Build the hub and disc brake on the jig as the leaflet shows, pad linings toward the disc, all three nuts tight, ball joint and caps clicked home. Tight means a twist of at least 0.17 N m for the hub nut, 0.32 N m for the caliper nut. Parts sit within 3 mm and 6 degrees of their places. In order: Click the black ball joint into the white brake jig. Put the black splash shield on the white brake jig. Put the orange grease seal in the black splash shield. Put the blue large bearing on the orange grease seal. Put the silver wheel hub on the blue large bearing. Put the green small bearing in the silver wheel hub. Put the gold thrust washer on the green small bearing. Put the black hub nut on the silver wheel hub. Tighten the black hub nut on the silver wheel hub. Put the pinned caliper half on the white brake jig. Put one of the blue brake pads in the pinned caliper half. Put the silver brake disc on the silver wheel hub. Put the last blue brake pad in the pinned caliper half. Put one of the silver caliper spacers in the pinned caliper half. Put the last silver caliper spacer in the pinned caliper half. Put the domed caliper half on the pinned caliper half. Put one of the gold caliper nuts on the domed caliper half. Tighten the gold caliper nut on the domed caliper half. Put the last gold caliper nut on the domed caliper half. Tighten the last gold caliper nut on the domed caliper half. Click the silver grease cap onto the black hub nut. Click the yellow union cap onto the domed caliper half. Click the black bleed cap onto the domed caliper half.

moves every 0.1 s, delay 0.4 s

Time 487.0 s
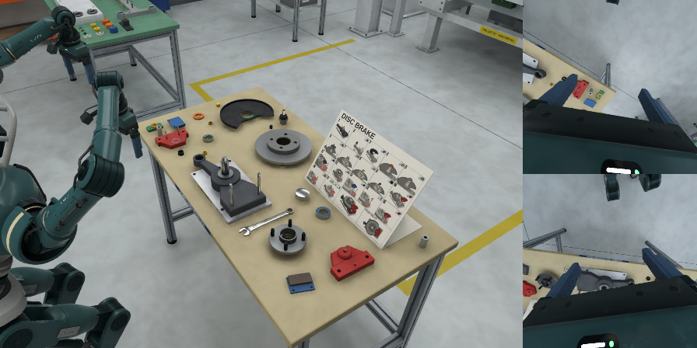C540 R403691511500600499420500560110e413656439 L343679603500600500420500560110e287654562

hold
R500498500 L500498500
R500493500e500493500 L500493500e500493500
R500485500e500485500 L500486500e499484500
R500479500e500479500 L500479500e500479500
R500474500e499477501 L500474500e503479500
R500473500e499477501 L500473500e504479500
R500476500e499478500 L500476500e502479500
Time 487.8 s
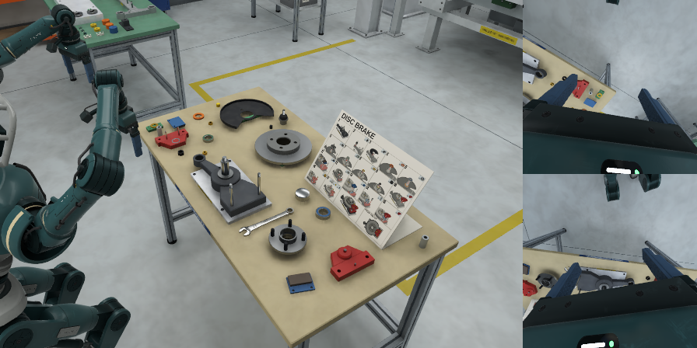C540 R403689511500600499420500560110e412655439 L343677603500600500420500560110e288653562

R500479500e500479500 L500478500e500479500
R500480500e500479500 L500480500e500479500
R500480500e500480500 L500481500e500479500
R500480500e500480500 L500480500e499479500
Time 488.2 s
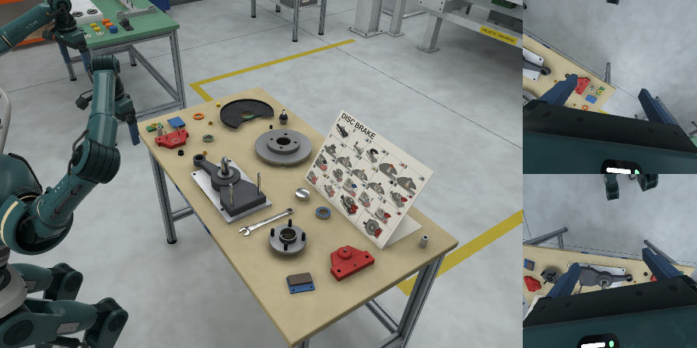C540 R403678511500600499420500560110e412646440 L343666603500600500420500560110e288644561

R500480500e500480500 L500480500e499479500
R500480500e500479500 L500480500e500479500
R500479500e500479500 L500479500e500479500
R500482500e501480499 L500482500e498479500
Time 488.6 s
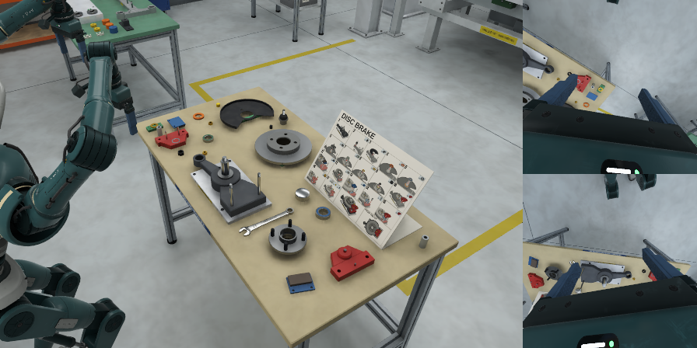C540 R403670511500600499420500560110e412637440 L343658603500600500420500560110e289635561

R500488500e502483499 L500487500e495480501
hold
hold
hold
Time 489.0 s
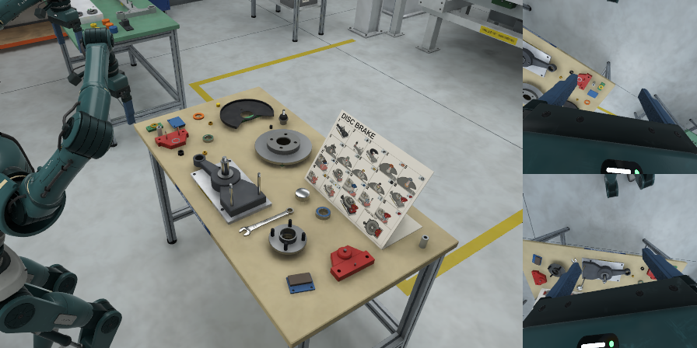C540 R403661511500600499420500560110e412628440 L343649603500600500420500560110e289627561

hold
hold
R500499500 B500500501
B504498506
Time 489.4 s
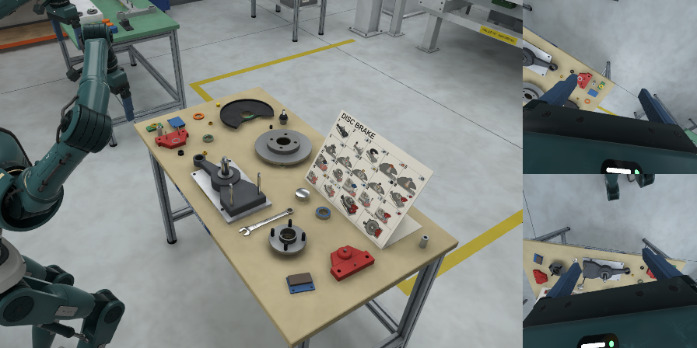C540 R403659511500600499420500560110e413624439 L343647603500600500420500560110e287622562

B509495515
B516491525
B523488536
B530485546
B534483554
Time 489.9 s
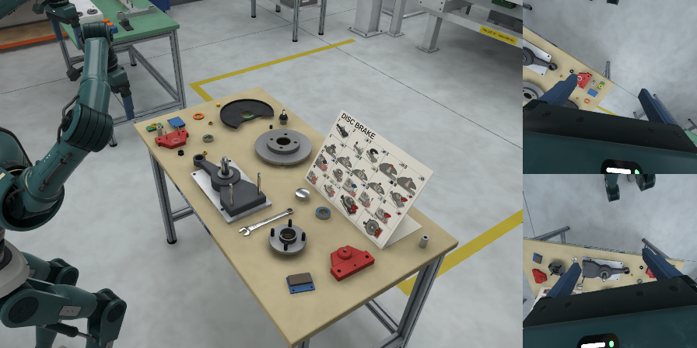C540 R403659511500600499420500560110e413624440 L342647603500600500420500560110e287622562

B539480561
B543479568
B548477574
B550476578
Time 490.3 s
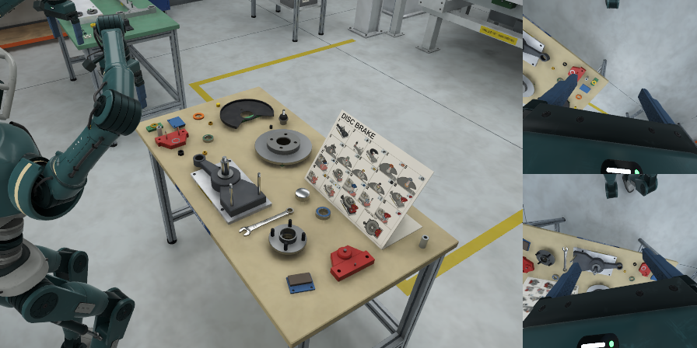C540 R408659528500600499413500550110e425624455 L337647612500600500413500550110e287622564

B552475580
L500500500 B553475582
B553476583
B553476583
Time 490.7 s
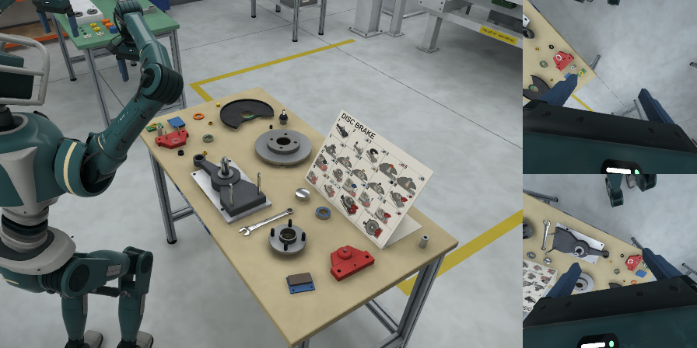C540 R413659558500600499405500531110e443624488 L326647626501600500405500531110e287622568

B551476579
B548477575
B545478571
B541480564
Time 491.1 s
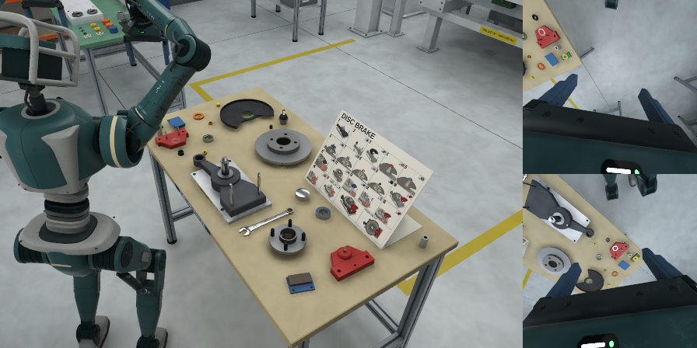C540 R410659594500600499400500507110e456624533 L310647639500600500400500507110e285622573

B536482556
B530485548
B524487539
B519490530
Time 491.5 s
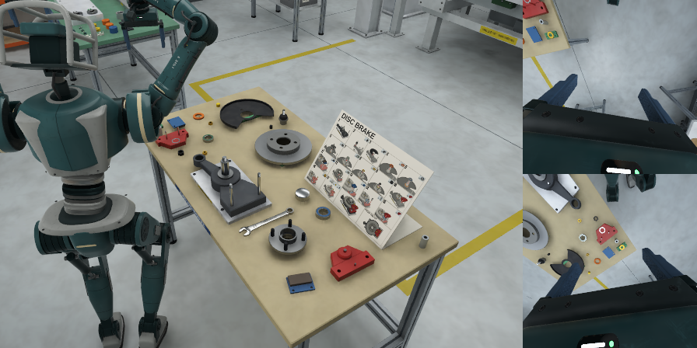C540 R400659624500600499401500486110e458624576 L292647647500600500401500486110e283622578

B512493520
B506497510
hold
hold
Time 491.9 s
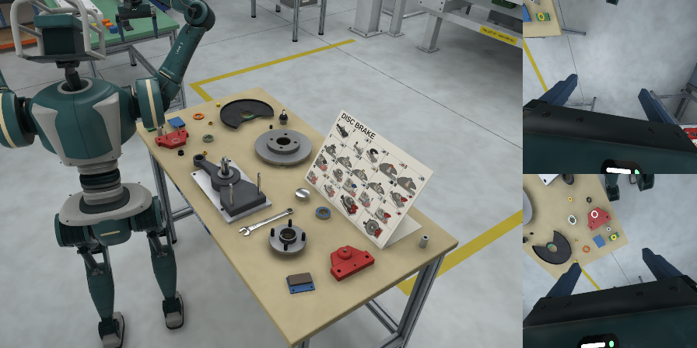C540 R391659642501600499404500473110e454624604 L281647650500600500404500472110e281622580

hold
hold
hold
hold
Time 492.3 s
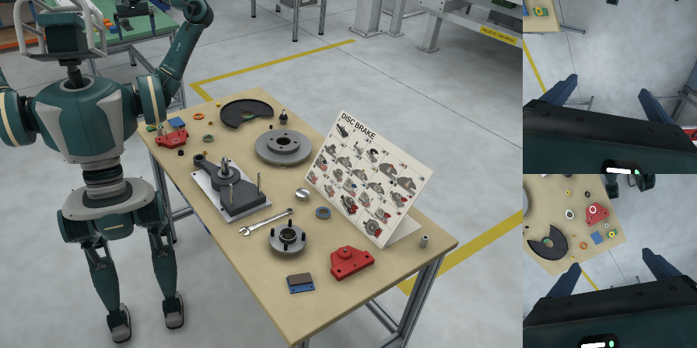C540 R388659645501600499405500470110e452624611 L279647650500600500405500470110e280622581

R509508502500503500460e510511506
R520517506500507500460e520519507
R530527509500510500460e527525504
R535531510500512500460e531532504
R539534511500513500460
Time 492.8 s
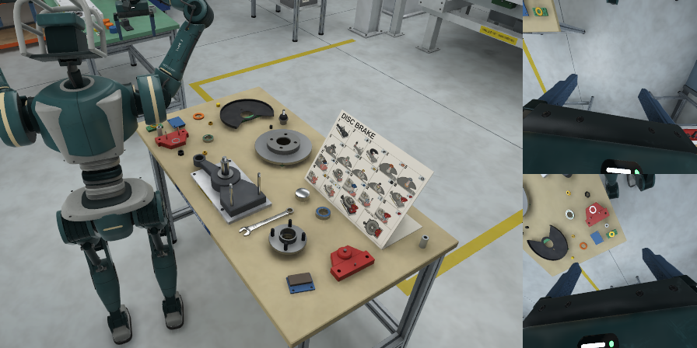C540 R389659645501600499405500470110e452624611 L279647650500600500405500470110e280622581

R540534512500513500461
R540535512500513500500e529539497
R539535511500513500500
R540535511500514500500
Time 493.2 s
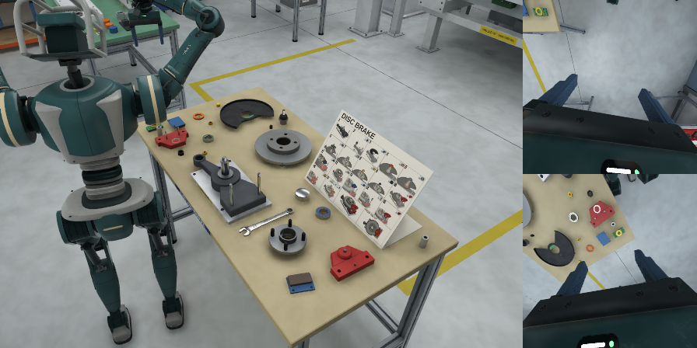C540 R400669648500600499401500483080e463635613 L279647650500600500405500470110e280622581

R540535511500514499500
R539534511500513499500
R539535512500513500500
R540534511500513500500
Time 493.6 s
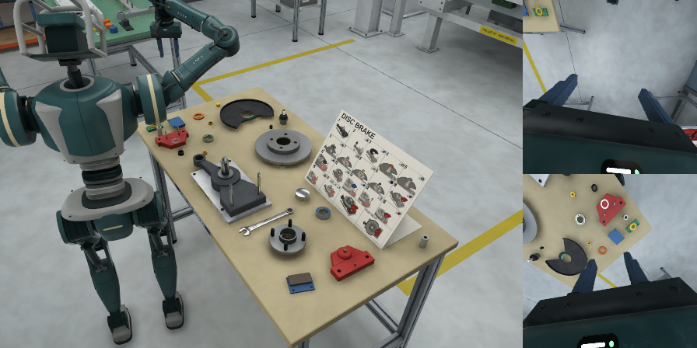C540 R414682652500600499400500499049e476651612 L279647650500600500405500470110e280622581

R542532510500513500500
R544530509500513499500
R545528507500513499500
R546526506500514500500
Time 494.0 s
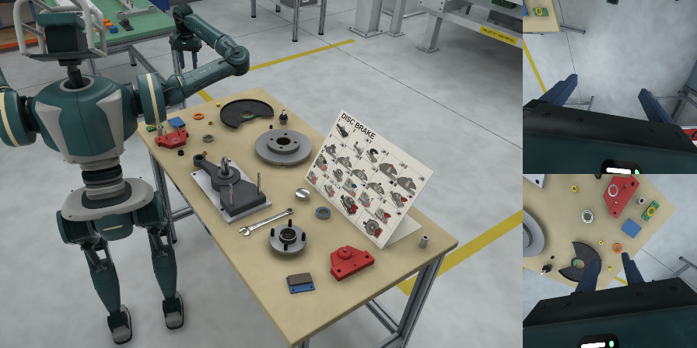C540 R433699657500600499402500522041e484667606 L279647650500600500405500470110e280622581

R547525506500514500500
R548524505500513499500e505514484
R548524505501513499500
R548524505501513499500
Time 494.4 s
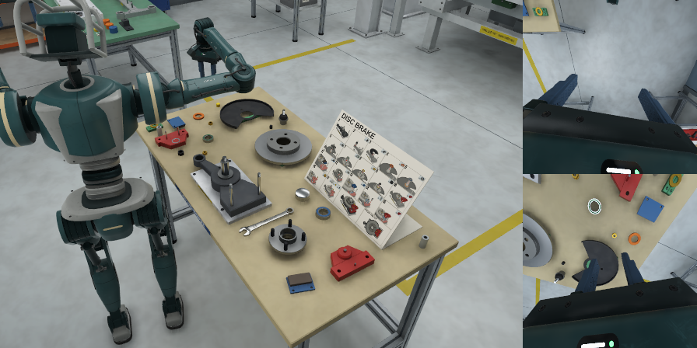C540 R451712660500600499408501540041e488680599 L279647650500600500405500470110e280622581

R547524506500513500500
R548524506500513500500
R548525506500514500500
R548525506501514499500
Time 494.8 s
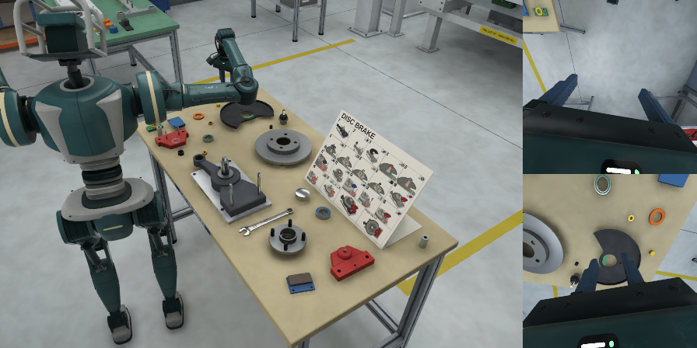C540 R472722662500600499418501557041e490687592 L279647650500600500405500470110e280622581

R547524506501513499500
R547523506501513500500
R548522506500513500500
R547520504500513500500
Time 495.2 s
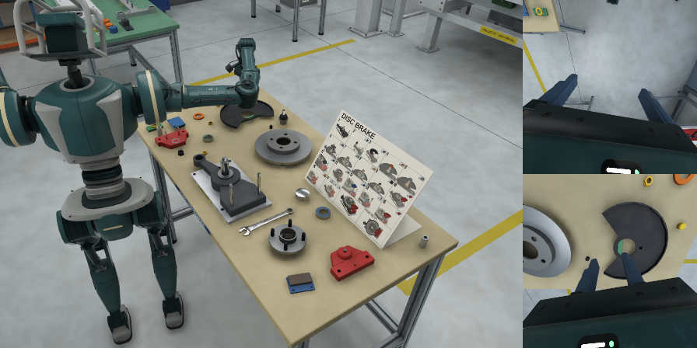C540 R492733663499600498431501572041e491688590 L279647650500600500405500470110e280622581

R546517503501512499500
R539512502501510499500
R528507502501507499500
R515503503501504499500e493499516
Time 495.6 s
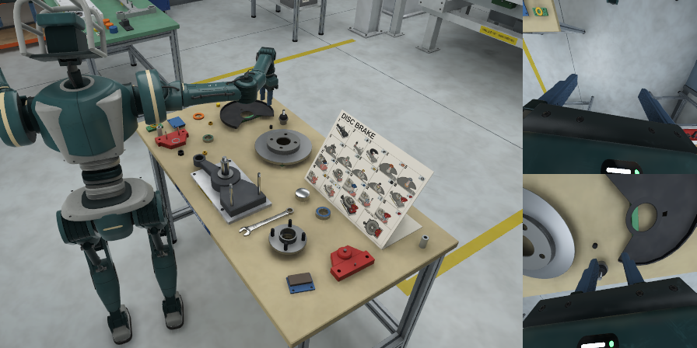C540 R512743665499600498446501584041e490685594 L279647650500600500405500470110e280622581

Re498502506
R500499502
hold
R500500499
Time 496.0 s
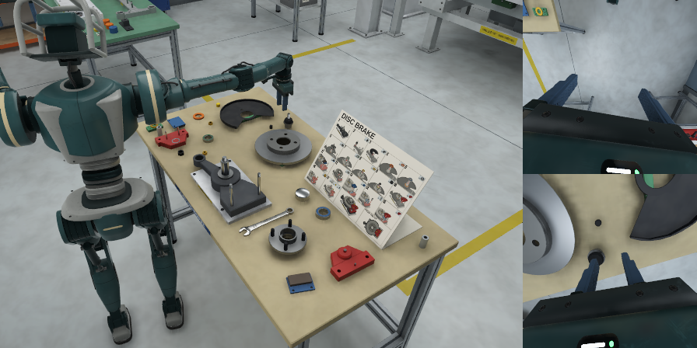C540 R529748665499600499459501591041e486680605 L279647650500600500405500470110e280622581

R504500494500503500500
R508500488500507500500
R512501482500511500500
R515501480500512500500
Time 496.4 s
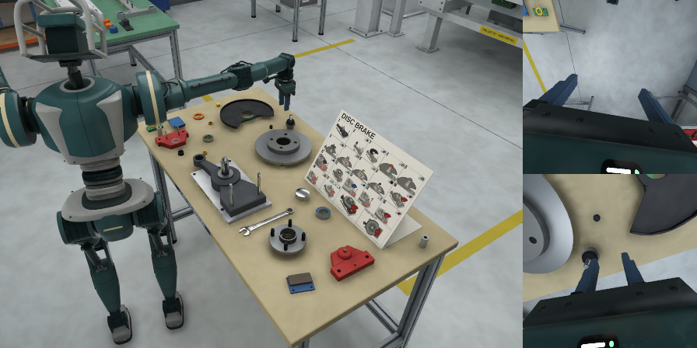C540 R530748665500600499460501592041e485680607 L279647650500600500405500470110e280622581

R513500482500511500500
R510500486499508500500
R505500493
R502500497500501500500
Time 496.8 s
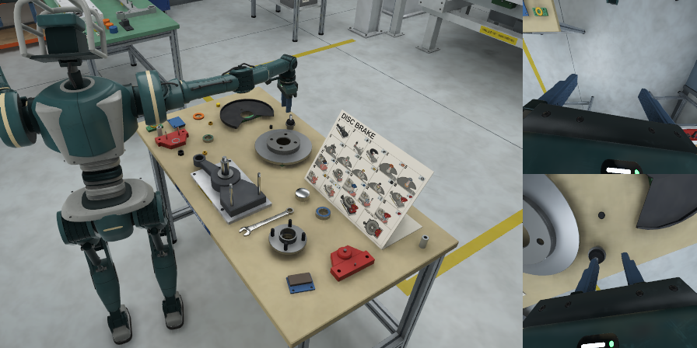C540 R533748661500600499469501595041e487682603 L279647650500600500405500470110e280622581

hold
R500500500
R500501501
R500506501
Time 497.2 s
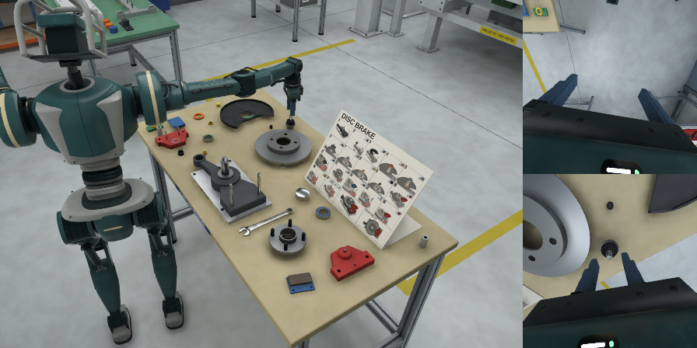C540 R537748655500600499480501598041e488683599 L279647650500600500405500470110e280622581

R500511500
R500513499
R500513500
R500512500
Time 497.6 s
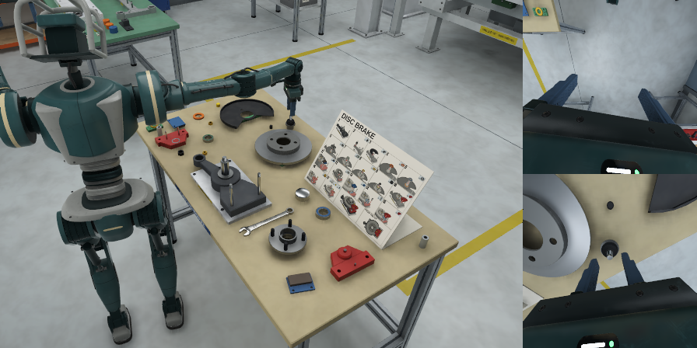C540 R537749655500600499480501598041e489683599 L279647650500600500405500470110e280622581

R500511500
R501507500
hold
hold
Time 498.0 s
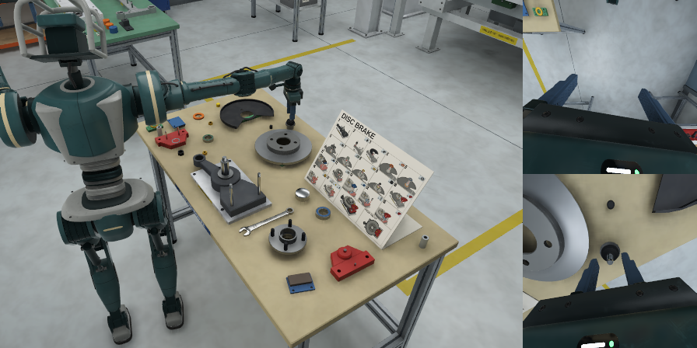C540 R537753654500600499480501598041e488683600 L279647650500600500405500470110e280622581

R499500500500500500460
hold
hold
hold
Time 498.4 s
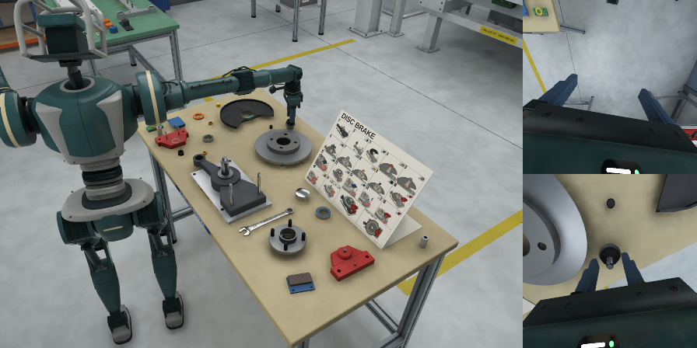C540 R537757654500600499480501598041e487683602 L279647650500600500405500470110e280622581

hold
hold
hold
hold
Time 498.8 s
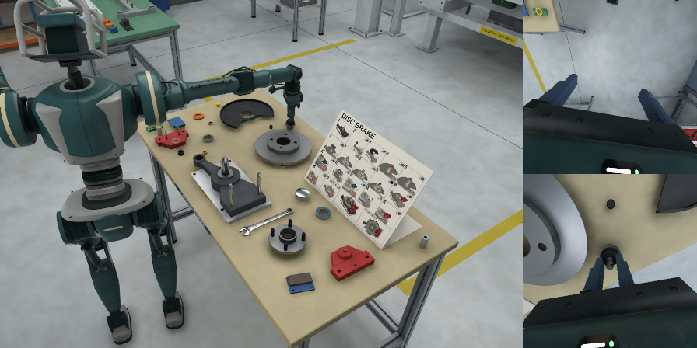C540 R537757654500600499480501598018e487683602 L279647650500600500405500470110e280622581

R499488500
R496476499
R482472497e510505470 Le500500500
R468474495
R458476494
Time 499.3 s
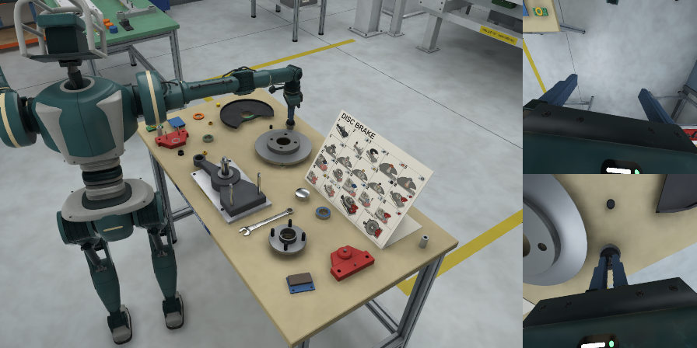C540 R537757654500600499480501598010e487683602 L279647650500600500405500470110e280622581

R451479494500500500500
R447481493
R447482492e502507481
R446483492e501507486
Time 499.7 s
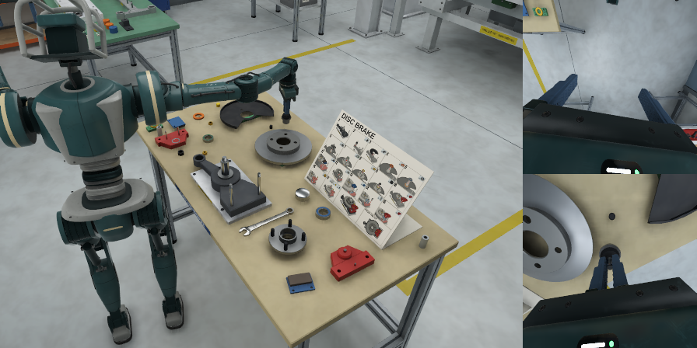C540 R530747654501600499480501598010e491685590 L279647650500600500405500470110e280622581

R446483492e500507490
R446484492
R446483493
R446483493499500501500
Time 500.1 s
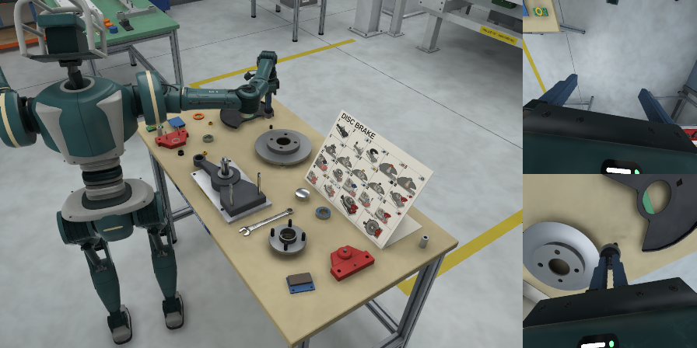C540 R509739651502600499480501598010e493688578 L279647650500600500405500470110e280622581

R446483493e500499507
R445483493e499500513
R445483493
R446484492
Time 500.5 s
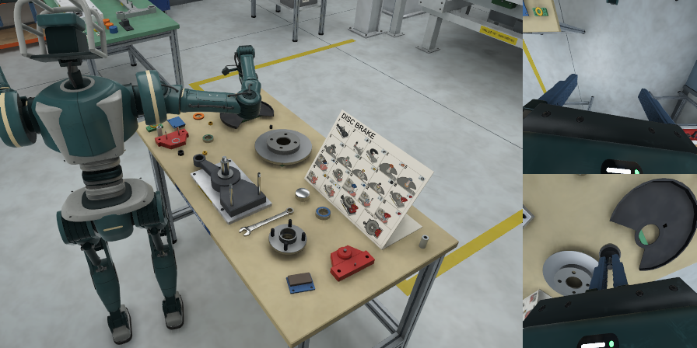C540 R487731648502600500480501598010e493689575 L279647650500600500405500470110e280622581

R446484492499500501500
R445483492
R445483493
R445483493
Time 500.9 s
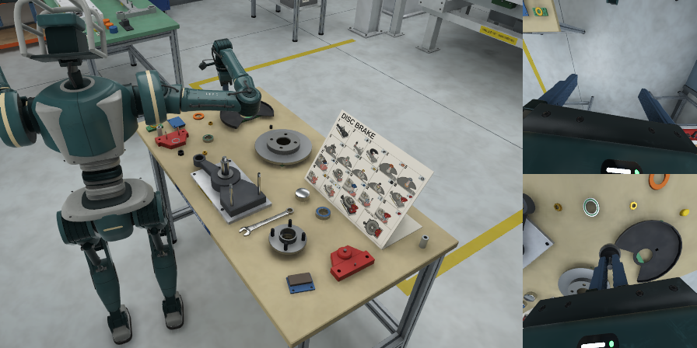C540 R465724646502600500481501598010e493688579 L279647650500600500405500470110e280622581

R446483492
R447483492
R450484493
R458487494e482479532
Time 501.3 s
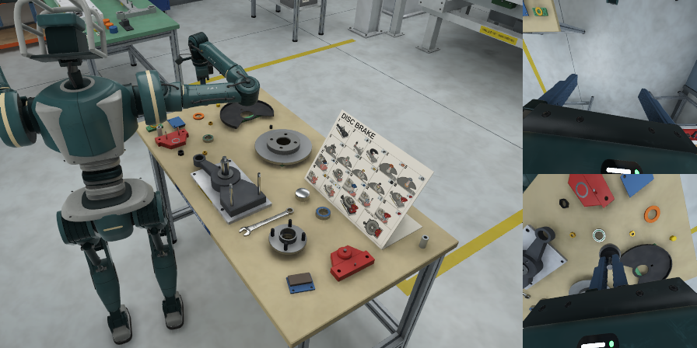C540 R443717643502600500481501598010e491683590 L279647650500600500405500470110e280622581

R468490495
R483494497
hold
hold
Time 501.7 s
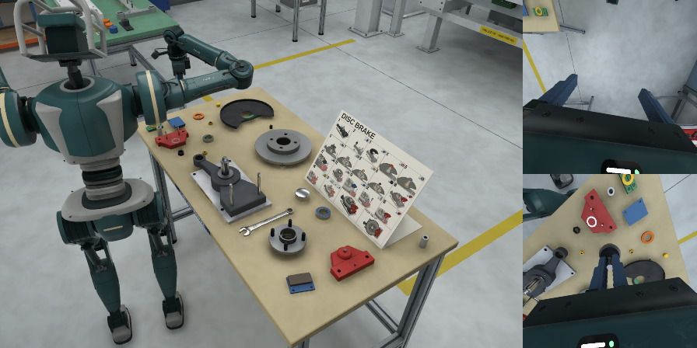C540 R422710640502600500481501598010e485676607 L279647650500600500405500470110e280622581

hold
B500500499
B499500493
B498500482
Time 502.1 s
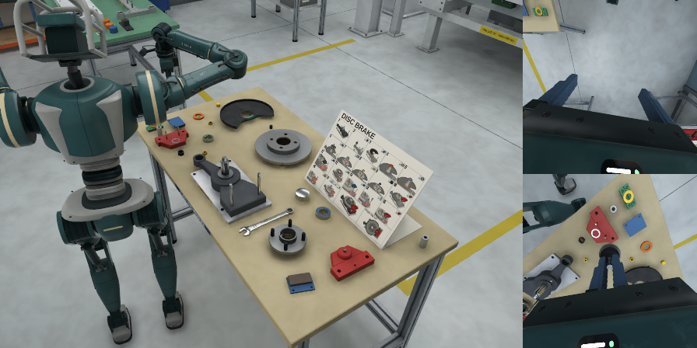C540 R413708639501600499481501598010e481671613 L279647650500600500405500470110e280622581

B498500469
B497500457
B496500446
B495499436
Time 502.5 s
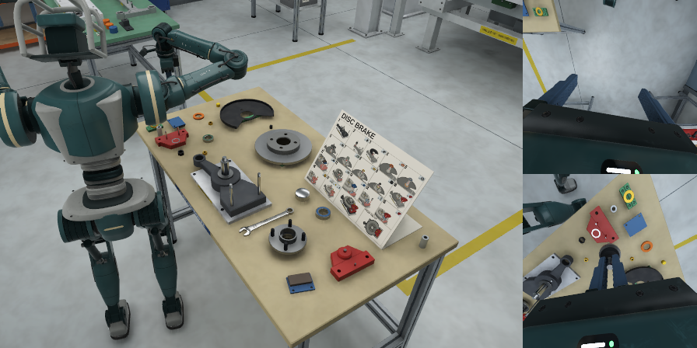C540 R414708639501600499482501598010e481671612 L279647650500600500404500471110e280622581

B495499429
B494500425
B494500423
B494500422
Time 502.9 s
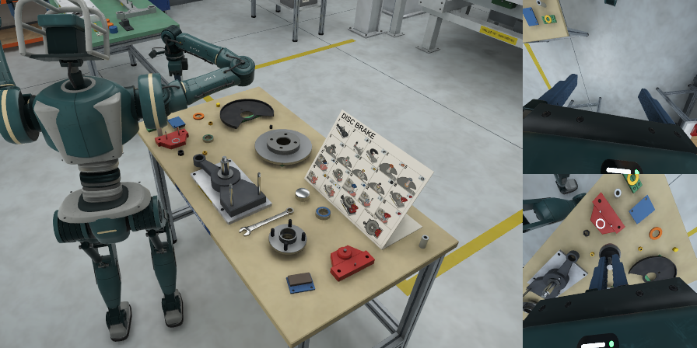C540 R425708631501600499493501600010e489671597 L293647659500600500402500482110e286622590

B494499423
B495499429
B495500435
B496500444
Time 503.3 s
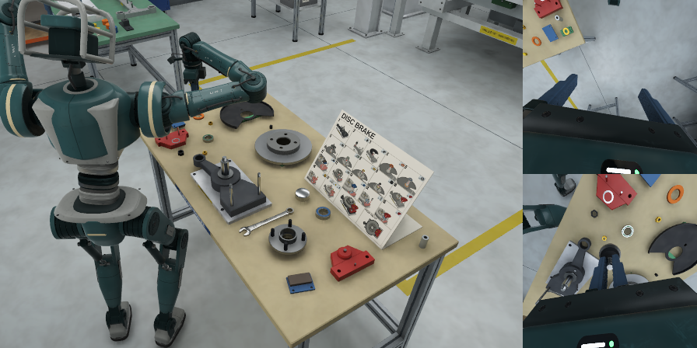C540 R444708614500600499515501599010e499671567 L320647669500600500400500504110e299622603

B497500454
B498500466
B498500478
B499499491
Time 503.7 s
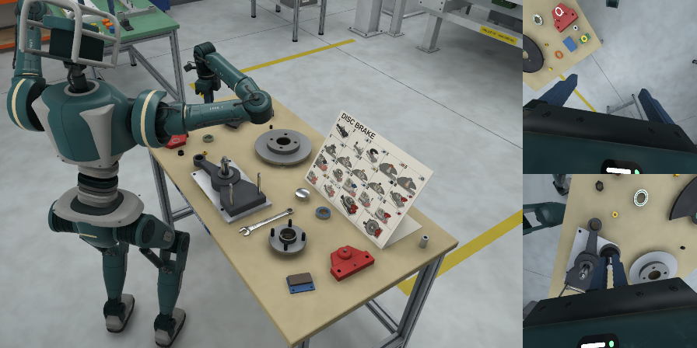C540 R458708593500600499535501594010e501671536 L349647673500600500403500525110e314622614

B502498492
B505497482
B508495467
B511493454
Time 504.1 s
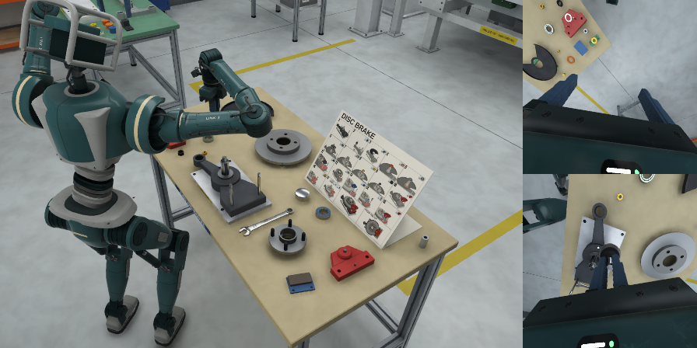C540 R463708582500600499545501589010e500671520 L363647673500600500406500535110e322622618

B514491444
B516489435
B517487428
B518487423
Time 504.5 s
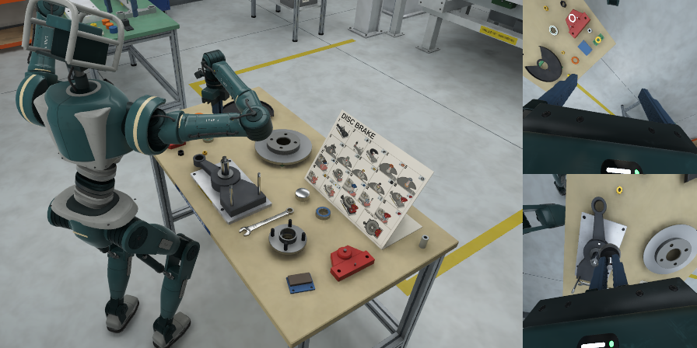C540 R467708578500600499550501587010e501671514 L372647674501600500408501540110e328622621

B519486420
B519487421
B518487424
B517488430
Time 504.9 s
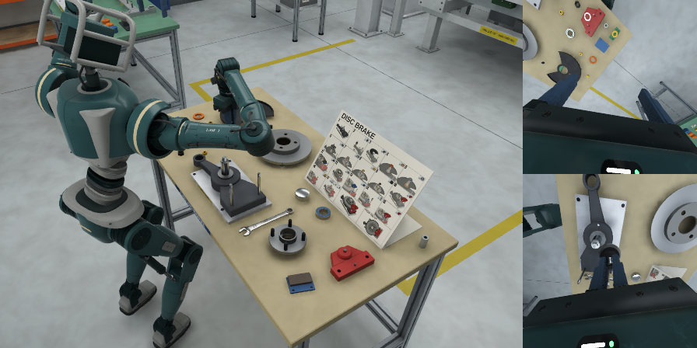C540 R479708563500600499565501576010e501671495 L403647675500600500417500556110e351622631

B515489437
B513491445
B510493456
B508495468
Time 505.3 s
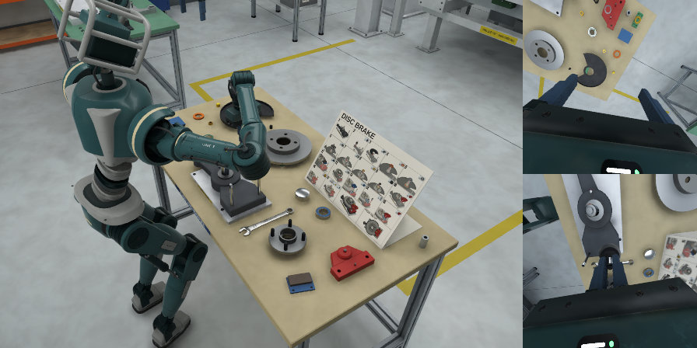C540 R491708542499600499580501559010e496671470 L443647668500600500432500573110e381622637

B505497481
hold
hold
hold
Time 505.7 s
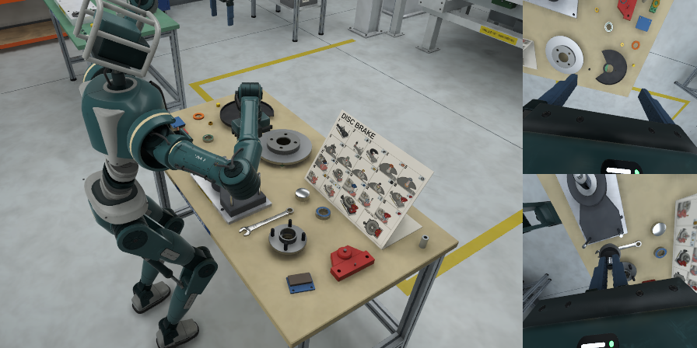C540 R496708526499600499588501547010e490671453 L467647658500600500444500583110e403622637

hold
hold
R492499509 L500511505500491500460e495503509
R483499520 L499524511500481500460e490507519
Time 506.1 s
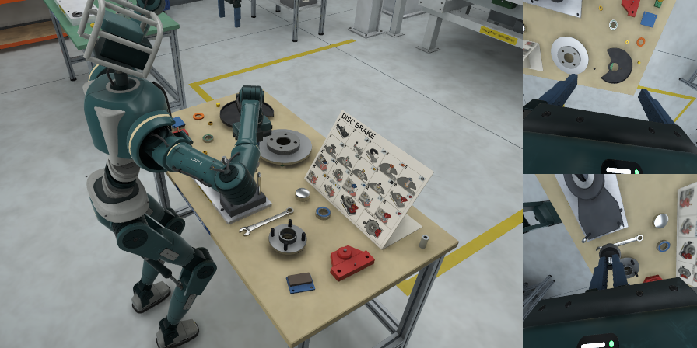C540 R497708521499600499590501543010e488671450 L474647654500600500448500585110e408622636

R475499531 L498537518500471500460e487513528
R471499536 L498543521500465500460e487517531
R468500539 L499547521500461500460e489518528
R466501541 L499548522499461499460e490519526
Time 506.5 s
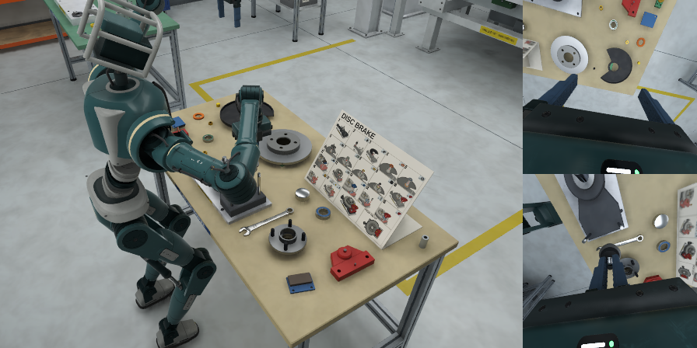C540 R496708522499600499590501543010e489671451 L474648655500600500444500583105e407623637

R466506541 L498548522500461499460e492523526
R468510539501500500500 L498547522500461500468e494526525
R469517537 L499547521500460500500e496526522
R470522537 L499548521500460500500e496527520
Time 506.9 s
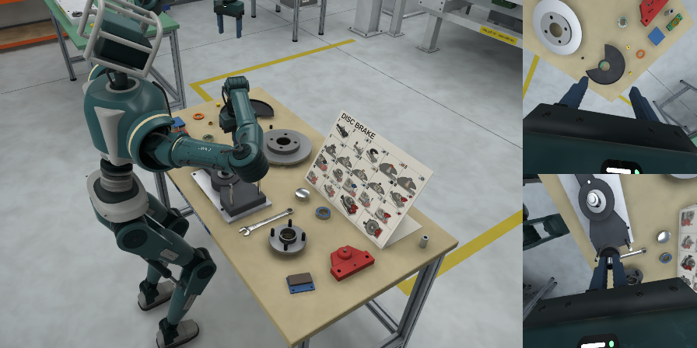C540 R484708537499600499590501543010e497663464 L474666663500600500412500548069e402629649

R470525537 L498548522500460500500
R471525536 L498548522499461500500e498526515
R471526535 L498548522500461500500e500525513
R472526536 L499548521500461500500e501527512
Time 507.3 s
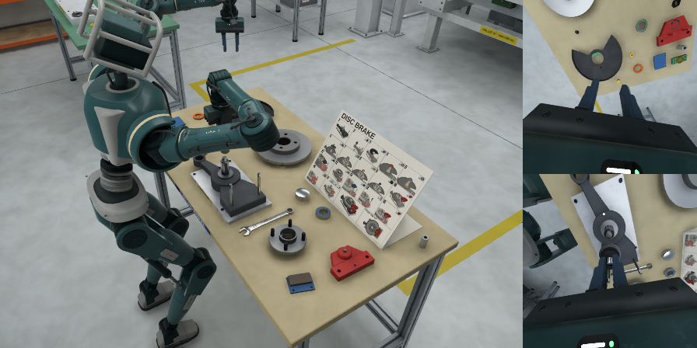C540 R472711551500600499590501543010e504656486 L473683671500600500400500500038e400639659

R472526536 L499547522500460500500e502527510
R472526536 L498548522500460500500e504524507
R473528533 L498548521500461500500e505523505
R477529529 L499547521500461500500e506528505
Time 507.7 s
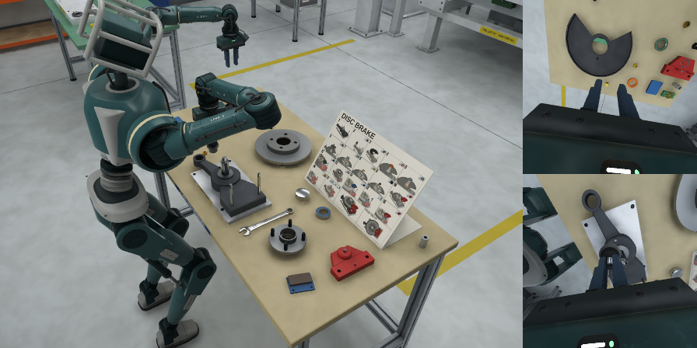C540 R460722566500600499590501543010e505656511 L473704680500600499416500445028e399650666

R485527519 L499547522500461500500
R493524510 L498548522500461500500
R499514503501500500500 L499546520501462500500
L499544519501463500500
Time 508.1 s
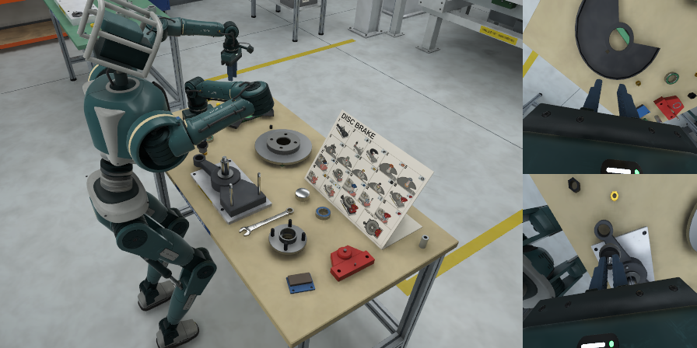C540 R447734583500600499590501543010e500660534 L473726690500600499466499406028e401661669

L499536516500470500500
L499526512500478500500
L500514507500488500500
hold
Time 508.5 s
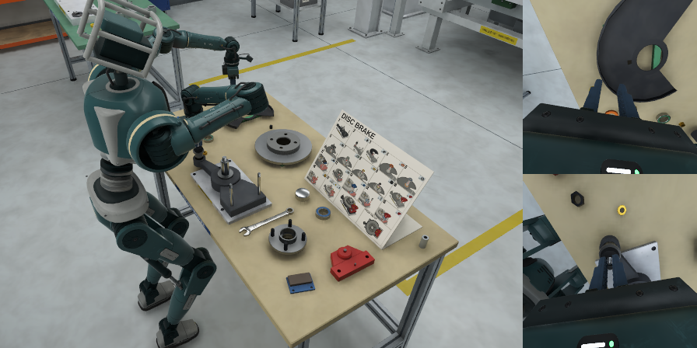C540 R443744588500600500590500543010e497666542 L472746699500600498522498403028e406673669

hold
hold
hold
hold
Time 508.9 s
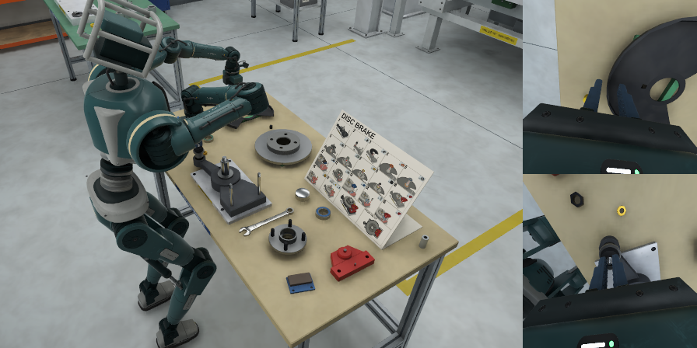C540 R443744588500600500590500543010e497666542 L472758705501600498554498416028e411682667

R500503499
R499506499
R499507499
R500505500
hold
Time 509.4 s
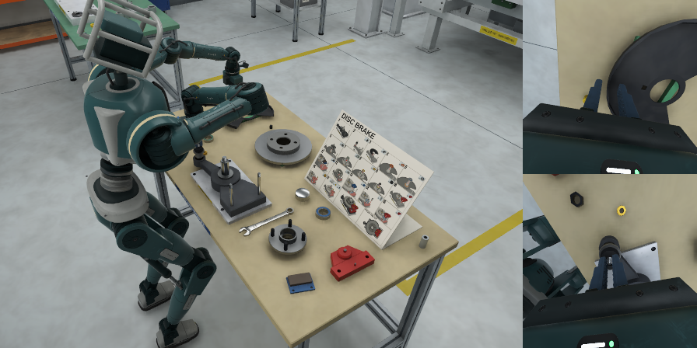C540 R443744588500600500590500543010e497666542 L472758705501600498554498416028e411682667

hold
hold
R500507500
R500513500
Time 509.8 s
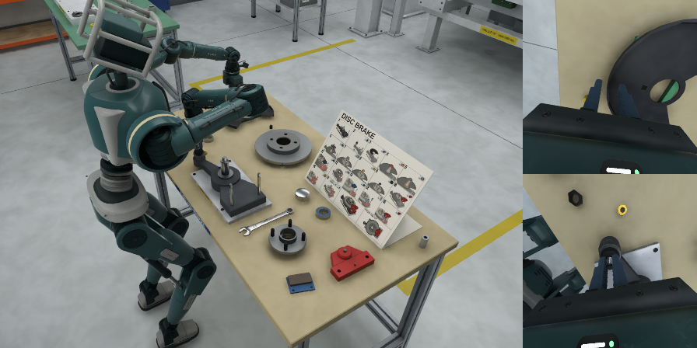C540 R443747588500600500590500543010e498667542 L472758705501600498554498416028e411682667

R500513500
R500508500
R500506500
R500509500
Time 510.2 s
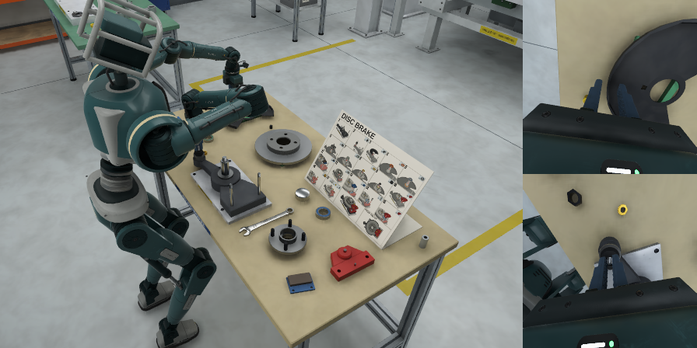C540 R443749588500600500590500543010e498668543 L472758705501600498554498416028e411682667

R500512500
R500513499
R500513499
R500512499500501500500
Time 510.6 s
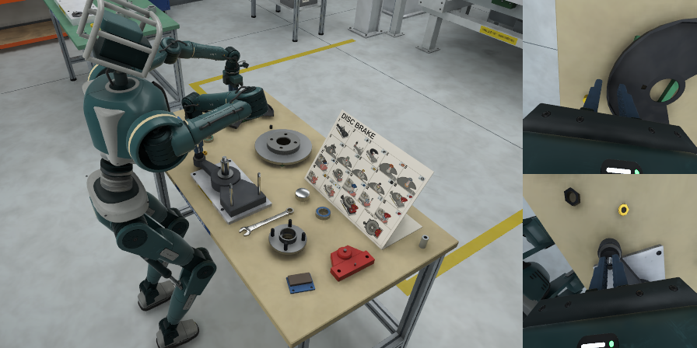C540 R443751588500600500590500543010e497670543 L472758705501600498554498416028e411682667

R500511499
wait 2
R500508499
R500504499
R500501499
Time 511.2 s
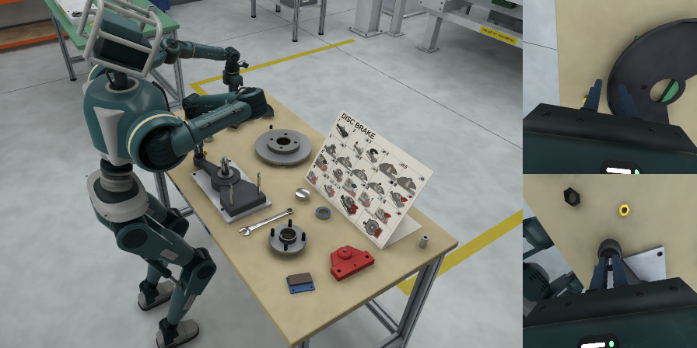C540 R442752588500600500590500543010e498670543 L472758705501600498554498416028e411682667

R500498499
hold
R500497499
R500497499500500500500
hold
hold
R500498499500500500510
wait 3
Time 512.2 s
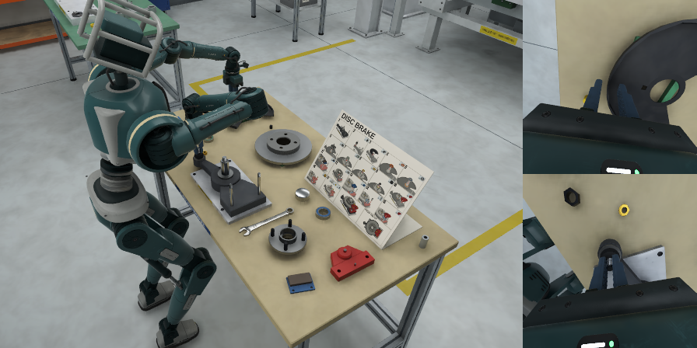C540 R442752588500600500590500543010e498670543 L472758705501600498554498416028e411682667

hold
hold
L500506500501501500500
L501513501502502500500
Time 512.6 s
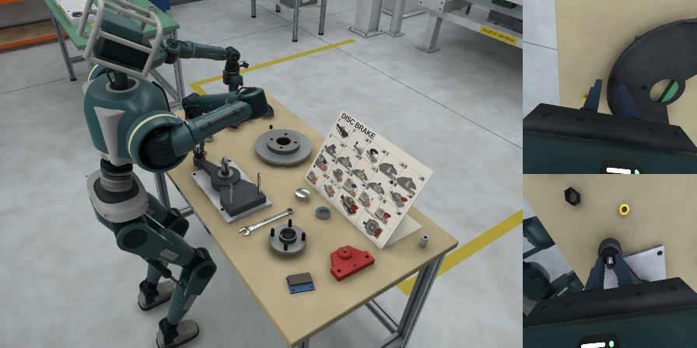C540 R442752587500600500590500543020e498670543 L472758705501600498554498416028e411682667

L501516501
L500513501
L500507500
L500502500
hold
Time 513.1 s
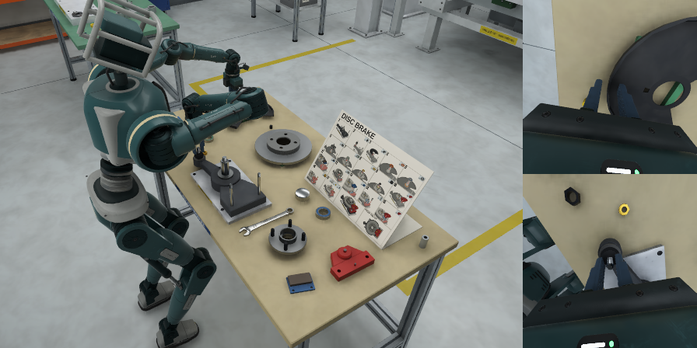C540 R442752587500600500590500543020e498670543 L472762705501600500552500415028e411683667

L500500500500500500471
hold
hold
hold
hold
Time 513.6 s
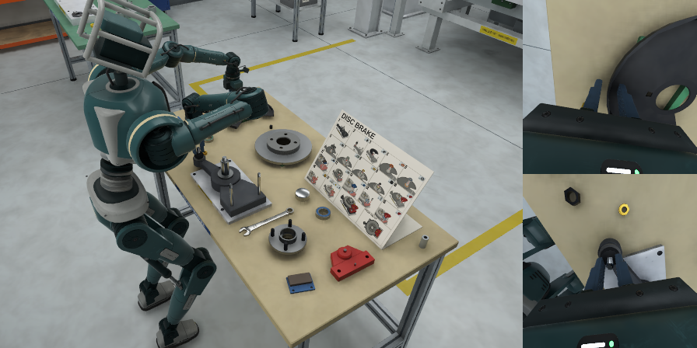C540 R443752587500600500590500543020e498670543 L472764705501600500552500415028e412685667

hold
hold
hold
R500488500 L500489499
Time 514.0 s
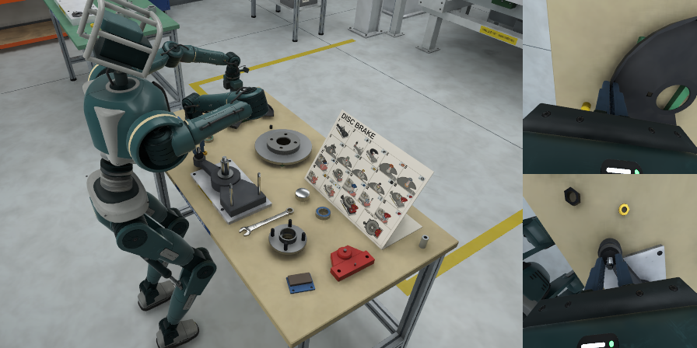C540 R442752587500600500590500543020e498670543 L472764705501600500552500415003e412685667

R500475500 L499477495
R502468499 L498472483
R506467497500498500540 L496473469e476475512
R519473495500495500540 L495479457e475476510
R533482492500491500540 L494482451498500499500
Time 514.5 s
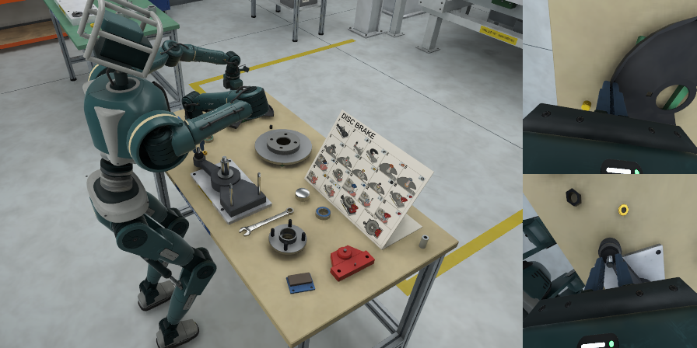C540 R443750588499600500590500543020e498669543 L472763705500600500552500415003e411684667

R545491489500488500540 L493485447
R551497487499487500537 L493484447
R553500487499486500500 L493485446
R553500487500486500500e510503459 L493485447
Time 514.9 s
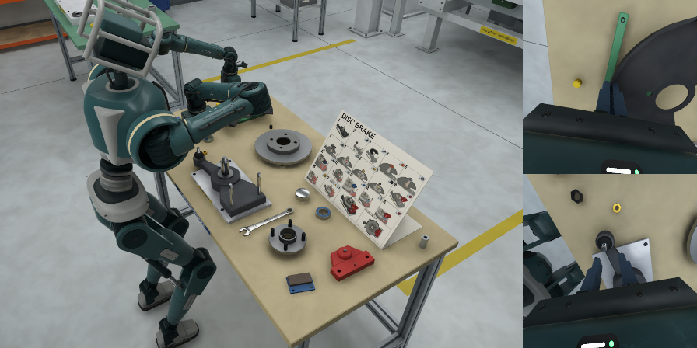C540 R448736586500600501588500547035e500662537 L470752691500600501552501415003e403674671

R554500487500486499500 L493485447498500500500
R553499487500486499500 L494485447
R553500487500486499500 L494485447
R553500487500486499500 L494484447e507484493
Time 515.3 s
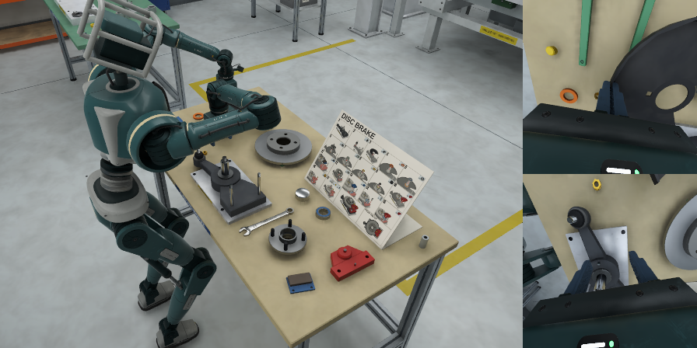C540 R469735581499600500577501563071e506664519 L467746669501600501552500415003e396665672

R553500485500485499500 L493485447e510483491
R551499483500485500500 L493485447
R548500477499486500500 L493485448
R546500471499485499500 L494484447
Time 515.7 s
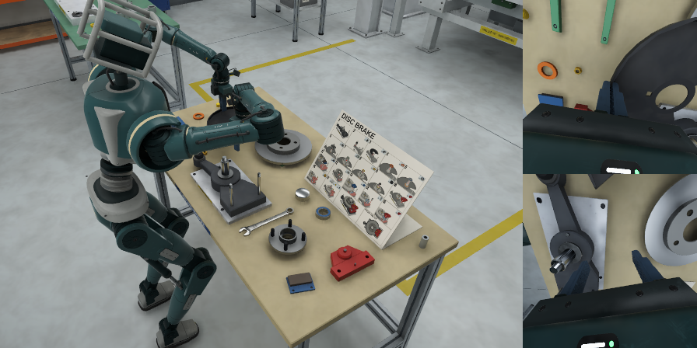C540 R492735575499600500563500577076e508666504 L463740647501600500552500415003e396660671

R542500466500485499500 L494485447498500499500
R539499462500486499500 L493485448
R538499460500486499500e493502470 L493485448e521483477
R537500460500486500500e493501475 L493485447
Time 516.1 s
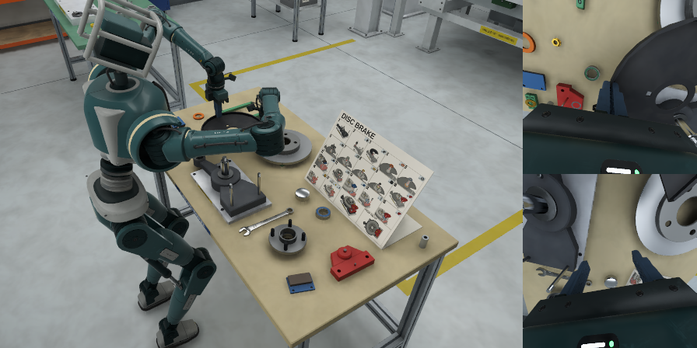C540 R513735566499600499546501589076e508669494 L460734625500600500552500415003e402653666

R537500461500486500500 L493485447
R537500461500486499500 L494488450498500500500
R538500460499486499500 L495502461
R537501461499486500500 L497518475
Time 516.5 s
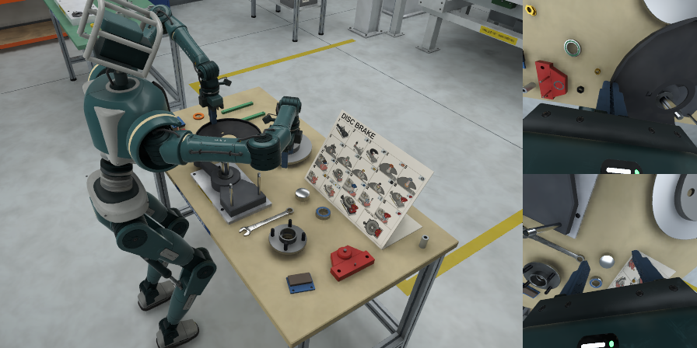C540 R529735550499600500526501597076e506671481 L457728603501600500552499415003e410646658

R537507462499486500500 L498530488
R534515464500487499500 L500533496
R526528473500490499500 L500533500
R517539483500493499500 L500532500
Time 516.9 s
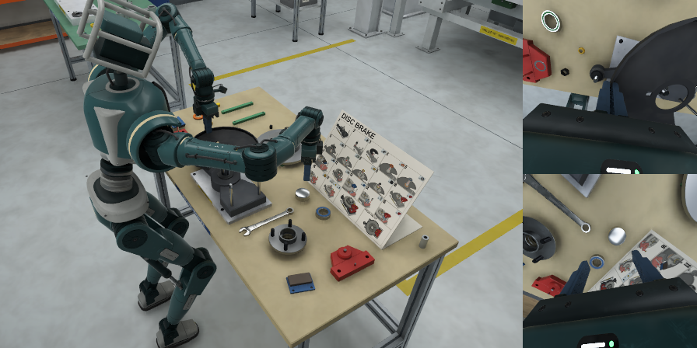C540 R542735535499600499509501600076e503673472 L454725586501600499553499415003e420641647

R508544493e503510506 L500529500
R503541498e504511506 L500524500
R501533500e504510507 L500514500
R500527500e502510505
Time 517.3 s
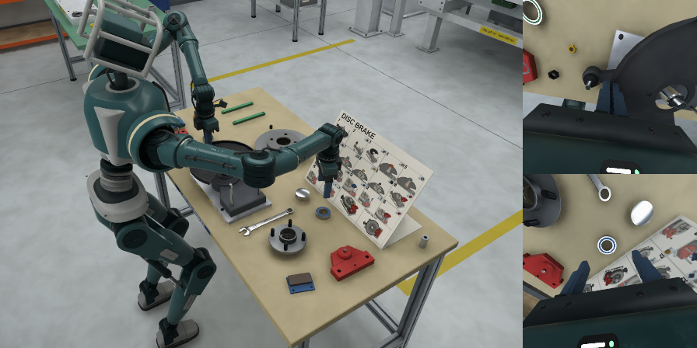C540 R557744520499600499489501599076e502676470 L454741583500600499553499415003e427647643

R499516500
hold
R500500500
hold
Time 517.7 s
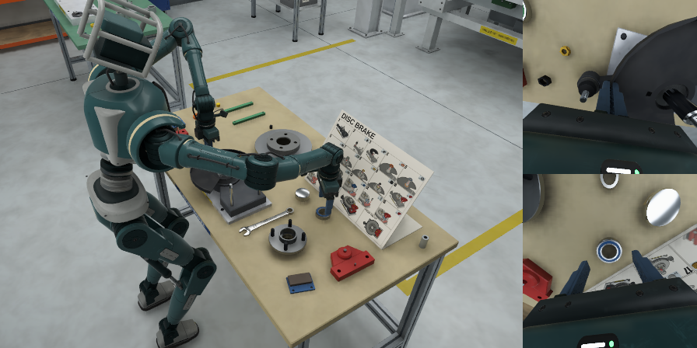C540 R558758518500600499488501599076e504681472 L454749583500600499553499415003e431652641

L500500500499500499500
L501502501
L501504501498500499500
L502505501
L501505500
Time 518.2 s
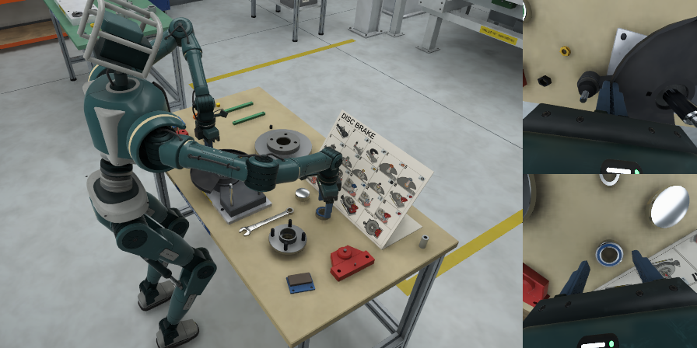C540 R558762518500600499488501599076e504683473 L454749583500600499553499415003e431652642

hold
hold
hold
L500500500e500497498
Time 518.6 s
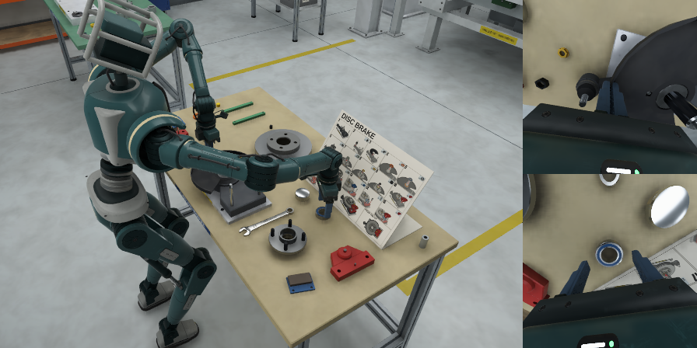C540 R558762518500600499488501599076e504683473 L454751583501600497552497415003e431654642

L500501500
L500501500
hold
hold
hold
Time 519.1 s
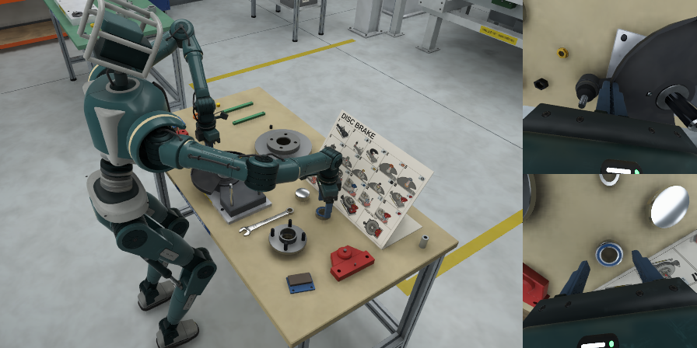C540 R558762518500600499488501599076e504683473 L454752583501600497552497415003e432654642

L500500500500500500510
hold
hold
hold
hold
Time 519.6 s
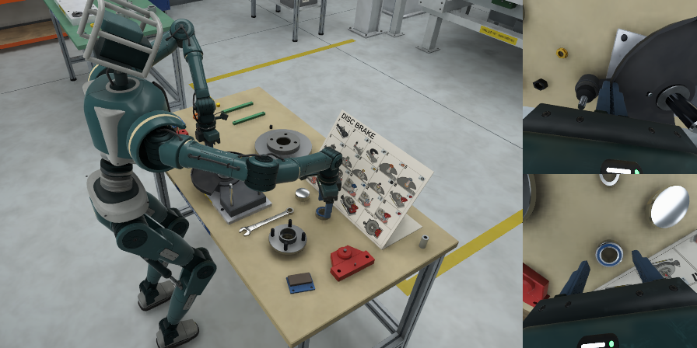C540 R558762518500600499488501599076e504683473 L454753583501600497553497415003e432654641

hold
L500489500
L499478503500500500540
L496479516501500500540
L493489529500500500540
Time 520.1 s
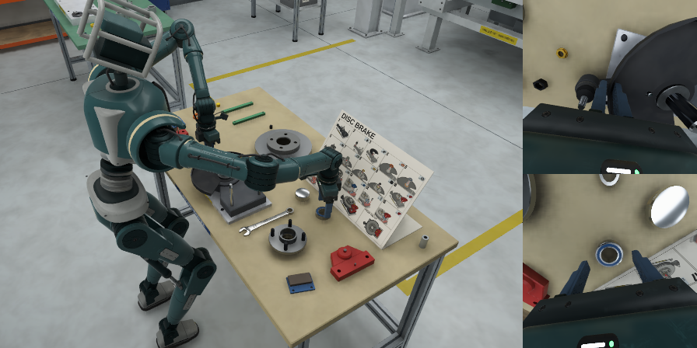C540 R558762518500600499488501599076e504683473 L454753583501600497553497415013e432654641

L490499541500499500540
L488506548
L487510550501500500500
L487510550e461518535
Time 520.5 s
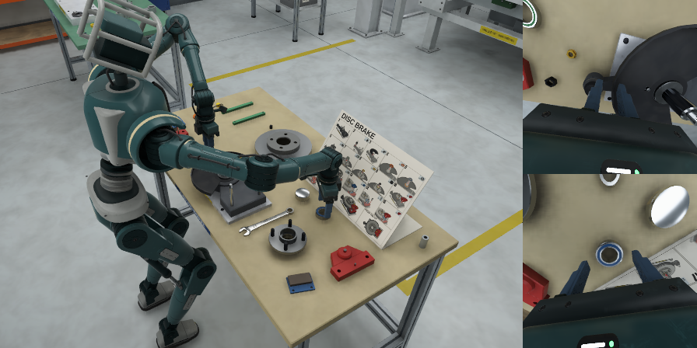C540 R558762518500600499488501599076e504683473 L454746586501600498552497415026e428650644

L487510550e455528537
L487511551e451532534
L488511551501500501500e451534528
L488510550e452530521
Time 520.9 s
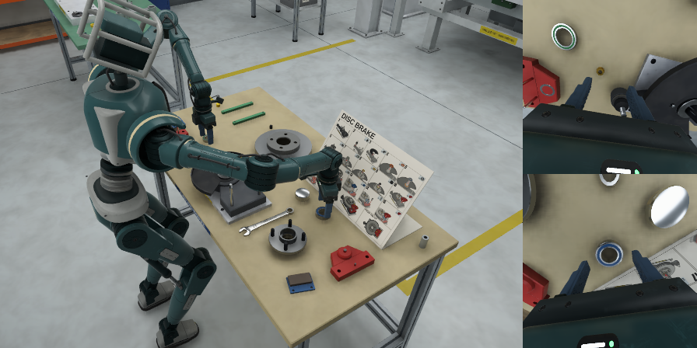C540 R558762518500600499488501599076e504683473 L449748607502600498553497415066e414651658

L487510550e455522514
L487510550501500500500e458520509
L488510550e461516506
L488510550
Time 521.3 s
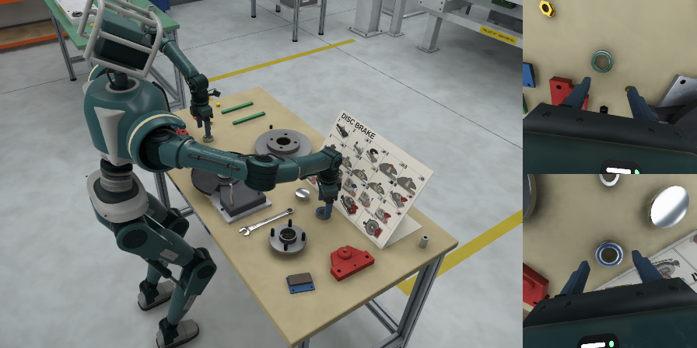C540 R558762518500600499488501599076e504683473 L444752628501600498553498415066e394664673

L488509550501500500500
L488510549e474512500
L487510549
L488509546
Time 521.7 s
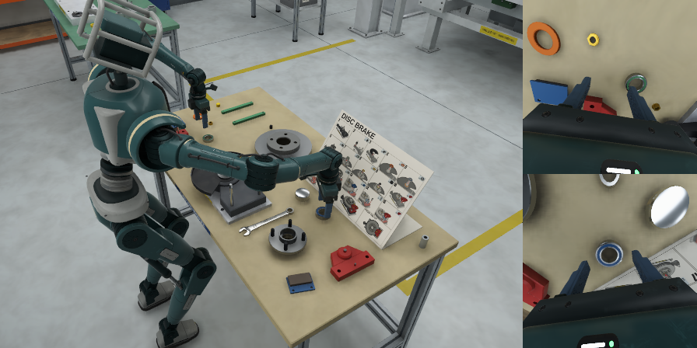C540 R558762518500600499488501599076e504683473 L439757650501600499553498415066e376673677

L491507537501500500500
L493505528
L497503515
L499501505
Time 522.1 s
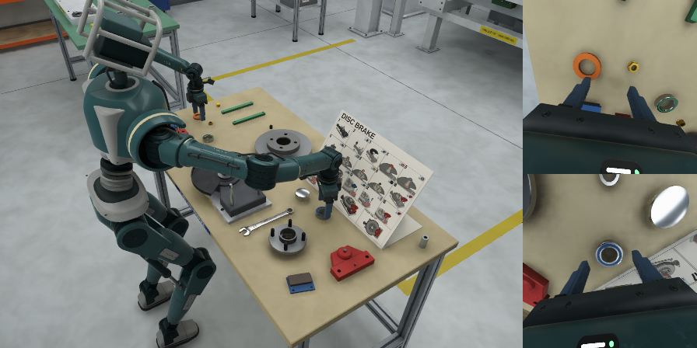C540 R558762518500600499488501599076e504682473 L434761671501600499553499415066e365677677

hold
hold
L500506500501500501500
L500512499
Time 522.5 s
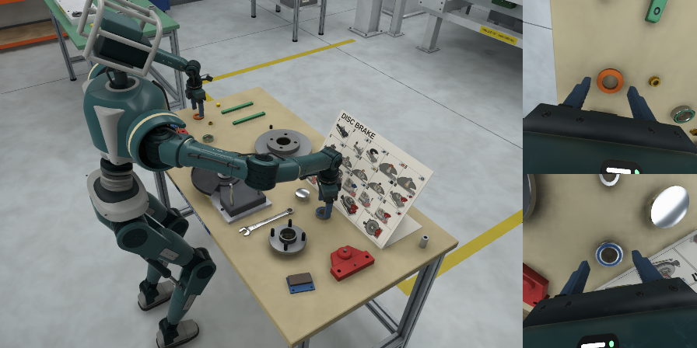C540 R558762518500600499488501599076e504682473 L431763681501600499553499415066e362678677

L501514499
L501511500
L500507500
hold
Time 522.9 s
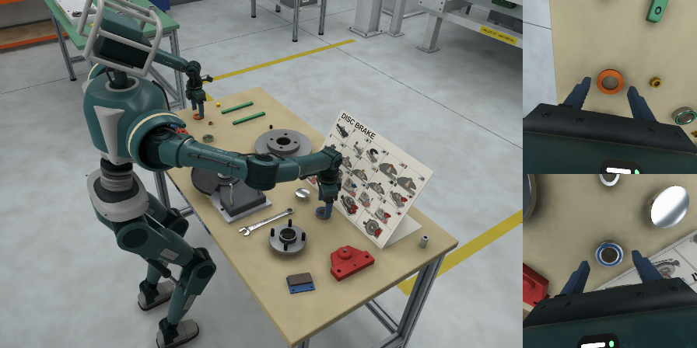C540 R558762518500600499488501599076e504682473 L431763680501600500553500415066e362679677

hold
L500500500500499500497
L500500500500499500496
L500500500500500500500
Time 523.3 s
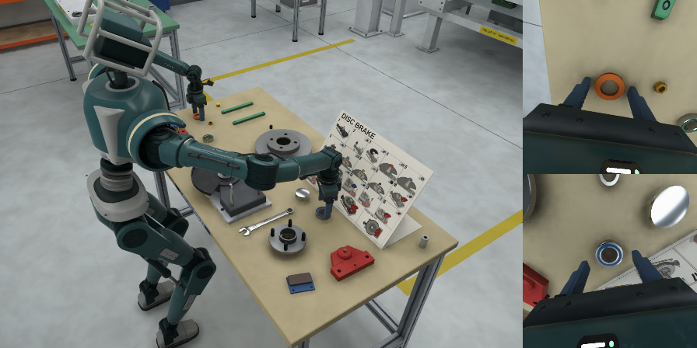C540 R558762518500600499488501599076e504682473 L432768680500600500553500415066e364680677

L500499500500501500497
hold
L500500500500500500497
hold
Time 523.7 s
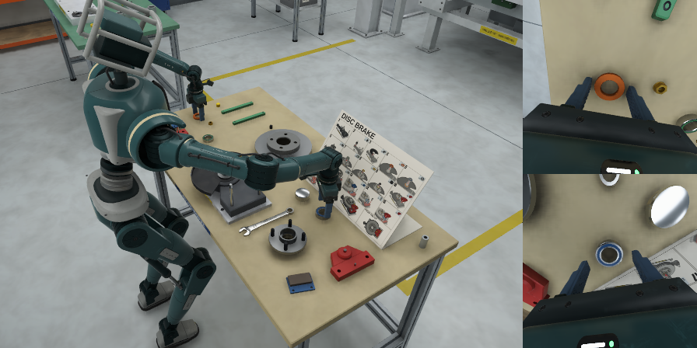C540 R558762518500600499488501599076e504682473 L432768680500600500553500415062e364680677

L500500500500500500497
hold
L500500500500500500497
hold
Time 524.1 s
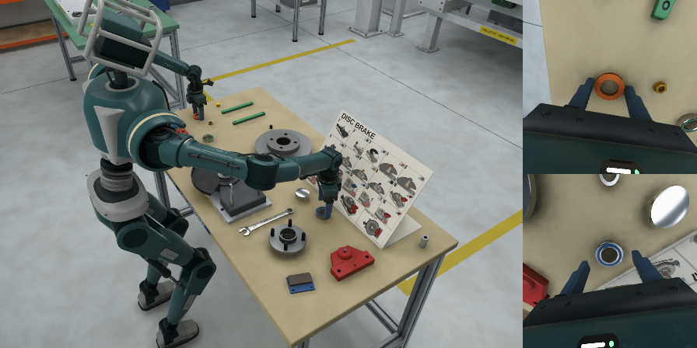C540 R558762518500600499488501599076e504682473 L432768680500600500553500415056e364680677

L500500500500500500497
hold
hold
hold
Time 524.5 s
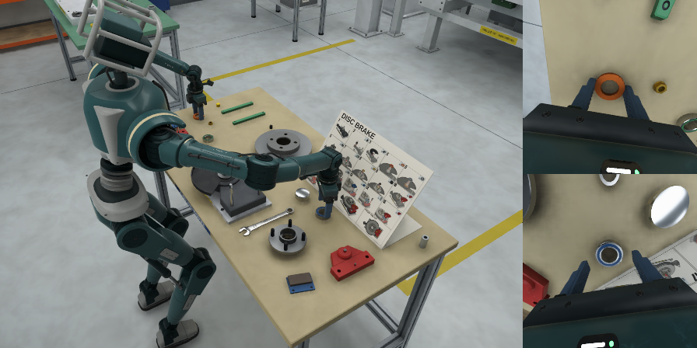C540 R558762518500600499488501599076e504682473 L432768680500600501553500415050e364680677

hold
L500488499
L501477496
L505473484
L510477471
L514481460e512491501
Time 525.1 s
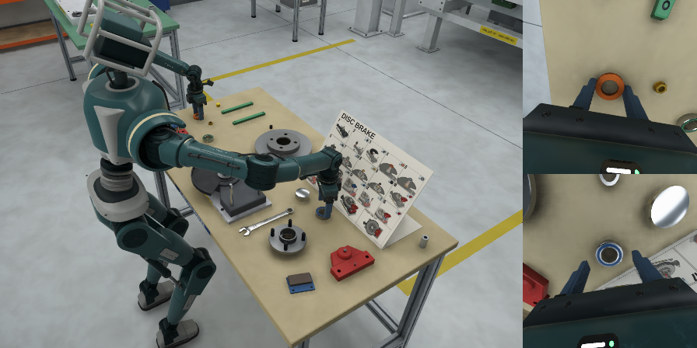C540 R558762518500600499488501599076e504682473 L432768680500600501553500415048e364680677

L516484454e521490501
L516486451e524491501
L517486450e529491500
L516486451e531492499
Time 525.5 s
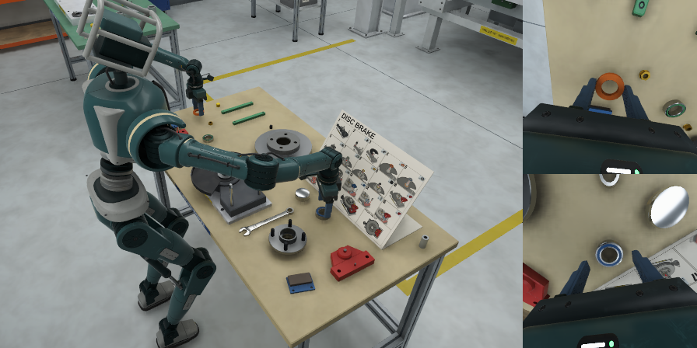C540 R558762518500600499488501599076e504682473 L433759676500600501553500415048e363678677

L517486451e535490497
L516487451e539490494
L517486451e539490493
L517486450e543490489
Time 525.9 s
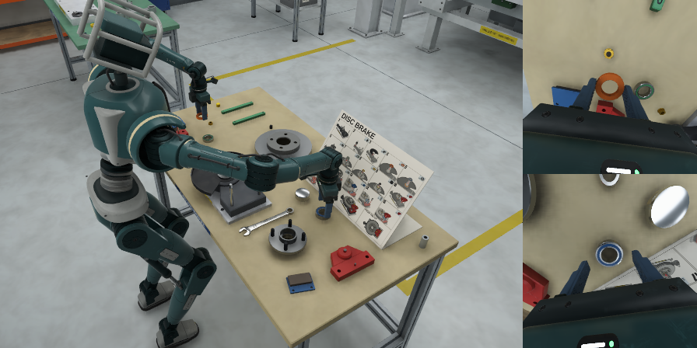C540 R558762518500600499488501599076e504683473 L440752654500600501553501415048e373674677

L516486450e543490486
L516486451e543490482
L516486451e542491480
L517486451e542490476
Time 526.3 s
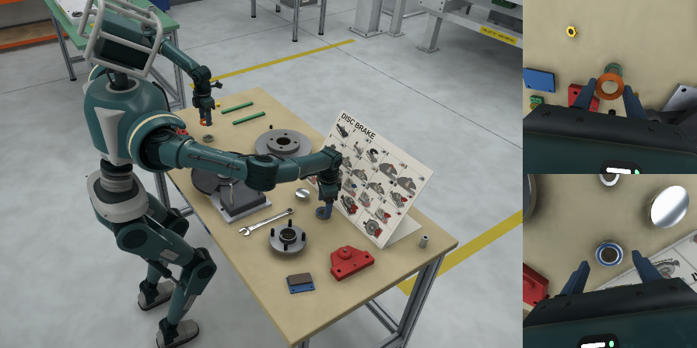C540 R558762518500600499488501599076e504683473 L447746633500600501553501415048e389669675

L517486451e541490472
L517486451e539491469
L517486451e536493468
L516486451e534492464
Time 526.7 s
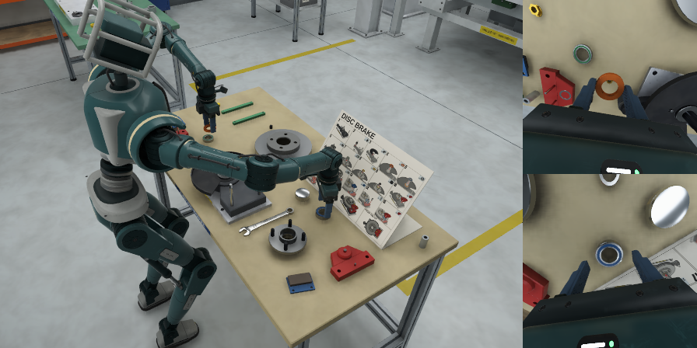C540 R558762518500600499488501599076e504683473 L453740612500600501553501415048e407665667

L516486450
L517485451
L517486451
L516489452
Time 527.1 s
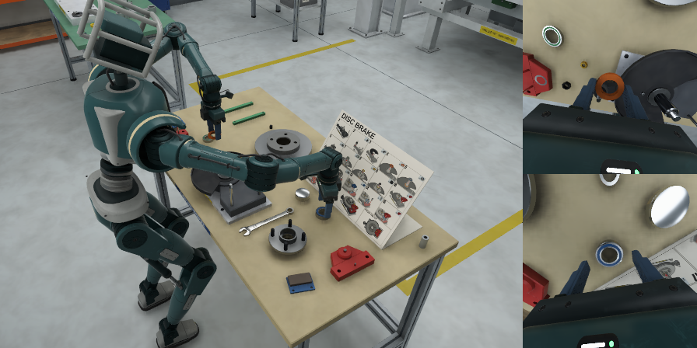C540 R558762518500600499488501599076e504683473 L460734591500600501553501415048e424661654

L514493456
L510504469
L505515486
L502514496
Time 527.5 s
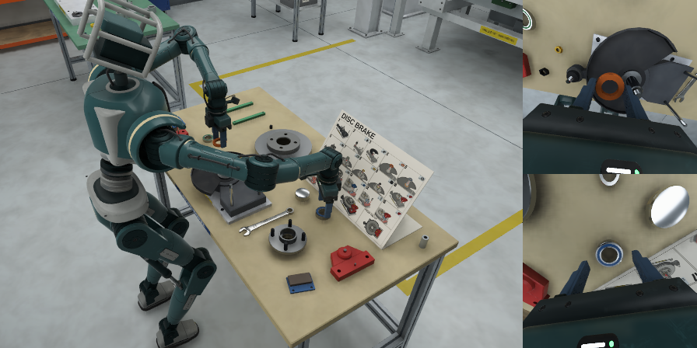C540 R558762518500600499488501599076e504683473 L467728570499600501553501415048e437659637

hold
hold
hold
L500505501500500499500
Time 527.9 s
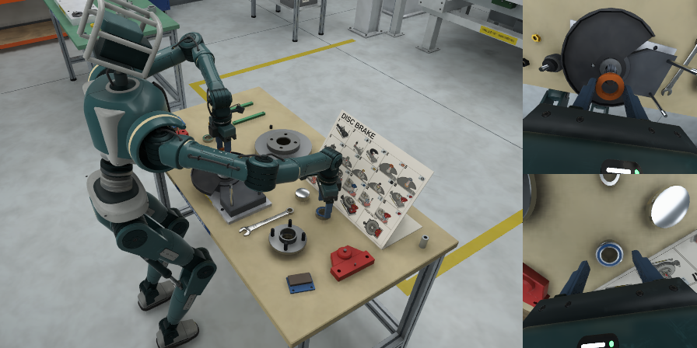C540 R558762518500600499488501599076e504683473 L471730557499600501553501415048e443660624

L500511502
L499514501501500499500
L500512500
L499509500
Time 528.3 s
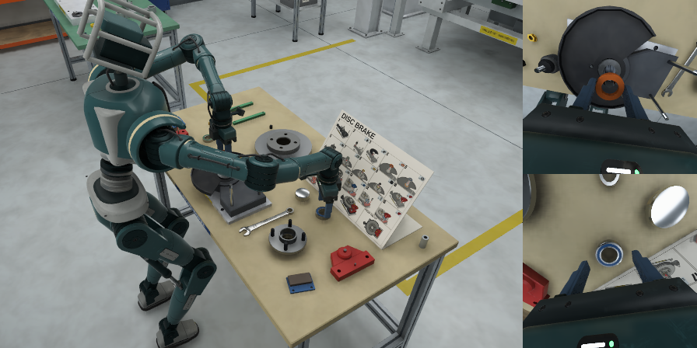C540 R558762518500600499488501599076e504683473 L471731557500600501553501415048e443661624

L500507501
L500504500
L500502500500500500496
L500502500500500500509
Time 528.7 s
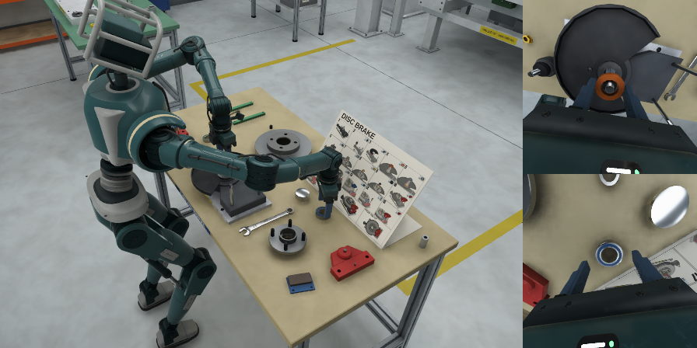C540 R558762518500600499488501599076e504683473 L471736557501600502553501415048e444662624

hold
hold
hold
hold
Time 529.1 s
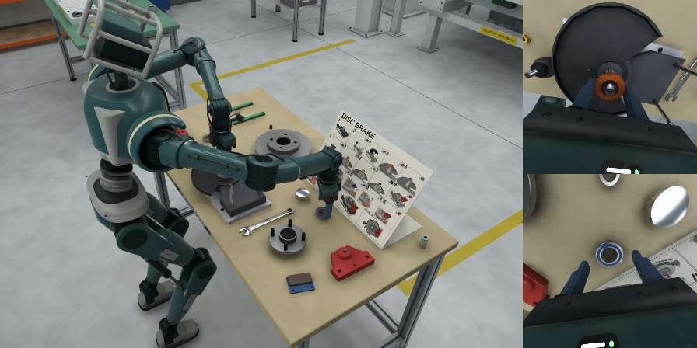C540 R558762518500600499488501599076e504683473 L471737557501600501553501415049e444663624

hold
L500499501500500500509
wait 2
L500509500
L500519500
L500525500
L500525500
L500523501
L500518501
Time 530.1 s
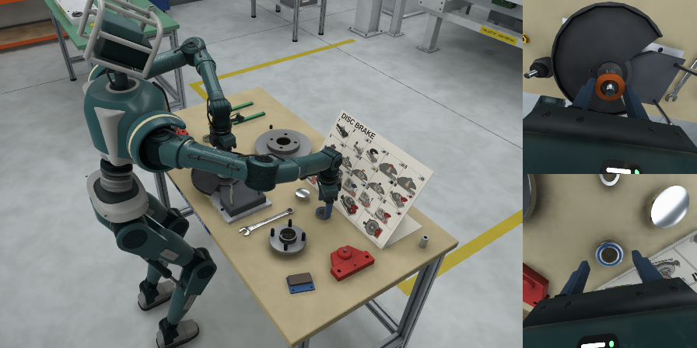C540 R558762518500600499488501599076e504683473 L471739557501600501553500415050e444664624

L500511501
hold
hold
hold
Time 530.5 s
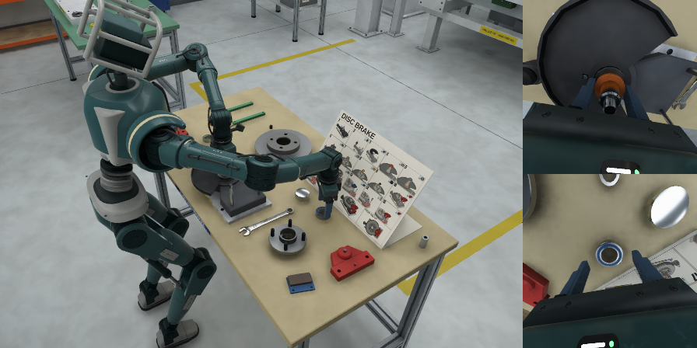C540 R558762518500600499488501599076e504683473 L471749557501600501553500415050e445669623

L500500500500500500510
hold
L500500500
hold
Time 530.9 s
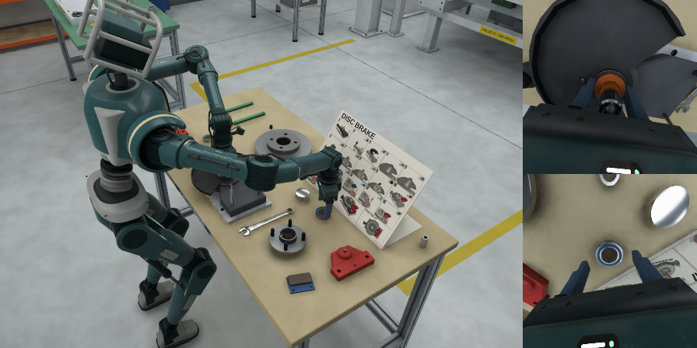C540 R558762518500600499488501599076e504683473 L471751557501600501553500415050e446671623

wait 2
R500508500
R499516499500500501500
R499518499
R500514500
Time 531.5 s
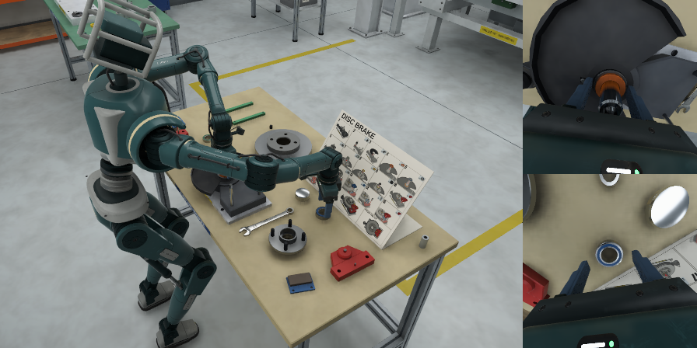C540 R558762518500600499488501599076e504683473 L471751557501600501553500415060e446671623

R500508500
R500503500
hold
R500500500500500500460
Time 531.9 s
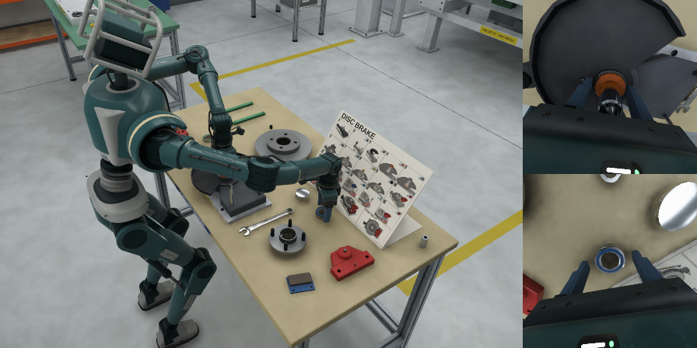C540 R558768518499600499488501599076e504685474 L471751557501600501553500415060e446671623

R500500500500500500460
R500500500500500500460
R500500500500500500460
R500500500500500500460
R500500500500500500490
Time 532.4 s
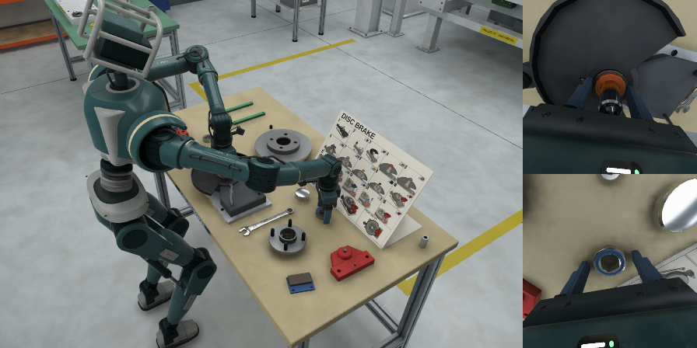C540 R558769518499600499488501599076e504686475 L471751557501600501553500415060e446671623

R500500500500500500490
R500500500500500500490
hold
hold
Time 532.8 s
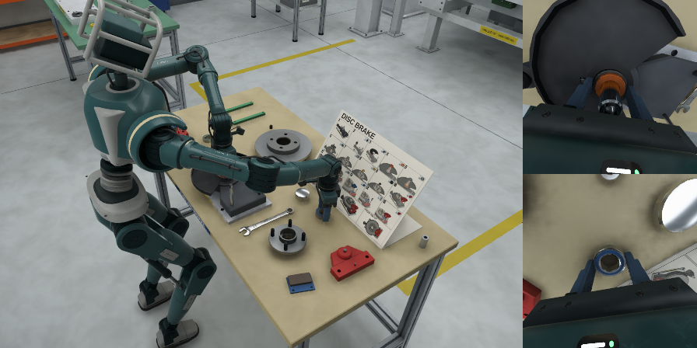C540 R558769518499600499488501599052e504686475 L471751557501600501553500415060e446671623

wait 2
R500489500 L500488500
R500477500 L500476500
R500464500 L500467500
R500459500 L499466500
R500463500 L500465500
R500473500 L500466500
R500486501 L500471500500500501500
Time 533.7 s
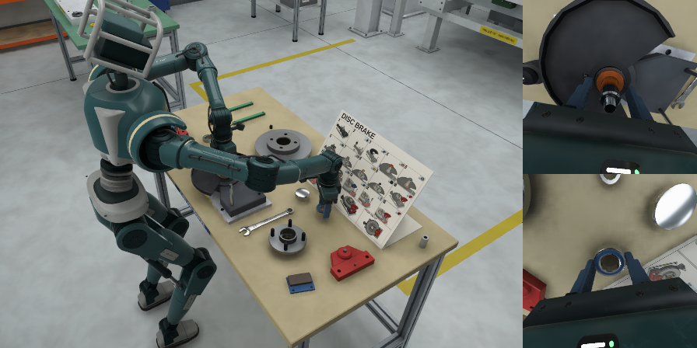C540 R558763518499600499488501599052e504684473 L471745557501600501553500415060e445668623

R500495500 L500478500499500502500
L500488500
L500496500
hold
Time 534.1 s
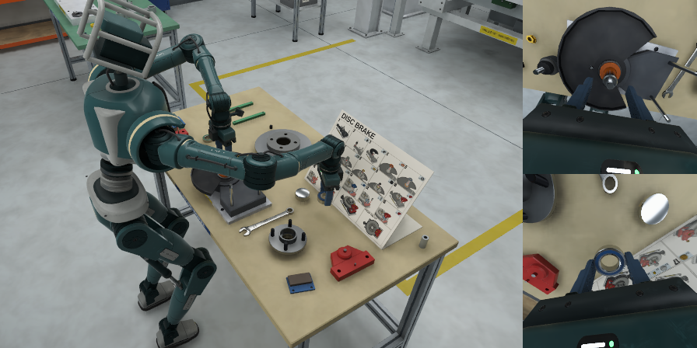C540 R558750518499600499488501599052e503679471 L471730557501600501553500415060e443661625

hold
B498499500
B494494500
B489487500
R500500499 B483480500
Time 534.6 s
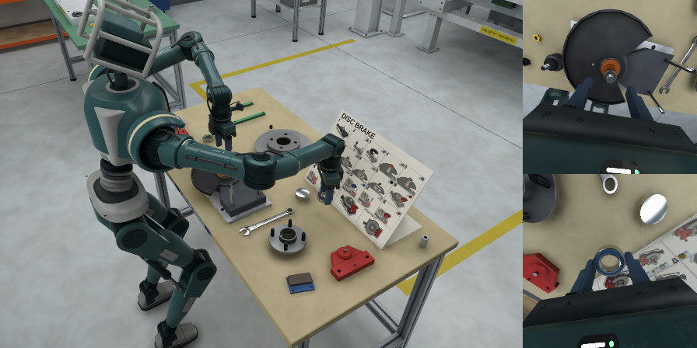C540 R558749518499600499488501599052e503679470 L471726557500600500553500415060e442659625

B477475500
B473470500
B470467500
B469465500
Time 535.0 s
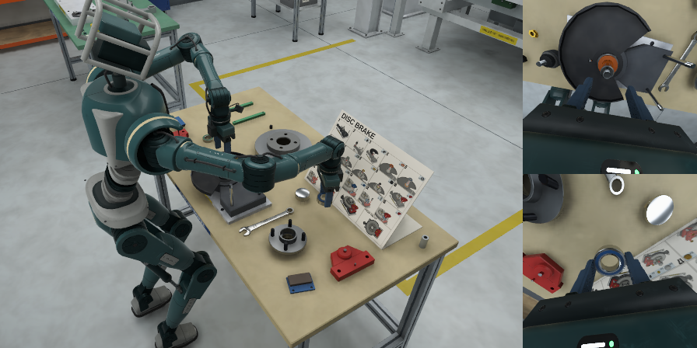C540 R557749515499600499488501599052e502679467 L470726554500600500553500415060e441659622

B469465500
B470466500
B472469500
B475473500
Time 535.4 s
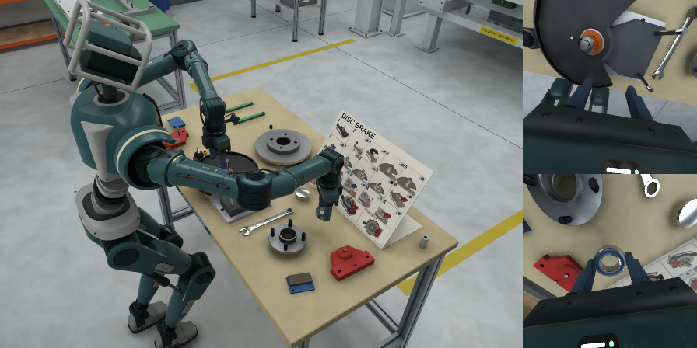C540 R554750497499600499488501599052e499679451 L467726535500600500553500415060e438659606

B480478500
B486484500
B492491500
hold
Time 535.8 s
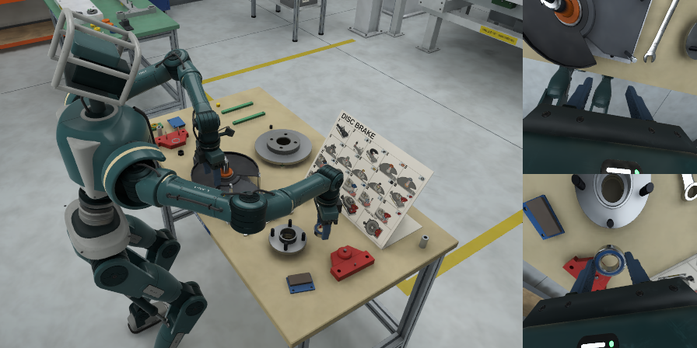C540 R551750478499600499488500599052e496679432 L463726517500600500553500415060e435659587

hold
hold
hold
hold
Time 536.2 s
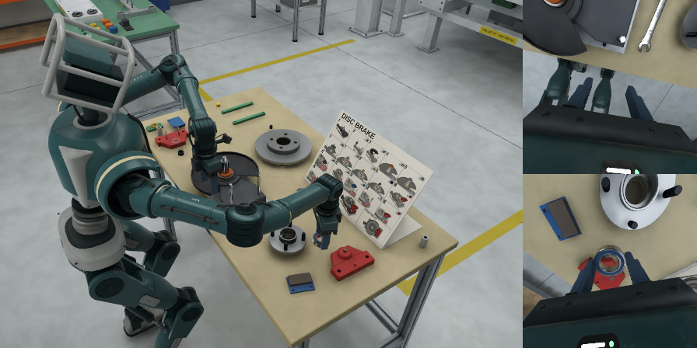C540 R549750470499600499488500599052e494679423 L462726509500600500553501415060e433659577

R492495509 L498500512500500500509
R483491519 L497500526
R473486528 L495500539
R468484533 L493500547
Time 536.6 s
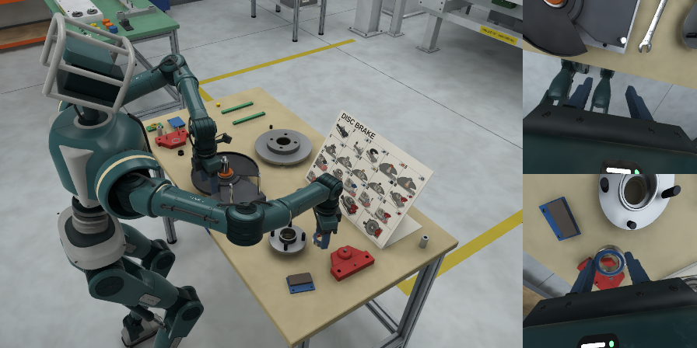C540 R549750471499600499488501599052e494679423 L462726509500600500553500415060e433659578

R466483536 L492500551
R465482537 L493500552
R465482537e505489515 L493500552
R465482537 L493501553
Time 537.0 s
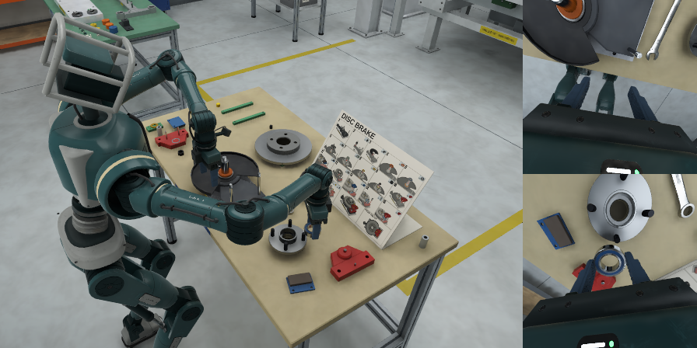C540 R541746479499600499488501599052e494678423 L461726521500600500553500415069e430659586

R464483537 L492503552
R464483538 L493505552
R465482537 L493510551
R466482537 L493516549
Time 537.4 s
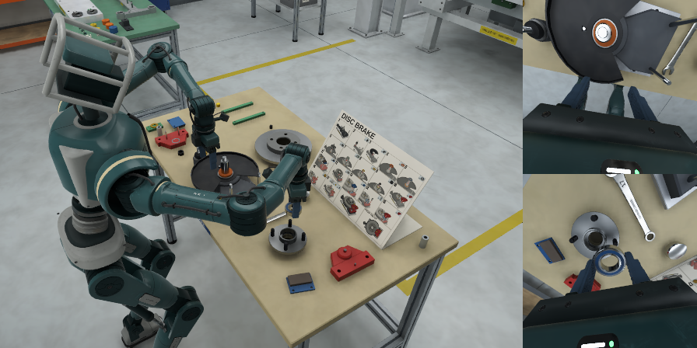C540 R527738495500600499488501599052e496674427 L458726543500600500553500415069e418659603

R465485537e504488531 L493520548
R464487538e503488535 L493521548
R463490539e501489537 L493522547
R463494539 L494522547
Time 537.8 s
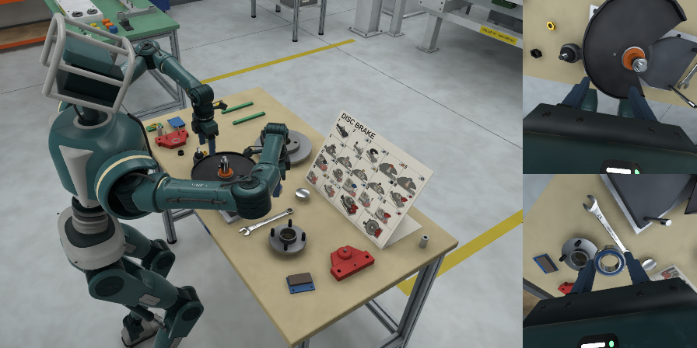C540 R513731511500600499488501599052e498670436 L455729565500600500553500415069e404663616

R464498538 L494522548e475509510
R464499539 L494521547
R463500540 L493522547
R463500539 L493523547
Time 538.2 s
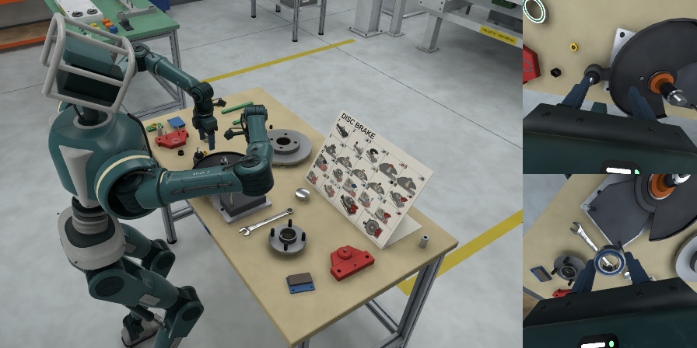C540 R498726527500600499488501599052e500666451 L453738585500600500553500415069e392669624

R464502538 L494522548
R467506534 L494522547
R478513523 L493521546
R490518511 L494520544
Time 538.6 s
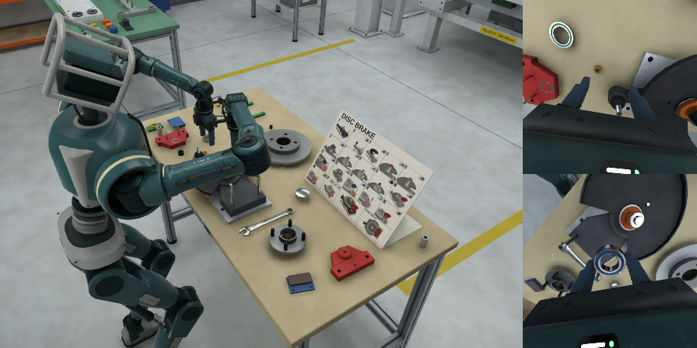C540 R482726544500600499488501599052e498664469 L450748605500600500553500415069e382673627

R498514503 L495516535
L497512525
L498506514
hold
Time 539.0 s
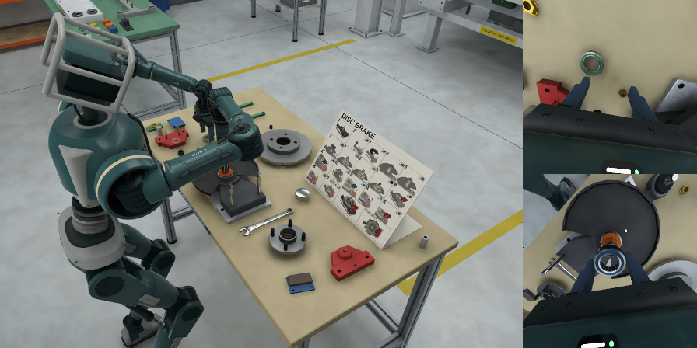C540 R471730556500600499488501599052e494665485 L448757625500600500553500415069e377679629

R500500500
hold
hold
hold
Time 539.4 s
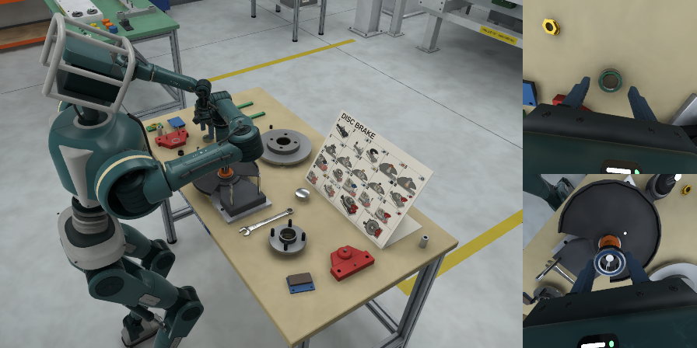C540 R471732556499600500488500599052e494667486 L447761634500600500553500415069e376682629

R500505500
R501510500500500501500
R501512500
R501511500
R500509500
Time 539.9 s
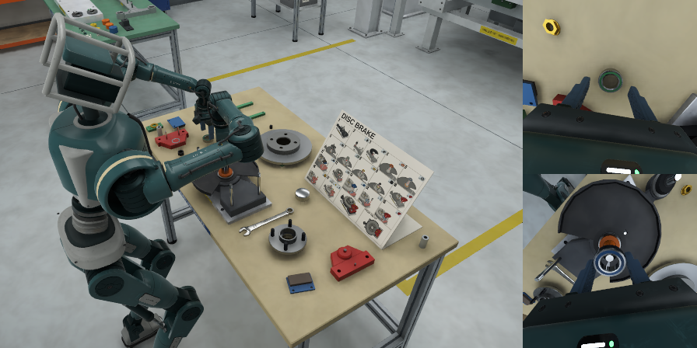C540 R471732557500600500488500599052e494667486 L447761634500600500553500415069e376681629

R499506500
R500503500
R500501500
Re499496501
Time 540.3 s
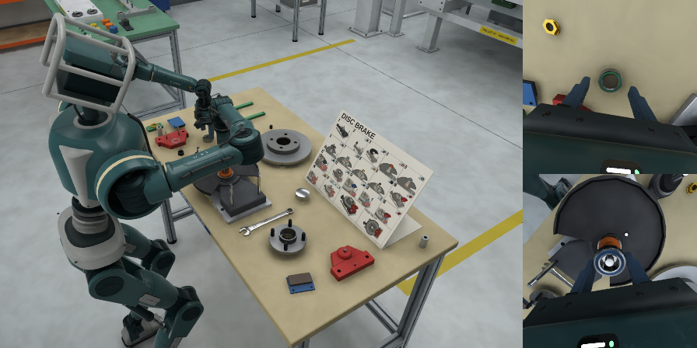C540 R471738556499600500488500599052e494670486 L447761634500600500553500415069e376681629

hold
hold
R500508500
R500517500
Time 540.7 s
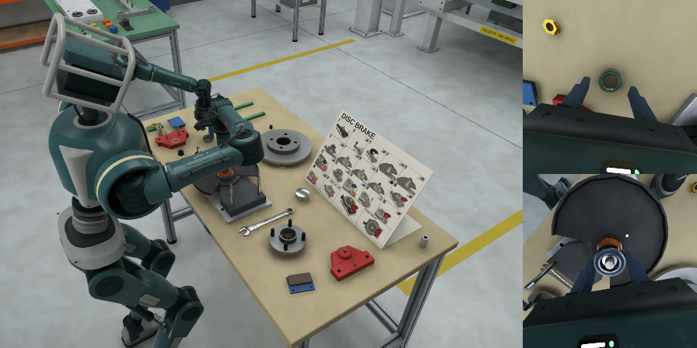C540 R471739556499600499488500599052e494671486 L447761634500600500553500415069e376681629

R499521500
R500520500
R500518500
R500514500
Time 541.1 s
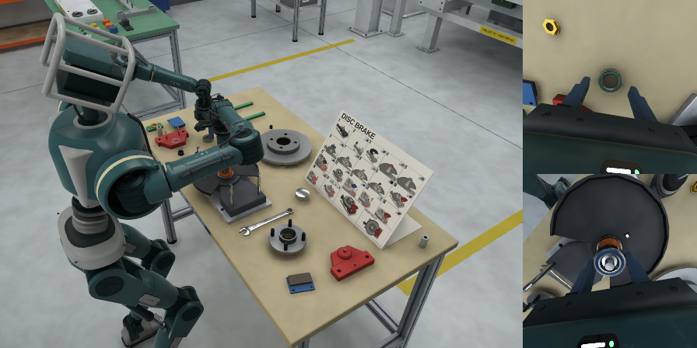C540 R471741556499600499488500599052e494670486 L447761634500600500553500415069e376681629

R499508500
hold
hold
R500501500500500500511
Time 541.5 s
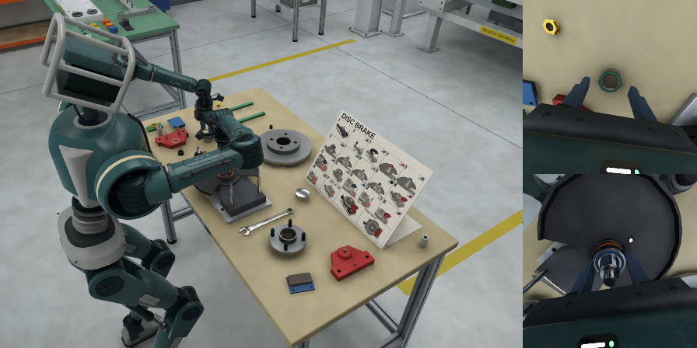C540 R471749556499600500488500599052e494675487 L447761634500600500553500415069e376681629

hold
hold
hold
hold
hold
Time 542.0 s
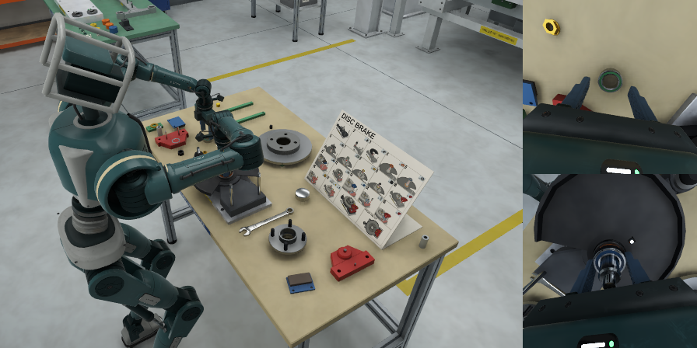C540 R471750556499600499488500599052e494676488 L447761634500600500553500415069e376681629

R500488500
R500475500
R500466500
R500465499500500500513
R501464497
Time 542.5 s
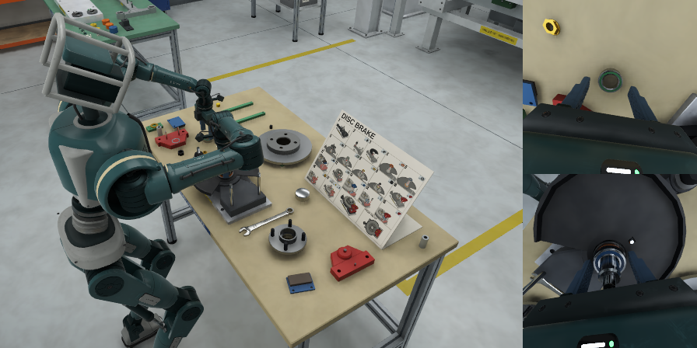C540 R471750556499600499488501599063e494676488 L447761634500600500553500415069e376681629

R504466493500499500500
R514476482500497500500
R524488469499494500500
R531496460500493500500e512497457
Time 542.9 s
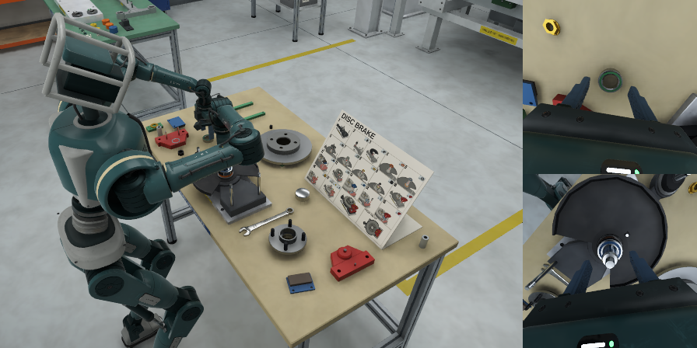C540 R471736556499600500488500599072e494670486 L447761634500600500553500415069e376681629

R533499457500493500500e511500452
R534500456500493500500e508502452
R534500456499492500500e505503452
R534500456499492500500e502505454
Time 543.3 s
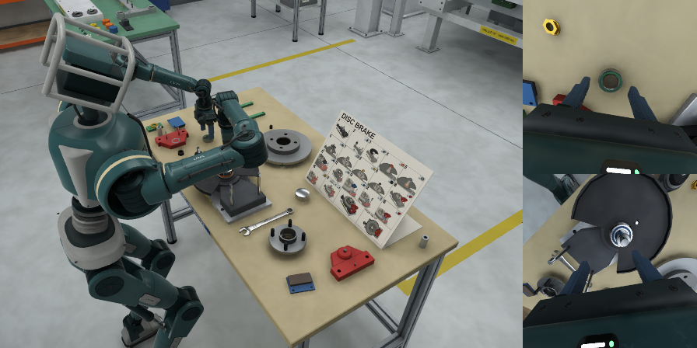C540 R476728549499600499484500599076e496665477 L447761634500600500553500415069e376681629

R534500456499493500500e499506455
R533501457500493500500e496505456
R533503457500492499500
R533510458500492499500
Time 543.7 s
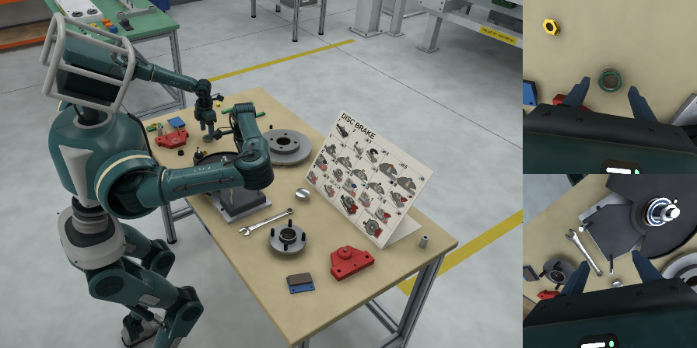C540 R492728528499600500471500596076e500666456 L447761634500600500553500415069e376681629

R531519459499492500500
R529527463499493500500
R527532466500493500500
R526535467500493499500
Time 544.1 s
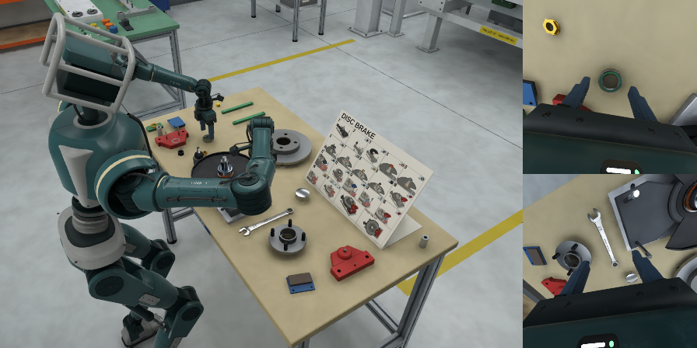C540 R506729510499600500461500592076e498668437 L447761634500600500553500415069e376681629

R525534469500493499500
R520527475500494500500e495507489
R515520482500496500500
R508510490500498499500
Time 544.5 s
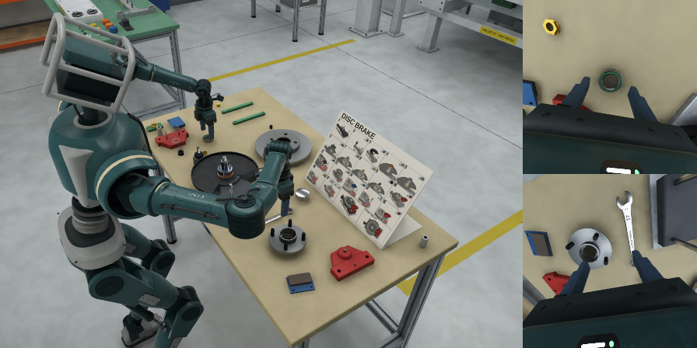C540 R517740494499600500451500587076e495675425 L447761634500600500553500415069e376681629

hold
hold
hold
hold
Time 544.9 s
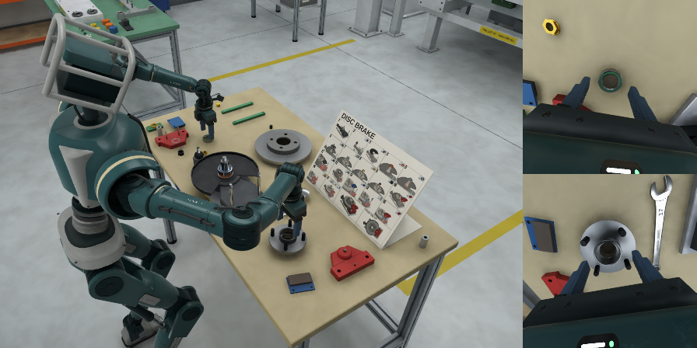C540 R524750485499600500445500583076e493679419 L447761634500600500553500415069e376682629

hold
R500500501
R500500502
hold
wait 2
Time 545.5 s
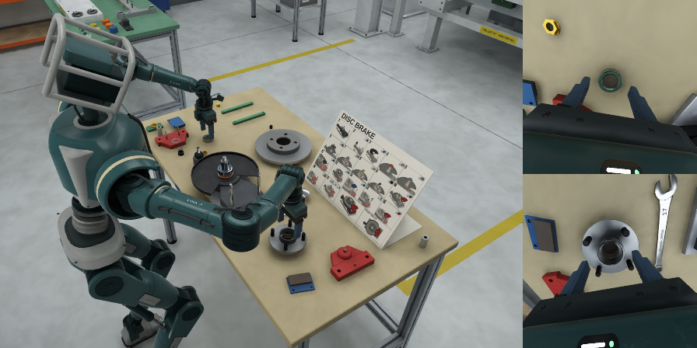C540 R525751484499600500444500583076e492679419 L447761634500600500553500415069e376682629

R500507499
R499514499499499500500
R499517499
R500515501
R500515500
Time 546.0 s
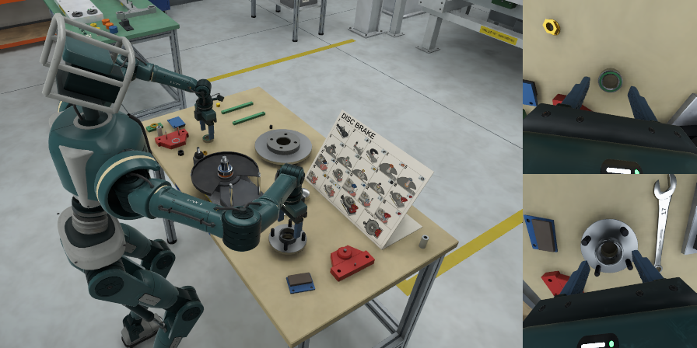C540 R525751484499600500444500583076e492679419 L447761634500600500553500415069e376682629

R500514500
R500509500
hold
hold
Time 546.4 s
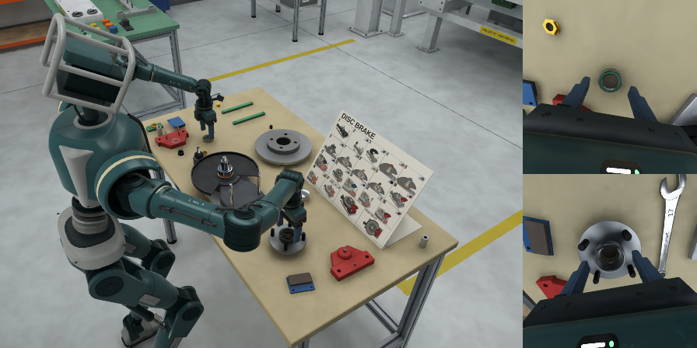C540 R525757484499600499444501583076e493681420 L447761634500600500553500415069e376682629

R500500500500500500460
R500500500500500500460
R500500500500500500460
R500500500500500500460
R500500500501500500460
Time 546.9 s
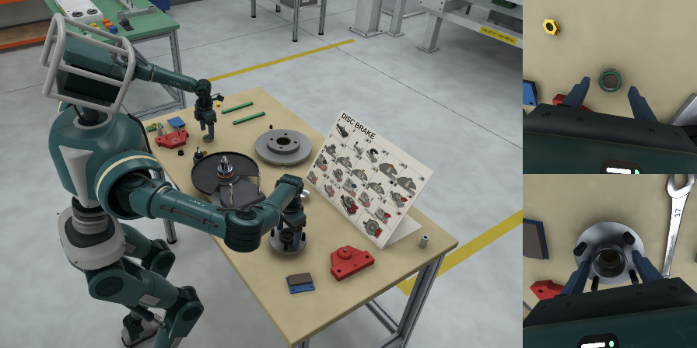C540 R525761484499600499444501583076e493682421 L447761634500600500553500415069e376682629

R500500500501500500490
R500500500500500501490
R500500500500500501490
hold
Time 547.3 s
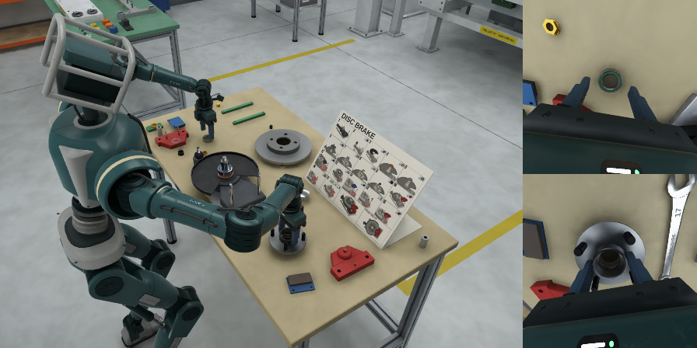C540 R525761484499600499444501583058e493682421 L447761634500600500553500415069e376682629

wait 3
R500488501
R498476502
R496462508
R490452514
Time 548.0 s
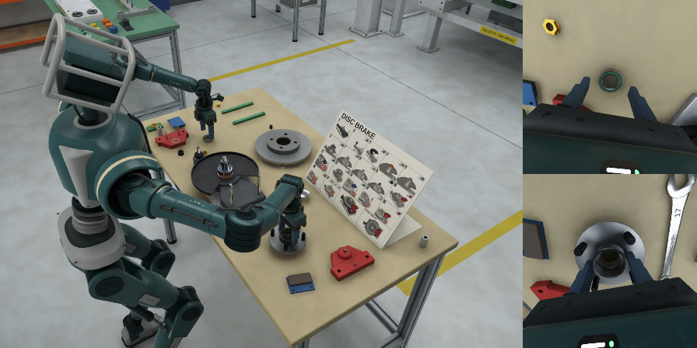C540 R525761484499600499444501583057e493682421 L447761634500600500553500415069e376682629

R486450520e502482506
R482452524e503481509
R480454526e504483512
R480454526e505484516
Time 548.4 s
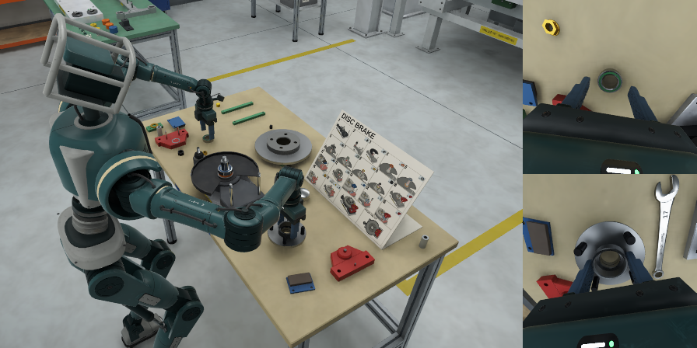C540 R524754485498600498444500583057e493680420 L447761634500600500553500415069e376682629

R479454527e505482519
R478457528e504480520
R475465532e505482526
R472474536e506485532
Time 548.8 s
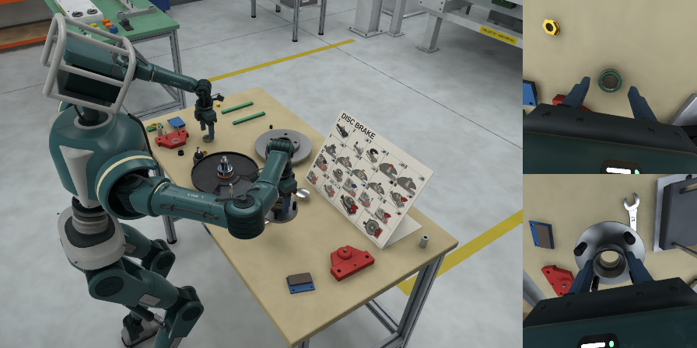C540 R517736494499600499444500583057e494674424 L447761634500600500553500415069e376682629

R469484540500501499500e506488537
R468491541e504489539
R468495541501500500500e502491540
R468495541e500492542
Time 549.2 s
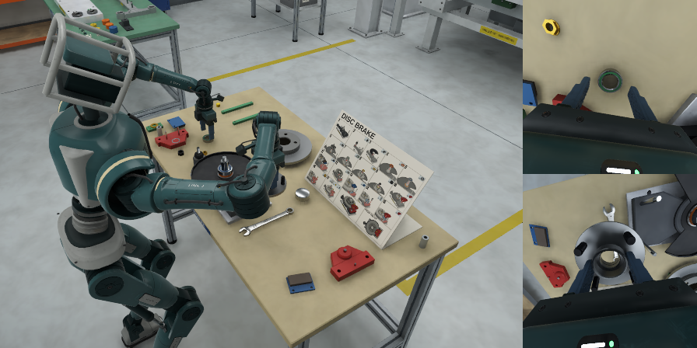C540 R507719508499600499444500583057e497666433 L447761634500600500553500415069e376682629

R467495542e498493545 L500499500
R468496542e495493546
R468496542500500500500e492493546
R468496541e489495546
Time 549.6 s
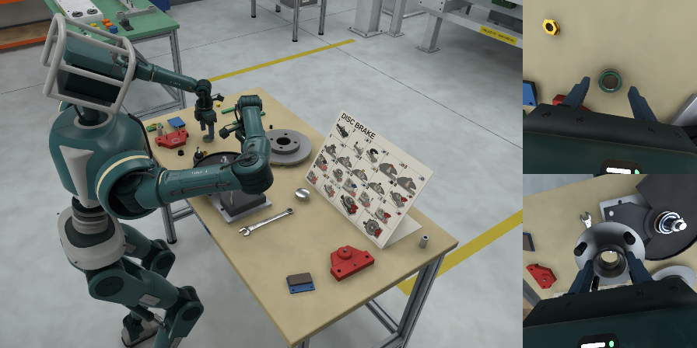C540 R494717526499600499445501583057e499662449 L447761634500600500553500415069e376682629

R469498540e488499544
R472502536e487500539
R482509523e491503526
R491515510e497507512
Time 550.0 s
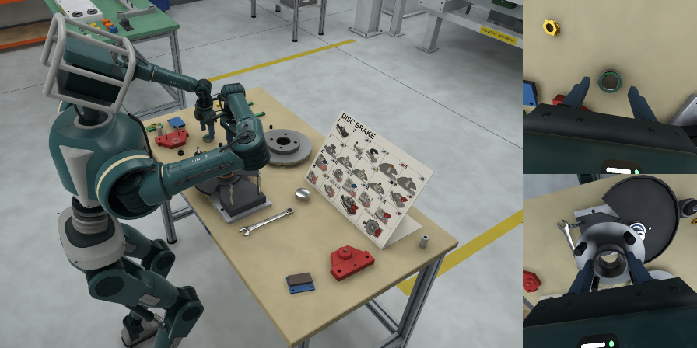C540 R481717544499600499445501583057e497660468 L447761634500600500553500415069e376681629

R498510502e500505503
Re500501500
hold
R500495499
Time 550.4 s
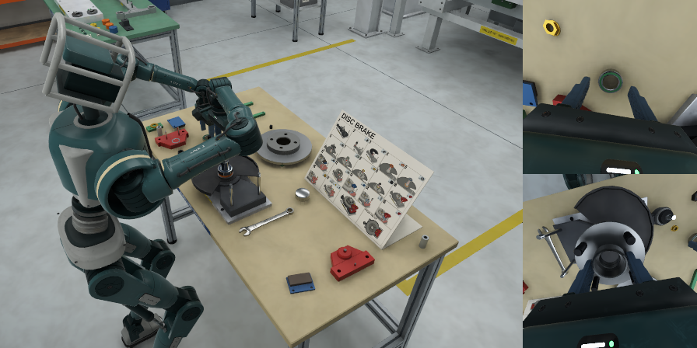C540 R471721557500600499445501583057e492661485 L447761634500600500553500415069e376681629

hold
hold
hold
R499496499500501500500
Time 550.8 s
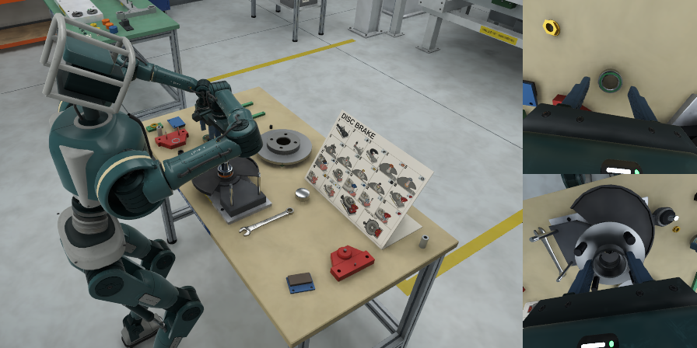C540 R471724557500600499445501583057e493663486 L447761634500600500553500415069e376682629

hold
R500496499
hold
hold
R499501499
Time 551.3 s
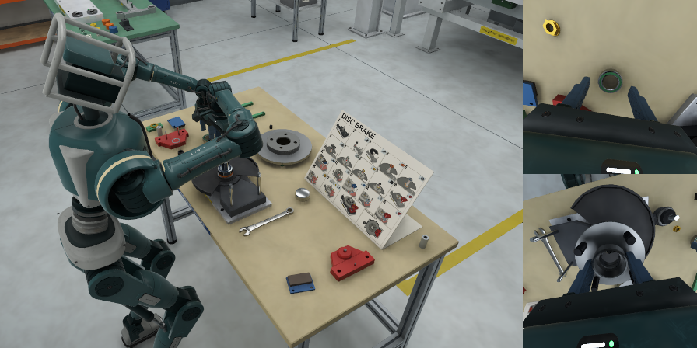C540 R471724557499600499445501583057e493663485 L447761634500600500553500415069e376682629

R499506499500499500500
R499509500
R500506500
R499504500
R499502499
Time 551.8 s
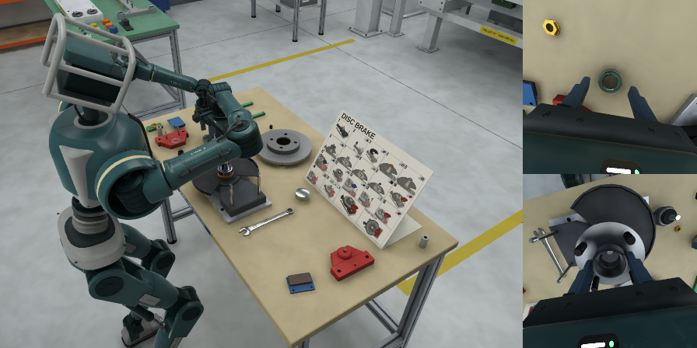C540 R471725556499600499445501584057e493663485 L447761634500600500553500415069e376682629

hold
R500496500
hold
hold
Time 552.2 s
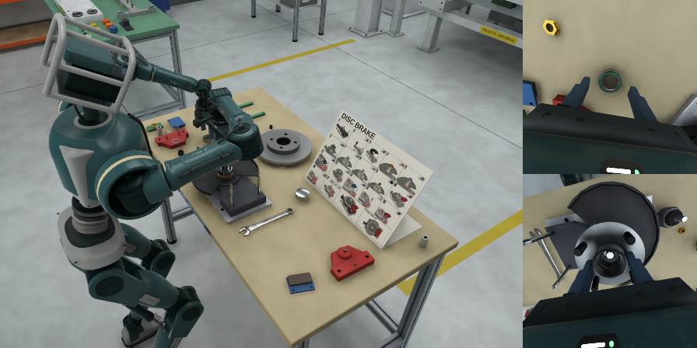C540 R471730556499600499445501583057e493666486 L447761634500600500553500415069e376682629

hold
hold
R499495500
hold
R499495500
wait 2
R499503500
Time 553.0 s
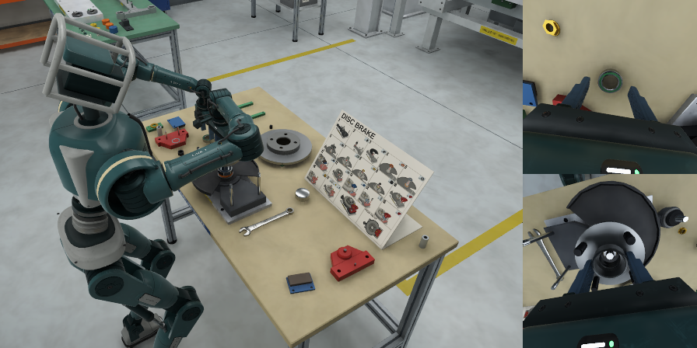C540 R471730556499600499445501583057e493666486 L447761634500600500553500415069e376682629

R499511500e500504502
R499517499e501507501
R500515499e501507501
R500512499e500506503
R500508500e500505502
R499503500e500503501
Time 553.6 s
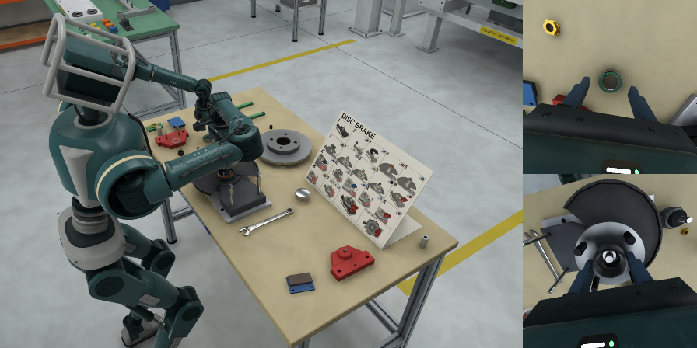C540 R471734557500600499445501583057e493667486 L447761634500600500553500415069e376682629

Re500498499
hold
hold
R499500500500500500510
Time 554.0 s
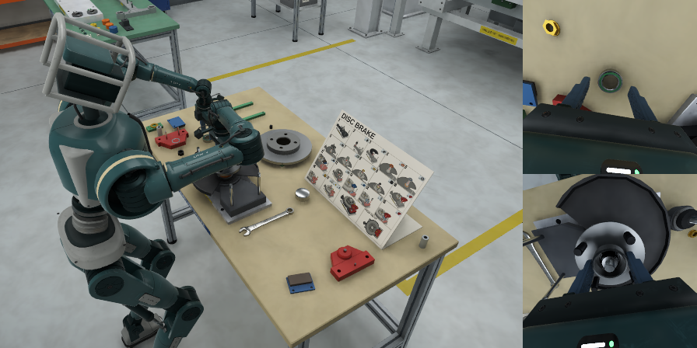C540 R471741556499600499444501583057e494671487 L447761634500600500553500415069e376681629

hold
hold
R500501499
hold
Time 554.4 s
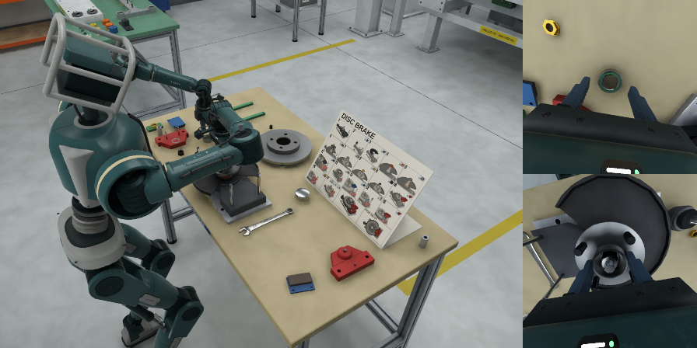C540 R471741556499600499444501583057e494671487 L447761634500600500553500415069e376681629

hold
hold
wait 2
R501501500
hold
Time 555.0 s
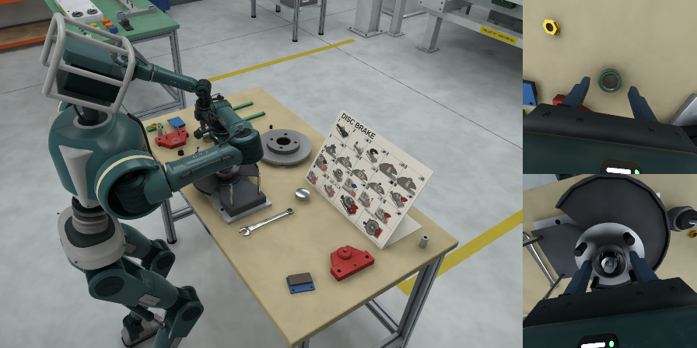C540 R470741556499600499444501583067e494671487 L447761634500600500553500415069e376681629

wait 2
L500505500500501500500
L501511500
L501513499500501499500
L500510500
L499506500
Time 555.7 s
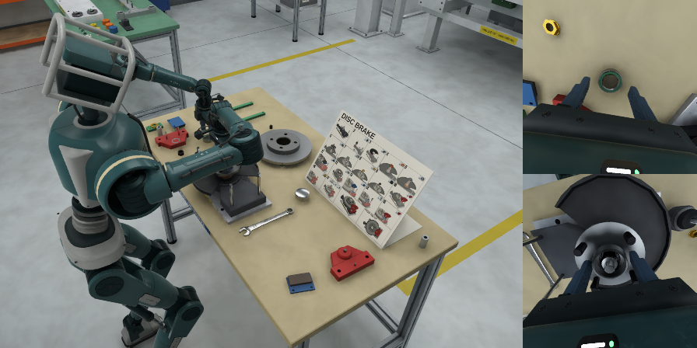C540 R471741556499600499445501583067e494671487 L447761634500600500553500415069e376681629

hold
hold
L500499500500500500460
L500499500500500500460
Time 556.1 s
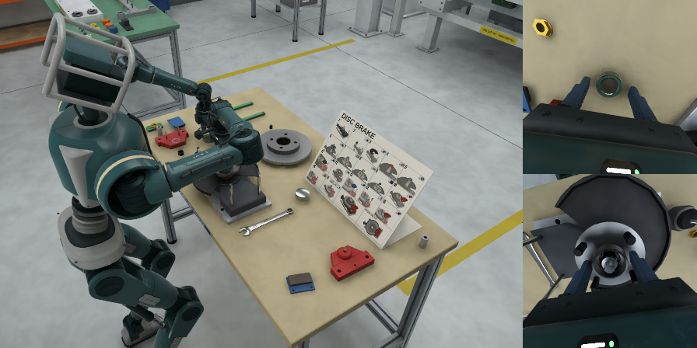C540 R471741556499600499445501583067e494671487 L447766634501600500552500414069e377683629

L500500500500500500460
L500500500500500500460
L500500500500500500460
L500500500500500500490
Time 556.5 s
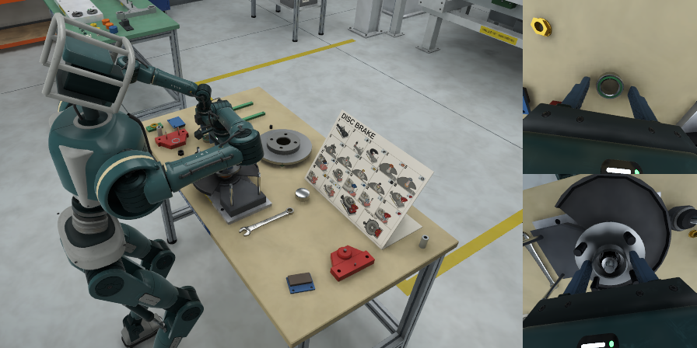C540 R471741556499600499445501583067e494671487 L447766634501600500552500414065e377684629

L500500500500500500490
L500500500500500500490
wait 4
R500488500 L501488499e500491501
R500475499500501500530 L501475497
R502468495500502500500 L505466487
R506470489500505500500 L508466475
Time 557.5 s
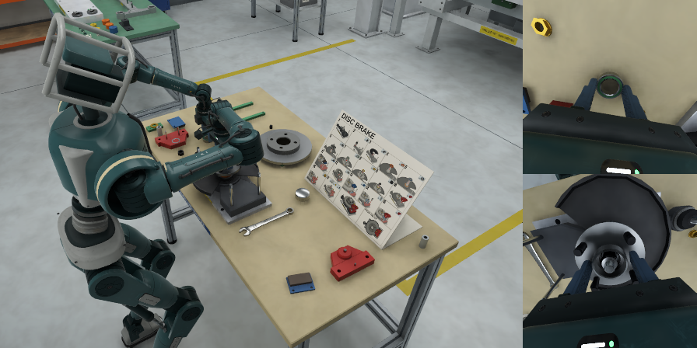C540 R471741556499600499444501583067e494671487 L447766634501600500552500414045e377684629

R515480475500512500500 L512466465
R522491461500519500500 L513467460499499501500
R526498454500522500500e512494451 L514467457
R527500453500523500500e509495449 L514467457500499500500
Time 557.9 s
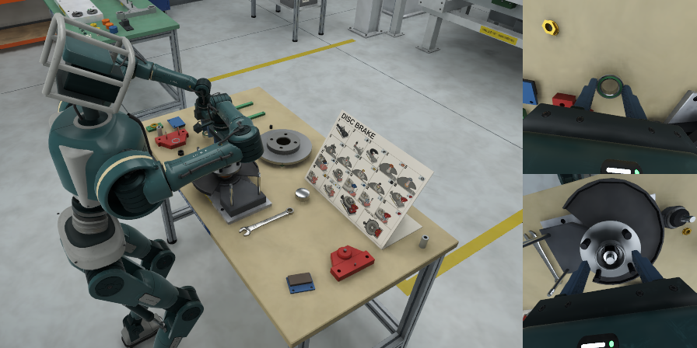C540 R471733556500600499446501584080e494667485 L448758632501600500552499414045e376679629

R527500453499523501500e506498449 L514467457
R528500452499523501500 L514467457500499500500
R528502452499523500500 L515468456
R527504453499523500500 L515471456
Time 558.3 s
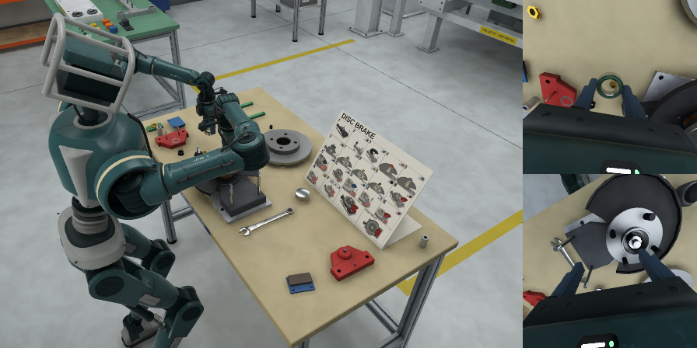C540 R479727542500600499467500594097e498663470 L453744616501600500552499415045e380673628

R526508455500523500500 L515477453499499500500e529482484
R526513456500523500500 L516483450e531485482
R526518456499523500500 L517491448500499500500e534489479
R526521457499523499500 L517497448
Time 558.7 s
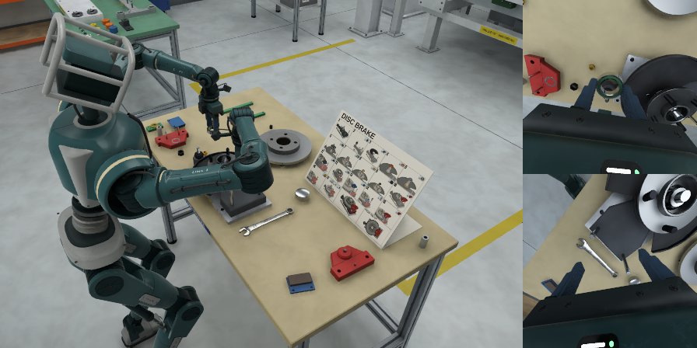C540 R490728521499600499500501600097e499664448 L458730597501600500553500415045e388667624

R525523457500523499500 L517501449
R524523457500523500500e485511466 L515505453
R525523457500523500500 L510514468
R526522458499523500500 L505519484
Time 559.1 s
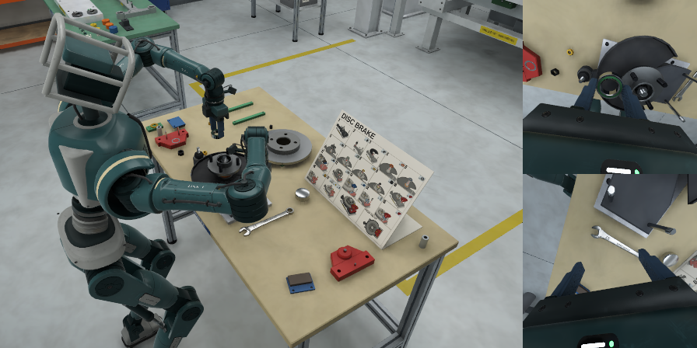C540 R501733502498600499533501594097e495668429 L465722577500600500554500416045e401661617

R525523458499523500500 L502514496499499500500
R525523458500523499500 L500506499
R525523457500523499500
R525523457500523500500
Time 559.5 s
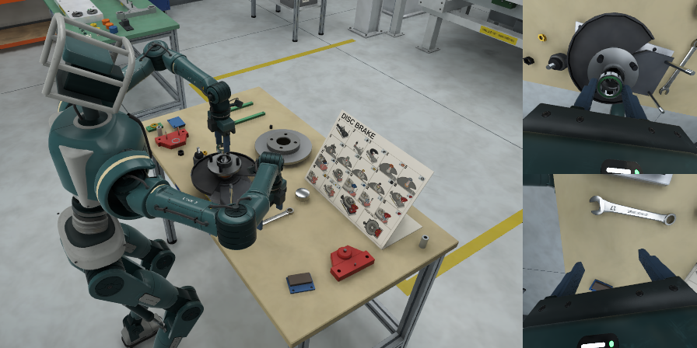C540 R510741486499600500560501580097e489674414 L470724559500600500554500416045e414660607

R525522458500522500500 L500499501
R523521460500521499500
R519517468499518499500
R514512476499513500500
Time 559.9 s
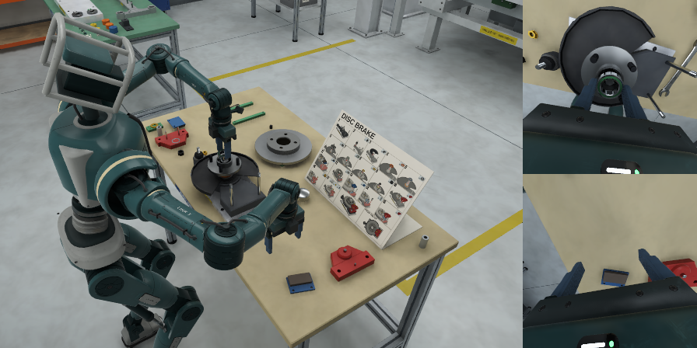C540 R521752466499600500585501552097e483678405 L471729556500600500555500417045e416662607

R508506488500507500500
R502502496
R500500500 L500500500
hold
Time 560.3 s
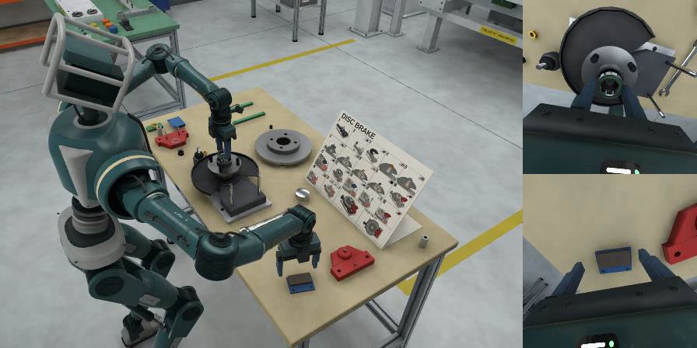C540 R530761449499600499597501524097e479681401 L471729557500600500555500417045e416662607

hold
hold
hold
R500499501
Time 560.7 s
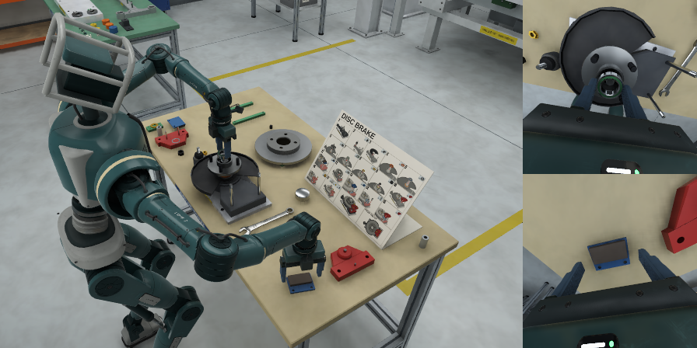C540 R532763446499600499598501518097e479682401 L471729557500600500555500417045e416662607

hold
R500500501
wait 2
L500504500500501500500
L500508500500502501500
L499509500
L500507500
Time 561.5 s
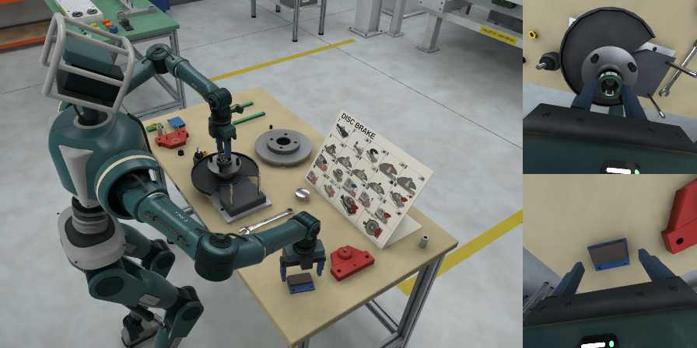C540 R532762447499600499598501518097e479682401 L471729557500600500555500417045e416662607

L500506500
L500505500
hold
hold
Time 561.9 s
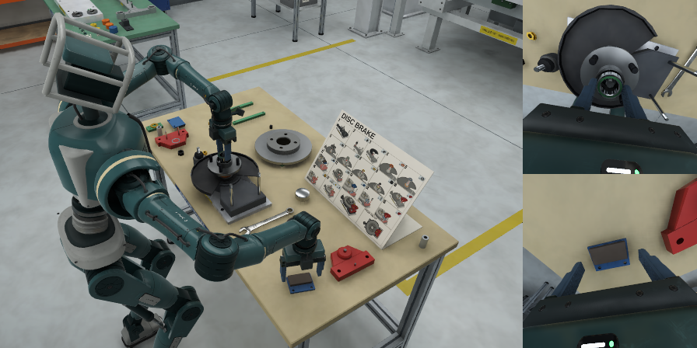C540 R532763447499600499598501518097e479682401 L471731557499600500554500416045e416664607

L500500500
hold
hold
L500502500
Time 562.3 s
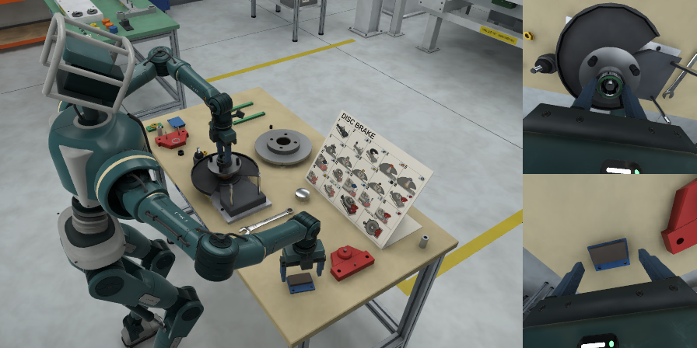C540 R532763447499600499598501518097e479682401 L471733557499600500554500416045e416665607

L500504500
hold
L500501500
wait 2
L500500500500500500510
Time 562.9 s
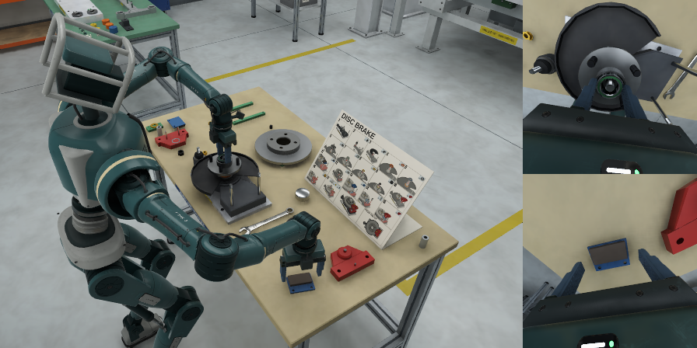C540 R532763447499600499598501518097e479682401 L471734557499600500554500416045e417665607

hold
hold
hold
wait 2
L500494500
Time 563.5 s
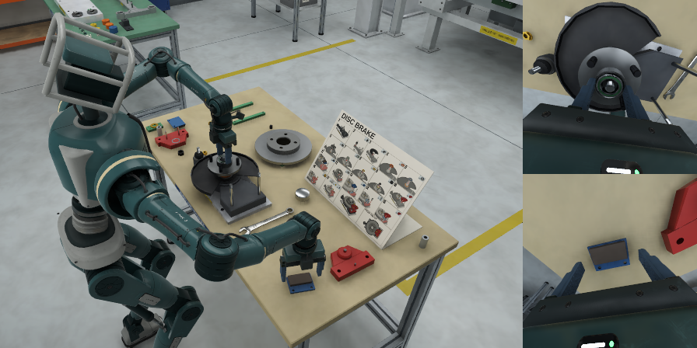C540 R532763447499600499598501518097e479682401 L471735557499600500554500416054e417665607

L499489500500501499464
L499491500
hold
hold
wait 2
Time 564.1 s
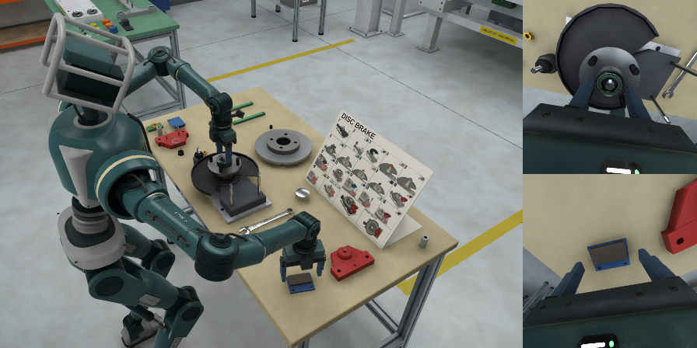C540 R532763447499600499598501518097e479682401 L471732557500600500553500415053e416664607

hold
L500504500
L500508500
L500509500
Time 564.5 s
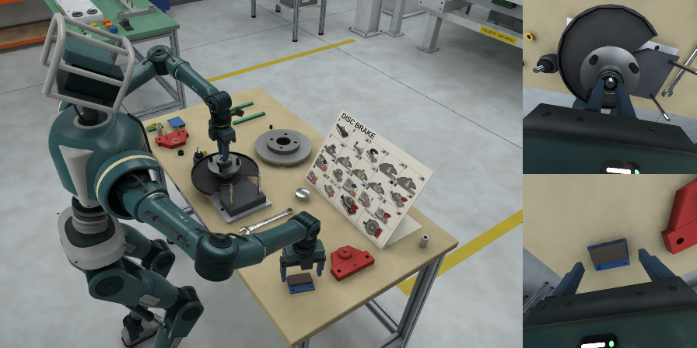C540 R532763447499600499598501518097e479682401 L470732557500600500553500415019e416664607

L500507500
L500506500
L500506501
R500500500 L500507500
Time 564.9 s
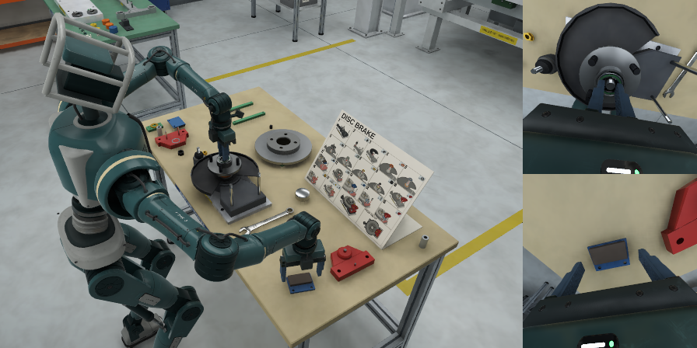C540 R532763447499600499598501518097e479682401 L470733557500600500553500415019e416665607

L500506500
L500503500
hold
hold
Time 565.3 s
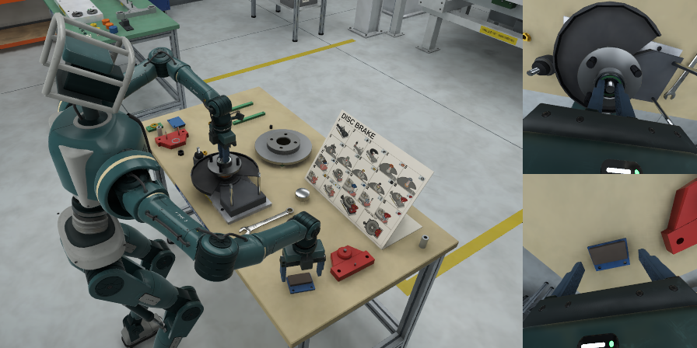C540 R532763447499600499598501518097e479682401 L471736557500600500553500415019e416666607

L500490500
L499479502500500500538
L493472508500501500500
L485476516500502500500
L476485527500503500500
L469494536500504500500
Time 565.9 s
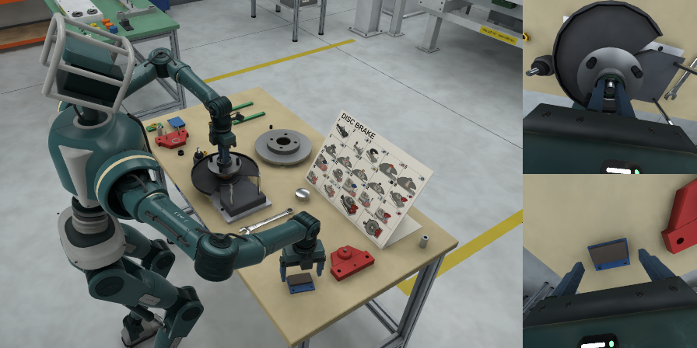C540 R532763447499600499598501518097e479682401 L471736557500600500553500415019e417666607

L465500540500505500500
L463501541500505500500e452502525
L464500541500505501500e451502521
L465499541500505501500e450506518
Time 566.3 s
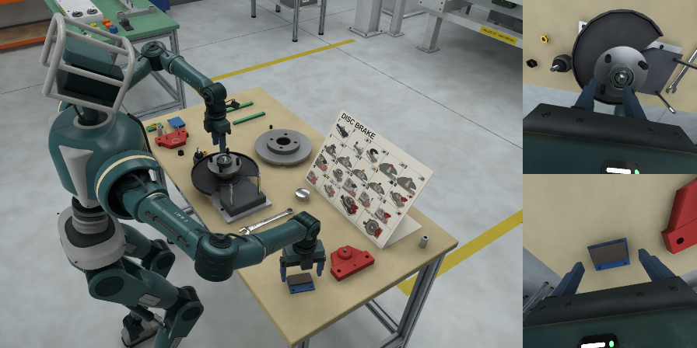C540 R532763446499600499598501518097e479682401 L466726561500600500551500414044e409661612

L464500541500505501500e448508515
L464500541500505500500
L464500540500505500500
L463500540501505500500
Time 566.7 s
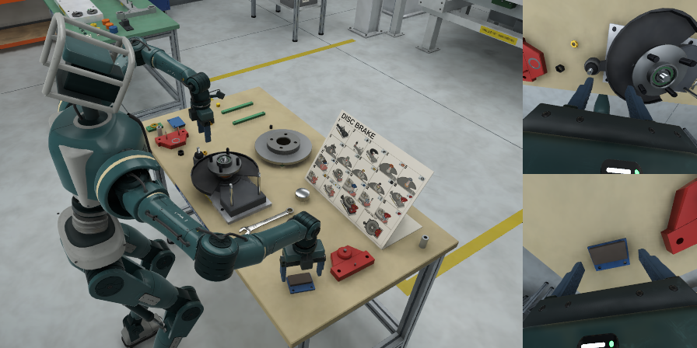C540 R532762447499600500598501518097e479681401 L452726578501600500545499411057e389663623

L464500540501505500500
L464500541500505501500
L464500541500505501500
L464500541500505500500
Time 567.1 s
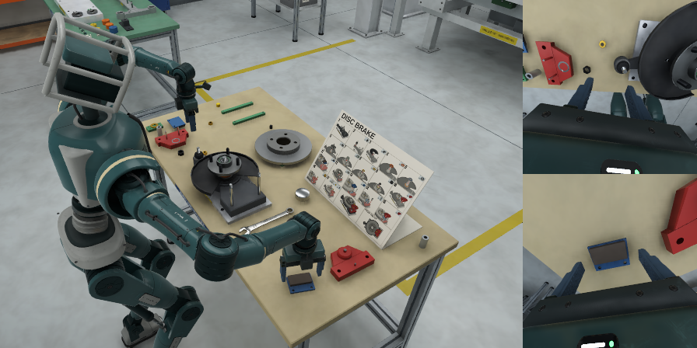C540 R532762447499600500598501518097e479681401 L435726598501600499538499407057e366667629

L465500540500505500500
L464500541501505501500
L464501541501505501500
L464501540500505500500
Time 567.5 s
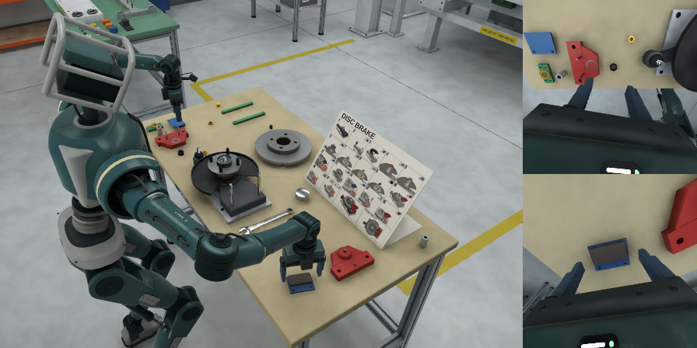C540 R532763447499600499598501518097e479681401 L420726615501600499531499405057e345673628

L464501540500505500500
L465502541500505500500
L467511538501505501500
L471522533501504501500e489508492
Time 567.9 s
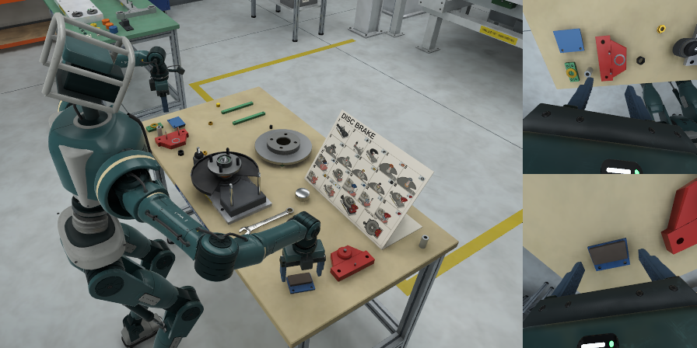C540 R532762447499600499598501518097e479681401 L405726633501600500524500403057e331679623

Re501497501 L479533523501503500500e492507494
L489537513e496505496
L496537505
L499536501
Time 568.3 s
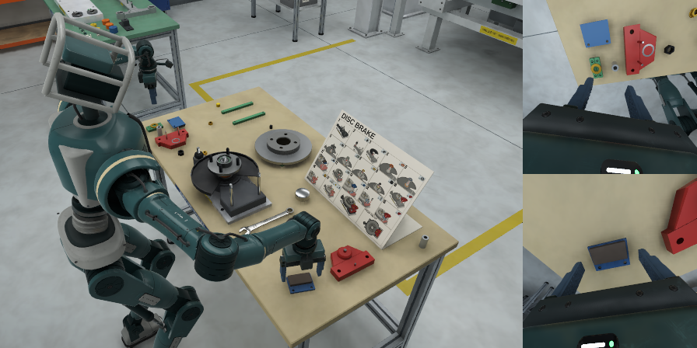C540 R532762447499600499598501518097e479681401 L391728649501600499517499401057e322682618

L500534500
L500533500500500500500
L500530500
L499525499
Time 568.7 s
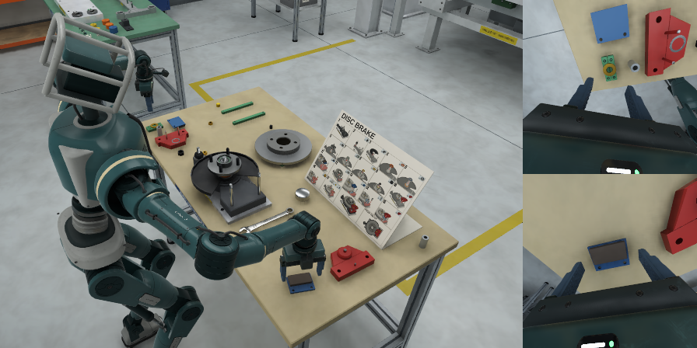C540 R532762447499600500598501518097e480681401 L385742656501600500514500401057e320684617

L500515499
L500505500
hold
hold
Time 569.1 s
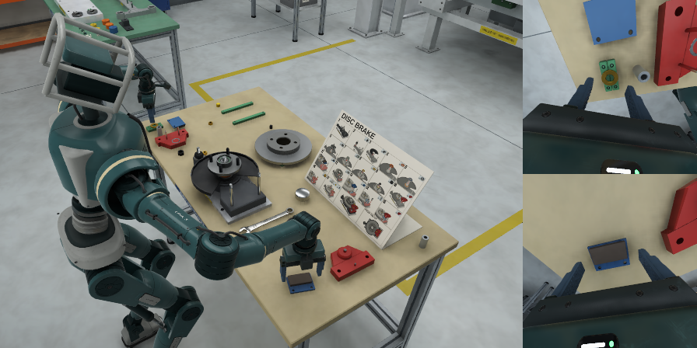C540 R532762447499600499598501518097e480681401 L385756656501600500514499401057e322684618

hold
hold
L501499501
hold
hold
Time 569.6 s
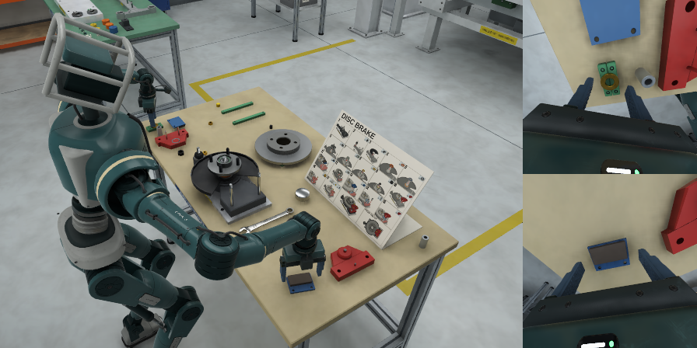C540 R532762447499600499598501518097e480681401 L385760656501600500514500401057e323684619

hold
L500506500500501500500
L500511499500501501500
L500513499
L500510500
L500506500
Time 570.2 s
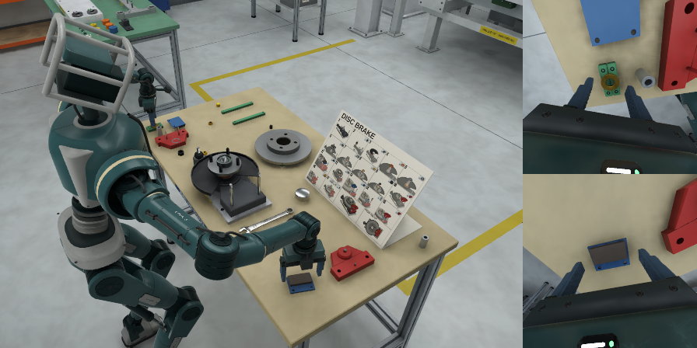C540 R532762447499600499598501518097e480681401 L385760656501600500514500401057e323683619

hold
hold
L500500500500500500460
L500500500500500500460
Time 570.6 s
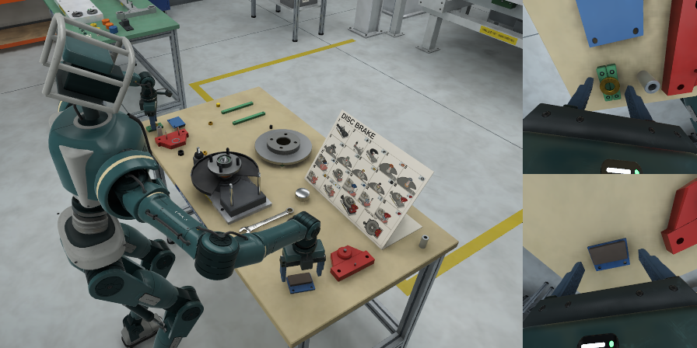C540 R532762447499600499598501518097e480681401 L385764656500600500513500401057e325683620

L500500500500500500460
L500500500500500500460
L500500500500500500464
hold
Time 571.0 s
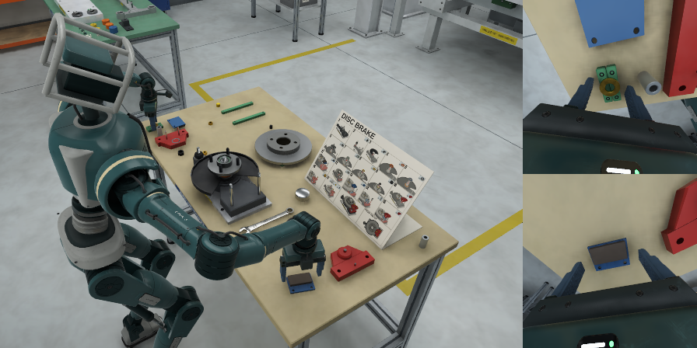C540 R532762447499600499598501518097e480681401 L385765656500600500513500401052e325683620

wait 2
L501488499
L503476497
L511471488
L520473478500500500500
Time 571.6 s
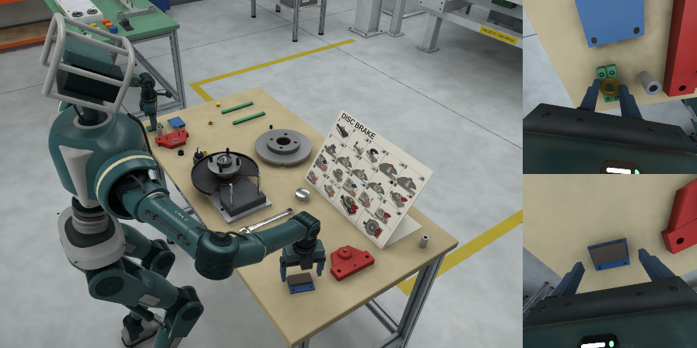C540 R532762447499600499598501518097e480681401 L385765656500600500513500401034e325683620

L528476469
L532479464
L534480461
L534480461
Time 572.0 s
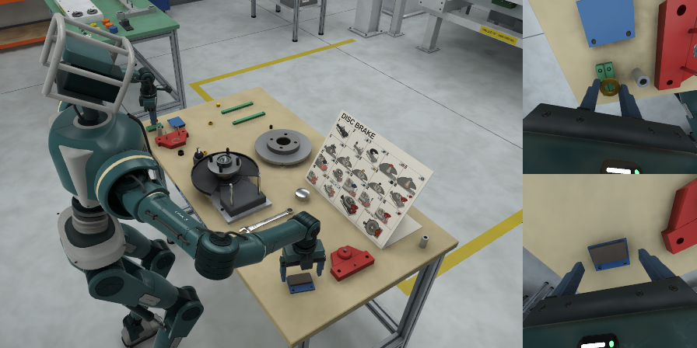C540 R532762447499600499598501518097e480681401 L387757654500600500513500401034e323683619

L535479462e524490511
L535479462
L534479462e532485511
L533480462e535482510
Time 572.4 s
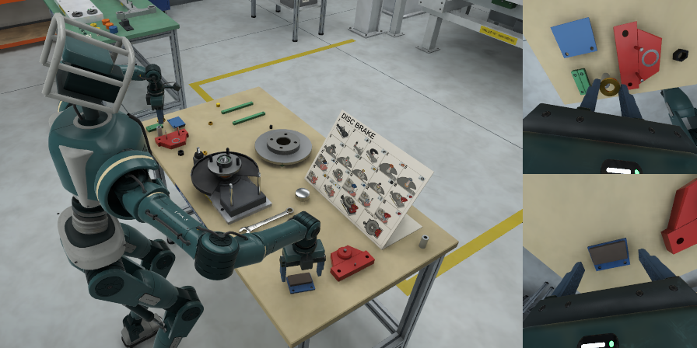C540 R532762447499600499598501518097e480681401 L399748640500600500513500401034e327682621

L534479462e538482509
L534480462e541483507
L534480461e545481504
L534481462
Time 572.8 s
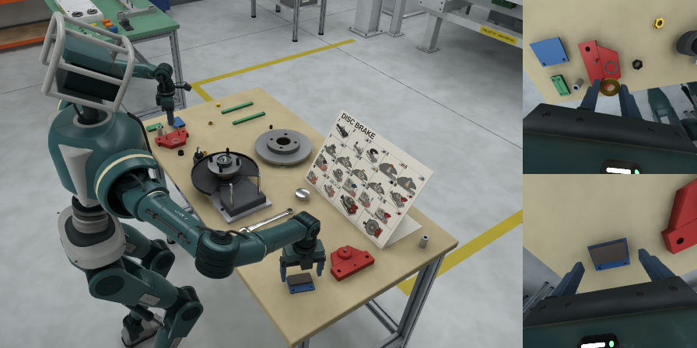C540 R532763447499600499598501518097e480680401 L414739623500600500513500401034e339677626

L535483461
L536488461
L536493459
L536497459e553486486
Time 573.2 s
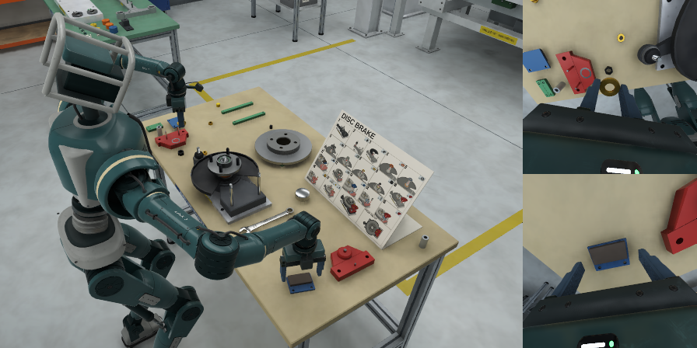C540 R532762447499600499598501518097e480680401 L427730607500600500513500401034e356669629

L537499459e551488483
L537499459
L536500459
L536501459
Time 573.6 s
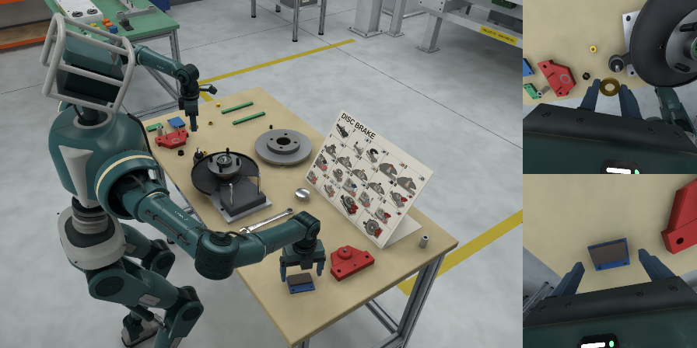C540 R532762447499600499598501518097e480681401 L442725590499600500513500401034e377663627

L535503460
L533506463
L522513476
L511519488
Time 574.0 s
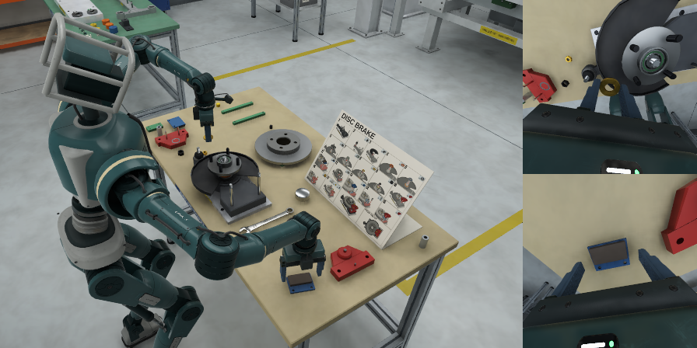C540 R532762447499600499598501518097e480681401 L456724575499600500513500401034e399659618

L503514497
hold
hold
hold
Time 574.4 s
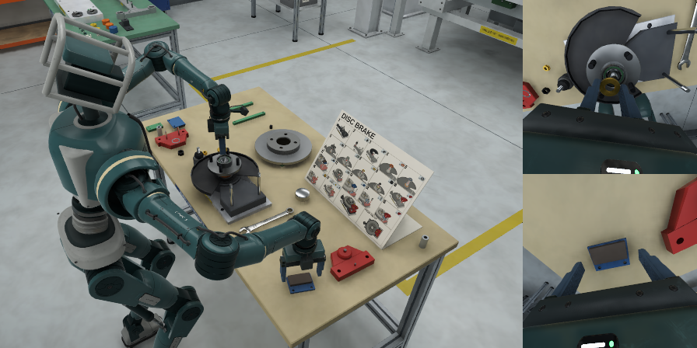C540 R532763446499600499598501518097e480681401 L470727558499600500513500401034e415661607

L500503501500500501500
L501506501500500502500
L501508500500500502500
L500507500
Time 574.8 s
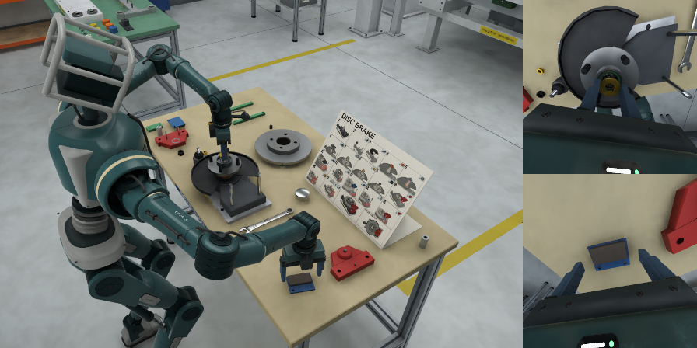C540 R532762447499600499598501518097e480681401 L471731557500600500513500401034e416663606

hold
hold
hold
L501501500
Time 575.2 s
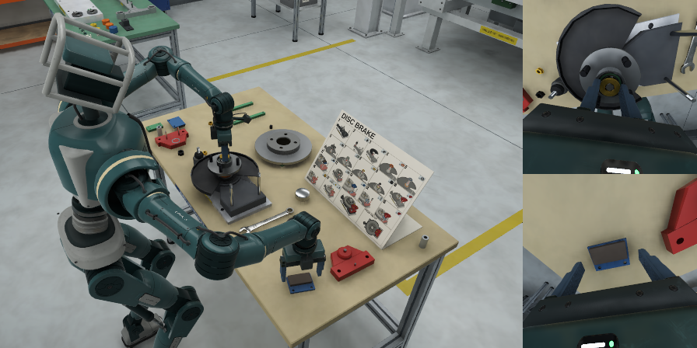C540 R532763447499600499598501518097e480681401 L471733557498600499513500401034e417664606

L501503500
hold
hold
hold
L500500501500500500511
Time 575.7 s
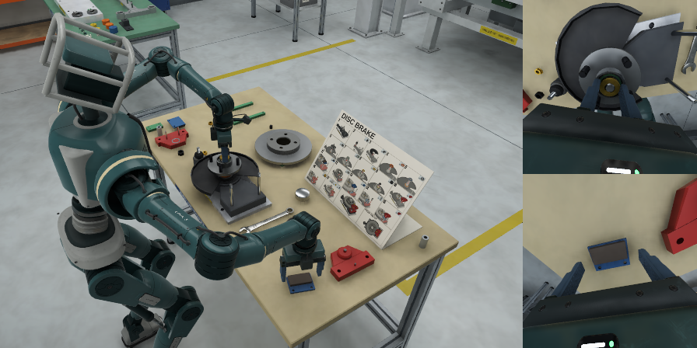C540 R532762447499600499598501518097e480681401 L471734557498600500513500401034e417665606

hold
hold
hold
hold
hold
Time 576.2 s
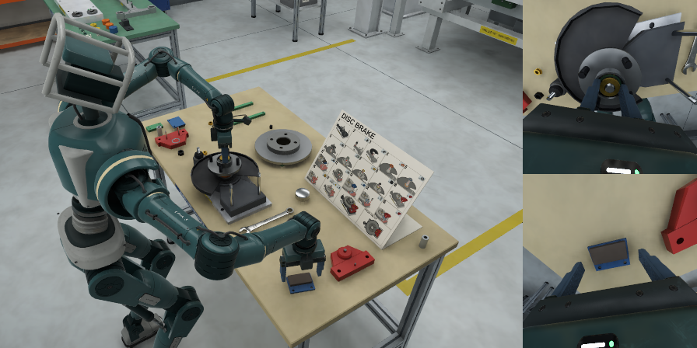C540 R532762447499600499598501518097e480681401 L471735557498600500513500401035e417665606

L499489500
L497479502
L489477512501497500500
L478484522501494500500e475487517
L470491531500492500500e465490524
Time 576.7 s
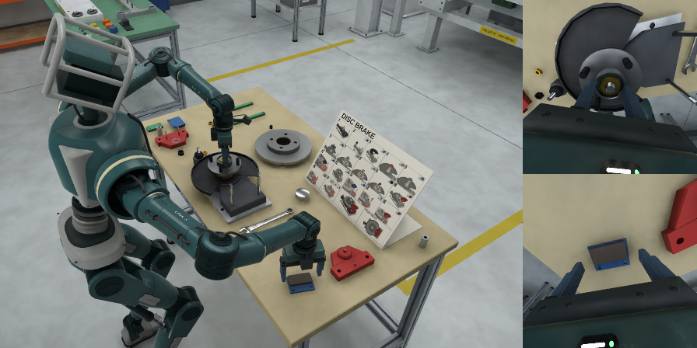C540 R532762447499600499598501518097e480681401 L471735557498600500513500401045e417665606

L465497535500492500500
L463500536500491500500
L462500537500491500500
L462501537500491500500
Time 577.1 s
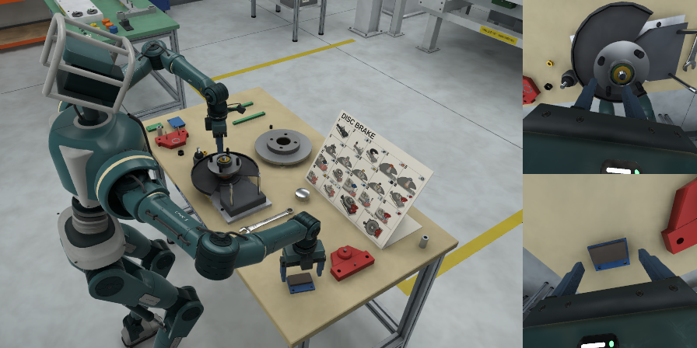C540 R532763447499600499598501518097e480681401 L465726563498600500518501402045e411660610

L463502537501491500500
L465508535501491500500
L467516533501490501500e456510510
L471528529500490501500
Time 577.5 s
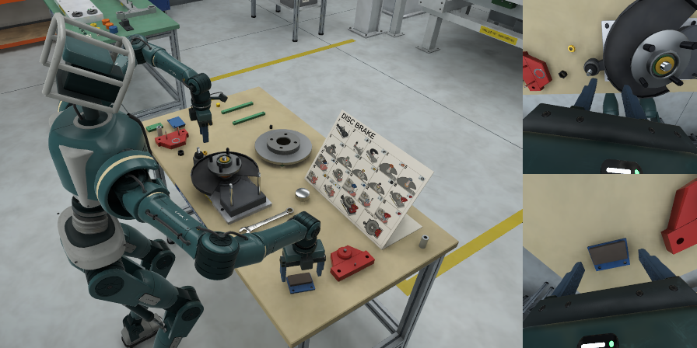C540 R532763447499600500598501518097e480681401 L452726577499600500529500404045e392660621

L475537525500490500500
L478543521500491500500
L480543519501491500500
L481543518501491500500
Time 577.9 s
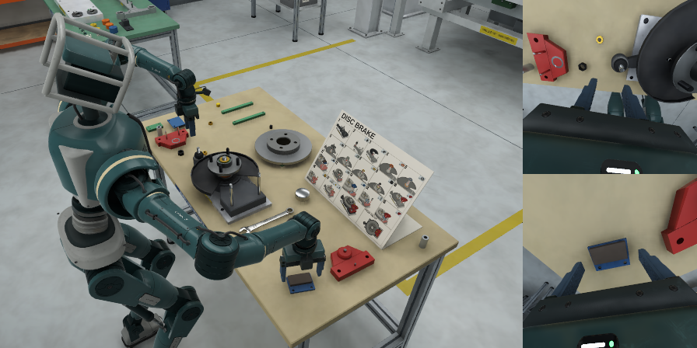C540 R532762447499600499598501518097e480681401 L435731594499600500544501410045e372664628

L482541517501492499500
L485533515500494499500
L489524511500495499500e492505499
L495512506e499501499
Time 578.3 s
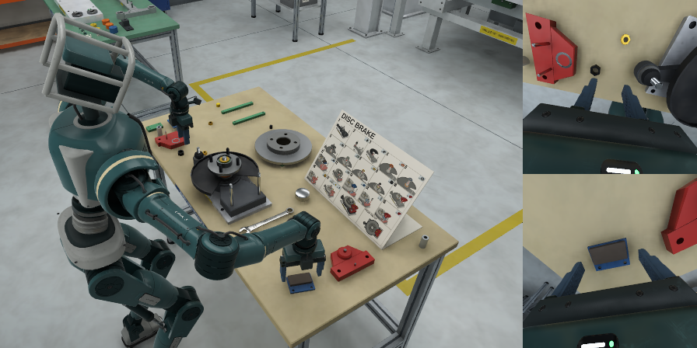C540 R532762447499600499598501518097e480681401 L426749602499600500556501417045e361673630

hold
L500500500
hold
L500501500
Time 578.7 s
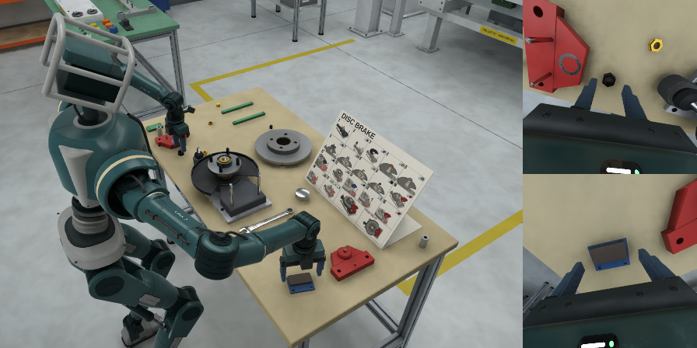C540 R532762447499600499598501518097e480681401 L421761608500600500563500422045e355678629

L500506500
L501512500500501500500
L500514500
L500512500
L500507500
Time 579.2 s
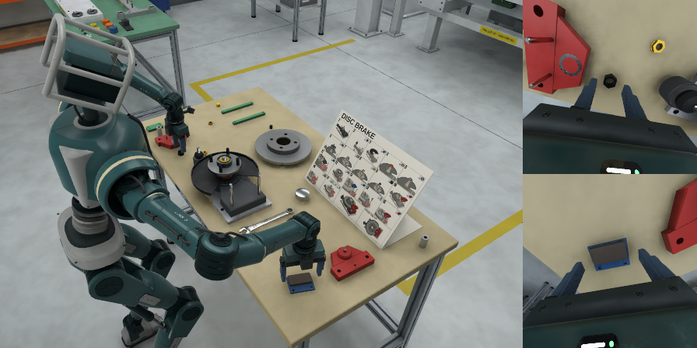C540 R532762447499600499598501518097e479681401 L421762608500600500563500422045e355678629

hold
hold
L500500500500500500460
L500500500500500500460
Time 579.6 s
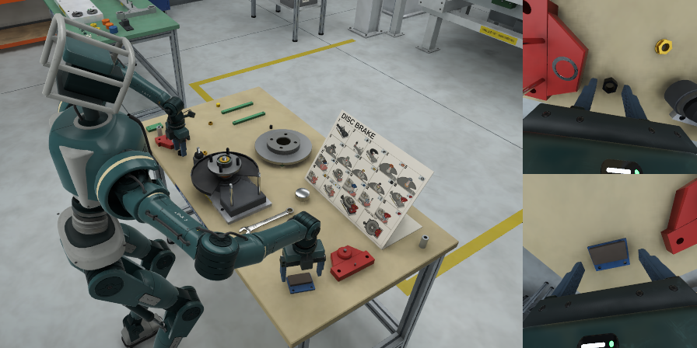C540 R532762447499600499598501518097e479681401 L421766608500600500562500422045e356679630

L500500500500500500460
L500500500500500500464
hold
hold
hold
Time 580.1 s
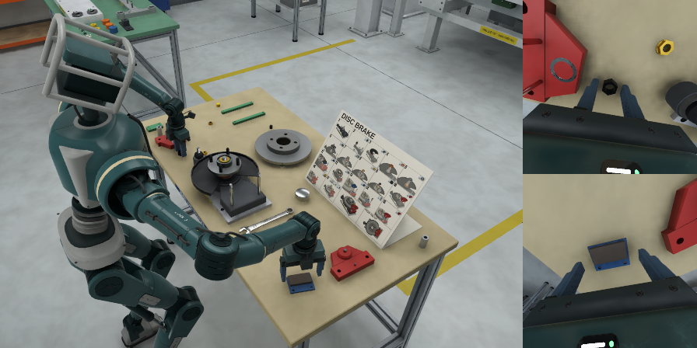C540 R532762447499600499598501518097e479681401 L421767608500600500562500422035e357680630

hold
L500488499
L502477498500499500500
L508469493500496500500
L515468486500493501500
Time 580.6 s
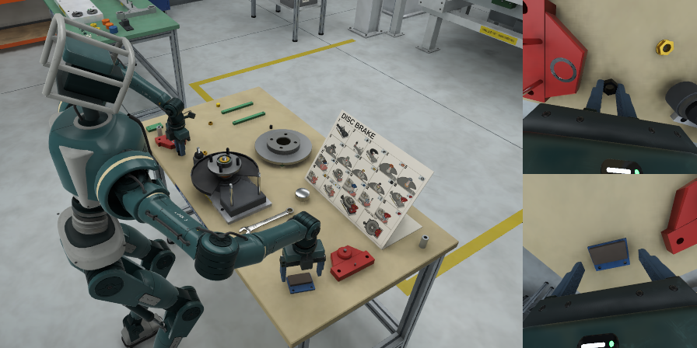C540 R532762447499600499598501518097e479681401 L421767608500600500562500422023e357680630

L522467478500490501500
L526467474499488500500e532483499
L528467472499486500500
L528467472500486500500
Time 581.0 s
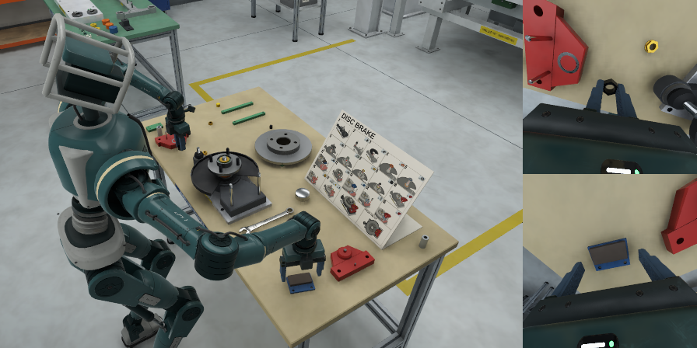C540 R532762447499600499598501518097e479681401 L423758606501600500565500424023e355678630

L529468471500486500500
L529468471500486500500
L529468471500486500500
L530470471500486500500e537479485
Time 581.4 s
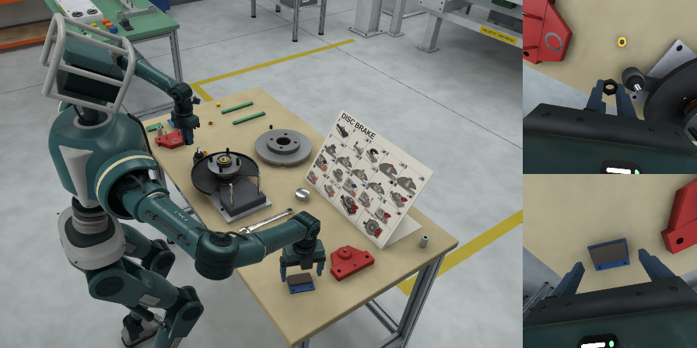C540 R532762447499600499598501518097e480681401 L434744595500600500578500437023e367671629

L531476469500486500500e538480482
L534482466500486500500
L536490464500486500500
L536496464499486499500
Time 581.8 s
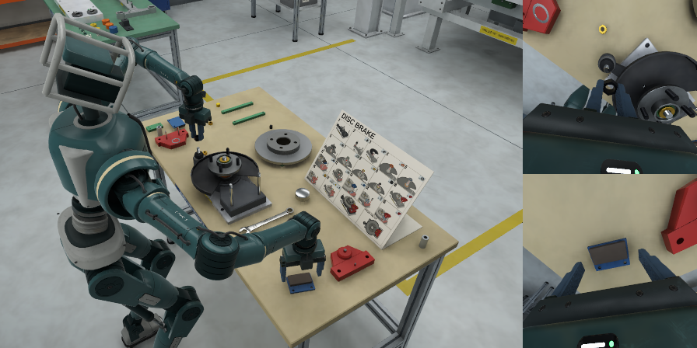C540 R532762447499600499598501518097e480681401 L445730583499600500589501455023e383664625

L534502465499487499500
L531507469500488499500
L521514478500492500500
L510519490
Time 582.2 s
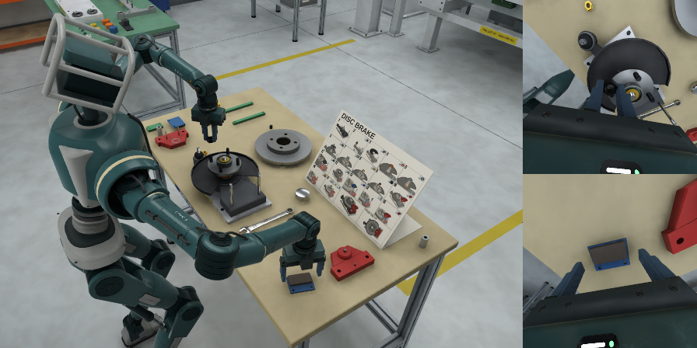C540 R532763447499600499598501518097e480681401 L460724568499600501597501474023e401657616

L503514498500499499500
hold
hold
hold
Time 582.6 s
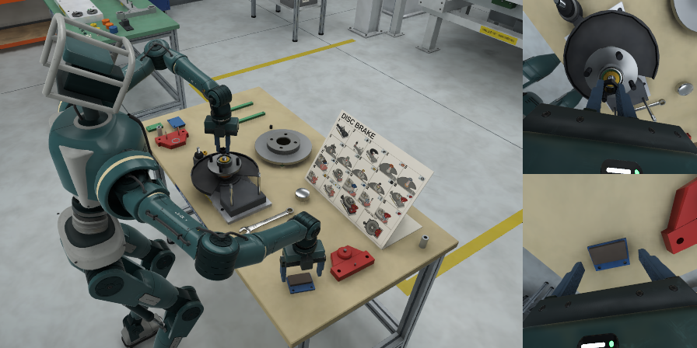C540 R532763446499600499598501518097e480681401 L470728557499600500599501488023e415658606

L499503501
L499506501
L500508501
L500507500
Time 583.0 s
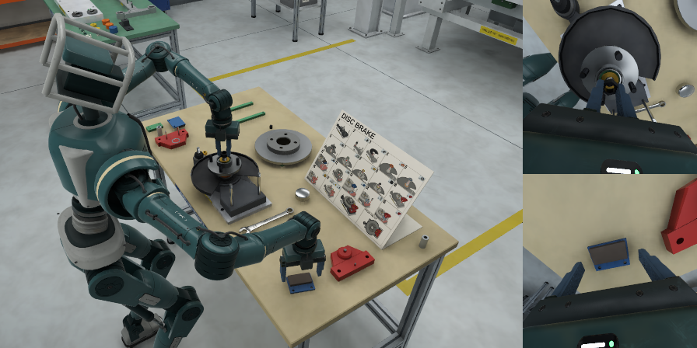C540 R532762447499600499598501518097e480681401 L471730557500600500599500489023e416660605

hold
hold
L500502501500522500500
L500502501500544500500
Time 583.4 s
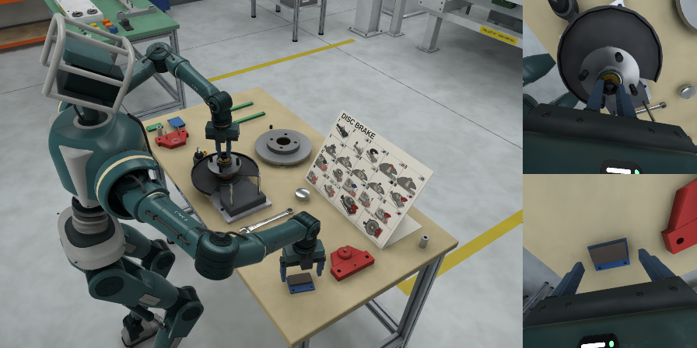C540 R532762447499600499598501518097e480681401 L471732557500600500599500488023e416661606

L500502501500554500500e501505501
L500502501500555500500
L499502501500555500500
L499502501500556501500
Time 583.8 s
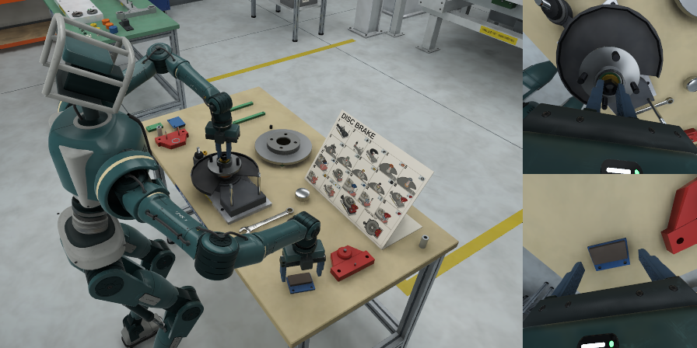C540 R532762446499600499598501518097e480681401 L471733557500600500595500468023e416662606

L499502501500556501500
L499502501500556500500
L499502501500556500500
L499502501500555501500
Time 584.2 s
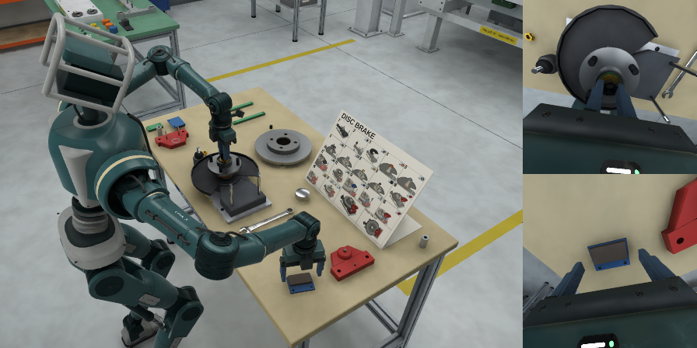C540 R532763446499600499598501518097e480680401 L471733557500600500545500411023e416664606

L499502501500556501500
L499502501500556501500e500504501
L499502501500555501500
L499502501500555501500
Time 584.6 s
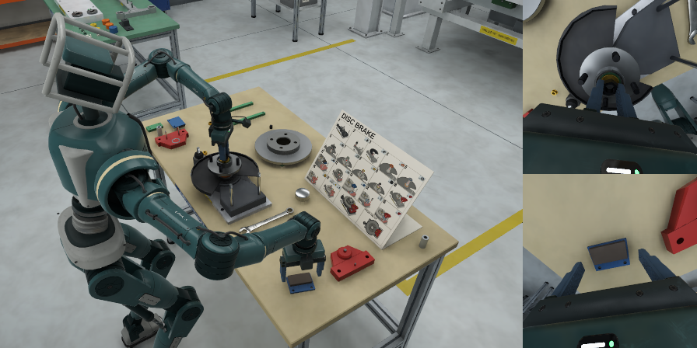C540 R532763446499600499598501518097e480680401 L471733557500600500467500406023e416667607

L499502501500556501500
L499502501500556501500
L499502501500555501500
L500502501500556501500
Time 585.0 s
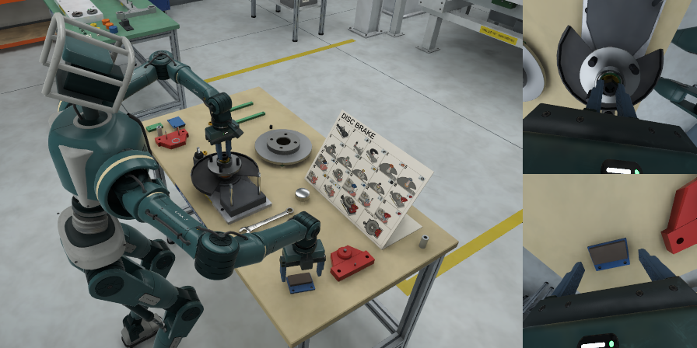C540 R532762446499600499598501518097e480680401 L471733557500600500410500457023e416669608

L500502501500556501500e500501500
L500502501500555501500
L500502501500556501500
L500502501500556501500
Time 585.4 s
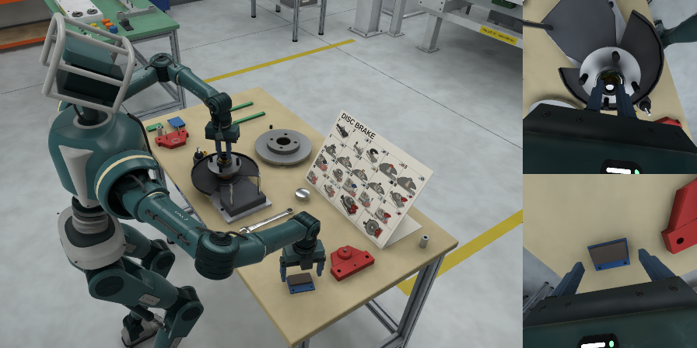C540 R532762446499600499598501518097e480680401 L471733557500600500403500525023e416671608

L500502501500555501500
L500502501500555501500
L500502501501556501500
L500502501501552501500
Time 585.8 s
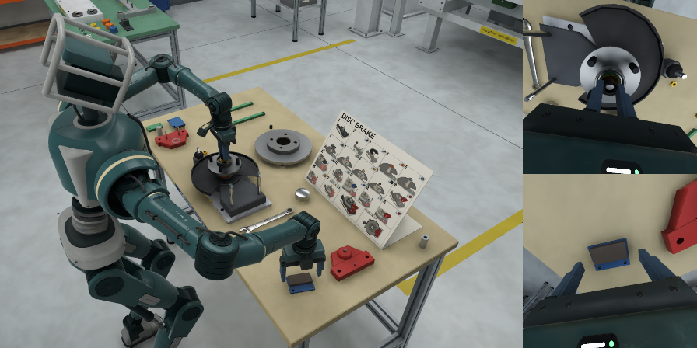C540 R532762447499600499598501518097e480681401 L471733557500600500460500592023e416672608

L500502501500533501500
L500502501500513500500
hold
hold
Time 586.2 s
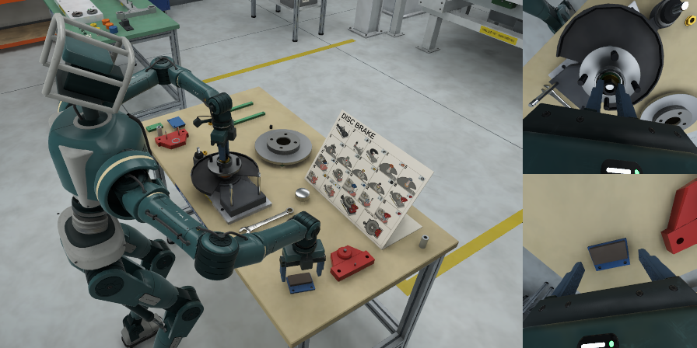C540 R532762447499600499598501518097e480681401 L471733557500600500537500593023e417674609

L500502501500500500511
hold
hold
hold
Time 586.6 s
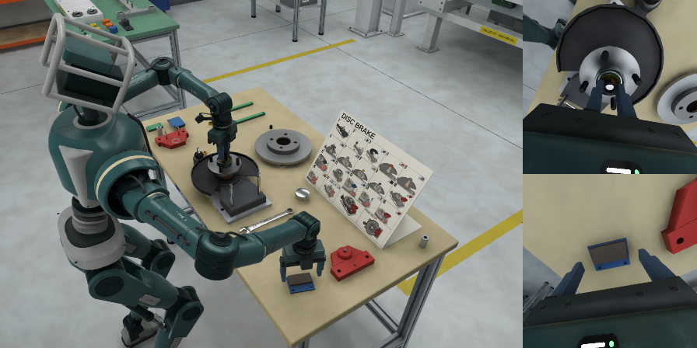C540 R532762446499600499598501518097e480681401 L471733557500600500555500584023e417675609

L500500500500497500500
L500500500500478500500e500494499
L500500500501457500500
L500499499501447500500
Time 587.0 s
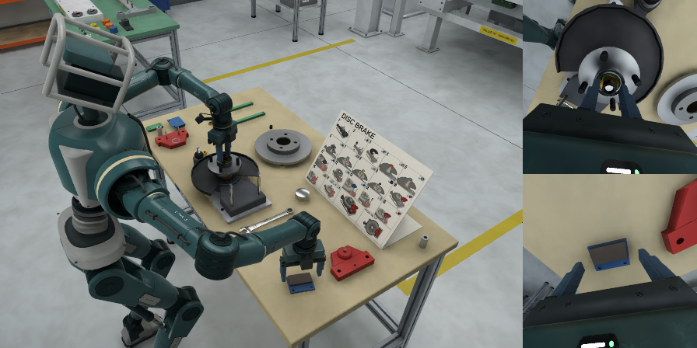C540 R532762447499600499598501518097e480681401 L471734557500600500555500584034e416675609

L500499499500445500500
L500499500500445500500
L500500500500444500500
L500500500500444500500
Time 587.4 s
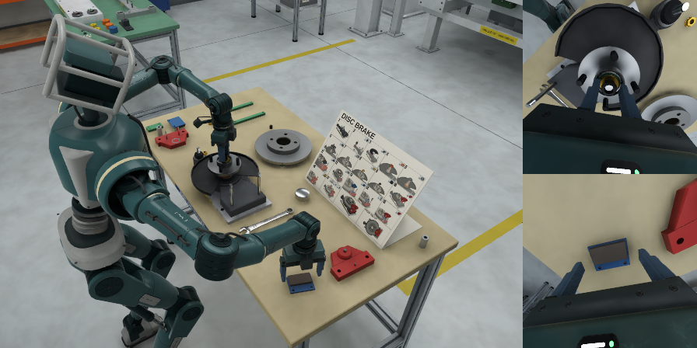C540 R532762447499600499598501518097e479681401 L471734557500600501517500599034e416674608

L500500500500444499500
L500500500500444499500
L499500500500444500500e500492499
L500500500500444500500
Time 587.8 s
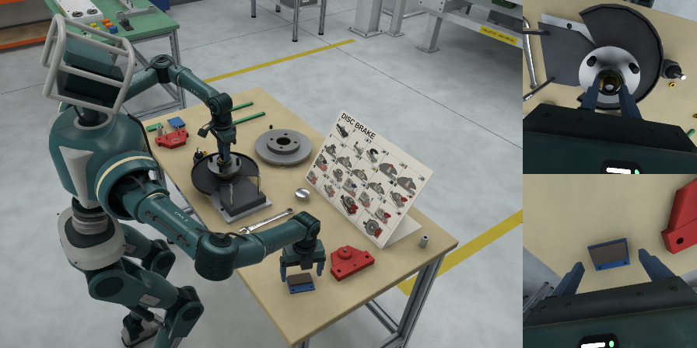C540 R532762447499600499598501518097e479681401 L471733557499600500441500581034e417673608

L500499500501445500500
L500500500500445500500
L500500500500444500500
L500500500500444500500
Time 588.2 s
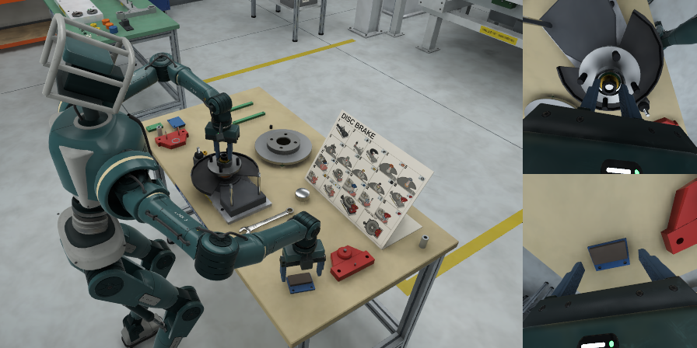C540 R532762447499600499598501518097e479681401 L471733557500600500401500513034e416671608

L500499500501445500500
L500499500501445500500
L500500500500444499500e500491498
L500500500500444499500
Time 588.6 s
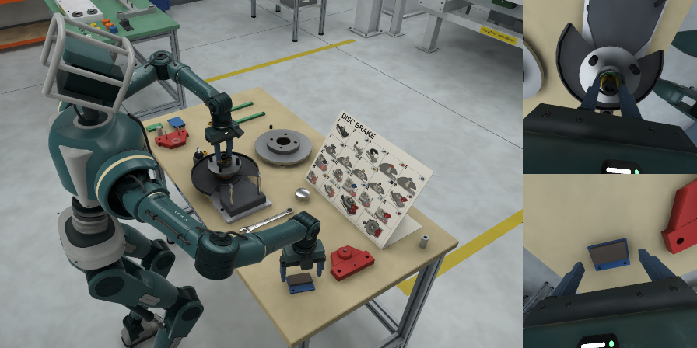C540 R532762447499600499598501518097e480681401 L471733557500600500422500437034e416669608

L500500500500445500500
L500500500500444500500
L500500500500444500500
L499499500501445500500
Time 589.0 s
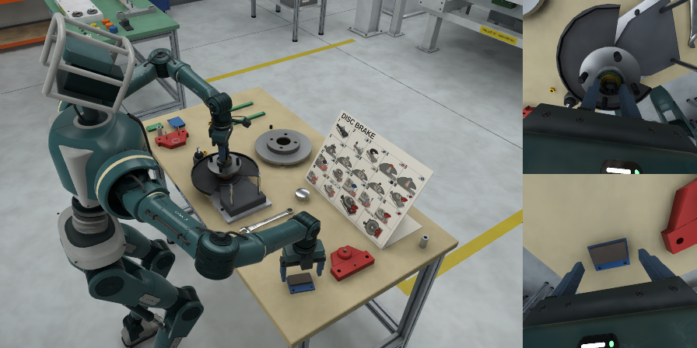C540 R532762447499600499598501518097e480680401 L471733557500600500491500400034e416667607

L500499500501444500500e500489496
L500500500500444500500
L500500500500448500500
L500500500500467500500
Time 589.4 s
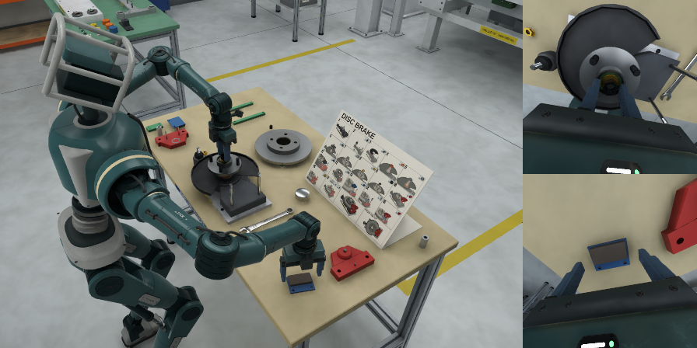C540 R532762447499600499598501518097e480680401 L471733557500600500565500424034e416664607

hold
hold
L500500500500500500466
hold
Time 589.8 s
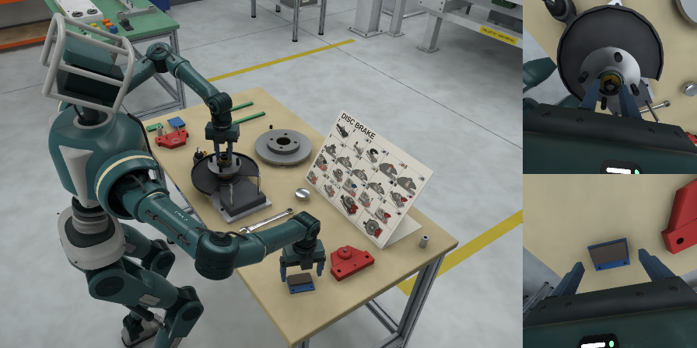C540 R532762447499600499598501518097e480681401 L471733557500600500599500490034e416661605

hold
hold
L499500500500504500500
L499500500500523500500
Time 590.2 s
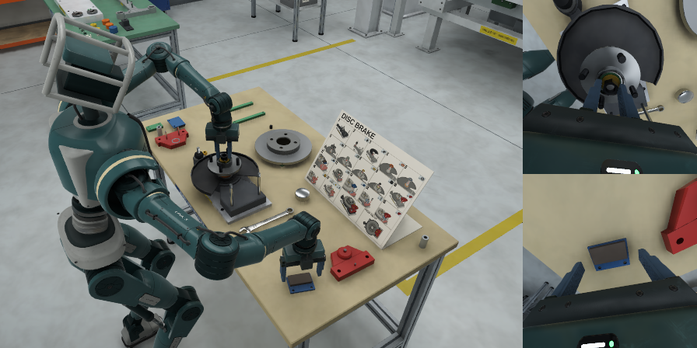C540 R532762447499600499598501518097e480681401 L471733557500600500600500495025e416660605

L499500500500543500500
L499500500500554500500
L499500500500557501500
L499500500500556501500
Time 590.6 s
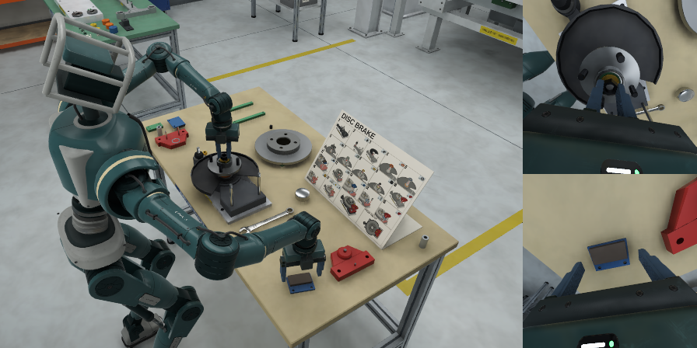C540 R532763447499600499598501518097e480681401 L471733557500600500599500489023e416660605

L499500500500557500500
L499500500500557501500
L499500500500556501500e500504501
L499500500500556501500
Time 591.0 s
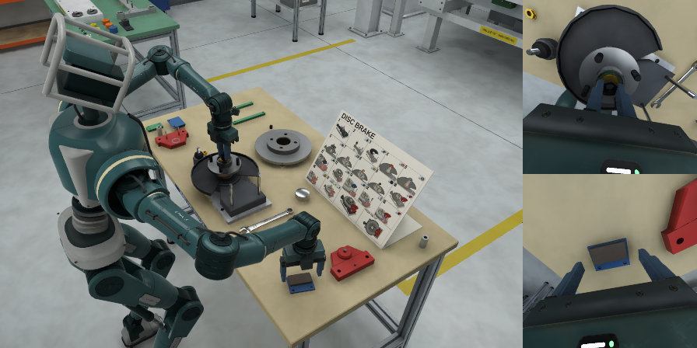C540 R532763447499600499598501518097e480681401 L471733557500600500565500424023e416664606

L499500500500557501500
L499500500499556501500
L499500500500556501500
L499500500500556501500
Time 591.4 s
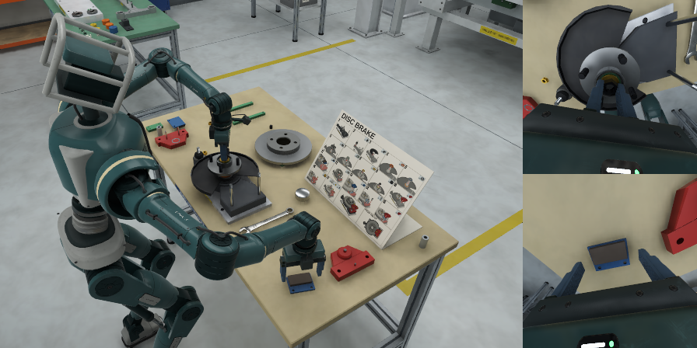C540 R532763447499600499598501518097e480681401 L471733557500600501489501401023e416666607

L499500500499556501500e500504501
L499500500500556501500
L499500500500556501500
L499500500500556501500
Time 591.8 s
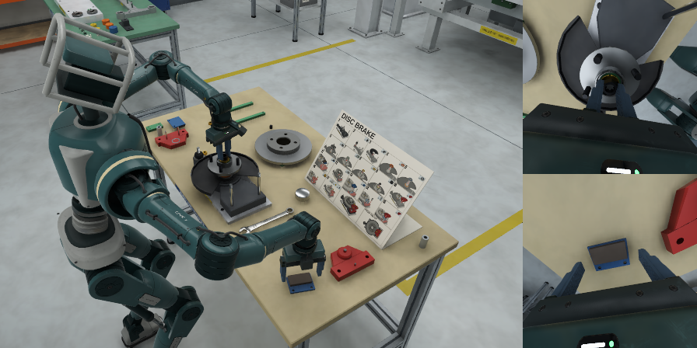C540 R532763447499600499598501518097e480681401 L471733557500600500420501440023e416669608

L499500500500556501500
L499500500500556501500
L499500500500556501500
L499500500500556501500e501500499
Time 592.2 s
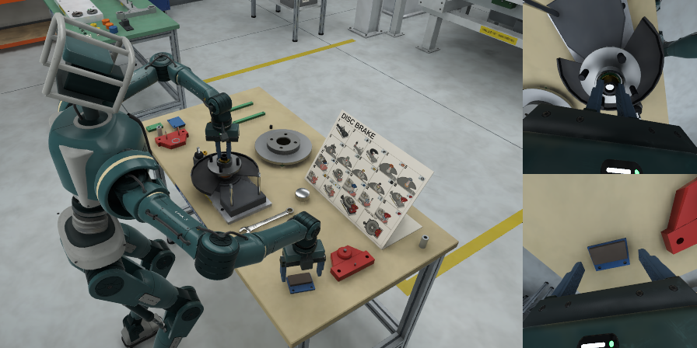C540 R532763447499600499598501518097e480681401 L471733557500600500400500506023e416671608

L499500500500556501500
L499500500500556501500
L499500500500556501500
L499500500500556501500
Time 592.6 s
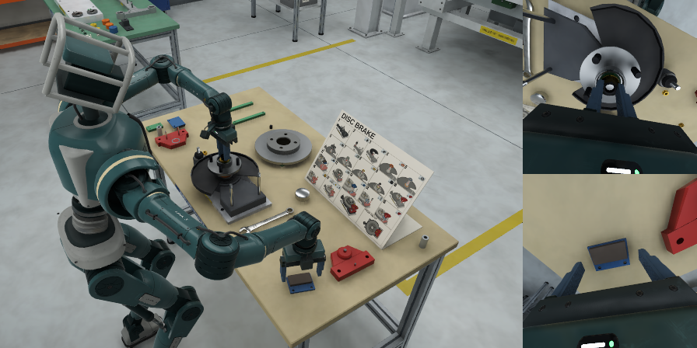C540 R532763447499600499598501518097e480681401 L471733557501600500444500583023e416673609

L499500500501552501500
L499500500501534501500
hold
hold
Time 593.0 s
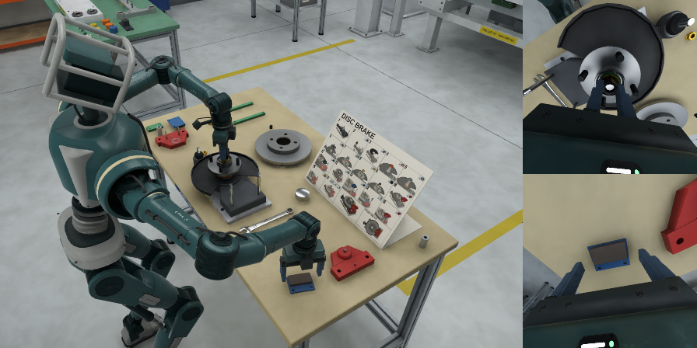C540 R532763447499600499598501518097e480681401 L471733557500600500522500598023e416674609

L499500500500500501500
hold
hold
L499500500500500501511
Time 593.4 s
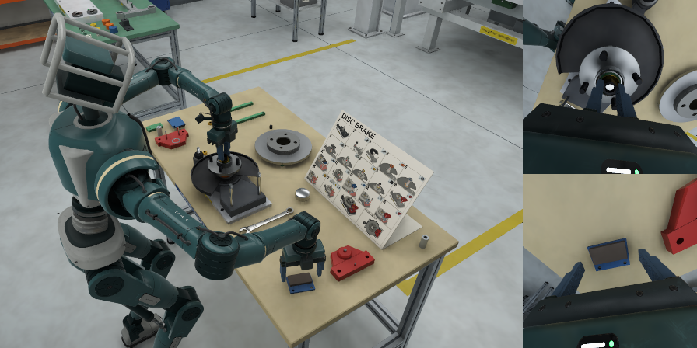C540 R532763447499600499598501518097e480681401 L471733557500600500558500581023e416675609

hold
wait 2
L500500500500496500500
L500500500501477500500
L500500500501457500500
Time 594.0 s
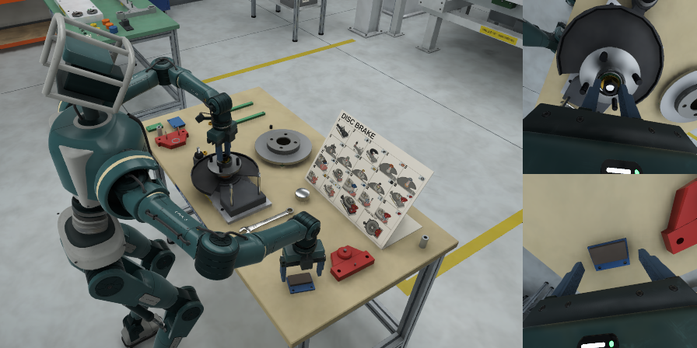C540 R532762447499600499598501518097e480681401 L470733557499600500559500581034e416675609

L500500500500447499500e499493500
L500500500500445499500
L500499500500444500500
L500500499500445500500
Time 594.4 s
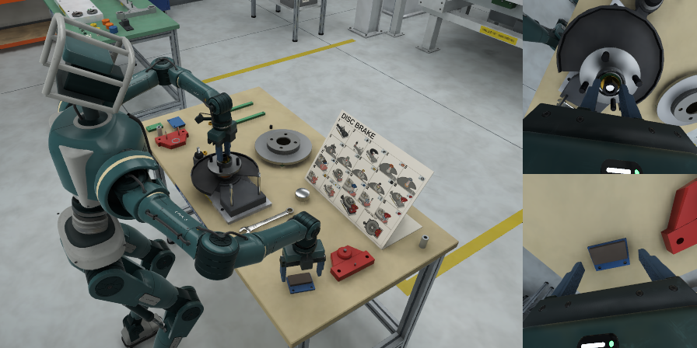C540 R532762447499600499598501518097e480681401 L470733557499600500547500588034e417675609

L501500500500444500500
L500500500500444500500
L500500500500445500500
L500500500501445500500
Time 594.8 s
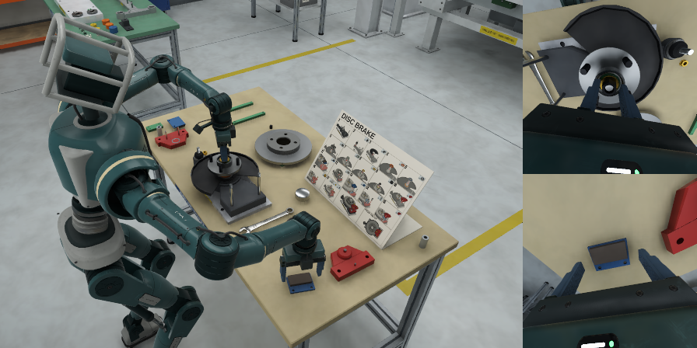C540 R532762447499600499598501518097e480681401 L470733557499600500471500596034e416673608

L500500500501445500500e500493499
L500500500500445500500
L500500500500445499500
L500500500500444499500
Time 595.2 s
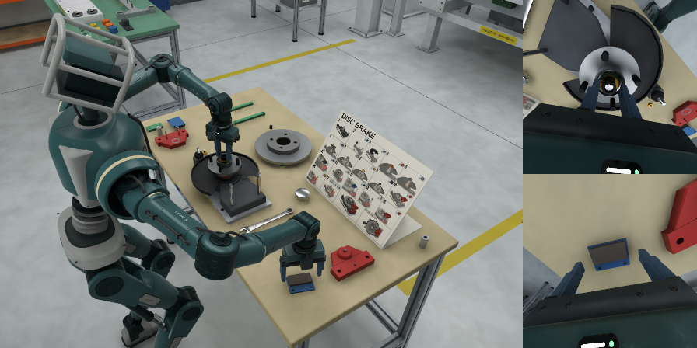C540 R532762447499600499598501518097e480681401 L470733557499600500411500545034e416672608

L500500500501445500500
L500500500500445500500e500492498
L500500500500445500500
L500499500500445500500
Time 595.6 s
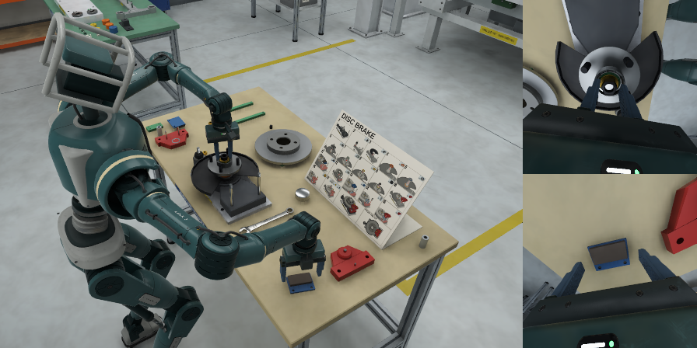C540 R532762447499600499598501518097e480680401 L471733557500600500405500467034e416670608

L500500500501444500500
L500500500501444500500
L500500500500444500500
L500500500500445499500
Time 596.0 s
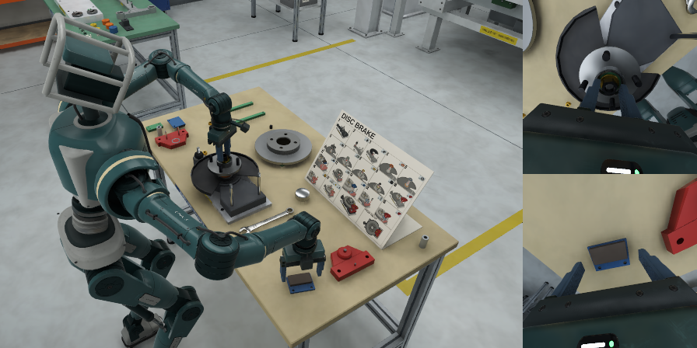C540 R532763447499600499598501518097e480681401 L471733557500600500458500409034e416667608

L500500500500445499500e500491497
L500500500500445500500
L500500500500444500500
L500500500500448500500
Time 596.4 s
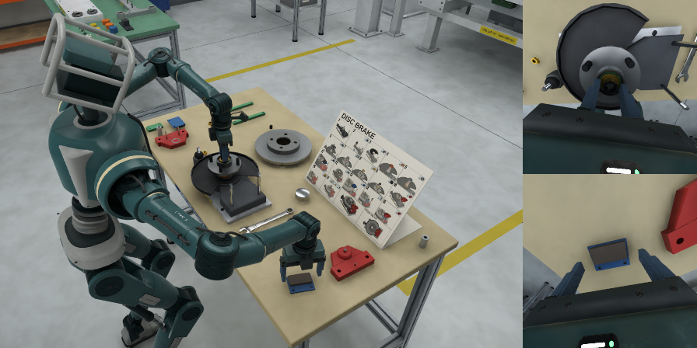C540 R532762447499600499598501518097e480681401 L471733557500600500537501407034e416666607

L500500500501467500500
L500500500500487500500
L500500500
L500500500500500500466
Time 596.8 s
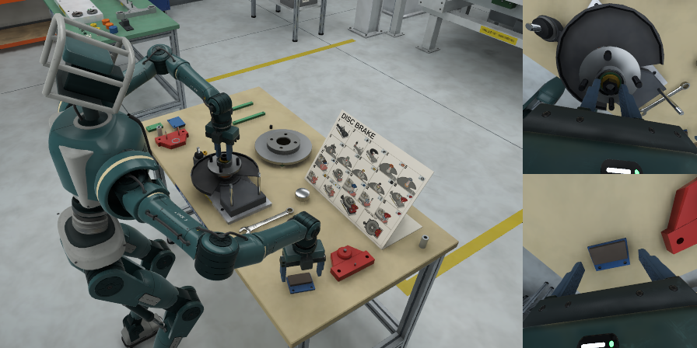C540 R532762446499600499598501518097e480681401 L471733557500600500592500462034e416662606

hold
hold
hold
L499500500500504501500
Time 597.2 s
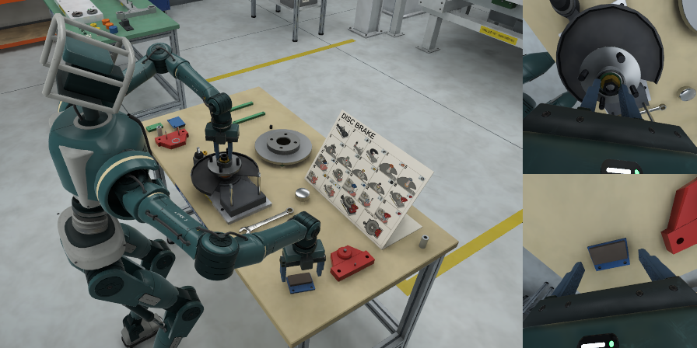C540 R532762447499600499598501518097e480681401 L471733557500600500600500491034e416661606

L499500500500523501500
L499500500500543501500
L499500500500554501500
L499500500500556501500
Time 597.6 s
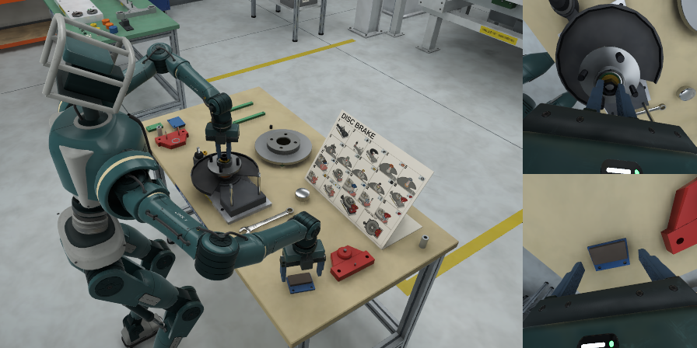C540 R532763447499600499598501518097e480681401 L471733557500600501600500491023e416661605

L499500500500556501500e500505502
L499500500500555501500
L499500500500555501500
L499500500500556501500
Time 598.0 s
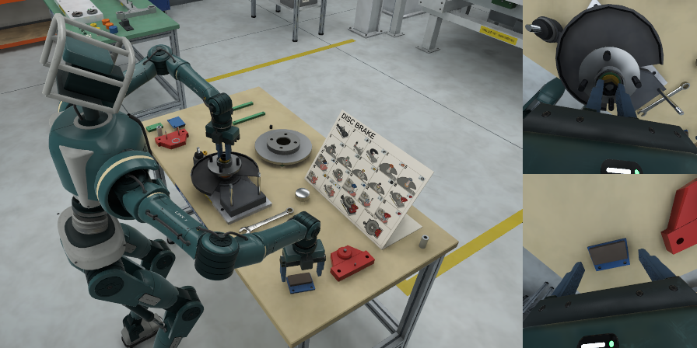C540 R532763447499600499598501518097e480681401 L471733557500600501582500443023e416664606

L499500500500555501500
L499500500500555501500
L499500500500556501500
L499500500500556501500e500501500
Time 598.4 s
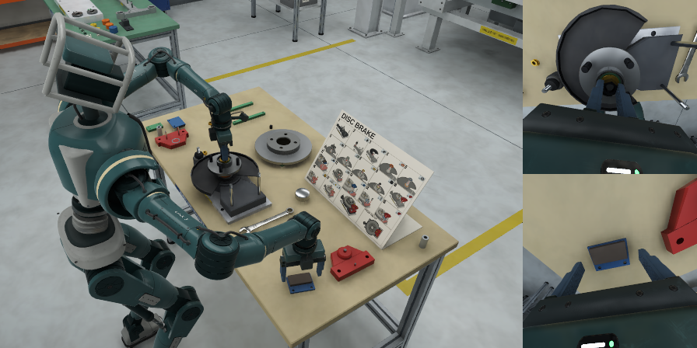C540 R532763447499600499598501518097e480680401 L471733557501600500516500401023e416666607

L499500500500556501500
L499500500500555501500
L499500500500556501500
L499500500500556501500
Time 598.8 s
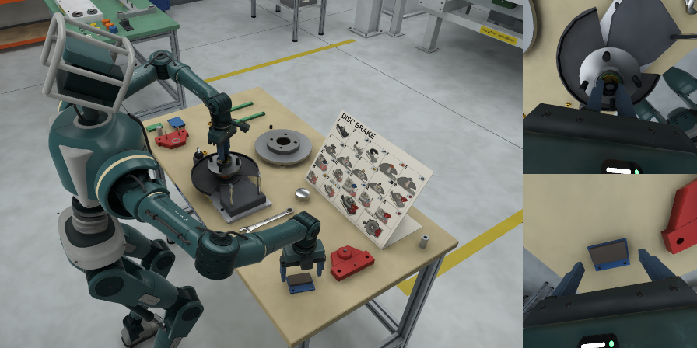C540 R532763447499600499598501518097e480680401 L471733557501600500440500420023e416669608

L499500500500555501500
L499500500500556501500
L499500500500556501500
L499500500500556501500
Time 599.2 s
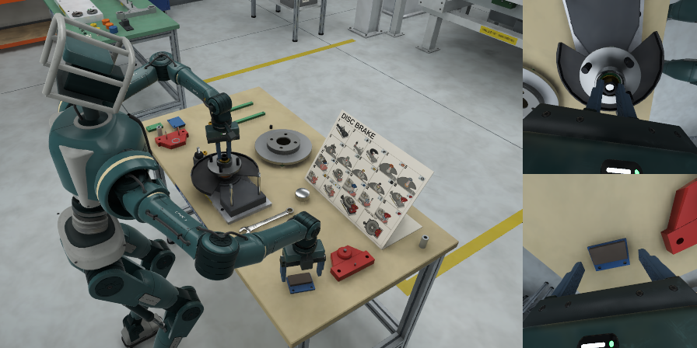C540 R532763447499600499598501518097e480681401 L471733557500600500403500478023e416671608

L499500500500555501500e501500499
L499500500500555501500
L499500500500555501500
L499500500500556501500
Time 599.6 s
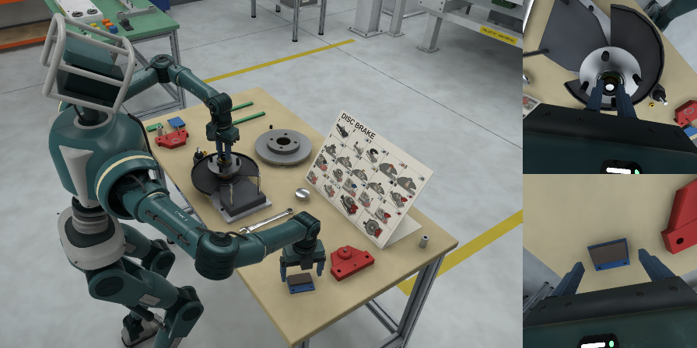C540 R532762447499600499598501518097e480681401 L471733557500600500423500563023e416673609

L499500500500556501500
L499500500500551501500
L499500500500533500500
L499500500500513500500
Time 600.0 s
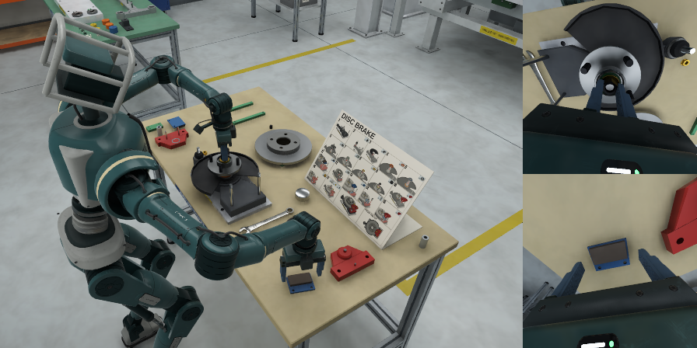C540 R532763447499600499598501518097e480681401 L471733557500600500491500600023e416674609

hold
hold
L499500500500500500511
hold
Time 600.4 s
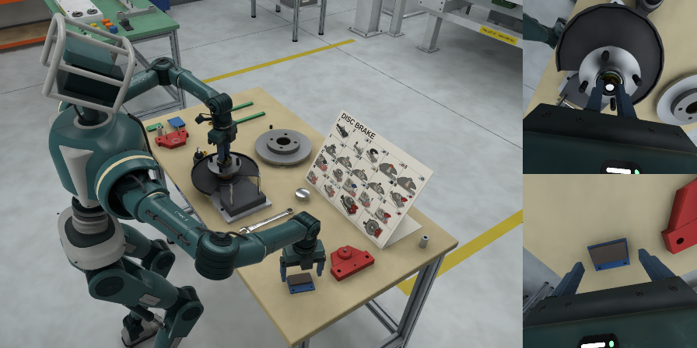C540 R532763447499600499598501518097e480681401 L471733557500600500556500583023e417675609

hold
hold
L500500500500496500500
L500500500500477500500
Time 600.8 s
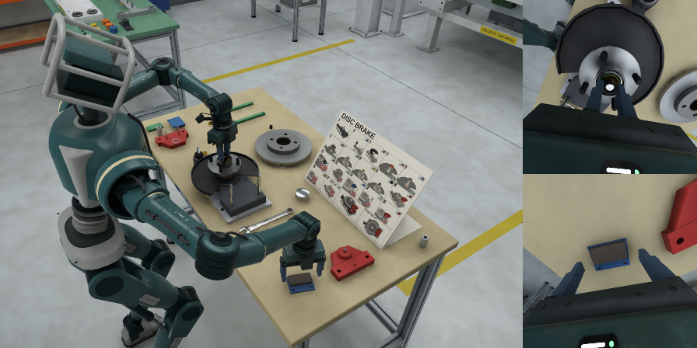C540 R532763447499600499598501518097e480681401 L471733557500600500558500581028e417675609

L500500500501457500500e500493499
L500500500501446500500
L500499500500445500500
L500500500500445500500
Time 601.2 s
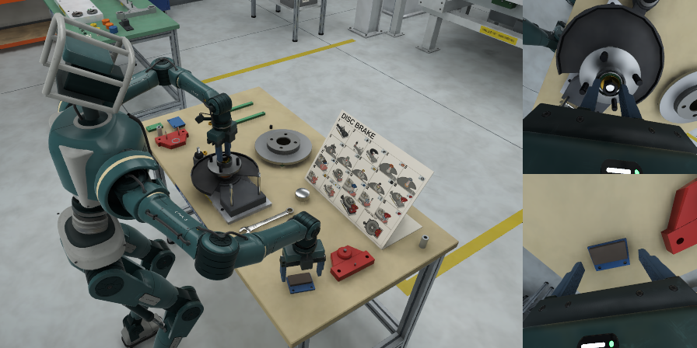C540 R532762447499600499598501518097e480681401 L470733557500600500556500583034e416675609

L500500500500444500500
L500500499500444500500
L500500500500445499500
L501500500500445499500
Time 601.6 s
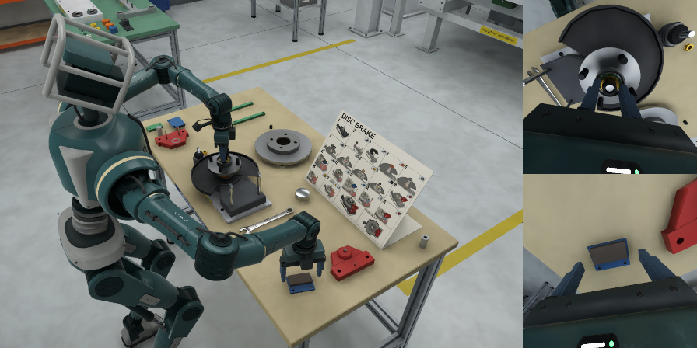C540 R532763446499600499598501518097e479681401 L470733557499600500491500600034e417673608

L500500500500445500500e500493499
L500500500500444500500
L500500500501444500500
L500500500500445500500
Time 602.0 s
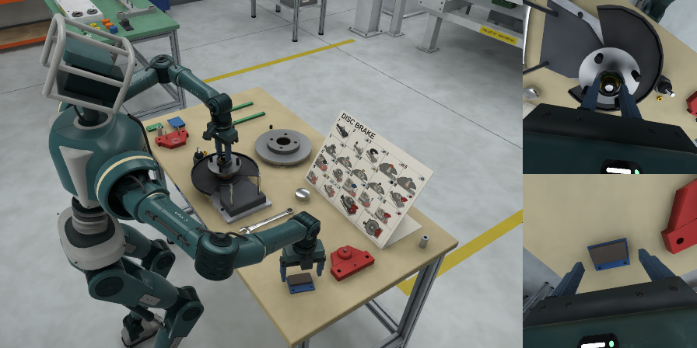C540 R532762447499600499598501518097e479681401 L470733557500600500421500562034e416673608

L500500500500445500500
L500500500500444500500
L500500500501444500500
L500500500501445500500e500491498
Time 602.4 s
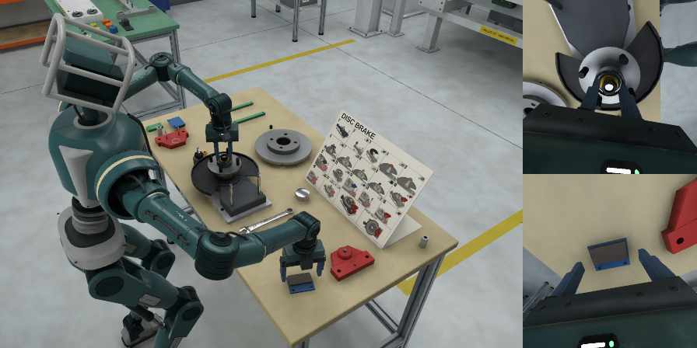C540 R532762447499600499598501518097e480681401 L470734557500600500400500496034e416670608

L500500500500445499500
L500499500500444499500
L500500501500445500500
L500500500500444500500
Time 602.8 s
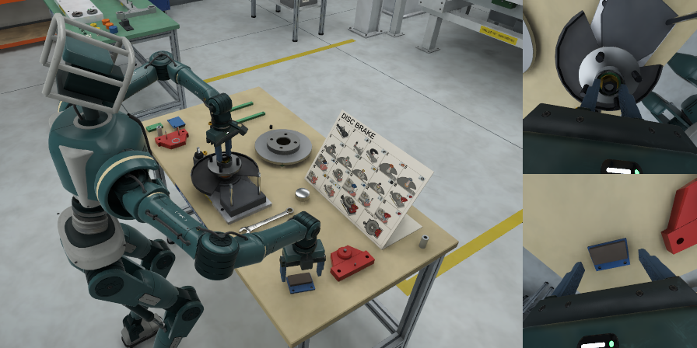C540 R532762447499600499598501518097e480681401 L471733557500600500434500425034e416669608

L500500500501444500500
L500500500501445500500
L500500500500444500500e500491497
L500500500500444500500
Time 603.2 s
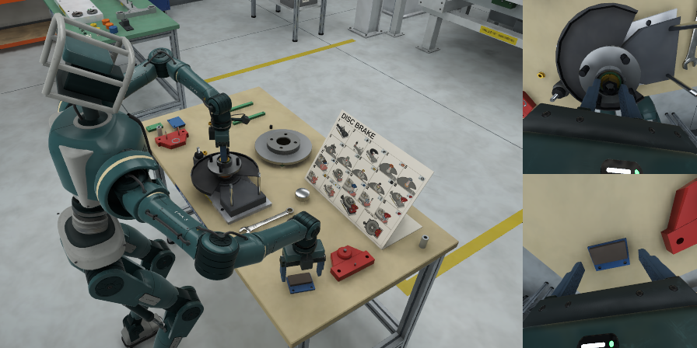C540 R532762447499600499598501518097e480681401 L470733557500600500517500401034e416666607

L500499500500448500500
L500500500500467500500
L500500500500487500500
hold
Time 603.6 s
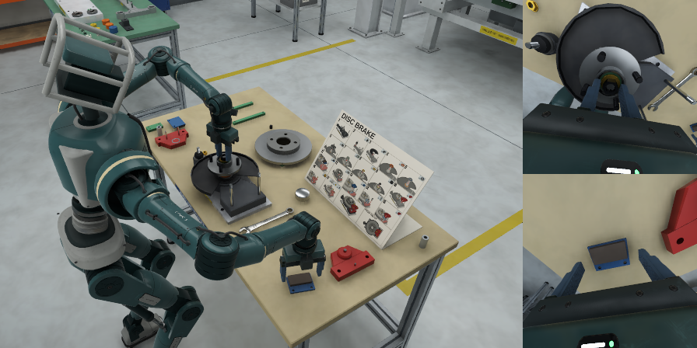C540 R532763447499600499598501518097e480681401 L470734557500600501583501444034e416664606

L500500500500500500466
hold
hold
hold
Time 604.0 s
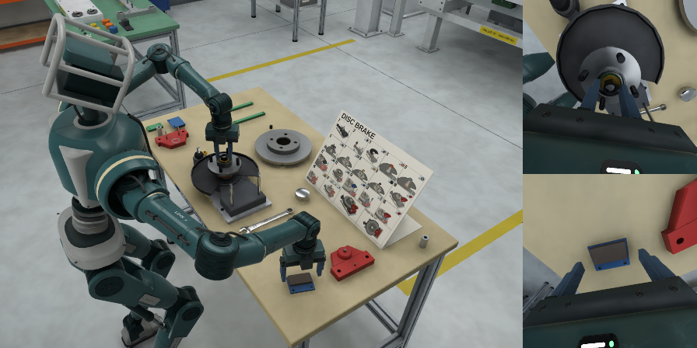C540 R532762447499600499598501518097e480681401 L471733557499600500600501491034e416662606

L499500500500504500500
L499500500500523500500
L499500500500543500500
L499500500500553500500
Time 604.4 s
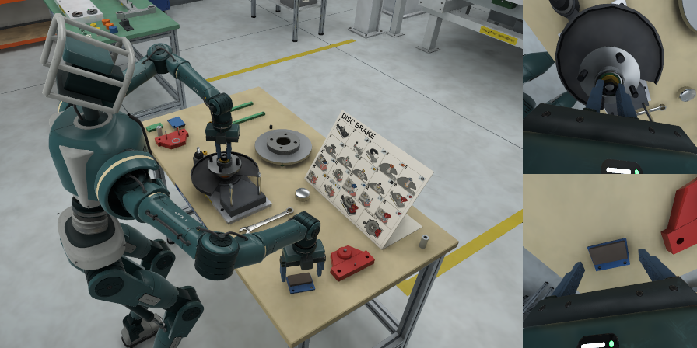C540 R532763447499600499598501518097e480681401 L471733557500600500600500491023e416662606

L499500500500556500500
L499500500500557501500
L499500500500557501500
L499500500500556501500e500503501
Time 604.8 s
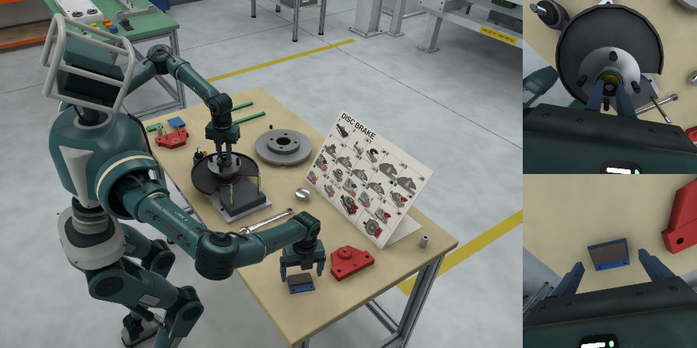C540 R532763447499600499598501518097e480681401 L471733557500600500595500470023e416663606

L499500500500555501500
L499500500500555501500
L499500500500556501500
L499500500500556501500
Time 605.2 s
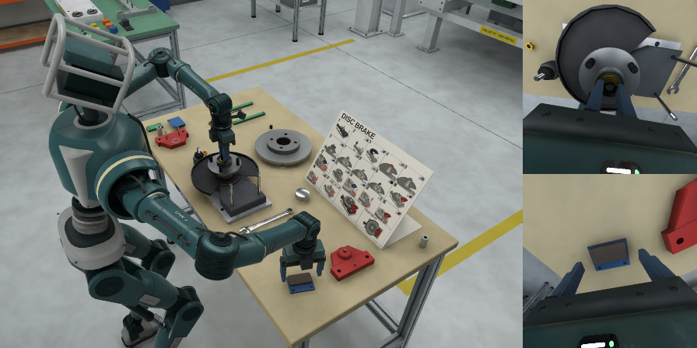C540 R532763447499600499598501518097e480681401 L471733557500600500535500406023e416666607

L499500500500556501500
L499500500500555501500
L499500500500555501500
L499500500500555501500e500501500
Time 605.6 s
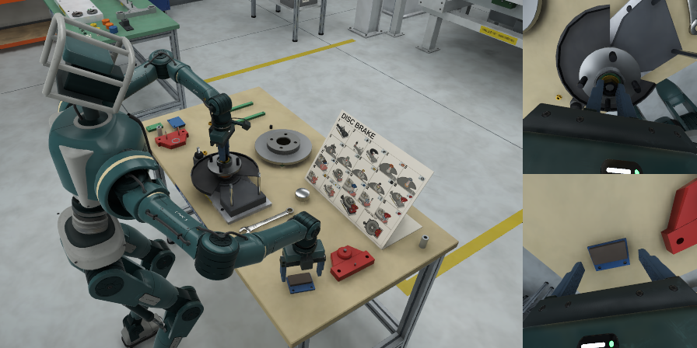C540 R532763447499600499598501518097e480681401 L471734557501600500458500409023e416668608

L499500500500555501500
L499500500500555501500
L499500500500556501500
L499500500500556501500
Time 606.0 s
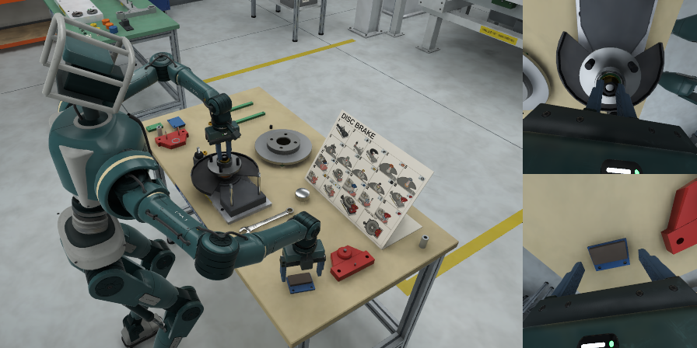C540 R532763447499600499598501518097e480681401 L471734557501600500405501469023e416671608

L499500500500555501500
L499500500500555501500
L499500500500556501500
L499500500500556501500e501499499
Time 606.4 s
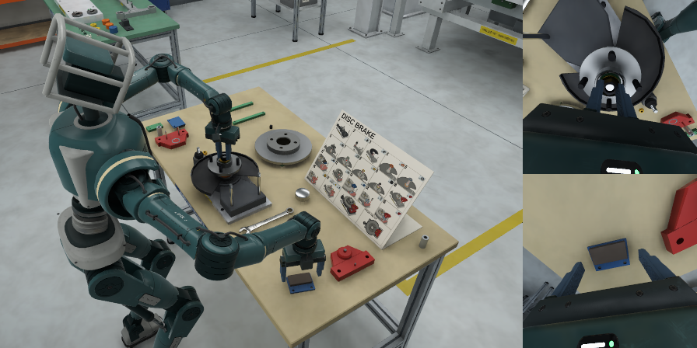C540 R532763447499600499598501518097e480681401 L471734557500600500411501546023e416672608

L499500500501556501500
L499500500501555501500
L499500500500552501500
L499500500500533501500
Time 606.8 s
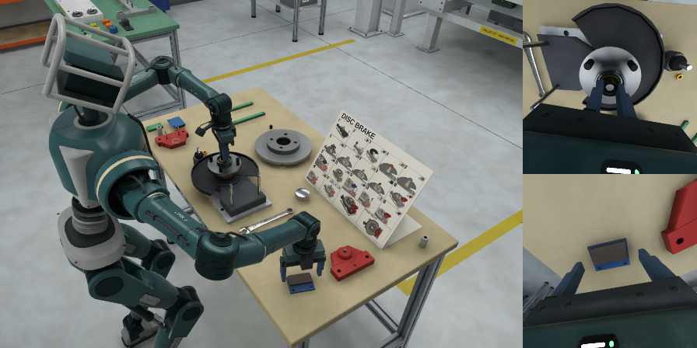C540 R532763447499600499598501518097e479681401 L471734557500600500472500596023e416674609

L499500500500513501500
hold
hold
L499500500500499501511
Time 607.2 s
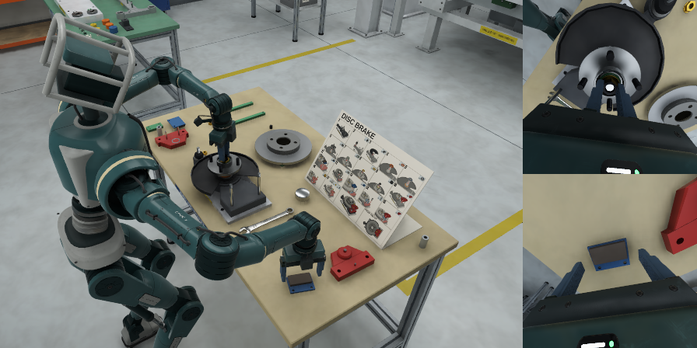C540 R532763447499600499598501518097e480681401 L471734557500600500548500588023e416675609

hold
L500500500500500500500
hold
L500500500500496500500
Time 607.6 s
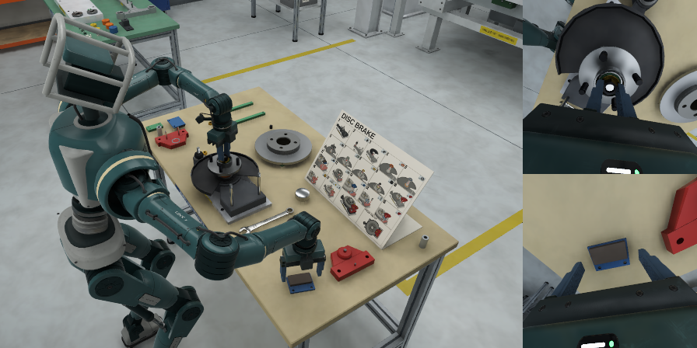C540 R532763447499600499598501518097e480681401 L471734557500600500558500581023e417675609

L500500500500477500500
L500500500501457500500
L500500500501447500500
L500500499500445500500
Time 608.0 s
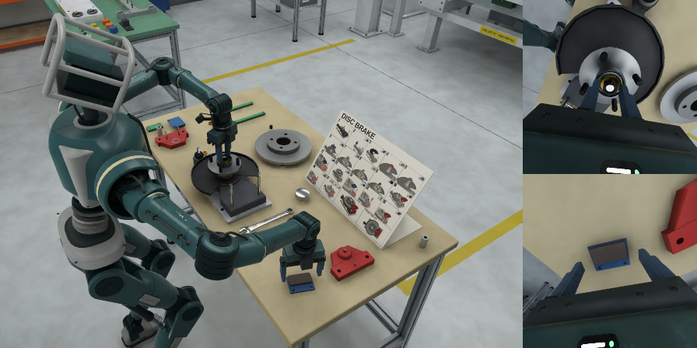C540 R532762447499600499598501518097e480681401 L470734557500600500558500581034e416675609

L500500500500444500500e499493500
L500500500500444500500
L500500500500445500500
L500500500500445499500
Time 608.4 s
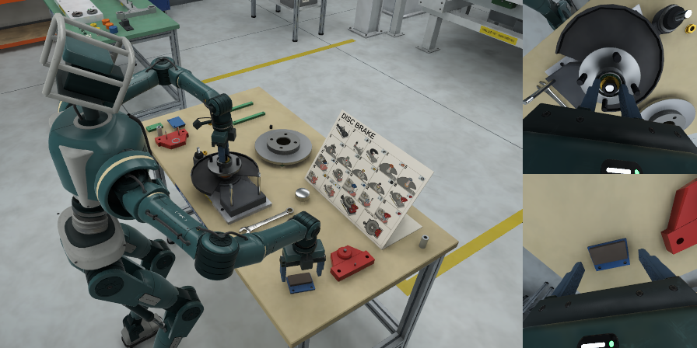C540 R532762447499600499598501518097e480681401 L470734557499600501511500599034e417675608

L500500500501445499500
L500500500501444500500
L500500500500444500500
L500500500500444500500
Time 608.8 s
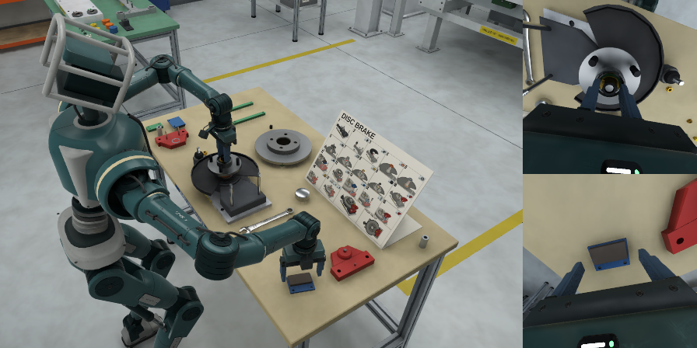C540 R532762447499600499598501518097e480681401 L470734557499600500436500577034e417673608

L500500500500445500500e500493499
L500500500500445500500
L500499500500445499500
L500500500501445500500
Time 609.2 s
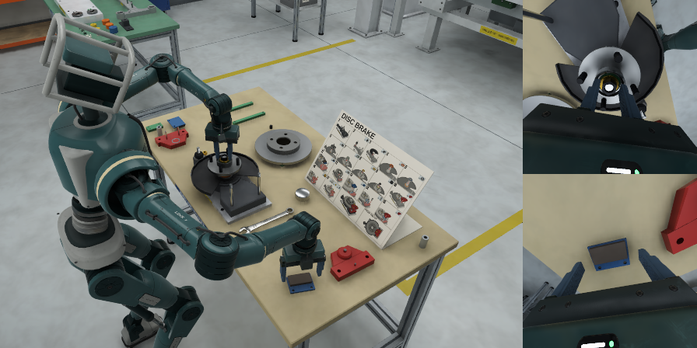C540 R532763447499600499598501518097e480681401 L471734557500600500400500506034e416672608

L500500500501444500500
L500500500500444500500
L500500500500444499500
L500500500500444499500e500492498
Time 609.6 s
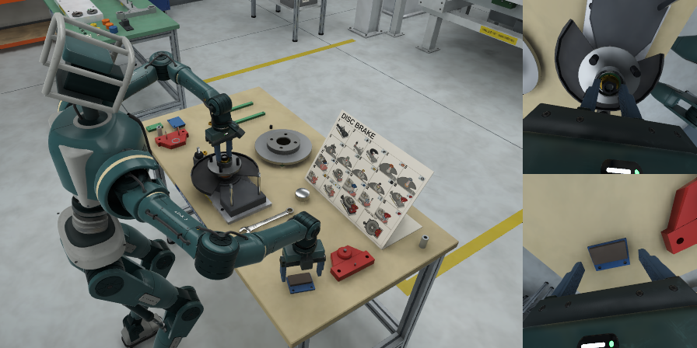C540 R532763446499600499598501518097e480680401 L470734557500600500426500433034e416669608

L500500500500445500500
L500500500500445500500
L500500501501445500500
L500500500501445500500
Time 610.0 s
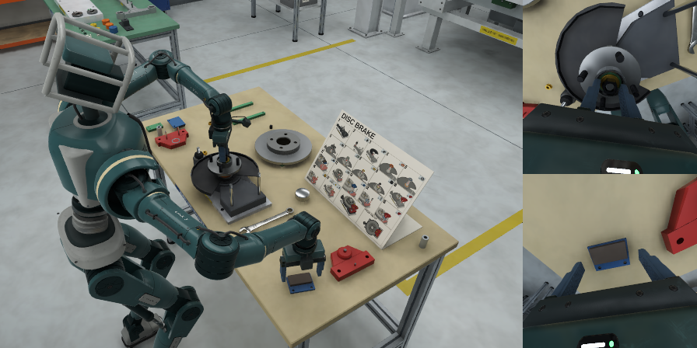C540 R532762447499600499598501518097e480680401 L471734557500600500498500400034e416668608

L500500500500444500500e500491497
L500500500500448500500
L500499500500467500500
hold
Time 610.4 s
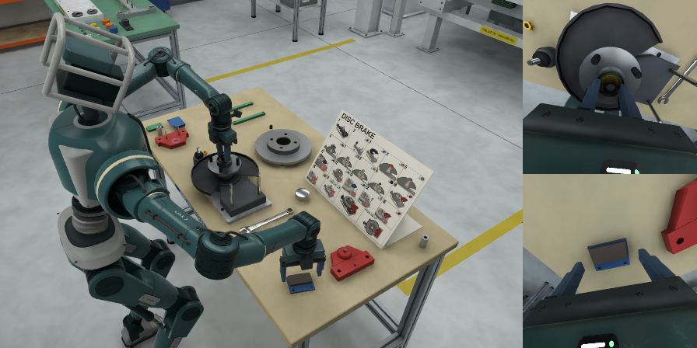C540 R532762447499600499598501518097e480680401 L470734557500600501570500429034e416665607

hold
L500500500500500500466
hold
hold
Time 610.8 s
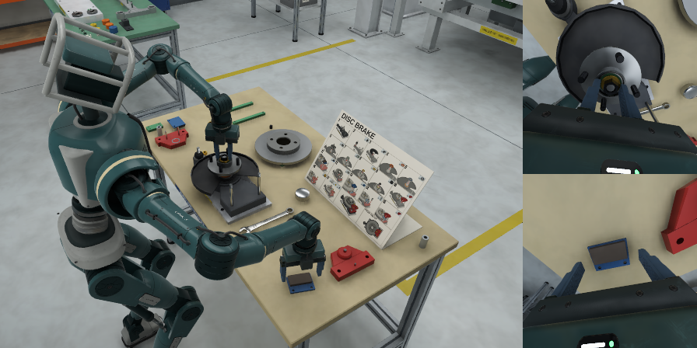C540 R532762447499600499598501518097e480681401 L470734557499600501599501486034e417662606

hold
L499500500500504500500
L499500500500523500500
L499500500500544500500
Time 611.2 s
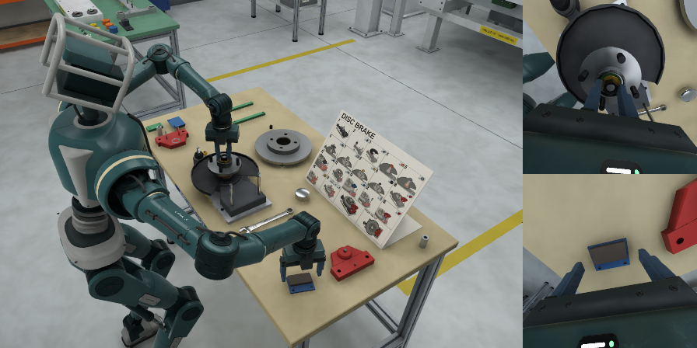C540 R532762447499600499598501518097e480681401 L471734557500600500600500491023e417662606

L499500500500555500500
L499500500500558501500
L499500500500558501500
L499500500500557501500
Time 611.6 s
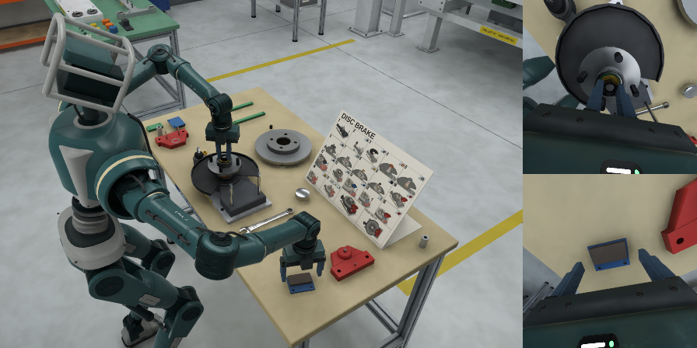C540 R532763447499600499598501518097e480681401 L471734557500600500598500478023e417663606

L499500500500557501500
L499500500500556501500e500504501
L499500500500557501500
L499500500500557501500
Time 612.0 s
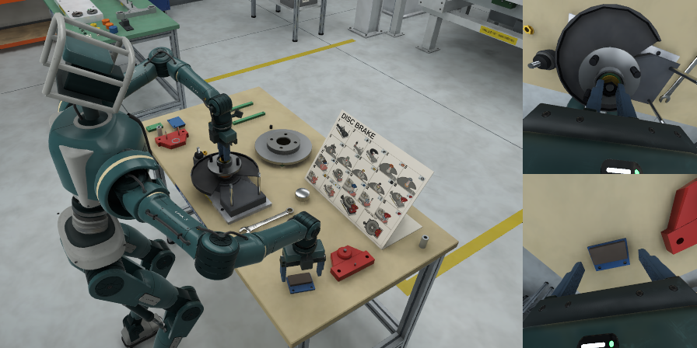C540 R532762447499600499598501518097e480681401 L471734557500600501551500414023e417666607

L499500500500557501500
L499500500500557501500
L499500500500558501500
L499500500500558501500e500501500
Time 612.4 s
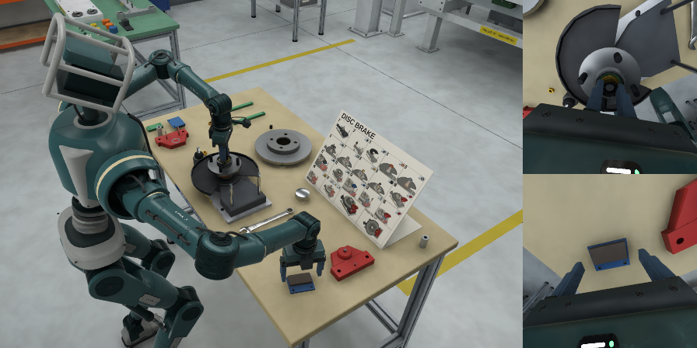C540 R532763447499600499598501518097e480681401 L471734557501600500472501404023e416668608

L499500500500557501500
L499500500500557501500
L499500500500557501500
L499500500500557501500
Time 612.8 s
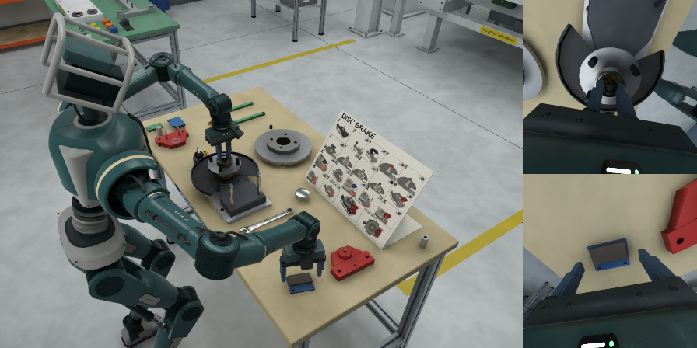C540 R532763447499600499598501518097e480681401 L471734557501600500410501456023e416671608

L499500500500557501500
L499500500500554501500
L499500500500535501500
L499500500501514501500
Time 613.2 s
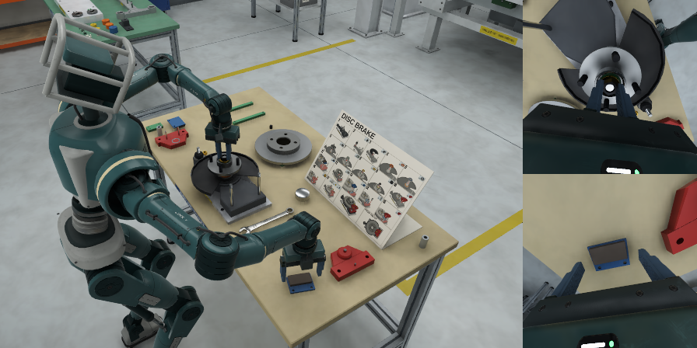C540 R532763447499600499598501518097e480681401 L471734557501600500407501536023e416672608

hold
hold
L499500500500521501500
L499500500500541501500e501499499
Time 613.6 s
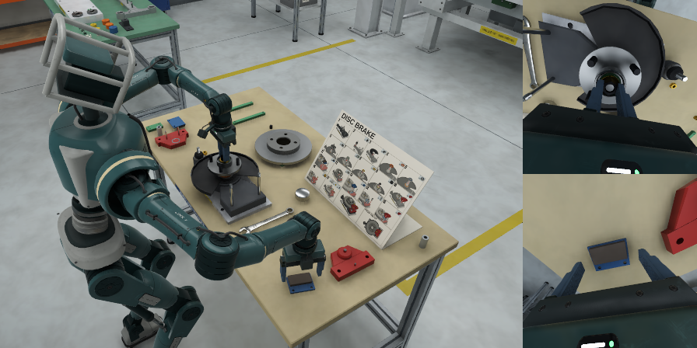C540 R532763447499600499598501518097e480681401 L471734557500600499451501587023e416674609

L499500500500550500500
L499500500500548500500
L499500500500531500500
L499500500500513500500
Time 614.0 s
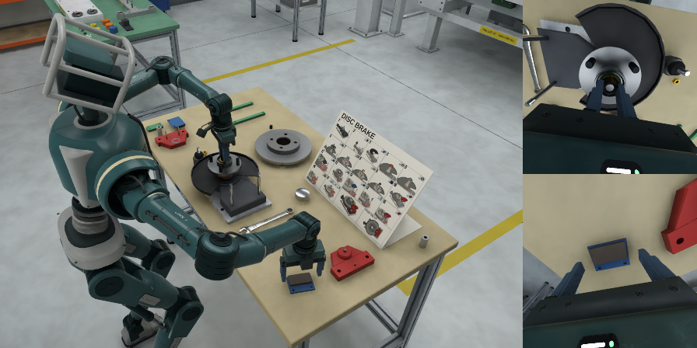C540 R532763447499600499598501518097e480681401 L471734557500600500463500593023e416674609

hold
hold
L499500500500511500500
L499500500500519500500
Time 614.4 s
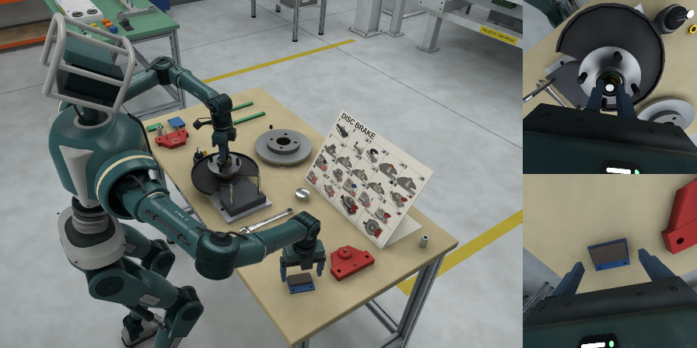C540 R532763447499600499598501518097e480681401 L471734557500600500519500598023e417675609

L499500500500515500500
hold
hold
L499500500500502500510
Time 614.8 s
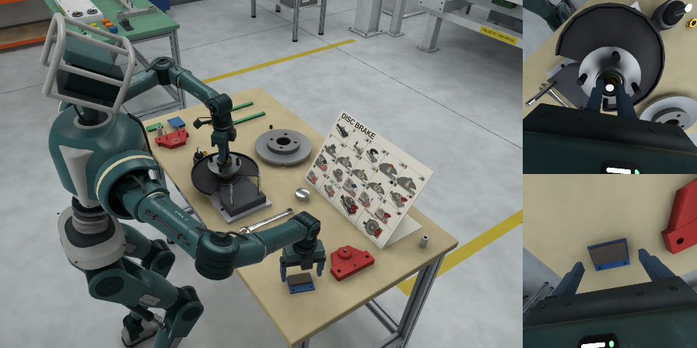C540 R532763447499600499598501518097e480681401 L471734557500600500525500597023e417675609

hold
hold
hold
hold
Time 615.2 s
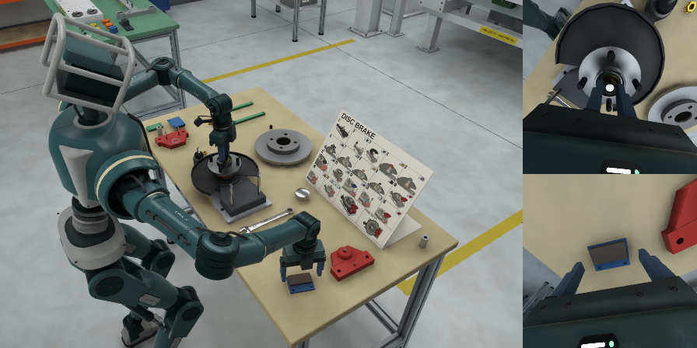C540 R532763447499600499598501518097e480681401 L471734557500600500540500592023e417675609

hold
L500487500500499500500
L499476502500496500540
L494475507500484500540
L488483513500472501540
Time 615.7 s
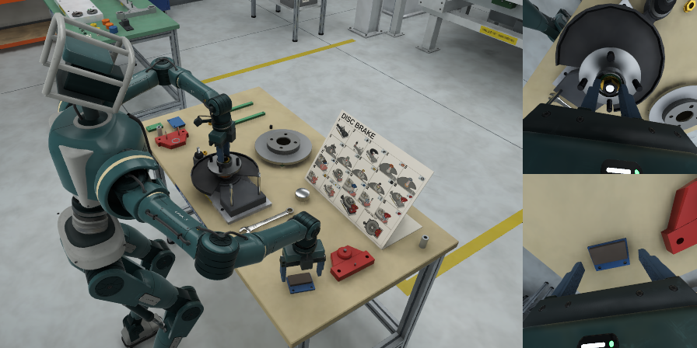C540 R532762447499600499598501518097e480681401 L470734557500600500541500591033e416675609

L486490517500465500540
L485496519500461500533e481492513
L484500519500460500500
L484500519500459501500
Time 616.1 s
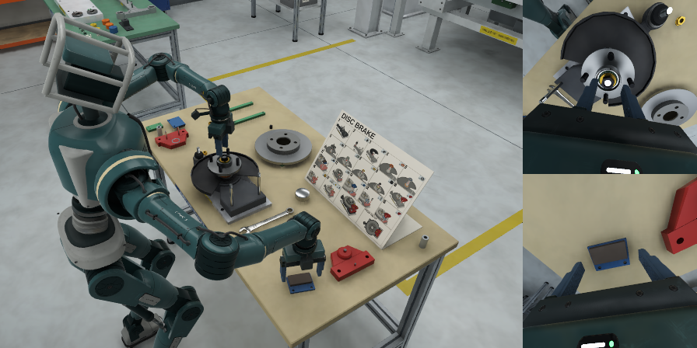C540 R532763446499600499598501518097e480681401 L469726559500600500527500596046e415672610

L484500519500460501500
L484500519500460500500
L484500519500460500500
L485500519500460500500e478496510
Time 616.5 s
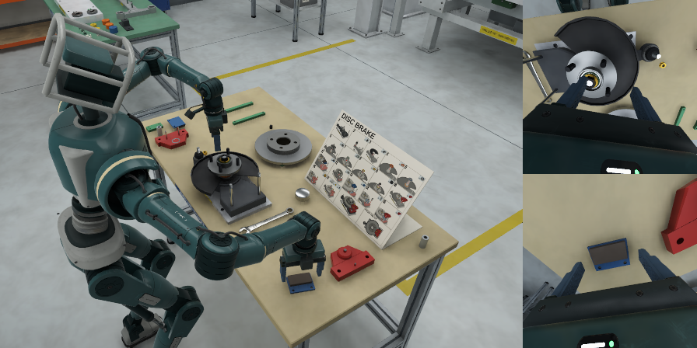C540 R532763447499600499598501518097e480681401 L462724566500600500471500596082e407669615

L485500519500460500500e479495508
L484500519500460500500
L484501518500460500500
L484502519500460501500
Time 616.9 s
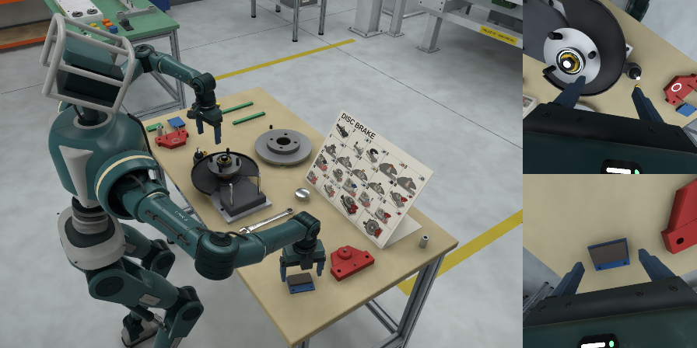C540 R532762447499600499598501518097e480681401 L456724575500600499423500564084e398668621

L485503519500460501500
L485504518500460500500
L485506517500460500500e478501505
L485508517500460500500e478500504
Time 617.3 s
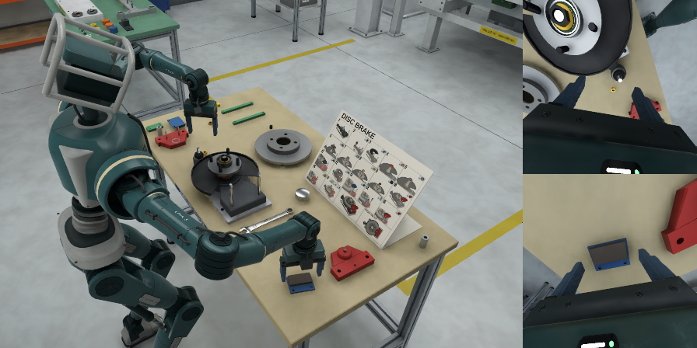C540 R532762447499600499598501518097e480681401 L449724583501600499401501510084e388667625

L486510517500460500500
L486510518500460500500
L486510518500460500500
L485510517500460501500
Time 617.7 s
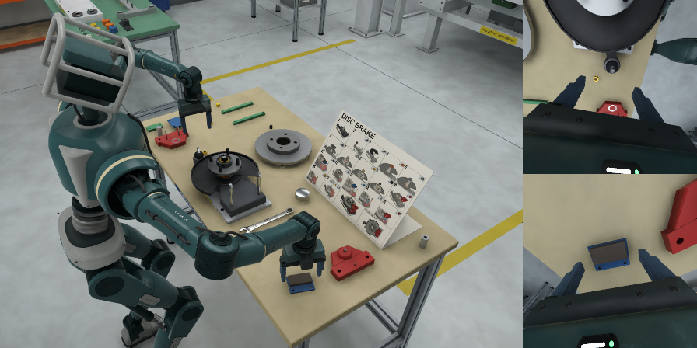C540 R532762447499600499598501518097e480681401 L443727590501600499411500453084e378668627

L485510517500460501500
L485510517500460500500e481503500
L486510517500460500500
L486510518501460500500
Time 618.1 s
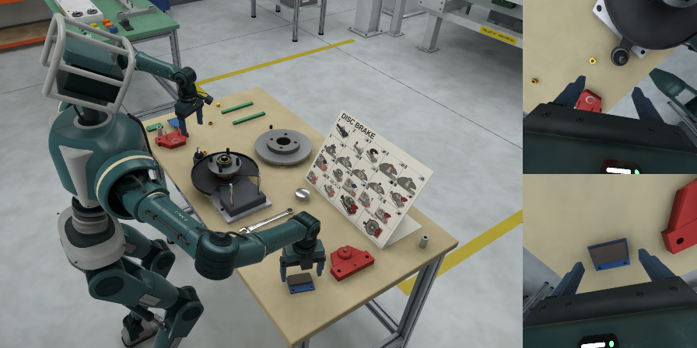C540 R532762447499600499598501518097e480681401 L438730597501600499446500416084e369671629

L485510517500460500500
L485510517500460500500
L485510517500460500500
L485510518500460501500
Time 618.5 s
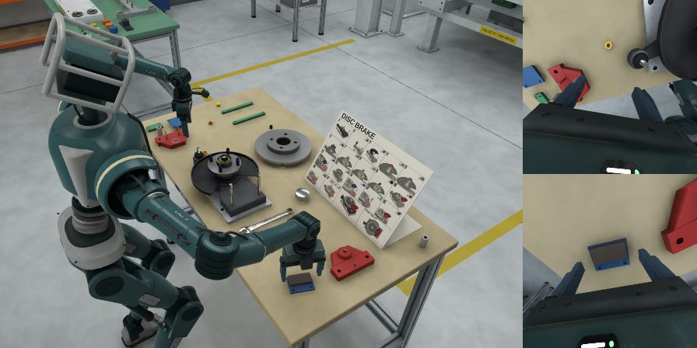C540 R532762447499600499598501518097e480680401 L431735605501600500509499400084e361672630

L485510518500460500500
L486510517500460500500e483503497
L486510517500460500500e485500496
L486509517500460501500e486503497
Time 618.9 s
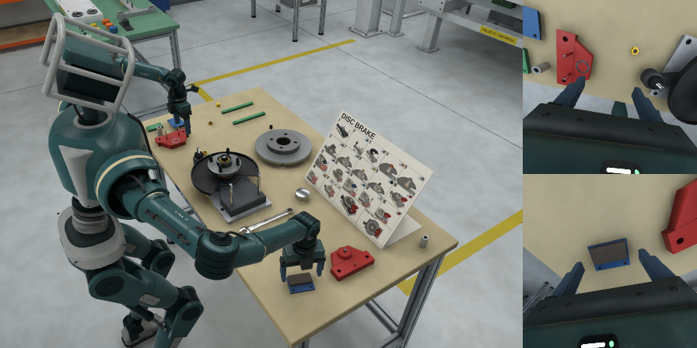C540 R532762447499600499598501518097e480680401 L426739611501600500556499417084e352676629

L485509517500460501500e486505496
L485510517500460500500
L486510517501461500500
L486510516500463500500
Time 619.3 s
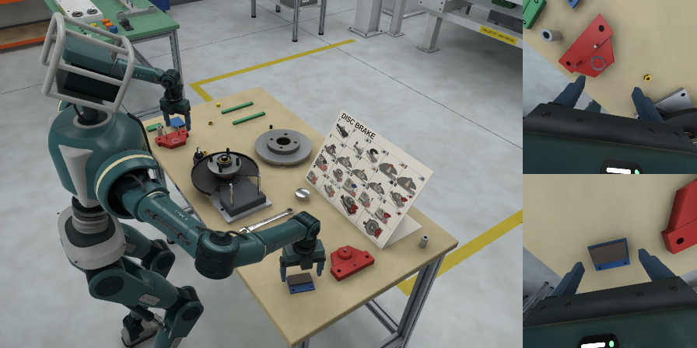C540 R532763447499600499598501518097e480680401 L419744620501600500595499470084e345677628

L489507514500469500500
L492505510500477500500
L496503505500488500500
hold
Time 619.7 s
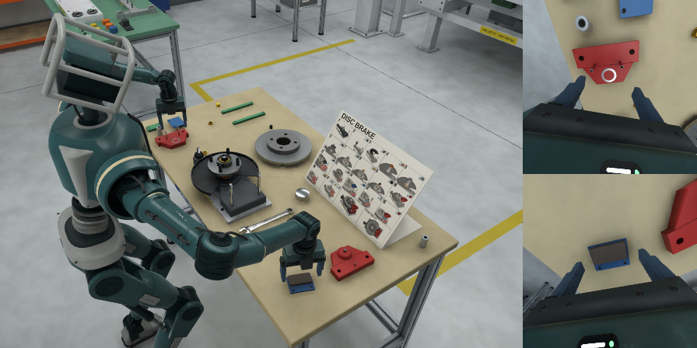C540 R532762447499600499598501518097e480681401 L413748627500600500596500527084e339679626

hold
hold
L499506500500500501500
L499512501
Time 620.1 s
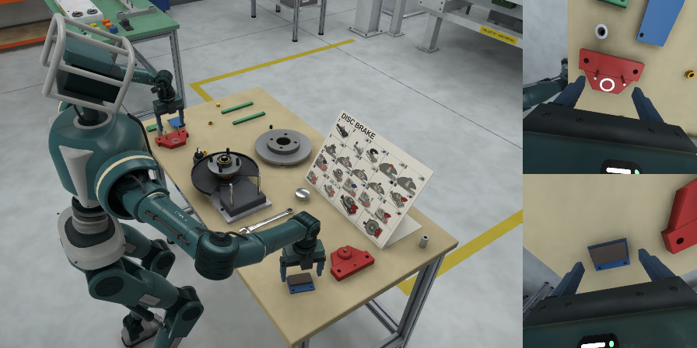C540 R532762447499600499598501518097e480681401 L410750631501600500585499553084e336681625

L499515501
L500514500
L500513499
L500513500
L500513500
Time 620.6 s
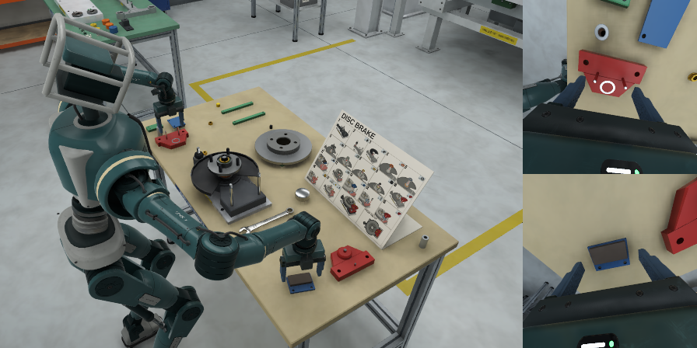C540 R532762447499600499598501518097e480681401 L410753631500600500585500553084e337681625

L500512500
L500507500
hold
hold
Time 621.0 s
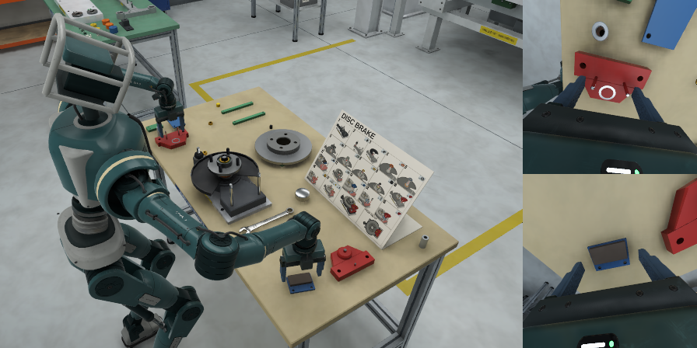C540 R532762447499600499598501518097e480681401 L410759631500600500585500553084e338682626

L500500500500500500460
L500500500500500500460
L500500500500500500460
L500500500500500500460
L500500500500500500460
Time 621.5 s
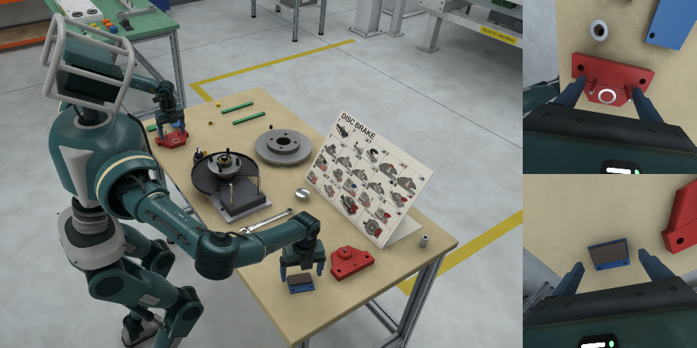C540 R532762447499600499598501518097e480681401 L410761631500600500585500553084e339682626

L500500500500500500490
L500500500500500500490
L500500500500500500490
hold
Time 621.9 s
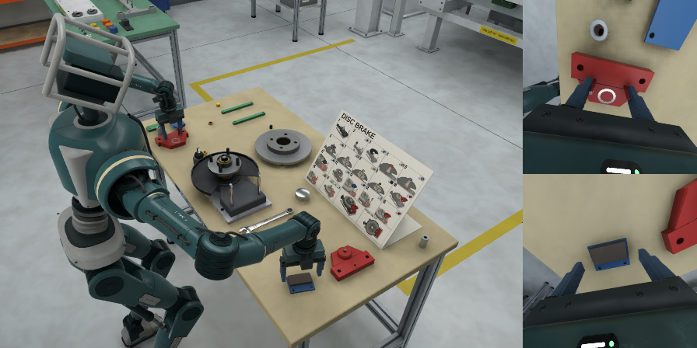C540 R532762447499600499598501518097e480681401 L410761631500600500585500553062e339682626

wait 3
L500489500
L502476498500502500500
L508465492500509500500
L514459484500518500500
L520459476500526499500e513489503
L523459472500531499500e519486505
L524461470500533500500
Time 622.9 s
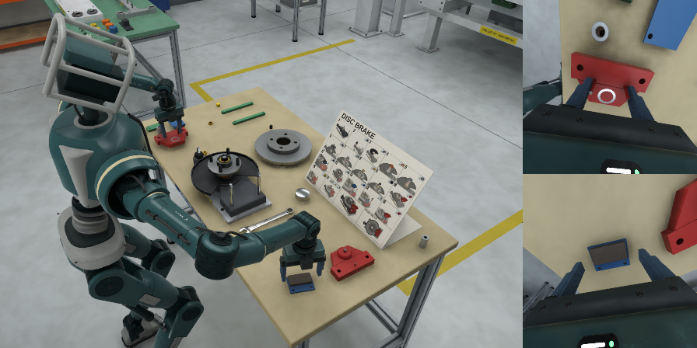C540 R532763447499600499598501518097e480681401 L410759631499600500585501552061e338682626

L525461469500534500500
L525462469500533499500
L524462469500533499500
L524465469499533500500
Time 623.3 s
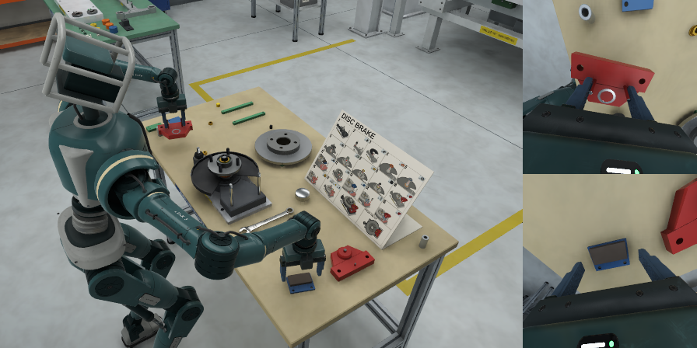C540 R532762447499600499598501518097e480680401 L417741622500600500598500520061e343678627

L526469468499534500500e537480499
L529477465500533499500e540482497
L530484462500533499500e543485495
L531492459500534499500e546490493
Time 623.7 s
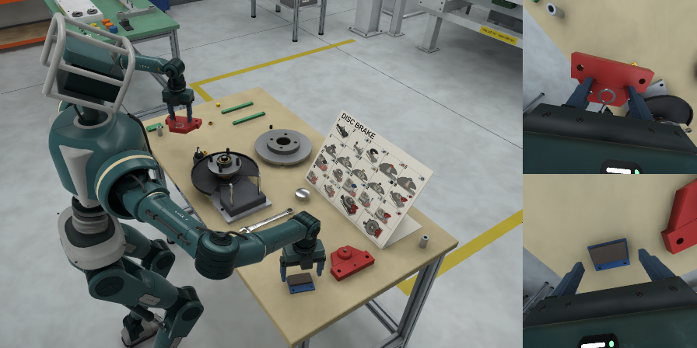C540 R532762447499600499598501518097e480681401 L427726609500600500596500471061e355672629

L533496459500534499500e549491489
L533498458500533500500e550494486
L533497458500533500500e550495482
L533498457499533499500e547498480
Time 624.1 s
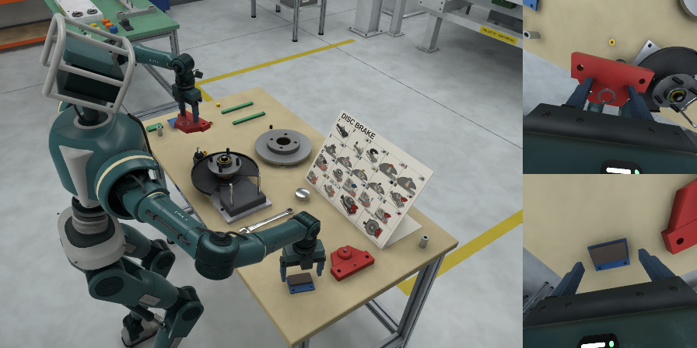C540 R532762447499600499598501518097e480681401 L438717594500600500570500429061e371665628

L533498458499533499500e545497476
L532498458500533499500
L532497458500533499500
L533497458500534499500
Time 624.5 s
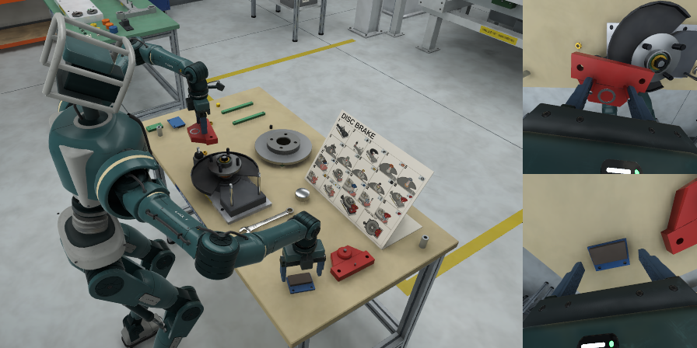C540 R532762447499600499598501518097e480680401 L452716576500600500528500404061e392662622

L533498458500534499500
L533498458500533499500
L533498459500533499500
L532500461500532500500
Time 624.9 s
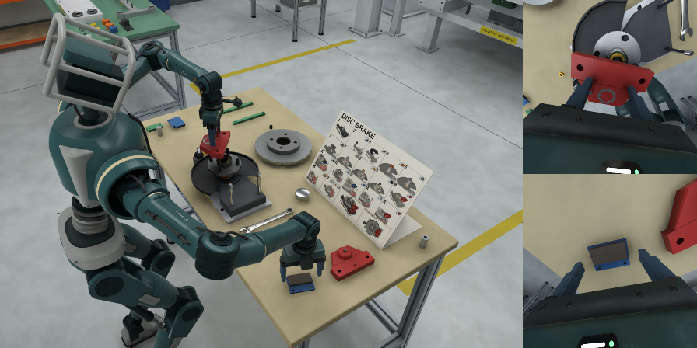C540 R532763447499600499598501518097e480681401 L465716558500600500479500402061e411662611

L529504464500529500500
L519511476500520499500
L509516489500510499500
L503512499
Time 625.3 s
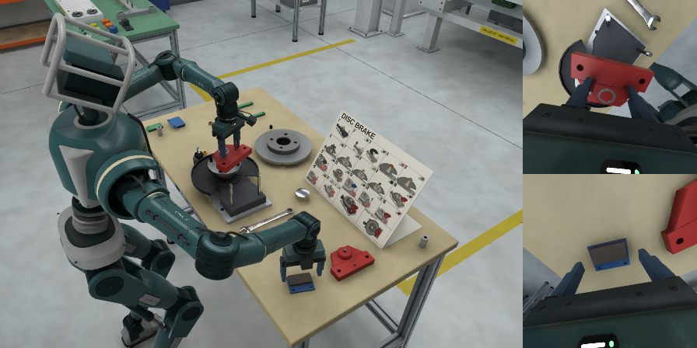C540 R532763447499600499598501518097e480681401 L479716540500600499435500424061e426664594

hold
hold
L499497500
hold
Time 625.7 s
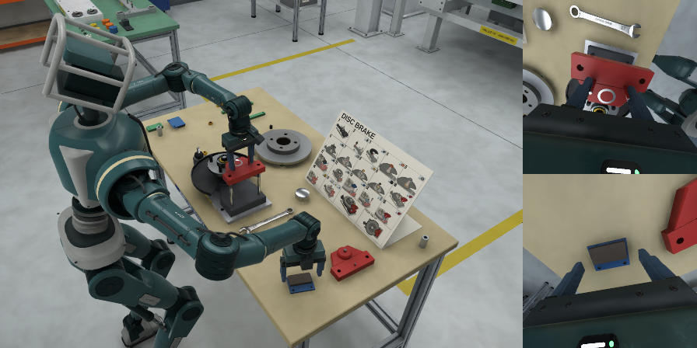C540 R532763446499600499598501518097e480681401 L487721529500600499415500447061e434668582

L500500501
L500503501501500500500
L500505501
L499503500
L499500499
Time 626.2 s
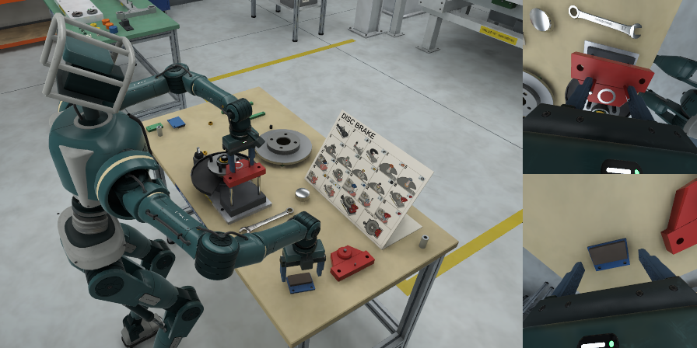C540 R532763447499600499598501518097e480681401 L488723529500600499415500447061e434669582

hold
L500498500
hold
hold
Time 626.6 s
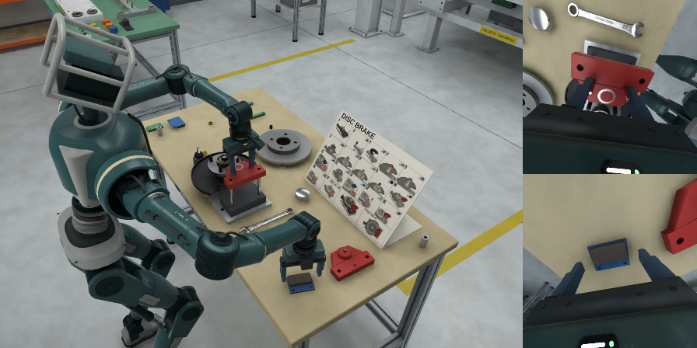C540 R532763447499600499598501518097e480681401 L488725529500600500415500447061e434670582

hold
L500506500
L500516500
L499522500
L499521500
L500521499
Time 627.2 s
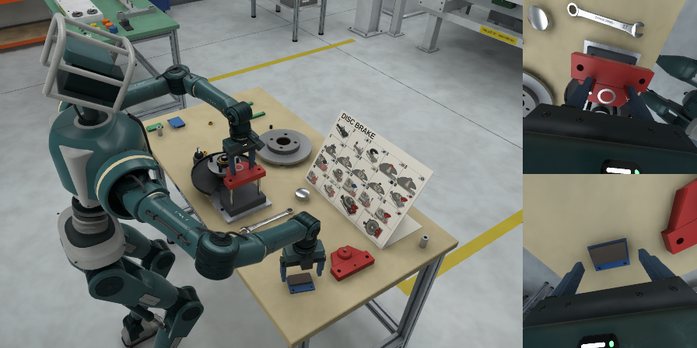C540 R532763447499600499598501518097e480681401 L488726529500600500415500447061e434670582

L500522500
L500521500
L499520500
L499518500
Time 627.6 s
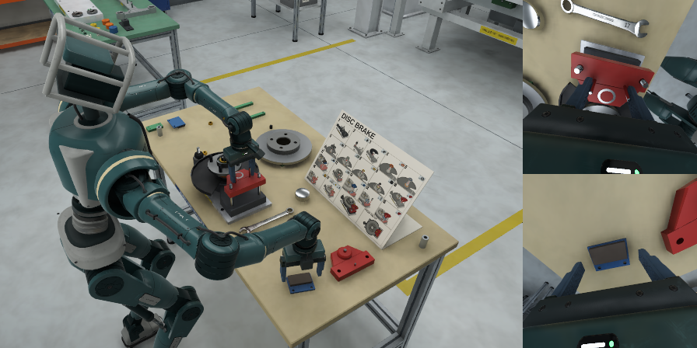C540 R532763447499600499598501518097e480681401 L488735529500600500415500447061e435674583

L500514500
L500506500
hold
hold
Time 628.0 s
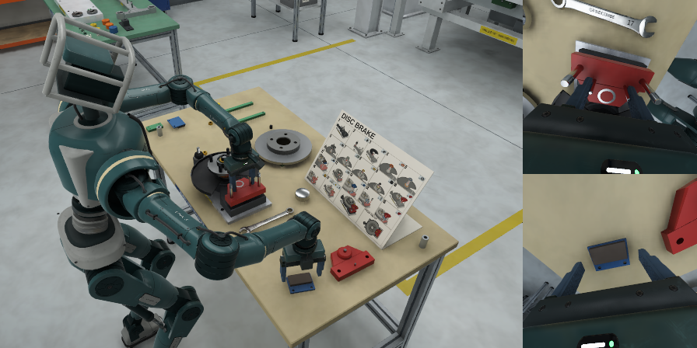C540 R532763447499600499598501518097e480681401 L488745529500600500415500447061e435680582

L500498500
L500500500500500500510
hold
hold
hold
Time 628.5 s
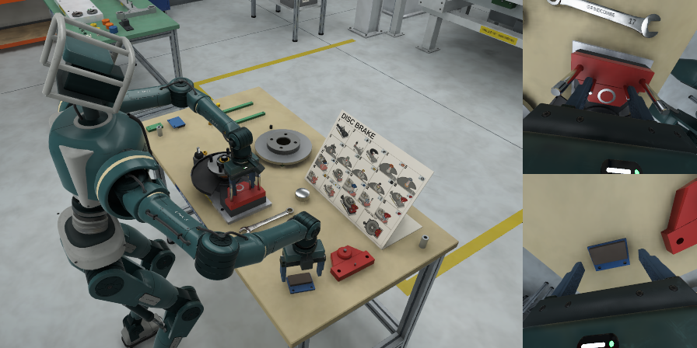C540 R532763447499600499598501518097e480681401 L488749529500600500415500447061e435682582

hold
hold
hold
R500508499
R499516499
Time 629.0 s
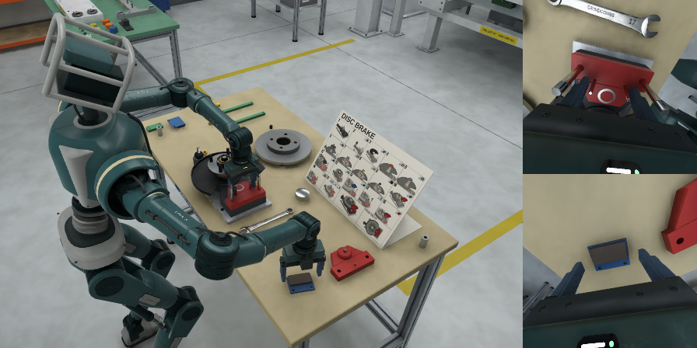C540 R532763447499600499598501518097e480681401 L488748529500600500415500447071e435682582

R499519499
R500515500
R500509500
hold
hold
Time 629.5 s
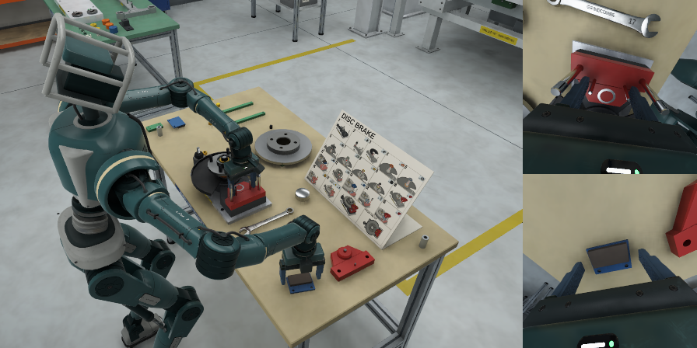C540 R532767446499600499598501518097e480681402 L488749529500600500415500447071e435682582

R500500500500500500460
R500500500500500500460
R500500500500500500460
R501500500500499500460
R500500500500499500460
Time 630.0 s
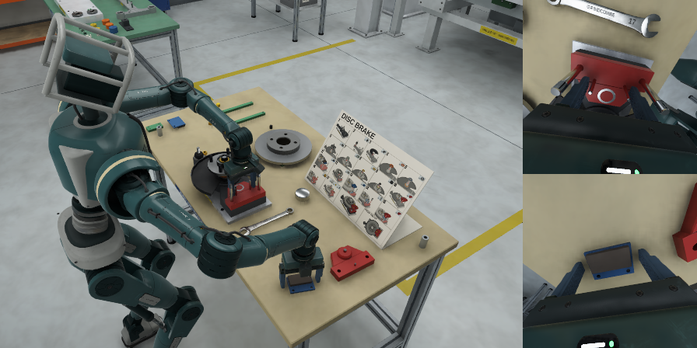C540 R532770446499600499598501518097e481682403 L488749529500600500415500447071e435682582

R500500500500500500490
R500500500500500500490
R500500500500500500490
hold
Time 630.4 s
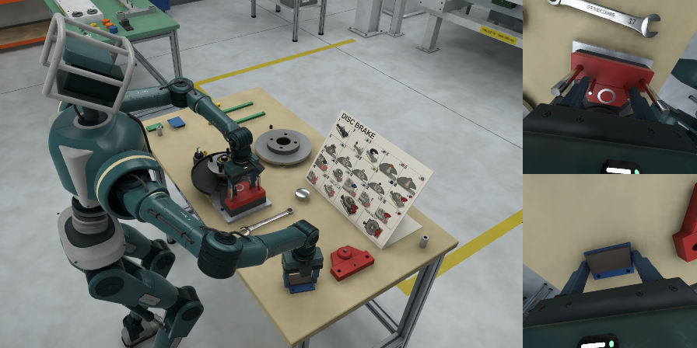C540 R532770446499600499598501519075e481682403 L488749529500600500415500447071e435682582

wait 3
R500488501 L500488500
R498476503 L500476500
R494468512500499499500 L499467501
R487468521499497500500 L495466504
R482470531500496500500 L485471514
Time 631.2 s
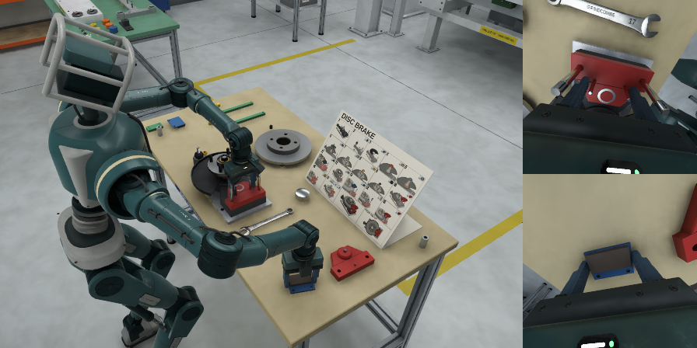C540 R532770446499600499598501519075e481682403 L488749529500600500415500447071e435682582

R479471538500495500500 L473477524
R478471541500495500500 L465482532
R478472540500495500500e511488514 L462485535
R477472540500495501500 L460486536
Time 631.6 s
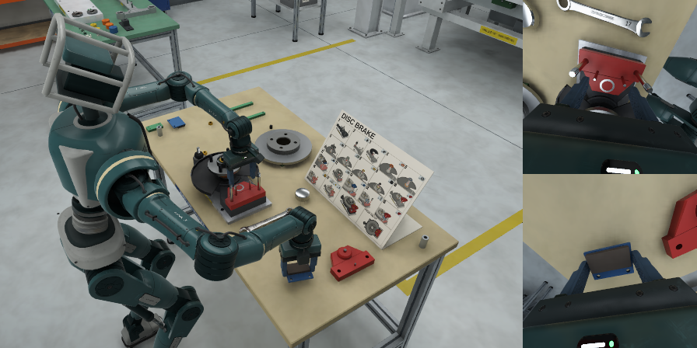C540 R529759451499600499598501521075e479680401 L487737530500600500415500447071e434676584

R477472540500495501500 L459486536e463488537
R477472540500495500500 L460486536
R477472540500495500500 L460486536
R477472540500495500500 L459486536
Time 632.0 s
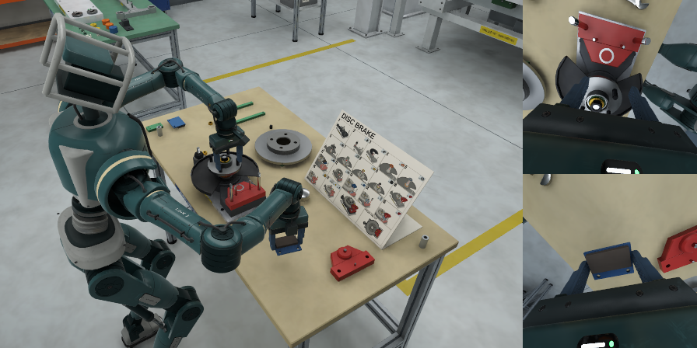C540 R521747467500600499596500528075e483677405 L474728542501600500415501447071e424670599

R477475540500495500500 L460487536
R476479542501494500500 L460488536
R475484544501494501500e513485539 L459491536500501501500
R475490546500495501500e512485543 L459494536
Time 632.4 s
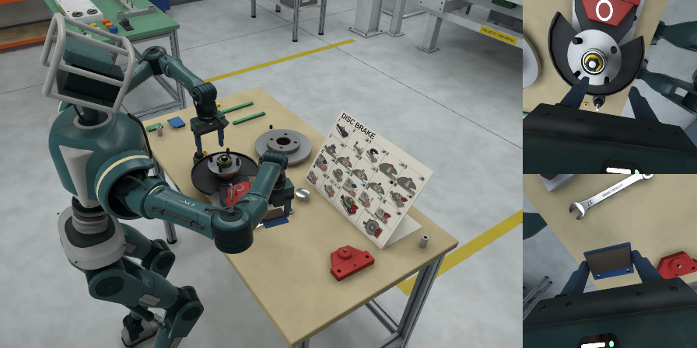C540 R513737482500600499594501534075e489672414 L460723555501600500415501447071e408667614

R475495546500495500500e510488546 L459497537
R474498547500495500500e508491547 L458499538
R473500546501495500500e505494548 L458500537
R474503545501495500500e502496547 L460500536
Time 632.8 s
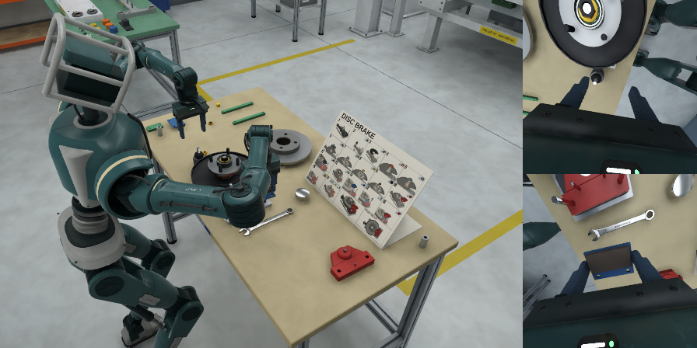C540 R502727502499600499591501542075e495666428 L441717573501600500415501448071e386667625

R477508541501495500500 L462500535
R485518527500497500500 L468500528
R494527512 L477500520
R499529503 L488499510
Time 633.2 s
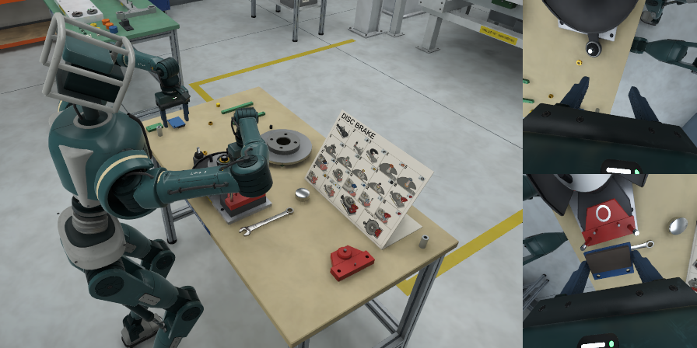C540 R491726522499600498588501548075e498662448 L424716588501600500415501448071e361671629

R501525500
R500514500 L500500501
R500504500
hold
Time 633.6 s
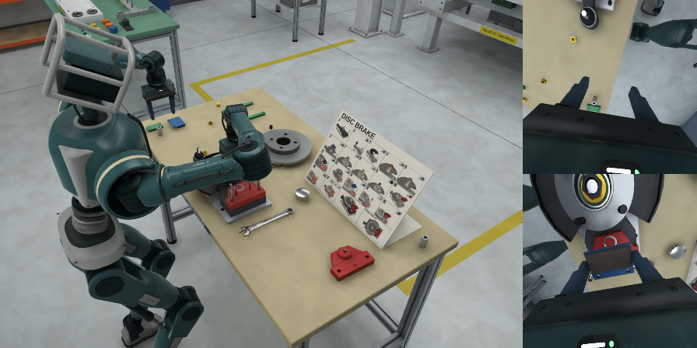C540 R484731534500600498585501553075e499664462 L411716600501600500414501448071e341676626

hold
hold
hold
R500499499
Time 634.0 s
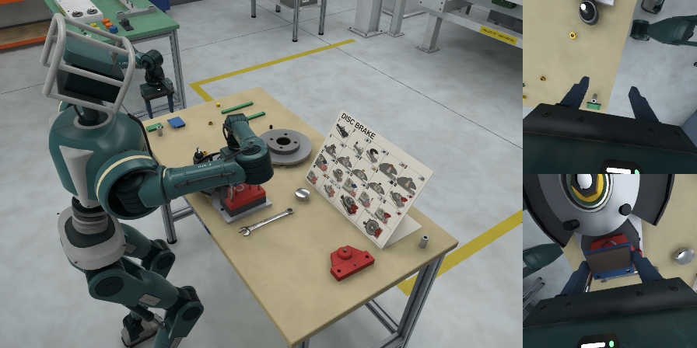C540 R484740534499600499585501552075e500668463 L409716602500600500414500448071e339676626

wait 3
R500503500501500500500
R500506500501499500500
R500507500
R500505500
R500503500
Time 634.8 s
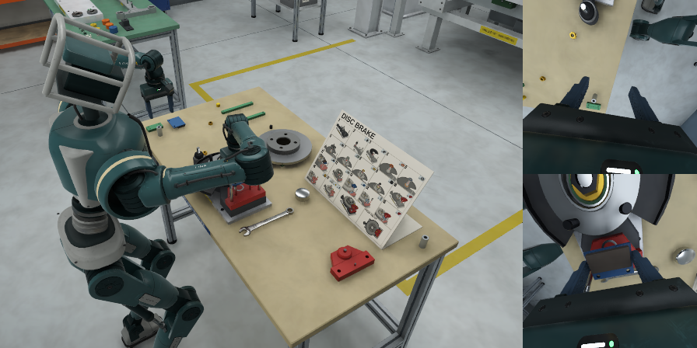C540 R484740534499600499585501552075e500668463 L409716601500600500415500448071e340676626

hold
hold
R500506500
R500513500
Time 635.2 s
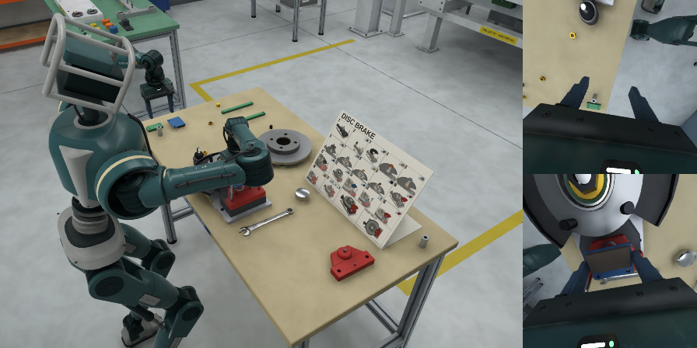C540 R485743534499600500585501553075e500669463 L409716601500600500415500448071e340676626

R500517500
R500517500
R500514500
R500510500
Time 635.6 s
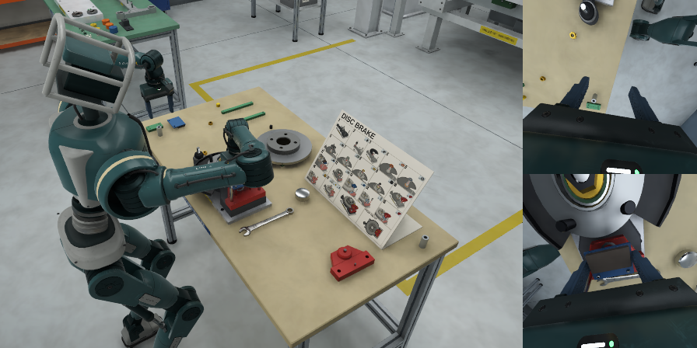C540 R485745534500600500585501553075e500670463 L409716601500600500415500448071e340676626

R500505500
hold
hold
R499501499500500500510
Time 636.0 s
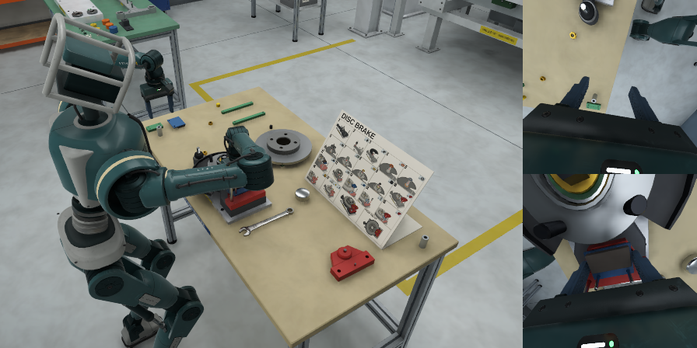C540 R485752534499600500585501553075e500673464 L409716601500600500415500448071e340676626

hold
hold
hold
hold
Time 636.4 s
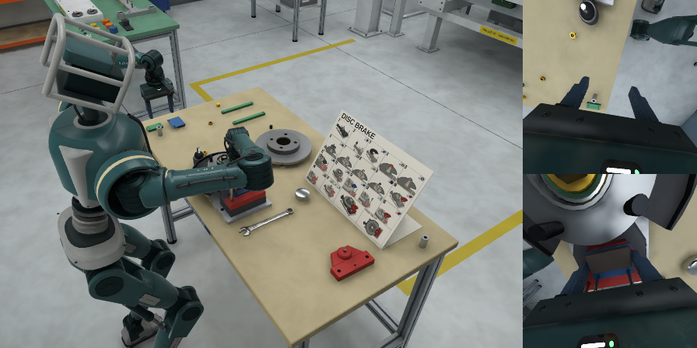C540 R485752534499600499585501553075e500674464 L409716601500600500415500448071e340676626

hold
R501489500
R501477500e499485496
R500467500501500500500
R499465500
R500464500
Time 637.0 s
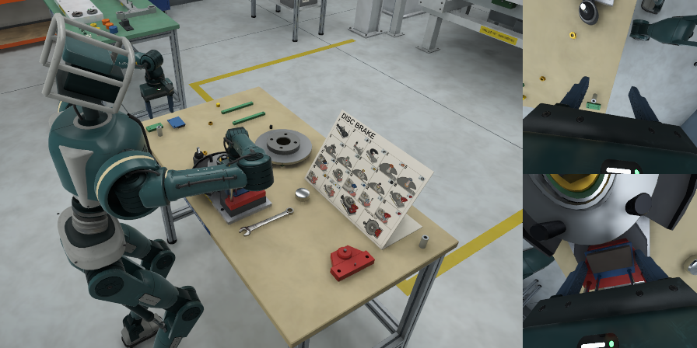C540 R484752534499600499585501553085e500674464 L409716601500600500415500448071e339676626

R500464499
R500465496
R500466491
R501470480
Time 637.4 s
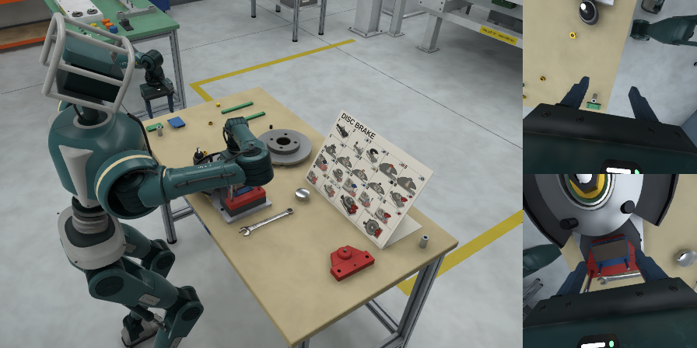C540 R484740534499600500585500553085e500668462 L409716601500600500415500448071e339676626

R502475469
R503484458e496495456
R504493451e493498450
R504498447
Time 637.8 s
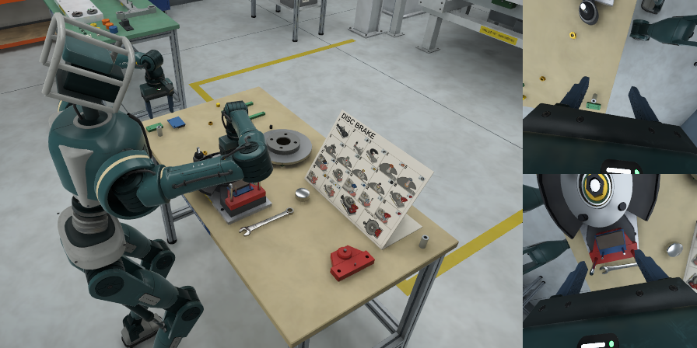C540 R485725532499600500585500553085e499661458 L409716602500600500415500448071e339676626

R504500446
R504501445
R504501446
R504501447
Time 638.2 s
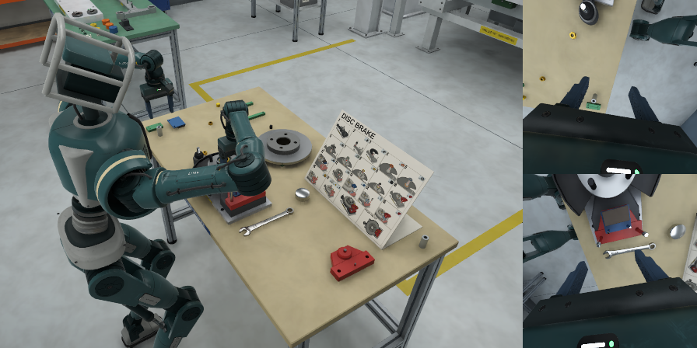C540 R486718516499600501585500553085e497659441 L409716601500600500415500448071e339676626

R505501449
R504500458
R503500470
R501500484
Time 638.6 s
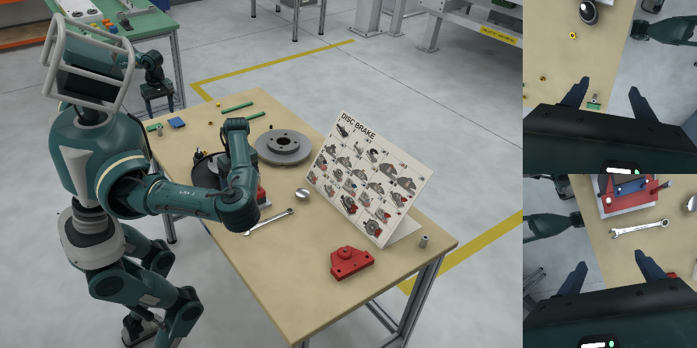C540 R487718496499600501585500553085e490665417 L409716601500600500415500448071e339676626

hold
hold
hold
hold
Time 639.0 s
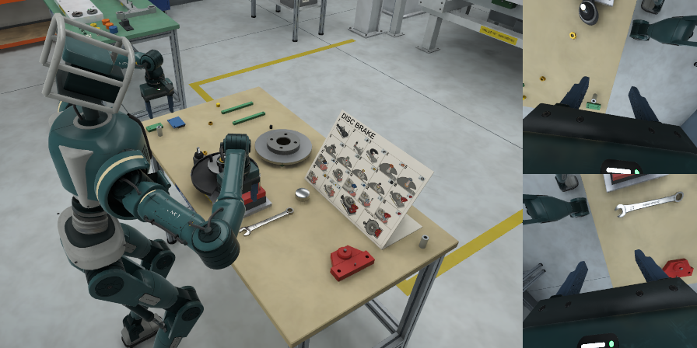C540 R488718475499600501585500553085e479673401 L409716601500600500415500448071e339676626

hold
B500503506
B499507516
B498511529
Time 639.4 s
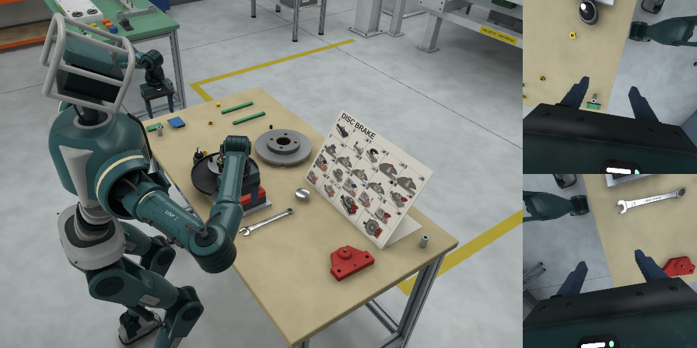C540 R488718474499600500585501553085e478673400 L409716601500600500415500448071e339676626

B497515540
B496519550
B495523559
B494526566
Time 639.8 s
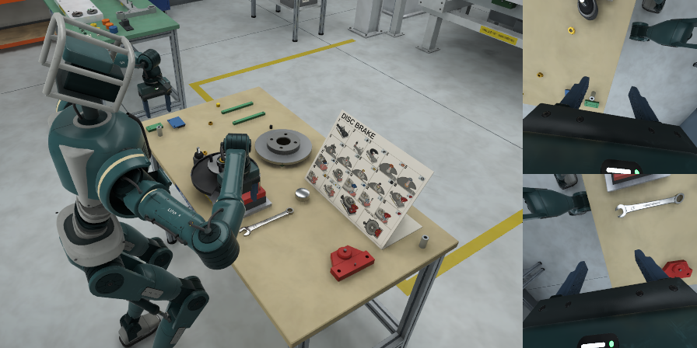C540 R488718478499600500583501556085e479673403 L405716603500600500416500446071e336676626

B493528573
B493529577
B493530580
B493530580
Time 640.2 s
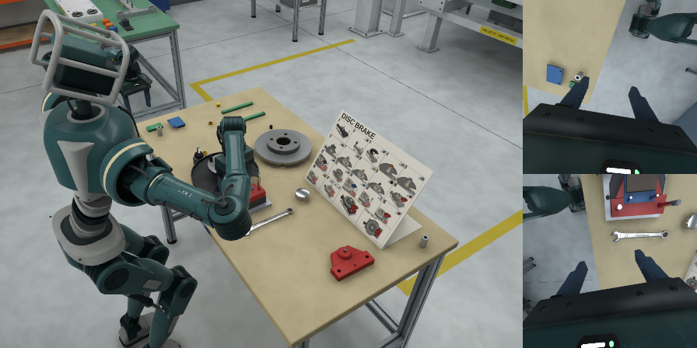C540 R483718501499600500574501568085e486673423 L382716612500600500425500433071e313676624

B493530579
B493529576
B493527571
B494525566
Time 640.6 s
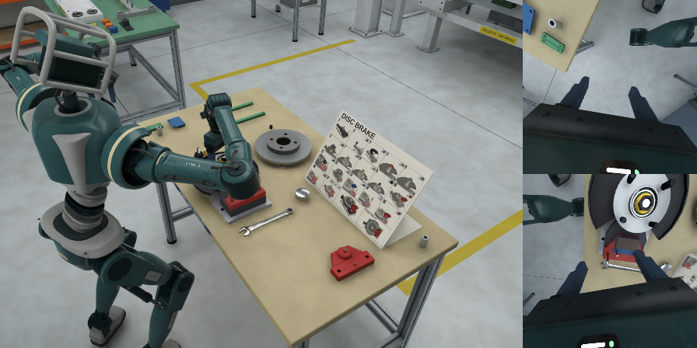C540 R470718532499600500556501583085e491673456 L347716617500600500443500418071e278676614

B495521557
B496518548
B497514537
B498510526
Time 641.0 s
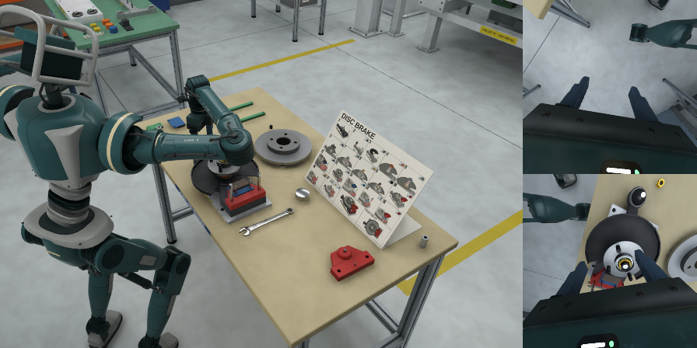C540 R451718559499600499537501593085e488673490 L312716615501600500462500408071e245676596

B499505513
hold
hold
hold
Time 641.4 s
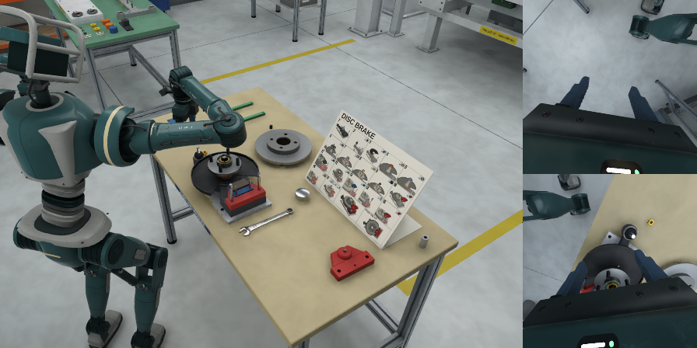C540 R437718572499600499524501597085e482673511 L292716610501600500474500403071e226676580

hold
R500500500
hold
hold
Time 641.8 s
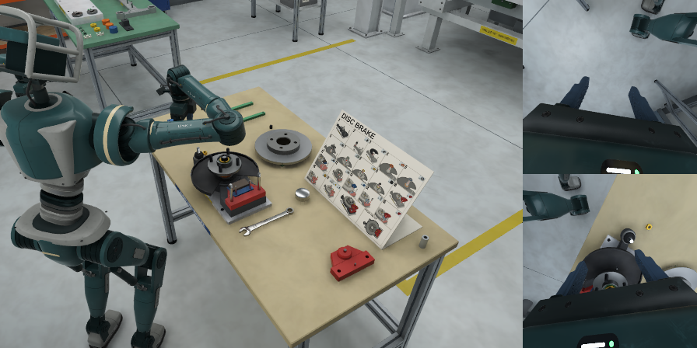C540 R436718573499600499523501597085e481673514 L291716609500600500475500403071e223676578

B502501503
B510506512
B520513526
B531520540
B540526551
B547531560
B551535567
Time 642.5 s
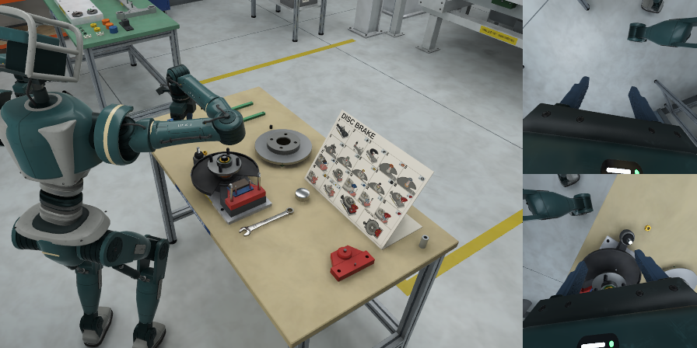C540 R435718576499600500522501598085e480673517 L289716609500600501477501403071e222676578

B554537571
B554537572
B553536570
B549534565
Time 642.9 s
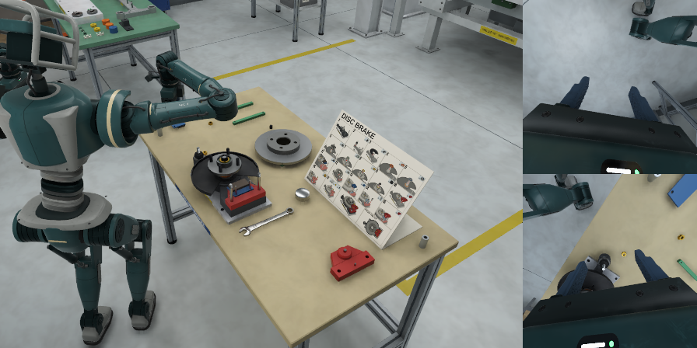C540 R419718605499600499508501600085e472673554 L270716618500600500491500400071e208676577

B543530557
B536524548
B527517536
B517510522
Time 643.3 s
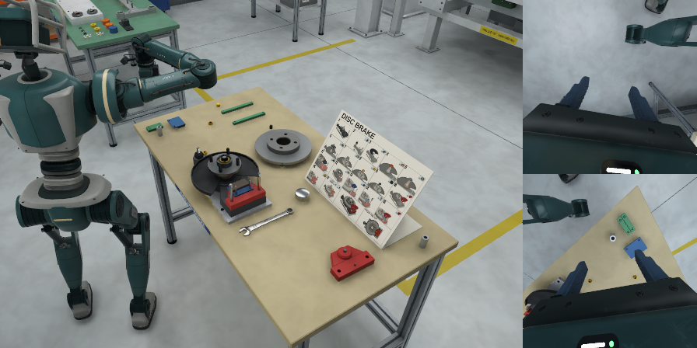C540 R388718645499600499487501599085e451673605 L239716626500600500512500401071e188676573

hold
hold
hold
hold
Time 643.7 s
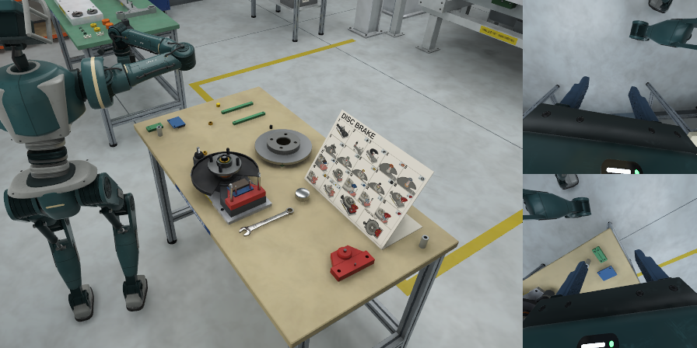C540 R361718667500600499473501596085e430673637 L217717627501600500526500403071e174676567

hold
hold
hold
hold
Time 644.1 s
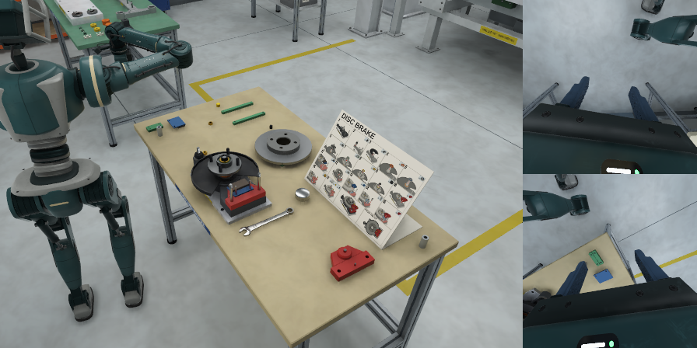C540 R359718669500600499472501596085e428673640 L215716627500600500527500404071e173676566

B502502496
B507504490
B512508484
B517511478
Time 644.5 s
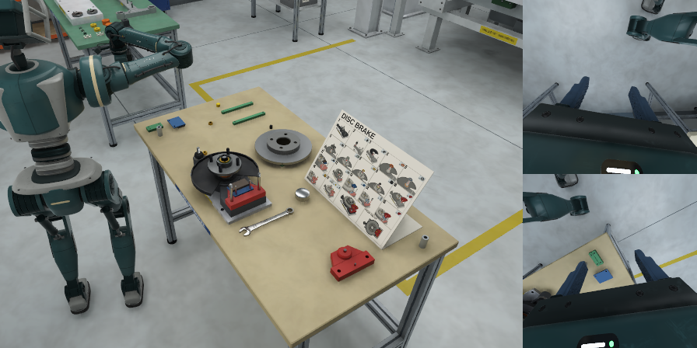C540 R359718669499600499472501596085e428673640 L215716627500600500527500404071e173676567

B522514471
B526516464
B530519459
B534521453
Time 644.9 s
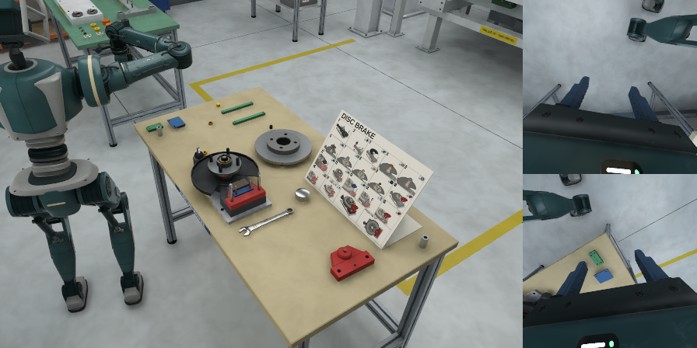C540 R359718670499600499475501597085e427673639 L214716633500600500524500403071e171676572

B539524448
B543526443
B547528438
B550529433
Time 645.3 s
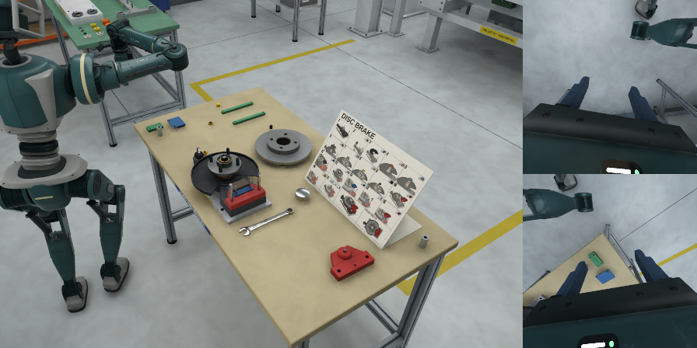C540 R359718673499600499485501599085e424673635 L211716652500600500513500401071e162676594

B553530429
B555532427
B557533424
B559534421
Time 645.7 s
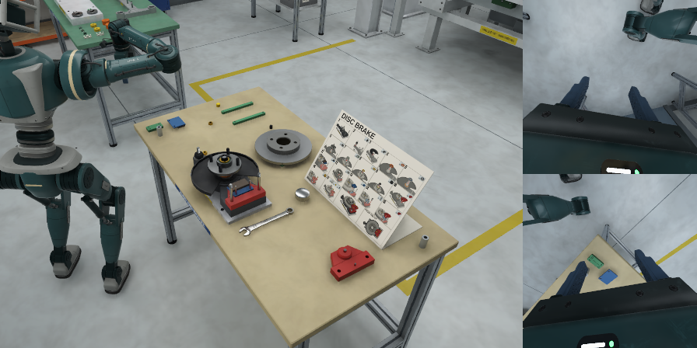C540 R360718678499600499503501600085e417673630 L210716683500600500496500400071e152676632

B561535419
B562536418
B563536417
B564536416
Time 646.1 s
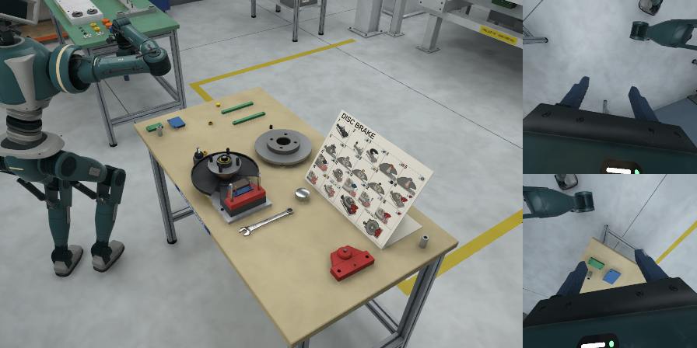C540 R363718684499600500524501597085e408673624 L218716721500600500474500403071e150676684

B563535416
B562535417
B561535418
B561535420
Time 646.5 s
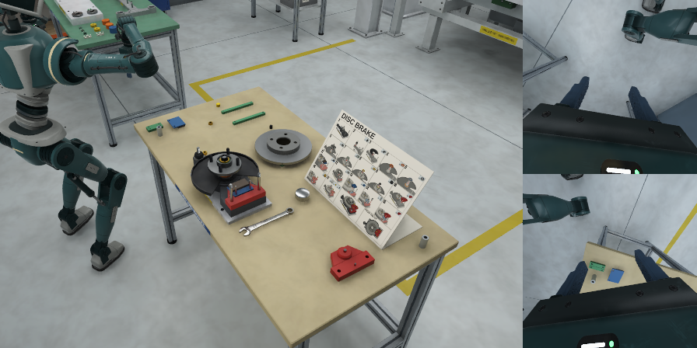C540 R367718690499600500547501588085e397673621 L235716761500600500452500412071e160676741

B559534422
B557533424
B555532426
B551530431
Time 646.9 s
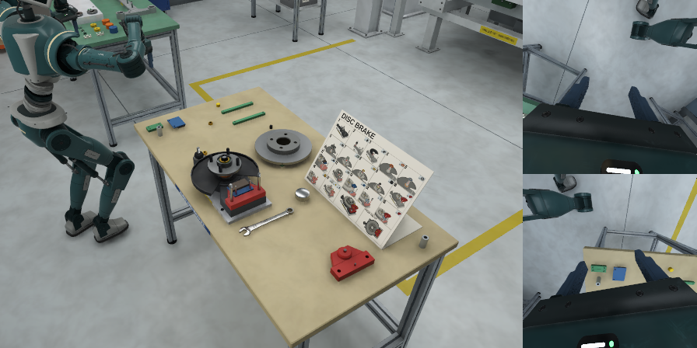C540 R373718694499600500567501574085e385673620 L262716795500600500432500427071e184676794

B548528436
B545527439
B542525444
B537523450
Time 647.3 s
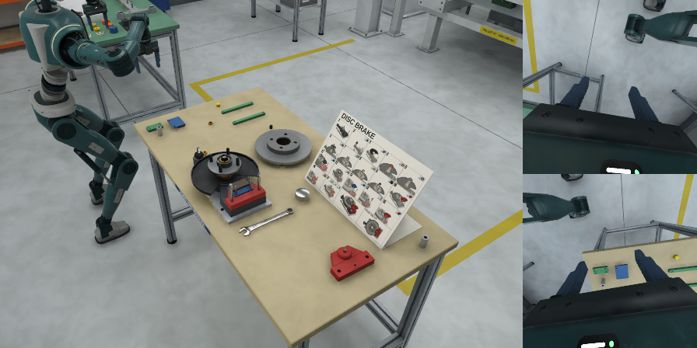C540 R378718697499600500582501558085e374673622 L293716820500600500418500443071e217676836

B533521455
B529518460
B524515467
B520513473
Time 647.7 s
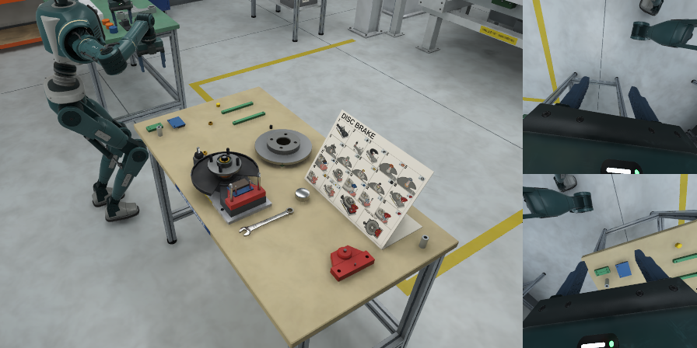C540 R383718698499600500590501544085e366673626 L317716833500600500410500457071e250676864

B515510479
B510507486
B505503493
hold
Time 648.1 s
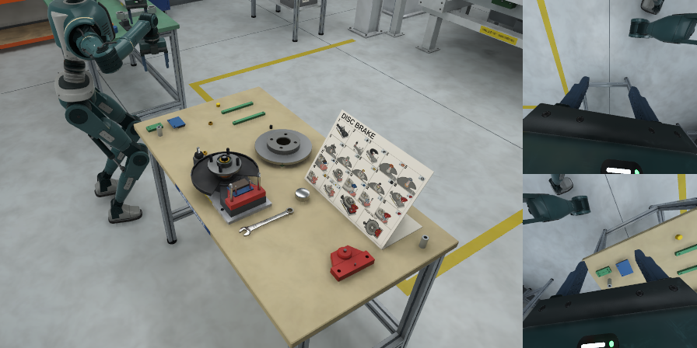C540 R387718699499600501595501533085e361673629 L339716841500600500405500469071e274676879

hold
hold
hold
hold
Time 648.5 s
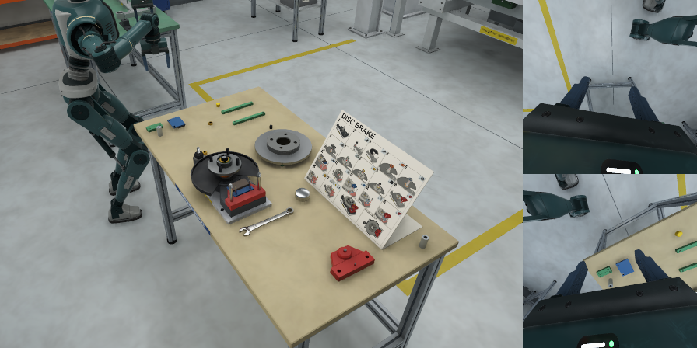C540 R388718699499600500596501529085e359673630 L345716842500600500404500472071e284676884

B501501499
B505503498
B510505496
B515508494
B521512491
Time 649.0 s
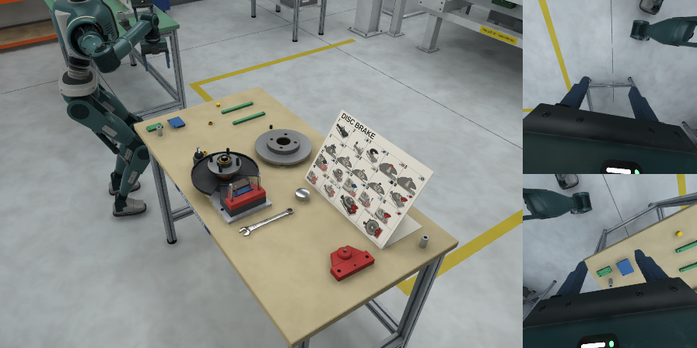C540 R388718699499600501596501529085e359673630 L345716842500600500404500472071e284676884

B526515488
B531518486
B535520485
B540522483
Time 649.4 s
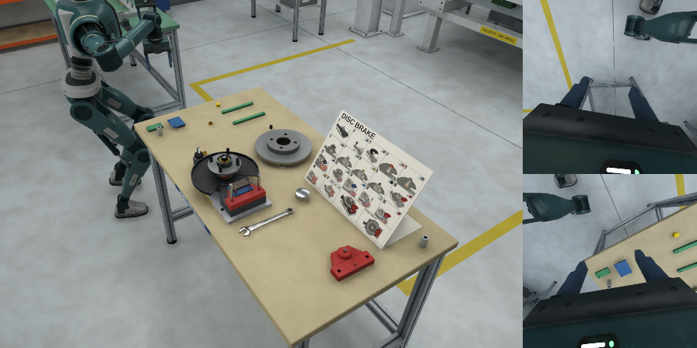C540 R391718701499600501596501528085e361673632 L350716845500600500404500473071e288676887

B544524481
B548527479
B551529477
B555530476
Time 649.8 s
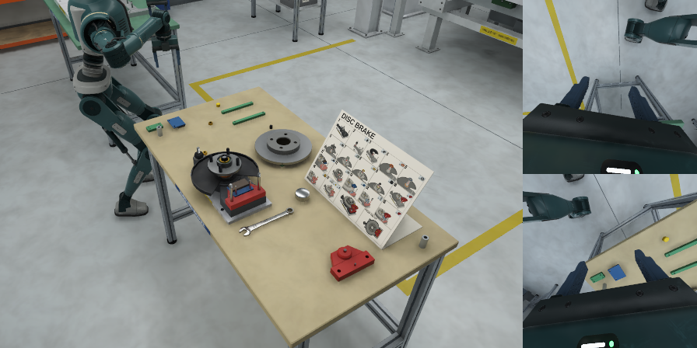C540 R399718708499600501597501524085e366673640 L364716854500600500403500477071e304676898

B559532474
B561533474
B562534472
B564535472
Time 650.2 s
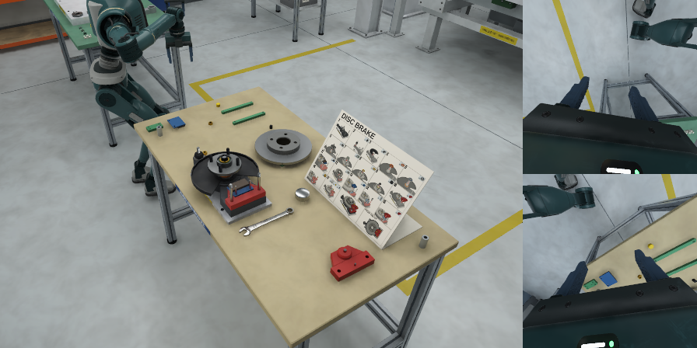C540 R413718718499600501598501518085e375673652 L388716866500600500401500484071e329676913

B566536471
B567536471
B567536471
B566536471
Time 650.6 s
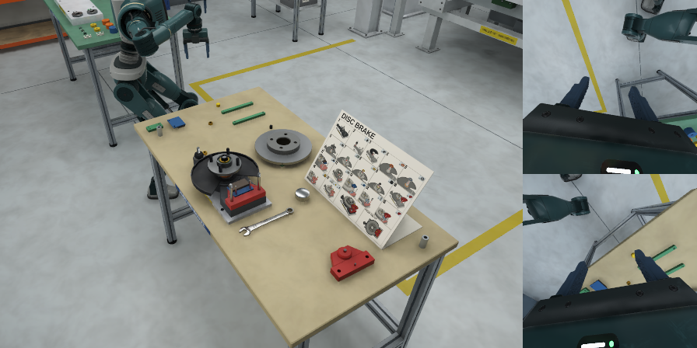C540 R432718729499600501600501510085e388673666 L418716879500600500400500492071e362676930

B566536471
B565536472
B564535472
B562534473
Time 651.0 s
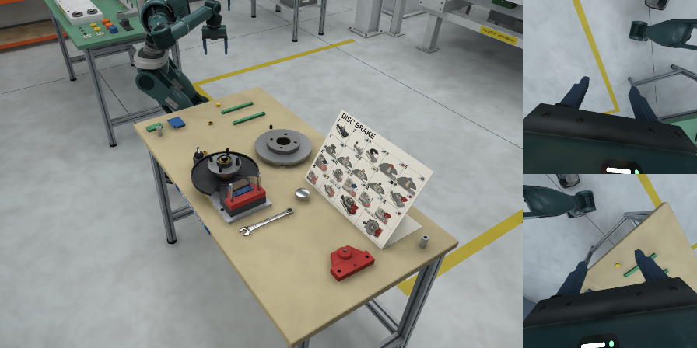C540 R453718740499600501600501501085e404673680 L452716890500600500400500500071e400676945

B560533474
B557532475
B554529476
B551528478
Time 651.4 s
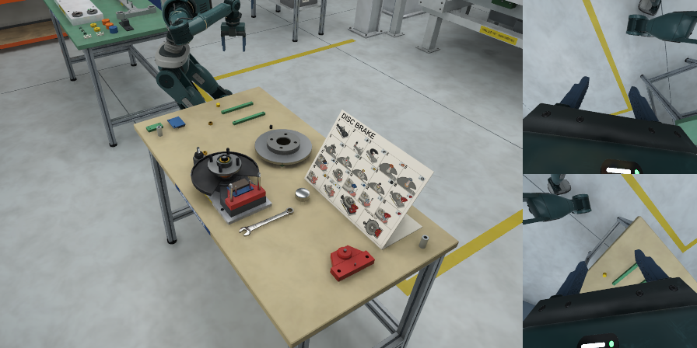C540 R474718749499600501600501493085e420673693 L485716898500600500400500508071e439676958

B547526479
B542524481
B539521483
B534519485
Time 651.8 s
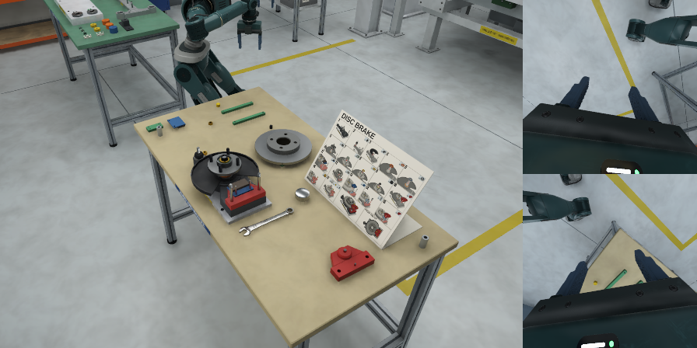C540 R492718754499600501599501486085e435673703 L515716903500600500401500516071e474676966

B529517487
B524514489
B519511492
B514508494
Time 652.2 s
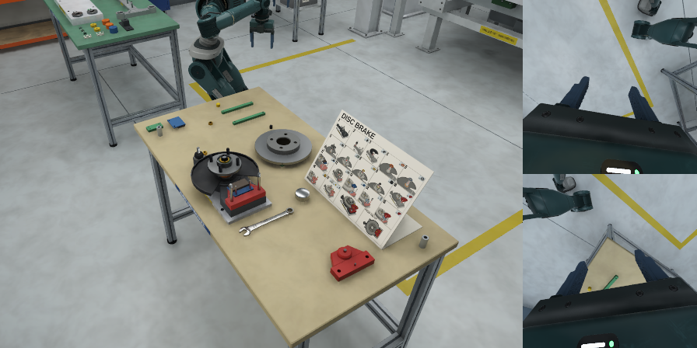C540 R507718758499600501598501480085e448673710 L537716905500600500402500521071e501676970

B508505497
hold
hold
hold
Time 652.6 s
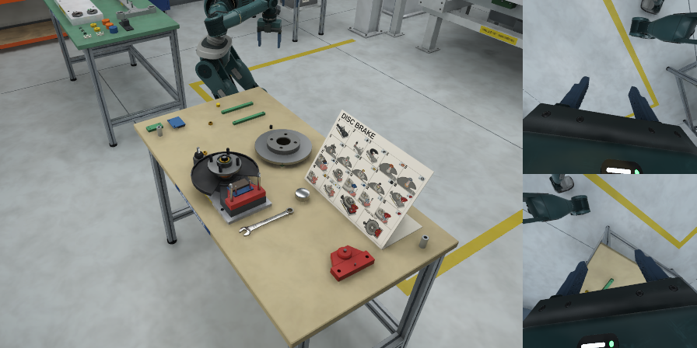C540 R515718760499600501597501477085e455673714 L549716905500600500403500524071e516676972

hold
hold
hold
hold
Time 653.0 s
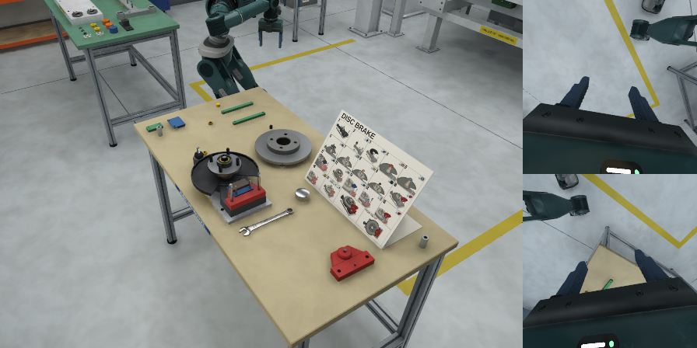C540 R516718760499600501597501477085e456673715 L551716906500600500403500524071e519676972

B501500499
B505502495
B511503489
B517505483
B522507477
B527509472
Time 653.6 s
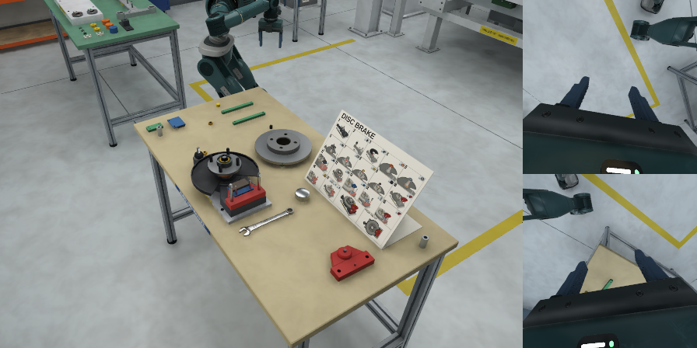C540 R516718760499600501597501477085e456673715 L551716905500600500403500524071e519676972

B532509467
B537510462
B542512457
B546513453
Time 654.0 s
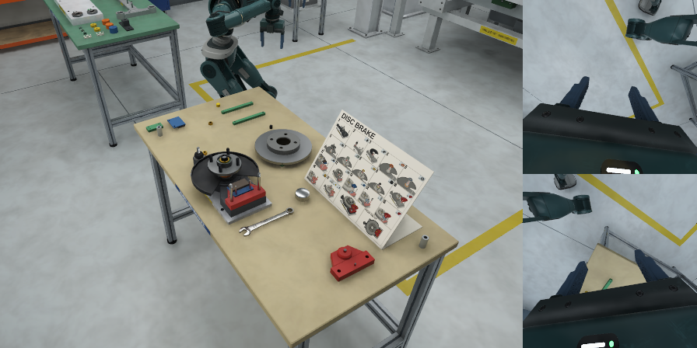C540 R518718758500600501596501473085e457673715 L560716901500600500404500529071e532676970

B551514448
B555515444
B559516441
B562516438
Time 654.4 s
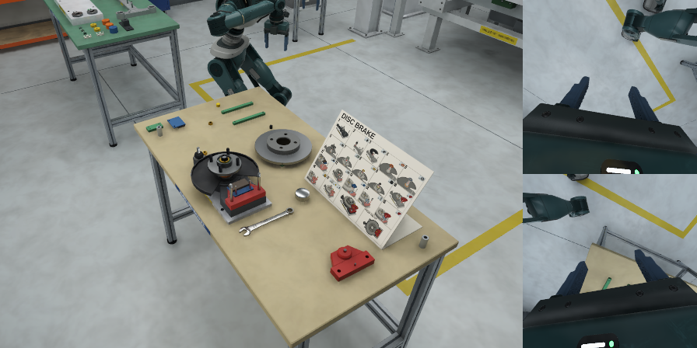C540 R523718752500600501593501462085e458673717 L580716890500600500408500539071e560676961

B565517434
B568517431
B570518429
B571518428
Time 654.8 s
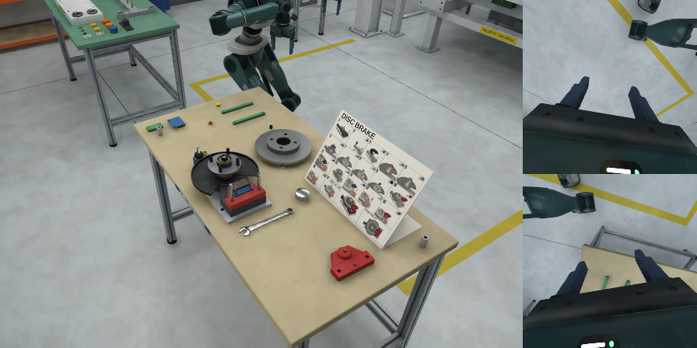C540 R530718743500600501585501448085e460673719 L609716871500600500415500553071e600676944

B572518427
B574519425
B575519424
B575519424
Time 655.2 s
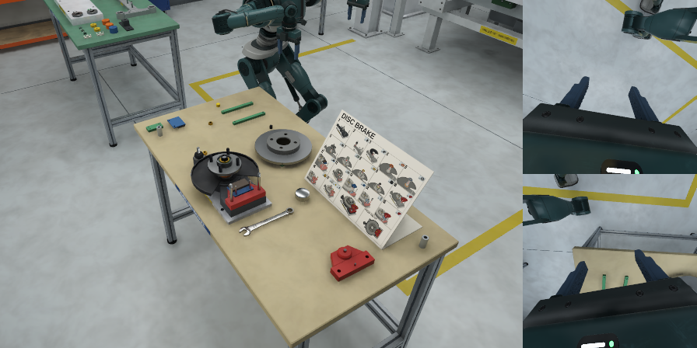C540 R537718730500600501573501432085e463673720 L639716839500600500428500569071e645676913

B574518424
B573518425
B572518427
B571518429
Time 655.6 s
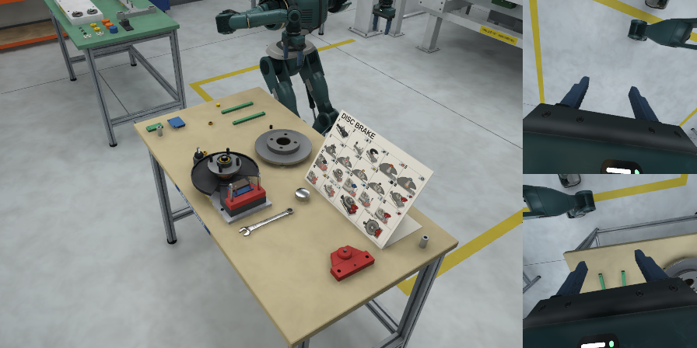C540 R541718715500600501557501418085e466673721 L664716800500600500444500583071e686676870

B568518431
B566517433
B563517436
B561516438
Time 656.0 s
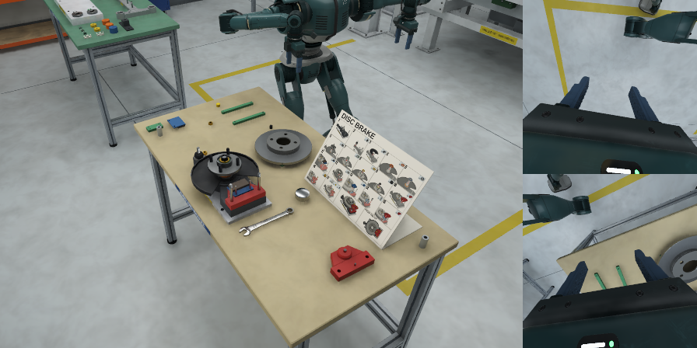C540 R541718699501600501537501407085e470673722 L680716755500600500464500593071e716676819

B557515442
B552514447
B548513451
B543512455
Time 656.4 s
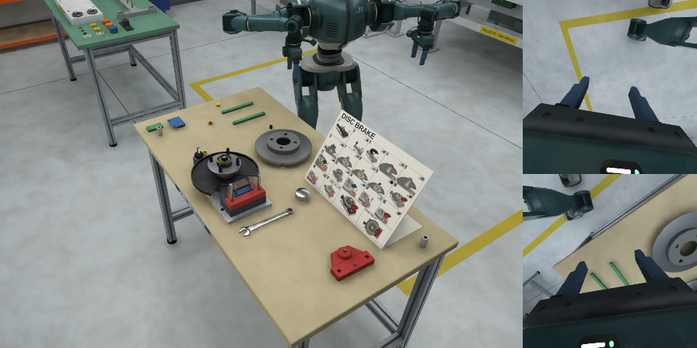C540 R538718685501600501519501402085e473673721 L686716712500600500483500599071e734676768

B539512459
B534511465
B530509470
B525507475
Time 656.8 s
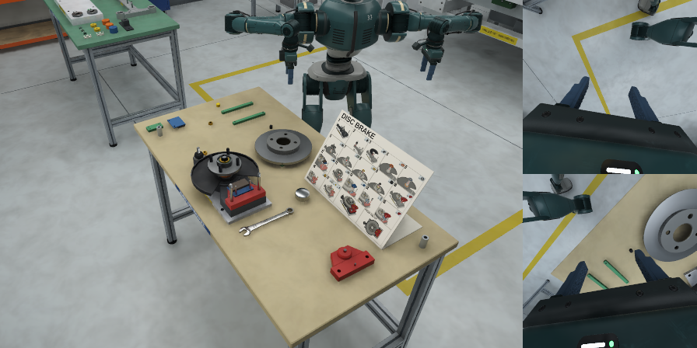C540 R534718674501600501503501400085e475673721 L684716677500600500499500600071e740676725

B519505481
B513504486
B507503492
hold
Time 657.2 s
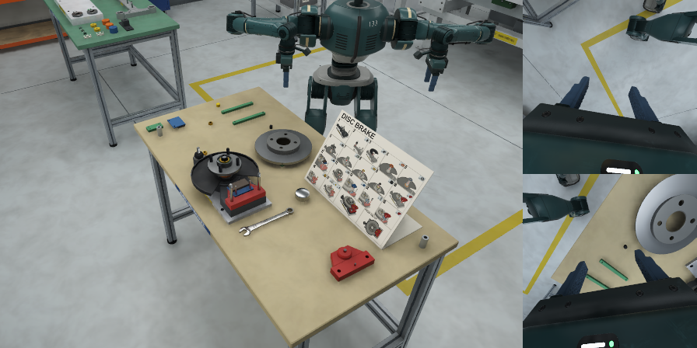C540 R530718668501600501492501400085e477673720 L680716655500600500510500600071e741676696

hold
hold
hold
hold
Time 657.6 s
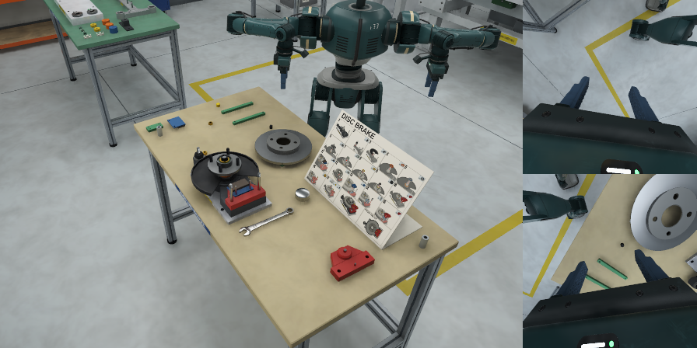C540 R529718665501600501487501401085e478673720 L677716645500600500514500599071e740676684

R495507492500499499505 L488505497500499501518
R489515482500498497500 L474510494500498502500
R484523472500496495500 L461514491500498503500
R481526467500496494500 L454516489500498504500
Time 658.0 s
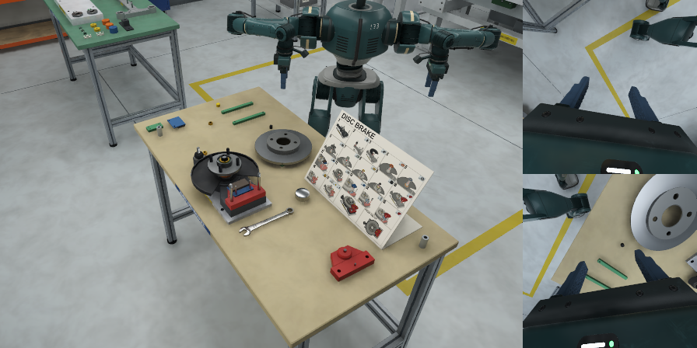C540 R529718665501600501487501401085e478673720 L677716645500600500514500599071e740676684

R479528465500495494500 L450518489500497505500
R479529464500495494500 L449519489500496505500e471500460
R479530463499495493500 L449519488500497505500e468500462
R478530463499496493500 L448519488500497505500e464503463
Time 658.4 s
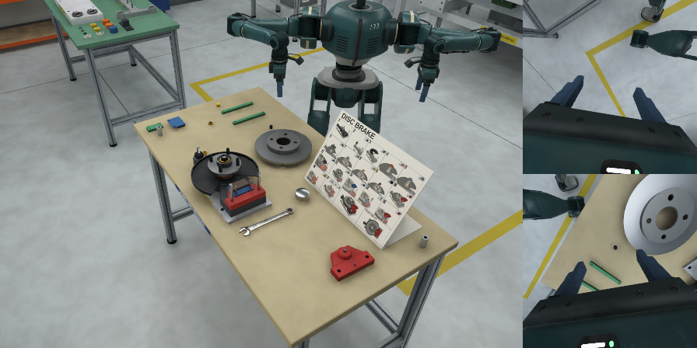C540 R524725657506600501491502400090e478675719 L665721643497600500512501599089e736675675

R478530463499496494500 L448519488500497505500e462505466
R479530463499495494500 L448519488499497505500
R479530463499495493500 L448519488499497505500
R479529463499495493500 L449519488500497505500
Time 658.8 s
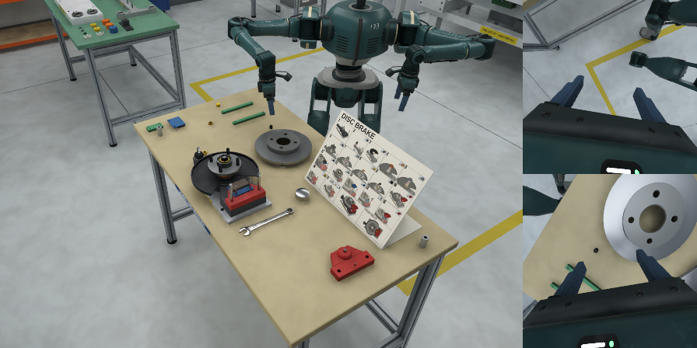C540 R516736644514599502498503400090e479676712 L646728639491600500508501600089e724675658

R479528464500495494500 L449519488500496505500
R481527466500496495500e522513460 L449519488499496505500
R485522472499497495500e521515465 L448519487499497505500
R488516479499497496500 L448518487499497505500
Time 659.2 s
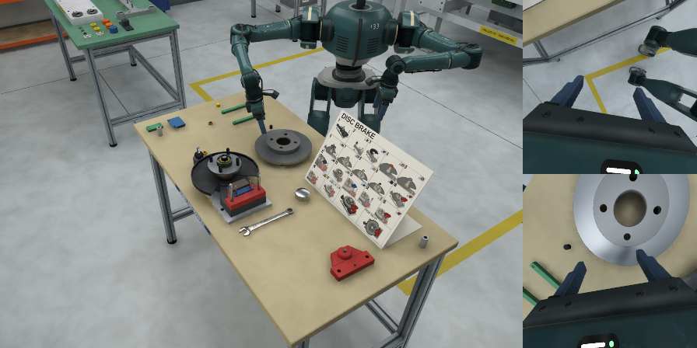C540 R505750627525597504505502400090e482679700 L622737634484599500503501600089e707678645

R494509489 L448518488500497505500
R498502495 L448518487499497505500
L449519487499497505500
L449518488499496505500
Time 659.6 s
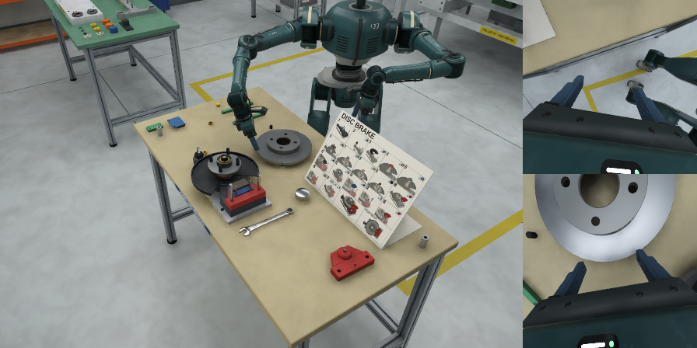C540 R498761615532594505511502401090e490685684 L600745629478597499498501600089e689684637

L450518488500496504500
L452517488500497504500
L461514489499498504500
L472510491499498503500
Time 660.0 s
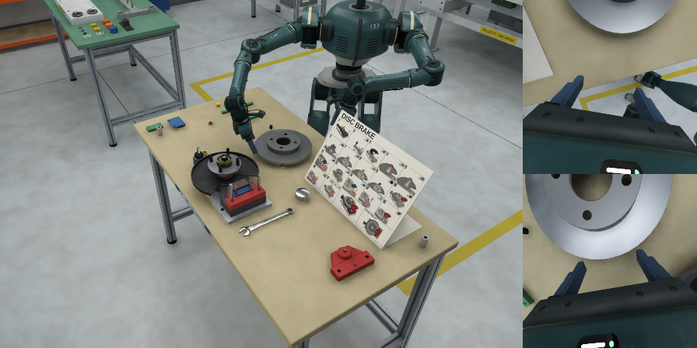C540 R497762613533594505512501401090e493688680 L578753624472596498493500600089e670691635

R501500500 L485505495
hold
L500500499499500501500
hold
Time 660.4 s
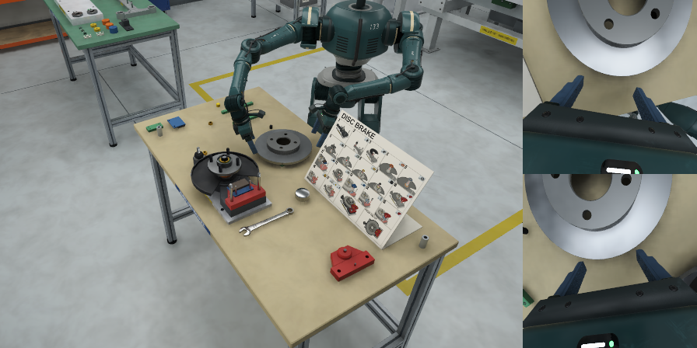C540 R496762613533594505512501401090e493688680 L560759620467594497489499599089e652697637

hold
hold
hold
hold
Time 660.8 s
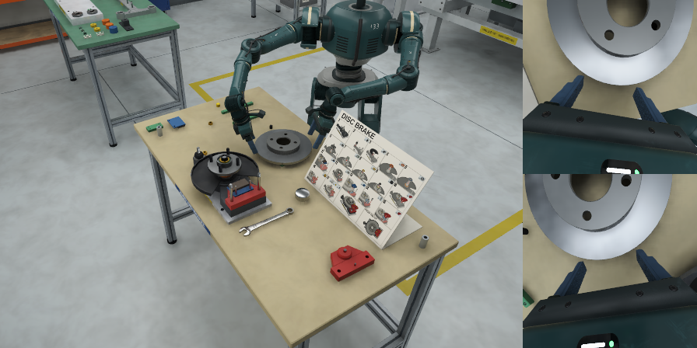C540 R497762613533594505512501401090e493688680 L557760619466594496488500599089e648698639

R500500501
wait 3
R500502500 L499503500
R500505500500501500500 L499505500
R500510500 L499510500
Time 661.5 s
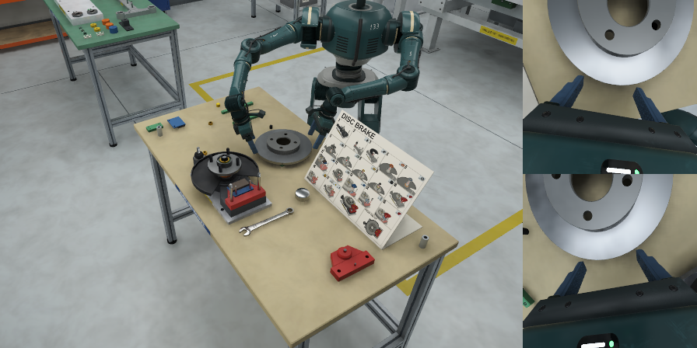C540 R497762613533594505512501401090e493688680 L557760619466594496488500599089e649698639

R501513500 L499512499
R501513500 L499513500
R501511500 L499511500
R501507500 L498508500
R503505501 L497505500
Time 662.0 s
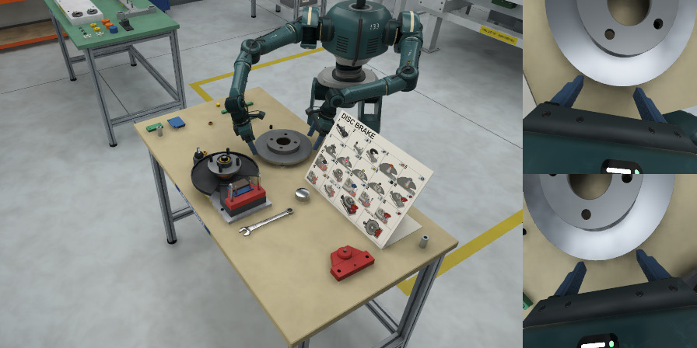C540 R497764613533594505511501401090e493689680 L557762619466594496488500599089e648699639

R505502501 L495502499
R506500501500500499500 L493500499
R509500501 L491499499500501501500
R512499501500499497500 L488498499500501503500
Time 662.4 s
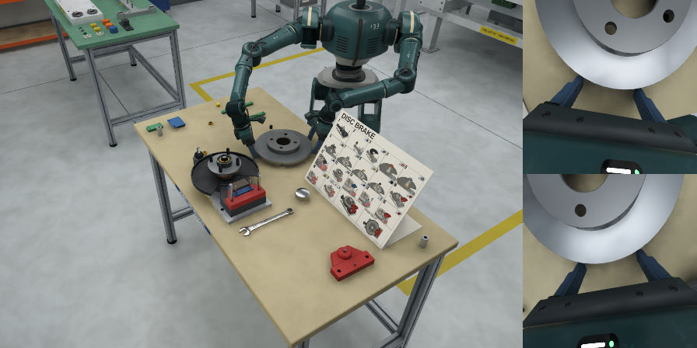C540 R497769613533594505511501401090e494691679 L557767619466594496488500599089e647701640

R514497501 L486496499
R516494501501498495500 L484493499499500506500
R517492501501498494500 L484490500
R517489500501498493500 L484487500499499508500
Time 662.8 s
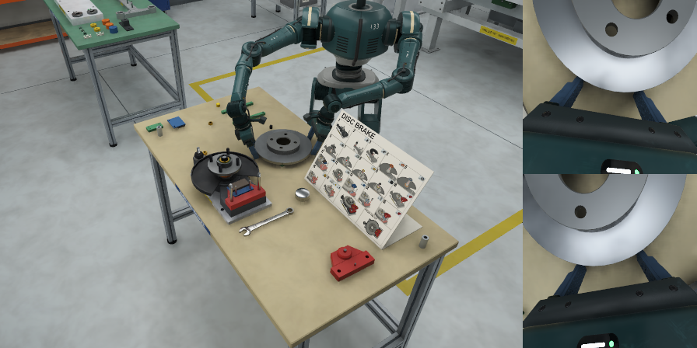C540 R498769613533594504511501401091e494691680 L556768619467594496488500599090e645702641

R518486500501497492500 L484484500499499509500
R519483499501497491500 L485481500499499511500
R519482499500497490500 L486479501498499512500
R519483499500497489500 L486478501498499513500
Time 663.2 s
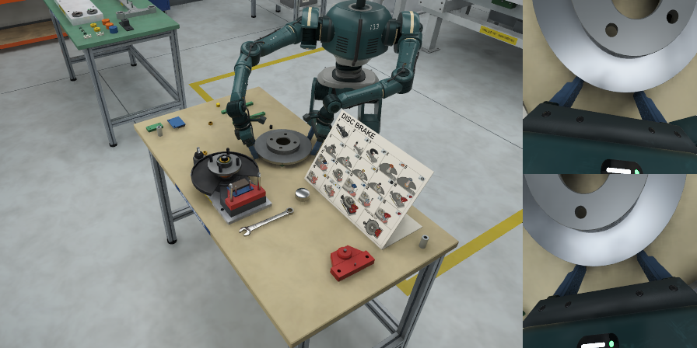C540 R498769614533594504509501400091e493691681 L556768618467594497490500599090e645701641

R517484500500497489500 L486478501498499513500
R517485499500497489500 L486479501498499512500
R517487499500497491500 L487481501499499510500
L487483501499499508500
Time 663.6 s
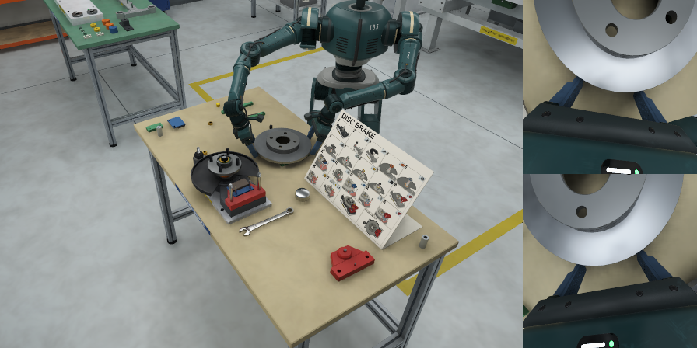C540 R498767614538592505509502400091e493691681 L555766618462593497490500599091e648702640

hold
hold
R517479500499497494500 L487472501499499506500
R518467501499497493500 L488459502498499505500
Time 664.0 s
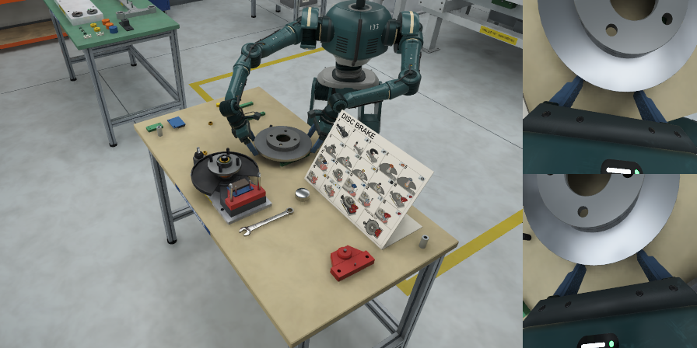C540 R498765614545589506509502400091e494692679 L555764618456590496490500599091e652702639

R519457503 L490449505498498505500
R522456506499496494500 L493449510
R524456508499496494500 L494450512499498506500e508476495
R525456510499496494500 L495452513499498506500e509477496
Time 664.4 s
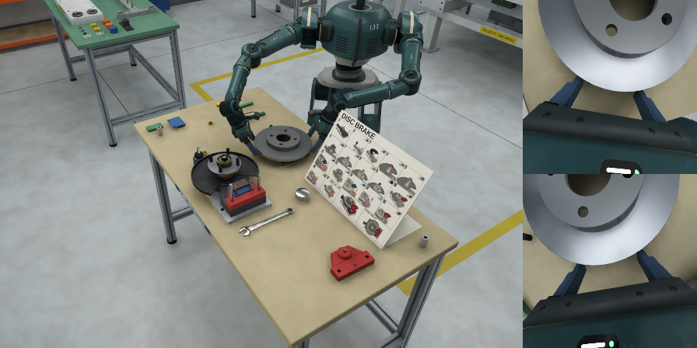C540 R498764614546589507509503400091e494692680 L555763619456590496490499599091e652702639

R526456511499496494500 L496453515499497507500e509479496
R527457512499495495500 L497454517499497507500
R529458514499495495500e492485515 L499455519499497507500e505488497
R531460517499495495500 L501457522499497506500e511480498
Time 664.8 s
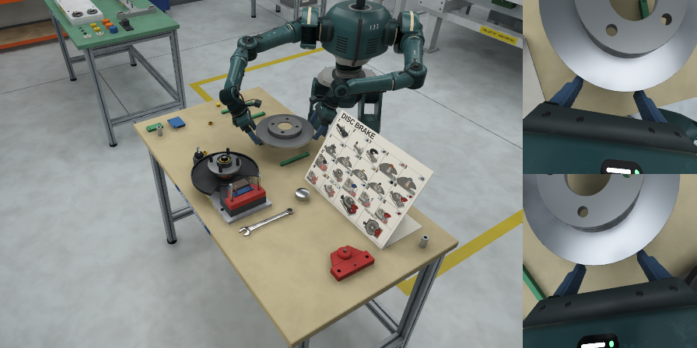C540 R500750616547588507510502401091e490685685 L557748622457590495488500599091e655693636

R534465521499495494500 L504462526499497507500
R535468523499494494500 L505465528499496507500
R536473524499494494500 L506471530499496507500
R537475525499494495500 L506473529499496507500
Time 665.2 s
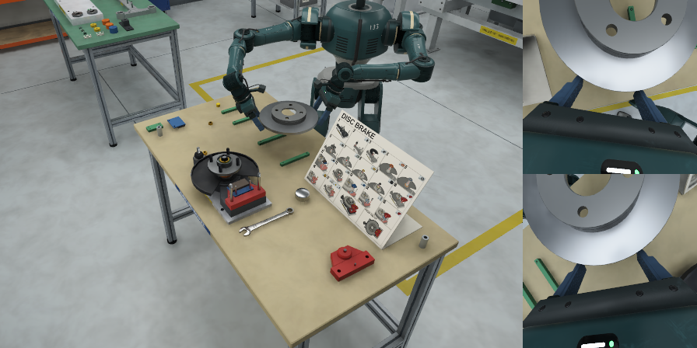C540 R504737621547588508513502401091e486679691 L561735628458590493485501599091e660686635

R535478524499495495500 L505476527499497506500
R532479521500496494500 L502478522499497507500
R526484513500497494500 L496483512
L491487503
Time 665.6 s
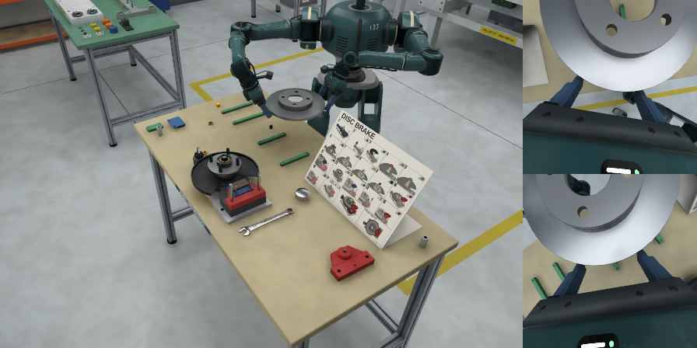C540 R511728629547588510518502402091e483676699 L568726640458590490480501598091e666678634

L488488498
R516490502
hold
hold
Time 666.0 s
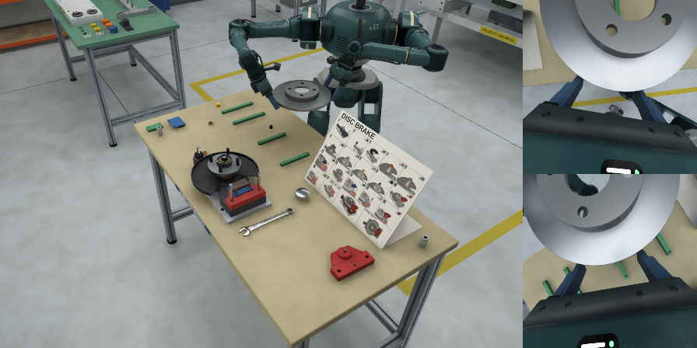C540 R518724637546588512522502403091e481676704 L574722649459590489476501597091e669675635

R516490502499498495500
R516489502499498496500
L488489498498500508500
R517489503499499496500
L488489498498501508500
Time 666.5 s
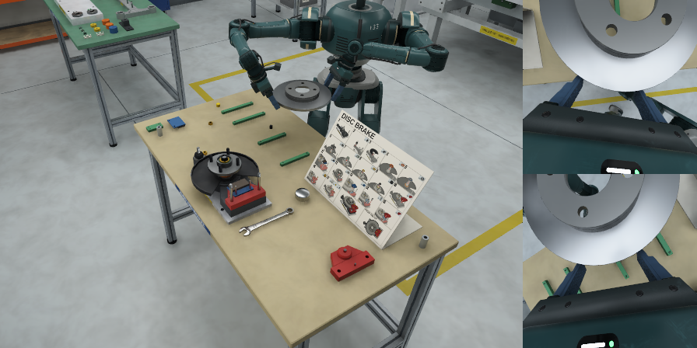C540 R518724636546588512522502403091e481676704 L574722649459590489476501597091e669675635

hold
R516490502
hold
B499500501
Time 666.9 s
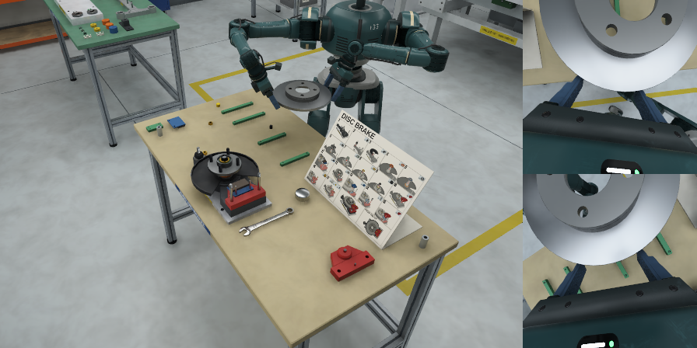C540 R518724636545589512522502403091e481675704 L574722649458590489476501597091e670676635

B494498506
B484494517
B471490530
B460485542
L488486500 B451481552
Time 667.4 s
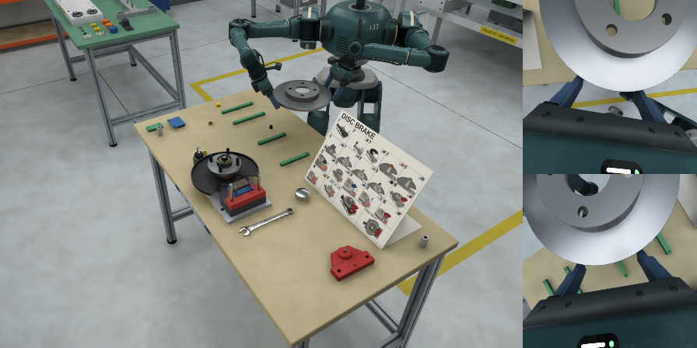C540 R518724636545589512522502403091e481675704 L574723649457590489476501597091e670676635

B445478559
B440477564
B438476566
B438476566
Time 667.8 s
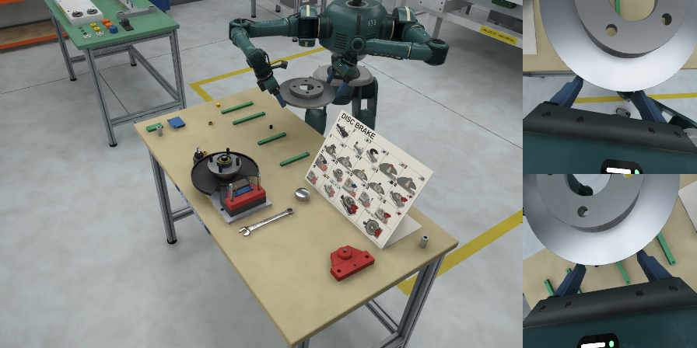C540 R525724641543589517532502405091e481675705 L579723659459590485467501594091e675676650

B441476564
B447479557
B454482549
B463486540
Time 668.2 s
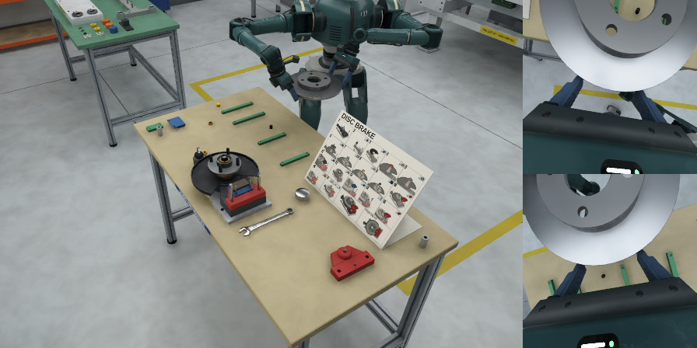C540 R536724652539589524549502413091e481675707 L586722681462590477450501586091e682676688

B473490530
B485495517
hold
hold
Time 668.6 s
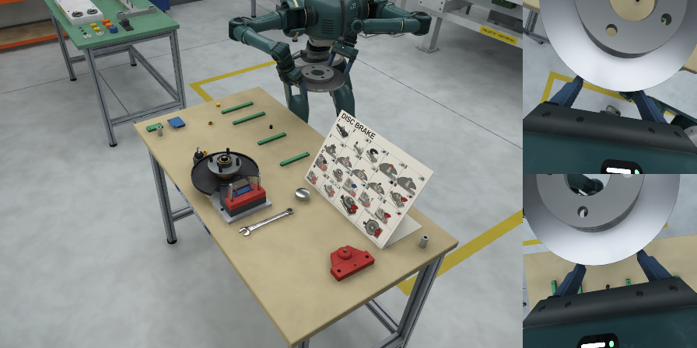C540 R543724663536589530561502421091e480675708 L588722698466590472438501578091e681676724

hold
hold
hold
hold
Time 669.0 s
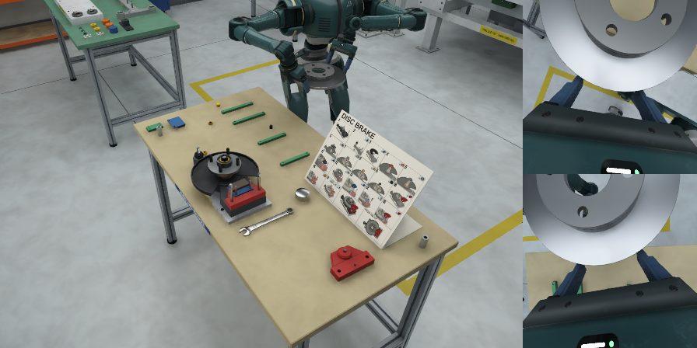C540 R545724666534589532566502425091e480675709 L589722704468590470433501574091e680676737

hold
B498499502
B491497509
B480493520
B467489532
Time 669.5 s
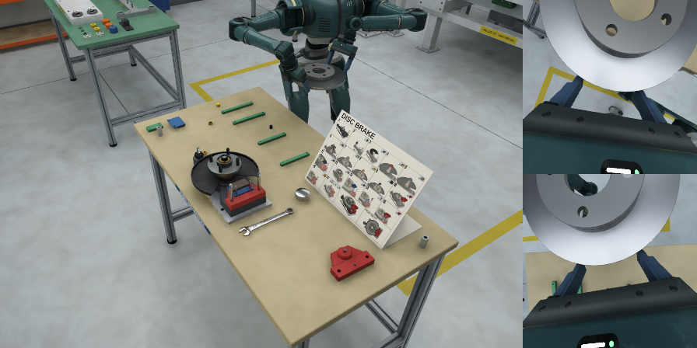C540 R545724666534589532566502425091e480675708 L589722704468590470433501574091e680676736

B457485543
B449482551
B444479557
B439477561
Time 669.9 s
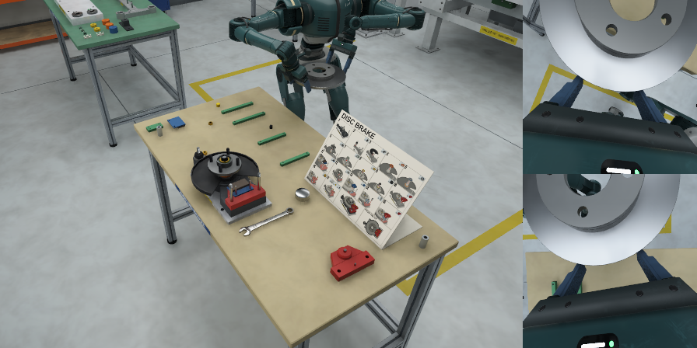C540 R547724669532589533568502427091e480675709 L589723708469590469430501572091e679676742

B437476563
B437476563
B441477560
B446479555
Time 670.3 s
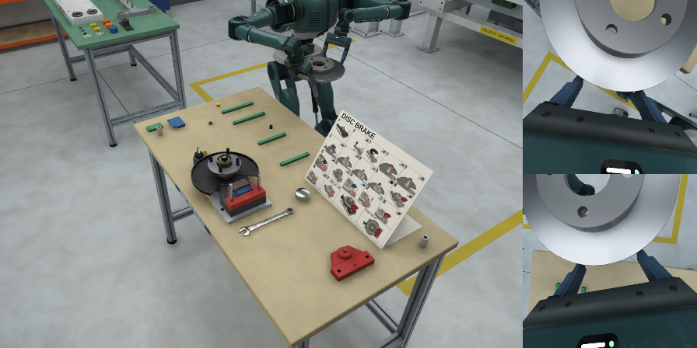C540 R551724682527589538579502439091e479675711 L586723728474590465420501560091e671676772

B452482549
B460486540
B470490530
B482494519
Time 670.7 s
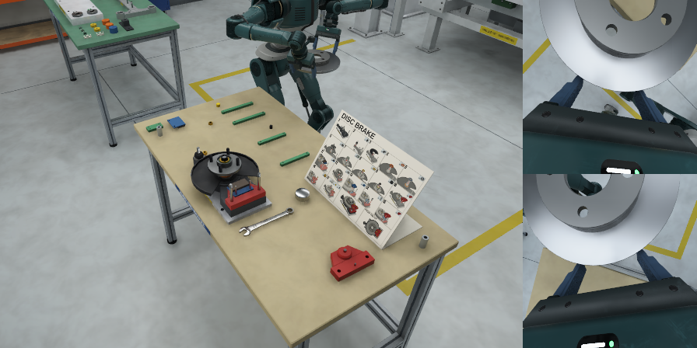C540 R552724698520589542589502454091e477675714 L579722750481590460411501545091e655676809

hold
hold
hold
hold
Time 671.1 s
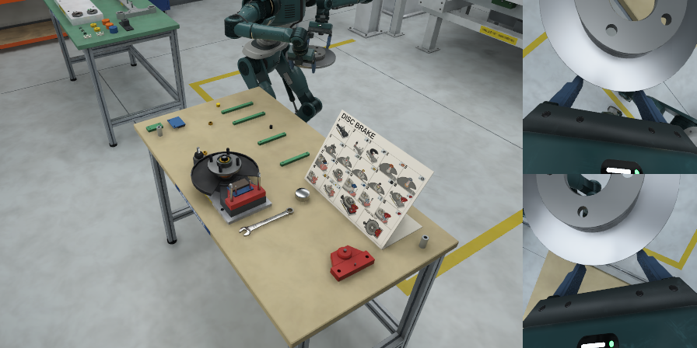C540 R552724707516589544593502463091e475675715 L573722761485590458407501536091e640676831

hold
hold
B497499503
B489496512
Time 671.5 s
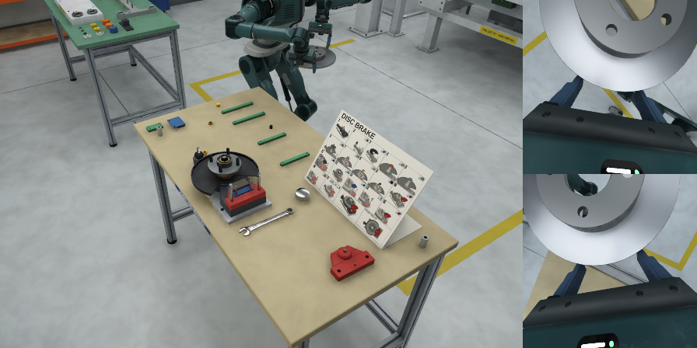C540 R553724708515589544593502464091e476675715 L574723762486590458406501534091e639676833

B477491525
B465486537
B455483547
B447479555
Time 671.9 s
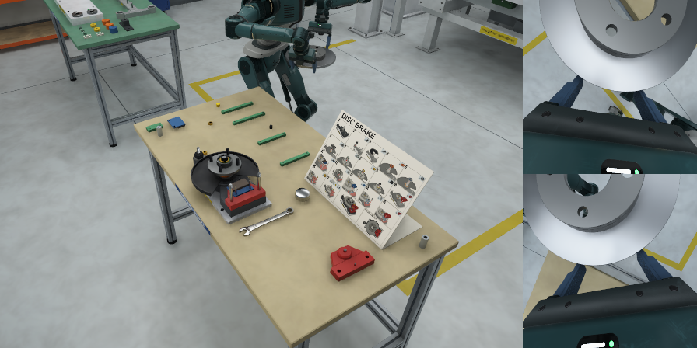C540 R553724708515589544594502465091e476675715 L573723762486590458406501534091e639676834

B443477561
B440475564
B438474566
B440475564
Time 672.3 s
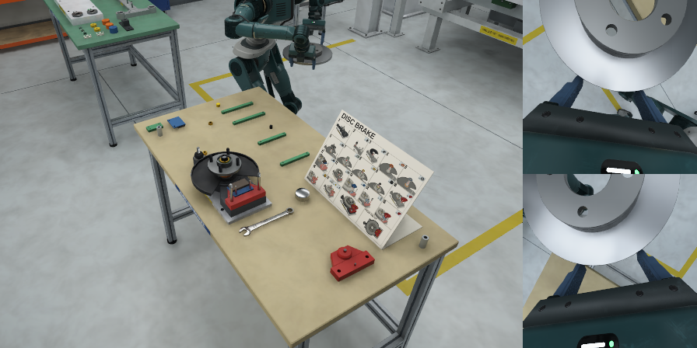C540 R552724718509589545597502476091e475675715 L566723774491590457403501523091e625676849

B444477561
B450479554
B457482546
B467487535
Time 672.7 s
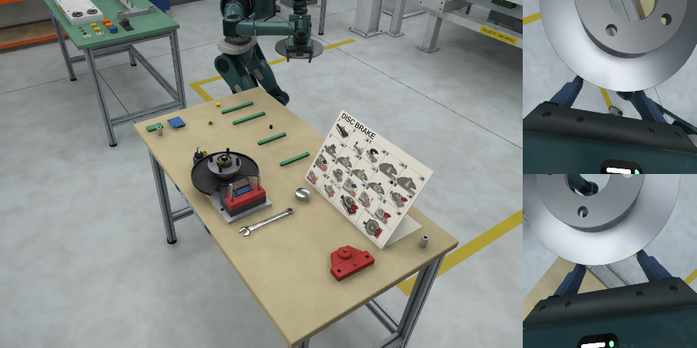C540 R549724731502589546600502492091e473675716 L553722789498590456400501506091e596676876

B478492524
B490497511
hold
hold
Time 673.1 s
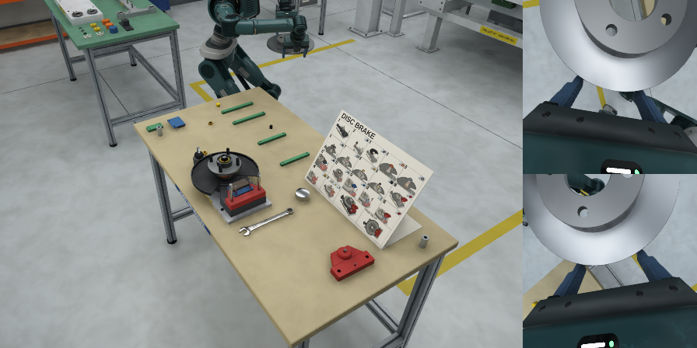C540 R543724744494589546600502510091e471675716 L537722802506590456401501489091e567676893

hold
hold
hold
hold
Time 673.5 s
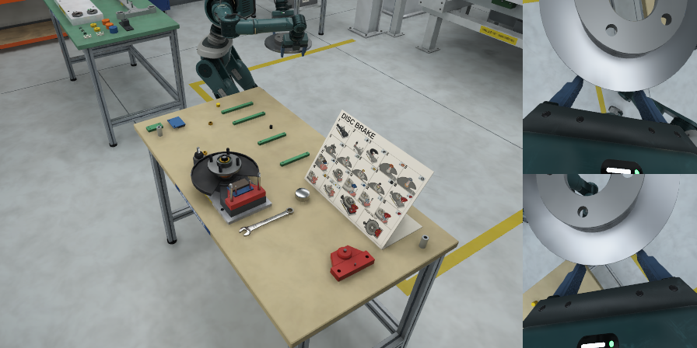C540 R542724746492589546599502513091e471675716 L535722804507590457401501486091e559676897

hold
B498499501
B494497503
B489493505
B483490507
B477487510
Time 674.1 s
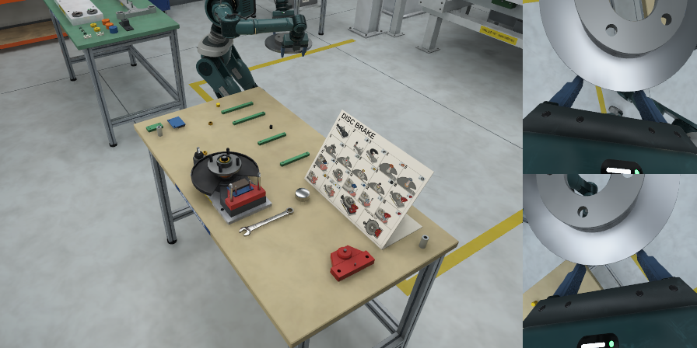C540 R542724746492589546599502513091e471675716 L535722804507590457401501486091e559676897

B472484512
B468481515
B463478517
B459475519
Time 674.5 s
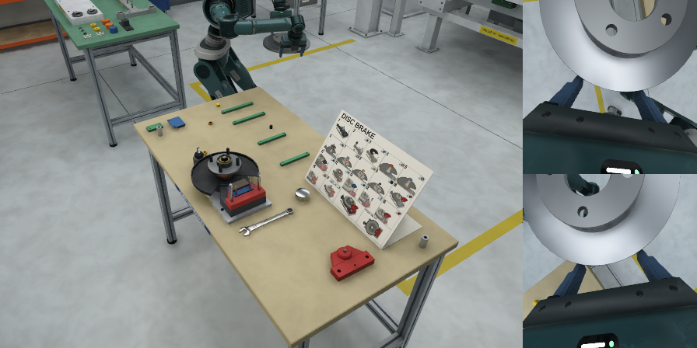C540 R540724746492589546599502514091e468675715 L532723803507590457401501485091e554676897

B455473520
B451471522
B448469523
B445467525
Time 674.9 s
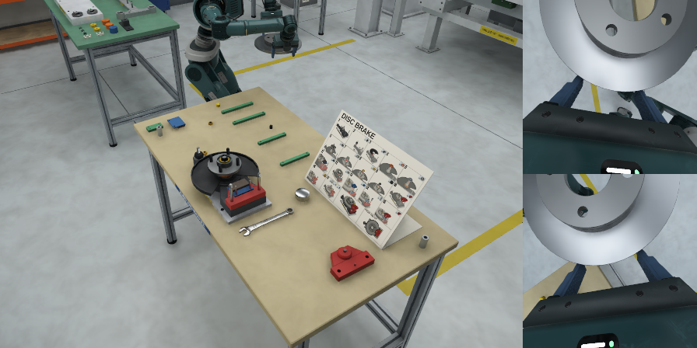C540 R530724745490589545598502517091e459675711 L520722802509590457402501481091e537676897

B442464527
B441463527
B439462528
B437462529
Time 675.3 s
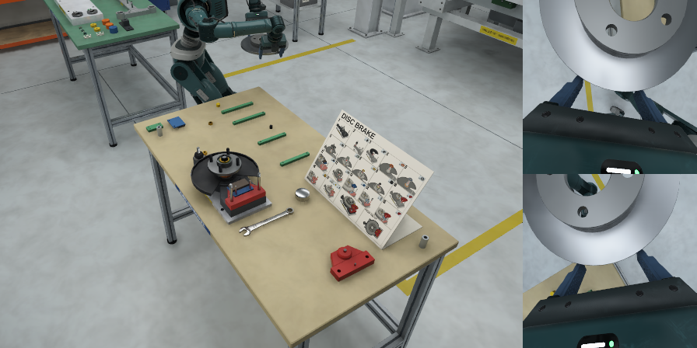C540 R513724742487589544597502524091e446675704 L499722798512590458403501474091e512676894

B435461530
B434460530
B434460530
B436461529
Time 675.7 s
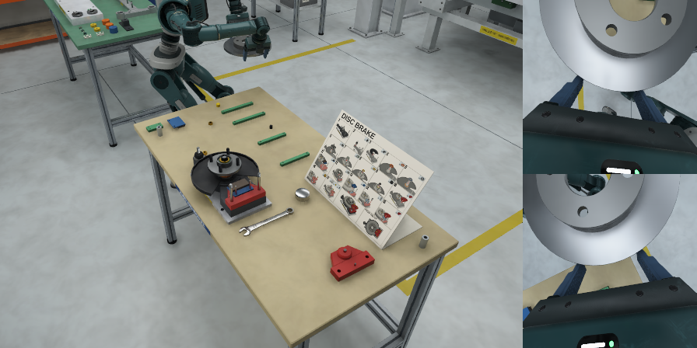C540 R494724737484589543595502532091e430675694 L475722792515590459406501467091e481676889

R495490516 B437461529
B438462528
B439463528
B440464527
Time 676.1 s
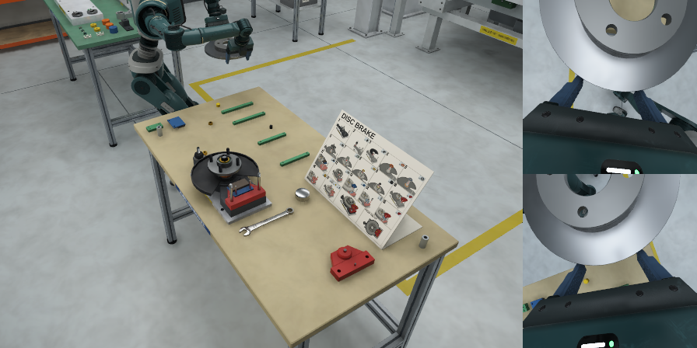C540 R475724732480589542592502539091e413675682 L453722785518590460409501459091e446676881

B443465526
B446467525
B449470523
B452472521
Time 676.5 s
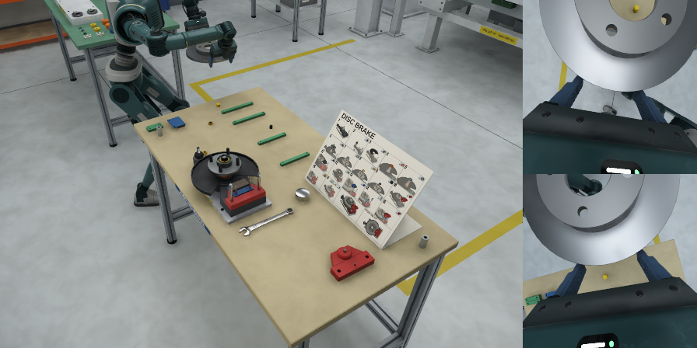C540 R454724722476589540588502548091e398675668 L426722773522590462413501451091e415676869

B457474519
B461476518
B465479516
B470482514
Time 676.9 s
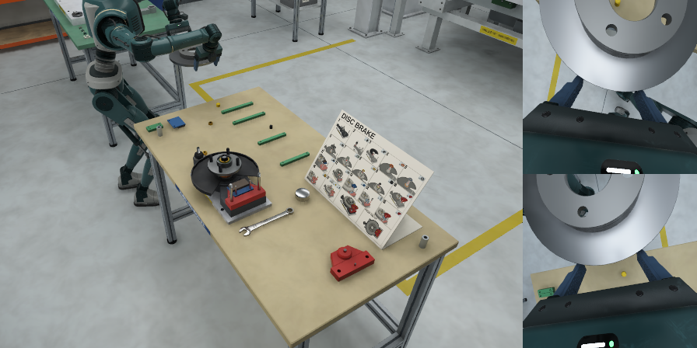C540 R437724714473589538584502554091e386675656 L406722762525590464417501445091e388676858

B474485512
B479488509
B485491507
B490494505
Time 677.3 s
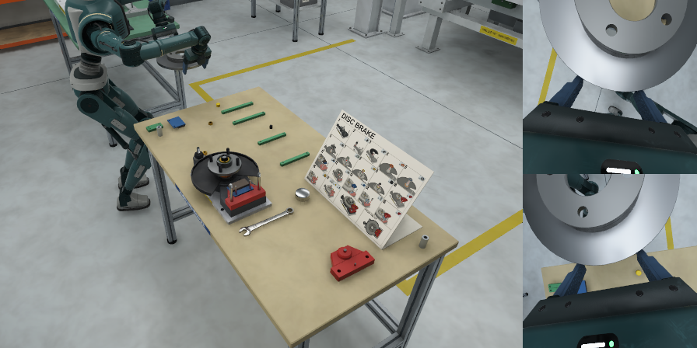C540 R426724707472589537581502558091e378675646 L392722753527590465420501440091e369676848

hold
hold
hold
hold
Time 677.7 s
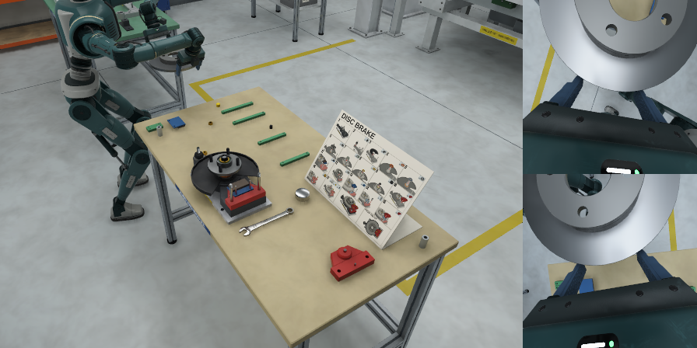C540 R420724702471589536579502561091e373675641 L385722748528590466421501438091e359676842

hold
hold
B496497505
B488492516
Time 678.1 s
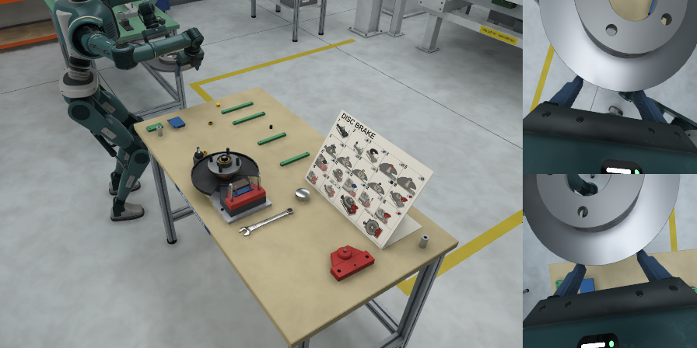C540 R419724702470589536579502561091e373675640 L384723748528590466422501438091e357676841

B477485530
B467477543
B460471554
B454466562
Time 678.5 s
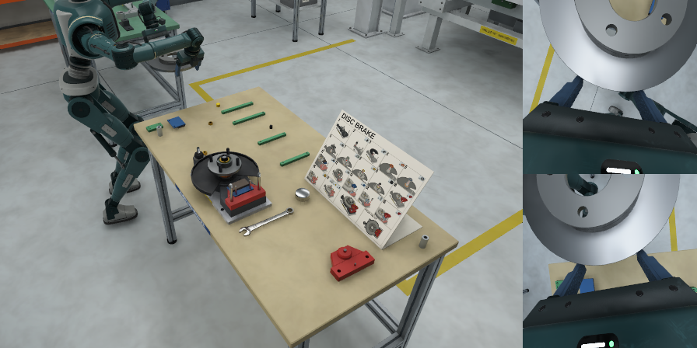C540 R419724703470589535579502561091e373675640 L384723748528590466422501438091e357676841

B450463568
B448462571
B448461572
B450463568
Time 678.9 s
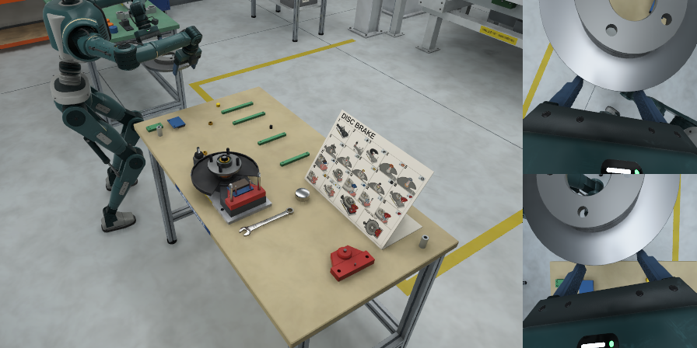C540 R415724705466589532571502570091e376675638 L374722747532590469430501429091e337676836

B455467561
B462472552
B469477543
B478484531
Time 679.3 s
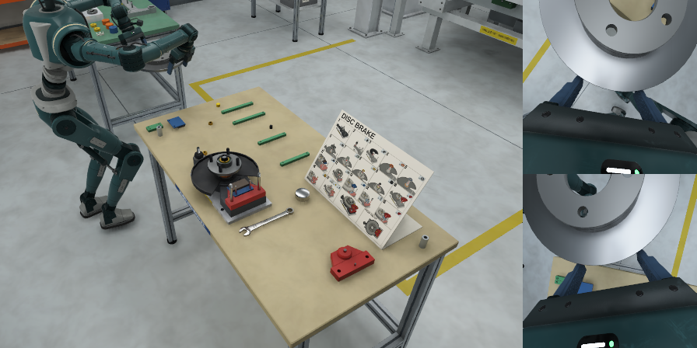C540 R406724709461589524556502583091e382675635 L358722741537590477446501416091e303676821

B488492517
hold
hold
hold
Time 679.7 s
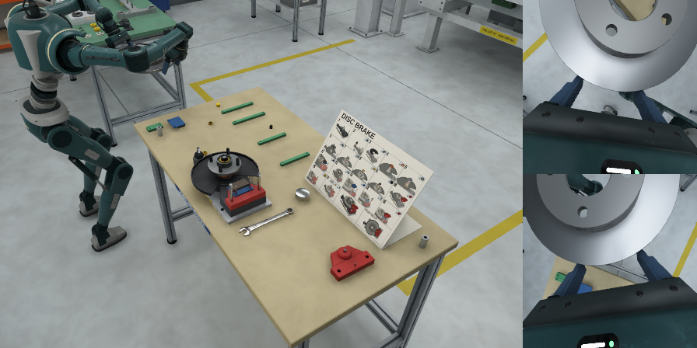C540 R399724710457589518542502591091e387675634 L346722734541590483460501408091e279676804

hold
hold
B498498503
B491494513
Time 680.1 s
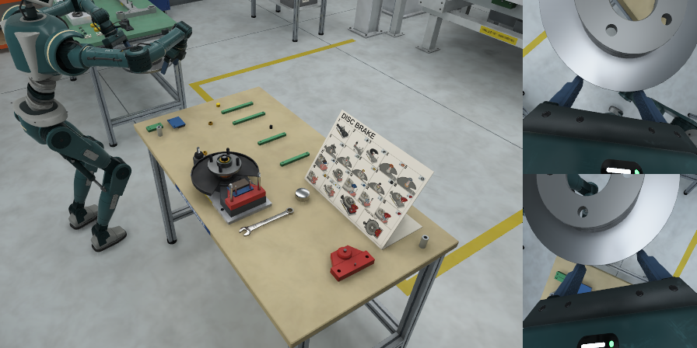C540 R397724711457589516539502592091e388675634 L344723733541590484462501407091e275676801

B481487527
B471479541
B463472553
B457467562
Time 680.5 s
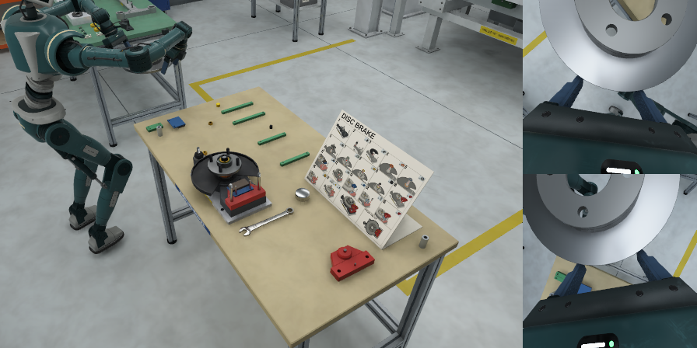C540 R397724711457589516539502592091e388675634 L344722733541590484463501407091e275676801

B453464569
B450461573
B450461573
B453463570
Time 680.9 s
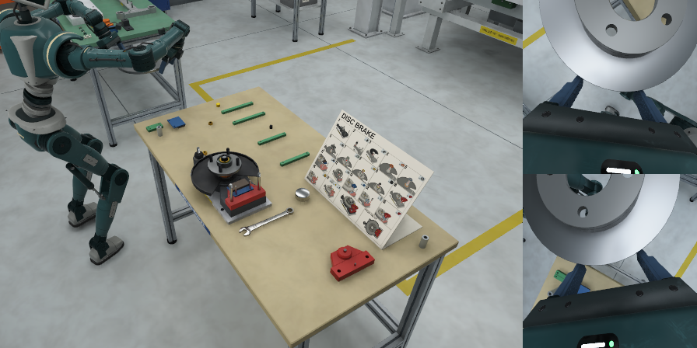C540 R394724712455589512531502595091e392675634 L339722730542590488471501404091e261676788

B457466565
B462470557
B469477545
B478484532
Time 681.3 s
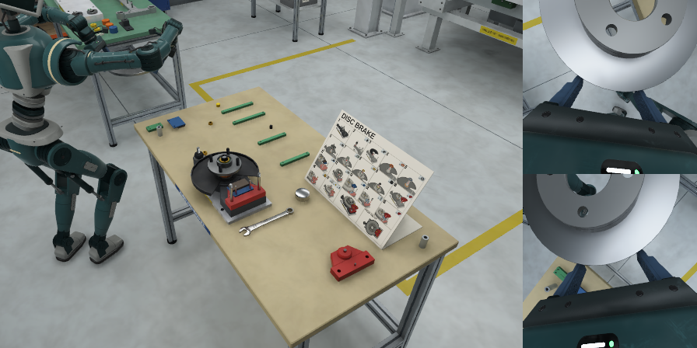C540 R384724712454589502508502600091e399675636 L326722717544590498493501400091e239676760

B487491519
hold
hold
hold
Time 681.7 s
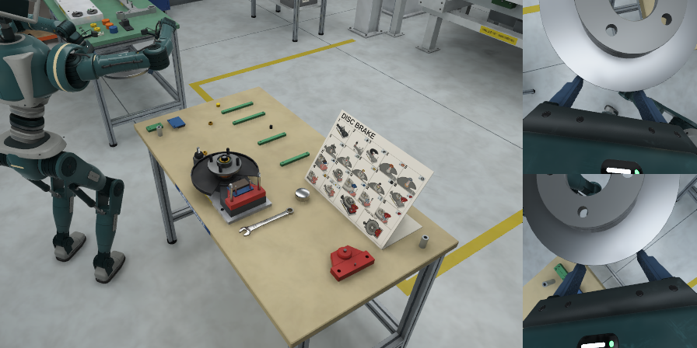C540 R377724711454589495493502600091e404675639 L320722707544590505509501400091e226676734

hold
hold
hold
B496497506
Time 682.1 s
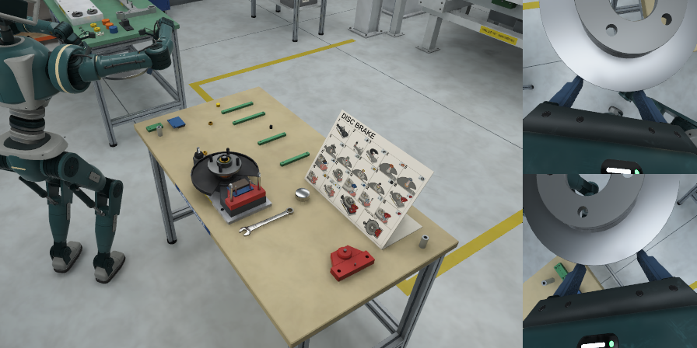C540 R375724711454589493488502599091e405675640 L318722704543590507514501401091e224676728

B488491518
B478484532
B468477545
B461471556
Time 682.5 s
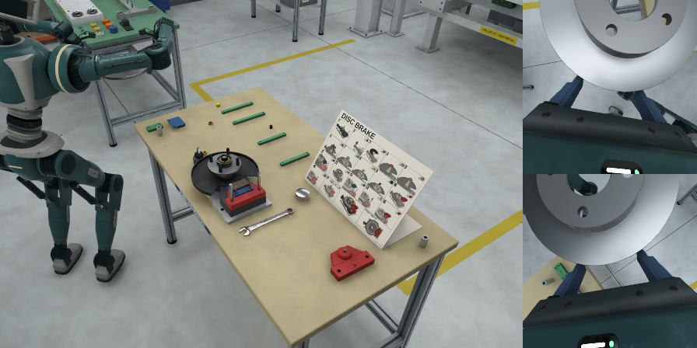C540 R375724711454589493488502599091e405675640 L318722704543590507514501401091e224676729

B456466564
B453462570
B451461573
B452462571
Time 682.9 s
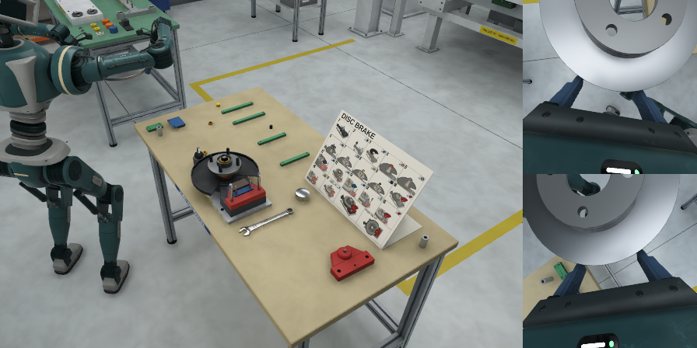C540 R372724710455589489480502598091e408675642 L315723699543590510522501402091e220676715

B453464568
B458467562
B464472554
B471478544
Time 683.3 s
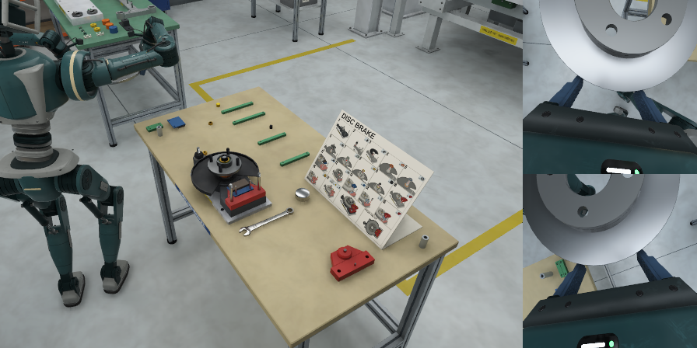C540 R365724707458589481463502593091e413675646 L311722686540590517538501408091e214676681

B479485531
B489492516
hold
hold
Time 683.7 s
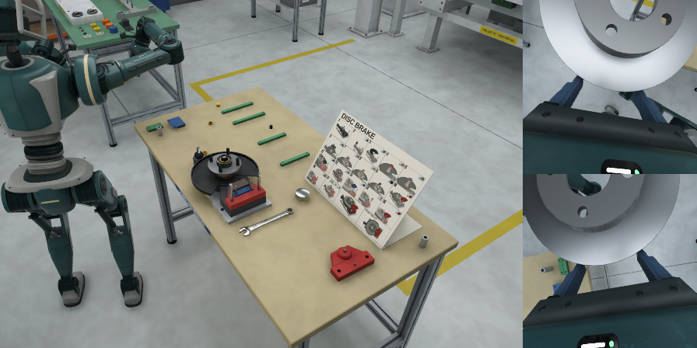C540 R359724702462589474446502584091e417675652 L310722671536590525555501417091e215676649

hold
hold
hold
hold
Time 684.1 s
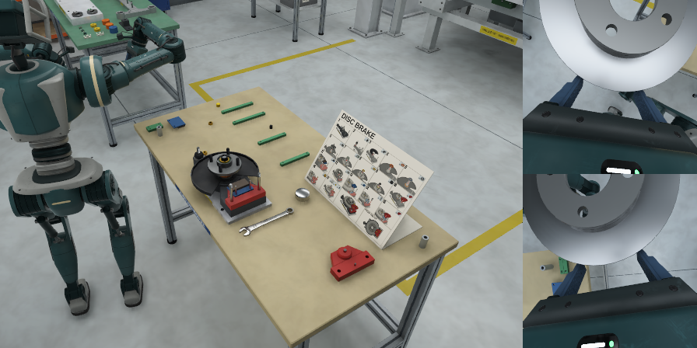C540 R356724700464589471439502580091e418675654 L310722665534590528562501421091e217676639

hold
B499499499
B496497497
B491493494
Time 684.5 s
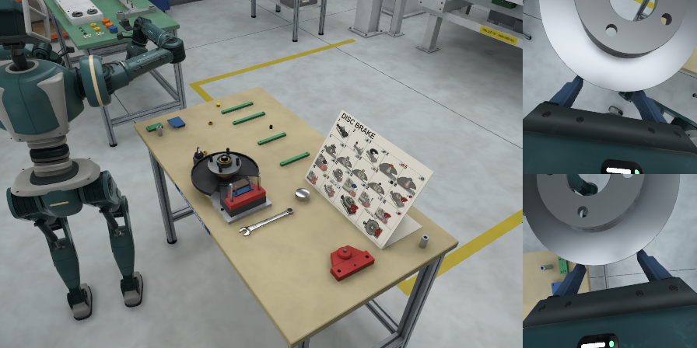C540 R356724700464589471440502580091e418675654 L310722665534590528562501421091e217676640

B486489490
B482485487
B477481483
B473478480
B469475478
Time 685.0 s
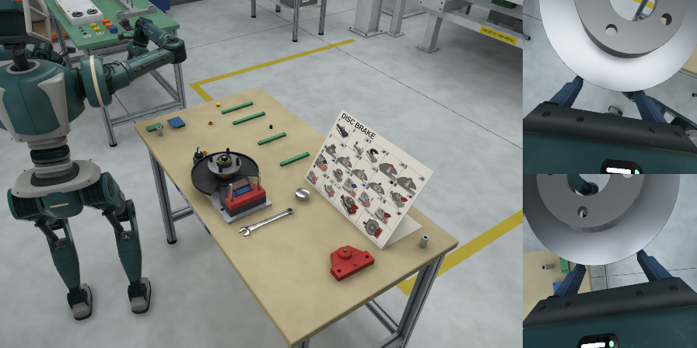C540 R359724699464589471440502580091e420675651 L312723664535590527561501421091e219676639

B465473476
B461470473
B459468471
B457466469
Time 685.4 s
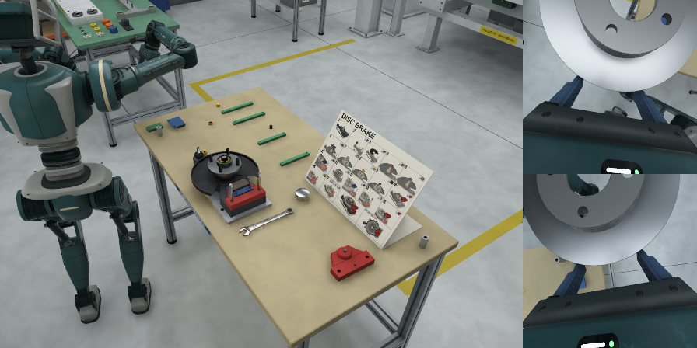C540 R372724691463589472444502583091e434675639 L324723659536590526558501418091e232676636

B454464467
B452463466
B451462466
B451462465
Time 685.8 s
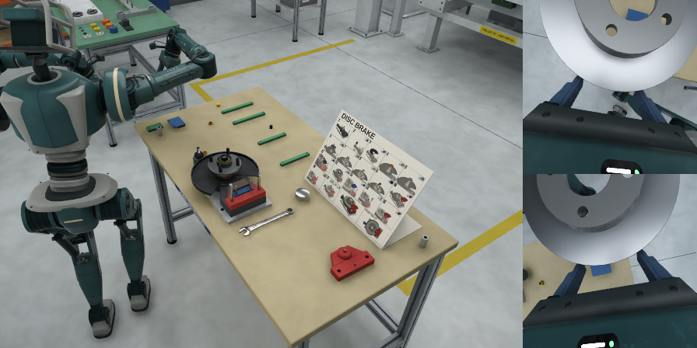C540 R399724672461589476451502587091e454675618 L349722644538590523551501414091e253676630

B450462465
B450462465
B451462466
B454464467
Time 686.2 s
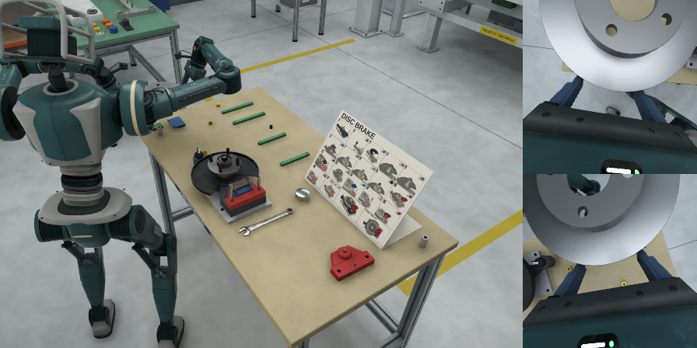C540 R429724648458589480460502591091e478675588 L376723624540590519542501409091e279676621

B455465468
B457467469
B459468471
B462470473
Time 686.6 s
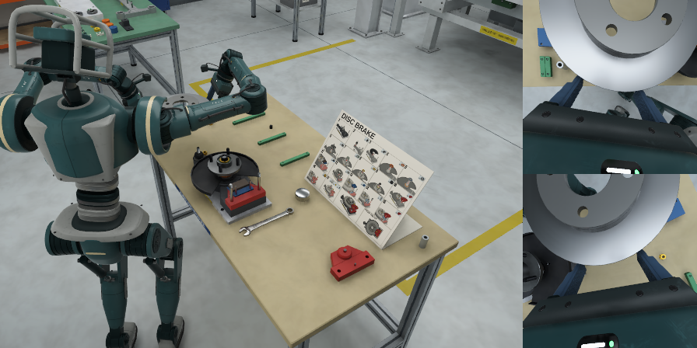C540 R457724619456589484469502595091e500675555 L402722601541590515532501405091e305676607

B466473476
B470476478
B474479481
B478483484
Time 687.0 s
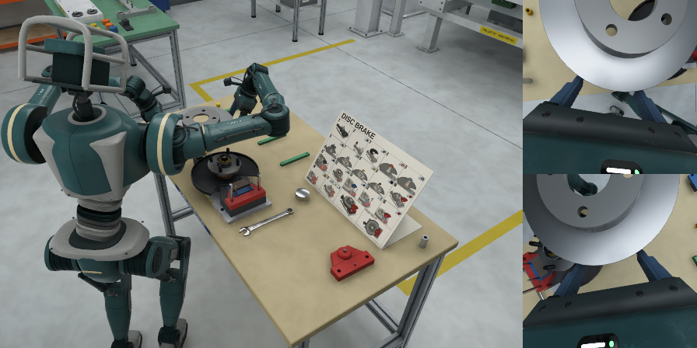C540 R477724595455589488477502597091e516675524 L420722581542590512525501403091e327676594

B483486488
B488490491
B492493495
hold
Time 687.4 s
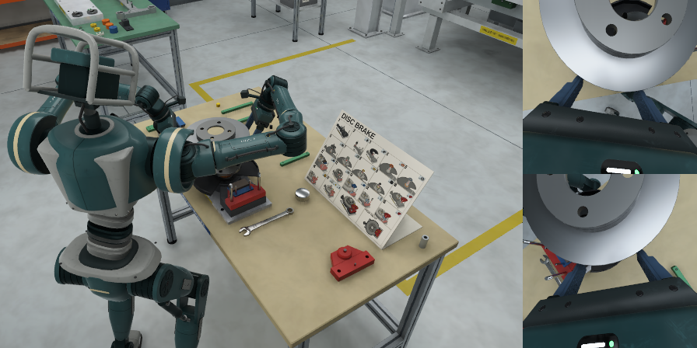C540 R494724570454589491484502599091e526675500 L437722561543590508517501401091e342676583

hold
hold
hold
hold
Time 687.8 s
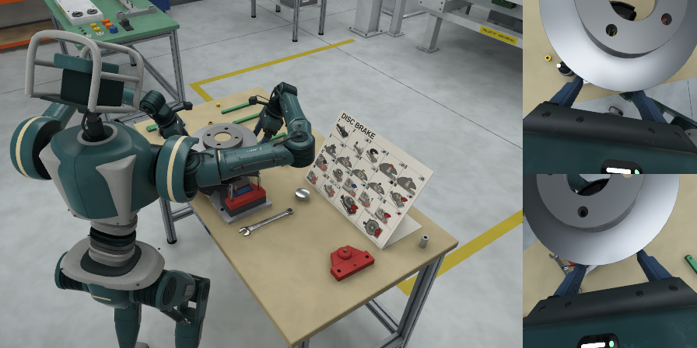C540 R499724561454589492487502599091e530675490 L442722554543590507514501401091e348676578

hold
hold
hold
R483500498 L512497500
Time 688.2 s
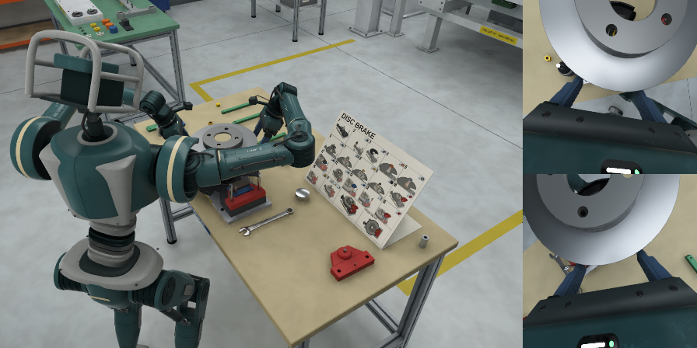C540 R499724561454589492487502599091e530675490 L442723554543590507514501401091e348676577

R484511497502499505500 L512508499502501493500
R484516496 L512513499
R484512496502500505500 L513509500502502493500
R484503497 L512500500
hold
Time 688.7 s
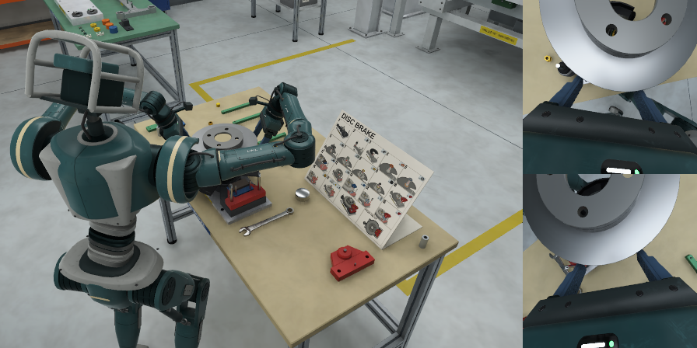C540 R499725561454589493487502599091e530676490 L442724554544590507514501401091e348677577

hold
hold
R484494500501498506500 L513490501
R484498500 L513493501500500493500
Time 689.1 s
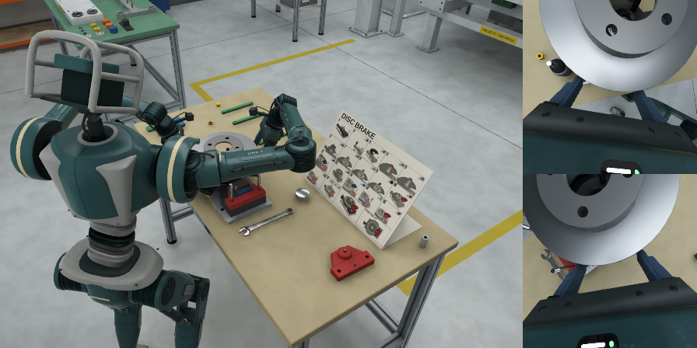C540 R499734559454589494489501599091e531678488 L442732553543590508513502401091e349681578

R484502500 L513498500
R484503500 L512500500
R483504499 L512501500
R484503500 L512500501
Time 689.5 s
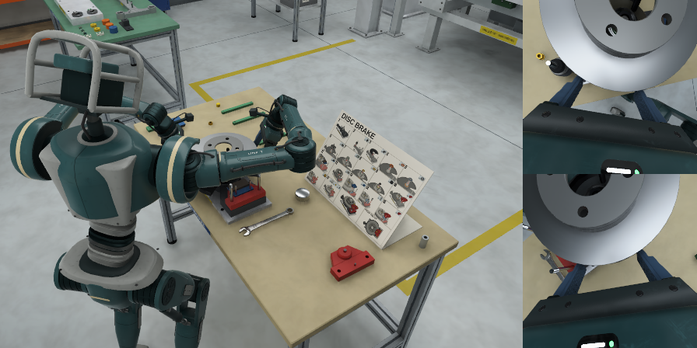C540 R499734560454589494488501599091e530678488 L442733553543590508513502401091e348682578

R484499500 L513495501
L513490501
hold
hold
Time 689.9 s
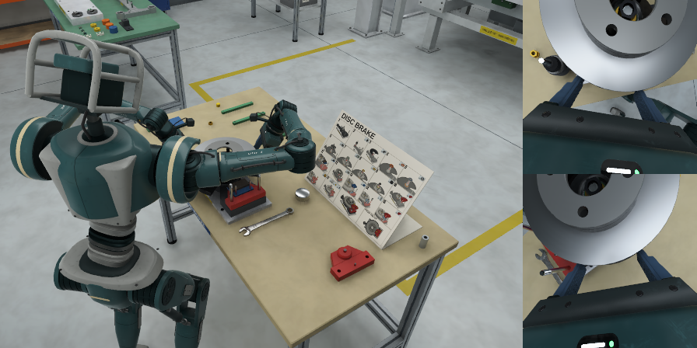C540 R499740560454588494488501599091e530680488 L442738553543590507513502401091e349685578

R483493499 L512489500
R483495500 L512492501
R484496500 L513494501
R484496500 L513493501
R484497499 L513492500
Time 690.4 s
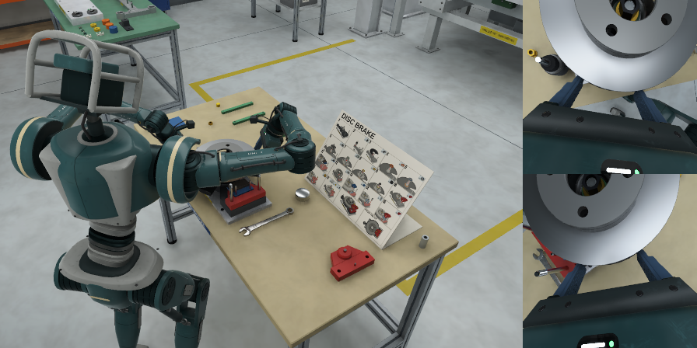C540 R499741560454588494488501599091e530680489 L442740553543590507513502401091e349686577

R484496499 L513492501
hold
R483492500
R483491500501498505500 L512487501
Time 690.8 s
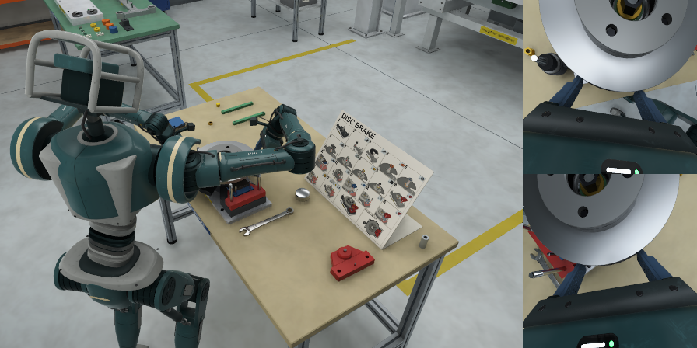C540 R499743560454588494488501599091e530681489 L442742553543590507513502401091e349687577

hold
hold
R484492499 L513489501
R484494499 L513491501
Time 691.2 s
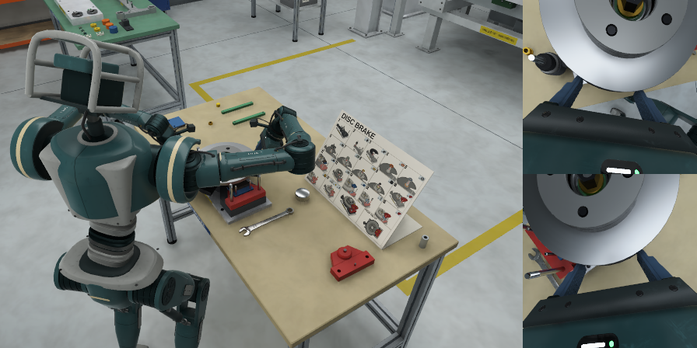C540 R499745560454589494488501599091e530681489 L442744553543590507513502401091e349688577

R484496500 L513492501
R484496500 L513491501
hold
R484492499
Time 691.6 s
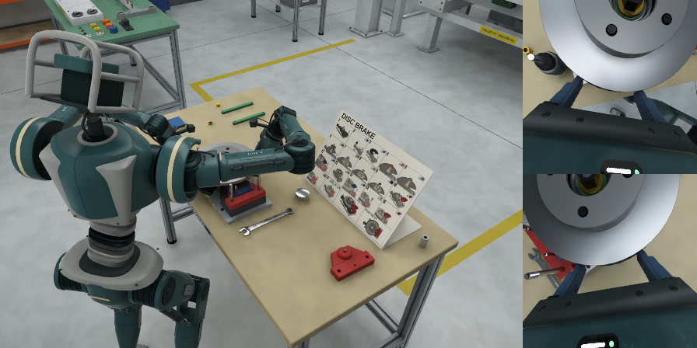C540 R499745560454589493488501599091e530681489 L442744553543590507513501401091e348688577

hold
L513487501
L513488501
R484495499 L513491501
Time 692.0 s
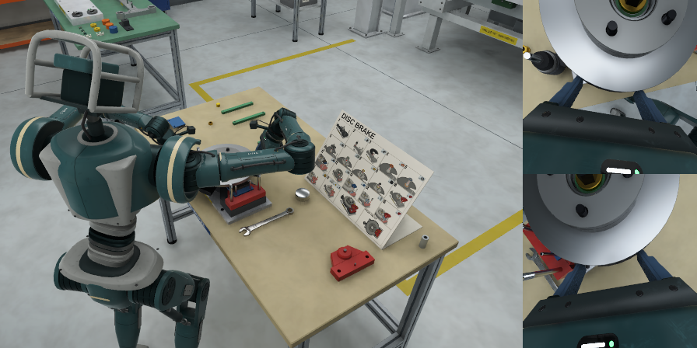C540 R499747560454589493488501599091e530682490 L442746553543590507513501401091e349689577

R483499499 L513494501
R483500500 L513496501
R484498500 L513494501
R484497500 L513493501
R483497499 L513492500
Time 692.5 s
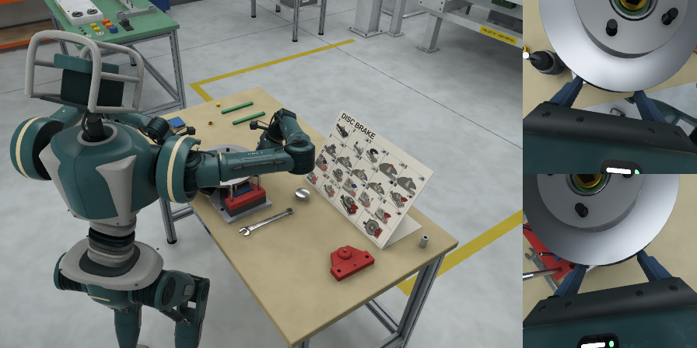C540 R499748559454589494488501599091e530682490 L442747553543590507513502401091e349690577

hold
L513492501
hold
hold
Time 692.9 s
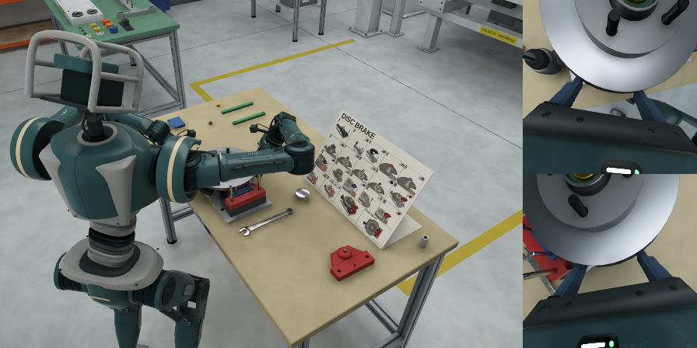C540 R499751560454589494488501599091e530683490 L442749553544590507513502401091e349692577

R487496499500499503500 L510494500500501495500
R491498498500499502500 L508496500499501496500
R495499499500499501500 L505497499499501498500
R498499499500499500500 L501497499499501499500
R501499500500499498500 L498497498499500501500
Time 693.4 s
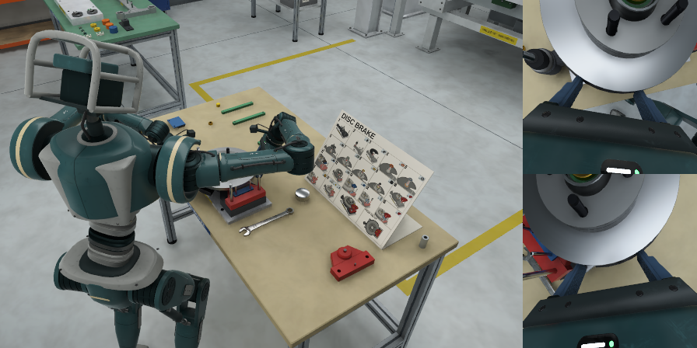C540 R499751560454589494488501599092e530683490 L442749553544589507513501401091e348692577

R504498500500499497500e500495501 L495497498499500502500e500492501
R505494501501499497500 L494493499499500503500e500491501
R505489501501500497500 L495489499499500503500e500490501
R503484500 L497484499500500502500
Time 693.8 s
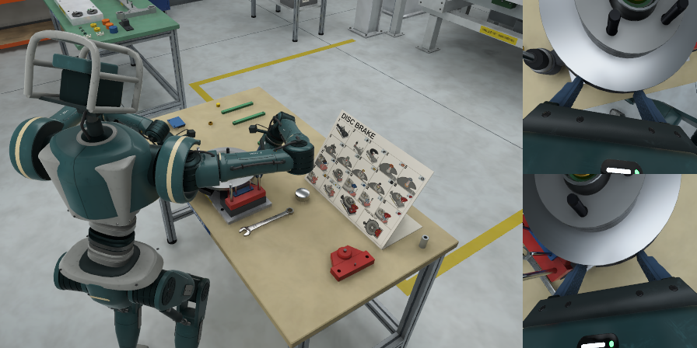C540 R499751559456589493488501599090e530683491 L442749553544590506513500401089e348692577

R502481500500500498500 L498482499500501502500
R501487500 L499487500
L500494501500500501500
R500499500
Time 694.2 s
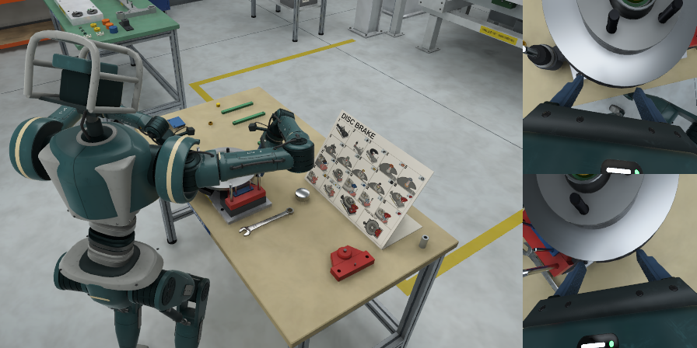C540 R501748560460592494487501599090e530681490 L440746553540591505513500401089e348689577

hold
hold
hold
hold
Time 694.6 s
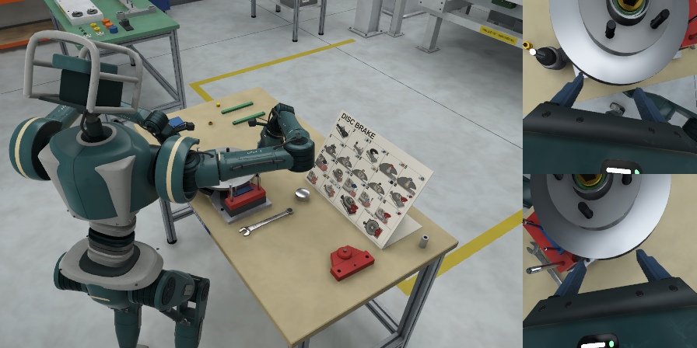C540 R502744560461592494487501599090e530680490 L440742553539592505513500401089e349686577

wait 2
R501493501501500497500 L499491500499500503500
R502487501501500492500 L498481500499500507500
R503485501502500487500 L498474500499500512500
R504487501503500484500 L497473499498500516500
R505488501503500482500 L496472499497500518500
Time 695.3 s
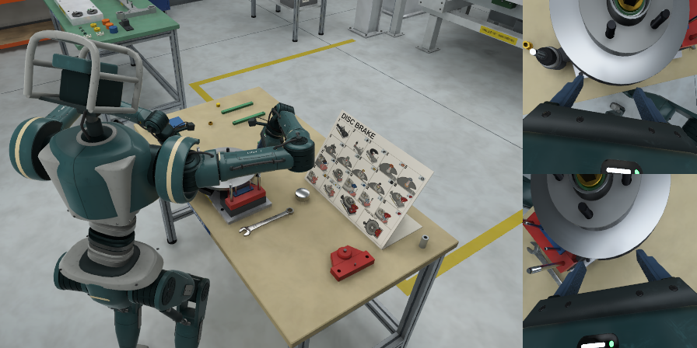C540 R502744560462592494487501599090e530679490 L440742553538592505513500401089e349686577

R505489500502500482500 L495473499497500518500
R503491500502500485500 L496477499498500515500
R502493500501500489500 L497484499499500511500
R501496500501500494500 L498491500499500506500
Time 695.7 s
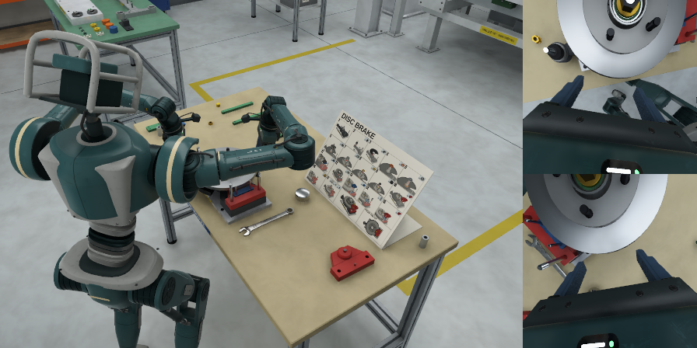C540 R503738560480598497487501599090e530677489 L438731552520598503513500401089e355677577

hold
R501500501 L500500500
hold
hold
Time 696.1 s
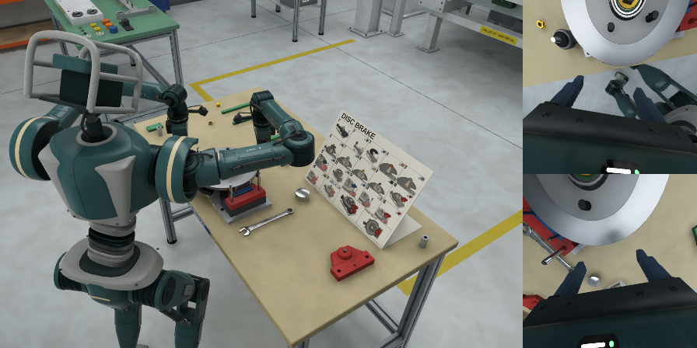C540 R504734560500600499487501599090e530675490 L437723552501600500513500401089e364670574

hold
B503501495
B513505482
B526509464
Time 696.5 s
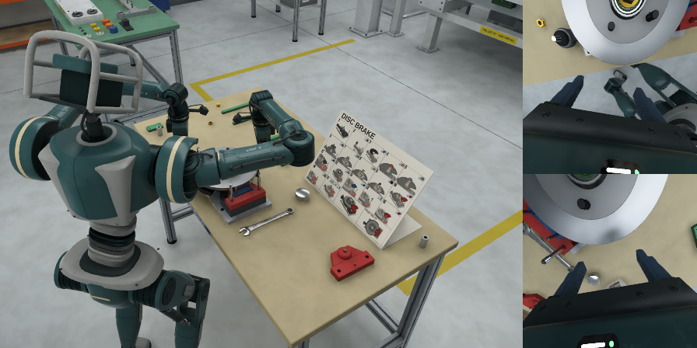C540 R505734561500600499487501599090e530674490 L437722552500600500513500401089e364669574

B538512448
B545514439
B546514438
B541513445
B530510458
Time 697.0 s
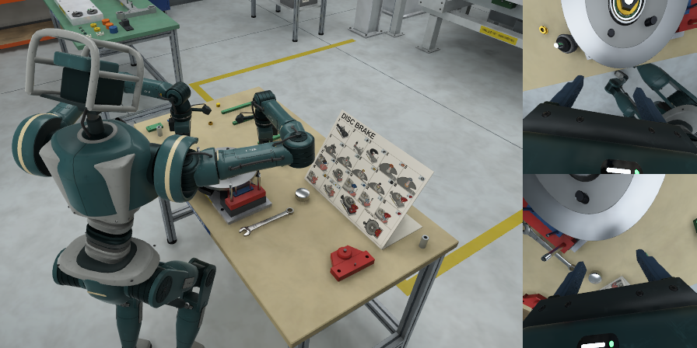C540 R508734560500600500492500600090e530674489 L440722555501600500508500400089e369669580

B517506476
hold
L500499499501500500500
hold
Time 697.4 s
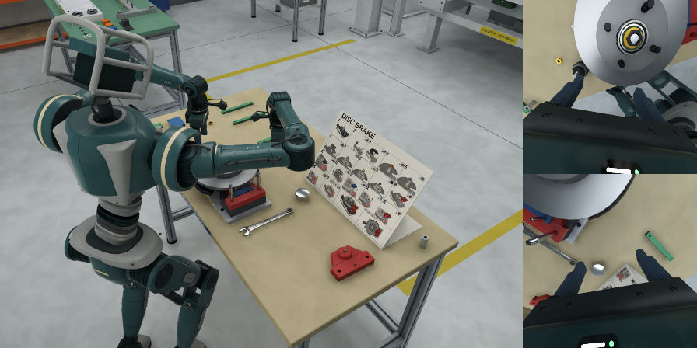C540 R521734559500600499510501600090e529675485 L452722566500600499490499400089e387669603

L500500500
hold
hold
L494504511500498500508
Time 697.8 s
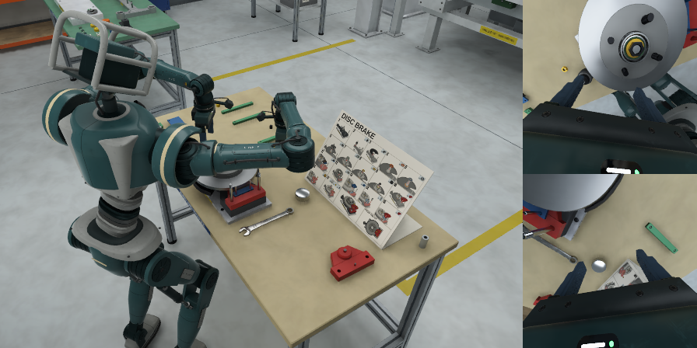C540 R523734558500600499514501599090e529675484 L456722568500600500486500401089e392669607

L489509523500495500500
L483514535500493500500
L480516541500492500500
L477518544500491500500
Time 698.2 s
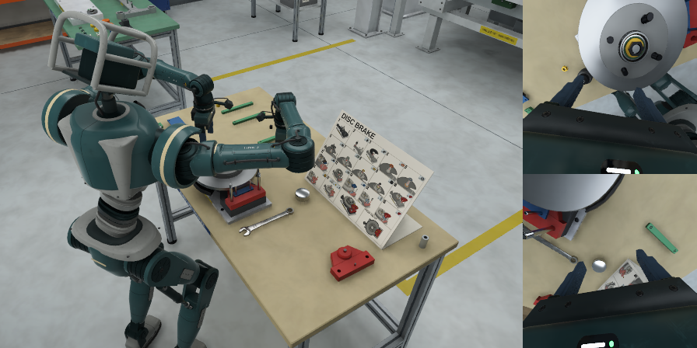C540 R523734558500600499514501599090e529674484 L455722568500600500486500401089e392669607

L477518546500490500500
L477518547500490500500
L477518546500490500500
L478518546500491500500
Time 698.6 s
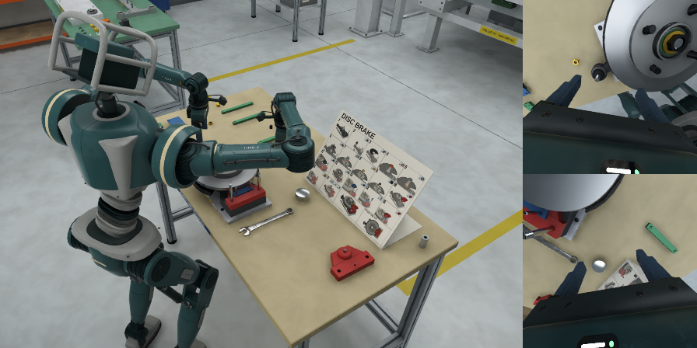C540 R523734558500600499514501599090e529674484 L448728583500600500497500400097e382672613

L477519547500491500500
L477518546500491500500
L477518545501490500500
L477518546501490501500
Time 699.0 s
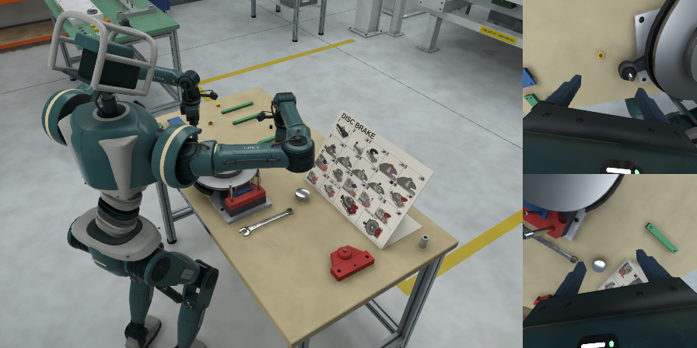C540 R523734558500600499514501599090e529674484 L440735600501600500510500400097e367677618

L477518546500490500500
L477518546500490500500
L478518546501491500500
L478518546501491500500
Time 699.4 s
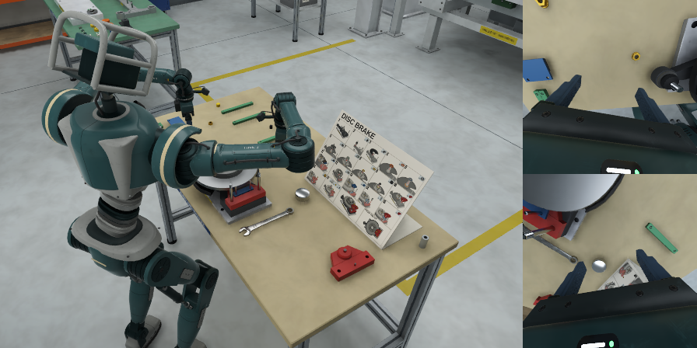C540 R523734558500600499514501599090e529675484 L429744622501600500525500403097e355681620

L477518546500490500500
L477518545500490500500
L479516543501491500500
L483513535501493500500
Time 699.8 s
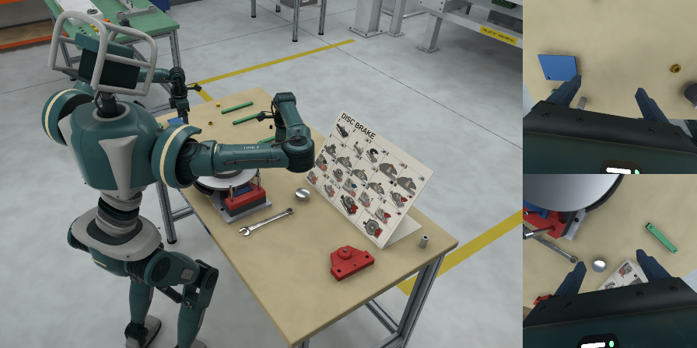C540 R523734558500600499514501599090e529674484 L420751642500600500538500408097e349685620

L488509525501495500500
L494505513
hold
L500500501
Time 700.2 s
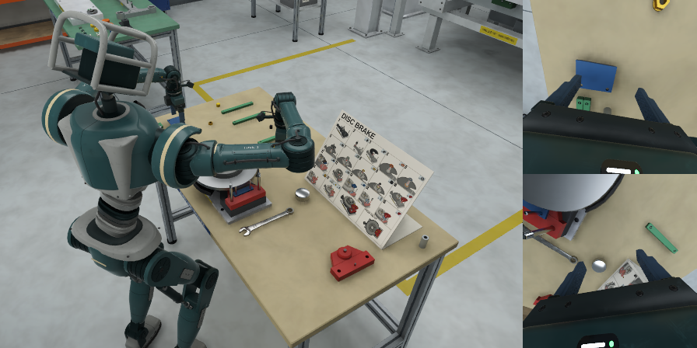C540 R523734558500600499514501599090e529674484 L411759660500600500551499414097e349689619

hold
L500501500
L501507500
L501513500
L501516500
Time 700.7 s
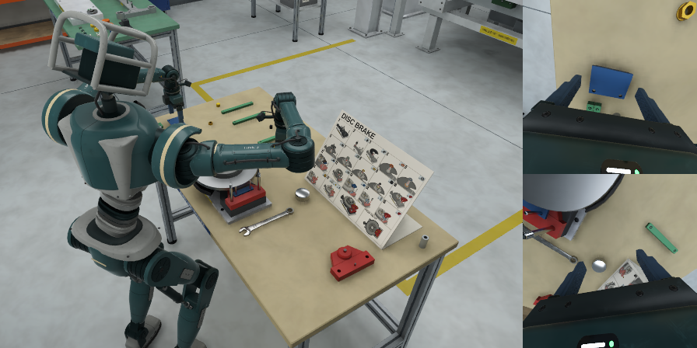C540 R523734558500600499514501599090e529674484 L409761665501600500553500415097e351691619

L500514499
L500508500
L500502500
hold
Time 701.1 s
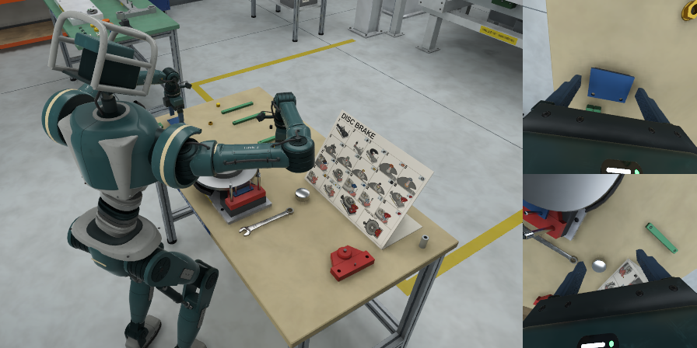C540 R523734558500600499514501599090e529674484 L409764665500600500553500415097e352692619

L500500500500500500460
L500500500500500500460
L500500500500500500460
L500500500500500500460
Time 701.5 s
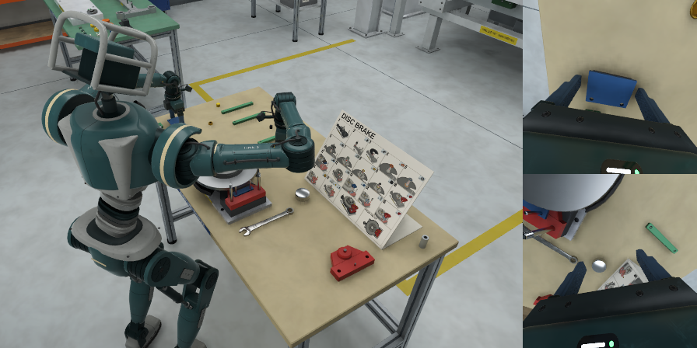C540 R523734558500600499514501599090e529674484 L409767665500600500553500415097e352694619

L500500500500500500460
L500500500500500500490
L500500500500500500490
L500500500500500500490
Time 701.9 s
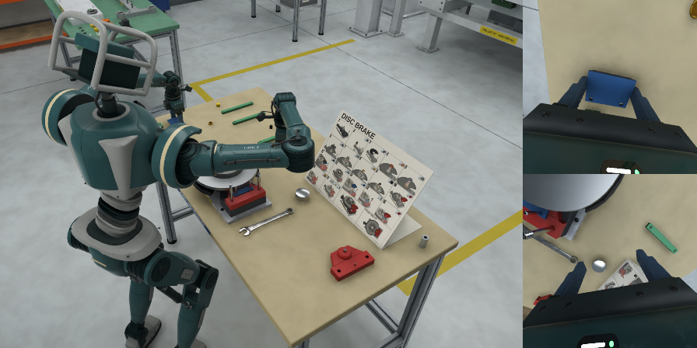C540 R523734558500600499514501599090e529674484 L409767665501600500553500415075e352694619

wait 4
L500489500
L500479500
L500474500
L500477499499499500500
L500485500
hold
hold
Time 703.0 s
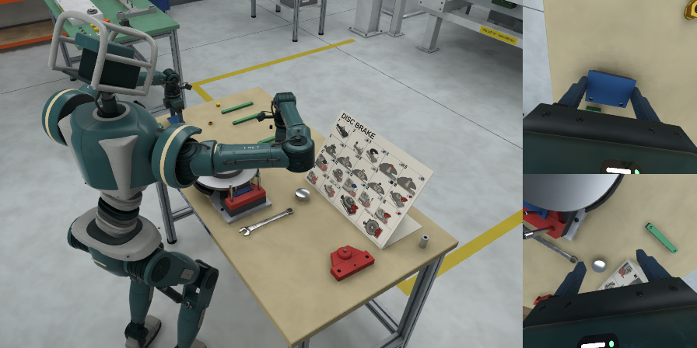C540 R523734558500600499514501599090e529675484 L409763665501600500553500415075e351692619

hold
B496498498
B486492493
B473485486
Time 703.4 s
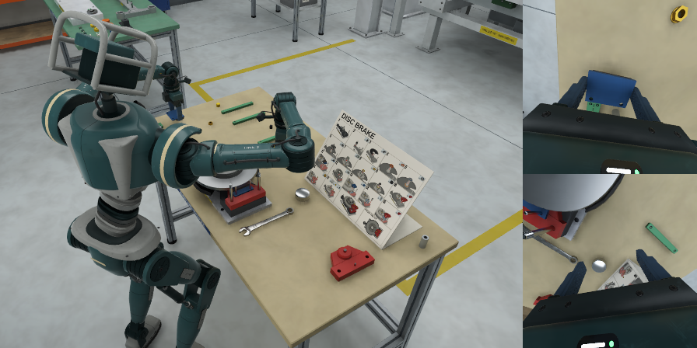C540 R523734558500600499514501599090e529674484 L409757665500600500554499416075e350689619

B460479479
B452475474
B449473473
B452474474
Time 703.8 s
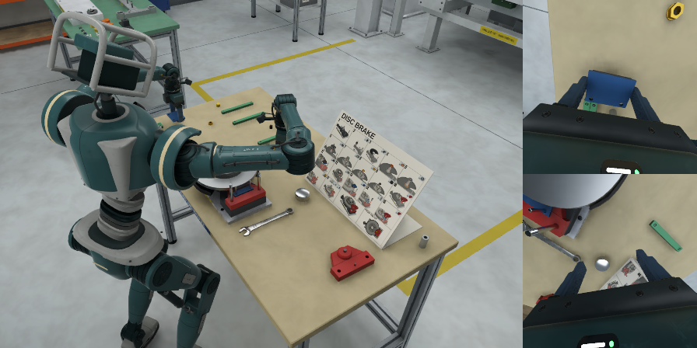C540 R524734553500600499515501599090e529674480 L411758661501600499553499415075e351689617

B459478478
B471484484
B486492492
B498496497
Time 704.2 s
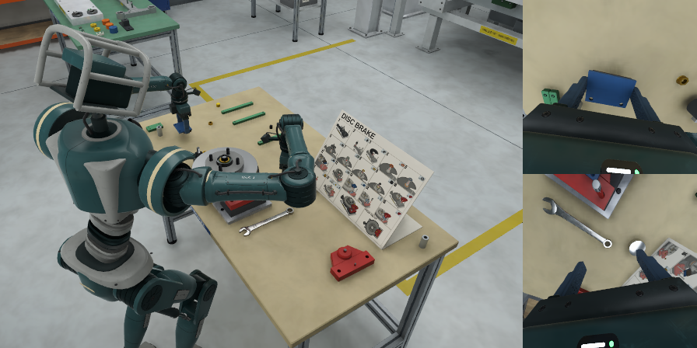C540 R527734520500600499522501597090e527674450 L422757637500600499546499411075e359689599

B505494498
B508487494
B509480490
B511474487
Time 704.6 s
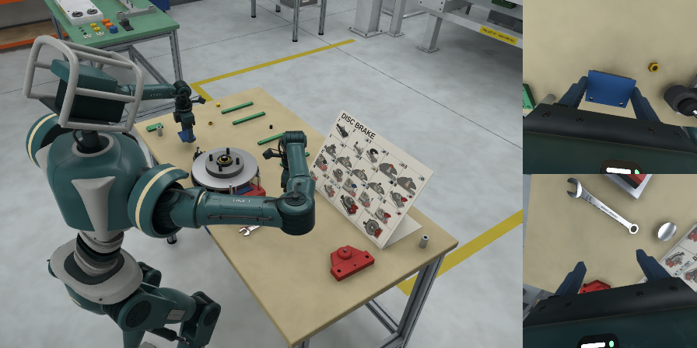C540 R527734502500600500526500597090e524675428 L428757623500600500543500410075e364689586

B513469486
B514466485
B515464483
B515464483
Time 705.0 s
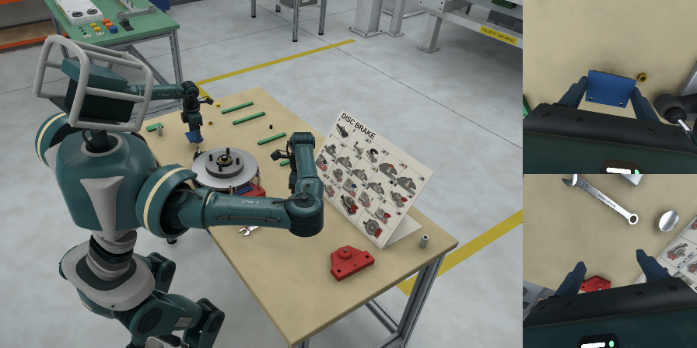C540 R535734499500600499528501596090e529674426 L438757622501600499541499409075e371689586

B515465483
B514467484
B513470486
B511475488
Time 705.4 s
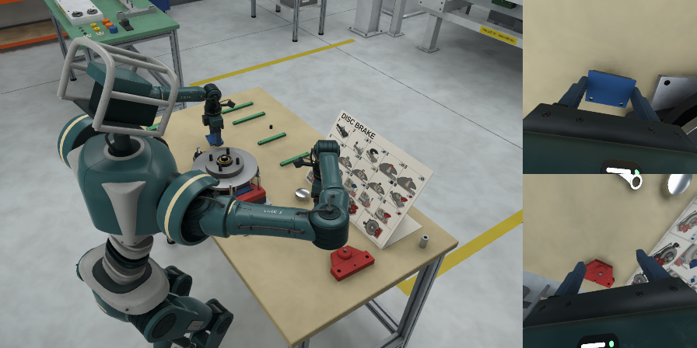C540 R552734489500600499533501595090e541674417 L460757616500600499536499407075e391689583

B509481491
B506487494
B503493497
hold
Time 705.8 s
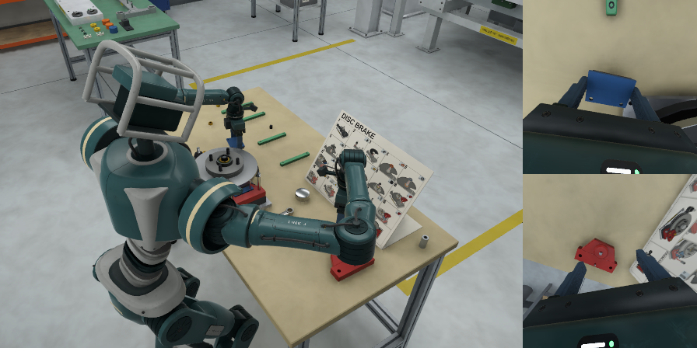C540 R567734479500600499537501593090e554674406 L481757610500600499532499405075e412689580

hold
hold
hold
hold
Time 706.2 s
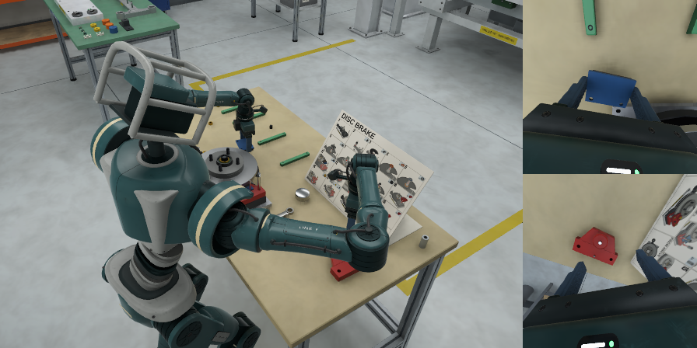C540 R573734475500600499538501592090e559675402 L489757607500600499531499405075e421689578

hold
R506490497502504500460 L500488493500492500500
R514482493504509500460 L500475485500484500500
R527485486507517501460 L499462477500477500500
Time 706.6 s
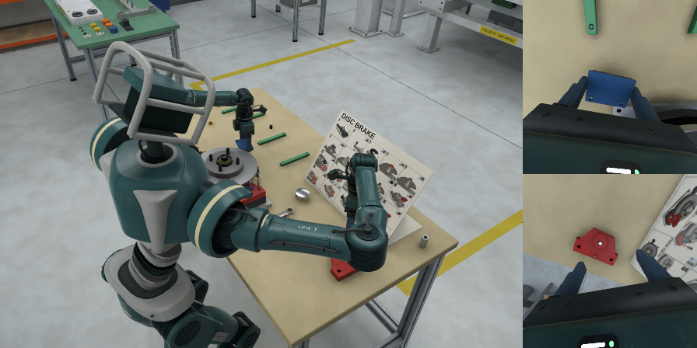C540 R572734475500600499538501592090e559674402 L488757608500600499531499405075e420689578

R538494480509525501465 L498456472500471500500
R545500478511529501500 L499452470500468500500
R547500478511529501500 L499452469500468500500
R547499482512529502500 L499457466499468500500
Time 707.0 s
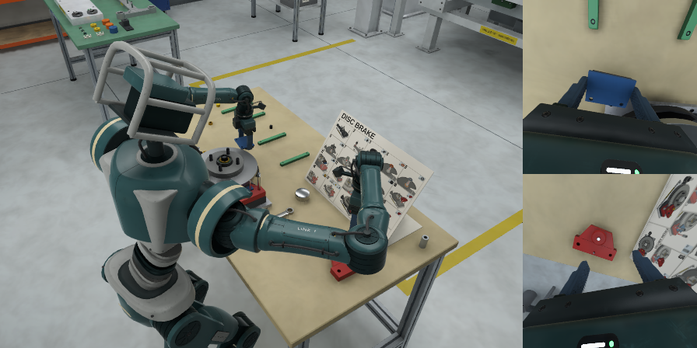C540 R575730474500600502544498590078e558674400 L488752605501600500541499409075e418687579

R546499489512529503500 L499465462499468500500
R545499502512529504500 L499476456499467501500
R544499513512528505500 L498486451499467501500
R543499525513528507500e512496529 L498494446500468500500e501491499
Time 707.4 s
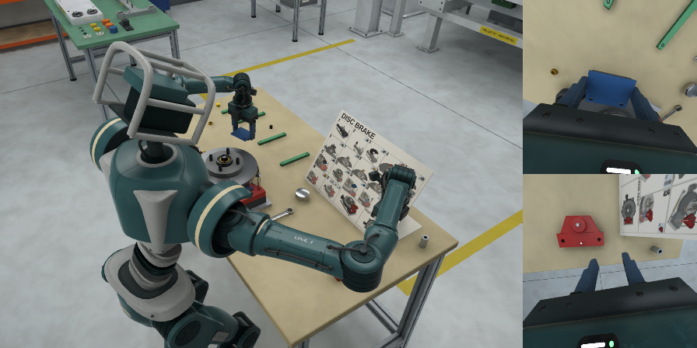C540 R595729464503598518578487561043e555677391 L487731591501600500580499439075e413678580

R543499531513528508500e513496536 L498497444500468500500e506491498
R542503534514527508500e513501541 L498499443499468500500e510494498
R541511534513526507500 L498500443499468500500e514494497
R533526527510520506500 L498501443499468501500e520492495
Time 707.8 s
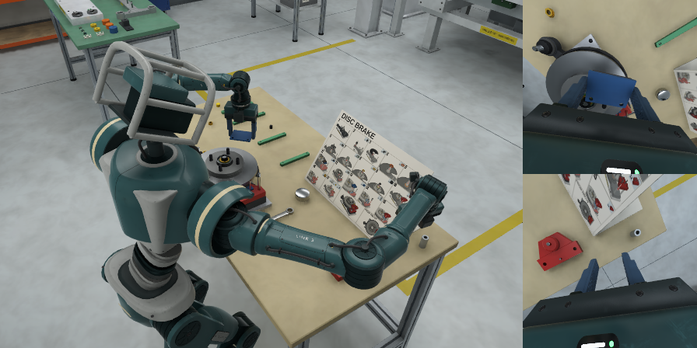C540 R614729466507594533597486521043e556678393 L487723572501600500598499483075e412673580

R522538520507514504500 L498505446499470501500
R512544511504508502500 L499517463499479500500
R504542505 L500528481499489500500
R500537502 L500532493499495500500
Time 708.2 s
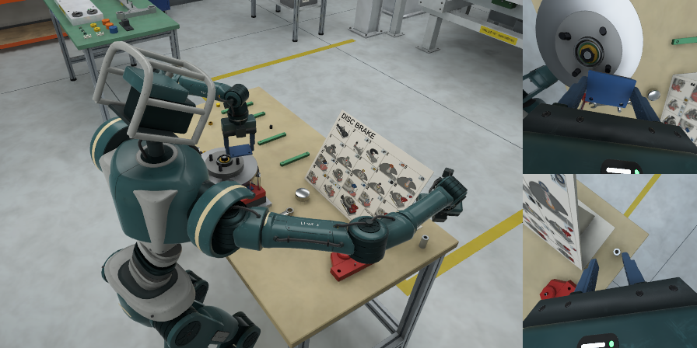C540 R631732479512588546598496481043e562678410 L485723548501600501596499528075e415670579

R499530501 L500527497
R500517501 L500515499
R500506500
L500500500
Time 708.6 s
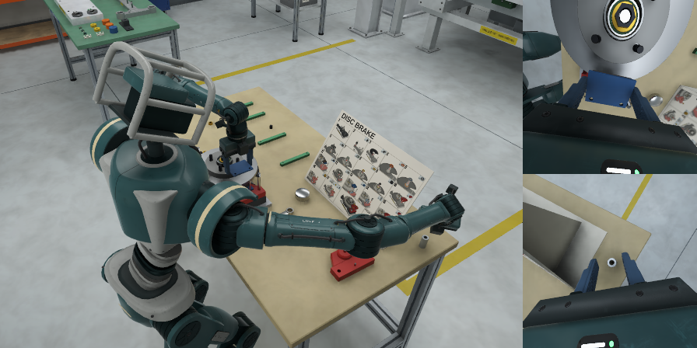C540 R636749482514586549596501472043e563687420 L485731535500600500585500553075e422671577

hold
L500500500
L499504501
L499509501501501500500
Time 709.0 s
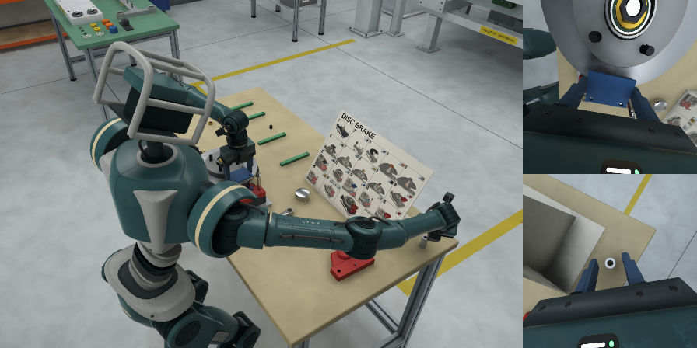C540 R636755483514586550596500472043e563691423 L485737535500600500585500553075e423675578

L500511500
L500509499
L500507500
L500505500
hold
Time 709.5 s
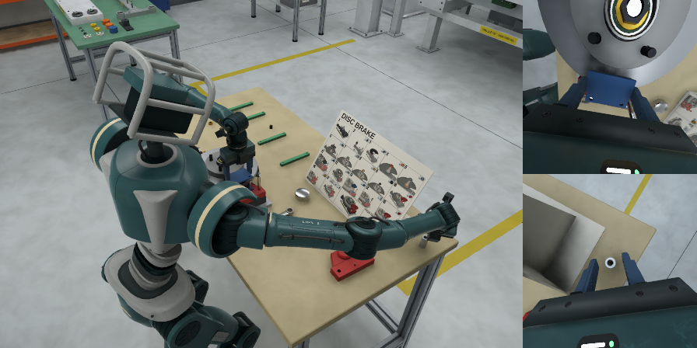C540 R636755482514586549596500472043e563691422 L484739535500600500585500553075e423676578

L500501500
hold
hold
L500502500500500500510
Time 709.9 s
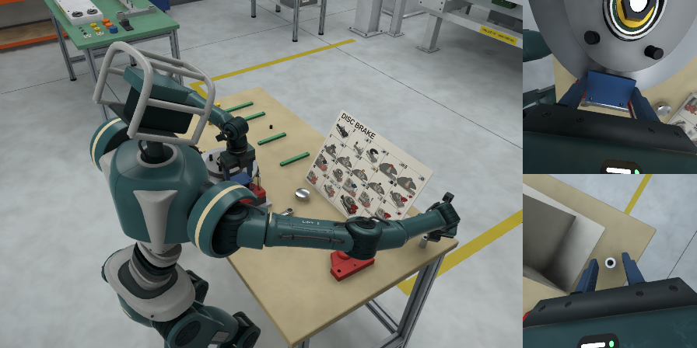C540 R636755482514586549596500472043e563691422 L484742535500600500585500552075e424678578

hold
hold
hold
hold
hold
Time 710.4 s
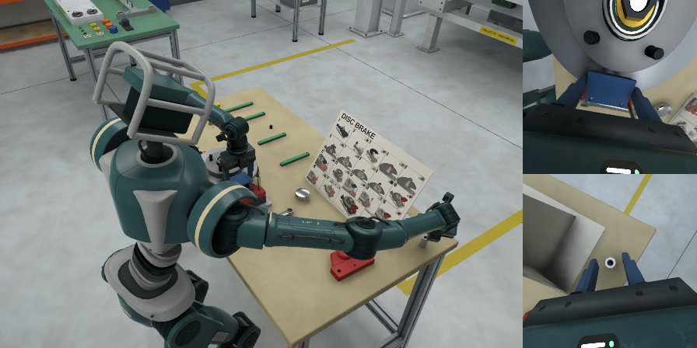C540 R636755482514586549596500472043e563691422 L485743535500600500585500552084e424678578

R500507501
R499514501500500499500
R499518500
R500515500
R500509500
hold
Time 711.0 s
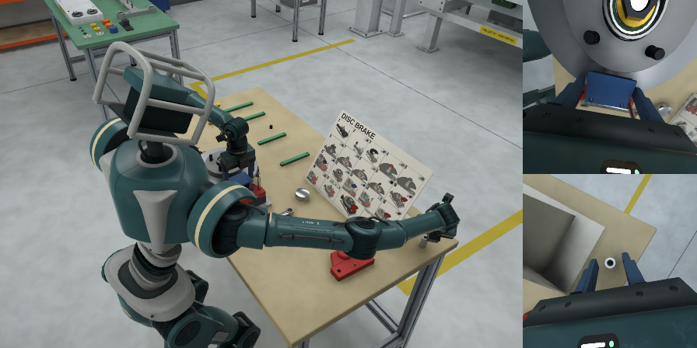C540 R636757483514586549596500472043e563691423 L484743535500600500585500552085e424678578

R500500500
R500500500500500500460
R500500500500500500460
R500500500500500500462
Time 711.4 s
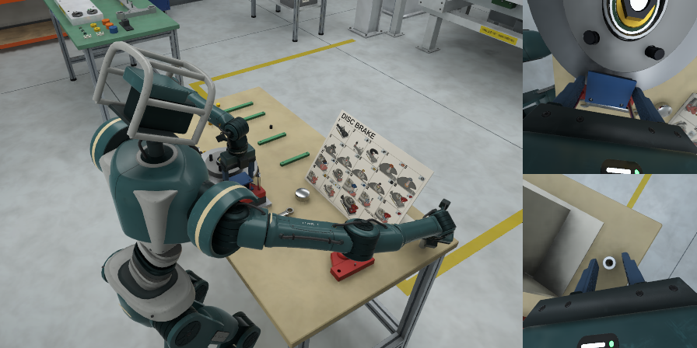C540 R635762483515586549596499472043e562694424 L485743535500600500585500552085e424678578

hold
hold
hold
hold
hold
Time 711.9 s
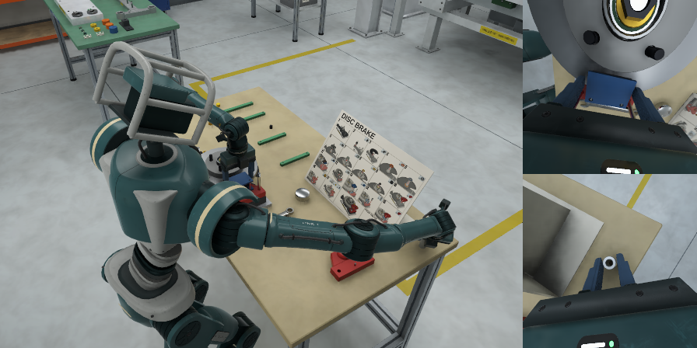C540 R635762483515586550596499472020e562694424 L485743535500600500585500552085e424678578

R500488500 L500487500
R500475500 L499475501500500500460
R500465500 L494467502500500500460
R499464500 L487470504500500500460
R500462500 L473479510500501500467
R499462499 L458489515
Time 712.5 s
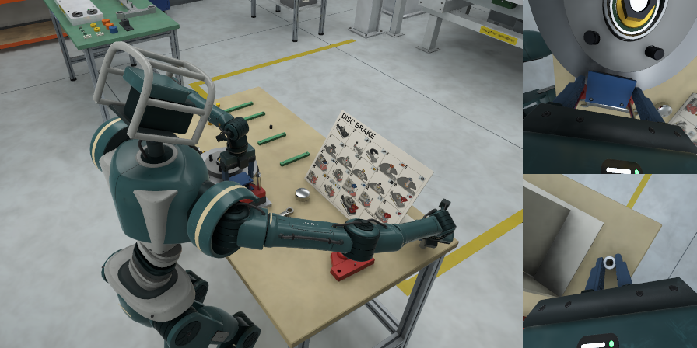C540 R635761483515586549596499472019e562694423 L485741535500600500585500552085e423677578

R499462500 L450496518500502500500
R499462500 L448499519500502500500e438501500
R500463500 L448500519500502501500
R500462499 L447500519500502501500
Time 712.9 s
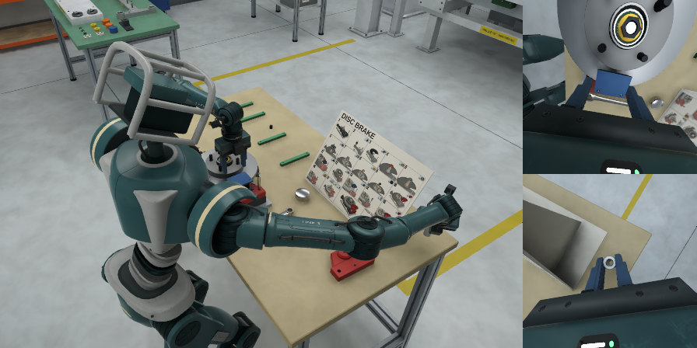C540 R636748483515586549596499472019e563686419 L481730536500600500585499552062e416672579

R500462500e499483501 L447500519500503501500
R500463500e498482502 L447500519
R498463501 L447501519500502500500
R496463501 L447501519500502500500
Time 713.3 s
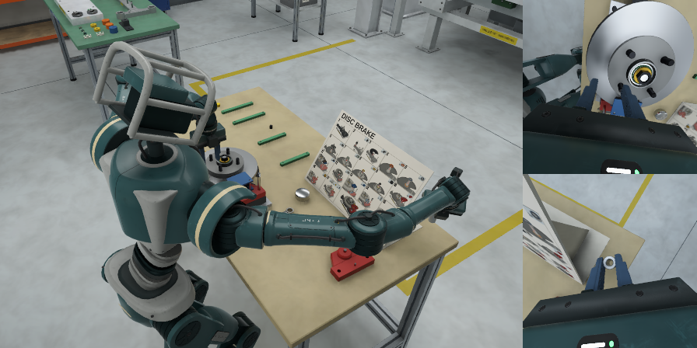C540 R635730483515586549596499472019e563680417 L457728545501600501587499550042e390673580

R490465504500502500500 L447500519500502501500
R482469507500503500500 L448500521500502501500
R468477511500505500500 L453500528500502501500
R457484515500507500500 L459500536500502501500
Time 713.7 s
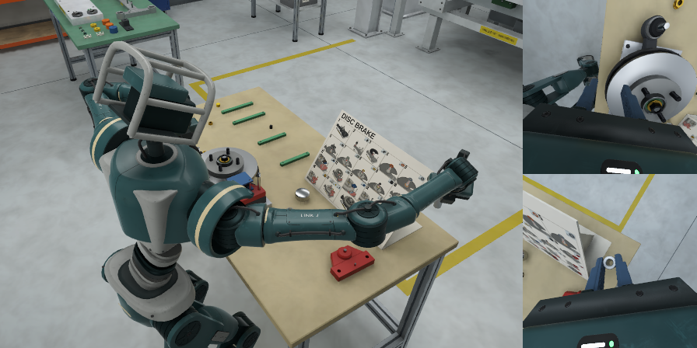C540 R635714483515586549596499472019e562673417 L435728553501600500588499547042e361677570

R451493518501508500500 L470500544500502500500e489505483
R449498519501508501500 L481500551500502500500e499503499
R448501520500508501500 L487500555501502501500e508500511
R447500520500509501500 L489501556501503501500
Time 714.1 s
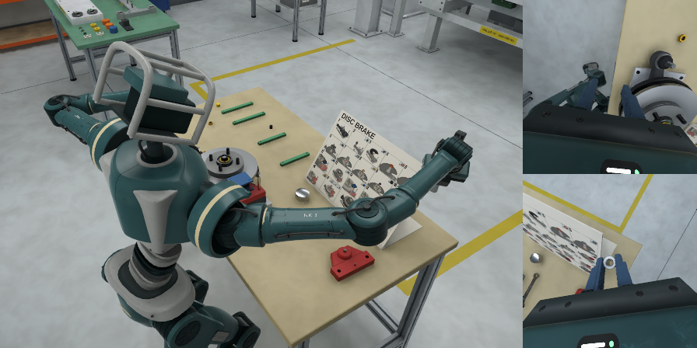C540 R628701486518586549595499468019e561668412 L414728563501600500590499544042e340683551

R448501520500509501500 L490501557
R448501519500509501500 L490500557501502500500
R448500519500508501500e500488510 L491500556501502500500
R448500519500508501500e500485515 L491500556501502500500
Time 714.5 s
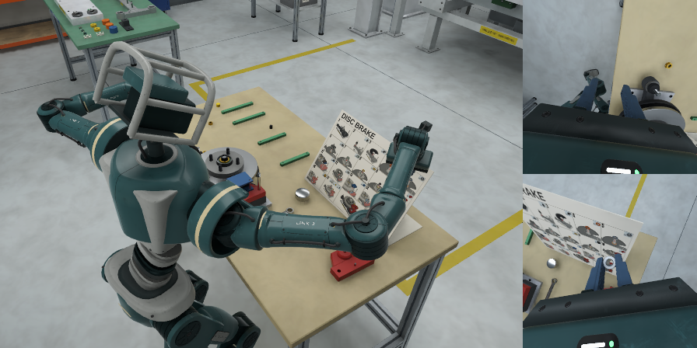C540 R609699492523585547591499458019e559667403 L405728580501600499591499542042e338684548

R448500519500508500500 L491500556501502500500
R448501519500509500500 L491501556501502501500
R448501519500509501500 L491504556501502501500
R448502519500509501500 L491510553501502500500
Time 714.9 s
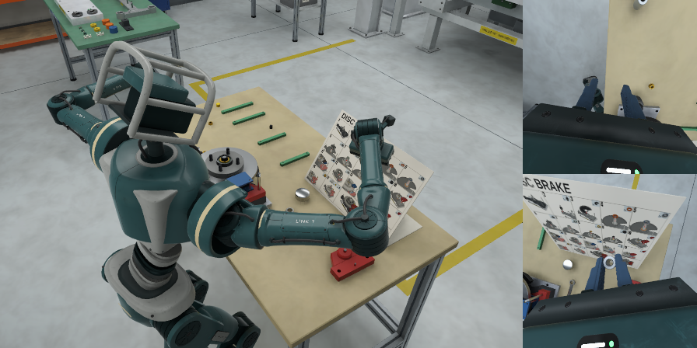C540 R585700502529585543584499445019e558664404 L400728606501600500592499538042e344682556

R449505519500509501500e495479540 L493524543
R449508519500509500500 L496537532501501501500
R450512518500508500500 L499543519501501501500
R450516518500508501500 L501543508
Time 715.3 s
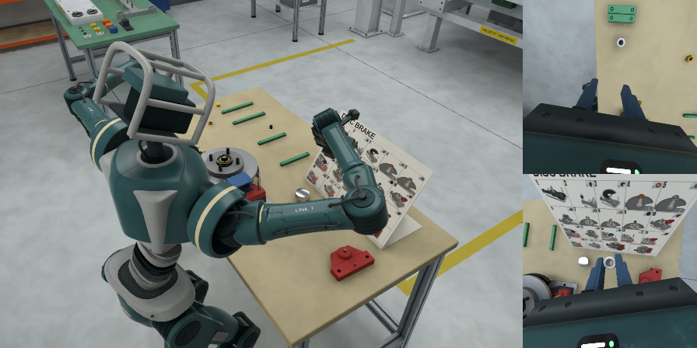C540 R563699510535585539576499435019e559657415 L396729629501600499594499535042e356680566

R451518518500509501500 L502537502
R451518518500509500500e478491555 L501529501
R451519518500509500500e473493555 L501517500
R451519517500508500500e470497553 L500506500
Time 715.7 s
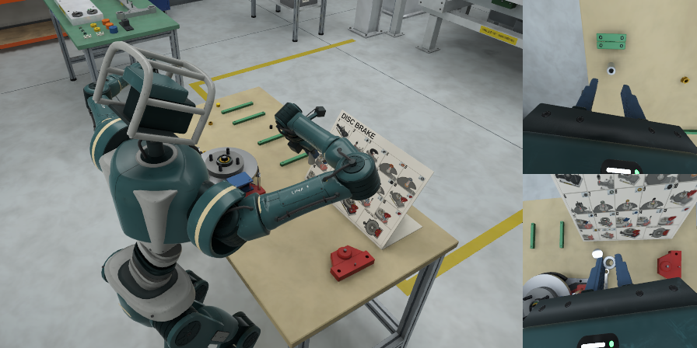C540 R542703518540585535567499426019e556650434 L393742643501600499594500534042e367681573

R452520516501508501500
R457522515501507501500
R471525510500505501500
R486525505500503500500
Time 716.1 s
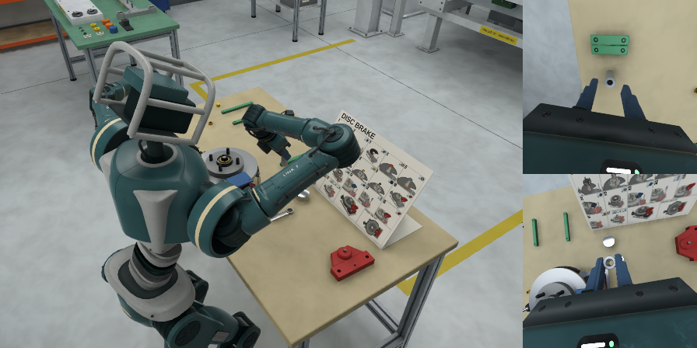C540 R521710526544585529557499418019e547646457 L393754643501600500594499534042e369685574

R496515502
R500505500
R500500500
hold
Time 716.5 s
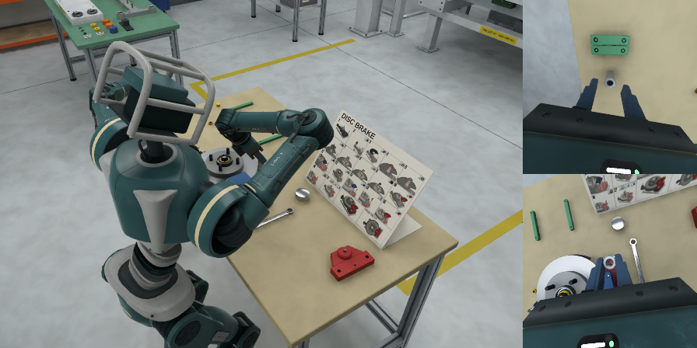C540 R504719532546585525548499413019e536649475 L393755643501600500594499534042e369685574

R500500500
R500503500499499500500
R500506500
R500507501
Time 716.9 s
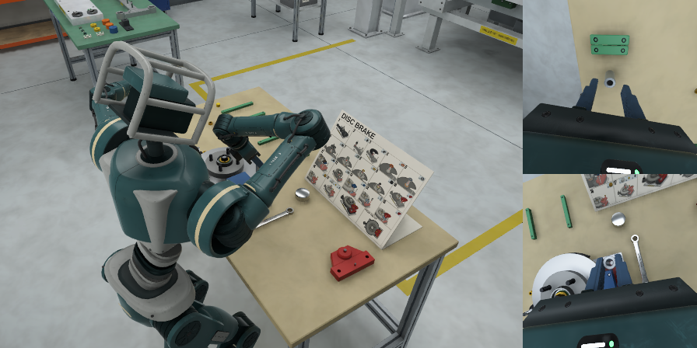C540 R503723533547585525547499412019e535651477 L393754643501600500594499534042e369685574

R500506501
hold
hold
hold
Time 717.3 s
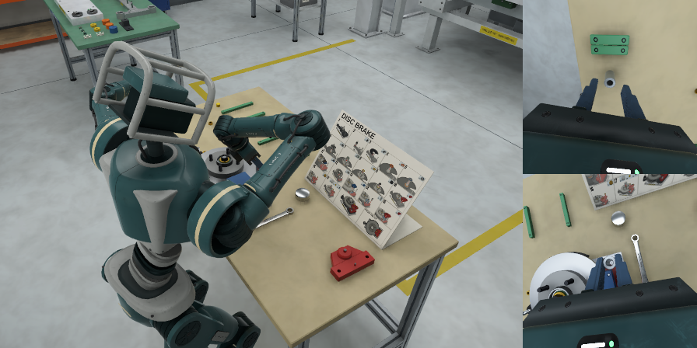C540 R503725533546585524548499412019e535652478 L393754643501600500594499534042e369685574

R501509500
R501518500
R500524499
R499523500
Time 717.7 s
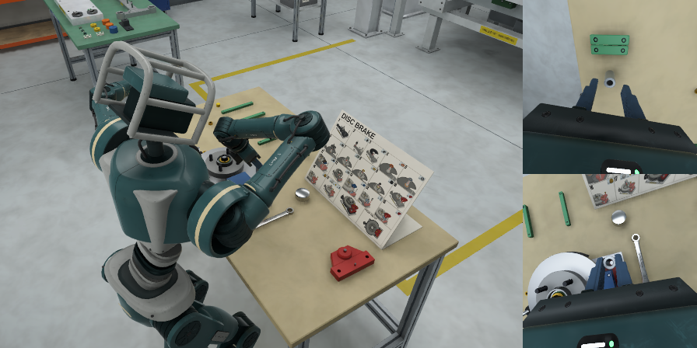C540 R503726533546585524548499412019e535653478 L393754643501600500594499534042e369685574

R499523500
R500523500e498510506
R500520500
R500516500
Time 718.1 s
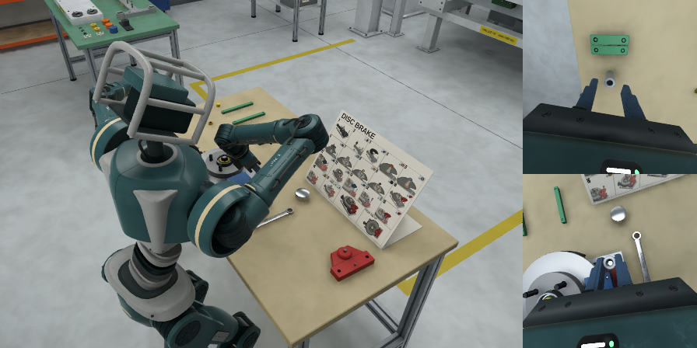C540 R503734533547585524548499412019e535656480 L393754643501600500594499534042e369685574

R500509500
hold
hold
R500501500500500501510
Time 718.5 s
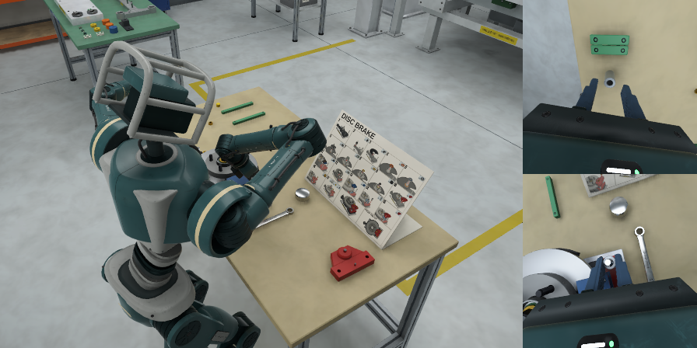C540 R503743533547585524548499412019e534661483 L393754643501600500594499534042e369685574

hold
hold
R500500500
hold
hold
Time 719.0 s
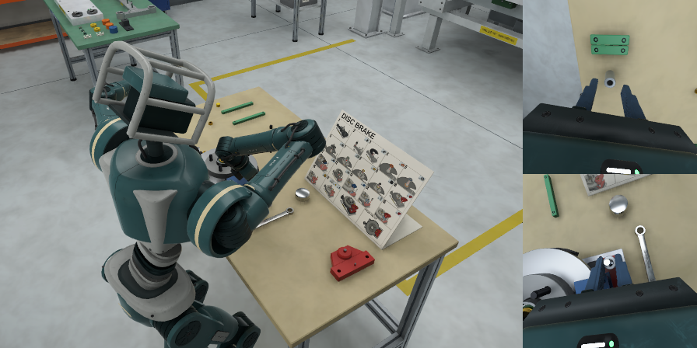C540 R503744533547585525548499412020e534662483 L393754643501600500594499534042e369685574

L500508500
L500515500
L500518499
L501515500
L500509500
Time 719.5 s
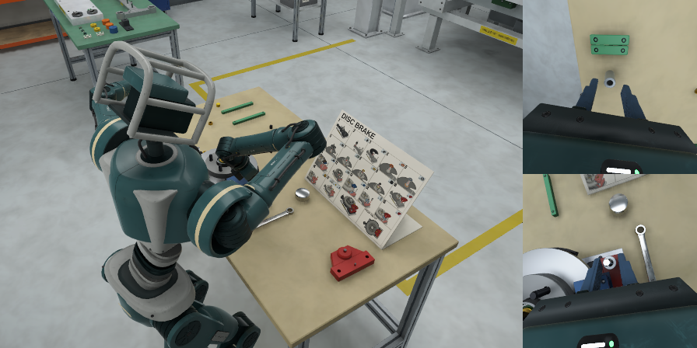C540 R503744533546585525548499412029e534662483 L393754643501600500594499534042e369685574

L500503500
hold
L500500500500500500460
L500500500500500500460
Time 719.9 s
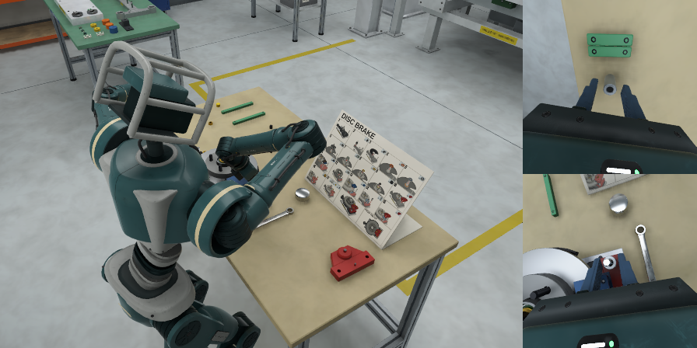C540 R503744533546585525548499412029e534662483 L394761643501600500594499534042e370687574

L500500500500500500461
hold
hold
hold
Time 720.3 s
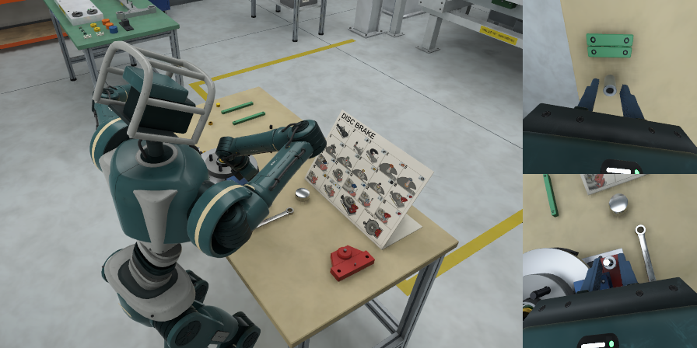C540 R503744533546585525548499412029e534662483 L393761643501600500594499534034e370687574

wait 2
R500488500 L501488499
R501475500500500500540 L503477497500501500500
R504467499499500500540 L509471487
R510468499499500501540 L516473476500501500500
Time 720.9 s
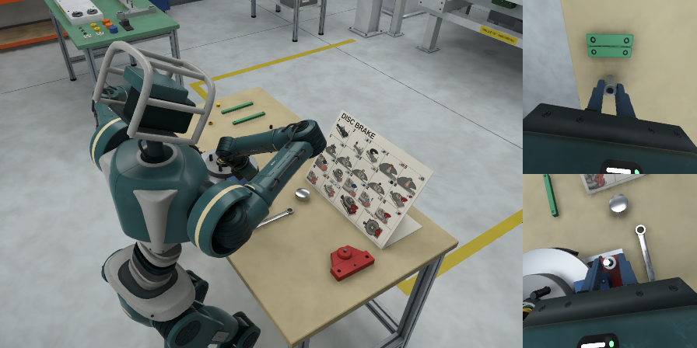C540 R503744533546585525548499412029e534662483 L393762643501600500594499534020e370687574

R524476498498500503540 L523476467500502500500
R540486497498500504540 L528479461500503500500
R550495497497500505540e529498464 L530480458499503500500
R554499498497500506538 L530480458499502500500
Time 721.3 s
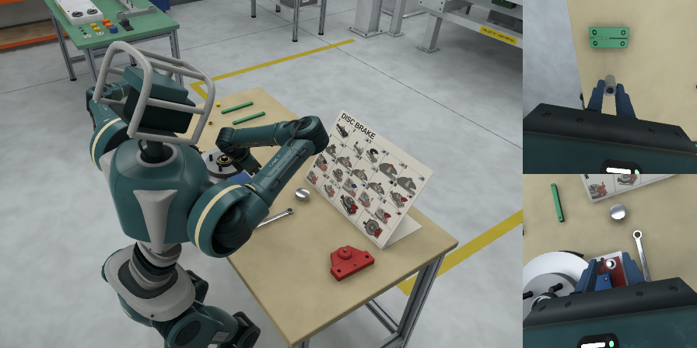C540 R504734533546586524548499413048e535658480 L396753639501600500594499533020e367685572

R554500498496500506500 L529480459499502499500
R554501497496500506500 L529480459499503499500
R554500497497500506500 L529480459499503500500
R554500496497500506500 L529480458499503500500
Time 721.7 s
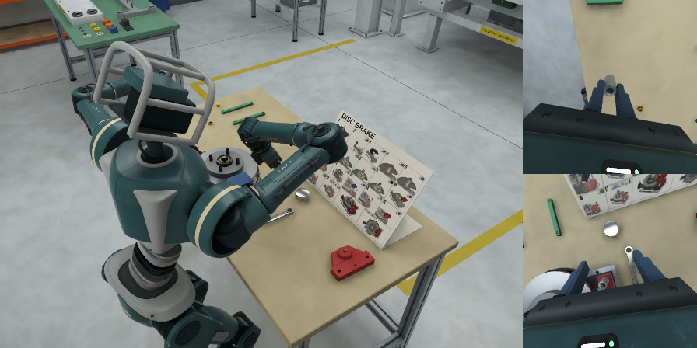C540 R521729531540589521548499413084e545655468 L407743623500600501596499529020e358682567

R553501493497500506500e508506486 L530480458499503500500e505493504
R551501488496499506500e510507478 L530480458
R541499475496499507500 L530480459499502500500
R530500460496500507500 L530480458499503500500
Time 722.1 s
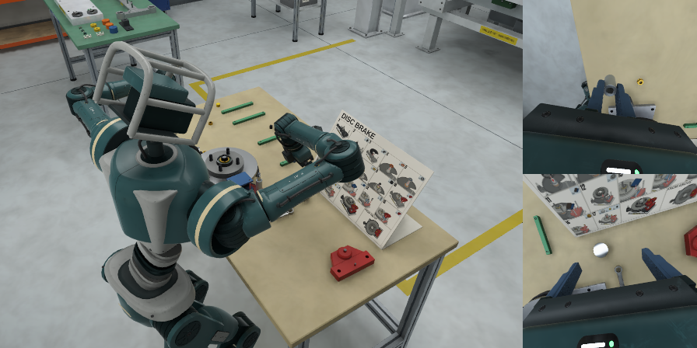C540 R544729530532594516548499413108e554658455 L419735606501600501597499526020e355681565

R518500450497500506500 L530479458499503500500
R511501445497500506500 L530480458499503500500
R507501445496500506500 L530483458499503500500
R507501444496500506500 L530486457500503500500
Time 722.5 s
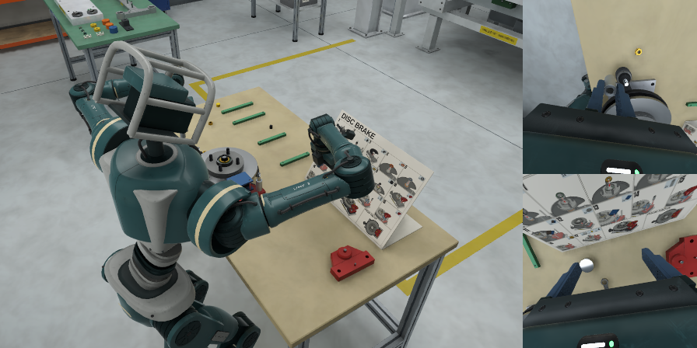C540 R563729522521597511549499413108e558662444 L431727588500600501598499522020e358679567

R507500444496500506500 L530491456500502500500e533488514
R507501444496500506500 L531495456499502500500e538486513
R507506444496500506500 L532498455499503500500
R507513448496500506500 L531500456499503500500
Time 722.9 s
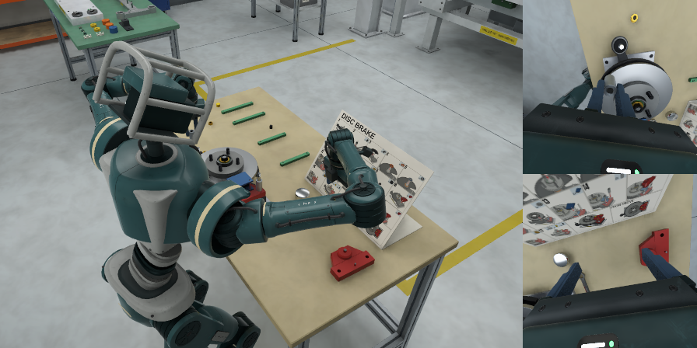C540 R567729499513599506549499413108e561664424 L443719570500600500598500518020e367675573

R505526459496500505500 L531500456500503499500
R504539472497500503500 L531500456500503499500
R502544486e499509496 L531500456
R501542495500500501500e501505502 L532501455499502500500
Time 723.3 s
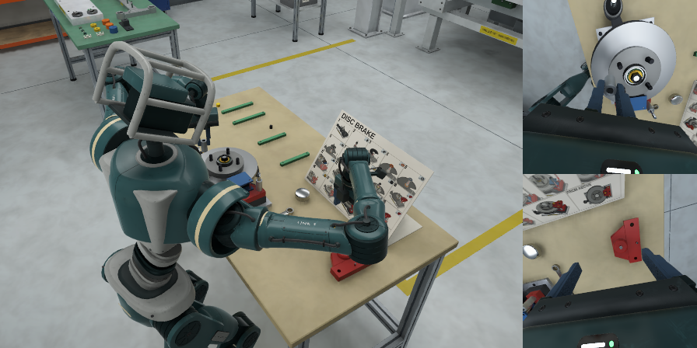C540 R570730478505600502550499413108e559669402 L454717554500600500599500515020e384670578

R500536500 L531502456499503500500e556489489
R501529501 L527506461
R500516500 L518513474500502499500
L509519487
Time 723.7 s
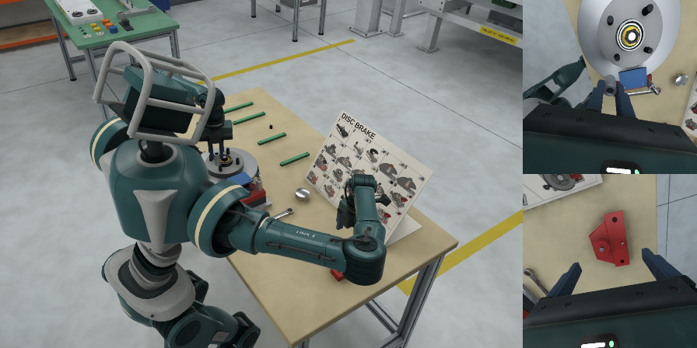C540 R571744465500600499550499413108e556675394 L467717535500600501599500511020e407666579

L502514496
hold
hold
L500500501
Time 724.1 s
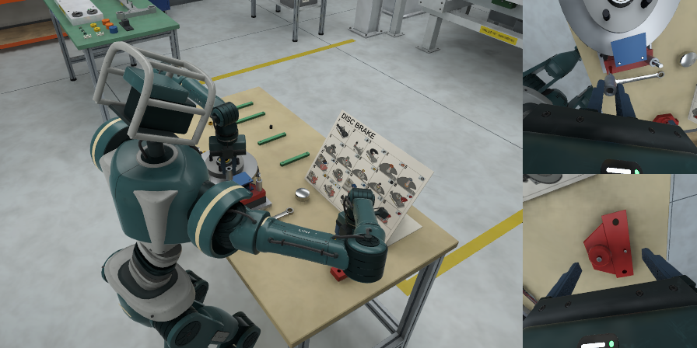C540 R571757465499600499550499413108e557677396 L478721518500600501600500508020e427663574

hold
hold
L500500501
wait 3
L500503500500499501500
L500506500
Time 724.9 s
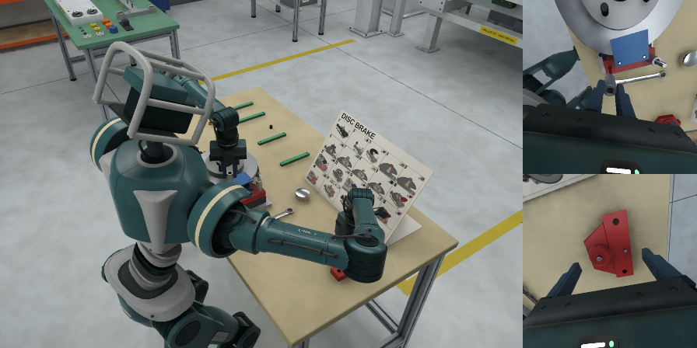C540 R571756465499600499550499413108e557677396 L478723518501600500600499507020e428665574

L500507500
L500506500
hold
hold
hold
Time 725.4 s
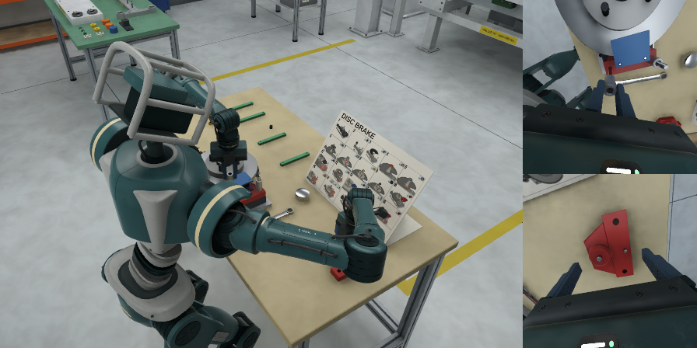C540 R571756465499600499550499413108e557677396 L479725518500600500600500508020e429666574

L500509500
L500518500
L500524500
L500524501
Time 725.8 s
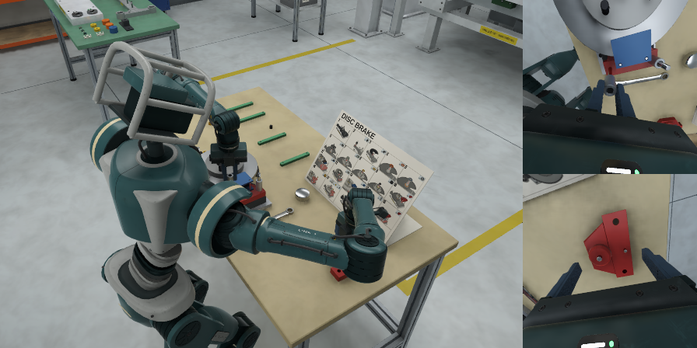C540 R571756465499600499550499413108e557677396 L478726518500600500600500508020e429667574

L500524501
L500522501
L499520500
L499515500
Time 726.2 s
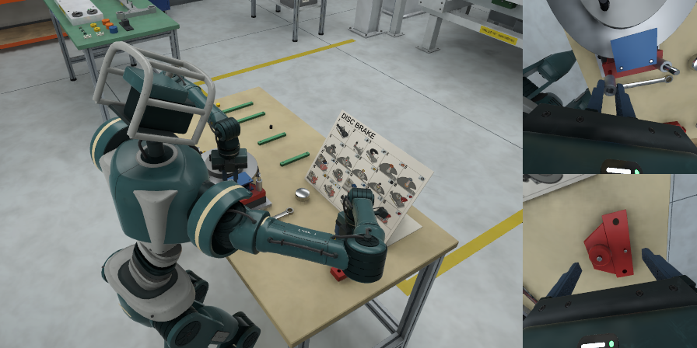C540 R571756465499600499550499413108e557677396 L479732518500600500600500508020e430670575

L499509500
L500503501
hold
hold
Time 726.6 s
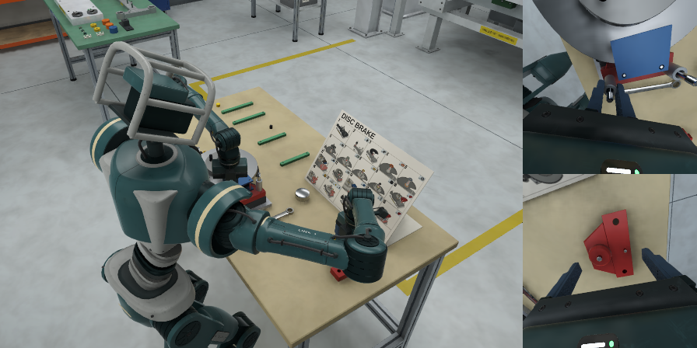C540 R571756465499600499550499413108e557677396 L479742518500600500600500508020e431675575

L500501501501500500510
L500501501501500500509
hold
hold
hold
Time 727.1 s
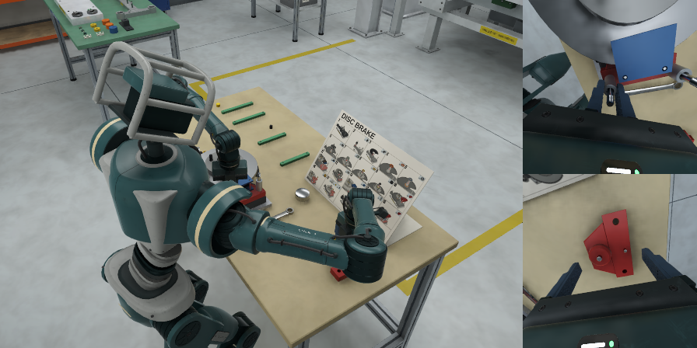C540 R571756465499600499550499413108e557677396 L479744518500600500600500508020e431677575

hold
R500507500
R500513500
R500516500
R500514501
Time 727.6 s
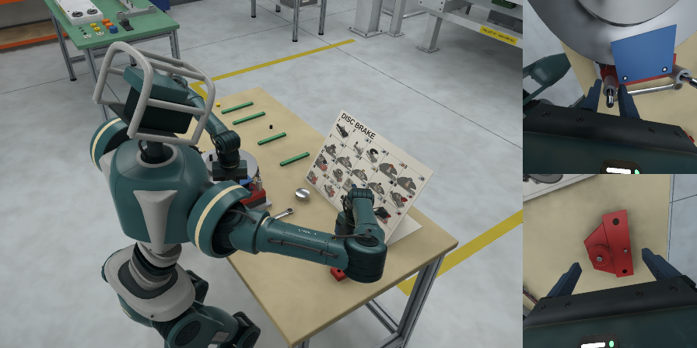C540 R571756465499600499550499413108e557677396 L479744518500600501600500508029e431677575

R500513501
R500513500
R500514500
R500512500
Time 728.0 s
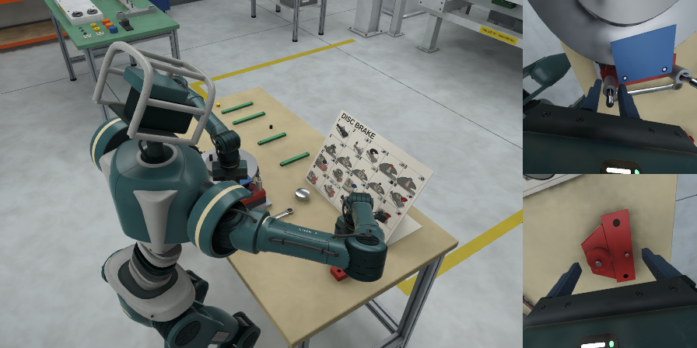C540 R571761465499600499550499413108e558678397 L479744518500600501600500508029e431676575

R500507500
R500503500
hold
R500500500500500500460
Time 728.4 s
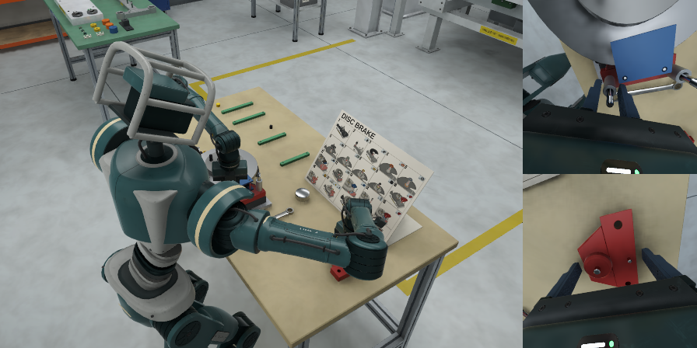C540 R571767465499600499550499413108e559679399 L479744518500600501600500508029e431676575

R500499500500500500460
R500499500500500500460
R500500500500500500460
R500500500500500500490
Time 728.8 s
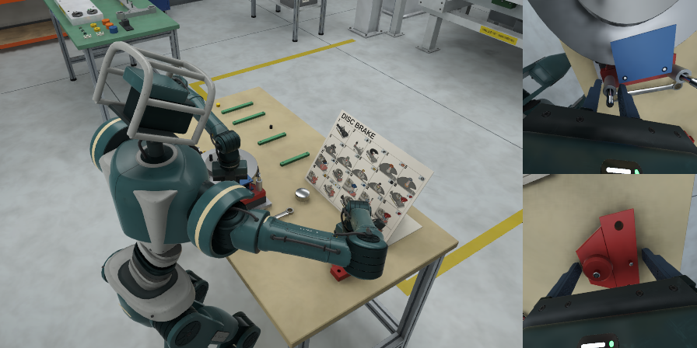C540 R571768465499600499550499413107e559679400 L479744518500600501600500508029e431676575

R500500500500500500490
R500500500500500500490
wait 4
R499488500 L500488500
R497476502 L500476500
R488466511 L499468502
R477463518 L496469508500499500509
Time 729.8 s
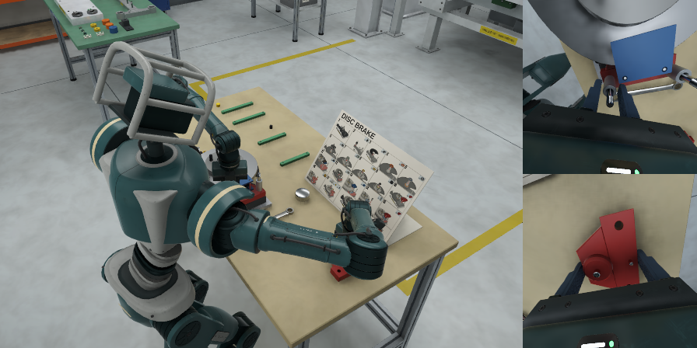C540 R571768465499600499550499413088e559679400 L479744518500600501600500508029e431676575

R468465525 L492475521499497500500e475485506
R464468528 L487484535499494500500
R461469530 L483493545500493500500
R461470529500499500500e505484530 L481498549500493500500
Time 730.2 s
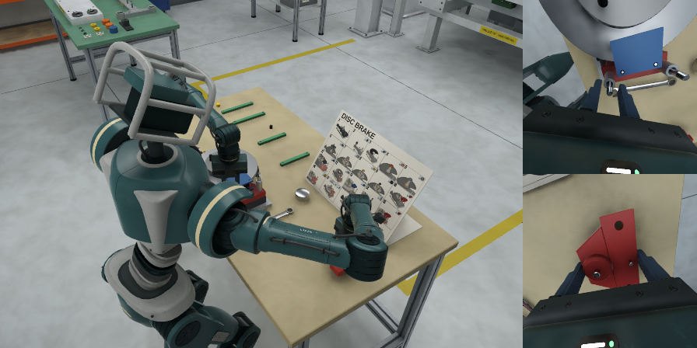C540 R570763466499600499550499413088e558678398 L479737518500600501600500508029e430672575

R461470529e503480535 L480500550500492500500
R461470529e502481536 L480501551500492501500
R461470529e500482537 L481501550500492501500
R461471529500499500500e497480540 L481500549501492500500
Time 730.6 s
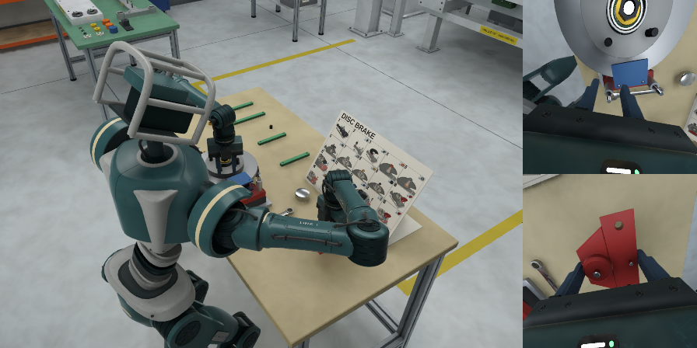C540 R555748478500600499550499413088e560673406 L474728532500600500599500515038e415669579

R461471529e494480541 L480500550501492500500
R460471529e491480542 L480500551500492500500
R460477530e488482544 L481500550500492500500
R458483532e485484546 L481500550501492500500
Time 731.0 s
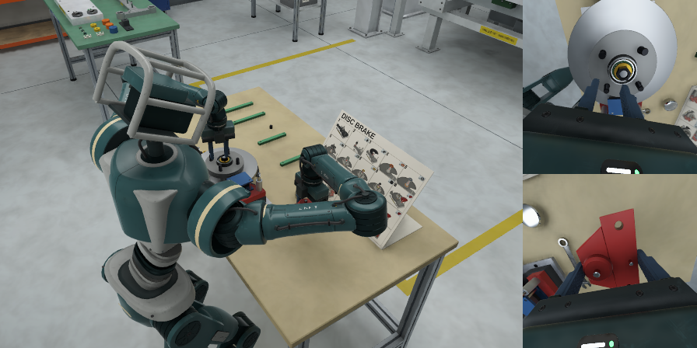C540 R539736490500600499550499414088e561665421 L466728553500600499596501527038e396671580

R457489533501499500500e482489548 L481500550501493500500
R455494533e478492549 L481501550500492500500
R455497533e475495549 L481504549500492500500
R455498533e472497547 L482510547501493500500
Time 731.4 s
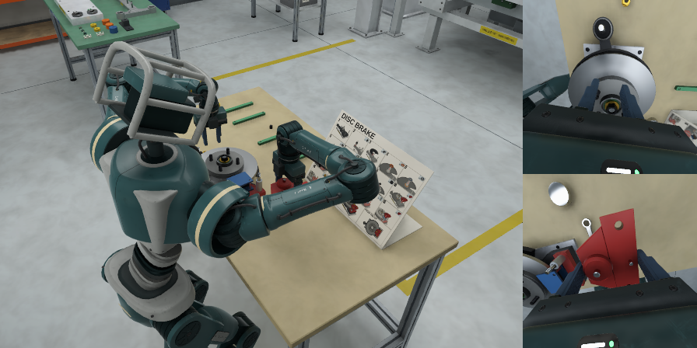C540 R522726503500600498551499414088e558657439 L458728574500600499593500538038e383673578

R457499533500499501500e470499544 L485523539501494500500
R461504530e470501538 L489536528501495500500
R474512520e479506527 L494541515
R487517510 L498541506
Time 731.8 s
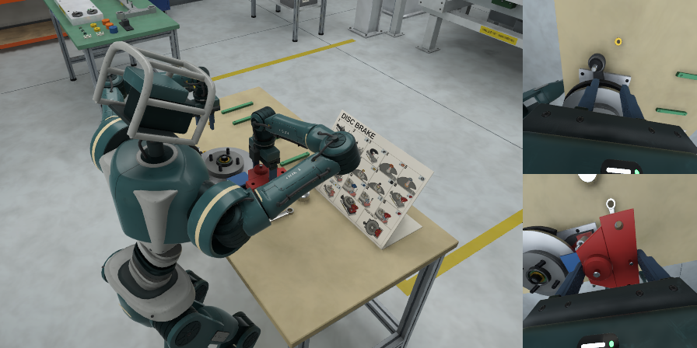C540 R506723515500600499552499414088e550654460 L452728593500600499588500547038e378675577

R497512503 L500540501
L500539499
L500534499
L500527499
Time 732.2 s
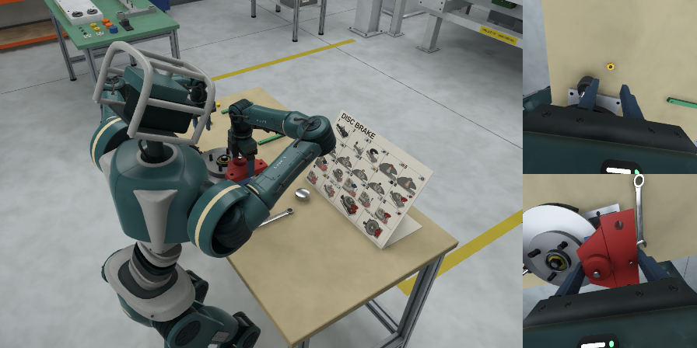C540 R488726529500600499552499415088e538655476 L446742608500600499584500554038e378679577

L500515500
hold
hold
hold
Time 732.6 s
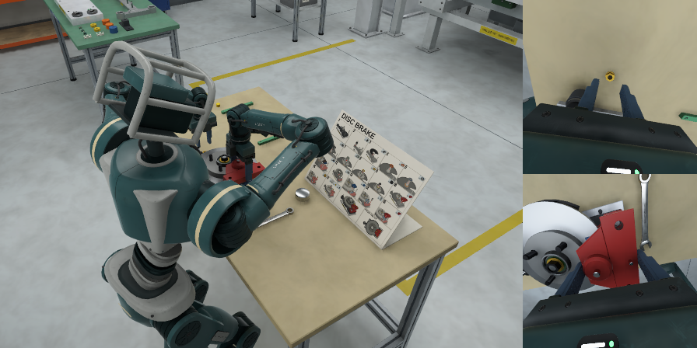C540 R487730530500600499552499415088e538657478 L446758608500600500584500554038e380684578

hold
hold
L500499499
hold
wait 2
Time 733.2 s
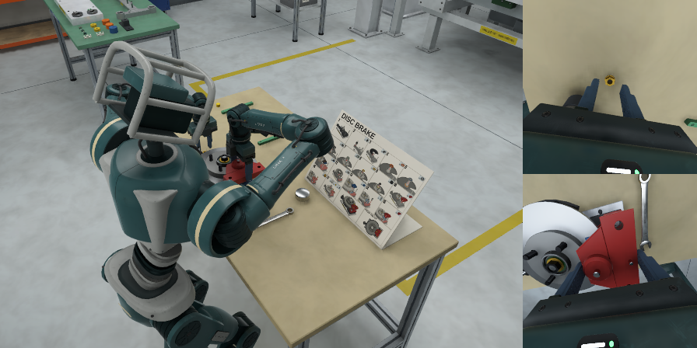C540 R487730530500600499552499415088e538657478 L446762609500600500584500554038e381685578

R500501500500499500500
R500504500
R500505500
R499504500
hold
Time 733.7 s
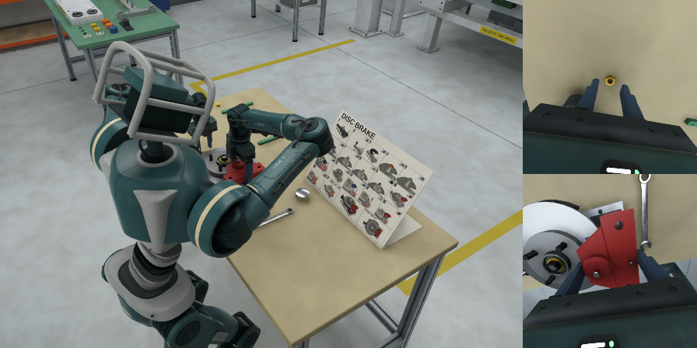C540 R487730530500600499552499415088e538657478 L446762608500600500584500554038e381685578

R500499499
hold
hold
R500506500
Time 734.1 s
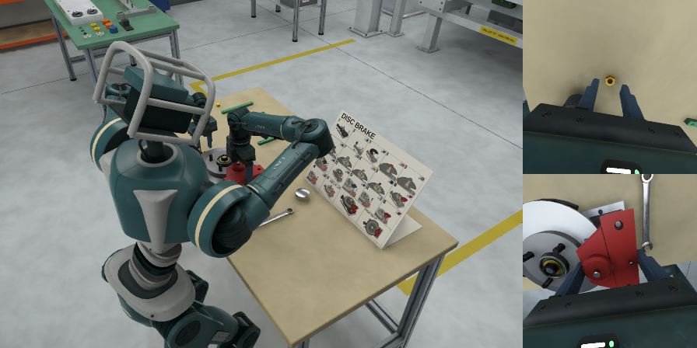C540 R487733530500600499553499415088e538658478 L446762608500600500584500554038e381685578

R499513500
R499515500
R500510500
R500505499
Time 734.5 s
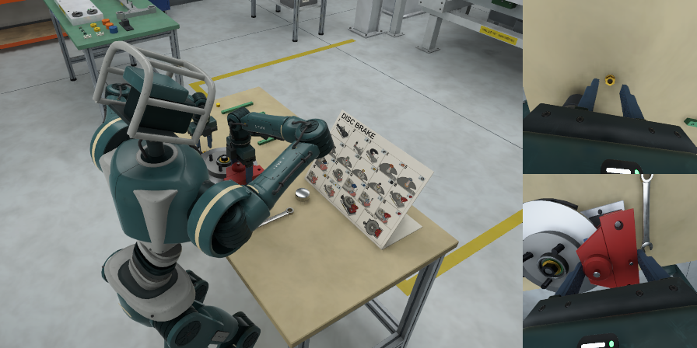C540 R487733530500600499553500415088e538658478 L446762608500600500584500554038e381685578

hold
R500499500
hold
R500501500501500500510
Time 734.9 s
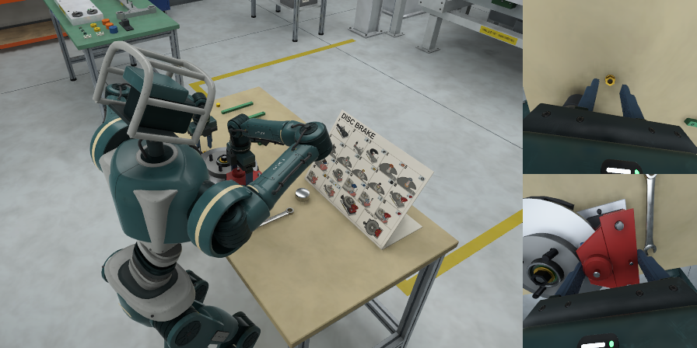C540 R487739530500600499553499415088e538661479 L446762608500600500584500554038e381685578

hold
R500501500500500500500
hold
hold
hold
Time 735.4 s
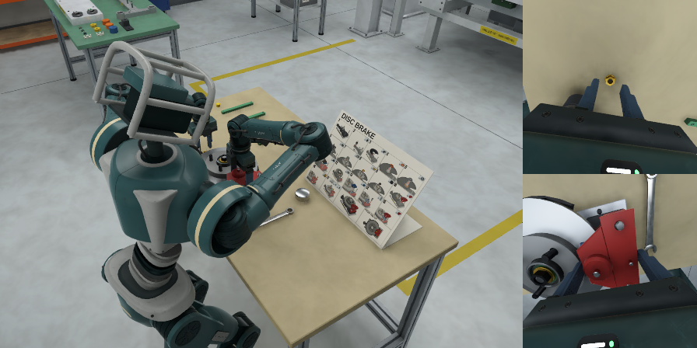C540 R487739530499600500553500415097e538662479 L446762608500600500584500554038e381685578

L500502500500495500500
L500505500500490500500
L500507501500486500500
L500508501500486500500
L500510500500490500500
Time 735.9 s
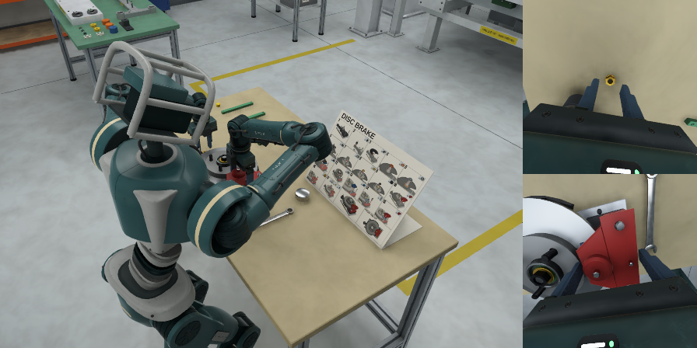C540 R487739530499600499553500415098e538662480 L446762608500600500584500554038e381685578

L499510499
L500507500500499500500
hold
L500500500
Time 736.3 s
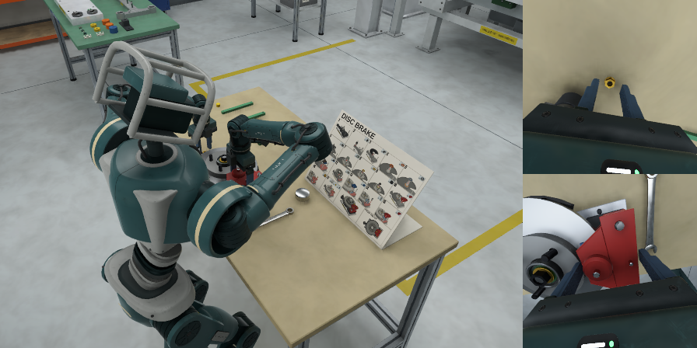C540 R487739530500600499553500415098e538662480 L446764609500600500575500566038e381686578

L499500500500500500461
hold
L500500500
hold
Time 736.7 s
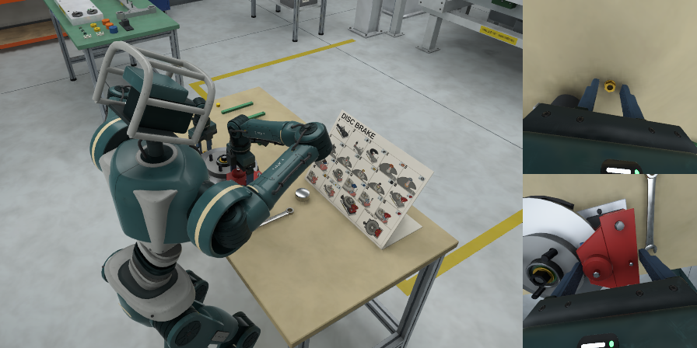C540 R487739530500600499553500415098e538662480 L446767609500600500571500571038e382687578

hold
hold
hold
hold
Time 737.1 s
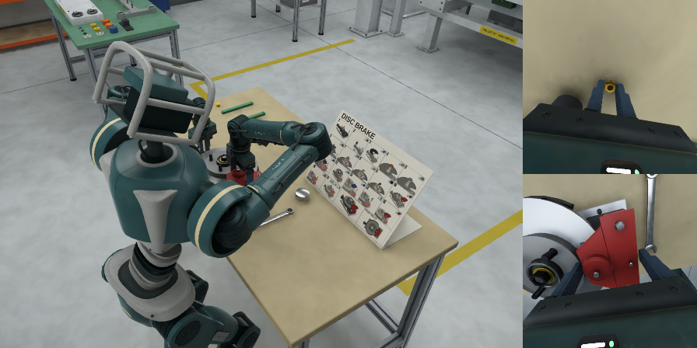C540 R487739530500600499553500415098e538662480 L446767609500600500571500571017e382687578

R500488500 L501488500
R501475499 L502475498
R502466497 L506466492500502500500
R504466493 L510463486500504500500e499485501
R514474482 L516460480499505500500
R525485469 L519458476499506500500
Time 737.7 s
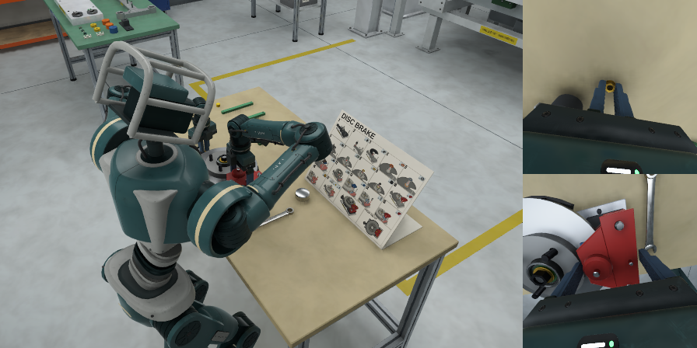C540 R487738530500600499553500415098e538661479 L446766608500600500571500571016e381687578

R533492460 L521457473500507500500
R536495456 L521457473500508500500
R537496456 L521459472500508501500
R536496456e523500444 L523462471499507500500
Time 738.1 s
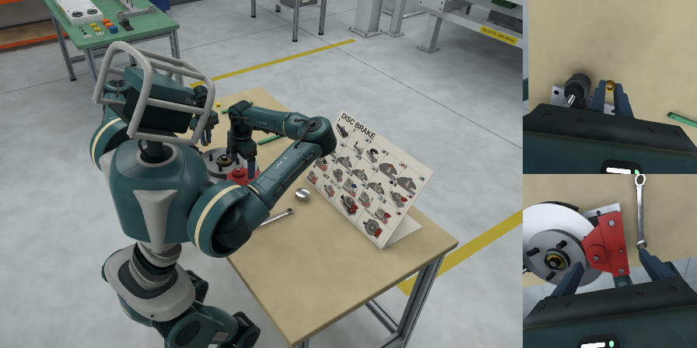C540 R490725527500600499553500415098e540654473 L450750603501600500574500567016e380681578

R536497455 L526469467499507500500
R537497455 L529478462500508500500e526486503
R537497456 L531488459500508500500
R537497456 L532496457500508500500
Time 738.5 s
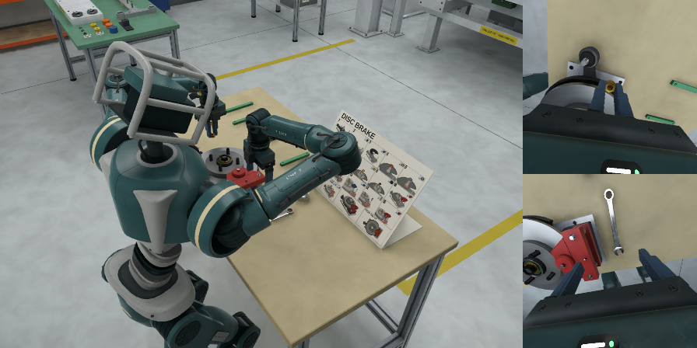C540 R504722509499600500553500415098e553653453 L458732592500600500581500559016e384676579

R536497455 L533500457500507500500
R536496455 L533501457499507500500
R536496457 L533500457499507500500
R534497459 L533500457500507500500e543493493
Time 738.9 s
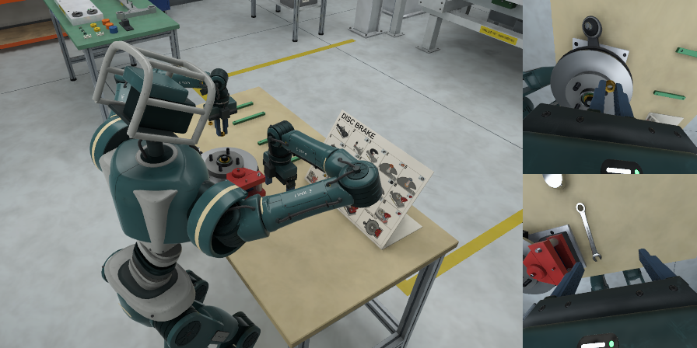C540 R519720490499600500553500415098e559656427 L470722576500600500587500549016e395670580

R529498465 L533500457500507499500
R522498474 L532500458500507499500
R512498487 L532502459499507500500
L529506462499507500500
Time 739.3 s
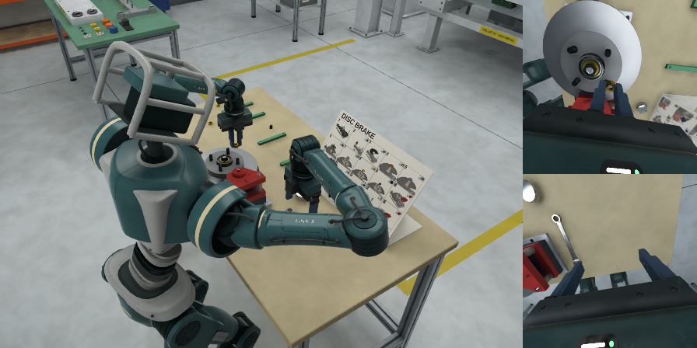C540 R533719472499600500553501415098e557665401 L483722558499600500592501540016e411669579

R501500499 L519514474500505500500
L509519487
L503514497
L501506499
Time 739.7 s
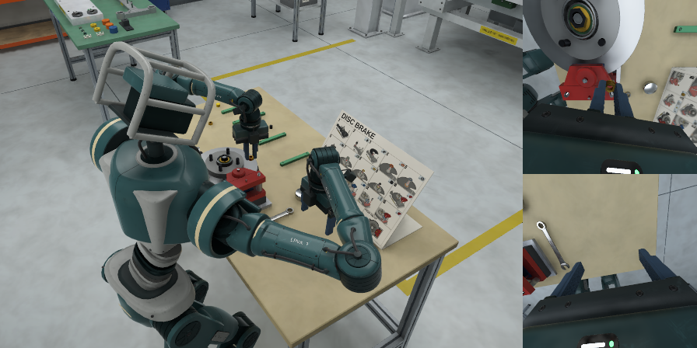C540 R542718461499600500553500415098e553673387 L497723540499600500595501530016e430667574

hold
hold
hold
hold
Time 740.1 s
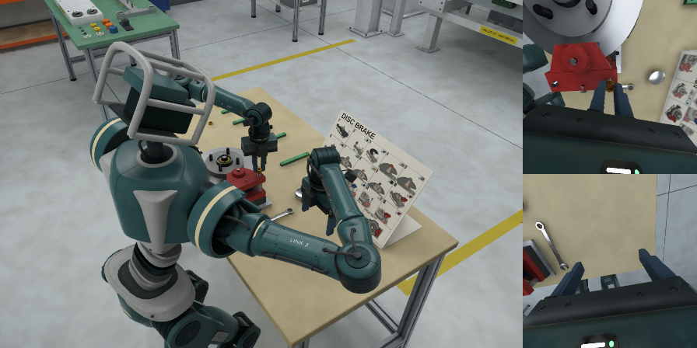C540 R543718460499600499553500415098e552673387 L502729532499600500597501526016e438670571

L500500501
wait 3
L499503501500501499500
L498505501
L499506500
L500505500
L500504500
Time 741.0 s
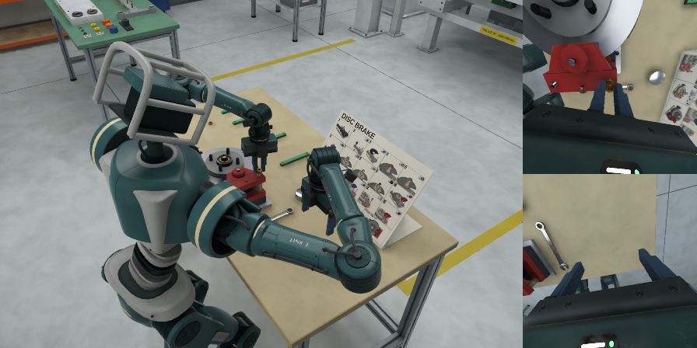C540 R543718460499600499553500415098e553673387 L502729533499600500597501526016e438670571

hold
hold
L499501501500523500500
L499501501500546500500
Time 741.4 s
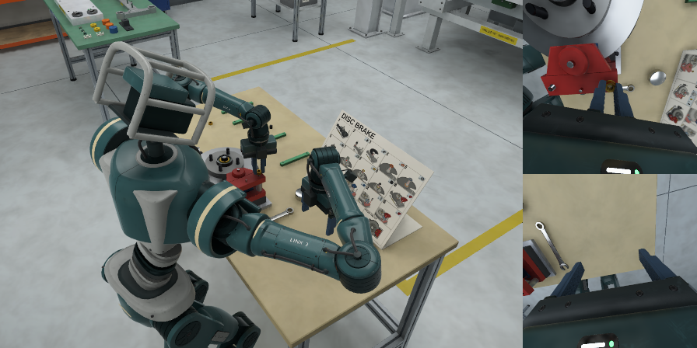C540 R543718460499600499553500415098e553673387 L502731533501600500597499525016e437671571

L499501501500557500500
L499501501500557500500
L499501501500557500500
L499501501500558500500
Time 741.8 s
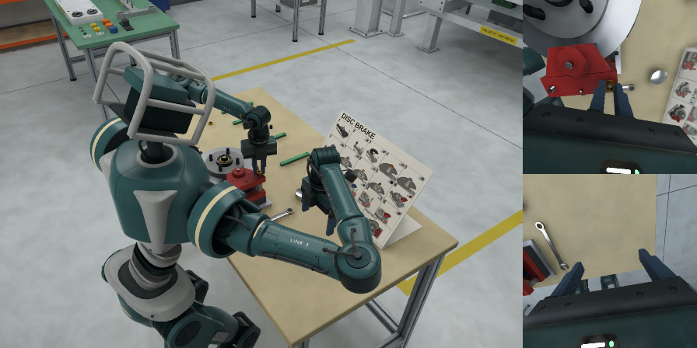C540 R543718460499600499553500415098e553673387 L502731532501600499599499514016e437672571

L499501501500558500500
L499501501500558500500e500501500
L499501501500558500500
L499501501500557499500
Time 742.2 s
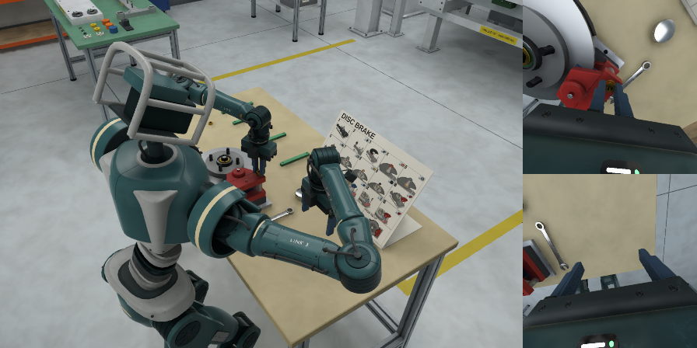C540 R543718460499600499553500415098e553673387 L502731533500600499578499438016e437674572

R500500501 L499501501500557499500
L499501501500558500500
L499501501500558500500
L499501501500557500500
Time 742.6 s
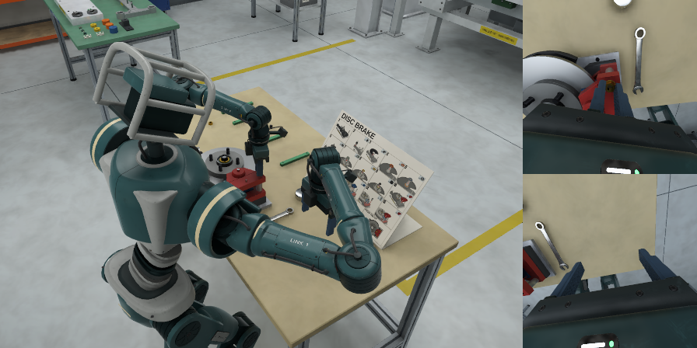C540 R543718460499600499553500415098e553673387 L502731533500600499507499400016e438675572

L499501501500557500500
L499501501500557500500
L499501501500557500500e500500500
L499501501500557499500
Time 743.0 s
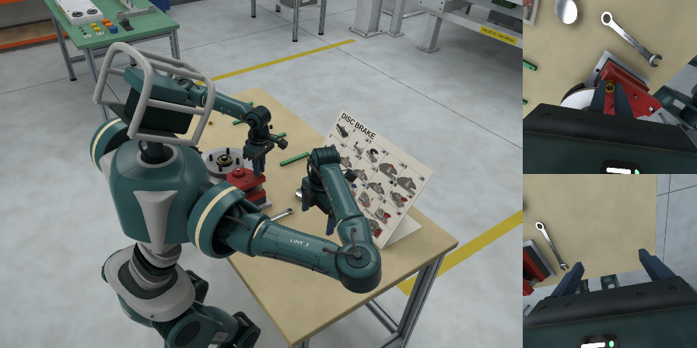C540 R543718460499600499553500415098e553673387 L502732533500600499431500427016e437676572

L499501501500557499500
L499501501500558500500
L499501501501557500500
L499501501501557500500
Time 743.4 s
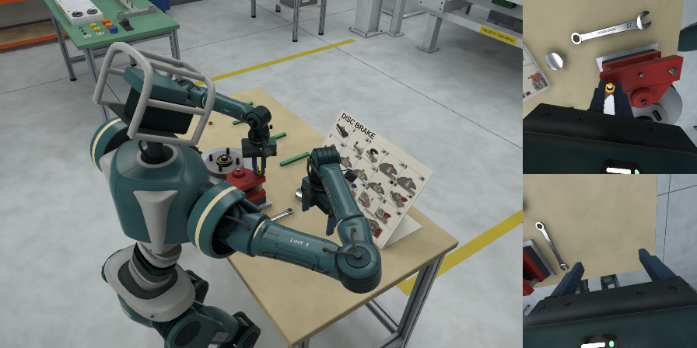C540 R543718460499600499553500415098e553673387 L502732533500600499400500501016e438677572

L499501501500557500500
L499501501500557500500
L499501501500557500500
L499501501500554500500
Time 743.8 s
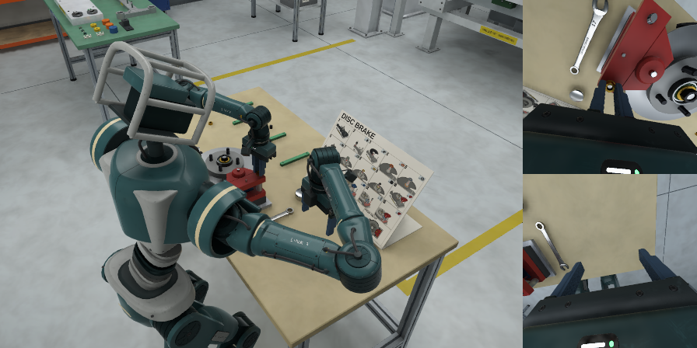C540 R543718460499600499553500415098e553673387 L502732533500600499433501574016e438678572

L499501501500534500500
hold
L499501501500502500500
hold
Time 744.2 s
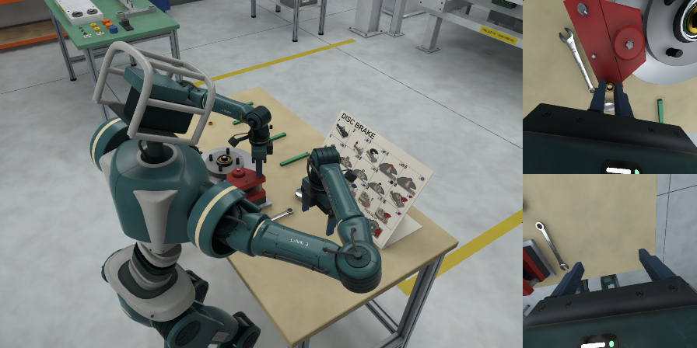C540 R543718460499600499553500415098e553673387 L502732533500600499510501600016e438679572

L499501501500500500511
hold
hold
hold
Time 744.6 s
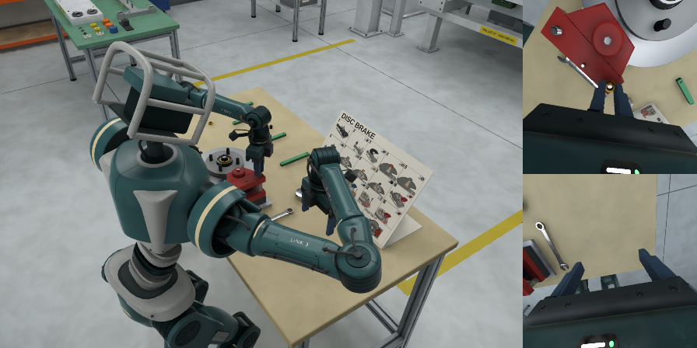C540 R543718460499600499553500415098e553673387 L502732533500600499539501592016e438680572

L500500500500496500500
L500500500500477500500e500496500
L500500500500457500500
L500500500500447500500
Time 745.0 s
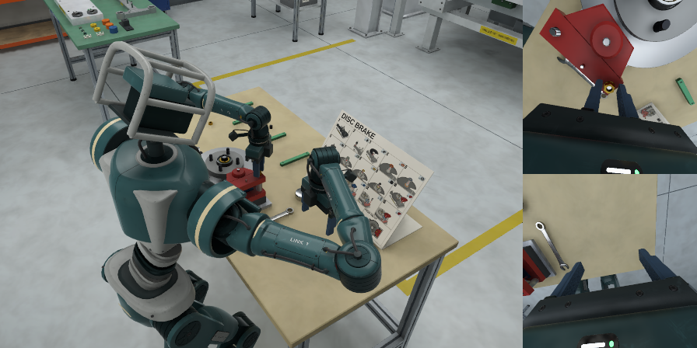C540 R543718461499600499553500415098e553673387 L502732533500600499539501592027e437680572

L500500500500445500500
L500499500500444501500
L500499500500444501500
L501500499500445500500e501494499
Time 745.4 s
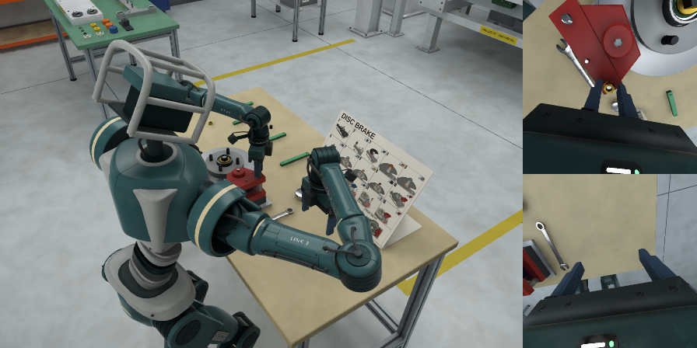C540 R543718461499600499553500415098e553672387 L502732533500600499509501600027e437679572

L501500500500445500500
L500500500500444500500
L500499500500444500500
L500500500500445500500
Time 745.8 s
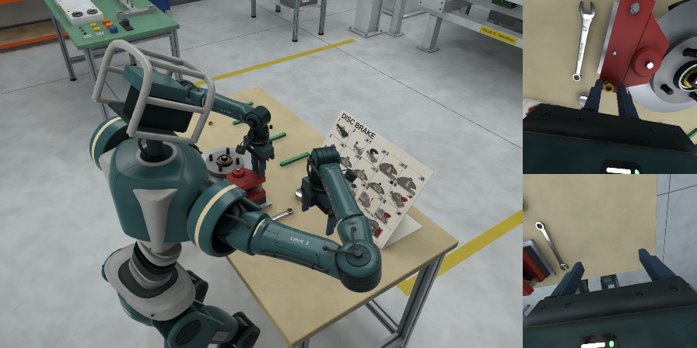C540 R543718460499600499553500415098e553672387 L502732533500600499442501581027e437679572

L500500500500445500500
L500500500500445501500
L500500500500444501500
L500500500500444500500
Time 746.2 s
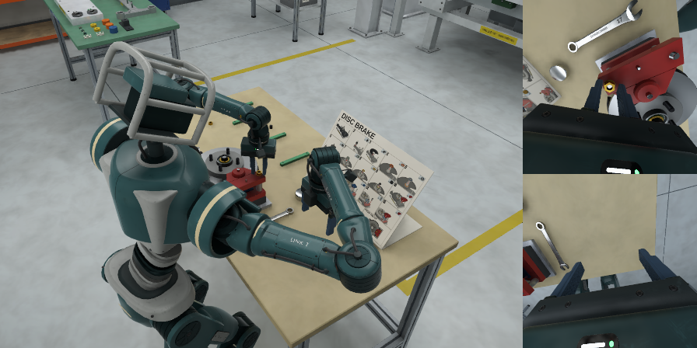C540 R543718461499600499553500415098e553673387 L502732533500600500400500504027e437677572

L500500500500444500500
L500500500500444500500
L500500500500445500500e499494500
L500500500500445500500
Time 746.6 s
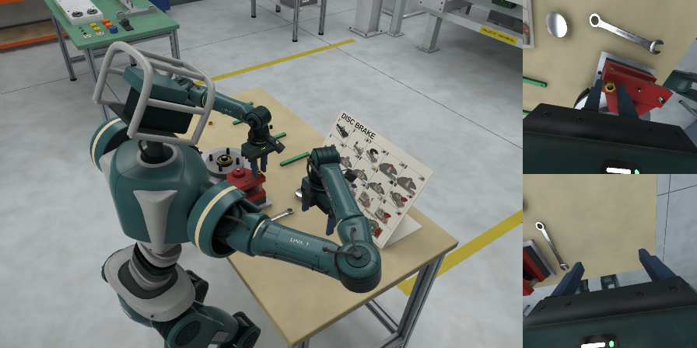C540 R543718461499600499553500415098e553673387 L502732533500600500427499432027e438676572

L500500500500445500500
L500500499500445501500
L500500500500445501500
L500500500500444500500
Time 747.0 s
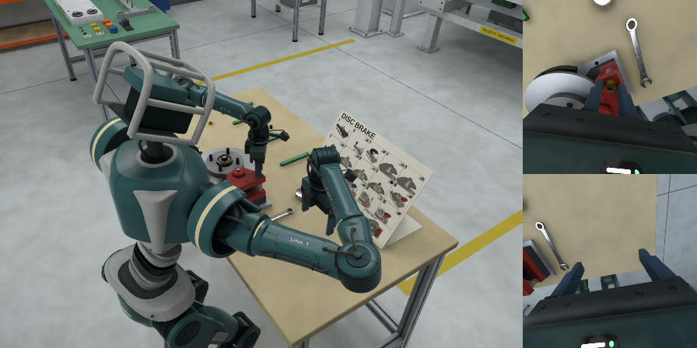C540 R543718461499600499553500415098e553673387 L502732533500600499499499400027e437675572

L500500500500444500500
L500500500500444500500
L500500500500448501500e500492499
L500499500500467500500
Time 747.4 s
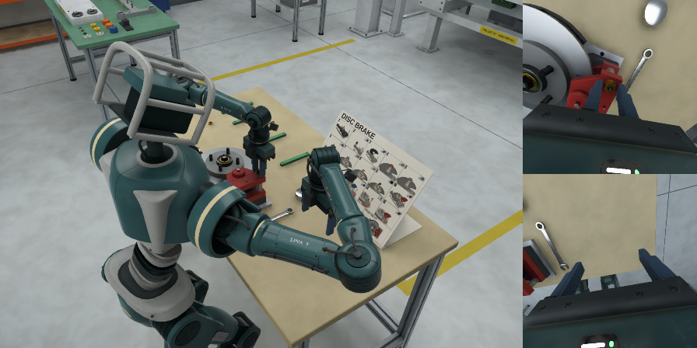C540 R543718461499600499553500415098e553673387 L502732533500600499571500430027e438674572

L501499500500487500500
L500500500
L500500500500500500473
hold
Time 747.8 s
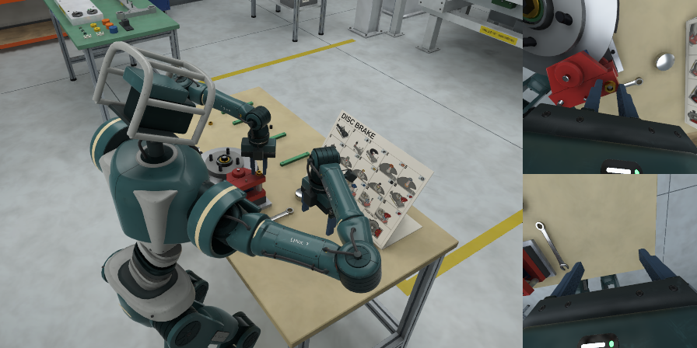C540 R543718461499600499553500415098e553673387 L502732533500600499600500501027e437672571

hold
hold
L500500500500504500500
L500500500500523500500
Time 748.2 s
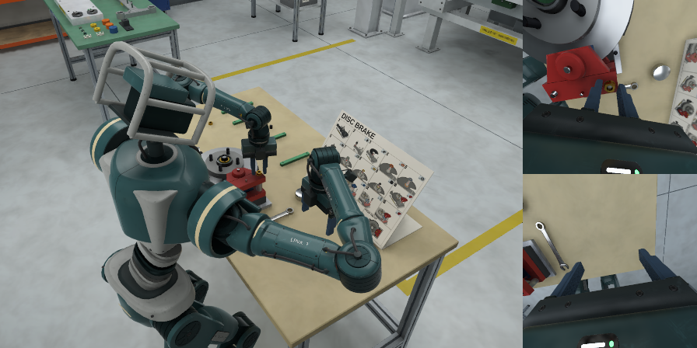C540 R543718461499600499553500415098e553673387 L502732533500600499599500513024e437671571

L500500500500543500500
L500500500500553500500
L500500500500555500500
L500500500500556500500
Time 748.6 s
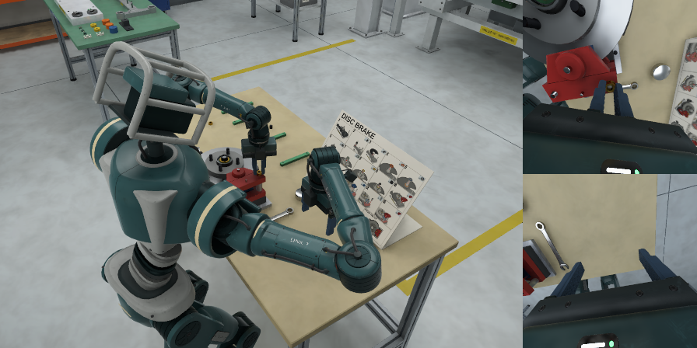C540 R543718461499600499553500415098e553673387 L502732533500600499599500511016e437671571

L500500500500556499500
L500500500500555499500
L499500500500555500500
L499500500500556500500
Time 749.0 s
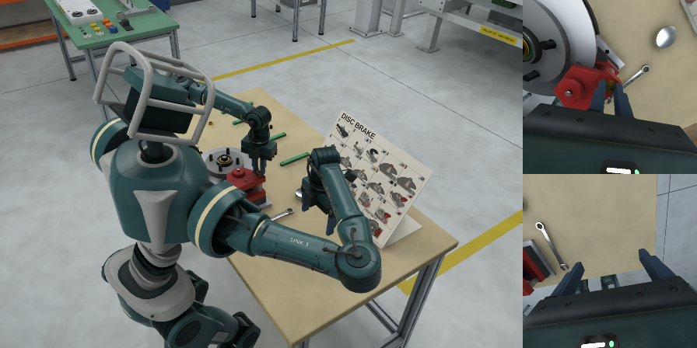C540 R543718460499600499553500415098e553673387 L502732533500600499584500445016e438673571

L499500500500556500500
L499500500500556500500
L499500500500556500500
L499500501500555500500
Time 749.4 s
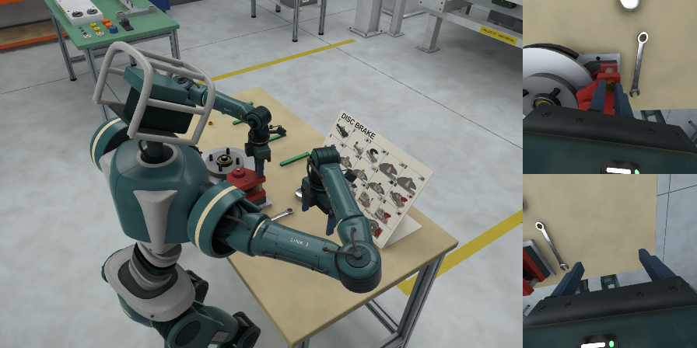C540 R543718460499600499553500415098e553673387 L502732533500600500518500402016e438675572

L500500501499555500500
L500500501499556500500e500500500
L500500501500556499500
L500500501500556499500
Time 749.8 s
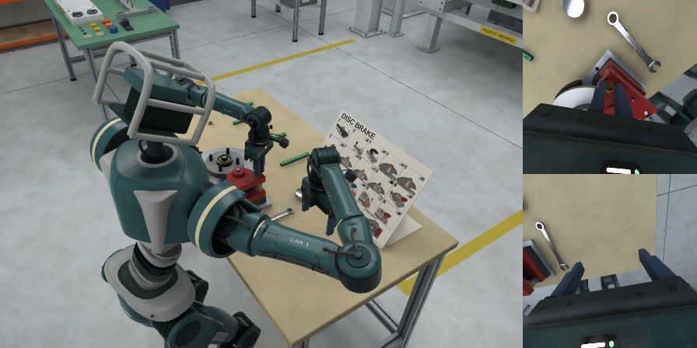C540 R543718460499600499553500415098e553673387 L502732532500600500441500419016e438676572

L500500501500556499500
L500500501500556499500
L500500501500555499500
L500500501500556499500
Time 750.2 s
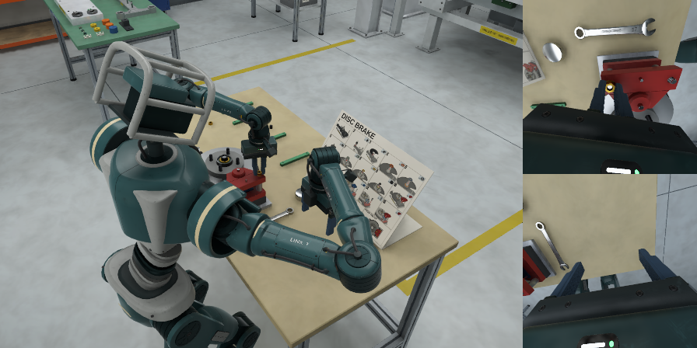C540 R543718460499600499553500415098e553672387 L502732532500600499401500486016e438677572

L500500501500556499500
L500500501500556499500
L500500500500555499500
L500500500500555499500
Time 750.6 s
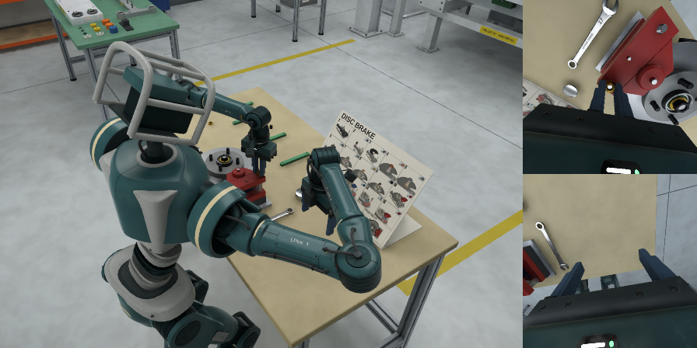C540 R543718460499600499553500415098e553672387 L502732532500600499421501562016e438678572

L500500500500552500500
L500500500500534500500
hold
hold
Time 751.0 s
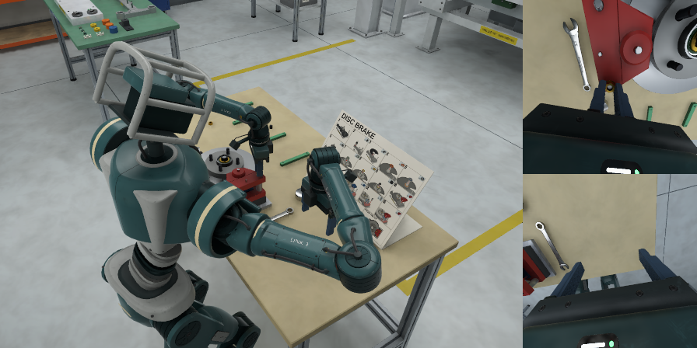C540 R543718460499600499553500415098e553672387 L502732533500600499490501599016e438679572

L500500500500500500500
hold
L500500500500500500511
hold
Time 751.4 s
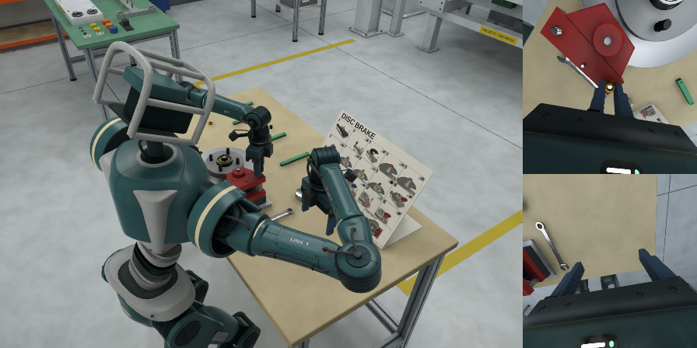C540 R543718461499600499553500415098e553672387 L502732533500600499539501592016e438680572

hold
hold
L500500500500496500500
L500500500500478500500e500497500
L500500500500458500500
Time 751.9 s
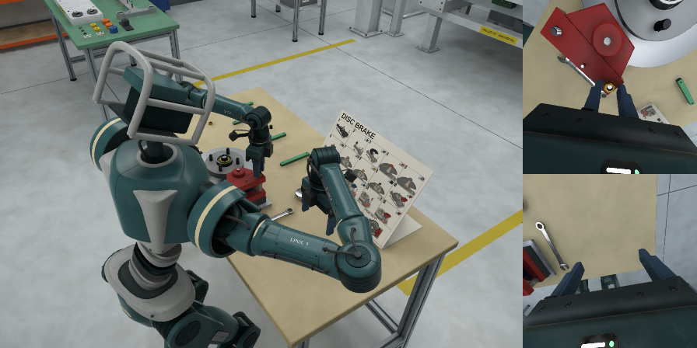C540 R543718461499600499553500415098e553672387 L502732533500600499539501592027e438680572

L500500500500447500500
L500501500500444500500
L500500500500445500500
L500500500500445500500e501495499
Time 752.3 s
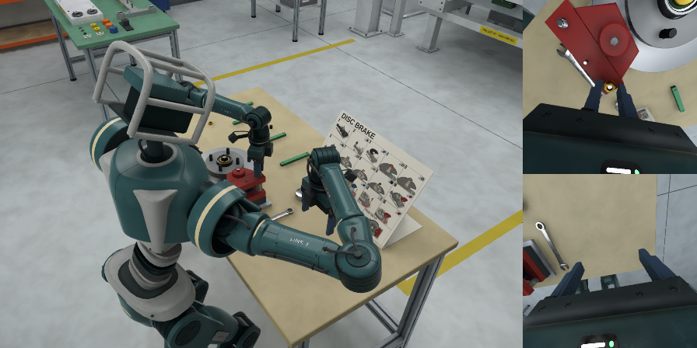C540 R543718461499600499553500415098e553672387 L502732533500600499527501596027e438679572

L500500500500444501500
L500500500500444501500
L500499500500445500500
L500500500500444500500
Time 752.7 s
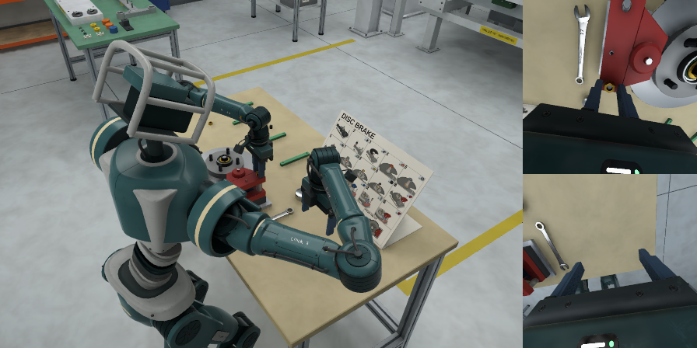C540 R543718460499600499553500415098e553672387 L502732533500600499451501587027e437679572

L500500500500444500500
L500500500500444500500
L500500500500445500500
L500500500500445500500
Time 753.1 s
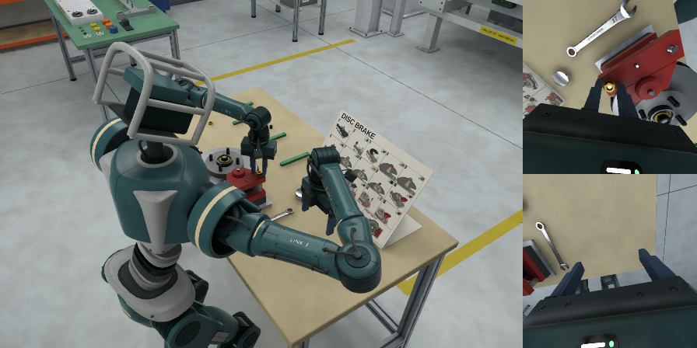C540 R543718461499600499553500415098e553673387 L502732533500600500401500515027e438677572

L500500500500445500500e501495499
L500500500500445500500
L500500500500445500500
L500500500500444500500
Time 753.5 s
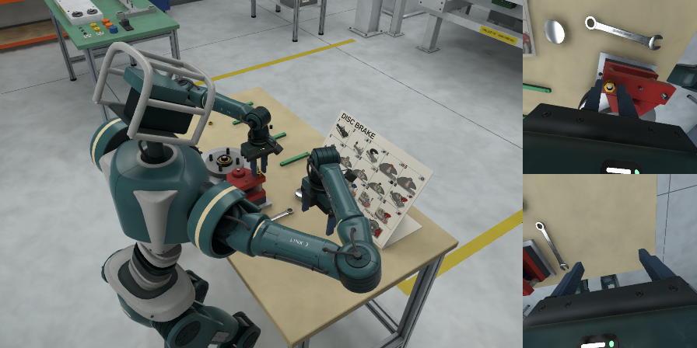C540 R543718461499600499553500415098e553673387 L502732533500600500421500439027e438677572

L500500500500444501500
L500500500500445501500
L500500500500444500500
L500500500500445500500e499494500
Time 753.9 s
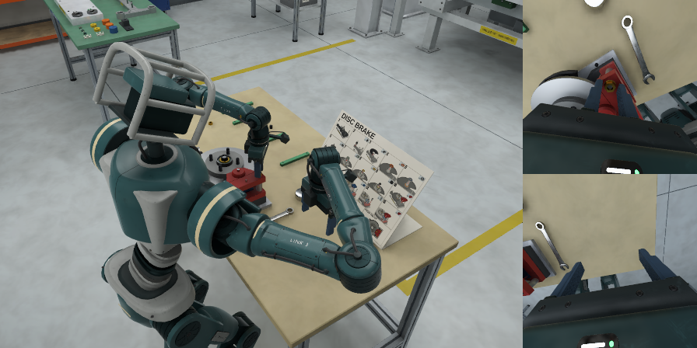C540 R543718460499600499553500415098e553673387 L502732533500600500489500401027e438676572

L500500500500445500500
L500500500500445500500
L500500500500444500500
L500500500500448500500
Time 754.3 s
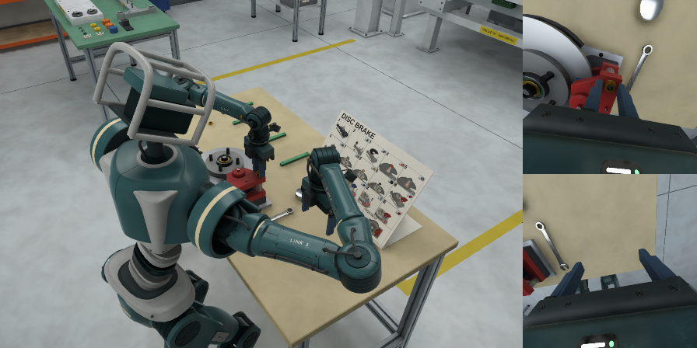C540 R543718461499600499553500415098e553673387 L502732533500600499564499423027e438675572

L500500500500467500500
L500500500500487500500
hold
L500500500500500500473
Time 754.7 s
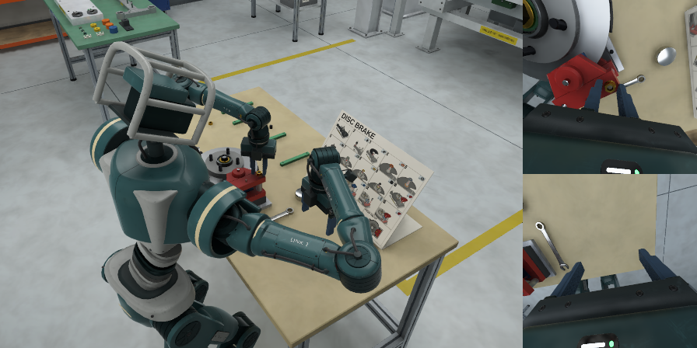C540 R543718461499600499553500415098e553673387 L502732533501600500600499493027e437673572

hold
hold
hold
L500500500500504500500
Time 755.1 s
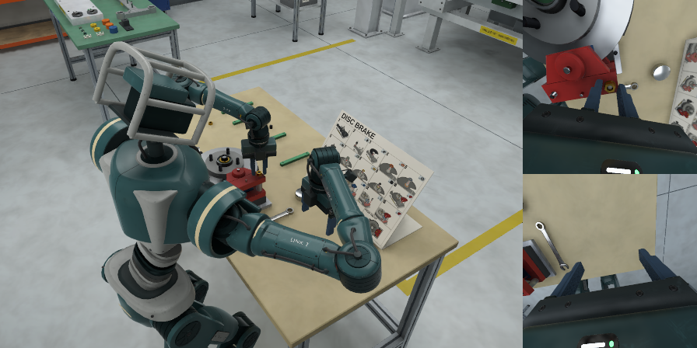C540 R543718461499600499553500415098e553673387 L502732533501600500599499513026e437672572

L500500500500523500500
L500500500500543500500
L500500500500553500500
L500500500500555500500
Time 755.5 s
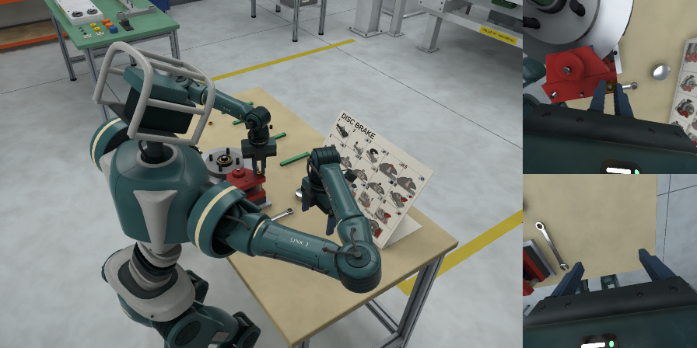C540 R543718461499600499553500415098e553673387 L502732533501600500599499512016e437672572

L500500500500555500500
L500500500500555500500
L500500500500556500500
L499500500500556500500e500500500
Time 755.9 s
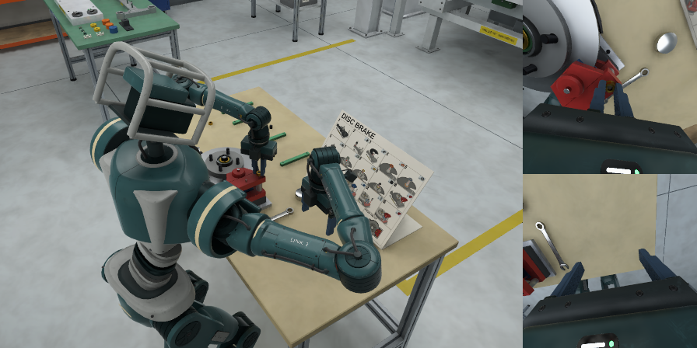C540 R543718461499600499553500415098e553673387 L502732533500600499588499453016e437674572

L499500500500556499500
L499500500500556499500
L499500500500555500500
L499500500500556500500
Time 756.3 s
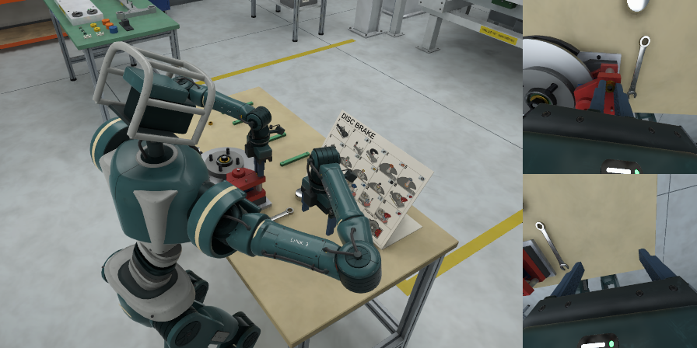C540 R543718460499600499553500415098e553673387 L502732533500600499528499404016e438675572

L499500501500555500500
L499500501500555500500
L500500501500556500500
L500500501500555500500
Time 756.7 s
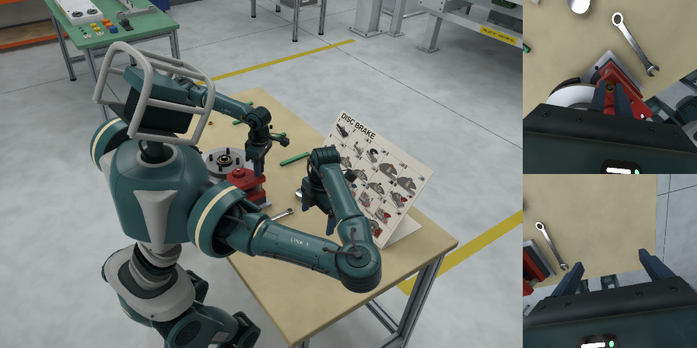C540 R543718461499600499553500415098e553673387 L502732532500600499449500414016e438676572

L500500501500555499500
L500500501500556499500
L500500501500556499500e498499501
L500500501500556499500
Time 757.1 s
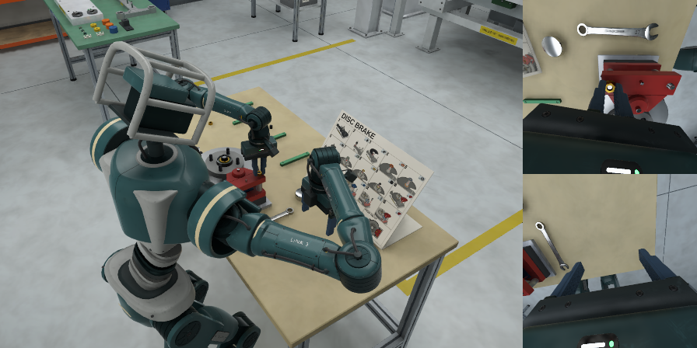C540 R543718460499600499553500415098e553673387 L502732532500600499403500477016e438677572

L500500501500555499500
L500500501500555499500
L500500501500556499500
L500500501500556499500
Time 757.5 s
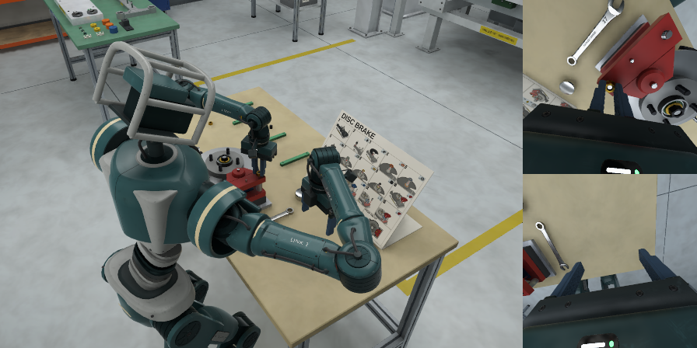C540 R543718460499600499553500415098e553673387 L502732532500600499416501554016e438678572

L500500500500555499500
L500500500500552500500
L500500500500533500500
L500500500500513500500
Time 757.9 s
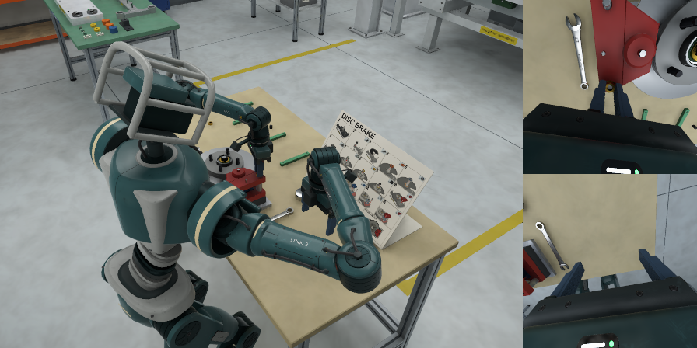C540 R543718460499600499553500415098e553673387 L502732532500600499471501596016e438679572

hold
hold
L500500500500500500511
hold
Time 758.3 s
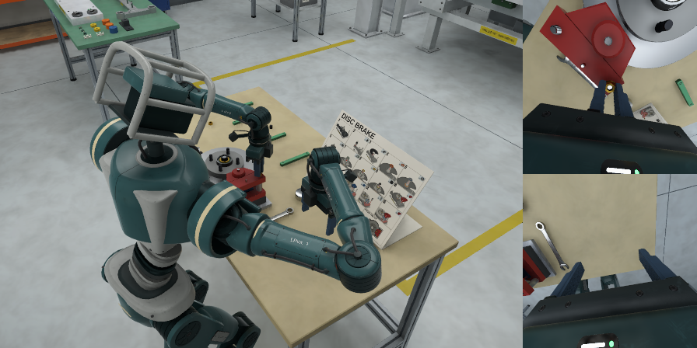C540 R543718461499600499553500415098e553673387 L502732533500600499539501592016e438680572

hold
hold
L500500500500496500500
L500500500500477500500
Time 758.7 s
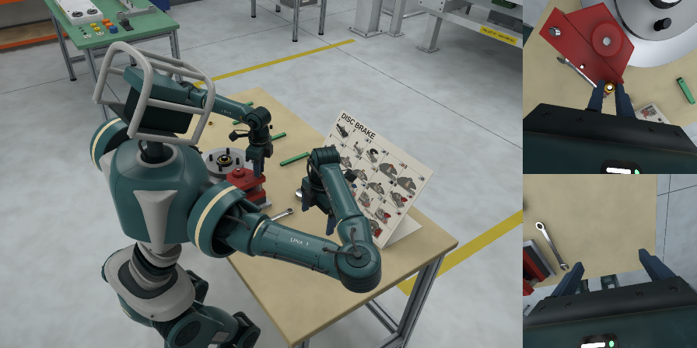C540 R543718461499600499553500415098e553673387 L502732533500600499540501592025e438680572

L500500500500457500500
L500500500500447500500e500497500
L500500500500444500500
L500500500500445500500
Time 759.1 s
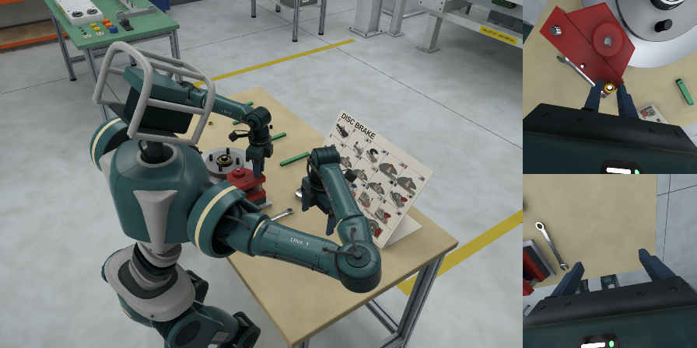C540 R543718461499600499553500415098e553673387 L502732533500600499535501594027e438680572

L500500500500444501500
L500500500500444501500
L500500500500444500500e501495499
L500500500500445500500
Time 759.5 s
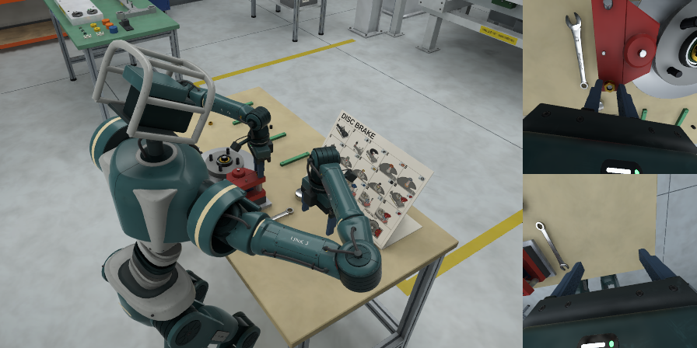C540 R543718460499600499553500415098e553672387 L502732533501600499460501592027e438679572

L500500500500445500500
L500499500500444500500
L500500500500445500500
L500500500500445500500
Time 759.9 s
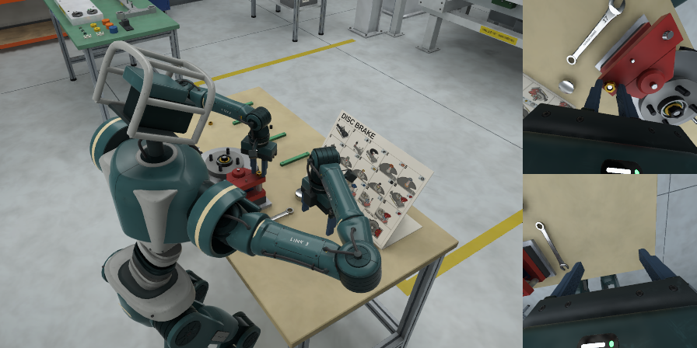C540 R543718460499600499553500415098e553672387 L502732533500600500406500535027e438678572

L500500500500445500500
L500500500500444500500
L500500500500444500500e501495499
L500500500500445500500
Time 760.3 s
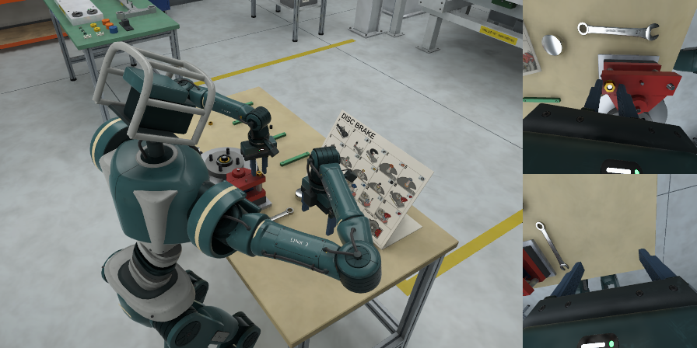C540 R543718461499600499553500415098e553673387 L502732533500600500410500457027e438677572

L500500500500445501500
L500500500499444500500
L500500500500444500500
L500500500500444500500
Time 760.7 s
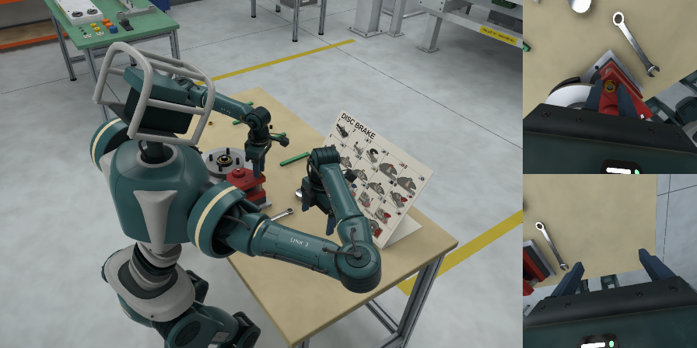C540 R543718461499600499553500415098e553673387 L502732533500600500459500409027e438676572

L500500500500445501500
L500500500500445501500
L500500500500445500500e499493500
L500500500500444500500
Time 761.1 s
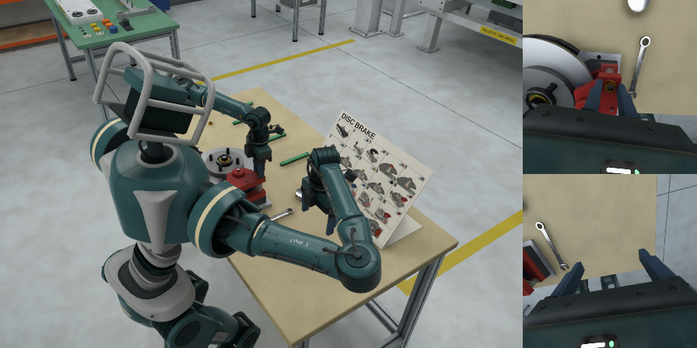C540 R543718461499600499553500415098e553673387 L502732533500600499547499412027e437675572

L500500500500448501500
L500500500500467501500
L500500500500487500500
hold
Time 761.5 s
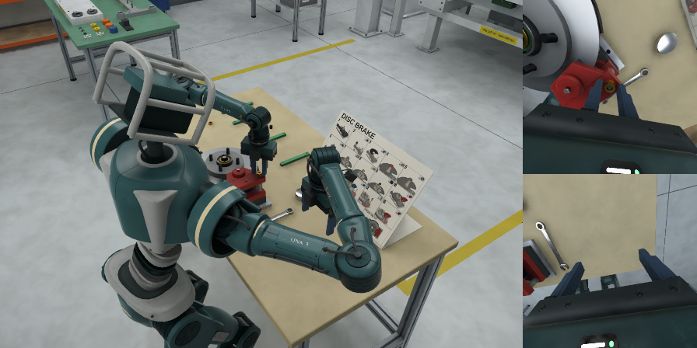C540 R543718461499600499553500415098e553673387 L502732533501600499596499473027e438674572

L500500500500500500473
hold
hold
hold
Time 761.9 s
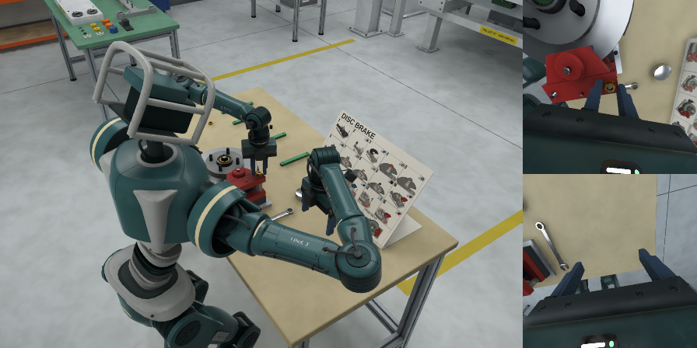C540 R543718460499600499553500415098e553672387 L502732533500600499599500512027e438673572

L500500500500504500500
L500500500500523500500
L500500500500543500500
L500500500500553499500
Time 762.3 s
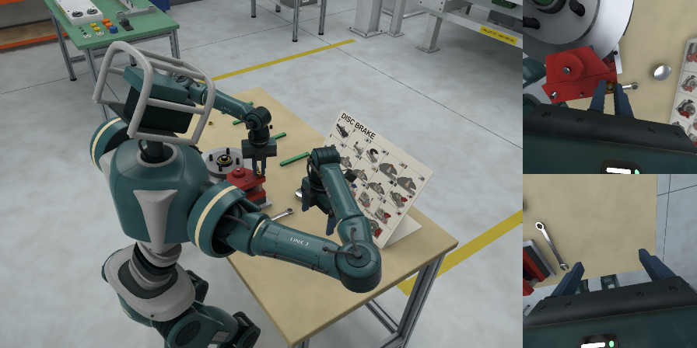C540 R543718461499600499553500415098e553672387 L502732533500600499599500513016e438673572

L500500500500555499500
L500500500500556499500
L500500500500556500500
L500500500500556500500
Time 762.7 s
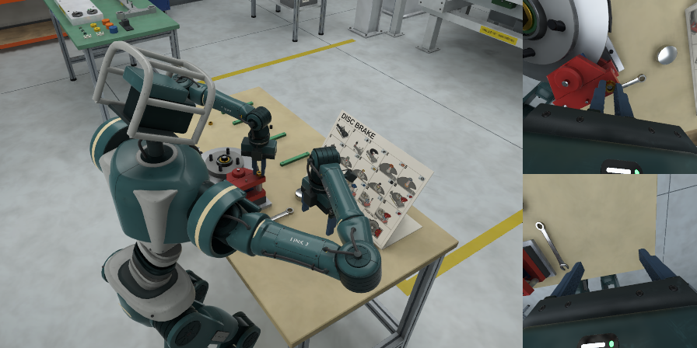C540 R543718460499600499553500415098e553672387 L502732533500600499598500481016e438673572

L500500500500555499500
L499500500500555499500
L499500500500555500500
L499500500500556500500
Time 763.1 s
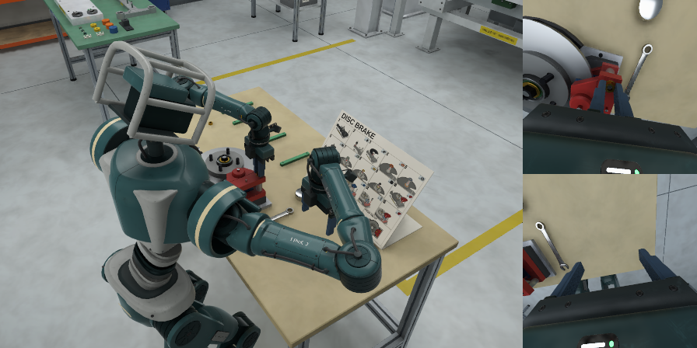C540 R543718460499600499553500415098e553672387 L502732533500600499546500411016e438675572

L500500500500556500500
L500500500500556500500
L500500501500555500500e498499501
L500500501500556500500
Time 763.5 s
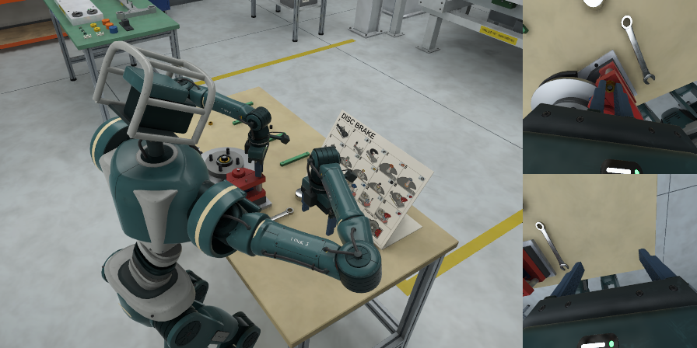C540 R543718460499600499553500415098e553672387 L502732532500600500468500405016e438676572

L500500501500555500500
L500500501500555499500
L500500501500555499500
L500500501500555500500
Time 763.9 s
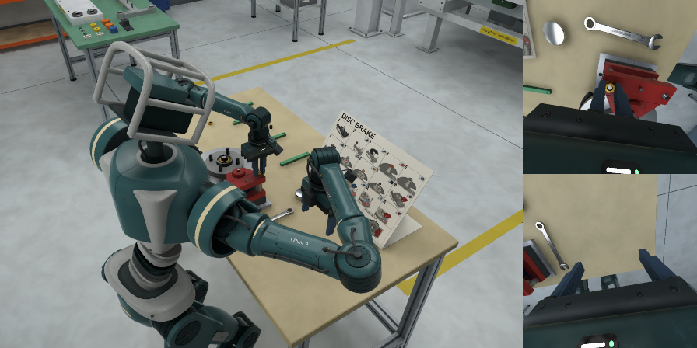C540 R543718460499600499553500415098e553672387 L502732532500600500409500458016e438677572

L500500501500555500500
L500500501500555499500
L500500501500556499500
L500500501500556499500
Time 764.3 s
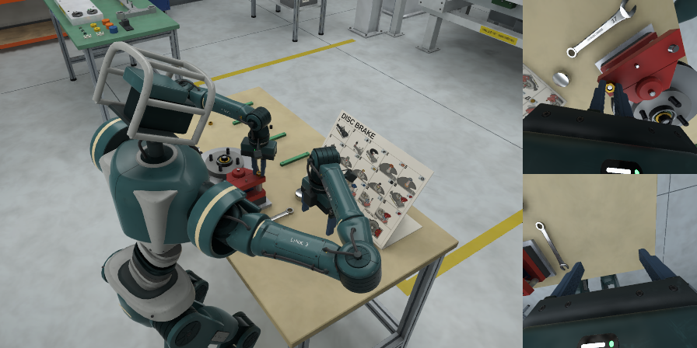C540 R543718460499600499553500415098e553673387 L502732532500600499404500526016e438678572

L500500500500556500500
L500500500500555500500
L500500500500551499500e500499500
L500500500500533499500
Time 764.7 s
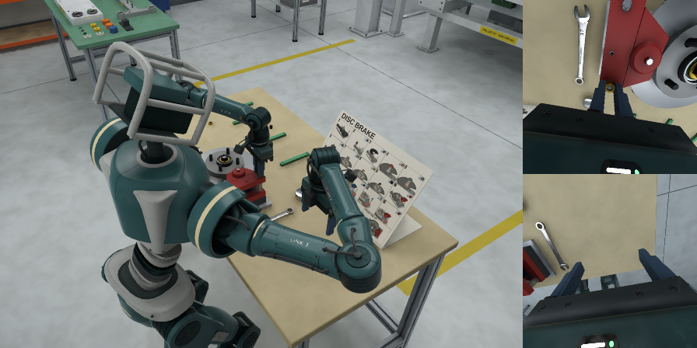C540 R543718460499600499553500415098e553673387 L502733532500600499461501592016e438679572

L500500500500513500500
hold
hold
L500500500500500500511
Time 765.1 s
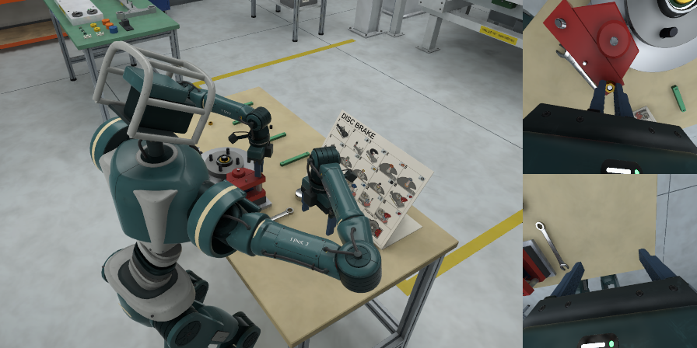C540 R543718461499600499553500415098e553672387 L502733533500600499534501594016e438680572

hold
hold
hold
L500500500500496500500
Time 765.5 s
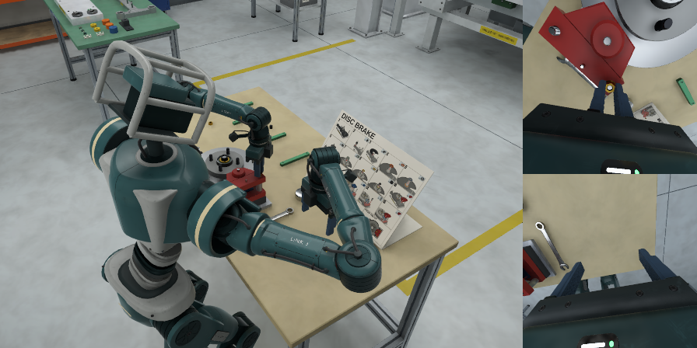C540 R543718460499600499553500415098e553672387 L502733533500600499539501592017e438679572

L500500500500477500500
L500500500500457500500
L500500500500447500500
L500500500500445500500
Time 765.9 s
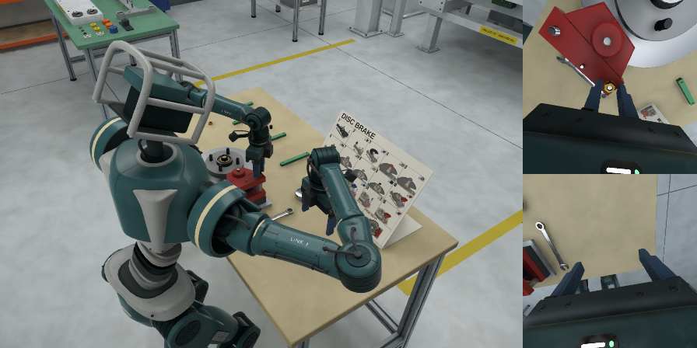C540 R543718460499600499553500415098e553672387 L502733533500600499539501592027e438679572

L500500500500444501500e500497500
L500500500500444501500
L500500500500444500500
L500501500500445500500
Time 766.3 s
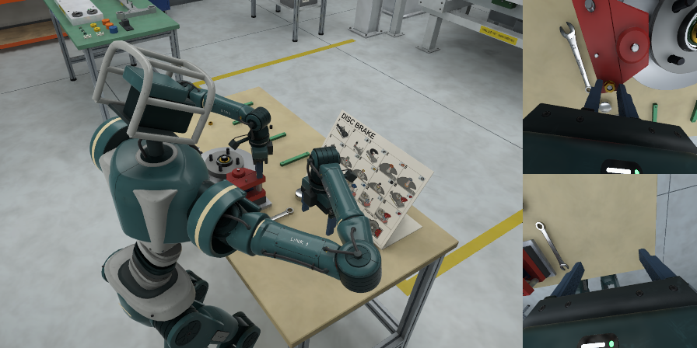C540 R543718461499600499553500415098e553672387 L502733533500600499489501599027e438679572

L500500500500445500500e499495500
Re500501500 L500500500500445500500
L500499500500444500500
L500499500499444500500
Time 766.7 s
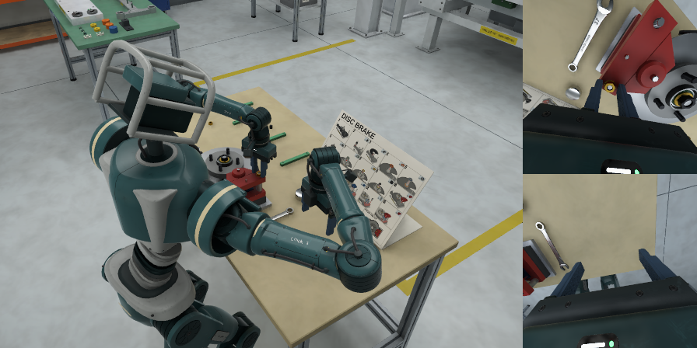C540 R543718460499600499553500415098e553672387 L502733533500600500420500561027e438679572

L500501500499445500500
L500501500500444501500
L500500500500445501500
L500500500500444500500
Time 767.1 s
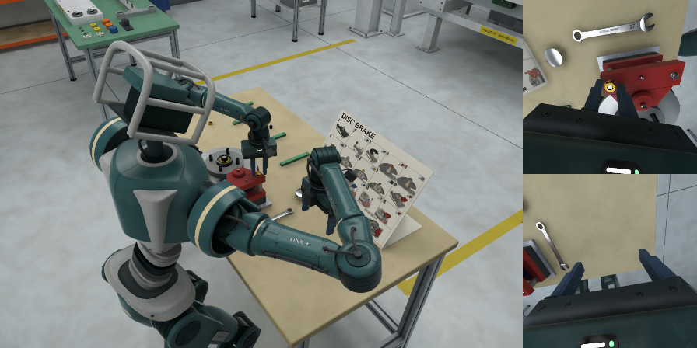C540 R543718461499600499553500415098e553672387 L502732533500600500403500475027e438676572

L500500500500444500500
L500500500500445501500
L500500500500445501500
L500500500500444500500
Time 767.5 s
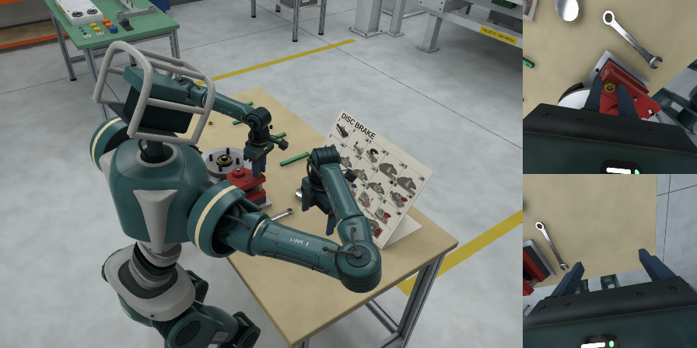C540 R543718460499600499553500415098e553672387 L502733533500600499451499413027e438676572

L500500500500444500500
L500500500500445500500
L500500500500445501500e499494500
L500500500500444501500
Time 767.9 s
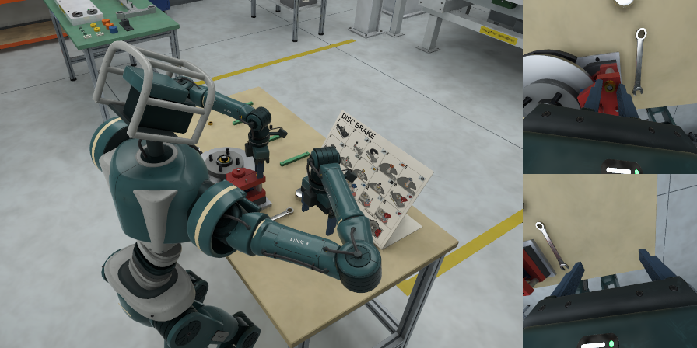C540 R543718460499600499553500415098e553672387 L502733533500600499529499404027e438676572

L500499500500445501500
L500500500500448500500
L500500500500466500500
hold
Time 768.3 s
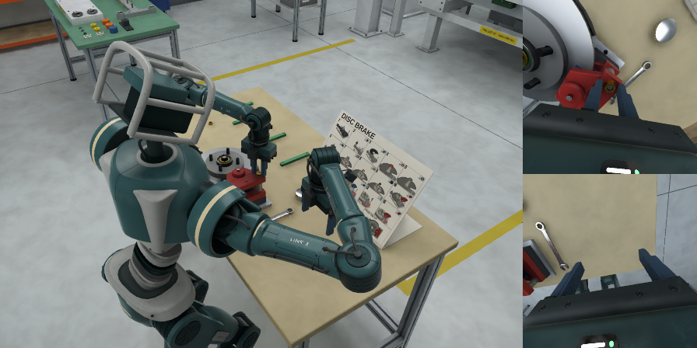C540 R543718460499600499553500415098e553672387 L502733533500600499589499455027e437675572

hold
L500500500500500500473
hold
hold
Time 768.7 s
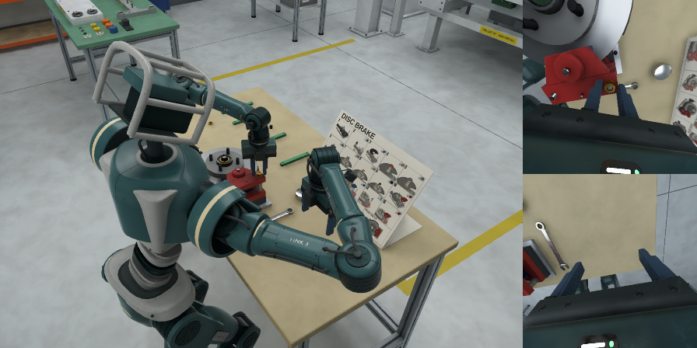C540 R543718461499600499553500415098e553672387 L502733533500600499599500513027e437673572

hold
L500500500500504500500
L500500500500523500500
L500500500500543500500
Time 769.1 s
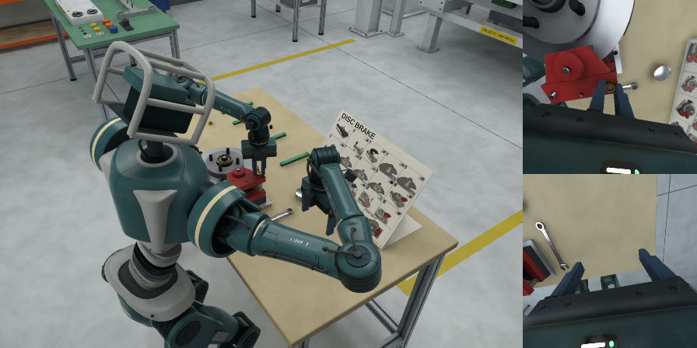C540 R543718461499600499553500415098e553672387 L502733533500600499599500513016e437673572

L500500500500553500500
L500500500500555499500
L500500500500555499500
L500500500500555499500
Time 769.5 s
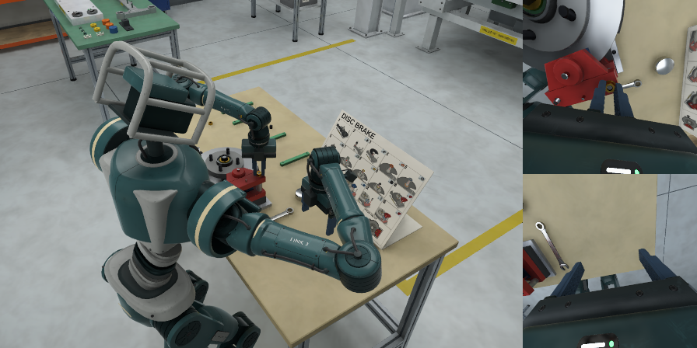C540 R543718461499600499553500415098e553672387 L502733533500600499600500492016e437673572

L500500500500555499500
L500500500500555499500
L500500500500555499500
L500500500500555499500
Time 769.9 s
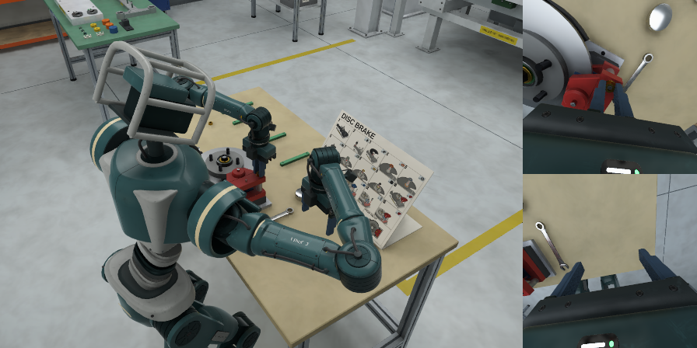C540 R543718460499600499553500415098e553672387 L502733533500600499564499423016e438675572

L499500500500555500500
L499500500500555500500e498499501
L500500500500555500500
L500500500500555500500
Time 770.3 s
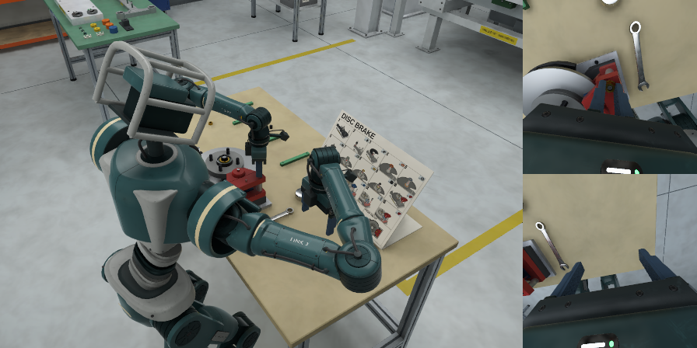C540 R543718461499600499553500415098e553672387 L502733533500600499500499400016e438677572

L500500501500555499500
L500500501500555499500
L500500501500554499500
L500500501500555500500
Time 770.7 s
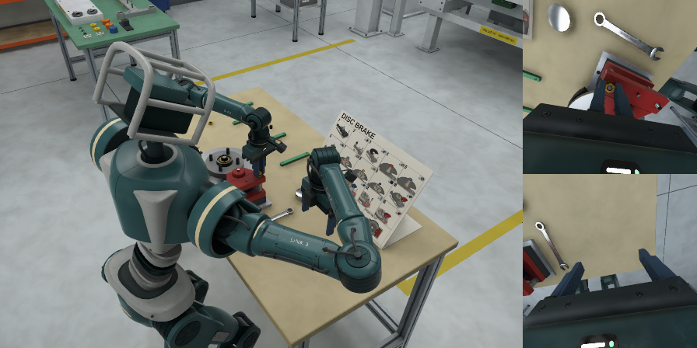C540 R543718460499600499553500415098e553673387 L502733532500600499422500438016e438677572

L500500501500556500500
L500500501500552499500
L500500501500532499500
L500500501500513500500
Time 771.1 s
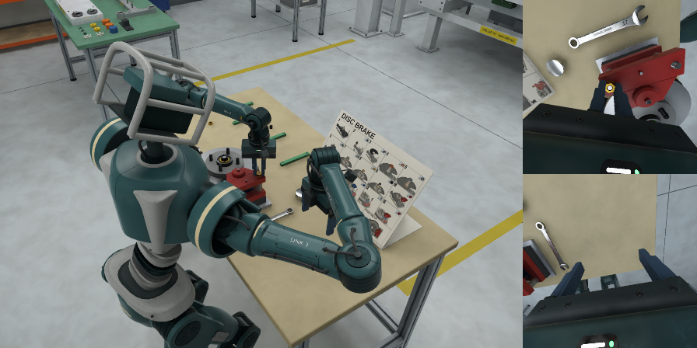C540 R543718460499600499553500415098e553673387 L502733532500600499401500512016e438678572

hold
hold
L500500501500500500510
L500500501500500500503
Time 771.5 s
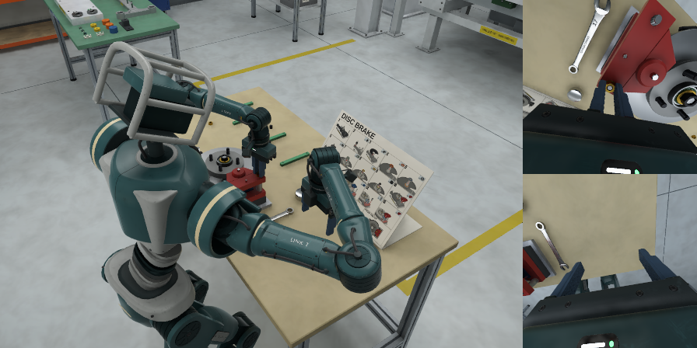C540 R543718460499600499553500415098e553673387 L502733532500600499424501565016e438679572

hold
L500503499
L500505499500500500481
hold
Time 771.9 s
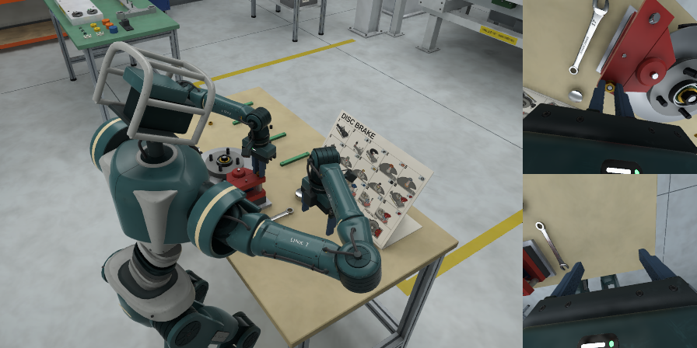C540 R543718460499600499553500415098e553673387 L502733533500600499425501566020e438679572

hold
hold
hold
L499506500
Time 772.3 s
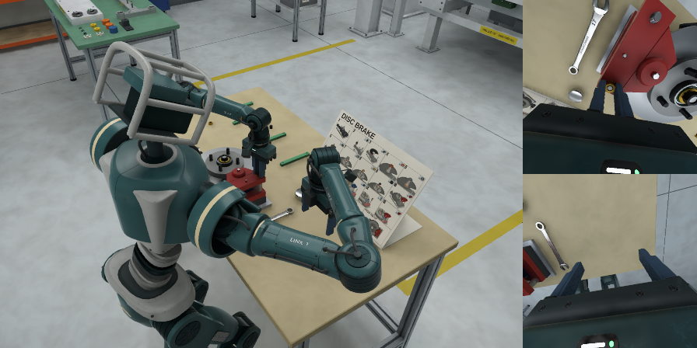C540 R543718460499600499553500415098e553672387 L502733533500600499425501566016e438679572

L499509500500502500500
L499510500500515500500
L499510500500529500500
L499510500500536501500
L499510500500536501500
L499510500500524501500
L499509500500511501500
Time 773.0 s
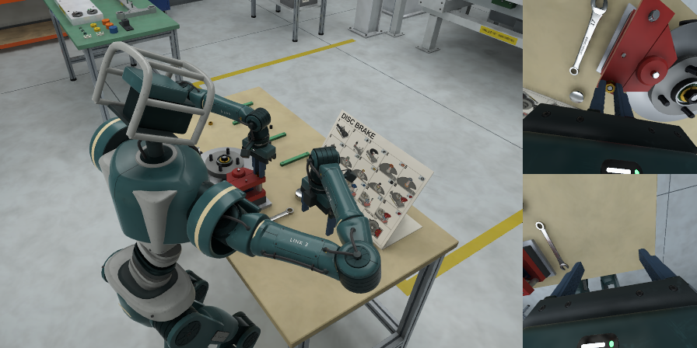C540 R542718460499600499553500415098e553672387 L502733533501600499430501572016e437680572

hold
hold
L499505500e498498501
L499502500500502500510
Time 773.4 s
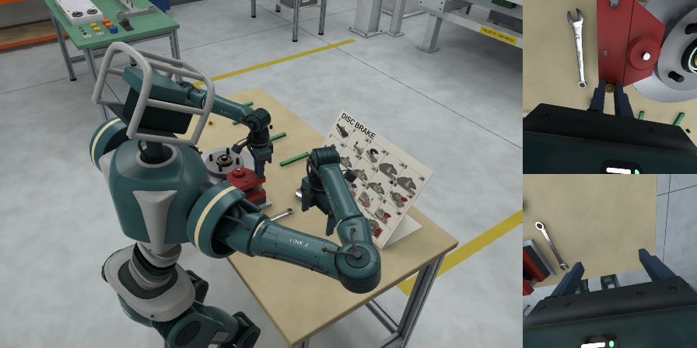C540 R542718460499600499553500415098e553673387 L502734533501600500466501594016e438680572

L499501500
hold
hold
hold
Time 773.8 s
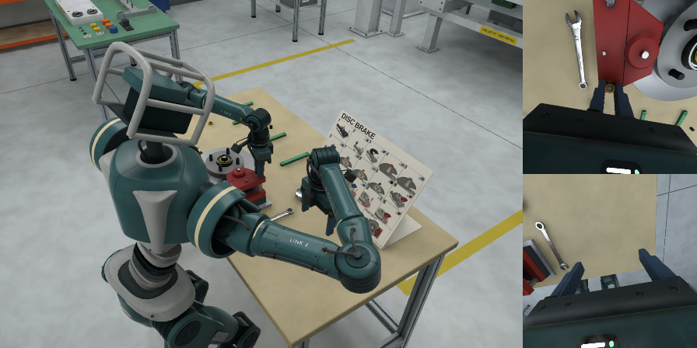C540 R542718460499600499553500415098e553673387 L502734533500600500468501595016e438679572

hold
L500489500
L500479500
L501475500
L500479500
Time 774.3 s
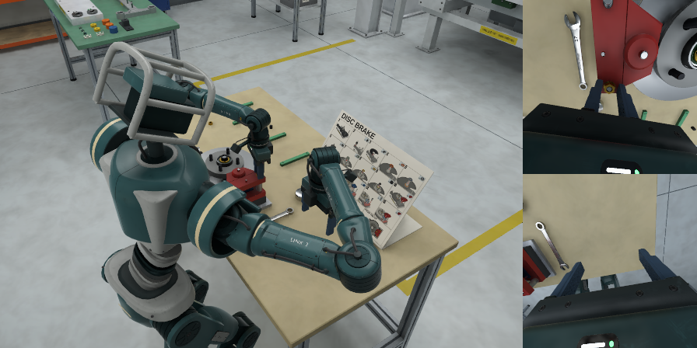C540 R543718461499600499553500415098e553673387 L502734533500600500469500595026e438679572

L500487500500500501500
hold
hold
hold
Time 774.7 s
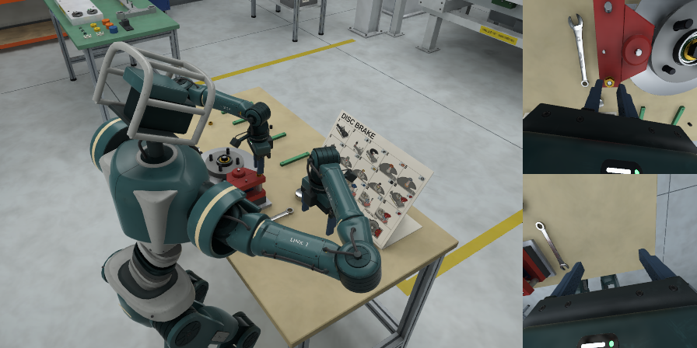C540 R543718460499600499553500415098e553673387 L502727533501600500470501595026e437676572

hold
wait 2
L500501500
hold
hold
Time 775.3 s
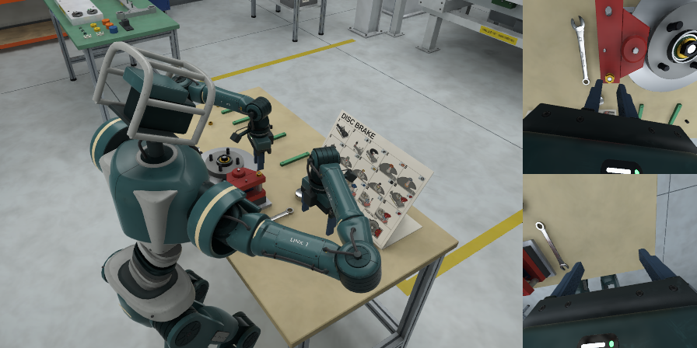C540 R543718461499600499553500415098e553673387 L502724533500600500470500595026e438674572

hold
B501502497
B504508488
L500500500 B509516474
B513523462
B516528453
B518531449
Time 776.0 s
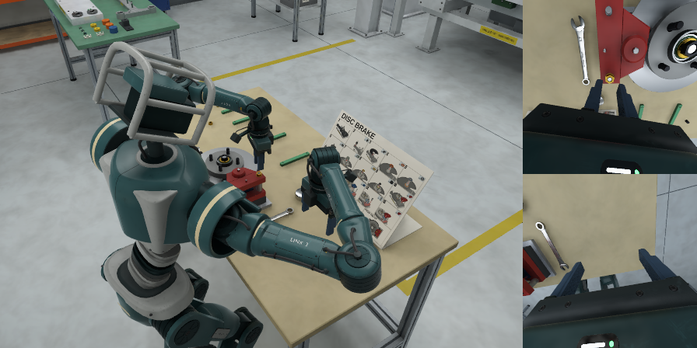C540 R543718460499600499553500415098e552673387 L502724533500600500470500595026e438674572

B519531449
B517529452
B514524460
B510517471
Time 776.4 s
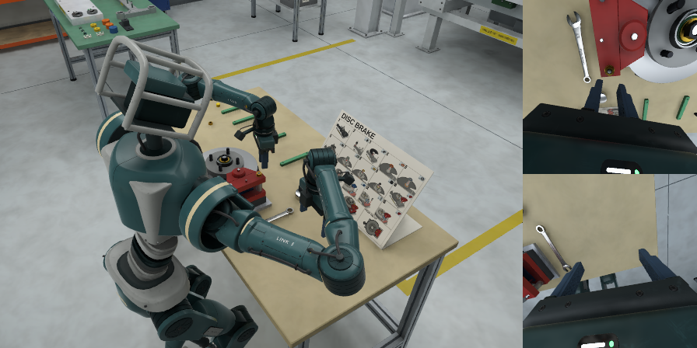C540 R540718459499600499544500410098e542673385 L507724535500600500479500598026e447674580

B505509485
hold
hold
hold
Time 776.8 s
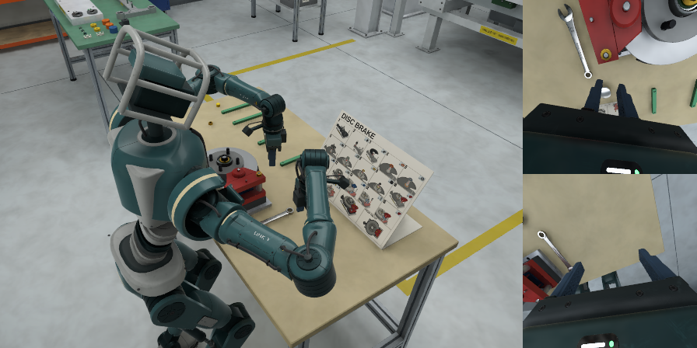C540 R535718458499600499531500405098e528673385 L513724538500600500493500600026e460674591

hold
hold
hold
L494503511500495500512
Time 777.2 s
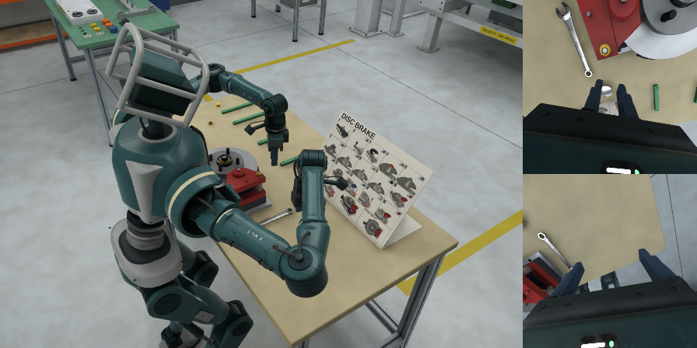C540 R535718458499600499529500404098e525673385 L515724538500600500496500600026e463674593

L487507523500489500500
L481511535500484500500
L478512541500481500500
L476513544500479500500
L475514545500478500500
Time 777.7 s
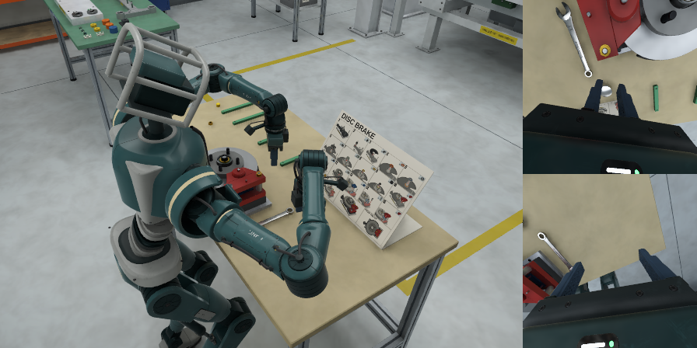C540 R535718458499600499529500404098e525673385 L514724539500600500494500600027e462674594

L474514546500478501500
L474514546500478501500
L475514546500479500500
L475514546500479500500e458503509
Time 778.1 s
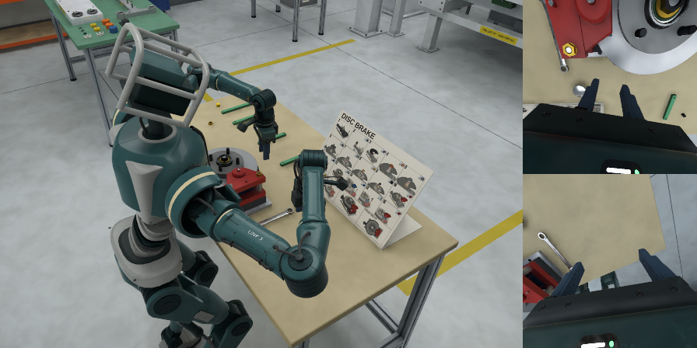C540 R535718458499600499529500404098e525673385 L505729556500600500467501595038e447677604

L474514546501478500500
L474513546501478500500
L474514546500478501500
L475514547500478500500
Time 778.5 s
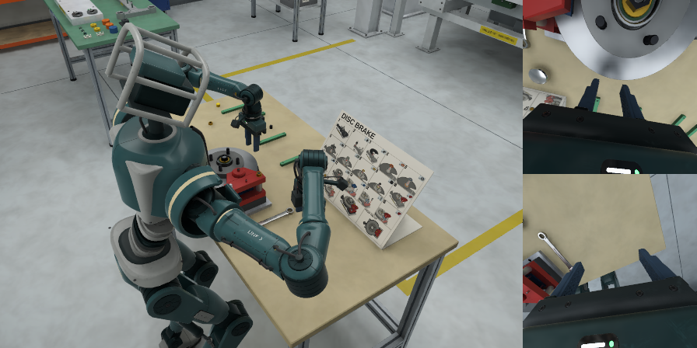C540 R535718458499600499529500404098e525673385 L495735575500600499439501580038e429681612

L475514546500478500500
L474513546500478500500
L475513546501479500500
L475514546501479500500
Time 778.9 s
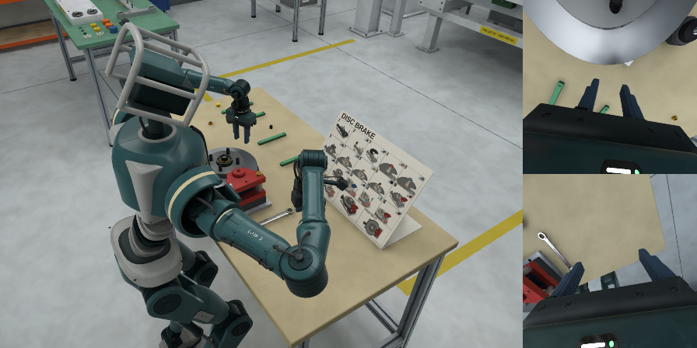C540 R535718458499600499529500404098e525672385 L484741595500600499417501556038e411682614

L475514546500478500500
L475514546500478500500
L474514547501478501500
L474513546501479501500
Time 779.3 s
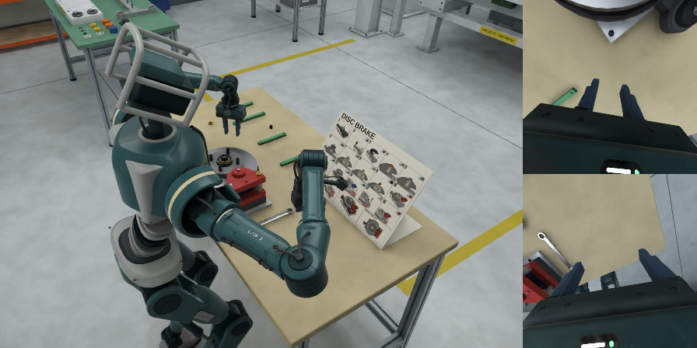C540 R535718458499600499529500404098e525672385 L474747615501600499404501528038e399684613

L475513546500478500500
L475513545500479500500e500499500
L476514544501479500500
L478512541501481500500
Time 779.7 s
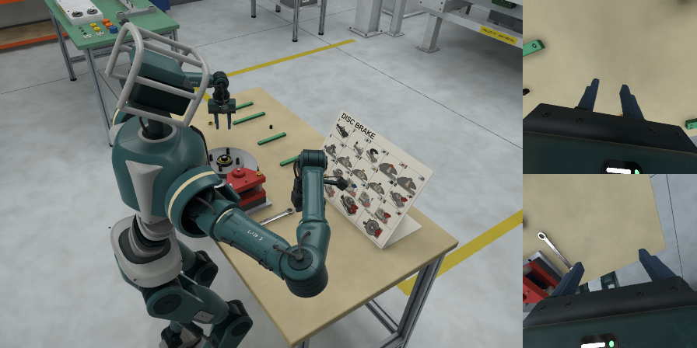C540 R535718458499600499529500404098e525672385 L463753634500600499400500496038e393685612

L481510534501484500500
L486507526501488500500
L492504514501493500500
hold
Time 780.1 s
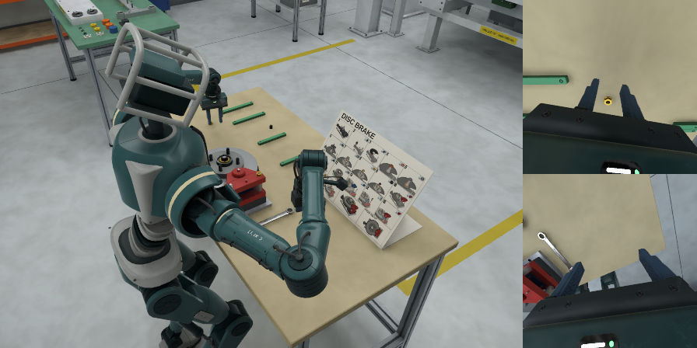C540 R535718458499600499529500404098e525673385 L453758654501600499406500465038e393686612

hold
hold
hold
hold
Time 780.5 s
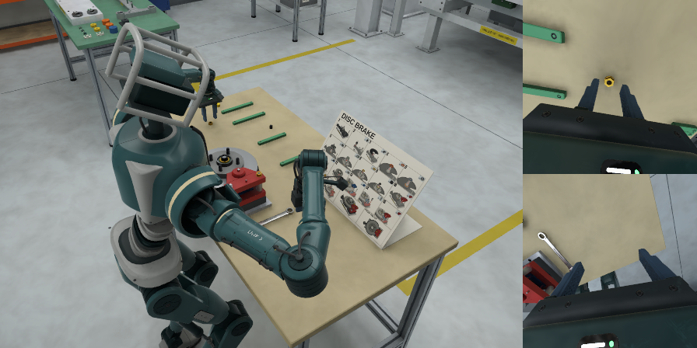C540 R535718458499600499529500404098e525673385 L447762665501600500414500449038e396687613

L501500500
hold
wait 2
L500506501
L500512501
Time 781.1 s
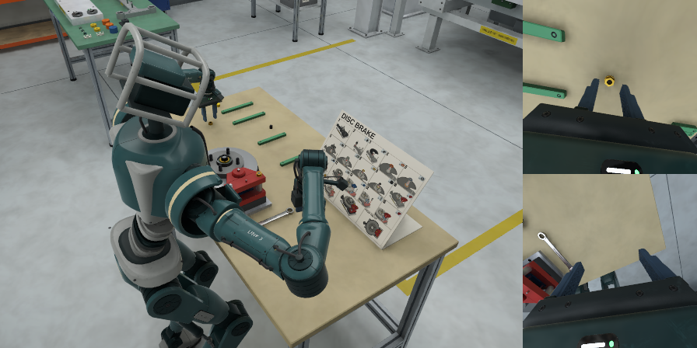C540 R535718458499600499529500404098e525673385 L447762665501600500414501448038e396687613

L500514500499500500500
L500511500
L501506500
L500502500
hold
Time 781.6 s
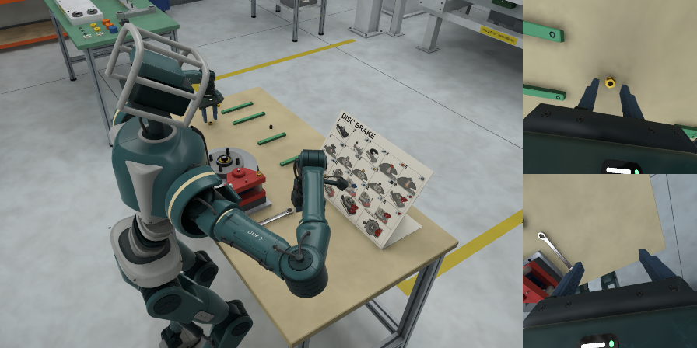C540 R535718458499600499529500404098e525673385 L447764665501600500414501448038e397688613

L499500500500500500461
L500500500
hold
hold
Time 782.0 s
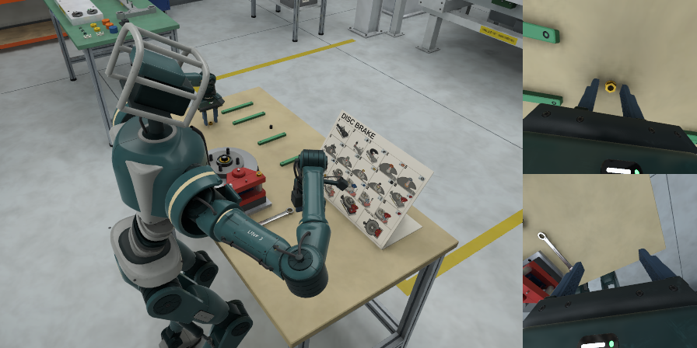C540 R535718458499600499529500404098e525673385 L447767665501600499414500448038e398689613

hold
hold
hold
hold
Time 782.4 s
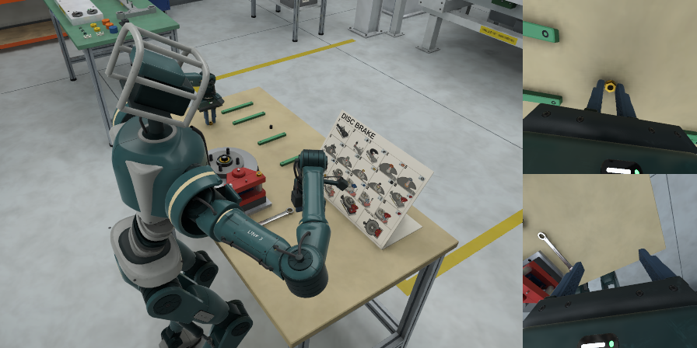C540 R535718458499600499529500404098e525673385 L447767665501600499414500448017e398689613

L500488499
L501477496500499500500
L504472485500495500500
L507473472500491500500
L509476461500487500500
L510478455500485500500
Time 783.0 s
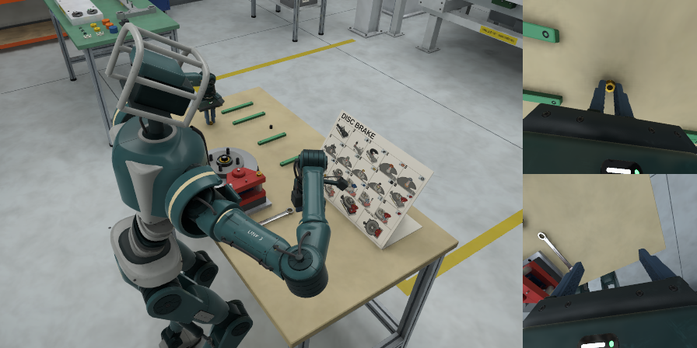C540 R535718458499600499529500404098e525673385 L447766665501600499414500448016e398689613

L511480451500485500500
L512480451499485500500
L512480450499484500500
L512481451499484500500
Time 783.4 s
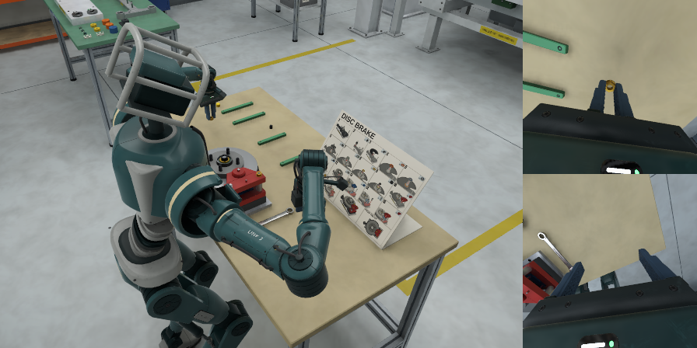C540 R535718458499600499529500404098e525673385 L450754655501600500421501439016e389685611

L512480451499484500500
L511480451499484500500
L512480450499484500500
L512480451499485500500
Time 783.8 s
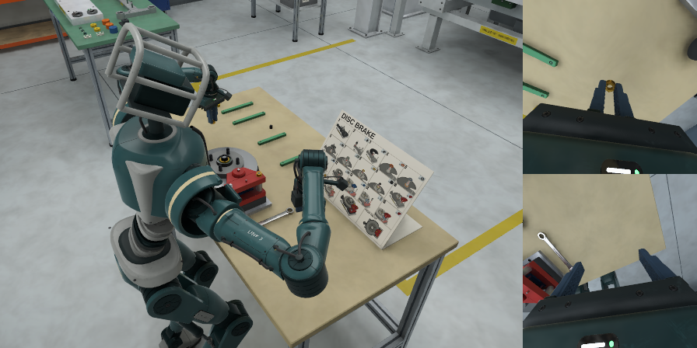C540 R535718458499600499529500404098e525673385 L453747637501600501434501425016e383683609

Re500500501 L512480451499485500500e513494505
L512480451499484500500e517493506
L511480451500484500500e521494507
L512481450500484500500e529493507
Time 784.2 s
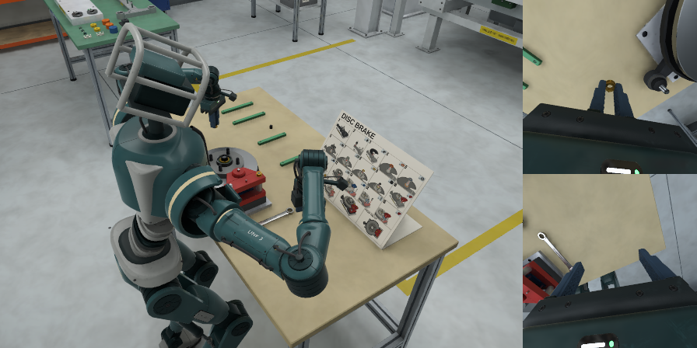C540 R535718458499600499529500404098e525673385 L458737613501600501456501410016e383682609

L512483450499485500500e533492507
L512487449499484500500e538490506
L512491449499484500500
L512495448499484500500
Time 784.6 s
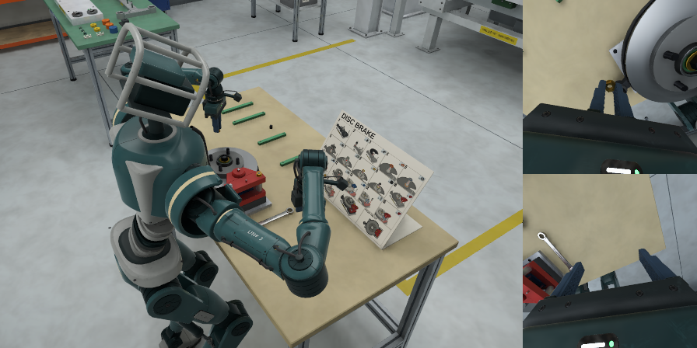C540 R535718458499600499529500404098e525672385 L463729593501600501477501403016e390680611

L512498447499484500500
L513500447500484500500
L513500447500484500500
L512500447499484500500e560487482
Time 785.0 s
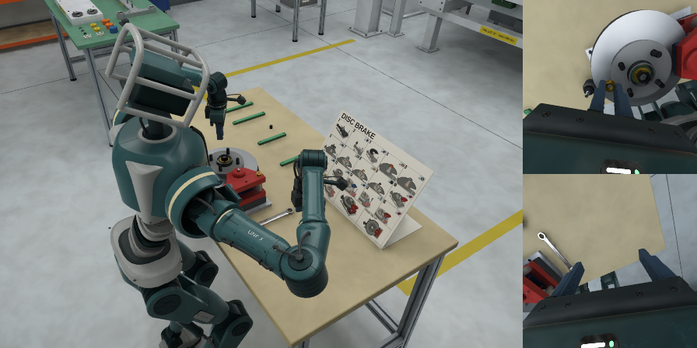C540 R535718458499600499529500404098e525673385 L467723571501600501500501400016e406676614

L512500446499484500500
L512500448499484500500
L512502449499485499500
L511506454500486499500
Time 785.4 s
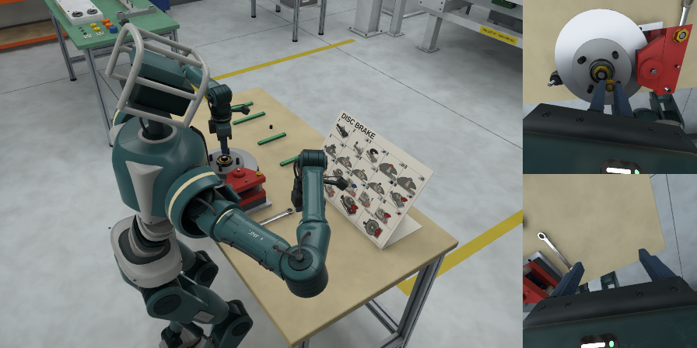C540 R535718458499600499529500404098e525673385 L472723549500600501522501403016e430672611

L507514468500490500500
L503519485499495500500
L501514496
L500505500
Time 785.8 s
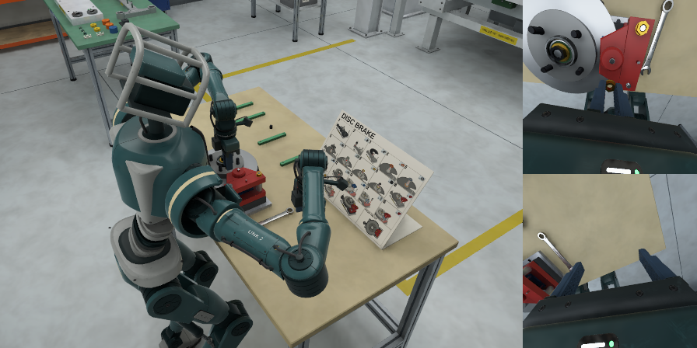C540 R535718458499600499529500404098e525672385 L477723527500600501543501410016e454667599

hold
hold
L500503500
L499506499
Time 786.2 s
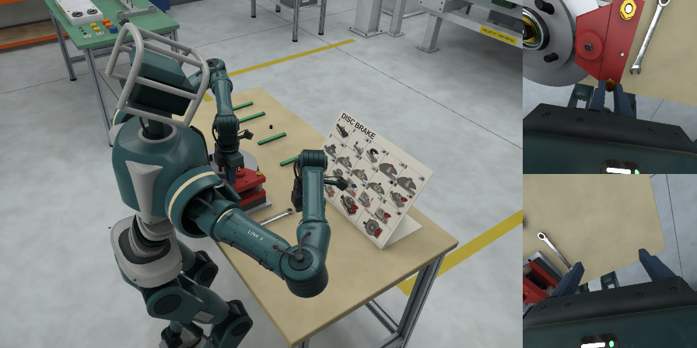C540 R535718458499600499529500404098e525673385 L479729518500600500552500414016e463669592

L499507499
L500505500
L500503500
L500502500
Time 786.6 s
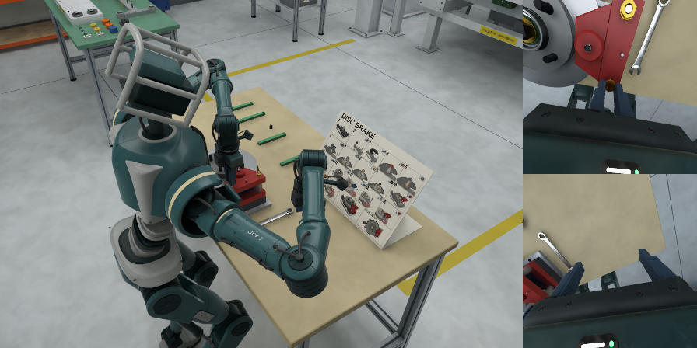C540 R535718458499600499529500404098e525673385 L479729518501600500552500414016e463670592

hold
hold
L500502500500523501500
L500502500500546501500
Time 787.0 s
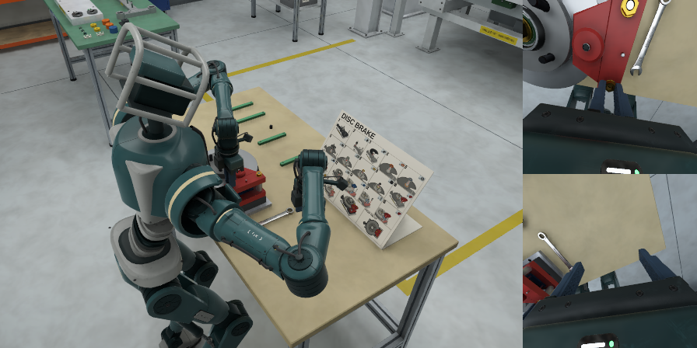C540 R535718458499600499529500404098e525672385 L478731518501600500552500414016e464671592

L500502500500556500500e500504501
L500502500500557500500
L500502500500557500500
L500502500500557500500
L500502500500558501500
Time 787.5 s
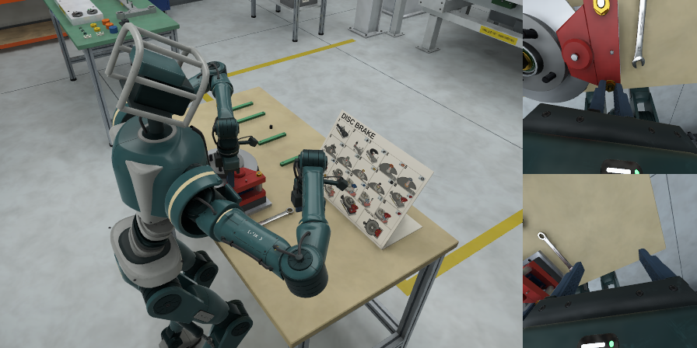C540 R535718458499600499529500404098e525673385 L478731518500600500513500401016e464672592

L500502499500558501500
L500502499500557500500
L500502499500557500500
L500502499500558500500e500502501
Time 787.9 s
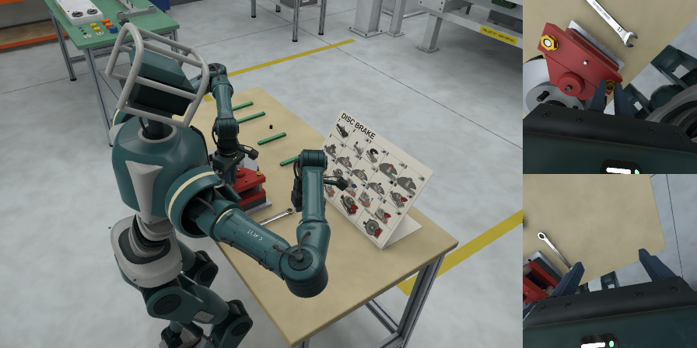C540 R535718458499600499529500404098e525673385 L478731518500600500445500417016e464673592

L500502499500557500500
L500502499500557500500
L500502499500557501500
L499502499500558501500
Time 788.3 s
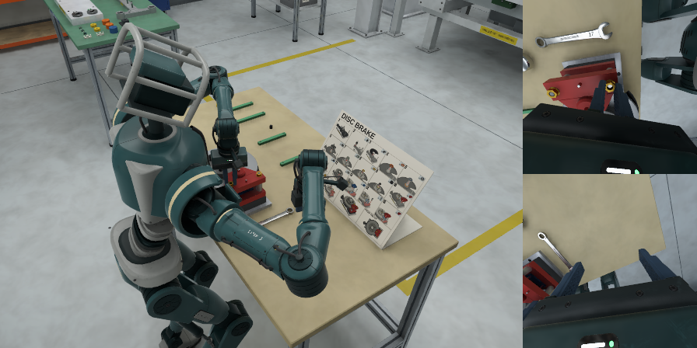C540 R535718458499600499529500404098e525673385 L479731518500600501400500494016e464676592

L499502499500558501500
L499502499500557501500
L499502500500558501500
L499502500500558501500e500501500
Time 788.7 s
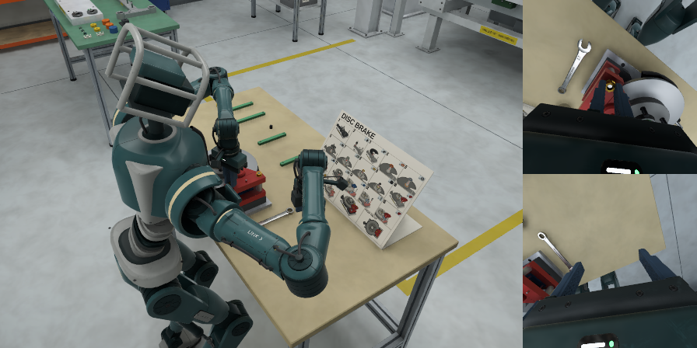C540 R535718458499600499529500404098e525673385 L479732518500600501427500569016e465677592

L499502500500557501500
L499502500500557501500
L499502500500557501500
L499502500500558501500
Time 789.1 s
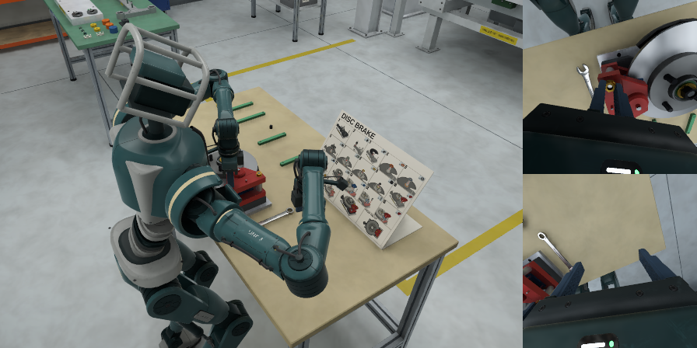C540 R535718458499600499529500404098e525673385 L479732518501600501501499600016e465679592

L499502500500553501500
L499502500500535500500
hold
hold
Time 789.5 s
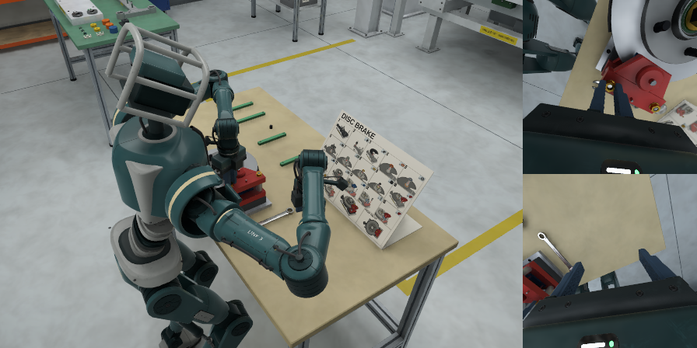C540 R535718458499600499529500404098e525673385 L479732518501600500573499568016e465679592

hold
L500502500500501501511
hold
L500501500
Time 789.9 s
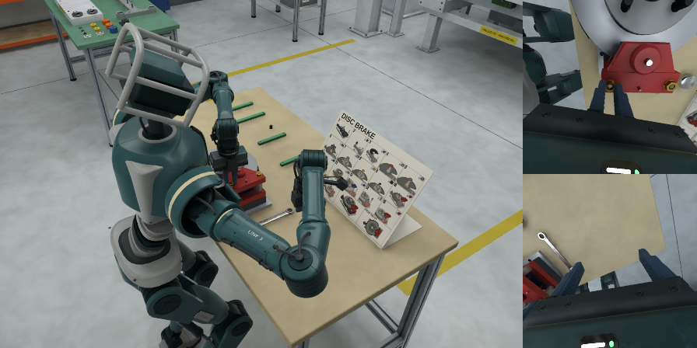C540 R535718458499600499529500404098e525673385 L479732518501600500594499533016e464680592

hold
L500500500500488500500
L500500500500466500500
L500500500500450500500
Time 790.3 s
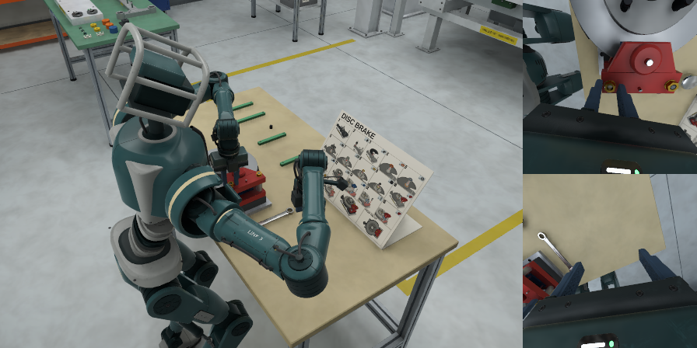C540 R535718458499600499529500404098e525673385 L479732518500600500595500532027e465681592

L500500500500445500500e500495499
L500499500500445500500
L500499500501445500500
L500500500500444500500
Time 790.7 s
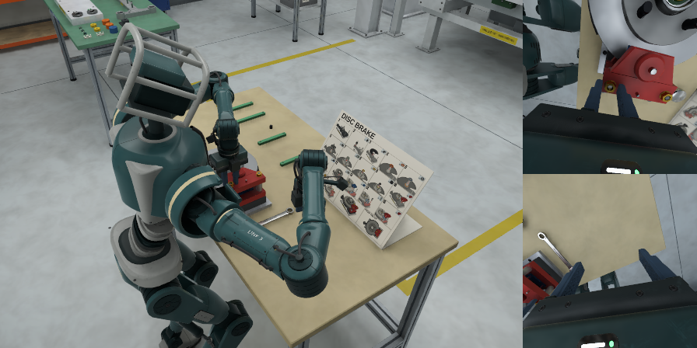C540 R535718458499600499529500404098e525673385 L479732518500600500580500560027e465681592

L500500500500444500500
L499500500500445500500
L500500500500445500500e499493501
L500500500500445500500
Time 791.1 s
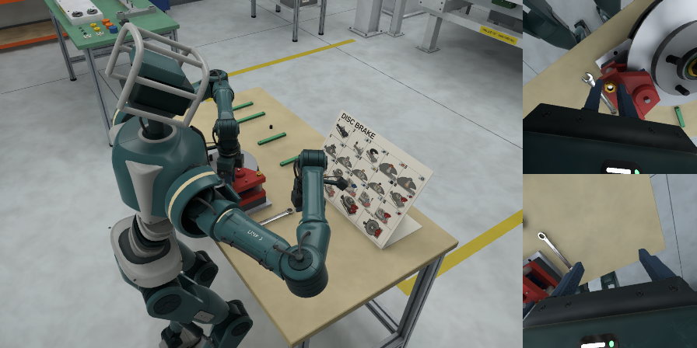C540 R535718458499600499529500404098e525673385 L479732518500600500523500597027e465679592

L500499500500444500500
L500499500500444500500
L500500500500444500500
L500500500500444500500
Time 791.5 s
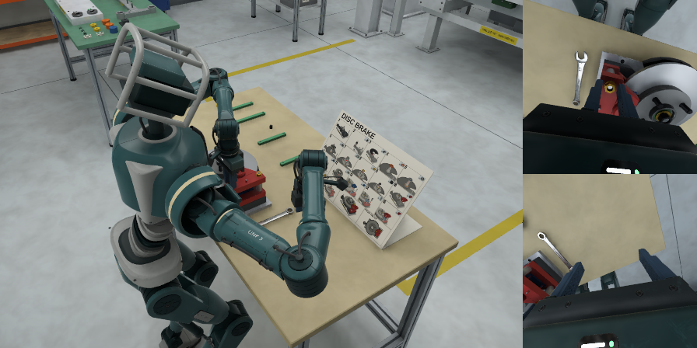C540 R535718458499600499529500404098e525673385 L478732518500600500437500578027e465678592

L500500500500445500500
L500500500500445500500
L500500500500445500500
L500500500501444500500e500492500
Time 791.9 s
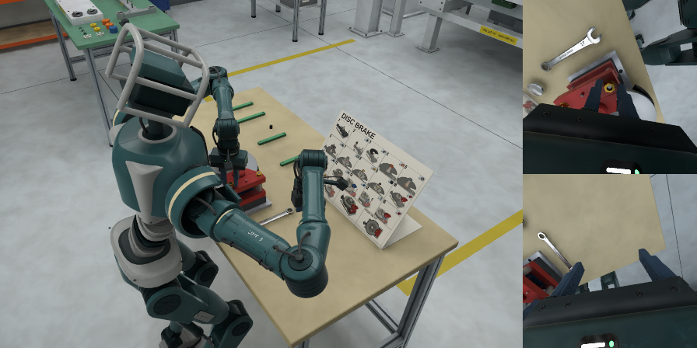C540 R535718458499600499529500404098e525673385 L478732518500600500400500508027e464676592

L500500500501444500500
L500499499500444500500
L500499499500445499500
L500500500500444499500
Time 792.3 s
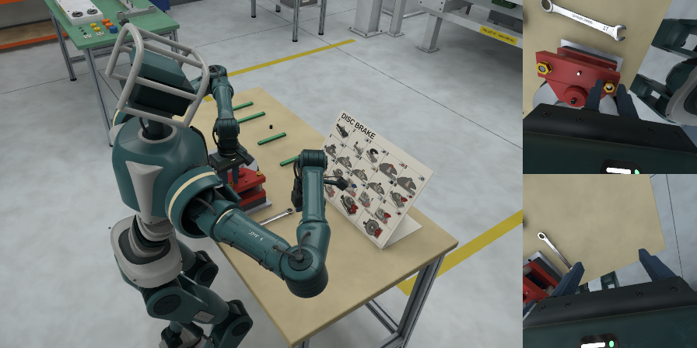C540 R535718458499600499529500404098e525673385 L478732518500600500425500434027e464675592

L499500500500445500500
L499500500500444500500e499491500
L500500500500445500500
L500500500500457500500
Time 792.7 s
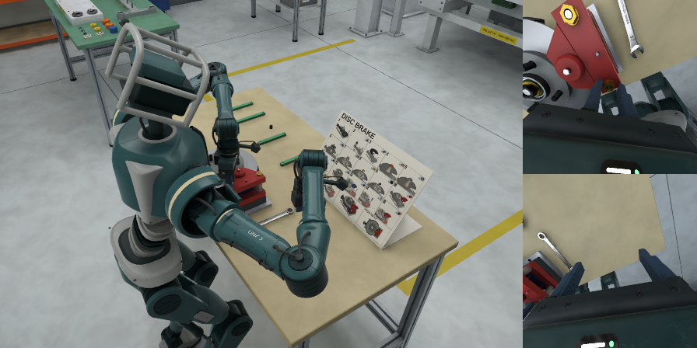C540 R535718458499600499529500404098e525673385 L478732518500600500496500400027e464672591

L500500500500478500500
hold
hold
L500500500500500500473
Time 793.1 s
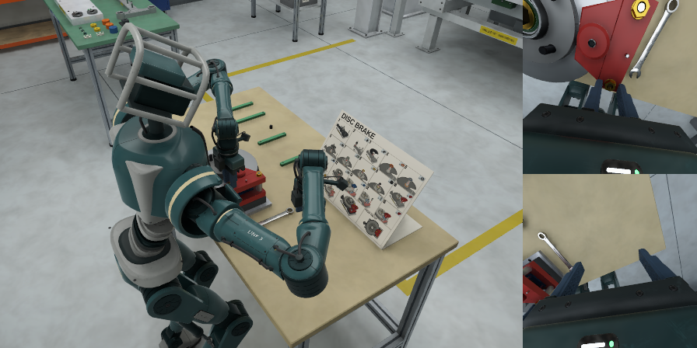C540 R535718458499600499529500404098e525673385 L478732518500600500568500427027e464669591

hold
hold
hold
hold
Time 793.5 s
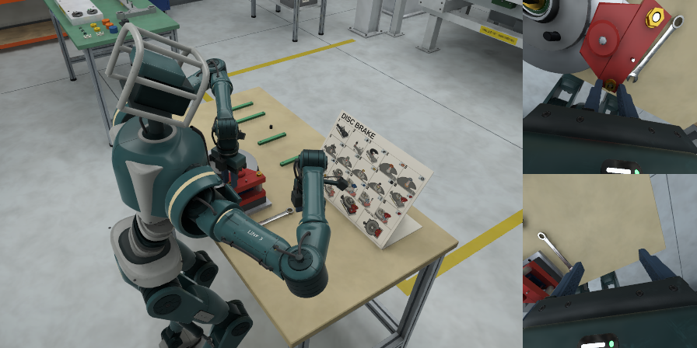C540 R535718458499600499529500404098e525673385 L478732518500600500576500435027e464669591

hold
L500500500500512500500
L500500500500534500500
L500500500500550500500
L500500500500555500500
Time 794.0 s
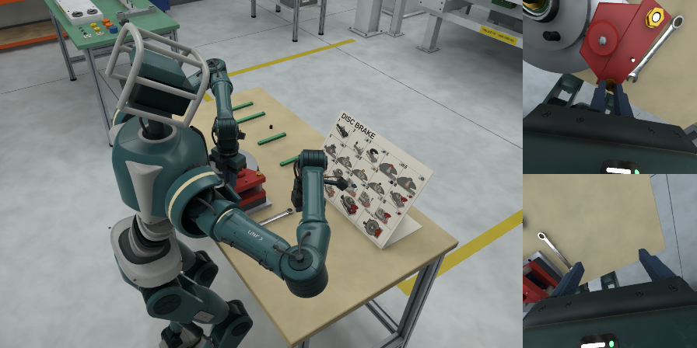C540 R535718458499600499529500404098e525673385 L478732518501600500576500435016e464669591

L501500500500556501500
L501500499500556501500
L501500499500556500500
L501500498499555500500
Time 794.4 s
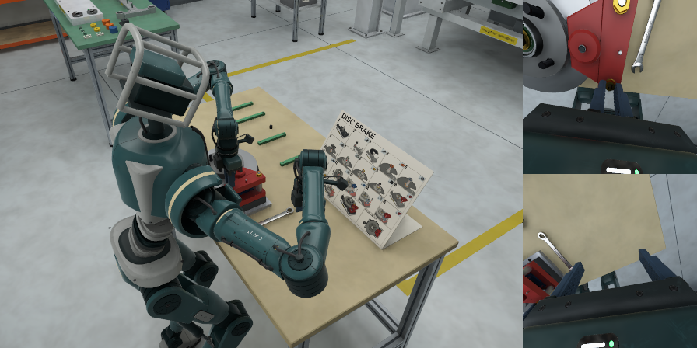C540 R535718458499600499529500404098e525673385 L478732518501600500534500406016e464670591

L501500498499556500500
L500500498499556500500e500501500
L500500497499556500500
L500500497499556500500
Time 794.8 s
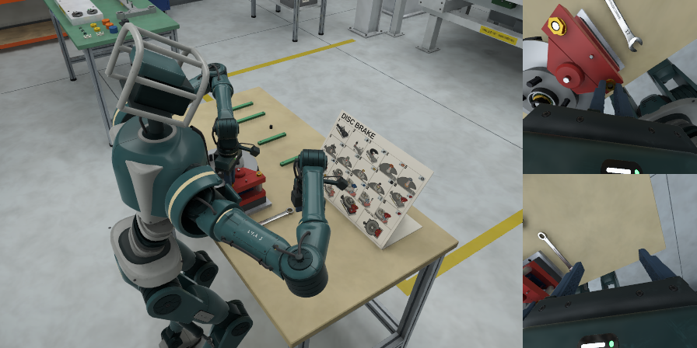C540 R535718458499600499529500404098e525673385 L478732518500600501456500410016e464673592

L500500497499556500500
L499500497499556500500
L499500497499556501500
L499500497499556501500
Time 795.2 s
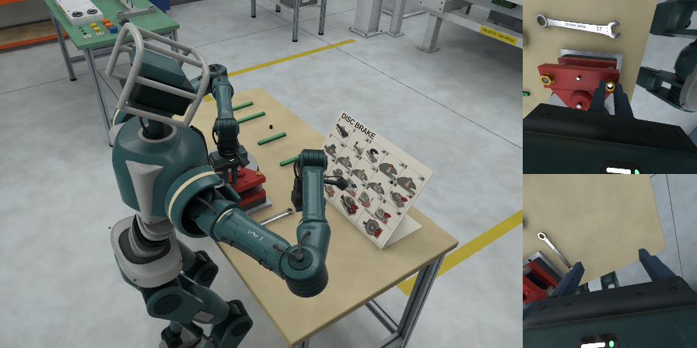C540 R535718458499600499529500404098e525673385 L478732519500600501405500469016e464674592

L498500497499556501500
L498500497499556501500
L498500497500556501500
L497500498500556501500
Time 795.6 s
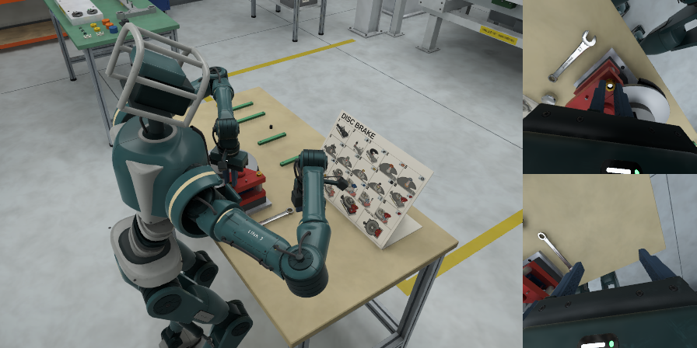C540 R535718458499600499529500404098e525673385 L479732519500600501412500548016e464676592

L497500498500556501500e500500501
L497500498500556501500
L497500499500556501500
L497500499500556501500
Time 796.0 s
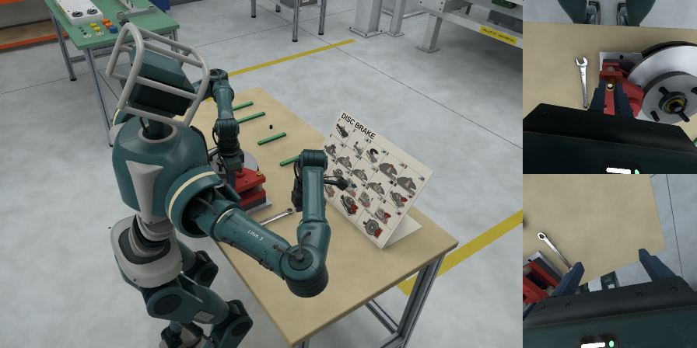C540 R535718458499600499529500404098e525673385 L479732518501600501474500597016e465678592

L497500499501556501500
L497500500501556501500
L498500500501544501500
L498500500500523501500
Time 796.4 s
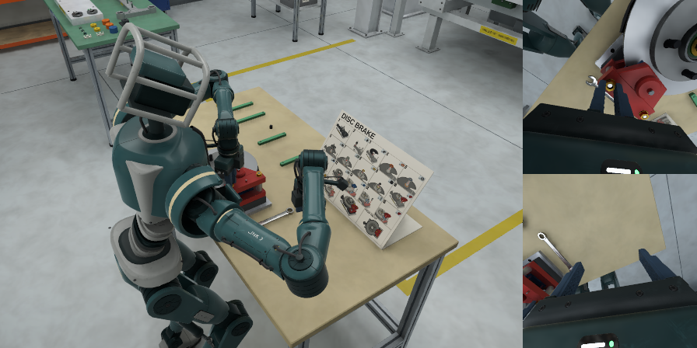C540 R535718458499600499529500404098e525673385 L479732518501600500552499585016e465679592

hold
hold
hold
L498500500501499501511
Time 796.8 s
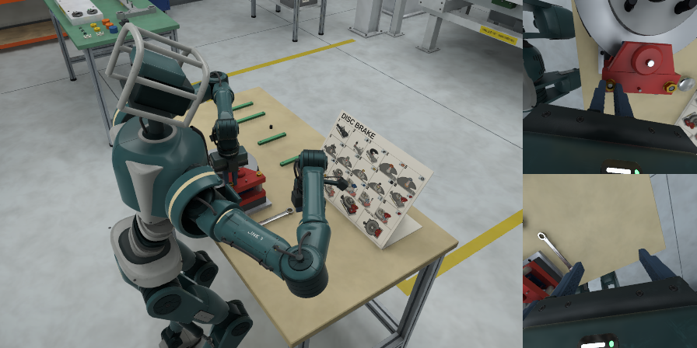C540 R535718458499600499529500404098e525673385 L479732518501600500594499533016e465681592

hold
hold
L500500500500500500500
L500500500500488500500
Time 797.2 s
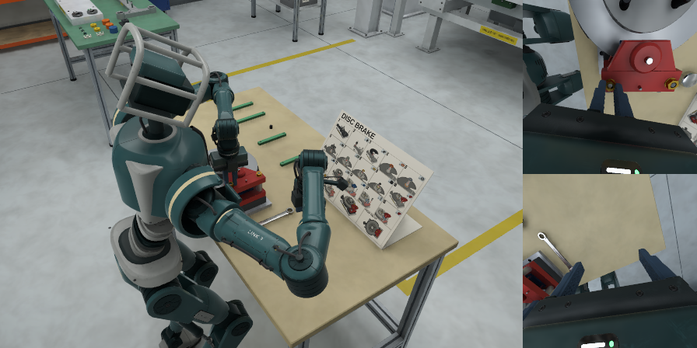C540 R535718458499600499529500404098e525673385 L479732518501600500595499531016e465681592

L500500500500467500500
L500500500500451500500
L500500500500445500500
L500500500500444500500e499495502
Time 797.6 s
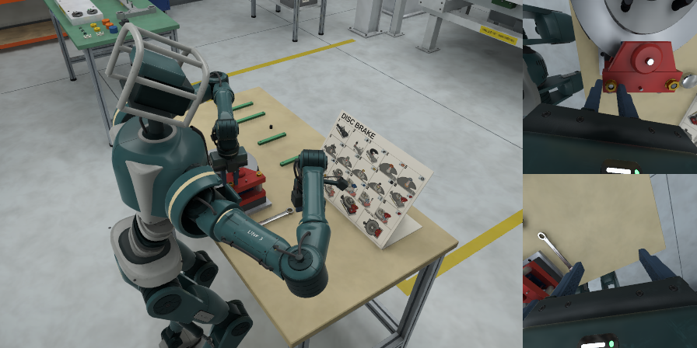C540 R535718458499600499529500404098e525673385 L478732518500600501594500533027e465681591

L500500500500445500500
L500500500500445500500
L500500500500445499500
L500500501500445499500
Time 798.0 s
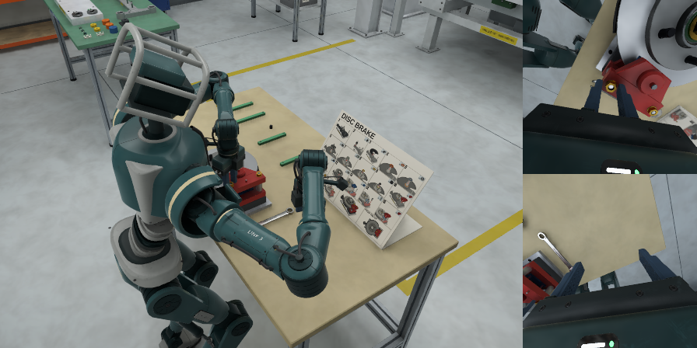C540 R535718458499600499529500404098e525673385 L478732518500600500551500586027e465680591

L500500500500444500500e499493501
L500500500500444500500
L500500500500444500500
L500499500500444500500
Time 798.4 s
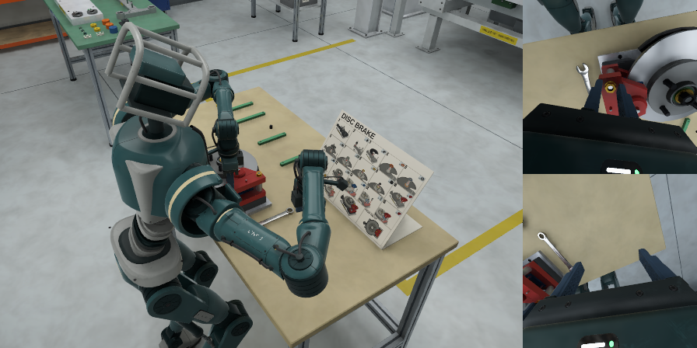C540 R535718458499600499529500404098e525672385 L478732518500600500474500597027e465679592

L500500500500444500500
L500500500500445500500
L500500500500445500500
L500500500500444500500
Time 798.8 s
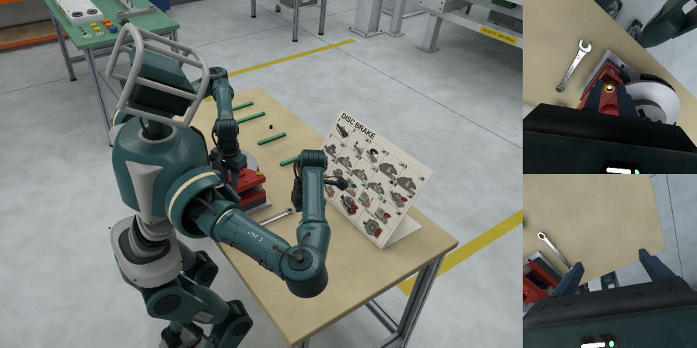C540 R535718458499600499529500404098e525673385 L478732518500600500412500548027e465677592

L500500500500445499500
L500500500500445499500e499493500
L500500500500444500500
L500500500500445500500
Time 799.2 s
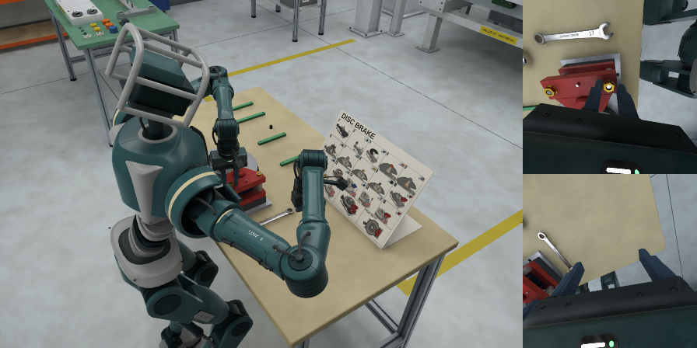C540 R535718458499600499529500404098e525673385 L478732518500600500405500469027e465676592

L500500500500445500500
L500500500500445500500
L500500500500444500500
L500500500500444500500e499492500
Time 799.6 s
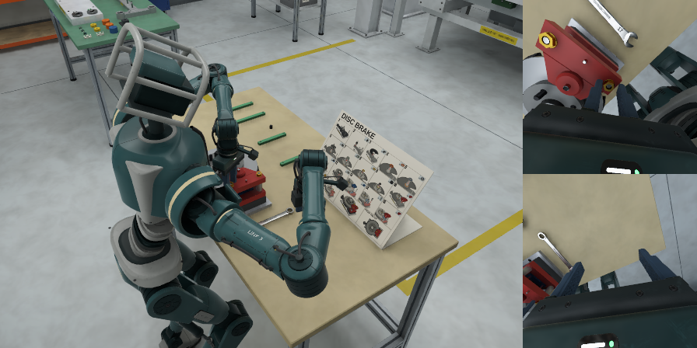C540 R535718458499600499529500404098e525673385 L478732518500600500456500410027e464673592

L500500500500444500500
L500500500500457500500
L500500500500479500500
L500500500500494500500
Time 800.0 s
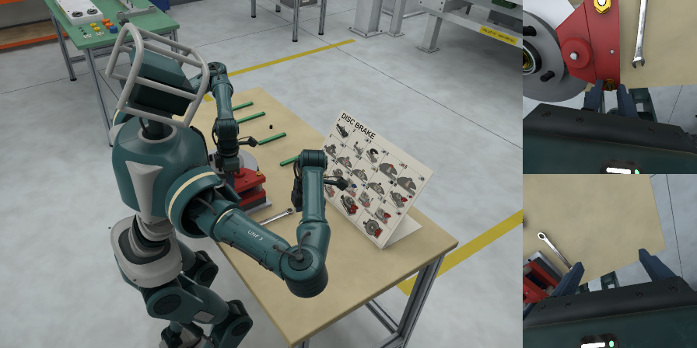C540 R535718458499600499529500404098e525673385 L478732518500600500534500406027e464672592

hold
L500500500500500500473
hold
hold
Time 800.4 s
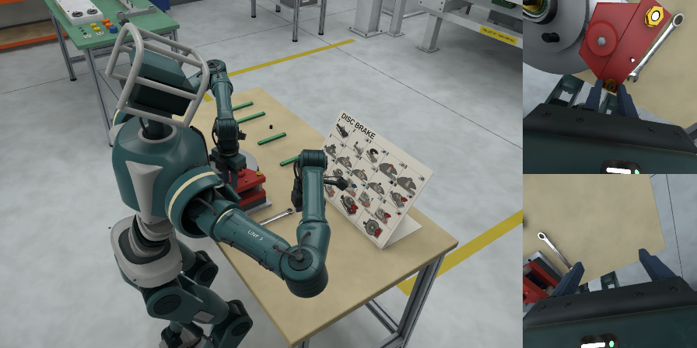C540 R535718458499600499529500404098e525673385 L478732518500600500575500434027e464670591

hold
hold
hold
L500500500500512500500
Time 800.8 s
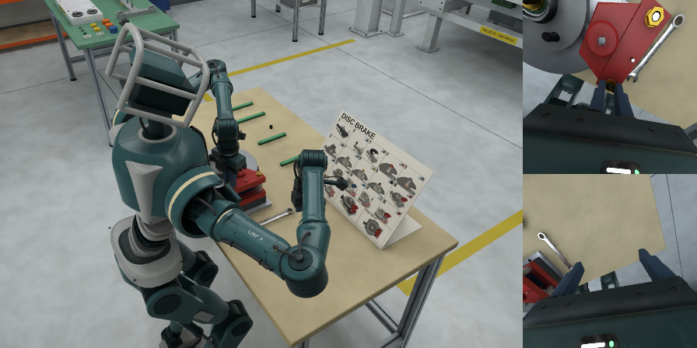C540 R535718458499600499529500404098e525673385 L478732518500600500575500434016e464670591

L500500500500534500500
L500500500500549500500
L500500500500555500500
L500500500500555500500
L501500499500556500500
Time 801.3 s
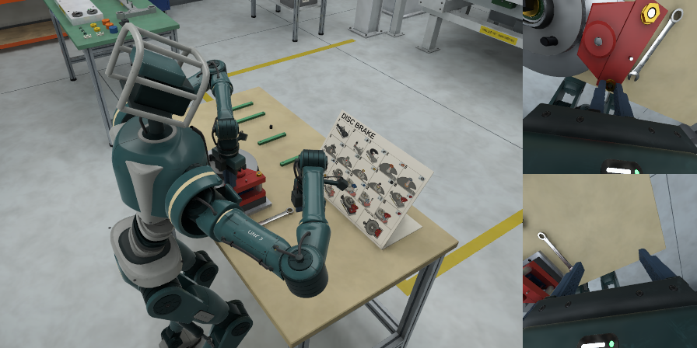C540 R535718458499600499529500404098e525673385 L478732518500600500571500429016e464670591

L501500499500555500500
L501500498500556500500e502502498
L500500498500555500500
L500500498499555500500
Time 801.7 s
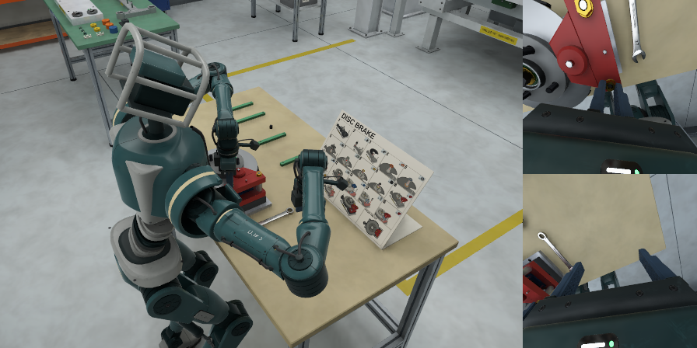C540 R535718458499600499529500404098e525673385 L478732518500600500494500400016e464673592

L500500498499556500500
L500500497499556500500
L500500497499556501500
L499500497499556501500
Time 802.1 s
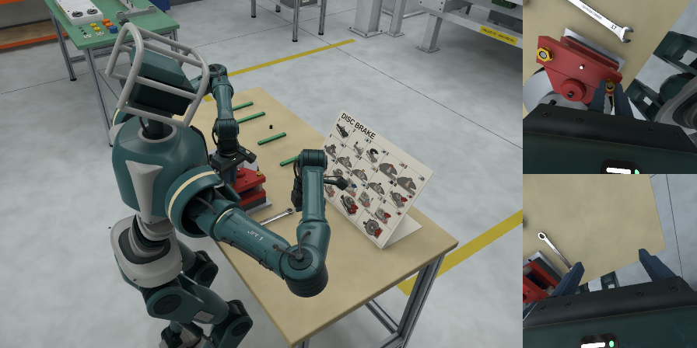C540 R535718458499600499529500404098e525673385 L478732519500600501424501435016e464674592

L499500497499555501500
L499500497499556501500e501500498
L498500497499556501500
L498500497499556501500
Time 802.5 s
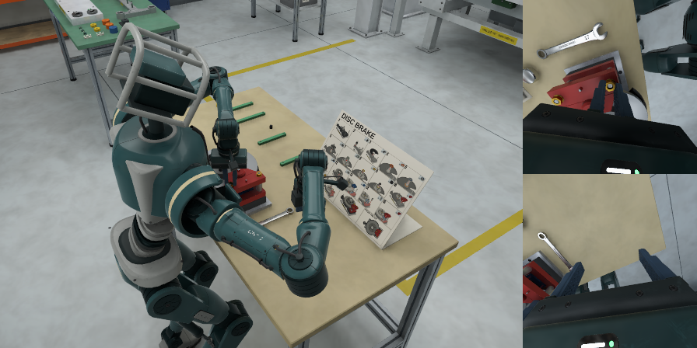C540 R535718458499600499529500404098e525673385 L479732519500600501401500510016e464676592

L498500498500556501500
L498500498500555501500
L497500498500556501500
L497500498500556501500
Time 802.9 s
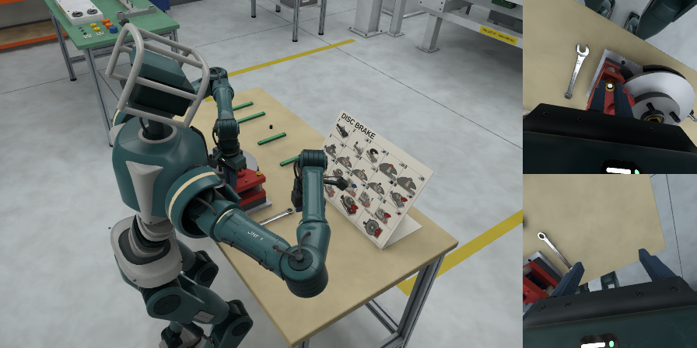C540 R535718458499600499529500404098e525673385 L479732518501600501431500572016e464677592

L497500499500555501500
L497500499500556501500
L497500499501556501500
L498500500501555501500e501500500
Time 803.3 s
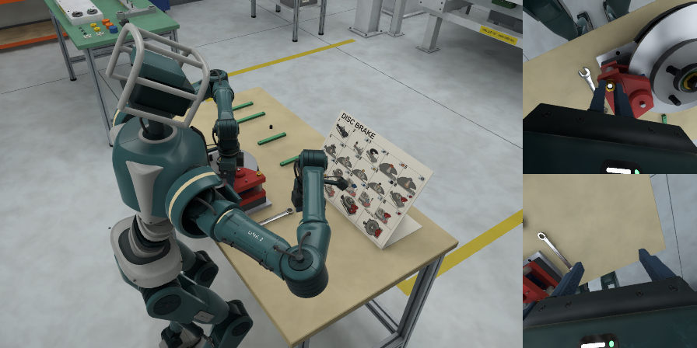C540 R535718458499600499529500404098e525673385 L479732518501600500514500599016e465679592

L498500500500543501500
L498500500500523501500
hold
hold
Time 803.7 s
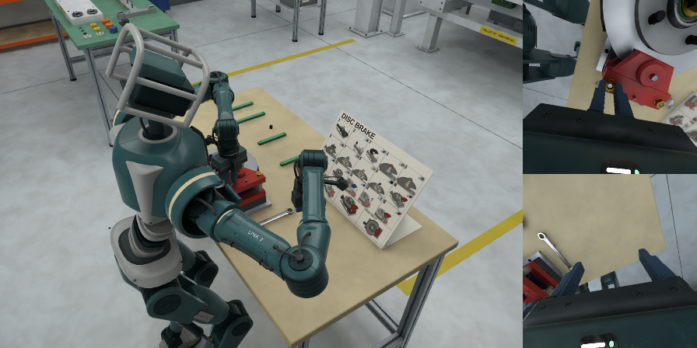C540 R535718458499600499529500404098e525673385 L479732518501600500581499559016e465681592

hold
L498500500500499501511
hold
hold
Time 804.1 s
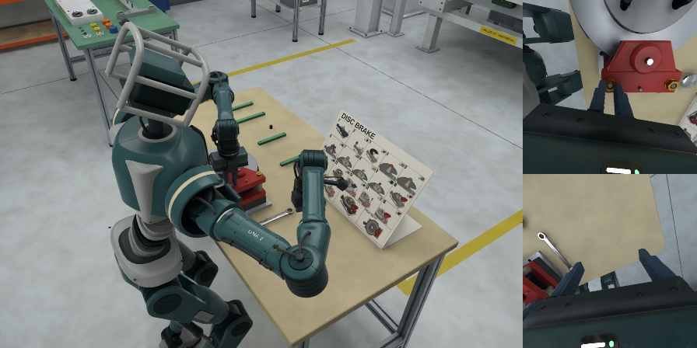C540 R535718458499600499529500404098e525672385 L479732518501600500595499532016e465681592

hold
L500500500500488500500
L500500500500467500500
L500500500501451500500
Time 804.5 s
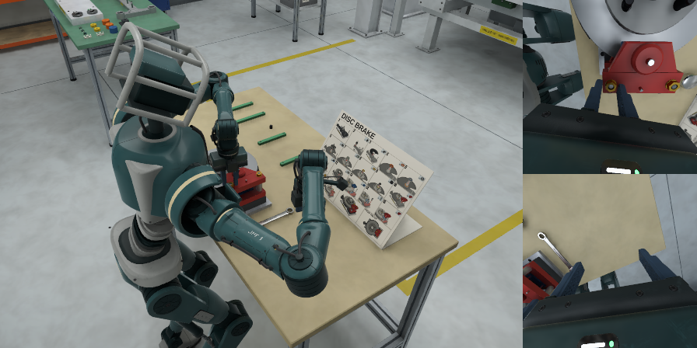C540 R535718458499600499529500404098e525672385 L478732518500600500595500532027e465681592

L500500500501445500500
L500500500500444500500e500496499
L500500500500444500500
L500500500500445500500
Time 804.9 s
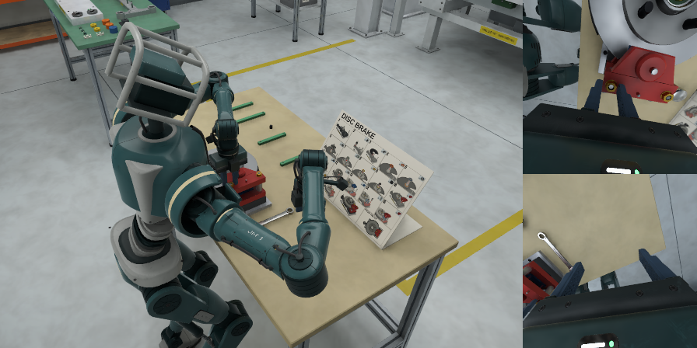C540 R535718458499600499529500404098e525672385 L478732518500600500581500559027e465681592

L501500500500445499500
L500500500500445499500e499494501
L500500500500444500500
L500500500500444500500
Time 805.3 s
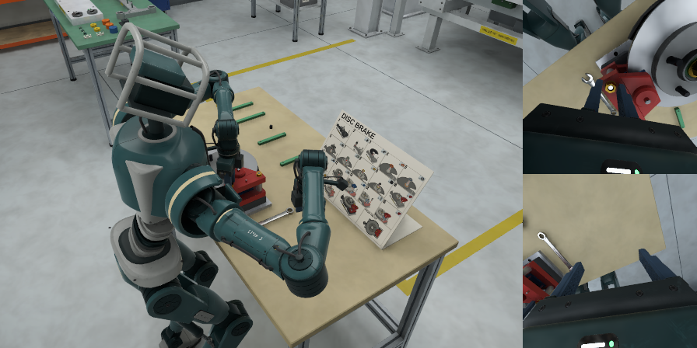C540 R535718458499600499529500404098e525672385 L478732518500600501513499599027e465679591

L500500500500444500500
L500500500500444500500
L500500500500444500500
L500499500500445500500
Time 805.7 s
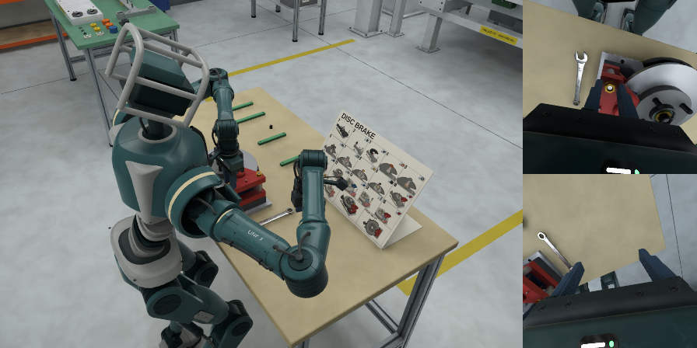C540 R535718458499600499529500404098e525673385 L478732518500600501437500578027e465678591

L500499500500445500500e499494501
L500500500500444499500
L500501500500444499500
L500500500500445500500
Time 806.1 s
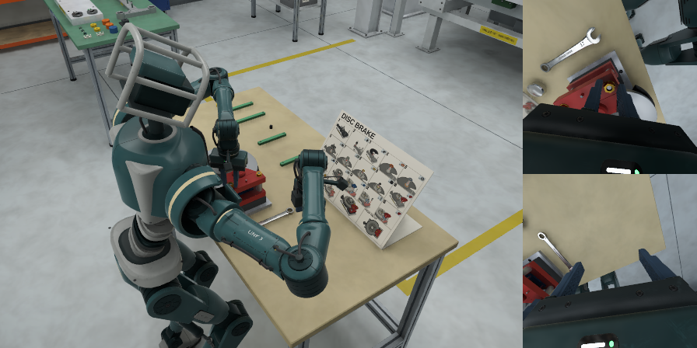C540 R535718458499600499529500404098e525673385 L478732518500600501400500509027e465677591

L500500500500445500500
L500500500500444500500e499493500
L500500500500444500500
L500500500500444500500
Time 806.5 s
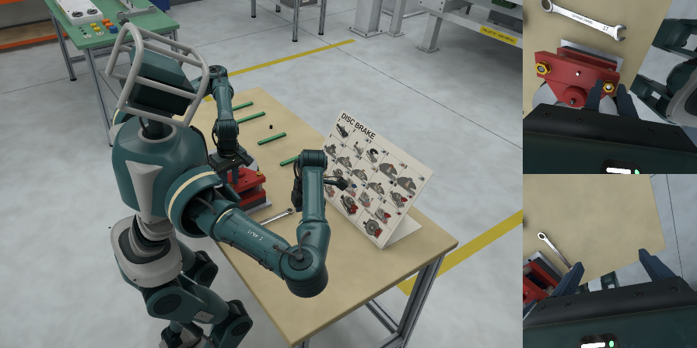C540 R535718458499600499529500404098e525672385 L478732518500600500425500434027e465675592

L500500500500445500500
L500500500500445500500
L500500500500445500500
L500500500500457500500
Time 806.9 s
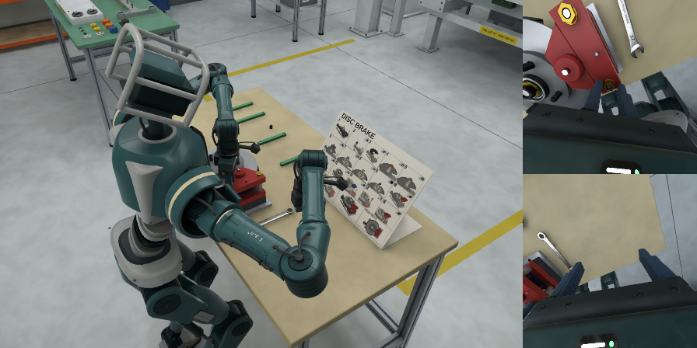C540 R535718458499600499529500404098e525673385 L478732518500600500496500400027e464673591

L500500500500478500500
hold
L500500500500499500500
L500500500500500500473
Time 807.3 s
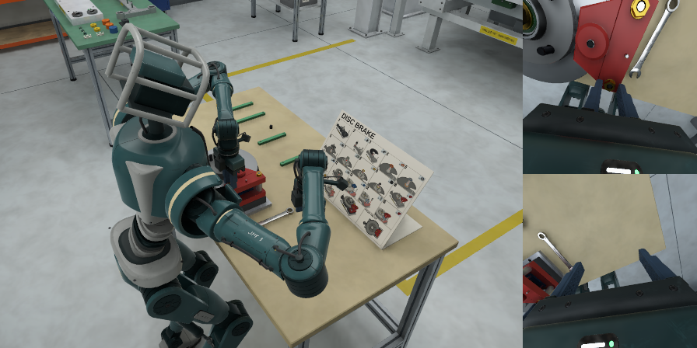C540 R535718458499600499529500404098e525673385 L478732518500600500568500426027e464671591

hold
hold
hold
hold
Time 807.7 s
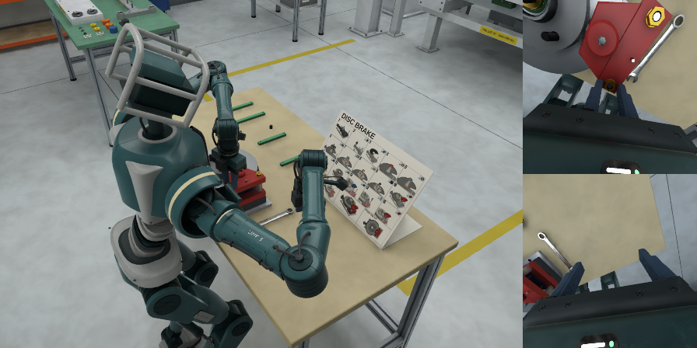C540 R535718458499600499529500404098e525673385 L478732518500600500576500435027e464671591

hold
L500500500500512500500
L500500500500534500500
L500500500500549500500
L500500500500554500500e500500500
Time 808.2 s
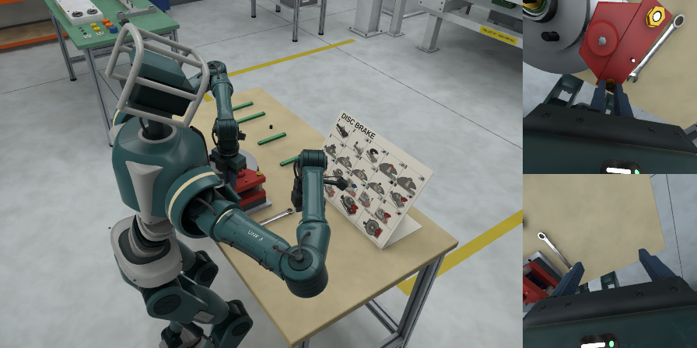C540 R535718458499600499529500404098e525673385 L478732518500600500575500434016e464671591

L501500499500555500500
L501500499500556500500
L501500499500556500500
L501500498500556500500
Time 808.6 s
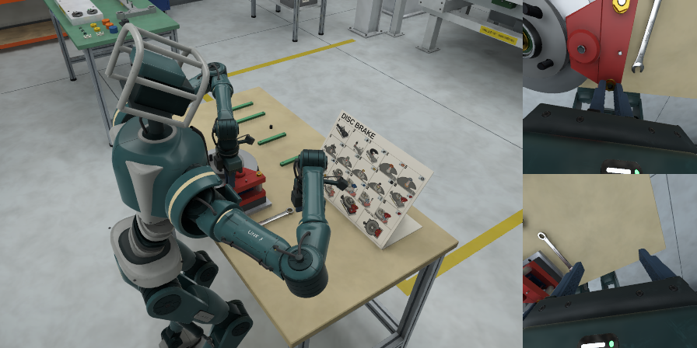C540 R535718458499600499529500404098e525673385 L478732518500600500534500406016e464672592

L501500498499556500500
L500500498499556500500
L500500498499556500500
L500500497499556500500
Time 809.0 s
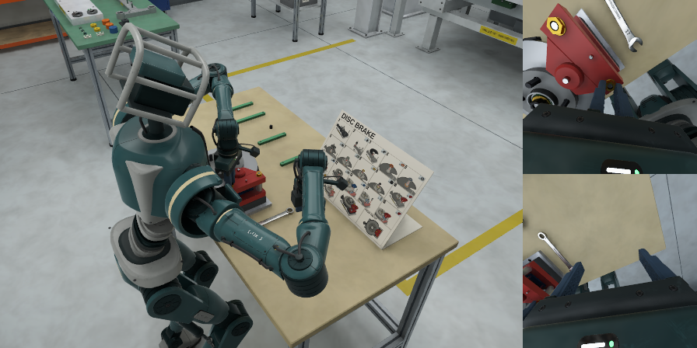C540 R535718458499600499529500404098e525673385 L478732518500600501456501410016e464673592

L500500497499556500500
L499500497499555501500
L499500497499555501500e501501498
L499500497499556501500
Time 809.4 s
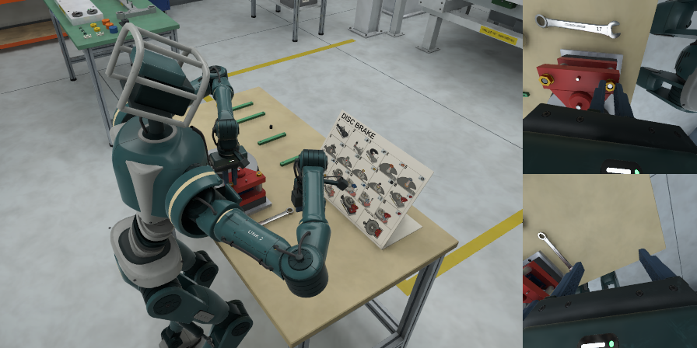C540 R535718458499600499529500404098e525673385 L478732519500600501405501470016e464676592

L498500497499556501500
L498500497500556501500
L498500497500556501500
L497500498500556501500
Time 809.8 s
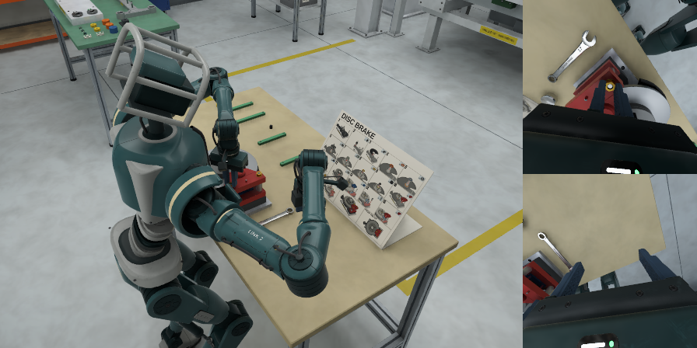C540 R535718458499600499529500404098e525673385 L479732519501600501412500548016e464677592

L497500498500556501500
L497500498500556501500
L497500499500556501500
L497500499500556501500
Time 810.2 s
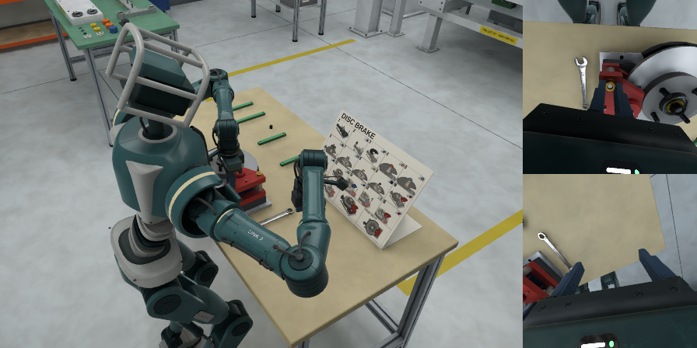C540 R535718458499600499529500404098e525673385 L479732518501600501474500596016e465678592

L497500499501556501500
L498500500501555501500e501498499
L498500500501543501500
L498500500501522501500
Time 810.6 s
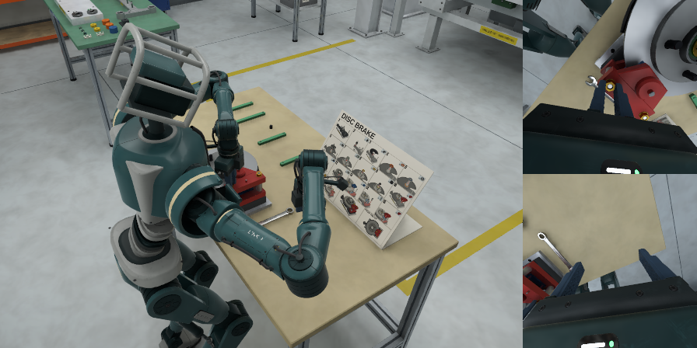C540 R535718458499600499529500404098e525673385 L479732518501600500552500586016e464680592

hold
hold
L498500500500500500511
hold
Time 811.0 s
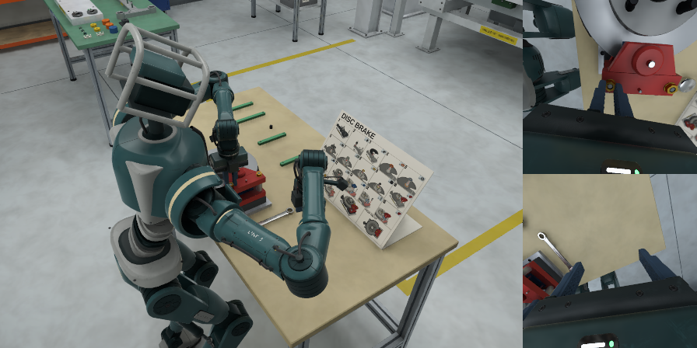C540 R535718458499600499529500404098e525673385 L479733518501600500594499534016e465680592

hold
hold
L500500500500496501500
L500500500500477501500
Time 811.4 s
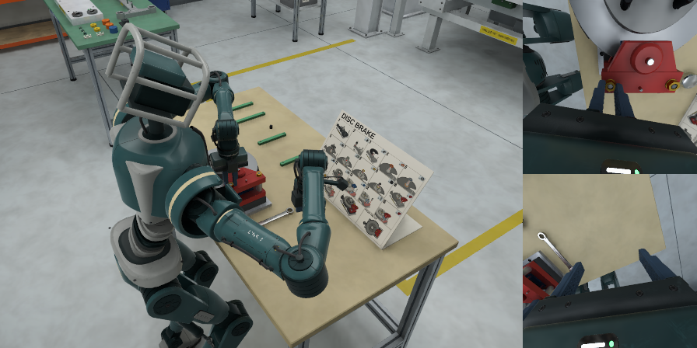C540 R535718458499600499529500404098e525673385 L478733518501600500595499532022e465680592

L500500500500457500500
L500500500500447500500
L500500500500445500500
L501500501500444500500
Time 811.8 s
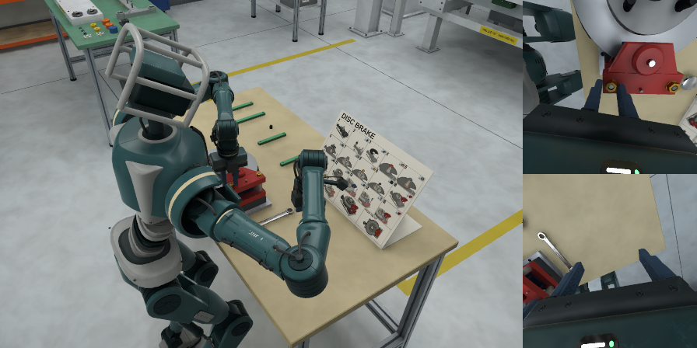C540 R535718458499600499529500404098e525673385 L478732518500600500593500537027e465680592

L501500500501444500500
L500500500500444500500
L500500500500445500500e499493501
L500500500500445500500
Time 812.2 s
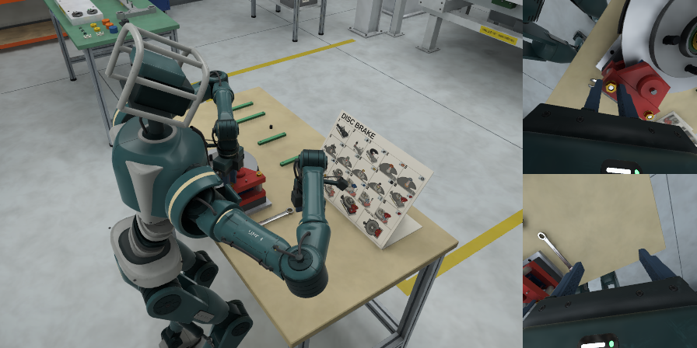C540 R535718458499600499529500404098e525673385 L478733518500600500542500591027e465680592

L500500500500444500500
L499500500500444500500
L500500500500444500500
L500500500500445500500
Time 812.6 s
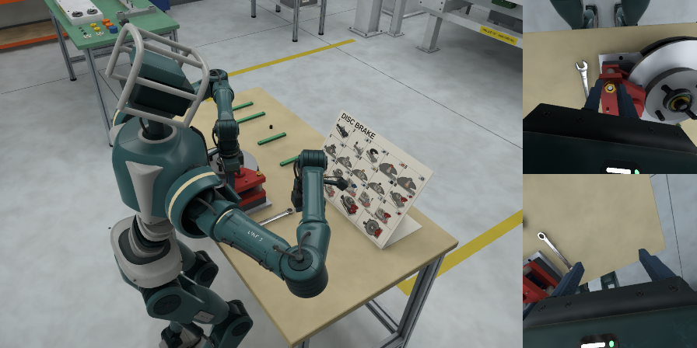C540 R535718458499600499529500404098e525673385 L478733518500600500463500593027e465679592

L500500500500445500500
L500500500500445500500
L500500500500444500500
L500500500500444500500
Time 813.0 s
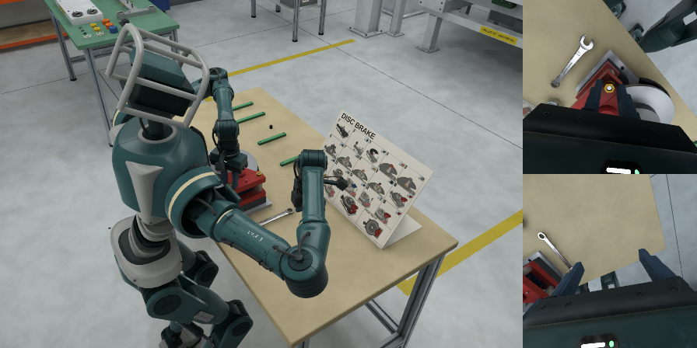C540 R535718458499600499529500404098e525673385 L478733518500600500412500547027e465677592

L500500500500445500500
L500500500500444500500e500493498
L500500500501444500500
L500500500501444500500
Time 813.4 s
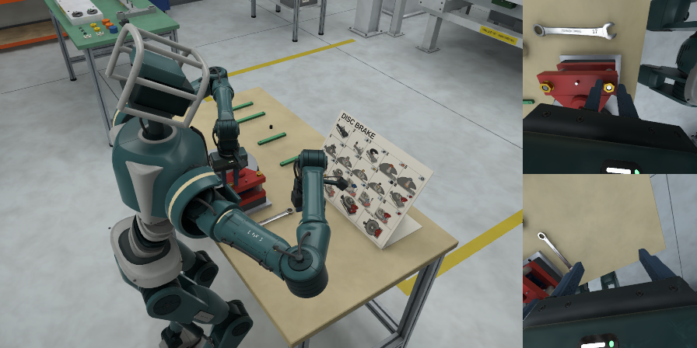C540 R535718458499600499529500404098e525673385 L478733518500600500405500469027e464676592

L500500500500445499500
L500499500500445499500
L500500500500445500500
L500500500500444500500
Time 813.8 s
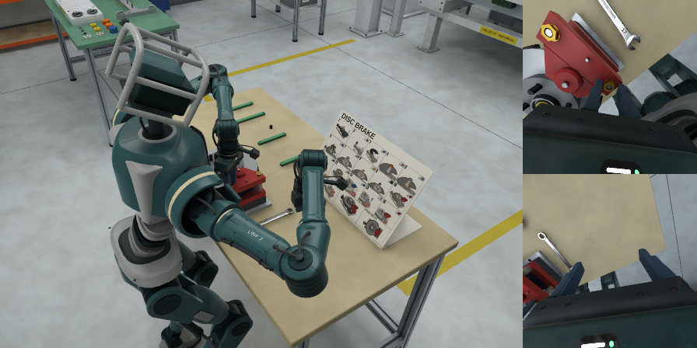C540 R535718458499600499529500404098e525673385 L478733518500600500466500406027e464674592

L500500500500448500500e500493498
L500500500500467500500
L500500500500487500500
hold
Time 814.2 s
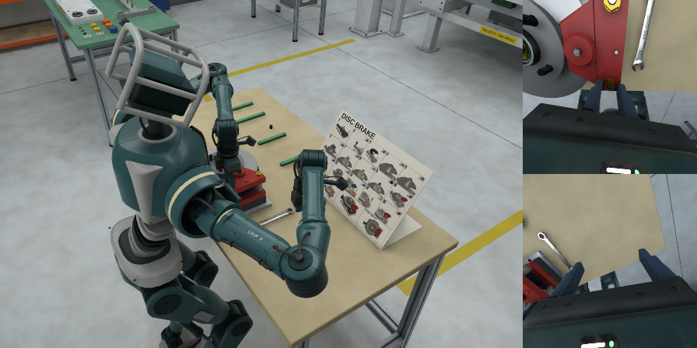C540 R535718458499600499529500404098e525673385 L478733518500600500544500410027e464673591

L500500500500500500473
hold
hold
hold
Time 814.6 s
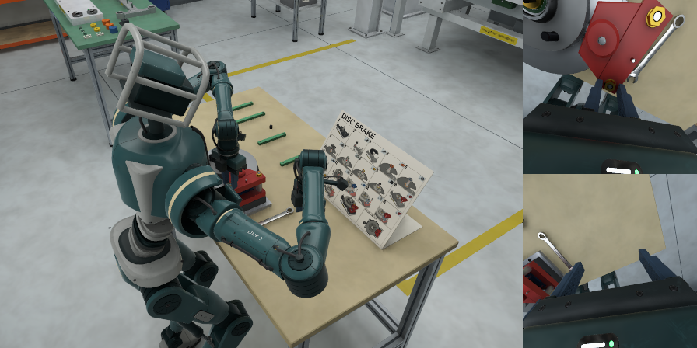C540 R535718458499600499529500404098e525673385 L478733518500600500576500435027e464671591

L500500500500504500500
L500500500500523500500
L500500500500543500500
L500500500500553500500
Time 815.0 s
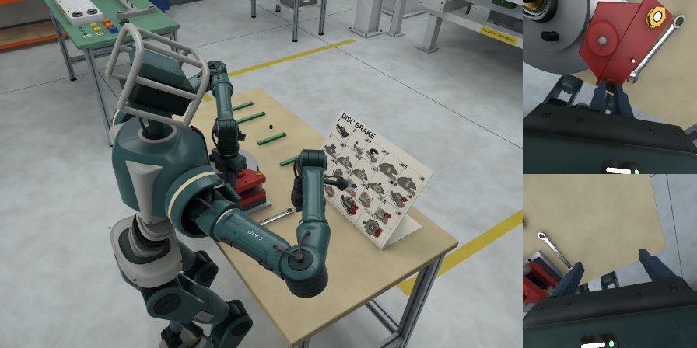C540 R535718458499600499529500404098e525673385 L478733518500600500576500435016e464671591

L500500500500555500500
L500500499500555500500
L501500499500556500500
L501500499500556500500
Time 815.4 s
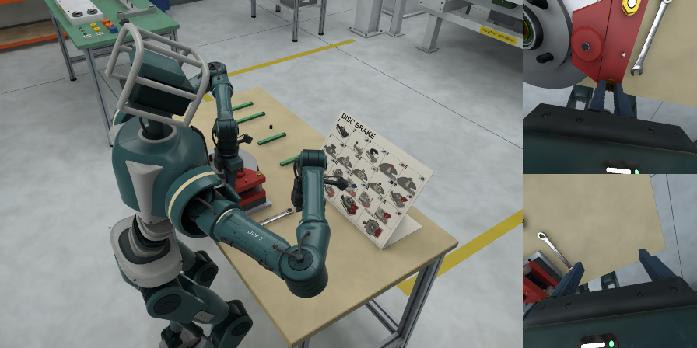C540 R535718458499600499529500404098e525673385 L478733518500600500543500410016e464672591

L500500498500556500500
L500500498500555500500
L500500498500556501500
L500500498500556501500e501502500
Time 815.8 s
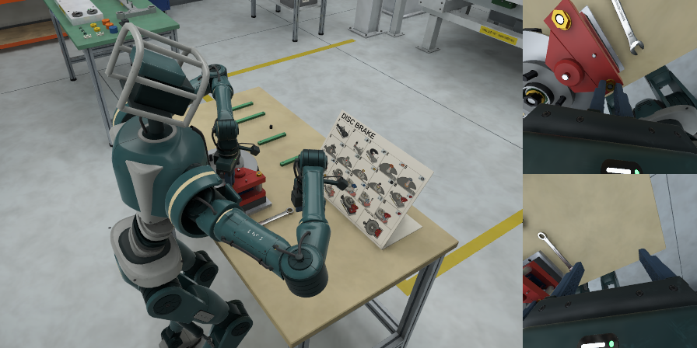C540 R535718458499600499529500404098e525673385 L478733518500600500475500403016e464674592

L500500497499555501500
L499500497499555500500
L499500497499556501500
L499500497499556501500
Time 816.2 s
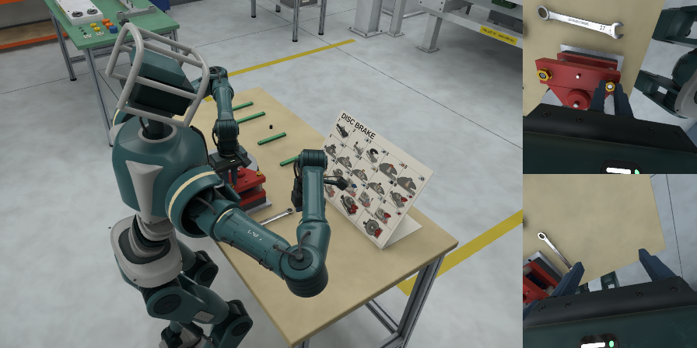C540 R535718458499600499529500404098e525673385 L478733519500600501408501461016e464676592

L498500497499556501500
L498500497499556501500e500500500
L498500497499557501500
L498500498500556501500
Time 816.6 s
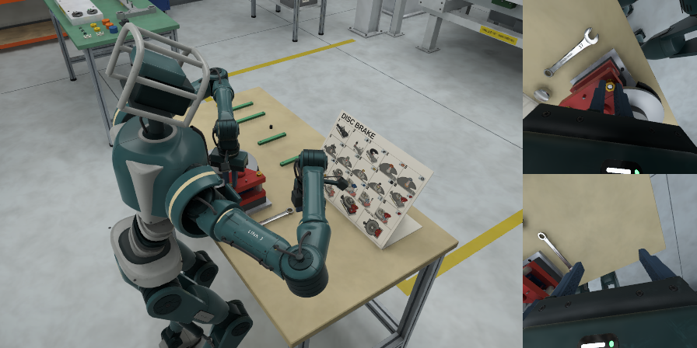C540 R535718458499600499529500404098e525673385 L479733519500600501408500539016e465677592

L498500498500556501500
L497500498500555501500
L497500498500552501500
L497500499500534501500
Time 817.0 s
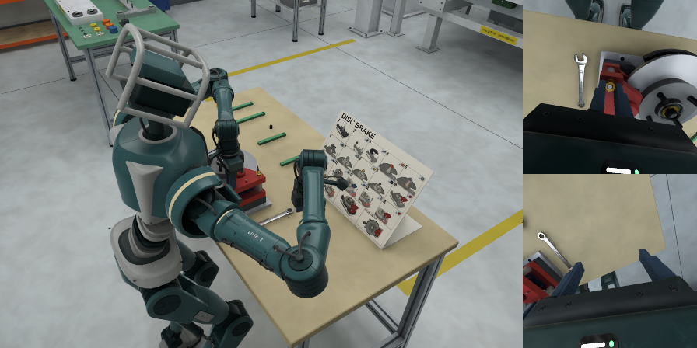C540 R535718458499600499529500404098e525673385 L479733518501600501465500594016e465678592

hold
hold
hold
L497500499500501501510
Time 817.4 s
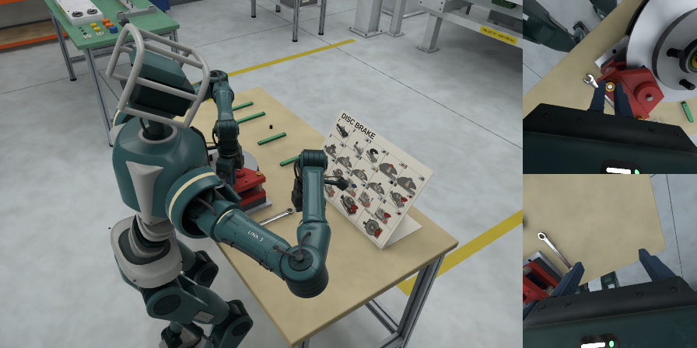C540 R535718458499600499529500404098e525673385 L479733518501600500538500593016e465680592

L497500499500501501504
L499501500
L500503500
L500504500
L500503500
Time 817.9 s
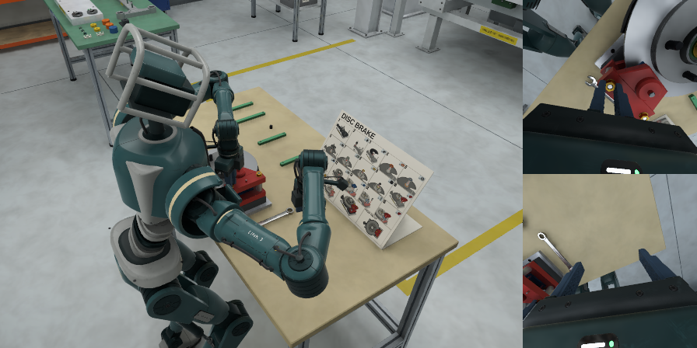C540 R535718458499600499529500404098e525673385 L479733518501600500542500591019e465680592

hold
L500501500500499500480
hold
hold
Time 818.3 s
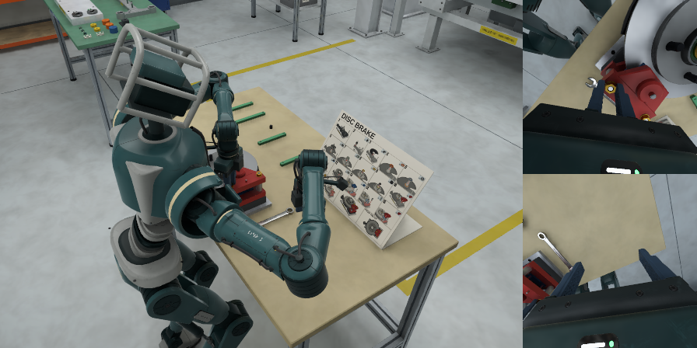C540 R535718458499600499529500404098e525673385 L478734518501600500543500590020e465681592

hold
hold
L499504499
L499507498500503501500
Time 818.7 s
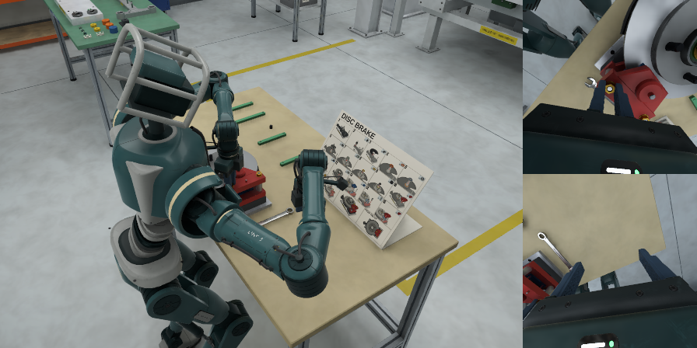C540 R535718458499600499529500404098e525673385 L478734518501600500542500591016e464681592

L499508498500515501500
L499508498500529501500
L499508498500537501500
L499508498500537501500
L499508498499524500500
L499508498499511500500
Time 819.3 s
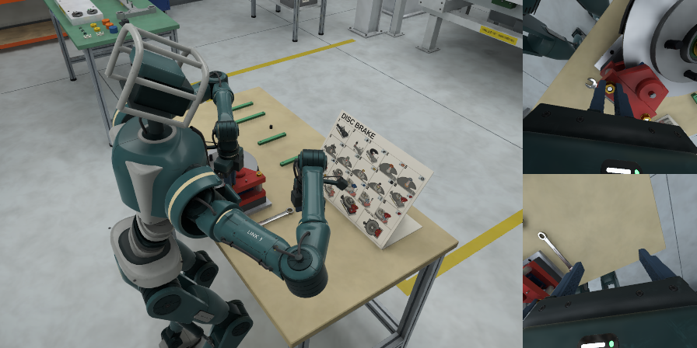C540 R535718458499600499529500404098e525673385 L478734518501600501549499587016e465681592

hold
hold
L499504499
L499501499500502501510
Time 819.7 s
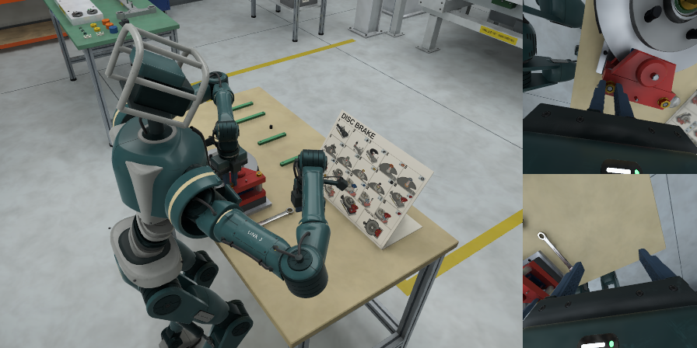C540 R535718458499600499529500404098e525673385 L479734518500600501580499560016e465681592

hold
L499500499
hold
hold
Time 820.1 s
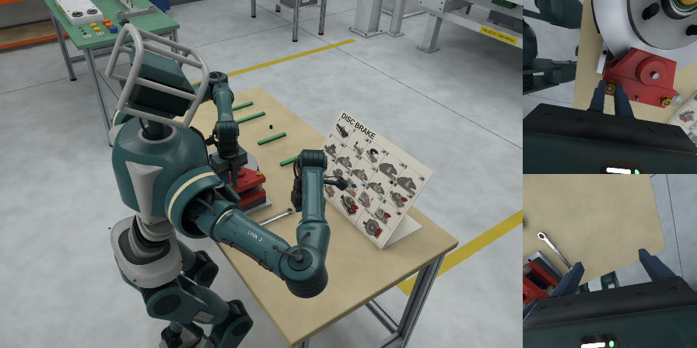C540 R535718458499600499529500404098e525673385 L479734518501600500582499557016e465681592

hold
Re500496500 L500489500
L503478501500499500540
L514475505500496499540
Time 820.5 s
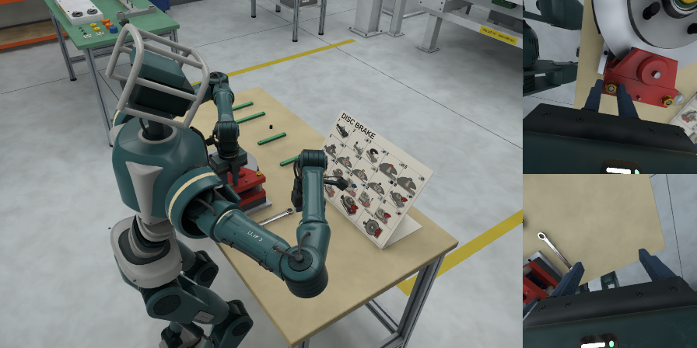C540 R535718458499600499529500404098e525673385 L478734518500600500583500556026e465681592

L525481510500492500540
L538489515500488500534
L546497518500485500500
L548506519500484500500
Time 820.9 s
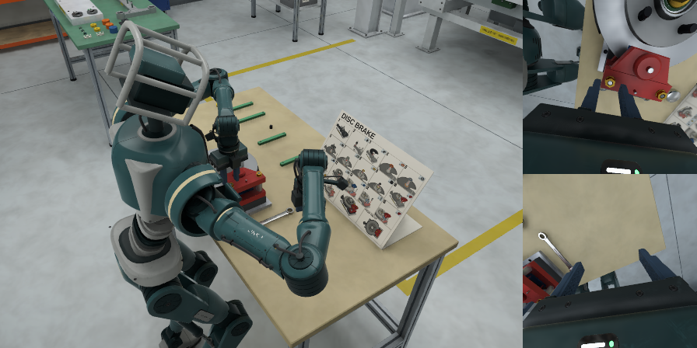C540 R535717458499600499529500404098e525672385 L479729518500600500583500556032e465678592

L547512519500483500500
L545521518500483499500
L542528516500484499500
L540533515501484499500
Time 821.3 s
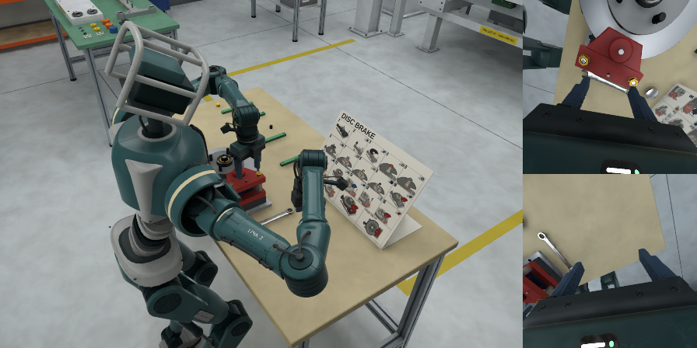C540 R535718458499600499529500404098e525672385 L496724524500600500571500571073e464676592

L539534514501484499500
L539535514500484499500
L538535515500484499500
L537535514500484499500
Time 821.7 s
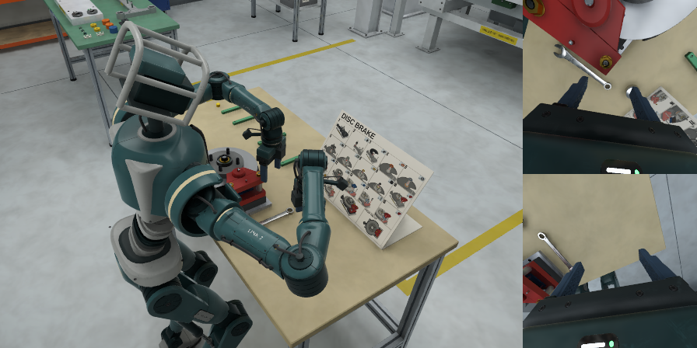C540 R535718458499600499529500404098e525672385 L514733531500600499552501585075e466680590

L535532513500485499500
L529527511500488499500
L521520507500492499500
L512511503501496499500
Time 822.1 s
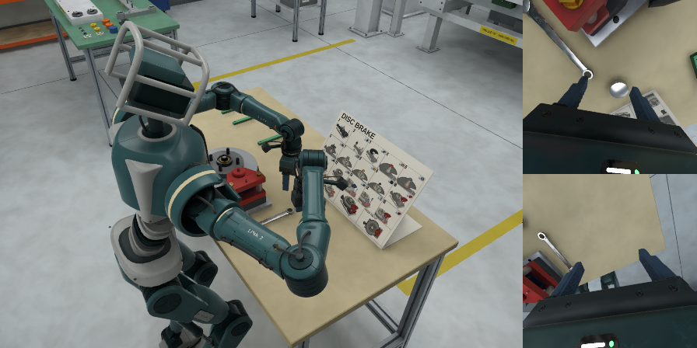C540 R535718458499600499529500404098e525672385 L530747538500600500530500595075e471687585

hold
hold
hold
L500503500499493500500
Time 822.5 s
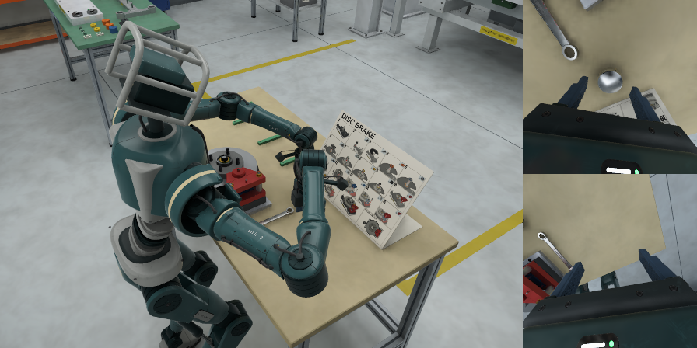C540 R535718458499600499529500404098e525672385 L541757542500600499515501599075e475693577

L501506500499487500500
L500510500500485500500
L500512500500488500500
L500514500500493500500
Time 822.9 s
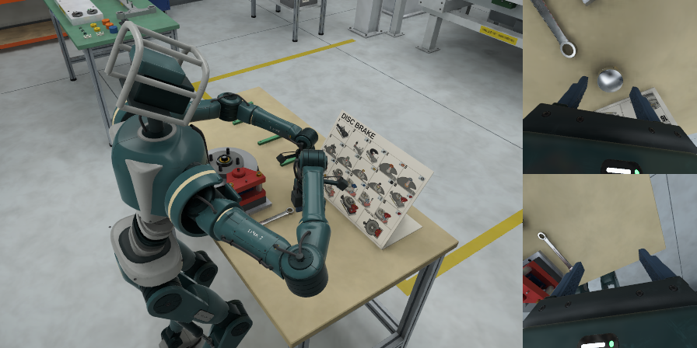C540 R535718458499600499529500404098e525672385 L542758542501600500514500599075e476693576

L500513500
L500508500
hold
hold
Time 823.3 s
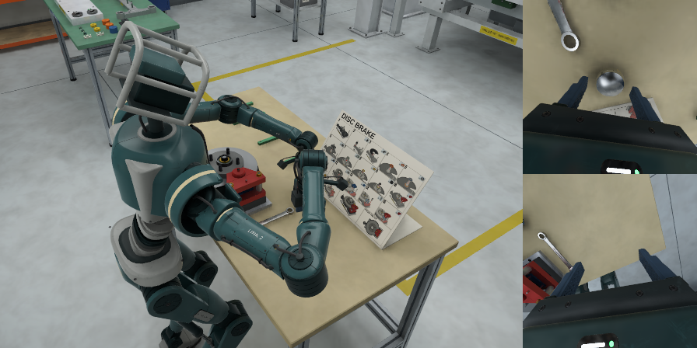C540 R535718458499600499529500404098e525672385 L542761542500600499496501600075e476695576

L500500499500500500460
L500500500500500500460
L500500500500500500460
L500500500500500500460
L500500500500500500460
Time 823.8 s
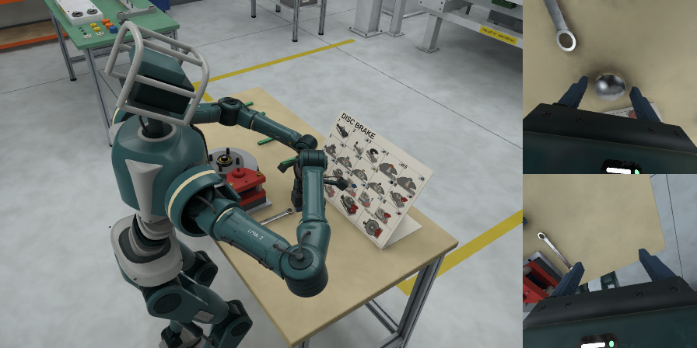C540 R535718458499600499529500404098e525672385 L542765542500600500494500600075e476697575

L500500500500500500490
L500500500500500500490
L500500500500500500490
hold
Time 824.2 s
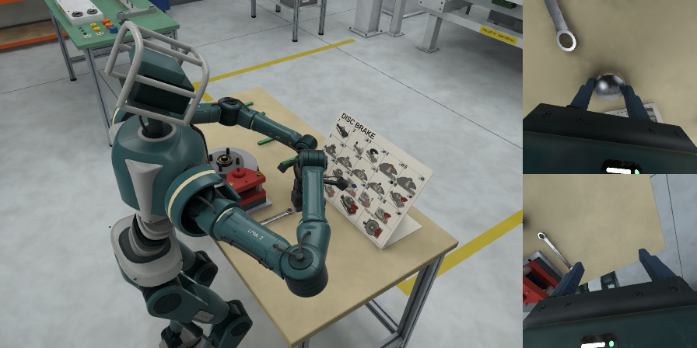C540 R535718458499600499529500404098e525672385 L542765542500600500494500600052e476697575

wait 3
L500490500
L500478500
L500465500
L500459500
L500454500
L500453500
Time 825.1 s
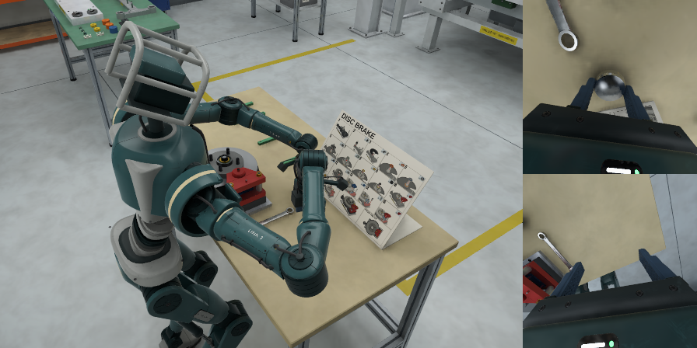C540 R535718458499600499529500404098e525672385 L542762541500600500494500600052e476696575

L500452500
L500452500
L500454500
L500457500
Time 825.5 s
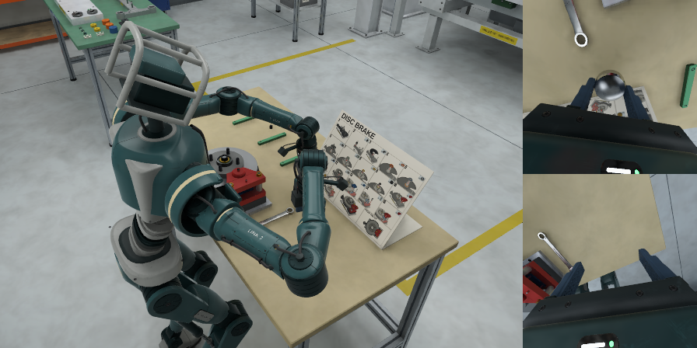C540 R535718458499600499529500404098e525672385 L542745542501600500494500600052e476688578

L500465500
L500476500
L500487500499500501500
hold
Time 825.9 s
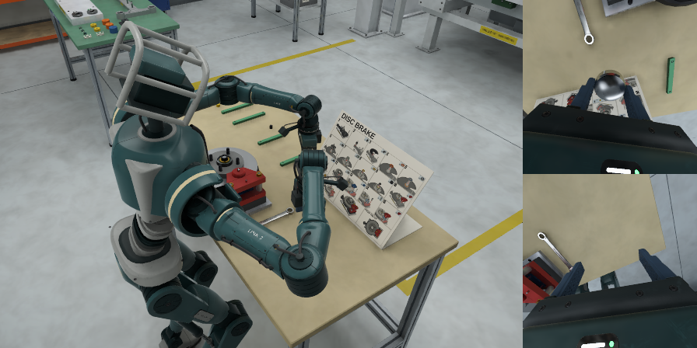C540 R535718458499600499529500404098e525672385 L542725542501600500494500600052e476678578

hold
hold
B499501499
B497504494
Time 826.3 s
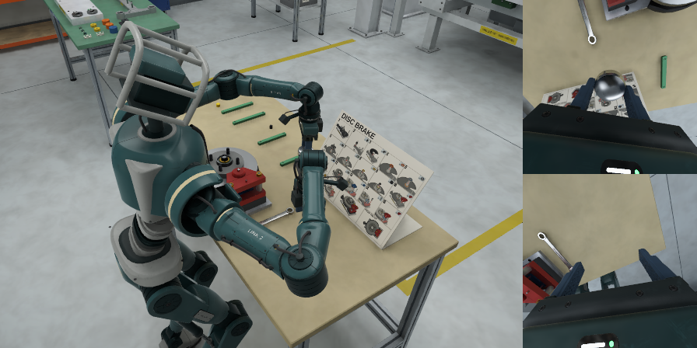C540 R535718458499600499529500404098e525672385 L542716542500600499494501600052e476672577

B494510487
B491516479
B488521472
B486525466
B484529461
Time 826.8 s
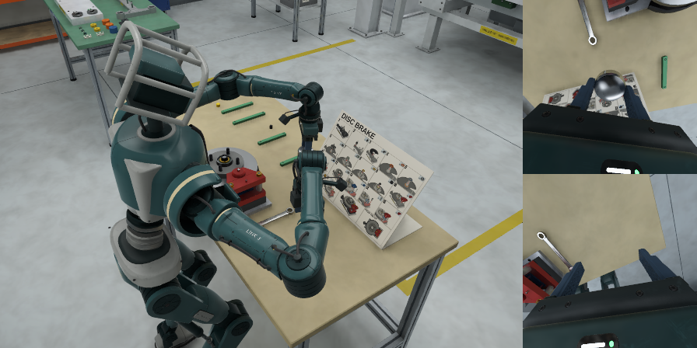C540 R534718458499600499528500404098e524672384 L542716541499600499495501600052e476672577

B482533457
B481536453
B480537451
L500500500 B479538449
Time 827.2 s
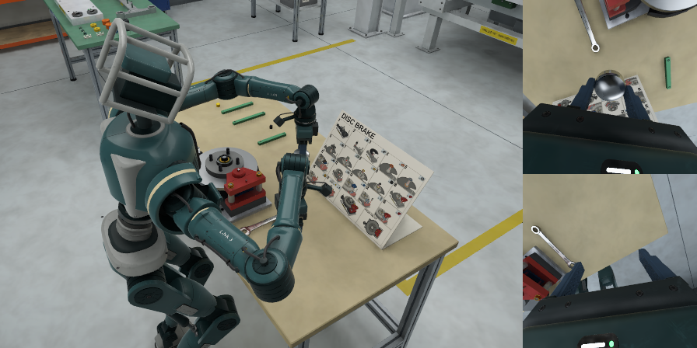C540 R522718454499600500519500402098e508672382 L537716536499600499504501600052e475672577

B479539449
B479539449
B480537451
B481535453
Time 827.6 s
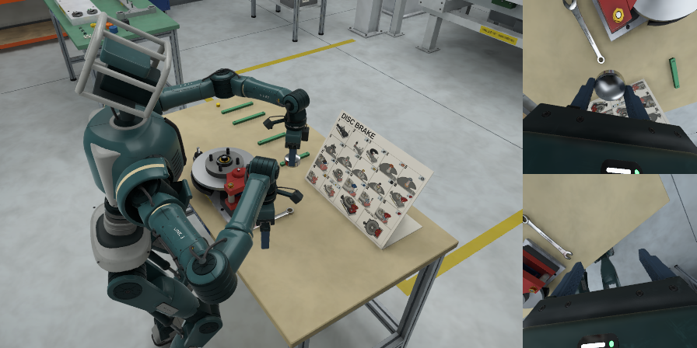C540 R502718450499600500506500400098e479672381 L529716530499600499518501598052e473672579

B483532457
B484529462
B486525467
B489520474
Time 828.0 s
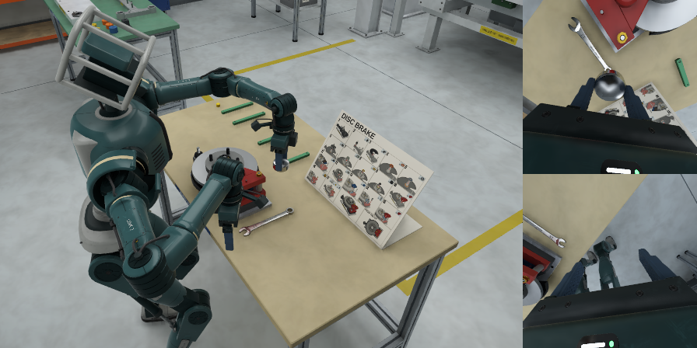C540 R481718449499600500491500400098e448672384 L519716524499600499532501595052e471672581

B492515480
B495509487
B497504494
hold
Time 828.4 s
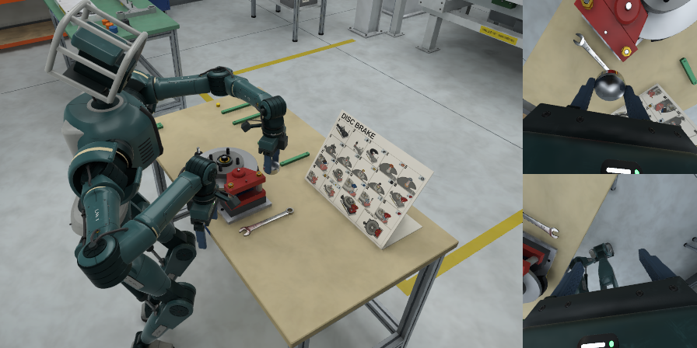C540 R466718451499600500480500402098e425672390 L511716521499600499542501591052e470672583

hold
hold
hold
L491500508500501500500
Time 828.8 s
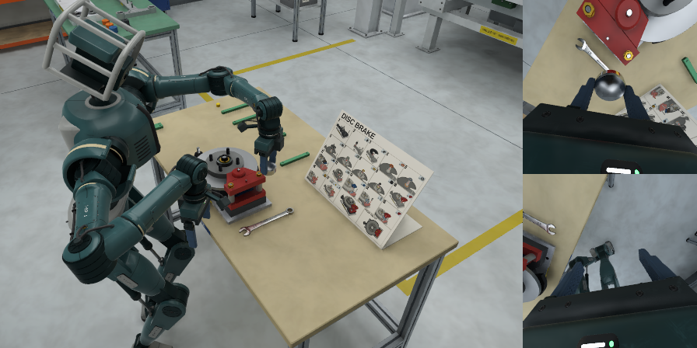C540 R461718452499600500477500403098e416672393 L509716520499600499545501589052e470672584

L482500516500503500500
L474500524500505500500
L468499529500506500500
L464499532500507500500
L463500534500507501500
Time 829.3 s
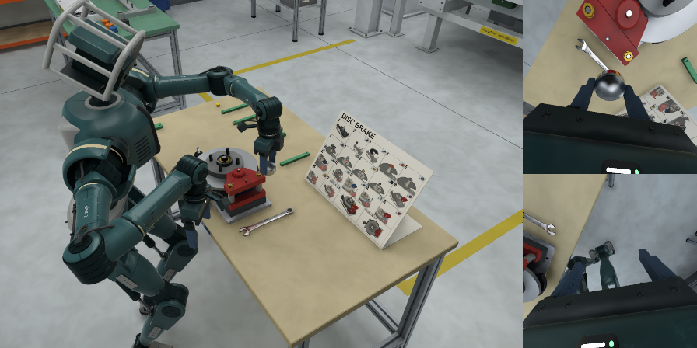C540 R462718451499600500477500403098e416672393 L508716521499600499545501589052e470672585

L463500534501507501500
L463500534501507501500
L463500534500506501500
L464502533500506500500
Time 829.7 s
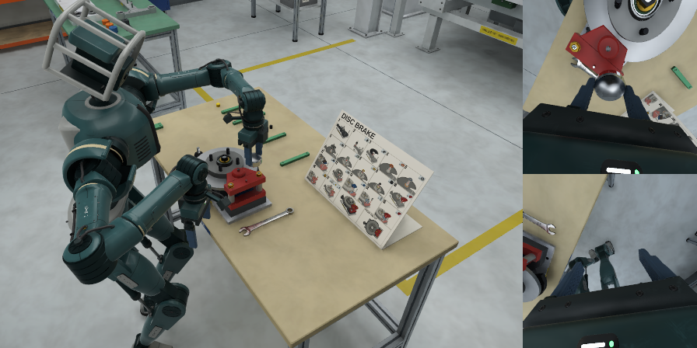C540 R462718451499600500477500403098e416672393 L498716531500600499552501586052e467673602

L469512528501506500500
L476522521501504501500
L487525511500502501500
L496522504
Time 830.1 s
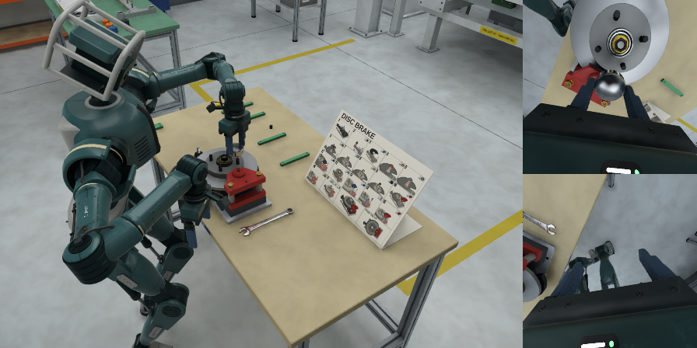C540 R462718451499600500477500403098e416672393 L481716547500600499561500579052e461675619

L500514500
L500505500
hold
hold
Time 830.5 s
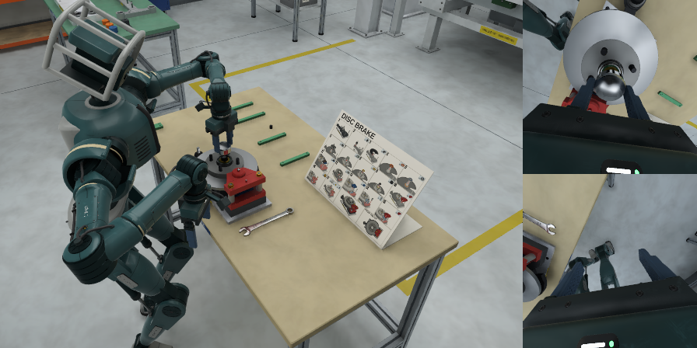C540 R462718452499600500477500403098e416672393 L471723556500600499565500576052e454679629

L501504500501500500500
L501509500501501500500
L500511500
L500509500
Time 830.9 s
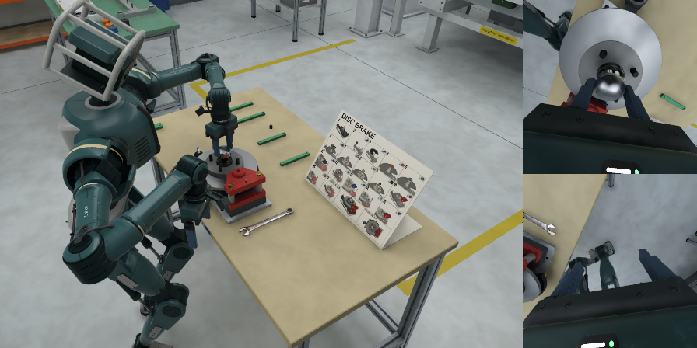C540 R462718452499600500477500403098e416672393 L470727557500600499566500576052e454681630

L500507500
L500505500
L500503500
hold
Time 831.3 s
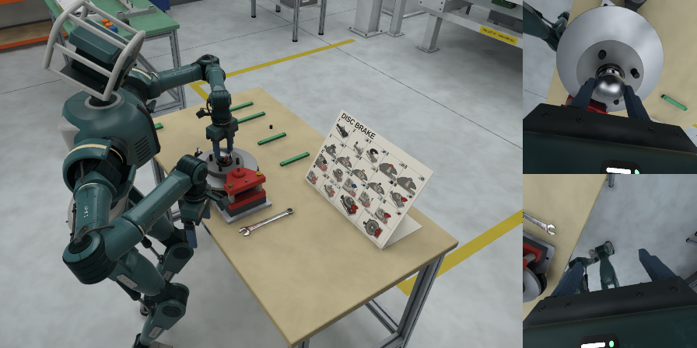C540 R462718452499600500477500403098e416672393 L471729557500600500566500575052e454683630

hold
hold
L500502500
L500505500
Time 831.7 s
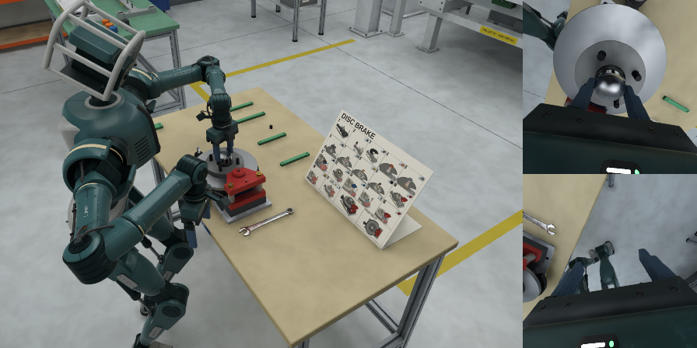C540 R462718452499600500477500403098e416672393 L471732557500600500566500575052e454684630

L499507500
L499509500
L500509500
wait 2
L500506500
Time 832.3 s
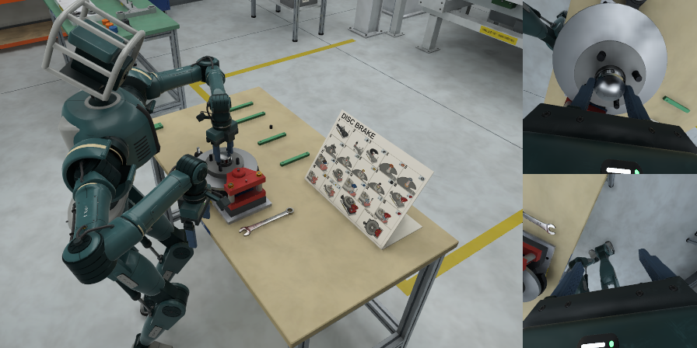C540 R461718452499600500477500403098e416672393 L471733557501600500566500575052e454684630

L500503500
L500500500
L500498500
L500497500
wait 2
L500497500500499500511
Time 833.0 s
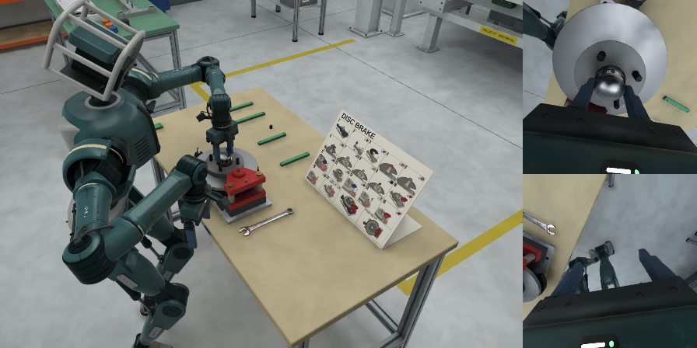C540 R462718451499600500477500403098e416672393 L471733557500600500566500575052e454684630

hold
hold
hold
hold
hold
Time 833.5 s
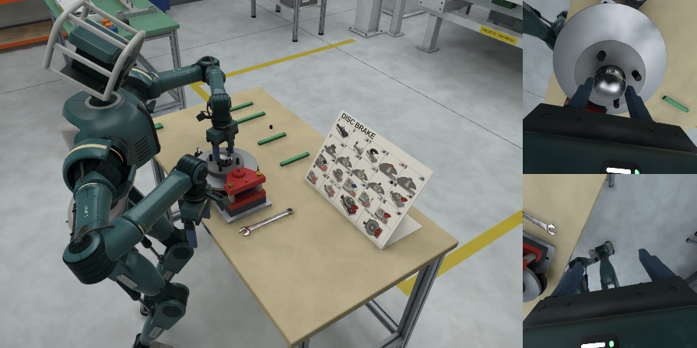C540 R462718452499600500477500403098e416672393 L471732557501600500566500575062e454684630

L499488500
L499477504500499500477e499486503
L498476518500494500500e488486514
L496483534500488500500e475490527
L494492547500484500500
L493498553500482500500
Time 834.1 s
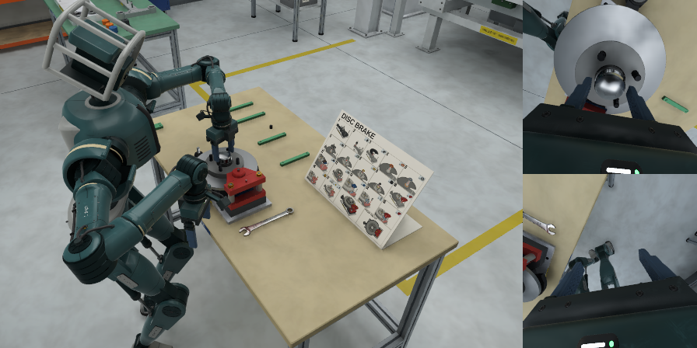C540 R462718452499600500477500403098e416672393 L471730557500600500566500575063e454683630

L492500555500481500500
L492500556500480500500
L493500556500480500500
L493500555500481501500
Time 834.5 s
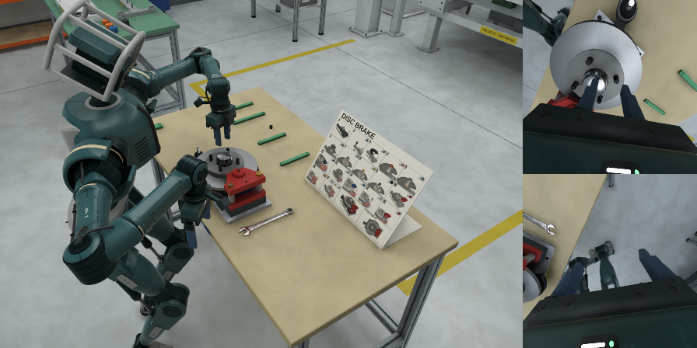C540 R462718452499600500477500403098e416673393 L470723566501600500556500583040e445679640

L493501555501481501500
L492503555501481500500
L492508554501481500500
L493512553500481500500
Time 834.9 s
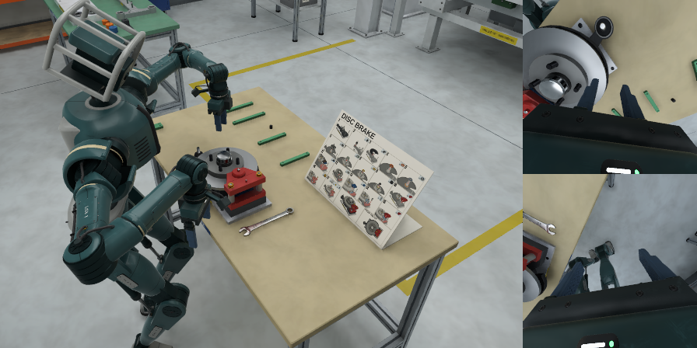C540 R462718452499600500477500403098e416672393 L466723593501600499528500596040e423680653

L493517553500480500500
L493520552501481500500
L493521550501481500500
L493522551500481500500
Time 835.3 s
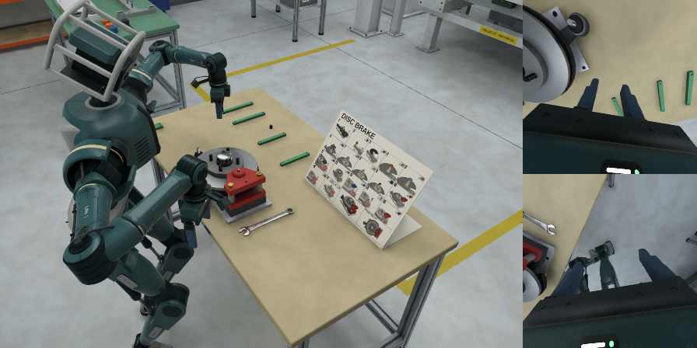C540 R462718452499600500477500403098e416672393 L463724616501600500501500600040e403681659

L493522551500480500500
L493522552501480500500
L493522551501481500500
L493522551500481500500
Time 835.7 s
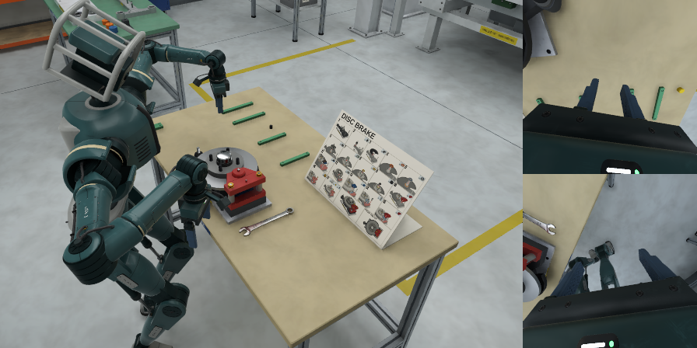C540 R462718452499600500477500403098e416672393 L461732637500600500472500596040e389680659

L493522550500481500500
L493522551501481500500
L494522550501481499500
L494521550500481499500
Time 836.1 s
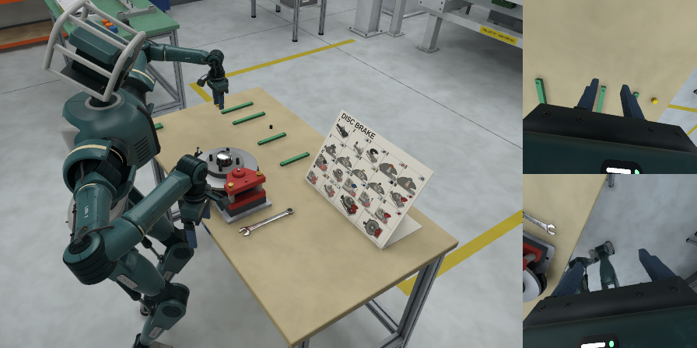C540 R462718452499600500477500403098e416672393 L458742659500600500446500584040e383679659

L494521550500481500500
L494520547501482500500
L496517538501485500500
L497512529501489500500
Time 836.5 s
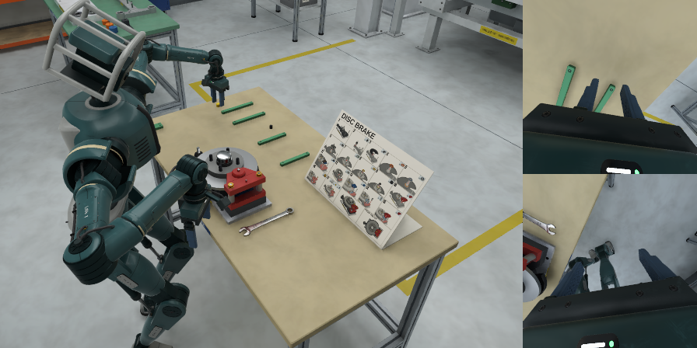C540 R462718452499600500477500403098e416672393 L456751681500600499425501566040e385679659

L499507515
L500502505500498500500
hold
hold
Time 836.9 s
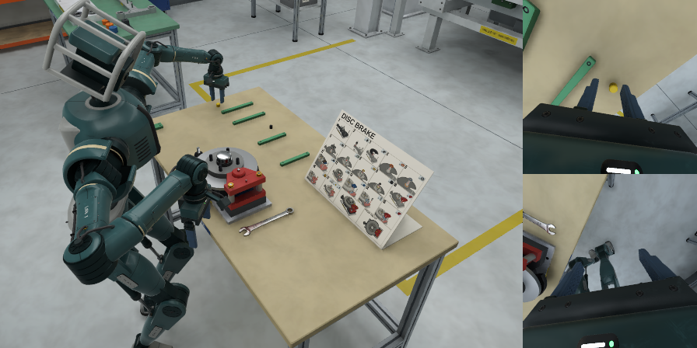C540 R462718452499600500477500403098e416672393 L453759700501600500410501544040e394682659

hold
hold
L501508499
L501515499500501499500
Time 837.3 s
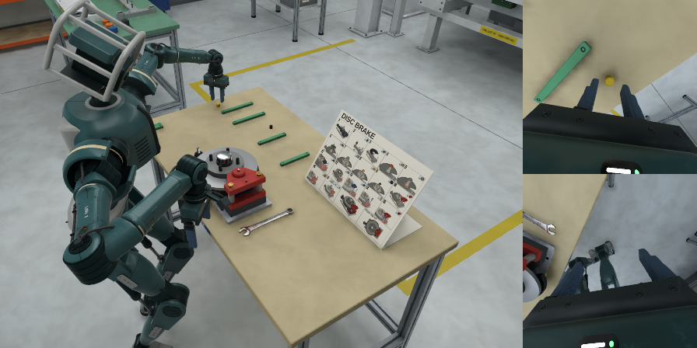C540 R462718452499600500477500403098e416672393 L453761704500600499408501540040e397684659

L501517500
L500513500
L500508500
hold
hold
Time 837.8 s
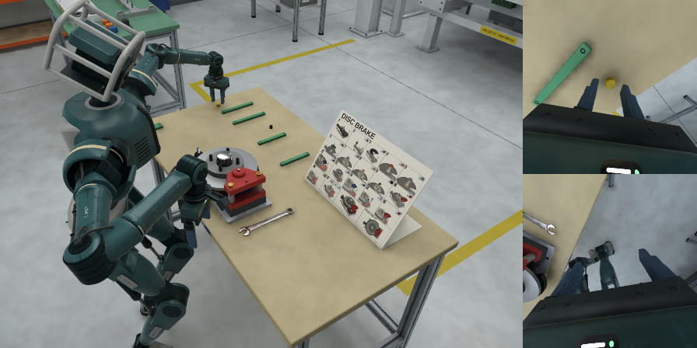C540 R462718452499600500477500403098e416672393 L453764704501600500408501540040e398684659

L500500500500500500460
hold
hold
hold
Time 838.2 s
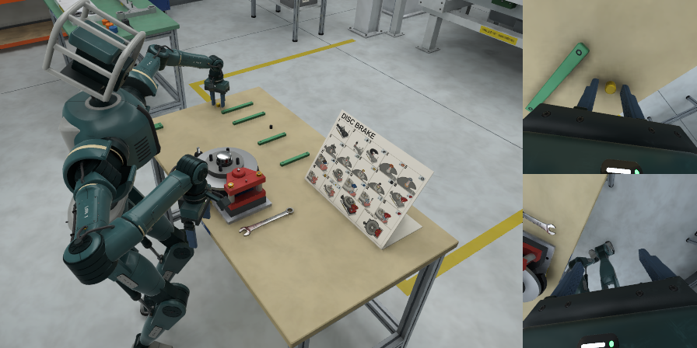C540 R462718452499600500477500403098e416672393 L453768704501600499409501541040e399685659

hold
hold
hold
hold
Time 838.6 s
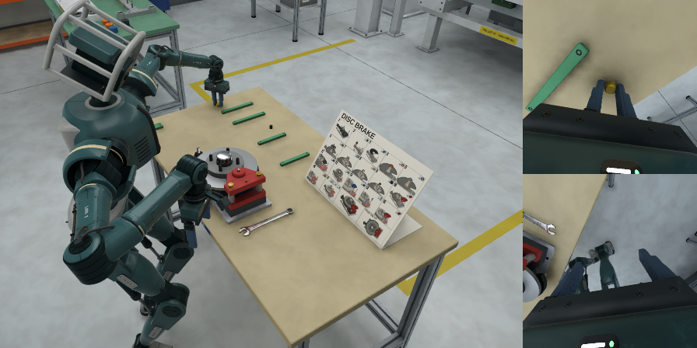C540 R462718452499600500477500403098e416672393 L453768704501600499409501541018e399685659

L501488499
L501476496
L503471484
L506474471
L508478460
L509480454
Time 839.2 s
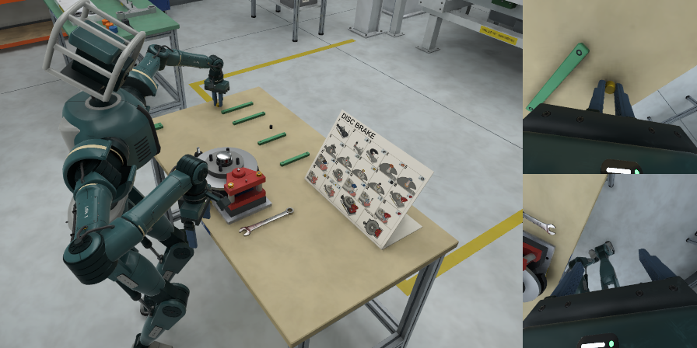C540 R462718452499600500477500403098e416672393 L453766704501600500409501541017e398685659

L510481451
L510481450
L510482450
L510481451
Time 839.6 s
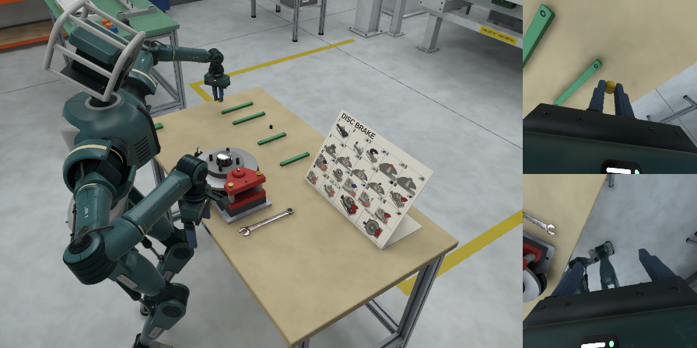C540 R462718452499600500477500403098e416672393 L455755693501600500409501541017e390680659

L510481450
L510481450
L511481450
L511481451
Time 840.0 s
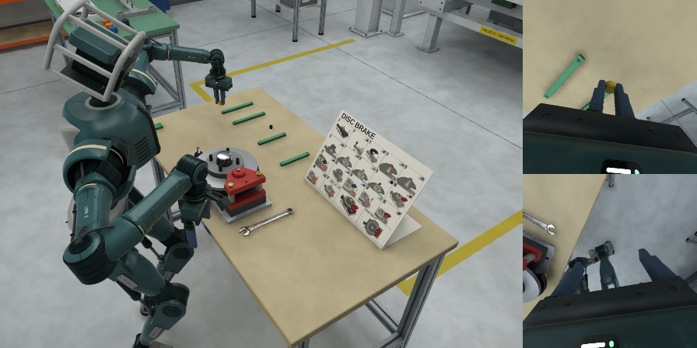C540 R462718452499600500477500403098e416672393 L459747673501600500409501541017e386678659

L510481450
L510482450
L511481450
L511481450
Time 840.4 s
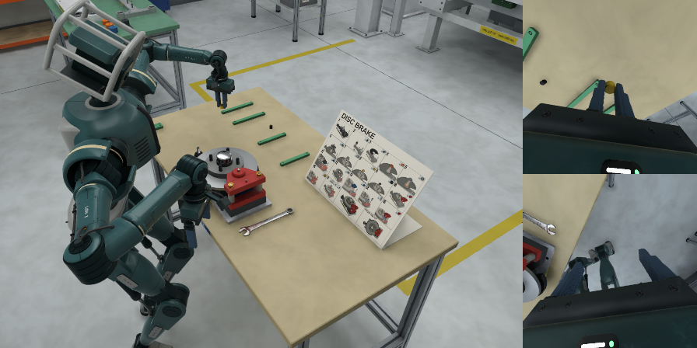C540 R462718452499600500477500403098e416672393 L462740654501600500409501541017e388679659

L510481451e536504497
L510482451e540501494
L510483450e542500492
L510486449
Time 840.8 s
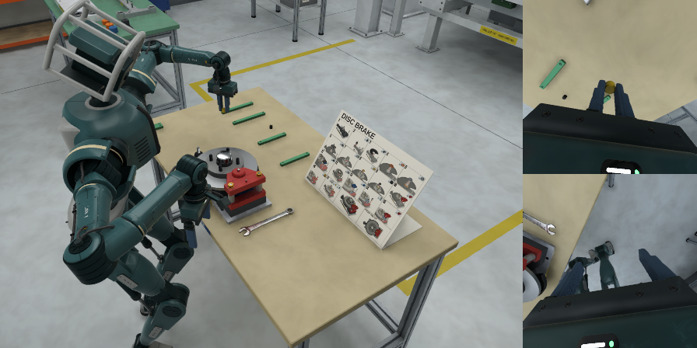C540 R462718452499600500477500403098e416672393 L467730631501600500409501541017e397681659

L510490448
L511494447
L511497447
L511499447
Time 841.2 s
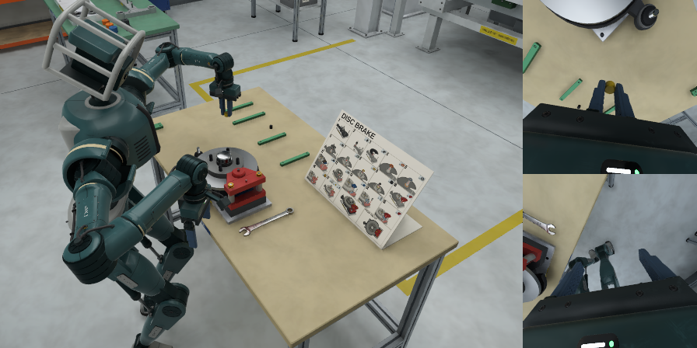C540 R462718452499600500477500403098e416672393 L471723610501600500409501541017e413682657

L510500447500500500500
L510500447e541491466
Re500500500 L510500447e536485464
L511500447e534487461
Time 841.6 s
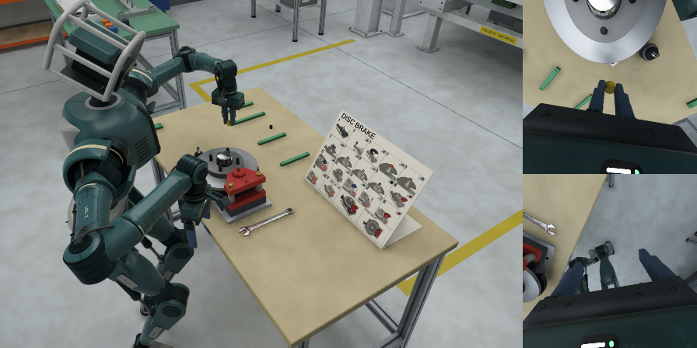C540 R462718452499600500477500403098e416672393 L475720588501600500409501541017e434683648

L511500448
L511501447
L510503449
L509506454
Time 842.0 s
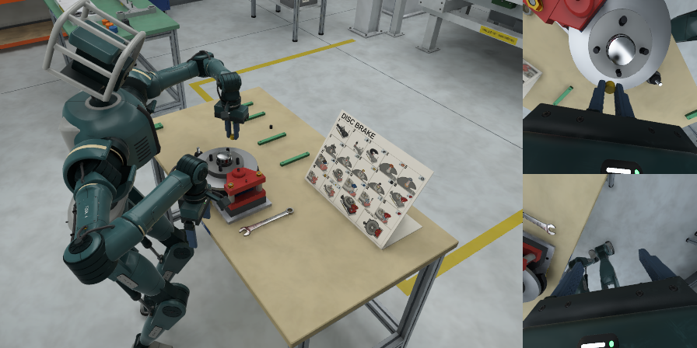C540 R462718452499600500477500403098e416672393 L478720568500600501409500541017e451680633

L506513468
L503519484
L501515496
hold
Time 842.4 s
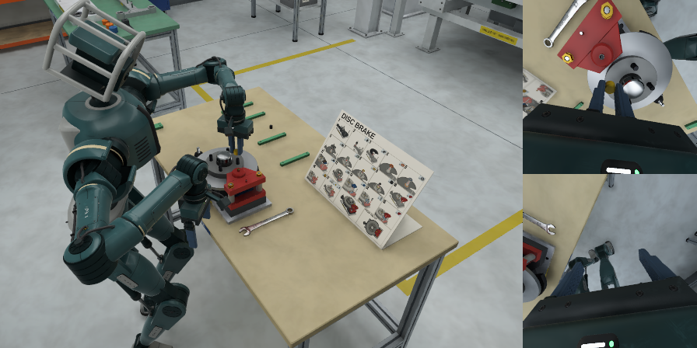C540 R462718451499600500477500403098e417672393 L483720543500600501409500541017e463679614

hold
hold
L500503501
L499506501499500500500
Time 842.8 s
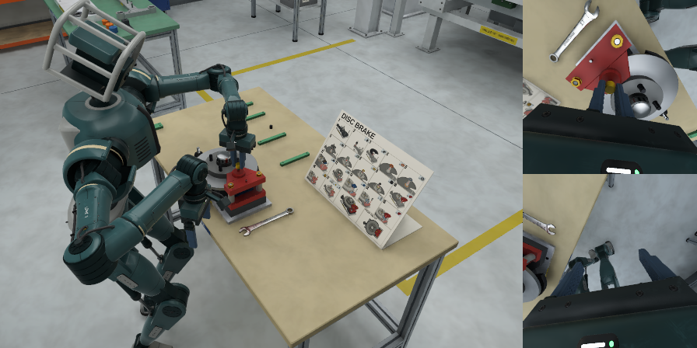C540 R462718452499600500477500403098e416672393 L485726534500600500409500541017e467681606

L499507501
L500506501
hold
hold
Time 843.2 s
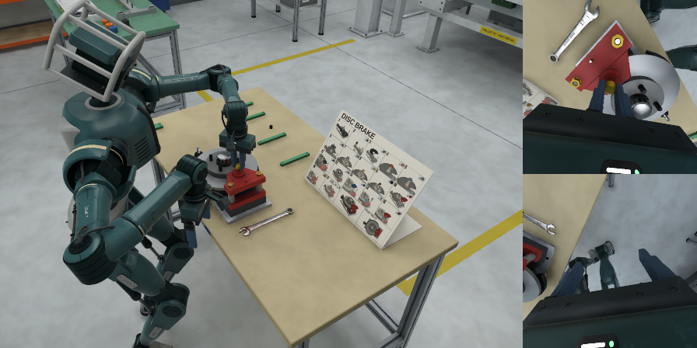C540 R462718452499600500477500403098e416672393 L485727535501600500409501541017e466682607

hold
L500503500
L500506500
L500508500
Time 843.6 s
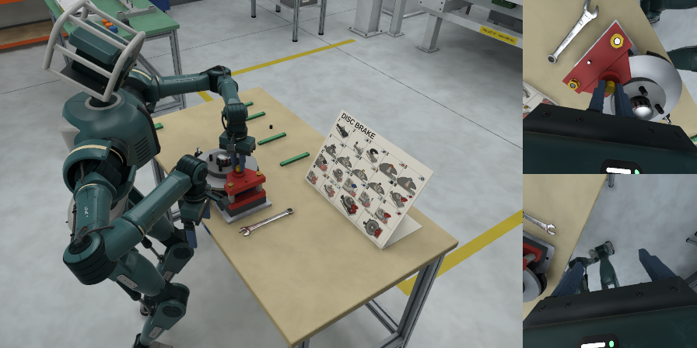C540 R462718452499600500477500403098e416672393 L484729535500600499409501541017e466683608

L500508500
L500509500
hold
hold
L501505501
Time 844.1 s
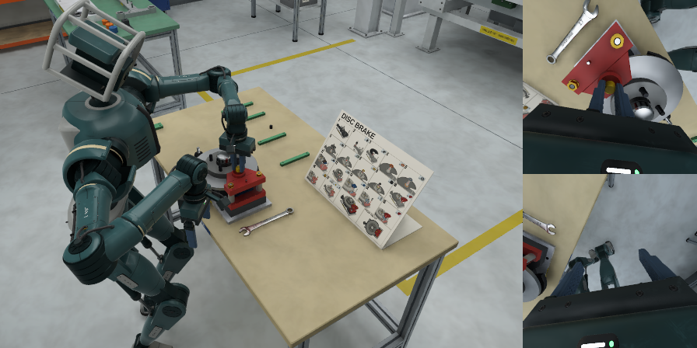C540 R461718452499600500477500403098e416672393 L484730535501600499409501541017e466684608

L501503501
L501500501
L501498501
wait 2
L501498501500500500510
hold
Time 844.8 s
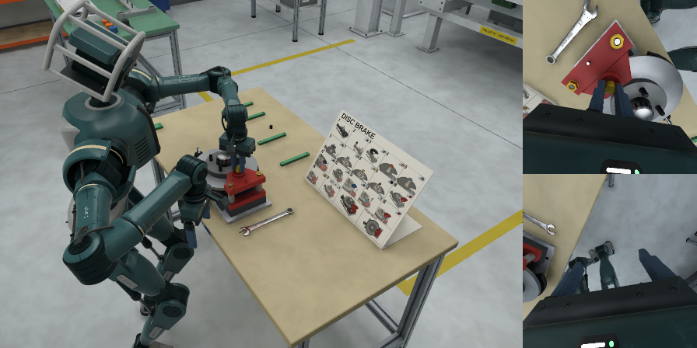C540 R462718451499600500477500403098e416673393 L484730535500600499409501541017e466684608

L500498500
hold
hold
hold
L500488501
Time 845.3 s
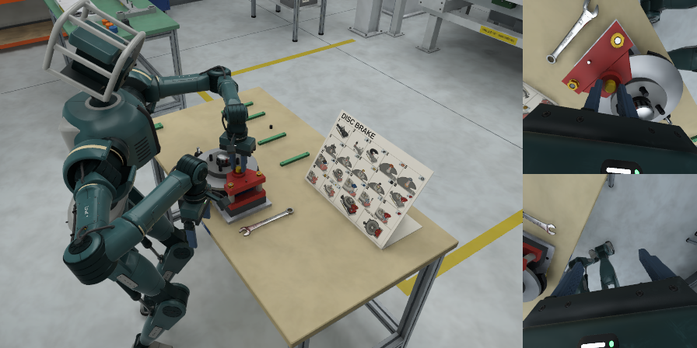C540 R462718452499600500477500403098e416672393 L485729535500600499409501541027e466684608

L501478504500500500508
L504483518
L508496534
L511507545
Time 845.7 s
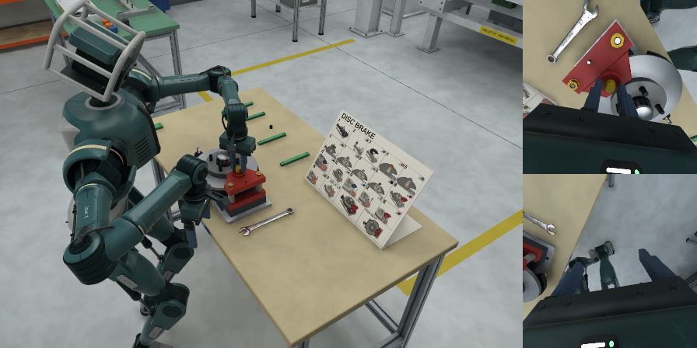C540 R462718452499600500477500403098e416672393 L485729535500600499409500541027e466683608

L512514549
L513517551
L512518551
L512517551
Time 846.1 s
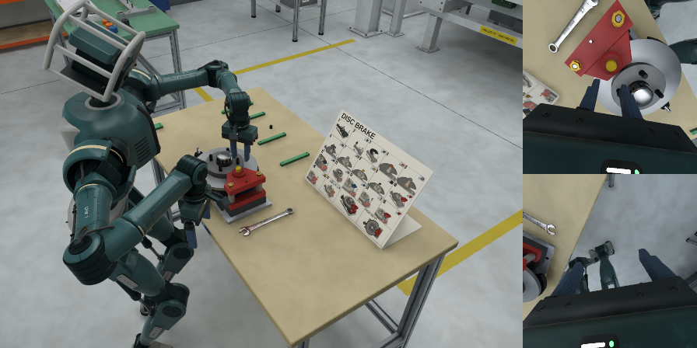C540 R462718451499600500477500403098e416673393 L486723542500600499409501541035e464681613

L512517551
L513517551
L512517551
L512517551
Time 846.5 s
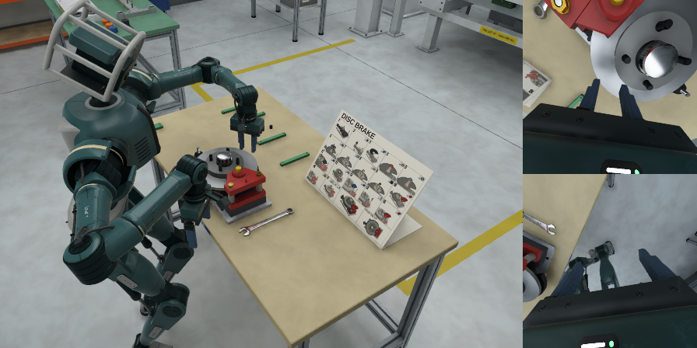C540 R462718452499600500477500403098e416673393 L492730563500600499409501541035e455684629

L512517551
L513517551
L513517551e486501510
L513516551e489498508
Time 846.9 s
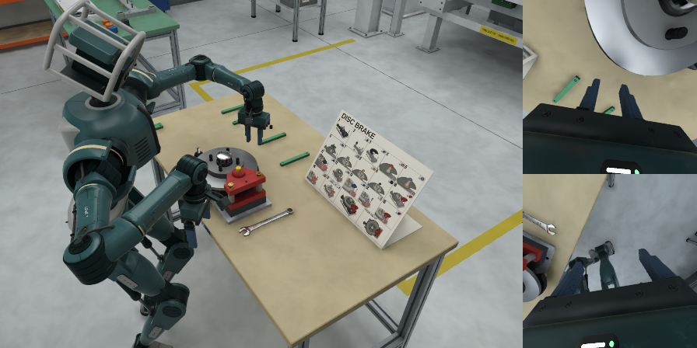C540 R462718452499600500477500403098e416673393 L498738587500600499409501541035e445687639

L512516551e491500506
L512517551
L512517551
L512517551501500500500
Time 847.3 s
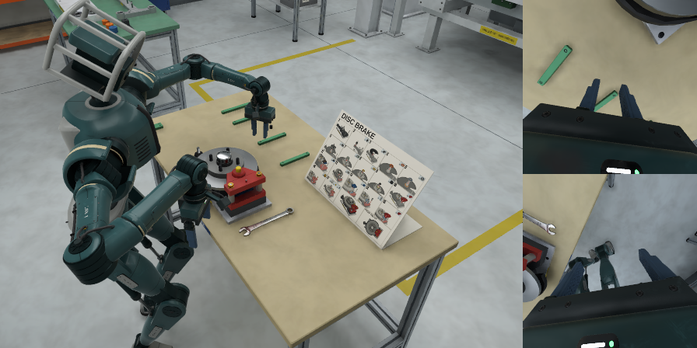C540 R462718452499600500477500403098e416672393 L504745609500600499409501541035e438689645

L513516550
L513517550
L512516547
L510512538
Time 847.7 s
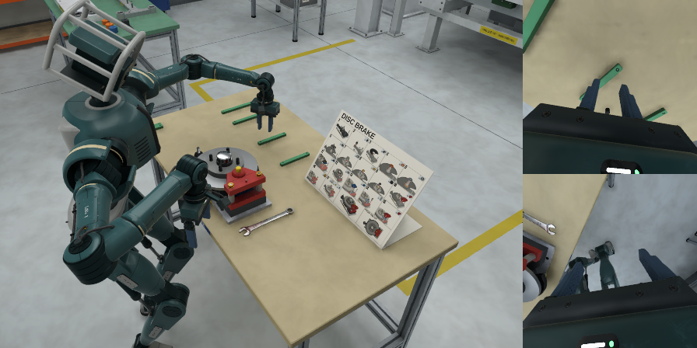C540 R462718452499600500477500403098e416672393 L509752630500600499409501541035e436689646

L508509527
L504505514
hold
hold
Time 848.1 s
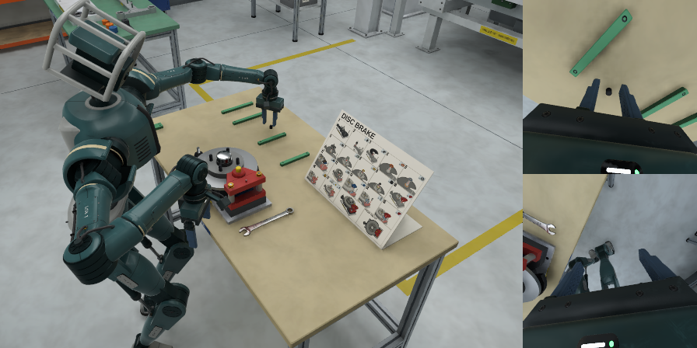C540 R462718452499600500477500403098e416672393 L514759651500600499409500541035e440692643

hold
L501507500501501500500
L502514501
L501516500
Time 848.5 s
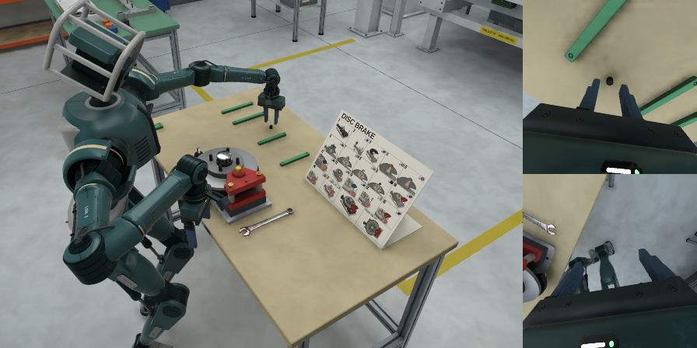C540 R462718452499600500477500403098e416672393 L516761656500600499409501541035e443694640

L500513500500500499500
L500508500
hold
hold
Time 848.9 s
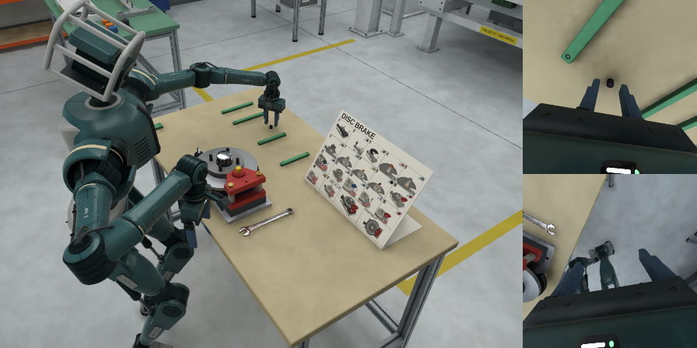C540 R462718452499600500477500403098e416672393 L516764656500600500409500542035e444695639

L500500500500500500464
hold
hold
hold
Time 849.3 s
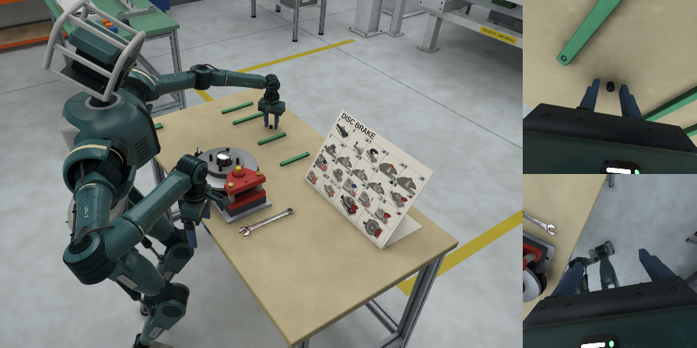C540 R462718452499600500477500403098e416672393 L516767656501600500409501542035e444696638

hold
hold
hold
hold
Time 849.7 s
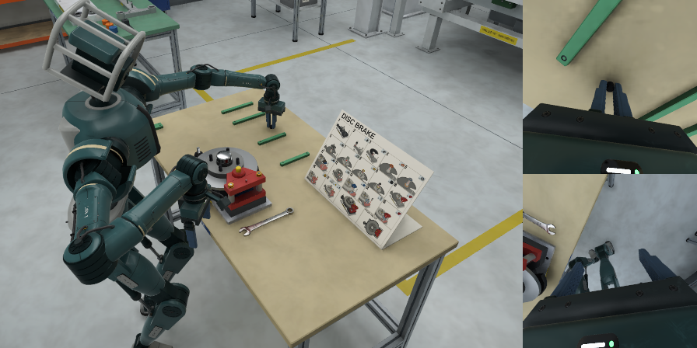C540 R462718452499600500477500403098e416672393 L516767656501600500409501541012e444696638

L500487498
L499475495
L497469483
L495472469
L493474458
L492476452
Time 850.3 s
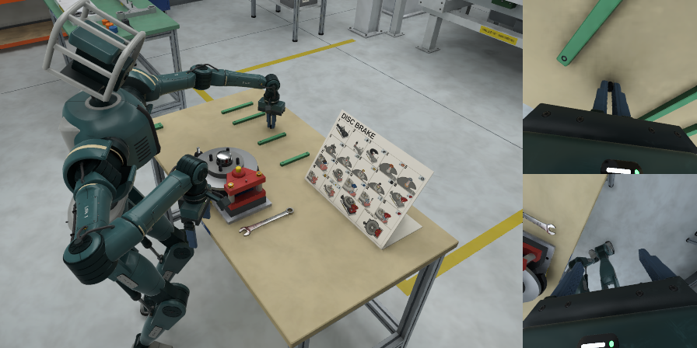C540 R462718452499600500477500403098e416672393 L516766656501600500409501542009e444696639

L491477449
L491477448
L491477448
L492477448
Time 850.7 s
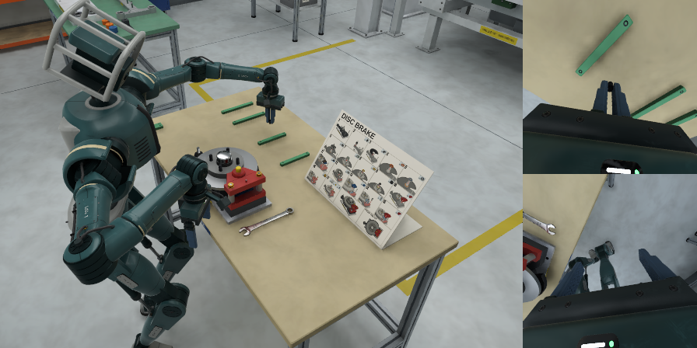C540 R462718452499600500477500403098e416672393 L514753645501600501409501542009e438690644

L492476448
L491477448e512490492
L491477448
L492477449
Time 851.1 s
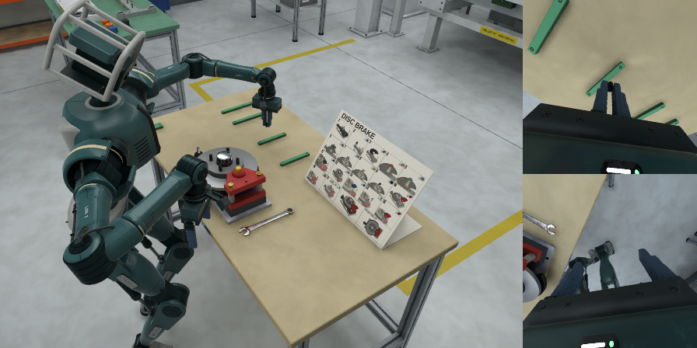C540 R462718452499600500477500403098e416672393 L510745626501600501409501542009e437688645

L492477449
L491478449
L491481447
L491485446
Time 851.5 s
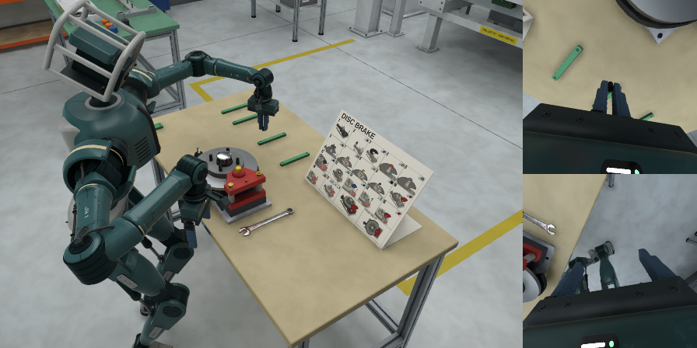C540 R462718452499600500477500403098e416673393 L506734602501600501409501542009e442684642

L491491445
L490496444
L490499444
L491500444
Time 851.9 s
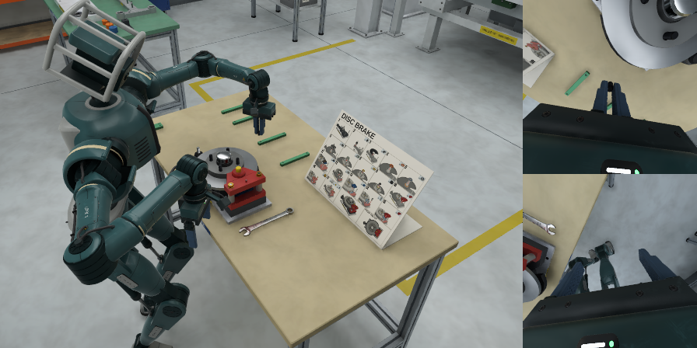C540 R462718452499600500477500403098e416673393 L502724580501600500409501542009e451681634

L491500444
L491501445
L490502446
L491505449
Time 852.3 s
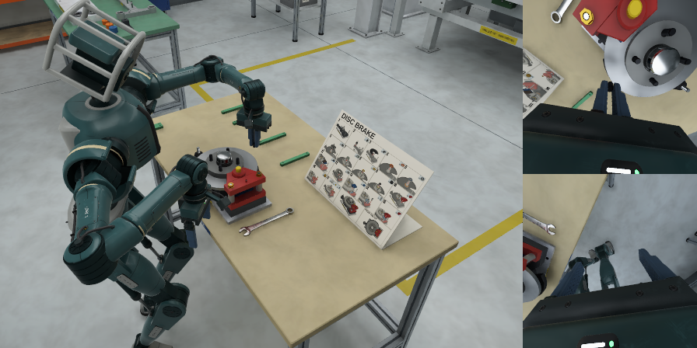C540 R462718452499600500477500403098e416673393 L497722557501600501409500542009e460680621

L494513465500500500500
L497520483
L499516495
hold
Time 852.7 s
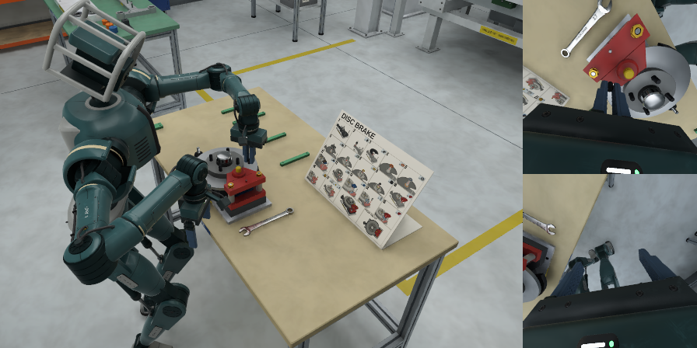C540 R462718452499600500477500403098e417673393 L493722533500600501409500542009e468680603

hold
hold
L500503501
L500506501
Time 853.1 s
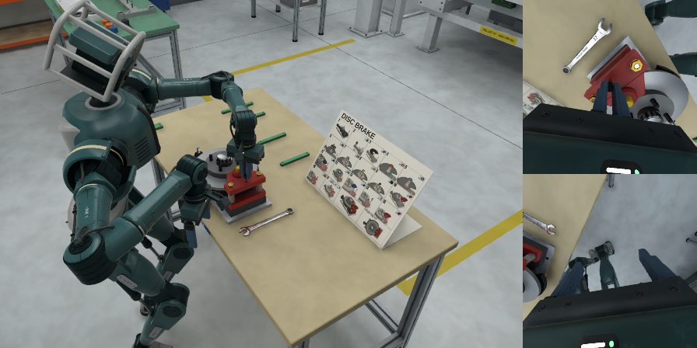C540 R462718452499600500477500403098e416673393 L491728524500600501409500541010e469682595

L499508500
L500507500
hold
hold
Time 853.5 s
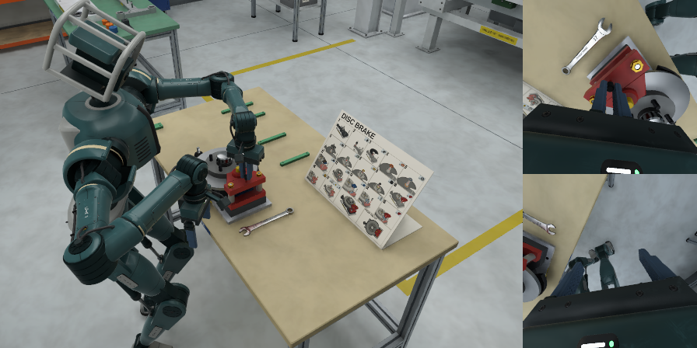C540 R462718452499600500477500403098e416673393 L491729524500600501409500542012e469683595

hold
L500503500
L500506500
L500508500
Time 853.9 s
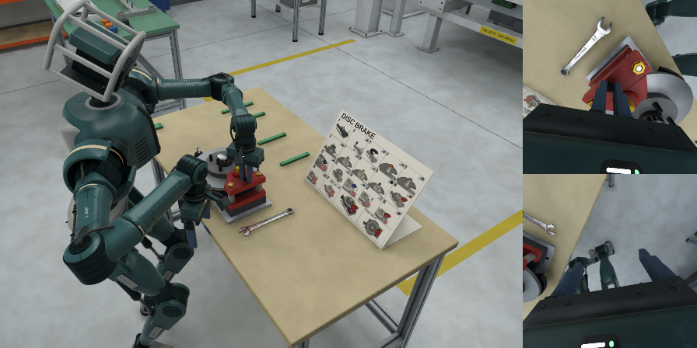C540 R462718452499600500477500403098e416673393 L491732524500600501409500542012e469684595

L500508500
hold
L500508500
hold
hold
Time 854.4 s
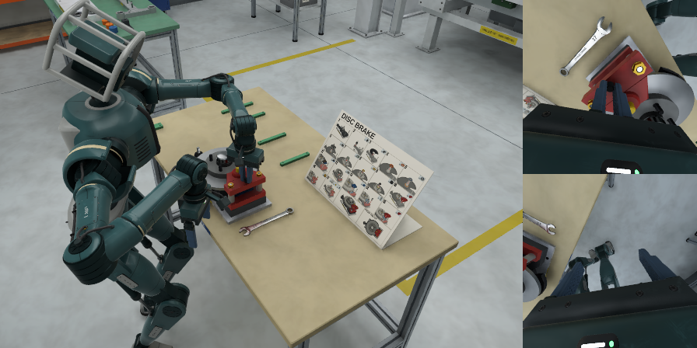C540 R461718452499600500477500403098e416672393 L491733524501600500409501542012e469684595

L500505500
L500503500
L500500500
L500498500
L500497500
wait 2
L500497500500500500512
hold
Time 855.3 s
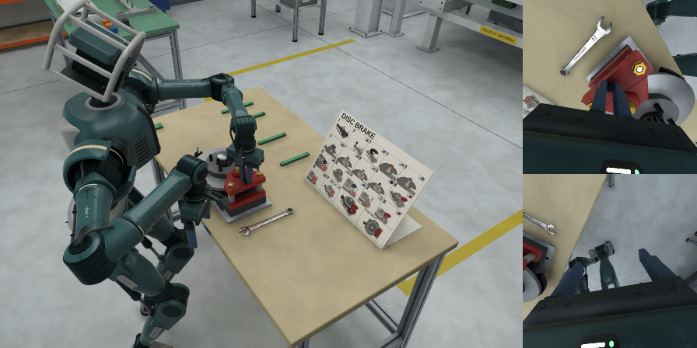C540 R462718451499600500477500403098e416673393 L491733524501600501409500542012e469685595

hold
hold
hold
hold
L500488501
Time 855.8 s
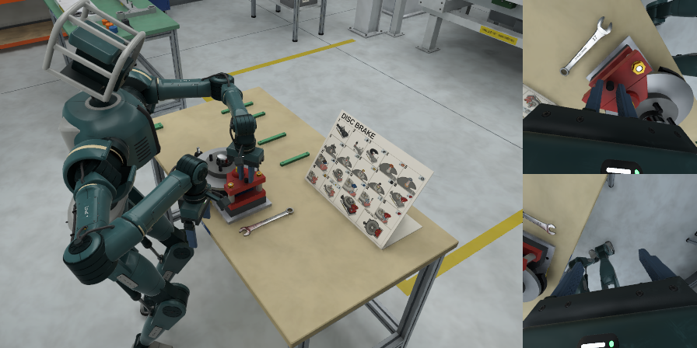C540 R462718452499600500477500403098e416672393 L491732524501600500409500542024e469684595

L499476504500500500540
L498473518500500500540
L496478534500500500540
L495483547499500500534
L493487553
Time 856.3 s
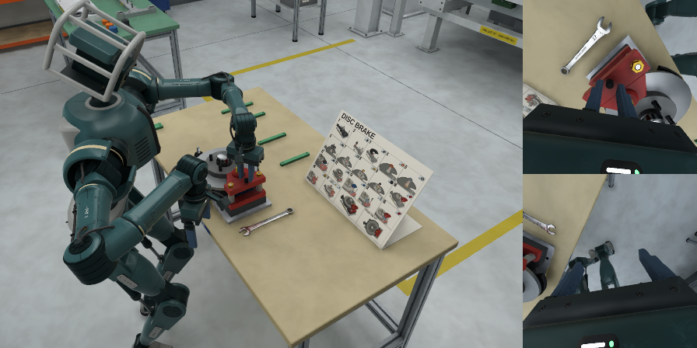C540 R462718452499600500477500403098e416673393 L491729524501600501409500542024e469683595

L493489555
L493489555e476495544
L493489556e472495544
L493489556e470495540
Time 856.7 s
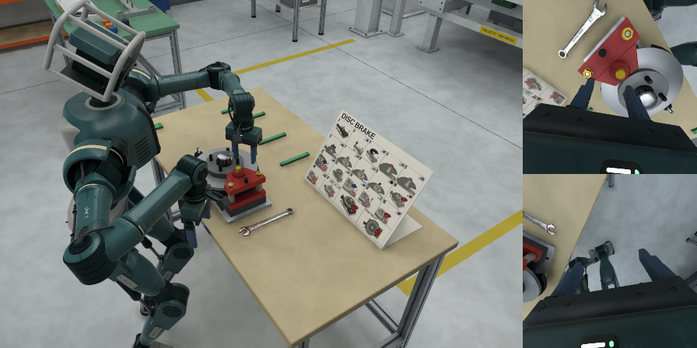C540 R462718452499600500477500403098e416673393 L490720539501600500409501542058e466679607

L493489556
L493489555
L493488556
L493489555
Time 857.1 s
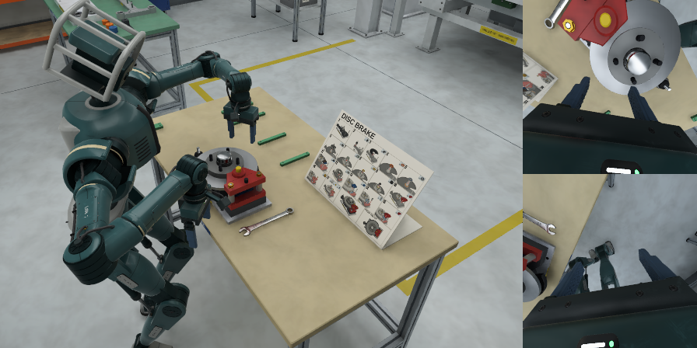C540 R462718452499600500477500403098e416672393 L487715563501600499409501542069e456678627

L493489555
L494489556
L494489556
L493489555
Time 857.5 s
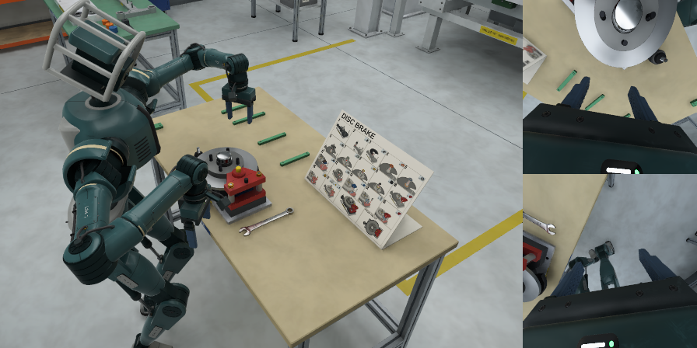C540 R462718452499600500477500403098e416672393 L485711583501600499409501542069e442677642

L493489554
L494489552500501501500
L495491543
L496494531
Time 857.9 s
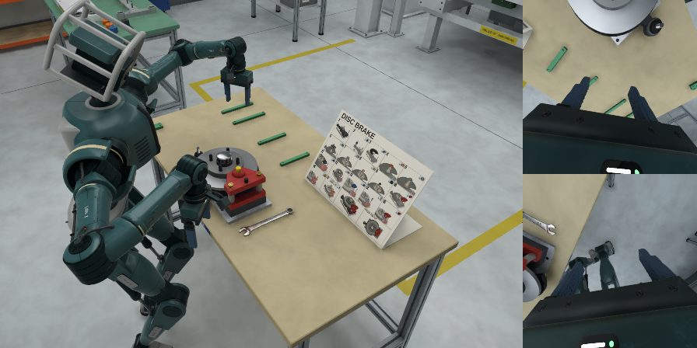C540 R462718452499600500477500403098e416672393 L482706607501600499409501542069e427677652

L498497516
L499499506
hold
hold
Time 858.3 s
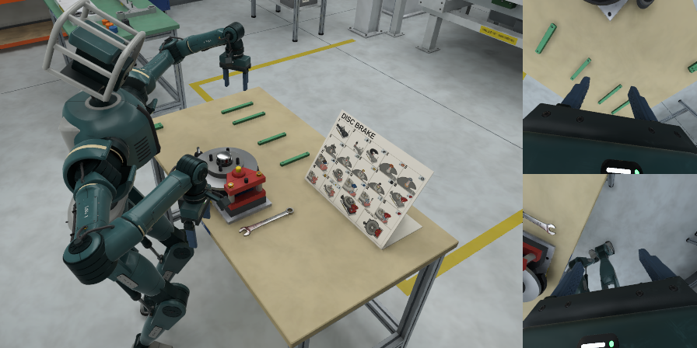C540 R462718452499600500477500403098e416672393 L479702629500600499410501543069e417678656

hold
hold
hold
hold
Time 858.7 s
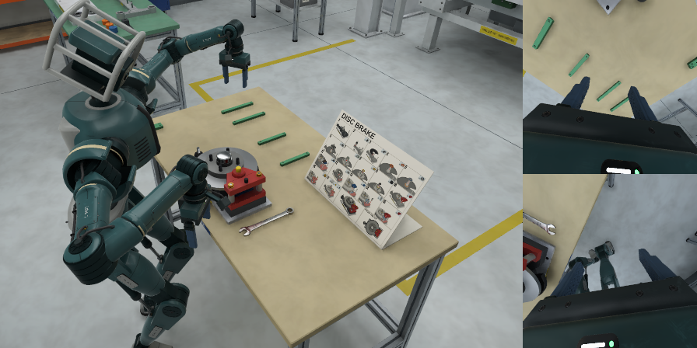C540 R462718452499600500477500403098e416672393 L479701632500600499410500543069e415678656

hold
hold
hold
hold
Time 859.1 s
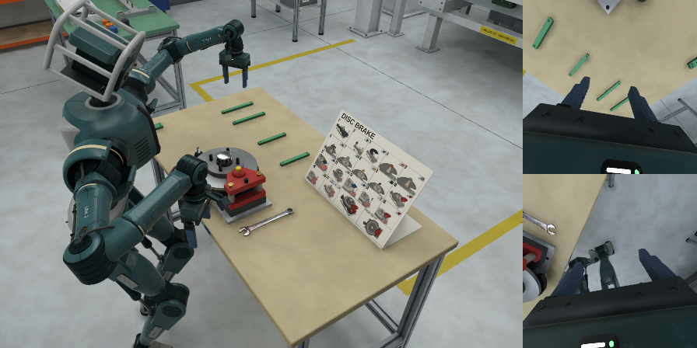C540 R462718452499600500477500403098e416672393 L479701632500600499410500543069e415678656

hold
hold
hold
hold
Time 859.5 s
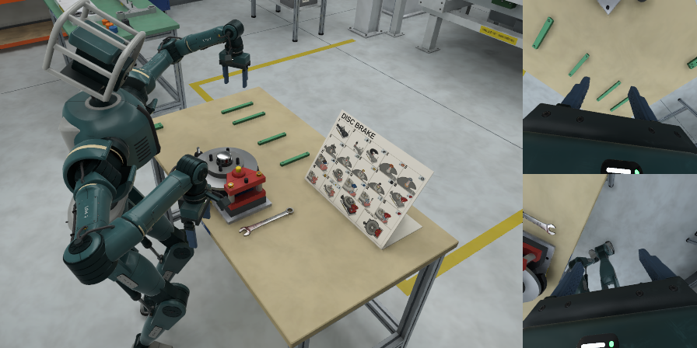C540 R462718452499600500477500403098e416672393 L479701632500600499410500543069e415678656

done
